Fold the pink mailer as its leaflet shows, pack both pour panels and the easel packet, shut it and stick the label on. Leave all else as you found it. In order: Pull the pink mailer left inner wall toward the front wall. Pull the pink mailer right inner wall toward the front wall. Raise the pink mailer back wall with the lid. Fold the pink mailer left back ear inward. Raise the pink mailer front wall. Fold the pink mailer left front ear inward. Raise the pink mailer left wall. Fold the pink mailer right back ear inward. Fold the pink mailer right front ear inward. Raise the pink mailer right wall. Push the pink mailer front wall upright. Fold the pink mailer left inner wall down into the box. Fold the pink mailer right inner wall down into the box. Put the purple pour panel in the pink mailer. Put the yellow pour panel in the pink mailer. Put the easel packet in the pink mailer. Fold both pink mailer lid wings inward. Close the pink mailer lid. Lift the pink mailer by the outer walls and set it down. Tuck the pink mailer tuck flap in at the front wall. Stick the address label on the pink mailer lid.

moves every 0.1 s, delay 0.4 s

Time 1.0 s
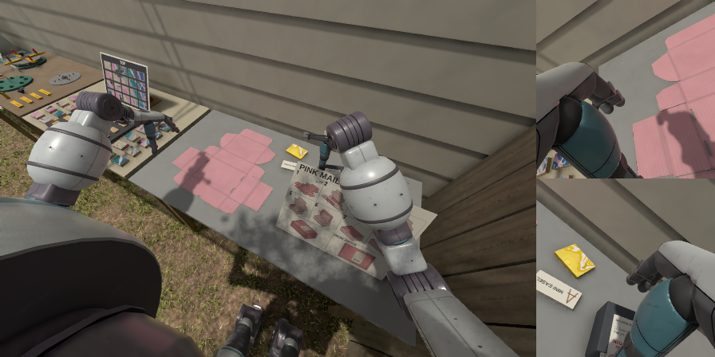C555 R557628367500600499532501595119t521486652i530630654m506630655e600633259 L390631400500600500467500405119t521513652i530370654m506370654e359609270 E519554

hold
R506495502499496498500t500502501i500499501m500499500
R514488504496491496500t500507502i500496501m500498500
R524480506493485494500t500503501i500497501m500497500
R530476507491481493500t500502501i500501500m500499500
R534473508491478491500t500501500i500501499m500497500
R535471509490477491500t500503501i500501500m500499500
R535471508490477491500t500511502i500494501m500495500
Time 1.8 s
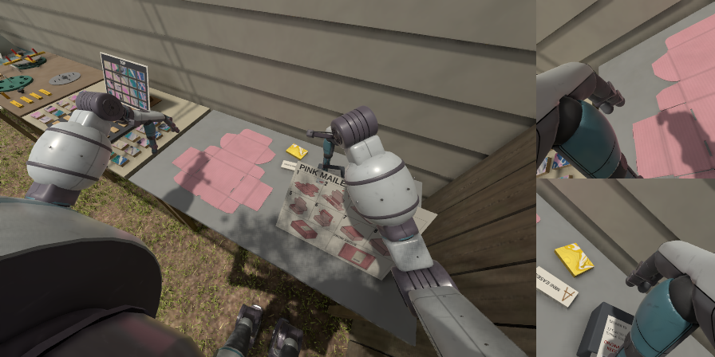C555 R560625368503600497527502596119t521489653i530627655m506629654e602630261 L390630400500600501467500406119t521513652i530370654m506370654e360609270 E519554

R534470508490477491500t500502500i500497500m500497500
R534472508490477491500t500501499i500496500m500495500
R534471508490477491500t500499498i500498499m500495500e524459515
R534472507491478491500t500502499i500497499m500495500e531450511
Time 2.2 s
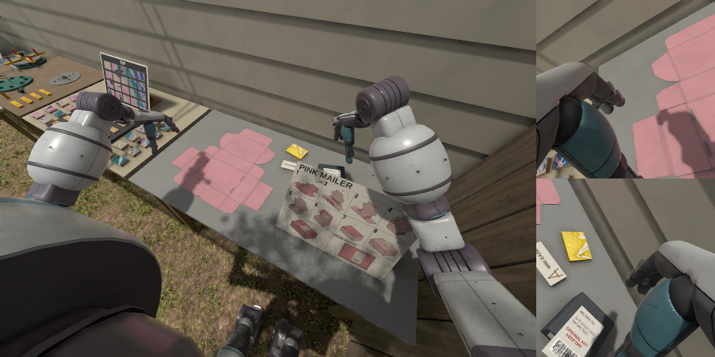C555 R575613371519597486495515599113t521493654i530626655m506626654e614617268 L390630400500600500467500405119t521513652i530370654m506370654e359609270 E519554

R534472507491478491500t500501500i500499500m500499500e536442508
R531475506491480492500t500511501i500493501m500495500e529448506
R525480505493484494500t500502500i500497500m500498500e519460505
R515487503496490496500t500504500i500498500e511475502
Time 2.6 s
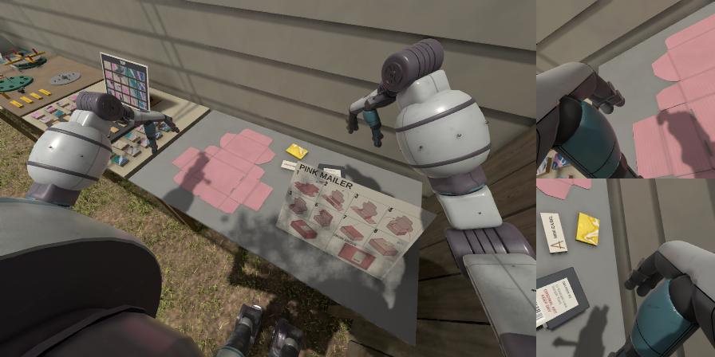C555 R590602374537591482467531589102t522497653i530619655m506620654e624602275 L390631400500600500467500405119t521513652i530370654m506370654e360610270 E519554

R507494501498495498500t500497499m500499500e506488500
Rt500498500
hold
hold
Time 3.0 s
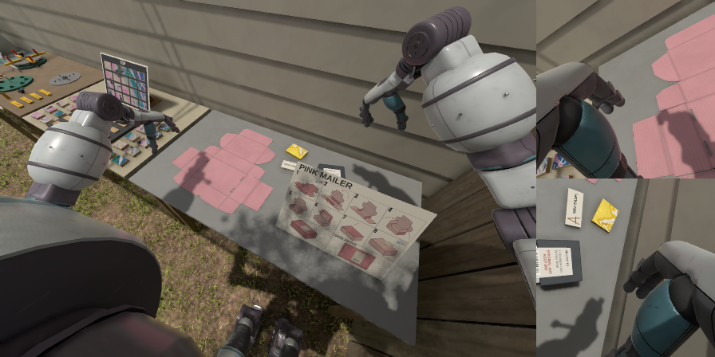C555 R602592376551585484449544574092t522503654i530614655m506616654e635581278 L390631400500600501467500405119t521513652i530370654m506370654e359610270 E519554

hold
B499501500
B497504499
B495507499
B494509498
R498499500 B492511498
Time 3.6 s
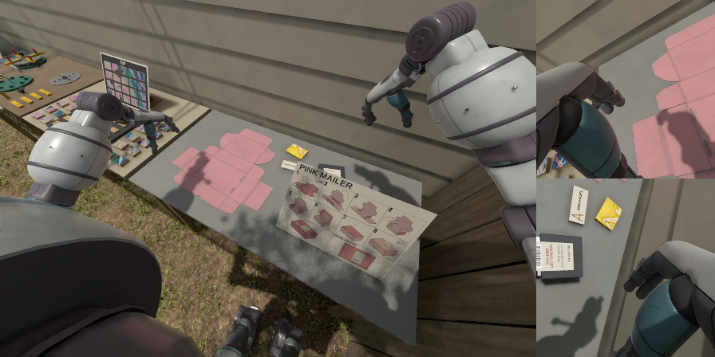C555 R603591376552584484448545572095t522500653i530616655m506616654e637578278 L390631400500600500467500405119t521513652i530370654m506370654e360610270 E519554

B490514497
B488517497
B487519497
B485521496
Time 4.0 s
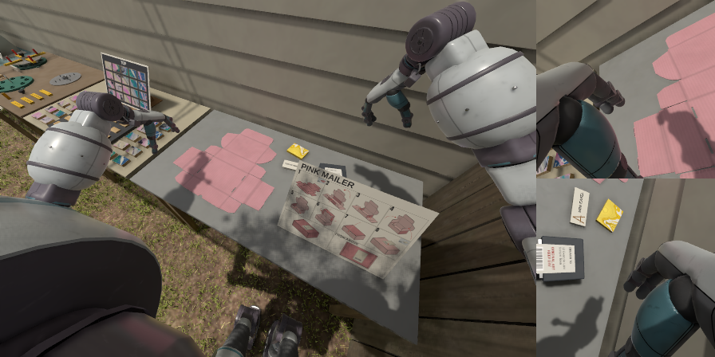C555 R603591376552584484448545572095t522500653i530616655m506616654e636578278 L390631400500600500467500405119t521513652i530370654m506370654e359609270 E519554

B483524496
B482526495
B480528495
B479530494
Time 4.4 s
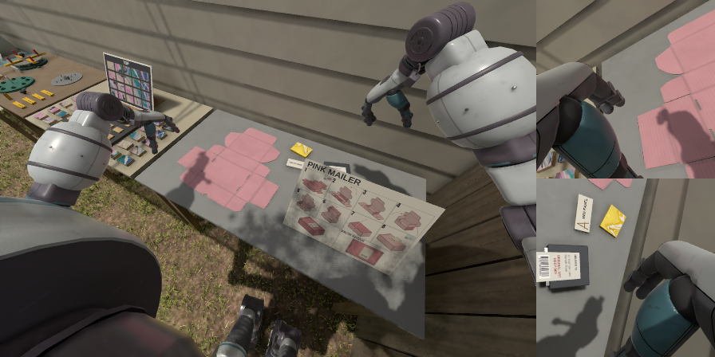C555 R603591377552584484448545572095t522500653i530616655m506616654e636578278 L390631400500600500467500405119t521513652i530370654m506370654e359609270 E519554

B478532494
B477533494
B475535494
B474536493
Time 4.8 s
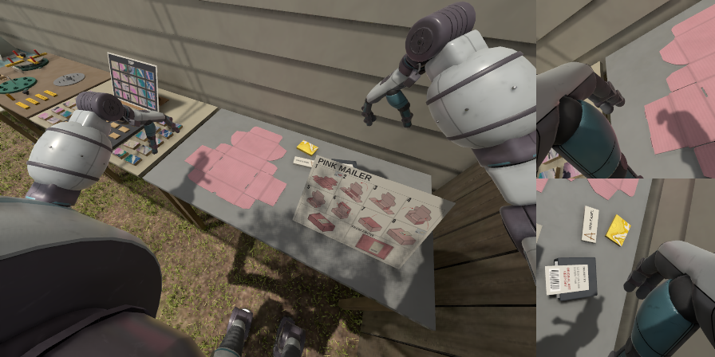C555 R603591377552584484448545572095t522500653i530616655m506616654e636578278 L390631400500600500467500405119t521513652i530370654m506370654e359609270 E519554

B473538493
B472539493
B472540493
B471541492
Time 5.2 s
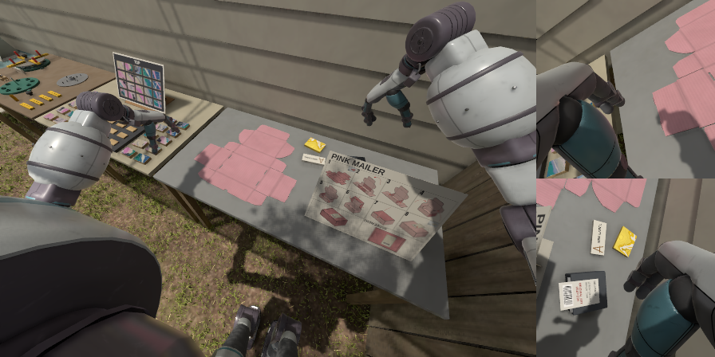C555 R603591377552584484448545572095t522500653i530616655m506616654e636578278 L390631400500600500467500405119t521513652i530370654m506370654e359609270 E519554

B471542492
B470543492
B470543492
B469544492
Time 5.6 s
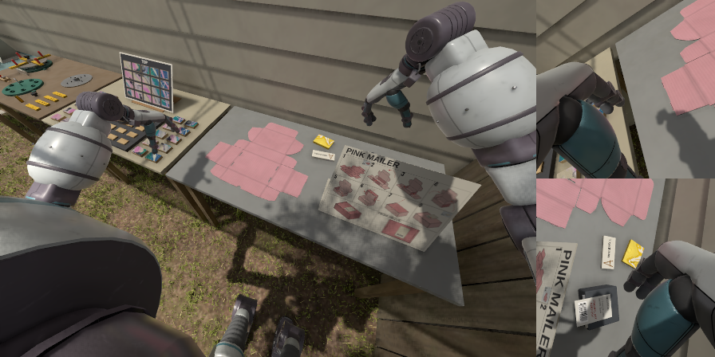C555 R603591377552584484448545572095t522500653i530616655m506616654e637578279 L390631400500600500467500405119t521513652i530370654m506370654e359609270 E519554

B469544492
B469543492
B470543492
B470543492
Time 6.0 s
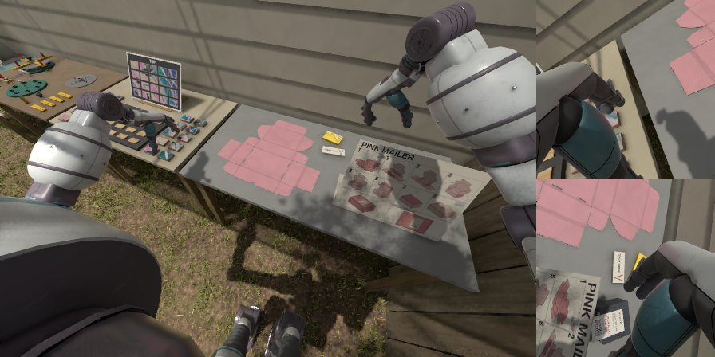C555 R603591377552584484448545572095t522500653i530616655m506616654e634578277 L390631400500600500467500405119t521513652i530370654m506370654e357609269 E519554

B470543492
B471542492
B471541492
B472540493
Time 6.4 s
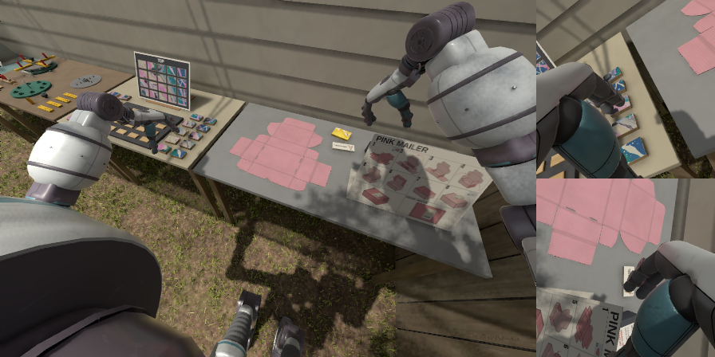C555 R603591377552584484448545572095t522500653i530616655m506616654e634578277 L390631400500600500467500405119t521513652i530370654m506370654e357610270 E519554

B473539493
B474537493
B474536493
B475535494
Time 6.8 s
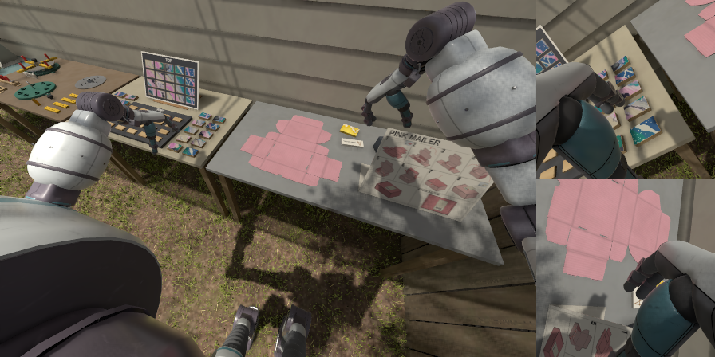C555 R603591377552584484448545572095t522500653i530616655m506616654e637578279 L390631400500600501467500405119t521513652i530370654m506370654e360610270 E519554

B477533494
B478531494
B479529494
B481528495
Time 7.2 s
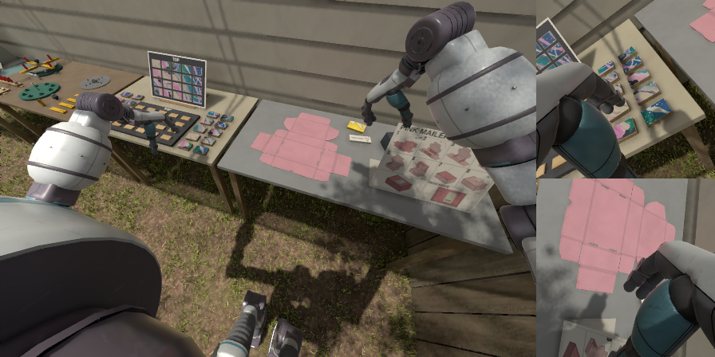C555 R603591377552584484448545572095t522500653i530616655m506616654e637578278 L390631400500600500467500406119t521513652i530370654m506370654e360610270 E519554

B482525496
B484523496
B485521496
B487519496
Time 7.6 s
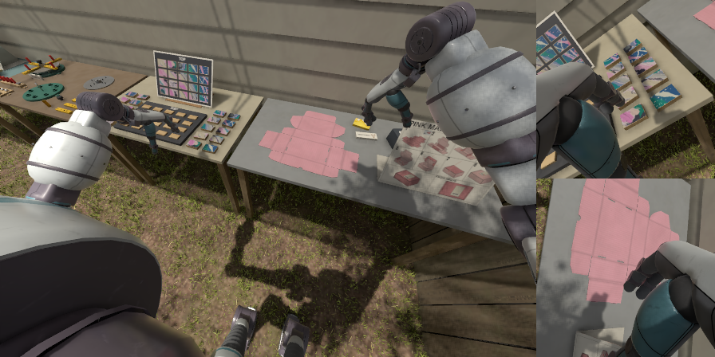C555 R603591377552584484448545572095t522500653i530616655m506616654e637578279 L390631400500600500467500405119t521513652i530370654m506370654e360610270 E519554

B489516497
B491513498
B492511498
B494508498
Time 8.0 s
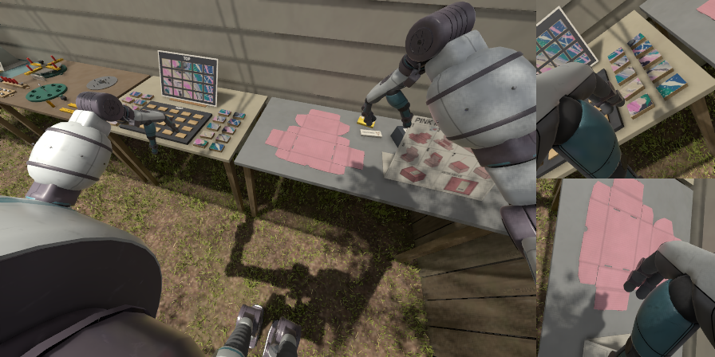C555 R603591377552584484448545572095t522500653i530616655m506616654e637578279 L390631400500600501467500405119t521513652i530370654m506370654e360610270 E519554

B496506499
hold
hold
hold
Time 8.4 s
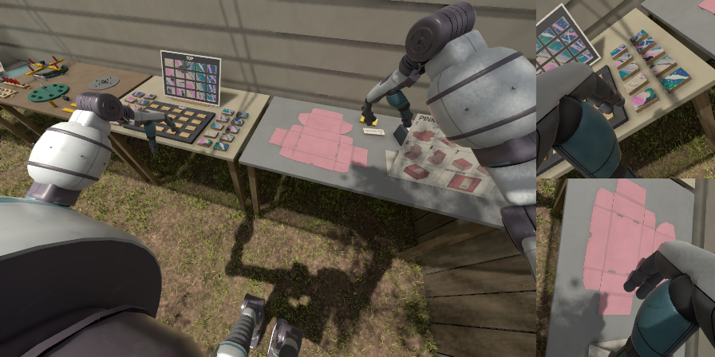C555 R603591377552584484448545572095t522500653i530616655m506616654e637578278 L390631400500600500467500406119t521513652i530370654m506370654e360610270 E519554

hold
hold
hold
hold
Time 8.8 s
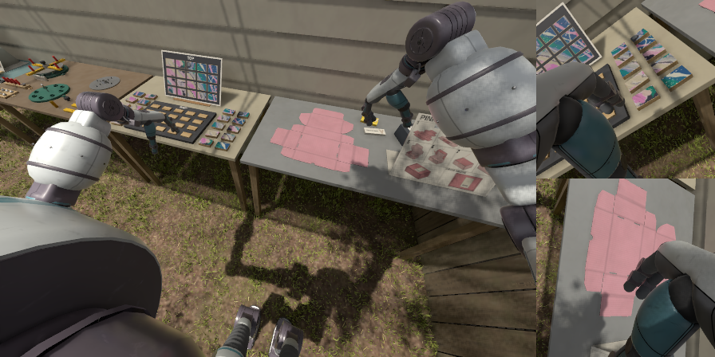C555 R603591377552584484448545572095t522500653i530616655m506616654e637578279 L390631400500600501467500406119t521513652i530370654m506370654e360610270 E519554

hold
hold
R500501500 L500501500
R500509500499500500500e499510501 L500508499499500500500e497501499
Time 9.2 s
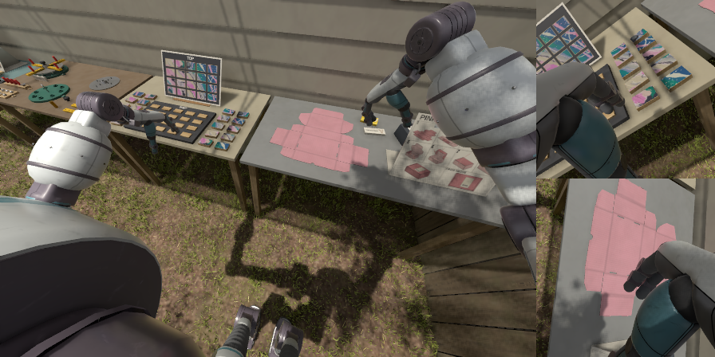C555 R603591377552584484448545572095t522500653i530616655m506616654e637578279 L390631400500600500467500405119t521513652i530370654m506370654e360610270 E519554

R500520500e499523504 L499518498e494505498
R500531500498500501500e501536506 L499528497498500501500e492511497
R500531500e502539507 L499529499e493516498
R500526500e502536507 L500525501e494517499
R500523500e502533507 L500523501e495517499
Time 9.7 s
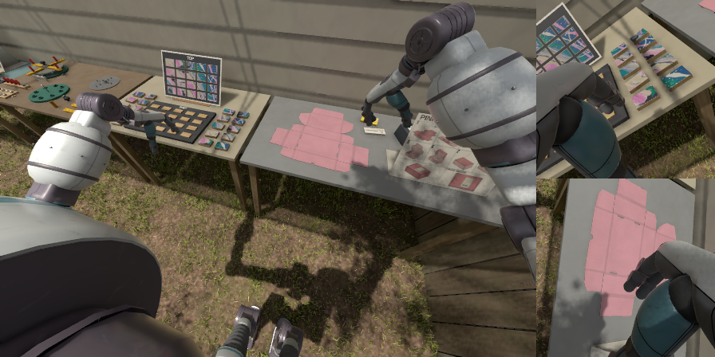C555 R603592376552584484448545572095t522500653i530616655m506616654e636579278 L390631400500600500467500405119t521513652i530370654m506370654e359609270 E519554

R500518500e502530508 L500520500e495517499
R500517500e501529507 L500519500e496518499
R500517500e501527507 L501518501501500499500e496518500
R500517500501500499500e501527506 L501518501e497518500
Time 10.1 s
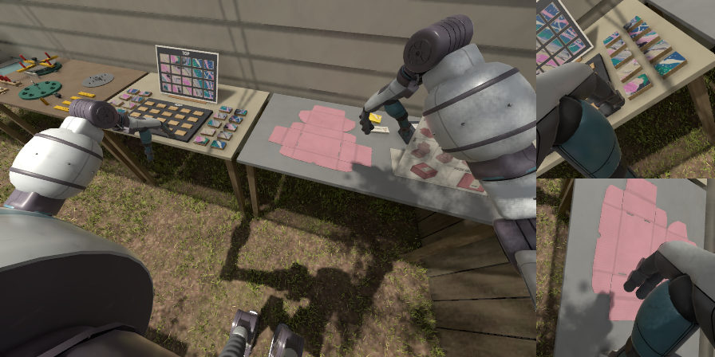C555 R600595369551584483447546571095t522500653i530616655m506616654e634584273 L387633391499600498467498406119t521513652i530370654m506370654e354605261 E519554

R500517500e501526506 L500517501e497518500
R500514500e501524506 L500516501501500500500e497517500
R501509500e500521508 L500511502e496515501
R501503500501500500500e500513506 Le496508501
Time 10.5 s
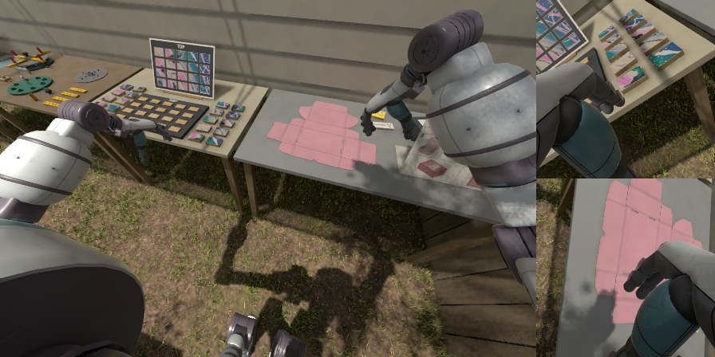C555 R598591363551584483447546572095t522500653i530616655m506616654e633585270 L385630386499600499467499406119t521513652i530370654m506370654e350600255 E519554

R500499500 L500499501
hold
hold
hold
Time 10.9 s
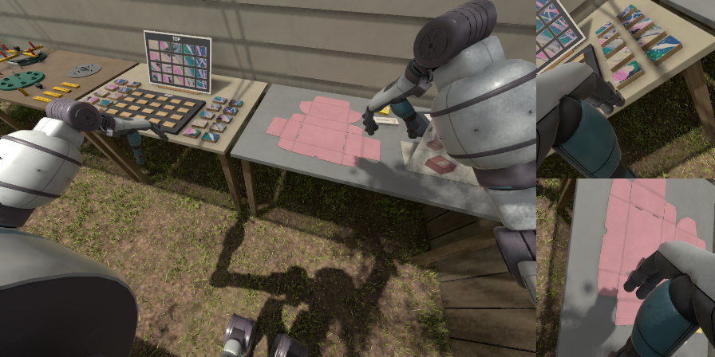C555 R597587360551584484448546572095t522500653i530616655m506616654e632584269 L384626383499600500467500406119t521513652i530370654m506370654e348597252 E519554

hold
E495497
E475485
E448469
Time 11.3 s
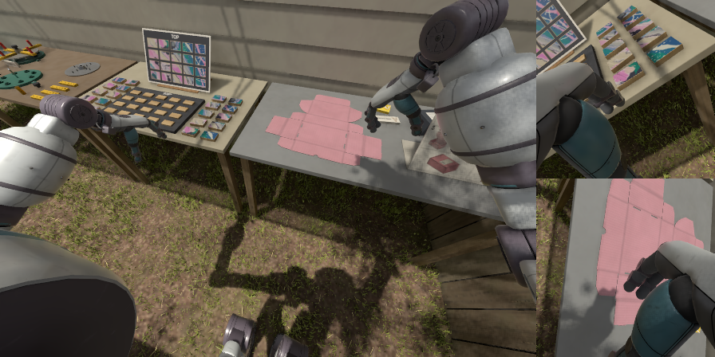C555 R597584359551584485448545572095t522500653i530616655m506616654e632584269 L384624383499600500467500406119t521513652i530370654m506370654e347595252 E519554

E428457
E428458
E450470
L500501500501500500500
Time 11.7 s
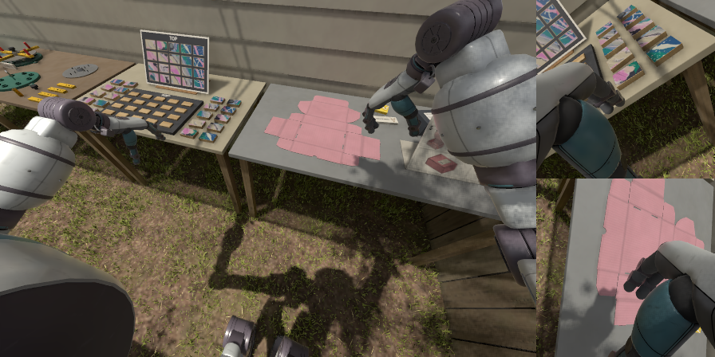C554 R594585361552584486446545571095t522500653i530616655m506616654e631584272 L381624380499600500469500405119t521513652i530370654m506370654e346596248 E518553

hold
hold
hold
hold
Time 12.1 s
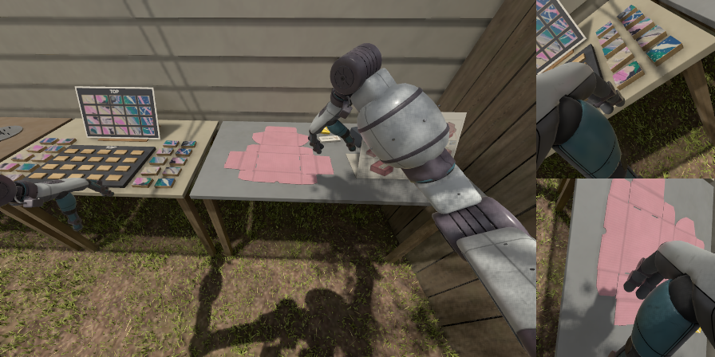C545 R556588378554584500429545554095t522500653i530616655m506616654e616587302 L346628339499600500496500400119t521513652i530370654m506370654e348599203 E502544

hold
R502504506501504501500e505495499 L513498511499500500500t500499500i500501500
R504507513501508503500e510489499 L526496524m500502500
R507511520502512505500e513487498 L540494537499501500500t500495501i500503501m500503500
R508514523502515507500e512490498 L547495543498501500500t500498501m500503500
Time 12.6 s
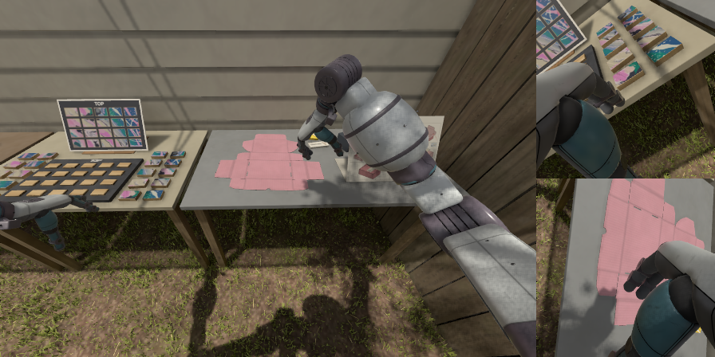C543 R551589380554584502427545552095t522500653i530616655m506616654e613588306 L342628333499600501500501400119t521513652i530370654m506370654e349600197 E500543

R507514524503515507500e507497497 L547494543m500502500e489482546
R507512522503514507500 L542494539e493484543
R506511520503513507500 L539494535500500499500t500498500i500502500m500502500e497488541
R506511519503513506500 L538495534t500495501i500501500m500501500e507505543
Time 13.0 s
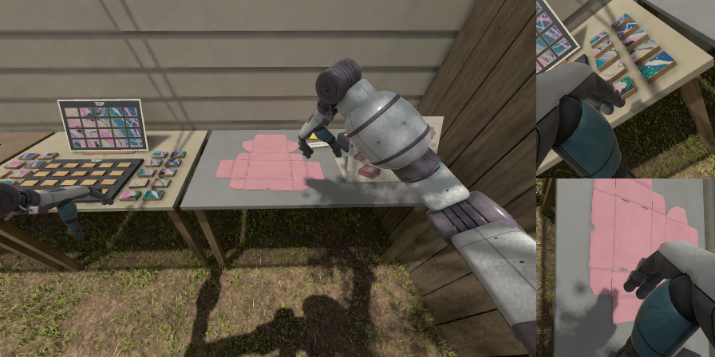C543 R552592385550587497432541561095t522500653i530615655m506616654e616584306 L353627344499600499499499400118t522511653i530372654m506372654e347597205 E500543

R506511520503513506500 L539495534499501499500t500499500m500501500e518520546
R507512521503514506500 L542495538t500499500i500501500m500502500e525526551
R508513524503516507500 L546493542499500500500t500497500i500502500e529523556
R508516525504517507500 L550494545499500500500t500498500m500502500
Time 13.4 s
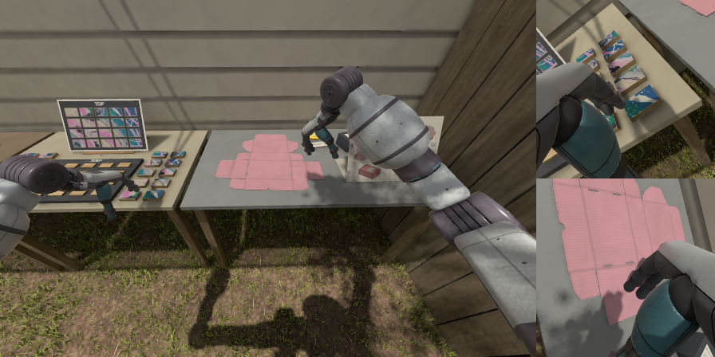C543 R554596392541591491441534573095t522500653i530615655m506616654e617584305 L368625357499600497499497400115t522510653i530375655m506374654e344591223 E500543

R509515527504517508500 L552493547499501500500t500496501i500502500m500502500
R510516526504518508500 L553493548499501500500t500489501i500506501m500505500
R510516526504518508500 L553492548t499500500i500502500m500503500
R509517527504518508500 L554492547499500500500t500501500m500501500
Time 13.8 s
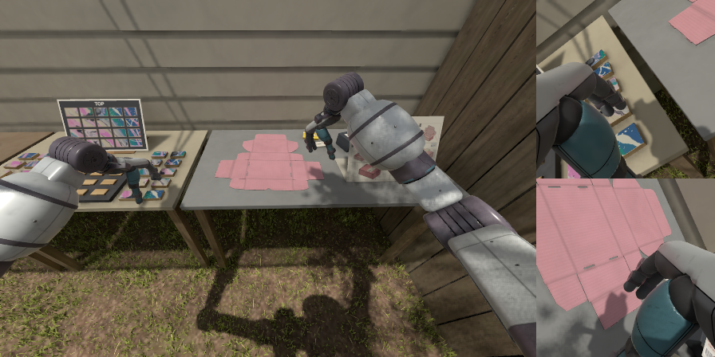C543 R557601401531594486455527585095t522500653i530615655m506616654e615587305 L385623372500600495499495400110t522507653i530377655m506376654e352599244 E500543

R509517528504518508500 L553493547t500495500i500505500m500503500
R508520530504517507500 L553493548499501501500t500500499i500501499
R508525533504515506500 L552494548499501501500t500501500i500501500m500502500
R505530534503512505500 L552494548t500493500i500505500m500505500
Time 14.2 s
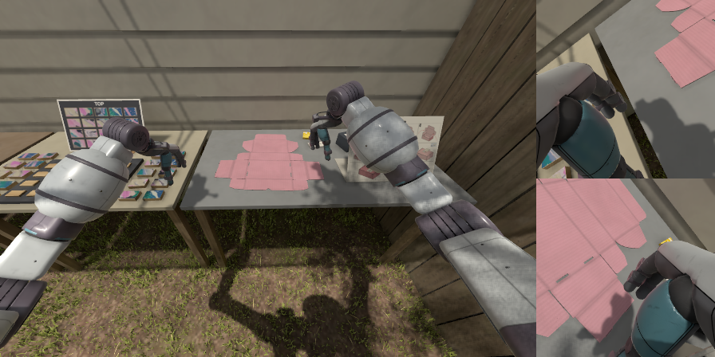C543 R560608413515598484478519596095t522500653i530615655m506616654e612591305 L409619394500600492498492400100t521501654i530381655m506380654e368604269 E500543

R504532534502507503500 L550498549499500500500t500501500i500501500m500501500
R502532531502503501500 L543507551t500493500i500505500m500502500
R501531527 L531522553t500504499i500498500m500499500
R501530521 L517537549
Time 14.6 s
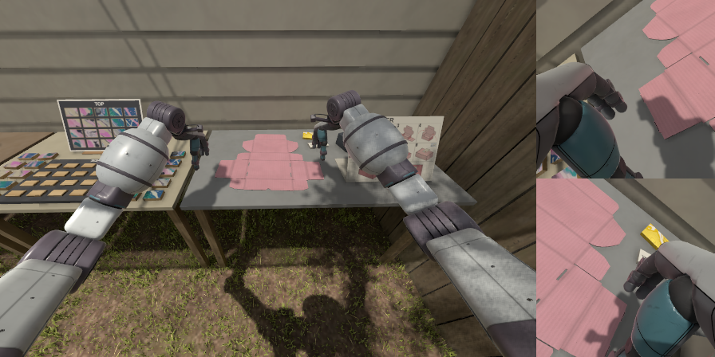C543 R563617425502599486499514599095t522500653i530615655m506616654e606593306 L430616413500599489497489401098t521501654i530383655m506382654e387602292 E500543

R499528513 L506544540
R500526506e496504500 L500545526
R499524501 L498543512
R500517500 L498533503
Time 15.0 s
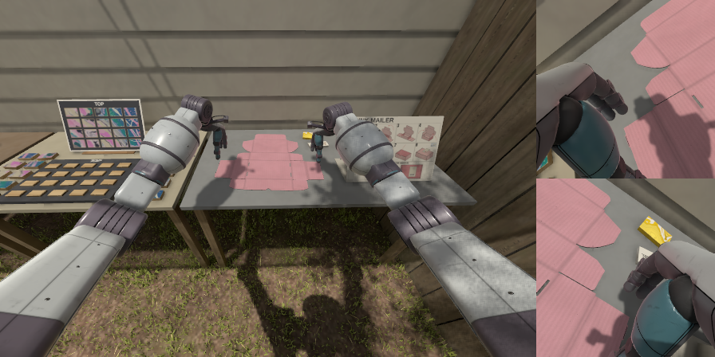C543 R564630437499599487503513599095t522500653i530615655m506616654e598593310 L446621434500599487497487401092t521497654i530386655m506384654e408595309 E500543

L498519500
hold
R499499500
hold
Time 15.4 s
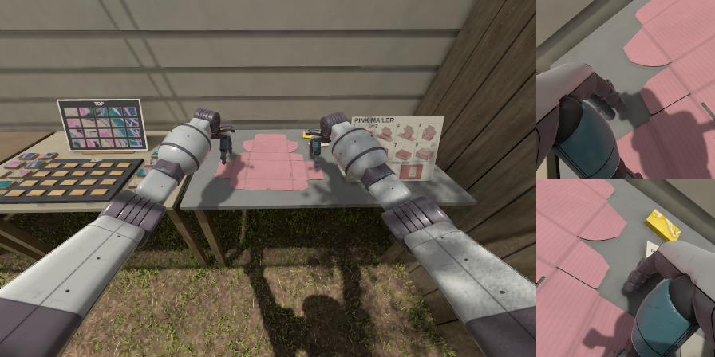C543 R564640440500599487503513599095t522500653i530615655m506616654e595594311 L447637443500599487497487401095t521499653i530384655m506384654e419592314 E500543

R500501500
hold
R500502499 L499502499
R500506499 L499507499
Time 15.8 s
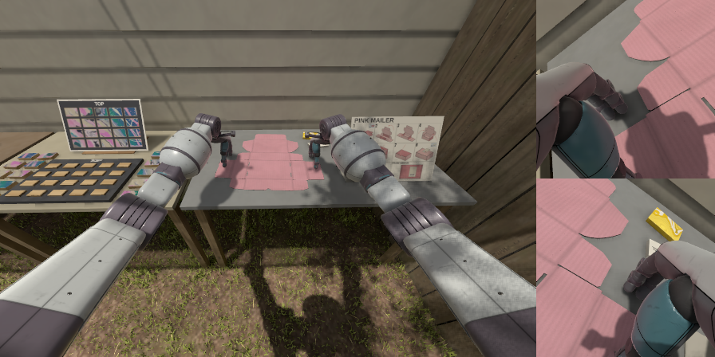C543 R564641440500599488503512599095t522500653i530615655m506616654e595595311 L447640444500599488497488401095t521500653i530384655m506384654e419594314 E500543

R499509498 L499511498
R499511498 L499512498
R499510496 L499511496
R500508493 L498510492
R500508491 L499508489m500501501
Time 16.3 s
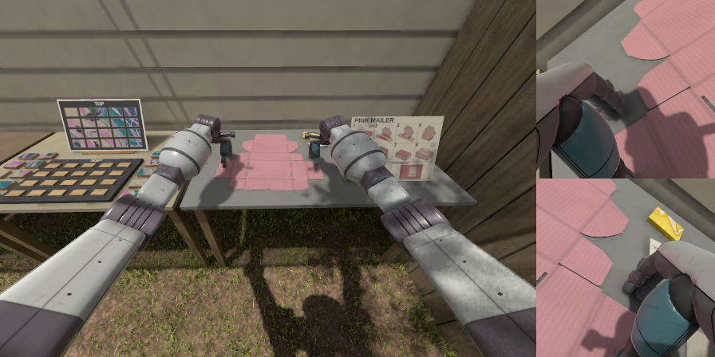C543 R564642440500599488503512599095t522500653i530615655m506616654e595596310 L447641443500599489497489401095t521500653i530384655m506384654e419595313 E500543

R500506491 L499506487m500504501
R500505489m500497501 L499506483i500502499m500506501
R501505484i500499500 L499505475i500501500m500507501
R501505479497499500500m500496501 L499505467497499500500m500507501
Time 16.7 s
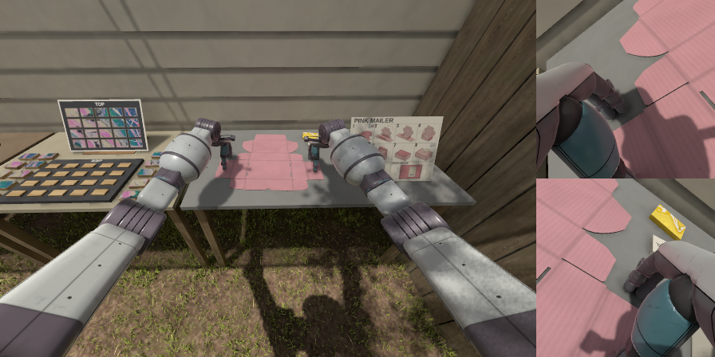C543 R564645439500599489503511599096t522500653i530616655m506618654e595598309 L447643443500600491497491400097t521500653i530383655m506381654e418598312 E500543

R501504474497498500500m500495501 L499504463497498500500m500506501
R500503470497498500500m500494501 L499503463496497499500i500501500
R501503469497498500500 L500502463
R501502469498498500500 L501502463497498500500
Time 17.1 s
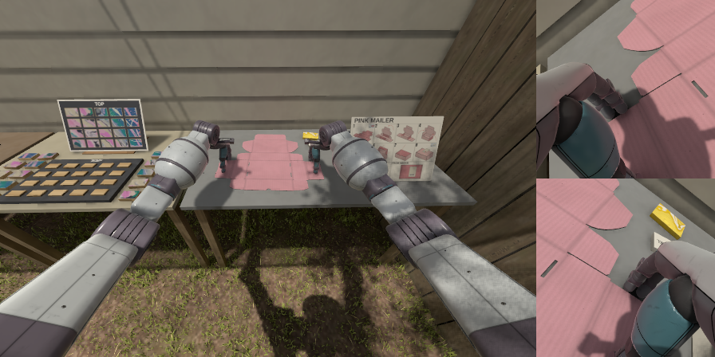C543 R563645434500600490503510599096t522500653i530616655m506619654e599601305 L446643436500600491497491400096t521500653i530385654m506382654e413603306 E500543

R500502469498498500500 L500502463498498500500
R500502469498498500500 L500502463498498500500
R500502470498498501500 L499502463498498500500m499501501
R501501470498498501500m500499500 L500501463498498500500
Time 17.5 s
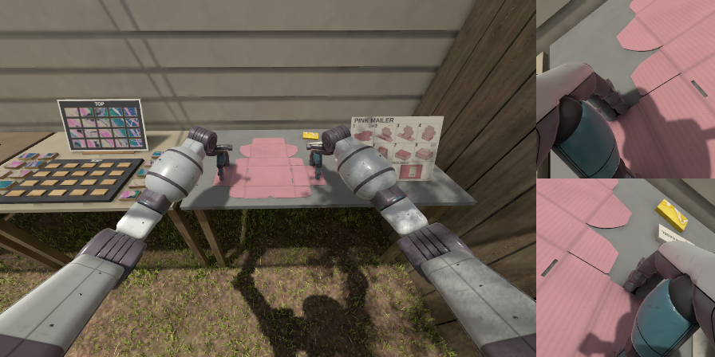C543 R563644423501599490501510599095t522500653i530616655m506615655e606606298 L446643421500600490500490400094t521500653i530385655m506386655e405611296 E500543

R500501469498497500500 L500501462498498499500m499500500
R500501469 L500502462498498499500
R500501470498498500500m500501500 L500501462498498500500
R500501471498498500500 L500501464498498500500m501500500
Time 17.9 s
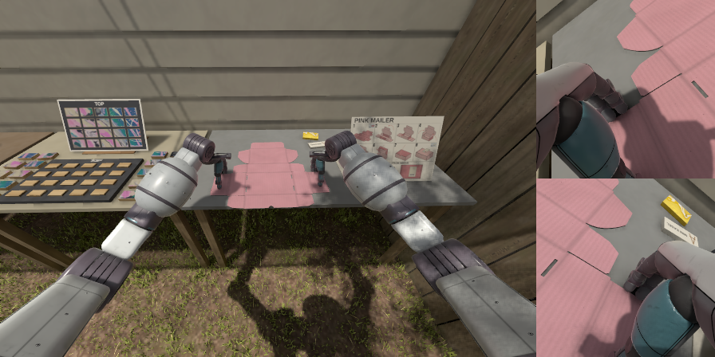C543 R564644411501599490498510599094t522500653i530616655m506614655e613610289 L446643407500600491503491400094t521500653i530385655m506386655e398617286 E500543

R500501473499498500500 L500501466498498500500
R500502478499498500500m500501500 L500501473498498500500
L500501485m501500500
R500502497
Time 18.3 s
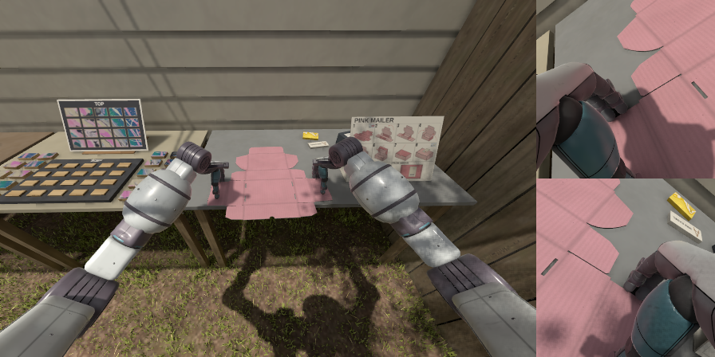C543 R563644399501599489495511599094t522500653i530616655m506614655e619613281 L446643392501600490506490401094t521500653i530385655m505386655e392621276 E500543

L500501501m500499500
hold
R499500500 L500500500
R498488499500499500500m500501500 L500489501
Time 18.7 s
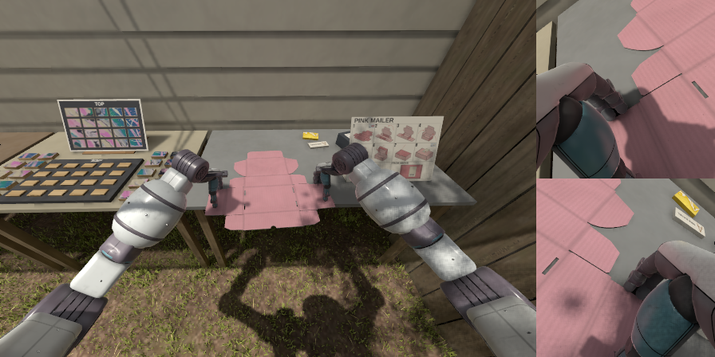C543 R563644390502599489492511599095t522500653i530616655m506615655e623615276 L446643381501599489508489401095t521500653i530385655m506385655e389624270 E500543

R495475498501498498500t500498500i500502500m500503500 L500477502500500499500
R483475493506493493500 L498470513503499493500
R468488486510486487500 L497476523506499486500
R459499481513482483500t500497500i500503500m500503500 L495487533508498479500
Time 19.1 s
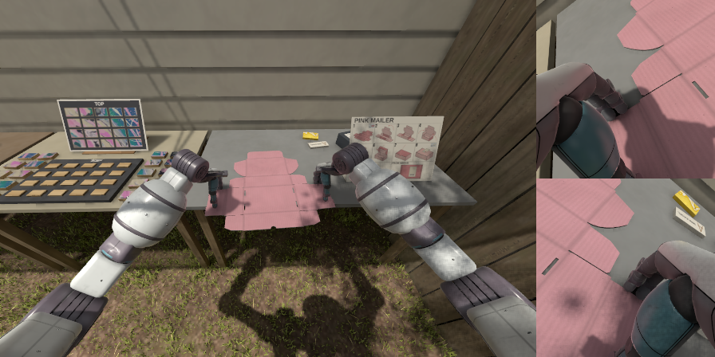C543 R563644390502599488492512599095t522500653i530616655m506615654e623615276 L446643381501599489508489401095t521500653i530385655m506385655e389623270 E500543

R457502481514482482500t500498500i500502500m500502500 L494496538509498476500
R458504481514482483500t500496500i500504500m500504500e497504498 L494501540509498476500
R459505481514482483500t500498500i500502500m500502500e497503499 L495502540510498476500
R460505480514482483500t500496500i500504500m500504500 L495502540511497475500
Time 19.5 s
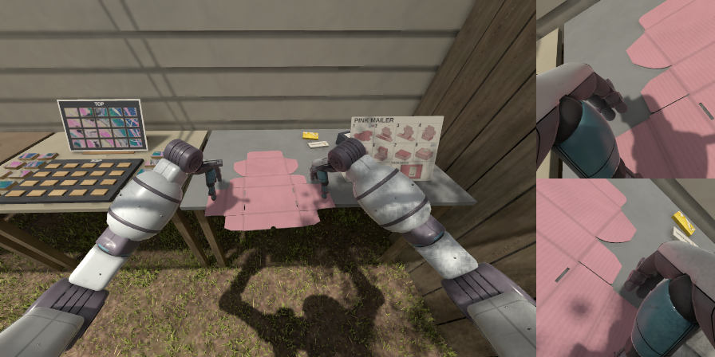C543 R557637387511599496483505598099t521498653i530617655m506618654e623613277 L446633386510599492508492401095t521500653i530385655m506384655e389622272 E500543

R460506479514482483500t500498500i500501500m500502500 L495504540511497475500
R459505480514481483500t500496500i500504500m500505500 L494504540511497475500
R460506481514481483500t500499500i500502500m500502500 L495505540511497475500
R463506482513483484500t500496499i500504499m500504500 L496506540510496476500
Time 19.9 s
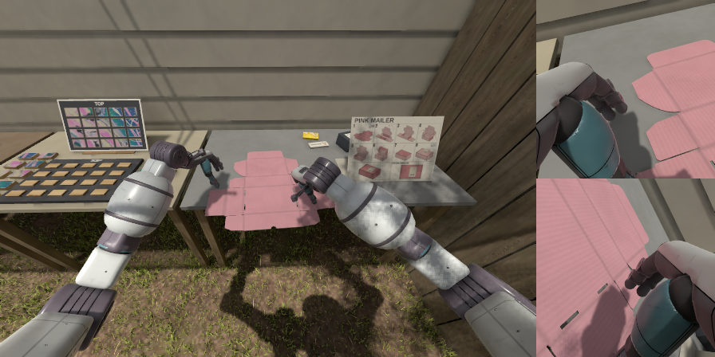C543 R541637381533592522459493591107t521494653i530622655m506622655e622615277 L446631402542591504508500400095t521500653i530385655m506384655e394626271 E500543

R468507484512485486500t500499500i500501500m500501500e495503502 L498507540509496477500
R478511489509489490500t500497499i500502499m500503500 L502512536508497482500
R487516494506493495500 L506520531505498489500
R495517497504497500500 L510523524503499495500
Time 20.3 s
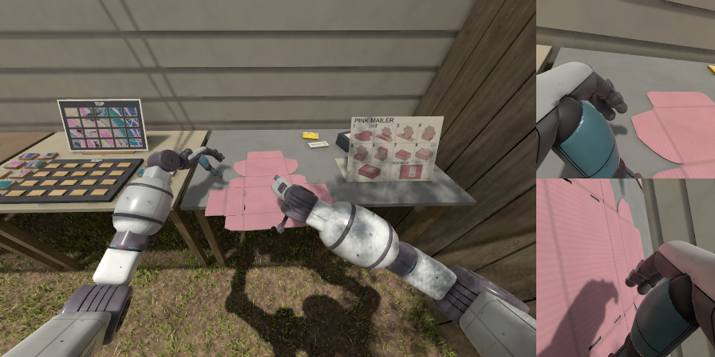C543 R525638374545575549434490575115t521491653i530626655m506626655e619618276 L445631418570570517513511401095t521500653i530385655m506384655e403629274 E500543

R499515498504499504500i500501500 L512522518501499498500
R501509499505500507500 L520515511
R501505499506500508500 L531506506
R502502500505500506500t503501501 L541501504
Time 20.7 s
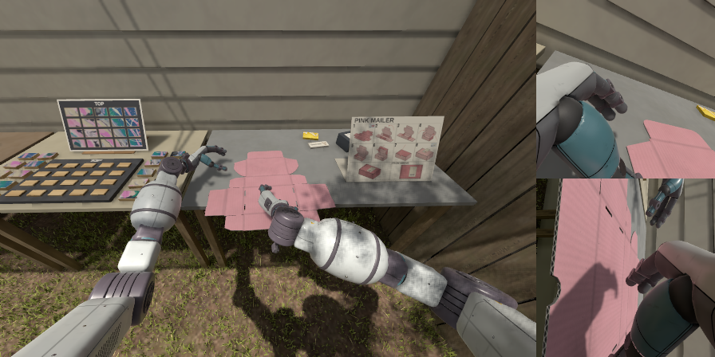C543 R516641370546561565422492563119t521488652i530628654m505628655e617620276 L445634432584549525519516403095t521500653i530385655m506384655e414629282 E500543

R501502500502500502500 L546500503
R500501501497500497500 L544500503e510502501
R499502501494500493500t503501501 L538500503e503499501
R499500502492500490500 L522501502e500499501
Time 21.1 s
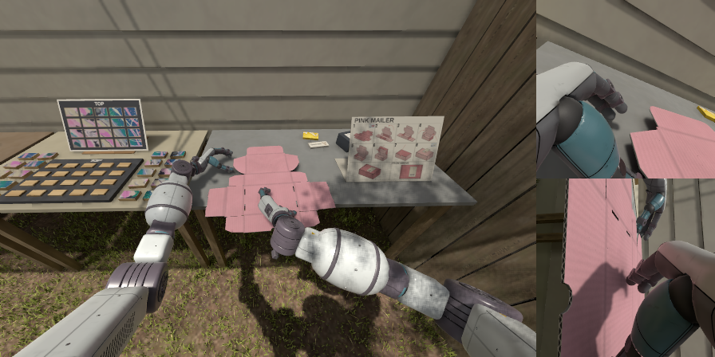C543 R515646369541558570422482560119t519486651i530629654m505629655e618623270 L454641439585546526520517404095t521500653i530385655m506384655e421627286 E500543

R498501501491500489500t501500500 L510499500
R498501501490500488500t499499500i503500500 L502487495
R498502502490500489500 L501473489
R499503501493500492500 L501462480t503500500
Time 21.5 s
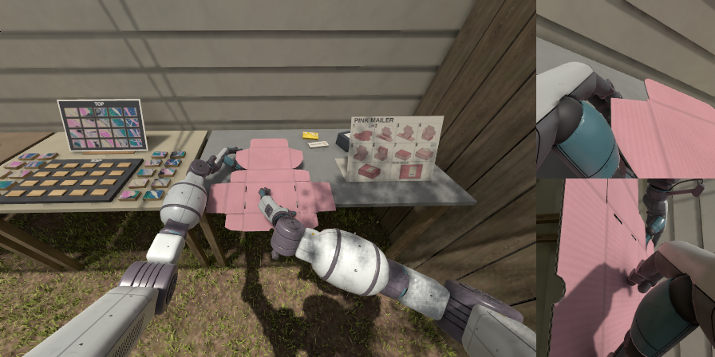C543 R515646369542559569422485561119t522488652i529629654m505629655e617622271 L471641440585546526521517404095t521500653i530385655m506384655e426628287 E500543

R500506501495500495500i506500501 L502459472
Ri507500501 L503462464t504501500
Ri509500501 L504467458t505502500
Ri510500501 L504478453t506502500
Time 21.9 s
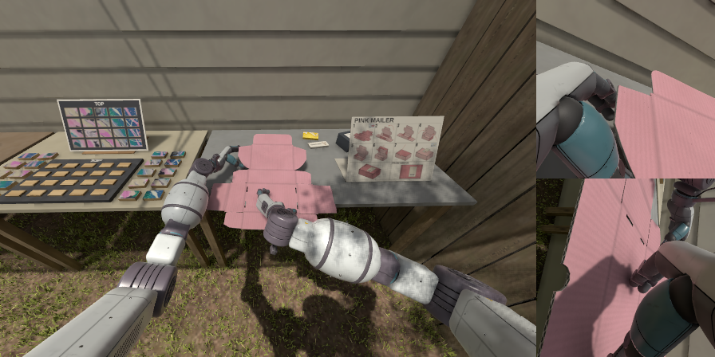C543 R515645370549559564421500561119t522487652i525629653m505629655e614620279 L473638439585546526521517404095t519499653i530385655m506384655e425629286 E500543

Ri511500501 L504486449
Ri510500501 L505498447t505503500
Ri511500500 L504507447
Ri511500500 L504518450t502503500
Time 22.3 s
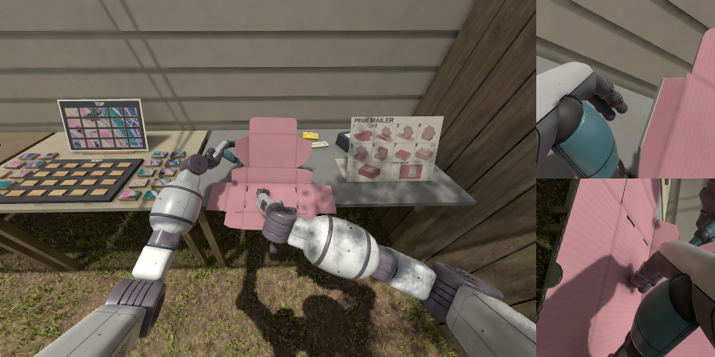C543 R514644370551559563421504561119t522488652i523628653m505629655e613619280 L474622427584547527521518404093t518498653i530385655m506384655e419635276 E500543

L503522457t500503500
L501508492
L498488533t498503500
L496481563t497502500
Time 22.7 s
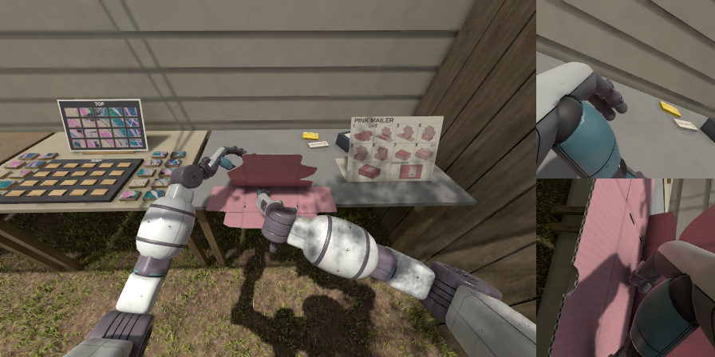C543 R515645370551559562421505561119t521487652i528628654m505629655e613619280 L476618406584547527521517404094t524499653i530385655m506384655e415642259 E500543

Ri508502499 L494493570
Ri508503499 L490509568t497500500
Ri508504499 L484520562500499501500t498501500i500501500m500501500
Ri508504499 L468524545499499507500t499497500i500502500m500502500
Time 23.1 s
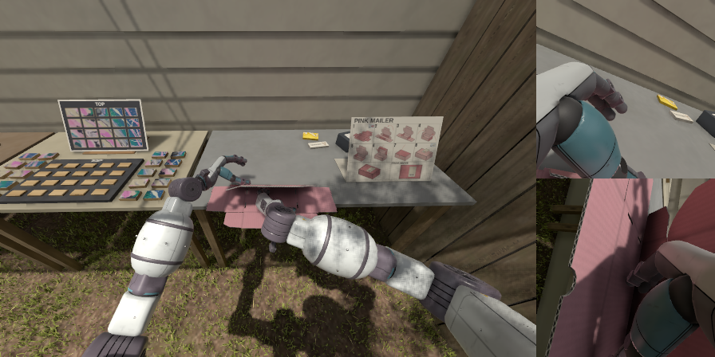C543 R515644371552559562421504561119t521487652i531627654m505629655e613619281 L476620399585546527521517404096t525501654i530385655m506384655e415644255 E500543

R501506500t500505501i504501500m500499500 L451519526497500513500i500503500m500503500
R500496502495499499500t500508501i501496500m500496500e501491509 L439511507495500518500i500503500m500503500
R499485505492498501500t500510501i500491501m500492500 L439506495495500519500t500497500i500503500m500504500
R499482511486495506500t500510500i499488501m500490500 L453502485495500520500t500497500i500504500m500504500
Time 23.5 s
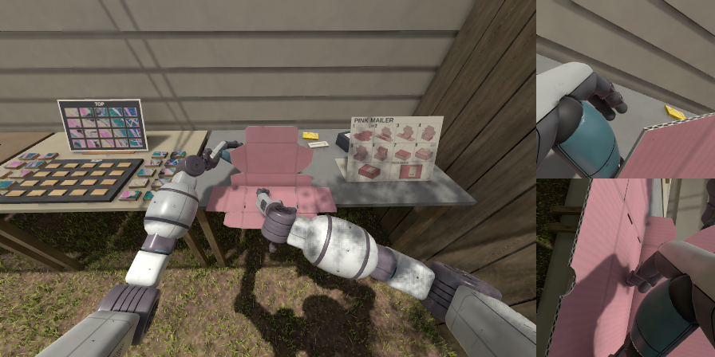C543 R514644370551559562421504561119t521487652i530627655m505629655e613619280 L474620422585546525520516403097t522502654i530385655m506384655e417634276 E500543

R500489515479492511500t500511500i499490500m500489500 L470503478495500520500t500496500i500504500m500505500
R500495519475490514500t499509500i499490500m500489500 L488503474496500519500i500504500m500504500
R500497520474490515500t499504500i500497500m500495500 L498505473497500519500t500496500i500504500m500504500
R499497521475490515500t500502500i500497500m500495500 L503506472497501518500i500504500m500504500
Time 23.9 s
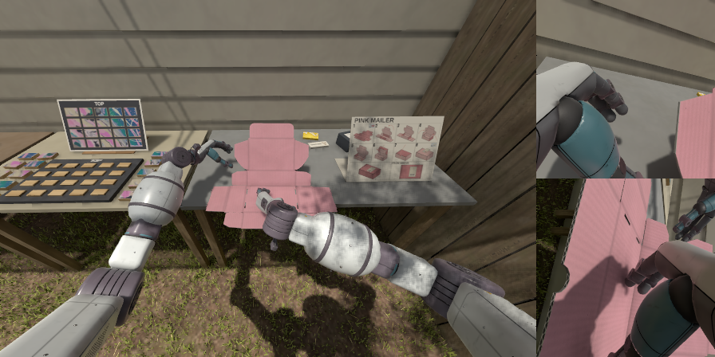C543 R514642370549562560420506560108t522495653i531623655m506625655e614617282 L451628429574564522516515402090t521498654i530388655m506388655e405625281 E500543

R498498521475490516500t500502500i500499500m500499500 L504506472496501518500t500496500i500505500m500505500
R498498521475490516500t501512500i500493500m500497500 L504506472496501518500t500494500i500504500m500504500
R498499520476491515500t500501500i500499500 L506505472496500518500t500496500i500504500m500504500
R499503517480492513500t500502500i500499500m500498500 L505506473497500517500t500494500i500504500m500504500
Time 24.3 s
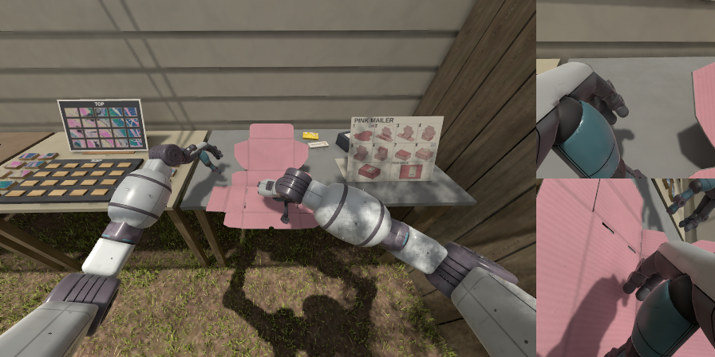C543 R513640376531585542412508547085t521506653i530611655m506612655e617608288 L442630419553582518513514402081t521494654i530393655m506393655e394622276 E500543

R499508513485494510500t500494500 L504505475497500515500t500497500
R499514507492497505500 L503504483498501510500t500497500
R500516503497500502500 Lt500501500
R500516499 Lt500495499i500504500m500502499
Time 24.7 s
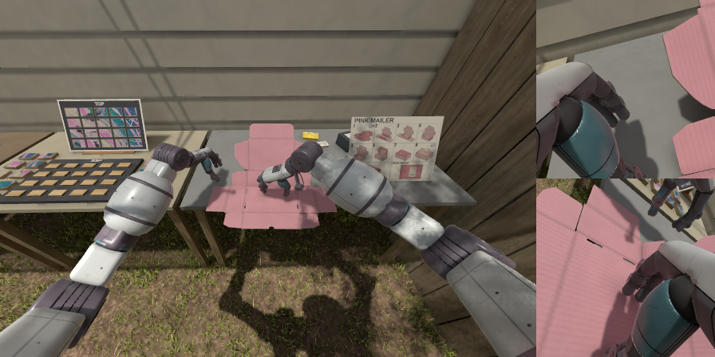C543 R511640383508599513405503532075t522513654i530607655m506609655e615602296 L443633407531594514509512401070t522489654i529399655m506398655e389622272 E500543

R500514499500500500500 L500499500499500500500t500500499i501500500m500500499
R501514499 Lt500499500
Rt501501500 Lt500499500i500498500m500499500
hold
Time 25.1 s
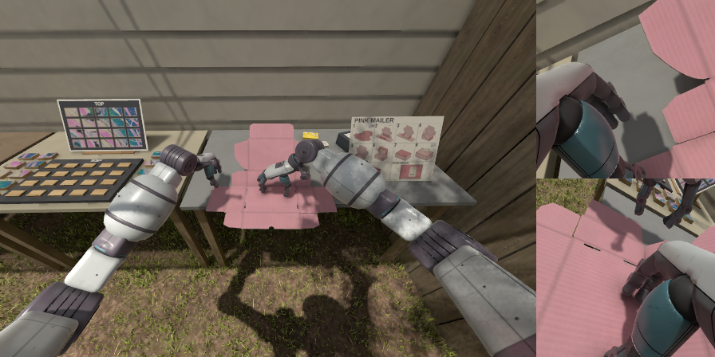C543 R510644386498600500404498527080t522508654i530608655m506609655e610603298 L444634400517598512507511401064t522486654i529401655m506401655e387622270 E500543

R502513500 Lt500499500
Rt501502500 L500501502
Ri500500499
hold
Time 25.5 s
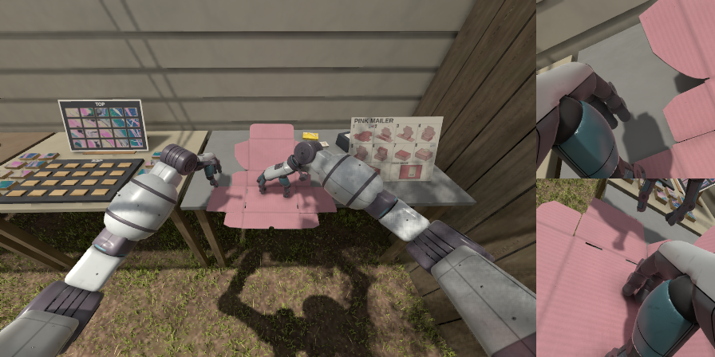C543 R510645386499600499404499527081t521506653i530608655m505608654e609603299 L444634400517598511507510401062t522484653i530402655m506402654e387622271 E500543

L501503503
Rt501503501 L501503504
Ri500500501
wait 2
Rm500500501
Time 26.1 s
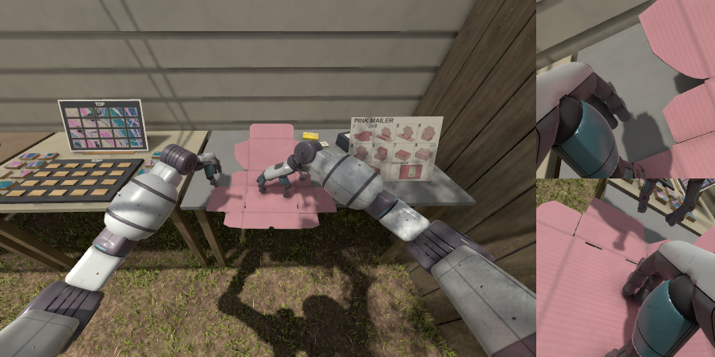C543 R510645386499600500404499527082t521506653i530608654m506608654e609603299 L444634401517598511507510401061t522483653i530402655m506401654e387621271 E500543

Rt502504501 L503503503
L515507506500502501500
Rt501502500i500501499 L527510510500504502500
Rt501505500i500498500m500498500 L535512512500505502500
Rt501511500i500494500m500496500 L534511510500504502500
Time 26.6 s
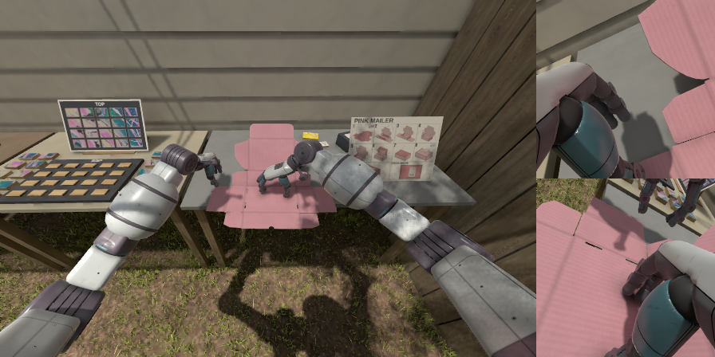C543 R510645386499600499404500527081t521507653i530609655m506609654e609603299 L444634401517598511507510401061t522483653i530402655m506401654e388622272 E500543

Rt501516500i500491501m500495500 L530508501499504502500
Rt501513500i500494500m500496500 L522503490500503501500
Rt500509500i500497500m500498500 L513496478
Rt500506500i500499500m500501500 L508493470
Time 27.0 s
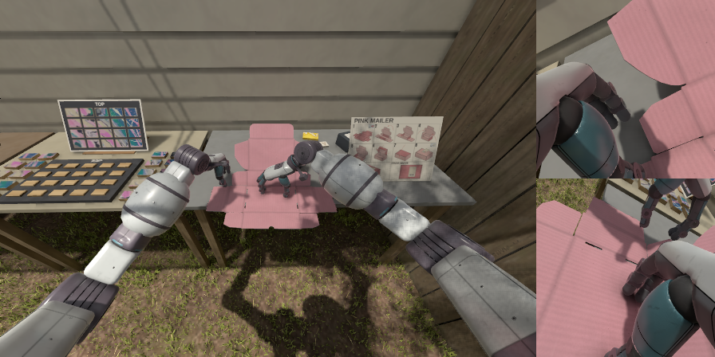C543 R510645386499600500404499527081t521507653i530608655m506609654e609603299 L454638404515598511502510401061t522483653i530402655m506401654e393623276 E500543

Rt500504500 L511489469
Rt500503500i500501500m500502500 L519492472
Rt500503500i500502500 L527494479i501502500
Rt500502500i500503500 L533499487i501502500
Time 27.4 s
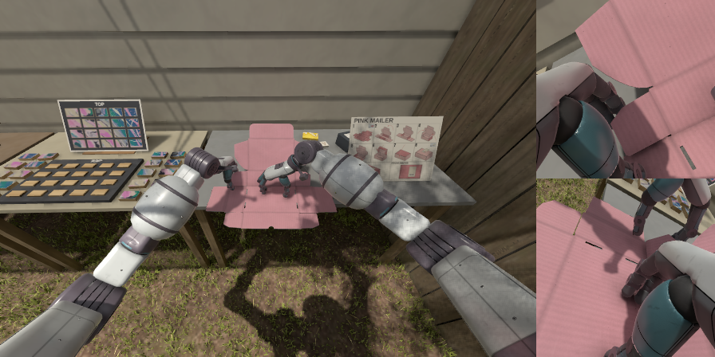C543 R510645386499600499404500527076t521508653i530605655m506605654e609603299 L462638399514598510499511401062t522483653i530400655m506401654e397625276 E500543

L536506497i501502500e519505509
Rm500501500 L534514505
L531519512
Rt500501500i500503500 L521516511
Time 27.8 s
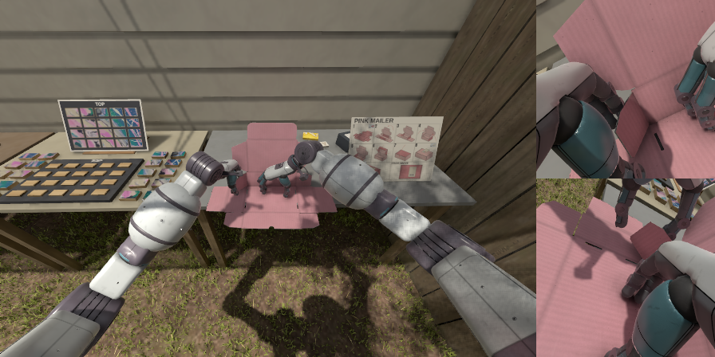C543 R511645386499600499404499527077t521507653i530604655m506606654e609603299 L469634389514598511499511401062t522483653i529401655m506401654e397628271 E500543

L500500498
L475484486i501497500
L456478483i500498500
L451483481499500497500t500502500i500497500m500497500
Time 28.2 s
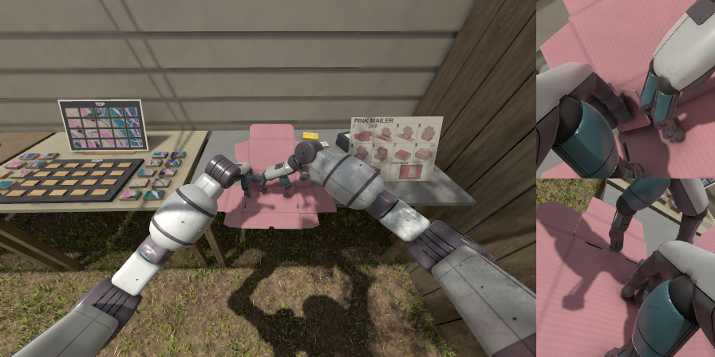C543 R511645386499600499404499527076t521508653i530605655m505605654e609603299 L483639390514598510499510401060t522483653i529405654m506401654e405630275 E500543

L456491468497498490500
L465497451495496484500i500498500
Rt500501501i500503500 L472501440494495481500t500504500i500497500m500497500e465507434
L477502438494495480500t500502500m500498500
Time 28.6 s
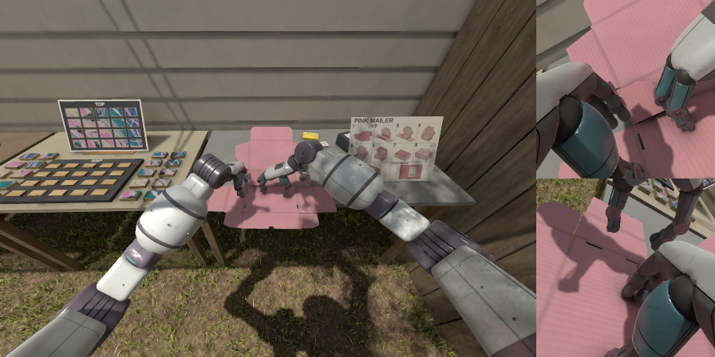C543 R511645386499600499404499527077t521508653i529605655m506606654e609603299 L473633384514598511499511401061t522483653i530401654m506401654e399629272 E500543

L485506441496495479500t500505500i500495500m500496500e465497426
L495510445498494478500t500501500i500498500m500499500e458483426
L505513447500493477500t500504500i500496500m500496500e456473428
L512515449502493476500t500502500i499499500m500499500e464472430
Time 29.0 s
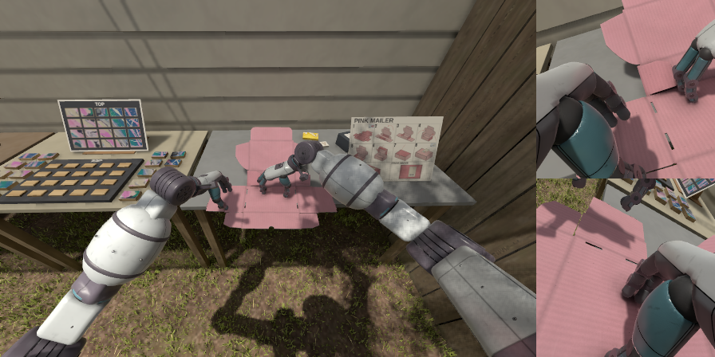C543 R510645386499600499404499527078t521507653i530605655m506606654e609603299 L460631364535593507506505400068t521486653i530398654m506398654e385630251 E500543

L518518450503493477500t500505500i499496500m500496500e476477433
L522521455503492478500t500502500i500499500m500499500e492487438
L527530465503492482500t500504500i500496500m500496500e520511444
L531539477502493486500t500501500i500499500m500498501e545533450
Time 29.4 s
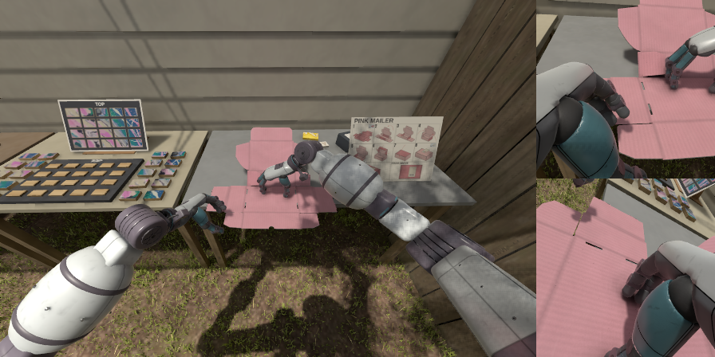C543 R510645386499600499404500527078t521507653i530605655m506606654e609603299 L459633344557581509514501401073t521489653i530395654m506395654e369625222 E500543

L535545489501494492500t500504500i500495500m500495501e559542461
L535545499501494495500t500502500i500499500m500499500e561539474
L534542509500495497500t500505500i500496500m500496500
L530533516500496499500t500505500i500496500m500496500
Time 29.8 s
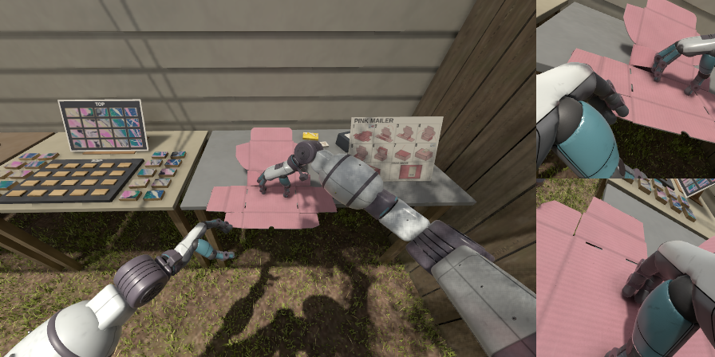C543 R510645386499600499404500527078t521507653i529605655m506607654e609603299 L470642325578559521526501403082t521493653i530391655m506391654e366621197 E500543

L523510521
L515489520499500502500
L505469514499502503500
L500460509498503504500
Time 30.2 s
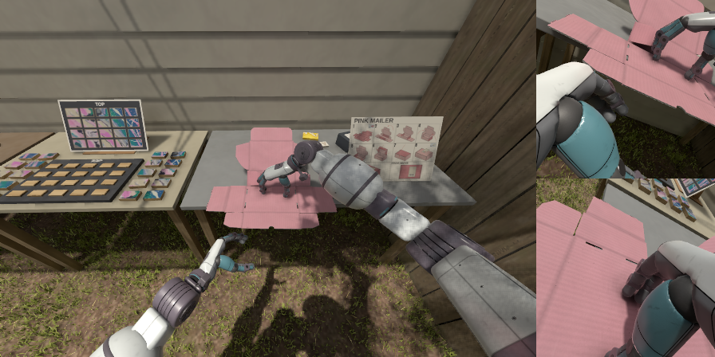C543 R510645386499600499404500527078t521508653i529606655m506607654e609603299 L484659325580553528533500406089t521497653i530388655m506387655e389637185 E500543

L498456511498503505500i501498500
L498457520498504505500e482496547
L499463529499505506500e481495558
L500469537499506507500i502497499e485494565
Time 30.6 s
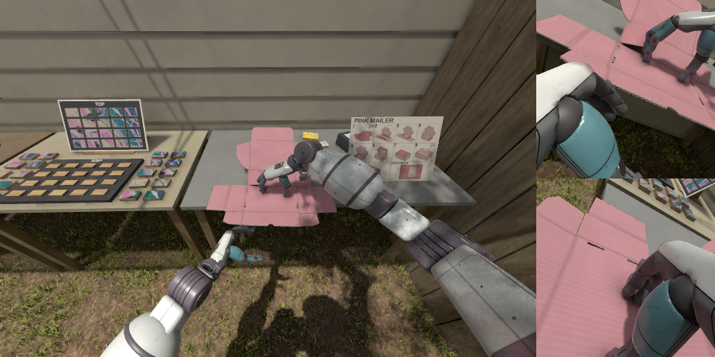C543 R510645386499600499404500527079t521507653i529606655m506607654e609603299 L489653331579555527533500406094t521500653i529386655m506385655e398643192 E500543

L505475540498505507500i502497499e494495567
L509481542498505507500m501499500
L509495543499506508500m501497499
L503506537499505507500i499501500m501495499
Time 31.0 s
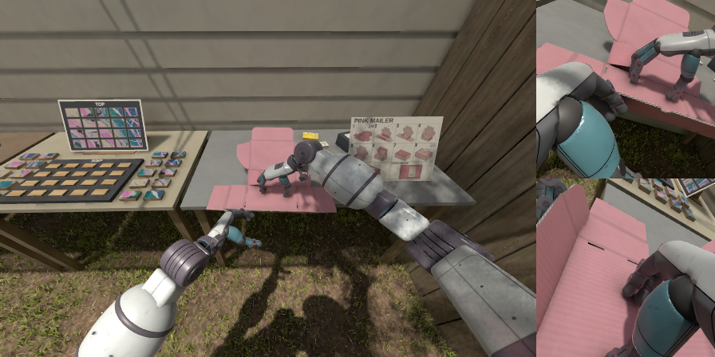C543 R510645386499600499404500527079t520507653i529607655m506607654e609603299 L489638339576561522529499404094t521500653i529385655m505385655e393642208 E500543

L490507510499501504500m501494499
L478503481500497500500
L471501464499495498500m500495500
L468504463496496499500m499497500
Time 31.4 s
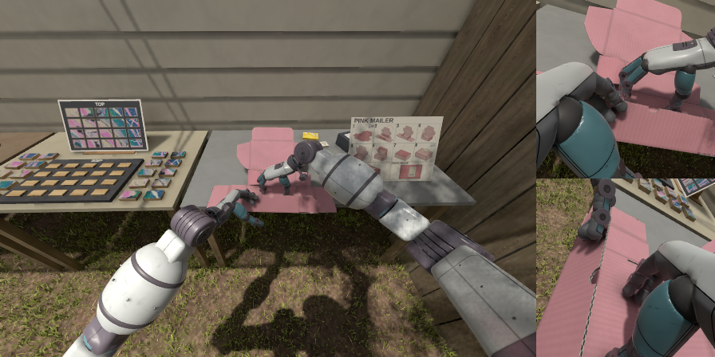C543 R510645386500600499404500527079t520507653i529607655m506607654e609603299 L491633354571569516522500402094t521500653i531383654m506388654e392641233 E500543

L467509469492498500500e466480469
L467514474489500502500m499499500
L470514480488501502500m500501501
L476512485489501502500m500502501
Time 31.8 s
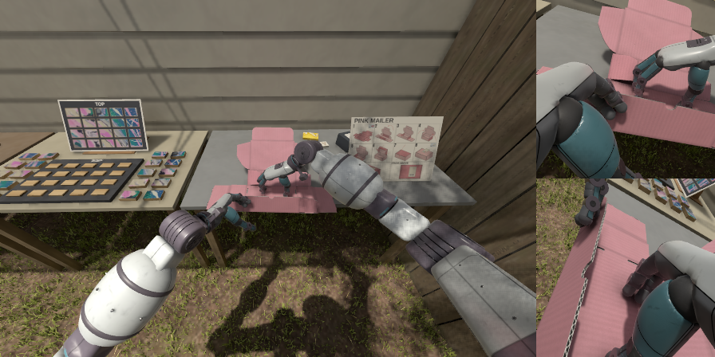C543 R510645386499600499404500527079t520507653i529607655m506607654e609603299 L483633347570569517526498403096t521500653i530384654m507383654e388639228 E500543

L487507493
Lm500502500
L500501501
hold
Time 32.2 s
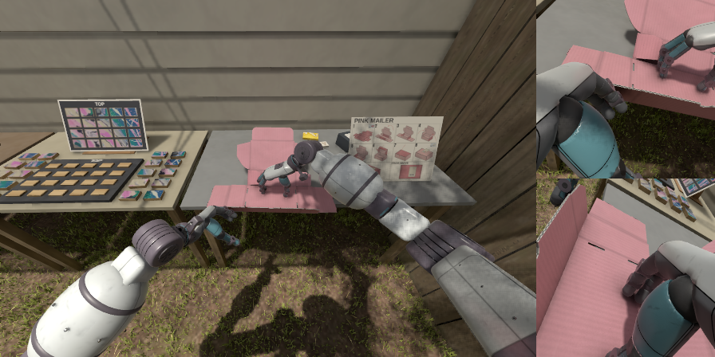C543 R510645386499600499404500527079t520507653i529607655m506607654e609603299 L470638336569572508526486405097t521500653i530384654m506382654e375630218 E500543

hold
L500501502
hold
R502513498500498501500 L502501500
R501513497500496501500 L504501497500498500500
R501513496500495502500 L505501496
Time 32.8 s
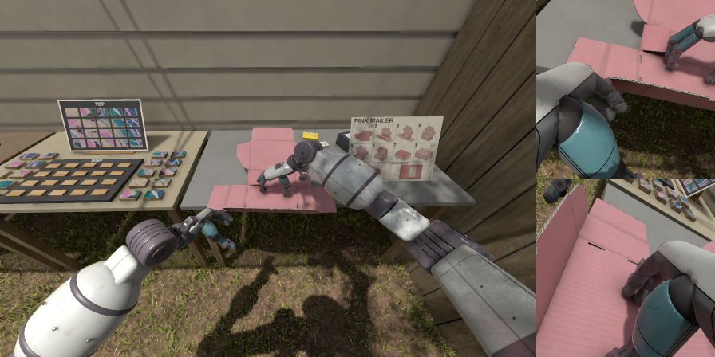C543 R510645386499600499404500527079t520507653i529607655m506607654e609603299 L468639334568573505526483405096t521500653i530384654m506384655e371628217 E500543

R501513495500494502500 L505501495500497500500
R502513496500494501500 L505501495499497500500
R502513497500495502500 L505502495499497500500
R502513498500500502500 L505501497500498500500
R502513500500503502500 L505501497500498500500
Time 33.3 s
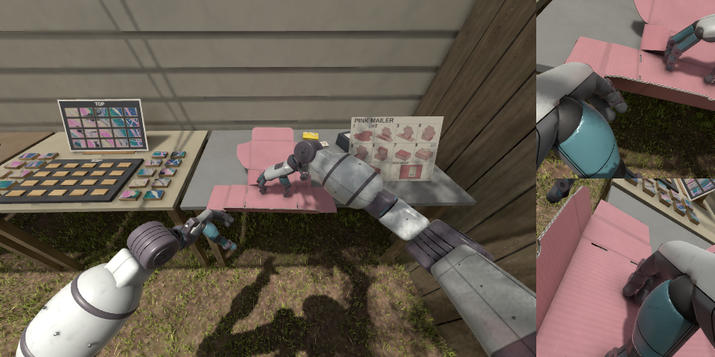C543 R510645386499600499403500523079t520508653i529608655m506607654e609603299 L469639333568573507528483406096t521500653i530384654m506384655e373629216 E500543

R502513501500503502500
hold
hold
L493498513499503501500
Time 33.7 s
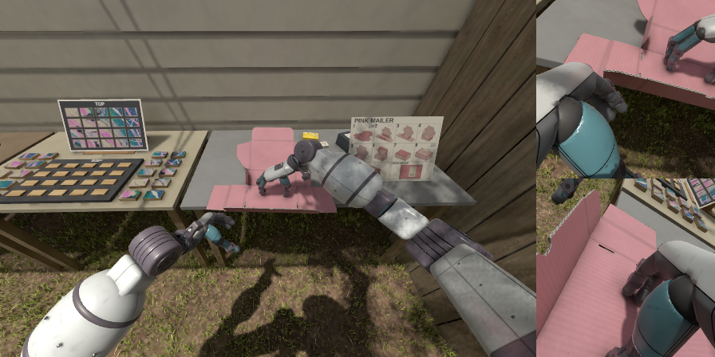C543 R510645385500600500402500518079t520508653i530608655m506607654e609603300 L471639331568573509532482407096t521500653i530384654m506384655e375631213 E500543

L487494525498506501500
L482491534497508502500
L482492535497508502500
L488490536497508503500
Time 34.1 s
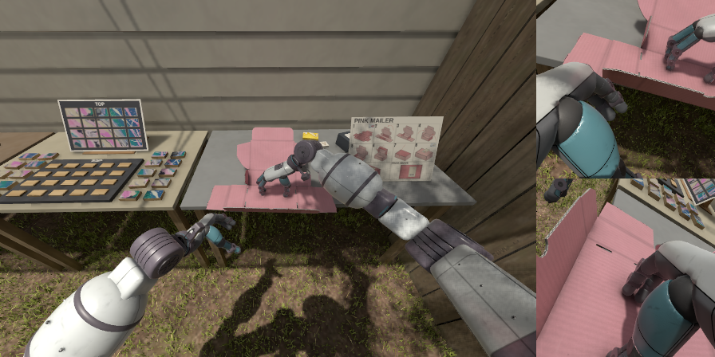C543 R510645385500600499402500520079t519508653i530608655m506607654e609603299 L472639330567573510533482407096t521500653i530384654m506384655e376632213 E500543

L496490537498507504500
L507490537499507504500i500500501
L517493533499507505500
L528497522499508506500
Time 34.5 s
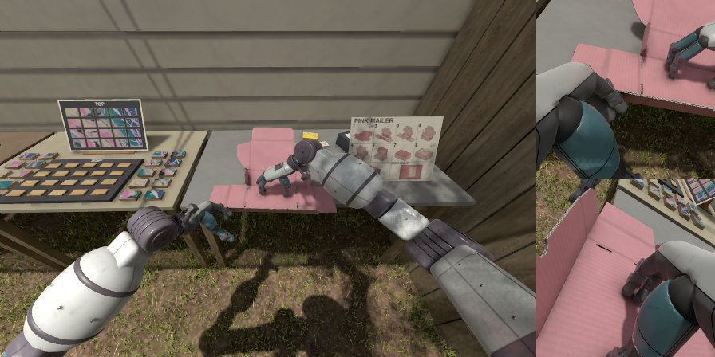C543 R510645385500600499402500520079t519508653i530608655m506607654e609603299 L466636341566575501524480405095t521500653i530384654m506384655e370626226 E500543

L534502511500508507500
L537508500500508506500i501498500
L536511492500508506500
L536509488499508505500i501499499
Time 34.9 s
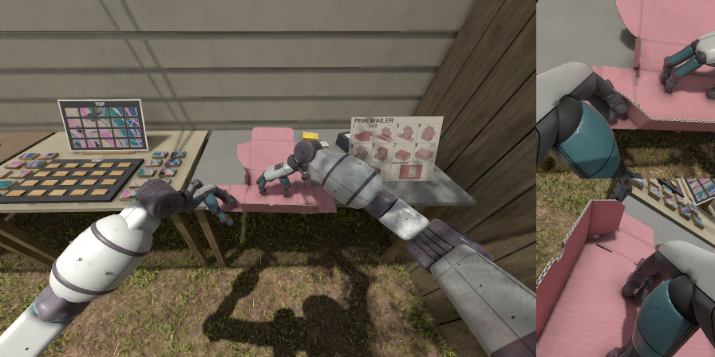C543 R510645385500600500402500520079t519508653i530608655m506607654e609603299 L467632354562578492515479403095t521500653i529386655m506384655e373623245 E500543

L531505488499506503500
L504497497500499498500e498500498
L473492507501492492500i500501500
L454490510501488489500
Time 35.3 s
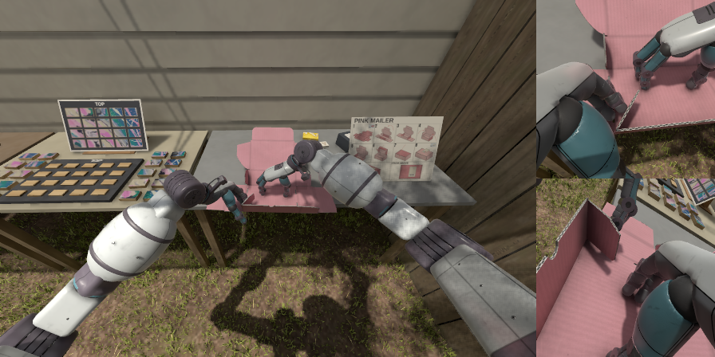C543 R510645385500600499402500520079t519508653i530608655m506607654e609603299 L481634355553583486506479402096t521500653i530383655m506384655e381626256 E500543

L453492507501487488500
L459495503501487490500
L467497500501488492500
L480499499500493495500
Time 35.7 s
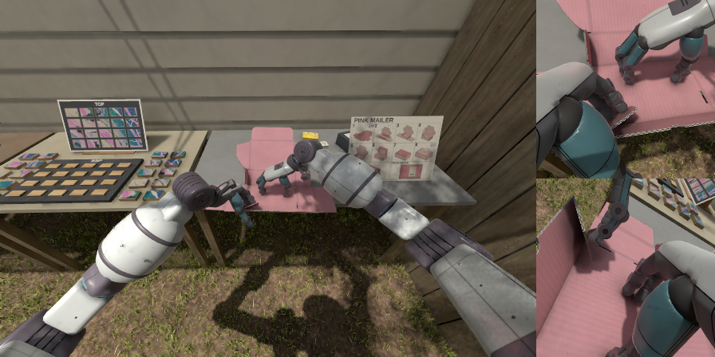C543 R510645385500600499402500520078t520509653i530608655m506608654e608603299 L483633352554583486506480402096t521500653i530384654m506384655e381626255 E500543

hold
hold
hold
hold
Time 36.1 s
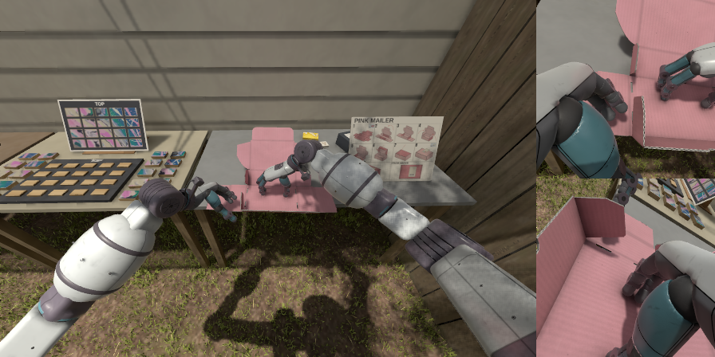C543 R510645385500600500402500520079t520508653i530607655m506607654e609603299 L467630354567574498520479404095t521500653i530384654m506384655e373625241 E500543

L486498504500500501500
L474496508500501503500
L472496523500505510500
L481499538500510518500
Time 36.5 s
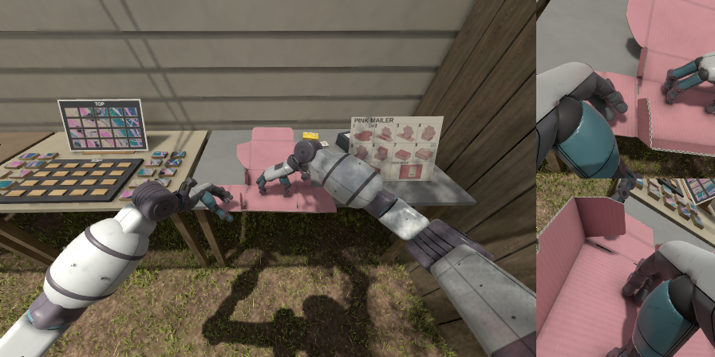C543 R510645385500600499402500520079t520508653i530608655m506607654e609603299 L465630354569573499521479405095t521500653i530384654m506384655e372625239 E500543

L488500549500512524500
L493502550500513526500
L494503549501513526500
L494503548501513525500
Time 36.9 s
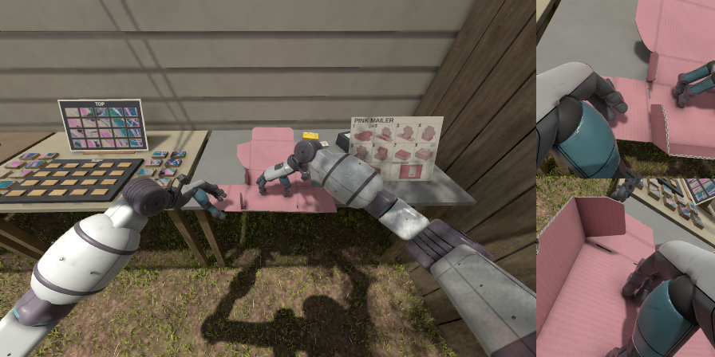C543 R511645385500600500402500520079t519508653i530607655m506607654e609603300 L458628357564576498520480404095t521500653i530384654m506384655e368620241 E500543

L495505546501512524500
L496508542501511522500
L497518531501508517500
L499527519501505510500
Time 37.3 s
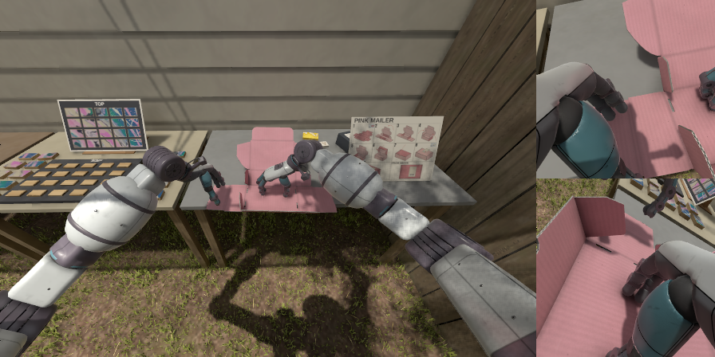C543 R510645385500600499402500520079t520508653i530607655m506607654e609603299 L452629376534593489508485401095t521500653i530384654m506384655e372611266 E500543

L499533508
L500531502501500501500
L500520496
L500509493e494501492
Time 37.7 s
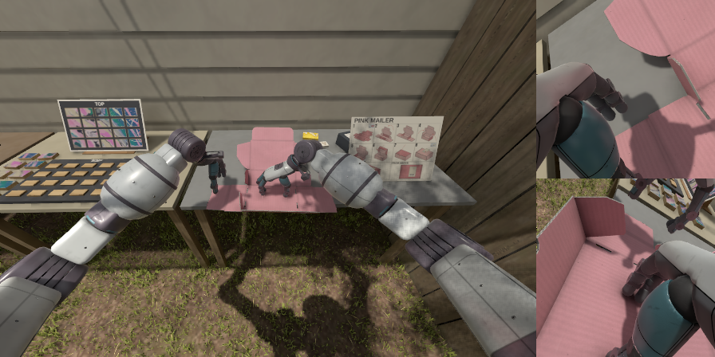C543 R510645385500600499402500520079t520508653i530608655m506607654e609603299 L449632392504599486497486401095t521500653i530384654m506384655e380605284 E500543

L500505490
L500505488499499500500
L500505485499497500500
L499502483498495500500m500503500
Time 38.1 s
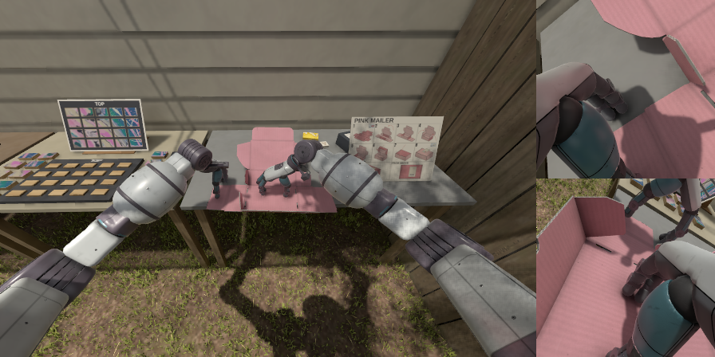C543 R510645385500600500402500520079t520508653i530608655m506607654e609603299 L448642393499599488496488401096t521500653i530384654m506384654e382608282 E500543

L499491489
L500480497498498499500
L501472503m500505500
L501475503
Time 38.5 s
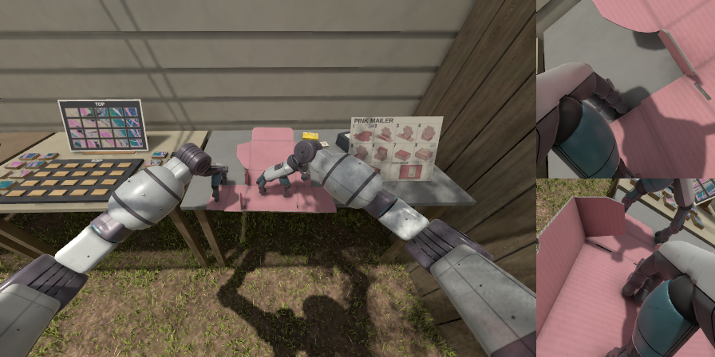C543 R510645385500600500402500520079t520508653i530608655m506608654e609603300 L448643389499599489497489401096t521500653i530384654m506383654e379608279 E500543

L500486503m500501500
L500496502m500499500
hold
Lm500499500
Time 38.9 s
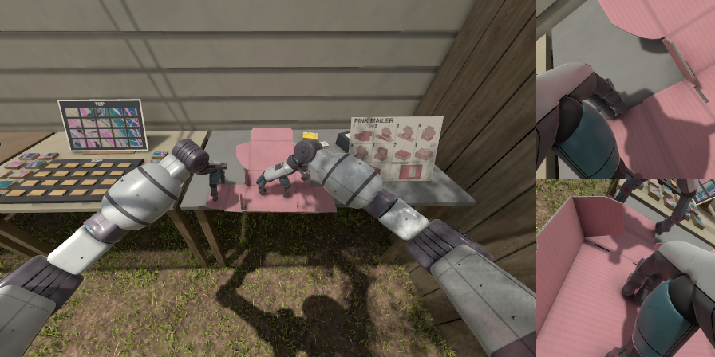C543 R510645385500600499402500520079t520508653i530608655m506607654e609603299 L448636386500599488501488401095t521500653i530384654m506384654e378607279 E500543

hold
L499503497501497498500
L498504488503493492500
L496506476505488486500e481513463
L494506467506484482500
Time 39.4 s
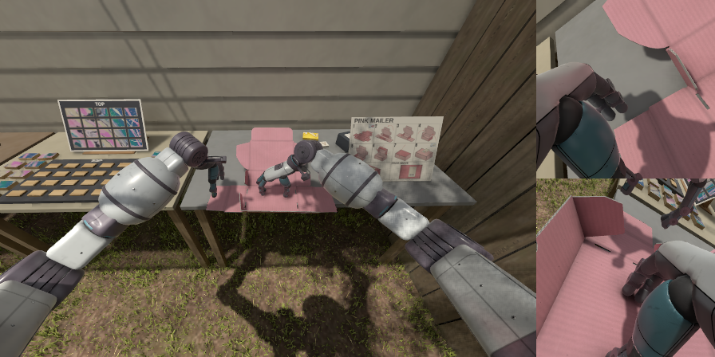C543 R510645385500600499402500520079t520508653i530608655m506607654e609603299 L448632386500599488501488401095t521500653i530384654m506385654e378606281 E500543

L493507463507481480500
L494507463508481479500
L495508464508481480500e480511437
L496508465507482480500e483507439
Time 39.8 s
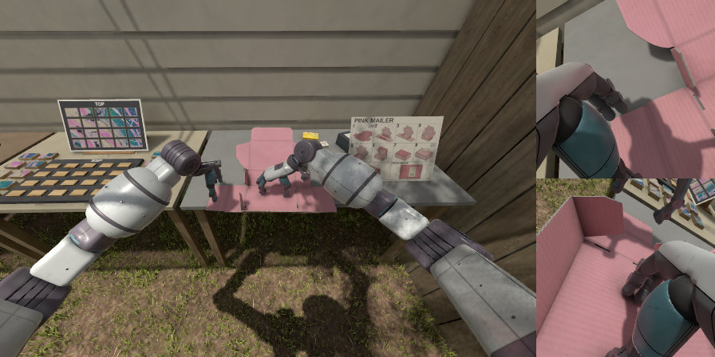C543 R510645385500600499402500520079t520508653i530608655m506607654e609603299 L448633380514599494511492401095t521500653i530384654m506385654e375609273 E500543

L496508466506483481500
L497509465506484481500
L497509466507483481500
L498510466507483481500
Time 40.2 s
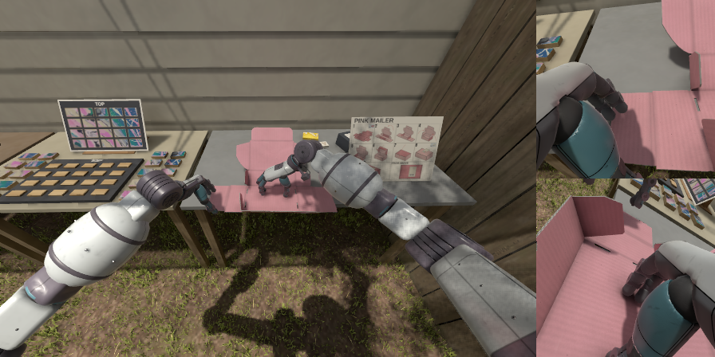C543 R510645385500600499402500520079t520508653i530608655m506607654e609603299 L447635365541591512536496407095t521500653i530384654m506385654e366615249 E500543

L498511466507483481500
L499521473506485484500
L502536484504489488500e539526448
L506544500502493493500e535523473
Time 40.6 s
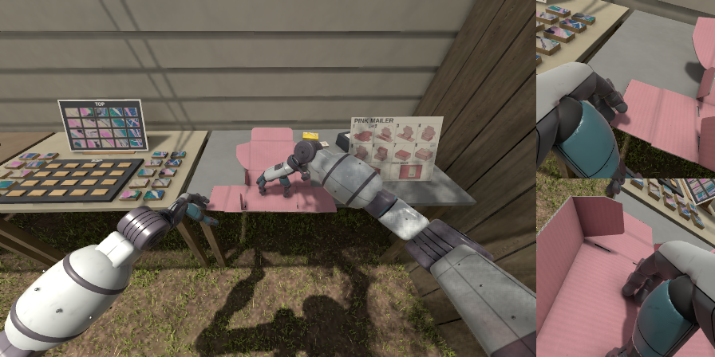C543 R510645385500600499402500520079t520508653i530608655m506607654e609603299 L446637352558575532555493417095t521500653i530384654m506385654e365621223 E500543

L510541514e528520496
L512523523500500500500e517514517
L512502526499503502500e503507530
L508479522499505504500e486495537
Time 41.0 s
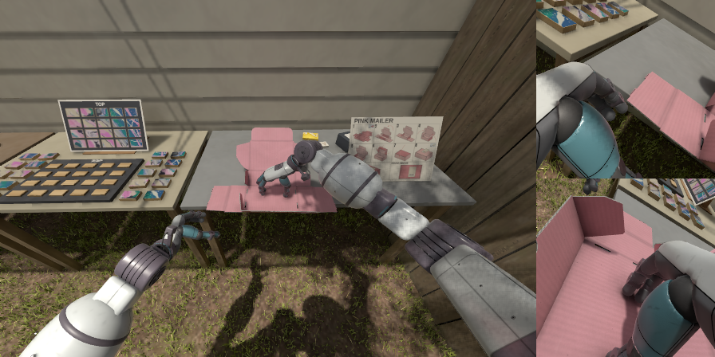C543 R510645385500600500402500520079t520508653i530608655m506608654e609603300 L446646343564559548567486427095t521500653i530384654m506385654e377631197 E500543

L504463515498508505500
L505453510498511506500
L510451508497513507500i500499500
L518454507497515508500
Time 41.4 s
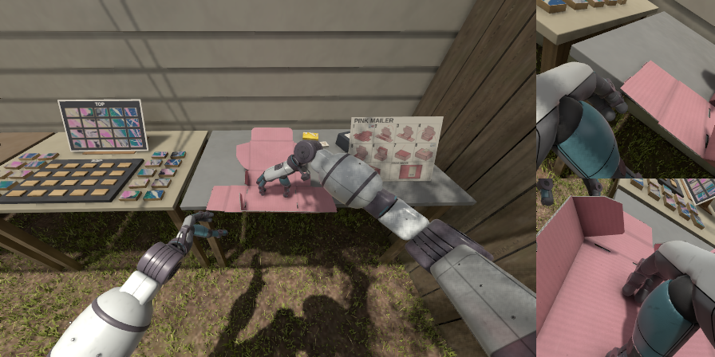C543 R510645385500600499402500520079t520508653i530608655m506607654e609603299 L450652351565559547566486426095t521500653i530385654m506385654e385637201 E500543

L526457507497516509500e479474554
L534465507498517510500e489480556
L540473508499517510500e501487556
L544486507499518510500
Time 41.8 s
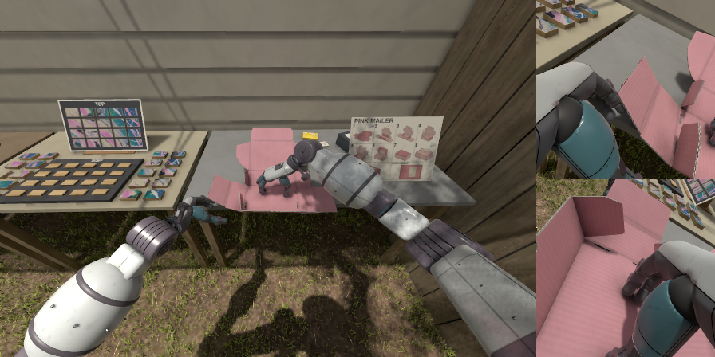C543 R510645385500600500402500520079t520508653i530608655m506607654e609603300 L454633354566566536556490418095t521500653i530385654m506385654e374629217 E500543

L546496507499518510500
L545508508500517510500
L543515508501517510500m500499500
L522509507501513508500t500502500i501498500m500497500
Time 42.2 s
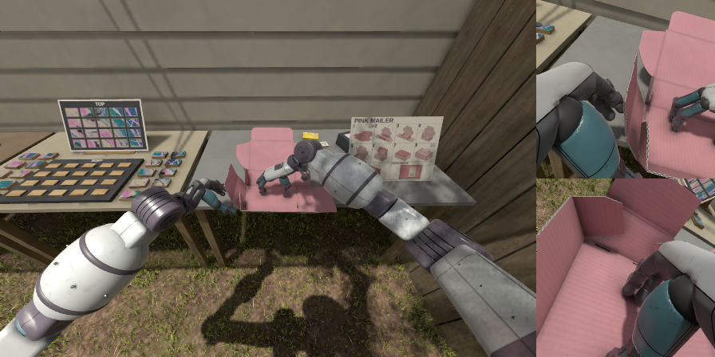C543 R510645385500600500402500520079t520508653i530608655m506607654e609603300 L468621356562576520537494407095t521500653i530384654m506385654e369622239 E500543

L492491504500507505500t501500500i501499501m500499500
L470477503500503503500t500503500i501496500m500497500e474474502
L462471502500502504500
L462472503499503505500i500497500
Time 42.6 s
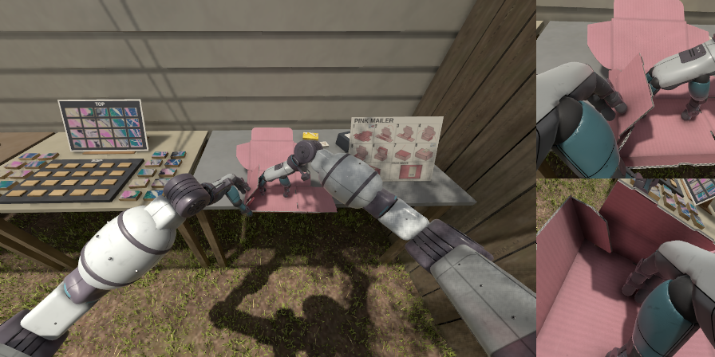C543 R510645385500600500402500520079t520508653i530608655m506607654e609603299 L484624357553584507515499401096t521500653i529384654m506384654e377622256 E500543

L463472505499504506500
L467476506499504506500i500501500
L472480505499504506500
L482488503499503504500
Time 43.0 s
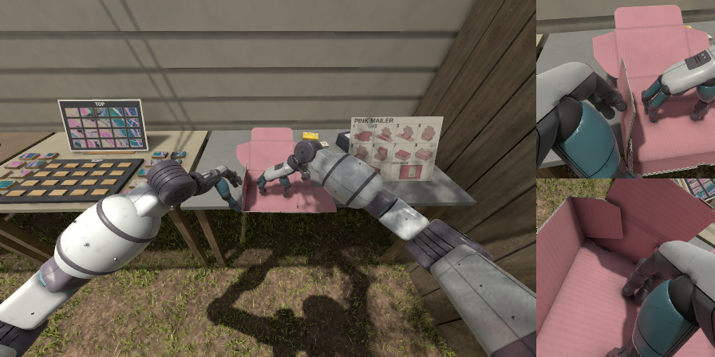C543 R510645385500600500402500520079t520508653i530608655m506607654e609603300 L473615358548587505511500401102t521503653i530380655m506381654e370614259 E500543

L492494503
hold
hold
R504498500500505502500
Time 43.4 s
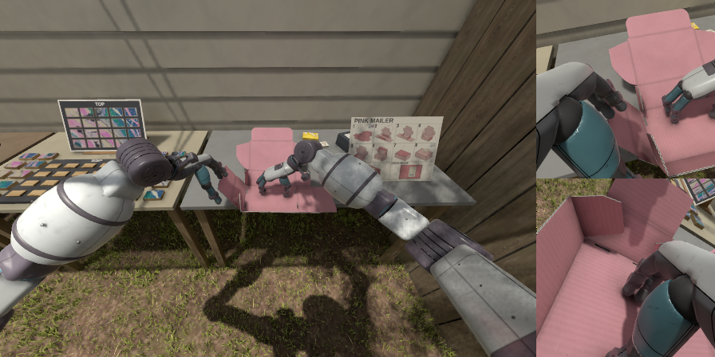C543 R510645385500600499402500520079t520508653i530608655m506607654e609603299 L460605359541591502505500400102t521504653i530381655m506381654e361602259 E500543

R507482501500511502500e515495495 L502502503500501501500t500498500i500502500m500501500
R516465503500518502500 L513502511501506504500t500496500i500503500m500502500
R525457502500524502500t501501500i500498500m500499500 L526501519503512508500t500499500i500501500
R535466502499527503500t501502500 L539502527504518511500t500499500i500501500m500501500
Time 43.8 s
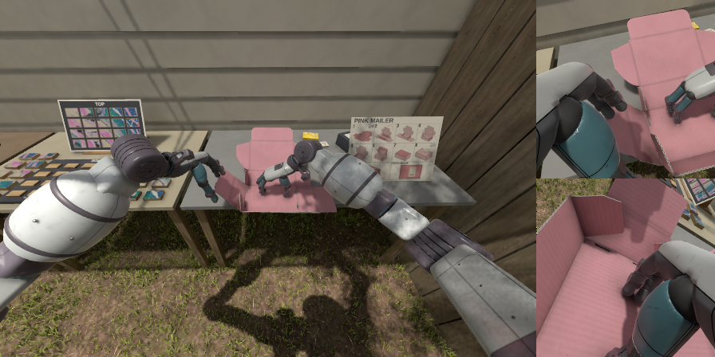C543 R510645385500600499402500520079t520508653i530608655m506607654e609603299 L459604359541591501504500400102t521504653i530381655m506381654e359601259 E500543

R542478502499528504500t501509500i500494500m500497500 L545504533504521513500t500492501i500506501m500503500
R545485503498529504500t500502500i500498500 L548504536504523514500t500499500i500501500m500502500
R545486503499529504500t500506500i500495500m500497500 L547506535505523514500t500497500i500503500m500505500
R544490505499529504500t499499500i501500500 L542514530505522512500t500498499i500503499m500505500e536492540
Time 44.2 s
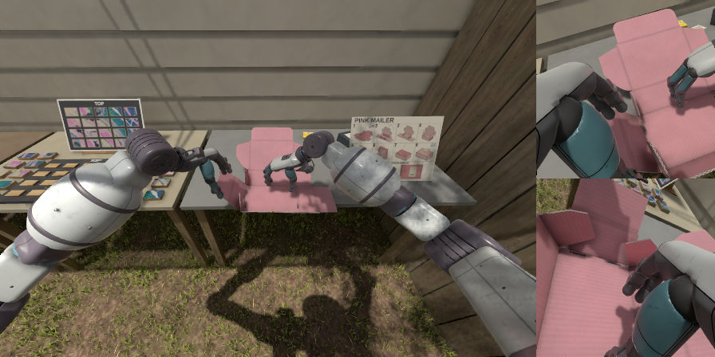C543 R518631385498600499411498546078t521509653i530607655m506607654e617599296 L465605364534594499493502400098t521501653i530383655m506383654e364601266 E500543

R543497508499528503500i500499500 L535527523504519508500i500504500m500505501
R542508516500528503500t500500499i500499500 L522541514502515503500t500496500i500504500m500504500
R541519523501528503500t500506500i500495500m500498500 L512552506500512499500t500493501i500505501m500503500
R539531528501528503500t500502500i500498500m500497500e501513487 L504557501499509497500t501483500i500512500m500506499
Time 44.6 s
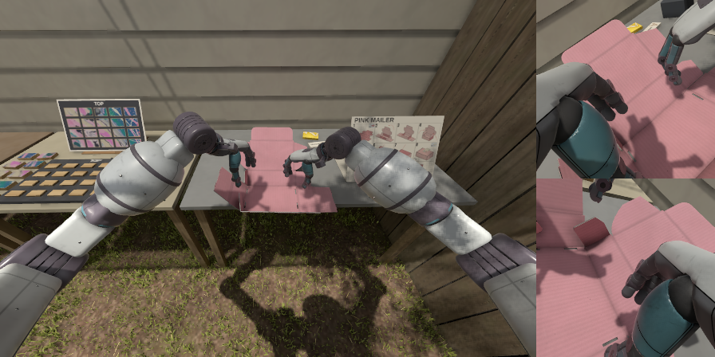C543 R535625386492600499437495577068t522514653i530602655m506604654e629598286 L483607377515599497461503408091t521497654i530386655m506386654e380600287 E500543

R536534531502527503500t500503500i500498500m500499500 L503555499499508496500t500498500i500501500m500502500
R530532527502522502500t501511499i500493499m500496500 L502545499499506497500t500500499i500500499m500502500
R523526521502517501500t500501500i500499500m500498500 L502534500500504498500t499506500i500496500
R513514512502509500500t500498500i500501500m500497500 L501524500i500499500
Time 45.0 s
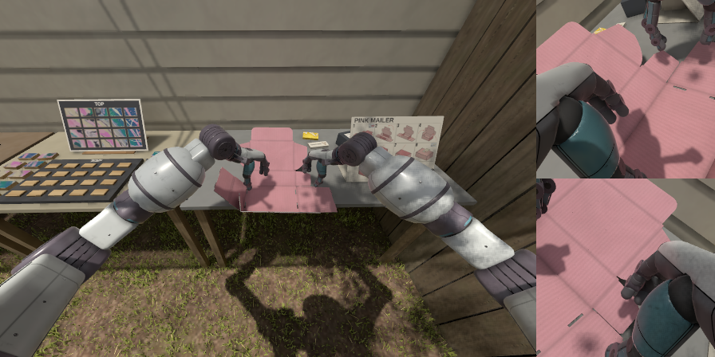C543 R552629394487599503472493596064t521517653i530599655m506603654e635600278 L492624383509599496443502418078t521491654i530393655m506391654e388602293 E500543

R502507504m500499500 L500520499500500499500t500502500
R487505502 L499517499
R474508503500500499500 L499517499
R469508499 L499518499
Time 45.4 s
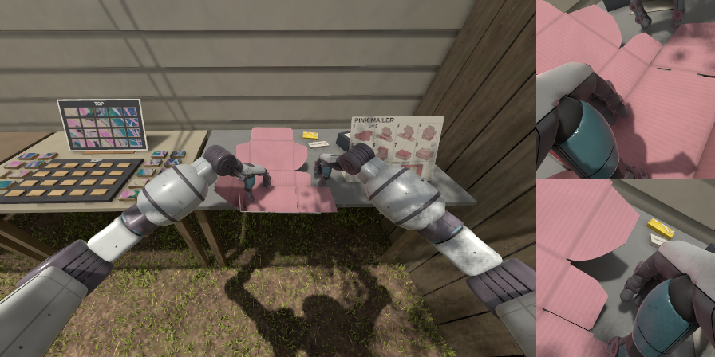C543 R563639403485599508499491600054t522523653i530595654m506600654e633605276 L493639383512599494437503423073t522488653i530395655m506394654e390608288 E500543

R472504492
R481496481500500500500 Lm499500501
R489489473e511499489
R489485471 Lt500500501
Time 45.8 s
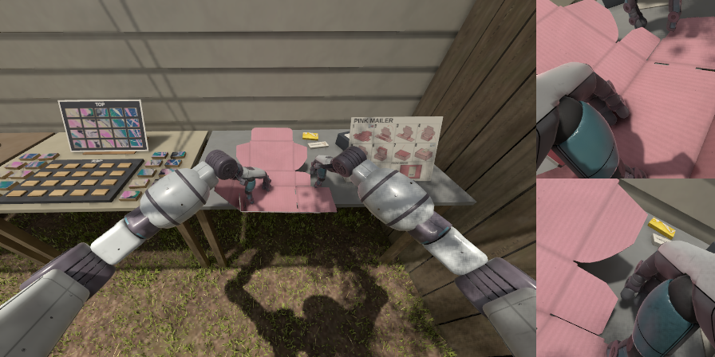C543 R558642406486599510502490600060t521518653i530598654m506599654e629608278 L493644384512599494437503423075t521490653i530394655m506394654e390610288 E500543

R482487474
R474490481 Lm499499502
R468494488
R464503496i500498500
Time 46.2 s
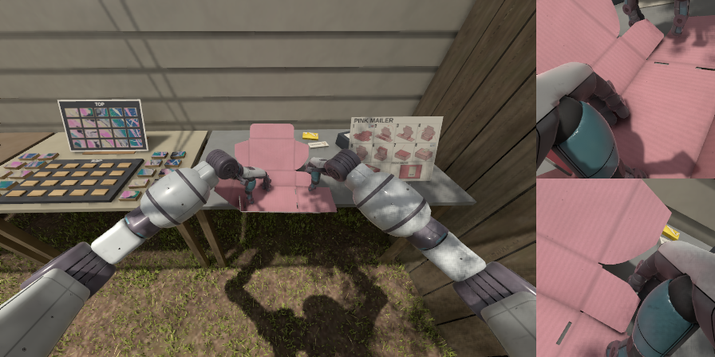C543 R551639397486598511502490599061t522518653i530600654m506599654e628610277 L493644384512599494437503423076t521490653i530394655m506394654e391610288 E500543

R463511503
R465520509i501497500e475510513
R473521511 Lt501501500m500499501
R496504502 Lm501499501
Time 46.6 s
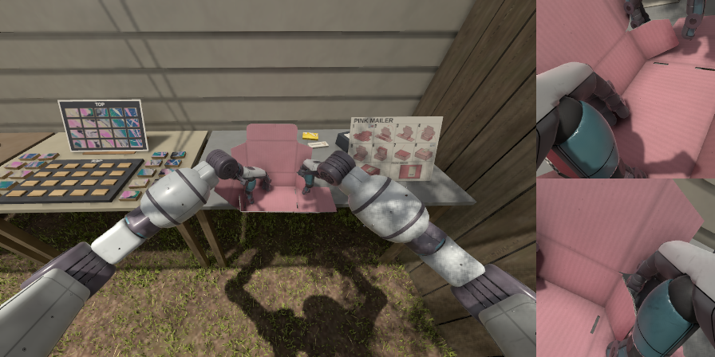C543 R541635389486598510503490599061t522518653i529600654m505598654e627612276 L493643384512599494437503423075t521490653i530394655m505395654e390610288 E500543

R520484490
R540474487i501501501
R548479488499500500500t500501500i500500501m500499500
R550490482496500500500e542479475 Lm500498502
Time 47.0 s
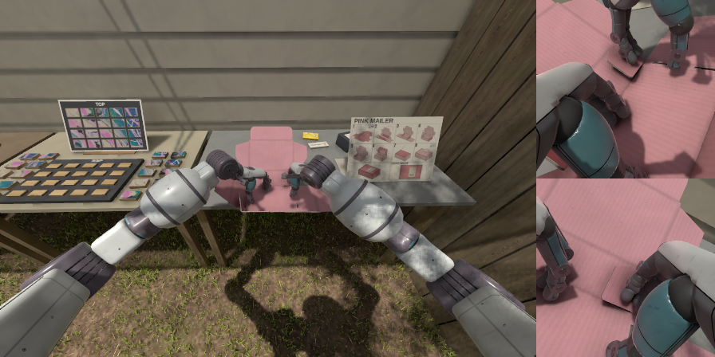C543 R530641391486599510502490599059t522518653i530597654m506598654e618616281 L493644384512599494437503423075t521489653i530394655m505394654e391610288 E500543

R549500472493500500500t500502500i499498499e543478470
R542505462492500500500t500501500i500498499e540480466
R532507456492500501500t500507500i500494499m500498500e535483465 Lm499498501
R518508455493500501500t500501500i500499500m500499500e528486468
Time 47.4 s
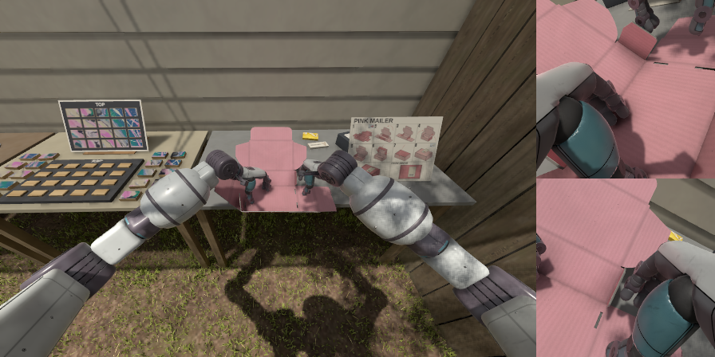C543 R544632385486599510502490600059t522518653i530598655m506598654e628612275 L493644384512599494437503423075t522490653i530394655m506394654e390610288 E500543

R505509458494500500500t500503500i500497500m500496500 Lt500501501m499497501
R489509467t500502500m500495500
R477511476 L499518499
R470511493498500500500t500508499i500495500m500499500 Lt500502500
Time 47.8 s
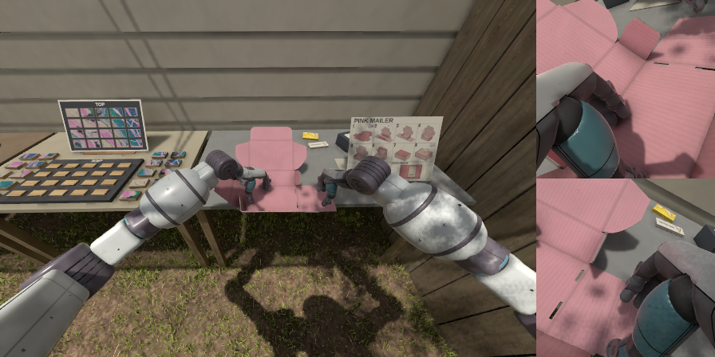C543 R560633368485599501502500600053t522522653i530593654m506597654e644603262 L493643384512599495437504423075t522490653i530394655m506394655e390610288 E500543

R472508509t499500500i500499500m500499500 Lm500498501
R481503525t500504500i500498500m500498500
R490497535t500497500i500502500m500499500 Lt500502500
R491495538 Lm500497501
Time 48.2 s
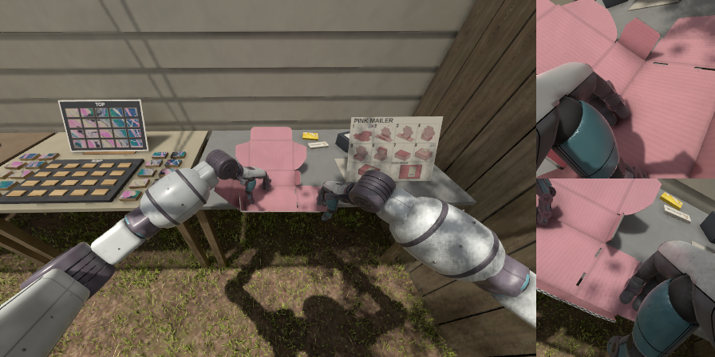C543 R555637355486599497502503600047t522524653i530592654m506592654e648603254 L493643384512599494437503423075t521489654i530394655m505394655e390610288 E500543

R486495536t500498500
R476497529e476504528
R469500521
R464505510
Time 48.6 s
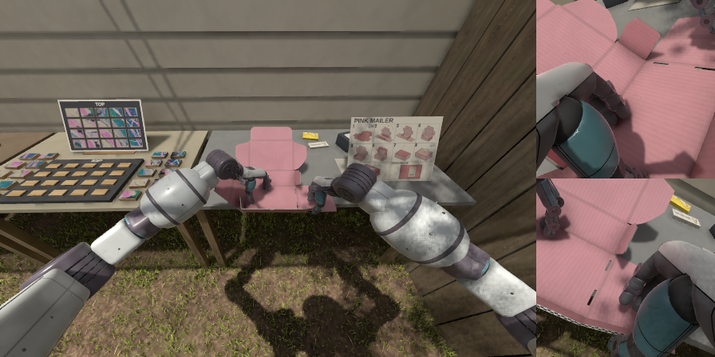C543 R549637363486599496503504600043t522526653i530590654m506591654e640608263 L493643384512599494437503423075t521490653i530394655m506395654e391610288 E500543

R464512499t503502500
R466516490 Lm500496502
R473517487t503501501
R496504501t503500501
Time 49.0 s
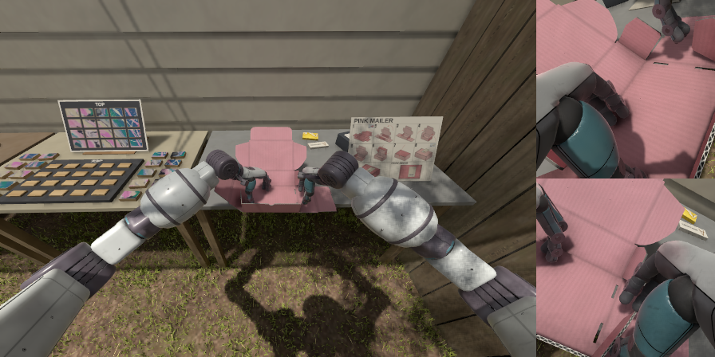C543 R539635374486599496502505600047t519523653i530591654m506591654e630610274 L493644384512599494437503422075t521490653i530394655m506395654e391610288 E500543

R522489518e512487504
R543482523500501501500e525479499 Lm500496501
R550486512500502502500t499498500i500502500m500502500 Lt500503501
R547493492501508507500t498496499i500503500m500504500
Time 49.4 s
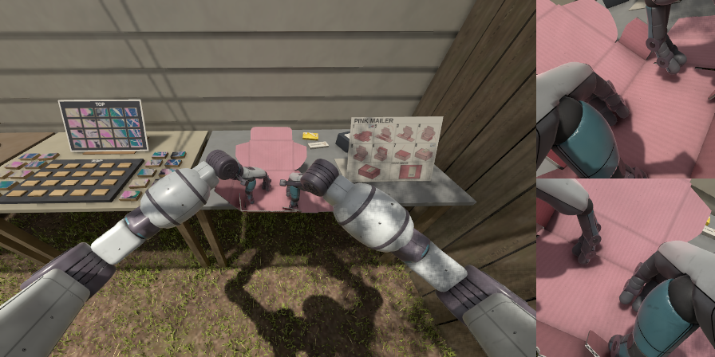C543 R527640371486599496502504600045t522526653i530591654m506591654e621616277 L493644384512599495437503422075t521490653i530394655m506394655e391610288 E500543

R539499475502514512500t498498499i500501500m500501500
R531505464502517516500t499496500i500503500m500503500
R528506462502517516500t500498500i500502500m500501500 Lt500499500i500502500m500499501
R527506462502518516500t500495500i500505500m500505500e530497437 Lt500494500i500505500m500502500
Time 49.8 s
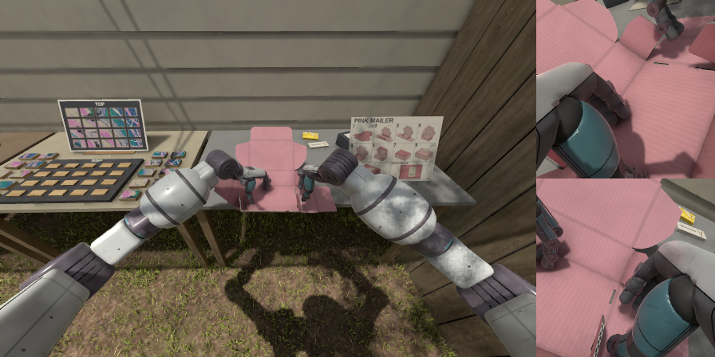C543 R543634376484599497504504600047t523525654i530592654m506592654e629610275 L493643384512599494437503422075t522490653i530394655m506395654e390610288 E500543

R526506462502518516500t500499500i500501500m500501500e529491437 Lt500488499i500509500m500505500
R526507462502518516500t500496500i500504500m500504500e534477440 Lt500487499
R524508463502517515500t500498500i500501500m500501500e536464446 Lt500490500i500502500m500503500
R518510470503515514500t500495500i500505500m500505500e526471454 Lt500493500i500497500m500503500
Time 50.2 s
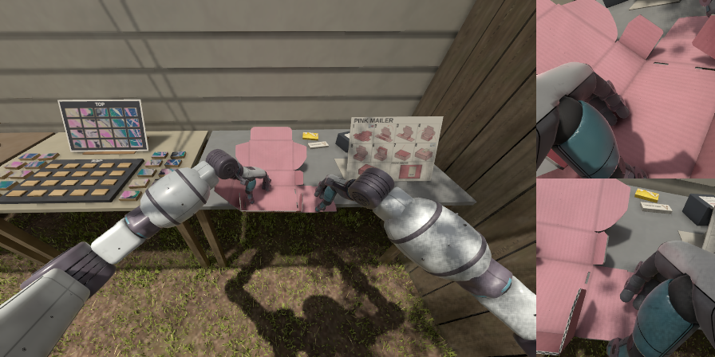C543 R555634362464593506527504596054t521521653i530595654m506595654e642611253 L493643384512599494437503422074t522489654i530395655m506394654e391610288 E500543

R512513478503513512500t500499500i500501500m500501500 Lt500496500i500496500m500502500
R506518486503511510500t500496500i500504500m500504500 Lt500497500i500496500
R503520492503510509500t500499500i500501500m500501500 Lt500498500i500497500m500501501
R499522495504509508500t500496500i500504500m500504500 Lt500498500i500497500
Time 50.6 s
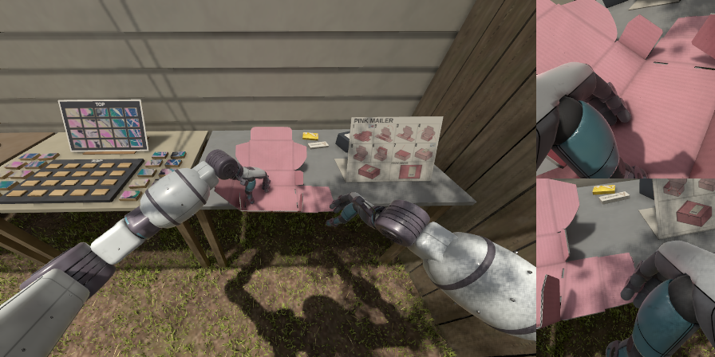C543 R565635347448583521548508587060t521517653i530598654m506598654e656603229 L493644384512599494437503423070t522488653i530402655m506394654e390610288 E500543

R497523498504508507500t500499500i500501500m500501500 Lt500499500
R496523499504508507500t500496500i500504500m500504500e477529475
R496523500504508507500t500499500i500501500m500501500e474529475 Li500499500
R496523501505508507500t500496500i500504500m500504500e470531474 Lm500500501
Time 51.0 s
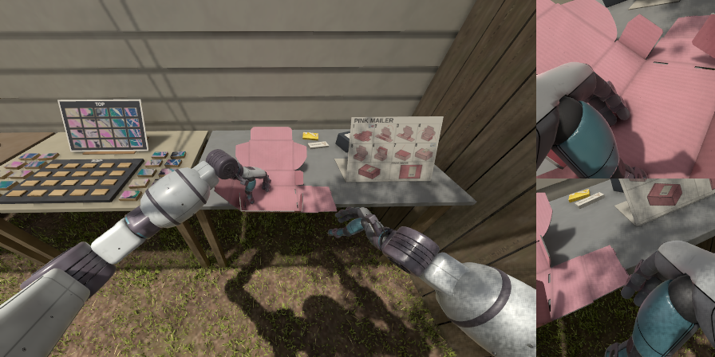C543 R567641341441573534560512579067t521514653i530602654m506602654e657603214 L493643384512599494437503423073t522489653i530397655m506395654e391610288 E500543

R495523504504508507500t500499500i500501500m500501500e467532478 Lt500499501
R493519516503506505500t500496500i500504500m500504500e470531495
R491513526502504503500t500493500i500506500m500506500e475526512
R493508522t500490500i500509500m500509500e485516514
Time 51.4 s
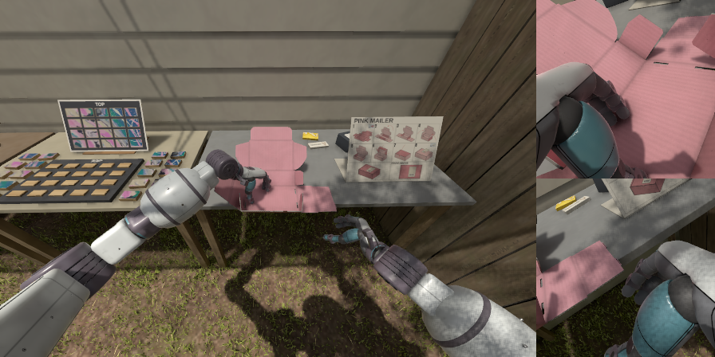C543 R565650341438565545567513573073t521512653i530605654m506605654e648614204 L493644384512599494437503423074t522490653i530395655m506395654e391610288 E500543

R497504510e494506506
R500501502e499501500
hold
R500501502
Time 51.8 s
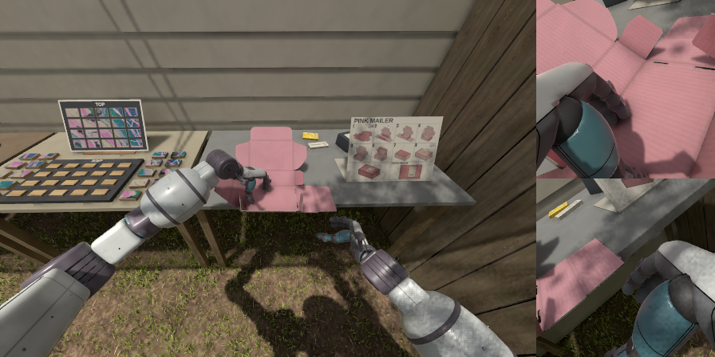C543 R562656347438559552571515569084t521506653i530610655m506610654e637626201 L493644384512599494437503422074t522489653i530395655m506395654e391610288 E500543

R500502502500500500500
R499501504
R497494511500499499500
R495485518499497498500
R496471513498493496500e524480531
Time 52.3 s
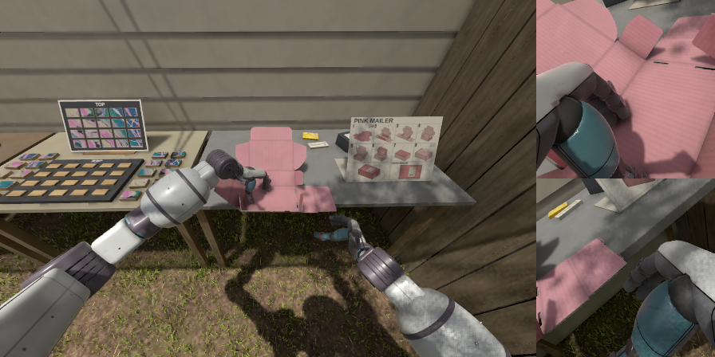C543 R562656348438559552571515568095t521500653i530615654m506615654e635627203 L493644384512599494437503423074t522490653i530395655m506395654e391610288 E500543

R497460504497490495500e536466530
R494452500497488494500e538460532
R488452501497487493500e532462537
R479455505497485492500
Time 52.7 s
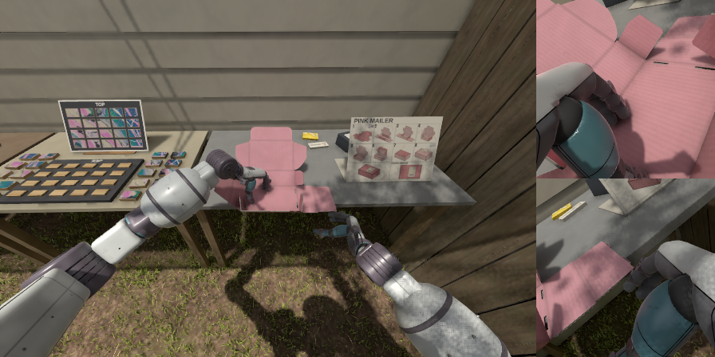C543 R561653351438559551570514570095t521500653i530615655m506615654e635627207 L493644384512599494437503422074t522489653i530395655m506395654e391610288 E500543

R471460508497483491500i500501500
R463468509498482490500
R458478510498482490500
R454490511499483490500
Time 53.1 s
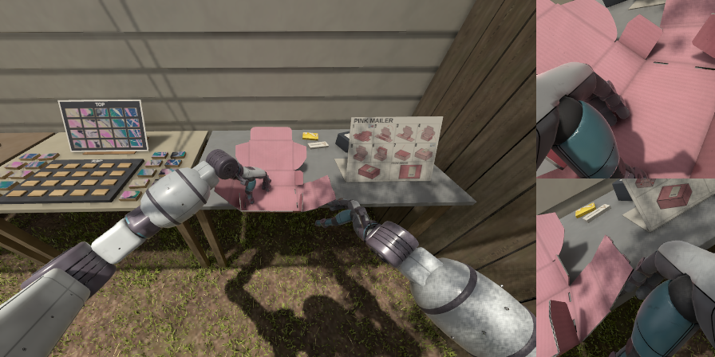C543 R558635351436566540561511579095t521500653i530615655m506615654e648614220 L493644384512599494437503422074t522490653i530395655m506395654e391610288 E500543

R454500511499483490500e478506547
R456511510500483490500
R464514510500484490500t501499500i501501500m500502500
R490503506500489493500i501502500
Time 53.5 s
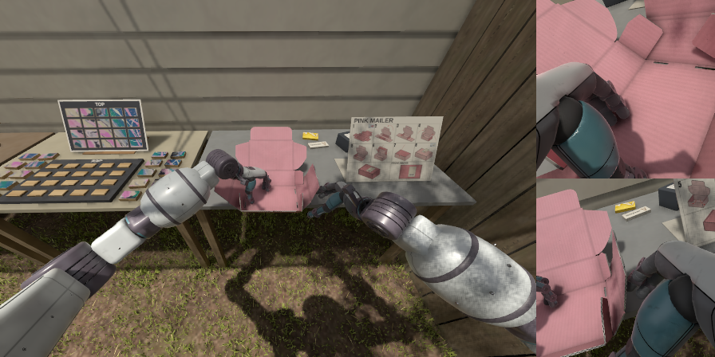C543 R545622353438575523542507590095t521500653i529616654m506615654e649609240 L493644384512599494437503422074t522490653i530395655m506395654e391610288 E500543

R518486503500495496500
R535475501500498497500t500498500i501503500m500503500
R538472501500497496500i501503500
R537472503499496494500t500498500e528462497
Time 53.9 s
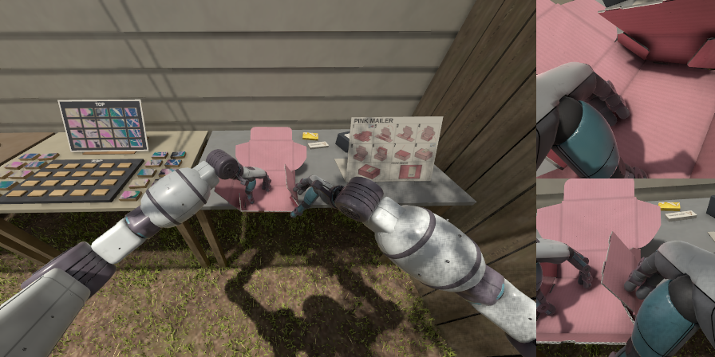C543 R528624356446584510521502598096t521499653i529616654m506616654e640612257 L493644384512599494437503422074t522490653i530395655m506395654e391610288 E500543

R536474504498496493500
R531478504498496494500i499499500
R524483503499496495500
R514491503
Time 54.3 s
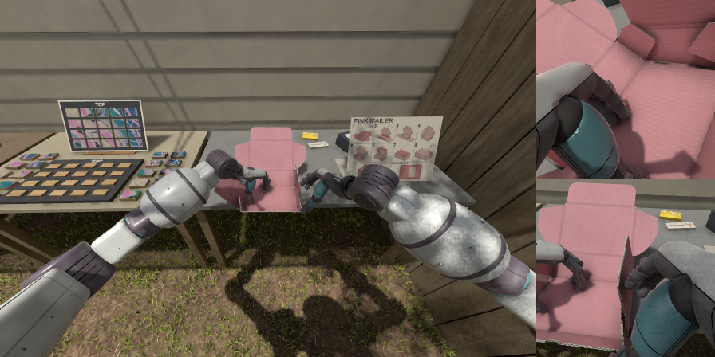C543 R536618356450587508516501599100t521498653i530619654m506618654e648602256 L493644384512599494437503423074t522490653i530395655m506395654e391610288 E500543

Ri500499500
R500501503
hold
hold
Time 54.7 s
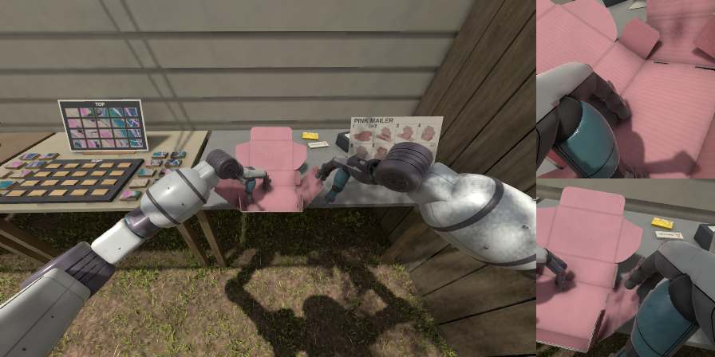C543 R551606356458591503510501600103t521496653i530620654m506619654e656589255 L493644384512599494437503422074t522490653i530395655m506395654e391610288 E500543

hold
hold
R500503504
R499504505
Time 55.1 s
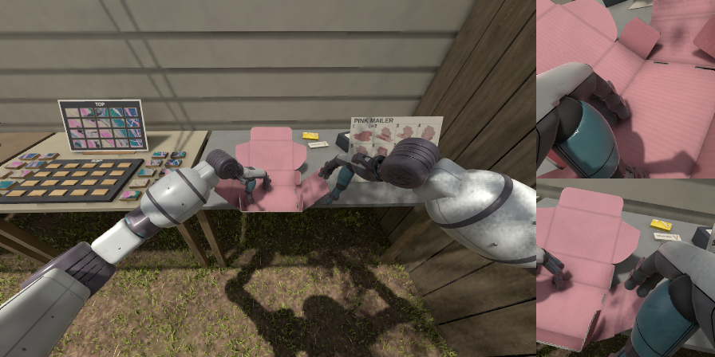C543 R553605356459591503509501600102t521496653i530619654m506619654e657588255 L493644384512599494437503423074t522490653i530395655m506395654e391610288 E500543

hold
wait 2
R485503504499499493500t500499500i500502500m500502500
R469505506498497486500i500501500m500501500
R452508508497496480500t500496500i500504500m500504500
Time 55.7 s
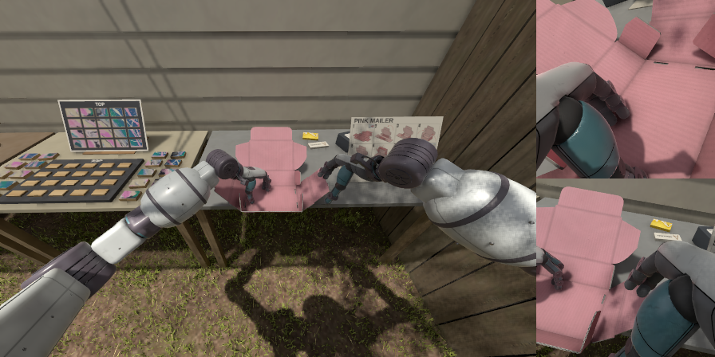C543 R553606357459591503509501600102t521496653i530619654m506619654e656589255 L493644384512599494437503423074t522490653i530395655m506395654e391610288 E500543

R447510510496495478500t500499500i500501500m500501500
R447516509497495479500t500497500i500503500m500504500e443509565
R452525508498496482500t500499500i500501500m500501500e449508551
R460539506499498488500t500496500i500504500m500504500e459514529
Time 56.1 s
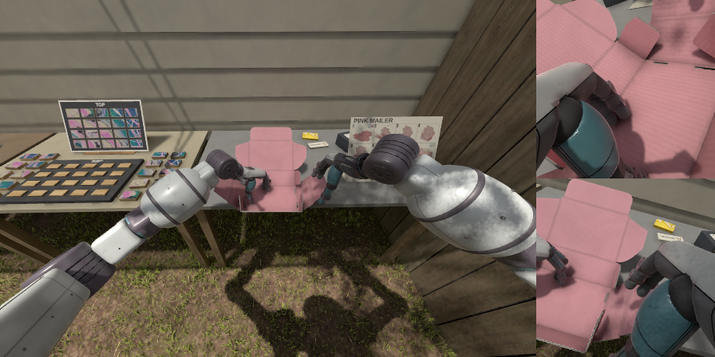C543 R545607358470595501507501600105t521495653i530621654m506621654e651592264 L493644384511599494437503422074t521490653i530395655m506395654e390610288 E500543

R467550507499499494500t500499500i500501500m500501500e469521511
R476551509t500497499i500503500m500504500e479521501
R483547513499500500500t500497499i500503499m500504500e484518498
R491537520498500500500m500504500
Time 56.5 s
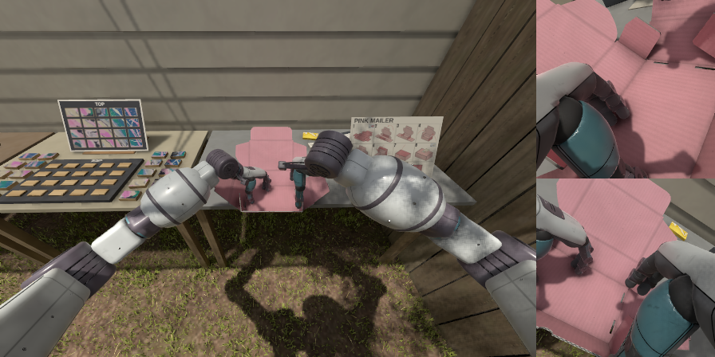C543 R527614360497600496502504600111t521492653i530624654m506624654e630596288 L493643384512599494437503423074t522490653i530395655m506395654e391610288 E500543

R496529525497500501500
R500522526496500501500
R501518522496500501500
R501519517498500500500t501507502
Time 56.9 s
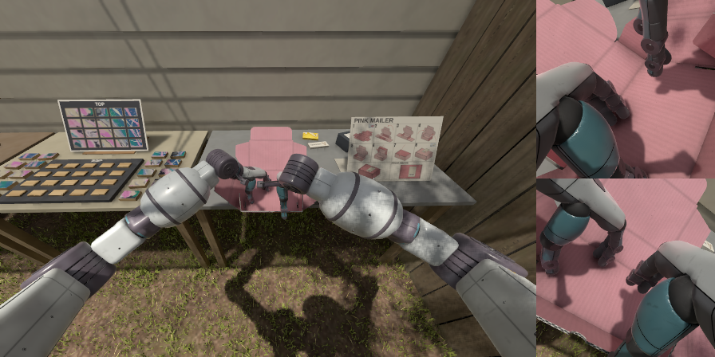C543 R517633364500600495501505600119t521488652i530627654m506628654e619604291 L493643384512599494437503423074t522490653i530395655m506395654e391610288 E500543

R501523511t501513505 L499515499
R502527508t501518506 L499504500
R502531507t502520507 L499491502499499499500t500502500e494494502
R502529507t502526509 L497476504499499501500i500499500m500501501
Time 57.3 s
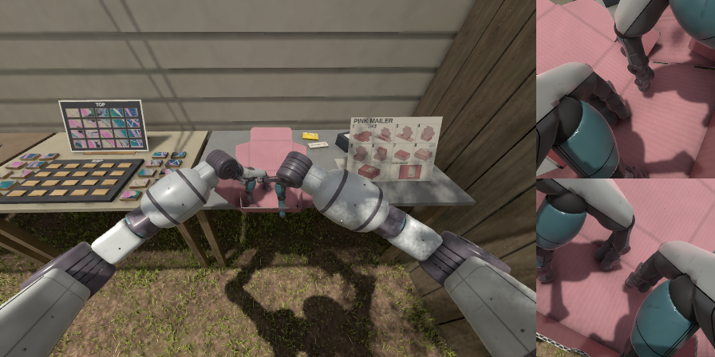C543 R517640372499599488501512599119t521474647i530624655m506630654e615606294 L493644384512599494437503422074t521489653i530395655m506394654e391610289 E500543

Rt503528509 L494465507500498503500t500503500i500498500
Rt504531510m500504501 L492458509501498504500t500506500i500494500m500495500
Rt504534510m500505501 L492459509501498504500t500502500i500498500m500498500
Rt505536510m500506501 L491459509501498504500t500504500i500496500m500496500
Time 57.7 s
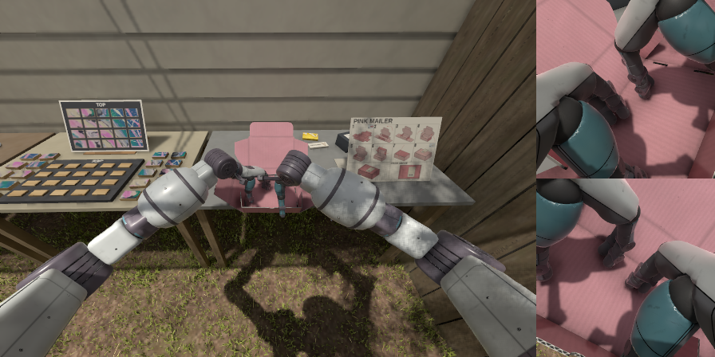C543 R517641374499599486500514599119t520472646i530624655m505627654e613606295 L492640384512599495438504422074t521489654i530395655m506394655e390610289 E500543

Rt505539511m501507502 L488460510501496504500
Rm501508502 L476462515499491501500t500506500i500494500m500494500
Rm500505500 L462468520497485496500t500505500i500495500m500495500
Rt501510501m500501501 L450479522496479491500e477491487
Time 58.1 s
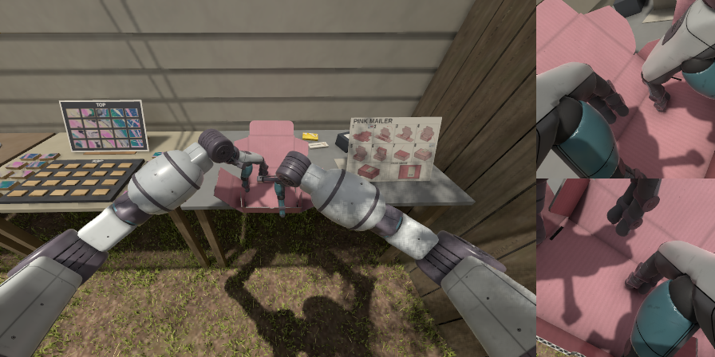C543 R517641374500599488500512599119t519474647i530624655m506626654e613607295 L489622385507600498439503420081t521493654i530391655m506391655e388603294 E500543

Rt500501500m500498501 L444492522495476487500e475498479
Rt499494499m500496502 L441501523494474485500
Rt499489498i500506498m500495502 L442505524493474485500
Rt499488498i500507498m500494503 L451513523492478486500
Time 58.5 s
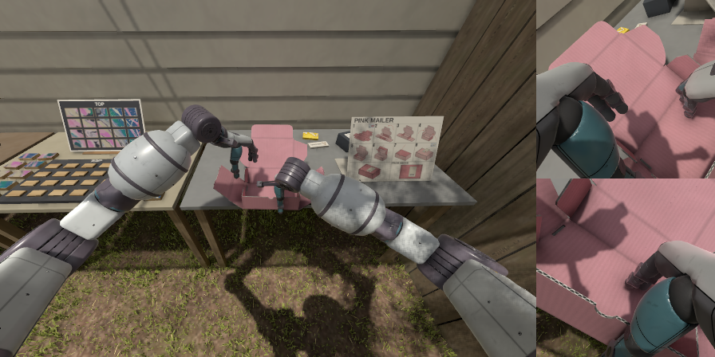C543 R517644374500600493501507600101t524508657i530624655m506635653e614608292 L478607389509600498452503412093t521498654i530385655m506385655e384595295 E500543

R502513499t499488497i500508497m500493503 L462524523490483488500
Rt499490497i500504498m500492503 L478541522486489490500
Rt499492498i500501500m500491503 L490552523484494492500
Rt499494498m500490503 L499557521483497492500
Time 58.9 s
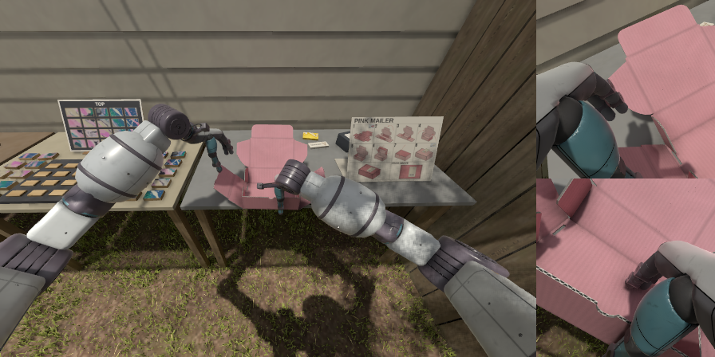C543 R517645374500600495501505600108t523501656i530625655m506635653e614608291 L455606398531595497487501401094t521499654i530385655m506385655e375596286 E500543

Rt499497499 L502552519484498491500
Rt499499499m500489503 L515539513487496488500t506494501
L527526508491493486500t511489503
Rt499501500m500488503 L533512506494493485500t509490502e516515500
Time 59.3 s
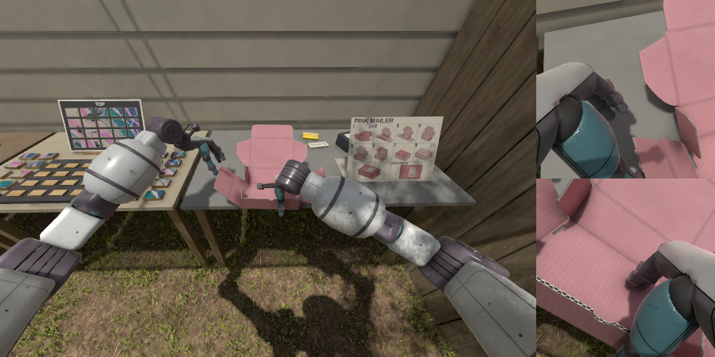C543 R517645374500600495501505600119t523490653i530627655m506634654e615608291 L448618404544589486499485401094t521499654i530385655m506385655e378600286 E500543

Rt500502500m500488503 L532505504495495484500t502498500
Rm499488503 L532502503495498484500t499501500
Rt500503501m499487503 L532502501495501486500
Rt501504501m499486503 L531498499498503488500
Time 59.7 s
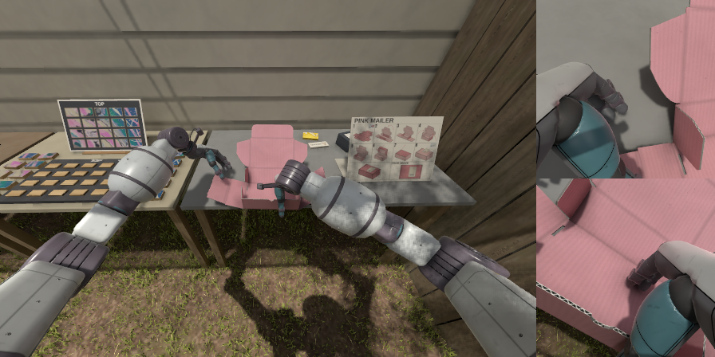C543 R517645374500600496501504600119t521486651i530629654m506633654e614608291 L454633409562573471498464407094t522499654i530385655m506385655e388604291 E500543

Rt501505501m500486503 L528494495501504489500
Rt501504501m500485503 L519488487506503491500
L510483481509502493500
Rm500485504 L505484475509502495500
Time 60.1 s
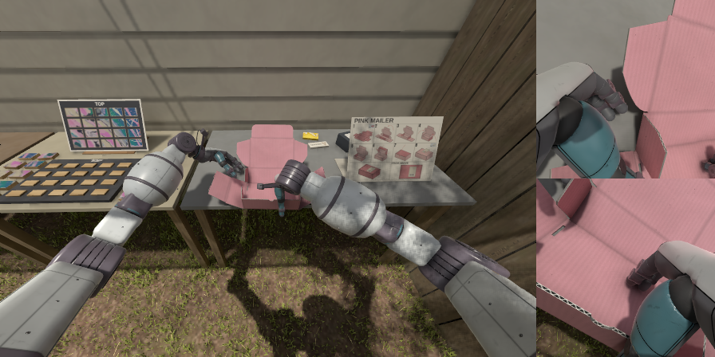C543 R517645374500600496501504600119t521489652i530629654m506633654e615608291 L467632409575557467491459409094t522499654i530385655m506385655e396608293 E500543

Rm500484504 L503486473507502495500
Rt500500499 L503490472504502496500
Rt500499500 L504493473503501496500
Rt500500501m500483503 L508498480505497494500
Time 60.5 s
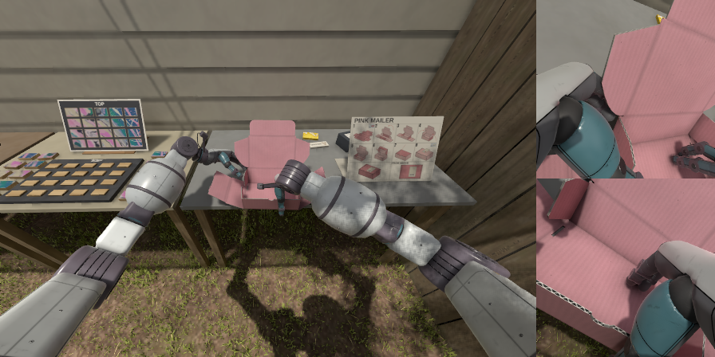C543 R517645374500600496501504600118t522492653i530629654m506632654e615608291 L474626403580551469483469407095t522500654i530384655m506385655e397614289 E500543

Rt500501501 L512504487508493492500
L511510491510490492500m501504500
Rt501501500 L507512493513489494500m501505500
Rt501500499 L503516494515490498500m501506500
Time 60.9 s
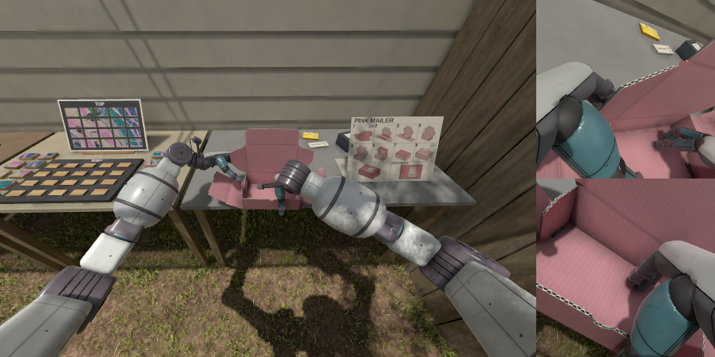C543 R517644374500600496501504600118t522491652i530629654m506630655e615608291 L476621392582549472481477405097t522500654i530384655m505381654e392619279 E500543

Rm499487502 L502517498515493501500i499502500
L501513510509496502500i499503500m499506501
Rt500501501m499488502 L501507523502499503500
Rt500501501 L501503531499500503500
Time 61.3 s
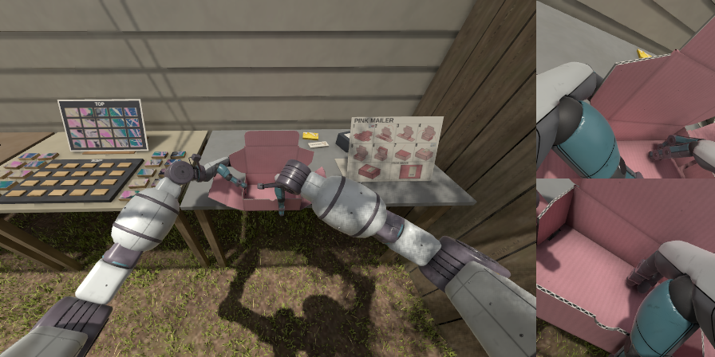C543 R517644374500600496501504600116t522492653i530629654m506628655e615608291 L478623390588545489492492401097t522500654i530383655m506381654e392629265 E500543

Rm500488502 L501502532498500503500m500498500
L501503530i500499500
Rm500489502 L500501527499499503500
Rt500500499 L501502518m500499500
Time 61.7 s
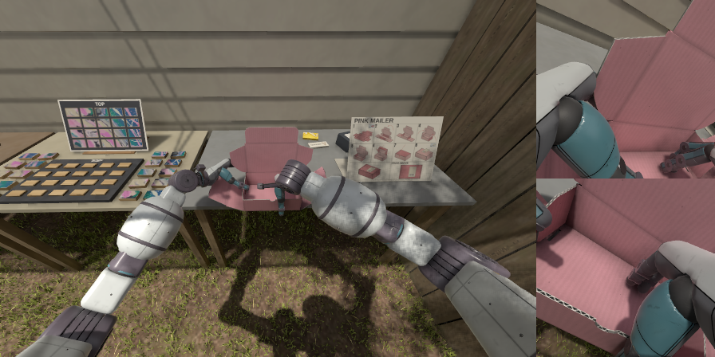C543 R517644375500600496501504600117t522492652i530629654m505628655e615608291 L479627395587549501498505400093t522500654i530385655m506387655e395633261 E500543

Rm500490502
Rt500501500
Rt500499500
Rm500490503
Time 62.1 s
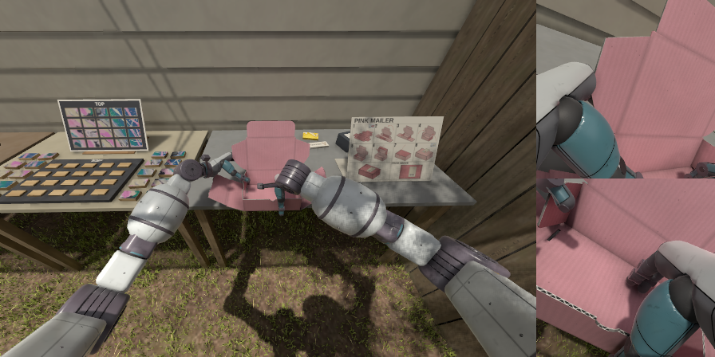C543 R517644374500600496501504600116t522492653i530629654m506628654e615608291 L479628406586551501499503400094t522500654i530385655m506385655e399629272 E500543

Rm500490503
Rm500491503
hold
hold
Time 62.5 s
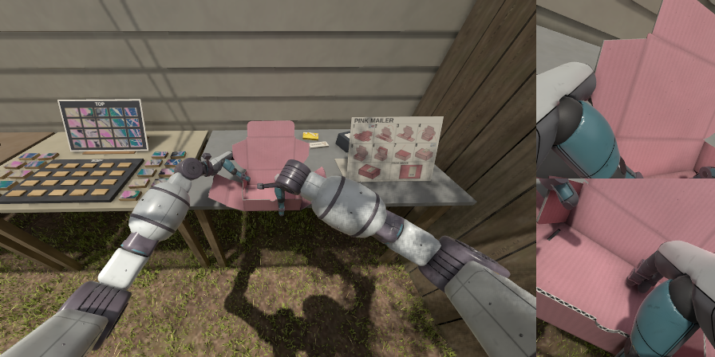C543 R517644374500600495501505600117t522491652i530629654m506629654e615608291 L479628406586551501499503400094t522500654i530385655m506385655e400628273 E500543

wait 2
L497499503493500501500
Rm500492502 L494496505486501501500
L491493507482501502500
L490496507481501502500
Rt500501500 L482499510480500504500
L474504513481500505500
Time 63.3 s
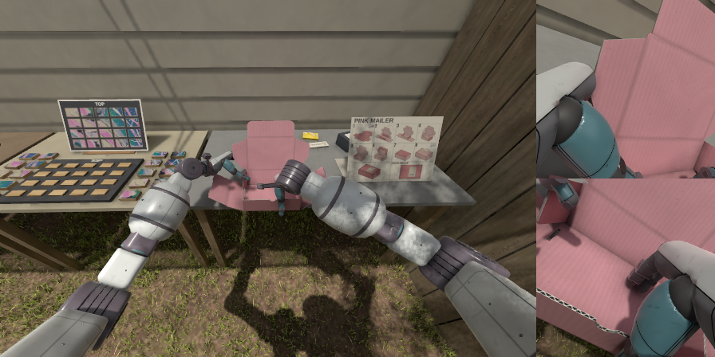C543 R517644374500600496501504600117t522491652i530629654m506629654e615608291 L479628406586552499499501400095t522500654i530385655m506385655e400628274 E500543

L466506514483499505500e490472523
Rm499492503 L461508512487499505500
L454505507493500505500
Rm500493503 L448503501499501504500
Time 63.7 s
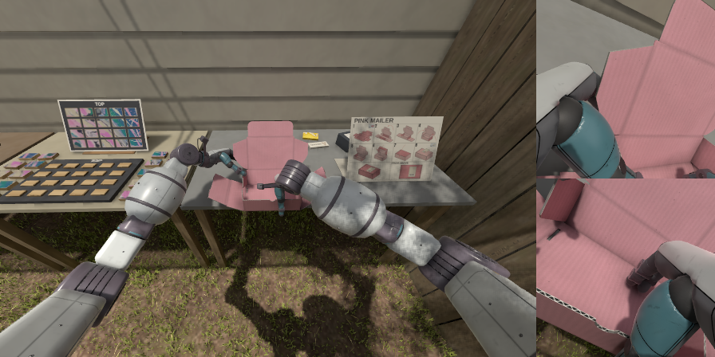C543 R517644374500600496501504600117t522491652i530629654m506629654e615608291 L475625408585551487498478402095t522500654i530385655m506385655e397619283 E500543

L444501498503501503500
L446504496505501502500
L455509496509500500500
L467516495514499498500
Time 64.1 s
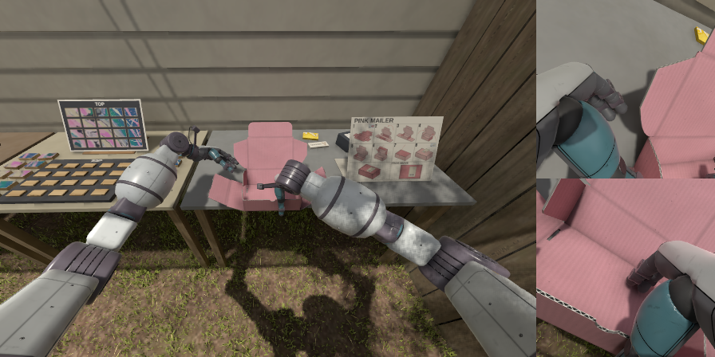C543 R517644374500600496501504600117t522492652i530629654m506629654e615608291 L459627411581553476501457410095t522500654i530385655m506385655e393610290 E500543

L482521495517499497500
Rm499493502 L493520495519499497500
L501518496518500497500
L503515496516500497500
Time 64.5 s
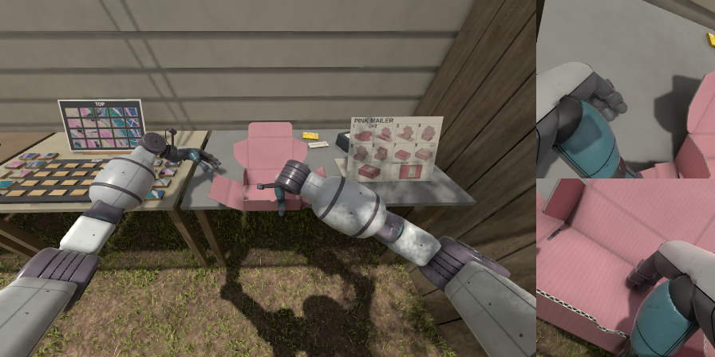C543 R517644374500600496501504600117t522492652i530629654m506629655e615608291 L437628410580557479501464407095t522500654i530385655m506385655e384608284 E500543

Rm500494502 L502510499510500498500
hold
hold
hold
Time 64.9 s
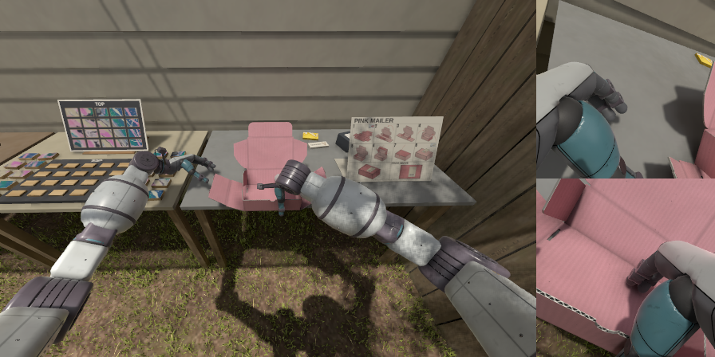C543 R517644374500600496501504600117t522492652i530629654m506629655e615608291 L433635408582557495501489401095t522500654i530385655m506385655e384618272 E500543

hold
hold
L514499500501500500500
L528496500503500500500
L538495500503500500500
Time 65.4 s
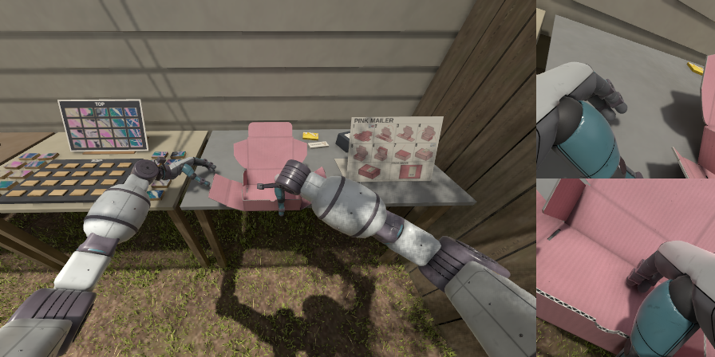C543 R517644374500600496501504600117t522492652i530629654m506629654e615608291 L433637407583556500501498400095t522500654i530385655m506385655e385621269 E500543

L538493502501500501500e506503503
L538490503493500502500
L537487506486501503500
Rm499494503 L537487507483502502500
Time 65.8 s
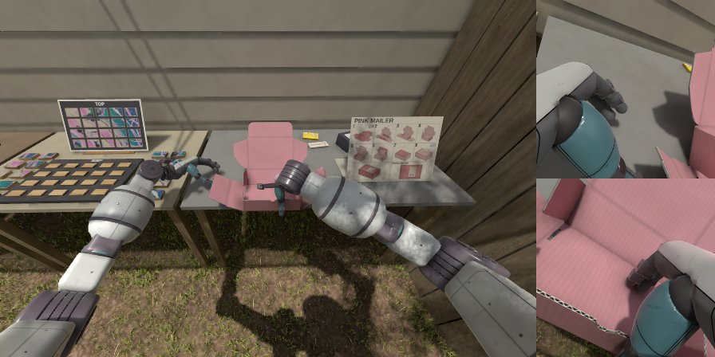C543 R517644374500600496501504600117t522492652i530629654m506630654e615608291 L438636407583556501501500400095t522500654i530385655m506385655e387623268 E500543

L538490507484504502500
L537494506487507500500
L535494505490508498500t500500499
L529494497495508497500
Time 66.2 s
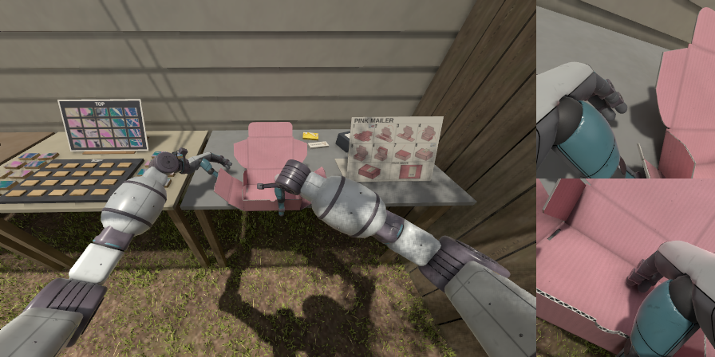C543 R517644374500600495501505600117t522492652i530629654m506630654e615608291 L455631408581558494500489401095t521500654i530385655m506385655e389621273 E500543

L522491487500506496500
Rm500495502 L513490477503504496500
L508490473504503496500
L505491472502503496500
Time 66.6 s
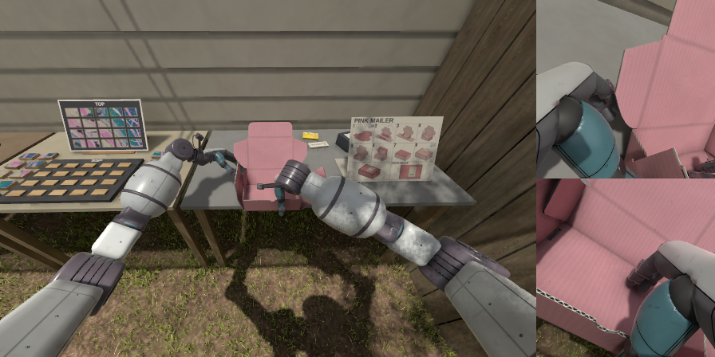C543 R517644374500600496501504600117t522492652i530629654m506630655e615608291 L470627408581554477491472404094t521499653i530385655m506385655e396616286 E500543

L507496474499502495500
L510501481502497494500i501501500
L512505489506492493500
L510510494511489493500t501501501
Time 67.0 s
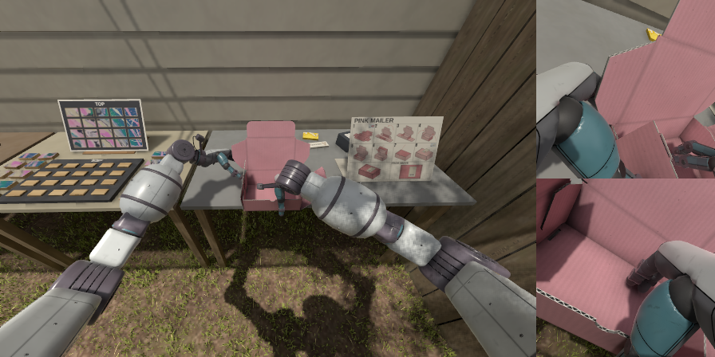C543 R517644374500600496501504600117t522492652i530629654m506630655e615608291 L475622399582552474484477404095t521500653i529384654m506385655e396619282 E500543

Rm500496502 L506513496513489494500m500501500
L503516496515490498500i499500500m500502499
L501517499515492502500
L501514510510496504500t495500500i499502501m500501500
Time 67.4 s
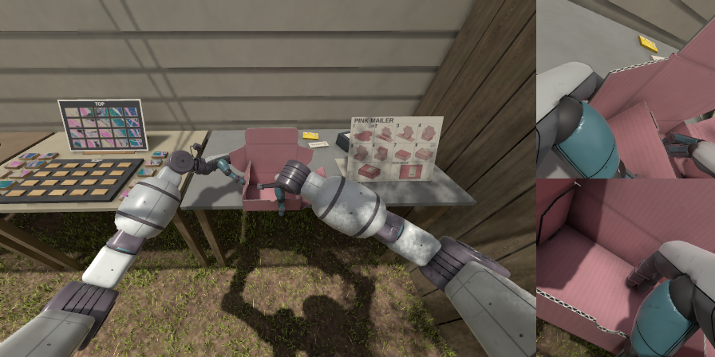C543 R517644374500600496501504600117t522492652i530629654m506629655e615608291 L479622392587546482489484402096t521500653i530384654m506383655e394625273 E500543

L501510523504498503500t494495500i500505500m500501500
L500505532500499503500t494489501i500507501m500502501
Rm499494501 L500505533499500503500t495483501i500509501m500504500
L500504533500500503500t494500499i500496500m500499500
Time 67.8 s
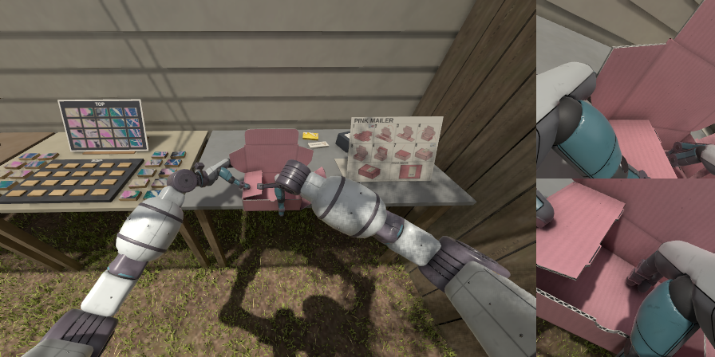C543 R517644374500600496501504600117t522492652i530629654m506630655e615608291 L479626391588547502500503400097t528501654i530384654m506384654e396634260 E500543

L500504530500499503500t493505498m500498500
L500504520t492508498
Rm500494503 Lt491503499
hold
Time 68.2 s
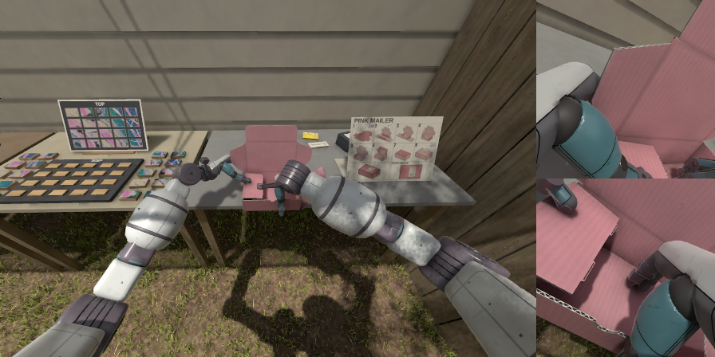C543 R517644374500600495501505600118t522492652i530629654m506630654e615608291 L479627402587549502500503400083t527493655i529392656m506387654e399632267 E500543

Lt491499500
Lt491499500
Lt491498500
Lt491498500
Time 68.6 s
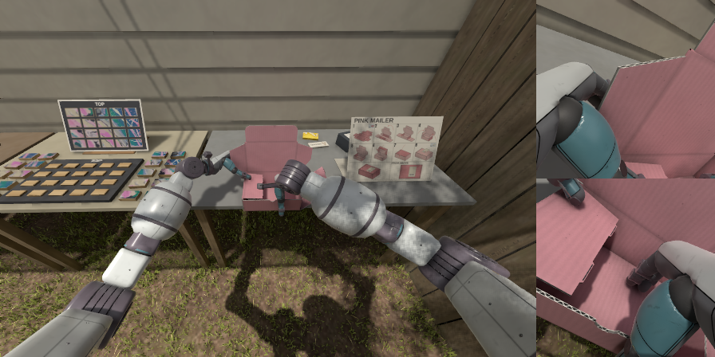C543 R517644374500600495501505600118t522492652i530629654m506630654e614608291 L479627408586551502501503400097t525502653i530385655m506385655e402629274 E500543

R502510498 Lt491497499
R503500498494499501500e503494503 Lt491497499
R504488498496498501500t500505502i500497501m499488503 Lt491496499
R503477498497498501500t499499501i500499501m499489502
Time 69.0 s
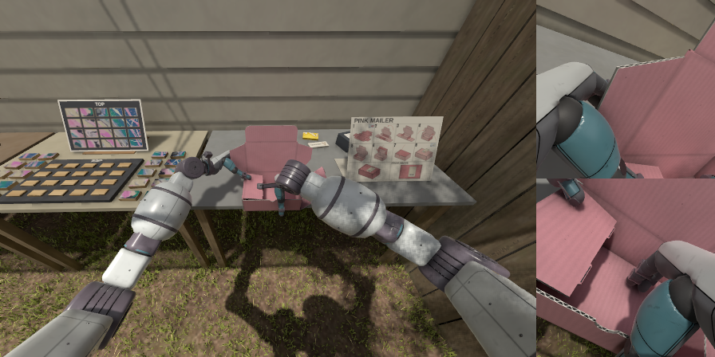C543 R517644374500600495501505600118t522492652i530629654m506630654e614608291 L480627408586551503502503400097t523502653i530385655m506385655e402629274 E500543

R501470498499499500500t499499501i500497501m500497499 Lt492495500
R501469498500499500500t499497500m500504498
R500471499t500501500m500504498e502487508 Lt493496500
R500473499500500500500t500502500i500498500m500501499e502487508
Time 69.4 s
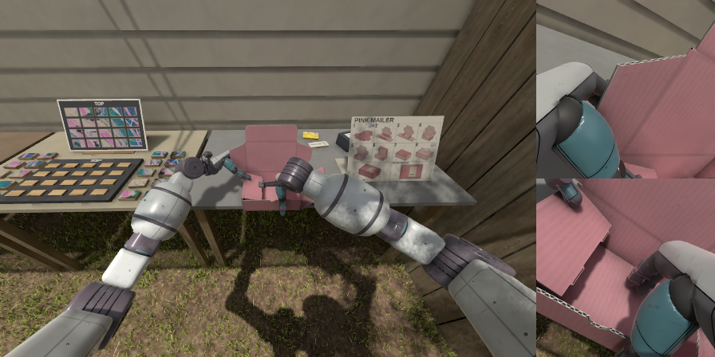C543 R518641373500600494499506600111t522494653i530628654m505622657e616606291 L480627407586551503502502400097t521502653i530385655m506385655e402629273 E500543

R498475500501499500500t500504500m500496499
R497478500501496500500i500500499 L499504501t495496500
R494482501501493500500t500504500i500501498m500495500
R492487501500491500500t500503500i501499498
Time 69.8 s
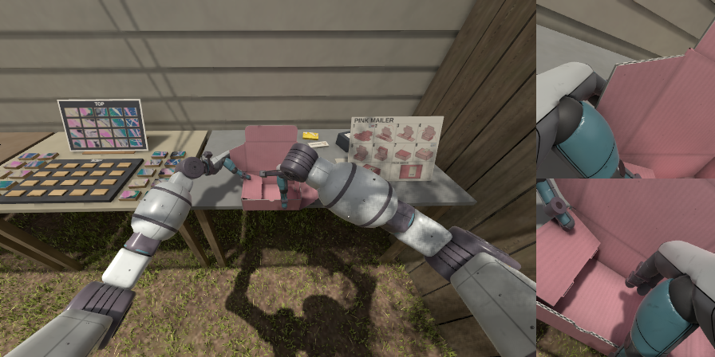C543 R518629372500600494498506600111t521492653i530624655m505624655e617602294 L480627408586551503502502400095t520500653i530385655m506385655e402629273 E500543

R489492502500488500500t500505501i500504499
R486497502500485501500t500499500i500506499 Lt496497500
R485499503501483501500t500502500i500499499m500496500
R484500503501483501500t500502499i500492499m500495500
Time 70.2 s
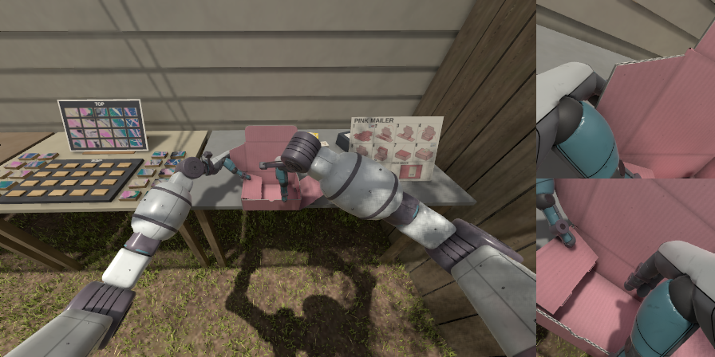C543 R516620372500600496491504600102t522497653i529619656m505619654e617598297 L479627408586551503502502400094t520499653i530385655m506385655e402629273 E500543

R484500503500482501500i500494499m500495500 Lt496497500
R484501503500482501500t500504500i500495499m500495500 Lt497497500
R485500504500482501500t500506500i500496500m500495500e498494506
R484501503500483501500i500495500m500495500e497494507 Lt497498500
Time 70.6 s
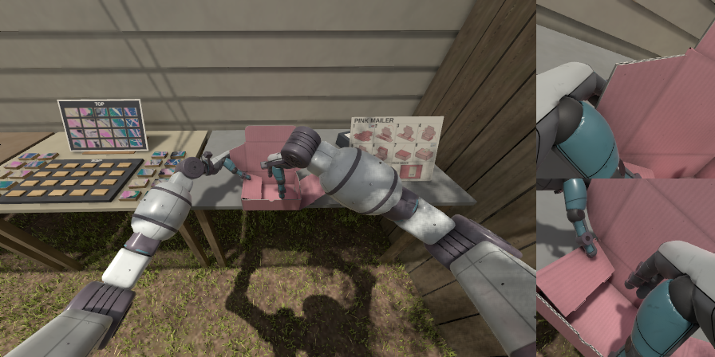C543 R511619373501600497470503595098t522499654i530620656m506616654e617597298 L479627408586551503502502400094t520499653i530385655m506385655e402629273 E500543

R485500504500483501500t500505500i500495500m500495500
R484500503501482501500t500505500i500495500m500496500
R485500503501482501500t500505500i500495500m500495500
R484501503500482501500t500505500i500495500
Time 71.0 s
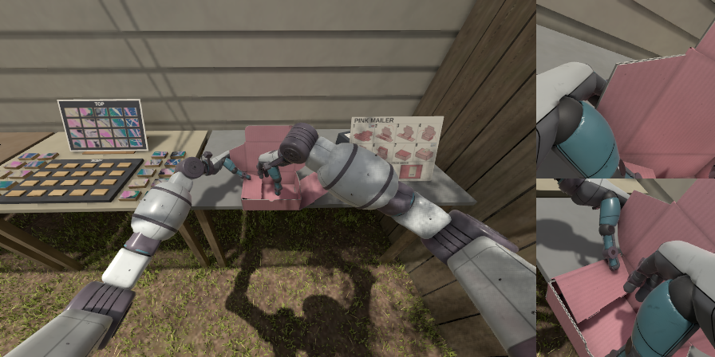C543 R504618374501600497447503585086t522505653i530613655m506609654e615595300 L479627407586551503502502400094t521499653i530385655m506385655e402629273 E500543

R484500504500483501500t500504500i500495500m500495500 Lt497498500
R484500503500483501500t500504500i500495500
R484500503500483501500t500504500i500495500m500495500
R485501503500482500500t500504500i500495500
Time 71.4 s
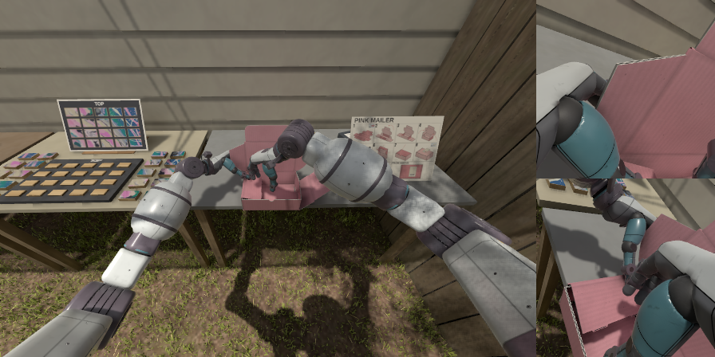C543 R498618375501600498428502569074t522510653i529607655m506604654e613593303 L479627407586551503502503400094t521499653i530385655m506385655e402629273 E500543

R485500504500482500500t500504500i500495500m500495500
R484500503501482501500t500504500i500495500 Lt497499500
R484500503500483501500t500504500i500495500m500495500
R484501503500483500500t500504500i500495500
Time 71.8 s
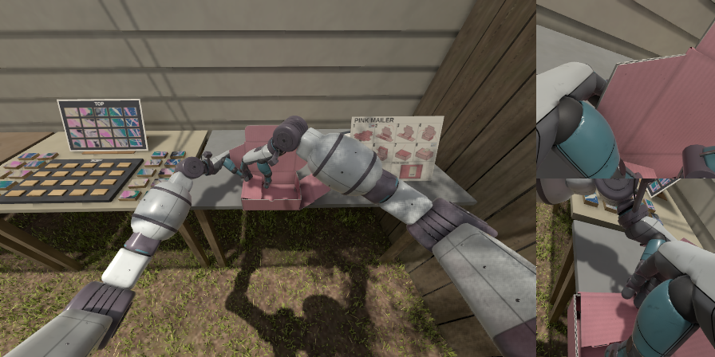C543 R492618376500600498413501549064t522515653i529600655m506599655e608591307 L479627407586551503502503400094t521499653i530385655m506385655e402629273 E500543

R485505503500484500500t500504500i500495500m500496500
R488517502500486500500t500504500
R493529502500490500500t500504500m500498500e490508499
R497535501t500504500i500497500m500498500e495511495
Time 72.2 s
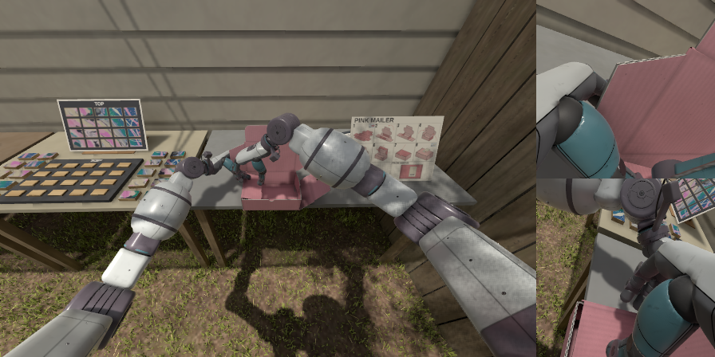C543 R485618377500600499403500526053t522520653i529594655m506593654e601590311 L479627407586551503502503400094t521499653i530385655m506385655e402629273 E500543

R500534501t500511499i500492499m500496499e499513493 L500501501
R501532499t500501500i501499500m500499500e500514492 L498498501
R500528500t500502500i501499500m500498500e500512493 L496494501500500501500
R500523500t500501500i500499500e499509495 L495490501500500502500t500500499
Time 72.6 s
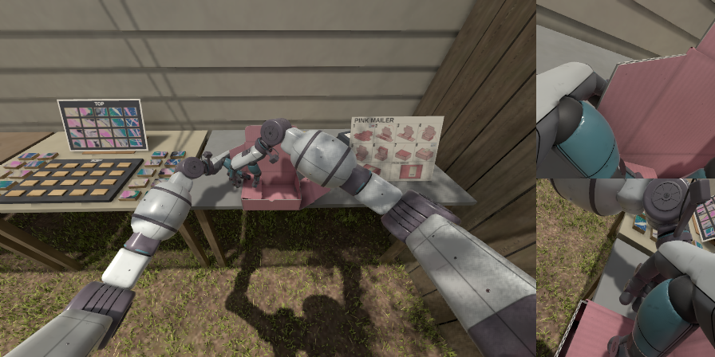C543 R481626378500600499400500509045t522525653i529590655m506590654e595591313 L479627408586551503502503400094t522499653i530385655m506385655e402629273 E500543

R499518500t500505500i500496500 L496492500t502501500
R498511500t500505499 L498495500t503501500
R497505501t500505499i500497499m500498499
R497502501i500497499
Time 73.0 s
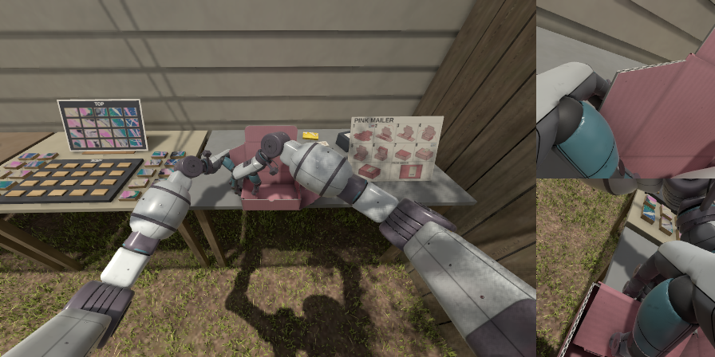C543 R481637378500600499400500509038t521529653i530586654m506587654e594596311 L478625408585552503502503400094t519499653i530385655m506385655e401629273 E500543

R497501501t500503500m500498500
R497501500t500504500i500497500m500498500
R497500500t500505499
R497500500t500507499i500496500m500498500
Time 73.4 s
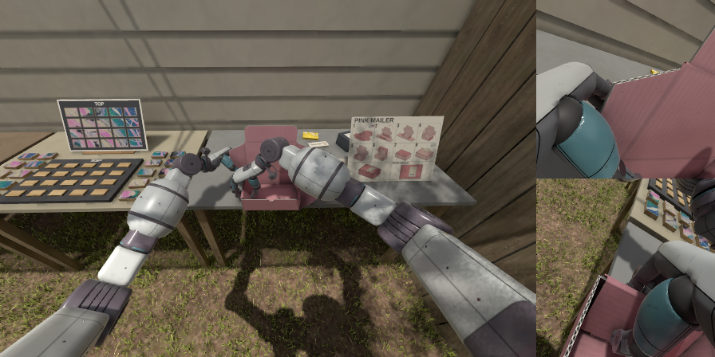C543 R480641378500600499400500509031t522533652i530583654m506586654e593598310 L478624408585553503501503400095t521500653i530385655m506385655e400628274 E500543

Rt501508499i500495499m500497500
R498500500i500494499m500496500
Rt500508498i500493498m500496499
Rt500509498i500493498m500495499
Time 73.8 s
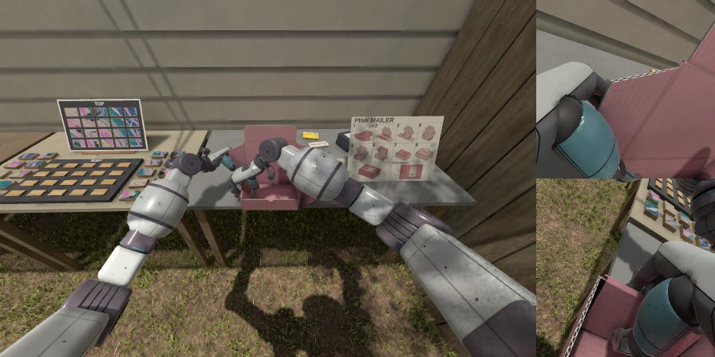C543 R479641378500600499400500509028t522534652i530581654m506584654e592598310 L478624408585553503501503400095t521500653i530385655m506385655e400628274 E500543

Rt500510497i499493498
Rt501511497i499493498
Rt501512497i500492498m500496499
Rt501512497i500491498m500495499
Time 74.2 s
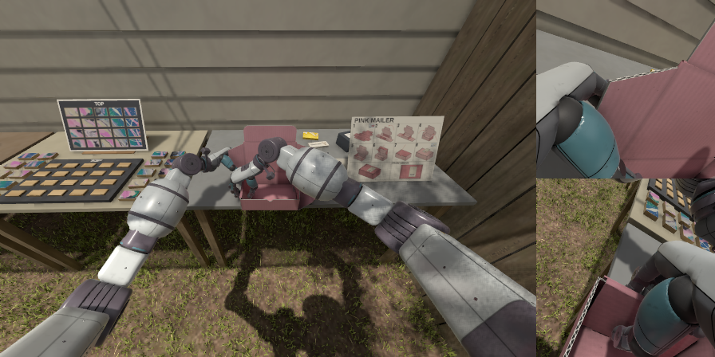C543 R479641378500600499400500509022t522538652i530578654m506581654e592598310 L478624408585553503501503400095t521500653i530385655m506385655e400628274 E500543

Rt501514497
Rt501515496i500490497m500494498
Rt501517495i500489497m501494498
Rt501518495i500488497m501493498
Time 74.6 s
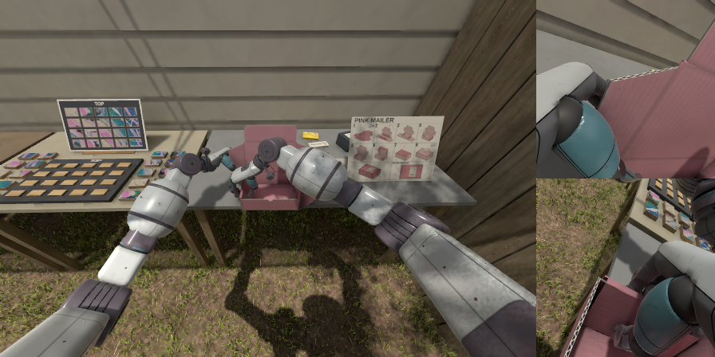C543 R479641378500600499400500509020t522539652i530577654m506580654e592598310 L478624408585553503501503400095t521500653i530385655m506385655e400628274 E500543

R500499499 L499499500
R500498498t501520494i499487496m500492497 L499498499
Rt502521493i499486495m500491497
hold
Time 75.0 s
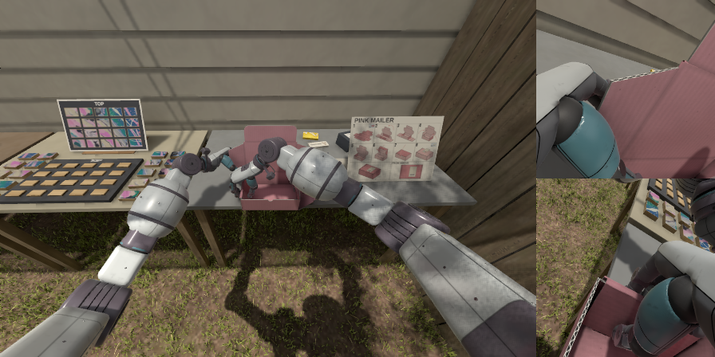C543 R479641378500600499400500509019t522539652i530577654m506579654e592598310 L478624408585553503501503400095t521500653i530385655m506385655e400628274 E500543

Rt502522493i500485495m500491497
hold
Rt502522492i499486495m500492497
Rt501521492i499486495m500492497
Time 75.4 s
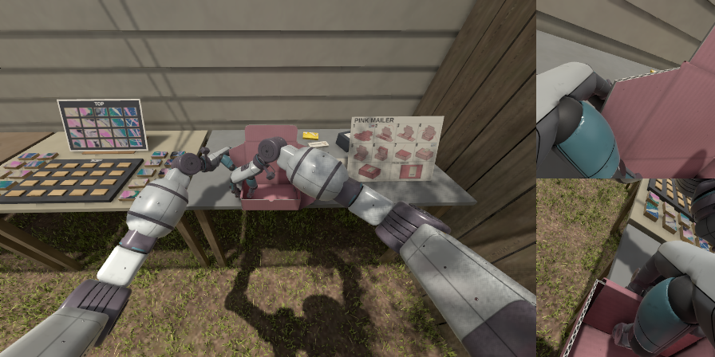C543 R479641378500600499400500509014t522541652i530575654m506577654e592598310 L477623407585553503501503400095t521500653i530385655m506385655e400628274 E500543

Rm501492497 L500501500
Rt501514495i500490497m501494498 L499504501500501500500
Rt500511497i500493498m500496499 L497508503500502500500
Rt500508498i500494499m500497499 L497510503
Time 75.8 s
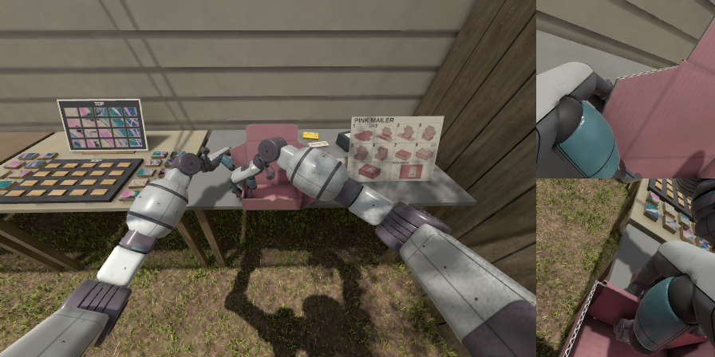C543 R479641378500600499400500509004t522547651i530571653m506573653e592598310 L477623407585553503501503400095t521500653i530385655m506385655e400628274 E500543

Rt500507498i500495499 L499510501
Rt500506498i500496499m500497499 L500509500
Rt500508498i500495499m500496499 L500510500t496500500
Rt499507498 L500512500
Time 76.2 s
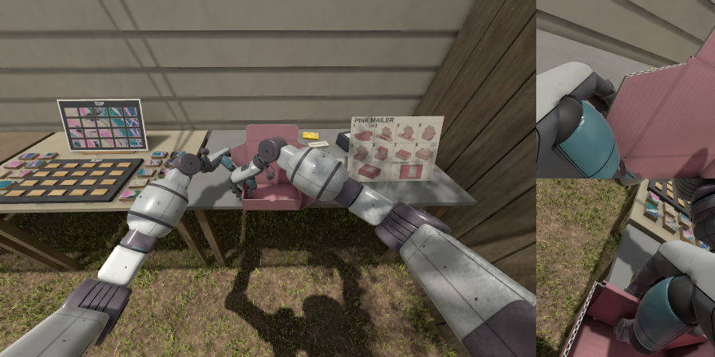C543 R479641378500600499400500509005t522546652i530570653m506573653e592598310 L477625408585553501500503400095t522500653i530385655m506385655e400627274 E500543

L501513500t492499500
Rm500495498 Lt489498500
Rt500507498 Lt486498500
L502508499502500501500t484497500
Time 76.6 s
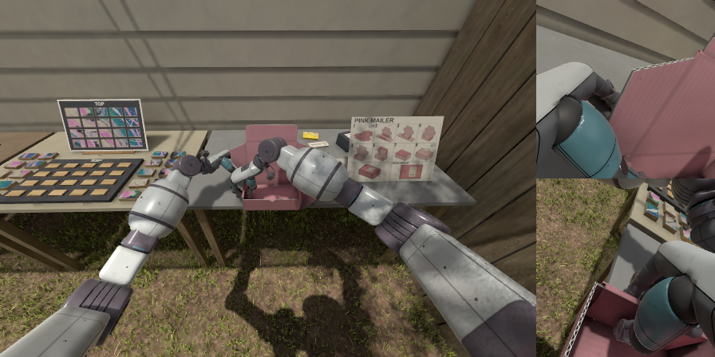C543 R479641378500600499400500509006t522545652i530570654m506573654e592598310 L476628408585553501500502400096t528501653i530385655m506385655e401628274 E500543

Lt482497499
Lt480497499
Lt479497499
Lt478497498
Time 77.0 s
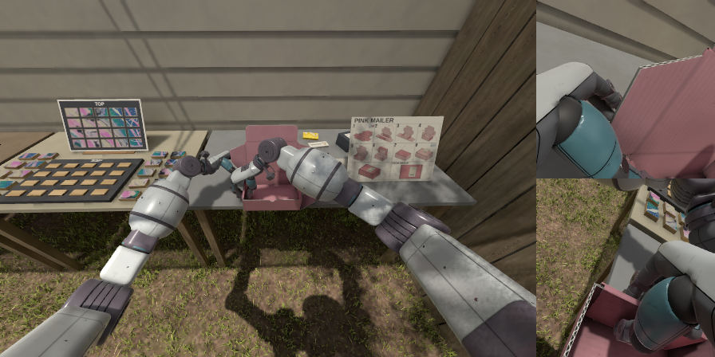C543 R479641378500600499400500509006t521545652i530570654m505573654e592598310 L476629408585552500500501400096t530501653i530385655m506385655e401628274 E500543

Lt478496498
Rt500506499i500496499m501496499 L500509500t477496498
Rt500502499i500498499m500498499 Lt476496498
Rt500499500i500500499m500500499
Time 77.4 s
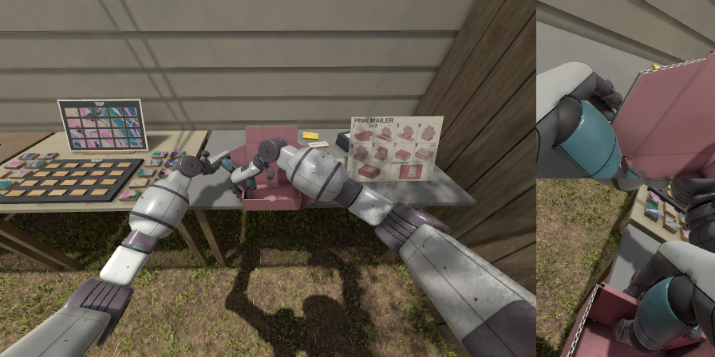C543 R479641378500600499400500509006t521545652i530570654m505573654e592598310 L476628408585552500500501400095t528500654i530385655m506385655e401628275 E500543

Ri500501500m500500499 Lt476496497
Rt500499500m500501500 Lt475496497
Rt500499500i500501500m500501500
Rt500497500i500502500m500502500 Lt475496497
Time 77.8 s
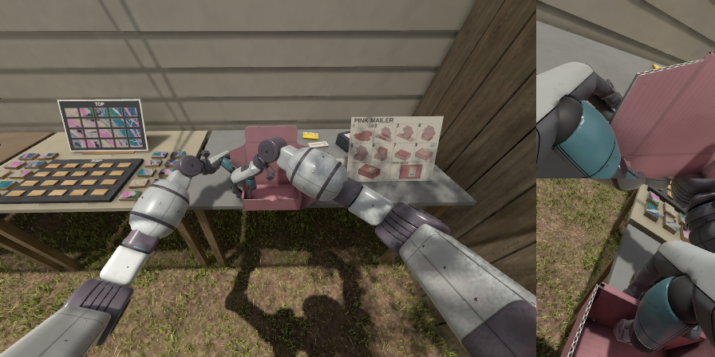C543 R479641378500600499400500509007t521545653i530571654m506573654e592598311 L477628408585552500500500400095t526500654i530385655m506385655e401628275 E500543

Rt500494500i500508500m500506500 Lt475496496
Rt500494501i500508500m500507500 Lt475496496
Ri500505500m500504500 Lt475496496
Rt501497500
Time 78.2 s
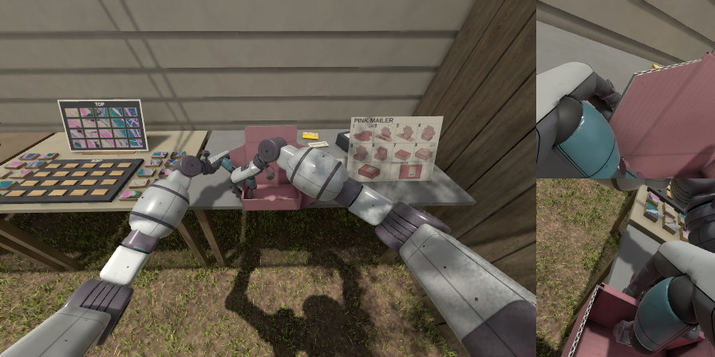C543 R479640378500600499400500509010t521543653i530573655m506575654e592598311 L477628408585552500500500400095t524500653i530385655m506385655e401628275 E500543

Rm500499500
R499501502
R499489501t500497500i500502500m500501500 Lt475496497
R500473500t500498500
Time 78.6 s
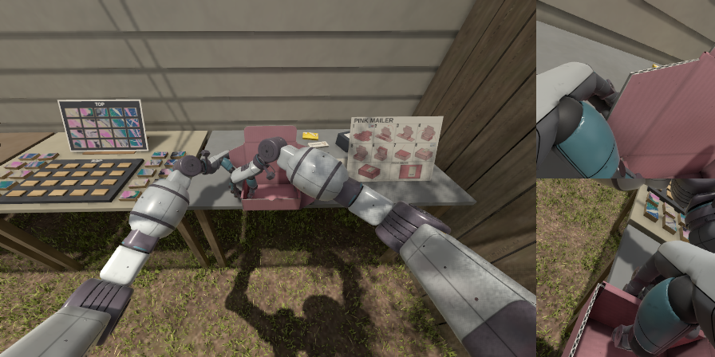C543 R479640378500600499400500509023t521537653i530580655m506582654e592598311 L477628409585552500500500400094t522499653i530385655m506385655e401628275 E500543

R501459500t500495500i500505500m500504500
R503456498499501500500t500499500i500501500m500501500 Lt476496496
R512459499499503501500t500496500i500504500m500504500e515481504
R524465501498507501500t500499500i500501500m500501500 Lt476497496
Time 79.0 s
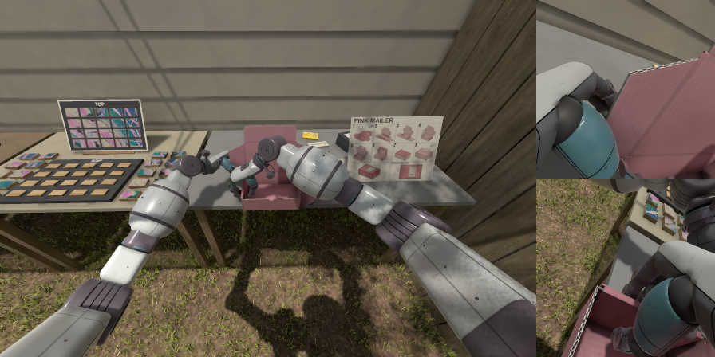C543 R478639378500600499400500509025t521535653i530581655m506581654e592598311 L477628408585552500500500400094t522499653i530385655m506385655e401628275 E500543

R541475503496511501500t500495500i500504500m500505500
R553482502495515501500t500499500i500501500m500501500 Lt477497497
R562487503495517501500t500496500i500504500m500504500
R563487503495517502500t500499500i500501500m500501500 Lt478497497
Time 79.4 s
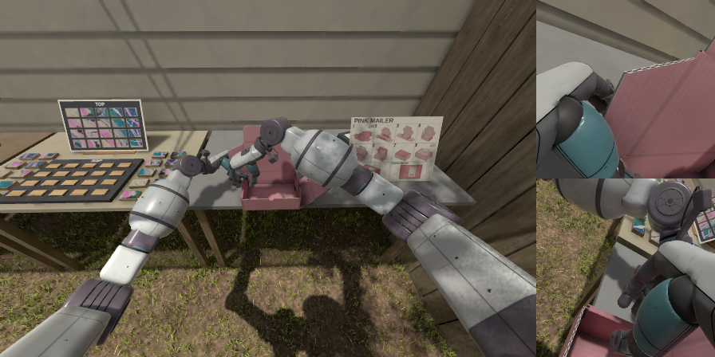C543 R480622377500600499401500510032t521532653i530584655m505584654e595591314 L477628409585552500500500400094t521499653i530385655m506385655e401628275 E500543

R562488503495517502500t500495500i500504500m500504500e547491474
R559489503495517502500t500499500i500501500m500501500e544489474
R553492505495517502500t500496500i500504500m500504500 Lt479497497
R547495506495516503500t500499500i500501500m500501500
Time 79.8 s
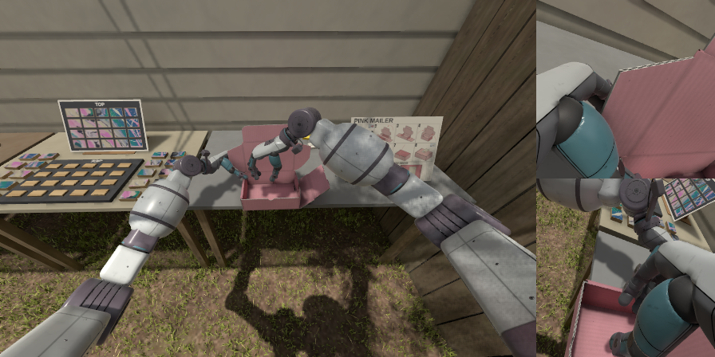C543 R503612377497600494405499532040t521528653i530588655m505588654e611588307 L476628409585552500500500400095t521500653i530385655m506385655e401628275 E500543

R540499506496516503500t500495500i500504500m500504500 Lt480498497
R536500507497515503500t500499500i499501500m500501500
R533501507497515503500t501496500i499504500m500504500 Lt480498497
R531502507497515504500t501499500i500501500m500501500 Lt481498498
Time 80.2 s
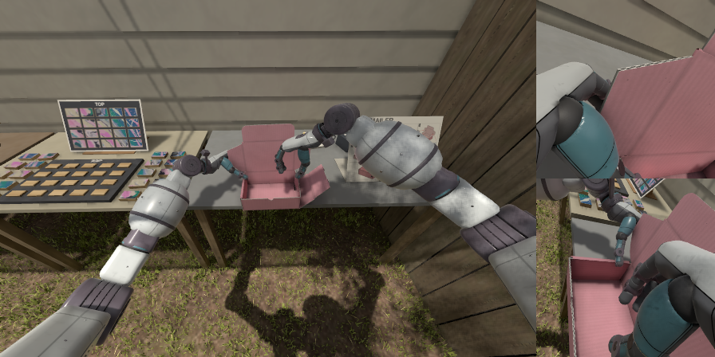C543 R526607378491599489416498554046t521525653i530591655m505592654e629584296 L476628409585552500500500400094t521499653i530385655m506385655e400628275 E500543

R529503508497515504500t500496500i500504500m500504500
R528504508497514504500t500499500i500501500m500501500
R527505508497514504500t500496500i500504500m500504500e516496482 Lt482498497
R527504508498515505500t500499500i500501500m501500500
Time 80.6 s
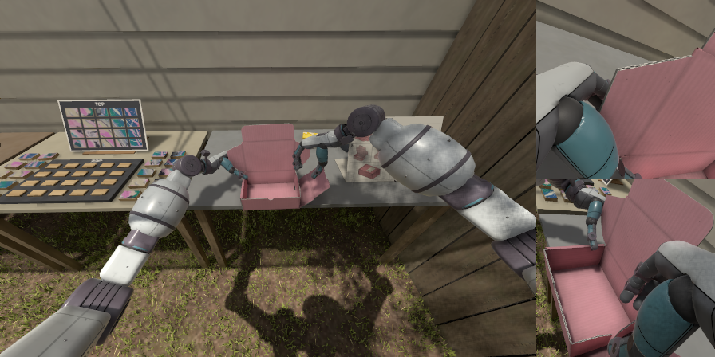C543 R541606379484598487430498571052t521522653i529594655m505595654e639583287 L476628409585552500500500400095t521500653i530385655m506385655e401628275 E500543

R527504507498515505500t500496500i500504500m501503500
R527504507498515504500t500499500i500501500m501500500 Lt483498498
R528506509497515505500t500496500i500504500m500504500
R527508513497516506500t500499500i500501500m500501500
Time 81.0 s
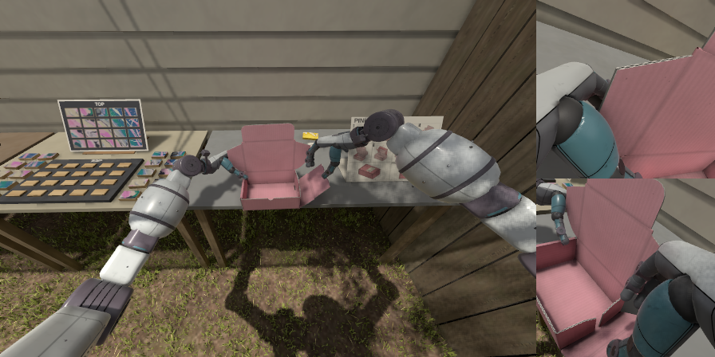C543 R551607382476596487444497582056t521520653i530597655m505597655e645583280 L476628409585552500500500400095t521500654i530385655m506385655e401628275 E500543

R524518523497517508500t500496500i500503500m499504500
R518528534497518510500t500494500i500506500m500506500 Lt484499498
R512536542497517512500t500490500i500509500m500509500
R505538545498516513500t500489500i500511500m500511500e481523509
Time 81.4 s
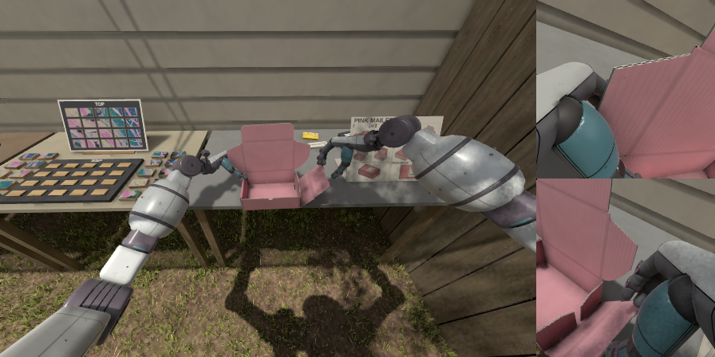C543 R563608385466593491465496594063t521516653i530600655m506600655e651582272 L476628409585553500500500400095t521500653i530385655m506385655e401628275 E500543

R491531538499512514500t500490500i500509500m500510500 Lt484499498
R475517527500507515500
R462506517500503516500
R457500511500501516500 Lt484498499
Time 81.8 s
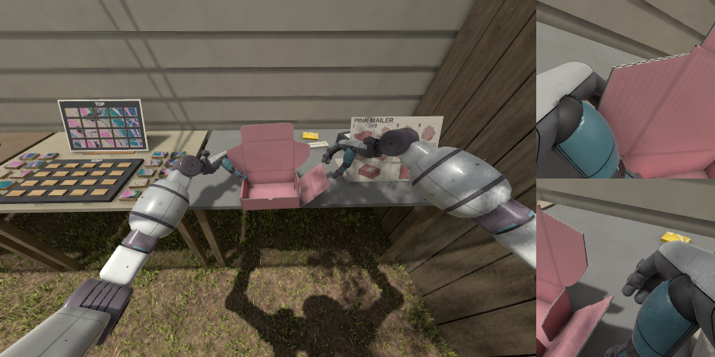C543 R570619398450587497489498599079t521509653i530608655m506608655e649587271 L476628408585553500500500400095t522500653i530385655m506385655e401628275 E500543

R457497506500500517500
R460496503500500517500
R464495502500500516500e483519501 Lt485499498
R468494502500500514500e485516502
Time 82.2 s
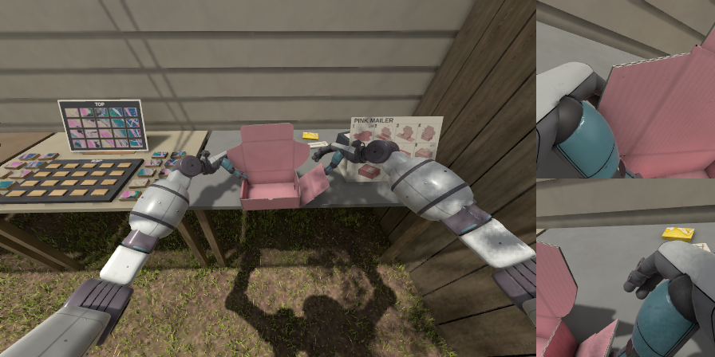C543 R559624408433574501498498600094t521501653i530615655m506616655e640597276 L476628409585553500500500400095t522500653i530385655m506385655e401628275 E500543

R472495501500500512500t501500501e486515501 Lt485499498
R473498501500500511500e485515500
R478506501500500508500
R482517501500500504500 Lt488499499
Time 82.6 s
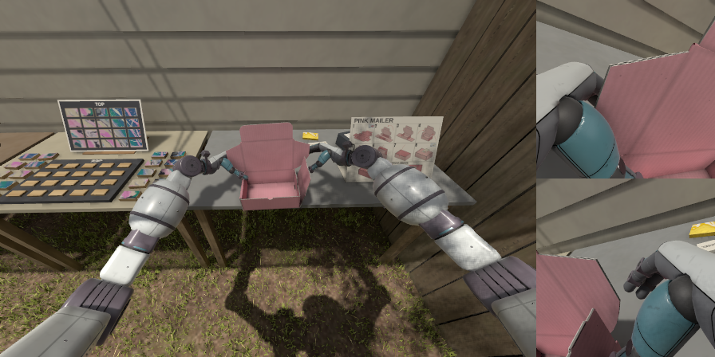C543 R544621409419559500499498600095t521500653i530615655m506616655e632605278 L476628409585553500500500400095t522500654i530385655m506385655e401628275 E500543

R491525501500501499500t501503500 Lt492499499
R497526501500501496500t502505500 Lt494499499
R500520500501501496500 Lt496498499
Rt503505501 Lt497499500
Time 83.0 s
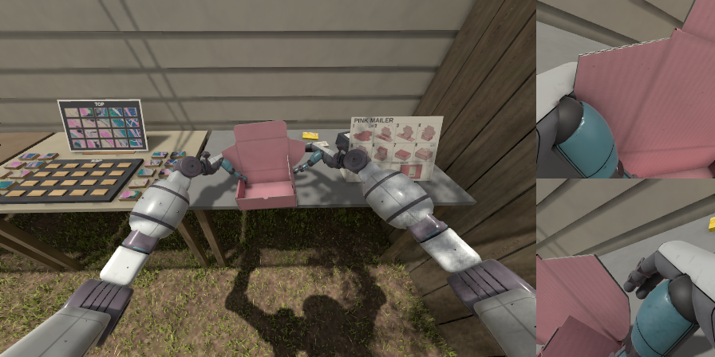C543 R533620409411546499498498600098t521497653i530615655m506616655e626610278 L476629408585553501500501400095t516500653i530385655m506385655e401628274 E500543

Rt499506501 Lt499499500
Rt497506501 Lt499500500
Rt496506501 Lt500499500
R497506501501502498500t495506500 Lt500499500
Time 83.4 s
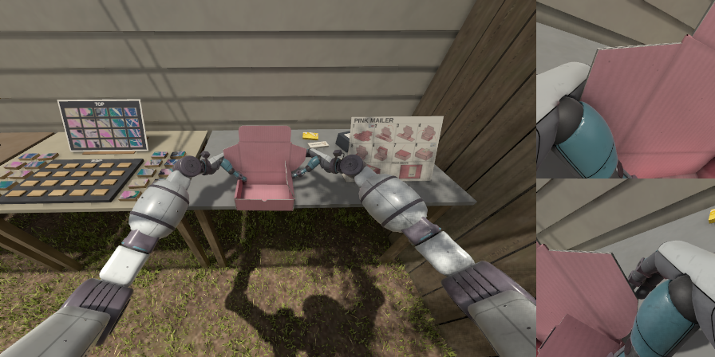C543 R533627409413548499497498600097t524498653i530615655m506616655e624612278 L476629408584554500499501400094t515499653i530385655m506385655e400628275 E500543

Lt500499500
R498504501t494506500 L500502501t499500500
R501499501501502498500 L496493502t500501500
R504494499501503497500t497503500 L491485503501501500500t501501500
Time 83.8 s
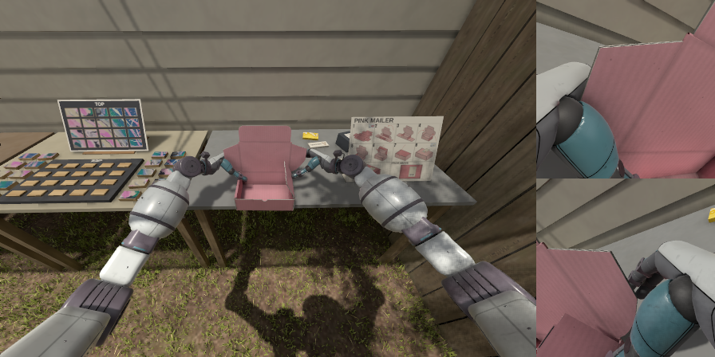C543 R533627409413549499497498600096t525499653i530615655m506616655e624612278 L476629408584554500499502400094t518499653i530385655m506385655e401628274 E500543

R507490498501503497500t499501500 L486482502501502501500
R506490498500503497500t501499500 L482487501501501503500t502500500
R504490499500502497500t502497500 L479497501500500505500t502500500
R501490499t503496500 L479505501500500506500
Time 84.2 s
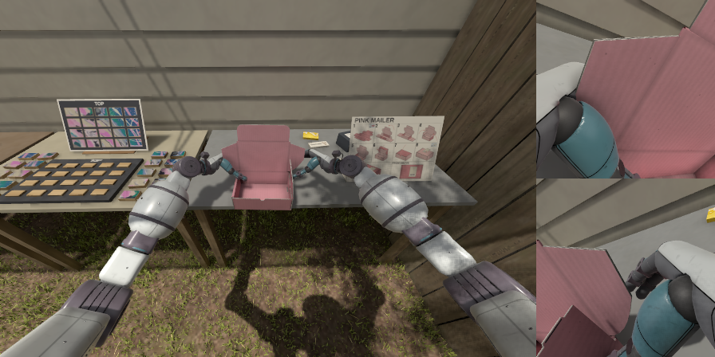C543 R533628408414551500499498600091t519504653i530615655m506616655e625612277 L475628408585553501499502400094t518499653i530385655m506385655e401628273 E500543

R499490500 L486514501500500506500
R495490500500500501500 L497517500500500504500
R489492500500500504500t501499500 L506516500500500503500
R483497500500500507500t501499500 L507511500
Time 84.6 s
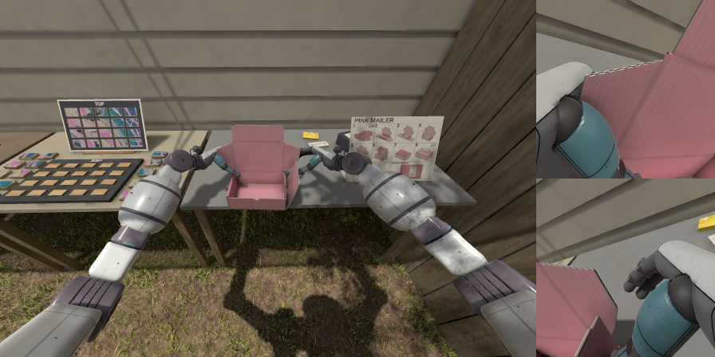C543 R535623408416554503502497600092t519503653i530615655m506616655e628609277 L468625409582557500498503400094t521499653i530385655m506385655e396625275 E500543

R480503501500500507500 L505506500
R482508501500500506500e489510501
R487513501 L501504500t497500500
R494518500500500500500t501500500 Lt496500500
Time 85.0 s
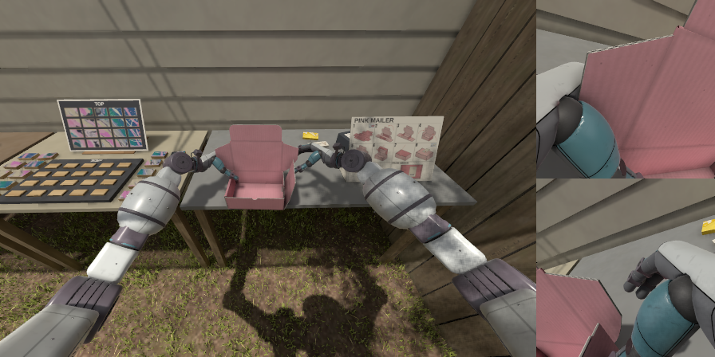C543 R532619408414551503502497600094t521501653i530615655m506616655e628609277 L467630409579562500498503400095t523500653i530385655m506385655e395624275 E500543

R500520500500500497500
R503518501500500495500 Lt495499500
R502512501 Lt495499500
Lt494498500
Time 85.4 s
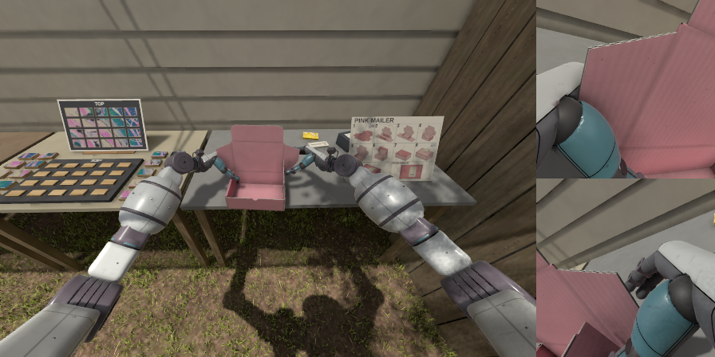C543 R526622408411546503502497600095t521500653i530615655m506616655e624612278 L467631409579562500498502400095t524500653i530385655m506385655e396624275 E500543

Rt499501500
Rt498501500 Lt494498500
hold
Rt498501500 L501500499501501498500t494498500
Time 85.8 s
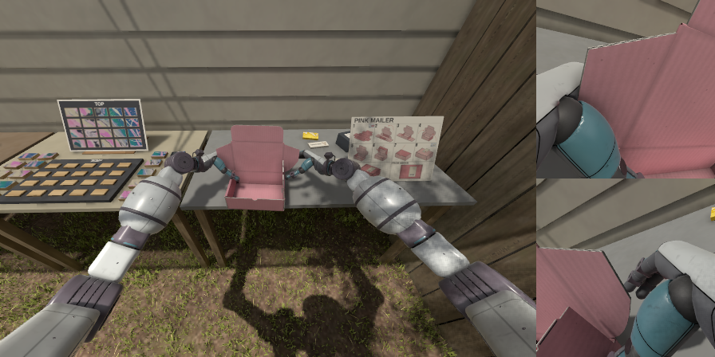C543 R527628408413550503502497600096t523499653i530615655m506616655e623613278 L467631409578562499498502400096t523501653i530385655m506385655e395624275 E500543

Rt498501500 L501494496501501496500e497501496
L500490494501502494500
Rt499501500 L500486494501502493500t497500499
L500484494501502493500t502501500
L500485494500502494500t504501500
L491486495t504501500
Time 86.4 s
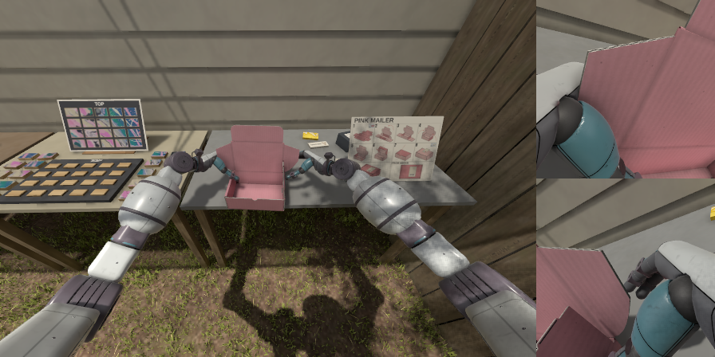C543 R527629408413550503502498600095t521500653i530615655m506616655e623613277 L467629408580560498497502400094t519499654i530385655m506385655e395624275 E500543

L480485497500501500500
Rt501501501 L469484499500500503500
L464483500500500504500
Rt502500500 L456482502501500507500
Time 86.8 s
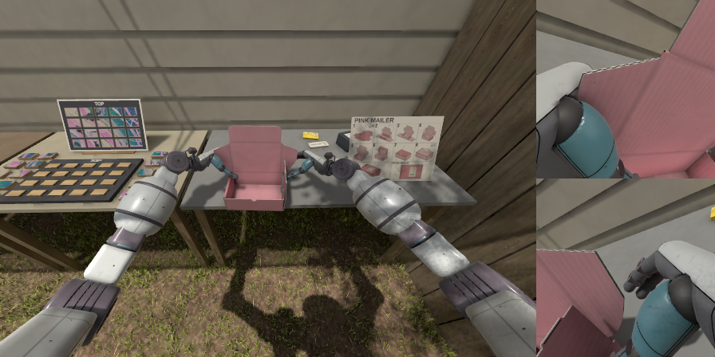C543 R527628408413550503502497600094t520501653i530615655m506616655e623613277 L468623406585553497494503400094t519499653i530385655m506385655e394624273 E500543

L449482503501500511500t501499500m500501500
L447482496501501515500t501498500
L451483485501504518500t501494501i500502500m500502500
L469485467502508519500t500498500i500501500
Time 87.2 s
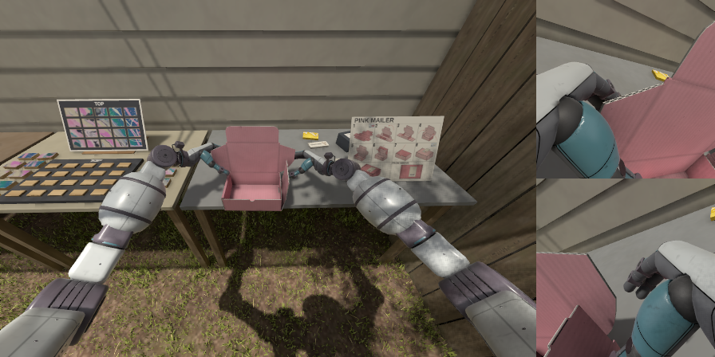C543 R527628408413550503502497600094t520501654i530615655m506616655e623613277 L457617405583555496494503400094t521499653i530385655m506385655e388621273 E500543

L491489451502511520500i500499500m499500500
L511495444502514521500t500497500i500501500m500501500
Rt500499500 L523496447503516522500t500499500m500502500
L540499462505517521500t500501500i500499500m501500500
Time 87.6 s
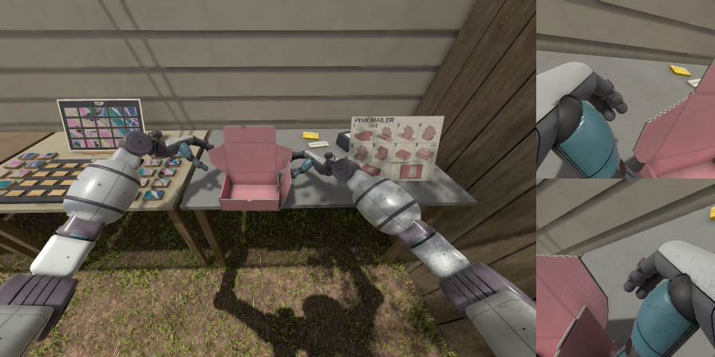C543 R527629408413550503502497600094t521501653i530615655m506616655e623613277 L436610403571570496491503400091t521497653i530385655m506385655e376610272 E500543

L556501480507517519500t500497500i500501500m500501500
R503498500500501499500 L567502496508516517500t500493500i500504500m500502500
R506493498500503498500 L570503503508515516500t500491500i500505500m500503500
R506489497500504497500 L565508505507514514500t500493500i500505500m500504500
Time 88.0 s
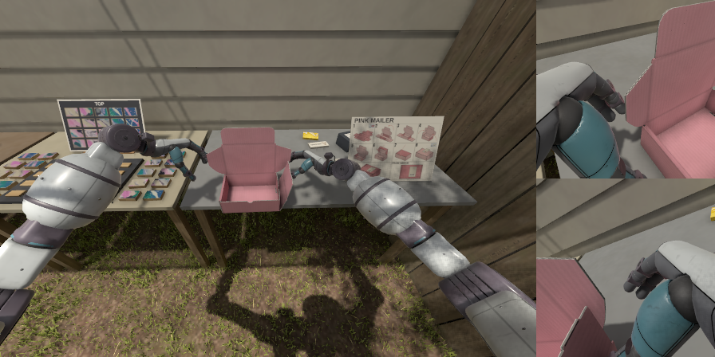C543 R527628408413550503502497600094t521501653i530615655m506616655e623613278 L436608382547588489474502404087t522494653i529386655m506387655e364603265 E500543

R504487497500503497500 L558515505507514511500t500494500i500505500m500504500
R501486498 L543525506504512505500t499505500i500502500
R499485500500501498500t502500500 L528536508501510501500t499503500i500499500m500501500
R496489500t510499501 L517543507499507499500t499504500i500501500m500502500
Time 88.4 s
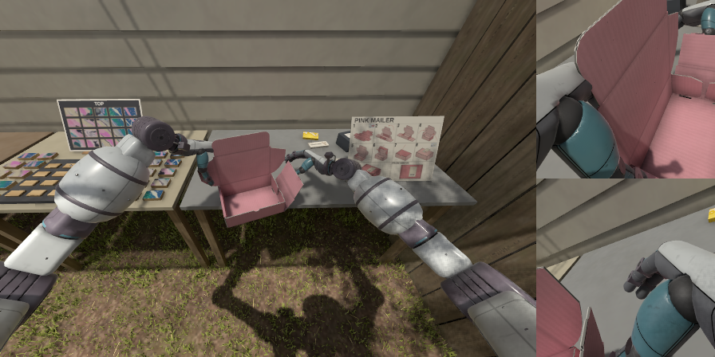C543 R528627408414551504503497600095t521500653i530615655m506616655e624613277 L459609378520598492453503412080t522489653i529389655m506389655e372602276 E500543

R494494500499501500500t515497501 L512544506498506499500t500501500
Rt518496502 L510541504t500499500i501500500m500501500
Rt520495502 L508540502497503502500t500495500i502502500m500501500
R500506506499500500500t522494502 L501505506499500500500t501491500i502504501m500502500
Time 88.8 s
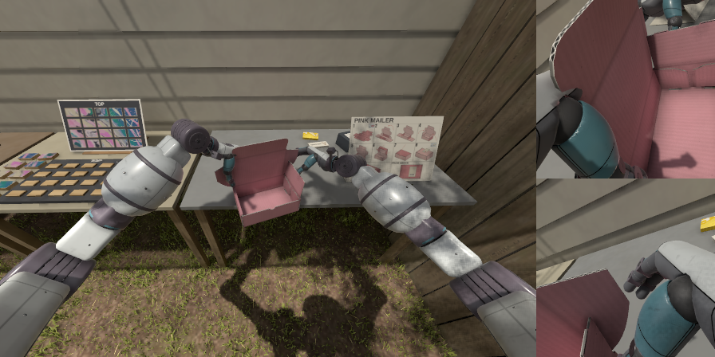C543 R530622407416554507506496600092t508503652i530615655m506616655e627610277 L476617381512599495438504422077t521489653i529392655m506392655e383606285 E500543

Rt525492501 Lt501491500
Rt525495500 Li502505500
Rt519498500
hold
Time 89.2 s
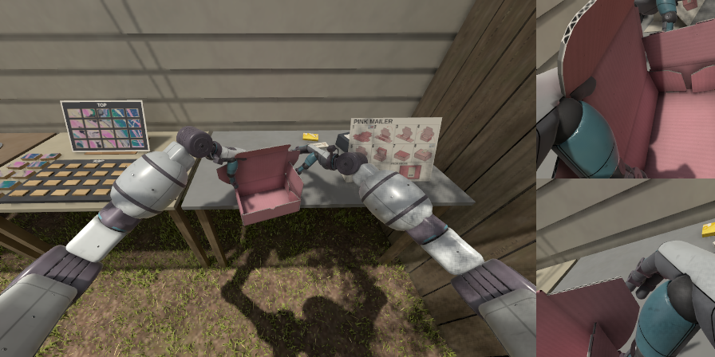C543 R530620408417556507505495600089t507505652i530615655m506616655e628610280 L479620385515599497435508424077t521490653i528392655m506394655e385608287 E500543

R496500500t515500500 Lt499501500i500499500
R500501502t513501500 Lt499503500i500498500m500499500
R506500504t512502500 Lt499504500i500497500m500498500
R510497504t508502500 Lt499503500
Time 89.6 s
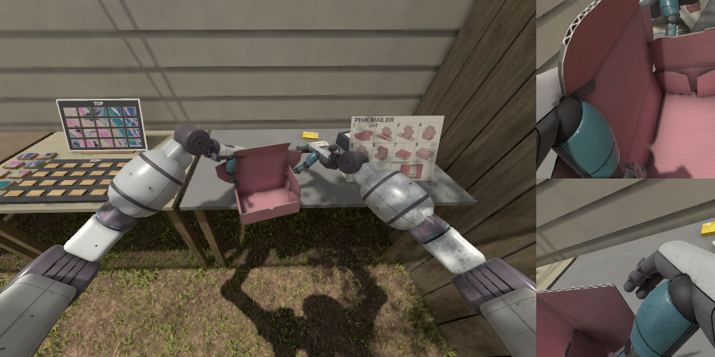C543 R531621407418556505503495600097t523498653i530615655m506616655e628608277 L478618384517598496436508424066t522483653i530396655m506395655e385607285 E500543

R514496505t505502500 Lt499502500i500498500
R520492506t490501500 Lt499503500i500501500
R526487508t487501500 Lt500503500i500501500
R526486508t487501500 Lt500503500
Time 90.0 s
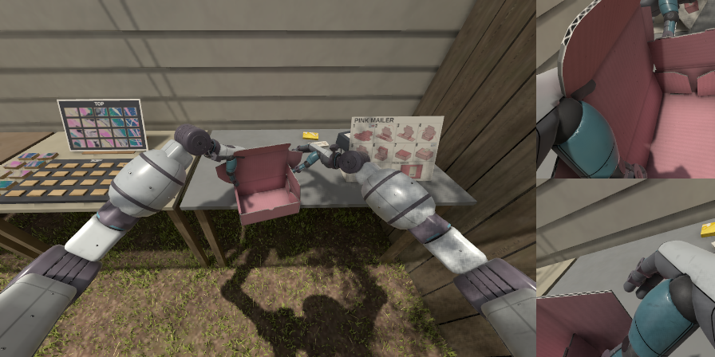C543 R533620408417556505503495600097t533498653i530615655m506616655e629608277 L478619384517598496435508424071t522486653i530395655m506395655e385608285 E500543

R515492505
hold
R500501501 Lt499500500
hold
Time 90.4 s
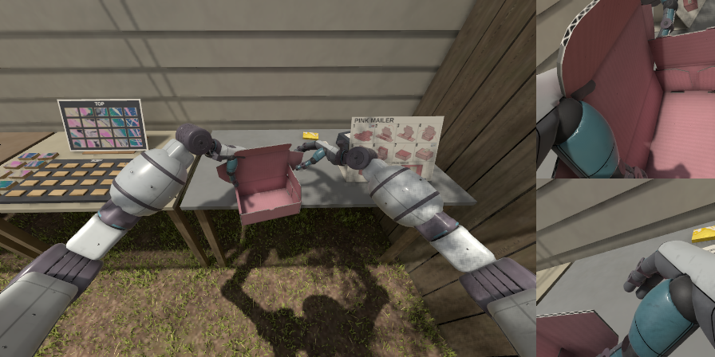C543 R540617410417556506505496600095t528500653i530615655m506616655e631606277 L479619384516599495435507424075t521490653i530394655m506394655e386607286 E500543

R500501501 L500501501500500500500
Lt499499500
L500501501
R500500500
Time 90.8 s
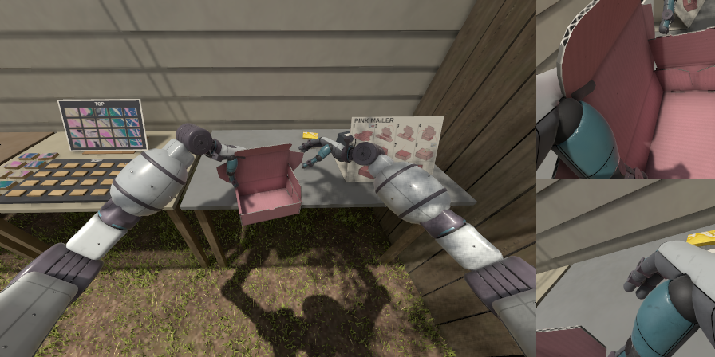C543 R544615411417556506505496600094t522500653i530615655m506616655e632605277 L479619384516599495435507424077t522491653i530394655m506394655e386607286 E500543

Lt500498500
hold
R505498502 L498501500
R512496504500499500500 L498502501501500499500
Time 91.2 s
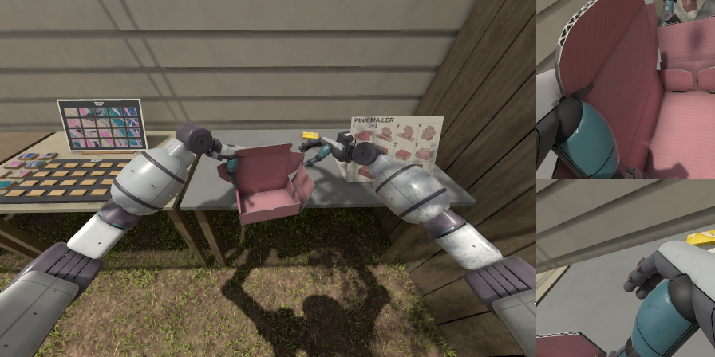C543 R544615411417556506505496600094t521500653i530615655m506616655e632604277 L479618384516599494435506424077t521491653i530394655m506394655e386607286 E500543

R516493506 L497502501502499499500
R516493506500499499500m500499500 L497502501
R525487503500498497500t500502500i500499500 L497502501t499498500
R538479499500497496500t501500500i500501500 L499502501501500499500
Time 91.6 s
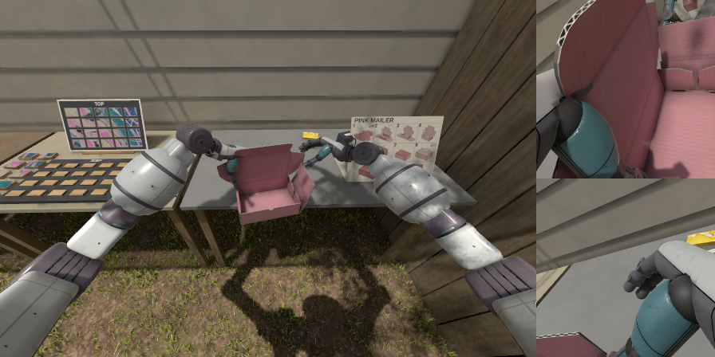C543 R544614411417556506505496600094t521500653i530615655m506616655e632604277 L479618384516599495435506424076t521490653i530394655m506394655e386607286 E500543

R537480484500496493500t500503500i500497500m500497500
R523490467500494489500t500503500i500498500m500499500
R510496455500493486500t499500500i500501500e531479476
R506498453500493486500t500502500i500499500m500497500e530477475
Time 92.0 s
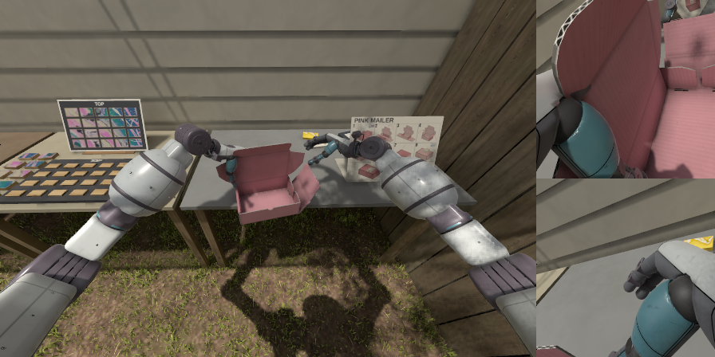C543 R551611413418557505503495600094t521501653i530615655m506615655e634602278 L478618384516599496436508424076t521490653i530394655m506394655e385607285 E500543

R506498453499492486500t500505500i500496500m500495500
R506499453499492486500t500505500m500495500 Lt500499501
R503499453499492486500t500505500i500496500m500495500
R499499454500493486500t500504500i500496500m500495500
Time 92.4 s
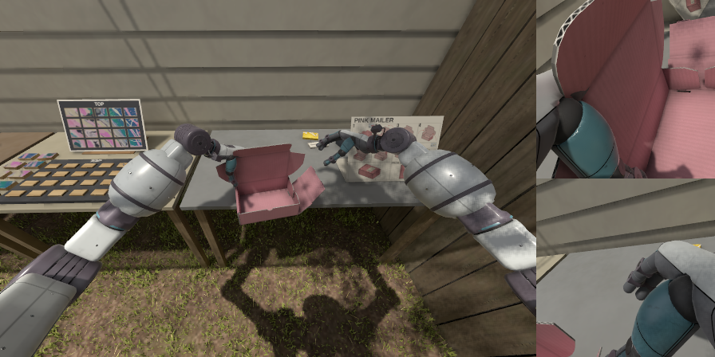C543 R563606402426568500495495600090t521503653i530614655m506614655e644594271 L478618384516599496436508424075t521489653i530394655m506394655e385607285 E500543

R488499459500493486500t500504500i500496500m500495500 Lt500499500
R475499464501494486500t500504500i500495500m500495500 L499502501
R459500470501495486500t500504500i500496500m500495500 Lt500500499
R448500474502496486500t500504500i500495500m500495500
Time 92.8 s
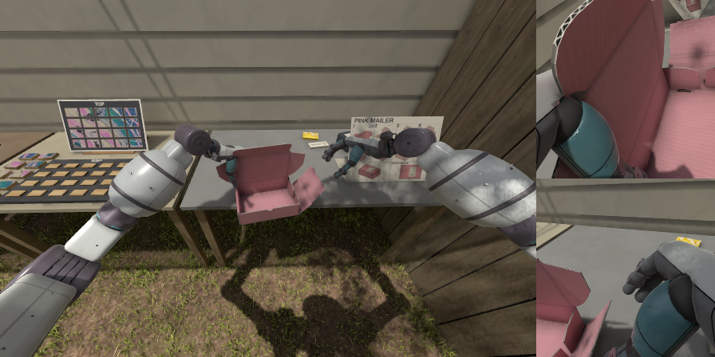C543 R566606383441581493485497599081t521508653i530610655m506608655e655585261 L478619384517599496436508424075t521490654i530394655m506394655e385607285 E500543

R441499476503497486500t500504500i500495500m500495500
R440499477504497486500t500504500i500495500m500495500e472512540
R441503479504497486500t500504500i500495500m500495500e467513543
R444508482503498486500t500504500i500495500m500496500e461515545
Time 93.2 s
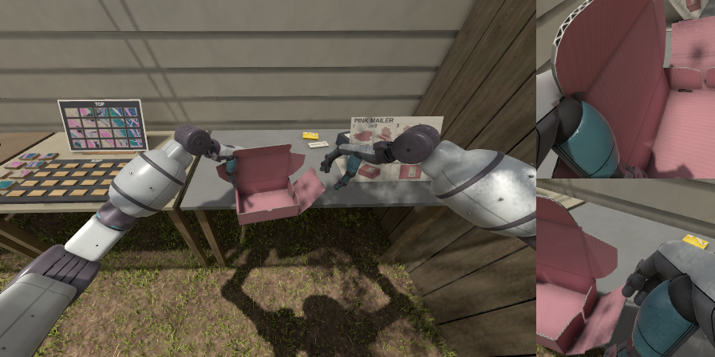C543 R558605367459591491477499597070t521512653i530604655m506602655e658581260 L478619385516599496436508424075t521490654i530394655m506394655e385607285 E500543

R451518488503498487500t500504500i500495500m500496500e459517539
R459528496503499488500t500504500i500494500m500497500
R468533502503499490500t500504500m500497500 Lt500500501
R475532504502500491500t500504500
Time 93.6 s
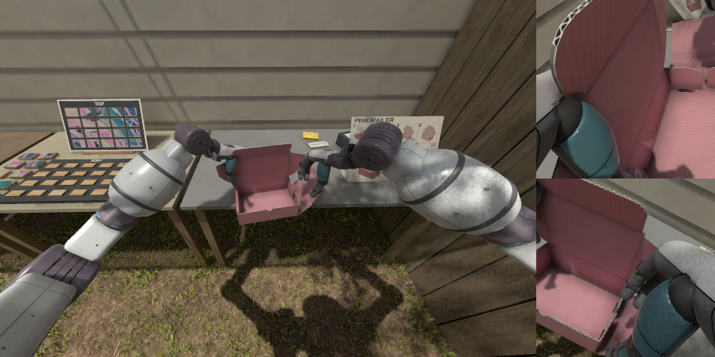C543 R535606358478597495473499596059t521517653i530598655m506596655e647586275 L478618384516599496436508424076t521490653i530394655m506394655e385607285 E500543

R484523503502500494500t500500499
Rt500503499i500497499m500498499 Lt500499500
R499502501t500501500i500499500m499500500
Ri500499500m500499500
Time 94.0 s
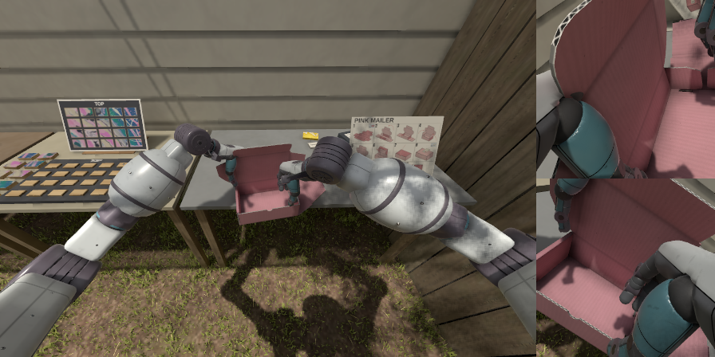C543 R519615355495600498471500596049t521522653i530591655m506591655e632594288 L478618384516599496436508424076t521490653i530394655m506394655e385607285 E500543

Rt500504500i500498500m500499500 Lt500499500
R500503499500501500500t500501500i500499500m500499500
R500512495500506500500t500501500i500499500 Lt500499500
R500520492500510500500t500506499i500496499m500497499
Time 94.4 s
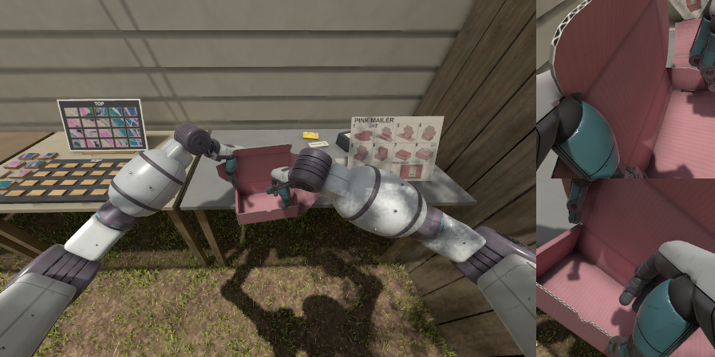C543 R515621356500600500471500596044t521525653i530589654m506589654e627597290 L478618384516599496436508424076t521491654i530394655m506394655e385607285 E500543

R499522493500509500500t500501500i500498500m500498500e496512494
R500520496500506500500t500503500i500497500m500496500e498508495
R500517499t500502501
R500516500i500496500m500496500
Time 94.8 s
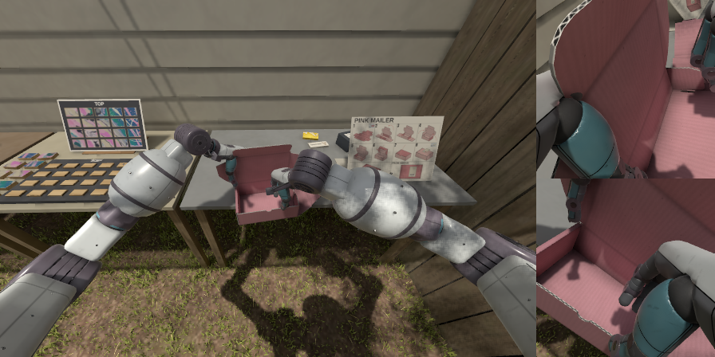C543 R515623356500600500474500597041t522526653i530588654m506589654e626598289 L478618384516599497436508424076t522490653i530394655m506394655e385607285 E500543

R500515500t500503500m500497500
R500514500t500503499i500499500m500499500
R500508500t500510498i500495499m500497499 Lt500499499
Rt499501500i501500500m500499500
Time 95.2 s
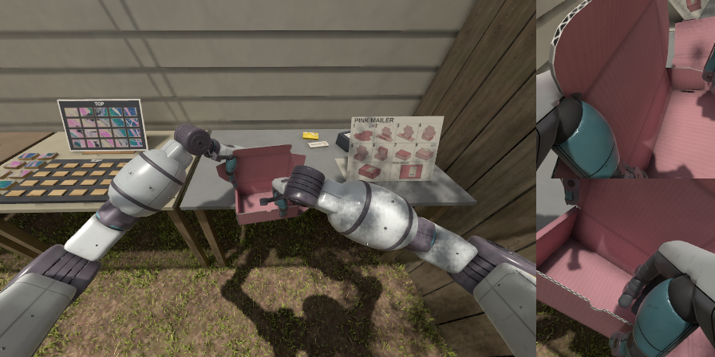C543 R515631353500600500484500599034t522530653i529584654m506585654e625602287 L478618384516599497436508424076t522490653i530394655m506394655e385607285 E500543

Rt500501500i500499500
Rt500506499i500495499m500497500
Rt500499501i500500501m500499501 Lt499500500
Rt500501501i500498501m500496501
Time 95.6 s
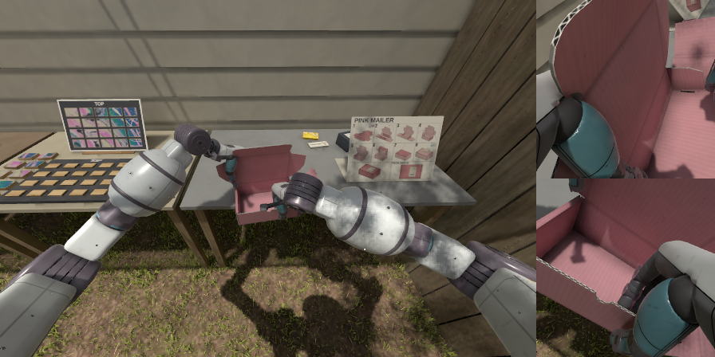C543 R515636353500600500483500599026t522535652i529581654m506582654e625604285 L478618384516599497436508424075t522490653i530394655m506394655e385607285 E500543

Rt500500501i500498501m500496500 Lt499500501
Rt500504501i500495500m500494500
Rt500504500i500494500m500494500
Rt500505500i500494500m500495500
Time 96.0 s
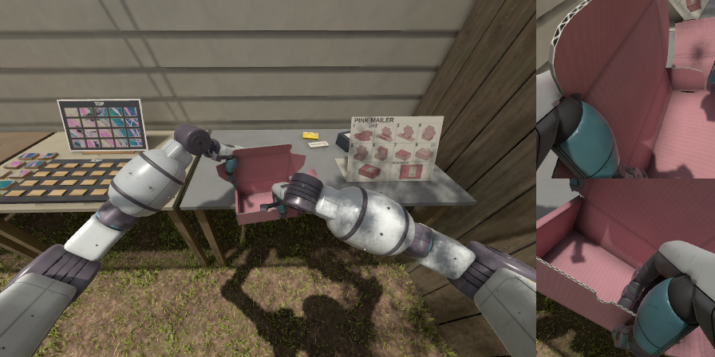C543 R515636353500600500483500599019t522539652i530577654m506580654e625604285 L478618384516599497436508424075t522489653i530394655m506394655e385607285 E500543

Rt500505500i500494500m500494500
Rt500505500i500494500m500494500
Rt500505500i500494500m500494500
Rt500503499i500497499m500499499
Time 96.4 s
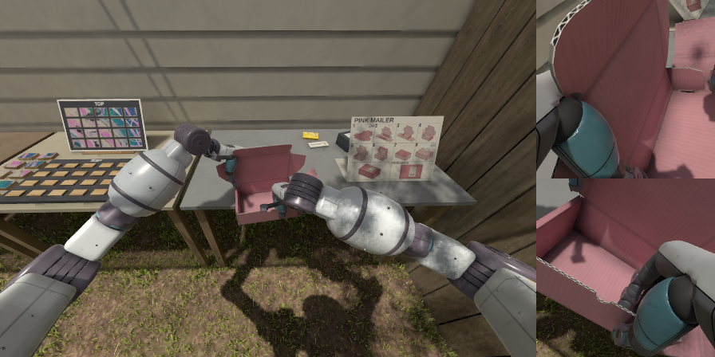C543 R515636353500600500483500599013t522540654i530574655m506574655e625604285 L478618384516599497436508424076t521490653i530394655m506394655e385607285 E500543

Rt501511496i500493497m500498498
Rt502519492i499489494m500495496
Rt502522492i499487494m501494497
Rt502521492i499486494m501493497
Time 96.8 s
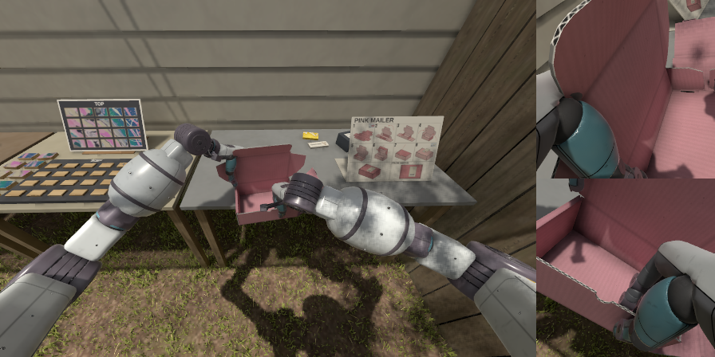C543 R515636353500600500483500599001t522545654i530567655m506567655e625604285 L478618384516599496436508424076t521490653i530394655m506394655e385607285 E500543

hold
hold
L498496499500497500500t500502500i500497500m500497500
L495489497499493500500i500498500m500498500
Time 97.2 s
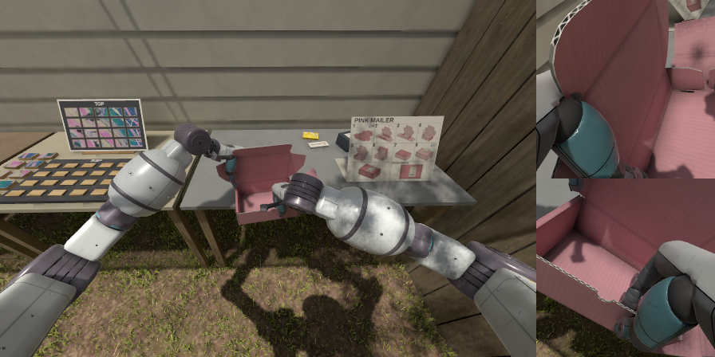C543 R515636353500600500484500599000t521548652i529566654m506566654e625604285 L478618384516599496436508424076t521490653i530394655m506394655e385607285 E500543

L493483496498490499500t500506500i500495500m500495500
R500500500 L490483495498489499500t500510500i500493500m500493500
L482485493498488498500t500514499i500490500m500490500
L472488491498485496500i500491500m500491500
L464489488498483495500t500504500
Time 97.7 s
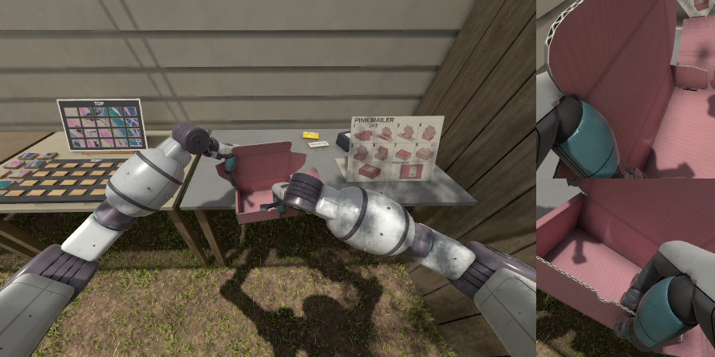C543 R515636353500600500483500599000t521548652i529566654m506566654e625604285 L477616383516599496441507420080t521492653i530392655m506392655e384607284 E500543

L460490487498483494500
L455492486498484495500
L450495486498484496500
L444497485498486497500
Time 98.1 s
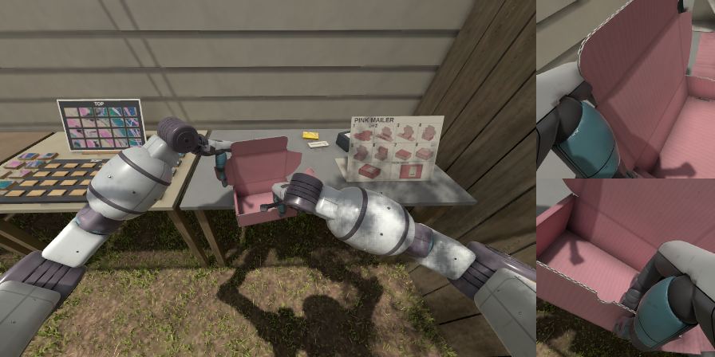C543 R515636353500600500483500599000t521548652i529565654m506567654e625604285 L468610381521598497458506410105t521506653i530381655m506381655e379606281 E500543

L442498485499488497500
L449499487499491498500
R500500502 L462500489499493499500
R500500513500503500500 L479500494
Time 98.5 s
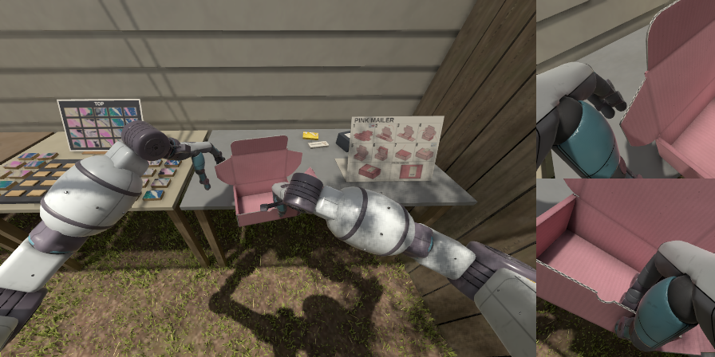C543 R515636353500600500483500599000t521548652i529565654m506567654e625604285 L450607375529596500480506402105t521505653i530380655m506380655e368605268 E500543

R499500525499506500500 L493501498500499500500
R498500532499507500500e484499515
R497500533500507500500e484498516 L501502502t500499500i500501500m500501500
R498500532501507500500e484498514 L504500504500504501500i501500500m500500499
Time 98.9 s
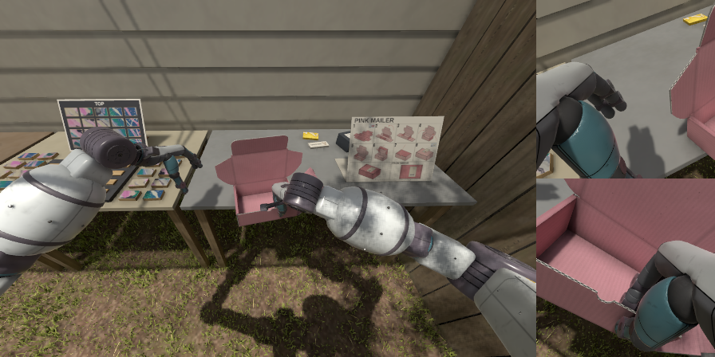C543 R515636353500600500483500599000t521548652i529565654m506567654e625604285 L433606370531595503492506401105t521505653i530380655m506380655e357600253 E500543

R498500528501507500500e484500512 L509499507500508503500t500495501i500502501m500501500
R500499518 L512498510501510504500t500498500i500502500m500502500
R500501507 L514500510501511504500t500496500i500503500m500505501
L518500510501511504500m500505500
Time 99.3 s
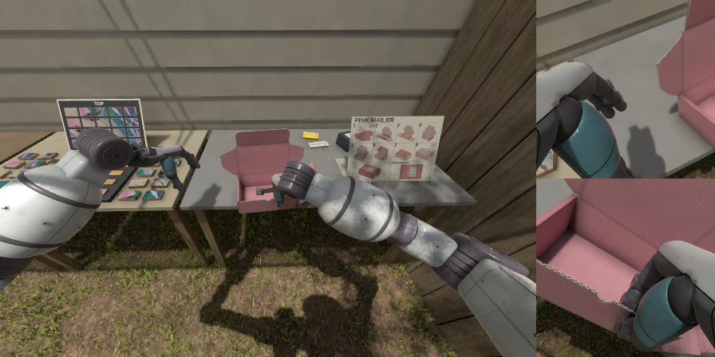C543 R514636366500600499493501600000t521548652i529565654m506567654e620604290 L431606370531595503492506400104t521504653i530380655m506380655e356600251 E500543

L525500510501511504500t500497500i500503500m500505500
L538501511501510505500t500497500m500504500
R500500500 L551503512501509505500t500497500i500503500m500504500
L561503512502509506500t500497500i500503500
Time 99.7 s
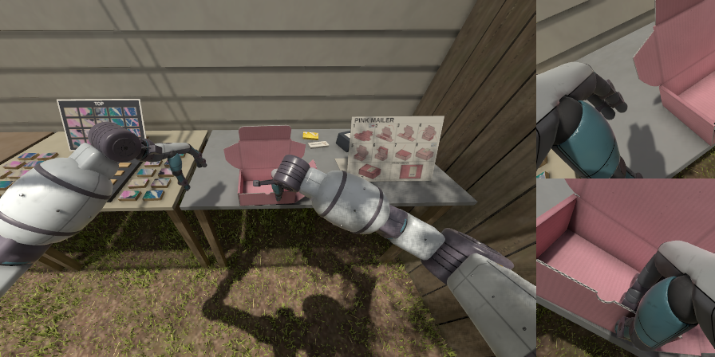C543 R514636372500600500498500600000t521548652i529565654m506567654e615604293 L435606374526597500478506403097t521500654i530383655m506383655e358600257 E500543

L565504512502509507500t500497500m500503500
L566504512502509507500t500497500i500503500
L563504511502509506500t500497500m500502500
L553503509502507505500i500503500
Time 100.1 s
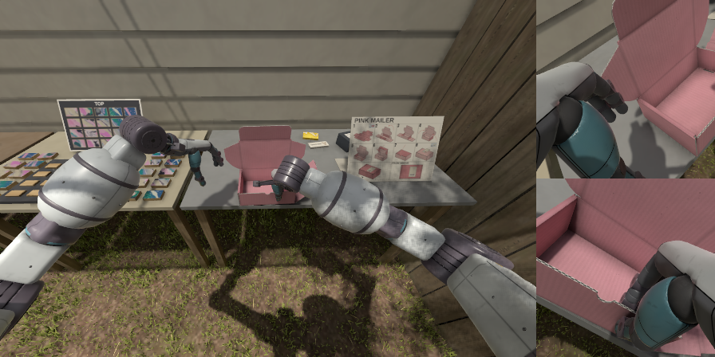C543 R514636372500600500498500600000t521548652i529565654m506567654e616604293 L452607378519598498464505407089t521497654i530386655m506389655e367602270 E500543

L540502507502505504500t500501500i500498500
L522501504501503502500t500498500i500501500m500502500
Lt500501500i500499500m500501500
Lt500499500i500503500
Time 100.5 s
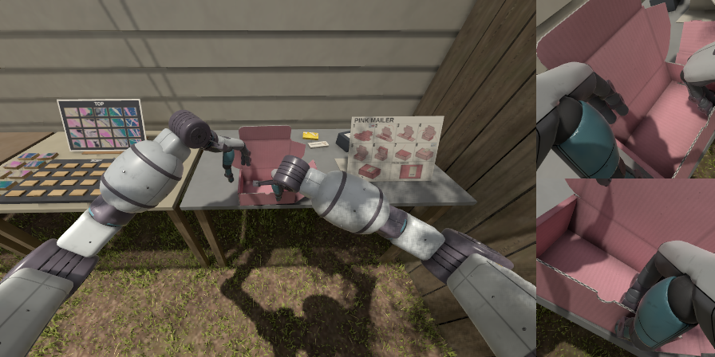C543 R514636372500600500498500600000t521548652i529565654m506567654e615604293 L477609383510600498452503412083t521493654i530389655m506391655e384604287 E500543

L499500499t500499500i500499500
Lt500495500i500502500m500501500
L502507501500501499500t500499500i500500499
L506520504499503497500i500502500
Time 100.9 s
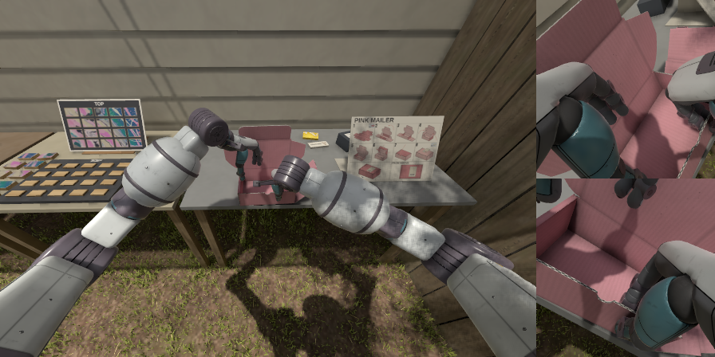C543 R514636372500600500498500600000t521548652i529565654m506567654e615604293 L485609385507600499449502414082t521493654i530389655m506392655e392604293 E500543

L509534506498504496500i500499500
L511543508498504496500t500497500i500501500m500502500e506515492
L509546507499503496500t500501500m500501500
L506546504500502497500i500499500
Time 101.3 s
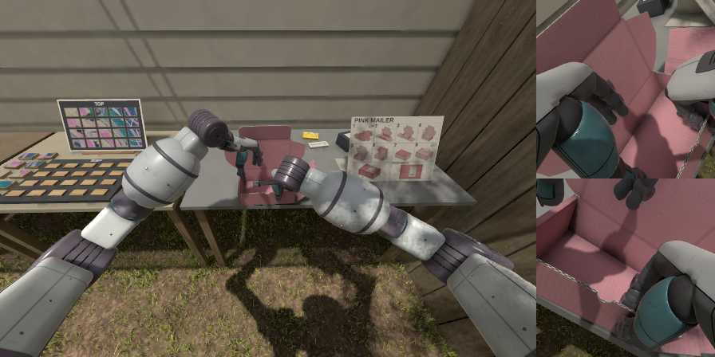C543 R514636372500600500498500600000t521548652i529565654m506567654e615604293 L485610385507600499448503414078t521490654i530391655m506393655e392605293 E500543

L502540501t500497500i500502500m500501500
Rt504520493i500487495m500492496 L501535500t500500499i500501500m500499500
Rt502510497i500494498m500496498 L500527500i500501500m500500499
Rt499500500i500499500m501500500 L500521500t500501500i500501500m500499500
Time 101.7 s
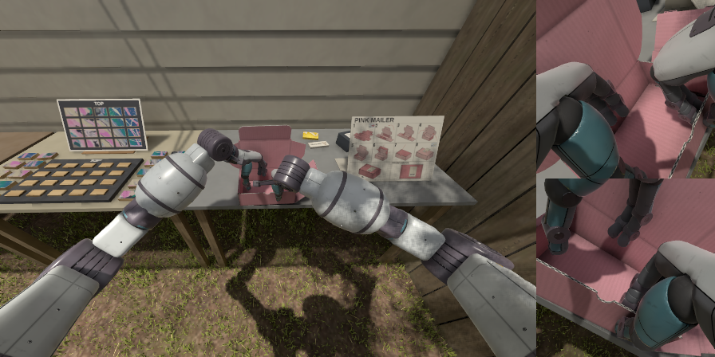C543 R514636372500600500498500600000t521548652i529565654m506567654e615604293 L489628387513599496444504417077t521491654i530392655m506394655e394610290 E500543

Rt500499500i500501500m500501500 L499517500
Rm500501500 L500516500
R500491500t500502499i500499499m500499499 L499514500i500501500
R500477500t500501499i500499499m500499499
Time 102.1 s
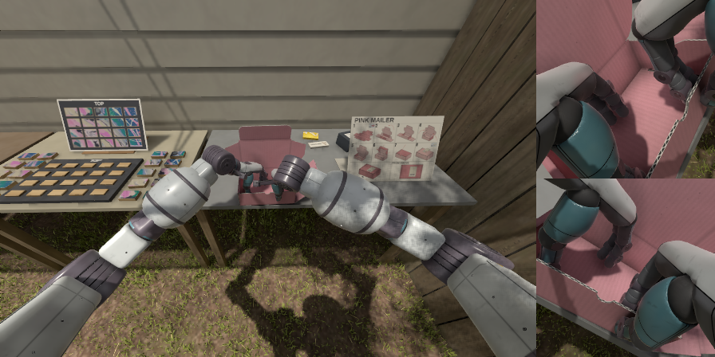C543 R514636372500600500498500600000t521547653i529566654m506567654e615604293 L490641388514599496444504418077t521491653i530392655m506394654e396616285 E500543

R503464501t500498499i500502499m500502499 L499514499
R507459501499499502500t500493500i500508499m500508499e508481508 L499514499
R515463503499497503500t500496500i500506500m500506500 Lm499501500
R522471507499496505500t500494501i500507501m500506501
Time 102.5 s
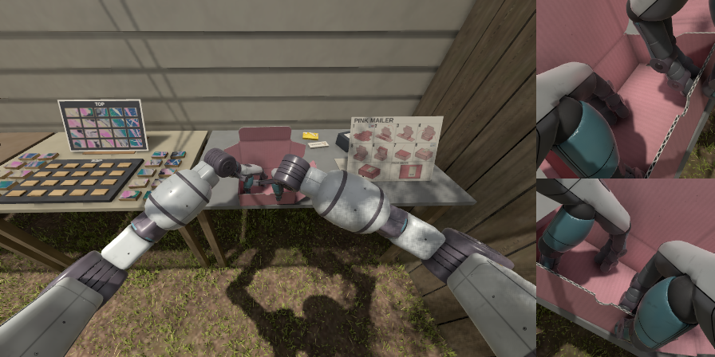C543 R514634373500600500498500600001t521546653i529567654m506569654e615604294 L490643389513599496444504418077t522491653i530394655m506393655e396617286 E500543

R526480509499495506500t500495501i501505501m500504501 Lt499499500
R527483510499494507500t500492501i501507501m500506501
R528485510499494507500t501496500i501504500m500503500
R529486511499495507500t501494500i500505500m500505500
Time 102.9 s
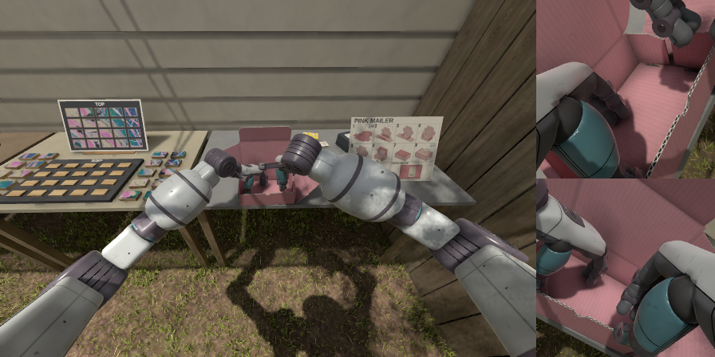C543 R518618373497600500495500600012t521541652i529573654m506575654e619598297 L490644389512599495444503418077t522491653i530394655m506393654e396617286 E500543

R530489513499495506500t500498500i500502500m500502500
R530492515499495506500t500495500i500505500m500505500 Lm500502501
R530495517499495507500t500497500i500503500e521490485
R531498518499496507500t500494500i500506500m500506500 Lt500498501
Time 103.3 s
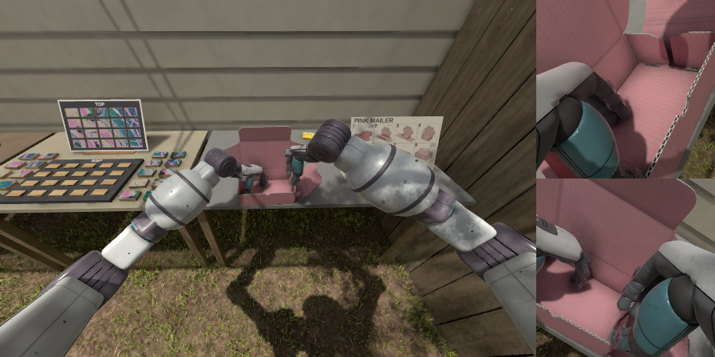C543 R528611376488599498488500599025t521535653i530580654m506580654e629593291 L490644388512599495443503418077t521491653i530394655m506393654e396616286 E500543

R532500519499496507500t500497500i500502500m500502500 L499514500500500499500
R532502520500496507500t500495500i500505500m500504500
R533504522500496506500i500503500
R533504522500496506500t500494500i500506500m500506500 Lm500502500
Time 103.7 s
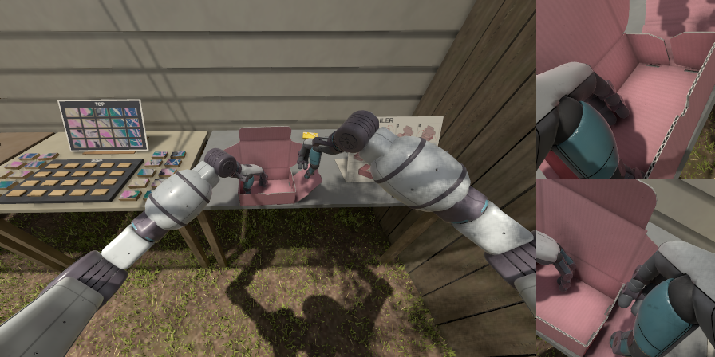C543 R540607381479598496481500598034t521530653i530585654m506585654e638589285 L490643388513599496444504418077t521491653i530394655m506393654e396616286 E500543

R531505522499496506500t500497500i500502500m500503500
R528507522499498507500t500495500i500504500m500505500
R521511524499500507500t500497500i500502500m500502500
R515516526499503507500t500494500i500505500m500505500
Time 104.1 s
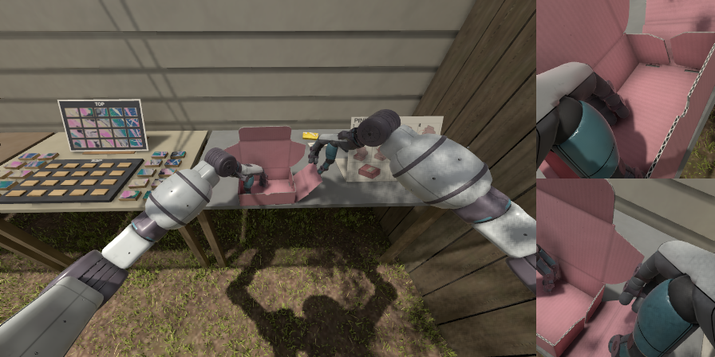C543 R553607389471595494475498597044t521525653i530590654m506590655e643587280 L490643389512599496443503418077t521491654i530394655m506394655e396616286 E500543

R508520527499506507500t500497500i500503500m500502500 Lt500498500
R504523528499508508500t500495500i500505500m500505500 Lt500496500i500503500
R501524529499509508500t501498500i500502500m500502500e487512506 Lt500492500i500505500m500503500
R500525529499510507500t501495500i500505500m500505500 Lt500490500i500506500
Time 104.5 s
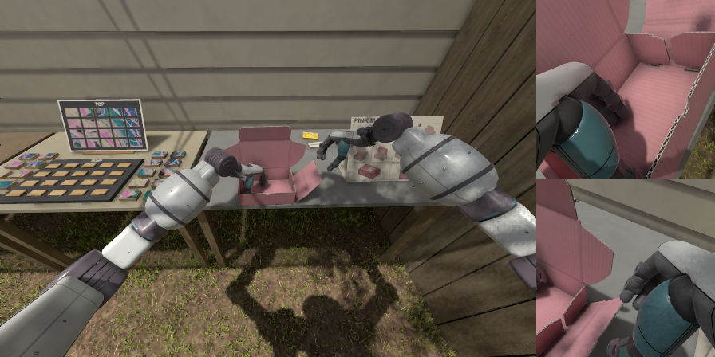C543 R563610397461592492473497596054t521520653i530594655m506594655e644588278 L490643389512599495443503418077t521491654i530394655m506394654e396616286 E500543

R495523528499509508500t500498500i500502500m500502500 Lt500492500i500502500
R488521525499508510500t500495500i500505500m500505500 Lt500494500i500499500m500502500
R477514520499505512500t500493500i500507500m500507500 Lt500496500i500497500
R466506514499503514500t500490500i500510500m500510500
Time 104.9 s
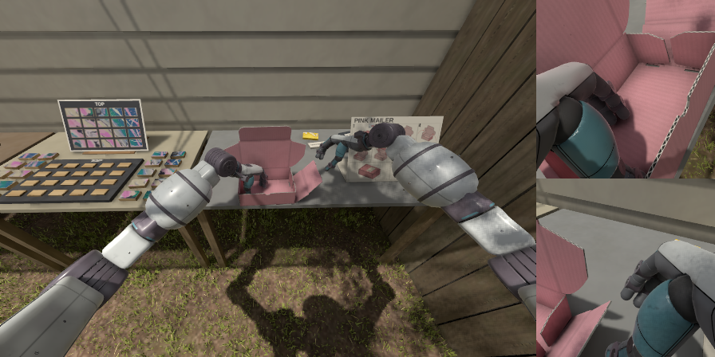C543 R564618408451587495484496599062t521516653i530599655m506599655e639593281 L490643389512599495443503418075t522491653i530397655m506393654e396616286 E500543

R459500508499501515500t500489500i500511500m500511500 Lt500497500i500498500m500501500
R458498504499500516500i500508500m500508500 Lt500497500
R460496502499500516500 Lt500498500i500499500
R463495501499500516500 Li500499500
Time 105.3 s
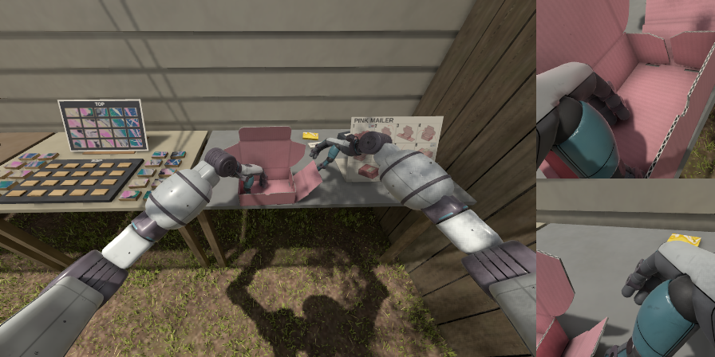C543 R558624417438578498493496600076t521509653i530606655m506606655e631599284 L490643388512599495443503418075t522491653i530397655m506394654e396616286 E500543

R467495500499499515500t501499500e483515500
R472495500499499512500 Li500499500
R477497500499500510500
R478501500499500508500
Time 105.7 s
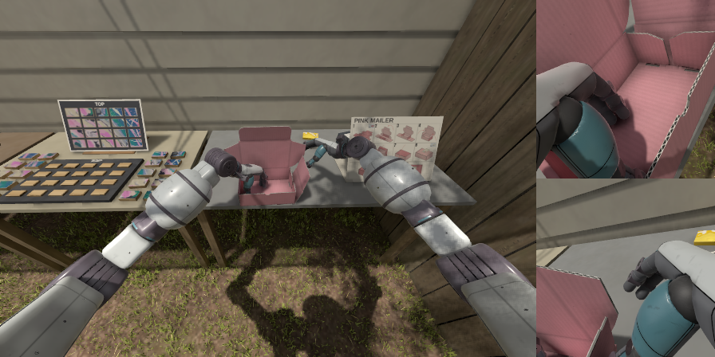C543 R541622418422563498494497600095t521500653i530615655m506615655e622606286 L490643389512599495443503418076t522491653i530396655m506394654e396616286 E500543

R480508500500500507500
R485515501 Lt500498501
R492523501500501500500t502501501 Lm500500501
R499525502500501496500
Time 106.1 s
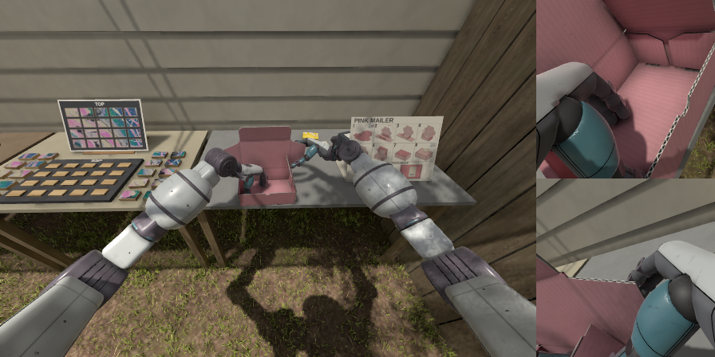C543 R530619417413549496494497600096t521499653i530615655m506615655e616612287 L490644389512599495443503418076t522491653i530395655m506394654e396616286 E500543

R503521502500501495500t499501501
R503513502t496501500
Rt494501500
Rt493501499
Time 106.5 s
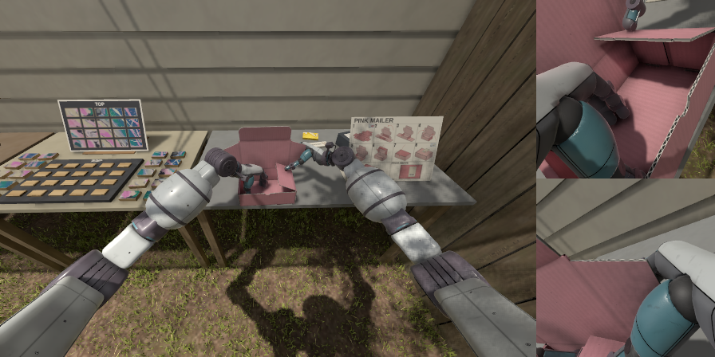C543 R525624417411546496494496600096t525499653i530615655m506615655e611616286 L490643389512599495443503418076t522491653i530395655m506394654e396616286 E500543

Rt493501499
Rt493501499
Rt493502500
Rt494502500
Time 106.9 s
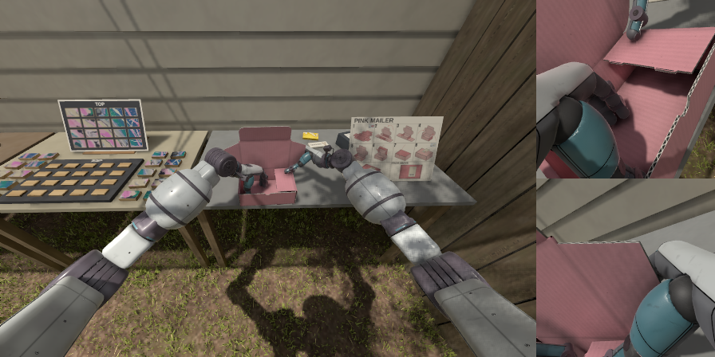C543 R526628417413549496494497600096t526499654i530615655m506615655e611616286 L490643389512599495443503418076t522491653i530395655m506394654e396616286 E500543

L499504499
L500491499t500497500i500502500m500502500
L501476499501502499500t500493500i500505500m500505500
Rt495503500 L503462500502506500500t500486499i500510499m500507499
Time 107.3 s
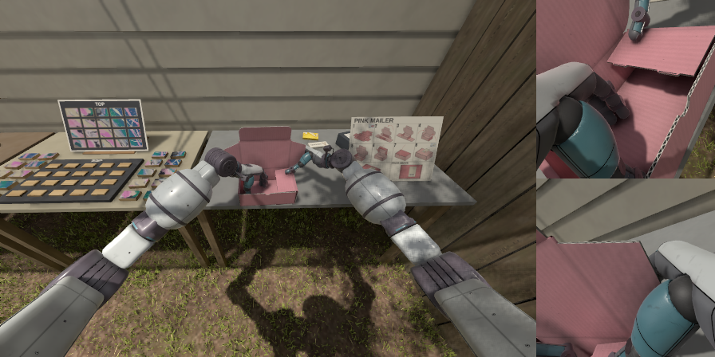C543 R526628417413549496494497600096t521499653i530615655m506615655e611616286 L490643389512599495443503418076t522491653i530395655m506394654e396616286 E500543

R502502500501500499500 L504458499502511501500t500501500i500501500m499500500
Rt496504500 L506459499502515502500t499500500i500501500m500501500
L508461499501517502500i500499500m500502501
L513464499501518503500t500501500m500500501
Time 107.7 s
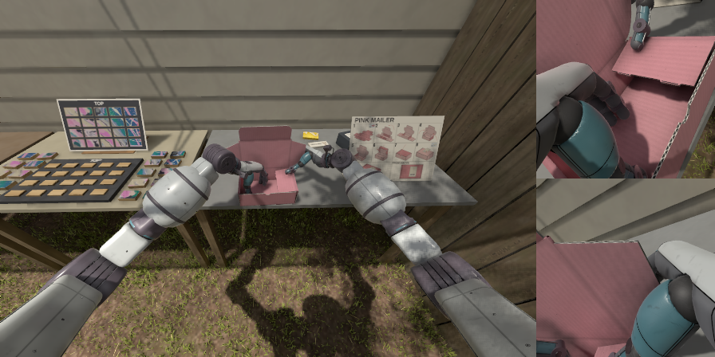C543 R526628417413549496494497600097t521498653i530615655m506615655e611616285 L490637387512599496442504419068t522486653i530398655m506397654e396615286 E500543

L520472499501518503500t500497500i500503500m500503500
L529480500502519503500t500499500i500501500m500501500
L540491500502519502500t501490499i500506500m500504499
L549499501502520503500t500499500i500501500m500502500
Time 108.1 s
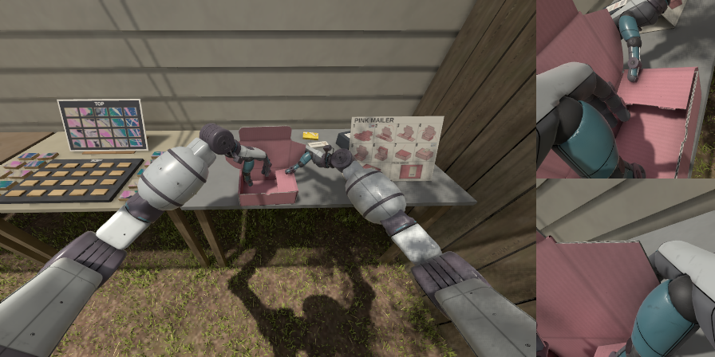C543 R526628417413549496494497600095t521500653i530615655m506615655e611616285 L493621387509600496426504433063t521484653i530401654m506399654e396607293 E500543

Rt496502500 L555505501502520503500t500497500i500504500m500505500
L556507501502520503500t500497500i500504500m500504500
L546515501502517502500t500496500m500505500
Rt496501499 L533524501501512501500t500496500i500503500m500505500e526500508
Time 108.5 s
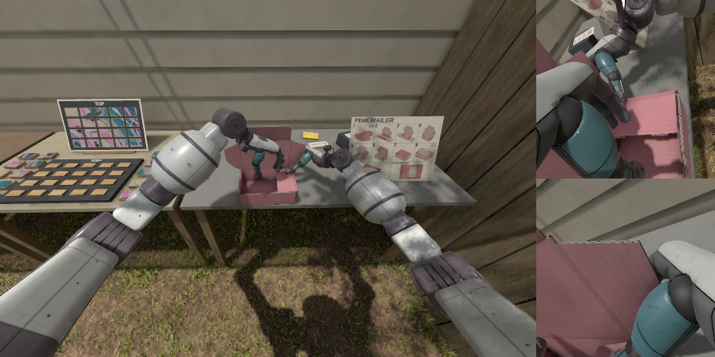C543 R526628417413549496494497600095t521500653i530615655m506615655e611616285 L506614387504600498411503455055t522479653i530405654m506402654e404601303 E500543

L517534501501506500500i500502500m500501500
L505537501t500489498i500507499m500503499
Rt496501500 L499536500t500499500i500501500m500502500
L498531500500500500500t500499500i500501500m500501500
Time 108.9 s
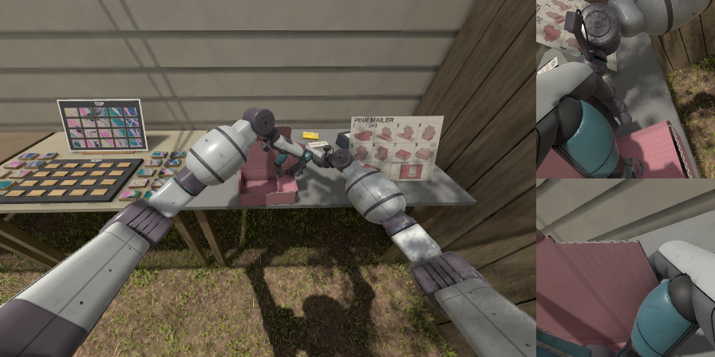C543 R526628417413549496494497600094t521500653i530615655m506615655e611616285 L526618387500600500402500479047t522476653i530409654m506407654e421598312 E500543

R503498500t502499501 L499527500t500493499i500505499m500503500
R506494501500500498500t503500501 L500523500t500493499i500505499
R508491501500499497500t503500500 L501515500t500497500i500502500m500501500
R509490501500499497500 L502508501t500499500i500501500m500501500
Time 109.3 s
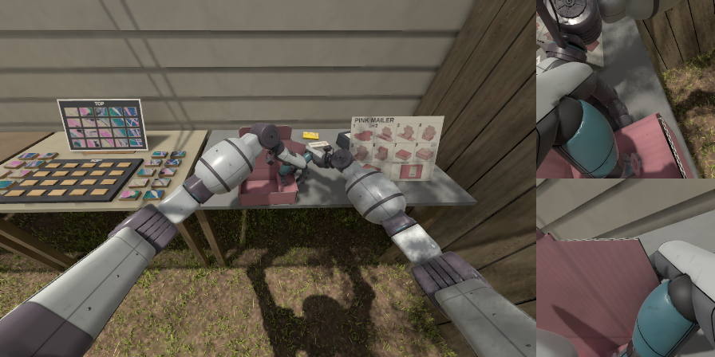C543 R526628417413550496494497600094t518501653i530615655m506615655e611616285 L528631387500600501402500483039t522471652i530413654m506410654e425602311 E500543

R506494500 L502504501m500501500
L502502501
L502502500t500498500m500501500
L503502501i500501500
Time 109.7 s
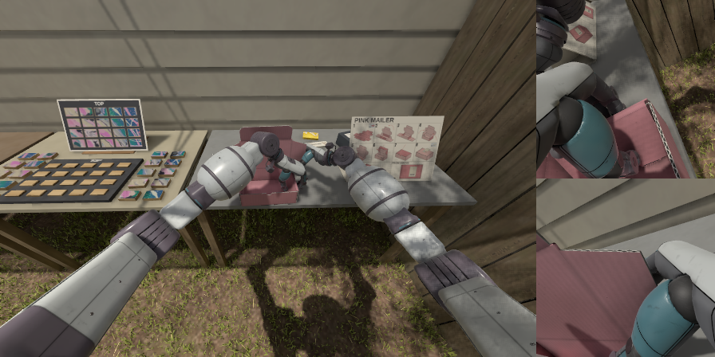C543 R528626417414552496494497600094t520501653i530615655m506615655e613614285 L528638387499600500401499483032t521467652i530416653m506412654e425605308 E500543

L503501501m500501500
L503501501t500498500i500502500
L502500500t500497500m500501500
L502500500t501495499i500503500m500502500
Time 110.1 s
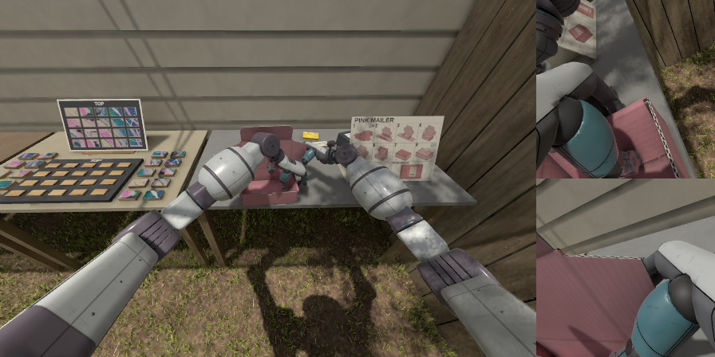C543 R529624417415553496493497600094t521501653i530615655m506615655e614613286 L529639388499600501402500483031t521467652i530417653m506413654e426605308 E500543

Lt501494499i500503500m500502500
Lt501493499i500505500m500503500
Lt501492499i500505499
Lt500492498i500506498m500504499
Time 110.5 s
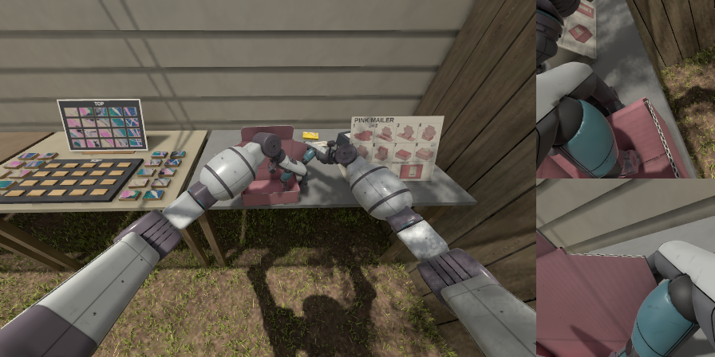C543 R529624417415553496493497600094t521501653i530615655m506615655e614613286 L530639388499600501402500483030t521466653i530417654m506414654e427605309 E500543

Lt500491498i500507498m500505499
Lt500491498i500507499
Lt501491498
Lt501489497i500508498m500504499
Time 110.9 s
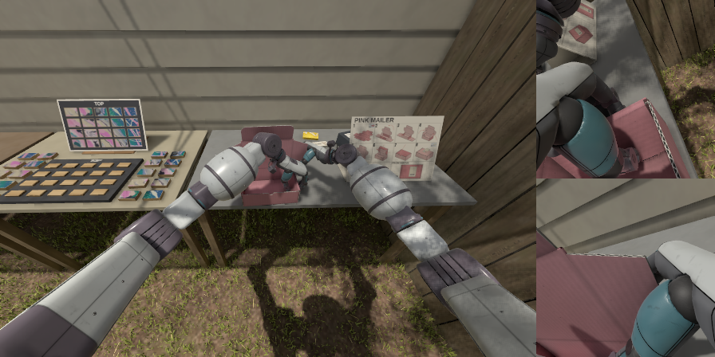C543 R529624417415553496493497600094t521501653i530615655m506615655e614613286 L530639388500600501402500483024t522463652i530419654m506416654e427605309 E500543

Lt501488497i500509498m500505499
Lt501487497
Lt501485496i499510497
Lt501484495i499511496m500506498
Lt501483495i500512496m500507498
Lt502482495
Lt502481494i500513496
hold
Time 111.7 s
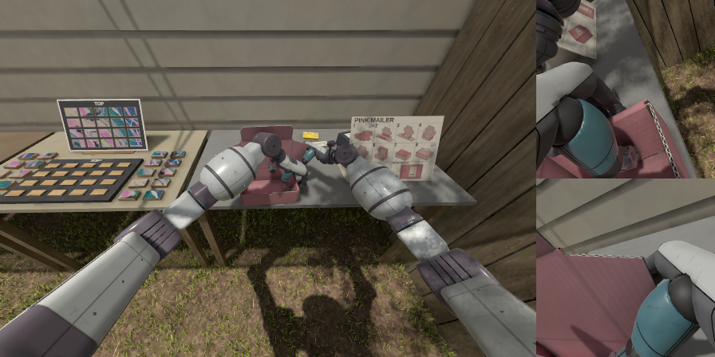C543 R529624417415553496493497600094t521501653i530615655m506615655e614613286 L530639388500600501402500483019t521461652i529423654m506420654e427605309 E500543

Lt502479493m500507497
Lt502478493i499514495m500508497
hold
Lt502477492i500516495
Lt502476492
Lt503475491i500517494m501509497
hold
Lt503474491i499518494
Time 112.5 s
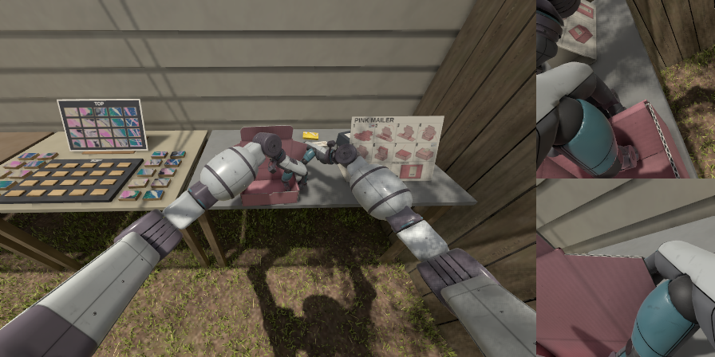C543 R529624417415553496493497600094t521501653i530615655m506615655e614613286 L530639388499600501402500483019t521460652i529423654m505420654e427605309 E500543

Lt502473490m500509496
Lt502473490i499519493m500510496
hold
hold
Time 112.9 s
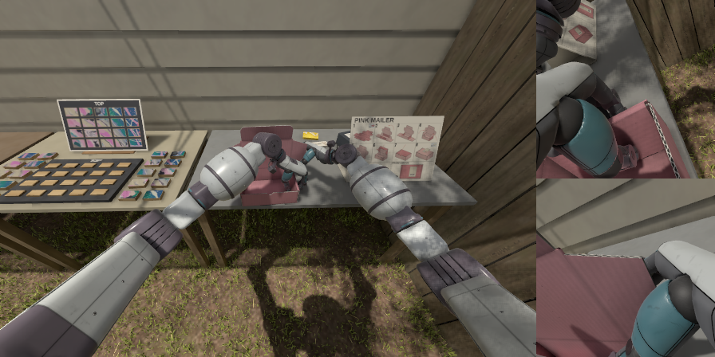C543 R529624417415553496493497600094t521501653i530615655m506615655e614613286 L530639388499600501402500483018t522460652i530423654m506421654e427605309 E500543

Li500515494m500507498
Lt502479492
Li499516494
Lt502478491m501508497
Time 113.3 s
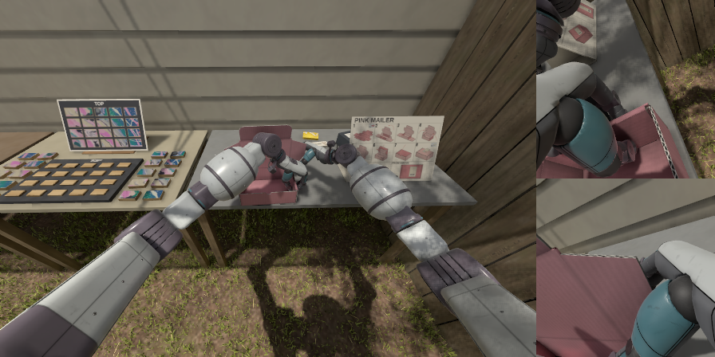C543 R529624417415553496493497600094t521501653i530615655m506615655e614613286 L530639388500600501402500483005t522452650i530429653m506425652e427605309 E500543

hold
hold
hold
hold
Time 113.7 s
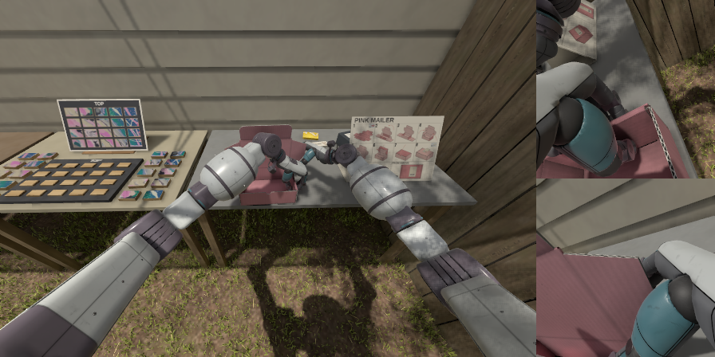C543 R529624417415553496493497600094t521501653i530615655m506615655e614613286 L530639388500600501402500483004t522452651i530429653m506426653e427605309 E500543

R501504502500499500500 Lt502480493i501515495m500507498
R501509503 Lt501485495i501511496m500505498
R501511503500499500500 Lt500489497i500509497m500504499
R500510501 Lt499491497i499507498m500503499
R500509500 Lt499492497i499506498m500502499
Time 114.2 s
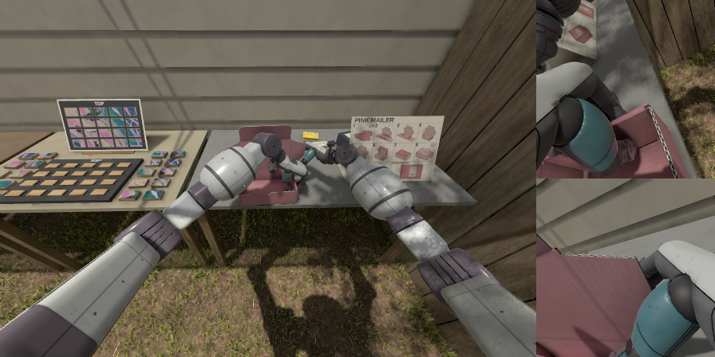C543 R529625417415553496493497600094t521501653i530615655m506615655e614613286 L530639388500600501402500483004t522452651i529429653m506426653e427605309 E500543

R499510499 Lt499493497i500505498
R499512500t494500500 Lt499494498
R499513500 Li500504499m500502500
Rt489501500
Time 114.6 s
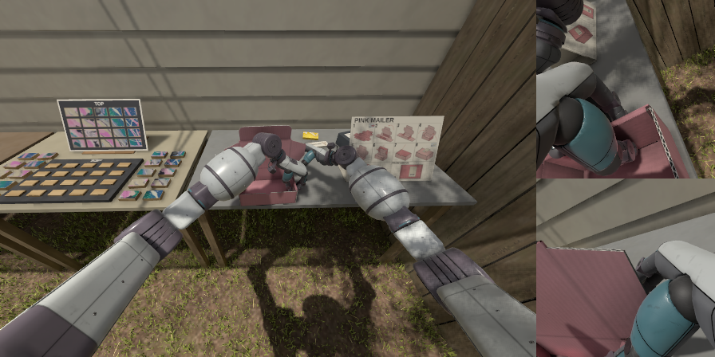C543 R530628418415552495492497600095t525500653i530615655m506615655e612614287 L530639388500600501402500483006t522454652i529429653m506426653e427606309 E500543

R498510499t486501500 Lm500501500
Rt484501500 Lt500494499
Rt482501500
Rt480502499
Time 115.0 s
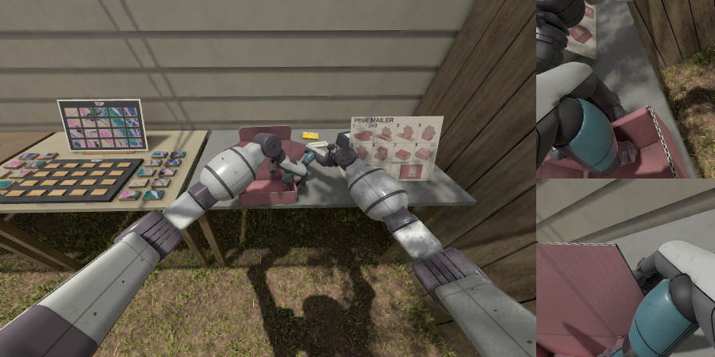C543 R530629418415552494492498600095t530500653i530615655m506615655e612614287 L530640388500600501402500483006t521455652i530429653m506426653e427606309 E500543

R497509499503500499500t479502498 Lm500503499
Rt478502498
Rt477502498
Rt477502498 Lt501493498i500505498
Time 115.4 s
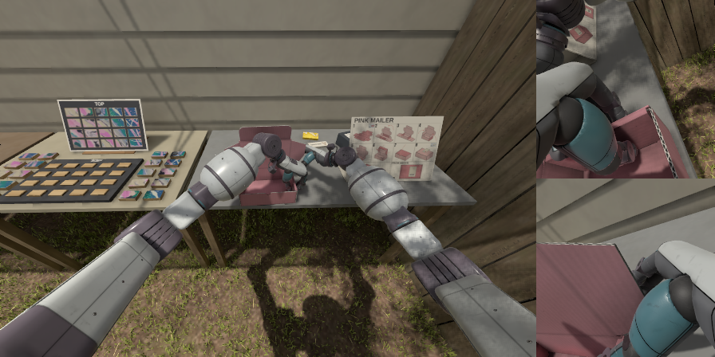C543 R530630418415552493492499600095t530500654i530615655m506615655e611614287 L530639388500600501402500483007t521455652i529429654m506426654e427606309 E500543

R499510499t476502497
R504502499t476503497 L500499501
R510490499t476503497e511496495 L500498501
R524482500504501496500t477502497e520488495
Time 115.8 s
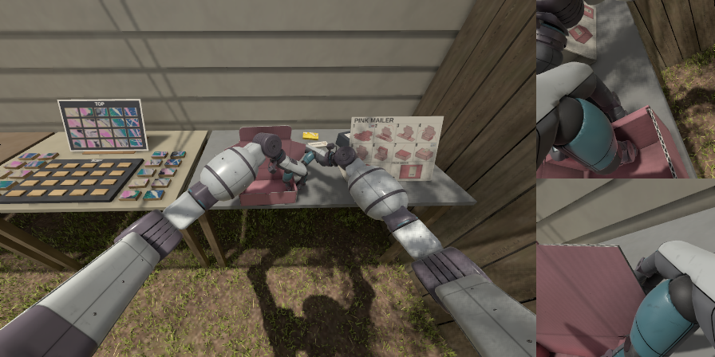C543 R530629418415552493492499600095t527500654i530615655m506615655e612614287 L531639388500600501402500483006t521455653i529429654m506426654e427606309 E500543

R539478501504500493500e526481496
R554475501503500489500t490500498
R561472502502500487500t509498501i500501500m500501500
R560467495502500486500t517494503i500504500m500504500
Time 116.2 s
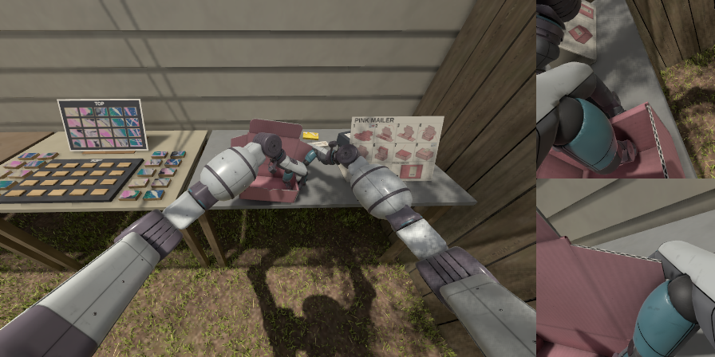C543 R532626418415553494492499600093t513501652i530615655m506615655e614613287 L531639388500600501401500483006t521454652i530429654m506425655e427605309 E500543

R556464484502499485500t516493502i500505500m500505500
R550461472503499485500t509495501
R544459464503498484500t504498500
R540458459502498484500e543464471
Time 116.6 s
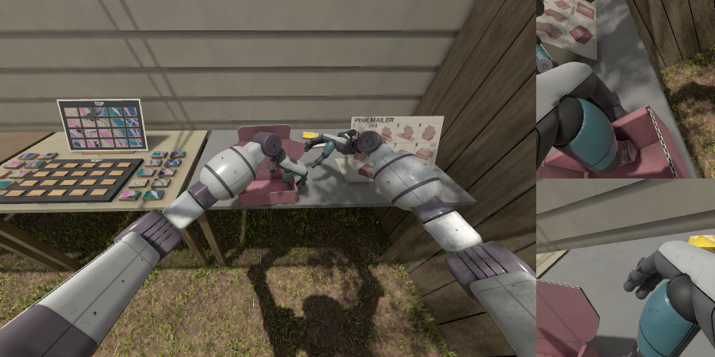C543 R554616418424565497493497600094t508501652i530616655m506616655e625603286 L530639388500600501402500483006t521455653i530430653m506427654e427605309 E500543

R539458458502498484500e541462470
R540458458502498485500
R540459458502498485500
R539458458502498485500 L496500509
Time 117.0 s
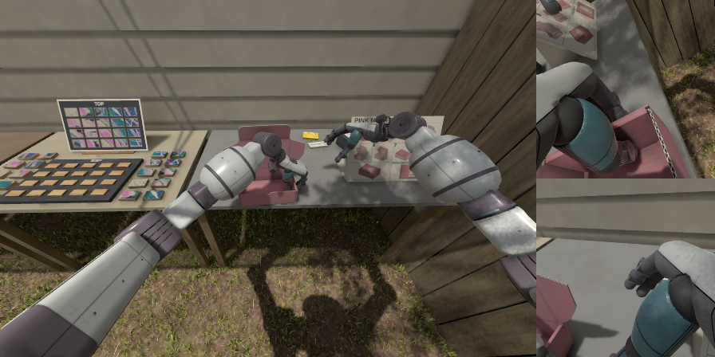C543 R574601407440580499491495599105t521495653i530621655m506620655e641591278 L530639388500600501402500483006t521455653i530430653m506427654e427605309 E500543

R539459458502498484500 L489500521500501500500
R539459459502498485500 L483499531
R538460460501498485500 L480499535500501500500
R533465465501498487500 L480500536
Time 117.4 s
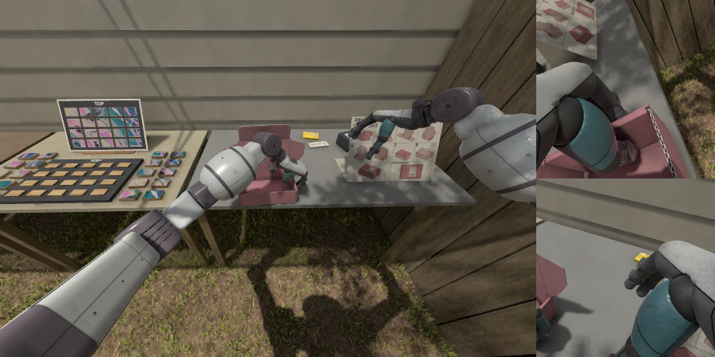C543 R591584390459591501488493599105t521495653i530621655m506620655e657576265 L530639388500600500402500483006t521455653i530430653m506427654e427605309 E500543

R526472472501498489500 L480500536500501500500
R516484483500499494500 L480500536
R507493493 L480499537501501500500
L480500537501501501500
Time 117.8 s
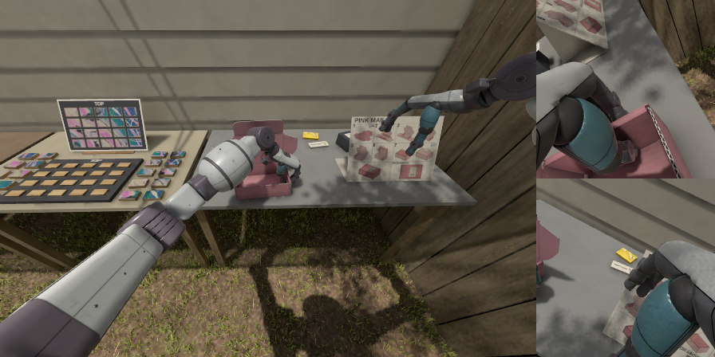C543 R608568374479598504484492598105t521495653i530621655m506620655e667561251 L524639400500600500401500484006t521455653i530430653m506427654e429601312 E500543

L481500536
L482499534
L483499531501501500500
L488499521
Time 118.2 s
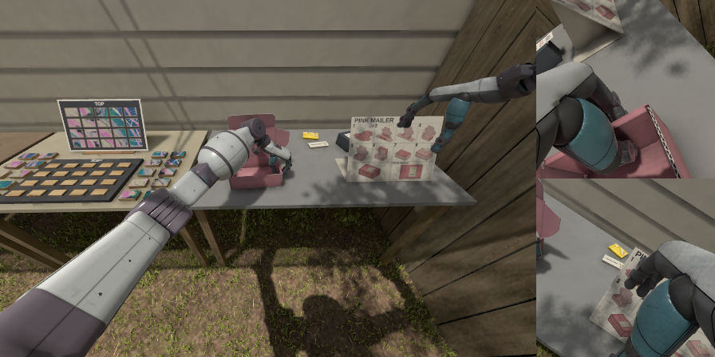C543 R614562367487599505483493598105t521495653i530621655m506620655e671554244 L515639415501600500401501485006t521455653i530430653m506427654e434594317 E500543

hold
L499500502
hold
hold
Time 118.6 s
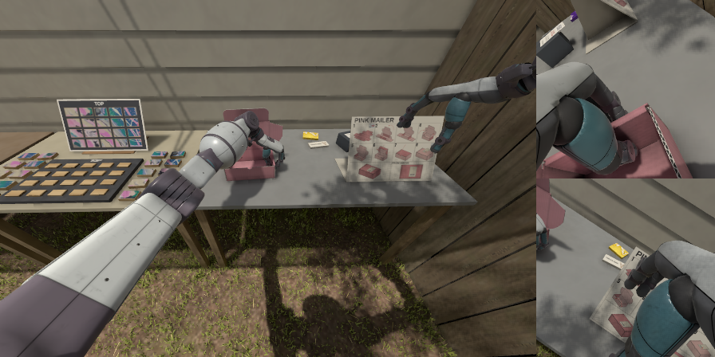C543 R614562368486599504482493598105t521495653i530621655m506620655e671554244 L508639428501600500401501487006t521455653i530430653m506427654e444583324 E500543

Lt500495499i500503500m500501500
Lt500499500i500501500m500501500
Lt500501500i500500499m500499500
Li500499500
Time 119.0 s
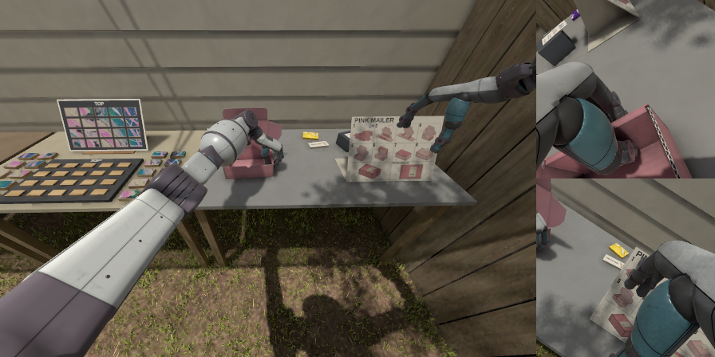C543 R614562368486599504482493598105t521495653i530621655m506620655e671554244 L508639429500600501401500487006t521455653i530430653m506427654e446580325 E500543

Lt500501500i500499500m500498500
Li500499500
Lt500503500i500496500m500496500
Lt500507500i500493500m500495500
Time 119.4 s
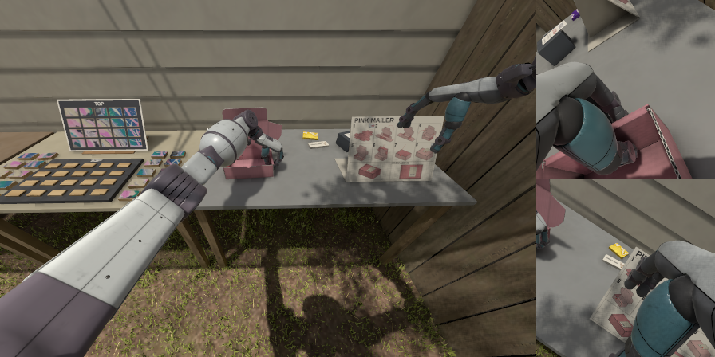C543 R614562368486599504482493598105t521495653i530621655m506620655e671554244 L508639429500600501401500487008t521456653i530429653m506427654e446580325 E500543

Li500493501
Li500496501
Lm500499500
hold
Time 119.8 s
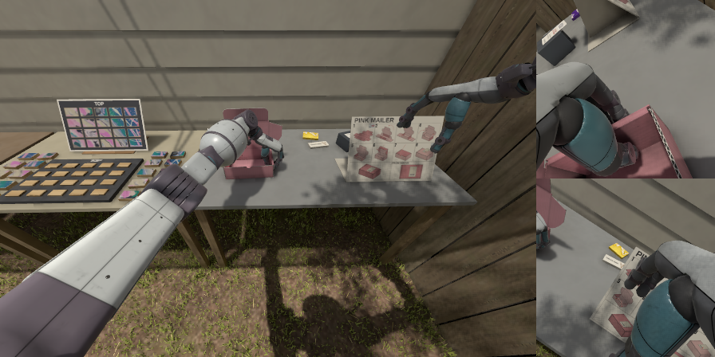C543 R614562368486599504482493598105t521495653i530621655m506620655e671554244 L508639429500600501401500487014t521458653i530426654m506423654e446580325 E500543

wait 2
L500495500t500503500i500498500m500498500
L500481499m500497500
L500467497i500498500e485491503
L499458496500499500500t500504500i500496500m500496500e483489503
L495457493t501502500i500498500m500498500
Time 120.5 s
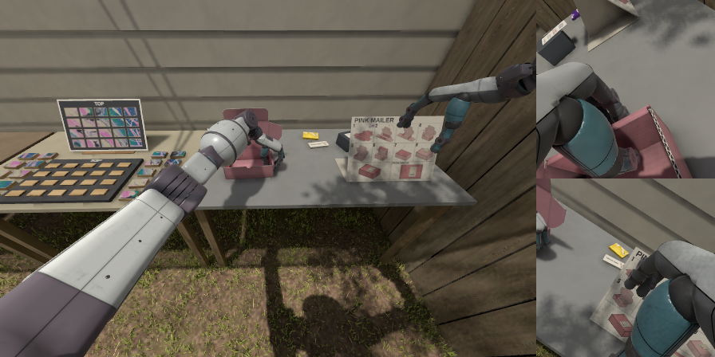C543 R614562368486599504482493598105t521495653i530621655m506620655e671554244 L508639429500600501401500487023t521464653i530420655m506420654e446580325 E500543

R500500500 L489461488500497500500t501505500i500495500m500495500
L479469481500493499500t500507500i500493500m500493500
L466478471500489498500t500510500i500490500m500491500
L454484463500487498500t500511500i500489500m500490500
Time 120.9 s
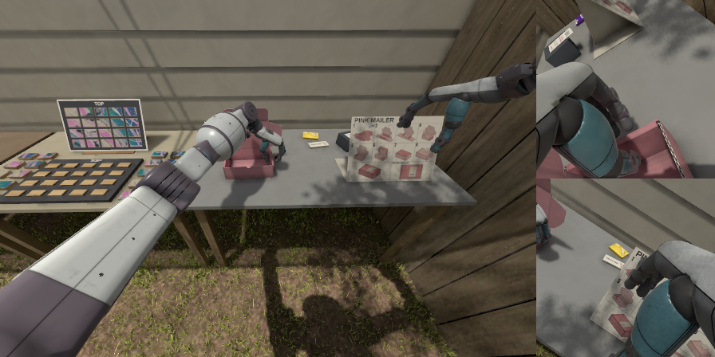C543 R614562368486599504482493598105t521495653i530621655m506620655e671554244 L508630429500600501401500487029t521467653i530418655m506417654e441578325 E500543

R499499500500500499500 L447488458501486497500t500511500i500489500m500489500
L446488457501485497500t500511500i500489500m500489500e428522459
L446489456500484497500t500511500i500489500m500489500e431516456
L446489456500484498500t500512500i500489500m500489500
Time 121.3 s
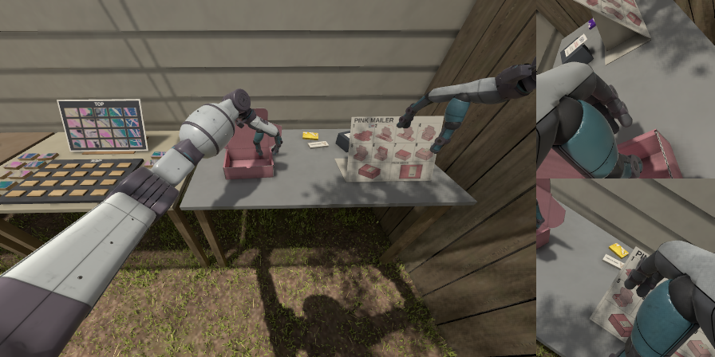C543 R614563368486599504482493598105t521495653i530621655m506620655e671554244 L500614421500600502403501478045t521475653i530409655m506409654e424582321 E500543

L446489456500484498500t500512500i500489500m500489500
L446489456500484498500t500512500i500489500m500489500
L445488456500484497500t500509500i500492500m500492500
L445489456500484497500m500495500
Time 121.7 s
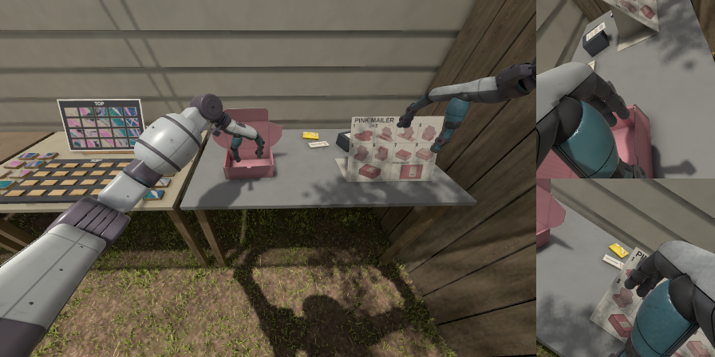C543 R614562368487599504482493598105t521495653i530621655m506620655e671554244 L479608404503600505409504458073t521488653i530395655m506395654e396591305 E500543

L445489456501484498500
L446489456501484498500
L446488456500484498500
L446488457500485498500
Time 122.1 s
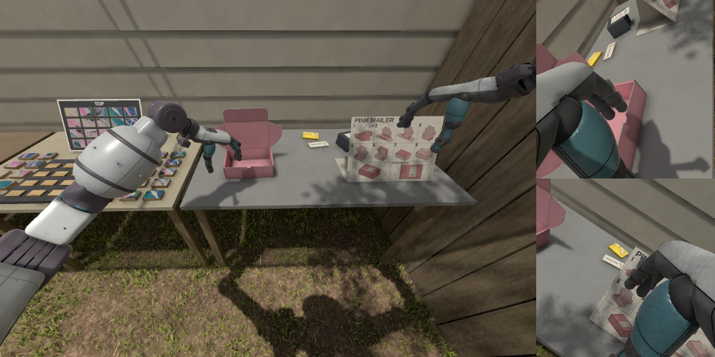C543 R614562368487599505482493598105t521495653i530621655m506620655e671554244 L457604386504600507421508439101t521503653i530381655m506382654e372593284 E500543

L450489460500486498500
L454491463500487498500e462447437
L461492469500488499500e469440445
L468493475500490499500
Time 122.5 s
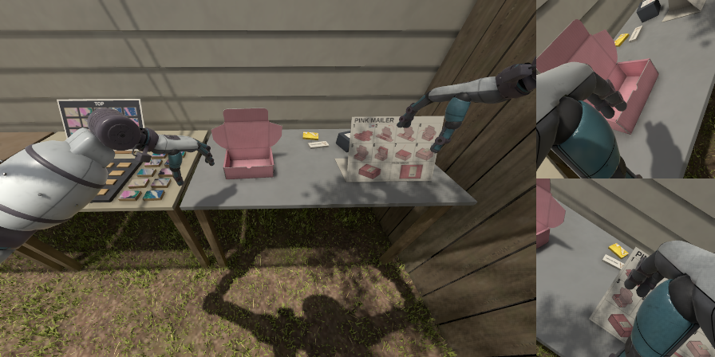C543 R614562368487599505482493598105t521495653i530621655m506620655e671554244 L438600371505599510435511425105t521505653i530380655m506380654e352587259 E500543

L479495483500494499500
L490498492
hold
hold
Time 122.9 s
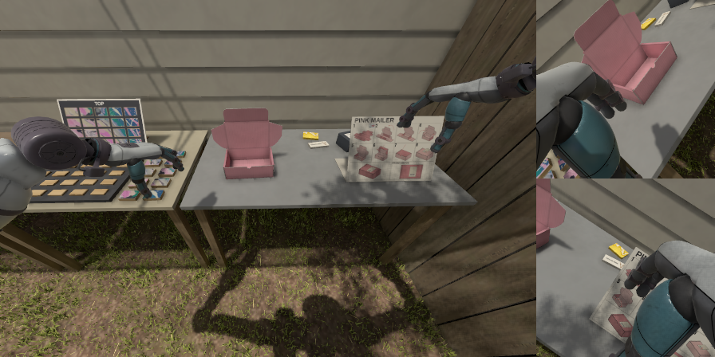C543 R614562368487599505482493598105t521495653i530621655m506620655e671554244 L419595355506599512452514414105t521505653i530380655m506380654e336567233 E500543

hold
hold
L500500499 B503497501
R500500499 B509493502
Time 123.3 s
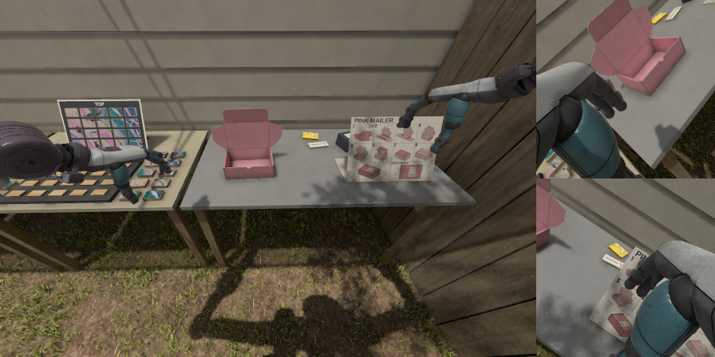C543 R614563368487599505482493598105t521495653i530621655m506620655e671554245 L412593349506599513458515410105t521505653i530380655m506380654e332552225 E500543

B516487504
B523482506
B530477508
B535473509
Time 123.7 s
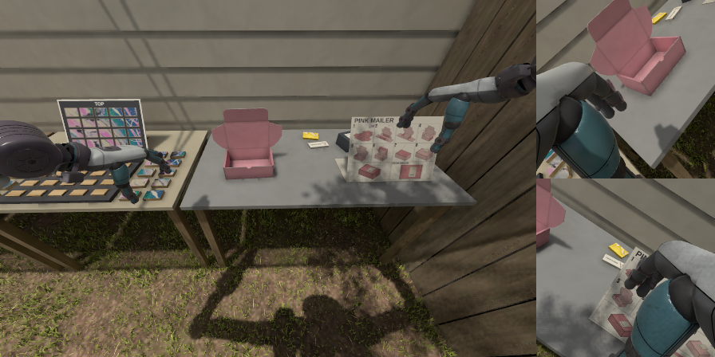C543 R614562368487599504482493598105t521495653i530621655m506620655e671554245 L412593349506599513458514410105t521505653i530380655m506380654e332552225 E500543

B540469509
B543466510
B546463511
B549462513
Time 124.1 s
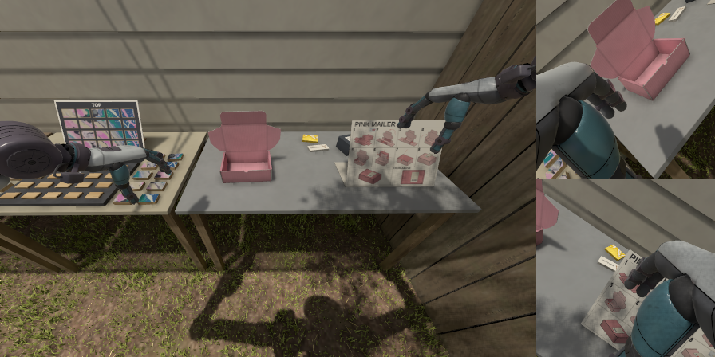C543 R614562368487599505482493598105t521495653i530621655m506620655e671554244 L412594349506599513458515410105t521505653i530380655m506380654e332552225 E500543

B550461513
B550461513
B549462512
B547463511
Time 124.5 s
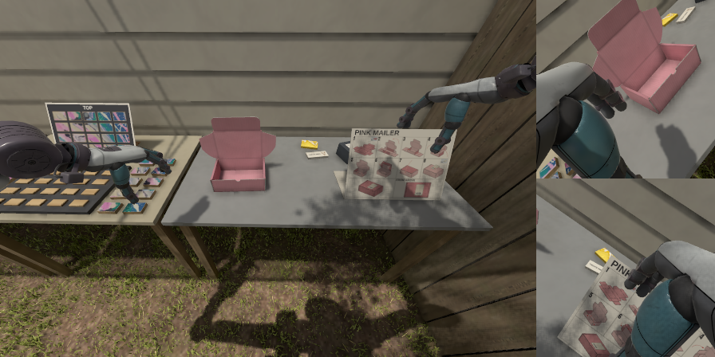C543 R614562368487599505482493598105t521495653i530621655m506620655e673554247 L412594349506599513458515410105t521505653i530380655m506380654e334552227 E500543

B544465511
B540468510
B536472509
B531476507
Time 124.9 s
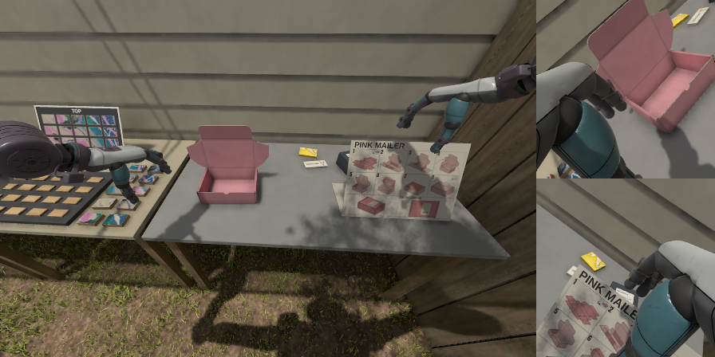C543 R614563368487599504482493598105t521495653i530621655m506620655e671554244 L412594349506599513458514410105t521505653i530380655m506380654e332552225 E500543

B525481506
B518486505
B511492503
hold
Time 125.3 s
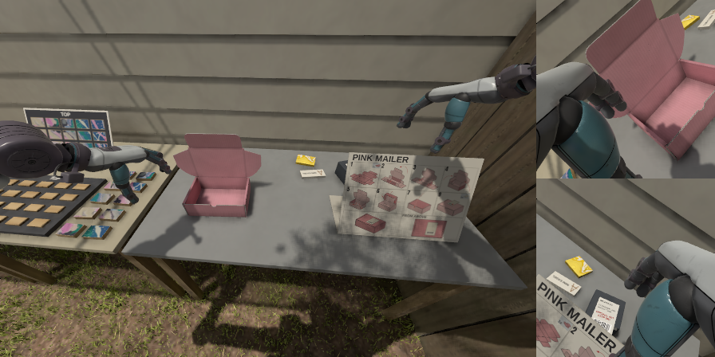C543 R614563368487599504482494598105t521495653i530621655m506620655e670554244 L412594349506599513458514410105t521505653i530380655m506380654e332552225 E500543

hold
hold
hold
hold
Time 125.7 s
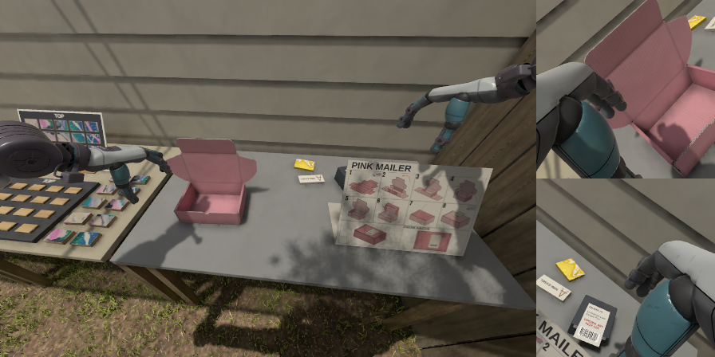C543 R614563367487599504482494598105t521495653i530621655m506620655e671554244 L412594349506599513458514410105t521505653i530380655m506380654e332552225 E500543

R504502502m500501500
R515502506500502500500
R530503512500504500500t500499500i500501500m500502500
R547506519500506501500m500501500
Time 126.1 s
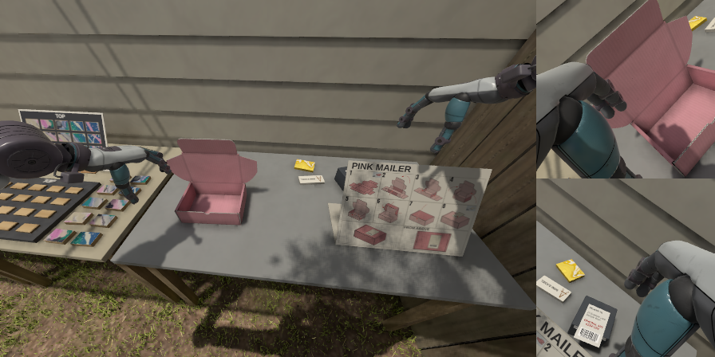C543 R614562368487599504482493598105t521495653i530621655m506620655e671554244 L412594349506599513458515410105t521505653i530380655m506380654e332552225 E500543

R558508523499507501500t500498500i500502500m500501500
R564509525499508500500m500501500
R564510526500509500500m500502500
R564512526500509500500t500499500i500501500
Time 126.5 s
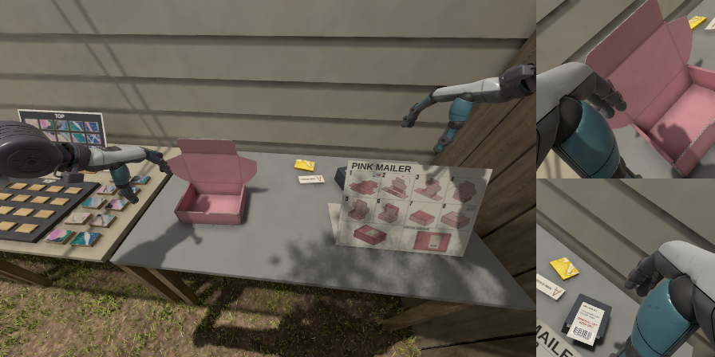C543 R620563370487599505485493599106t521495653i530621655m506621655e671554244 L412594349506599513458514410105t521505653i530380655m506380654e332552225 E500543

R563517524500509500500m500502500e495505514
R558528521500508499500t500499500i500501500e496505510
R552541517500507499500t501499500i500501500
R542552512500505500500t501499500m500501500
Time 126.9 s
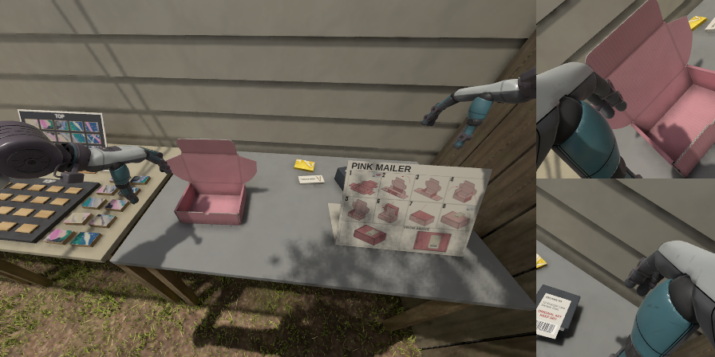C543 R644567379486599505496495600109t521493653i530623655m506623655e670556246 L412594349506599513458514410105t521505653i530380655m506380654e332552225 E500543

R535559508500505500500t500499500i499501500
R528564505500504500500t500499500m500502500
R524563504499503499500t500499500i500501500
R519553503499503499500t500499500
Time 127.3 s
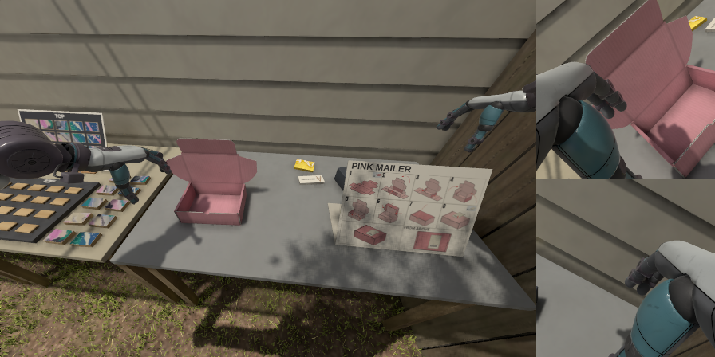C543 R665575387485599505505495600112t521492653i530624655m506624655e668559251 L412594349506599513458514410105t521505653i530380655m506380654e332552225 E500543

R514540502500502500500
R508522501
R503508500
hold
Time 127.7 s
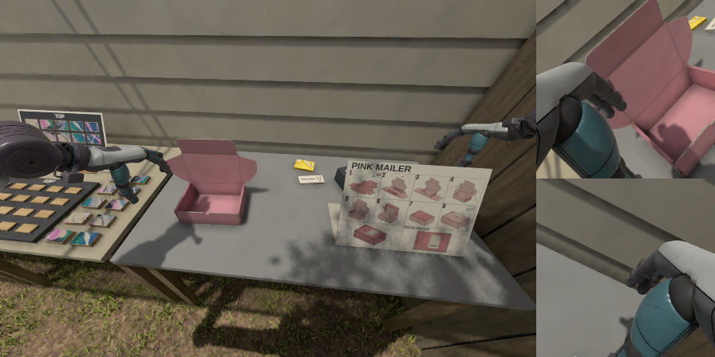C543 R680602391484599505512497599115t521490653i530626654m506626655e666566252 L412594349506599513458514410105t521505653i530380655m506380654e332552225 E500543

hold
hold
R502515501499502498500i500501500m500501500e500500500
R503530501498504497500
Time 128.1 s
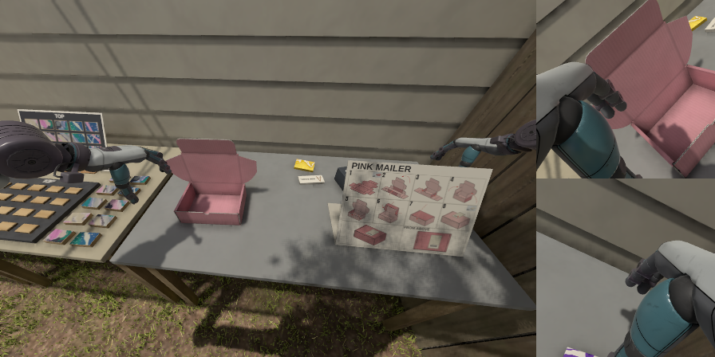C543 R684613391484599505513497599116t521490653i530626654m506626655e665570252 L412593349506599513458514410105t521505653i530380655m506380654e332552225 E500543

R502538498498504498500
R501535494499503498500
R499532489
R498529486
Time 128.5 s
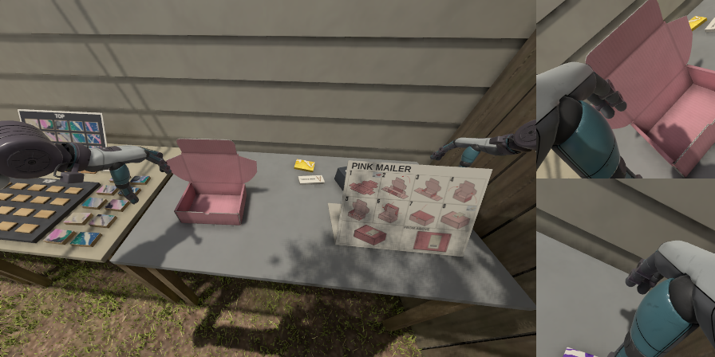C543 R684614391485599505514497599117t521490653i530627654m506627655e665570252 L412594349506599513458514410105t521505653i530380655m506380654e332552225 E500543

R498527485
R499525487
R500516492
hold
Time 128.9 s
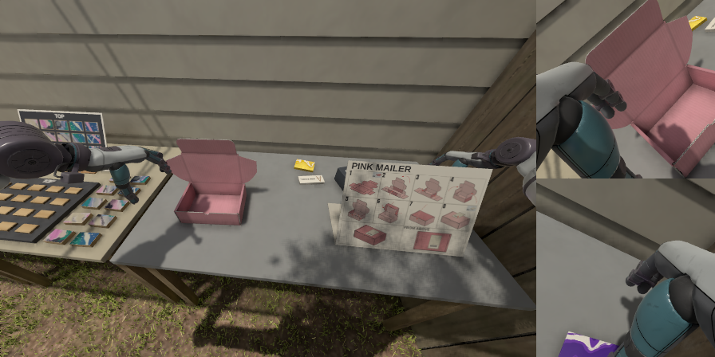C543 R685629389489599504518498598117t521490653i530627654m506627655e664573250 L412594349506599513458514410105t521505653i530380655m506380654e332552225 E500543

hold
hold
hold
hold
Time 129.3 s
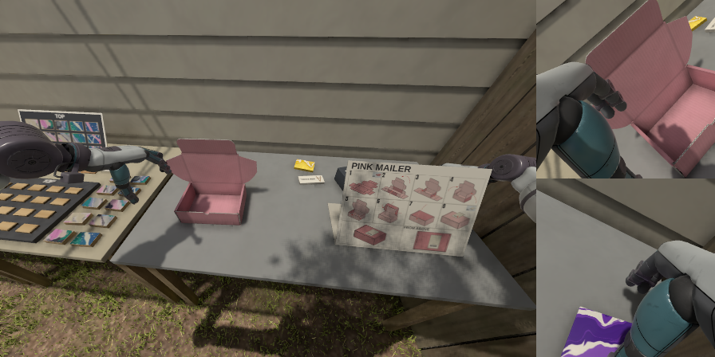C543 R684639384489599504518498598117t521490653i530627654m506627655e666575245 L412594349506599513458514410105t521505653i530380655m506380654e332552225 E500543

R500502499
R499507497
R499513495
R499517496
R500517498
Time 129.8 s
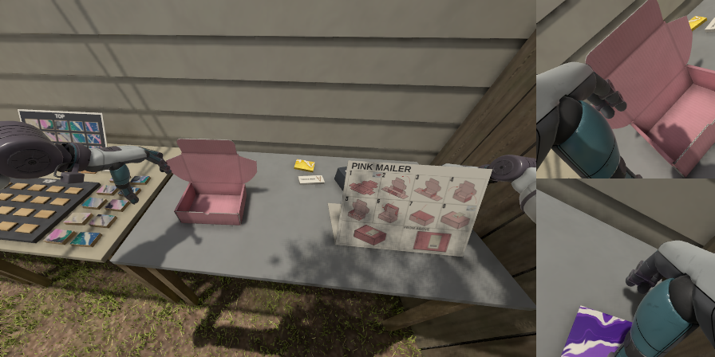C543 R684638384489599504518498598117t521490653i530627654m506627655e666575245 L412594349506599513458514410105t521505653i530380655m506380654e332552225 E500543

R500512499
R500505500
hold
hold
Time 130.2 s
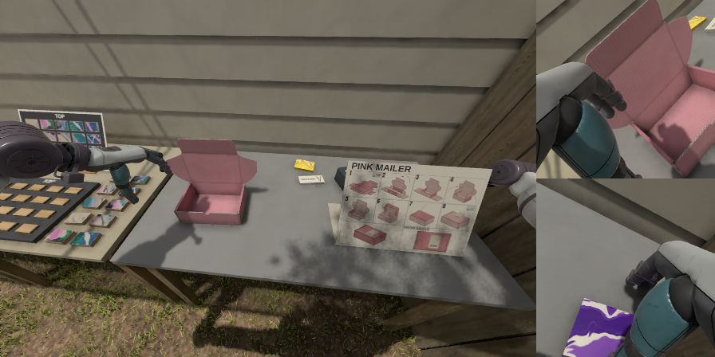C543 R684643382489599504518498598117t521490653i530627654m506627655e666576244 L412594349506599513458514410105t521505653i530380655m506380654e332552225 E500543

hold
Rt500504500i500497500m500497500
Rt500507500i500494500m500493500
Rt500510500i500492500m500490500
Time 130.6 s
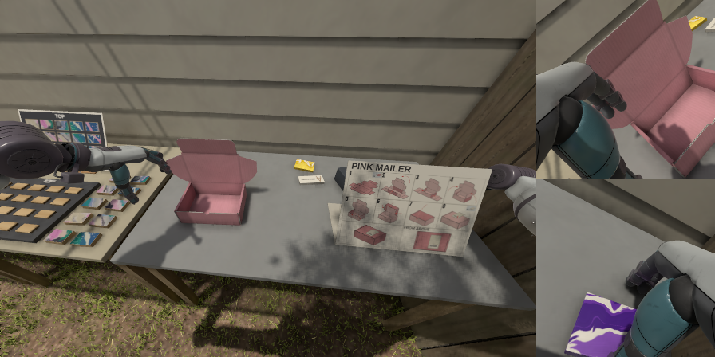C543 R684645382489599504518498598117t521490653i530627654m506627655e665577244 L412594349506599513458514410105t521505653i530380655m506380654e332552225 E500543

Rt500510500i500491500m500488500
Rt500511500i500490500m500487500
Rt500512500i500490500m500488500
Rt500512500i500490500m500488500
Rt500511500i500489500m500488500
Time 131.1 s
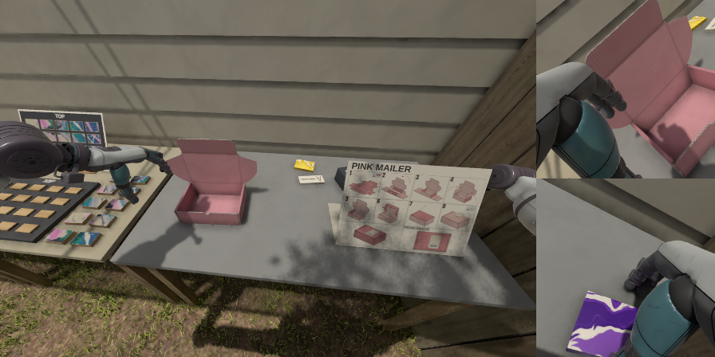C543 R684646382489599505518498598105t521497653i530620655m506623654e665577244 L412594349506599513458514410105t521505653i530380655m506380654e332552225 E500543

Rt500505500i500496500m500495500
Rt500499500i500496500m500501500
Rt500503500i500499500m500499500
Rt500510500i500495500m500497500
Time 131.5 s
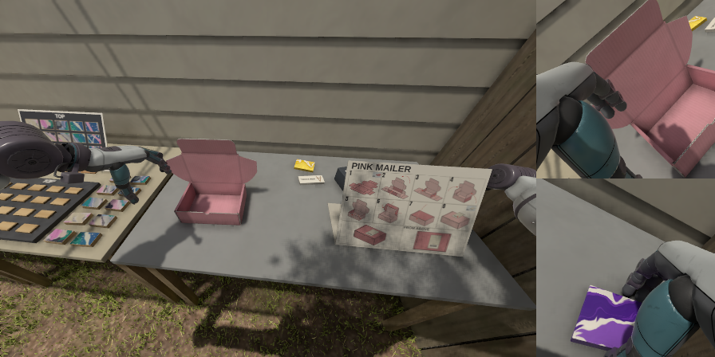C543 R684645382489599504518498598076t521510653i530606655m506607654e665577244 L412594349506599513458514410105t521505653i530380655m506380654e332552225 E500543

Rt501516499i500492499m500495500
Rt501516499i500491499m500494500
Rt501516499i500490499m500492500
Rt500516499i500489499
hold
R500502499500500501500
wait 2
R500491502
R501480505
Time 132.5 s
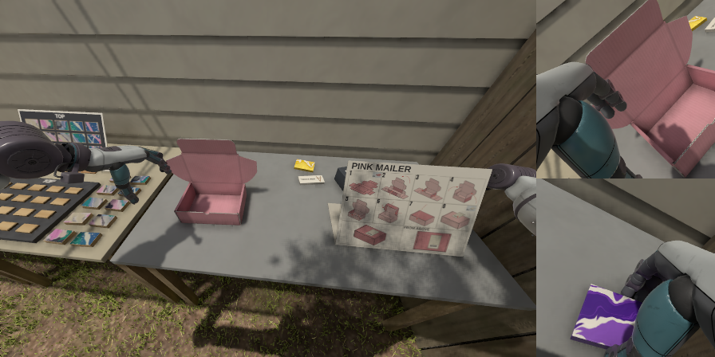C543 R684645382489599504518498598071t522512653i530602654m506606654e665577244 L412594349506599513458514410105t521505653i530380655m506380654e332552225 E500543

R502468512
R502463518
R501459522
R500456521
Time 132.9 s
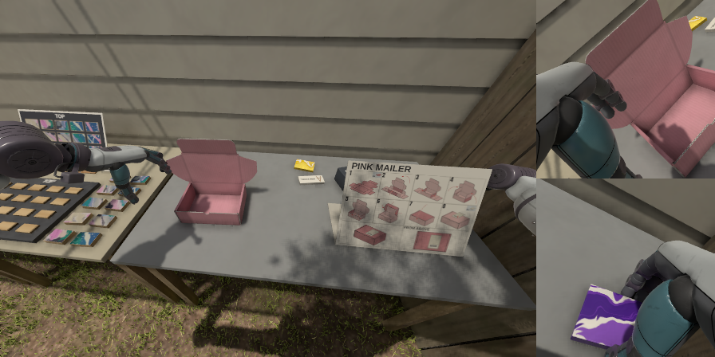C543 R684645382488599504518498598071t521512653i530602654m506606654e665577244 L412594349506599513458514410105t521505653i530380655m506380654e332552225 E500543

R496450516
R490443510
R476442506e504482505
R462450505e503486502
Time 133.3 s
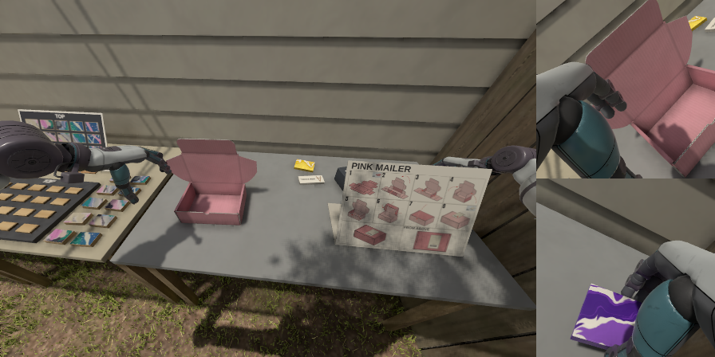C543 R684630389488599504518498598071t521512653i530601654m506605655e664575250 L412594349506599513458514410105t521505653i530380655m506380654e332552225 E500543

R446469504e502493500
R436486503500500500500
R431497502
R431498502
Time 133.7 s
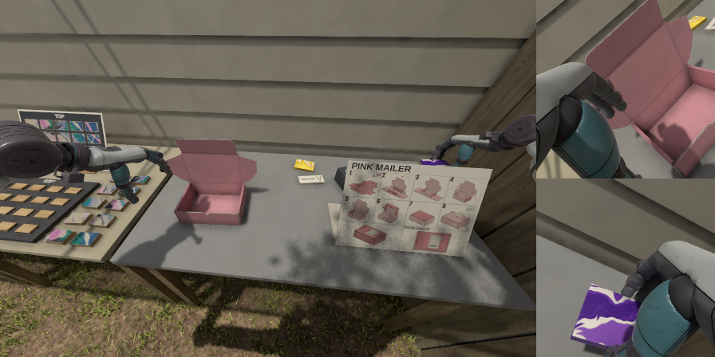C543 R680609394488599504518498598071t521512653i530601654m506605655e664569254 L412594349506599513458514410105t521505653i530380655m506380654e332552225 E500543

R431498501
R430499501
R431499501e489510517
R431500501e488509519
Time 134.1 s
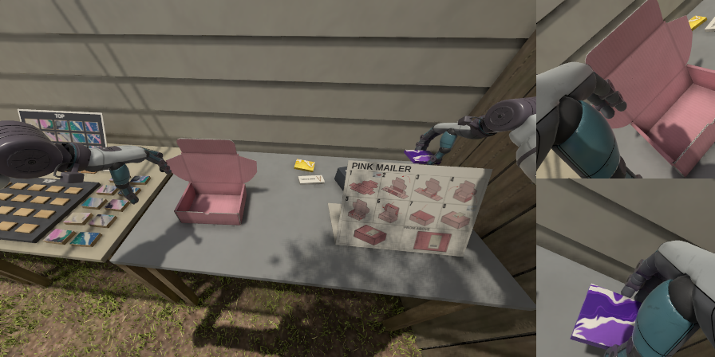C543 R656600395489599504519498598071t521512653i530601654m506605655e664568255 L412594349506599513458514410105t521505653i530380655m506380654e332552225 E500543

R431499499
R431501495
R431501492
R432502489
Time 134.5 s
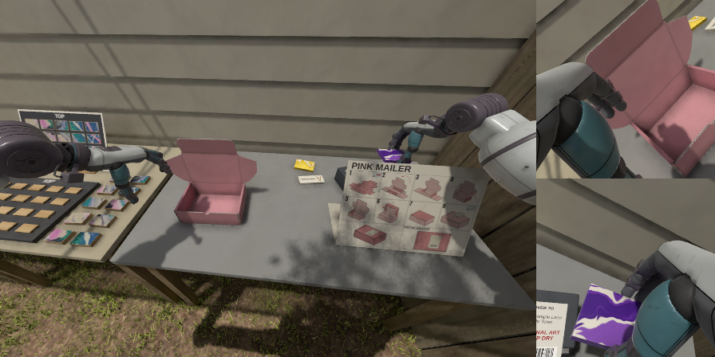C543 R631600396489599505519498598071t521512653i530601654m506605655e661573260 L412593349506599513458514410105t521505653i530380655m506380654e332552225 E500543

R433504485
R434504482e481514519
R435506478e481514518
R436506476500500501500e479515519
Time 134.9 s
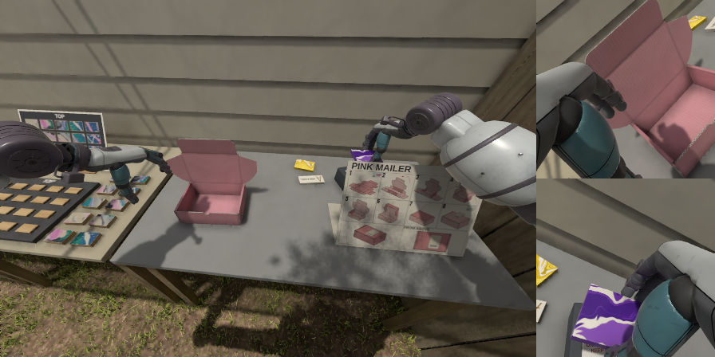C543 R603600395489599504519498598071t521512653i530601654m506605655e655578268 L412594349506599513458514410105t521505653i530380655m506380654e332552225 E500543

R437509472e477517518
R438508470e475517518
R439508468e472518519
R439509468499500500500e469519520
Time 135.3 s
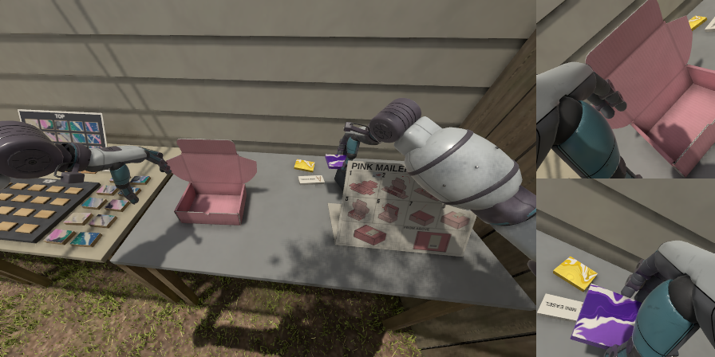C543 R576602388489599504519498598071t521512653i530601654m506605655e647585276 L412594349506599513458514410105t521505653i530380655m506380654e332552225 E500543

R440509468e466519521
R440509469e462519521
R438510471e457520523
R436509474e452518525
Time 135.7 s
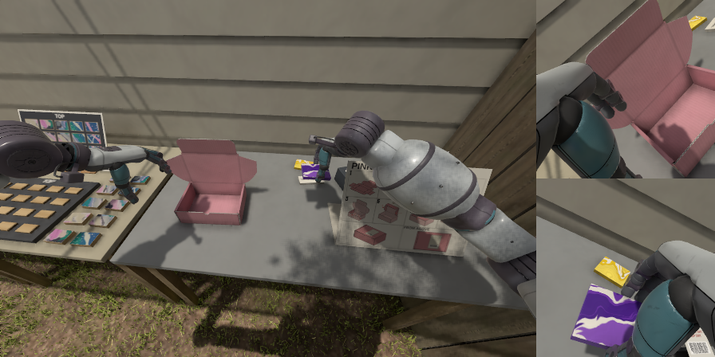C543 R547605375488599505519497598071t521512653i530601654m506605655e637592283 L412594349506599513458514410105t521505653i530380655m506380654e332552225 E500543

R435509480e447516526
R433508486e442514525
R432508493e439511525
R431508498e437508523
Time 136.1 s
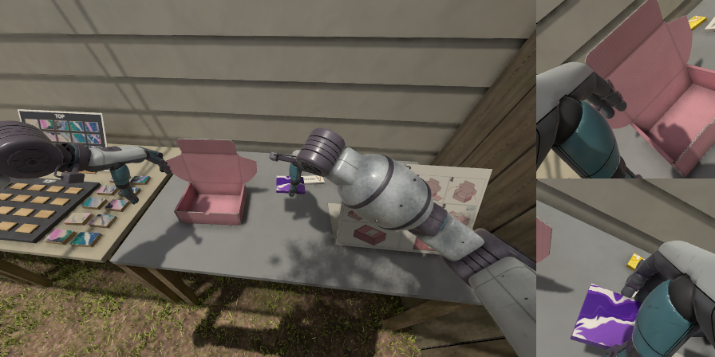C543 R523609363488599505519498598071t521512653i530601654m506605655e622600291 L412594349506599513458514410105t521505653i530380655m506380654e332552225 E500543

R432508504e437505521
R432506509500500501500e438500519
R434506511e447485523
R436507511e457467529
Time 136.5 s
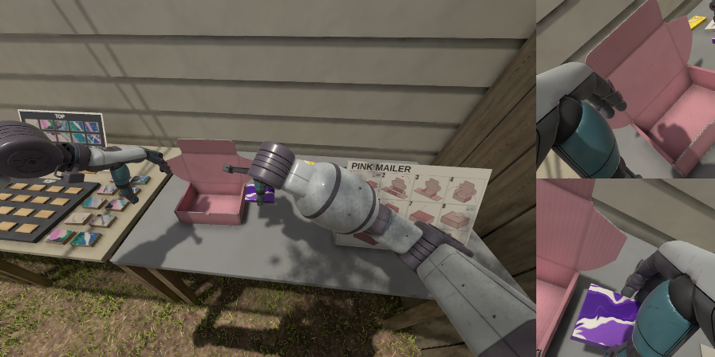C543 R496612356488599504519498598071t521512653i530601654m506605655e599606302 L412594349506599513458514410105t521505653i530380655m506380654e332552225 E500543

R447505511e464468525
R461504508e469483513
R479502504
R493500502
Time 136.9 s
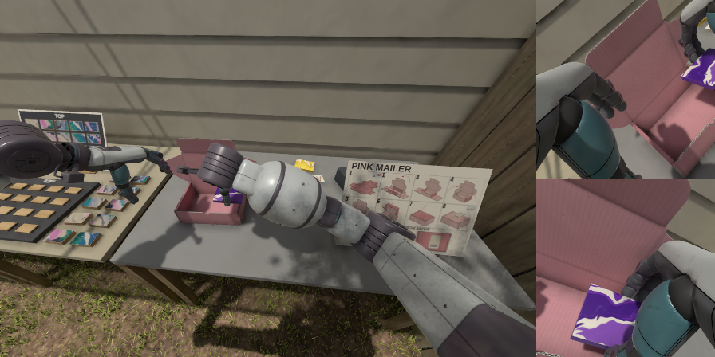C543 R468616359489599503519499598071t521512653i530601654m506605655e574605310 L412594349506599513458514410105t521505653i530380655m506380654e332552225 E500543

hold
hold
hold
hold
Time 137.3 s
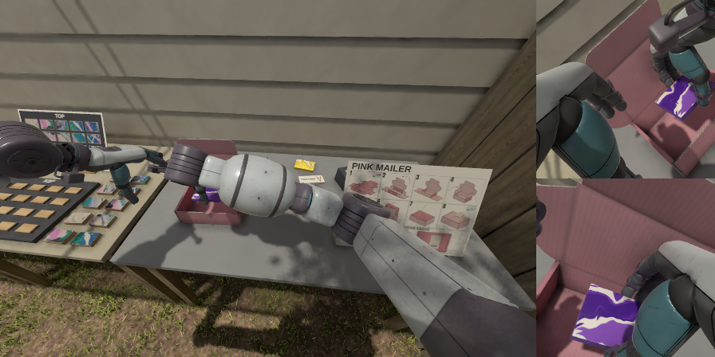C543 R451617362489599504519499598071t521512653i530601654m506605655e562596317 L412594349506599513458514410105t521505653i530380655m506380654e332552225 E500543

R500503500
R500515504
R500529508500499500500
R500539508
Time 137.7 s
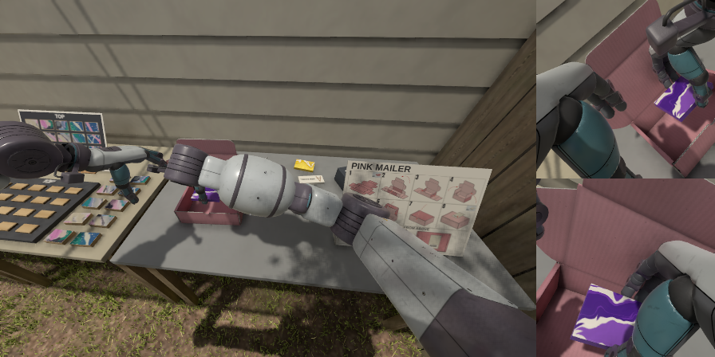C543 R451617362488599504519498598071t521512653i530601654m506605655e561597317 L412594349506599513458514410105t521505653i530380655m506380654e332552225 E500543

R500540505
R500539502
R500534502
R500527501
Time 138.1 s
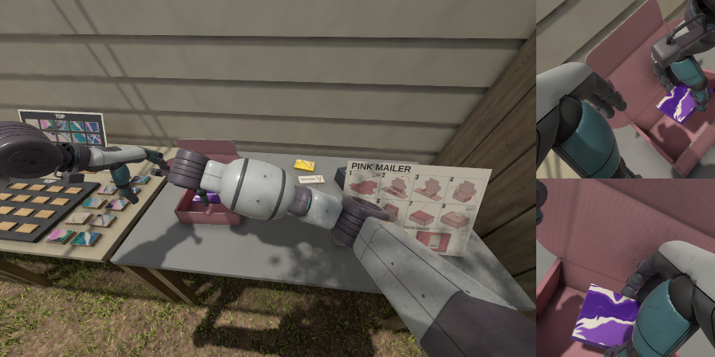C543 R451623364488599504519499598071t521512653i530601654m506605655e562599316 L412594349506599513458514410105t521505653i530380655m506380654e332552225 E500543

R500519501
R499511500t501517499m500493498
R500505500
R500501500
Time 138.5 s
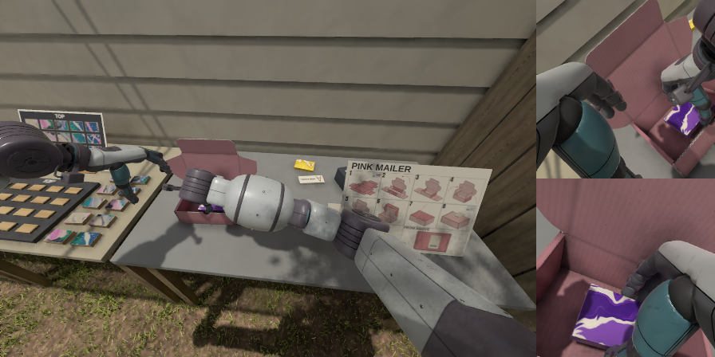C543 R451637365488599504518499598071t521512653i530601654m506605655e563606311 L412594349506599513458514410105t521505653i530380655m506380654e332552225 E500543

hold
hold
R500500500
R499501500
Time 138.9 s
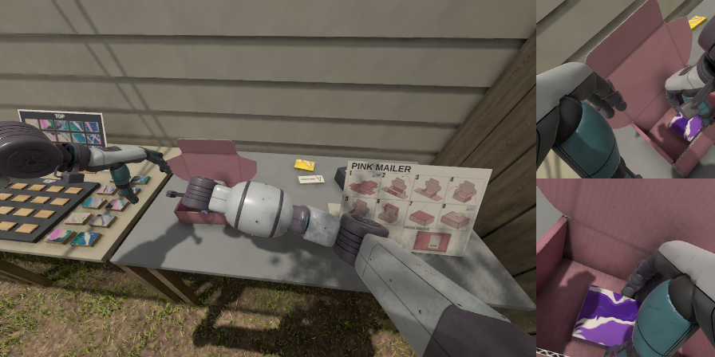C543 R450644365488599504518498598071t522512653i530601654m506605654e563608309 L412594349506599513458514410105t521505653i530380655m506380654e332552225 E500543

R499502500
R500503500
R500502500
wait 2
Rt500508500i499495500m500497500
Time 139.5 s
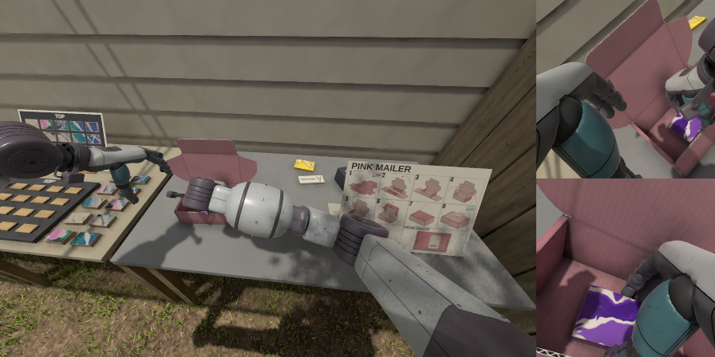C543 R450645366488599504518498598071t522512653i530601654m506605654e563609309 L412594349506599513458514410105t521505653i530380655m506380654e332552225 E500543

Rt499500500i500499500m500500501
Rt500499500i500501500m500501500
hold
Rt501500500i500501500m500502500
Rt500499500i500501500
Rt500495500i500506500m500506500
Rt500493500i500509500m500508501
Rt500493500i500507500m500509501
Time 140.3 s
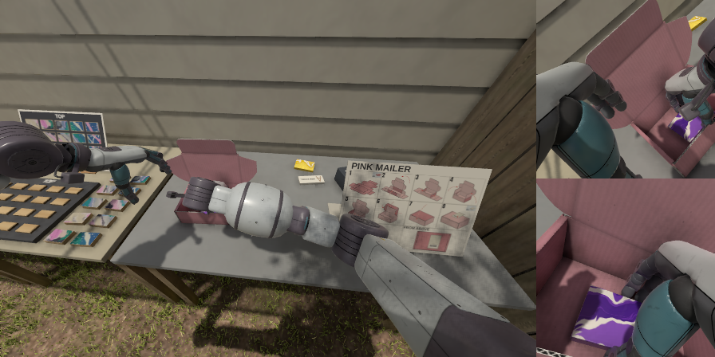C543 R450645366488599504518498598074t522510653i530603654m506606654e563609309 L412594349506599513458514410105t521505653i530380655m506380654e332552225 E500543

Ri500503500m500507501
Rt500496500m500507501
hold
R500495499
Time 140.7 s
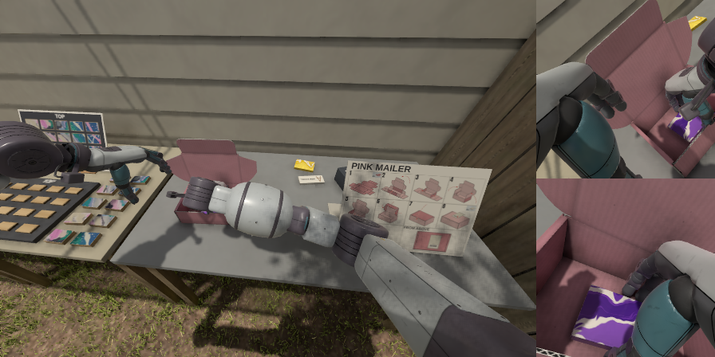C543 R450645366488599504518498598082t522507653i530609655m506610654e563609309 L412594349506599513458514410105t521505653i530380655m506380654e332552225 E500543

R500480498t500498499m500502500
R500463498t500502500i500497500m500498499e498486510
R500452497t500509500i500494500m500495499e497481514
R507449493t500515500i500490500m500493499e502481513
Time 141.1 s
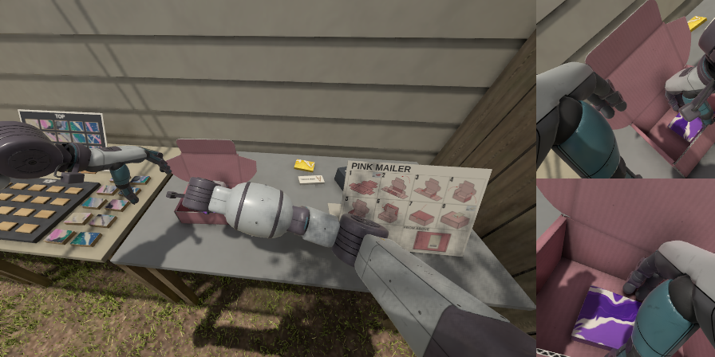C543 R450645366488599504518498598087t521505654i530611654m506614655e563609309 L412594349506599513458514410105t521505653i530380655m506380654e332552225 E500543

R518449488t500498500i500502500m500498500e511484510
R534454484500499499500t500494500i500504500m500499501e530475512
R548462483500498498500e546471510
R557471484499497498500t500499500i500501500m500498500e555477503
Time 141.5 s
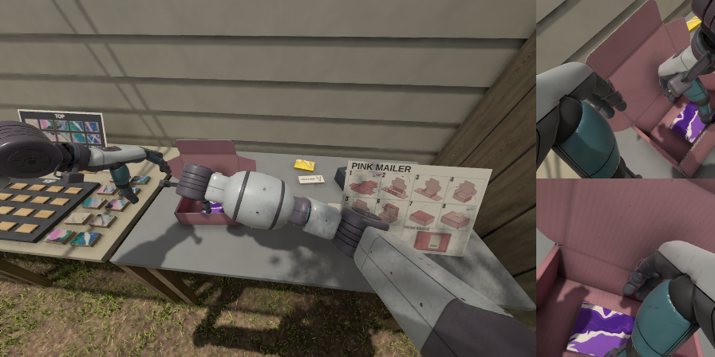C543 R450632365488599504518498598084t521507653i530609654m506614654e563604312 L412594349506599513458514410105t521505653i530380655m506380654e332552225 E500543

R561477485498497498500e557486494
R563481485498497497500t500502500i500498500m500497500e558490489 L508502500t500499500
R564481486498496497500t500503500i500497500m500499500e558488485 L522504500
R564482486498496497500t500500499i500499500m500499500e559488482 L541509499498500501500m500501500
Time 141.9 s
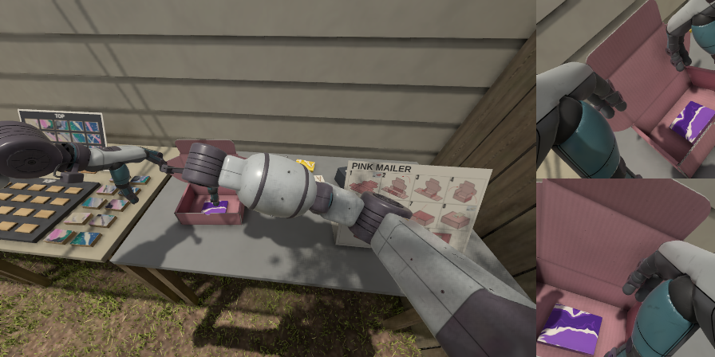C543 R462614359488599505517497598083t521507653i530609655m506611655e574595317 L412594349506599513458515410105t521505653i530380655m506380654e332552225 E500543

R564481486498496497500t500499500i500499500e558485479 L556511499t500496501i500502500m500502500
R564481486498497497500t500504500i500496500m500497500e558484475 L565513499498501502500t500499500i500501500
R564481487498497498500t500502500i500498500m500499500e559482471 L568513499498501502500i500499500m500501500
R564482487498497498500e560481466 L569513498t500497500i500501500m500501500
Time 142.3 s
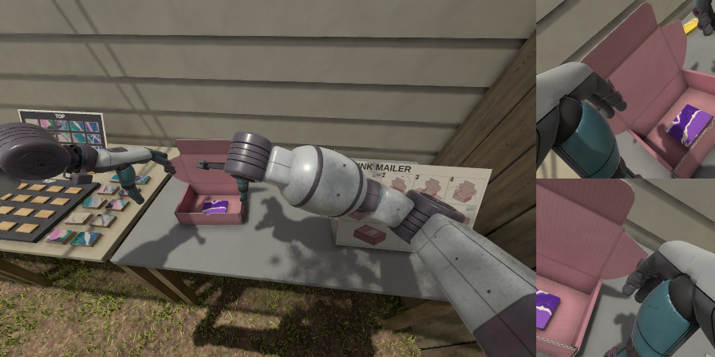C543 R487605353491600503512498599079t522508653i530608655m506608655e597590313 L415594349506599513458515410104t521504653i530380655m506380654e333558227 E500543

R564483488499497498500t500506500i500496500m500498500e559479461 L568513499498500501500t500501500i500501500m500502500
R565482489499497498500t500501500i500499500m500499500e559477455 L568511501498500501500t500501500i500499500m500501500
R565484490499497498500t500503500i500498500m500499500e557475450 L567512504498500501500t500497500i500501500m500502500
R565485492499497498500t500499500i500501500m500498500e556473445 L567511508498500501500t501500500i500501500m500501500
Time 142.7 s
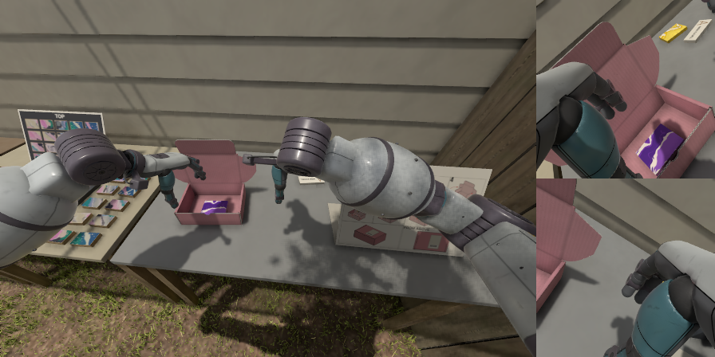C543 R515596346494600501507499600075t522510653i530605655m506606654e620584303 L443600348505599510458511410102t521502653i530380655m506381654e345583245 E500543

R565485493499497499500e552469440 L567510511498499502500t500501500i500499500
R565485494499498499500m500499500e549467436 L566508515498498502500t500498500i500502500m500502500
R565485494500498499500e543463433 L565507519498498501500t500500499i500500499m500500501
R565487495500498499500e538460430 L564506523498498501500t500499500i500499500m500499500
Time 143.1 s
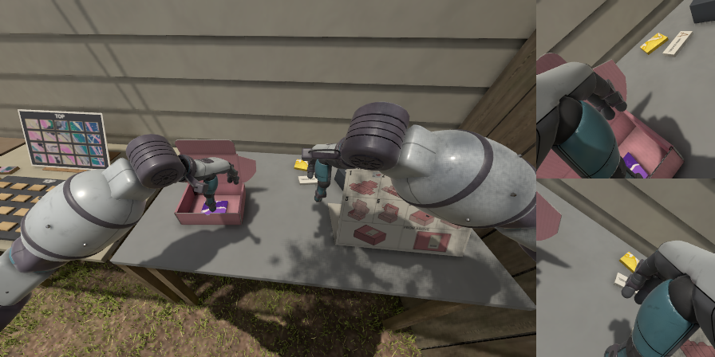C543 R538590343496600501503500600071t522513653i530603655m506605655e644575285 L466605349504600508458508410100t521502654i530380655m506383654e364600267 E500543

R565486495500498499500 L563505526499497501500t500501500i500501500
R566486495500498500500 L561505530499497501500t500501500i500501500m500499500
R566486495500498500500 L558506534499497500500m500499500e558496532
R565487496500498500500 L553506540499497500500e554491529
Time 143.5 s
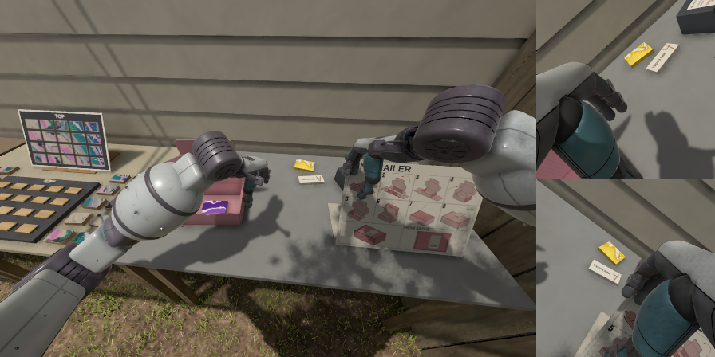C543 R565584340498600500499500600070t522513653i530603655m506604655e664562260 L493608355502600504460504409096t521500654i530383655m506384655e388609287 E500543

R563487496500498499500 L547506547500497500500e550488525
R556488497500498499500 L540506554501497500500t500501500i500499500e546486522
R545490497 L533507559e540484519
R530494498500499500500 L526508562e536483517
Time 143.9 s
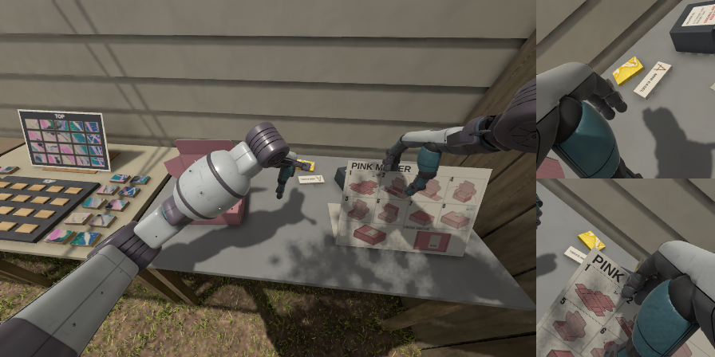C543 R595577337499600500495500600070t522513653i530603655m506604655e674543232 L521610368500600500464501407099t521501653i530383655m506382655e414609302 E500543

L522508565502499499500e535480516
R503501500 L519509566502498499500e536479516
L519508567e538475515
L518511564e540474513
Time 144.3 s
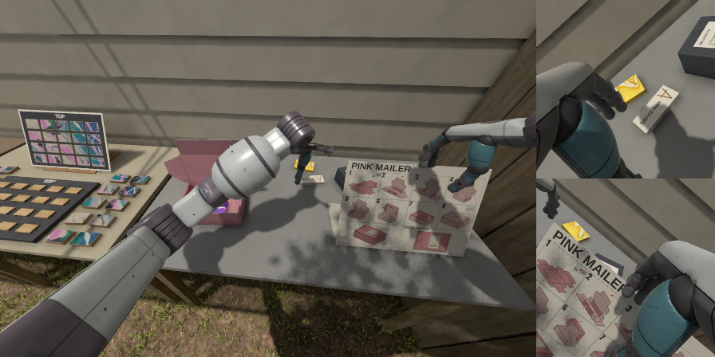C543 R616573336500600500493500600070t522513653i530603655m506604655e676528212 L537613390499600499467499406100t521502653i530382655m506382655e434603312 E500543

R500499500 L517516559503499498500e539473511
L513528549e529473510
L508538537503499499500e518475509
L503543525e510481507
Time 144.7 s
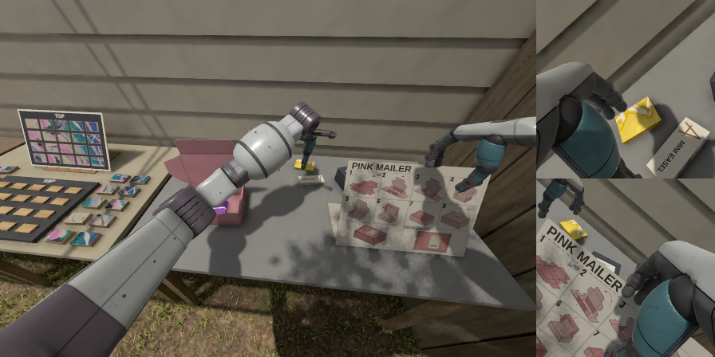C543 R618572336500600500493500600070t522513653i530603655m506604655e676526209 L545616412499600499468499405100t521502653i530382655m506382655e451593319 E500543

L500541517e508487504
L498529511e505492502
L497515506e501498501
hold
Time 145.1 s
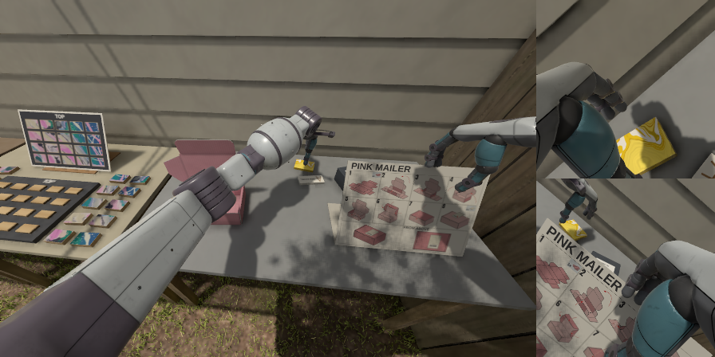C543 R618572336500600500493500600070t522513653i530603655m506604655e675526209 L552628433499600501469500405100t521502653i530382655m506382655e465581324 E500543

hold
hold
hold
hold
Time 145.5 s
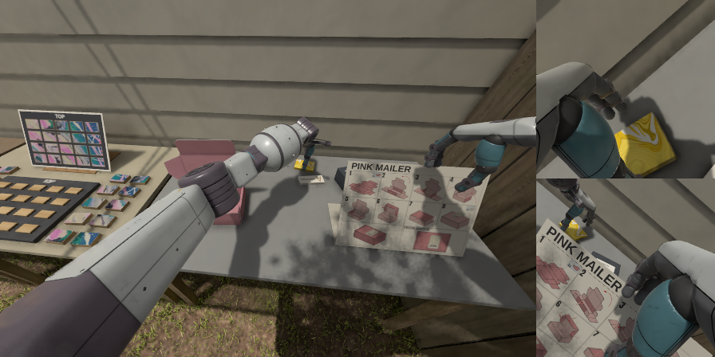C543 R618572336500600500493500600070t522513653i530603655m506604655e675526209 L552638437500600502469502405100t521502653i530382655m506382655e468577325 E500543

L500504500t500498500i500502500m500501500
L501510500500499500500t500494501i500504501m500502500
L502516501t500498500i500502500
L503517501500499500500t500497500i500502500
L502514500t500501500i500499500
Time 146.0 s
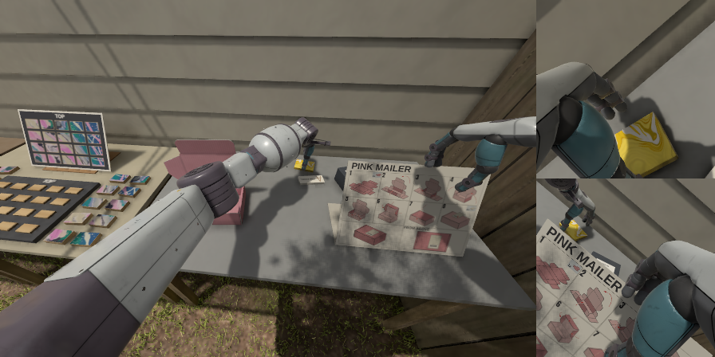C543 R618572336500600500493500600070t522513653i530603655m506604655e676526209 L552638437500600502469502405100t521502653i530382655m506382655e468577325 E500543

L501505499t500501500i500499500
L499499500
Li500501500
hold
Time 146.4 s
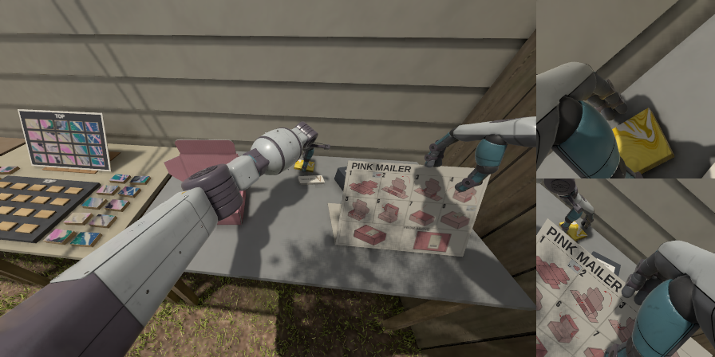C543 R618572336500600500493500600070t522513653i530603655m506604655e676526209 L553643437500600502470502405094t521499654i530385655m506384655e471578324 E500543

hold
hold
L500501500
L500502500
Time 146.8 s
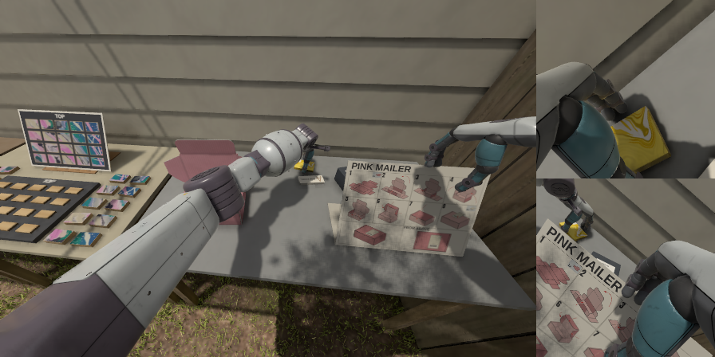C543 R618572336500600500493500600070t522513653i530603655m506604655e676526209 L553644437500600502470502404095t521499654i530384655m506384655e471579323 E500543

L500503500
hold
L500502500
hold
hold
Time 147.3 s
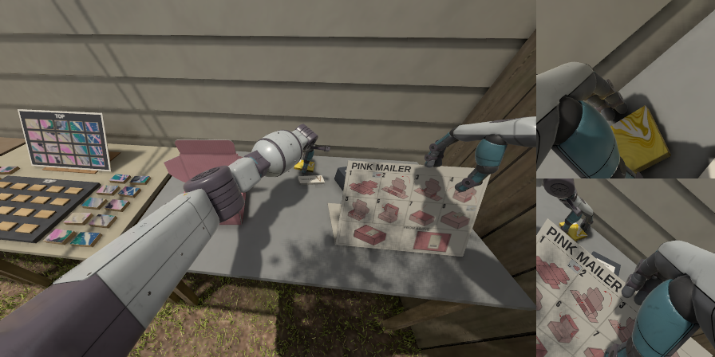C543 R618572336500600500493500600070t522513653i530603655m506604655e676526209 L553645437500600502470502405095t521499654i530385655m506384655e471579323 E500543

Lt500498500i500502500m500503500
Lt500495500i500506500m500507500
Lt500491500i500509500m500510500
Lt500489500i500510500m500511500
Lt500489500i500510500m500505500
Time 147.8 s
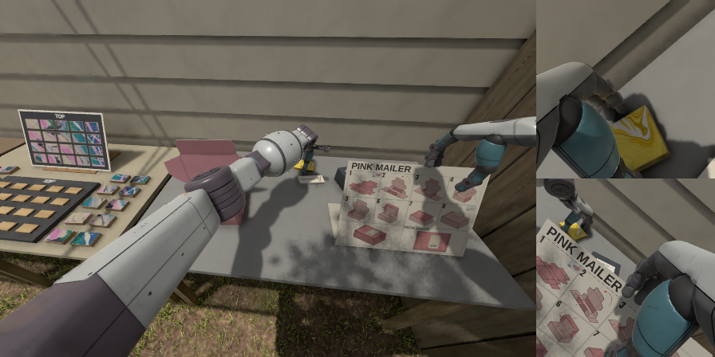C543 R618572336500600500493500600070t522513653i530603655m506604655e676526209 L553645437500600502470502405095t521499654i530385655m506384655e472579323 E500543

Lt500489500i500504500m500505500
Lt500496500i500504500m500504500
Lt501498500i500502500m500501500
Lt501492500i500506499m500502499
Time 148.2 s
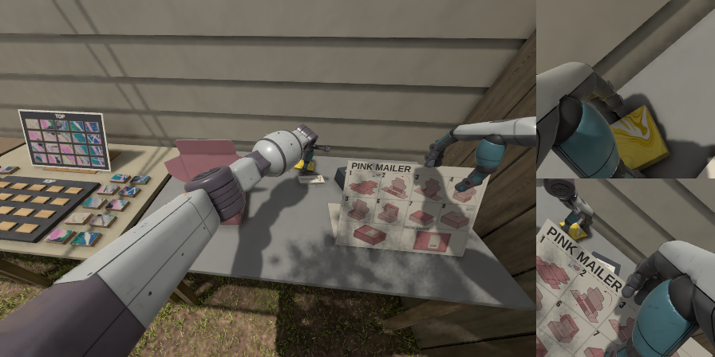C543 R618572336500600500493500600070t522513653i530603655m506604655e676526210 L553645437500600501470501405077t521493653i530395655m506395655e472579323 E500543

Lt501486500i500509499m500503499
Lt501484499i500509499m500504499
Lt501482499i500510499m500505499
hold
Li500511499m500506500
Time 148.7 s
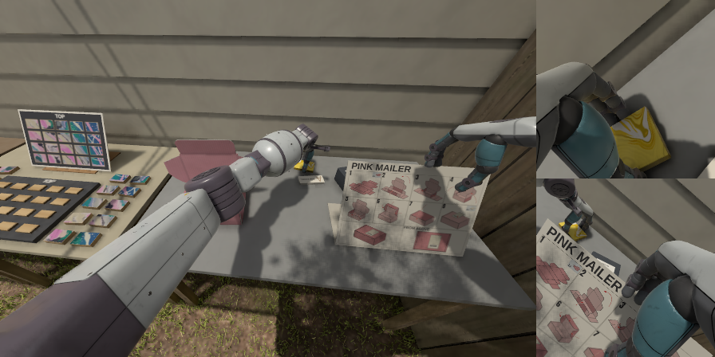C543 R618572336500600500493500600070t522513653i530603655m506604655e676526209 L553645437500600501470501405072t521491653i530399655m506398654e472579323 E500543

hold
L500498500500500500500
L499485500e490490505
L498468498501500499500e477479511
L494455490501499499500e463474514
L491451478500498500500e455478510
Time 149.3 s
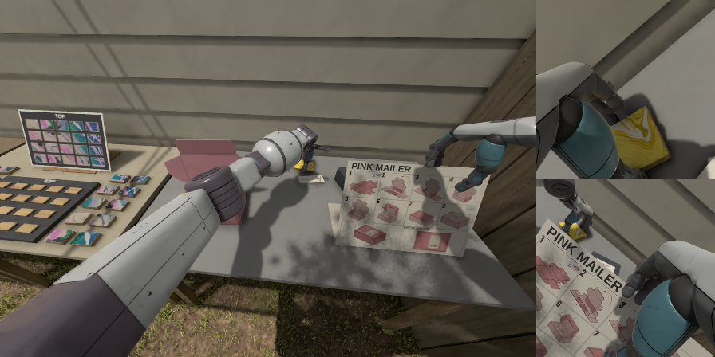C543 R618572336500600500493500600070t522513653i530603655m506604655e676526210 L553645437500600501470501405070t521490653i530400654m506399655e472579323 E500543

L485454463499497500500
L481458451499497500500
L476471441499497500500e439502497
L474482437499497500500e444511492
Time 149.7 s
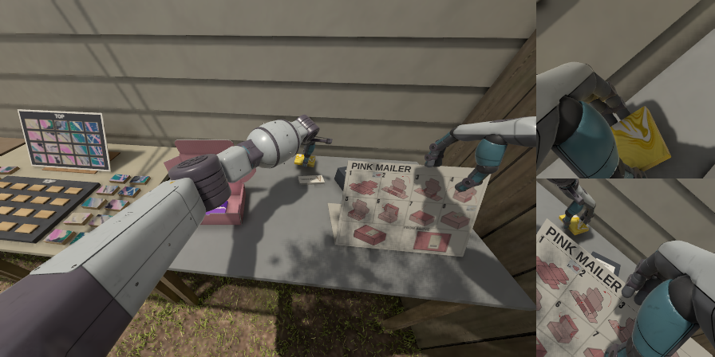C543 R618572336500600500493500600070t522513653i530603655m506604655e675526209 L552634435501600502471502404070t521490653i530400654m506399655e463573326 E500543

L473490435498496500500
L473494434498496500500
L473495434498496501500
L472496434498496501500e459508486
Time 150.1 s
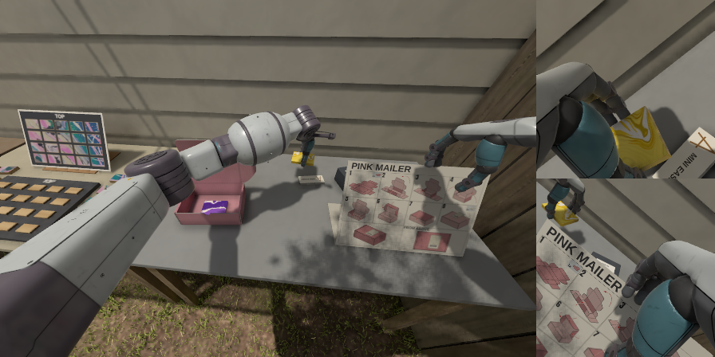C543 R618572336500600500493500600070t522513653i530603655m506604655e675525209 L545618418500600503475503403070t521490653i530400654m506399655e440570328 E500543

L468496436498496501500e459505485
L464497439499496500500e458505482
L456498446498496500500e454505479
L447499454498496501500e450502475
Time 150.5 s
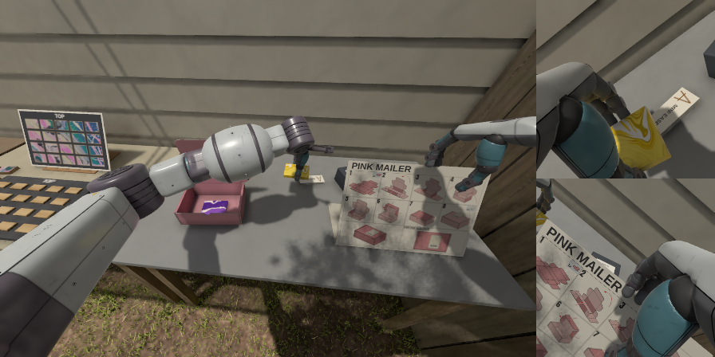C543 R618572336500600500493500600070t522513653i530603655m506604655e676525209 L533615388501600503481503402070t521490653i530400654m506399655e421577322 E500543

L439501465498496501500e444499470
L434502475499496501500e441495465
L430503484499496501500e440492460
L429503491499496501500e441489456
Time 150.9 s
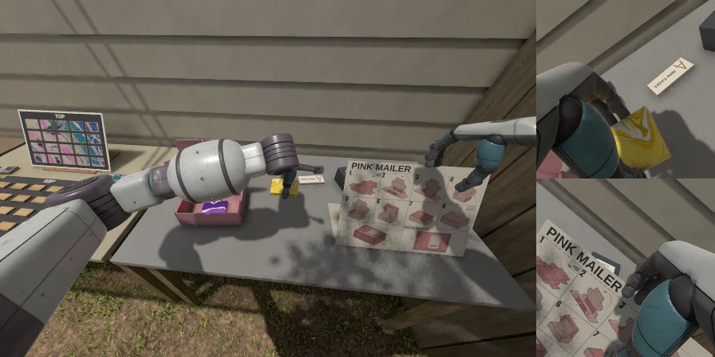C543 R618572336500600500493500600070t522513653i530603655m506604655e675525209 L517613365501600503487503401070t521490653i530400654m506399655e403579315 E500543

L429503497498496500500e444486454
L429504503499496500500e448483453
L431504511e454482454
L436504517499498501500e463482460
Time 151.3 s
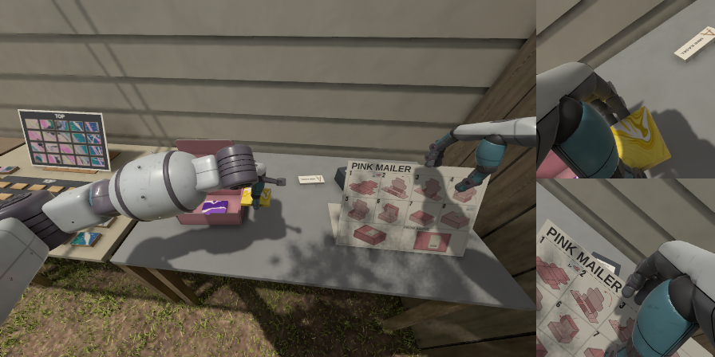C543 R618572336500600500493500600070t522513653i530603655m506604655e676526209 L490615355500600503492503400070t521490653i530400654m506399655e380578301 E500543

L447503519e473484469
L460503516500499500500
L478502509
L492501503
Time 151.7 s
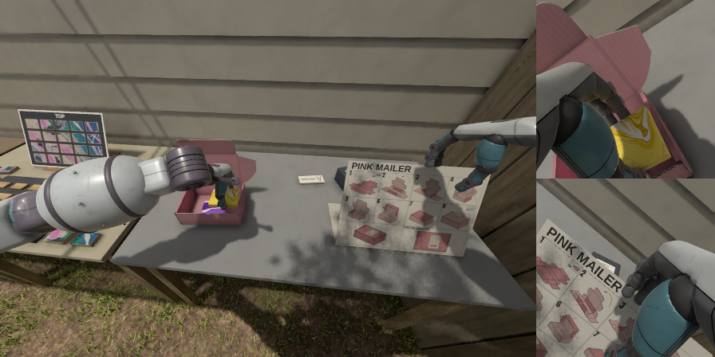C543 R618572336500600500493500600070t522513653i530603655m506604655e676525209 L462616358500600502496502400070t521490653i530400654m506399655e359572282 E500543

hold
hold
hold
L500507501500499500500
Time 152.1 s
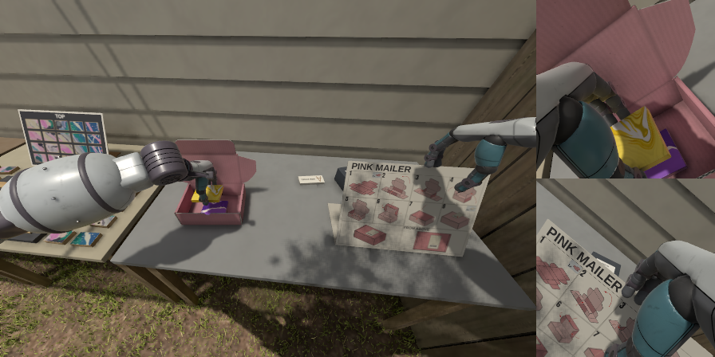C543 R618573336500600500493500600070t522513653i530603655m506604655e676526209 L448617363500600502498502400070t521490653i530400654m506399655e350567272 E500543

L501521503500496500500
L501534505500496500500
L501540506500497500500
L500537504
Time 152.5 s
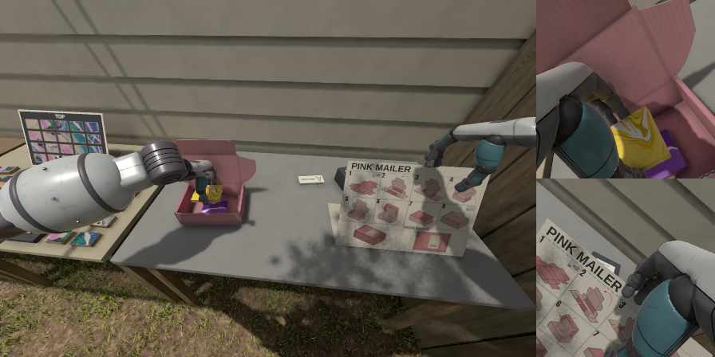C543 R618573336500600500493500600070t522513653i530603655m506604655e676526209 L448617363500600502498502400070t521490653i530400654m506399655e350567272 E500543

L500531502
L500521501
L501515500
L500510500
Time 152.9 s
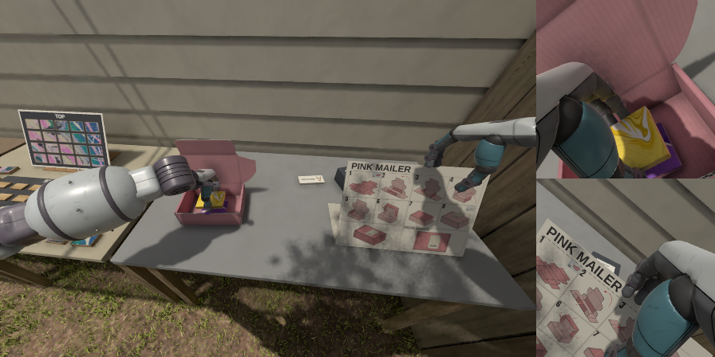C543 R618573336500600500493500600070t522513653i530603655m506604655e676526209 L449631365500600502502502400070t521490653i530400654m506399655e352573272 E500543

L500506500
L500502500
hold
hold
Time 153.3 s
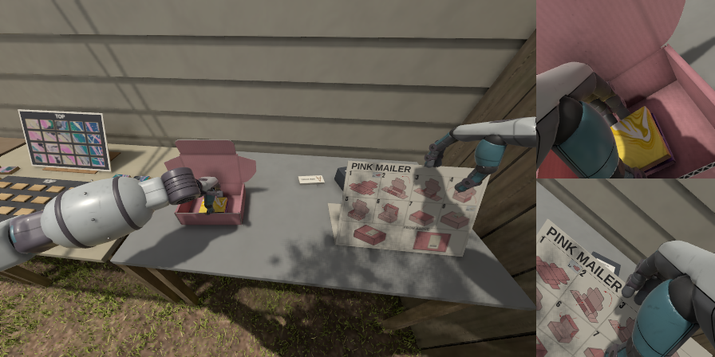C543 R618572336500600500493500600070t522513653i530603655m506604655e676526209 L449639365500600502502502400070t521490653i530400654m506399655e354577272 E500543

L500500500
L500501500
L500502500
hold
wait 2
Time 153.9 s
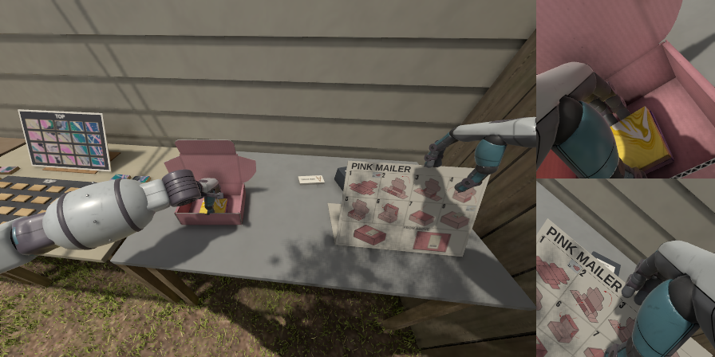C543 R618573336500600500493500600070t522513653i530603655m506604655e676526209 L448640365500600502502502400070t521490653i530400654m506399655e354578271 E500543

L500500500t501491500i500505500m500503500
Lt500499500i500501500m500501500
Lt500501500i500499500m500499500
hold
Lt500501500i500499500m500499500
Li500499500m500499500
Lt500505500i500495500m500494500
Lt500506500i500491500m500491500
Lt500504500i500493500m500493500
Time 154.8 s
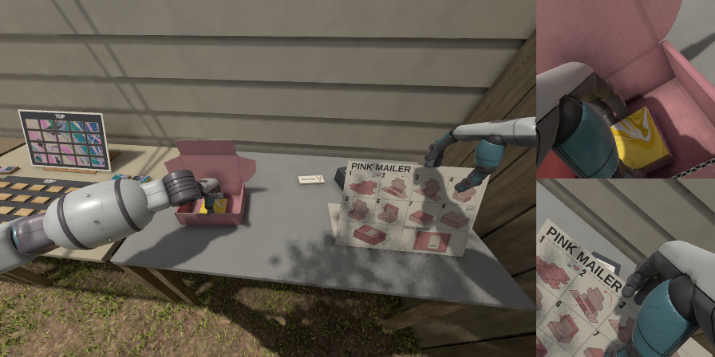C543 R618573336500600500493500600070t522513653i530603655m506604655e676526209 L448641365500600502502502400074t521492653i530398655m506397655e354578271 E500543

Lt501502500m500495499
Lm500496499
Lm500496499
L500491500
L500477501t501503500m500497500
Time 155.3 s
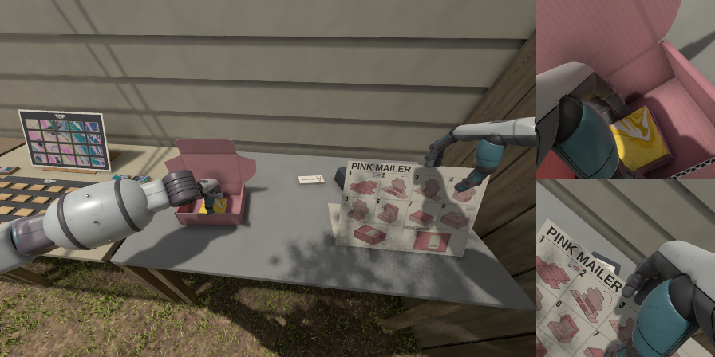C543 R618573336500600500493500600070t522513653i530603655m506604655e676526209 L448641365500600502502502400085t521495653i530390655m506391655e354578271 E500543

L502461500
L503452497e498482507
L514450492t500499500e502483513
L529452486m500502500e510489522
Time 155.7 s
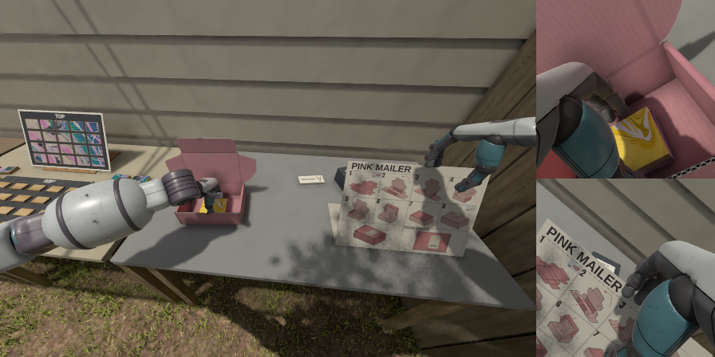C543 R618573336500600500493500600070t522513653i530603655m506604655e676526209 L449638365500600502502502400086t521495653i530389655m506388654e354578271 E500543

L547465484e524501534
L561481489e539510545
L569494494e550517550
L572499496498500501500e556518551
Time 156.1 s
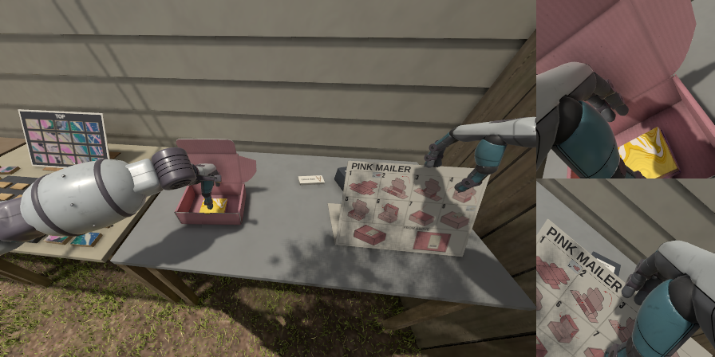C543 R618572336500600500493500600070t522513653i530603655m506604655e676526210 L452620363500600503502503400088t522497653i530389655m506387654e353572274 E500543

L571499497e560516548
L571499499499499500500e563513544
L569500505i500501500e564511540
L568501514t500496500i500503500m500502500e565507536
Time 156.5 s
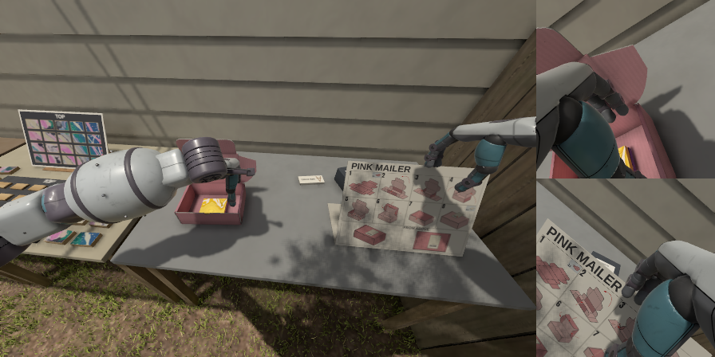C543 R618573336500600500493500600070t522513653i530603655m506604655e676526210 L476612359500600502503502400087t522496653i530389655m506389654e366575290 E500543

L563503525t499499500i500501500e563504531
L558504537501499500500i500501500m500501500e559500526
L550506547t500495500i500504500m500502500e553497521
L542507554502499499500t500499500i500501500e548495517
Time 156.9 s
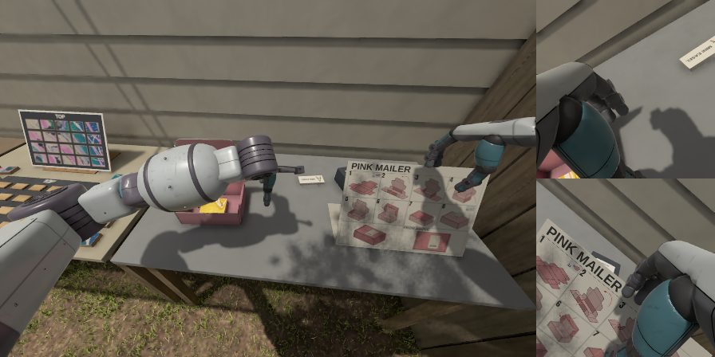C543 R618573336500600500493500600070t522513653i530603655m506604655e676526210 L501612359500600500504500400087t522496653i530389655m506389654e391580308 E500543

L535508559i500501500m500501500e543494514
L532508562503499499500t500496500i500502500m500503500e543493512
L531512559t500499500i500501500m500501500e544494510
L532520552t500498500i500502500m500501500e545498506
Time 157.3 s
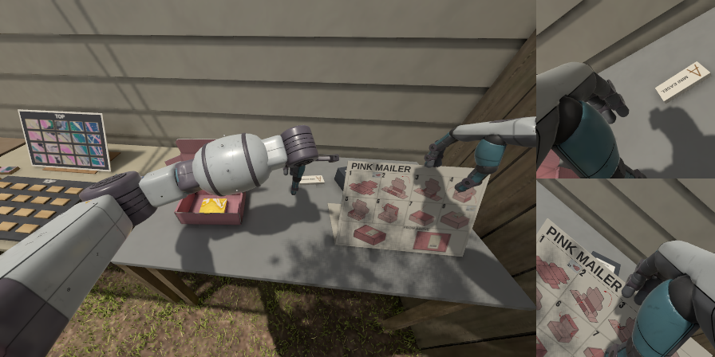C543 R618573336500600500493500600070t522513653i530603655m506604655e675526210 L527614375499600500505500400080t522492653i530393655m506391654e416581319 E500543

L531530539i500499500e542505502
L529537525e537511498
L525541513e530516495
L521538507e524515494
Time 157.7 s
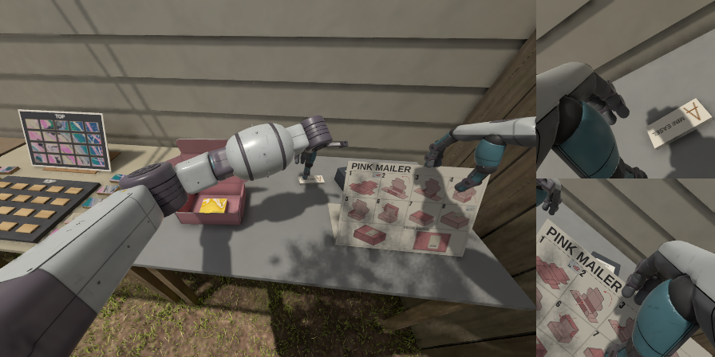C543 R618573336500600500493500600070t522513653i530603655m506604655e676526210 L541618399499600501506501400076t522490653i530394655m506393654e435577325 E500543

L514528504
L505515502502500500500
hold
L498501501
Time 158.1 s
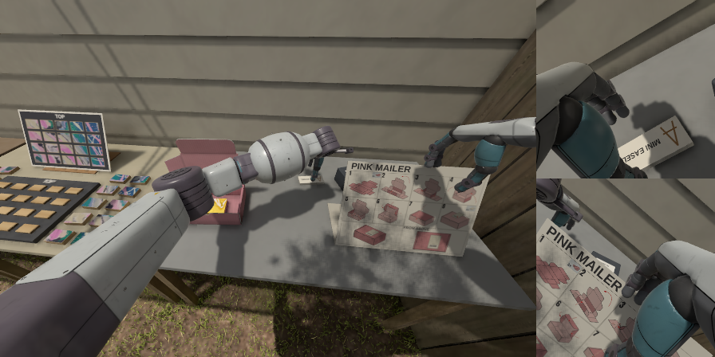C543 R618573336500600500493500600070t522513653i530603655m506604655e675526209 L553633408500600501506501400077t522490653i530394655m506393654e452580325 E500543

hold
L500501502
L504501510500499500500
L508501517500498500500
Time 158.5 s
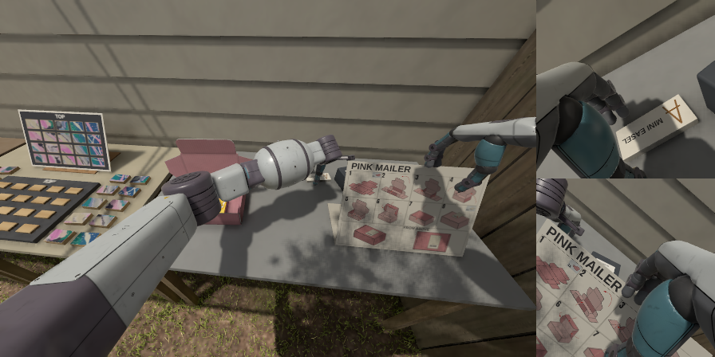C543 R618573336500600500493500600070t522513653i530603655m506604655e675526209 L556638409499600502506503400077t522490653i530394655m506393654e456583324 E500543

L507501514
L504501506
hold
hold
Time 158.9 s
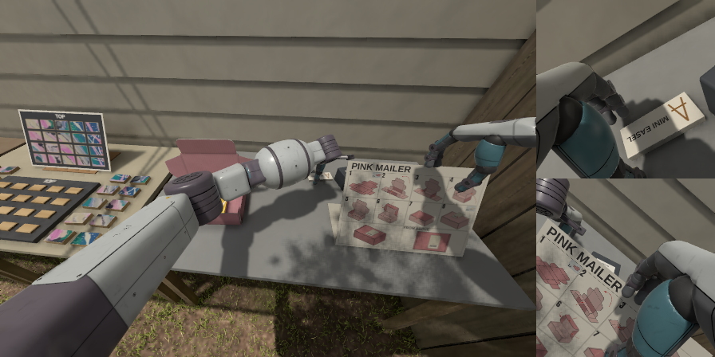C543 R618573336500600500493500600070t522513653i530603655m506604655e676526210 L557639412500600503507503400077t522490653i530394655m506393654e458583324 E500543

hold
L506501500i500501500m500501500
L516502501500501500500
L523504501
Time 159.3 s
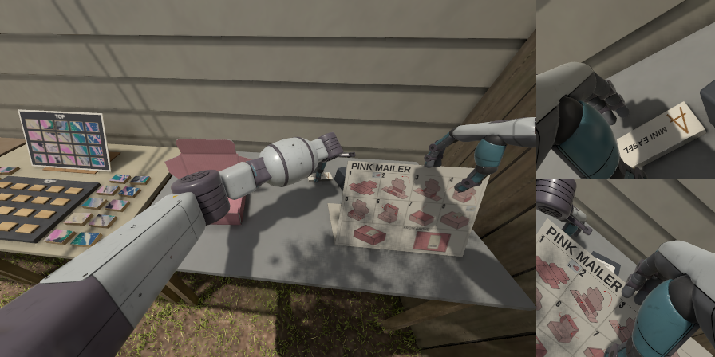C543 R618573336500600500493500600070t522513653i530603655m506604655e676526209 L558639414499600503508503400077t522490653i530394655m506393654e462582324 E500543

L523506502500501500500t500495500i500503500m500501500
L517510501t500499500i500502500m500501500
L508514501
L501514500t500495500i500504500m500503500
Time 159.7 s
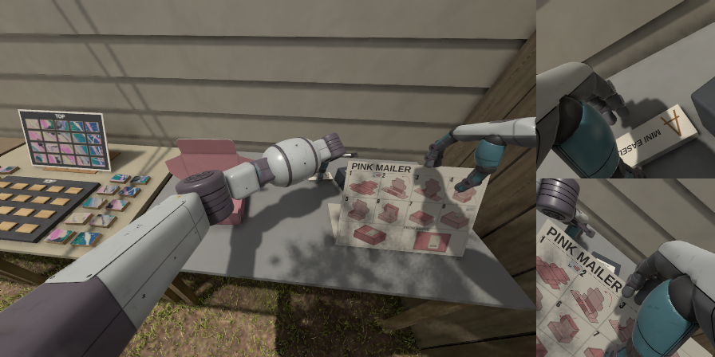C543 R618573336500600500493500600070t522513653i530603655m506604655e676526209 L562639414500600502507502400076t522490653i530394655m506394654e465582323 E500543

L499508500t500499500i500501500m500501500
Lt500497500i500502500m500501500
L500501500501501500500t500501500i500498500
Lt500502500
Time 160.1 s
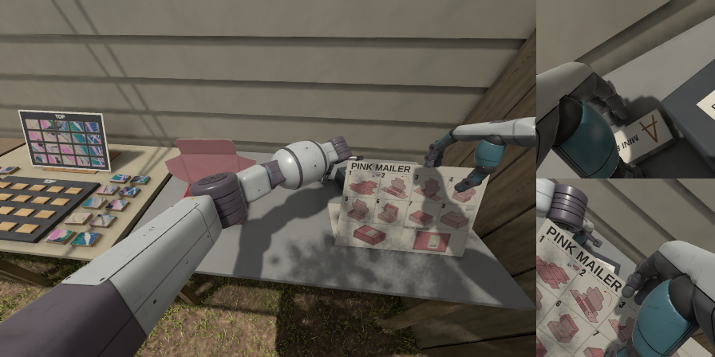C543 R618573336500600500493500600070t522513653i530603655m506604655e675526210 L567643415499600502506502400073t522488653i530396655m506394654e473582322 E500543

hold
hold
Lt500498500i500504500m500504500
Lt500494500i500507500m500507500
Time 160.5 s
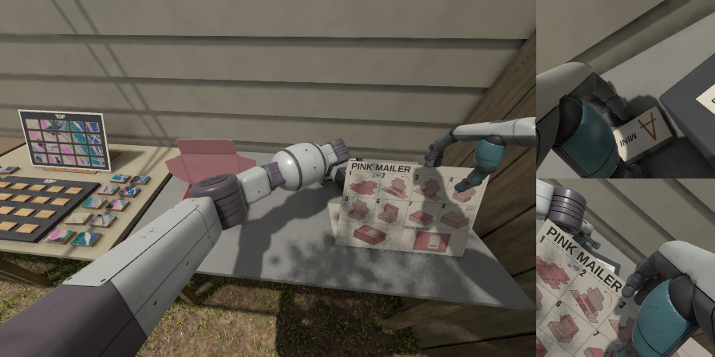C543 R618573336500600500493500600070t522513653i530603655m506604655e676526210 L567645415500600503506503400069t522486653i530398655m506396655e473583321 E500543

Lt500490500i500510500m500510500
Lt500489500i500511500m500510500
Lt500489500i500505500m500506500
Lt500492500i500505500m500505500
Lt500501500i500501500m500501500
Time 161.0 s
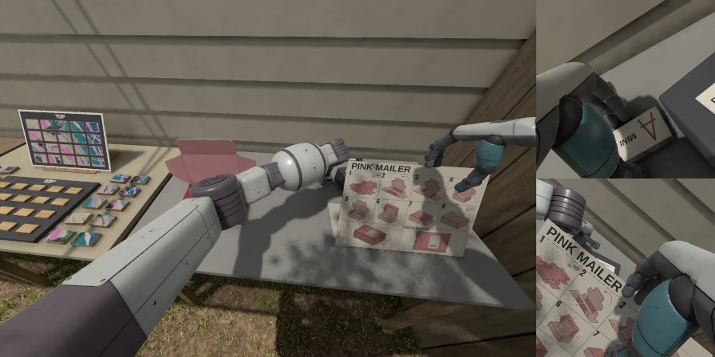C543 R618573336500600500493500600070t522513653i530603655m506604655e676526210 L568645415500600503505503400063t522484654i530402655m506401655e473583321 E500543

Lt500496499i500505499m500502499
Lt500490498i500508499m500503499
Lt501486497i500510498m500504499
hold
Lt501484497i499511498m500506499
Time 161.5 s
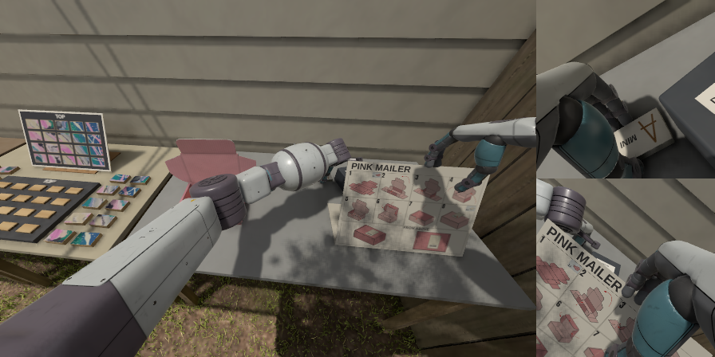C543 R618573336500600500493500600070t522513653i530603655m506604655e676526210 L568645415500600503505503400047t522477654i530409655m506409655e473583321 E500543

Lm500506499
hold
hold
L495487501e490487507
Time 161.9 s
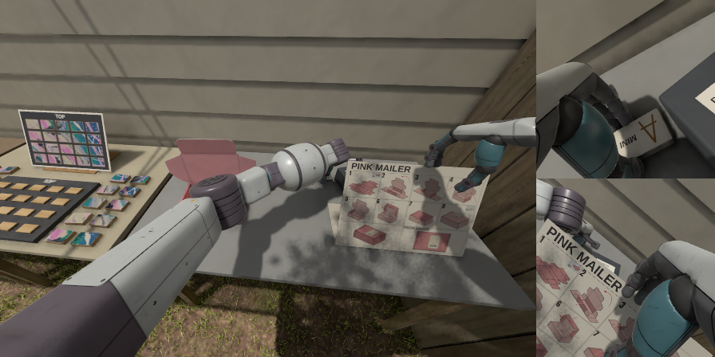C543 R618573336500600500493500600070t522513653i530603655m506604655e676526210 L568645415500600503505503400045t522476653i530411654m506410654e473583321 E500543

L488475500e479473514
L479466497e466467517
L471468489e458477513
L461468481e446488508
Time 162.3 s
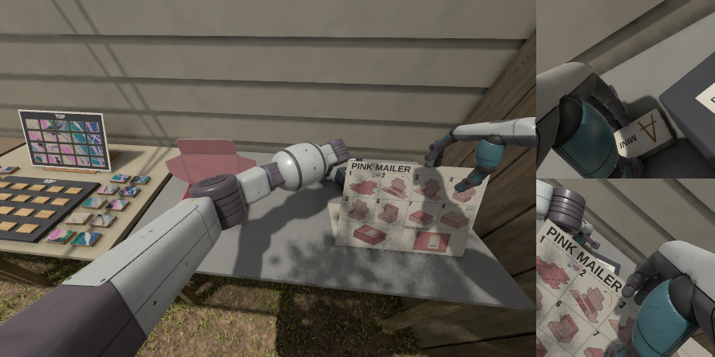C543 R618573336500600500493500600070t522513653i530603655m506604655e676526209 L568645415500600503505503400044t521476653i529412654m506411654e473583321 E500543

L453469474e437493504
L450472467499501500500e434494500
L452475461498501500500e438502494
L457479454498501500500
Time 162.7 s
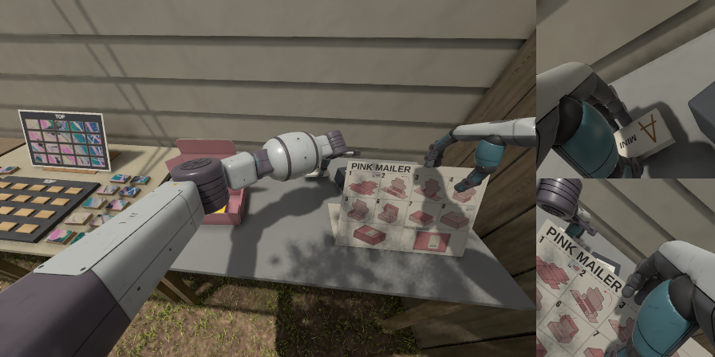C543 R618573336500600500493500600070t522513653i530603655m506604655e675526209 L560634413499600504505504400044t521476653i529412655m506411654e461574327 E500543

L461485449
L464488445499501501500
L466490443e455501487
L464491444498502501500e454500485
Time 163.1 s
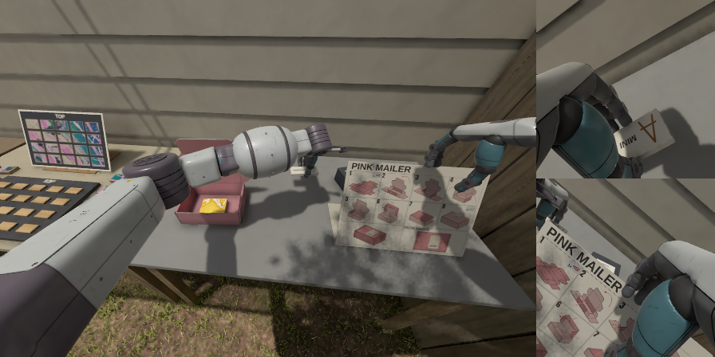C543 R618573336500600500493500600070t522513653i530603655m506604655e676526209 L542623401500600504504504400044t521476653i529412654m506411654e436572327 E500543

L459493448e452500482
L452495455498501500500e448499478
L446497463499501500500e444496473
L440498473e440493468
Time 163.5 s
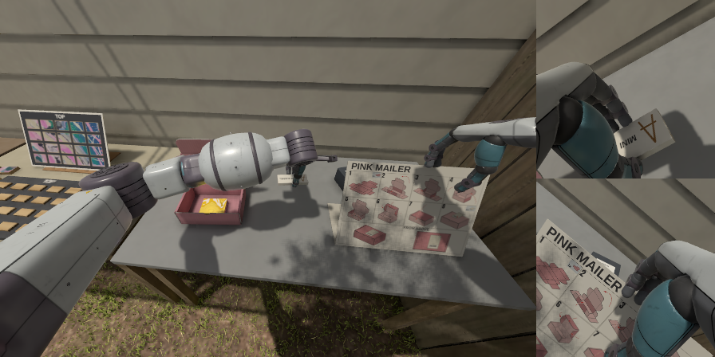C543 R618573336500600500493500600070t522513653i530603655m506604655e676526209 L527617379500600505503504400044t521476653i529412654m506411654e415575321 E500543

L436499482498501501500e439491463
L433502489498501501500e439489458
L433503495e441487454
L433503501499501500500e445485452
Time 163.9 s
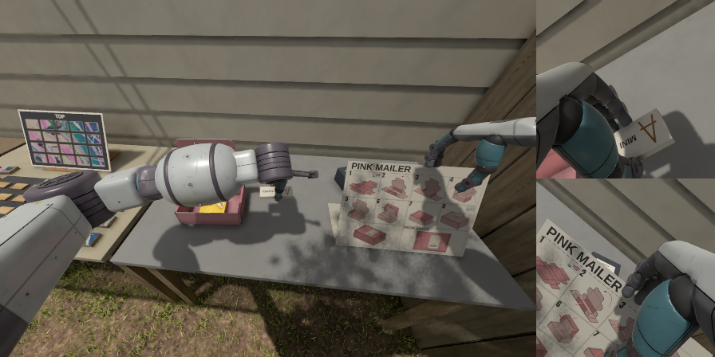C543 R618573336500600500493500600070t522513653i530603655m506604655e675525209 L508615361501600504501504400044t521476653i529412654m506411654e395574312 E500543

L434502507e451483452
L437502513e459483456
L441501516e467483461
L451502516
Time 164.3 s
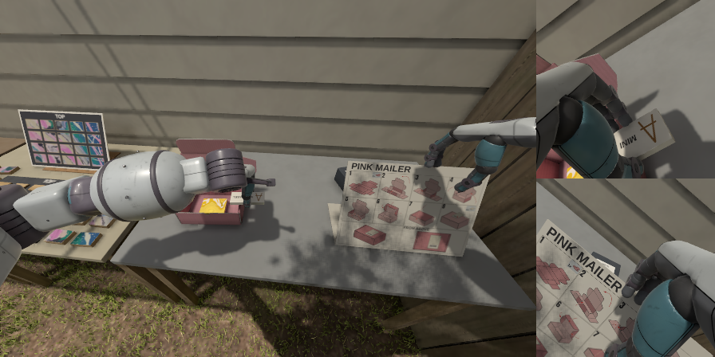C543 R618573336500600500493500600070t522513653i530603655m506604655e676526209 L482616355500600503500503400044t521476653i529412654m506411654e370571296 E500543

L463500513
L480500508
L492500503
hold
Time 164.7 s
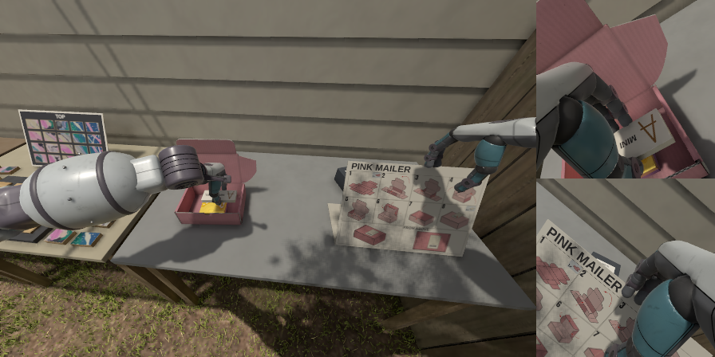C543 R618573336500600500493500600070t522513653i530603655m506604655e676526209 L460617359500600503499503400044t521476653i529412654m506411654e353564278 E500543

hold
hold
L501507502
L502518505
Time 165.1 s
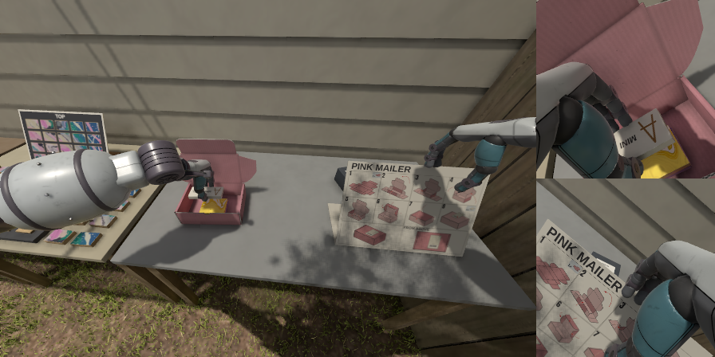C543 R618573336500600500493500600070t522513653i530603655m506604655e676526209 L446617363500600502499502400044t521476653i529412654m506411654e349562272 E500543

L502530507
L502535507
L501530505
L500522503
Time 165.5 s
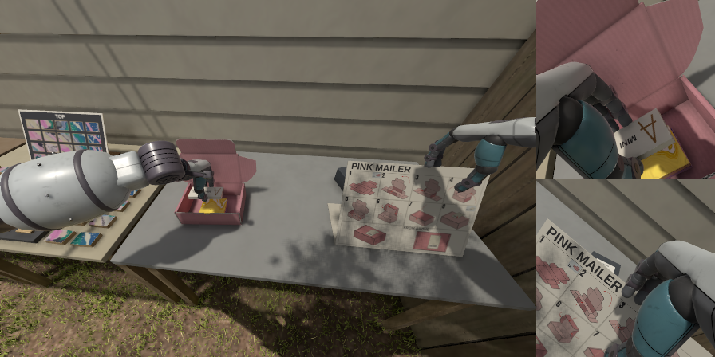C543 R618573336500600500493500600070t522513653i530603655m506604655e676526210 L446618363500600503499503400044t521476653i529412654m506411654e349562272 E500543

L499517501
L500516500
hold
L500499500
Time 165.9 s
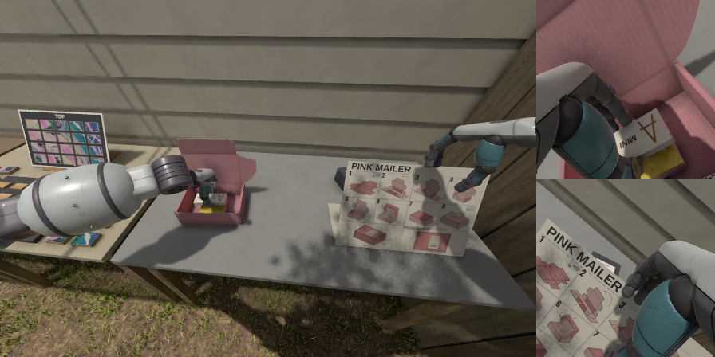C543 R618573336500600500493500600070t522513653i530603655m506604655e676526209 L447630366500600502499502400044t521476653i529412654m506411654e351568273 E500543

L500496500
hold
hold
hold
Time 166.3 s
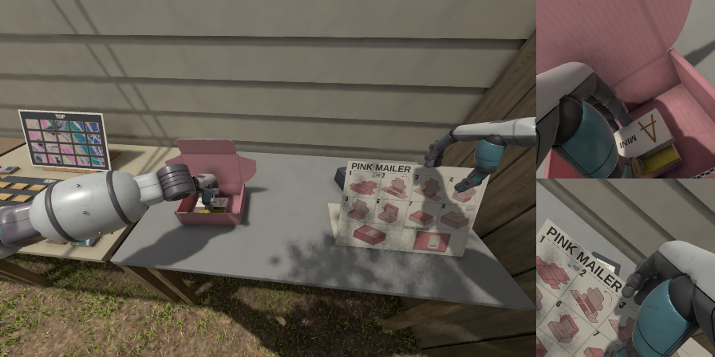C543 R618573336500600500493500600070t522513653i530603655m506604655e676526209 L447636366500600502499502400044t521476653i529412654m506411654e352570272 E500543

hold
L500501500
L500502500
L500503500
L500503500
hold
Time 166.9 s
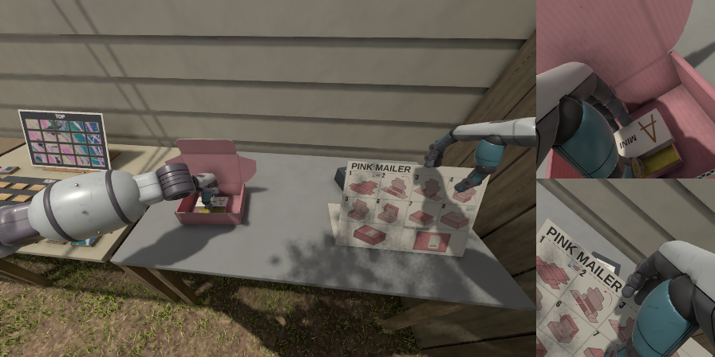C543 R618573336500600500493500600070t522513653i530603655m506604655e676526209 L447635366500600503499503400044t521476653i529412654m506411654e352570272 E500543

hold
hold
hold
L500501500
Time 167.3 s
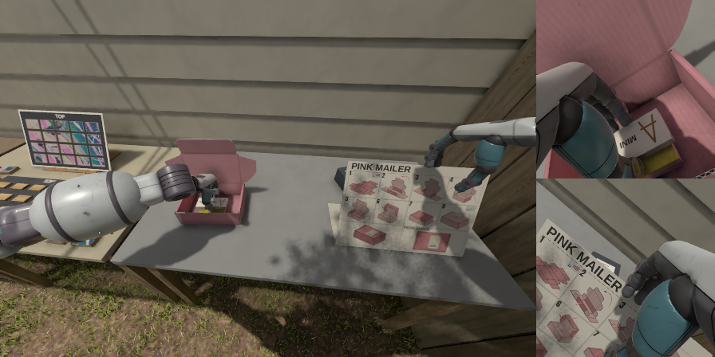C543 R618573336500600500493500600070t522513653i530603655m506604655e676526209 L447636366500600503499503400044t521476653i529412654m506411654e352571272 E500543

L500502500
L500503500
L500503500
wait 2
L500500500
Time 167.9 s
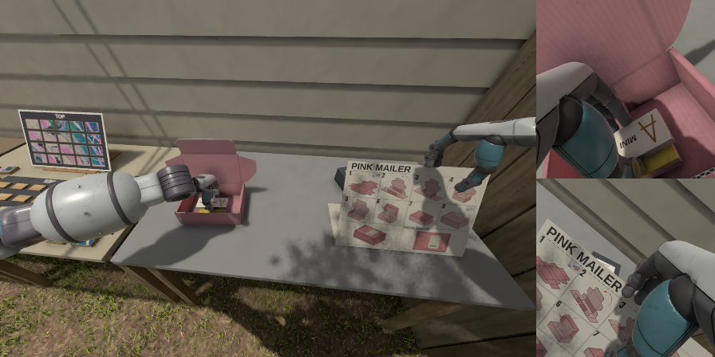C543 R618573336500600500493500600070t522513653i530603655m506604655e676526209 L447637366500600503499503400044t521476653i529412655m506411654e352571272 E500543

hold
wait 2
Lt500491499i500506499m500503499
Lt500498500i500501500m500501500
Lt500501500i500499500m500499500
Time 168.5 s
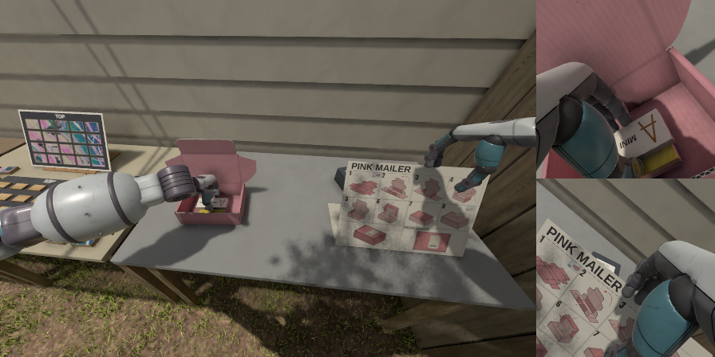C543 R618573336500600500493500600070t522513653i530603655m506604655e676526209 L447637366500600503499503400044t521476653i529412654m506411654e352571272 E500543

hold
Lt500500499i500499500m500499500
Lt500501500i500499500m500499500
Lt500503500i500496500m500496500
Lt500507500i500491500m500492500
Li500493500
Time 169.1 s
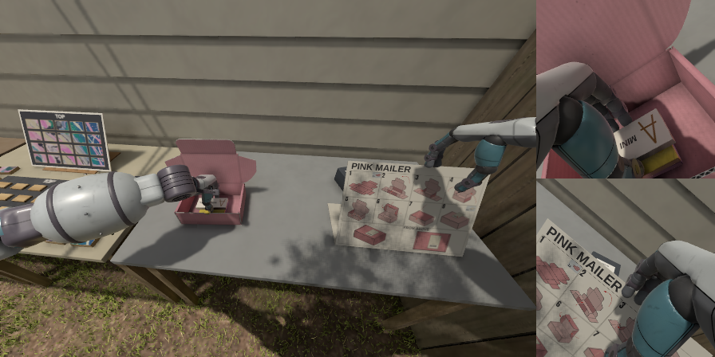C543 R618573336500600500493500600070t522513653i530603655m506604655e676526209 L447637367500600503499503400048t521478653i529410655m506410654e352571272 E500543

Lt500504500m500496500
Lt500499500
hold
R495500501500498500500 L500495500
R481499503500493500500 L500482499
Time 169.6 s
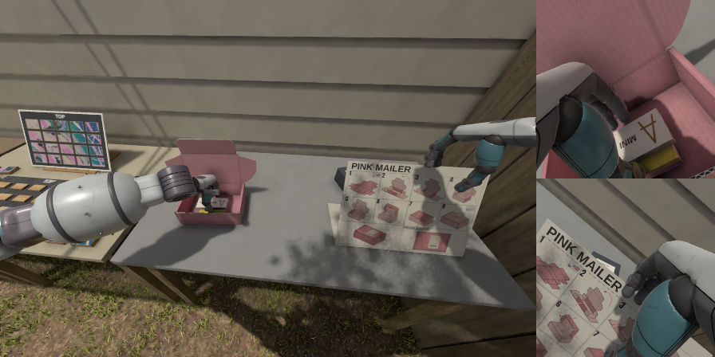C543 R618573336500600500493500600070t522513653i530603655m506604655e676526209 L447637366500600503499503400061t521484653i530402655m506402655e352571272 E500543

R465499505500487500500 L501467498500502500500
R450498508500481500500 L502457496500506500500
R441497509500477500500 L503454492499513500500t500502500i500498500m500498500e490475495
R438497510500476500500 L505456488499521500500e488473491
R442497509500478500500 L507459485498527500500i500498500m500498500e488474489
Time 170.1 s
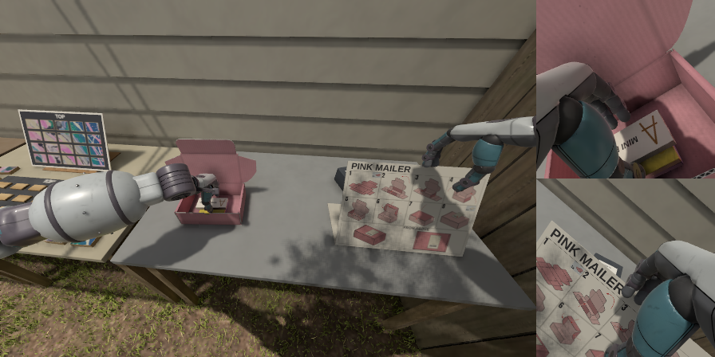C543 R615572337500600500489500599070t522513653i530603655m506604655e676527211 L447634366500600503499503400061t521483653i530402655m506401655e351570272 E500543

R453498508500482500500 L507461484498529500500t500503500i500497500m500497500e491479490
R467498505500488501500 L507464485498527500500t500502500m500498500e492481492
R484500502499494501500 L507470487499523500500t500503500i500497500m500498500e495486495
R495499500 L505478491499516499500e498490498
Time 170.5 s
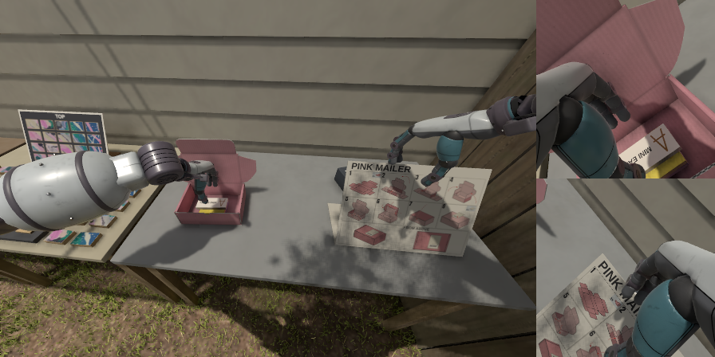C543 R593571340500600500460500592071t522513653i530603655m506604655e675542230 L448616363500600502482502402064t521484653i530400655m506400655e348561270 E500543

R501499500500500500500 L503488496499509499500i500499500m500499500e498493499
L500497499e500499500
hold
hold
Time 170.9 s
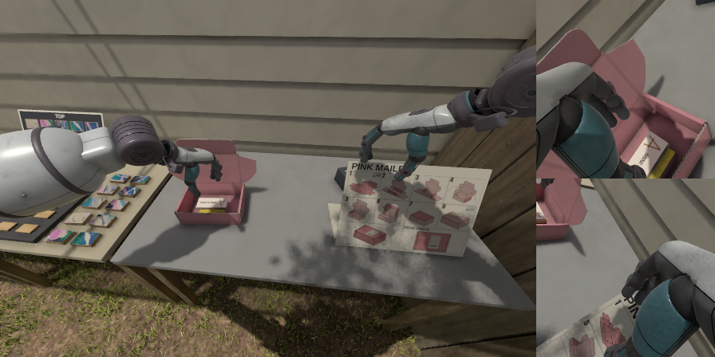C543 R578571342500600500444500583071t522513653i530603655m506604655e671552245 L451602357499600501448500415069t521487653i530397655m506398655e345554267 E500543

hold
hold
hold
B499503500
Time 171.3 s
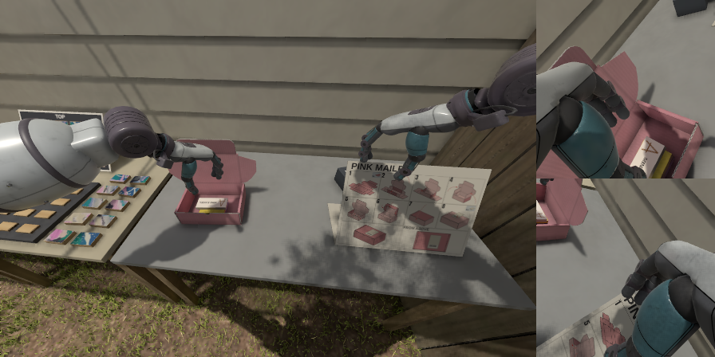C543 R578571342500600500444500583071t522513653i530603655m506604655e671552245 L452599356500600500441500419071t521488653i530396655m506397654e344553267 E500543

B498508499
B496514499
L498500499 B494519498
B493523498
B492527498
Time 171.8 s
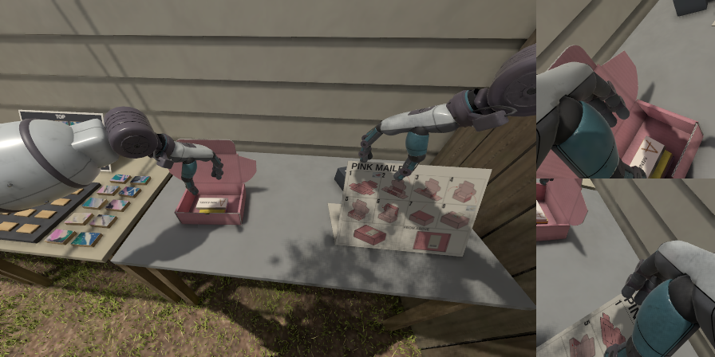C543 R578571342500600500444500583071t522513653i530603655m506604655e671552245 L452599356500600500441500419071t521488653i530396655m506397654e344553267 E500543

B491530498
B490533497
B489536496
B489538496
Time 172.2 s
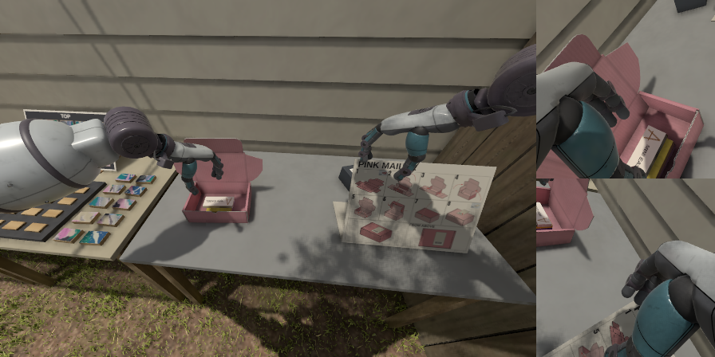C543 R578571342500600500444500583071t522513653i530603655m506604655e672552246 L452599356500600500441500419071t521488653i530396655m506397654e346553267 E500543

B488540497
R499500500 B488540497
B488540496
B489540496
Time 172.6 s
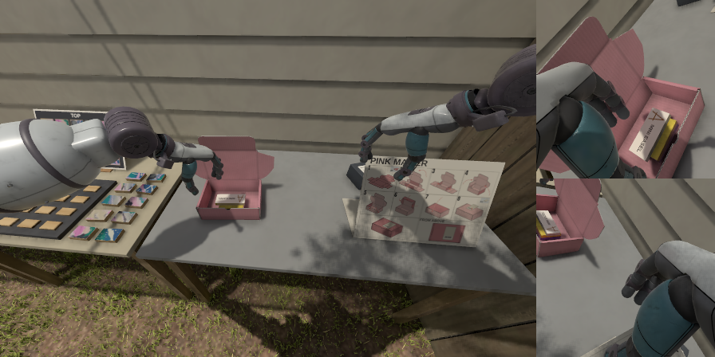C543 R578571342500600500444500583071t522513653i530603655m506604655e673552246 L452599356500600500441500419071t521488653i530396655m506397654e346553267 E500543

B489539497
B489537497
B490534497
B491531497
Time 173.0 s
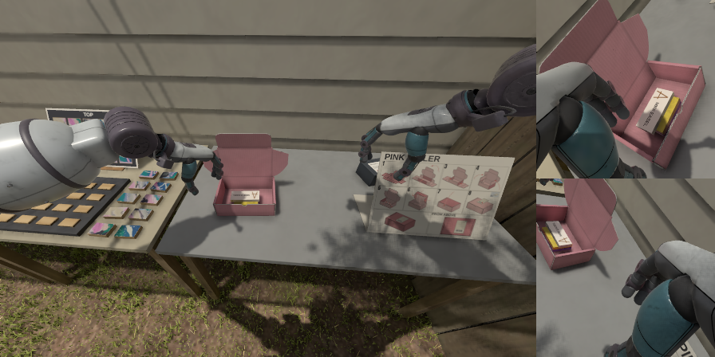C543 R578571342500600500444500583071t522513653i530603655m506604655e673552246 L452599356500600500441500419071t521488653i530396655m506397654e346553267 E500543

B492527498
B493523498
B494519498
B495515498
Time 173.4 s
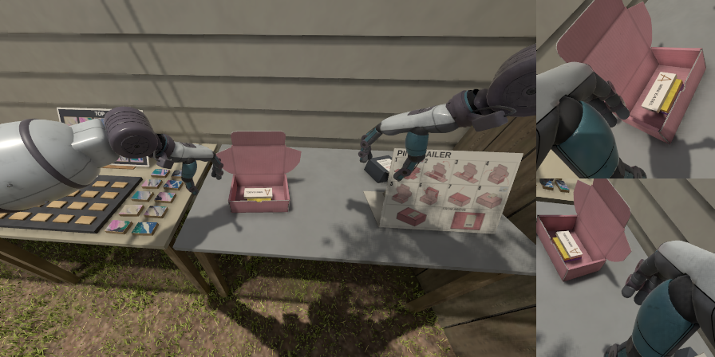C543 R578571342500600500444500583071t522513653i530603655m506604655e673552246 L452599356500600500441500419071t521488653i530396655m506397654e346553267 E500543

B497510499
hold
hold
hold
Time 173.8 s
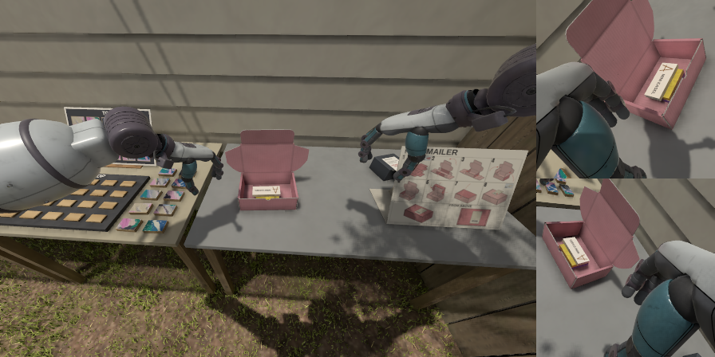C543 R578571342500600500444500583071t522513653i530603655m506604655e672552246 L452599356500600500441500419071t521488653i530396655m506397654e345553267 E500543

hold
hold
hold
hold
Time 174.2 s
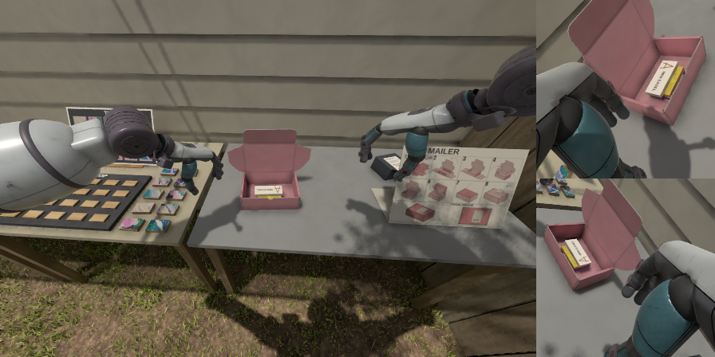C543 R578571342500600500444500583071t522513653i530603655m506604655e671552245 L452599356500600500441500419071t521488653i530396655m506397654e344553267 E500543

hold
hold
hold
Le502510500
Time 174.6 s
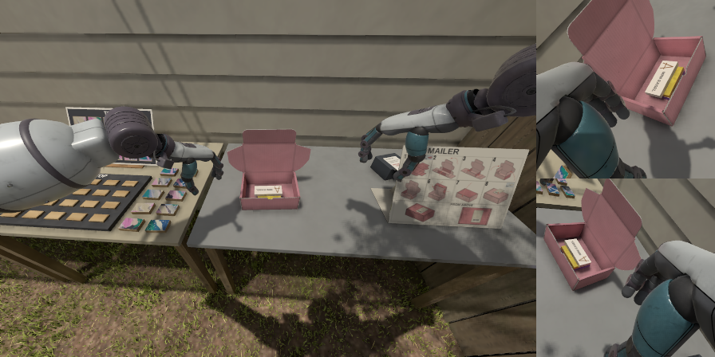C543 R578571342500600500444500583071t522513653i530603655m506604655e671552245 L452599356500600500441500419071t521488653i530396655m506397654e345553267 E500543

Le504520500
Le504523499
Le504521500
Le505521500
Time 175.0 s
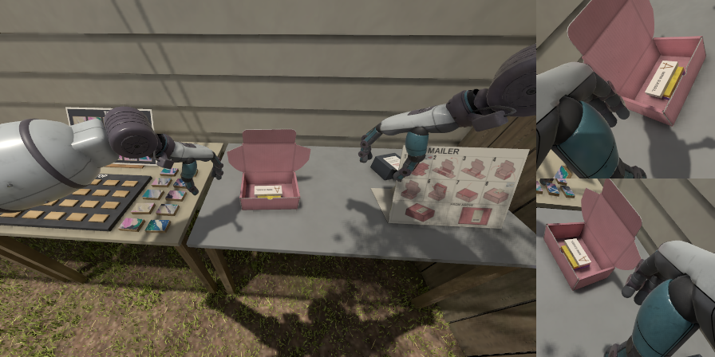C543 R578571342500600500444500583071t522513653i530603655m506604655e671552245 L452599356500600500441500419071t521488653i530396655m506397654e344553267 E500543

Le506523500
Le507524500
L501501500e508525501
Le509526501
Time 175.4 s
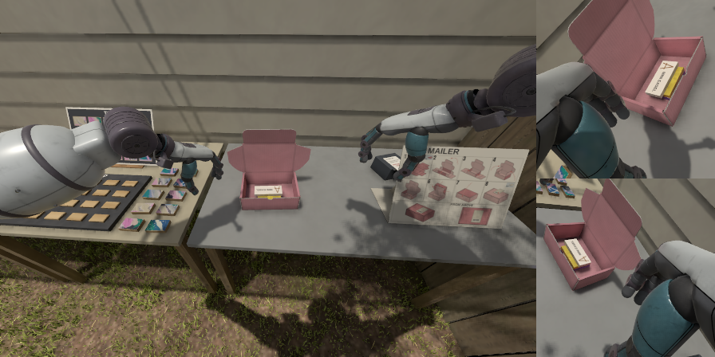C543 R578571342500600500444500583071t522513653i530603655m506604655e671551245 L452599356500600500441500419071t521488653i530396655m506397654e346561266 E500543

Le509526500
Le510527500
Le512528501
Le514529501
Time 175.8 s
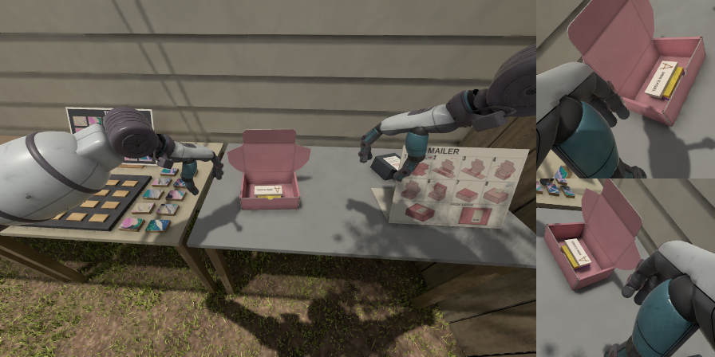C543 R578571342500600500444500583071t522513653i530603655m506604655e671552245 L452599356500600500441500419071t521488653i530396655m506397654e348570266 E500543

Le515529501
Le511520501
hold
hold
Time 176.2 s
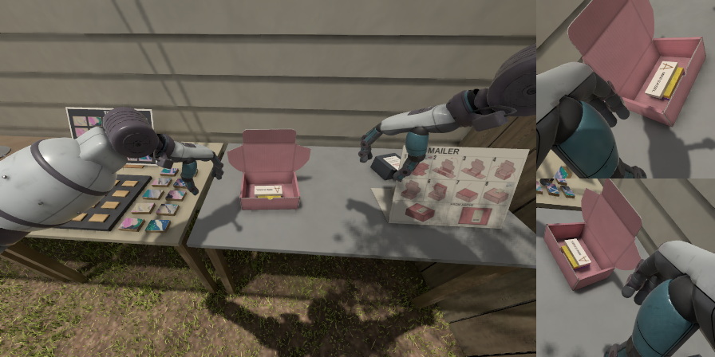C543 R578571342500600500444500583071t522513653i530603655m506604655e671552245 L452599356500600500441500419071t521488653i530396655m506397654e352581266 E500543

hold
R493505512501493499500 L503498509501507501500
R485511526503485499500i500501500 L506497520503515501500m500499500
R477518541504478498500 L509497531504522502500
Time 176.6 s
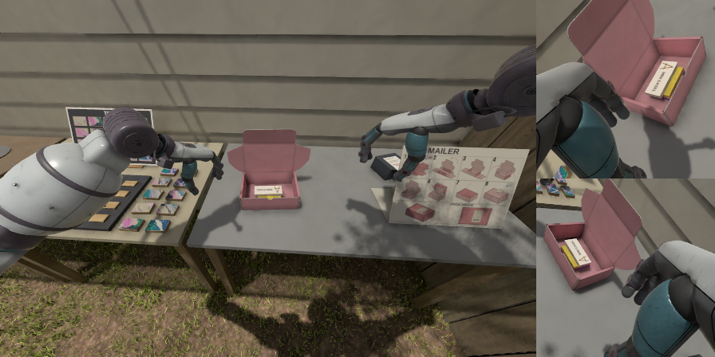C543 R578571342500600500444500583071t522513653i530603655m506604655e671552245 L452599356500600500441500419071t521488653i530396655m506397654e357589267 E500543

R473521549505474498500t500499500m500501500 L509497537505525502500t500501500i500499500m500499500
R470522551506472497500 L510495539506527502500m500499500
R470522550506471497500t500498500i500501500 L510495538506528502500m500499500
R470521550507471497500 L511494537506528503500i500499500
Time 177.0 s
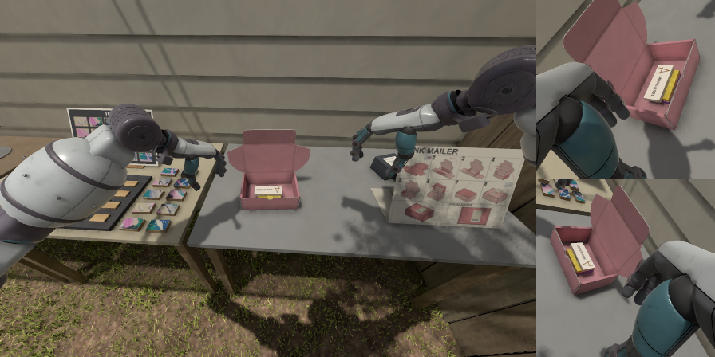C543 R575574349501600503433499575071t522512653i530604655m506604655e668556252 L453599361499600503431501428071t521488653i530396655m506397654e358590270 E500543

R470521551507471498500e459517550 L510494538506528503500t500501500i500499500m500499500
R471522551506471498500 L510494539507528502500
R472521551506471497500t500499500i500501500m500501500 L510496538506528502500t500501500i500499500m500499500
R472520548507471497500 L510497535506528502500t500501500i500499500m500499500
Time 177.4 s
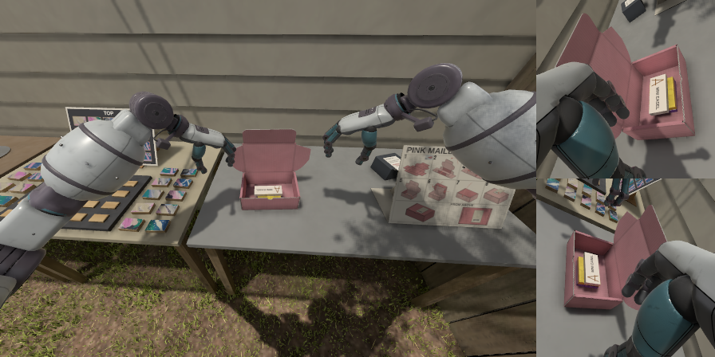C543 R563582369502599510410497542073t522511653i530605655m506605655e655569273 L458597376498599511409503459072t521488653i530396655m505396654e367589282 E500543

R474517543507471498500t500499500i500501500m500502500 L509497530506529502500t500501500i500499500
R481512532505471499500t500499500i500501500 L508500522505529502500t500501500i500499500m500499500
R487508521504472499500 L508502515503527501500
R491505513503476499500 L507504510502523501500
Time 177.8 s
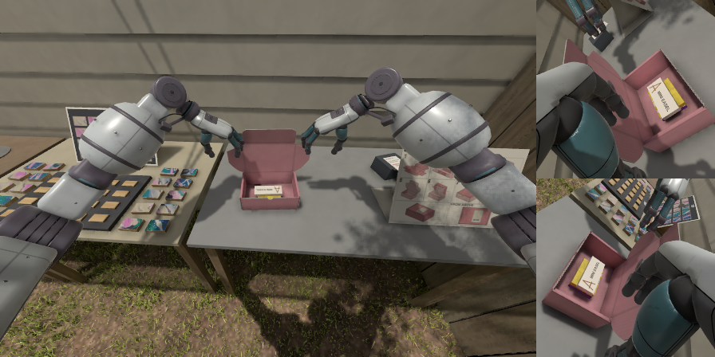C543 R551591390498598518400498502074t522511653i530605655m506605654e637574293 L462594392501598519400502498074t521489653i530395655m505395654e380586297 E500543

R492505509503480499500t500502500i500498500m500498500 L507505506502518500500t500498500i500501500m500502500
R493506505502487499500t500503500m500499500 L506506503501512500500t501496500m500501500
R494507502501492499500t500510500i500494500m500497500 L506507501501506501500t501491500i500505500m500503500
R495507499t500502500i500498500 L506507500501503501500t500497500i500502500
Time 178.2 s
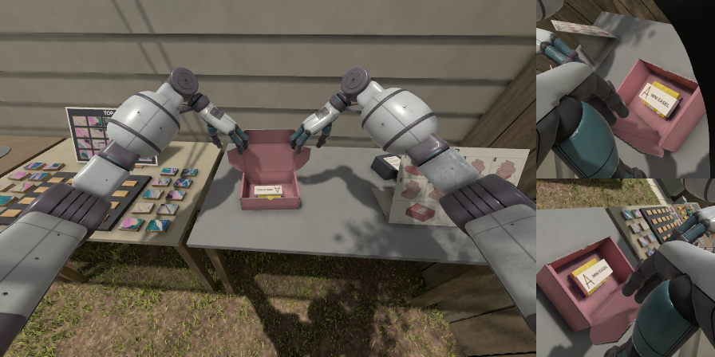C543 R544596402492597522406499467076t521510653i530606655m506607654e619574308 L465595400508597523405500533076t521490653i530394655m505394654e392580308 E500543

R494508498500498500500t500503500i500496500m500495500 L506507498t500498500i500505500m500505500
R495508498t500501500i500497500m500495500e500501499 L505507498i500501500m500501500
R494508498t500504500m500499500 L505507499500500500500t500494500i500504500m500501500
R495507498t499500500i500499500m500499500 L505508499t500499500i500501500m500501500
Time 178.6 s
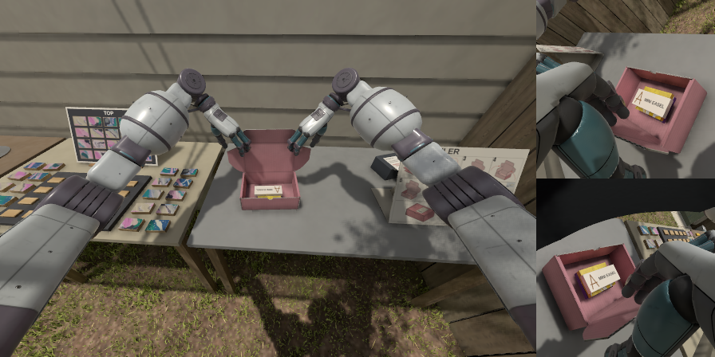C543 R540598404487597522415501448070t522514653i530603655m506605655e612573313 L468597402512597523413499550070t522486653i530396655m505395654e398579312 E500543

R494508497t500502500i500497500m500496500 L506508498t500497500i500504500m500505500
R496504496500506501500t500506500i500495500m500497500 L505505496499494499500i500504500
R496501494500512502500t501517498i500489499m500494499 L504501494499488498500t500494500i500504500m500501500
R498500492499517503500t502526495i500484497m500492498 L503500492499484497500t501484498i500510499m500504499
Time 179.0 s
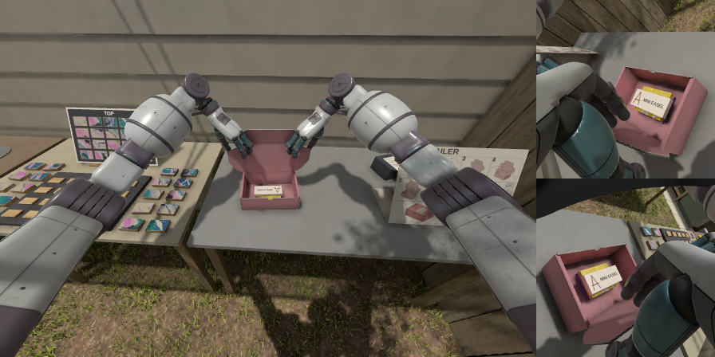C543 R538602404487597522416501446062t521518653i530599655m506601655e611574313 L470600402512596523414499551062t522481653i530400655m505398654e399581312 E500543

R497499490499518503500t500496500i500503500m500499500 L504499492500482497500t500499500i500502500m500501500
R497500491499518504500t500487501 L504500492500481497500t500506500i500498500e482512484
R496500492500518504500t501483502m499501501 L505500493499482496500t499510501
R494500493499519504500t502490501e518508484 L506500493499482496500t500507501
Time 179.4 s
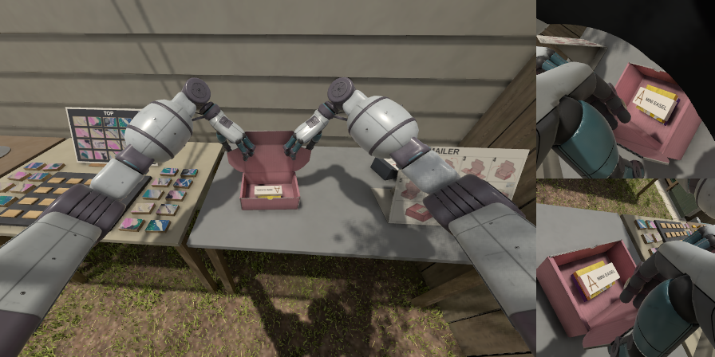C543 R536604402488597523410500456046t521527653i530591654m506596654e613577311 L472602400511597523409500542054t522478653i530404655m506402654e398583310 E500543

R493498494499519504500t503494501m498502501 L507500494499482495500
R492499494499518505500t504498500 L508499494500482495500
R492499494499518506500t504500500 L508499495500482495500t502499500
R489498494500518506500t503506500i500498500m500499500 L511499494500483494500
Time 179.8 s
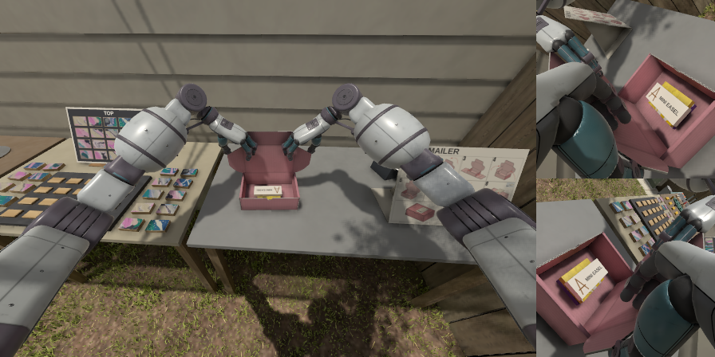C543 R535603398490596525402495480058t519517653i530596654m507595654e620581305 L474602397509596525402505517056t520481653i530405655m506404654e392588304 E500543

R486498493501516507500t502514499i500494499m500496499 L514499494500484493500t503497500
R483498493501511508500t502521498i500489499m500494498 L517498494501489492500t502495500i500502500m500501500
R483499494501506508500t502525496i500488498m500493498 L518499495501494493500t502489499i500506499m500503499
R488499497500501504500t501517497i500492499m500496499 L513500497t502480498i500511499m500506499
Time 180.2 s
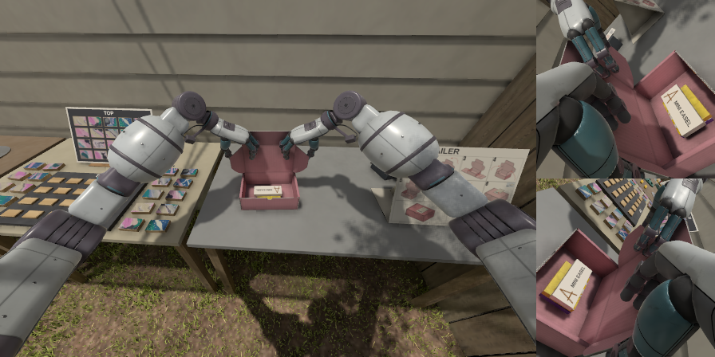C543 R532603396491596525401489505062t520514653i530596654m505595655e625584299 L477601395508596526401511492060t519484654i530404655m506404654e388593299 E500543

R495500499499499500500t500495501i500504501m500502501 L506501499499501500500t502480497i500510498
R499499500499499498500t499489503i500508502 L501501500499502502500t502481496i500509498m500505499
R500501500499499498500t500492502i500504501m500501501 L499500500499502502500t501491498i500503499m500502499
R501502499499499497500t500503500i500498500 L500500499499501502500t501489498i500507499m500507499
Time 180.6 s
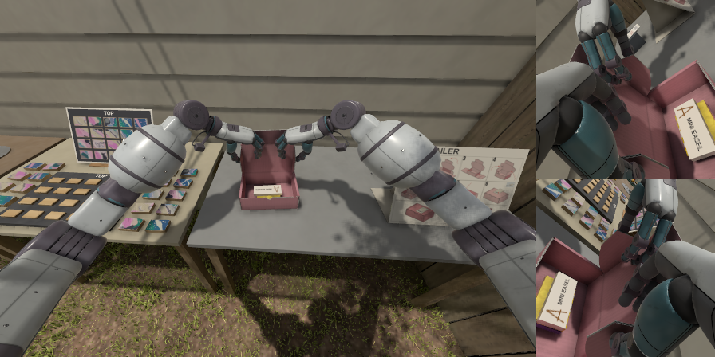C543 R525602394485595528404480519033t522532652i530584653m506588653e627588295 L484601393514595528404520478053t521480653i530408654m506406654e387598295 E500543

R501502500498499497500t501512498i500494499m500497500 L500500500498501503500t500494499i500505500m500506500
R501501500498499497500t502519496i500490498m500496499 L500501500498501503500t501488497i500508499m500507499
R500501500498498498500t502519496i500490498m500495499 L499500500498501502500t501493499i500503500m500503500
R500500500499498498500t502519495i500491498m500495498 L499500500498501502500t501493499i500502500
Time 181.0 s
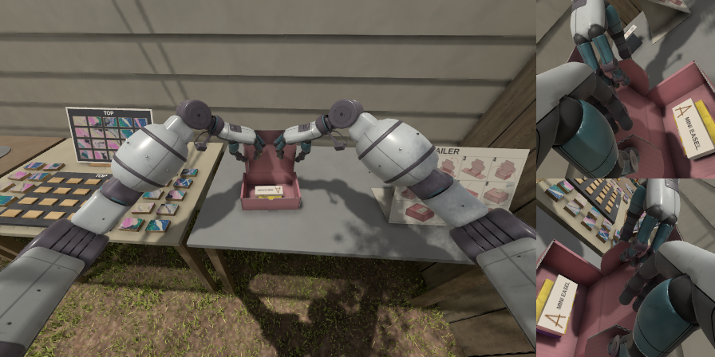C543 R525602394487596526403482517046t521524654i530589654m506590654e626588296 L484601393512596526404518480029t522464651i530418652m506411653e388597296 E500543

R500500500499499498500t501511497i500496499m500497499 L499500500498501503500t500499500i500498501m500499501
R500500500499499497500t501508498i500497500 L500501500499501503500t501495498i500501499m500501500
R500500500498499497500t500503499i499500500 L500501500499501503500t501498499i500501500m500501500
R500500500498499497500t500503499i500499500 L500501500499501502500t501490497i500508498m500507499
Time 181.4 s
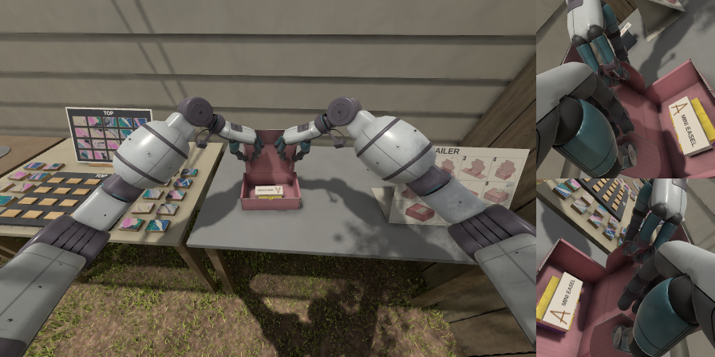C543 R525603393490597523402486516022t522540651i530578652m506585653e625586298 L484601393509597524403514481014t522457650i530425652m506419652e389596298 E500543

R500501500498499497500t500502500i500501500 L500500500498501502500t501492498i500506499
Rt500503499i500499500 L500501500498501502500t501491498i500506499
R500501500499499498500t500501500i500501500 L500501500498502503500t501491498i500505499m500503500
R501502500498499497500t500503499i500499500 L500501500498502503500
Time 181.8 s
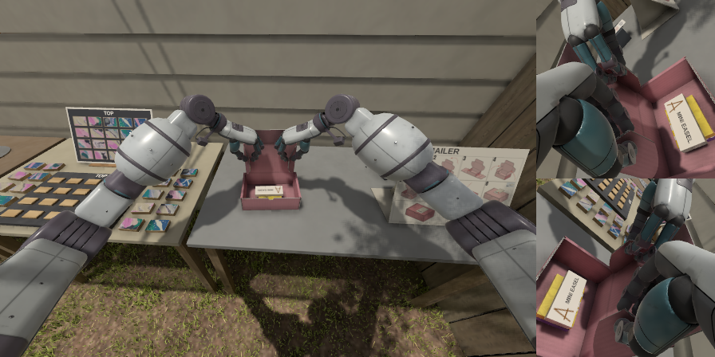C543 R526603393493597521402490515012t523546649i529575652m506583652e624585300 L483602393506597522402509482012t523455649i529426652m506419653e390594299 E500543

R500501500498498497500t500501500i500501500 L500501500498501503500t501488496i500509497m500505499
R500501501498499498500t500502499i500499500 L500502500499501502500i500510497m500505499
R501501501499499498500t500501500i500501500 L500502500499501502500t501488496
R501501501499499497500t500502499i500499500 L500502501498501503500t501487496i500510497m500503500
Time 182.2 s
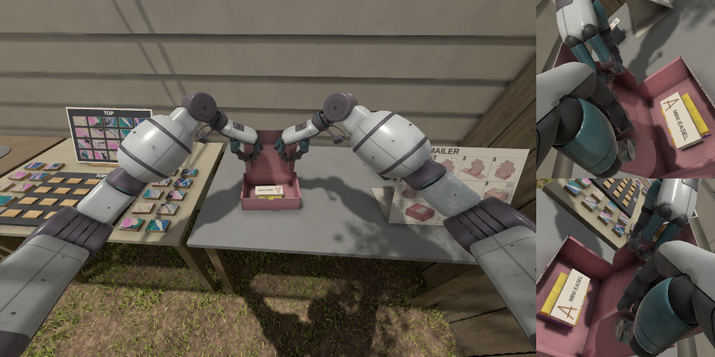C543 R526603393496598519401494513011t523547649i529575652m506583652e623584301 L483602392503598519401506484003t523451649i530430652m506426652e391593301 E500543

R500501500499499497500t500503499i500498499m500499500 L501503501498501503500t501486495i499511497
Rt501510497i500491498m500492499 L501503501t501485495m500502500
Li499512496m500502500
Rt501510497 Lt501484495i500513496m500502500
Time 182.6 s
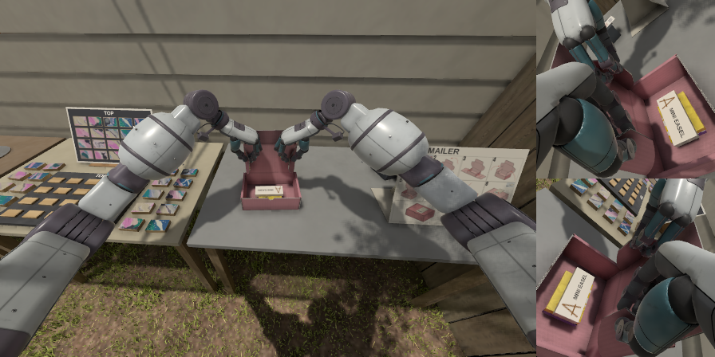C543 R526604393499598517401497512011t523548649i529575652m506583652e622583303 L482602392500598518401503485000t523451650i530431652m506431651e392591303 E500543

R500501501t500511497i500492498m501496500 Lt501483494m500502500
Rt500512496 Li500514495m500502500
Rt500512496i500490497m500497500 Lt502482493m500503499
R499501501t501513496i500489497m500497500
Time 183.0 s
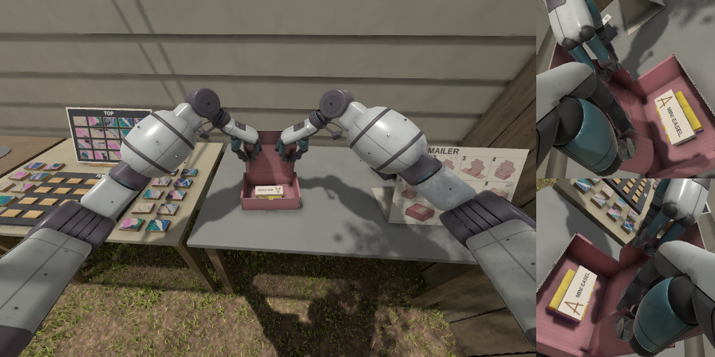C543 R526604393501599516401500511004t523549649i530572652m506576651e621582304 L482602392498599516401501486000t523451650i529431653m506433651e392590304 E500543

R500503497503499500500t501514496 L501506497503501500500
R502507490510499500500i499488496m500498500 L501510490510501500500m501501500
R504513482517500500500t500516495i499487496m500497500e528511471 L500515482517500501500
R504516477522500500500t500516494 L501518476522500501500
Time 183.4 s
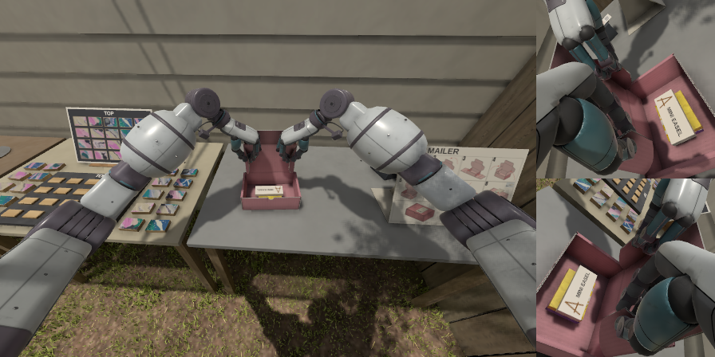C543 R526604393501599516401500511002t523550649i530572652m506573651e621582304 L482602392498599516401501486000t523451651i529432653m506435651e392590304 E500543

R504519475525499501500t501516494i500486495 L501521475525500500500
R502523476525499501500t502517494i500485495m500498500 L501525477526501500500
R502524479526499501500 L499526479526501500500
R502525481526499501500t502518493m500498499 L497528481525501500500
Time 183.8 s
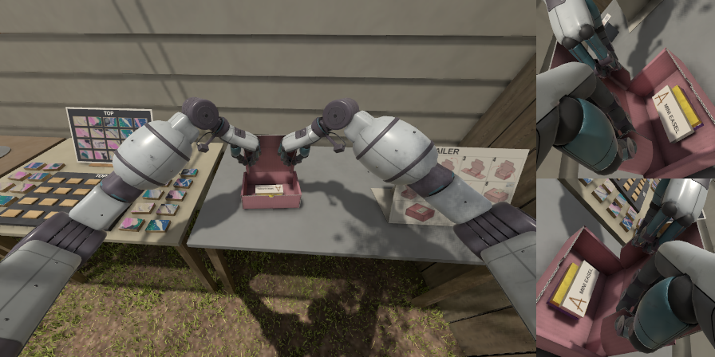C543 R527606390502596528401498511000t523551650i529571653m506570652e627584298 L483604389498596528401502486000t523451651i529432653m506435652e388594298 E500543

R505526482526500500500t502519492i500484494m500498499 L494529483526500500500
R506526484526500500500 L493529485526500501500
R506525487525499500500 L493528487524501501500
R506522490521499500500 L495525491521501501500t503481493i500513495m500504499
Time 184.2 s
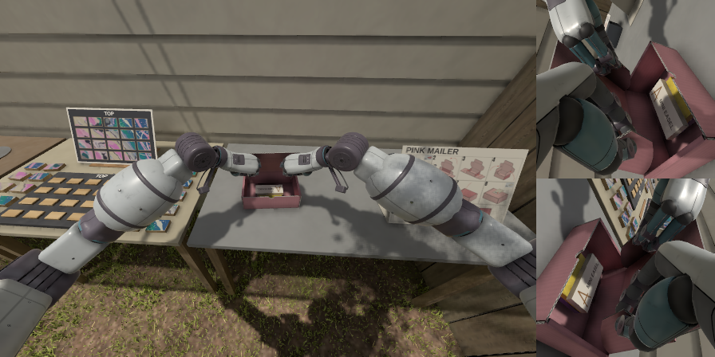C543 R529614381501578563401493509000t522551651i529570654m506567652e639592280 L482612380497578563401507488000t522451651i529432653m507434652e377604280 E500543

R504515494515500500500 L496518494515500500500t502490497i500506498m500503499
R502508497508500500500 L497510497t501500500i500499500m500501500
Rt503517494i499489496m500496499 Lm500500499
Rt503512496i499492497m500497500 Lt501500499i500499500
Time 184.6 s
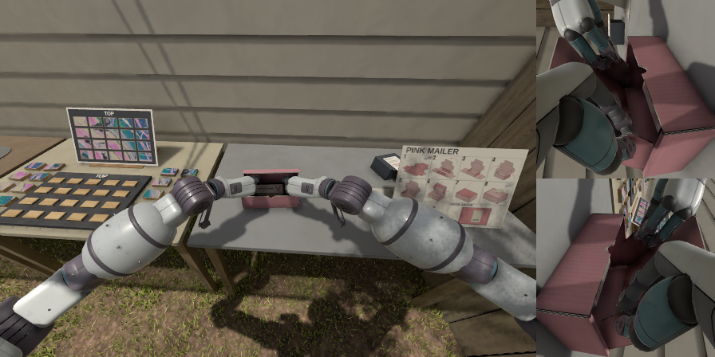C543 R531623376500553585401491506000t522551651i530569654m506569652e644603261 L480621376497553585401510491000t521451651i529433653m507432653e371615260 E500543

L500502500t501500499i500499500m500500499
Lt501501499i500498500m500500499
Rt503514495i499490497 Lt501504500i500494500m500495500
R500500500 Lt501509502i500492501m500490501
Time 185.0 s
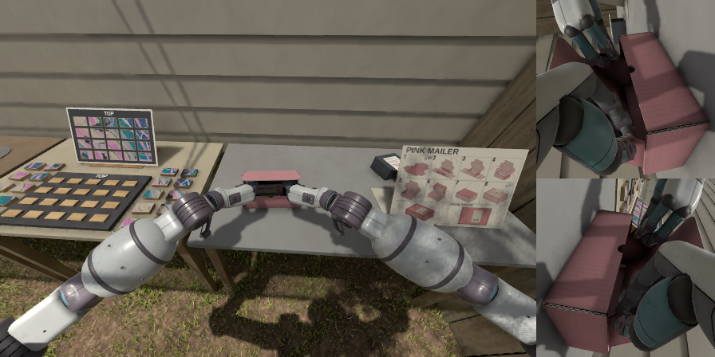C543 R532626375500544590401490505000t522551651i530568654m506570653e644609253 L479624374497544590401510492001t521453651i530432653m506430653e371619251 E500543

Lt500510502i500492501
Lt500506502i500494501m500495501
hold
hold
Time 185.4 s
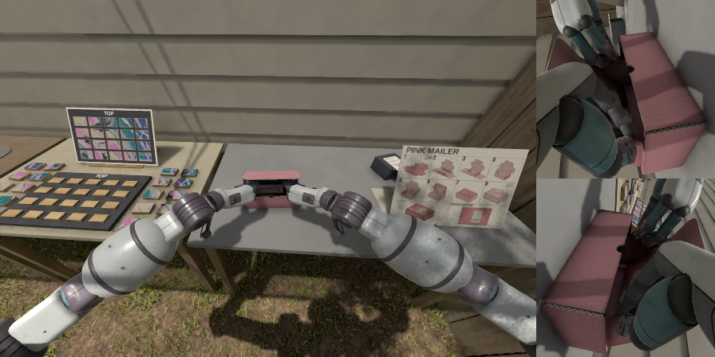C543 R532626375500544590401490505000t522550651i529568654m506569653e644609253 L479624374497544590401510491008t522456651i530428653m506427653e372619251 E500543

L500494488t500503500i500496500m499496500
L500487476t500507500i500493500m499493500
Rt505516494i500490496 L497483469t500510500i500490500m500490500
Rt505515495i500491496 L490484470t500511500i500489500m500489500
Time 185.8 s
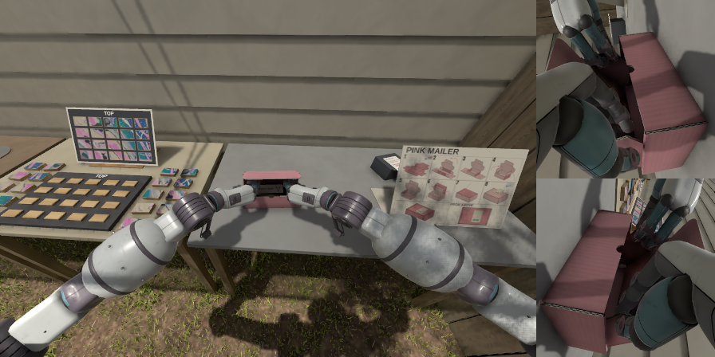C543 R532626375500544590401490505000t521550652i529568654m506569653e644609253 L479624374497544590401510491023t522464653i530421654m506420654e372620251 E500543

L472489478t500511500i500489500m500489500
L453493488t500511500i500489500m500489500
Rt505517494i500489496m500496499 L442495497497500500500t500512500i500489500m500490500
Rt505520492i500487495m500495498 L444493502493500500500t500509500i500492500m500492500
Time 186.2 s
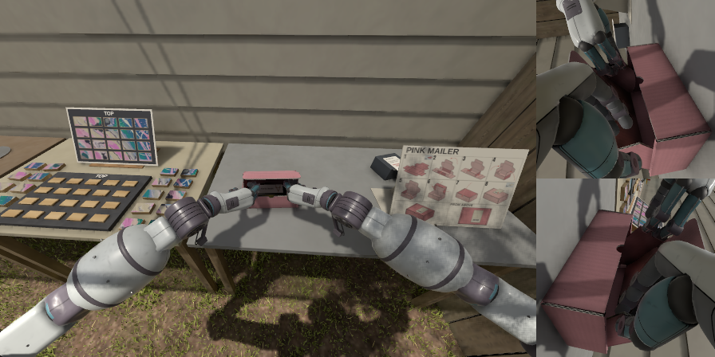C543 R532626375500544590401490505000t522550652i529568654m506569654e644609253 L478619365497544590401510492039t521472653i530412654m506412654e369619247 E500543

Rt505522491i499486494 L464490512487501500500e472449513
Ri499485494 L486489520481501500500e494475532
Rt505518493i499487495 L501487526477501501500e513498546
Rt505515494i500489496m500497499 L504485530474501501500e526511554
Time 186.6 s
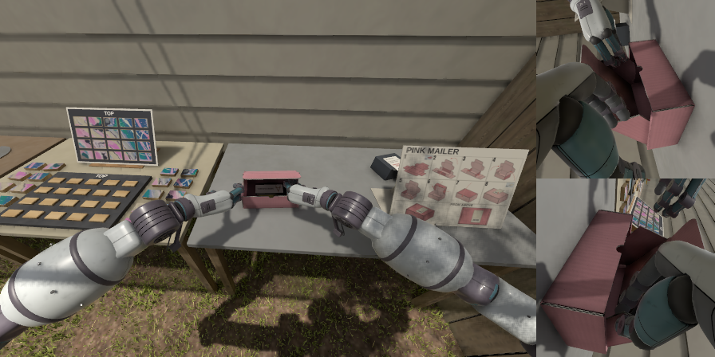C543 R532626375500544590401490505000t522551652i530568654m506569654e644609253 L460616360497546589401510491067t521485653i530398654m506398654e354605237 E500543

L505483531472502500500e534514561
Rt505517494m501496499 L505484532470502500500e537506566
L505484533470501500500
Rt505516494 L505484534470501500500
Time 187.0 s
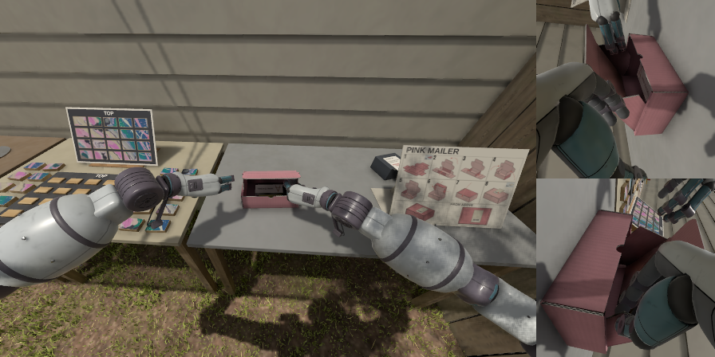C543 R532626375500544590401490505000t522551652i530568654m506570654e644609253 L454612367498568574401507490073t521489653i530396654m506395654e349592247 E500543

Rt505517493m500496498 L506485534471501500500
Rt505519492i499487495m500495498 L509486534471501501500
Rt506522491i499485494 L520489529474501501500
Rt505517493i499488495m500496498 L541495518483501501500
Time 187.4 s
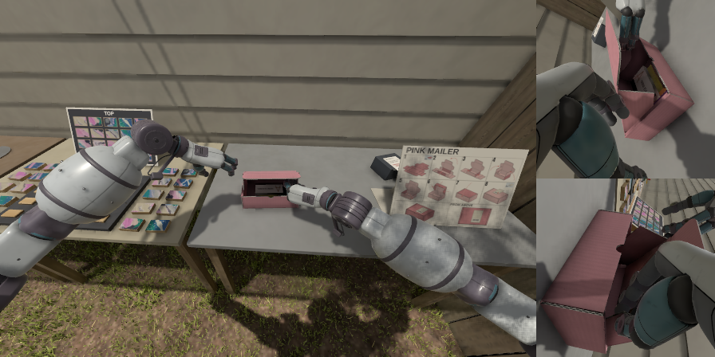C543 R532626375500544590401490505000t522551652i530568654m506570654e644609253 L456607379500591541400504491073t521489653i530396654m506395654e363594272 E500543

Rt505518493 L558502507492500501500
Rt506520492i499486495m500495498 L566506499
Rt504513496i500491497m500497499 L563506497e531505517
Rt501502500i500498500m500499500 L555507495
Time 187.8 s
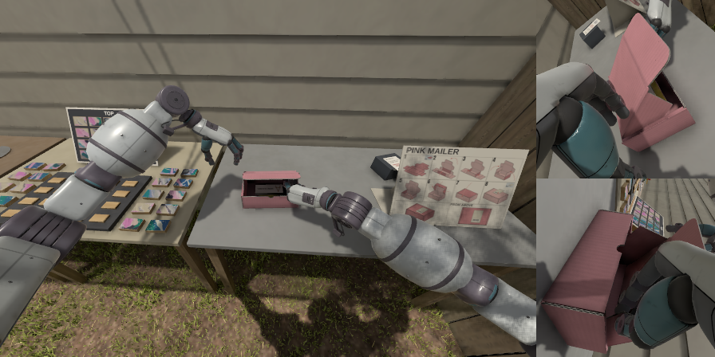C543 R532626375500544590401490505000t522551652i530568654m506570654e644609253 L462602390501600504400501493073t521489653i530396654m506395654e381587297 E500543

Rt500499500i500501500m501500500 L542510494
Rm500501500 L529515490
Rt501500499i500501499 L516516489
Ri500502500m500501500 L507510493
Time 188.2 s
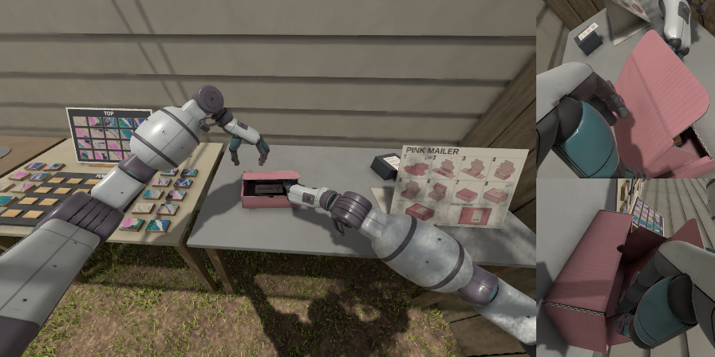C543 R532626375500544590401490505000t522550652i530568654m506570654e644609253 L487604389500600499400499493073t521489653i530396654m506395654e396587308 E500543

R499497496t500500499m500502500
R500491484t499495500i500505500m500505500 Li501498500
R502486473t499488500i500509500m500509500
R507483468t499483500i500512500m500511500 Li501498501
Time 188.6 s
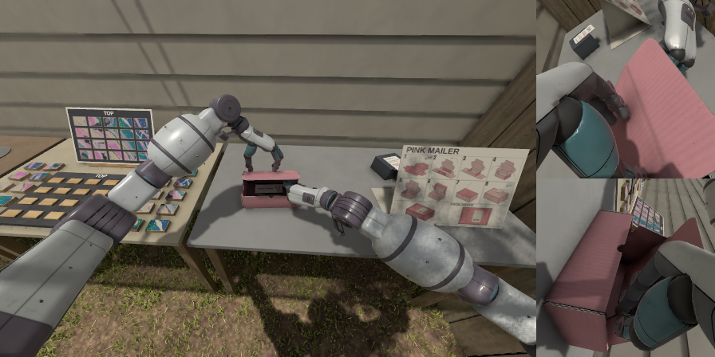C543 R532626375500544590401490505002t522548652i529570654m506571654e644609253 L498609386500600500400500492073t521489653i529397654m506395654e402591309 E500543

R518485472t500484501i500512501m500512501
R538490483t500488501i500512500m500511500
R552494493499501501500t500500501i500501500m500501500 L501504498i500498500
R555492500495503502500t500500501i500501500m500501500 L501513493
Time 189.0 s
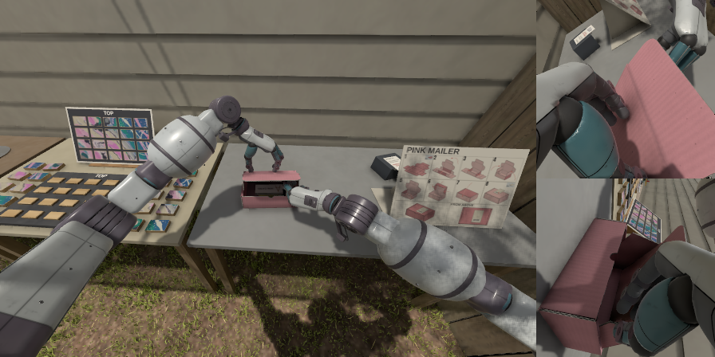C543 R533622368500544590401490505017t522540652i529577654m506578654e646608250 L498609386500600500400500492073t521489653i530396654m506395654e402591308 E500543

R542487506490507504500t500497500i500503500m500503500 L501522489
R516482513484512507500t500492500i500509500m500509500 L499528489
R494479518479515509500t500490500i500511500m500511500 L499529492i501499500
R485477520477516510500t500489500i500511500m500511500 L499531495
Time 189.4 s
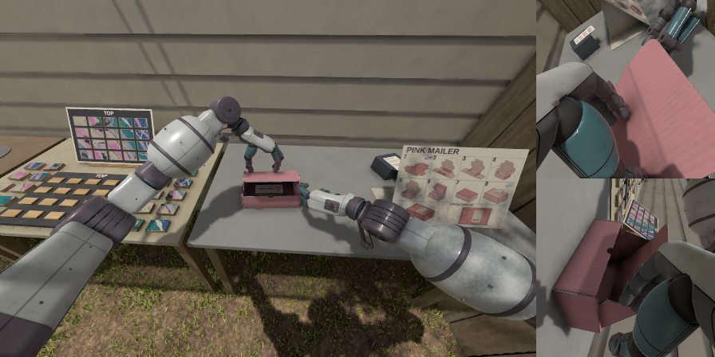C543 R548618362501545589401489506038t521528653i529587654m506588654e657596239 L498610385500600500400500492074t521489653i530395655m506395654e402591308 E500543

R485477520477517510500t500489500i500511500m500511500 L500519500
R485477519477517510500t500489500i500511500m500511500 L500491505i500501499
R485477519477517510500t500489500i500511500m500511500 L502468517t500503500i499498499m500497500
R486477520477516510500t500488500i500511500m500511500 L505468535t500507500i499493500m500493500
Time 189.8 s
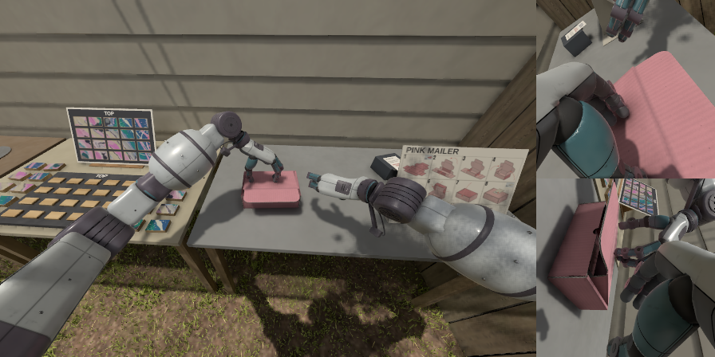C543 R554611366509565576405483526056t521520654i530596655m506597655e660589243 L498620381500600500400500492074t521489653i530394655m506395654e400597304 E500543

R487479520477516511500t500488500i500511500m500511500 L509485551t500508500i499490500m500492500
R488479521478516510500t500489500i500510500m500511500 L512498561i500495500e541474531
R486479521478516510500t500489499i500510500m500511500 L513508563i500499500
R480479519479516510500t500490498i500510499m500510500 L512515560
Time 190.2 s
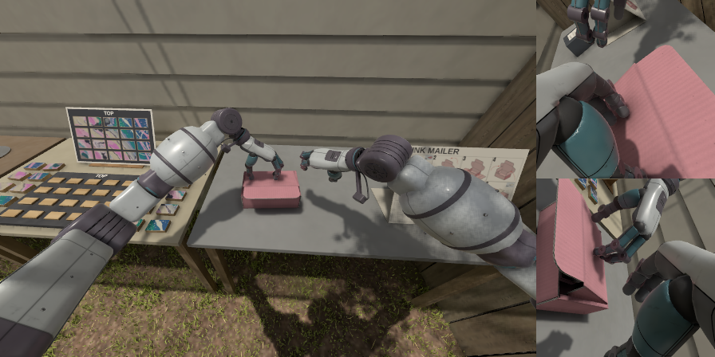C543 R549603373512587548417483553084t521506654i530611655m506611655e648596264 L498616386500600500400500492077t521490653i530393654m506393654e402596306 E500543

R472482515482514508500 L509523548i500501500
R463489510488509505500 L504529531
R456494504494504503500 L501529516
R453498500 L499517506
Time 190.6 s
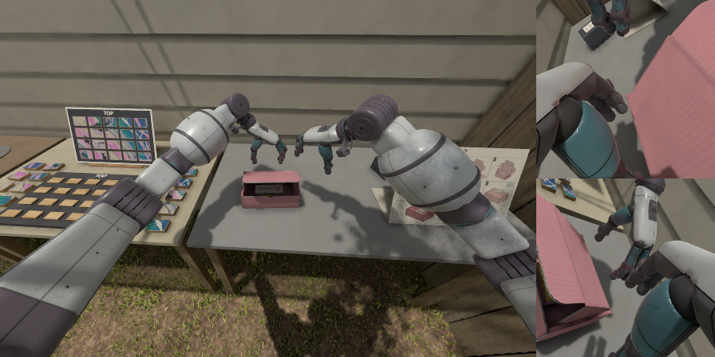C543 R542595379506599516433492574114t521491653i530626655m506626655e634595283 L503616409500600499400500493091t521497653i530386654m506387654e417586317 E500543

R455498499
R459499499
R468500499
R482501499500500500500
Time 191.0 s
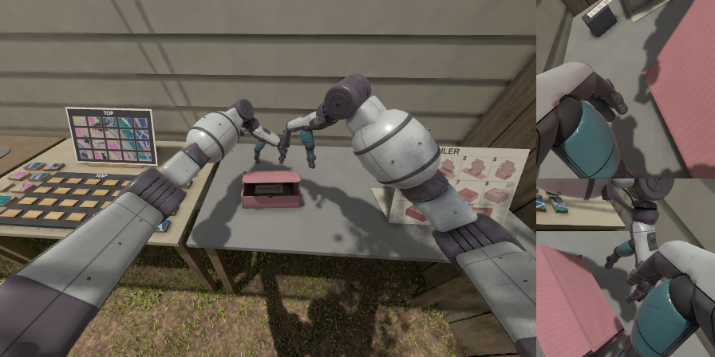C543 R527591382500600499442500581119t521487652i530628654m506630655e620594298 L505626420500600499400500493090t521498653i530387654m506387654e432582323 E500543

hold
hold
hold
hold
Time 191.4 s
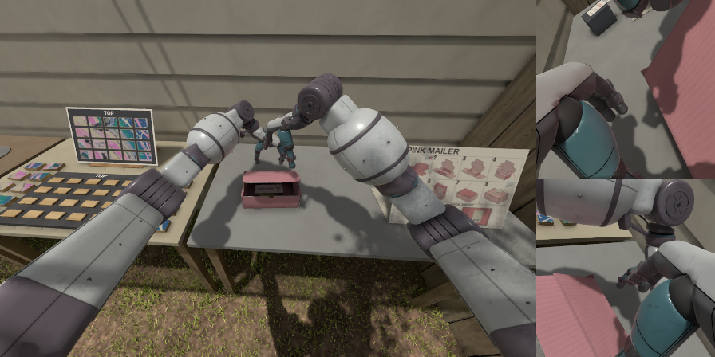C543 R512590382500600500442500581119t521486652i530628654m506630655e608594305 L505626421500600500400500492091t521498653i530387654m506387654e432582323 E500543

hold
hold
Rt500497499i500506498m500502499
Rt500487494i500519490m500510494
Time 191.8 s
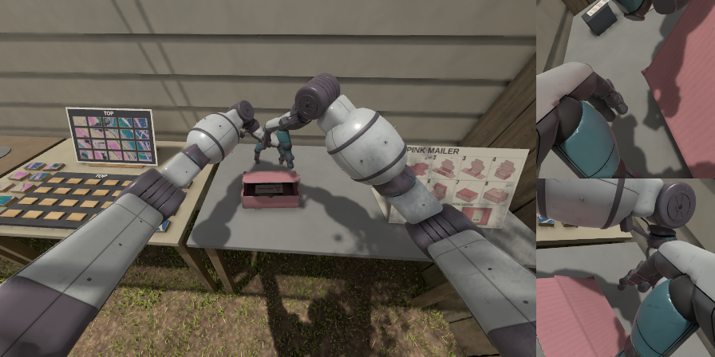C543 R511590382500600500442500582119t521486652i530628654m506630655e607595305 L504626421500600500400500492091t521498653i530387654m506387654e432582323 E500543

Rt500477487i500524485m500518488
Rt501475483i500524480m500527481
Rt498483485i500515484m500517485
Rt500492491i500509489m500510490
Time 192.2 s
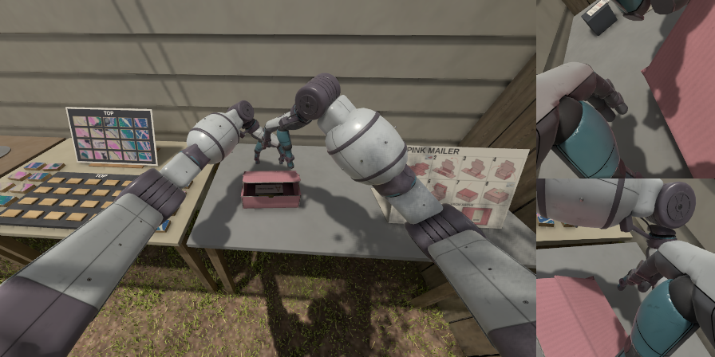C543 R511590382500600500442500582119t521485651i530631653m506631654e607595305 L504626421500600500400500492091t521498653i530387654m506387654e432582323 E500543

Rt500497495i500504496m500505495
Rt501498498
hold
R500503501t500500499i500499501m500499501
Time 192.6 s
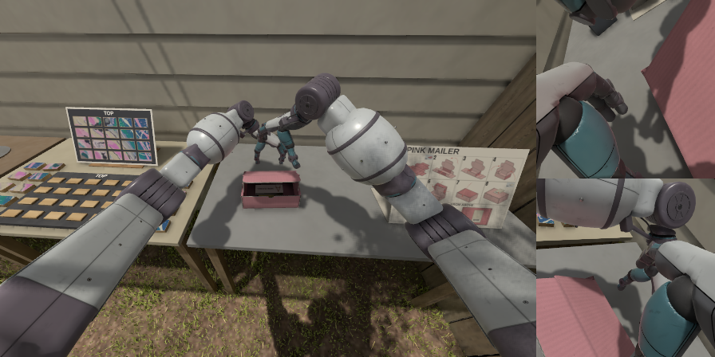C543 R511590382500600500442500582119t521458633i530657633m506656635e607595305 L504626421500600500400500492091t521498653i530387654m506387654e432582323 E500543

R500508503t500504503i500496502m500497501
R500513505500501500500t500502501i500498502m500498502
R499515506t500504503i500496504m500496504
R499519505t500504505i500497504m500496505
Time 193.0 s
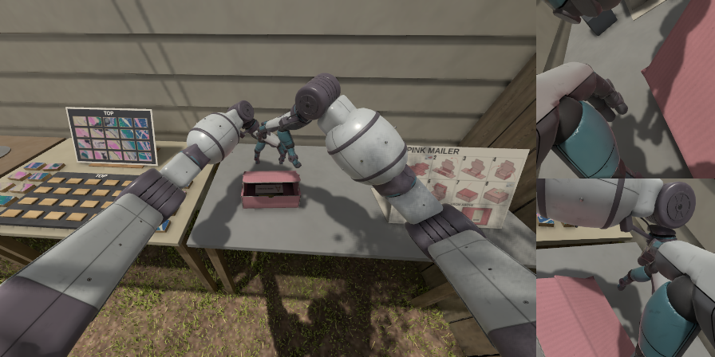C543 R511590382500600500442500582119t521455630i530660631m506660632e607595305 L504626421500600500400500492091t521498653i530387654m506387654e432582323 E500543

R499523504t500502502i500499500m500499500e503507493
R500528500t500506504i500496503m500497501
R500530496t500501501i500498502m500498502
R500536490t500504502i500498501m500498501 L500503497
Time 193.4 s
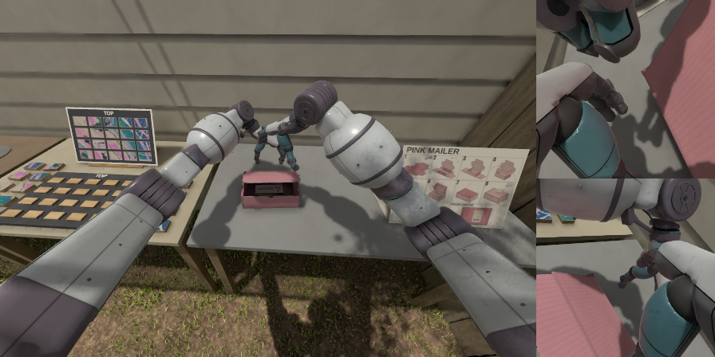C543 R511595384500600500443500582119t521459633i530656634m506657635e607596304 L504626421500600500400500492091t521498653i530387654m506387654e432582323 E500543

R500539486t500509505i500494503m500496502 L500507493
R500542484501500500500t500499500i501500500m500500501 L500511488
R500542487502500501500m500501500 L501513486500501500500
R500539490505500503500t500494497i500503499 L501511485
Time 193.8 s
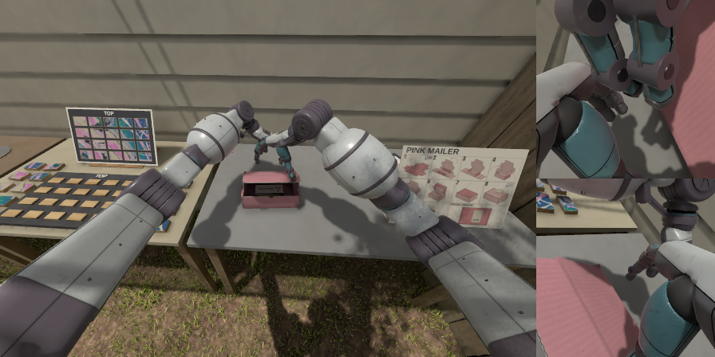C543 R511607383500600500443500582119t521463636i529653637m506654638e608601301 L504627421500600500400500492091t521498653i530387654m506387654e432582323 E500543

R501534491508500506500t501496498 L500508486
R502525492512500509500 L500504488
R503514494515500511500 L501501491
R504507495517500512500 L501501494
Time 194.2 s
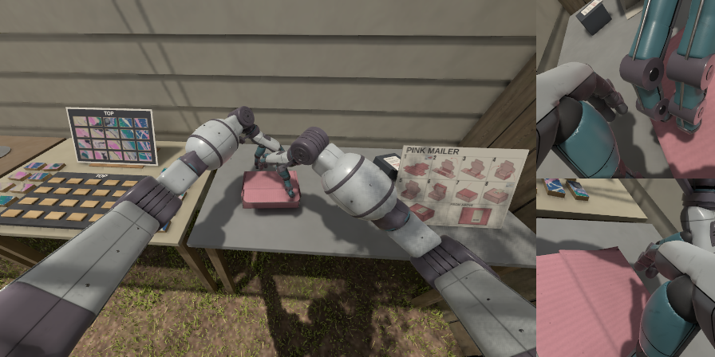C543 R511624378499600502443498582119t521463637i530652637m506653638e611609292 L505631416500600500400500493091t521498653i530387654m506387654e429587320 E500543

R505504494518500513500t500501501 L500501496
R505503493519500513500t499503501 L499501497
R505503491519500513500t498504502
R505502488518499512500t499505503
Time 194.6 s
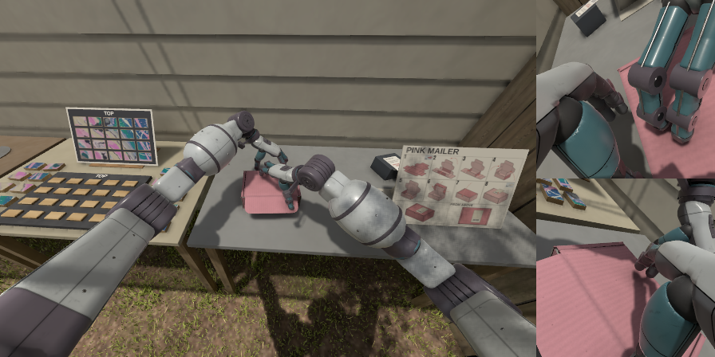C543 R511632376487598518444478580119t522459635i530653637m506653638e617618278 L505632412500600500400500493091t521498653i530387654m506387654e425591318 E500543

R505500485517499512500t499505504
R506500484516499511500m500500501
R505500483515499511500t500504503
R503496490511498508500
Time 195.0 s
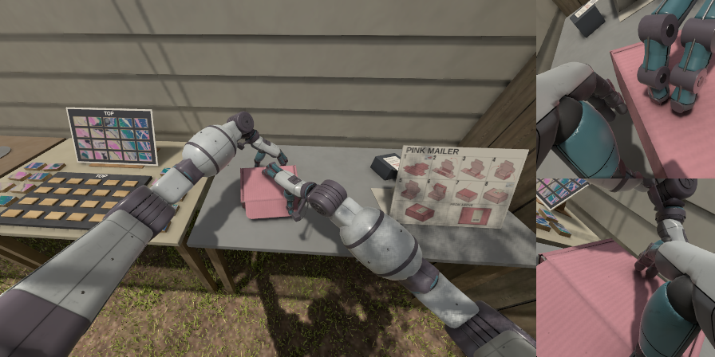C543 R513632373472587540450451572119t522459634i530653637m506654638e622626260 L505633411500600500400500493091t521498653i530387654m506387654e424591317 E500543

R500492503506496505500
R497488515501493501500
R494489518498491498500t499500500
R493489517496489495500
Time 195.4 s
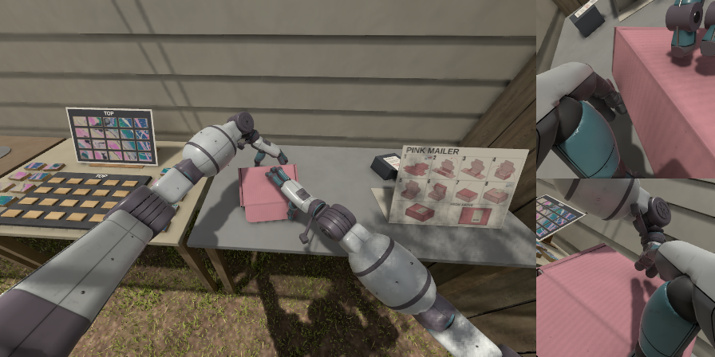C543 R514631367459572556458431559119t521464638i530653637m506654638e624632242 L505633411500600500400500493091t521498653i530387654m506387654e424591317 E500543

R491489515493487493500e526445557
R491489515492486491500e518446556 Le498497501
R490492513491486490500e507455550
R490493512491486489500t497503501e498464545 Li502500501
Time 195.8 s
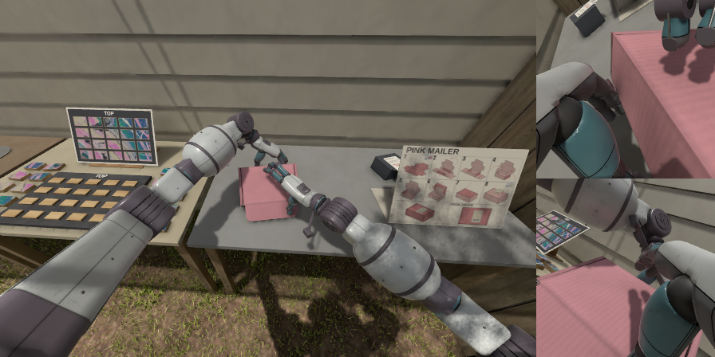C543 R512627371454572552453430554119t523462636i530653637m506654638e630624249 L505633411500600500400500493090t521498653i529387654m506387654e424591317 E500543

R489494511492487487500
R488495510493488485500t496504502
R488497509495489484500
R490499509497491482500t497502501
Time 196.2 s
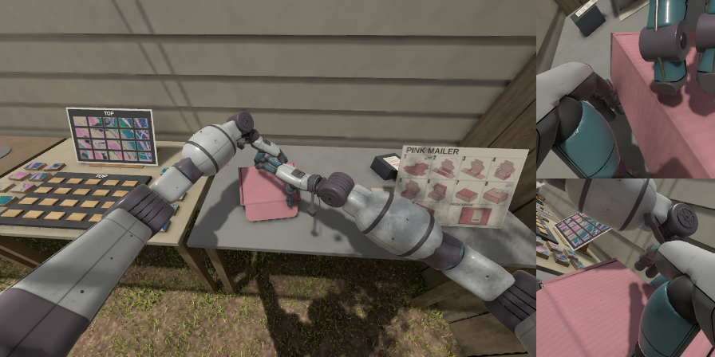C543 R508624375456583535435444552119t523461636i530653637m506654638e637606269 L504633411500600500400500493090t521498653i529387654m506387654e424591317 E500543

R492501509500495481500
R494505507503498482500t499500500m501498500
R495508503504500484500m502497501 Li501501499
R497508501503500487500t501499500m502497501
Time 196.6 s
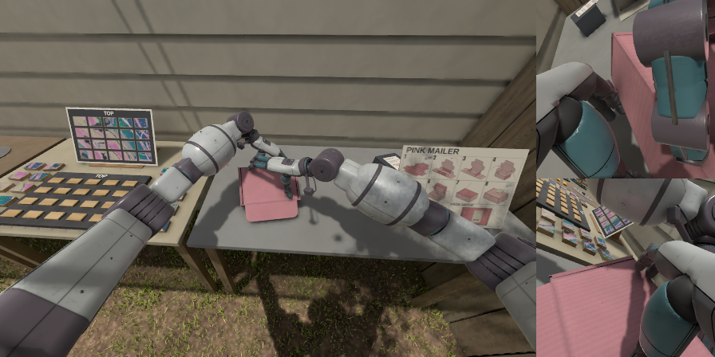C543 R505623378470593522418463545119t520464637i530653637m506654638e632595285 L505633411500600500400500493091t521498653i530386655m506387654e424591317 E500543

R497508499502501488500m503496502
R498507498502504490500t502499500m501499501 Li499499500
R496503493501510493500t502499499
R495502491498513495500m499501499e490503506
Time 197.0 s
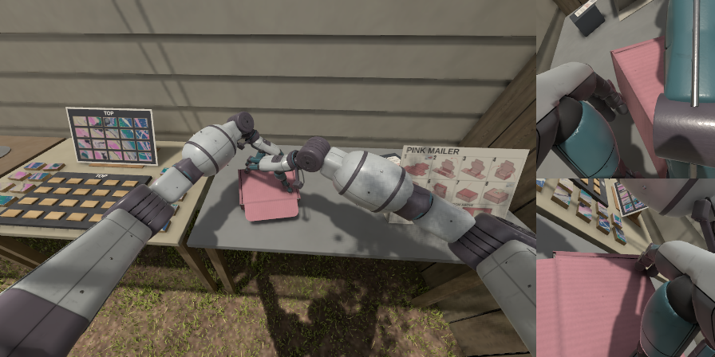C543 R504625381492597525411482542119t519464637i530653637m505655637e626590295 L505633411500600500400500493090t521498653i531388655m506387654e424591317 E500543

R496504493494510495500e488498510
R498507498490504494500t501500500
R499508500489500494500
R500507500491500496500
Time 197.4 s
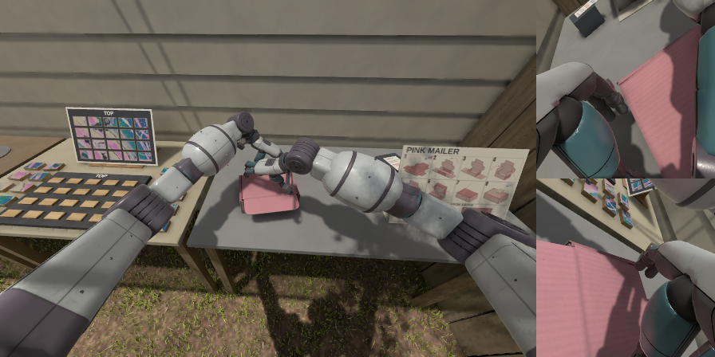C543 R503627379506596526414492550119t520463637i530653637m507653639e621590299 L505633410500600500400500493090t521498653i530387654m506387654e424591317 E500543

R500503499495500498500
hold
R500503500i502498501
Ri502498502
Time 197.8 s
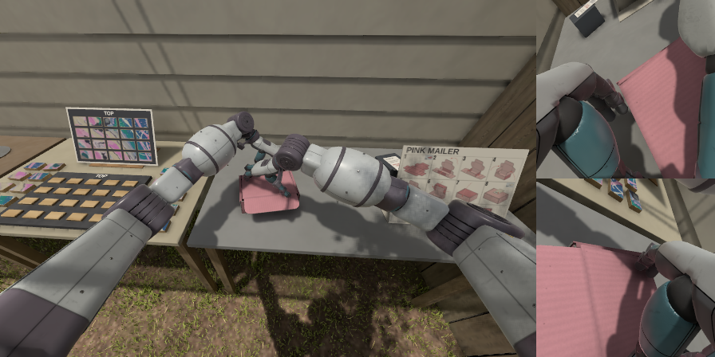C543 R502629378515598513416505555119t522463636i529653637m506653638e616589303 L505633411500600500400500493090t521498653i530387654m506387654e424591317 E500543

Ri502497502
L495498506500497500500
Ri502497502 L488496513500494500500
R500498502494500498500i503497502 L483494518500492500500
R500491504487500497500 L482495518500492500500
R499484508481499496500 L487497513500494500500
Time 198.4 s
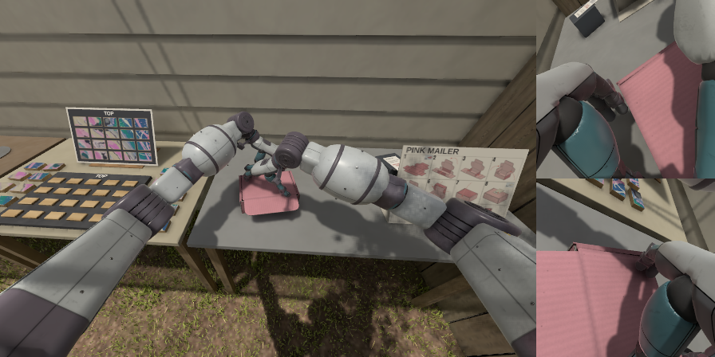C543 R502630378515598511417507555119t522463636i529654636m506654638e615588304 L505633411500600500400500493090t521498653i530387654m506387654e424591317 E500543

R498480510480499496500 L494499506
R498478512480500496500
R499477512480501497500i500499501
R501479510481504497500i499501500
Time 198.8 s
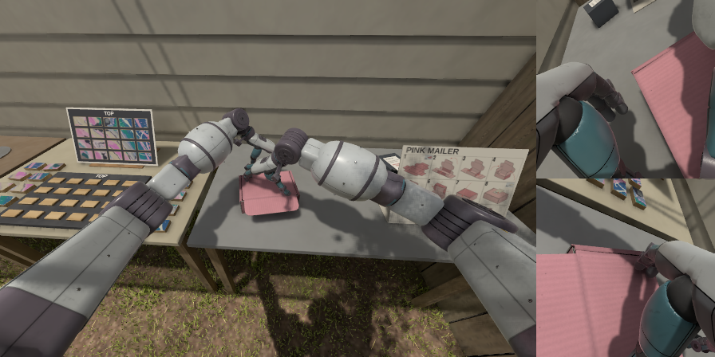C543 R503628378516599503417512554119t522463636i531653637m506653638e613586307 L499630416500600500401500484090t521498653i530387654m506387654e422588318 E500543

R505482507483508497500i498502499
R510486503486512498500
R514489500489516498500
R515493497491516498500e510495498
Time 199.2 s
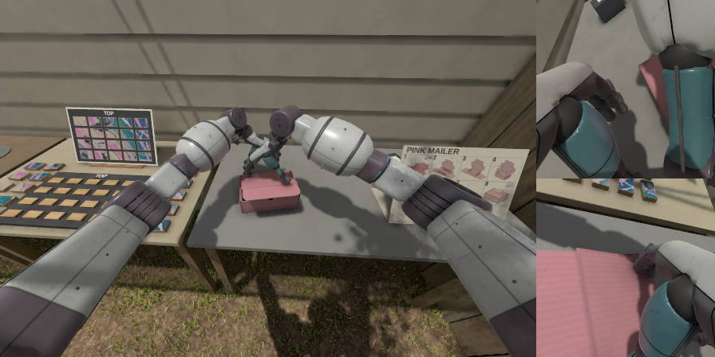C543 R502619381520595476418530548119t522463636i532651638m506653638e602579316 L498630418500600500402500481090t521498653i530387654m506387654e422588318 E500543

R514493496492515498500
R509495498495510499500
hold
R500500500499501500500
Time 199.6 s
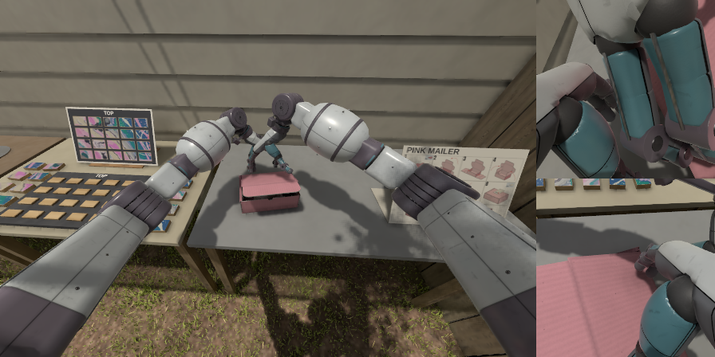C543 R505613382517587454426543552119t522463636i530653637m506654638e598575319 L498630418500600500402500481090t521498653i530387654m506387654e422588318 E500543

hold
hold
R508499501502503502500t500502503i500496503m500498502 L486499497497495499500
R518498504504507506500t500506505i500492506m500494505 L469497494493489497500
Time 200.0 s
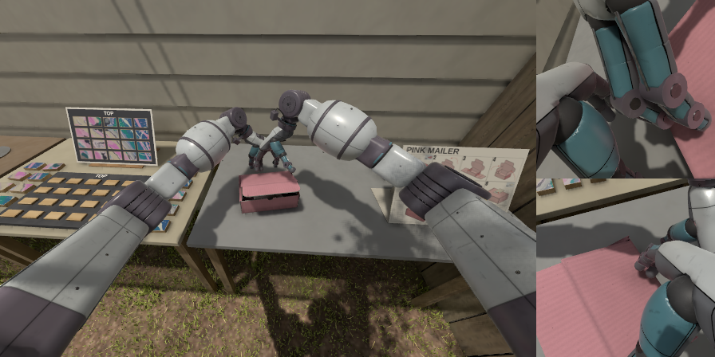C543 R509610380511583445435548559119t522463636i530653637m506654638e600574318 L498630418500600500402500481090t521498653i530387654m506387654e422588318 E500543

R528496506507512509500t500509507i500490508m500491508 L450496491490483495500
R533495507508514511500t500510506i500489508m500490508 L443495488488480494500e455507479
R537495507508516512500i500489507m500489508 L438495486487478494500
R538496508508516513500t500505502i500489507m500489507 L440495485487477493500
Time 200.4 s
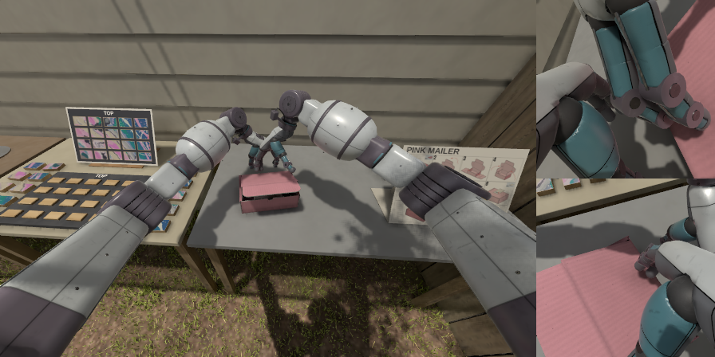C543 R509610380511583445436548559119t522463637i530653638m506653638e602574318 L498630418500600500402500481090t521498653i530387654m506387654e421588317 E500543

R537498507509516513500t500503501i500489506m500489506 L451499481489476491500
R536500507509516513500t500504502i500489504m500489504e541511460 L463502478492474490500
R532506505509516513500t500506504i500488502m500489502 L478505474495474490500
R529514503509516513500t500508505i500491501m500490501 L488505472498473490500
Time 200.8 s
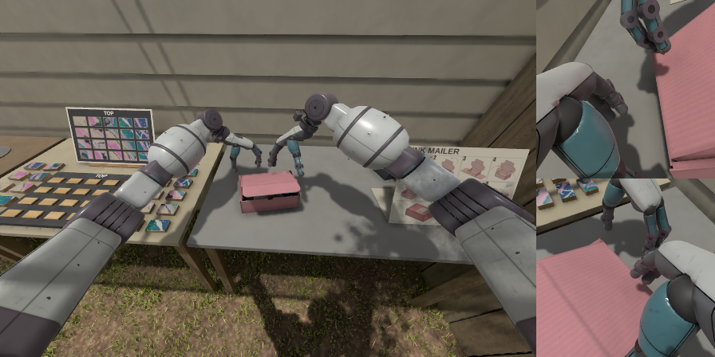C543 R521609384488588454443532576119t522474645i530639648m506642648e618579307 L475628412510598485411502454090t521498653i530387654m506387654e404591309 E500543

R524526501509516513500t500509505i500494501m500490501 L496507470499473490500
R520533500510515514500t500510503i500494500m500494500 L497507469500473489500
R515538498510515513500t500511502m500495500 L498507469500474489500e471518446
R513539497509514512500t500512501i500496500m500495500 L498507469500474489500
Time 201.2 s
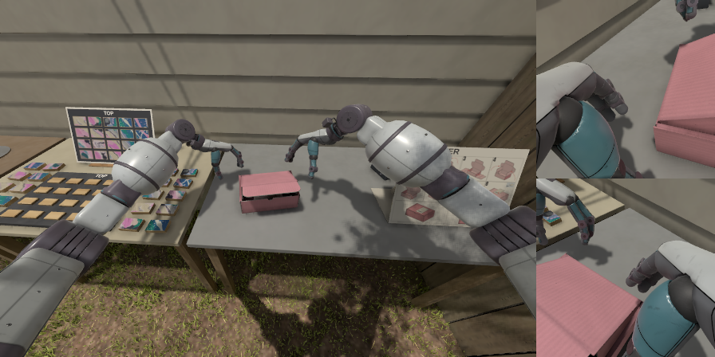C543 R535609388464589471458512590119t522479648i530624654m506627654e634584292 L459628404529594480433505426090t521498653i530387654m506387654e386599293 E500543

R508536497508512510500t500511501i500498500 L500507470500474489500
R503532498506509508500 L502509470500475490500
R496525498504506505500t500497499 L508510476501478491500
R491520498t500502501i500495501m500497500 L515512482503482492500
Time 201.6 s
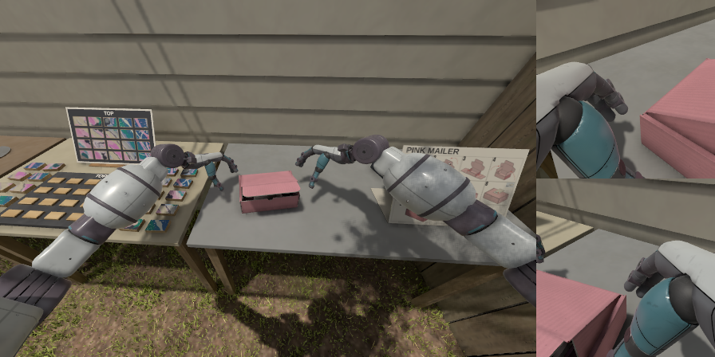C543 R542620389444583493478493597106t521490653i529616655m506618654e644593273 L458630392547588494467512406090t521498653i530387654m506386654e373608271 E500543

R488517499t500500499i501500500m500499500 L520513487503486494500
R488515499t500502499i500501500e493508502 L520513490503489495500
R489510499500500500500e495505502 L517508495
R490505499t500503501i500497500m500499500 L513505499501498499500
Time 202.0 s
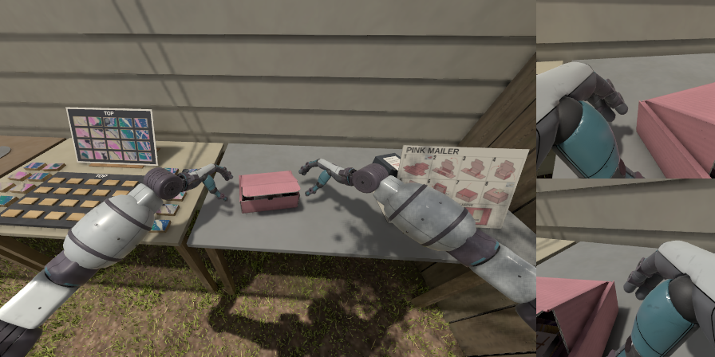C543 R544632388435576508492483598093t522501654i529614655m506614655e645602263 L459632382558581513503514401090t521498653i530387654m506386654e369617252 E500543

R491502499t500501500i500500499m500501500 L510501502
R492503499i500501500 L509503502
R494502499 L507502501
hold
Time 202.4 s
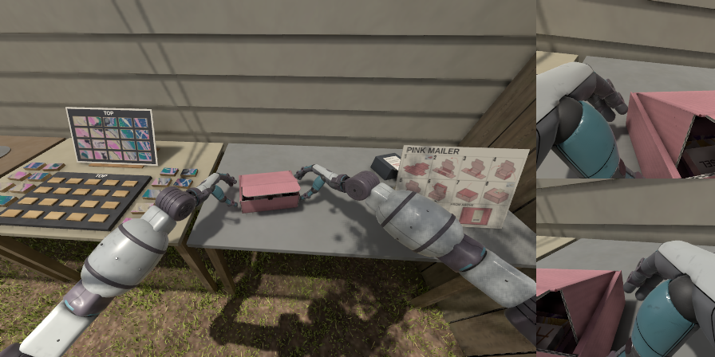C543 R540637388435576509493483598091t522501653i530613655m506613655e642605263 L465636378561575525519517403090t521498653i530387654m506386654e380630243 E500543

Rt504500500i502502500 Lt504500500
Rt505500500i503502500 Lt505500500i502500500
Li503500500
R495501501498500500500t506500501i503502500 L505502502498500500500t506500501i503500501
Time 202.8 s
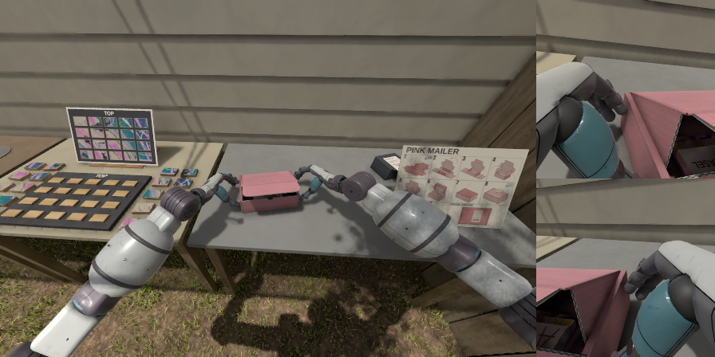C543 R537638388435576509493482598089t519503653i528612654m506613655e641606263 L468637378560575526520517404090t519498653i528387654m506386654e382631244 E500543

R495498503494500500500i503502500 L504499504494500499500t507500501
R494495506490500499500t507499501 L504495507490501498500t507500501i503501501
R494492508485499499500 L504492510485501498500
R493490510482499498500t508498500 L504490513482501498500t508501500
R493489512481499498500t509497500i503501500 L503489514481501497500t509501500i503502500
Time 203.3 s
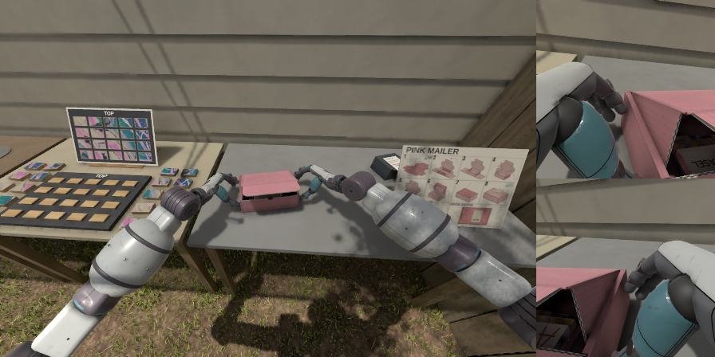C543 R537638388436576508494484598089t518504653i529613655m506613655e641606264 L468636379560576525521516403090t518497653i529386655m506386654e382631244 E500543

R493490512481500498500t509497500 L503490514481501497500
R493491512482500498500t509497500 L504491514482501497500t510500500
R492492511483499498500t509497500i502500500 L504492514483501498500i502502500
R493493511485499498500t509497500 L504494513485501498500t510500501
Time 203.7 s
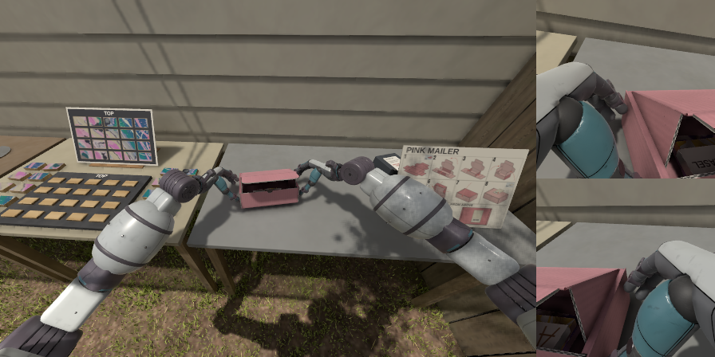C543 R537634391437577493494504600089t519504653i529614654m506613655e638603272 L468633382562578510521496402090t519497653i529386655m506387654e382627254 E500543

R492494509486499498500t509496500 L504495511486500498500t511500501
R493495508488500498500t509496500 L505496510488500498500
R493496507490500499500 L505496509490500498500t511499501
R493497506491500499500t510497500 L505497508491500499500
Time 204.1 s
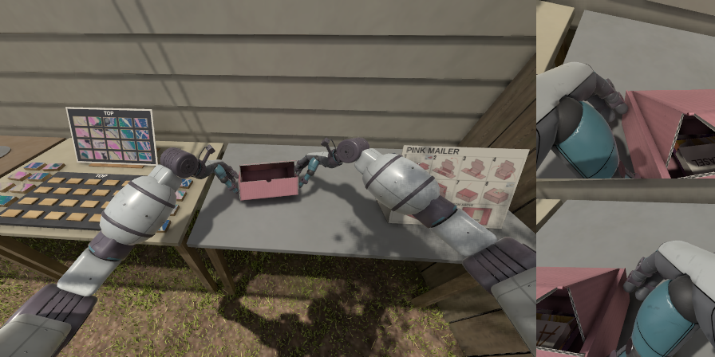C543 R537631395439575474494528596089t520504653i530614654m506613655e632598284 L467629387565576491520472406091t519498653i530386654m506386654e385621269 E500543

R493498503493500499500 L505498505494500499500t512498501
Li501501501
hold
R494500498i502500501 L506499499500499500500
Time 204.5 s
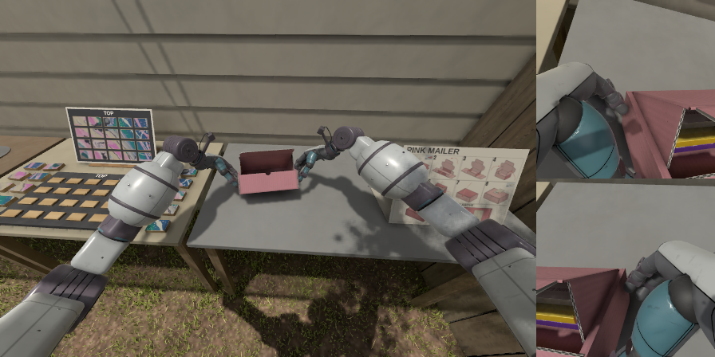C543 R536629398441572463495543590090t520503653i530613654m506613655e625594293 L467628390566572479518457412091t520498653i530387654m506386654e388617278 E500543

R494500497502500501500t510497501 L507500498502499500500t504497500i500503500m500502500
R495501494505500502500 L507502495505499501500t502491501i500507500m500504500e495503492
R495503489510500502500t511497500 L508504490510499501500t502484501i500511500m500506500
R496505485514500502500t506498500i501502500e520510474 L507505486514500502500
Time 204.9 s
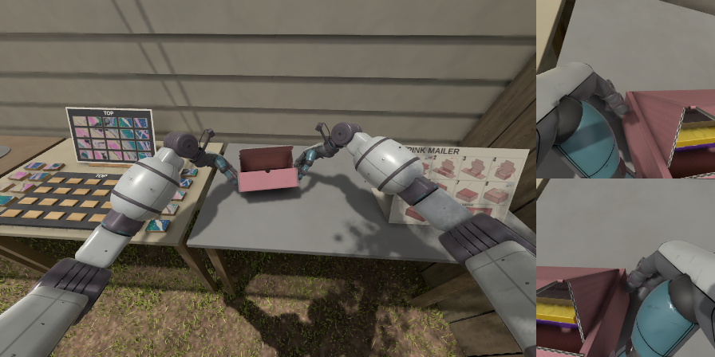C543 R536628399442571459495547588090t521503653i530613654m506613655e623592296 L466627391567570476518453413091t520498654i530387655m506386654e390615281 E500543

R496507483517500503500t502509501i500497500m500497500e523512469 L507508483517500502500t505491500i501507500m500501500
R496508483518500504500t501518500i500491500m500494499 L508509483519500501500t505498500i502502500m500498500
R497510484518500504500t501522500i500488500m500493499 L508511483519500501500t505503500i502499500m500497500
R497511484518500503500t502516499i501488500m500496500 L507511484518501501500t505505500i502498500m500497500
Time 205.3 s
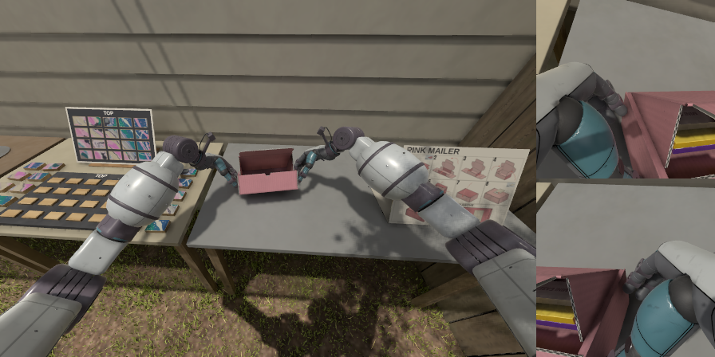C543 R536629397441574466494538592091t522501654i530612655m506613655e625594293 L467628389566574483519462410080t517491654i528390655m506391654e387616278 E500543

R497511485517499503500t502503500i501494500m500500501 L507511486517501501500t505506500i501496500
R497511486516499503500t502494500i502498500m500503500 L506511488516501501500t505506500m500498500
R497511488514498503500t502490500i502501500m500504500 L506510489514501501500t505506500
R496510490512498503500t502489500i502503500 L506509491512501501500i502496500
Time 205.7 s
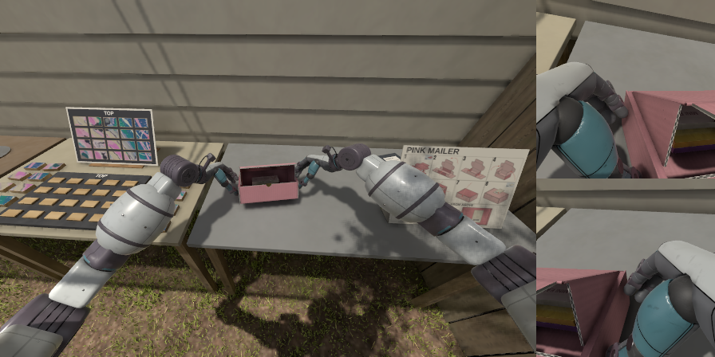C543 R537633393439578486494513599070t520518654i528609655m506607654e635599280 L468631383563578503521487403076t516488653i528393655m506390654e383622264 E500543

R496508493509499502500t502491500i502503500m500502500 L505508493510501500500
R496506495506499502500t502493500i502503500m500502500 L505506496507501500500t505504500
R496504496504499501500t503494500i502504500 L505504498504501500500
R495503498t503494500
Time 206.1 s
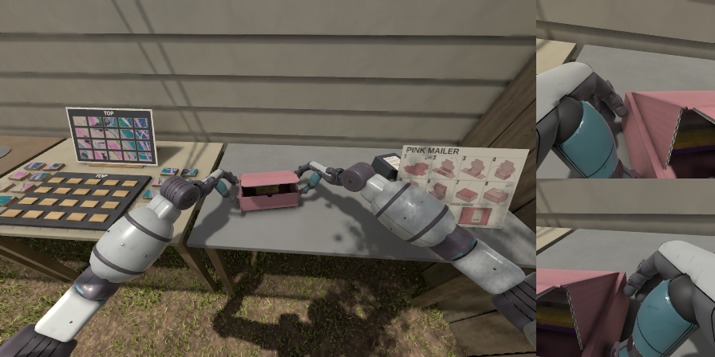C543 R537636389437577503494491599073t520515653i528607655m506610654e639604268 L468635380561577519520508402082t517492653i528391655m506388654e381628251 E500543

Li502498500
hold
Rt503496500
R497501499t503495500i502503500m500501500 L503502500
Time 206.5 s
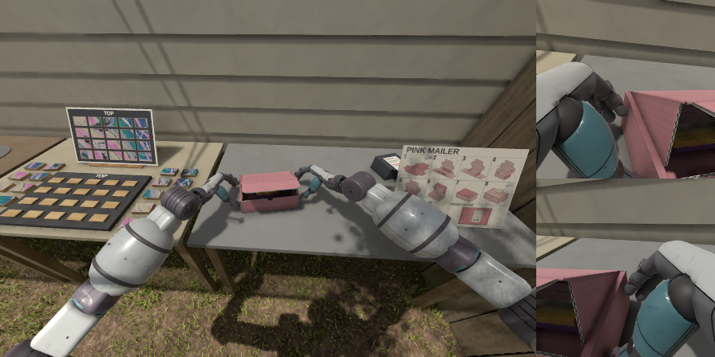C543 R537638388436576510494482598081t518509653i528610654m506612654e640607263 L469637378560576526520517403084t517493653i528390654m506388654e382630244 E500543

R505500500t500485500i502513498m500511498 L498502499
R514496501t504470494i502530490m500529491 L493502499
R520483502t502464487i501533487m500533488 L488499502500502501500t502502500
R521468501499499499500t502473486i500523489m500523490e517476502 L486496505500505502500t500502500i500499500m500499500
R513460502496496495500t498484489i500516491m500515491e513470514 L485492510499509504500
R503459503493492491500t501494494m500508495 L485491514497512506500
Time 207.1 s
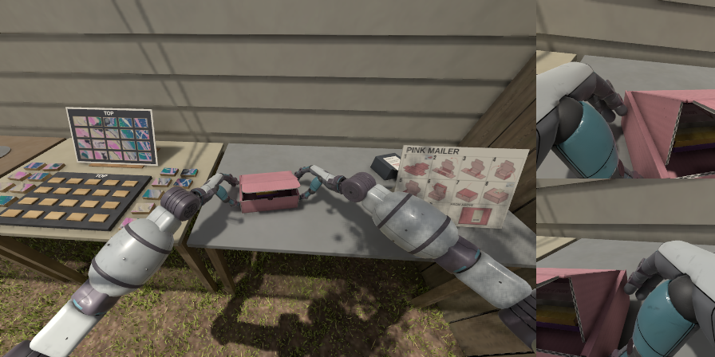C543 R538638387435576510494482598092t519502653i529614654m506615654e641607262 L468637378560576525520517403086t519494653i529389654m506388654e381630244 E500543

R494464503491489489500t501497497 L485488519497515507500
R490469503490487488500 L487490520497516507500
R489471503491487488500 L492491521499517507500
R489470503491487487500 L497493521500518507500
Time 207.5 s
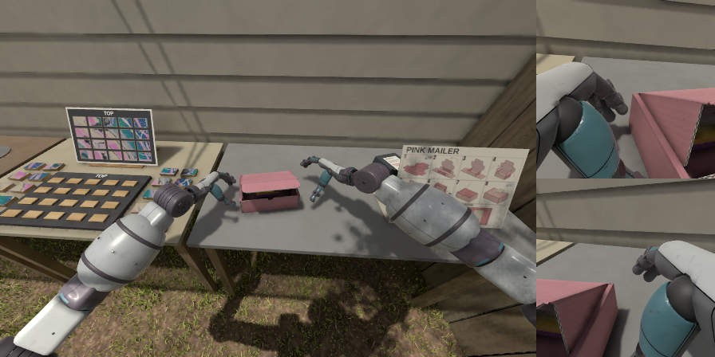C543 R545628388437577507492484598119t521465639i530648640m506649641e646598264 L463636380559578521513517402089t521497653i530387655m506387654e375624247 E500543

R486474501491487487500 L500495520500518508500
R482478500491487488500 L501495520500518507500
R477486498492486488500 L502496520500518507500
R472492496492486488500 L502496521501517507500
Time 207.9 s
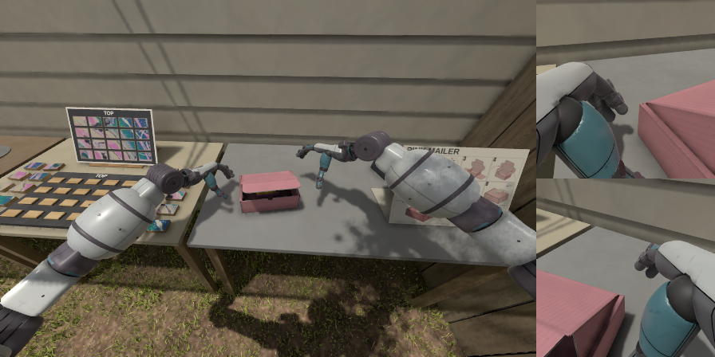C543 R542615388450586487474499597119t521462636i530653637m506653638e643588278 L459632387554584506490514401090t521497653i530387655m506387654e368611260 E500543

R466499493493485489500 L502496520501517507500
R462505491493485489500e464489533 L502497519501517507500
R460510490494485489500e462490531 L502496520500518507500
R459510489494485490500e460492529 L502495520500518508500
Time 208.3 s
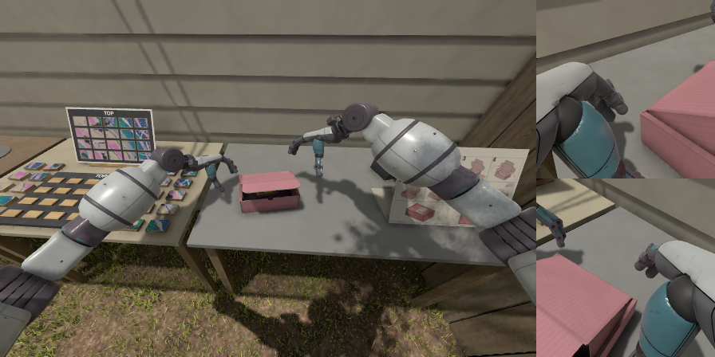C543 R536606387469590469458517589119t521462636i530653637m506653638e633581294 L458631394545589493464512408090t521497653i530387655m506387654e372604274 E500543

R461512489494486491500e461495525 L506496519501517508500
R467511490496488492500 L510497518502517507500
R479512490500492495500 L516497516503517507500
R492512491503497499500 L521497515504517507500
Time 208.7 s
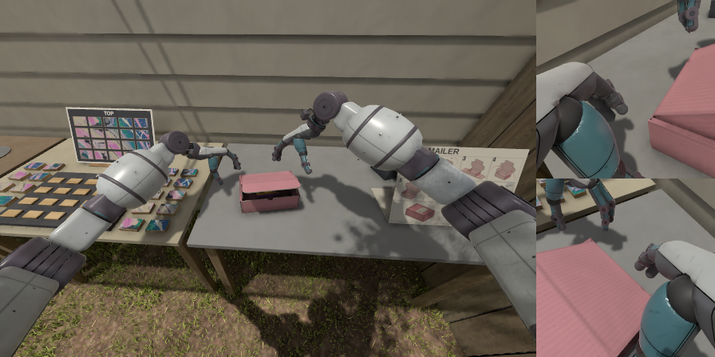C543 R523607383491589456444533576119t521462636i530653637m506653638e619576308 L459629402534593485441508419090t521497653i530387655m506387654e380599288 E500543

R501514490505500501500 L531499511506517506500
R503514491507501502500 L538500510507516505500
R501516491510500502500 L542501508508516505500e529492519
R501518491513500502500 L542502507509515504500e528493518
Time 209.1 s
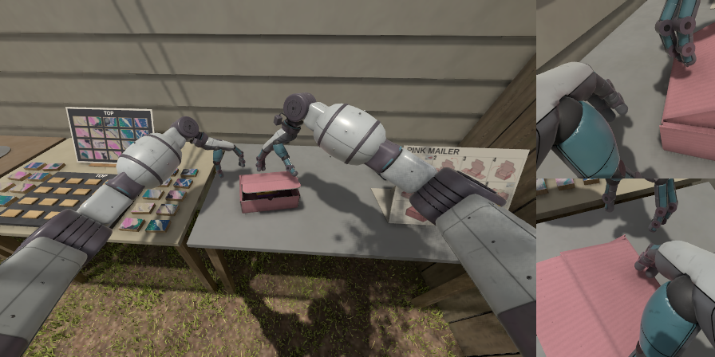C543 R510612379509587451436543564119t521462636i530653637m506653638e606575315 L462628409520596480423503436090t521497653i530387655m506387654e392593301 E500543

R501520490515500502500 L543502506509514504500
R501520490515500502500 L543502506508513503500
R501521492515500502500 L539501506507512503500
R501521493515500502500 L532503504506511503500
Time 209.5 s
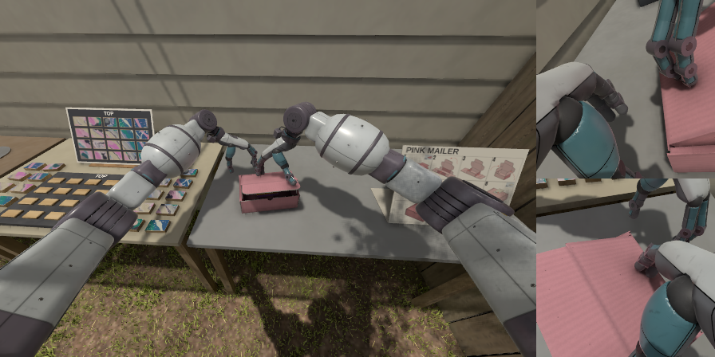C543 R510618376508591460436535568119t521462636i530653637m506654638e611579311 L475628414509599485410502456090t521497653i530387655m506387654e404589311 E500543

R501521494514500502500 L523503499504508502500
R500519495513500503500 L516503493503505501500
R500517497510500504500 L508505488
R500514499508499505500m500499502 L504506486
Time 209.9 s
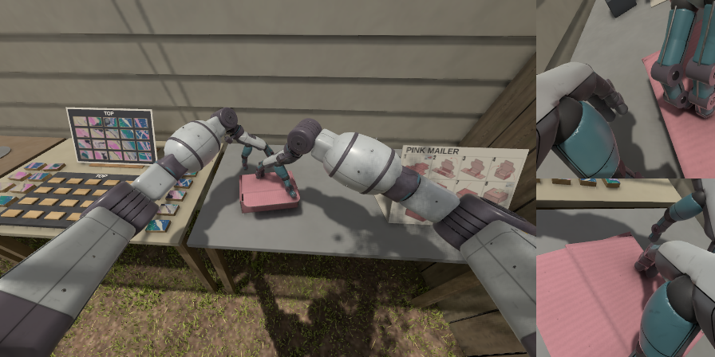C543 R510624374505598479435519574119t521462636i530653637m506654638e620585303 L490629416503600494404501472090t521497653i530387655m506387654e416587317 E500543

R500512500506499506500m500498502e510508485 L501505487
R500511500506500506500 L501504488
R501511500506500506500t500501501m501498501 L500503491
R500511500506500506500 L501503492
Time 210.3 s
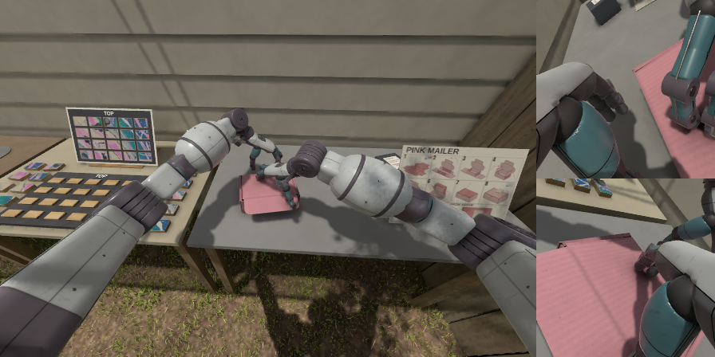C543 R510631372499600502435498576119t521462636i530653637m505655637e626592294 L499631414500600500402500483090t521497653i530387655m506387654e419588317 E500543

R500511501506500506500t501502501 L502502494
R500511501506500505500t501503502 L501501495
R500509501504500504500
Rt501504503
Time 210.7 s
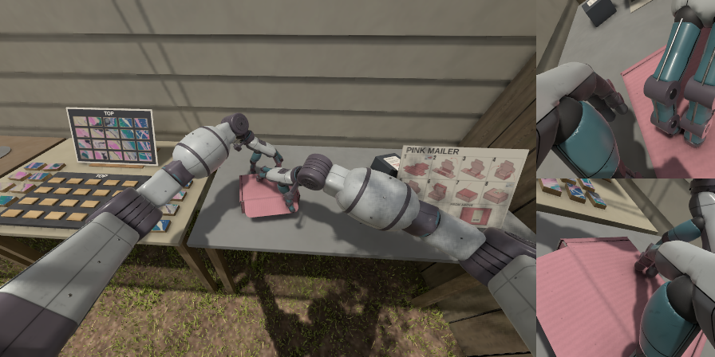C543 R510635373491599511435485575119t521461636i530653637m505654638e630595288 L500632410500600500402500482090t521497653i530387655m506387654e416591315 E500543

R500505502501500501500m500497501
Rt501505503 L500501500
L500501500500501500500
Rt500506504
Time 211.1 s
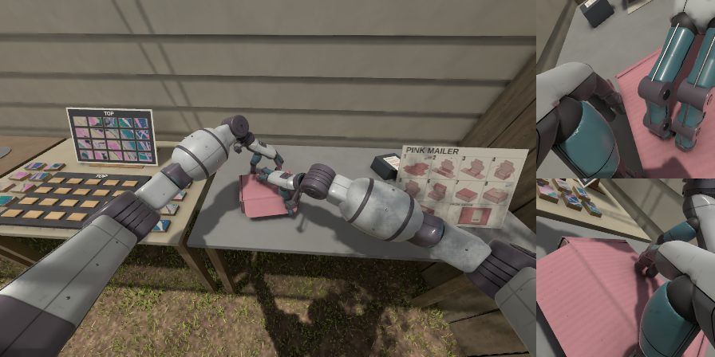C543 R510637373485597518437476574119t521460635i530653637m506654638e632599283 L500633407500600500402500482090t521497653i529387655m506387654e415593314 E500543

hold
Rt500506504e498508495
Rm500497501e492520490 Li501500500
Rt500506504e487530486
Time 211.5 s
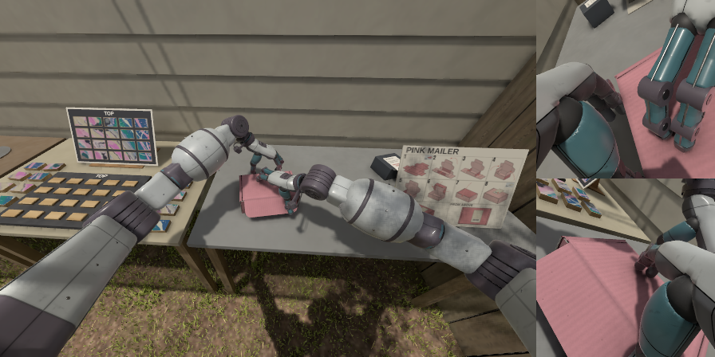C543 R510637373484597519436476573119t522461635i530653637m506654638e632599283 L500633407500600500402500483090t521497653i529387654m506387654e415593314 E500543

Re483534483 Le498497501
Re481535483
Rt501506504e479535482 Li501499500
Re476535482
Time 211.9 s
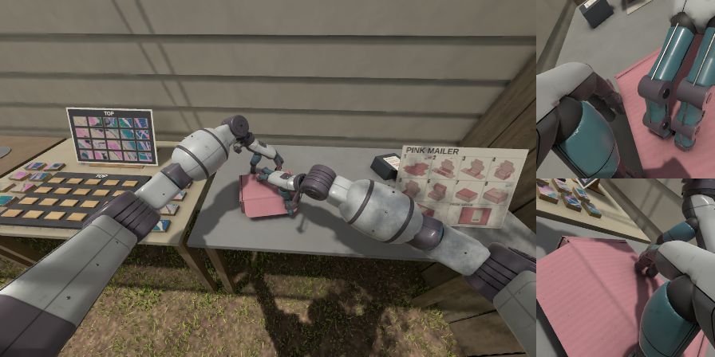C543 R510637373484597519436476573119t521461636i530653637m506654638e631602282 L500633407500600500401500483090t521497653i529387654m506387654e415593314 E500543

Re474534482
R500504502t501506504e471533482
Re469533482
Rm500497501e466532482
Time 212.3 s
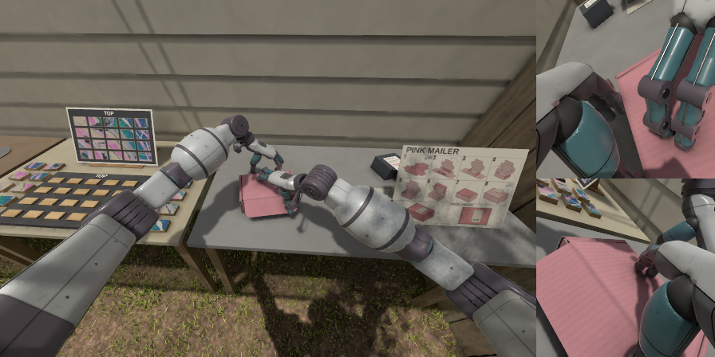C543 R510637373484597518437475573119t521462636i530653637m506654638e624614276 L500632407500600500401500483090t521497653i530387654m506387654e414592314 E500543

Rt500506504e469527484
hold
hold
Rm500498501 Li501500501
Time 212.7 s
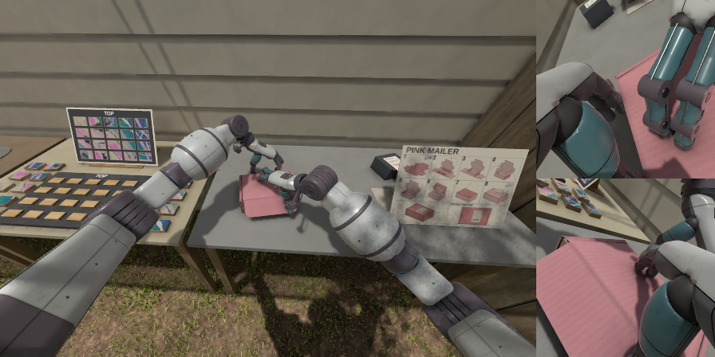C543 R510637373484597518436475573119t522462636i530653637m506653638e613627269 L500632407500600500401500483090t521497653i530387654m506387654e414592314 E500543

R500506500501501501500t501503501i500502498m500500499 Li501501501
R500508500502502502500i500501498
R500509499502503503500t501501499i500504496m500503496
R500509499503503503500i500501499m499501499 Li501501500
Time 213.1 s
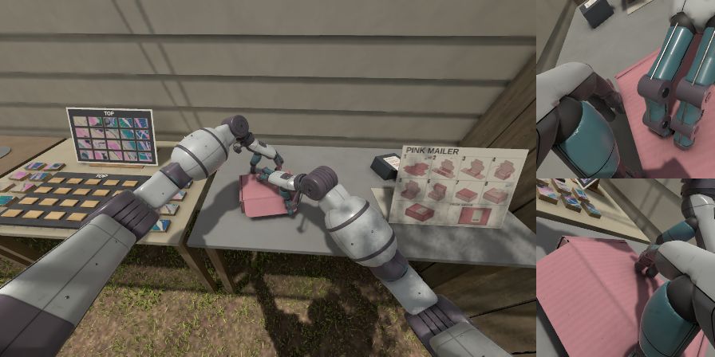C543 R510637373484597519436475573119t521463637i530653637m506653638e606633266 L500633407500600500401500483090t521497653i530386654m506387654e414592314 E500543

R500509499503502503500t500497497i500504496m499504496
R500508498504502503500t499499499i500501499m499502498
R502503496506501505500t499498499i500501499m500502498
R504498493509499508500t499501501i500498502m500499502
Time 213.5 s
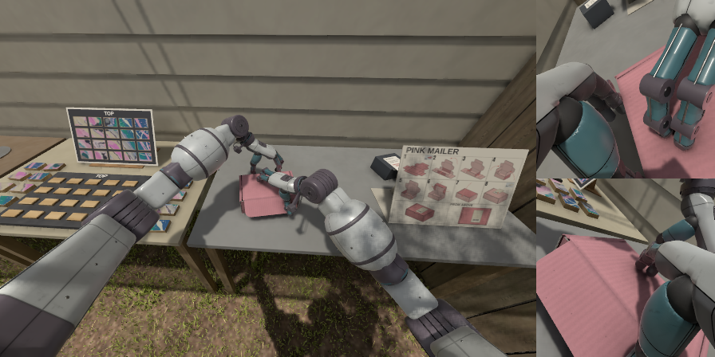C543 R510639373483596521438473574119t522462635i530655635m506655636e605635263 L500633407500600500401500483090t521497653i530386655m506387654e414592314 E500543

R507494491512499510500i500499500m500501500 Li501502499
R507493489513499510500t499505504i500497502m500498501
R507492489513498510500t499511507i500493504m500496501
R507491490513498511500t500511507i500493504m500496502 L500500500
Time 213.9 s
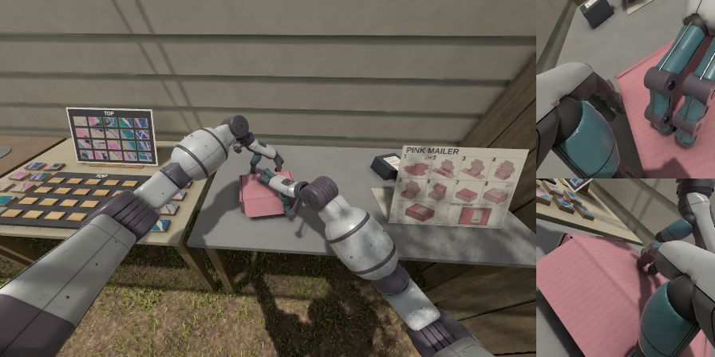C543 R509640371480594526442467574119t522459632i530658632m505658632e605637258 L500633407500600500401500483090t521497653i530386655m506387654e414592314 E500543

R507491490512498511500t500514508i500491505m500495503
R506492491511499510500t500513507i500493504m500496502 Li500500501
R504495495507499506500t499507504i500497502 Li500499501
Rt499501501i500501500m500500501
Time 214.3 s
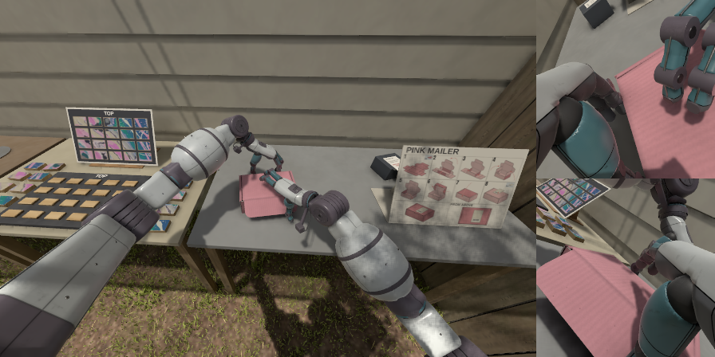C543 R511636368468586540446449566119t522463636i530654635m506657634e611639245 L500633407500600500401500483089t521497653i530388654m506387654e414592314 E500543

R500500502501500501500t499495498i500505498m500502500
Rt498493496i500505498m500502500
Rt498487491i500506498m500501501
Rt499489492
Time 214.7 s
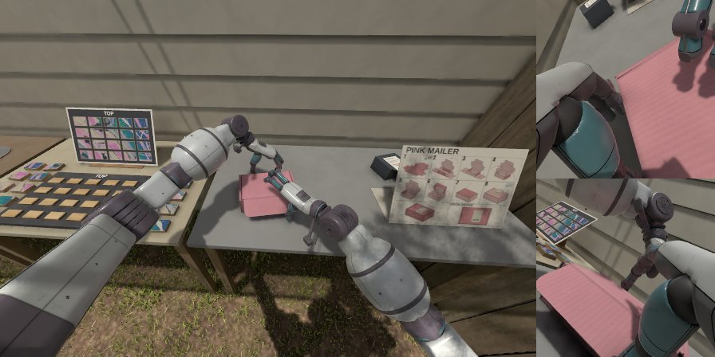C543 R513633364457575550452434558119t523474642i530645640m506651636e616639236 L500632407500600500402500483090t521497653i530387655m506387654e414592314 E500543

R500498501501499500500i500502500m500500502
R498492505503496502500t501500496i500502498m500502499
R495487510504493503500e519482523 Li501500500
R493485513502491501500e525473535
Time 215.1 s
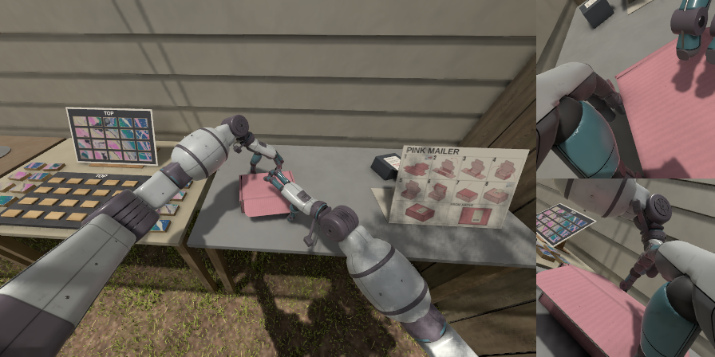C543 R513632364457574551452433557119t521470642i530650638m506653637e616639235 L500633407500600500401500483090t521497653i530387655m506387654e414592314 E500543

R491485514499489499500t501502500e527466545 Lt501500500
R490486514496488496500t501502500e526461551
R491490513494488494500t501502500e519464548 Li502499499
R494494508496492496500e511475531 Lt503500500
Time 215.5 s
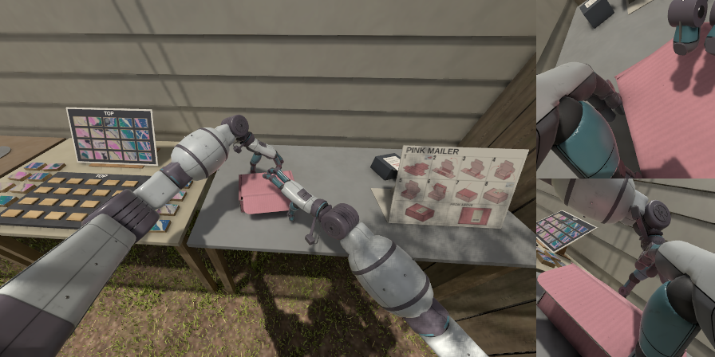C543 R512630366453572551451431553119t521459632i530654636m506655637e620636239 L500632408500600500402500483090t521497653i529387655m506387654e414592314 E500543

Re505488513
Li502499500
R499499500500499500500 Lt503500501
Li501498501
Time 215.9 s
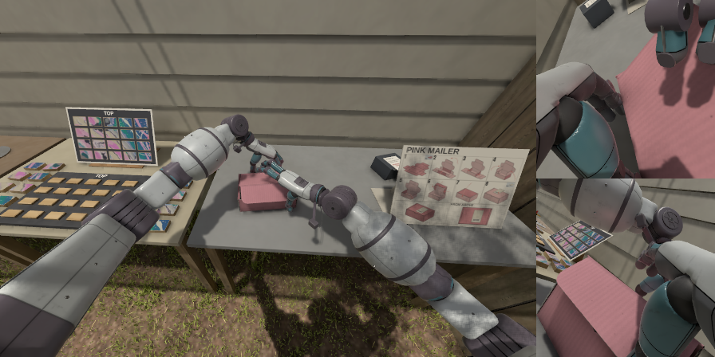C543 R509625370450575543442434549119t521461633i530655635m506656636e628623256 L500632407500600500401500483090t520498653i529388655m506387654e414592314 E500543

Lt503499501
Rt501499499
R497500503498497497500
R493499507495494493500
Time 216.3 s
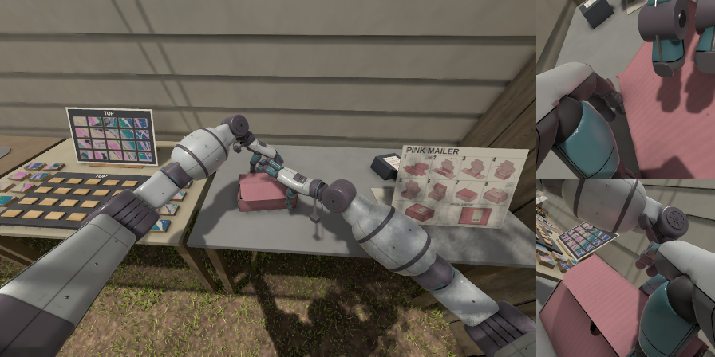C543 R508624371450578538438437548119t521462634i530655635m506656636e629621259 L500632407500600500401500483090t521498653i531388654m506387654e414592314 E500543

R491498510493492490500 Lt503499500
R489498510492491488500
R489498509493491487500t499501500 Li500500499
R489497509495491486500
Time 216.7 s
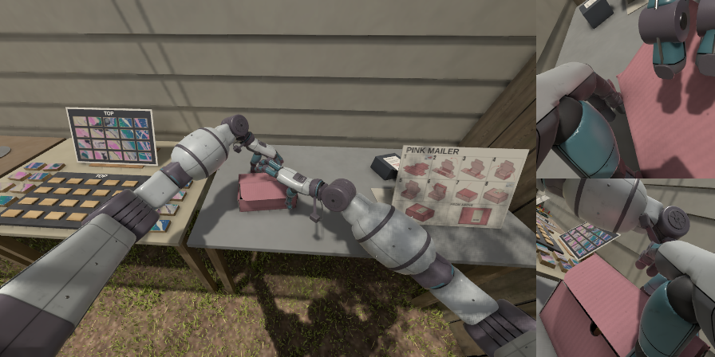C543 R508624371451579537437439547119t522461634i530655635m506656636e629620261 L500632407500600500401500483091t521498654i531386655m506387654e414592314 E500543

R490498508496492486500 Li499500499
R490498507497492485500t499501501 Lt503499500
R491500507500494484500
R493502508504496484500
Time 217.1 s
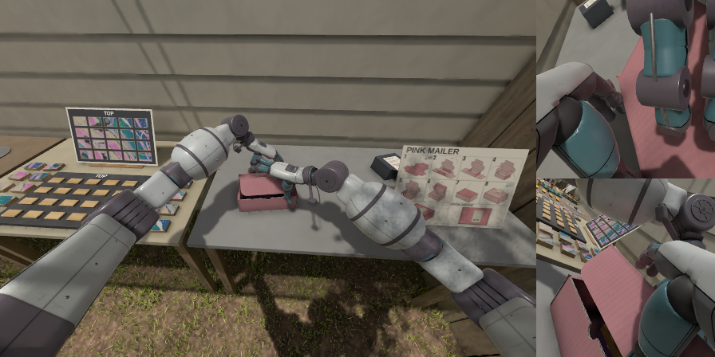C543 R504624374461589524423454545119t522460633i530655635m506656636e626612275 L500632407500600500401500483090t521497653i531386655m506387654e414592314 E500543

R495505506506498485500t498501501 Li501500501
R497507503505499486500t497501501i502498502
R498509500504500487500i503496503
R498511500503500487500t496502501
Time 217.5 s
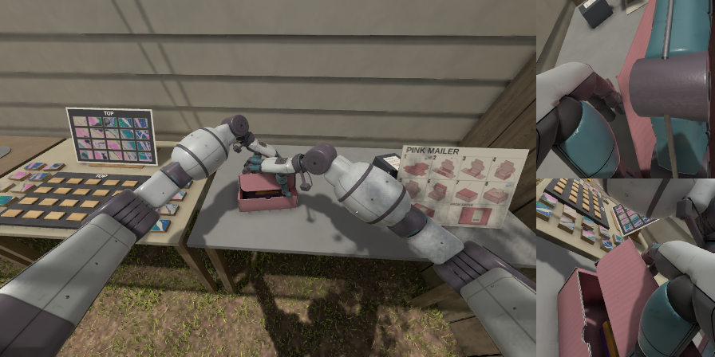C543 R501624376477596518412472538119t523461634i529656634m506656636e621605288 L500633407500600500401500483090t521498653i529387654m506387654e414592314 E500543

R498510501501500489500i504493505 Lt503498500
Rt495503501i505491506
R499508502498498494500i505489507
Rt495504502i506488508
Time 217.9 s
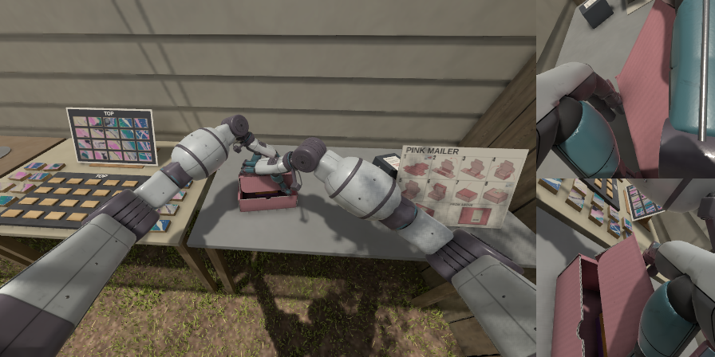C543 R501625378494596526408484537119t523460634i527659632m506656636e618603293 L500632408500600500401500483091t521498653i529386655m506387654e414592314 E500543

Rt495503502i506490507
R499508501498498494500t497504503i503493505m500498501
R499510501500498493500t498506504i502492505m500497501 Li502501499
R499511501501498493500t498508505i502491505m500497501
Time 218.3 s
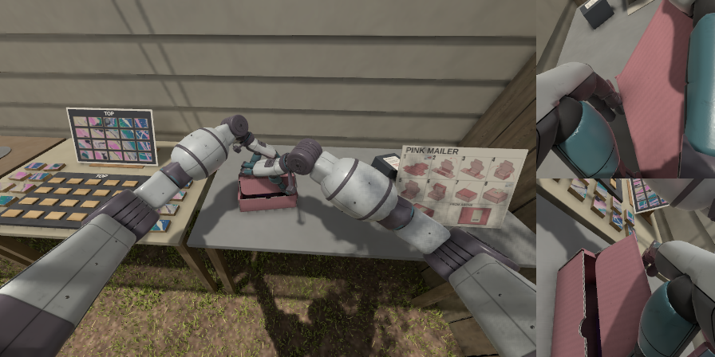C543 R501626378499596529408488538119t523459633i527660631m506656636e617603294 L500632408500600500401500483090t521497653i529387655m506387654e414592314 E500543

R499512502502499493500 Li503500500
R499512502503499493500i503491506
R499512503503499493500t497507505i503490507
R500512503502499493500 Lt504499501
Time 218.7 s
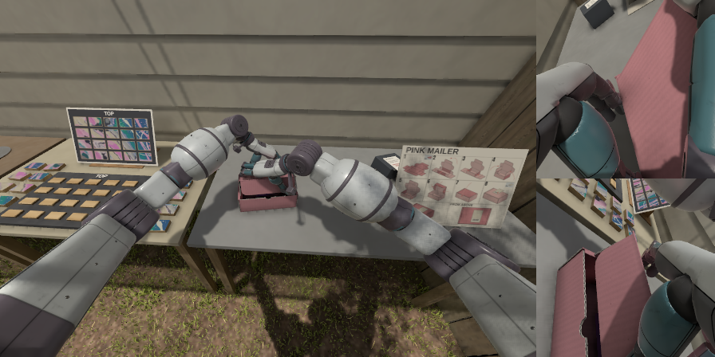C543 R501626378499595530408487538119t523459633i527660631m506655637e617603293 L500632408500600500401500483090t521497653i529387655m506387654e414592314 E500543

hold
Rt497505503i504491507
Rt497504502
Ri504492506 Lt505499500
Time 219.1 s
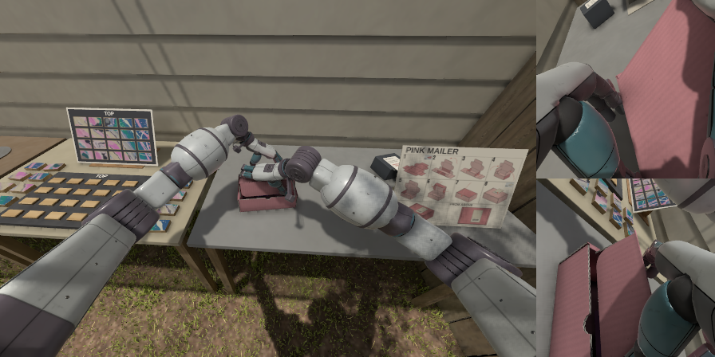C543 R500628378501593537408486537119t525461635i526660630m506653637e618605291 L500632408500600500401500483090t521497653i530387654m506387654e414592314 E500543

Rt496503502m500501500
Rt496503501
R499509502497500493500i505493506
R499509500496502492500t496503501
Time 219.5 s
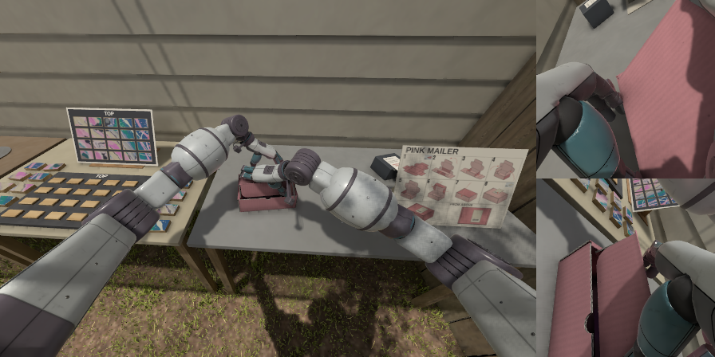C543 R501629378502592540408486537119t525462636i525660630m506653637e618606291 L500632408500600500401500483090t521497653i530387654m506387654e414592314 E500543

R498510499495503491500
R498510498495503490500t497504503i504491507
R498507498494504490500t497503502i503492505 Lt505499500
R499507497492504491500 Li501500500
R499506498491504492500i503495504 Li500500501
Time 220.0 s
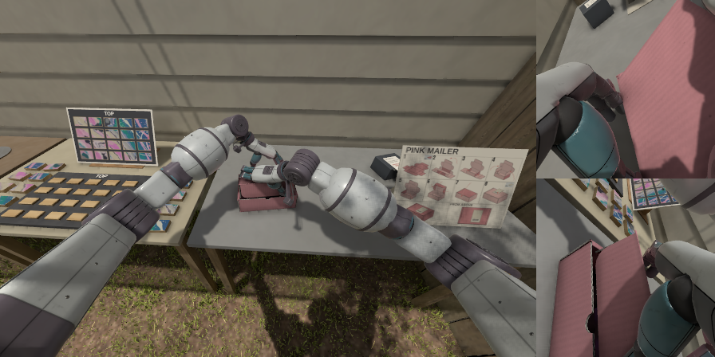C543 R501629378504592539408487538119t525461635i525661630m506653637e617606291 L500632408500600500401500483090t521497653i530387654m506387654e414592314 E500543

R500505498491504494500t497501500
R500503498490503496500t499497498i501498502m500502499
R500502499489502498500 Lt503501501i499501500
R501503500490501499500 Li499500499
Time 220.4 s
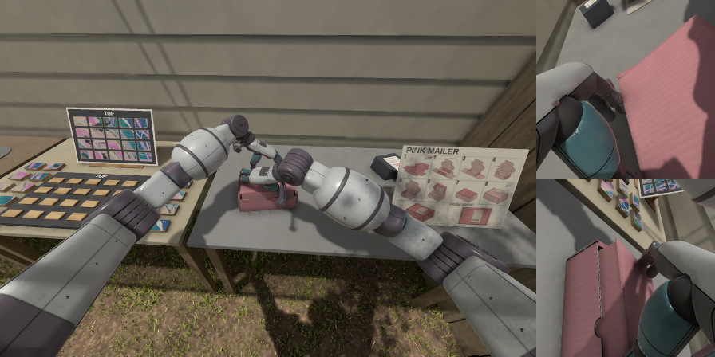C543 R500631375512593534410496544119t525463636i528658633m506653637e614606293 L500632408500600500401500483090t522497653i531387654m506387654e415592314 E500543

R500503500494501499500i500497502 Lt502501500
Ri500496502 Lt501500500
Ri501496503
R500500500500500500500i501496503m501500501 L500500500500500500500t501501500
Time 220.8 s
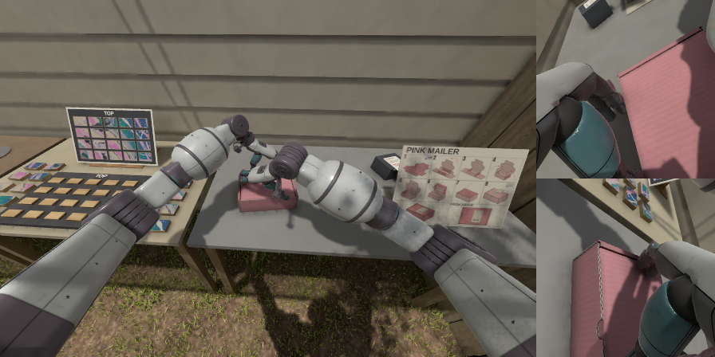C543 R500632374517596521412505547119t522462635i530657634m505655637e610604297 L500632407500600500401500484089t523496653i530387655m506387654e415592314 E500543

Lt500501500
Ri501496502m501500500
Ri500497502
Lt499500499
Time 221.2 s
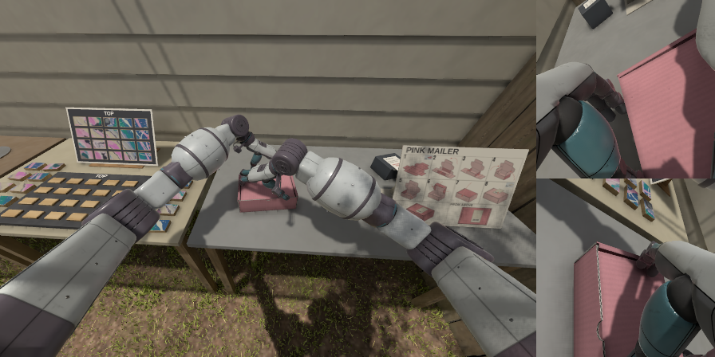C543 R500631374516597517412506548119t522461634i529656634m505655636e609604298 L500632407500600500401500484090t523497654i530387654m506387654e415592314 E500543

R500502500499500499500
R501505501495500498500 L500501500t499500500
R501507501492500497500 L499502500500499500500t499500500
R501507501493500497500
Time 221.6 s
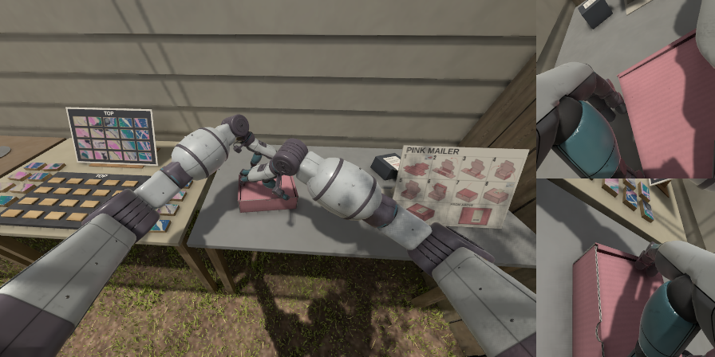C543 R500631374515597518412505548119t522461634i530655636m506655637e609604298 L500632407500600500401500484090t523497654i530387654m506387654e414591314 E500543

R501508500i501496502m499499501
Rm500499501
hold
R501508500 L500500501
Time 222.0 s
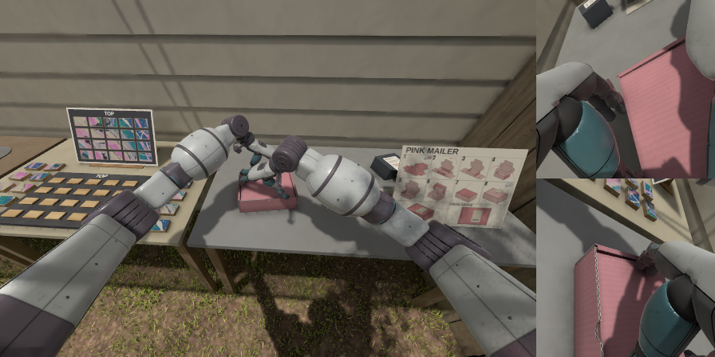C543 R500631374515598513412508547119t522461634i529656635m506656636e608603299 L500633407500600500401500483090t521497653i530387654m506387654e414592314 E500543

Ri502495503m500499502
hold
L500501502
hold
Rm500498502
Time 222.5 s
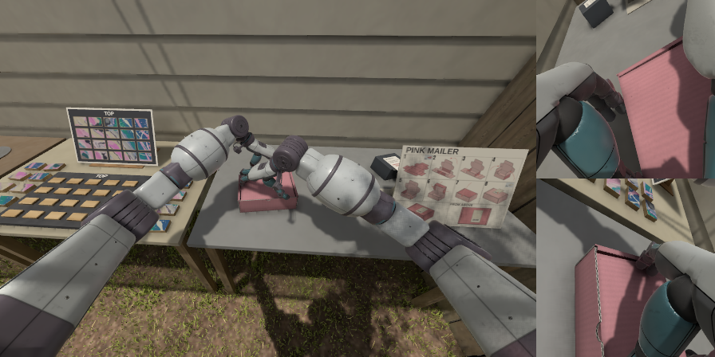C543 R500631374514598512412507547119t522461634i529656635m506656635e608603299 L500633407500600500401500483090t521497653i530387654m506387654e414592314 E500543

Ri502495503
hold
L500501501
R502500499i502495503m500498503
R504486496t500501501m500498502
R508476493t500504505i500495504m500495503
R513472491499500499500t500508507i499495505m500494505
R523477484499499502500t500510508i499493506m500492507 L500495504
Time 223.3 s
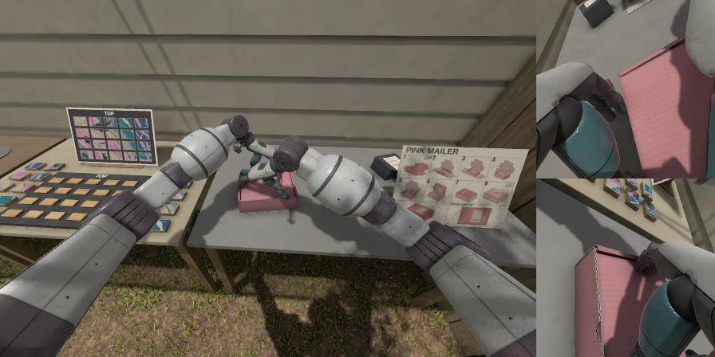C543 R500631374514598512412507547119t522461634i530655635m506656636e608603299 L500633408500600500402500483090t521497653i530387654m506387654e414592314 E500543

R535482476499499505500t500510506i499491507m500490508 L499489512
R546485470499499507500t500507504i499490508m500489508 L497477516
R552486466499498508500t500504502i500489507m500489507 L496464513500500500500t500498500i500501500m500501500
R554485463499498509500t500502502i500488507m500489507 L503455506500499496500t500495500i500505500m500504500
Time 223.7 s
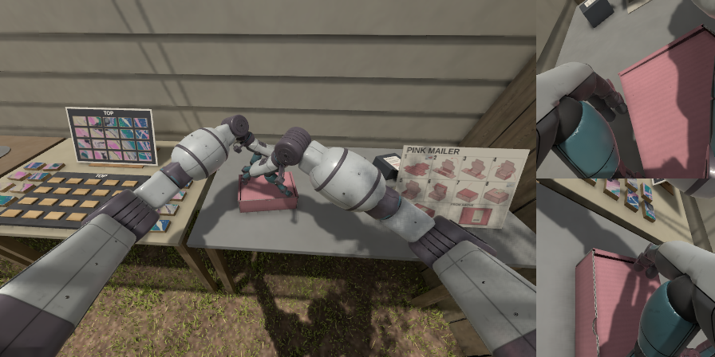C543 R502625371517598511412510547119t522464638i531650639m506653639e611600300 L500633407500600500402500483090t521497653i530387654m506387654e415592313 E500543

R555485462498498509500t500503502i500489505m500489504e560481444 L515455499501498491500t500492500i500508500m500508500
R555485462498498509500t500506504i500489504m500489503 L532467490501496486500t500490500i500510500m500510500
R556485463499498509500t500508505i500490502m500489501 L547482483502495481500t500489500i500510500m500511500e501525488
R555486463498499510500t500510504i500492500m500489500 L556495477502495477500t500489500i500511500m500511500e504539482
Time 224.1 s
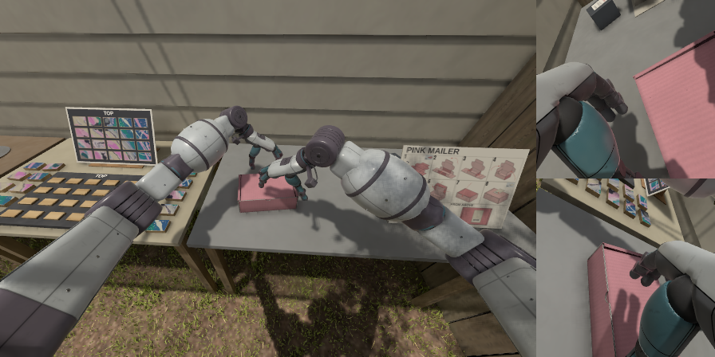C543 R516617362509599511411503546119t522475645i530640648m506641649e629598287 L499626412500600500401500483090t521497653i530387654m506387654e417586317 E500543

R554485465498499509500t500511504i500492500m500489500 L558498476502494476500t500490500i500511500m500511500
R546487469499498508500t500510502i500491500m500490500 L558498476502494476500t500491500i500510500m500510500
R537489475499498506500t500511501i500490500m500490500 L557498476502495476500t500498500i500505500m500504500
R524494485499499504500t500511500i500490500m500489500 L550499479502495479500t500498500i500503500m500503500
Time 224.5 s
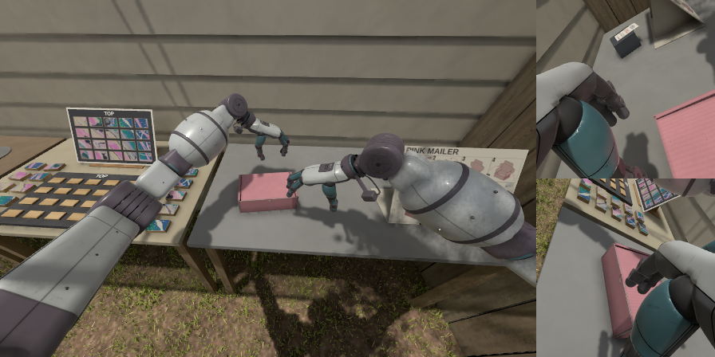C543 R541610345495599510410491543119t522481650i530624655m506625655e652589263 L511610410518598502404518478068t522486653i530398654m506398654e417589316 E500543

R511498494499500502500t500510500i500490500m500489500 L540500484501496483500t500498500
Rt499510500i500489500m500489500 L526500490501497489500t500501500i501500500m500499500
Rt500511500i500489500m500489500 L512501496t500494500i500504500m500502500
Rt500511500i500489500m500489500 Lt500499500i500501500m500501500
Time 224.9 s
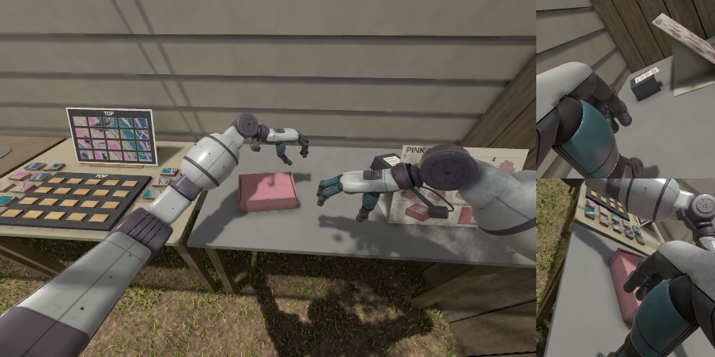C543 R559604332484598509411482541096t522495654i530612655m506611655e669570239 L535608401547588507416547472045t522476653i530410654m506410654e422606308 E500543

Rt500510500i500489500m500489500 Lt500496500i500502500
R500500500t500510500i500489500m500489500 Lt499500500i500498500
Rt500510500i500493500m500495500
Rt500511500i500495500m500495500 Lt500501500
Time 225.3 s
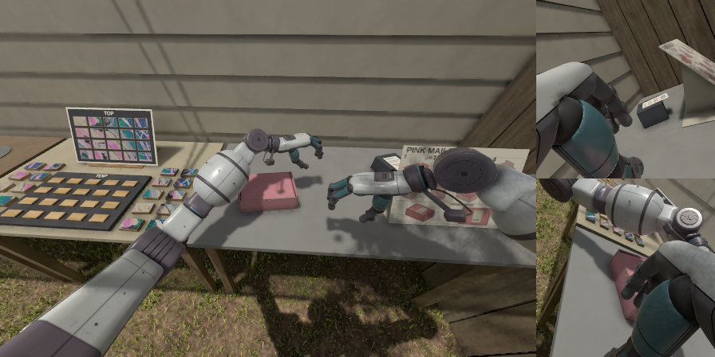C543 R561604330482598509411480541069t521508653i530598655m506597655e671566235 L547607396560579511426561470044t522475653i530411654m506410654e428615301 E500543

Rt500511500i500496500 L501500499
Rt500503500i500499500m500499500
Rt500506499i500494499m500497499
Rt500502500i500499500m500499500 L500501500
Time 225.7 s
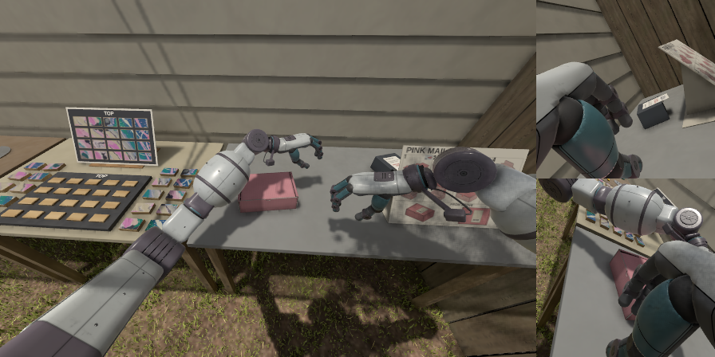C543 R562604331482598508411480541046t521519654i530586655m506585655e671566235 L547607396561579511427561470040t521472653i530412654m506412654e428615302 E500543

Rt500505500
Rt500508498i500496499m500498499
Rt500502500i500501500m500501500
B500497500
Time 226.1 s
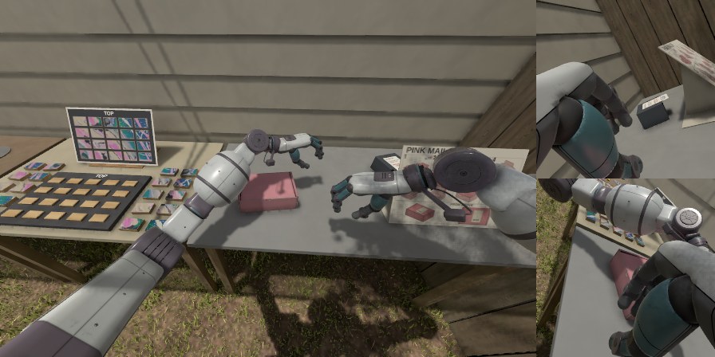C543 R562604331482598508411480541032t522530653i530582654m506582654e671566235 L547607396561579511427561470041t521473653i530411654m506412654e428615301 E500543

B501493500
R501500500 B501488500
B502484499
B502479499
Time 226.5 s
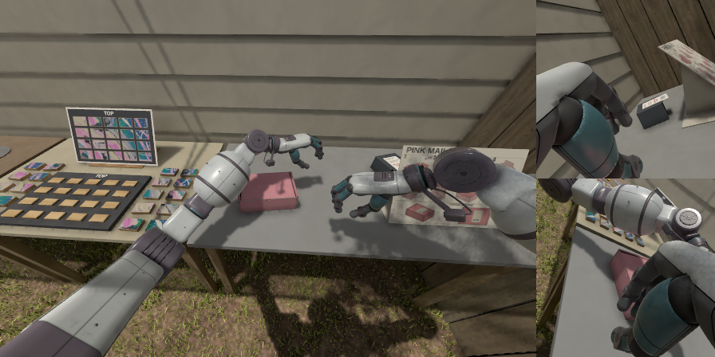C543 R562604331482598508411480541022t522537652i530578654m506580654e671566235 L547607396561579511427561470041t521473653i530411654m506412654e428615301 E500543

B503475499
B503472500
B503469499
B504466499
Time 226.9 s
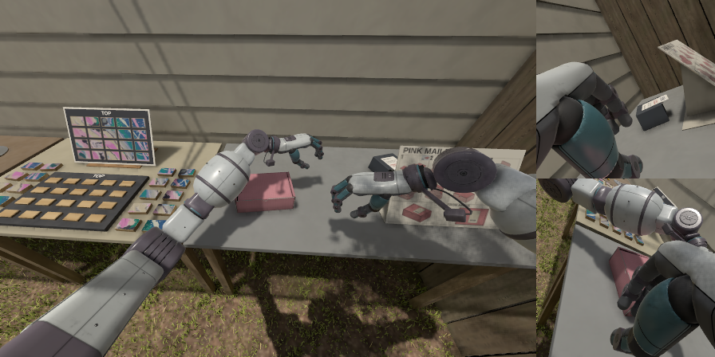C543 R562604330482598508411480541027t521534653i530581654m506582654e671566235 L547607396561579511427561470041t521473653i530411654m506412654e429615301 E500543

B504463499
B504461499
B504460499
B504460499
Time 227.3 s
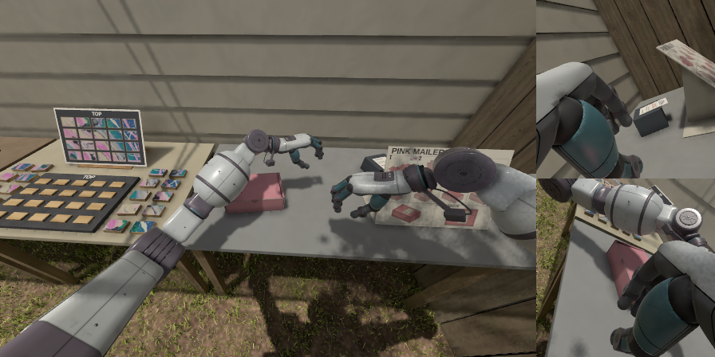C543 R562604330482598508411480541027t521534653i530581654m506582654e671566235 L547607396561579511427561470041t521473653i530411654m506412654e429615301 E500543

B505460499
B504460499
B504461499
B504462499
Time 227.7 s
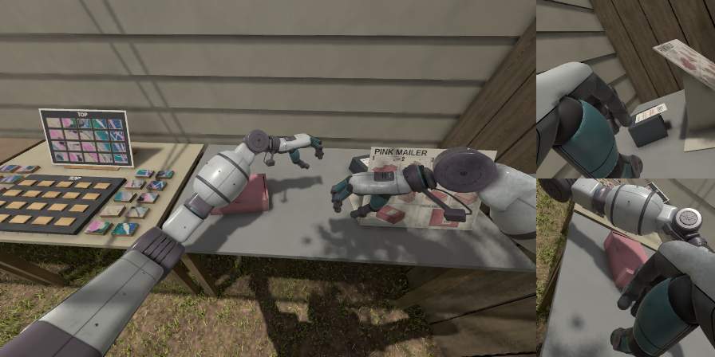C543 R562604330482598508411480541027t521534653i530581654m506582654e671566235 L547607396561579511427561470041t521473653i530411654m506412654e428615301 E500543

B504465499
B504468499
B503471499
B503474499
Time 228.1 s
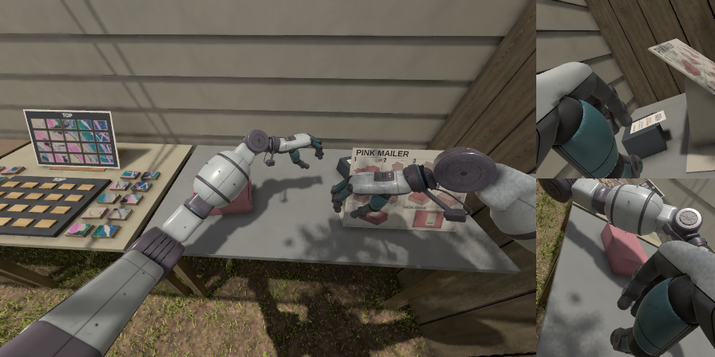C543 R562604330482598508411480541027t521534653i530581654m506582654e671566235 L547607396561579511426561470041t521473653i530411654m506412654e428615301 E500543

B502478499
B502483499
B501487500
B501492500
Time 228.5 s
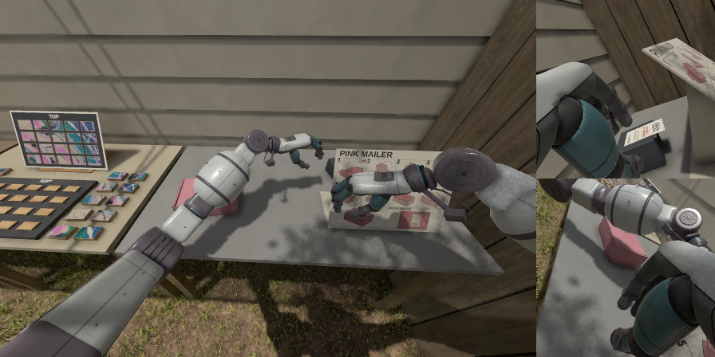C543 R561604330482598508411480541027t521534653i530581654m506582654e670566235 L547607396560579511426561470041t521473653i530411654m506412654e428615301 E500543

hold
hold
hold
hold
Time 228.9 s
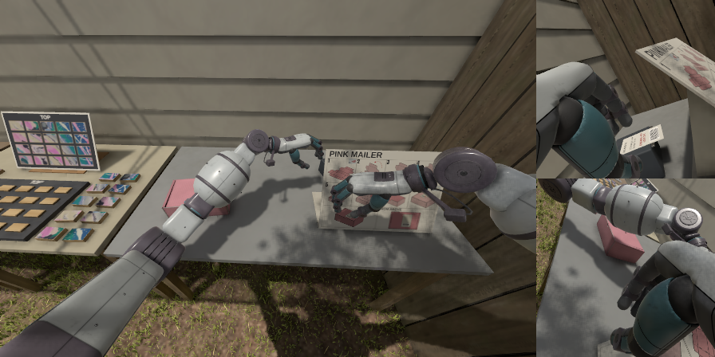C543 R561604331482598508411480541027t521534653i530581654m506582654e670566235 L547607396560579511426561470041t521473653i530411654m506412654e428615301 E500543

hold
hold
L511510499500499495500t500497500i500503500m500502500
L522521498501498489500t500494499m500501500
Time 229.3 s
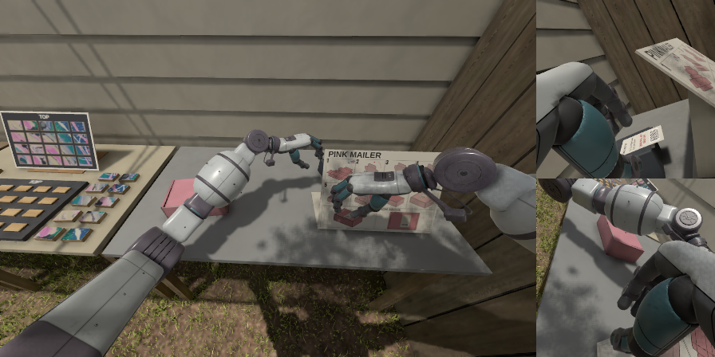C543 R562604331482598508411480541027t521534653i530581654m506582654e671566235 L547607396561579511427561470041t521473653i530411654m506412654e428615301 E500543

L531531497501497486500t500499500i500501500
L533531498501496485500t500497500i500502500m500501500
L533530498501496485500t501490498i500507498m500504499
L531528500501496486500t500499500i500501500m500501500
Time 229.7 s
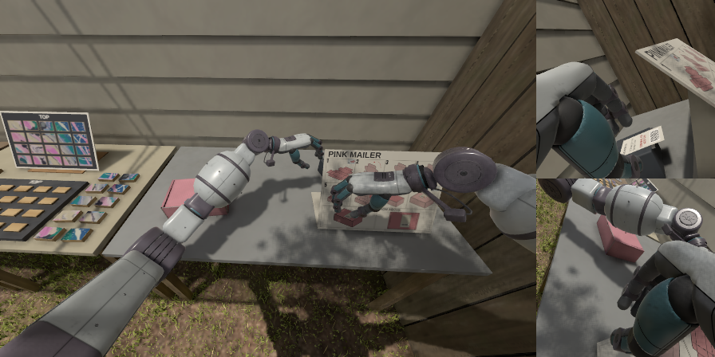C543 R562604331482598508411480541027t521534653i530581654m506582654e671566235 L548608396562577512428562470040t521473653i530412654m506412654e429616301 E500543

L528522502501497489500t500504501i500498501
L526517504501497492500i500496501
L524514506500497494500e525500497
L522513506500498495500e517497502
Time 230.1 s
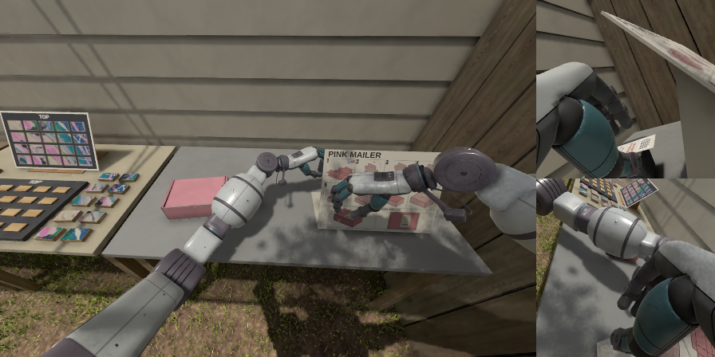C543 R562604330482598508411480541027t521534653i530581654m506582654e671566235 L562620395576563515443576468032t522467653i530416654m506414654e444629290 E500543

L513507505e509497503
L505504501500499499500e503500501
Le499500500
hold
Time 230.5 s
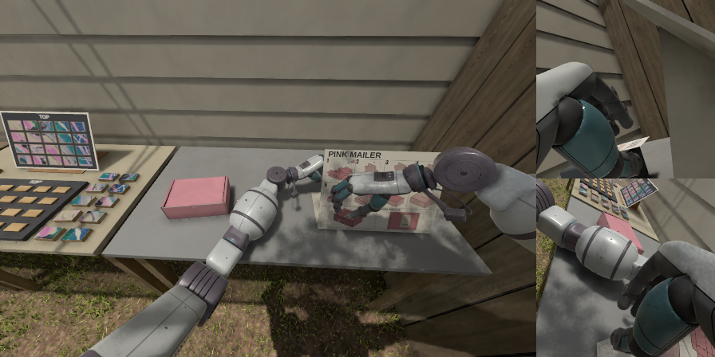C543 R562604331482598508411480541027t521534653i530581654m506582654e670566235 L573627397583553518455583466036t522470653i530414655m506414654e459633285 E500543

hold
L500500500
L501500501t500499499
L507500503e502495507
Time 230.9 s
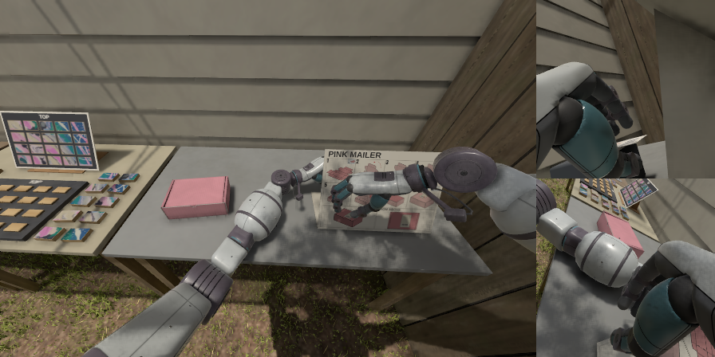C543 R562604331482598508411480541027t521534653i530581654m506582654e671566235 L576629398584550520458584466036t522471654i530414654m506414654e461632286 E500543

L515500506t500499500i500501500m500501500e504490512
L519500508e506486516
L519501508e507486515
L516500506t500499500i500501500e507488512
L513500504t500494499i500504499m500501500e505491509
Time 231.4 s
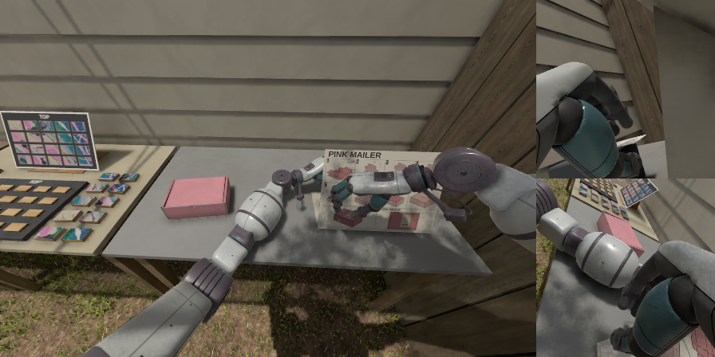C543 R562604331482598508411480541027t521534653i530581654m506582654e671566235 L578629399584550520458584466035t522470653i530414654m506414654e462631287 E500543

L507498503t500497500i500502500m500502500e501494507
Lt500499500i500500501m500500501e496497505
L498499499t500495499i500503500m500502500
L496500497t500499500i500502500m500502500e490499502
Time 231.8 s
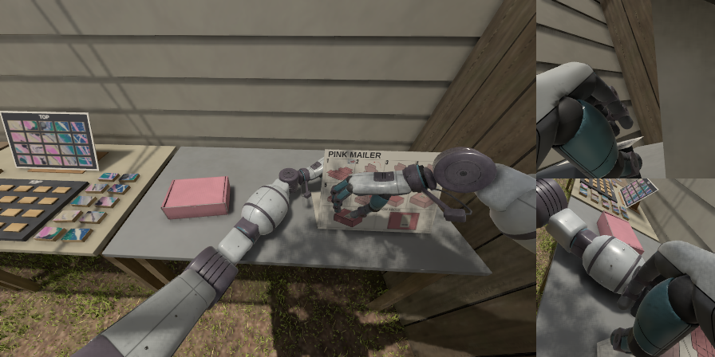C543 R562604331482598508411480541027t521534653i530581654m506582654e671566235 L585629402584550520458584466034t522469653i530415654m506415654e464626293 E500543

Lt499496500i500505500m500506500e492499502
Lt499494501i500507500m500508500
Lt500492500i500505500m500505500
Lt500497500i500505500m500505500
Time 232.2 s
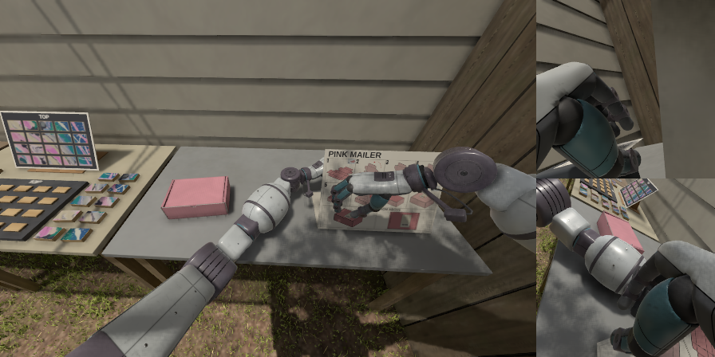C543 R562604330482598508411480541027t521534653i530581654m506582654e671566235 L586629402584550520458584465026t522464653i530418654m506417654e464624295 E500543

L500499500t500496500i500505500m500505500
Lt500497500i500505500m500505500
Lt500496500i500506500m500505500
Lt500496500i500505500m500505500
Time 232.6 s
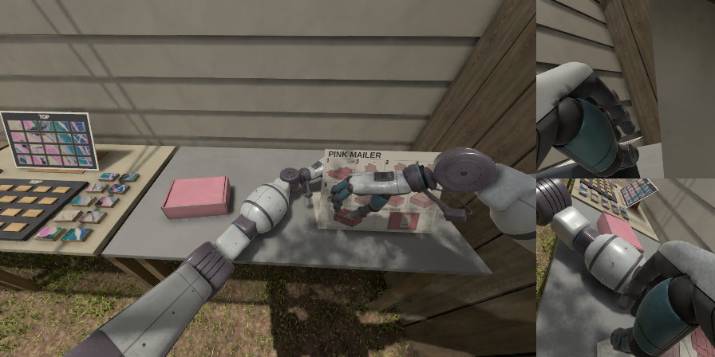C543 R562604331482598508411480541027t521534653i530581654m506582654e671566235 L586629402584550520458584466013t521458653i530424655m506424654e462624295 E500543

Lt500496500i500506500m500505500
Lt500496500m500505500
Lt500498499i500502499m500502499
Lt501492497i500505498m500503498
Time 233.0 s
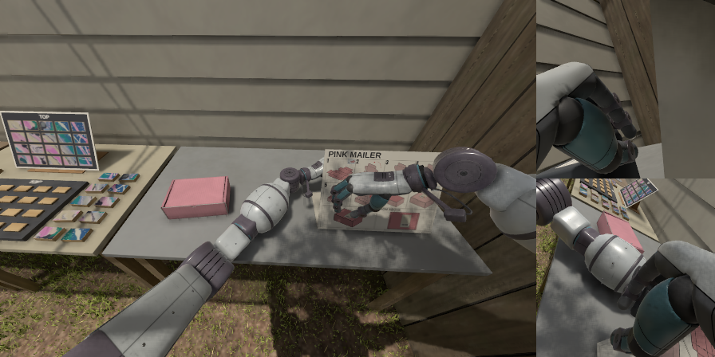C543 R562604331482598508411480541027t521534653i530581654m506582654e671566235 L586629402584550520458584466004t522454653i530431655m506430655e462624295 E500543

Lt501485494i500508496m500505496
Lt502483494i499510496m501507497
Li499510496m501507497
L500497500
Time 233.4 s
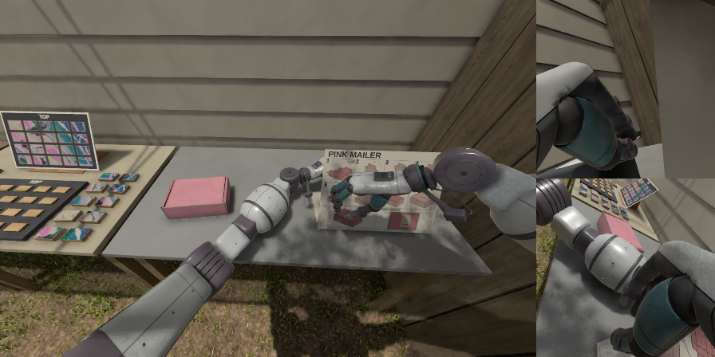C543 R562604331482598508411480541027t521534653i530581654m506582654e671566235 L586629402584550520458584466000t521453653i530435655m506432655e462624295 E500543

L499491501e490494508
L498485502e485490512
L496482503
L495480504
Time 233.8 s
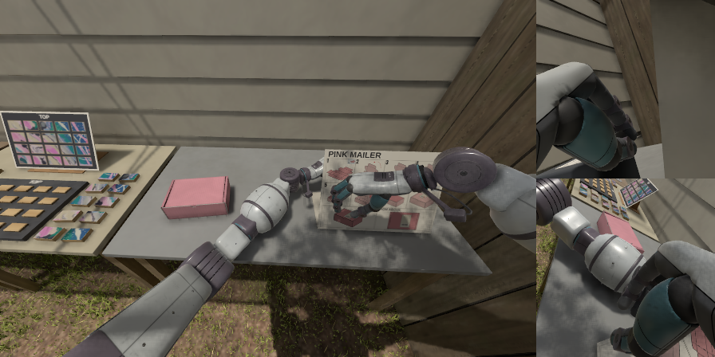C543 R562604331482598508411480541027t521534653i530581654m506582654e671566235 L586628402584550520458584466000t522451653i529435654m506432655e462624295 E500543

L494475506
L493472507
L491471507
L485472505e478486512
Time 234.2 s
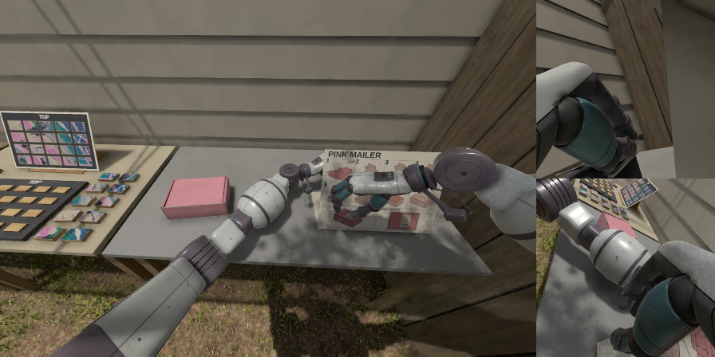C543 R562604331482598508411480541027t521534653i530581654m506582654e671566235 L585624402584550520458584466000t521450652i529435654m506434654e457621298 E500543

L477473501
L463474496
L450476489
L440479485500501499500
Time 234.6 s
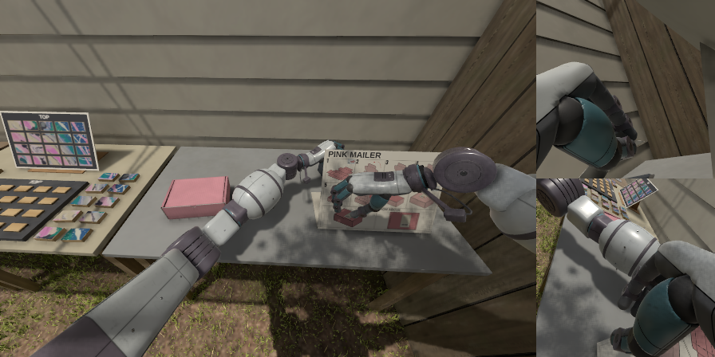C543 R562604331482598508411480541027t521534653i530581654m506582654e671566235 L581612405584550520458584466000t521450652i529435654m506434654e452617303 E500543

L435485483
L433491483500502498500
L432496483500503498500e452511473
L432499483500504497500e456511471
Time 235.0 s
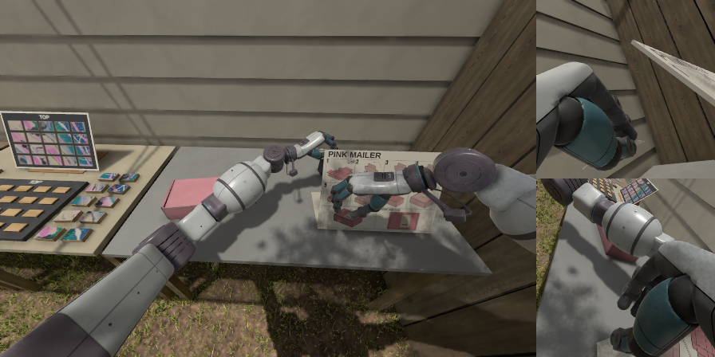C543 R562604331482598508411480541027t521534653i530581654m506582654e671566235 L565601402584551520458584466000t521450652i529435654m506434654e436614304 E500543

L432501483501503497500e459509469
L432501482501503497500e462509467
L432501482500503497500e464507467
L432502482500504497500e466505467
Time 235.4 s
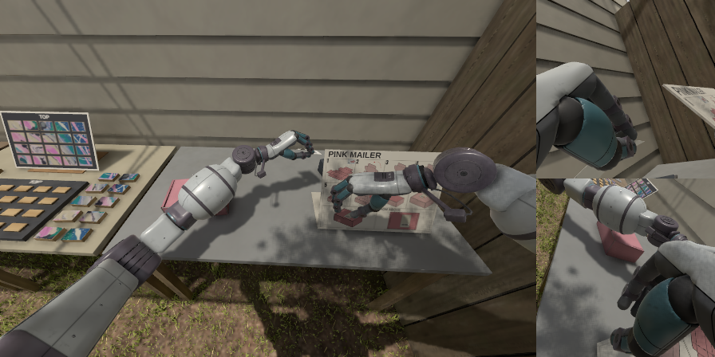C543 R562604331482598508411480541027t521534653i530581654m506582654e671566235 L542597396585549519459585466000t521450652i529435654m506434654e414616296 E500543

L431501483500503497500e468502468
L431501483501503497500e469501468
L431501482500503497500e470499469
L432501483500503497500e472497471
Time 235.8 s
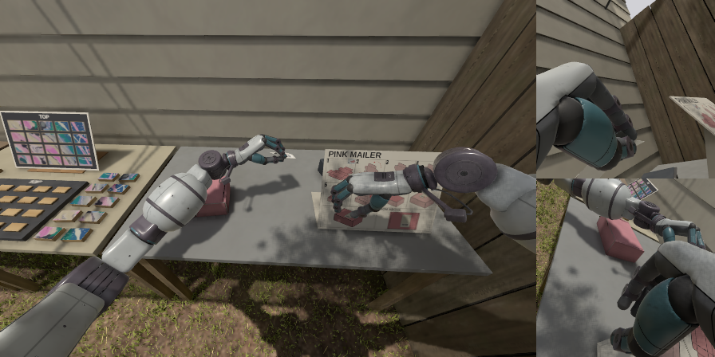C543 R562604330482598508411480541027t521534653i530581654m506582654e671566235 L515597389587546517460586469000t521450652i529435654m506434654e397619283 E500543

L431501483500503497500e473495472
L432502483501503497500e480499473
L433502484501503498500e492508475
L440503487500503498500e496508480
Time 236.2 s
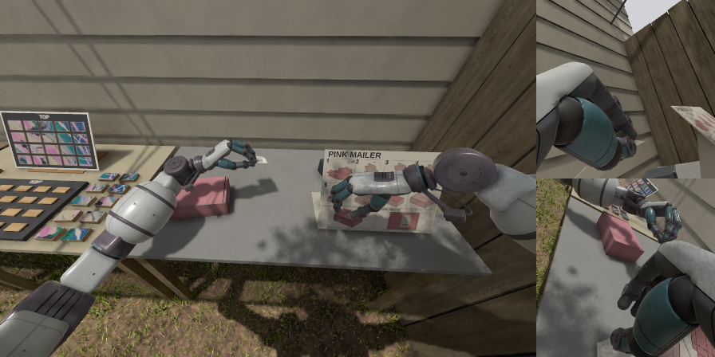C543 R562604331482598508411480541027t521534653i530581654m506582654e671566235 L484597380590542514463588471000t521450652i529435654m506434654e384619269 E500543

L448506491e494502486
L455507495500501499500e496500491
L458509497e502505494
L460511498
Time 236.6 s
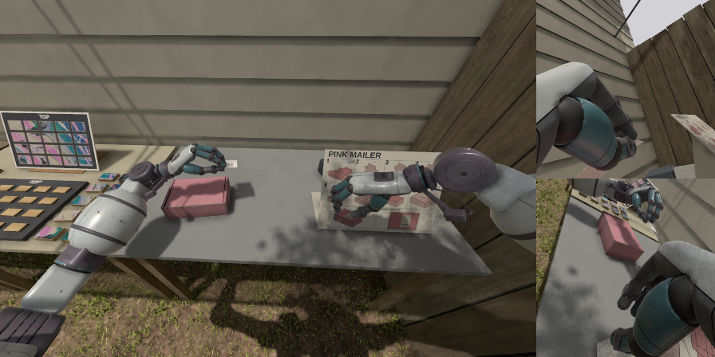C543 R562604331482598508411480541027t521534653i530581654m506582654e671566235 L457597373591540512464590473000t521450652i529435654m506434654e375619258 E500543

L463511499
L472507499
L485504499
hold
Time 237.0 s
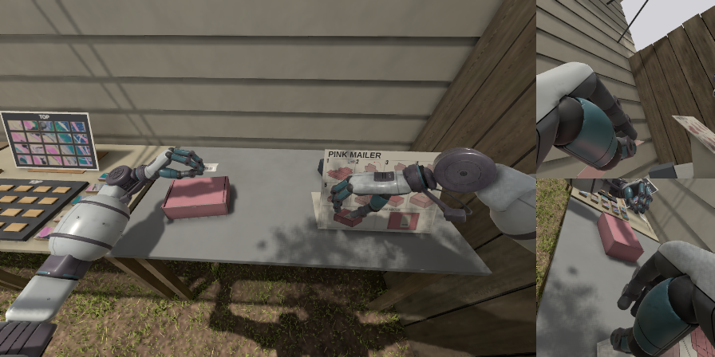C543 R562604331482598508411480541027t521534653i530581654m506582654e671566235 L439599371592539511465590474000t521450652i529435654m506434654e374620253 E500543

hold
hold
R487500509500498499500
R473501519500497498500
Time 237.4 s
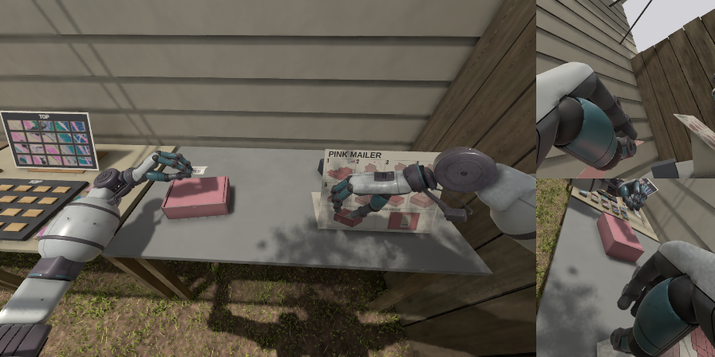C543 R562604330482598508411480541027t521534653i530581654m506582654e671566235 L429602370592538510465590474000t521450652i529435654m506434654e373620252 E500543

R458502530499495497500
R451502536499494497500 L500502502
R446501539499494497500 L500507500500501499500
R444501539500494496500 L501512497500502499500
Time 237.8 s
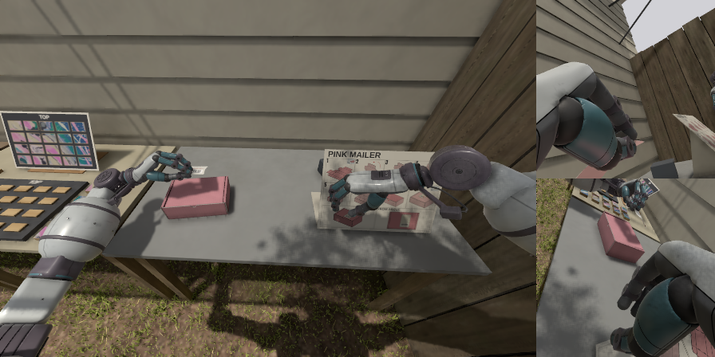C543 R558604333483598508410481539027t522534653i530581654m506582654e669569237 L429602370592538510465590474000t521450652i529435654m506434654e373620253 E500543

R443501539500493496500 L501516495500502499500
R443501540500493496500 L502517495500502499500
R444501540500494496500e444503559 L502518496500502499500
R444501540500494496500 L502517497500502499500
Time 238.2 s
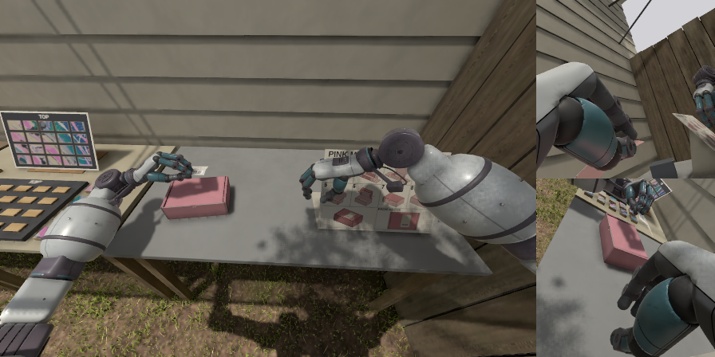C543 R539605346486599505407485532027t522534653i530581654m506582654e653588262 L430603370592538509466590474000t521450652i529435654m506434654e373620252 E500543

R444501540500494497500 L501516497500502499500e503502500
R443502539500493497500 L501515497
R443502539500493497500 L500514497500501500500
R442503538500494496500 L501512497
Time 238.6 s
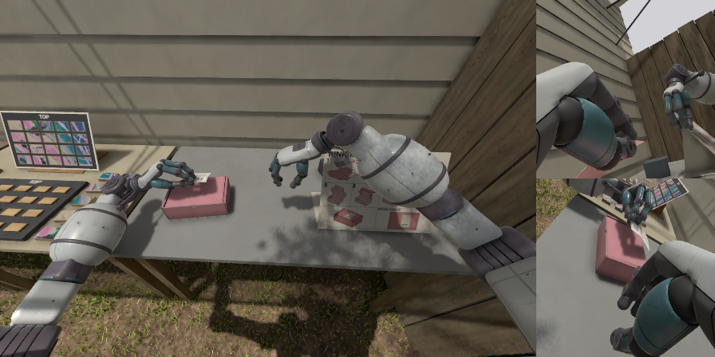C543 R516605362492600502403492523027t522534653i530581654m506582654e630594289 L431610368593537507466591475000t521450652i529435654m506434654e376623252 E500543

R440505532500495497500 L500512498
R437507524501496498500 L500511499
R435510514501497499500e444492519 L500512499
R434511506e447494514 L501511498
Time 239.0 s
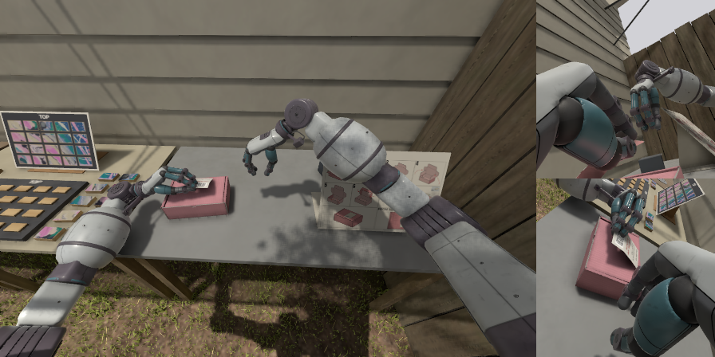C543 R493606378496600500401496513027t522534653i530581654m506582654e605591308 L431616367593536505467591476000t521450652i529435654m506434654e377624252 E500543

R435513499 L500507498
R436514495
R446516493501500501500
R457517494
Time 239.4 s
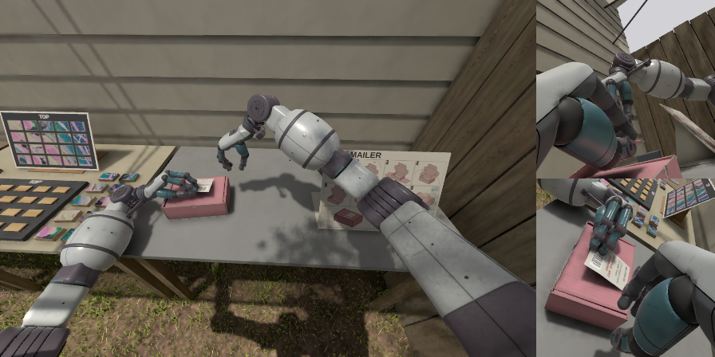C543 R468609387500600499400500508027t522534653i530581654m506582654e579587320 L431621366593536505466591476000t521450652i529435654m506434654e379626251 E500543

R472521496
R482522497
R491517498
hold
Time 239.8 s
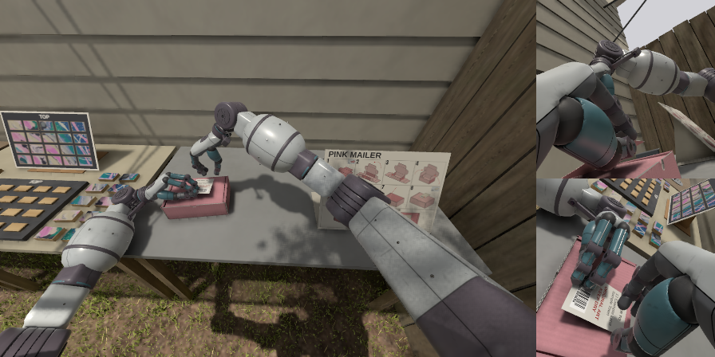C543 R446614385501600499400501507027t522534653i530581654m506582654e559586323 L431622366593536505466591476000t521450652i529435654m506434654e379626251 E500543

L500500500
hold
hold
hold
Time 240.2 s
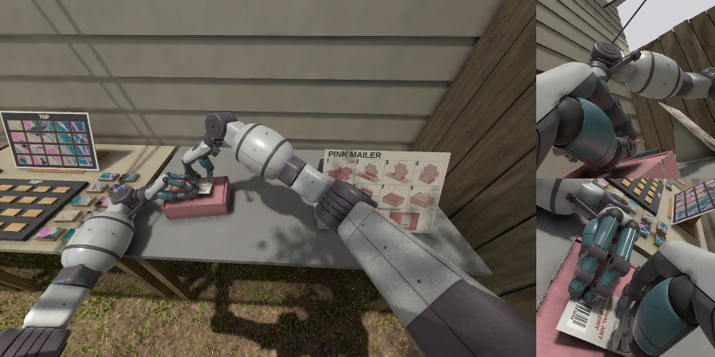C543 R436622384500600500400500507027t522534653i530581654m506582654e552589321 L431622366593536505466591476000t521450652i529435654m506434654e379626251 E500543

hold
L499500500
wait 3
R498508500
R496516499
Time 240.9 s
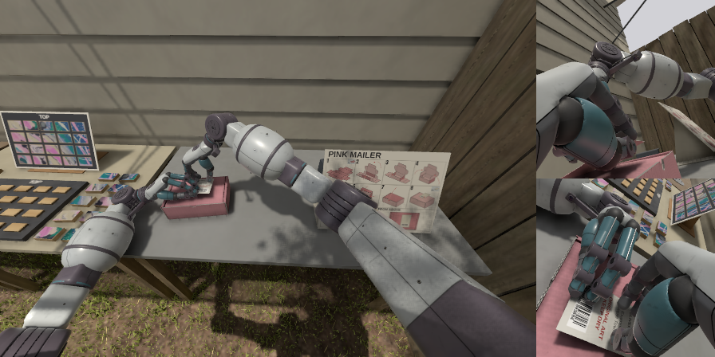C543 R437622384500600500400500508027t522534653i530581654m506582654e552589321 L431622366593536505466591476000t521450652i529435654m506434654e379626251 E500543

R497518499
R499512500 Lt502486495m500506497
Re502499500
hold
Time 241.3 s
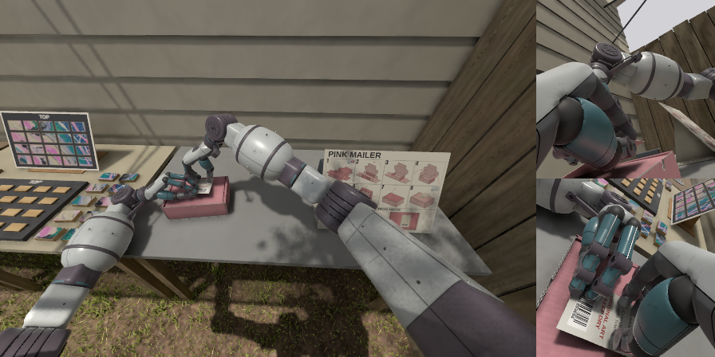C543 R436624384500600500400500508027t522534653i530581654m506582654e552590321 L431622366593536505466591476000t521450652i529435654m506434654e379626251 E500543

L500500501
Rt501500500
hold
R500507500 Lt501493498i500505498m500503499
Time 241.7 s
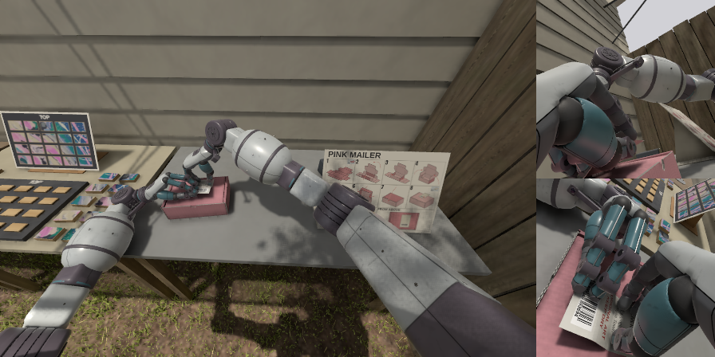C543 R435627384500600500400500507027t521534653i530581654m506582654e551591320 L431623366593536505466591476000t521450652i529435654m506434654e379626252 E500543

R500509500 L500499501t501500500i500501500m500501500
Rt501501500i501501501 L501499501t500501500i500499500m500499500
R501510500 L501499502i500499500
L501499502t500500499i500499500m500498500
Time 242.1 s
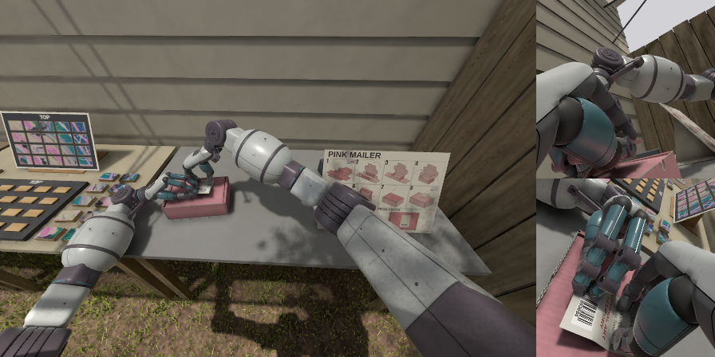C543 R435627384499600500400499507027t521534653i530581654m506582654e551591320 L431623366593536505466591476000t521450652i529435654m506434654e379626252 E500543

Ri500502501 L502499502t500501500i500498500m500498500
Rt501501500 L502499502t500505500i500494500m500494500
Rt502502500i500503501 L502499502t500511501i500489500m500491500
Ri501503500m500501501 L502499499t501514500i500490500m500491500
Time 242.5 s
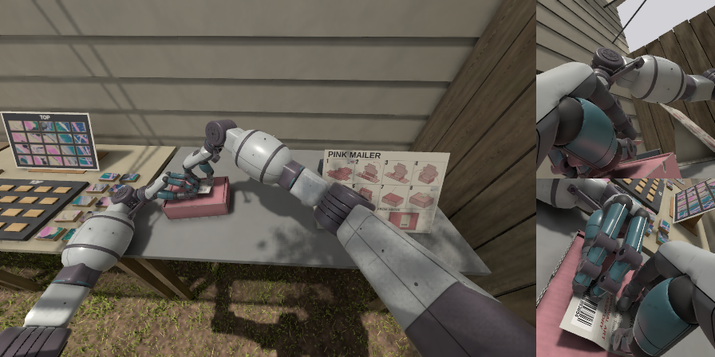C543 R435627384499600500400499508027t521534653i530580655m506581654e551591321 L431622367593536505466591476000t521452653i529434655m506433654e379626252 E500543

L501499494t501512500m500494500
L500500490t501508500
L498500488
L498500488e493500487
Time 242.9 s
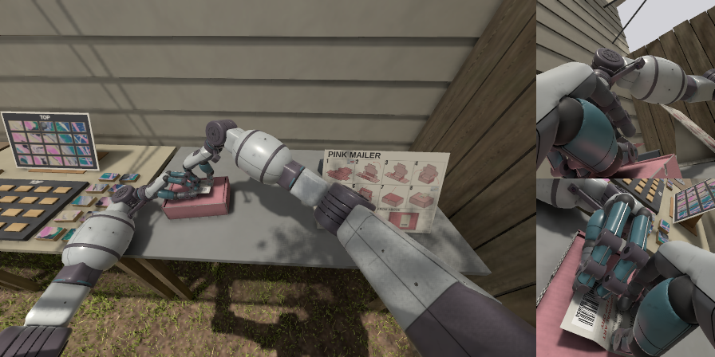C543 R435627384499600500400499507027t521534653i530581655m506581654e551591321 L431621367593536505466591476013t521460653i529426654m506426654e379626252 E500543

Ri499500500 L498499487t507498500e492499487
Rt498500500i499499500 L499500489t509496500
Rt497499500m499501501 Lt511494500
Lt513493501
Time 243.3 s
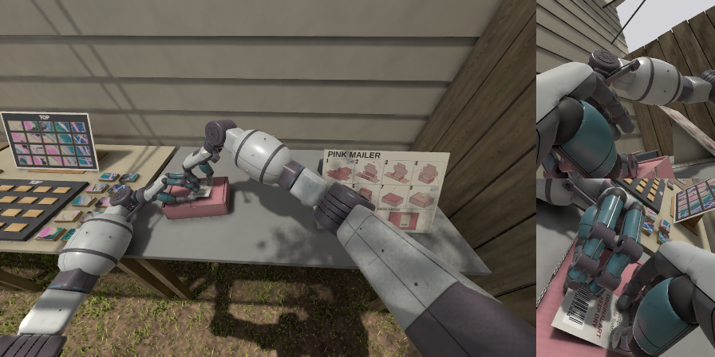C543 R435627384500600500400500507026t523535653i531583655m506582654e551591320 L432621363593536506466591476029t516471653i529422654m506422654e378627249 E500543

Rt495498501 Lt513493501
Lt513494500
Rt494498501m500502501 Lt513494500
Rt493498500m500502501
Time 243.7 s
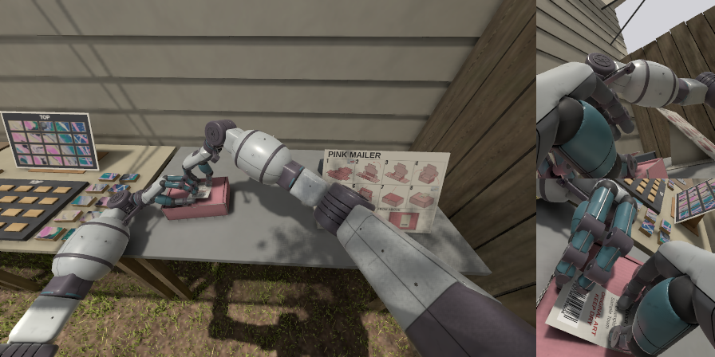C543 R435627383499600500400499507025t525536653i530582654m506581654e551591321 L432621360593536506466591476027t516469653i529422654m506422654e377627245 E500543

Rt492497500
R502510503m500502501 Lt508497499
R502511504t495496500 L499500498t506498499
Rt495496500 L499500492t505498499
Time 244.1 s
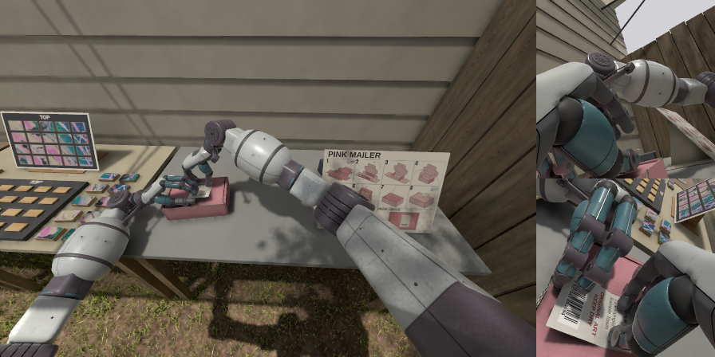C543 R435627383500600500400500507025t524536654i530582655m505581655e551591321 L432621360593536506466591476022t522464654i529422654m506422654e377627245 E500543

L499500488t494501500
L499500491t492502500
hold
Lt497501500
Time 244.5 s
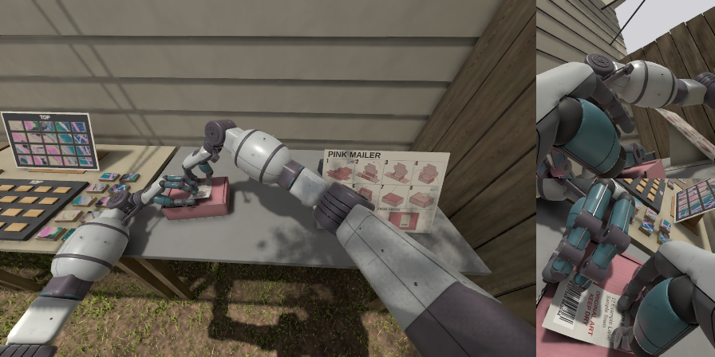C543 R435627384500600500400500507025t521535653i530582655m506581655e550591321 L432620360593536505466591476019t530461653i529422654m506422654e376627245 E500543

Rt498497501i500500501m500503501 L500502502
hold
Rt499497501
Rt500498500m500501500
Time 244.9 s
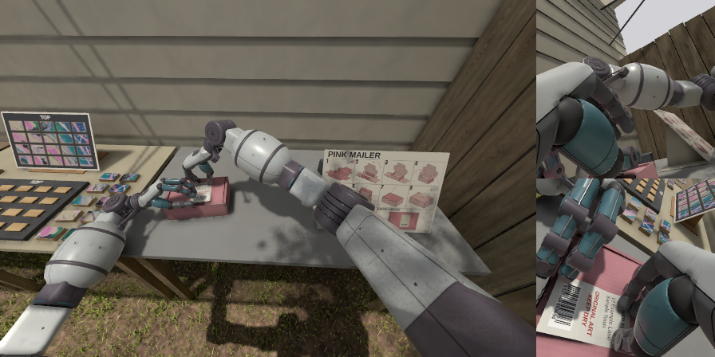C543 R435627384500600500400500507026t519534653i530582655m506581655e551591321 L432620356593536505466591476020t523462653i529422654m506421654e375627241 E500543

L499502503
Rt501498500i500500499m500499499
hold
Rt502499501i500501500m500499500 L500502502
R501511502i500499500
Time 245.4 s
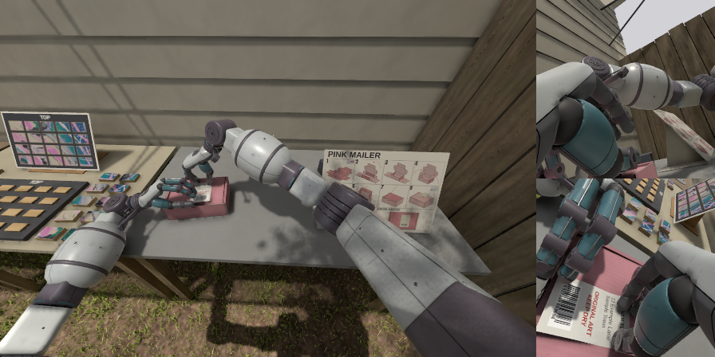C543 R435627384500600500400500507028t519534653i530581655m506583655e550591321 L432620356593536505466591476021t522463653i529422654m506421654e375627241 E500543

Rt502505499i500496499m500498499
R501511503t502510498i500493499m500496499 L499502498500498502500
R501511505i500495499m500497499 L500502493501493507500t500496499i500503499m500501499
R500511507t501507499 L500503488501489512500t499500500i501500500m500501500
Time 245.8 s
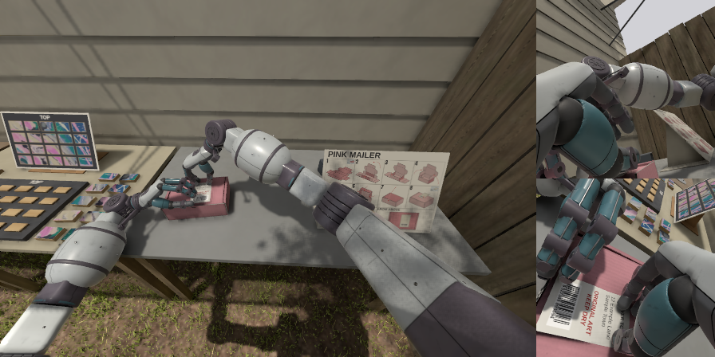C543 R435627384500600500400500507027t520534653i530581654m506582654e550591321 L432620356593536505466591476021t522463653i529422654m506421654e375627242 E500543

R499510507t499505499i500501500 L501503485501487514500t500498500i500501500e476488458
R498510508t498502500i500503501m500501501 L500504485501486514500t500493499i500504499m500502500e476485457
R498510509t497501500 L501504485502486514500t501486496i500509497m500504498e478484458
R499510508t497500500i500504501m500502501 L501504485502487514500t499503501i500498501m500499501e479482460
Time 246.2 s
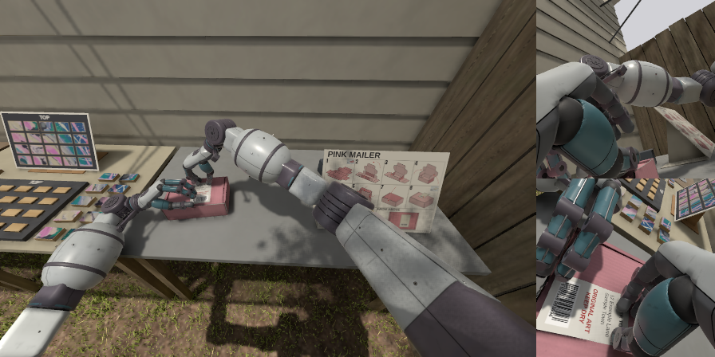C543 R435627385501600500400501507021t523536653i530576654m506579654e550590321 L432621355591540509464590475020t522462653i529422654m506422654e374627238 E500543

L502504485501487514500m500498501e479479462
Rt496498501i500504501 L503508488501487512500i500494502e482479467
L504514491501488511500t500503501e487483473
L506522496501492508500e496494484
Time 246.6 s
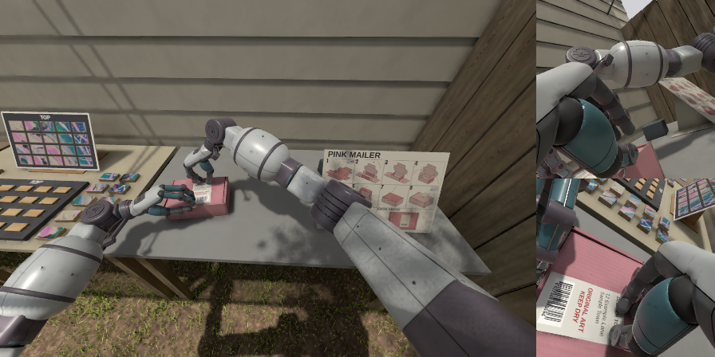C543 R435627387501600499400501507019t525538652i530576653m506579654e548589322 L432622351580555524453583469013t522457652i530425653m506423654e364621221 E500543

L507528503e506507496
L506528509
Ri500503500 L503522512
Rt497497500 L500513511
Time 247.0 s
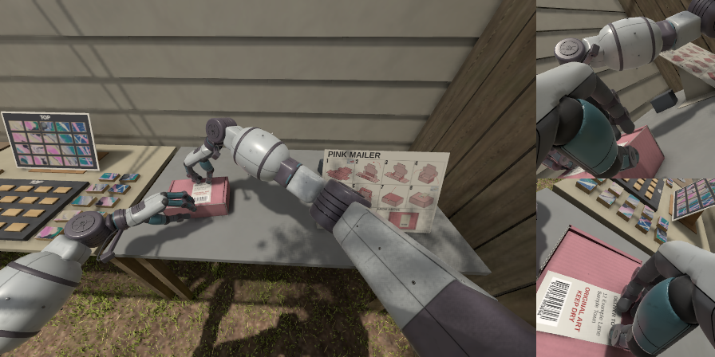C543 R435627388500600500400500507020t525538653i530578654m506580654e548589322 L433626345561569539444572460019t521462653i530422655m506422654e357613208 E500543

hold
Ri500502501
hold
Rt497500500i500500501
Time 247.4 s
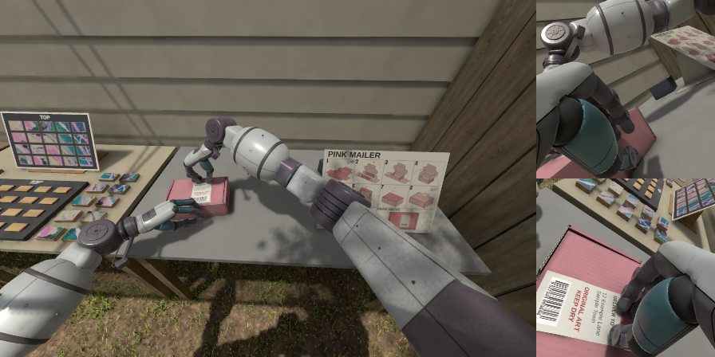C543 R435627388500600500400500507021t525538653i530578654m506580654e548589322 L435636347558570541443571459019t521462654i530422655m506422654e360617208 E500543

R501511501
R502511496i500501500
R503511489t497499500
R504511483i500502500
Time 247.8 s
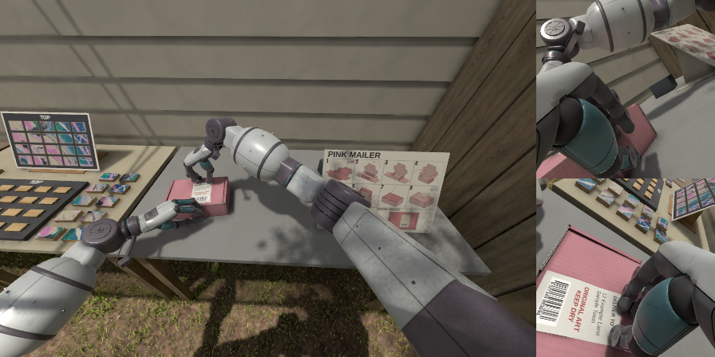C543 R435627388500600500400500508022t524537652i530579654m506580654e548589322 L435637348558570541443571459019t521462654i530422655m506422654e361618210 E500543

R504510479t502497501
R504510477t503498501i500501501 Lm499499500
R503510473t502501500i500499500m501498499
R502511469t501504500i500496500m503495499
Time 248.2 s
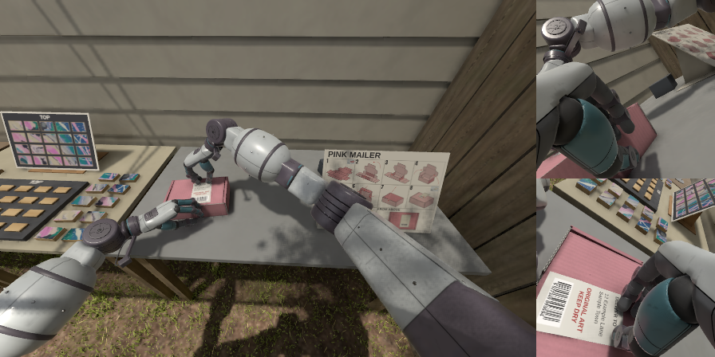C543 R435627386499600500400499508020t520539652i530579654m506580654e550590321 L435637348558570541443571459019t521462654i530422655m506422654e361618209 E500543

R502511468i500497499 Lm498495503
R502510471i500499500
R503509476i500498500m500497500e512507496 Lm498495502
R503509476t504497501i500501500m500501500
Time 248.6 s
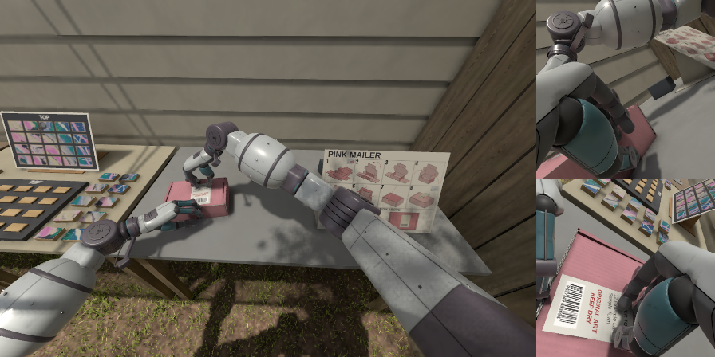C543 R436627380499600503400498509025t521538652i530580654m502586655e555594319 L435636346558570541442571460018t521462654i530422655m507425653e361618208 E500543

R504509478t503494502i500503501
R503508484i501504501 L499502504
R502506494t502493502 Lm499495502
R505496500i501503501
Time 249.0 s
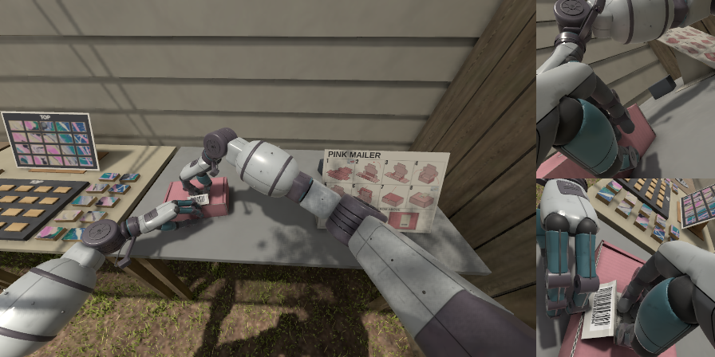C543 R437628368499600501400499508013t519544651i529576653m506579654e560598317 L435636347558570542442571460019t521462654i530422655m506423654e361618209 E500543

R510483503i500503501m500501501
R512472504t500498500
R511469503 Lm499500500
R507480501t500499500 Lm500501499
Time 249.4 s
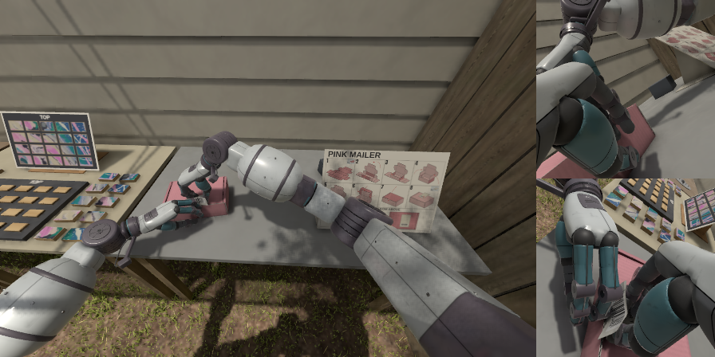C543 R438628362499600501400499508019t521540653i530578654m506580654e563600316 L435636347558570542442571460019t521462654i530422655m505423654e361618209 E500543

Rt500498500i500501500 Lm500502499
Lm501503499
hold
R500500500
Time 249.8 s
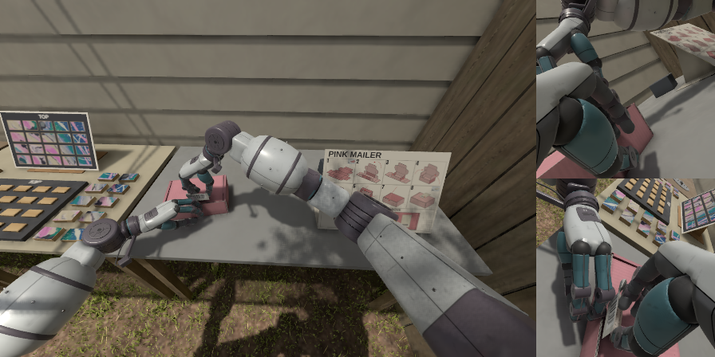C543 R442619363500600500400500507024t521536653i530581655m506581654e566596317 L435637348558570541443571459021t521462654i530422655m505418656e361617209 E500543

hold
L500499499
L501499498
R499501500 L501499498
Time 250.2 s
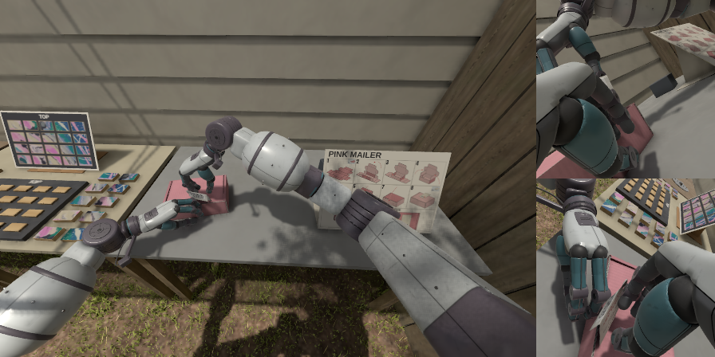C543 R443617363500600500400500507026t521535653i530582655m506581654e566595318 L435637348558571541443571459020t521462654i530422655m505421655e361617209 E500543

Ri501500500
hold
hold
hold
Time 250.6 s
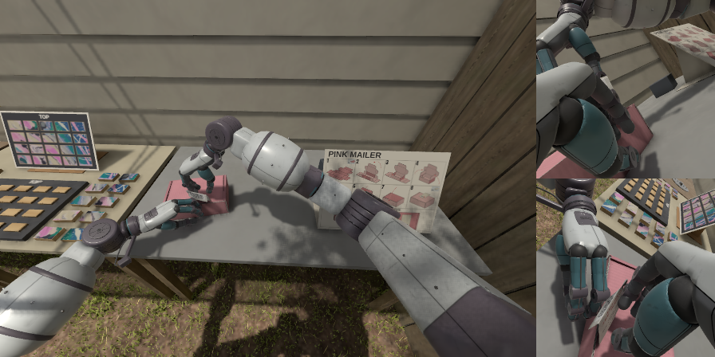C543 R443617363500600500400500507027t521534653i530582655m506581654e566595318 L435636347558571541443571459020t521462654i530422655m505421655e361617209 E500543

hold
Ri499500500 L500499499
hold
hold
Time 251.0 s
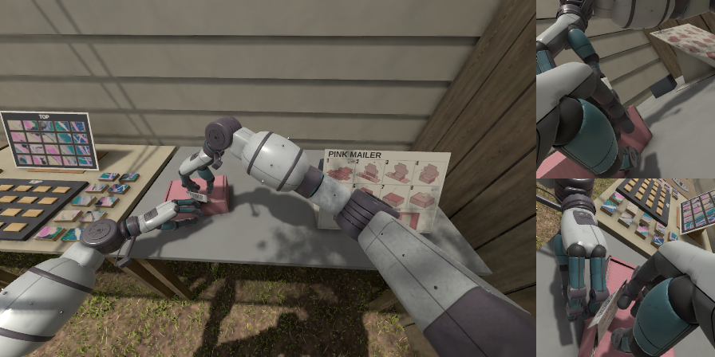C543 R443617363500600500400500507026t521534653i531582655m506581654e566595318 L435636347558571541443571459020t521462654i530422655m505421655e361617208 E500543

hold
L502494488500496499500
L502487478501493497500t500501500i500499500m500499500
R501499504 L502479483503492489500t500505500i500495500m500496500
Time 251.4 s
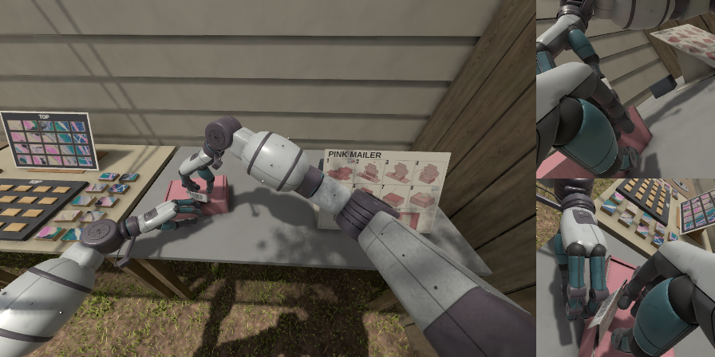C543 R443617363500600500400500507026t521534653i530582655m506581654e566595318 L435636347558571541443571459020t521462654i530422655m505421655e361617208 E500543

R502498508 L500475499505493481500t500507500i500493500m500493500
R503500512 L499475512507494475500i500494500e555550494
R503501514 L499476517507495473500e560551503
R503500513 L500478516507496475500e556543508
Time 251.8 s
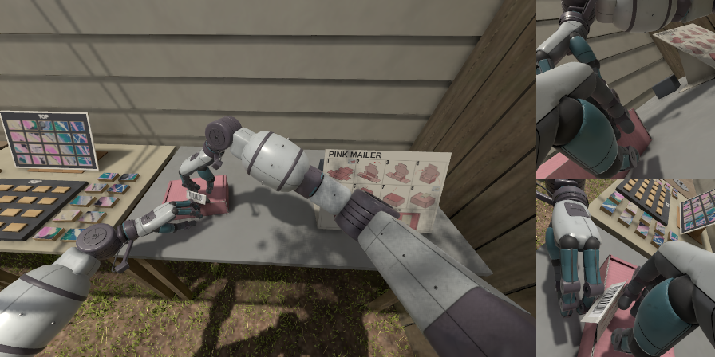C543 R443617363500600500400500507026t521534653i530582655m506581654e566595317 L436634342557570544446572456020t521462654i530422655m505421655e360616201 E500543

R503499512 L501482512506497480500
R503499511 L501489507504498488500
R503502511
R502503511 L500499501
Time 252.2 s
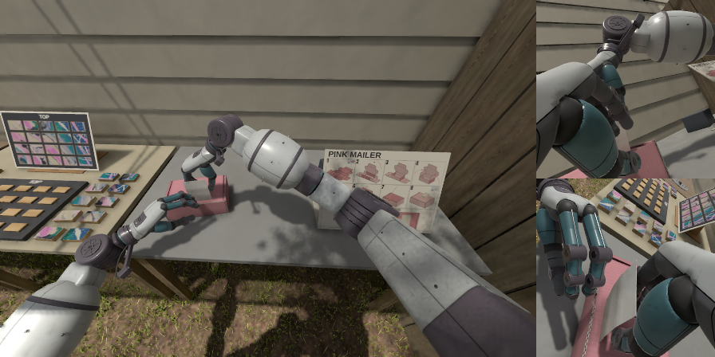C543 R444617366500600500400500507026t521534653i530582655m506581654e565594319 L436624344568550553469586458033t521468654i530415655m505415655e379632197 E500543

R502503512
R502503512
R502503511
R501503506
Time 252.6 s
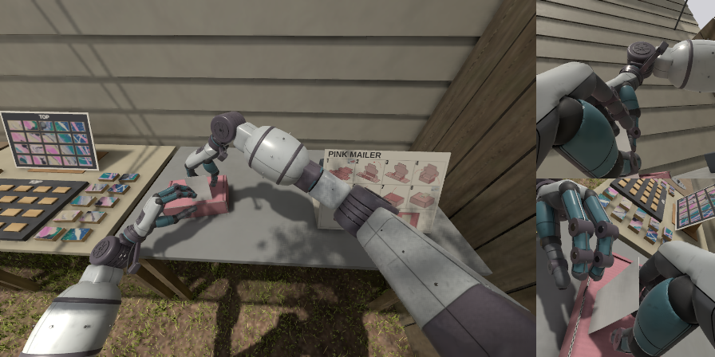C543 R445617372500600500400500507026t521534653i530582655m506581654e565592319 L436617349576529558492593464034t521469654i530415655m505414655e391641199 E500543

R500501502
hold
R500500500
hold
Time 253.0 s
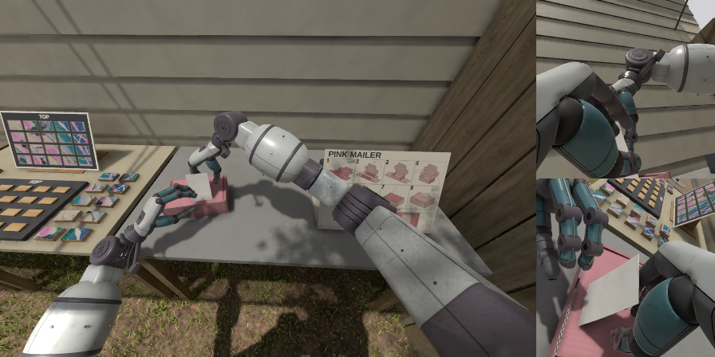C543 R446618377500600500400500507026t521534653i530582655m506581654e563592320 L436617349576529559492593464034t521469654i530415655m505414655e391641199 E500543

R500498500t500496500i500504500m500504500 L493498497
R500493499t500493500i500507500m500508500 L481493492
R500489499t500490500i500510500m500510500 L466488488499501502500t500497500i500504500m500504500
R500487498t500491500i500508500m500509500 L455483487497502506500t501493499i500503499m501502499e461473491
R501487498i500505500 L455482496495505512500t500497500i500501500e448463503
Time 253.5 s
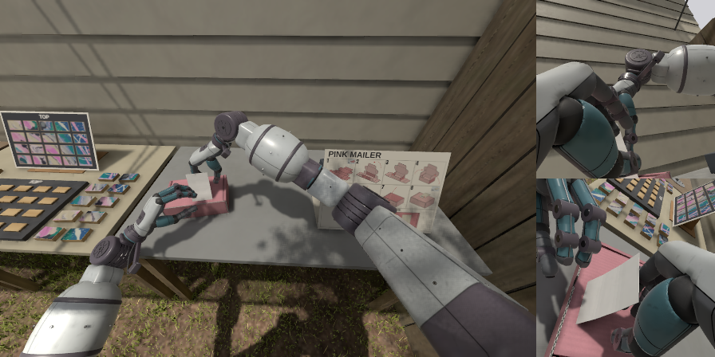C543 R446618377500600500400500507026t521534653i530582655m506581654e563592320 L436617349576529559492593464034t521469654i530415655m505414655e391641199 E500543

R501488499 L467485510493508518500i500501500m500501500e446461523
R501489500 L479489523491510523500e451462540
R501490500 L485492529490510525500t500501500e449454547
R500490499499502500500 L488492529490509525500m500501500e447443548
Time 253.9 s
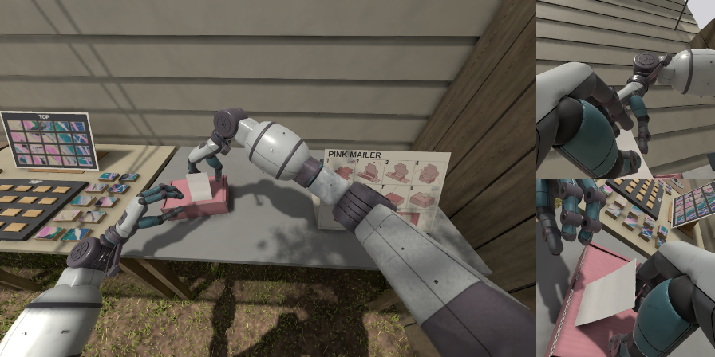C543 R446615377500600500400500508046t521525653i530591655m506591655e563590320 L424613344575533557489592462028t521466653i530418654m506417655e384636196 E500543

R500493497499505500500 L488492527491509524500e451437548
R499496496498510501500 L489492526491509523500
R499498495497515502500 L490493524492508521500e477454547
R499501495496518502500 L492495523492507520500e493474546
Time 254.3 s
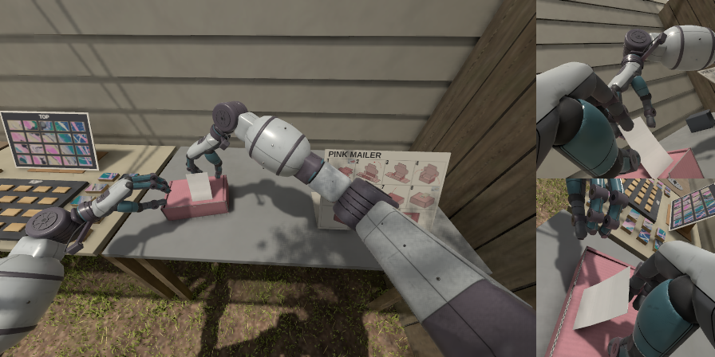C543 R446610376500600500400500507051t521522653i530593655m506594655e564588321 L414609351568559543458580456027t521465653i530418654m506418655e363619209 E500543

R499501495496520502500 L492495522493507520500e504488548
R498500494496521502500 L492494523493508520500e511494552
R498500493495522502500 L492495523492508520500e516497555
R498500492495524502500 L493495525491508521500e522498559
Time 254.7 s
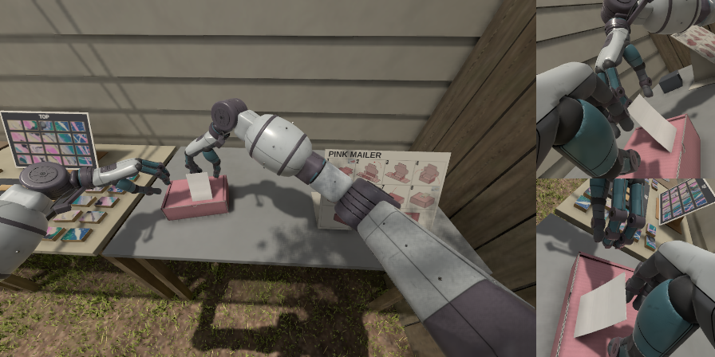C543 R446607375499600497402499520051t521522653i530593655m506594655e565589321 L409607361550583526431556454027t521466653i530419654m506418655e348597229 E500543

R498500493495525502500t500503500i500497500m500497500 L493495525492508522500e524496559
R497499494495524502500t500506500i500494500m500494500 L494495522493507520500e519489550
R497500495495523502500t500509500i500491500m500491500 L496496516495506515500
R495498497496521502500t500509500i500494500m500495500 L498497508497503508500
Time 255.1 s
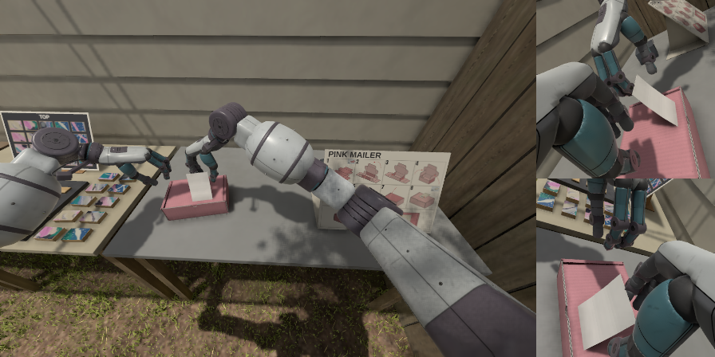C543 R445608372495600492412499548051t521522653i530593655m506594655e567593319 L404606369527595512414530458027t521466653i530419654m506418655e351594250 E500543

R494498498496520502500t500503500i500494500m500495500e491503498
R494498499496520501500t500502500m500496500
R495499499496520501500t500499500i500499500m500499500
R495500499496520501500t501508499i500495499m500498499
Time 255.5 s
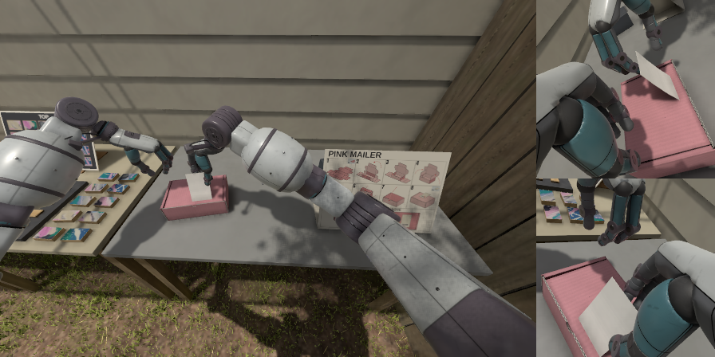C543 R444608369488598487434502575040t521528653i530588655m506588655e566597316 L400604377502600501406503466027t521466653i530419654m506418655e358590269 E500543

R495499500496519502500t500501500i500499500m500499500
R495498500496518502500t500502500i500498500m500499500 L500500500
R496498500497515501500t500498500i500502500
Rt500499500
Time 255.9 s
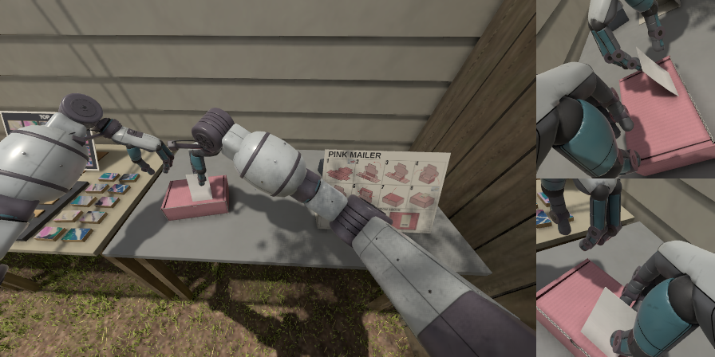C543 R441607369482597486457506590030t521532653i530582655m506583655e562599316 L400604378500600500406500466027t521466653i530419654m506418655e359589271 E500543

R499500500500503499500
hold
R500500500500500500500
hold
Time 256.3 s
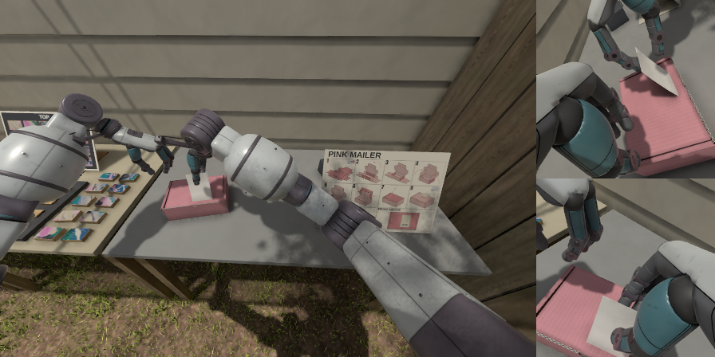C543 R439607369476596485481510598026t521535653i530580655m506582654e556601315 L400604378500600500406500466027t521466653i530419654m506418655e359589271 E500543

Rt500503500i500497500m500496500
R500499502i500496500m500495500
R499499503t500503500i500496500m500495500
R499499504t500503500i500496500m500495500
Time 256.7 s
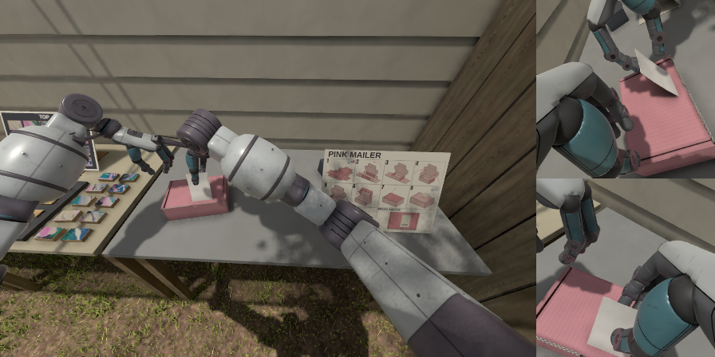C543 R439607369476596486484510598027t521534653i530582654m506582654e555601315 L400604378500600500406500466027t521466653i530419654m506418655e359589271 E500543

R499500503i500496500m500495500
R499499504t500503500i500496500m500495500
R499499503t500503500i500496500m500495500
R499499503t500503500i500496500m500495500
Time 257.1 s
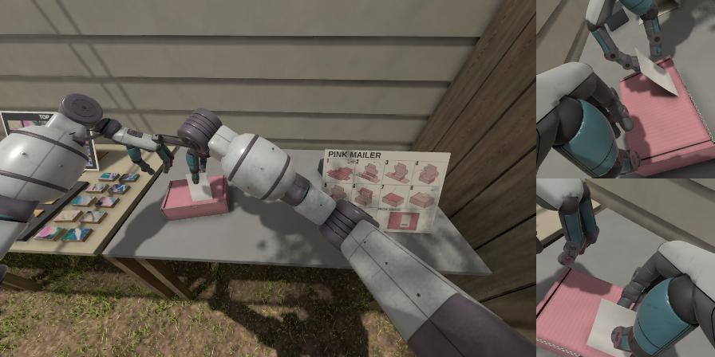C543 R439606370476596486484510598020t522537653i530578654m506578654e555601315 L400604378500600500406500466027t521466653i530419654m506418655e359589271 E500543

R500499502t500503500i500495500m500495500
Rt500503500i500495500m500495500
Rt499503501i500495500m500496500
Rt499503501i500495500
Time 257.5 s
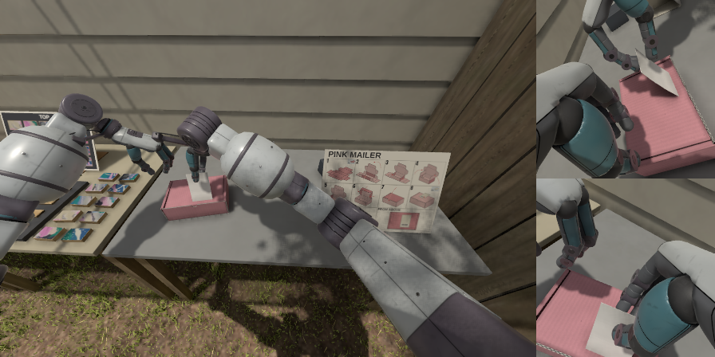C543 R439606371476596486484511598012t522540653i530573654m506572655e554600315 L400604378500600500406500466027t521466653i530419654m506418655e359589271 E500543

Rt500504500
Rt500506500
Rt500503499
Rt500506498i500496499m500498499
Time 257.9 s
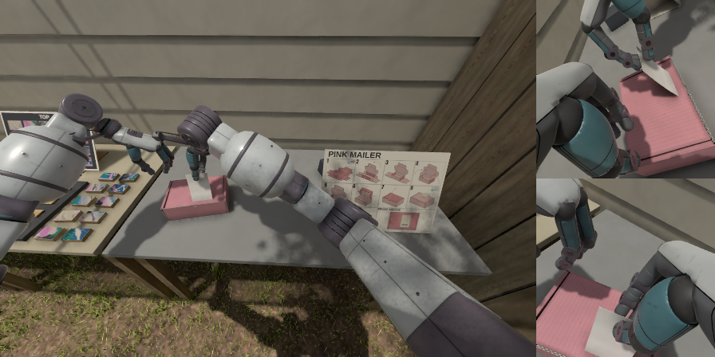C543 R439606372476596486484510598002t522544653i530568655m506565655e554600315 L400604378500600500406500466027t521466653i530419654m506418655e359589271 E500543

Rt501507497i500495498
Ri500495498m500497499
hold
R499495500501500500500
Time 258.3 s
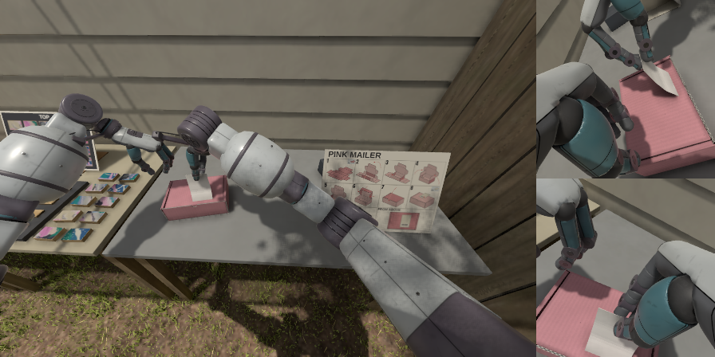C543 R439606372476596486484510598000t521546654i530565655m506565655e554600315 L400604378500600500406500466027t521466653i530419654m506418655e359589271 E500543

R499488500503500501500e502494504
R499485500507500501500
R500488499511500502500
R499494497516500503500
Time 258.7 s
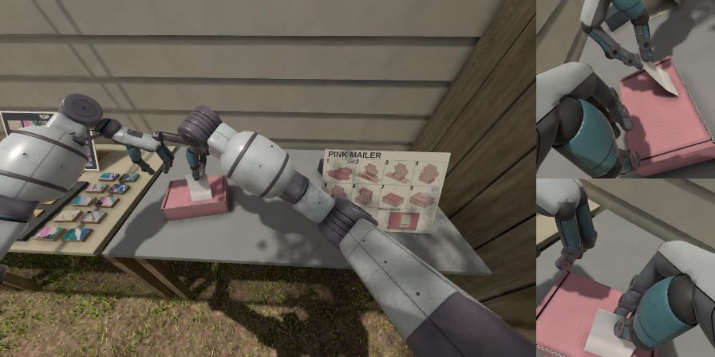C543 R439606372476596486484510598000t521547653i530564654m506564655e554600315 L400604378500600500406500466027t521466653i530419654m506418655e359589271 E500543

R499498495521500503500
R498501494524500504500
R499502494525500504500e520516489
R498504493524500505500e520516488
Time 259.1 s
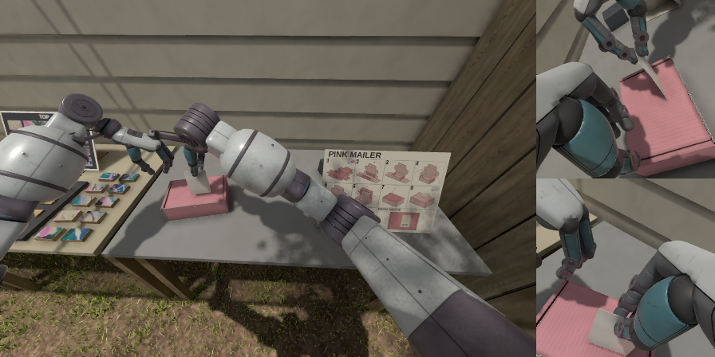C543 R438601372475597494483501599000t521547653i530564654m506564655e556598316 L400604378500600500406500466027t521466653i530419654m506418655e359589271 E500543

R499504494524500505500
R499507495524500504500
R499511495523500504500
R498513495522500504500e512521481
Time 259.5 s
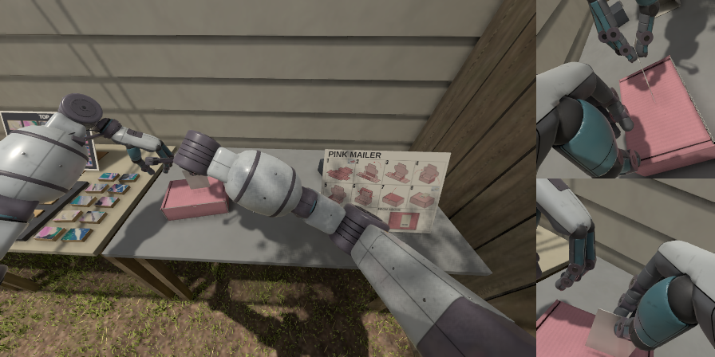C543 R438600371470592524484470594000t521547653i530564654m506564655e563604313 L400604378500600500406500466027t521466653i530419654m506418655e359589271 E500543

R499514495522500504500e511520481
R499513496521500504500e508518482
R499513497518500503500e506518483
R499508498513500502500e503511489
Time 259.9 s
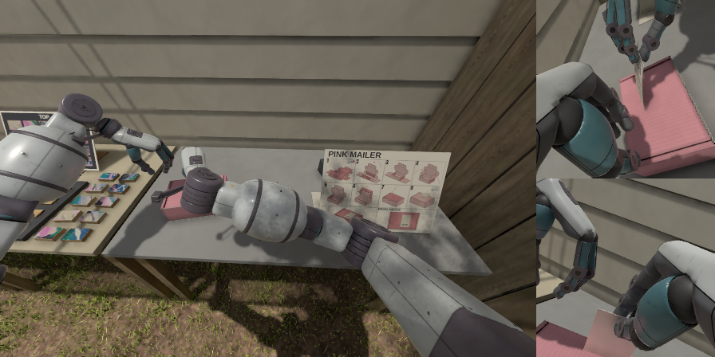C543 R437601371466580550486444581000t521547653i530564654m506564655e569612306 L400604378500600500406500466027t521466653i530419654m506418655e359589271 E500543

Rt500506499m500497498
hold
hold
hold
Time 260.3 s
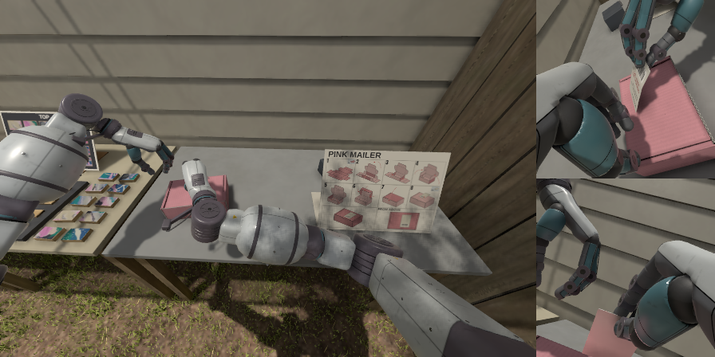C543 R436606370462558572490420560000t521547653i530564654m506564655e573619299 L400604378500600500406500466027t521466653i530419654m506418655e359589271 E500543

R500506503
R501512505500501500500 L502501501
R501516505500502499500 L512504503
R501516503 L524507506
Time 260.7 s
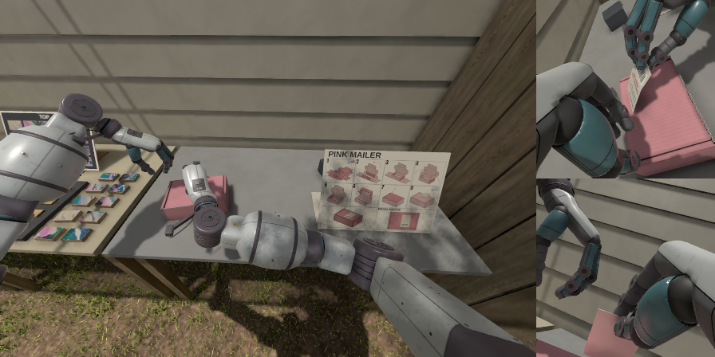C543 R436607369462554575491417555000t521547653i530564654m506564654e573620298 L400604378500600500406500466027t521466653i530419654m506418655e359589271 E500543

R501514498501501499500e501504496 L533508508
R502514495e503504495 L535508510
R502514493501500500500e503506494 L535509509
R501514492e503507493 L534510508
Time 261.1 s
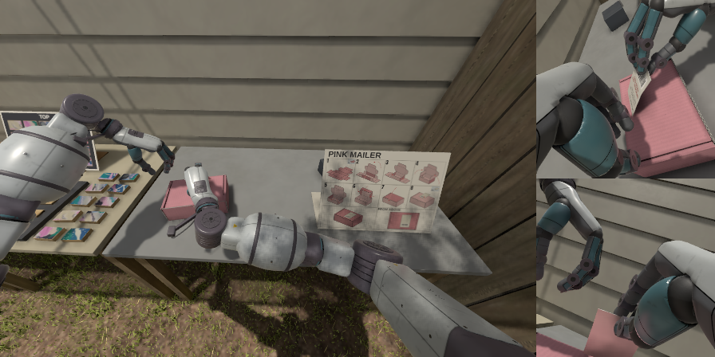C543 R437610371462554575491417555000t521547654i530564654m506564654e573622297 L401604378500600500406500466027t521466653i530419654m506418655e360590271 E500543

R501514493501500500500e502506493 L532512506
R501512494e501505494 L530513505
R501513495e501505494 L525515502
R500512495e501505494 L521518499
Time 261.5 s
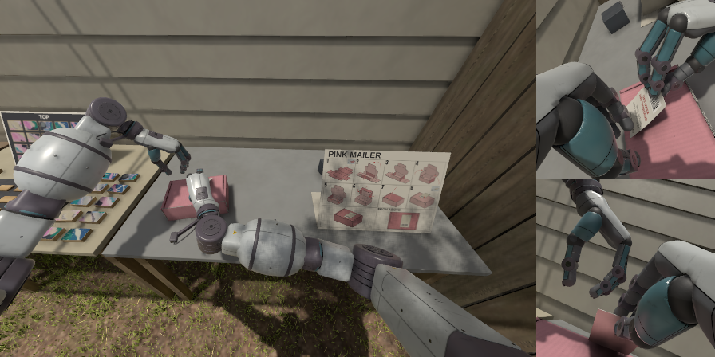C543 R437616369464554576491417554000t521547654i530564654m506564654e573624294 L415608382500600500406500466027t521466653i530419654m506418655e365593276 E500543

R500507497e501503497 L518518497
R500503498e500501499 L517518496
L510511498
L504504500
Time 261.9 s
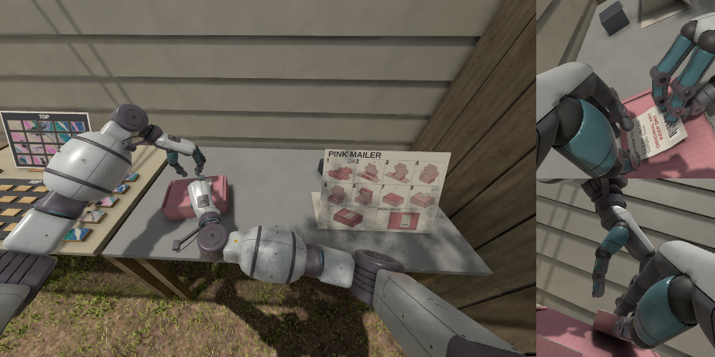C543 R438621367464553577491416553000t521547654i530564654m506564654e574626292 L426612384500600500406500466027t521466653i530419654m506418655e371597280 E500543

L500501500
L500501499500501500500
hold
hold
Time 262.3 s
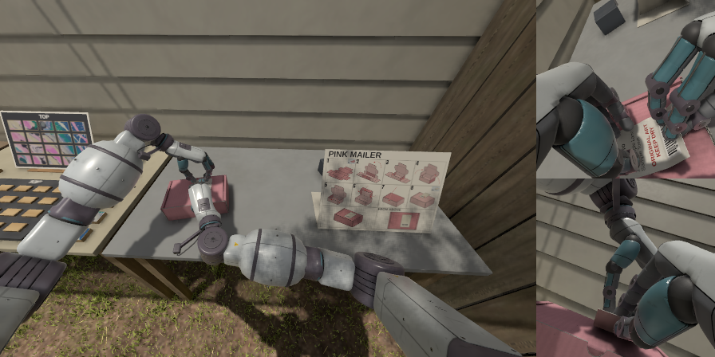C543 R438623366464553577491416553000t521547654i530564654m506564654e574627291 L434620383500600500406500466027t521466653i530419654m506418655e373601279 E500543

L500509501
L500517501
L501520500
L500513500
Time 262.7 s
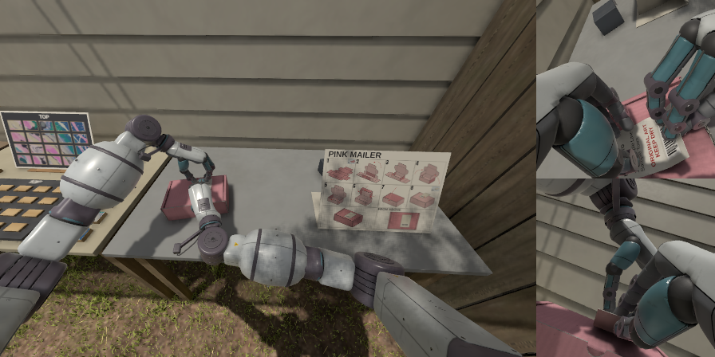C543 R438623366464553577491416554000t521547654i530564654m506564654e574627291 L434620383500600500406500467027t521466653i530419654m506418655e373601279 E500543

L500507499
hold
L501507500
hold
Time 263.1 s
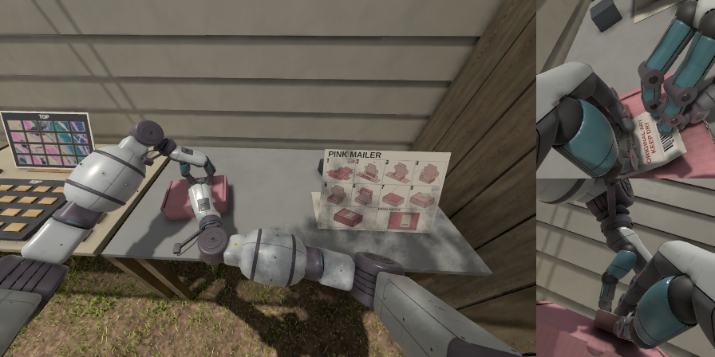C543 R438623366464553577491416554000t521547654i530564654m506564654e574627291 L434625383500600500406500467027t521466653i530419654m506418655e374603278 E500543

L500507500
Rt500503499i500498499m500499500 L501508500
R500499501t500501500i500501500m500499500 L502510500i500499501
R499498502t500499500m500501500 L502511500
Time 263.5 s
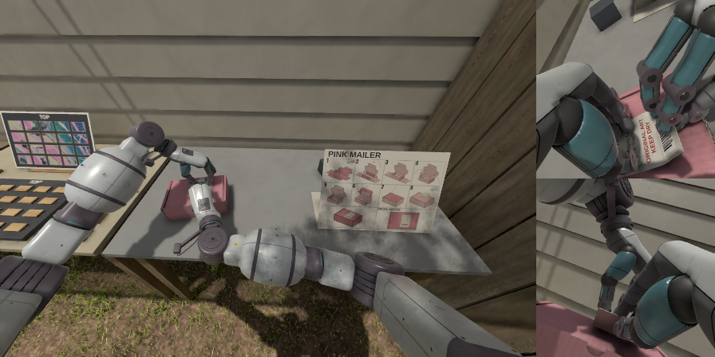C543 R438624366464553577491416554000t521547654i530564654m506563654e574627291 L434625383500600500406500467027t521466653i530419654m506418655e374603278 E500543

R499497502i500501500 L502511500t501499500
R500497502t500500499i500501500m500502500
R500498502t501501499i500502500m500502500 Lt501498500i500497501
R500498502t501498499i500506500m500506500 L501511500i500496501
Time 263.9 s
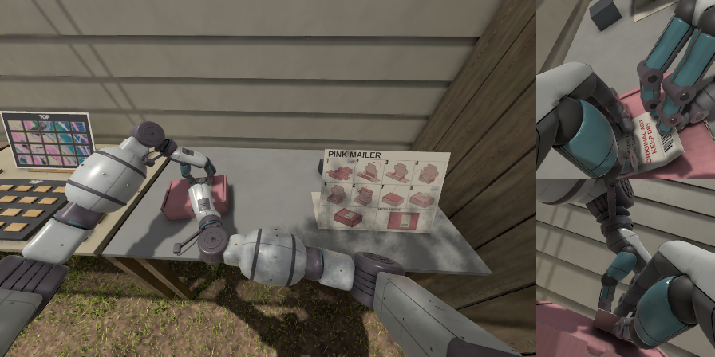C543 R438623366464553577491416554000t521545654i530564654m506563654e574627291 L434625383499600500406499467027t521466653i530419654m506418655e374603278 E500543

R499498502t501496498i500510500m500511500 Lt501497500
Rt501493498i500511500m500512500 Lm500499500
R500499501 Li500495500
Rm500504501
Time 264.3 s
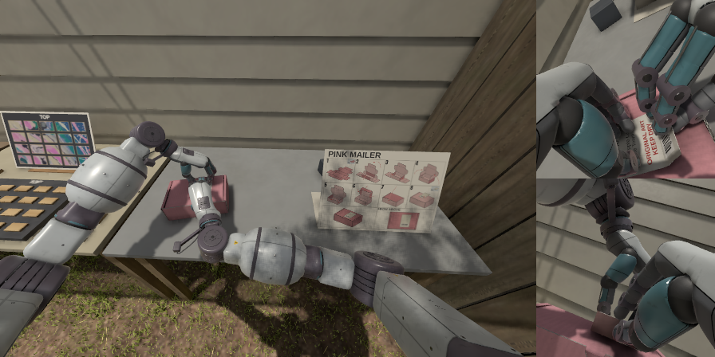C543 R437622367464553577491416553003t521541654i530566654m506565654e574626292 L434626383500600500406500467027t521467653i530420655m506419654e374603278 E500543

Rt502501499 Lt501497500i500495501
Rt501503499i500501500
Rt501504499
R500500498t501505500 Lt502496499
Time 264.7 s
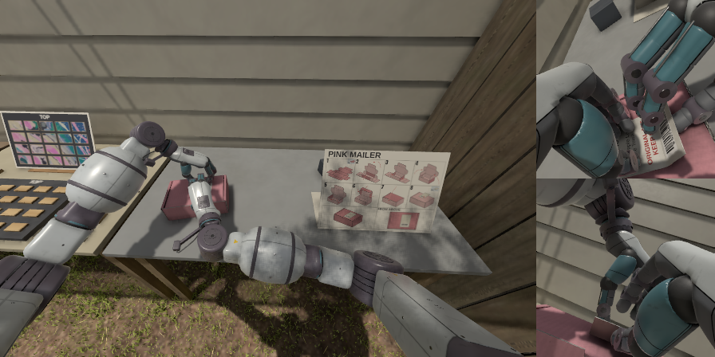C543 R437622368464553577491416553024t521532653i530577654m506577654e573626292 L434626383499600500406500467027t521467653i530420654m506418654e374603278 E500543

R501500496t501505500
R501500494t501506500
R501500493t501506500
R501499492t501507499
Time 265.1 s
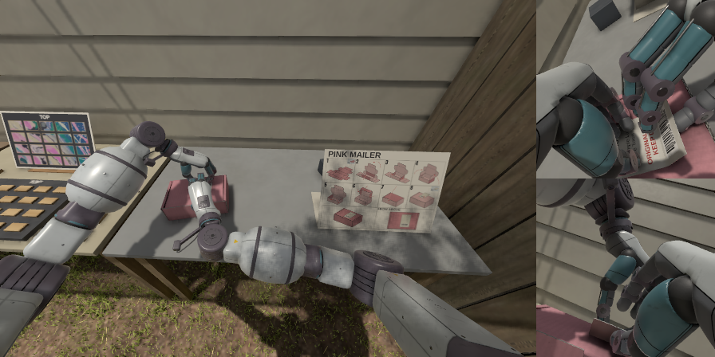C543 R437622368464553577491416553026t521532652i530579654m506579655e574626292 L434626383499600500406499467028t521466654i530418654m506418654e374603278 E500543

R501498492 Lt501495499i500497501
R501498492e502500500 Lm500500501
R501498492t502507499e502499500
R500498492t503507499e502500499 Lt499498500
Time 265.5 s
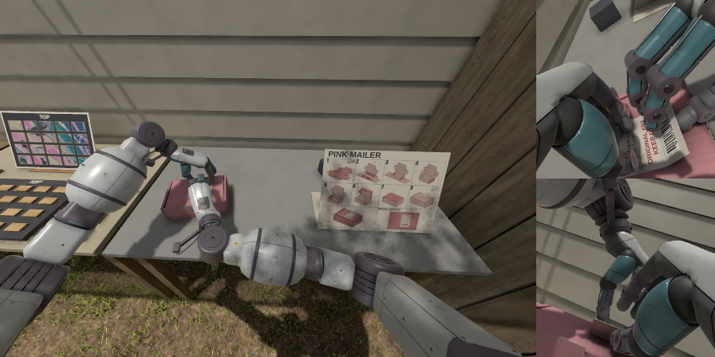C543 R438622366464553577491416553025t521533653i530579654m506579655e574627291 L434626383500600500406500467028t521467653i530418654m506418654e374603278 E500543

R501499492t501502500e502502497
R501502495t500498500e502502498 Lt499499500m500498501
R501502498 Lt499500500
Rt499498500 Lt498501500
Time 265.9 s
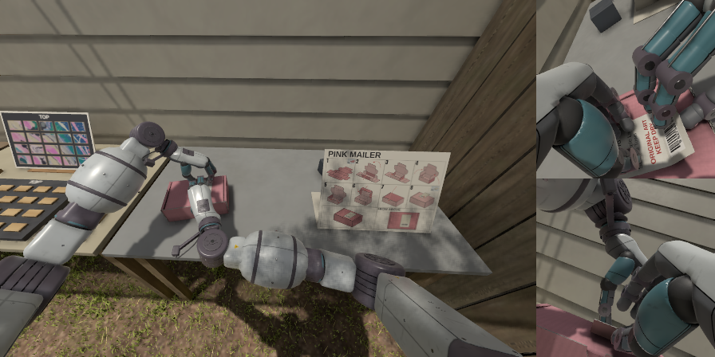C543 R438622363464552577491416553022t521536653i530579654m506578655e575627291 L434626383500600500405500467024t523464653i530419654m506420654e374603278 E500543

hold
Lt498502500m500498501
Lt498502501
Lt498503501m500497501
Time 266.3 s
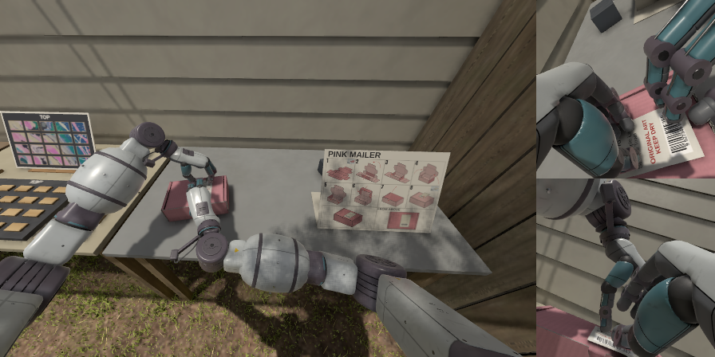C543 R438621361464553577491416553020t522538653i530579654m506578655e575628290 L434626383500600500406501467024t523463653i530419655m506419654e374604278 E500543

hold
R499502503 Lt497504501i499496501m500497502
hold
R499502503 Lt497505501
Li500496501
Lt497505501m500496502
Lt497506501
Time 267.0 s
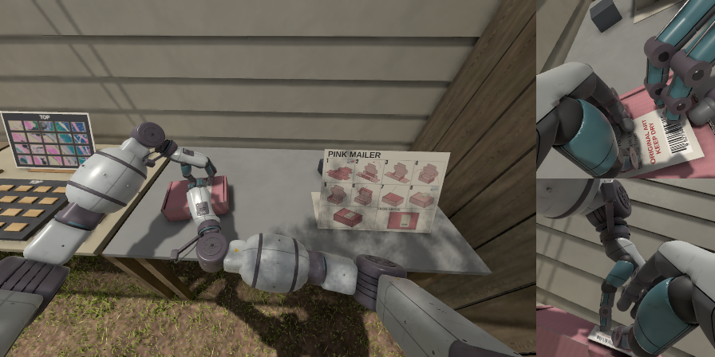C543 R438621361464553577491416553021t521537653i530579654m506578655e575628290 L434626383500600500406500467024t522463653i530419655m506419654e374604278 E500543

R501502498500501500500
R504502486499503498500
R506503473499505496500e498509489 Lt497506501
R507503466500506495500e496511487 Lm500495502
R507507469500506495500e496512486 Lt498506500
R505520479500505496500e497512485
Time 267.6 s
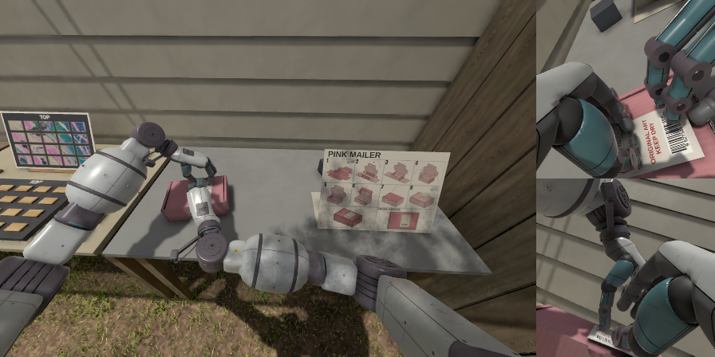C543 R439622360464553577491416553021t521537653i530579654m506578655e575628290 L434626383500600501406500467025t521464653i529418655m506419654e374603278 E500543

R502530491500503497500e498509487 Lt498506500i501496500
R500535500e500507490 Lt499504500
R499532505e500505493 L500511499t500503501i501497501m500495502
R498523508e499502497 L501510494t501500500i500500501m500498501
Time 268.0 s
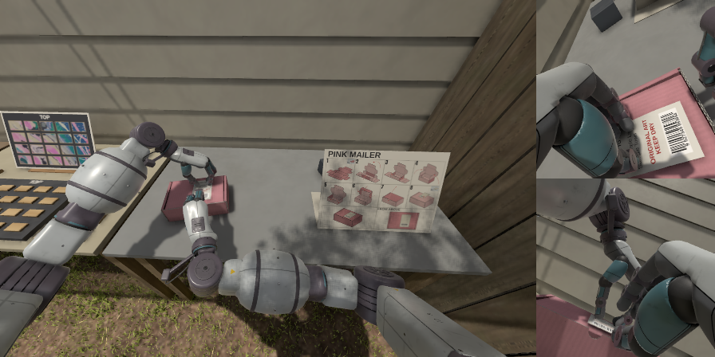C543 R442623349473555579490417554021t521537653i530579654m506578655e574632285 L434626384500600501406500467026t521465653i529418655m506419654e374604278 E500543

R498514509e498500500 L502510488499499500500t502492499i500505499m500501500
R498506506e499500501 L503511485t503485497i500509498m500504499
L503510483499499501500m500504498
L503510484t504491498m500502499
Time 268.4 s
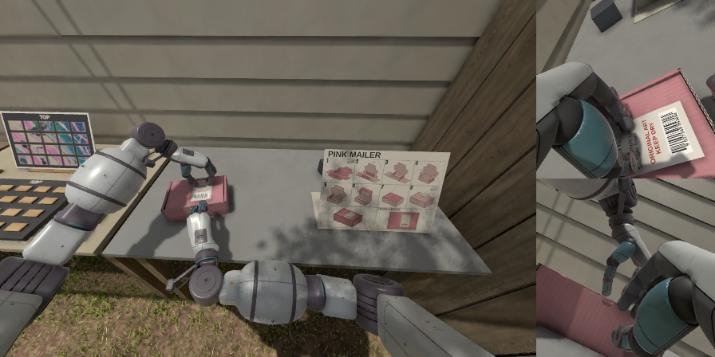C543 R443636347476555580489417554021t521537653i530579654m506578655e574635280 L434626383500600501406501467030t520468653i530417655m506419654e374604278 E500543

L503508486499499500500t502500500i500499500m500499500
Lt501504501i500496501m500500501
L501507496t501506502i500495502
Lt502507502i500495502m500499502
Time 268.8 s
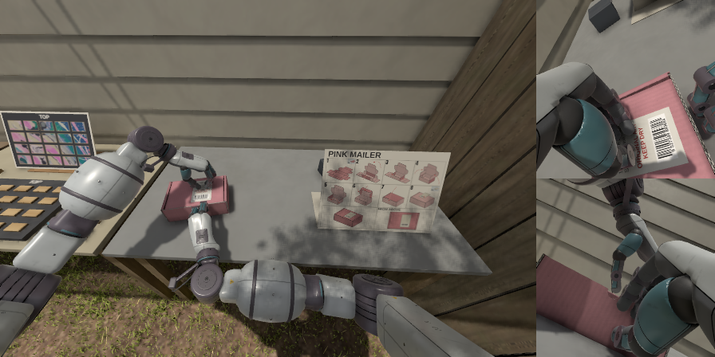C543 R442638348476555580489417555021t521537653i530579654m506578655e574635280 L436626378500600501406500465011t521455651i530426653m506423653e371605274 E500543

Li500495502
R500501500 Lt501507503i500494502
Lt500506502i500494501m500495501
Li500494501
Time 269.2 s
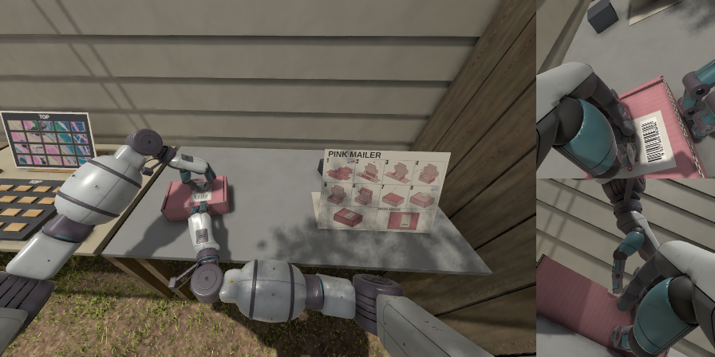C543 R442638348476555580489417555021t521537653i530579654m506578655e574635280 L436626375500600501406500465010t520456650i530426652m506424653e370605271 E500543

R500501500 L500508499t500507501
Lm500497501
hold
hold
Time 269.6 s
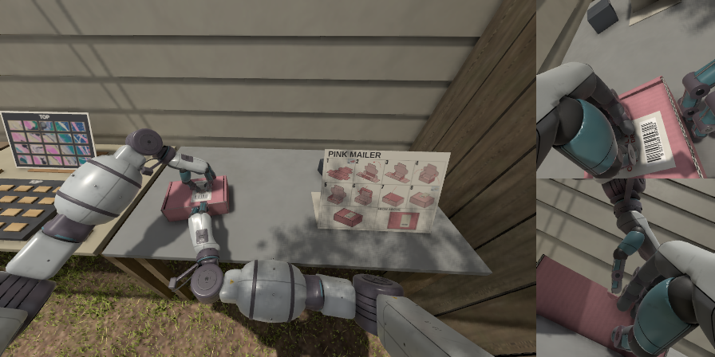C543 R442638348476555580489417555021t521537653i530579654m506578655e574636280 L436626375500600501406500465014t521458652i529424653m506422653e370605271 E500543

L501509493
L502510486
R499500500 L503510481t501505502
L503510480t502502501
L503511480t503500501i501500501m500500501
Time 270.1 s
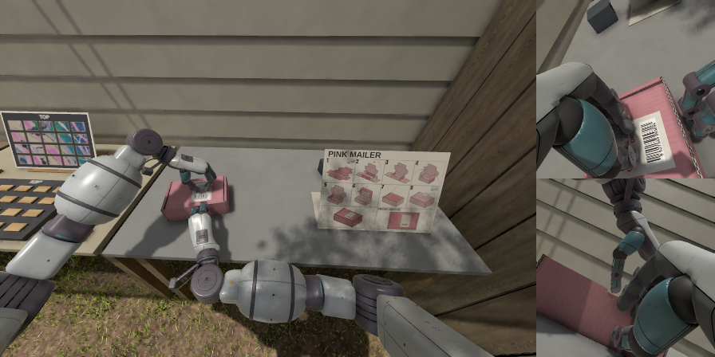C543 R442638348476555580489417555021t521537653i530579654m506578655e574636280 L436626375500600501407500465017t521459651i529423653m506421653e370605271 E500543

R500501501 L503511482t503501501i501500501m500500501
L502510488t503502501i500499501m500499501
Lt503503501
Lt503504501i500497501
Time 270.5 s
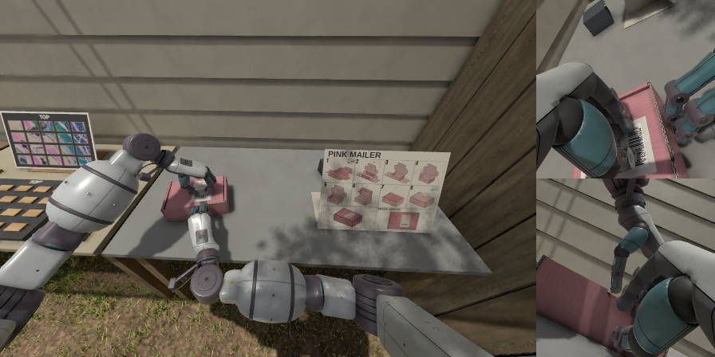C543 R442638348476555580489417555021t521537653i530579654m506578655e574636280 L437626370500600501407500464020t518461652i529421653m506420653e367606267 E500543

L500509498
L497502498
L493494499t502504501
L490485500
L489478501t500502501i500498500m500499500
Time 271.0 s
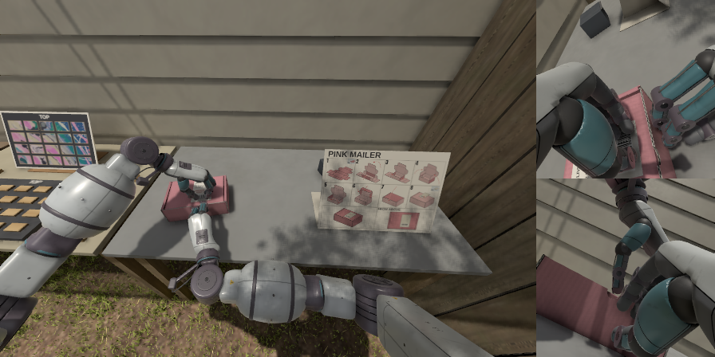C543 R442638348476555580489417555021t521537653i530579654m506578655e574636280 L438626365500600501407500465018t519460652i529423654m506421654e366606264 E500543

L490478500
L492481500
L495488501
L498495501
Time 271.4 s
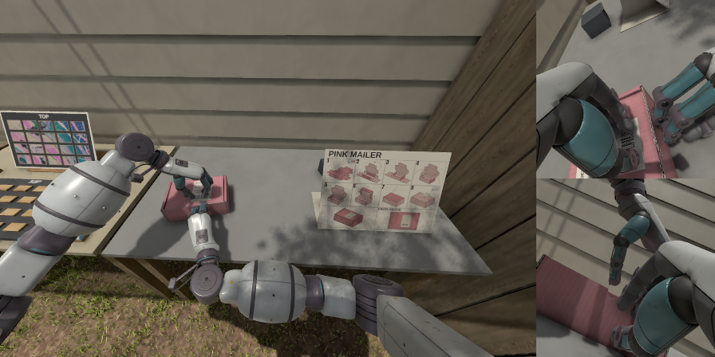C543 R442638348476556580489417555021t521537653i530579654m506578655e574636279 L435622364500600500406500465024t521464653i530420655m506419654e365604263 E500543

hold
hold
hold
R502491489t500496500i500504500m500504500 L489492499t500503500i500498500m500497500
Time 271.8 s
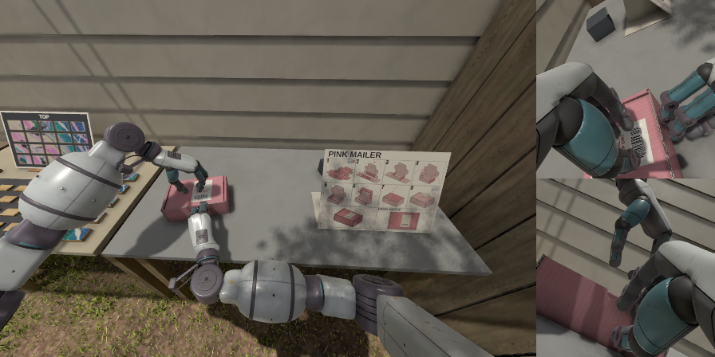C543 R442638348476555580489417555021t521537653i530579654m506578655e574636280 L432616365500600500406500465027t521465654i530418655m506418654e363601265 E500543

R506482479t500498500i500502500m500503500e505501496 L478483497t500507500i500494500m500494500
R512475474t500495500i500505500m500505500e510500496 L470476496t500510500i500491500m500491500
R517473477t500493500i500507500m500507500e514499497 L469476495t500511500i500489500m500490500
R522472480t500490500i500510500m500510500e518498497 L469476496t500511500i500489500m500489500
R524472483t500489500i500511500m500511500e519497498 L469476496t500511500i500489500m500489500
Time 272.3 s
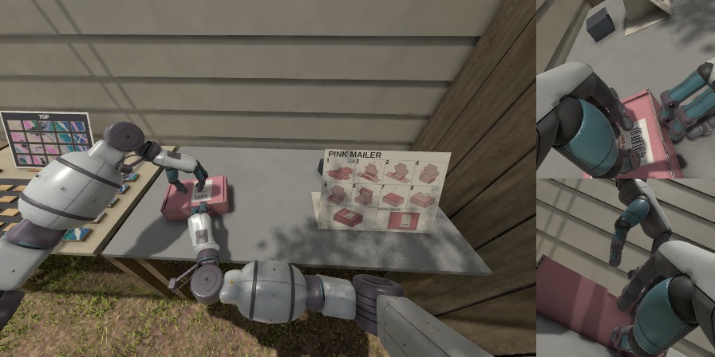C543 R442638348476556580489417555021t521537653i530579654m506579655e574636279 L432616365500600500406500465027t521465654i530418655m506418654e362600264 E500543

R524474485t500489500i500511500m500511500e519496498 L471477496t500511500i500489500m500489500
R520477486t500489500i500511500m500511500e515497498 L474480497t500511500i500489500m500489500
R513485491t500489500i500511500m500511500e509498499 L484488498t500511500i500489500m500489500
Rt500488500i500511500m500511500e503499499 L494496500t501511500i500490500m500489500
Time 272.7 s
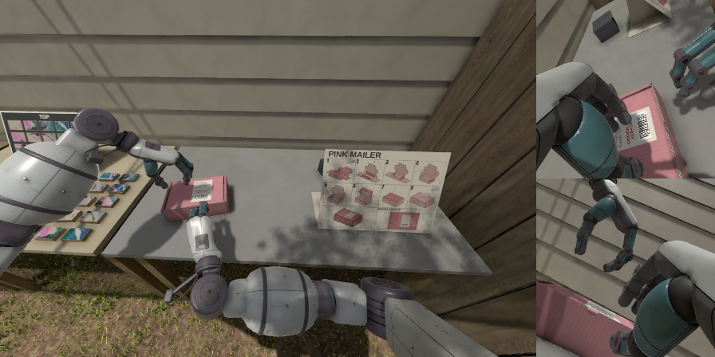C543 R449626337476556580489417555039t521529653i530588654m506588655e580636278 L419605363500600501406500465052t521478654i530405655m506406654e357594262 E500543

Rt500488500i500511500m500511500 Lt501511500i500490500m500489500
Rt500489500i500510500m500511500 Lt500512500i500489500m500489500
Rt500489500i500510500m500511500 Lt500511499i500493501m500489500
Rt500489500i500510500m500511500 Lt500510498i500494500m500489500
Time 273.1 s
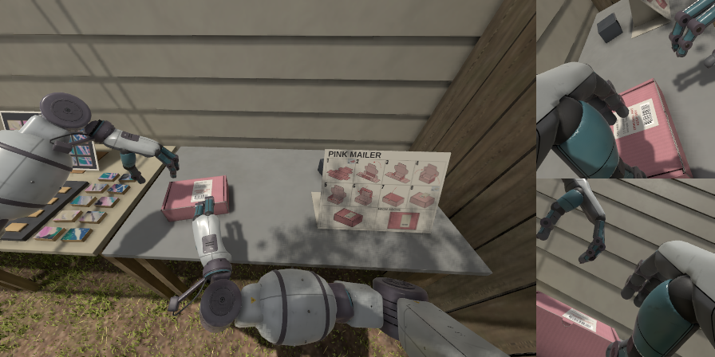C543 R456618332476556580489417555063t521517653i530600654m506600655e586634277 L409598362500600501406500465077t521490654i530393655m506393655e353589260 E500543

Rt500489500i500509501m500510500 Lt500507498i500493498
R500499500t501490499i500510500m500510500
Rt501493499i500507499m500507500
hold
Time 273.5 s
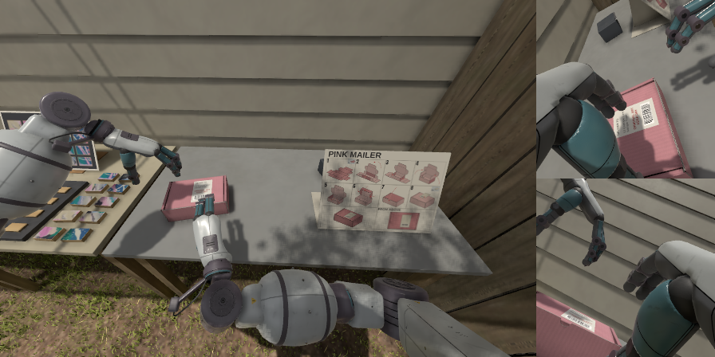C543 R457617331476556580489417555095t521501653i530616655m505616655e586634277 L409597362500600500406500465110t521507654i530377655m506377655e353589260 E500543

hold
hold
hold
hold
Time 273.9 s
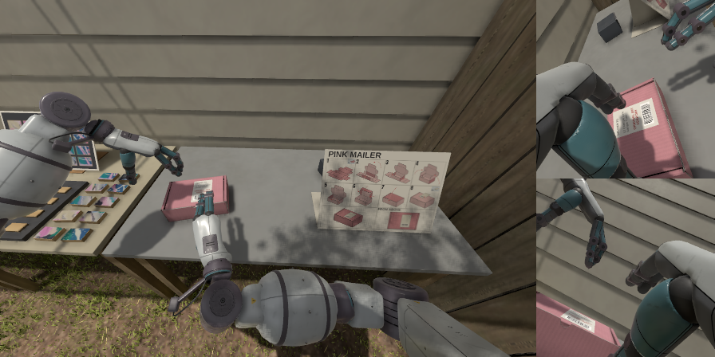C543 R457617331476556580489417555119t522487652i530628654m505629655e586634277 L409597362500600500406500465119t521514652i530375655m506370655e353589260 E500543

hold
hold
hold
hold
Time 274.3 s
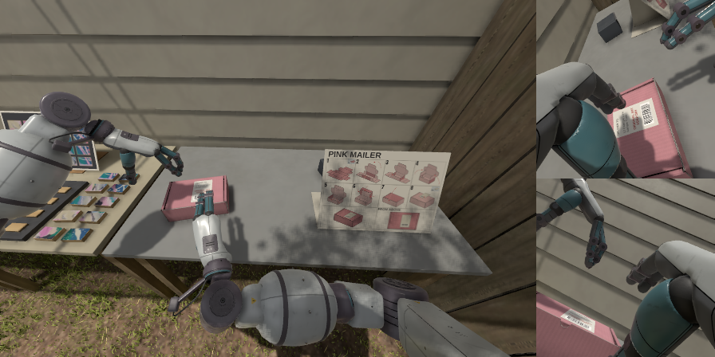C543 R457617331476556580489417555119t522486652i530630653m505630655e586634277 L409597362500600500406500465119t521514652i530375655m506370655e353589260 E500543

hold
hold
hold
hold
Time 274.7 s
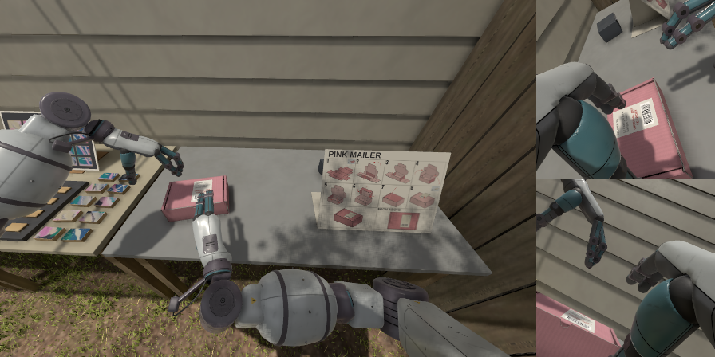C543 R457617331476556580489417555119t522486652i530630653m505630655e586634277 L409597362500600500406500465119t521514652i530375655m506370655e353589260 E500543

hold
hold
hold
hold
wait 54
done
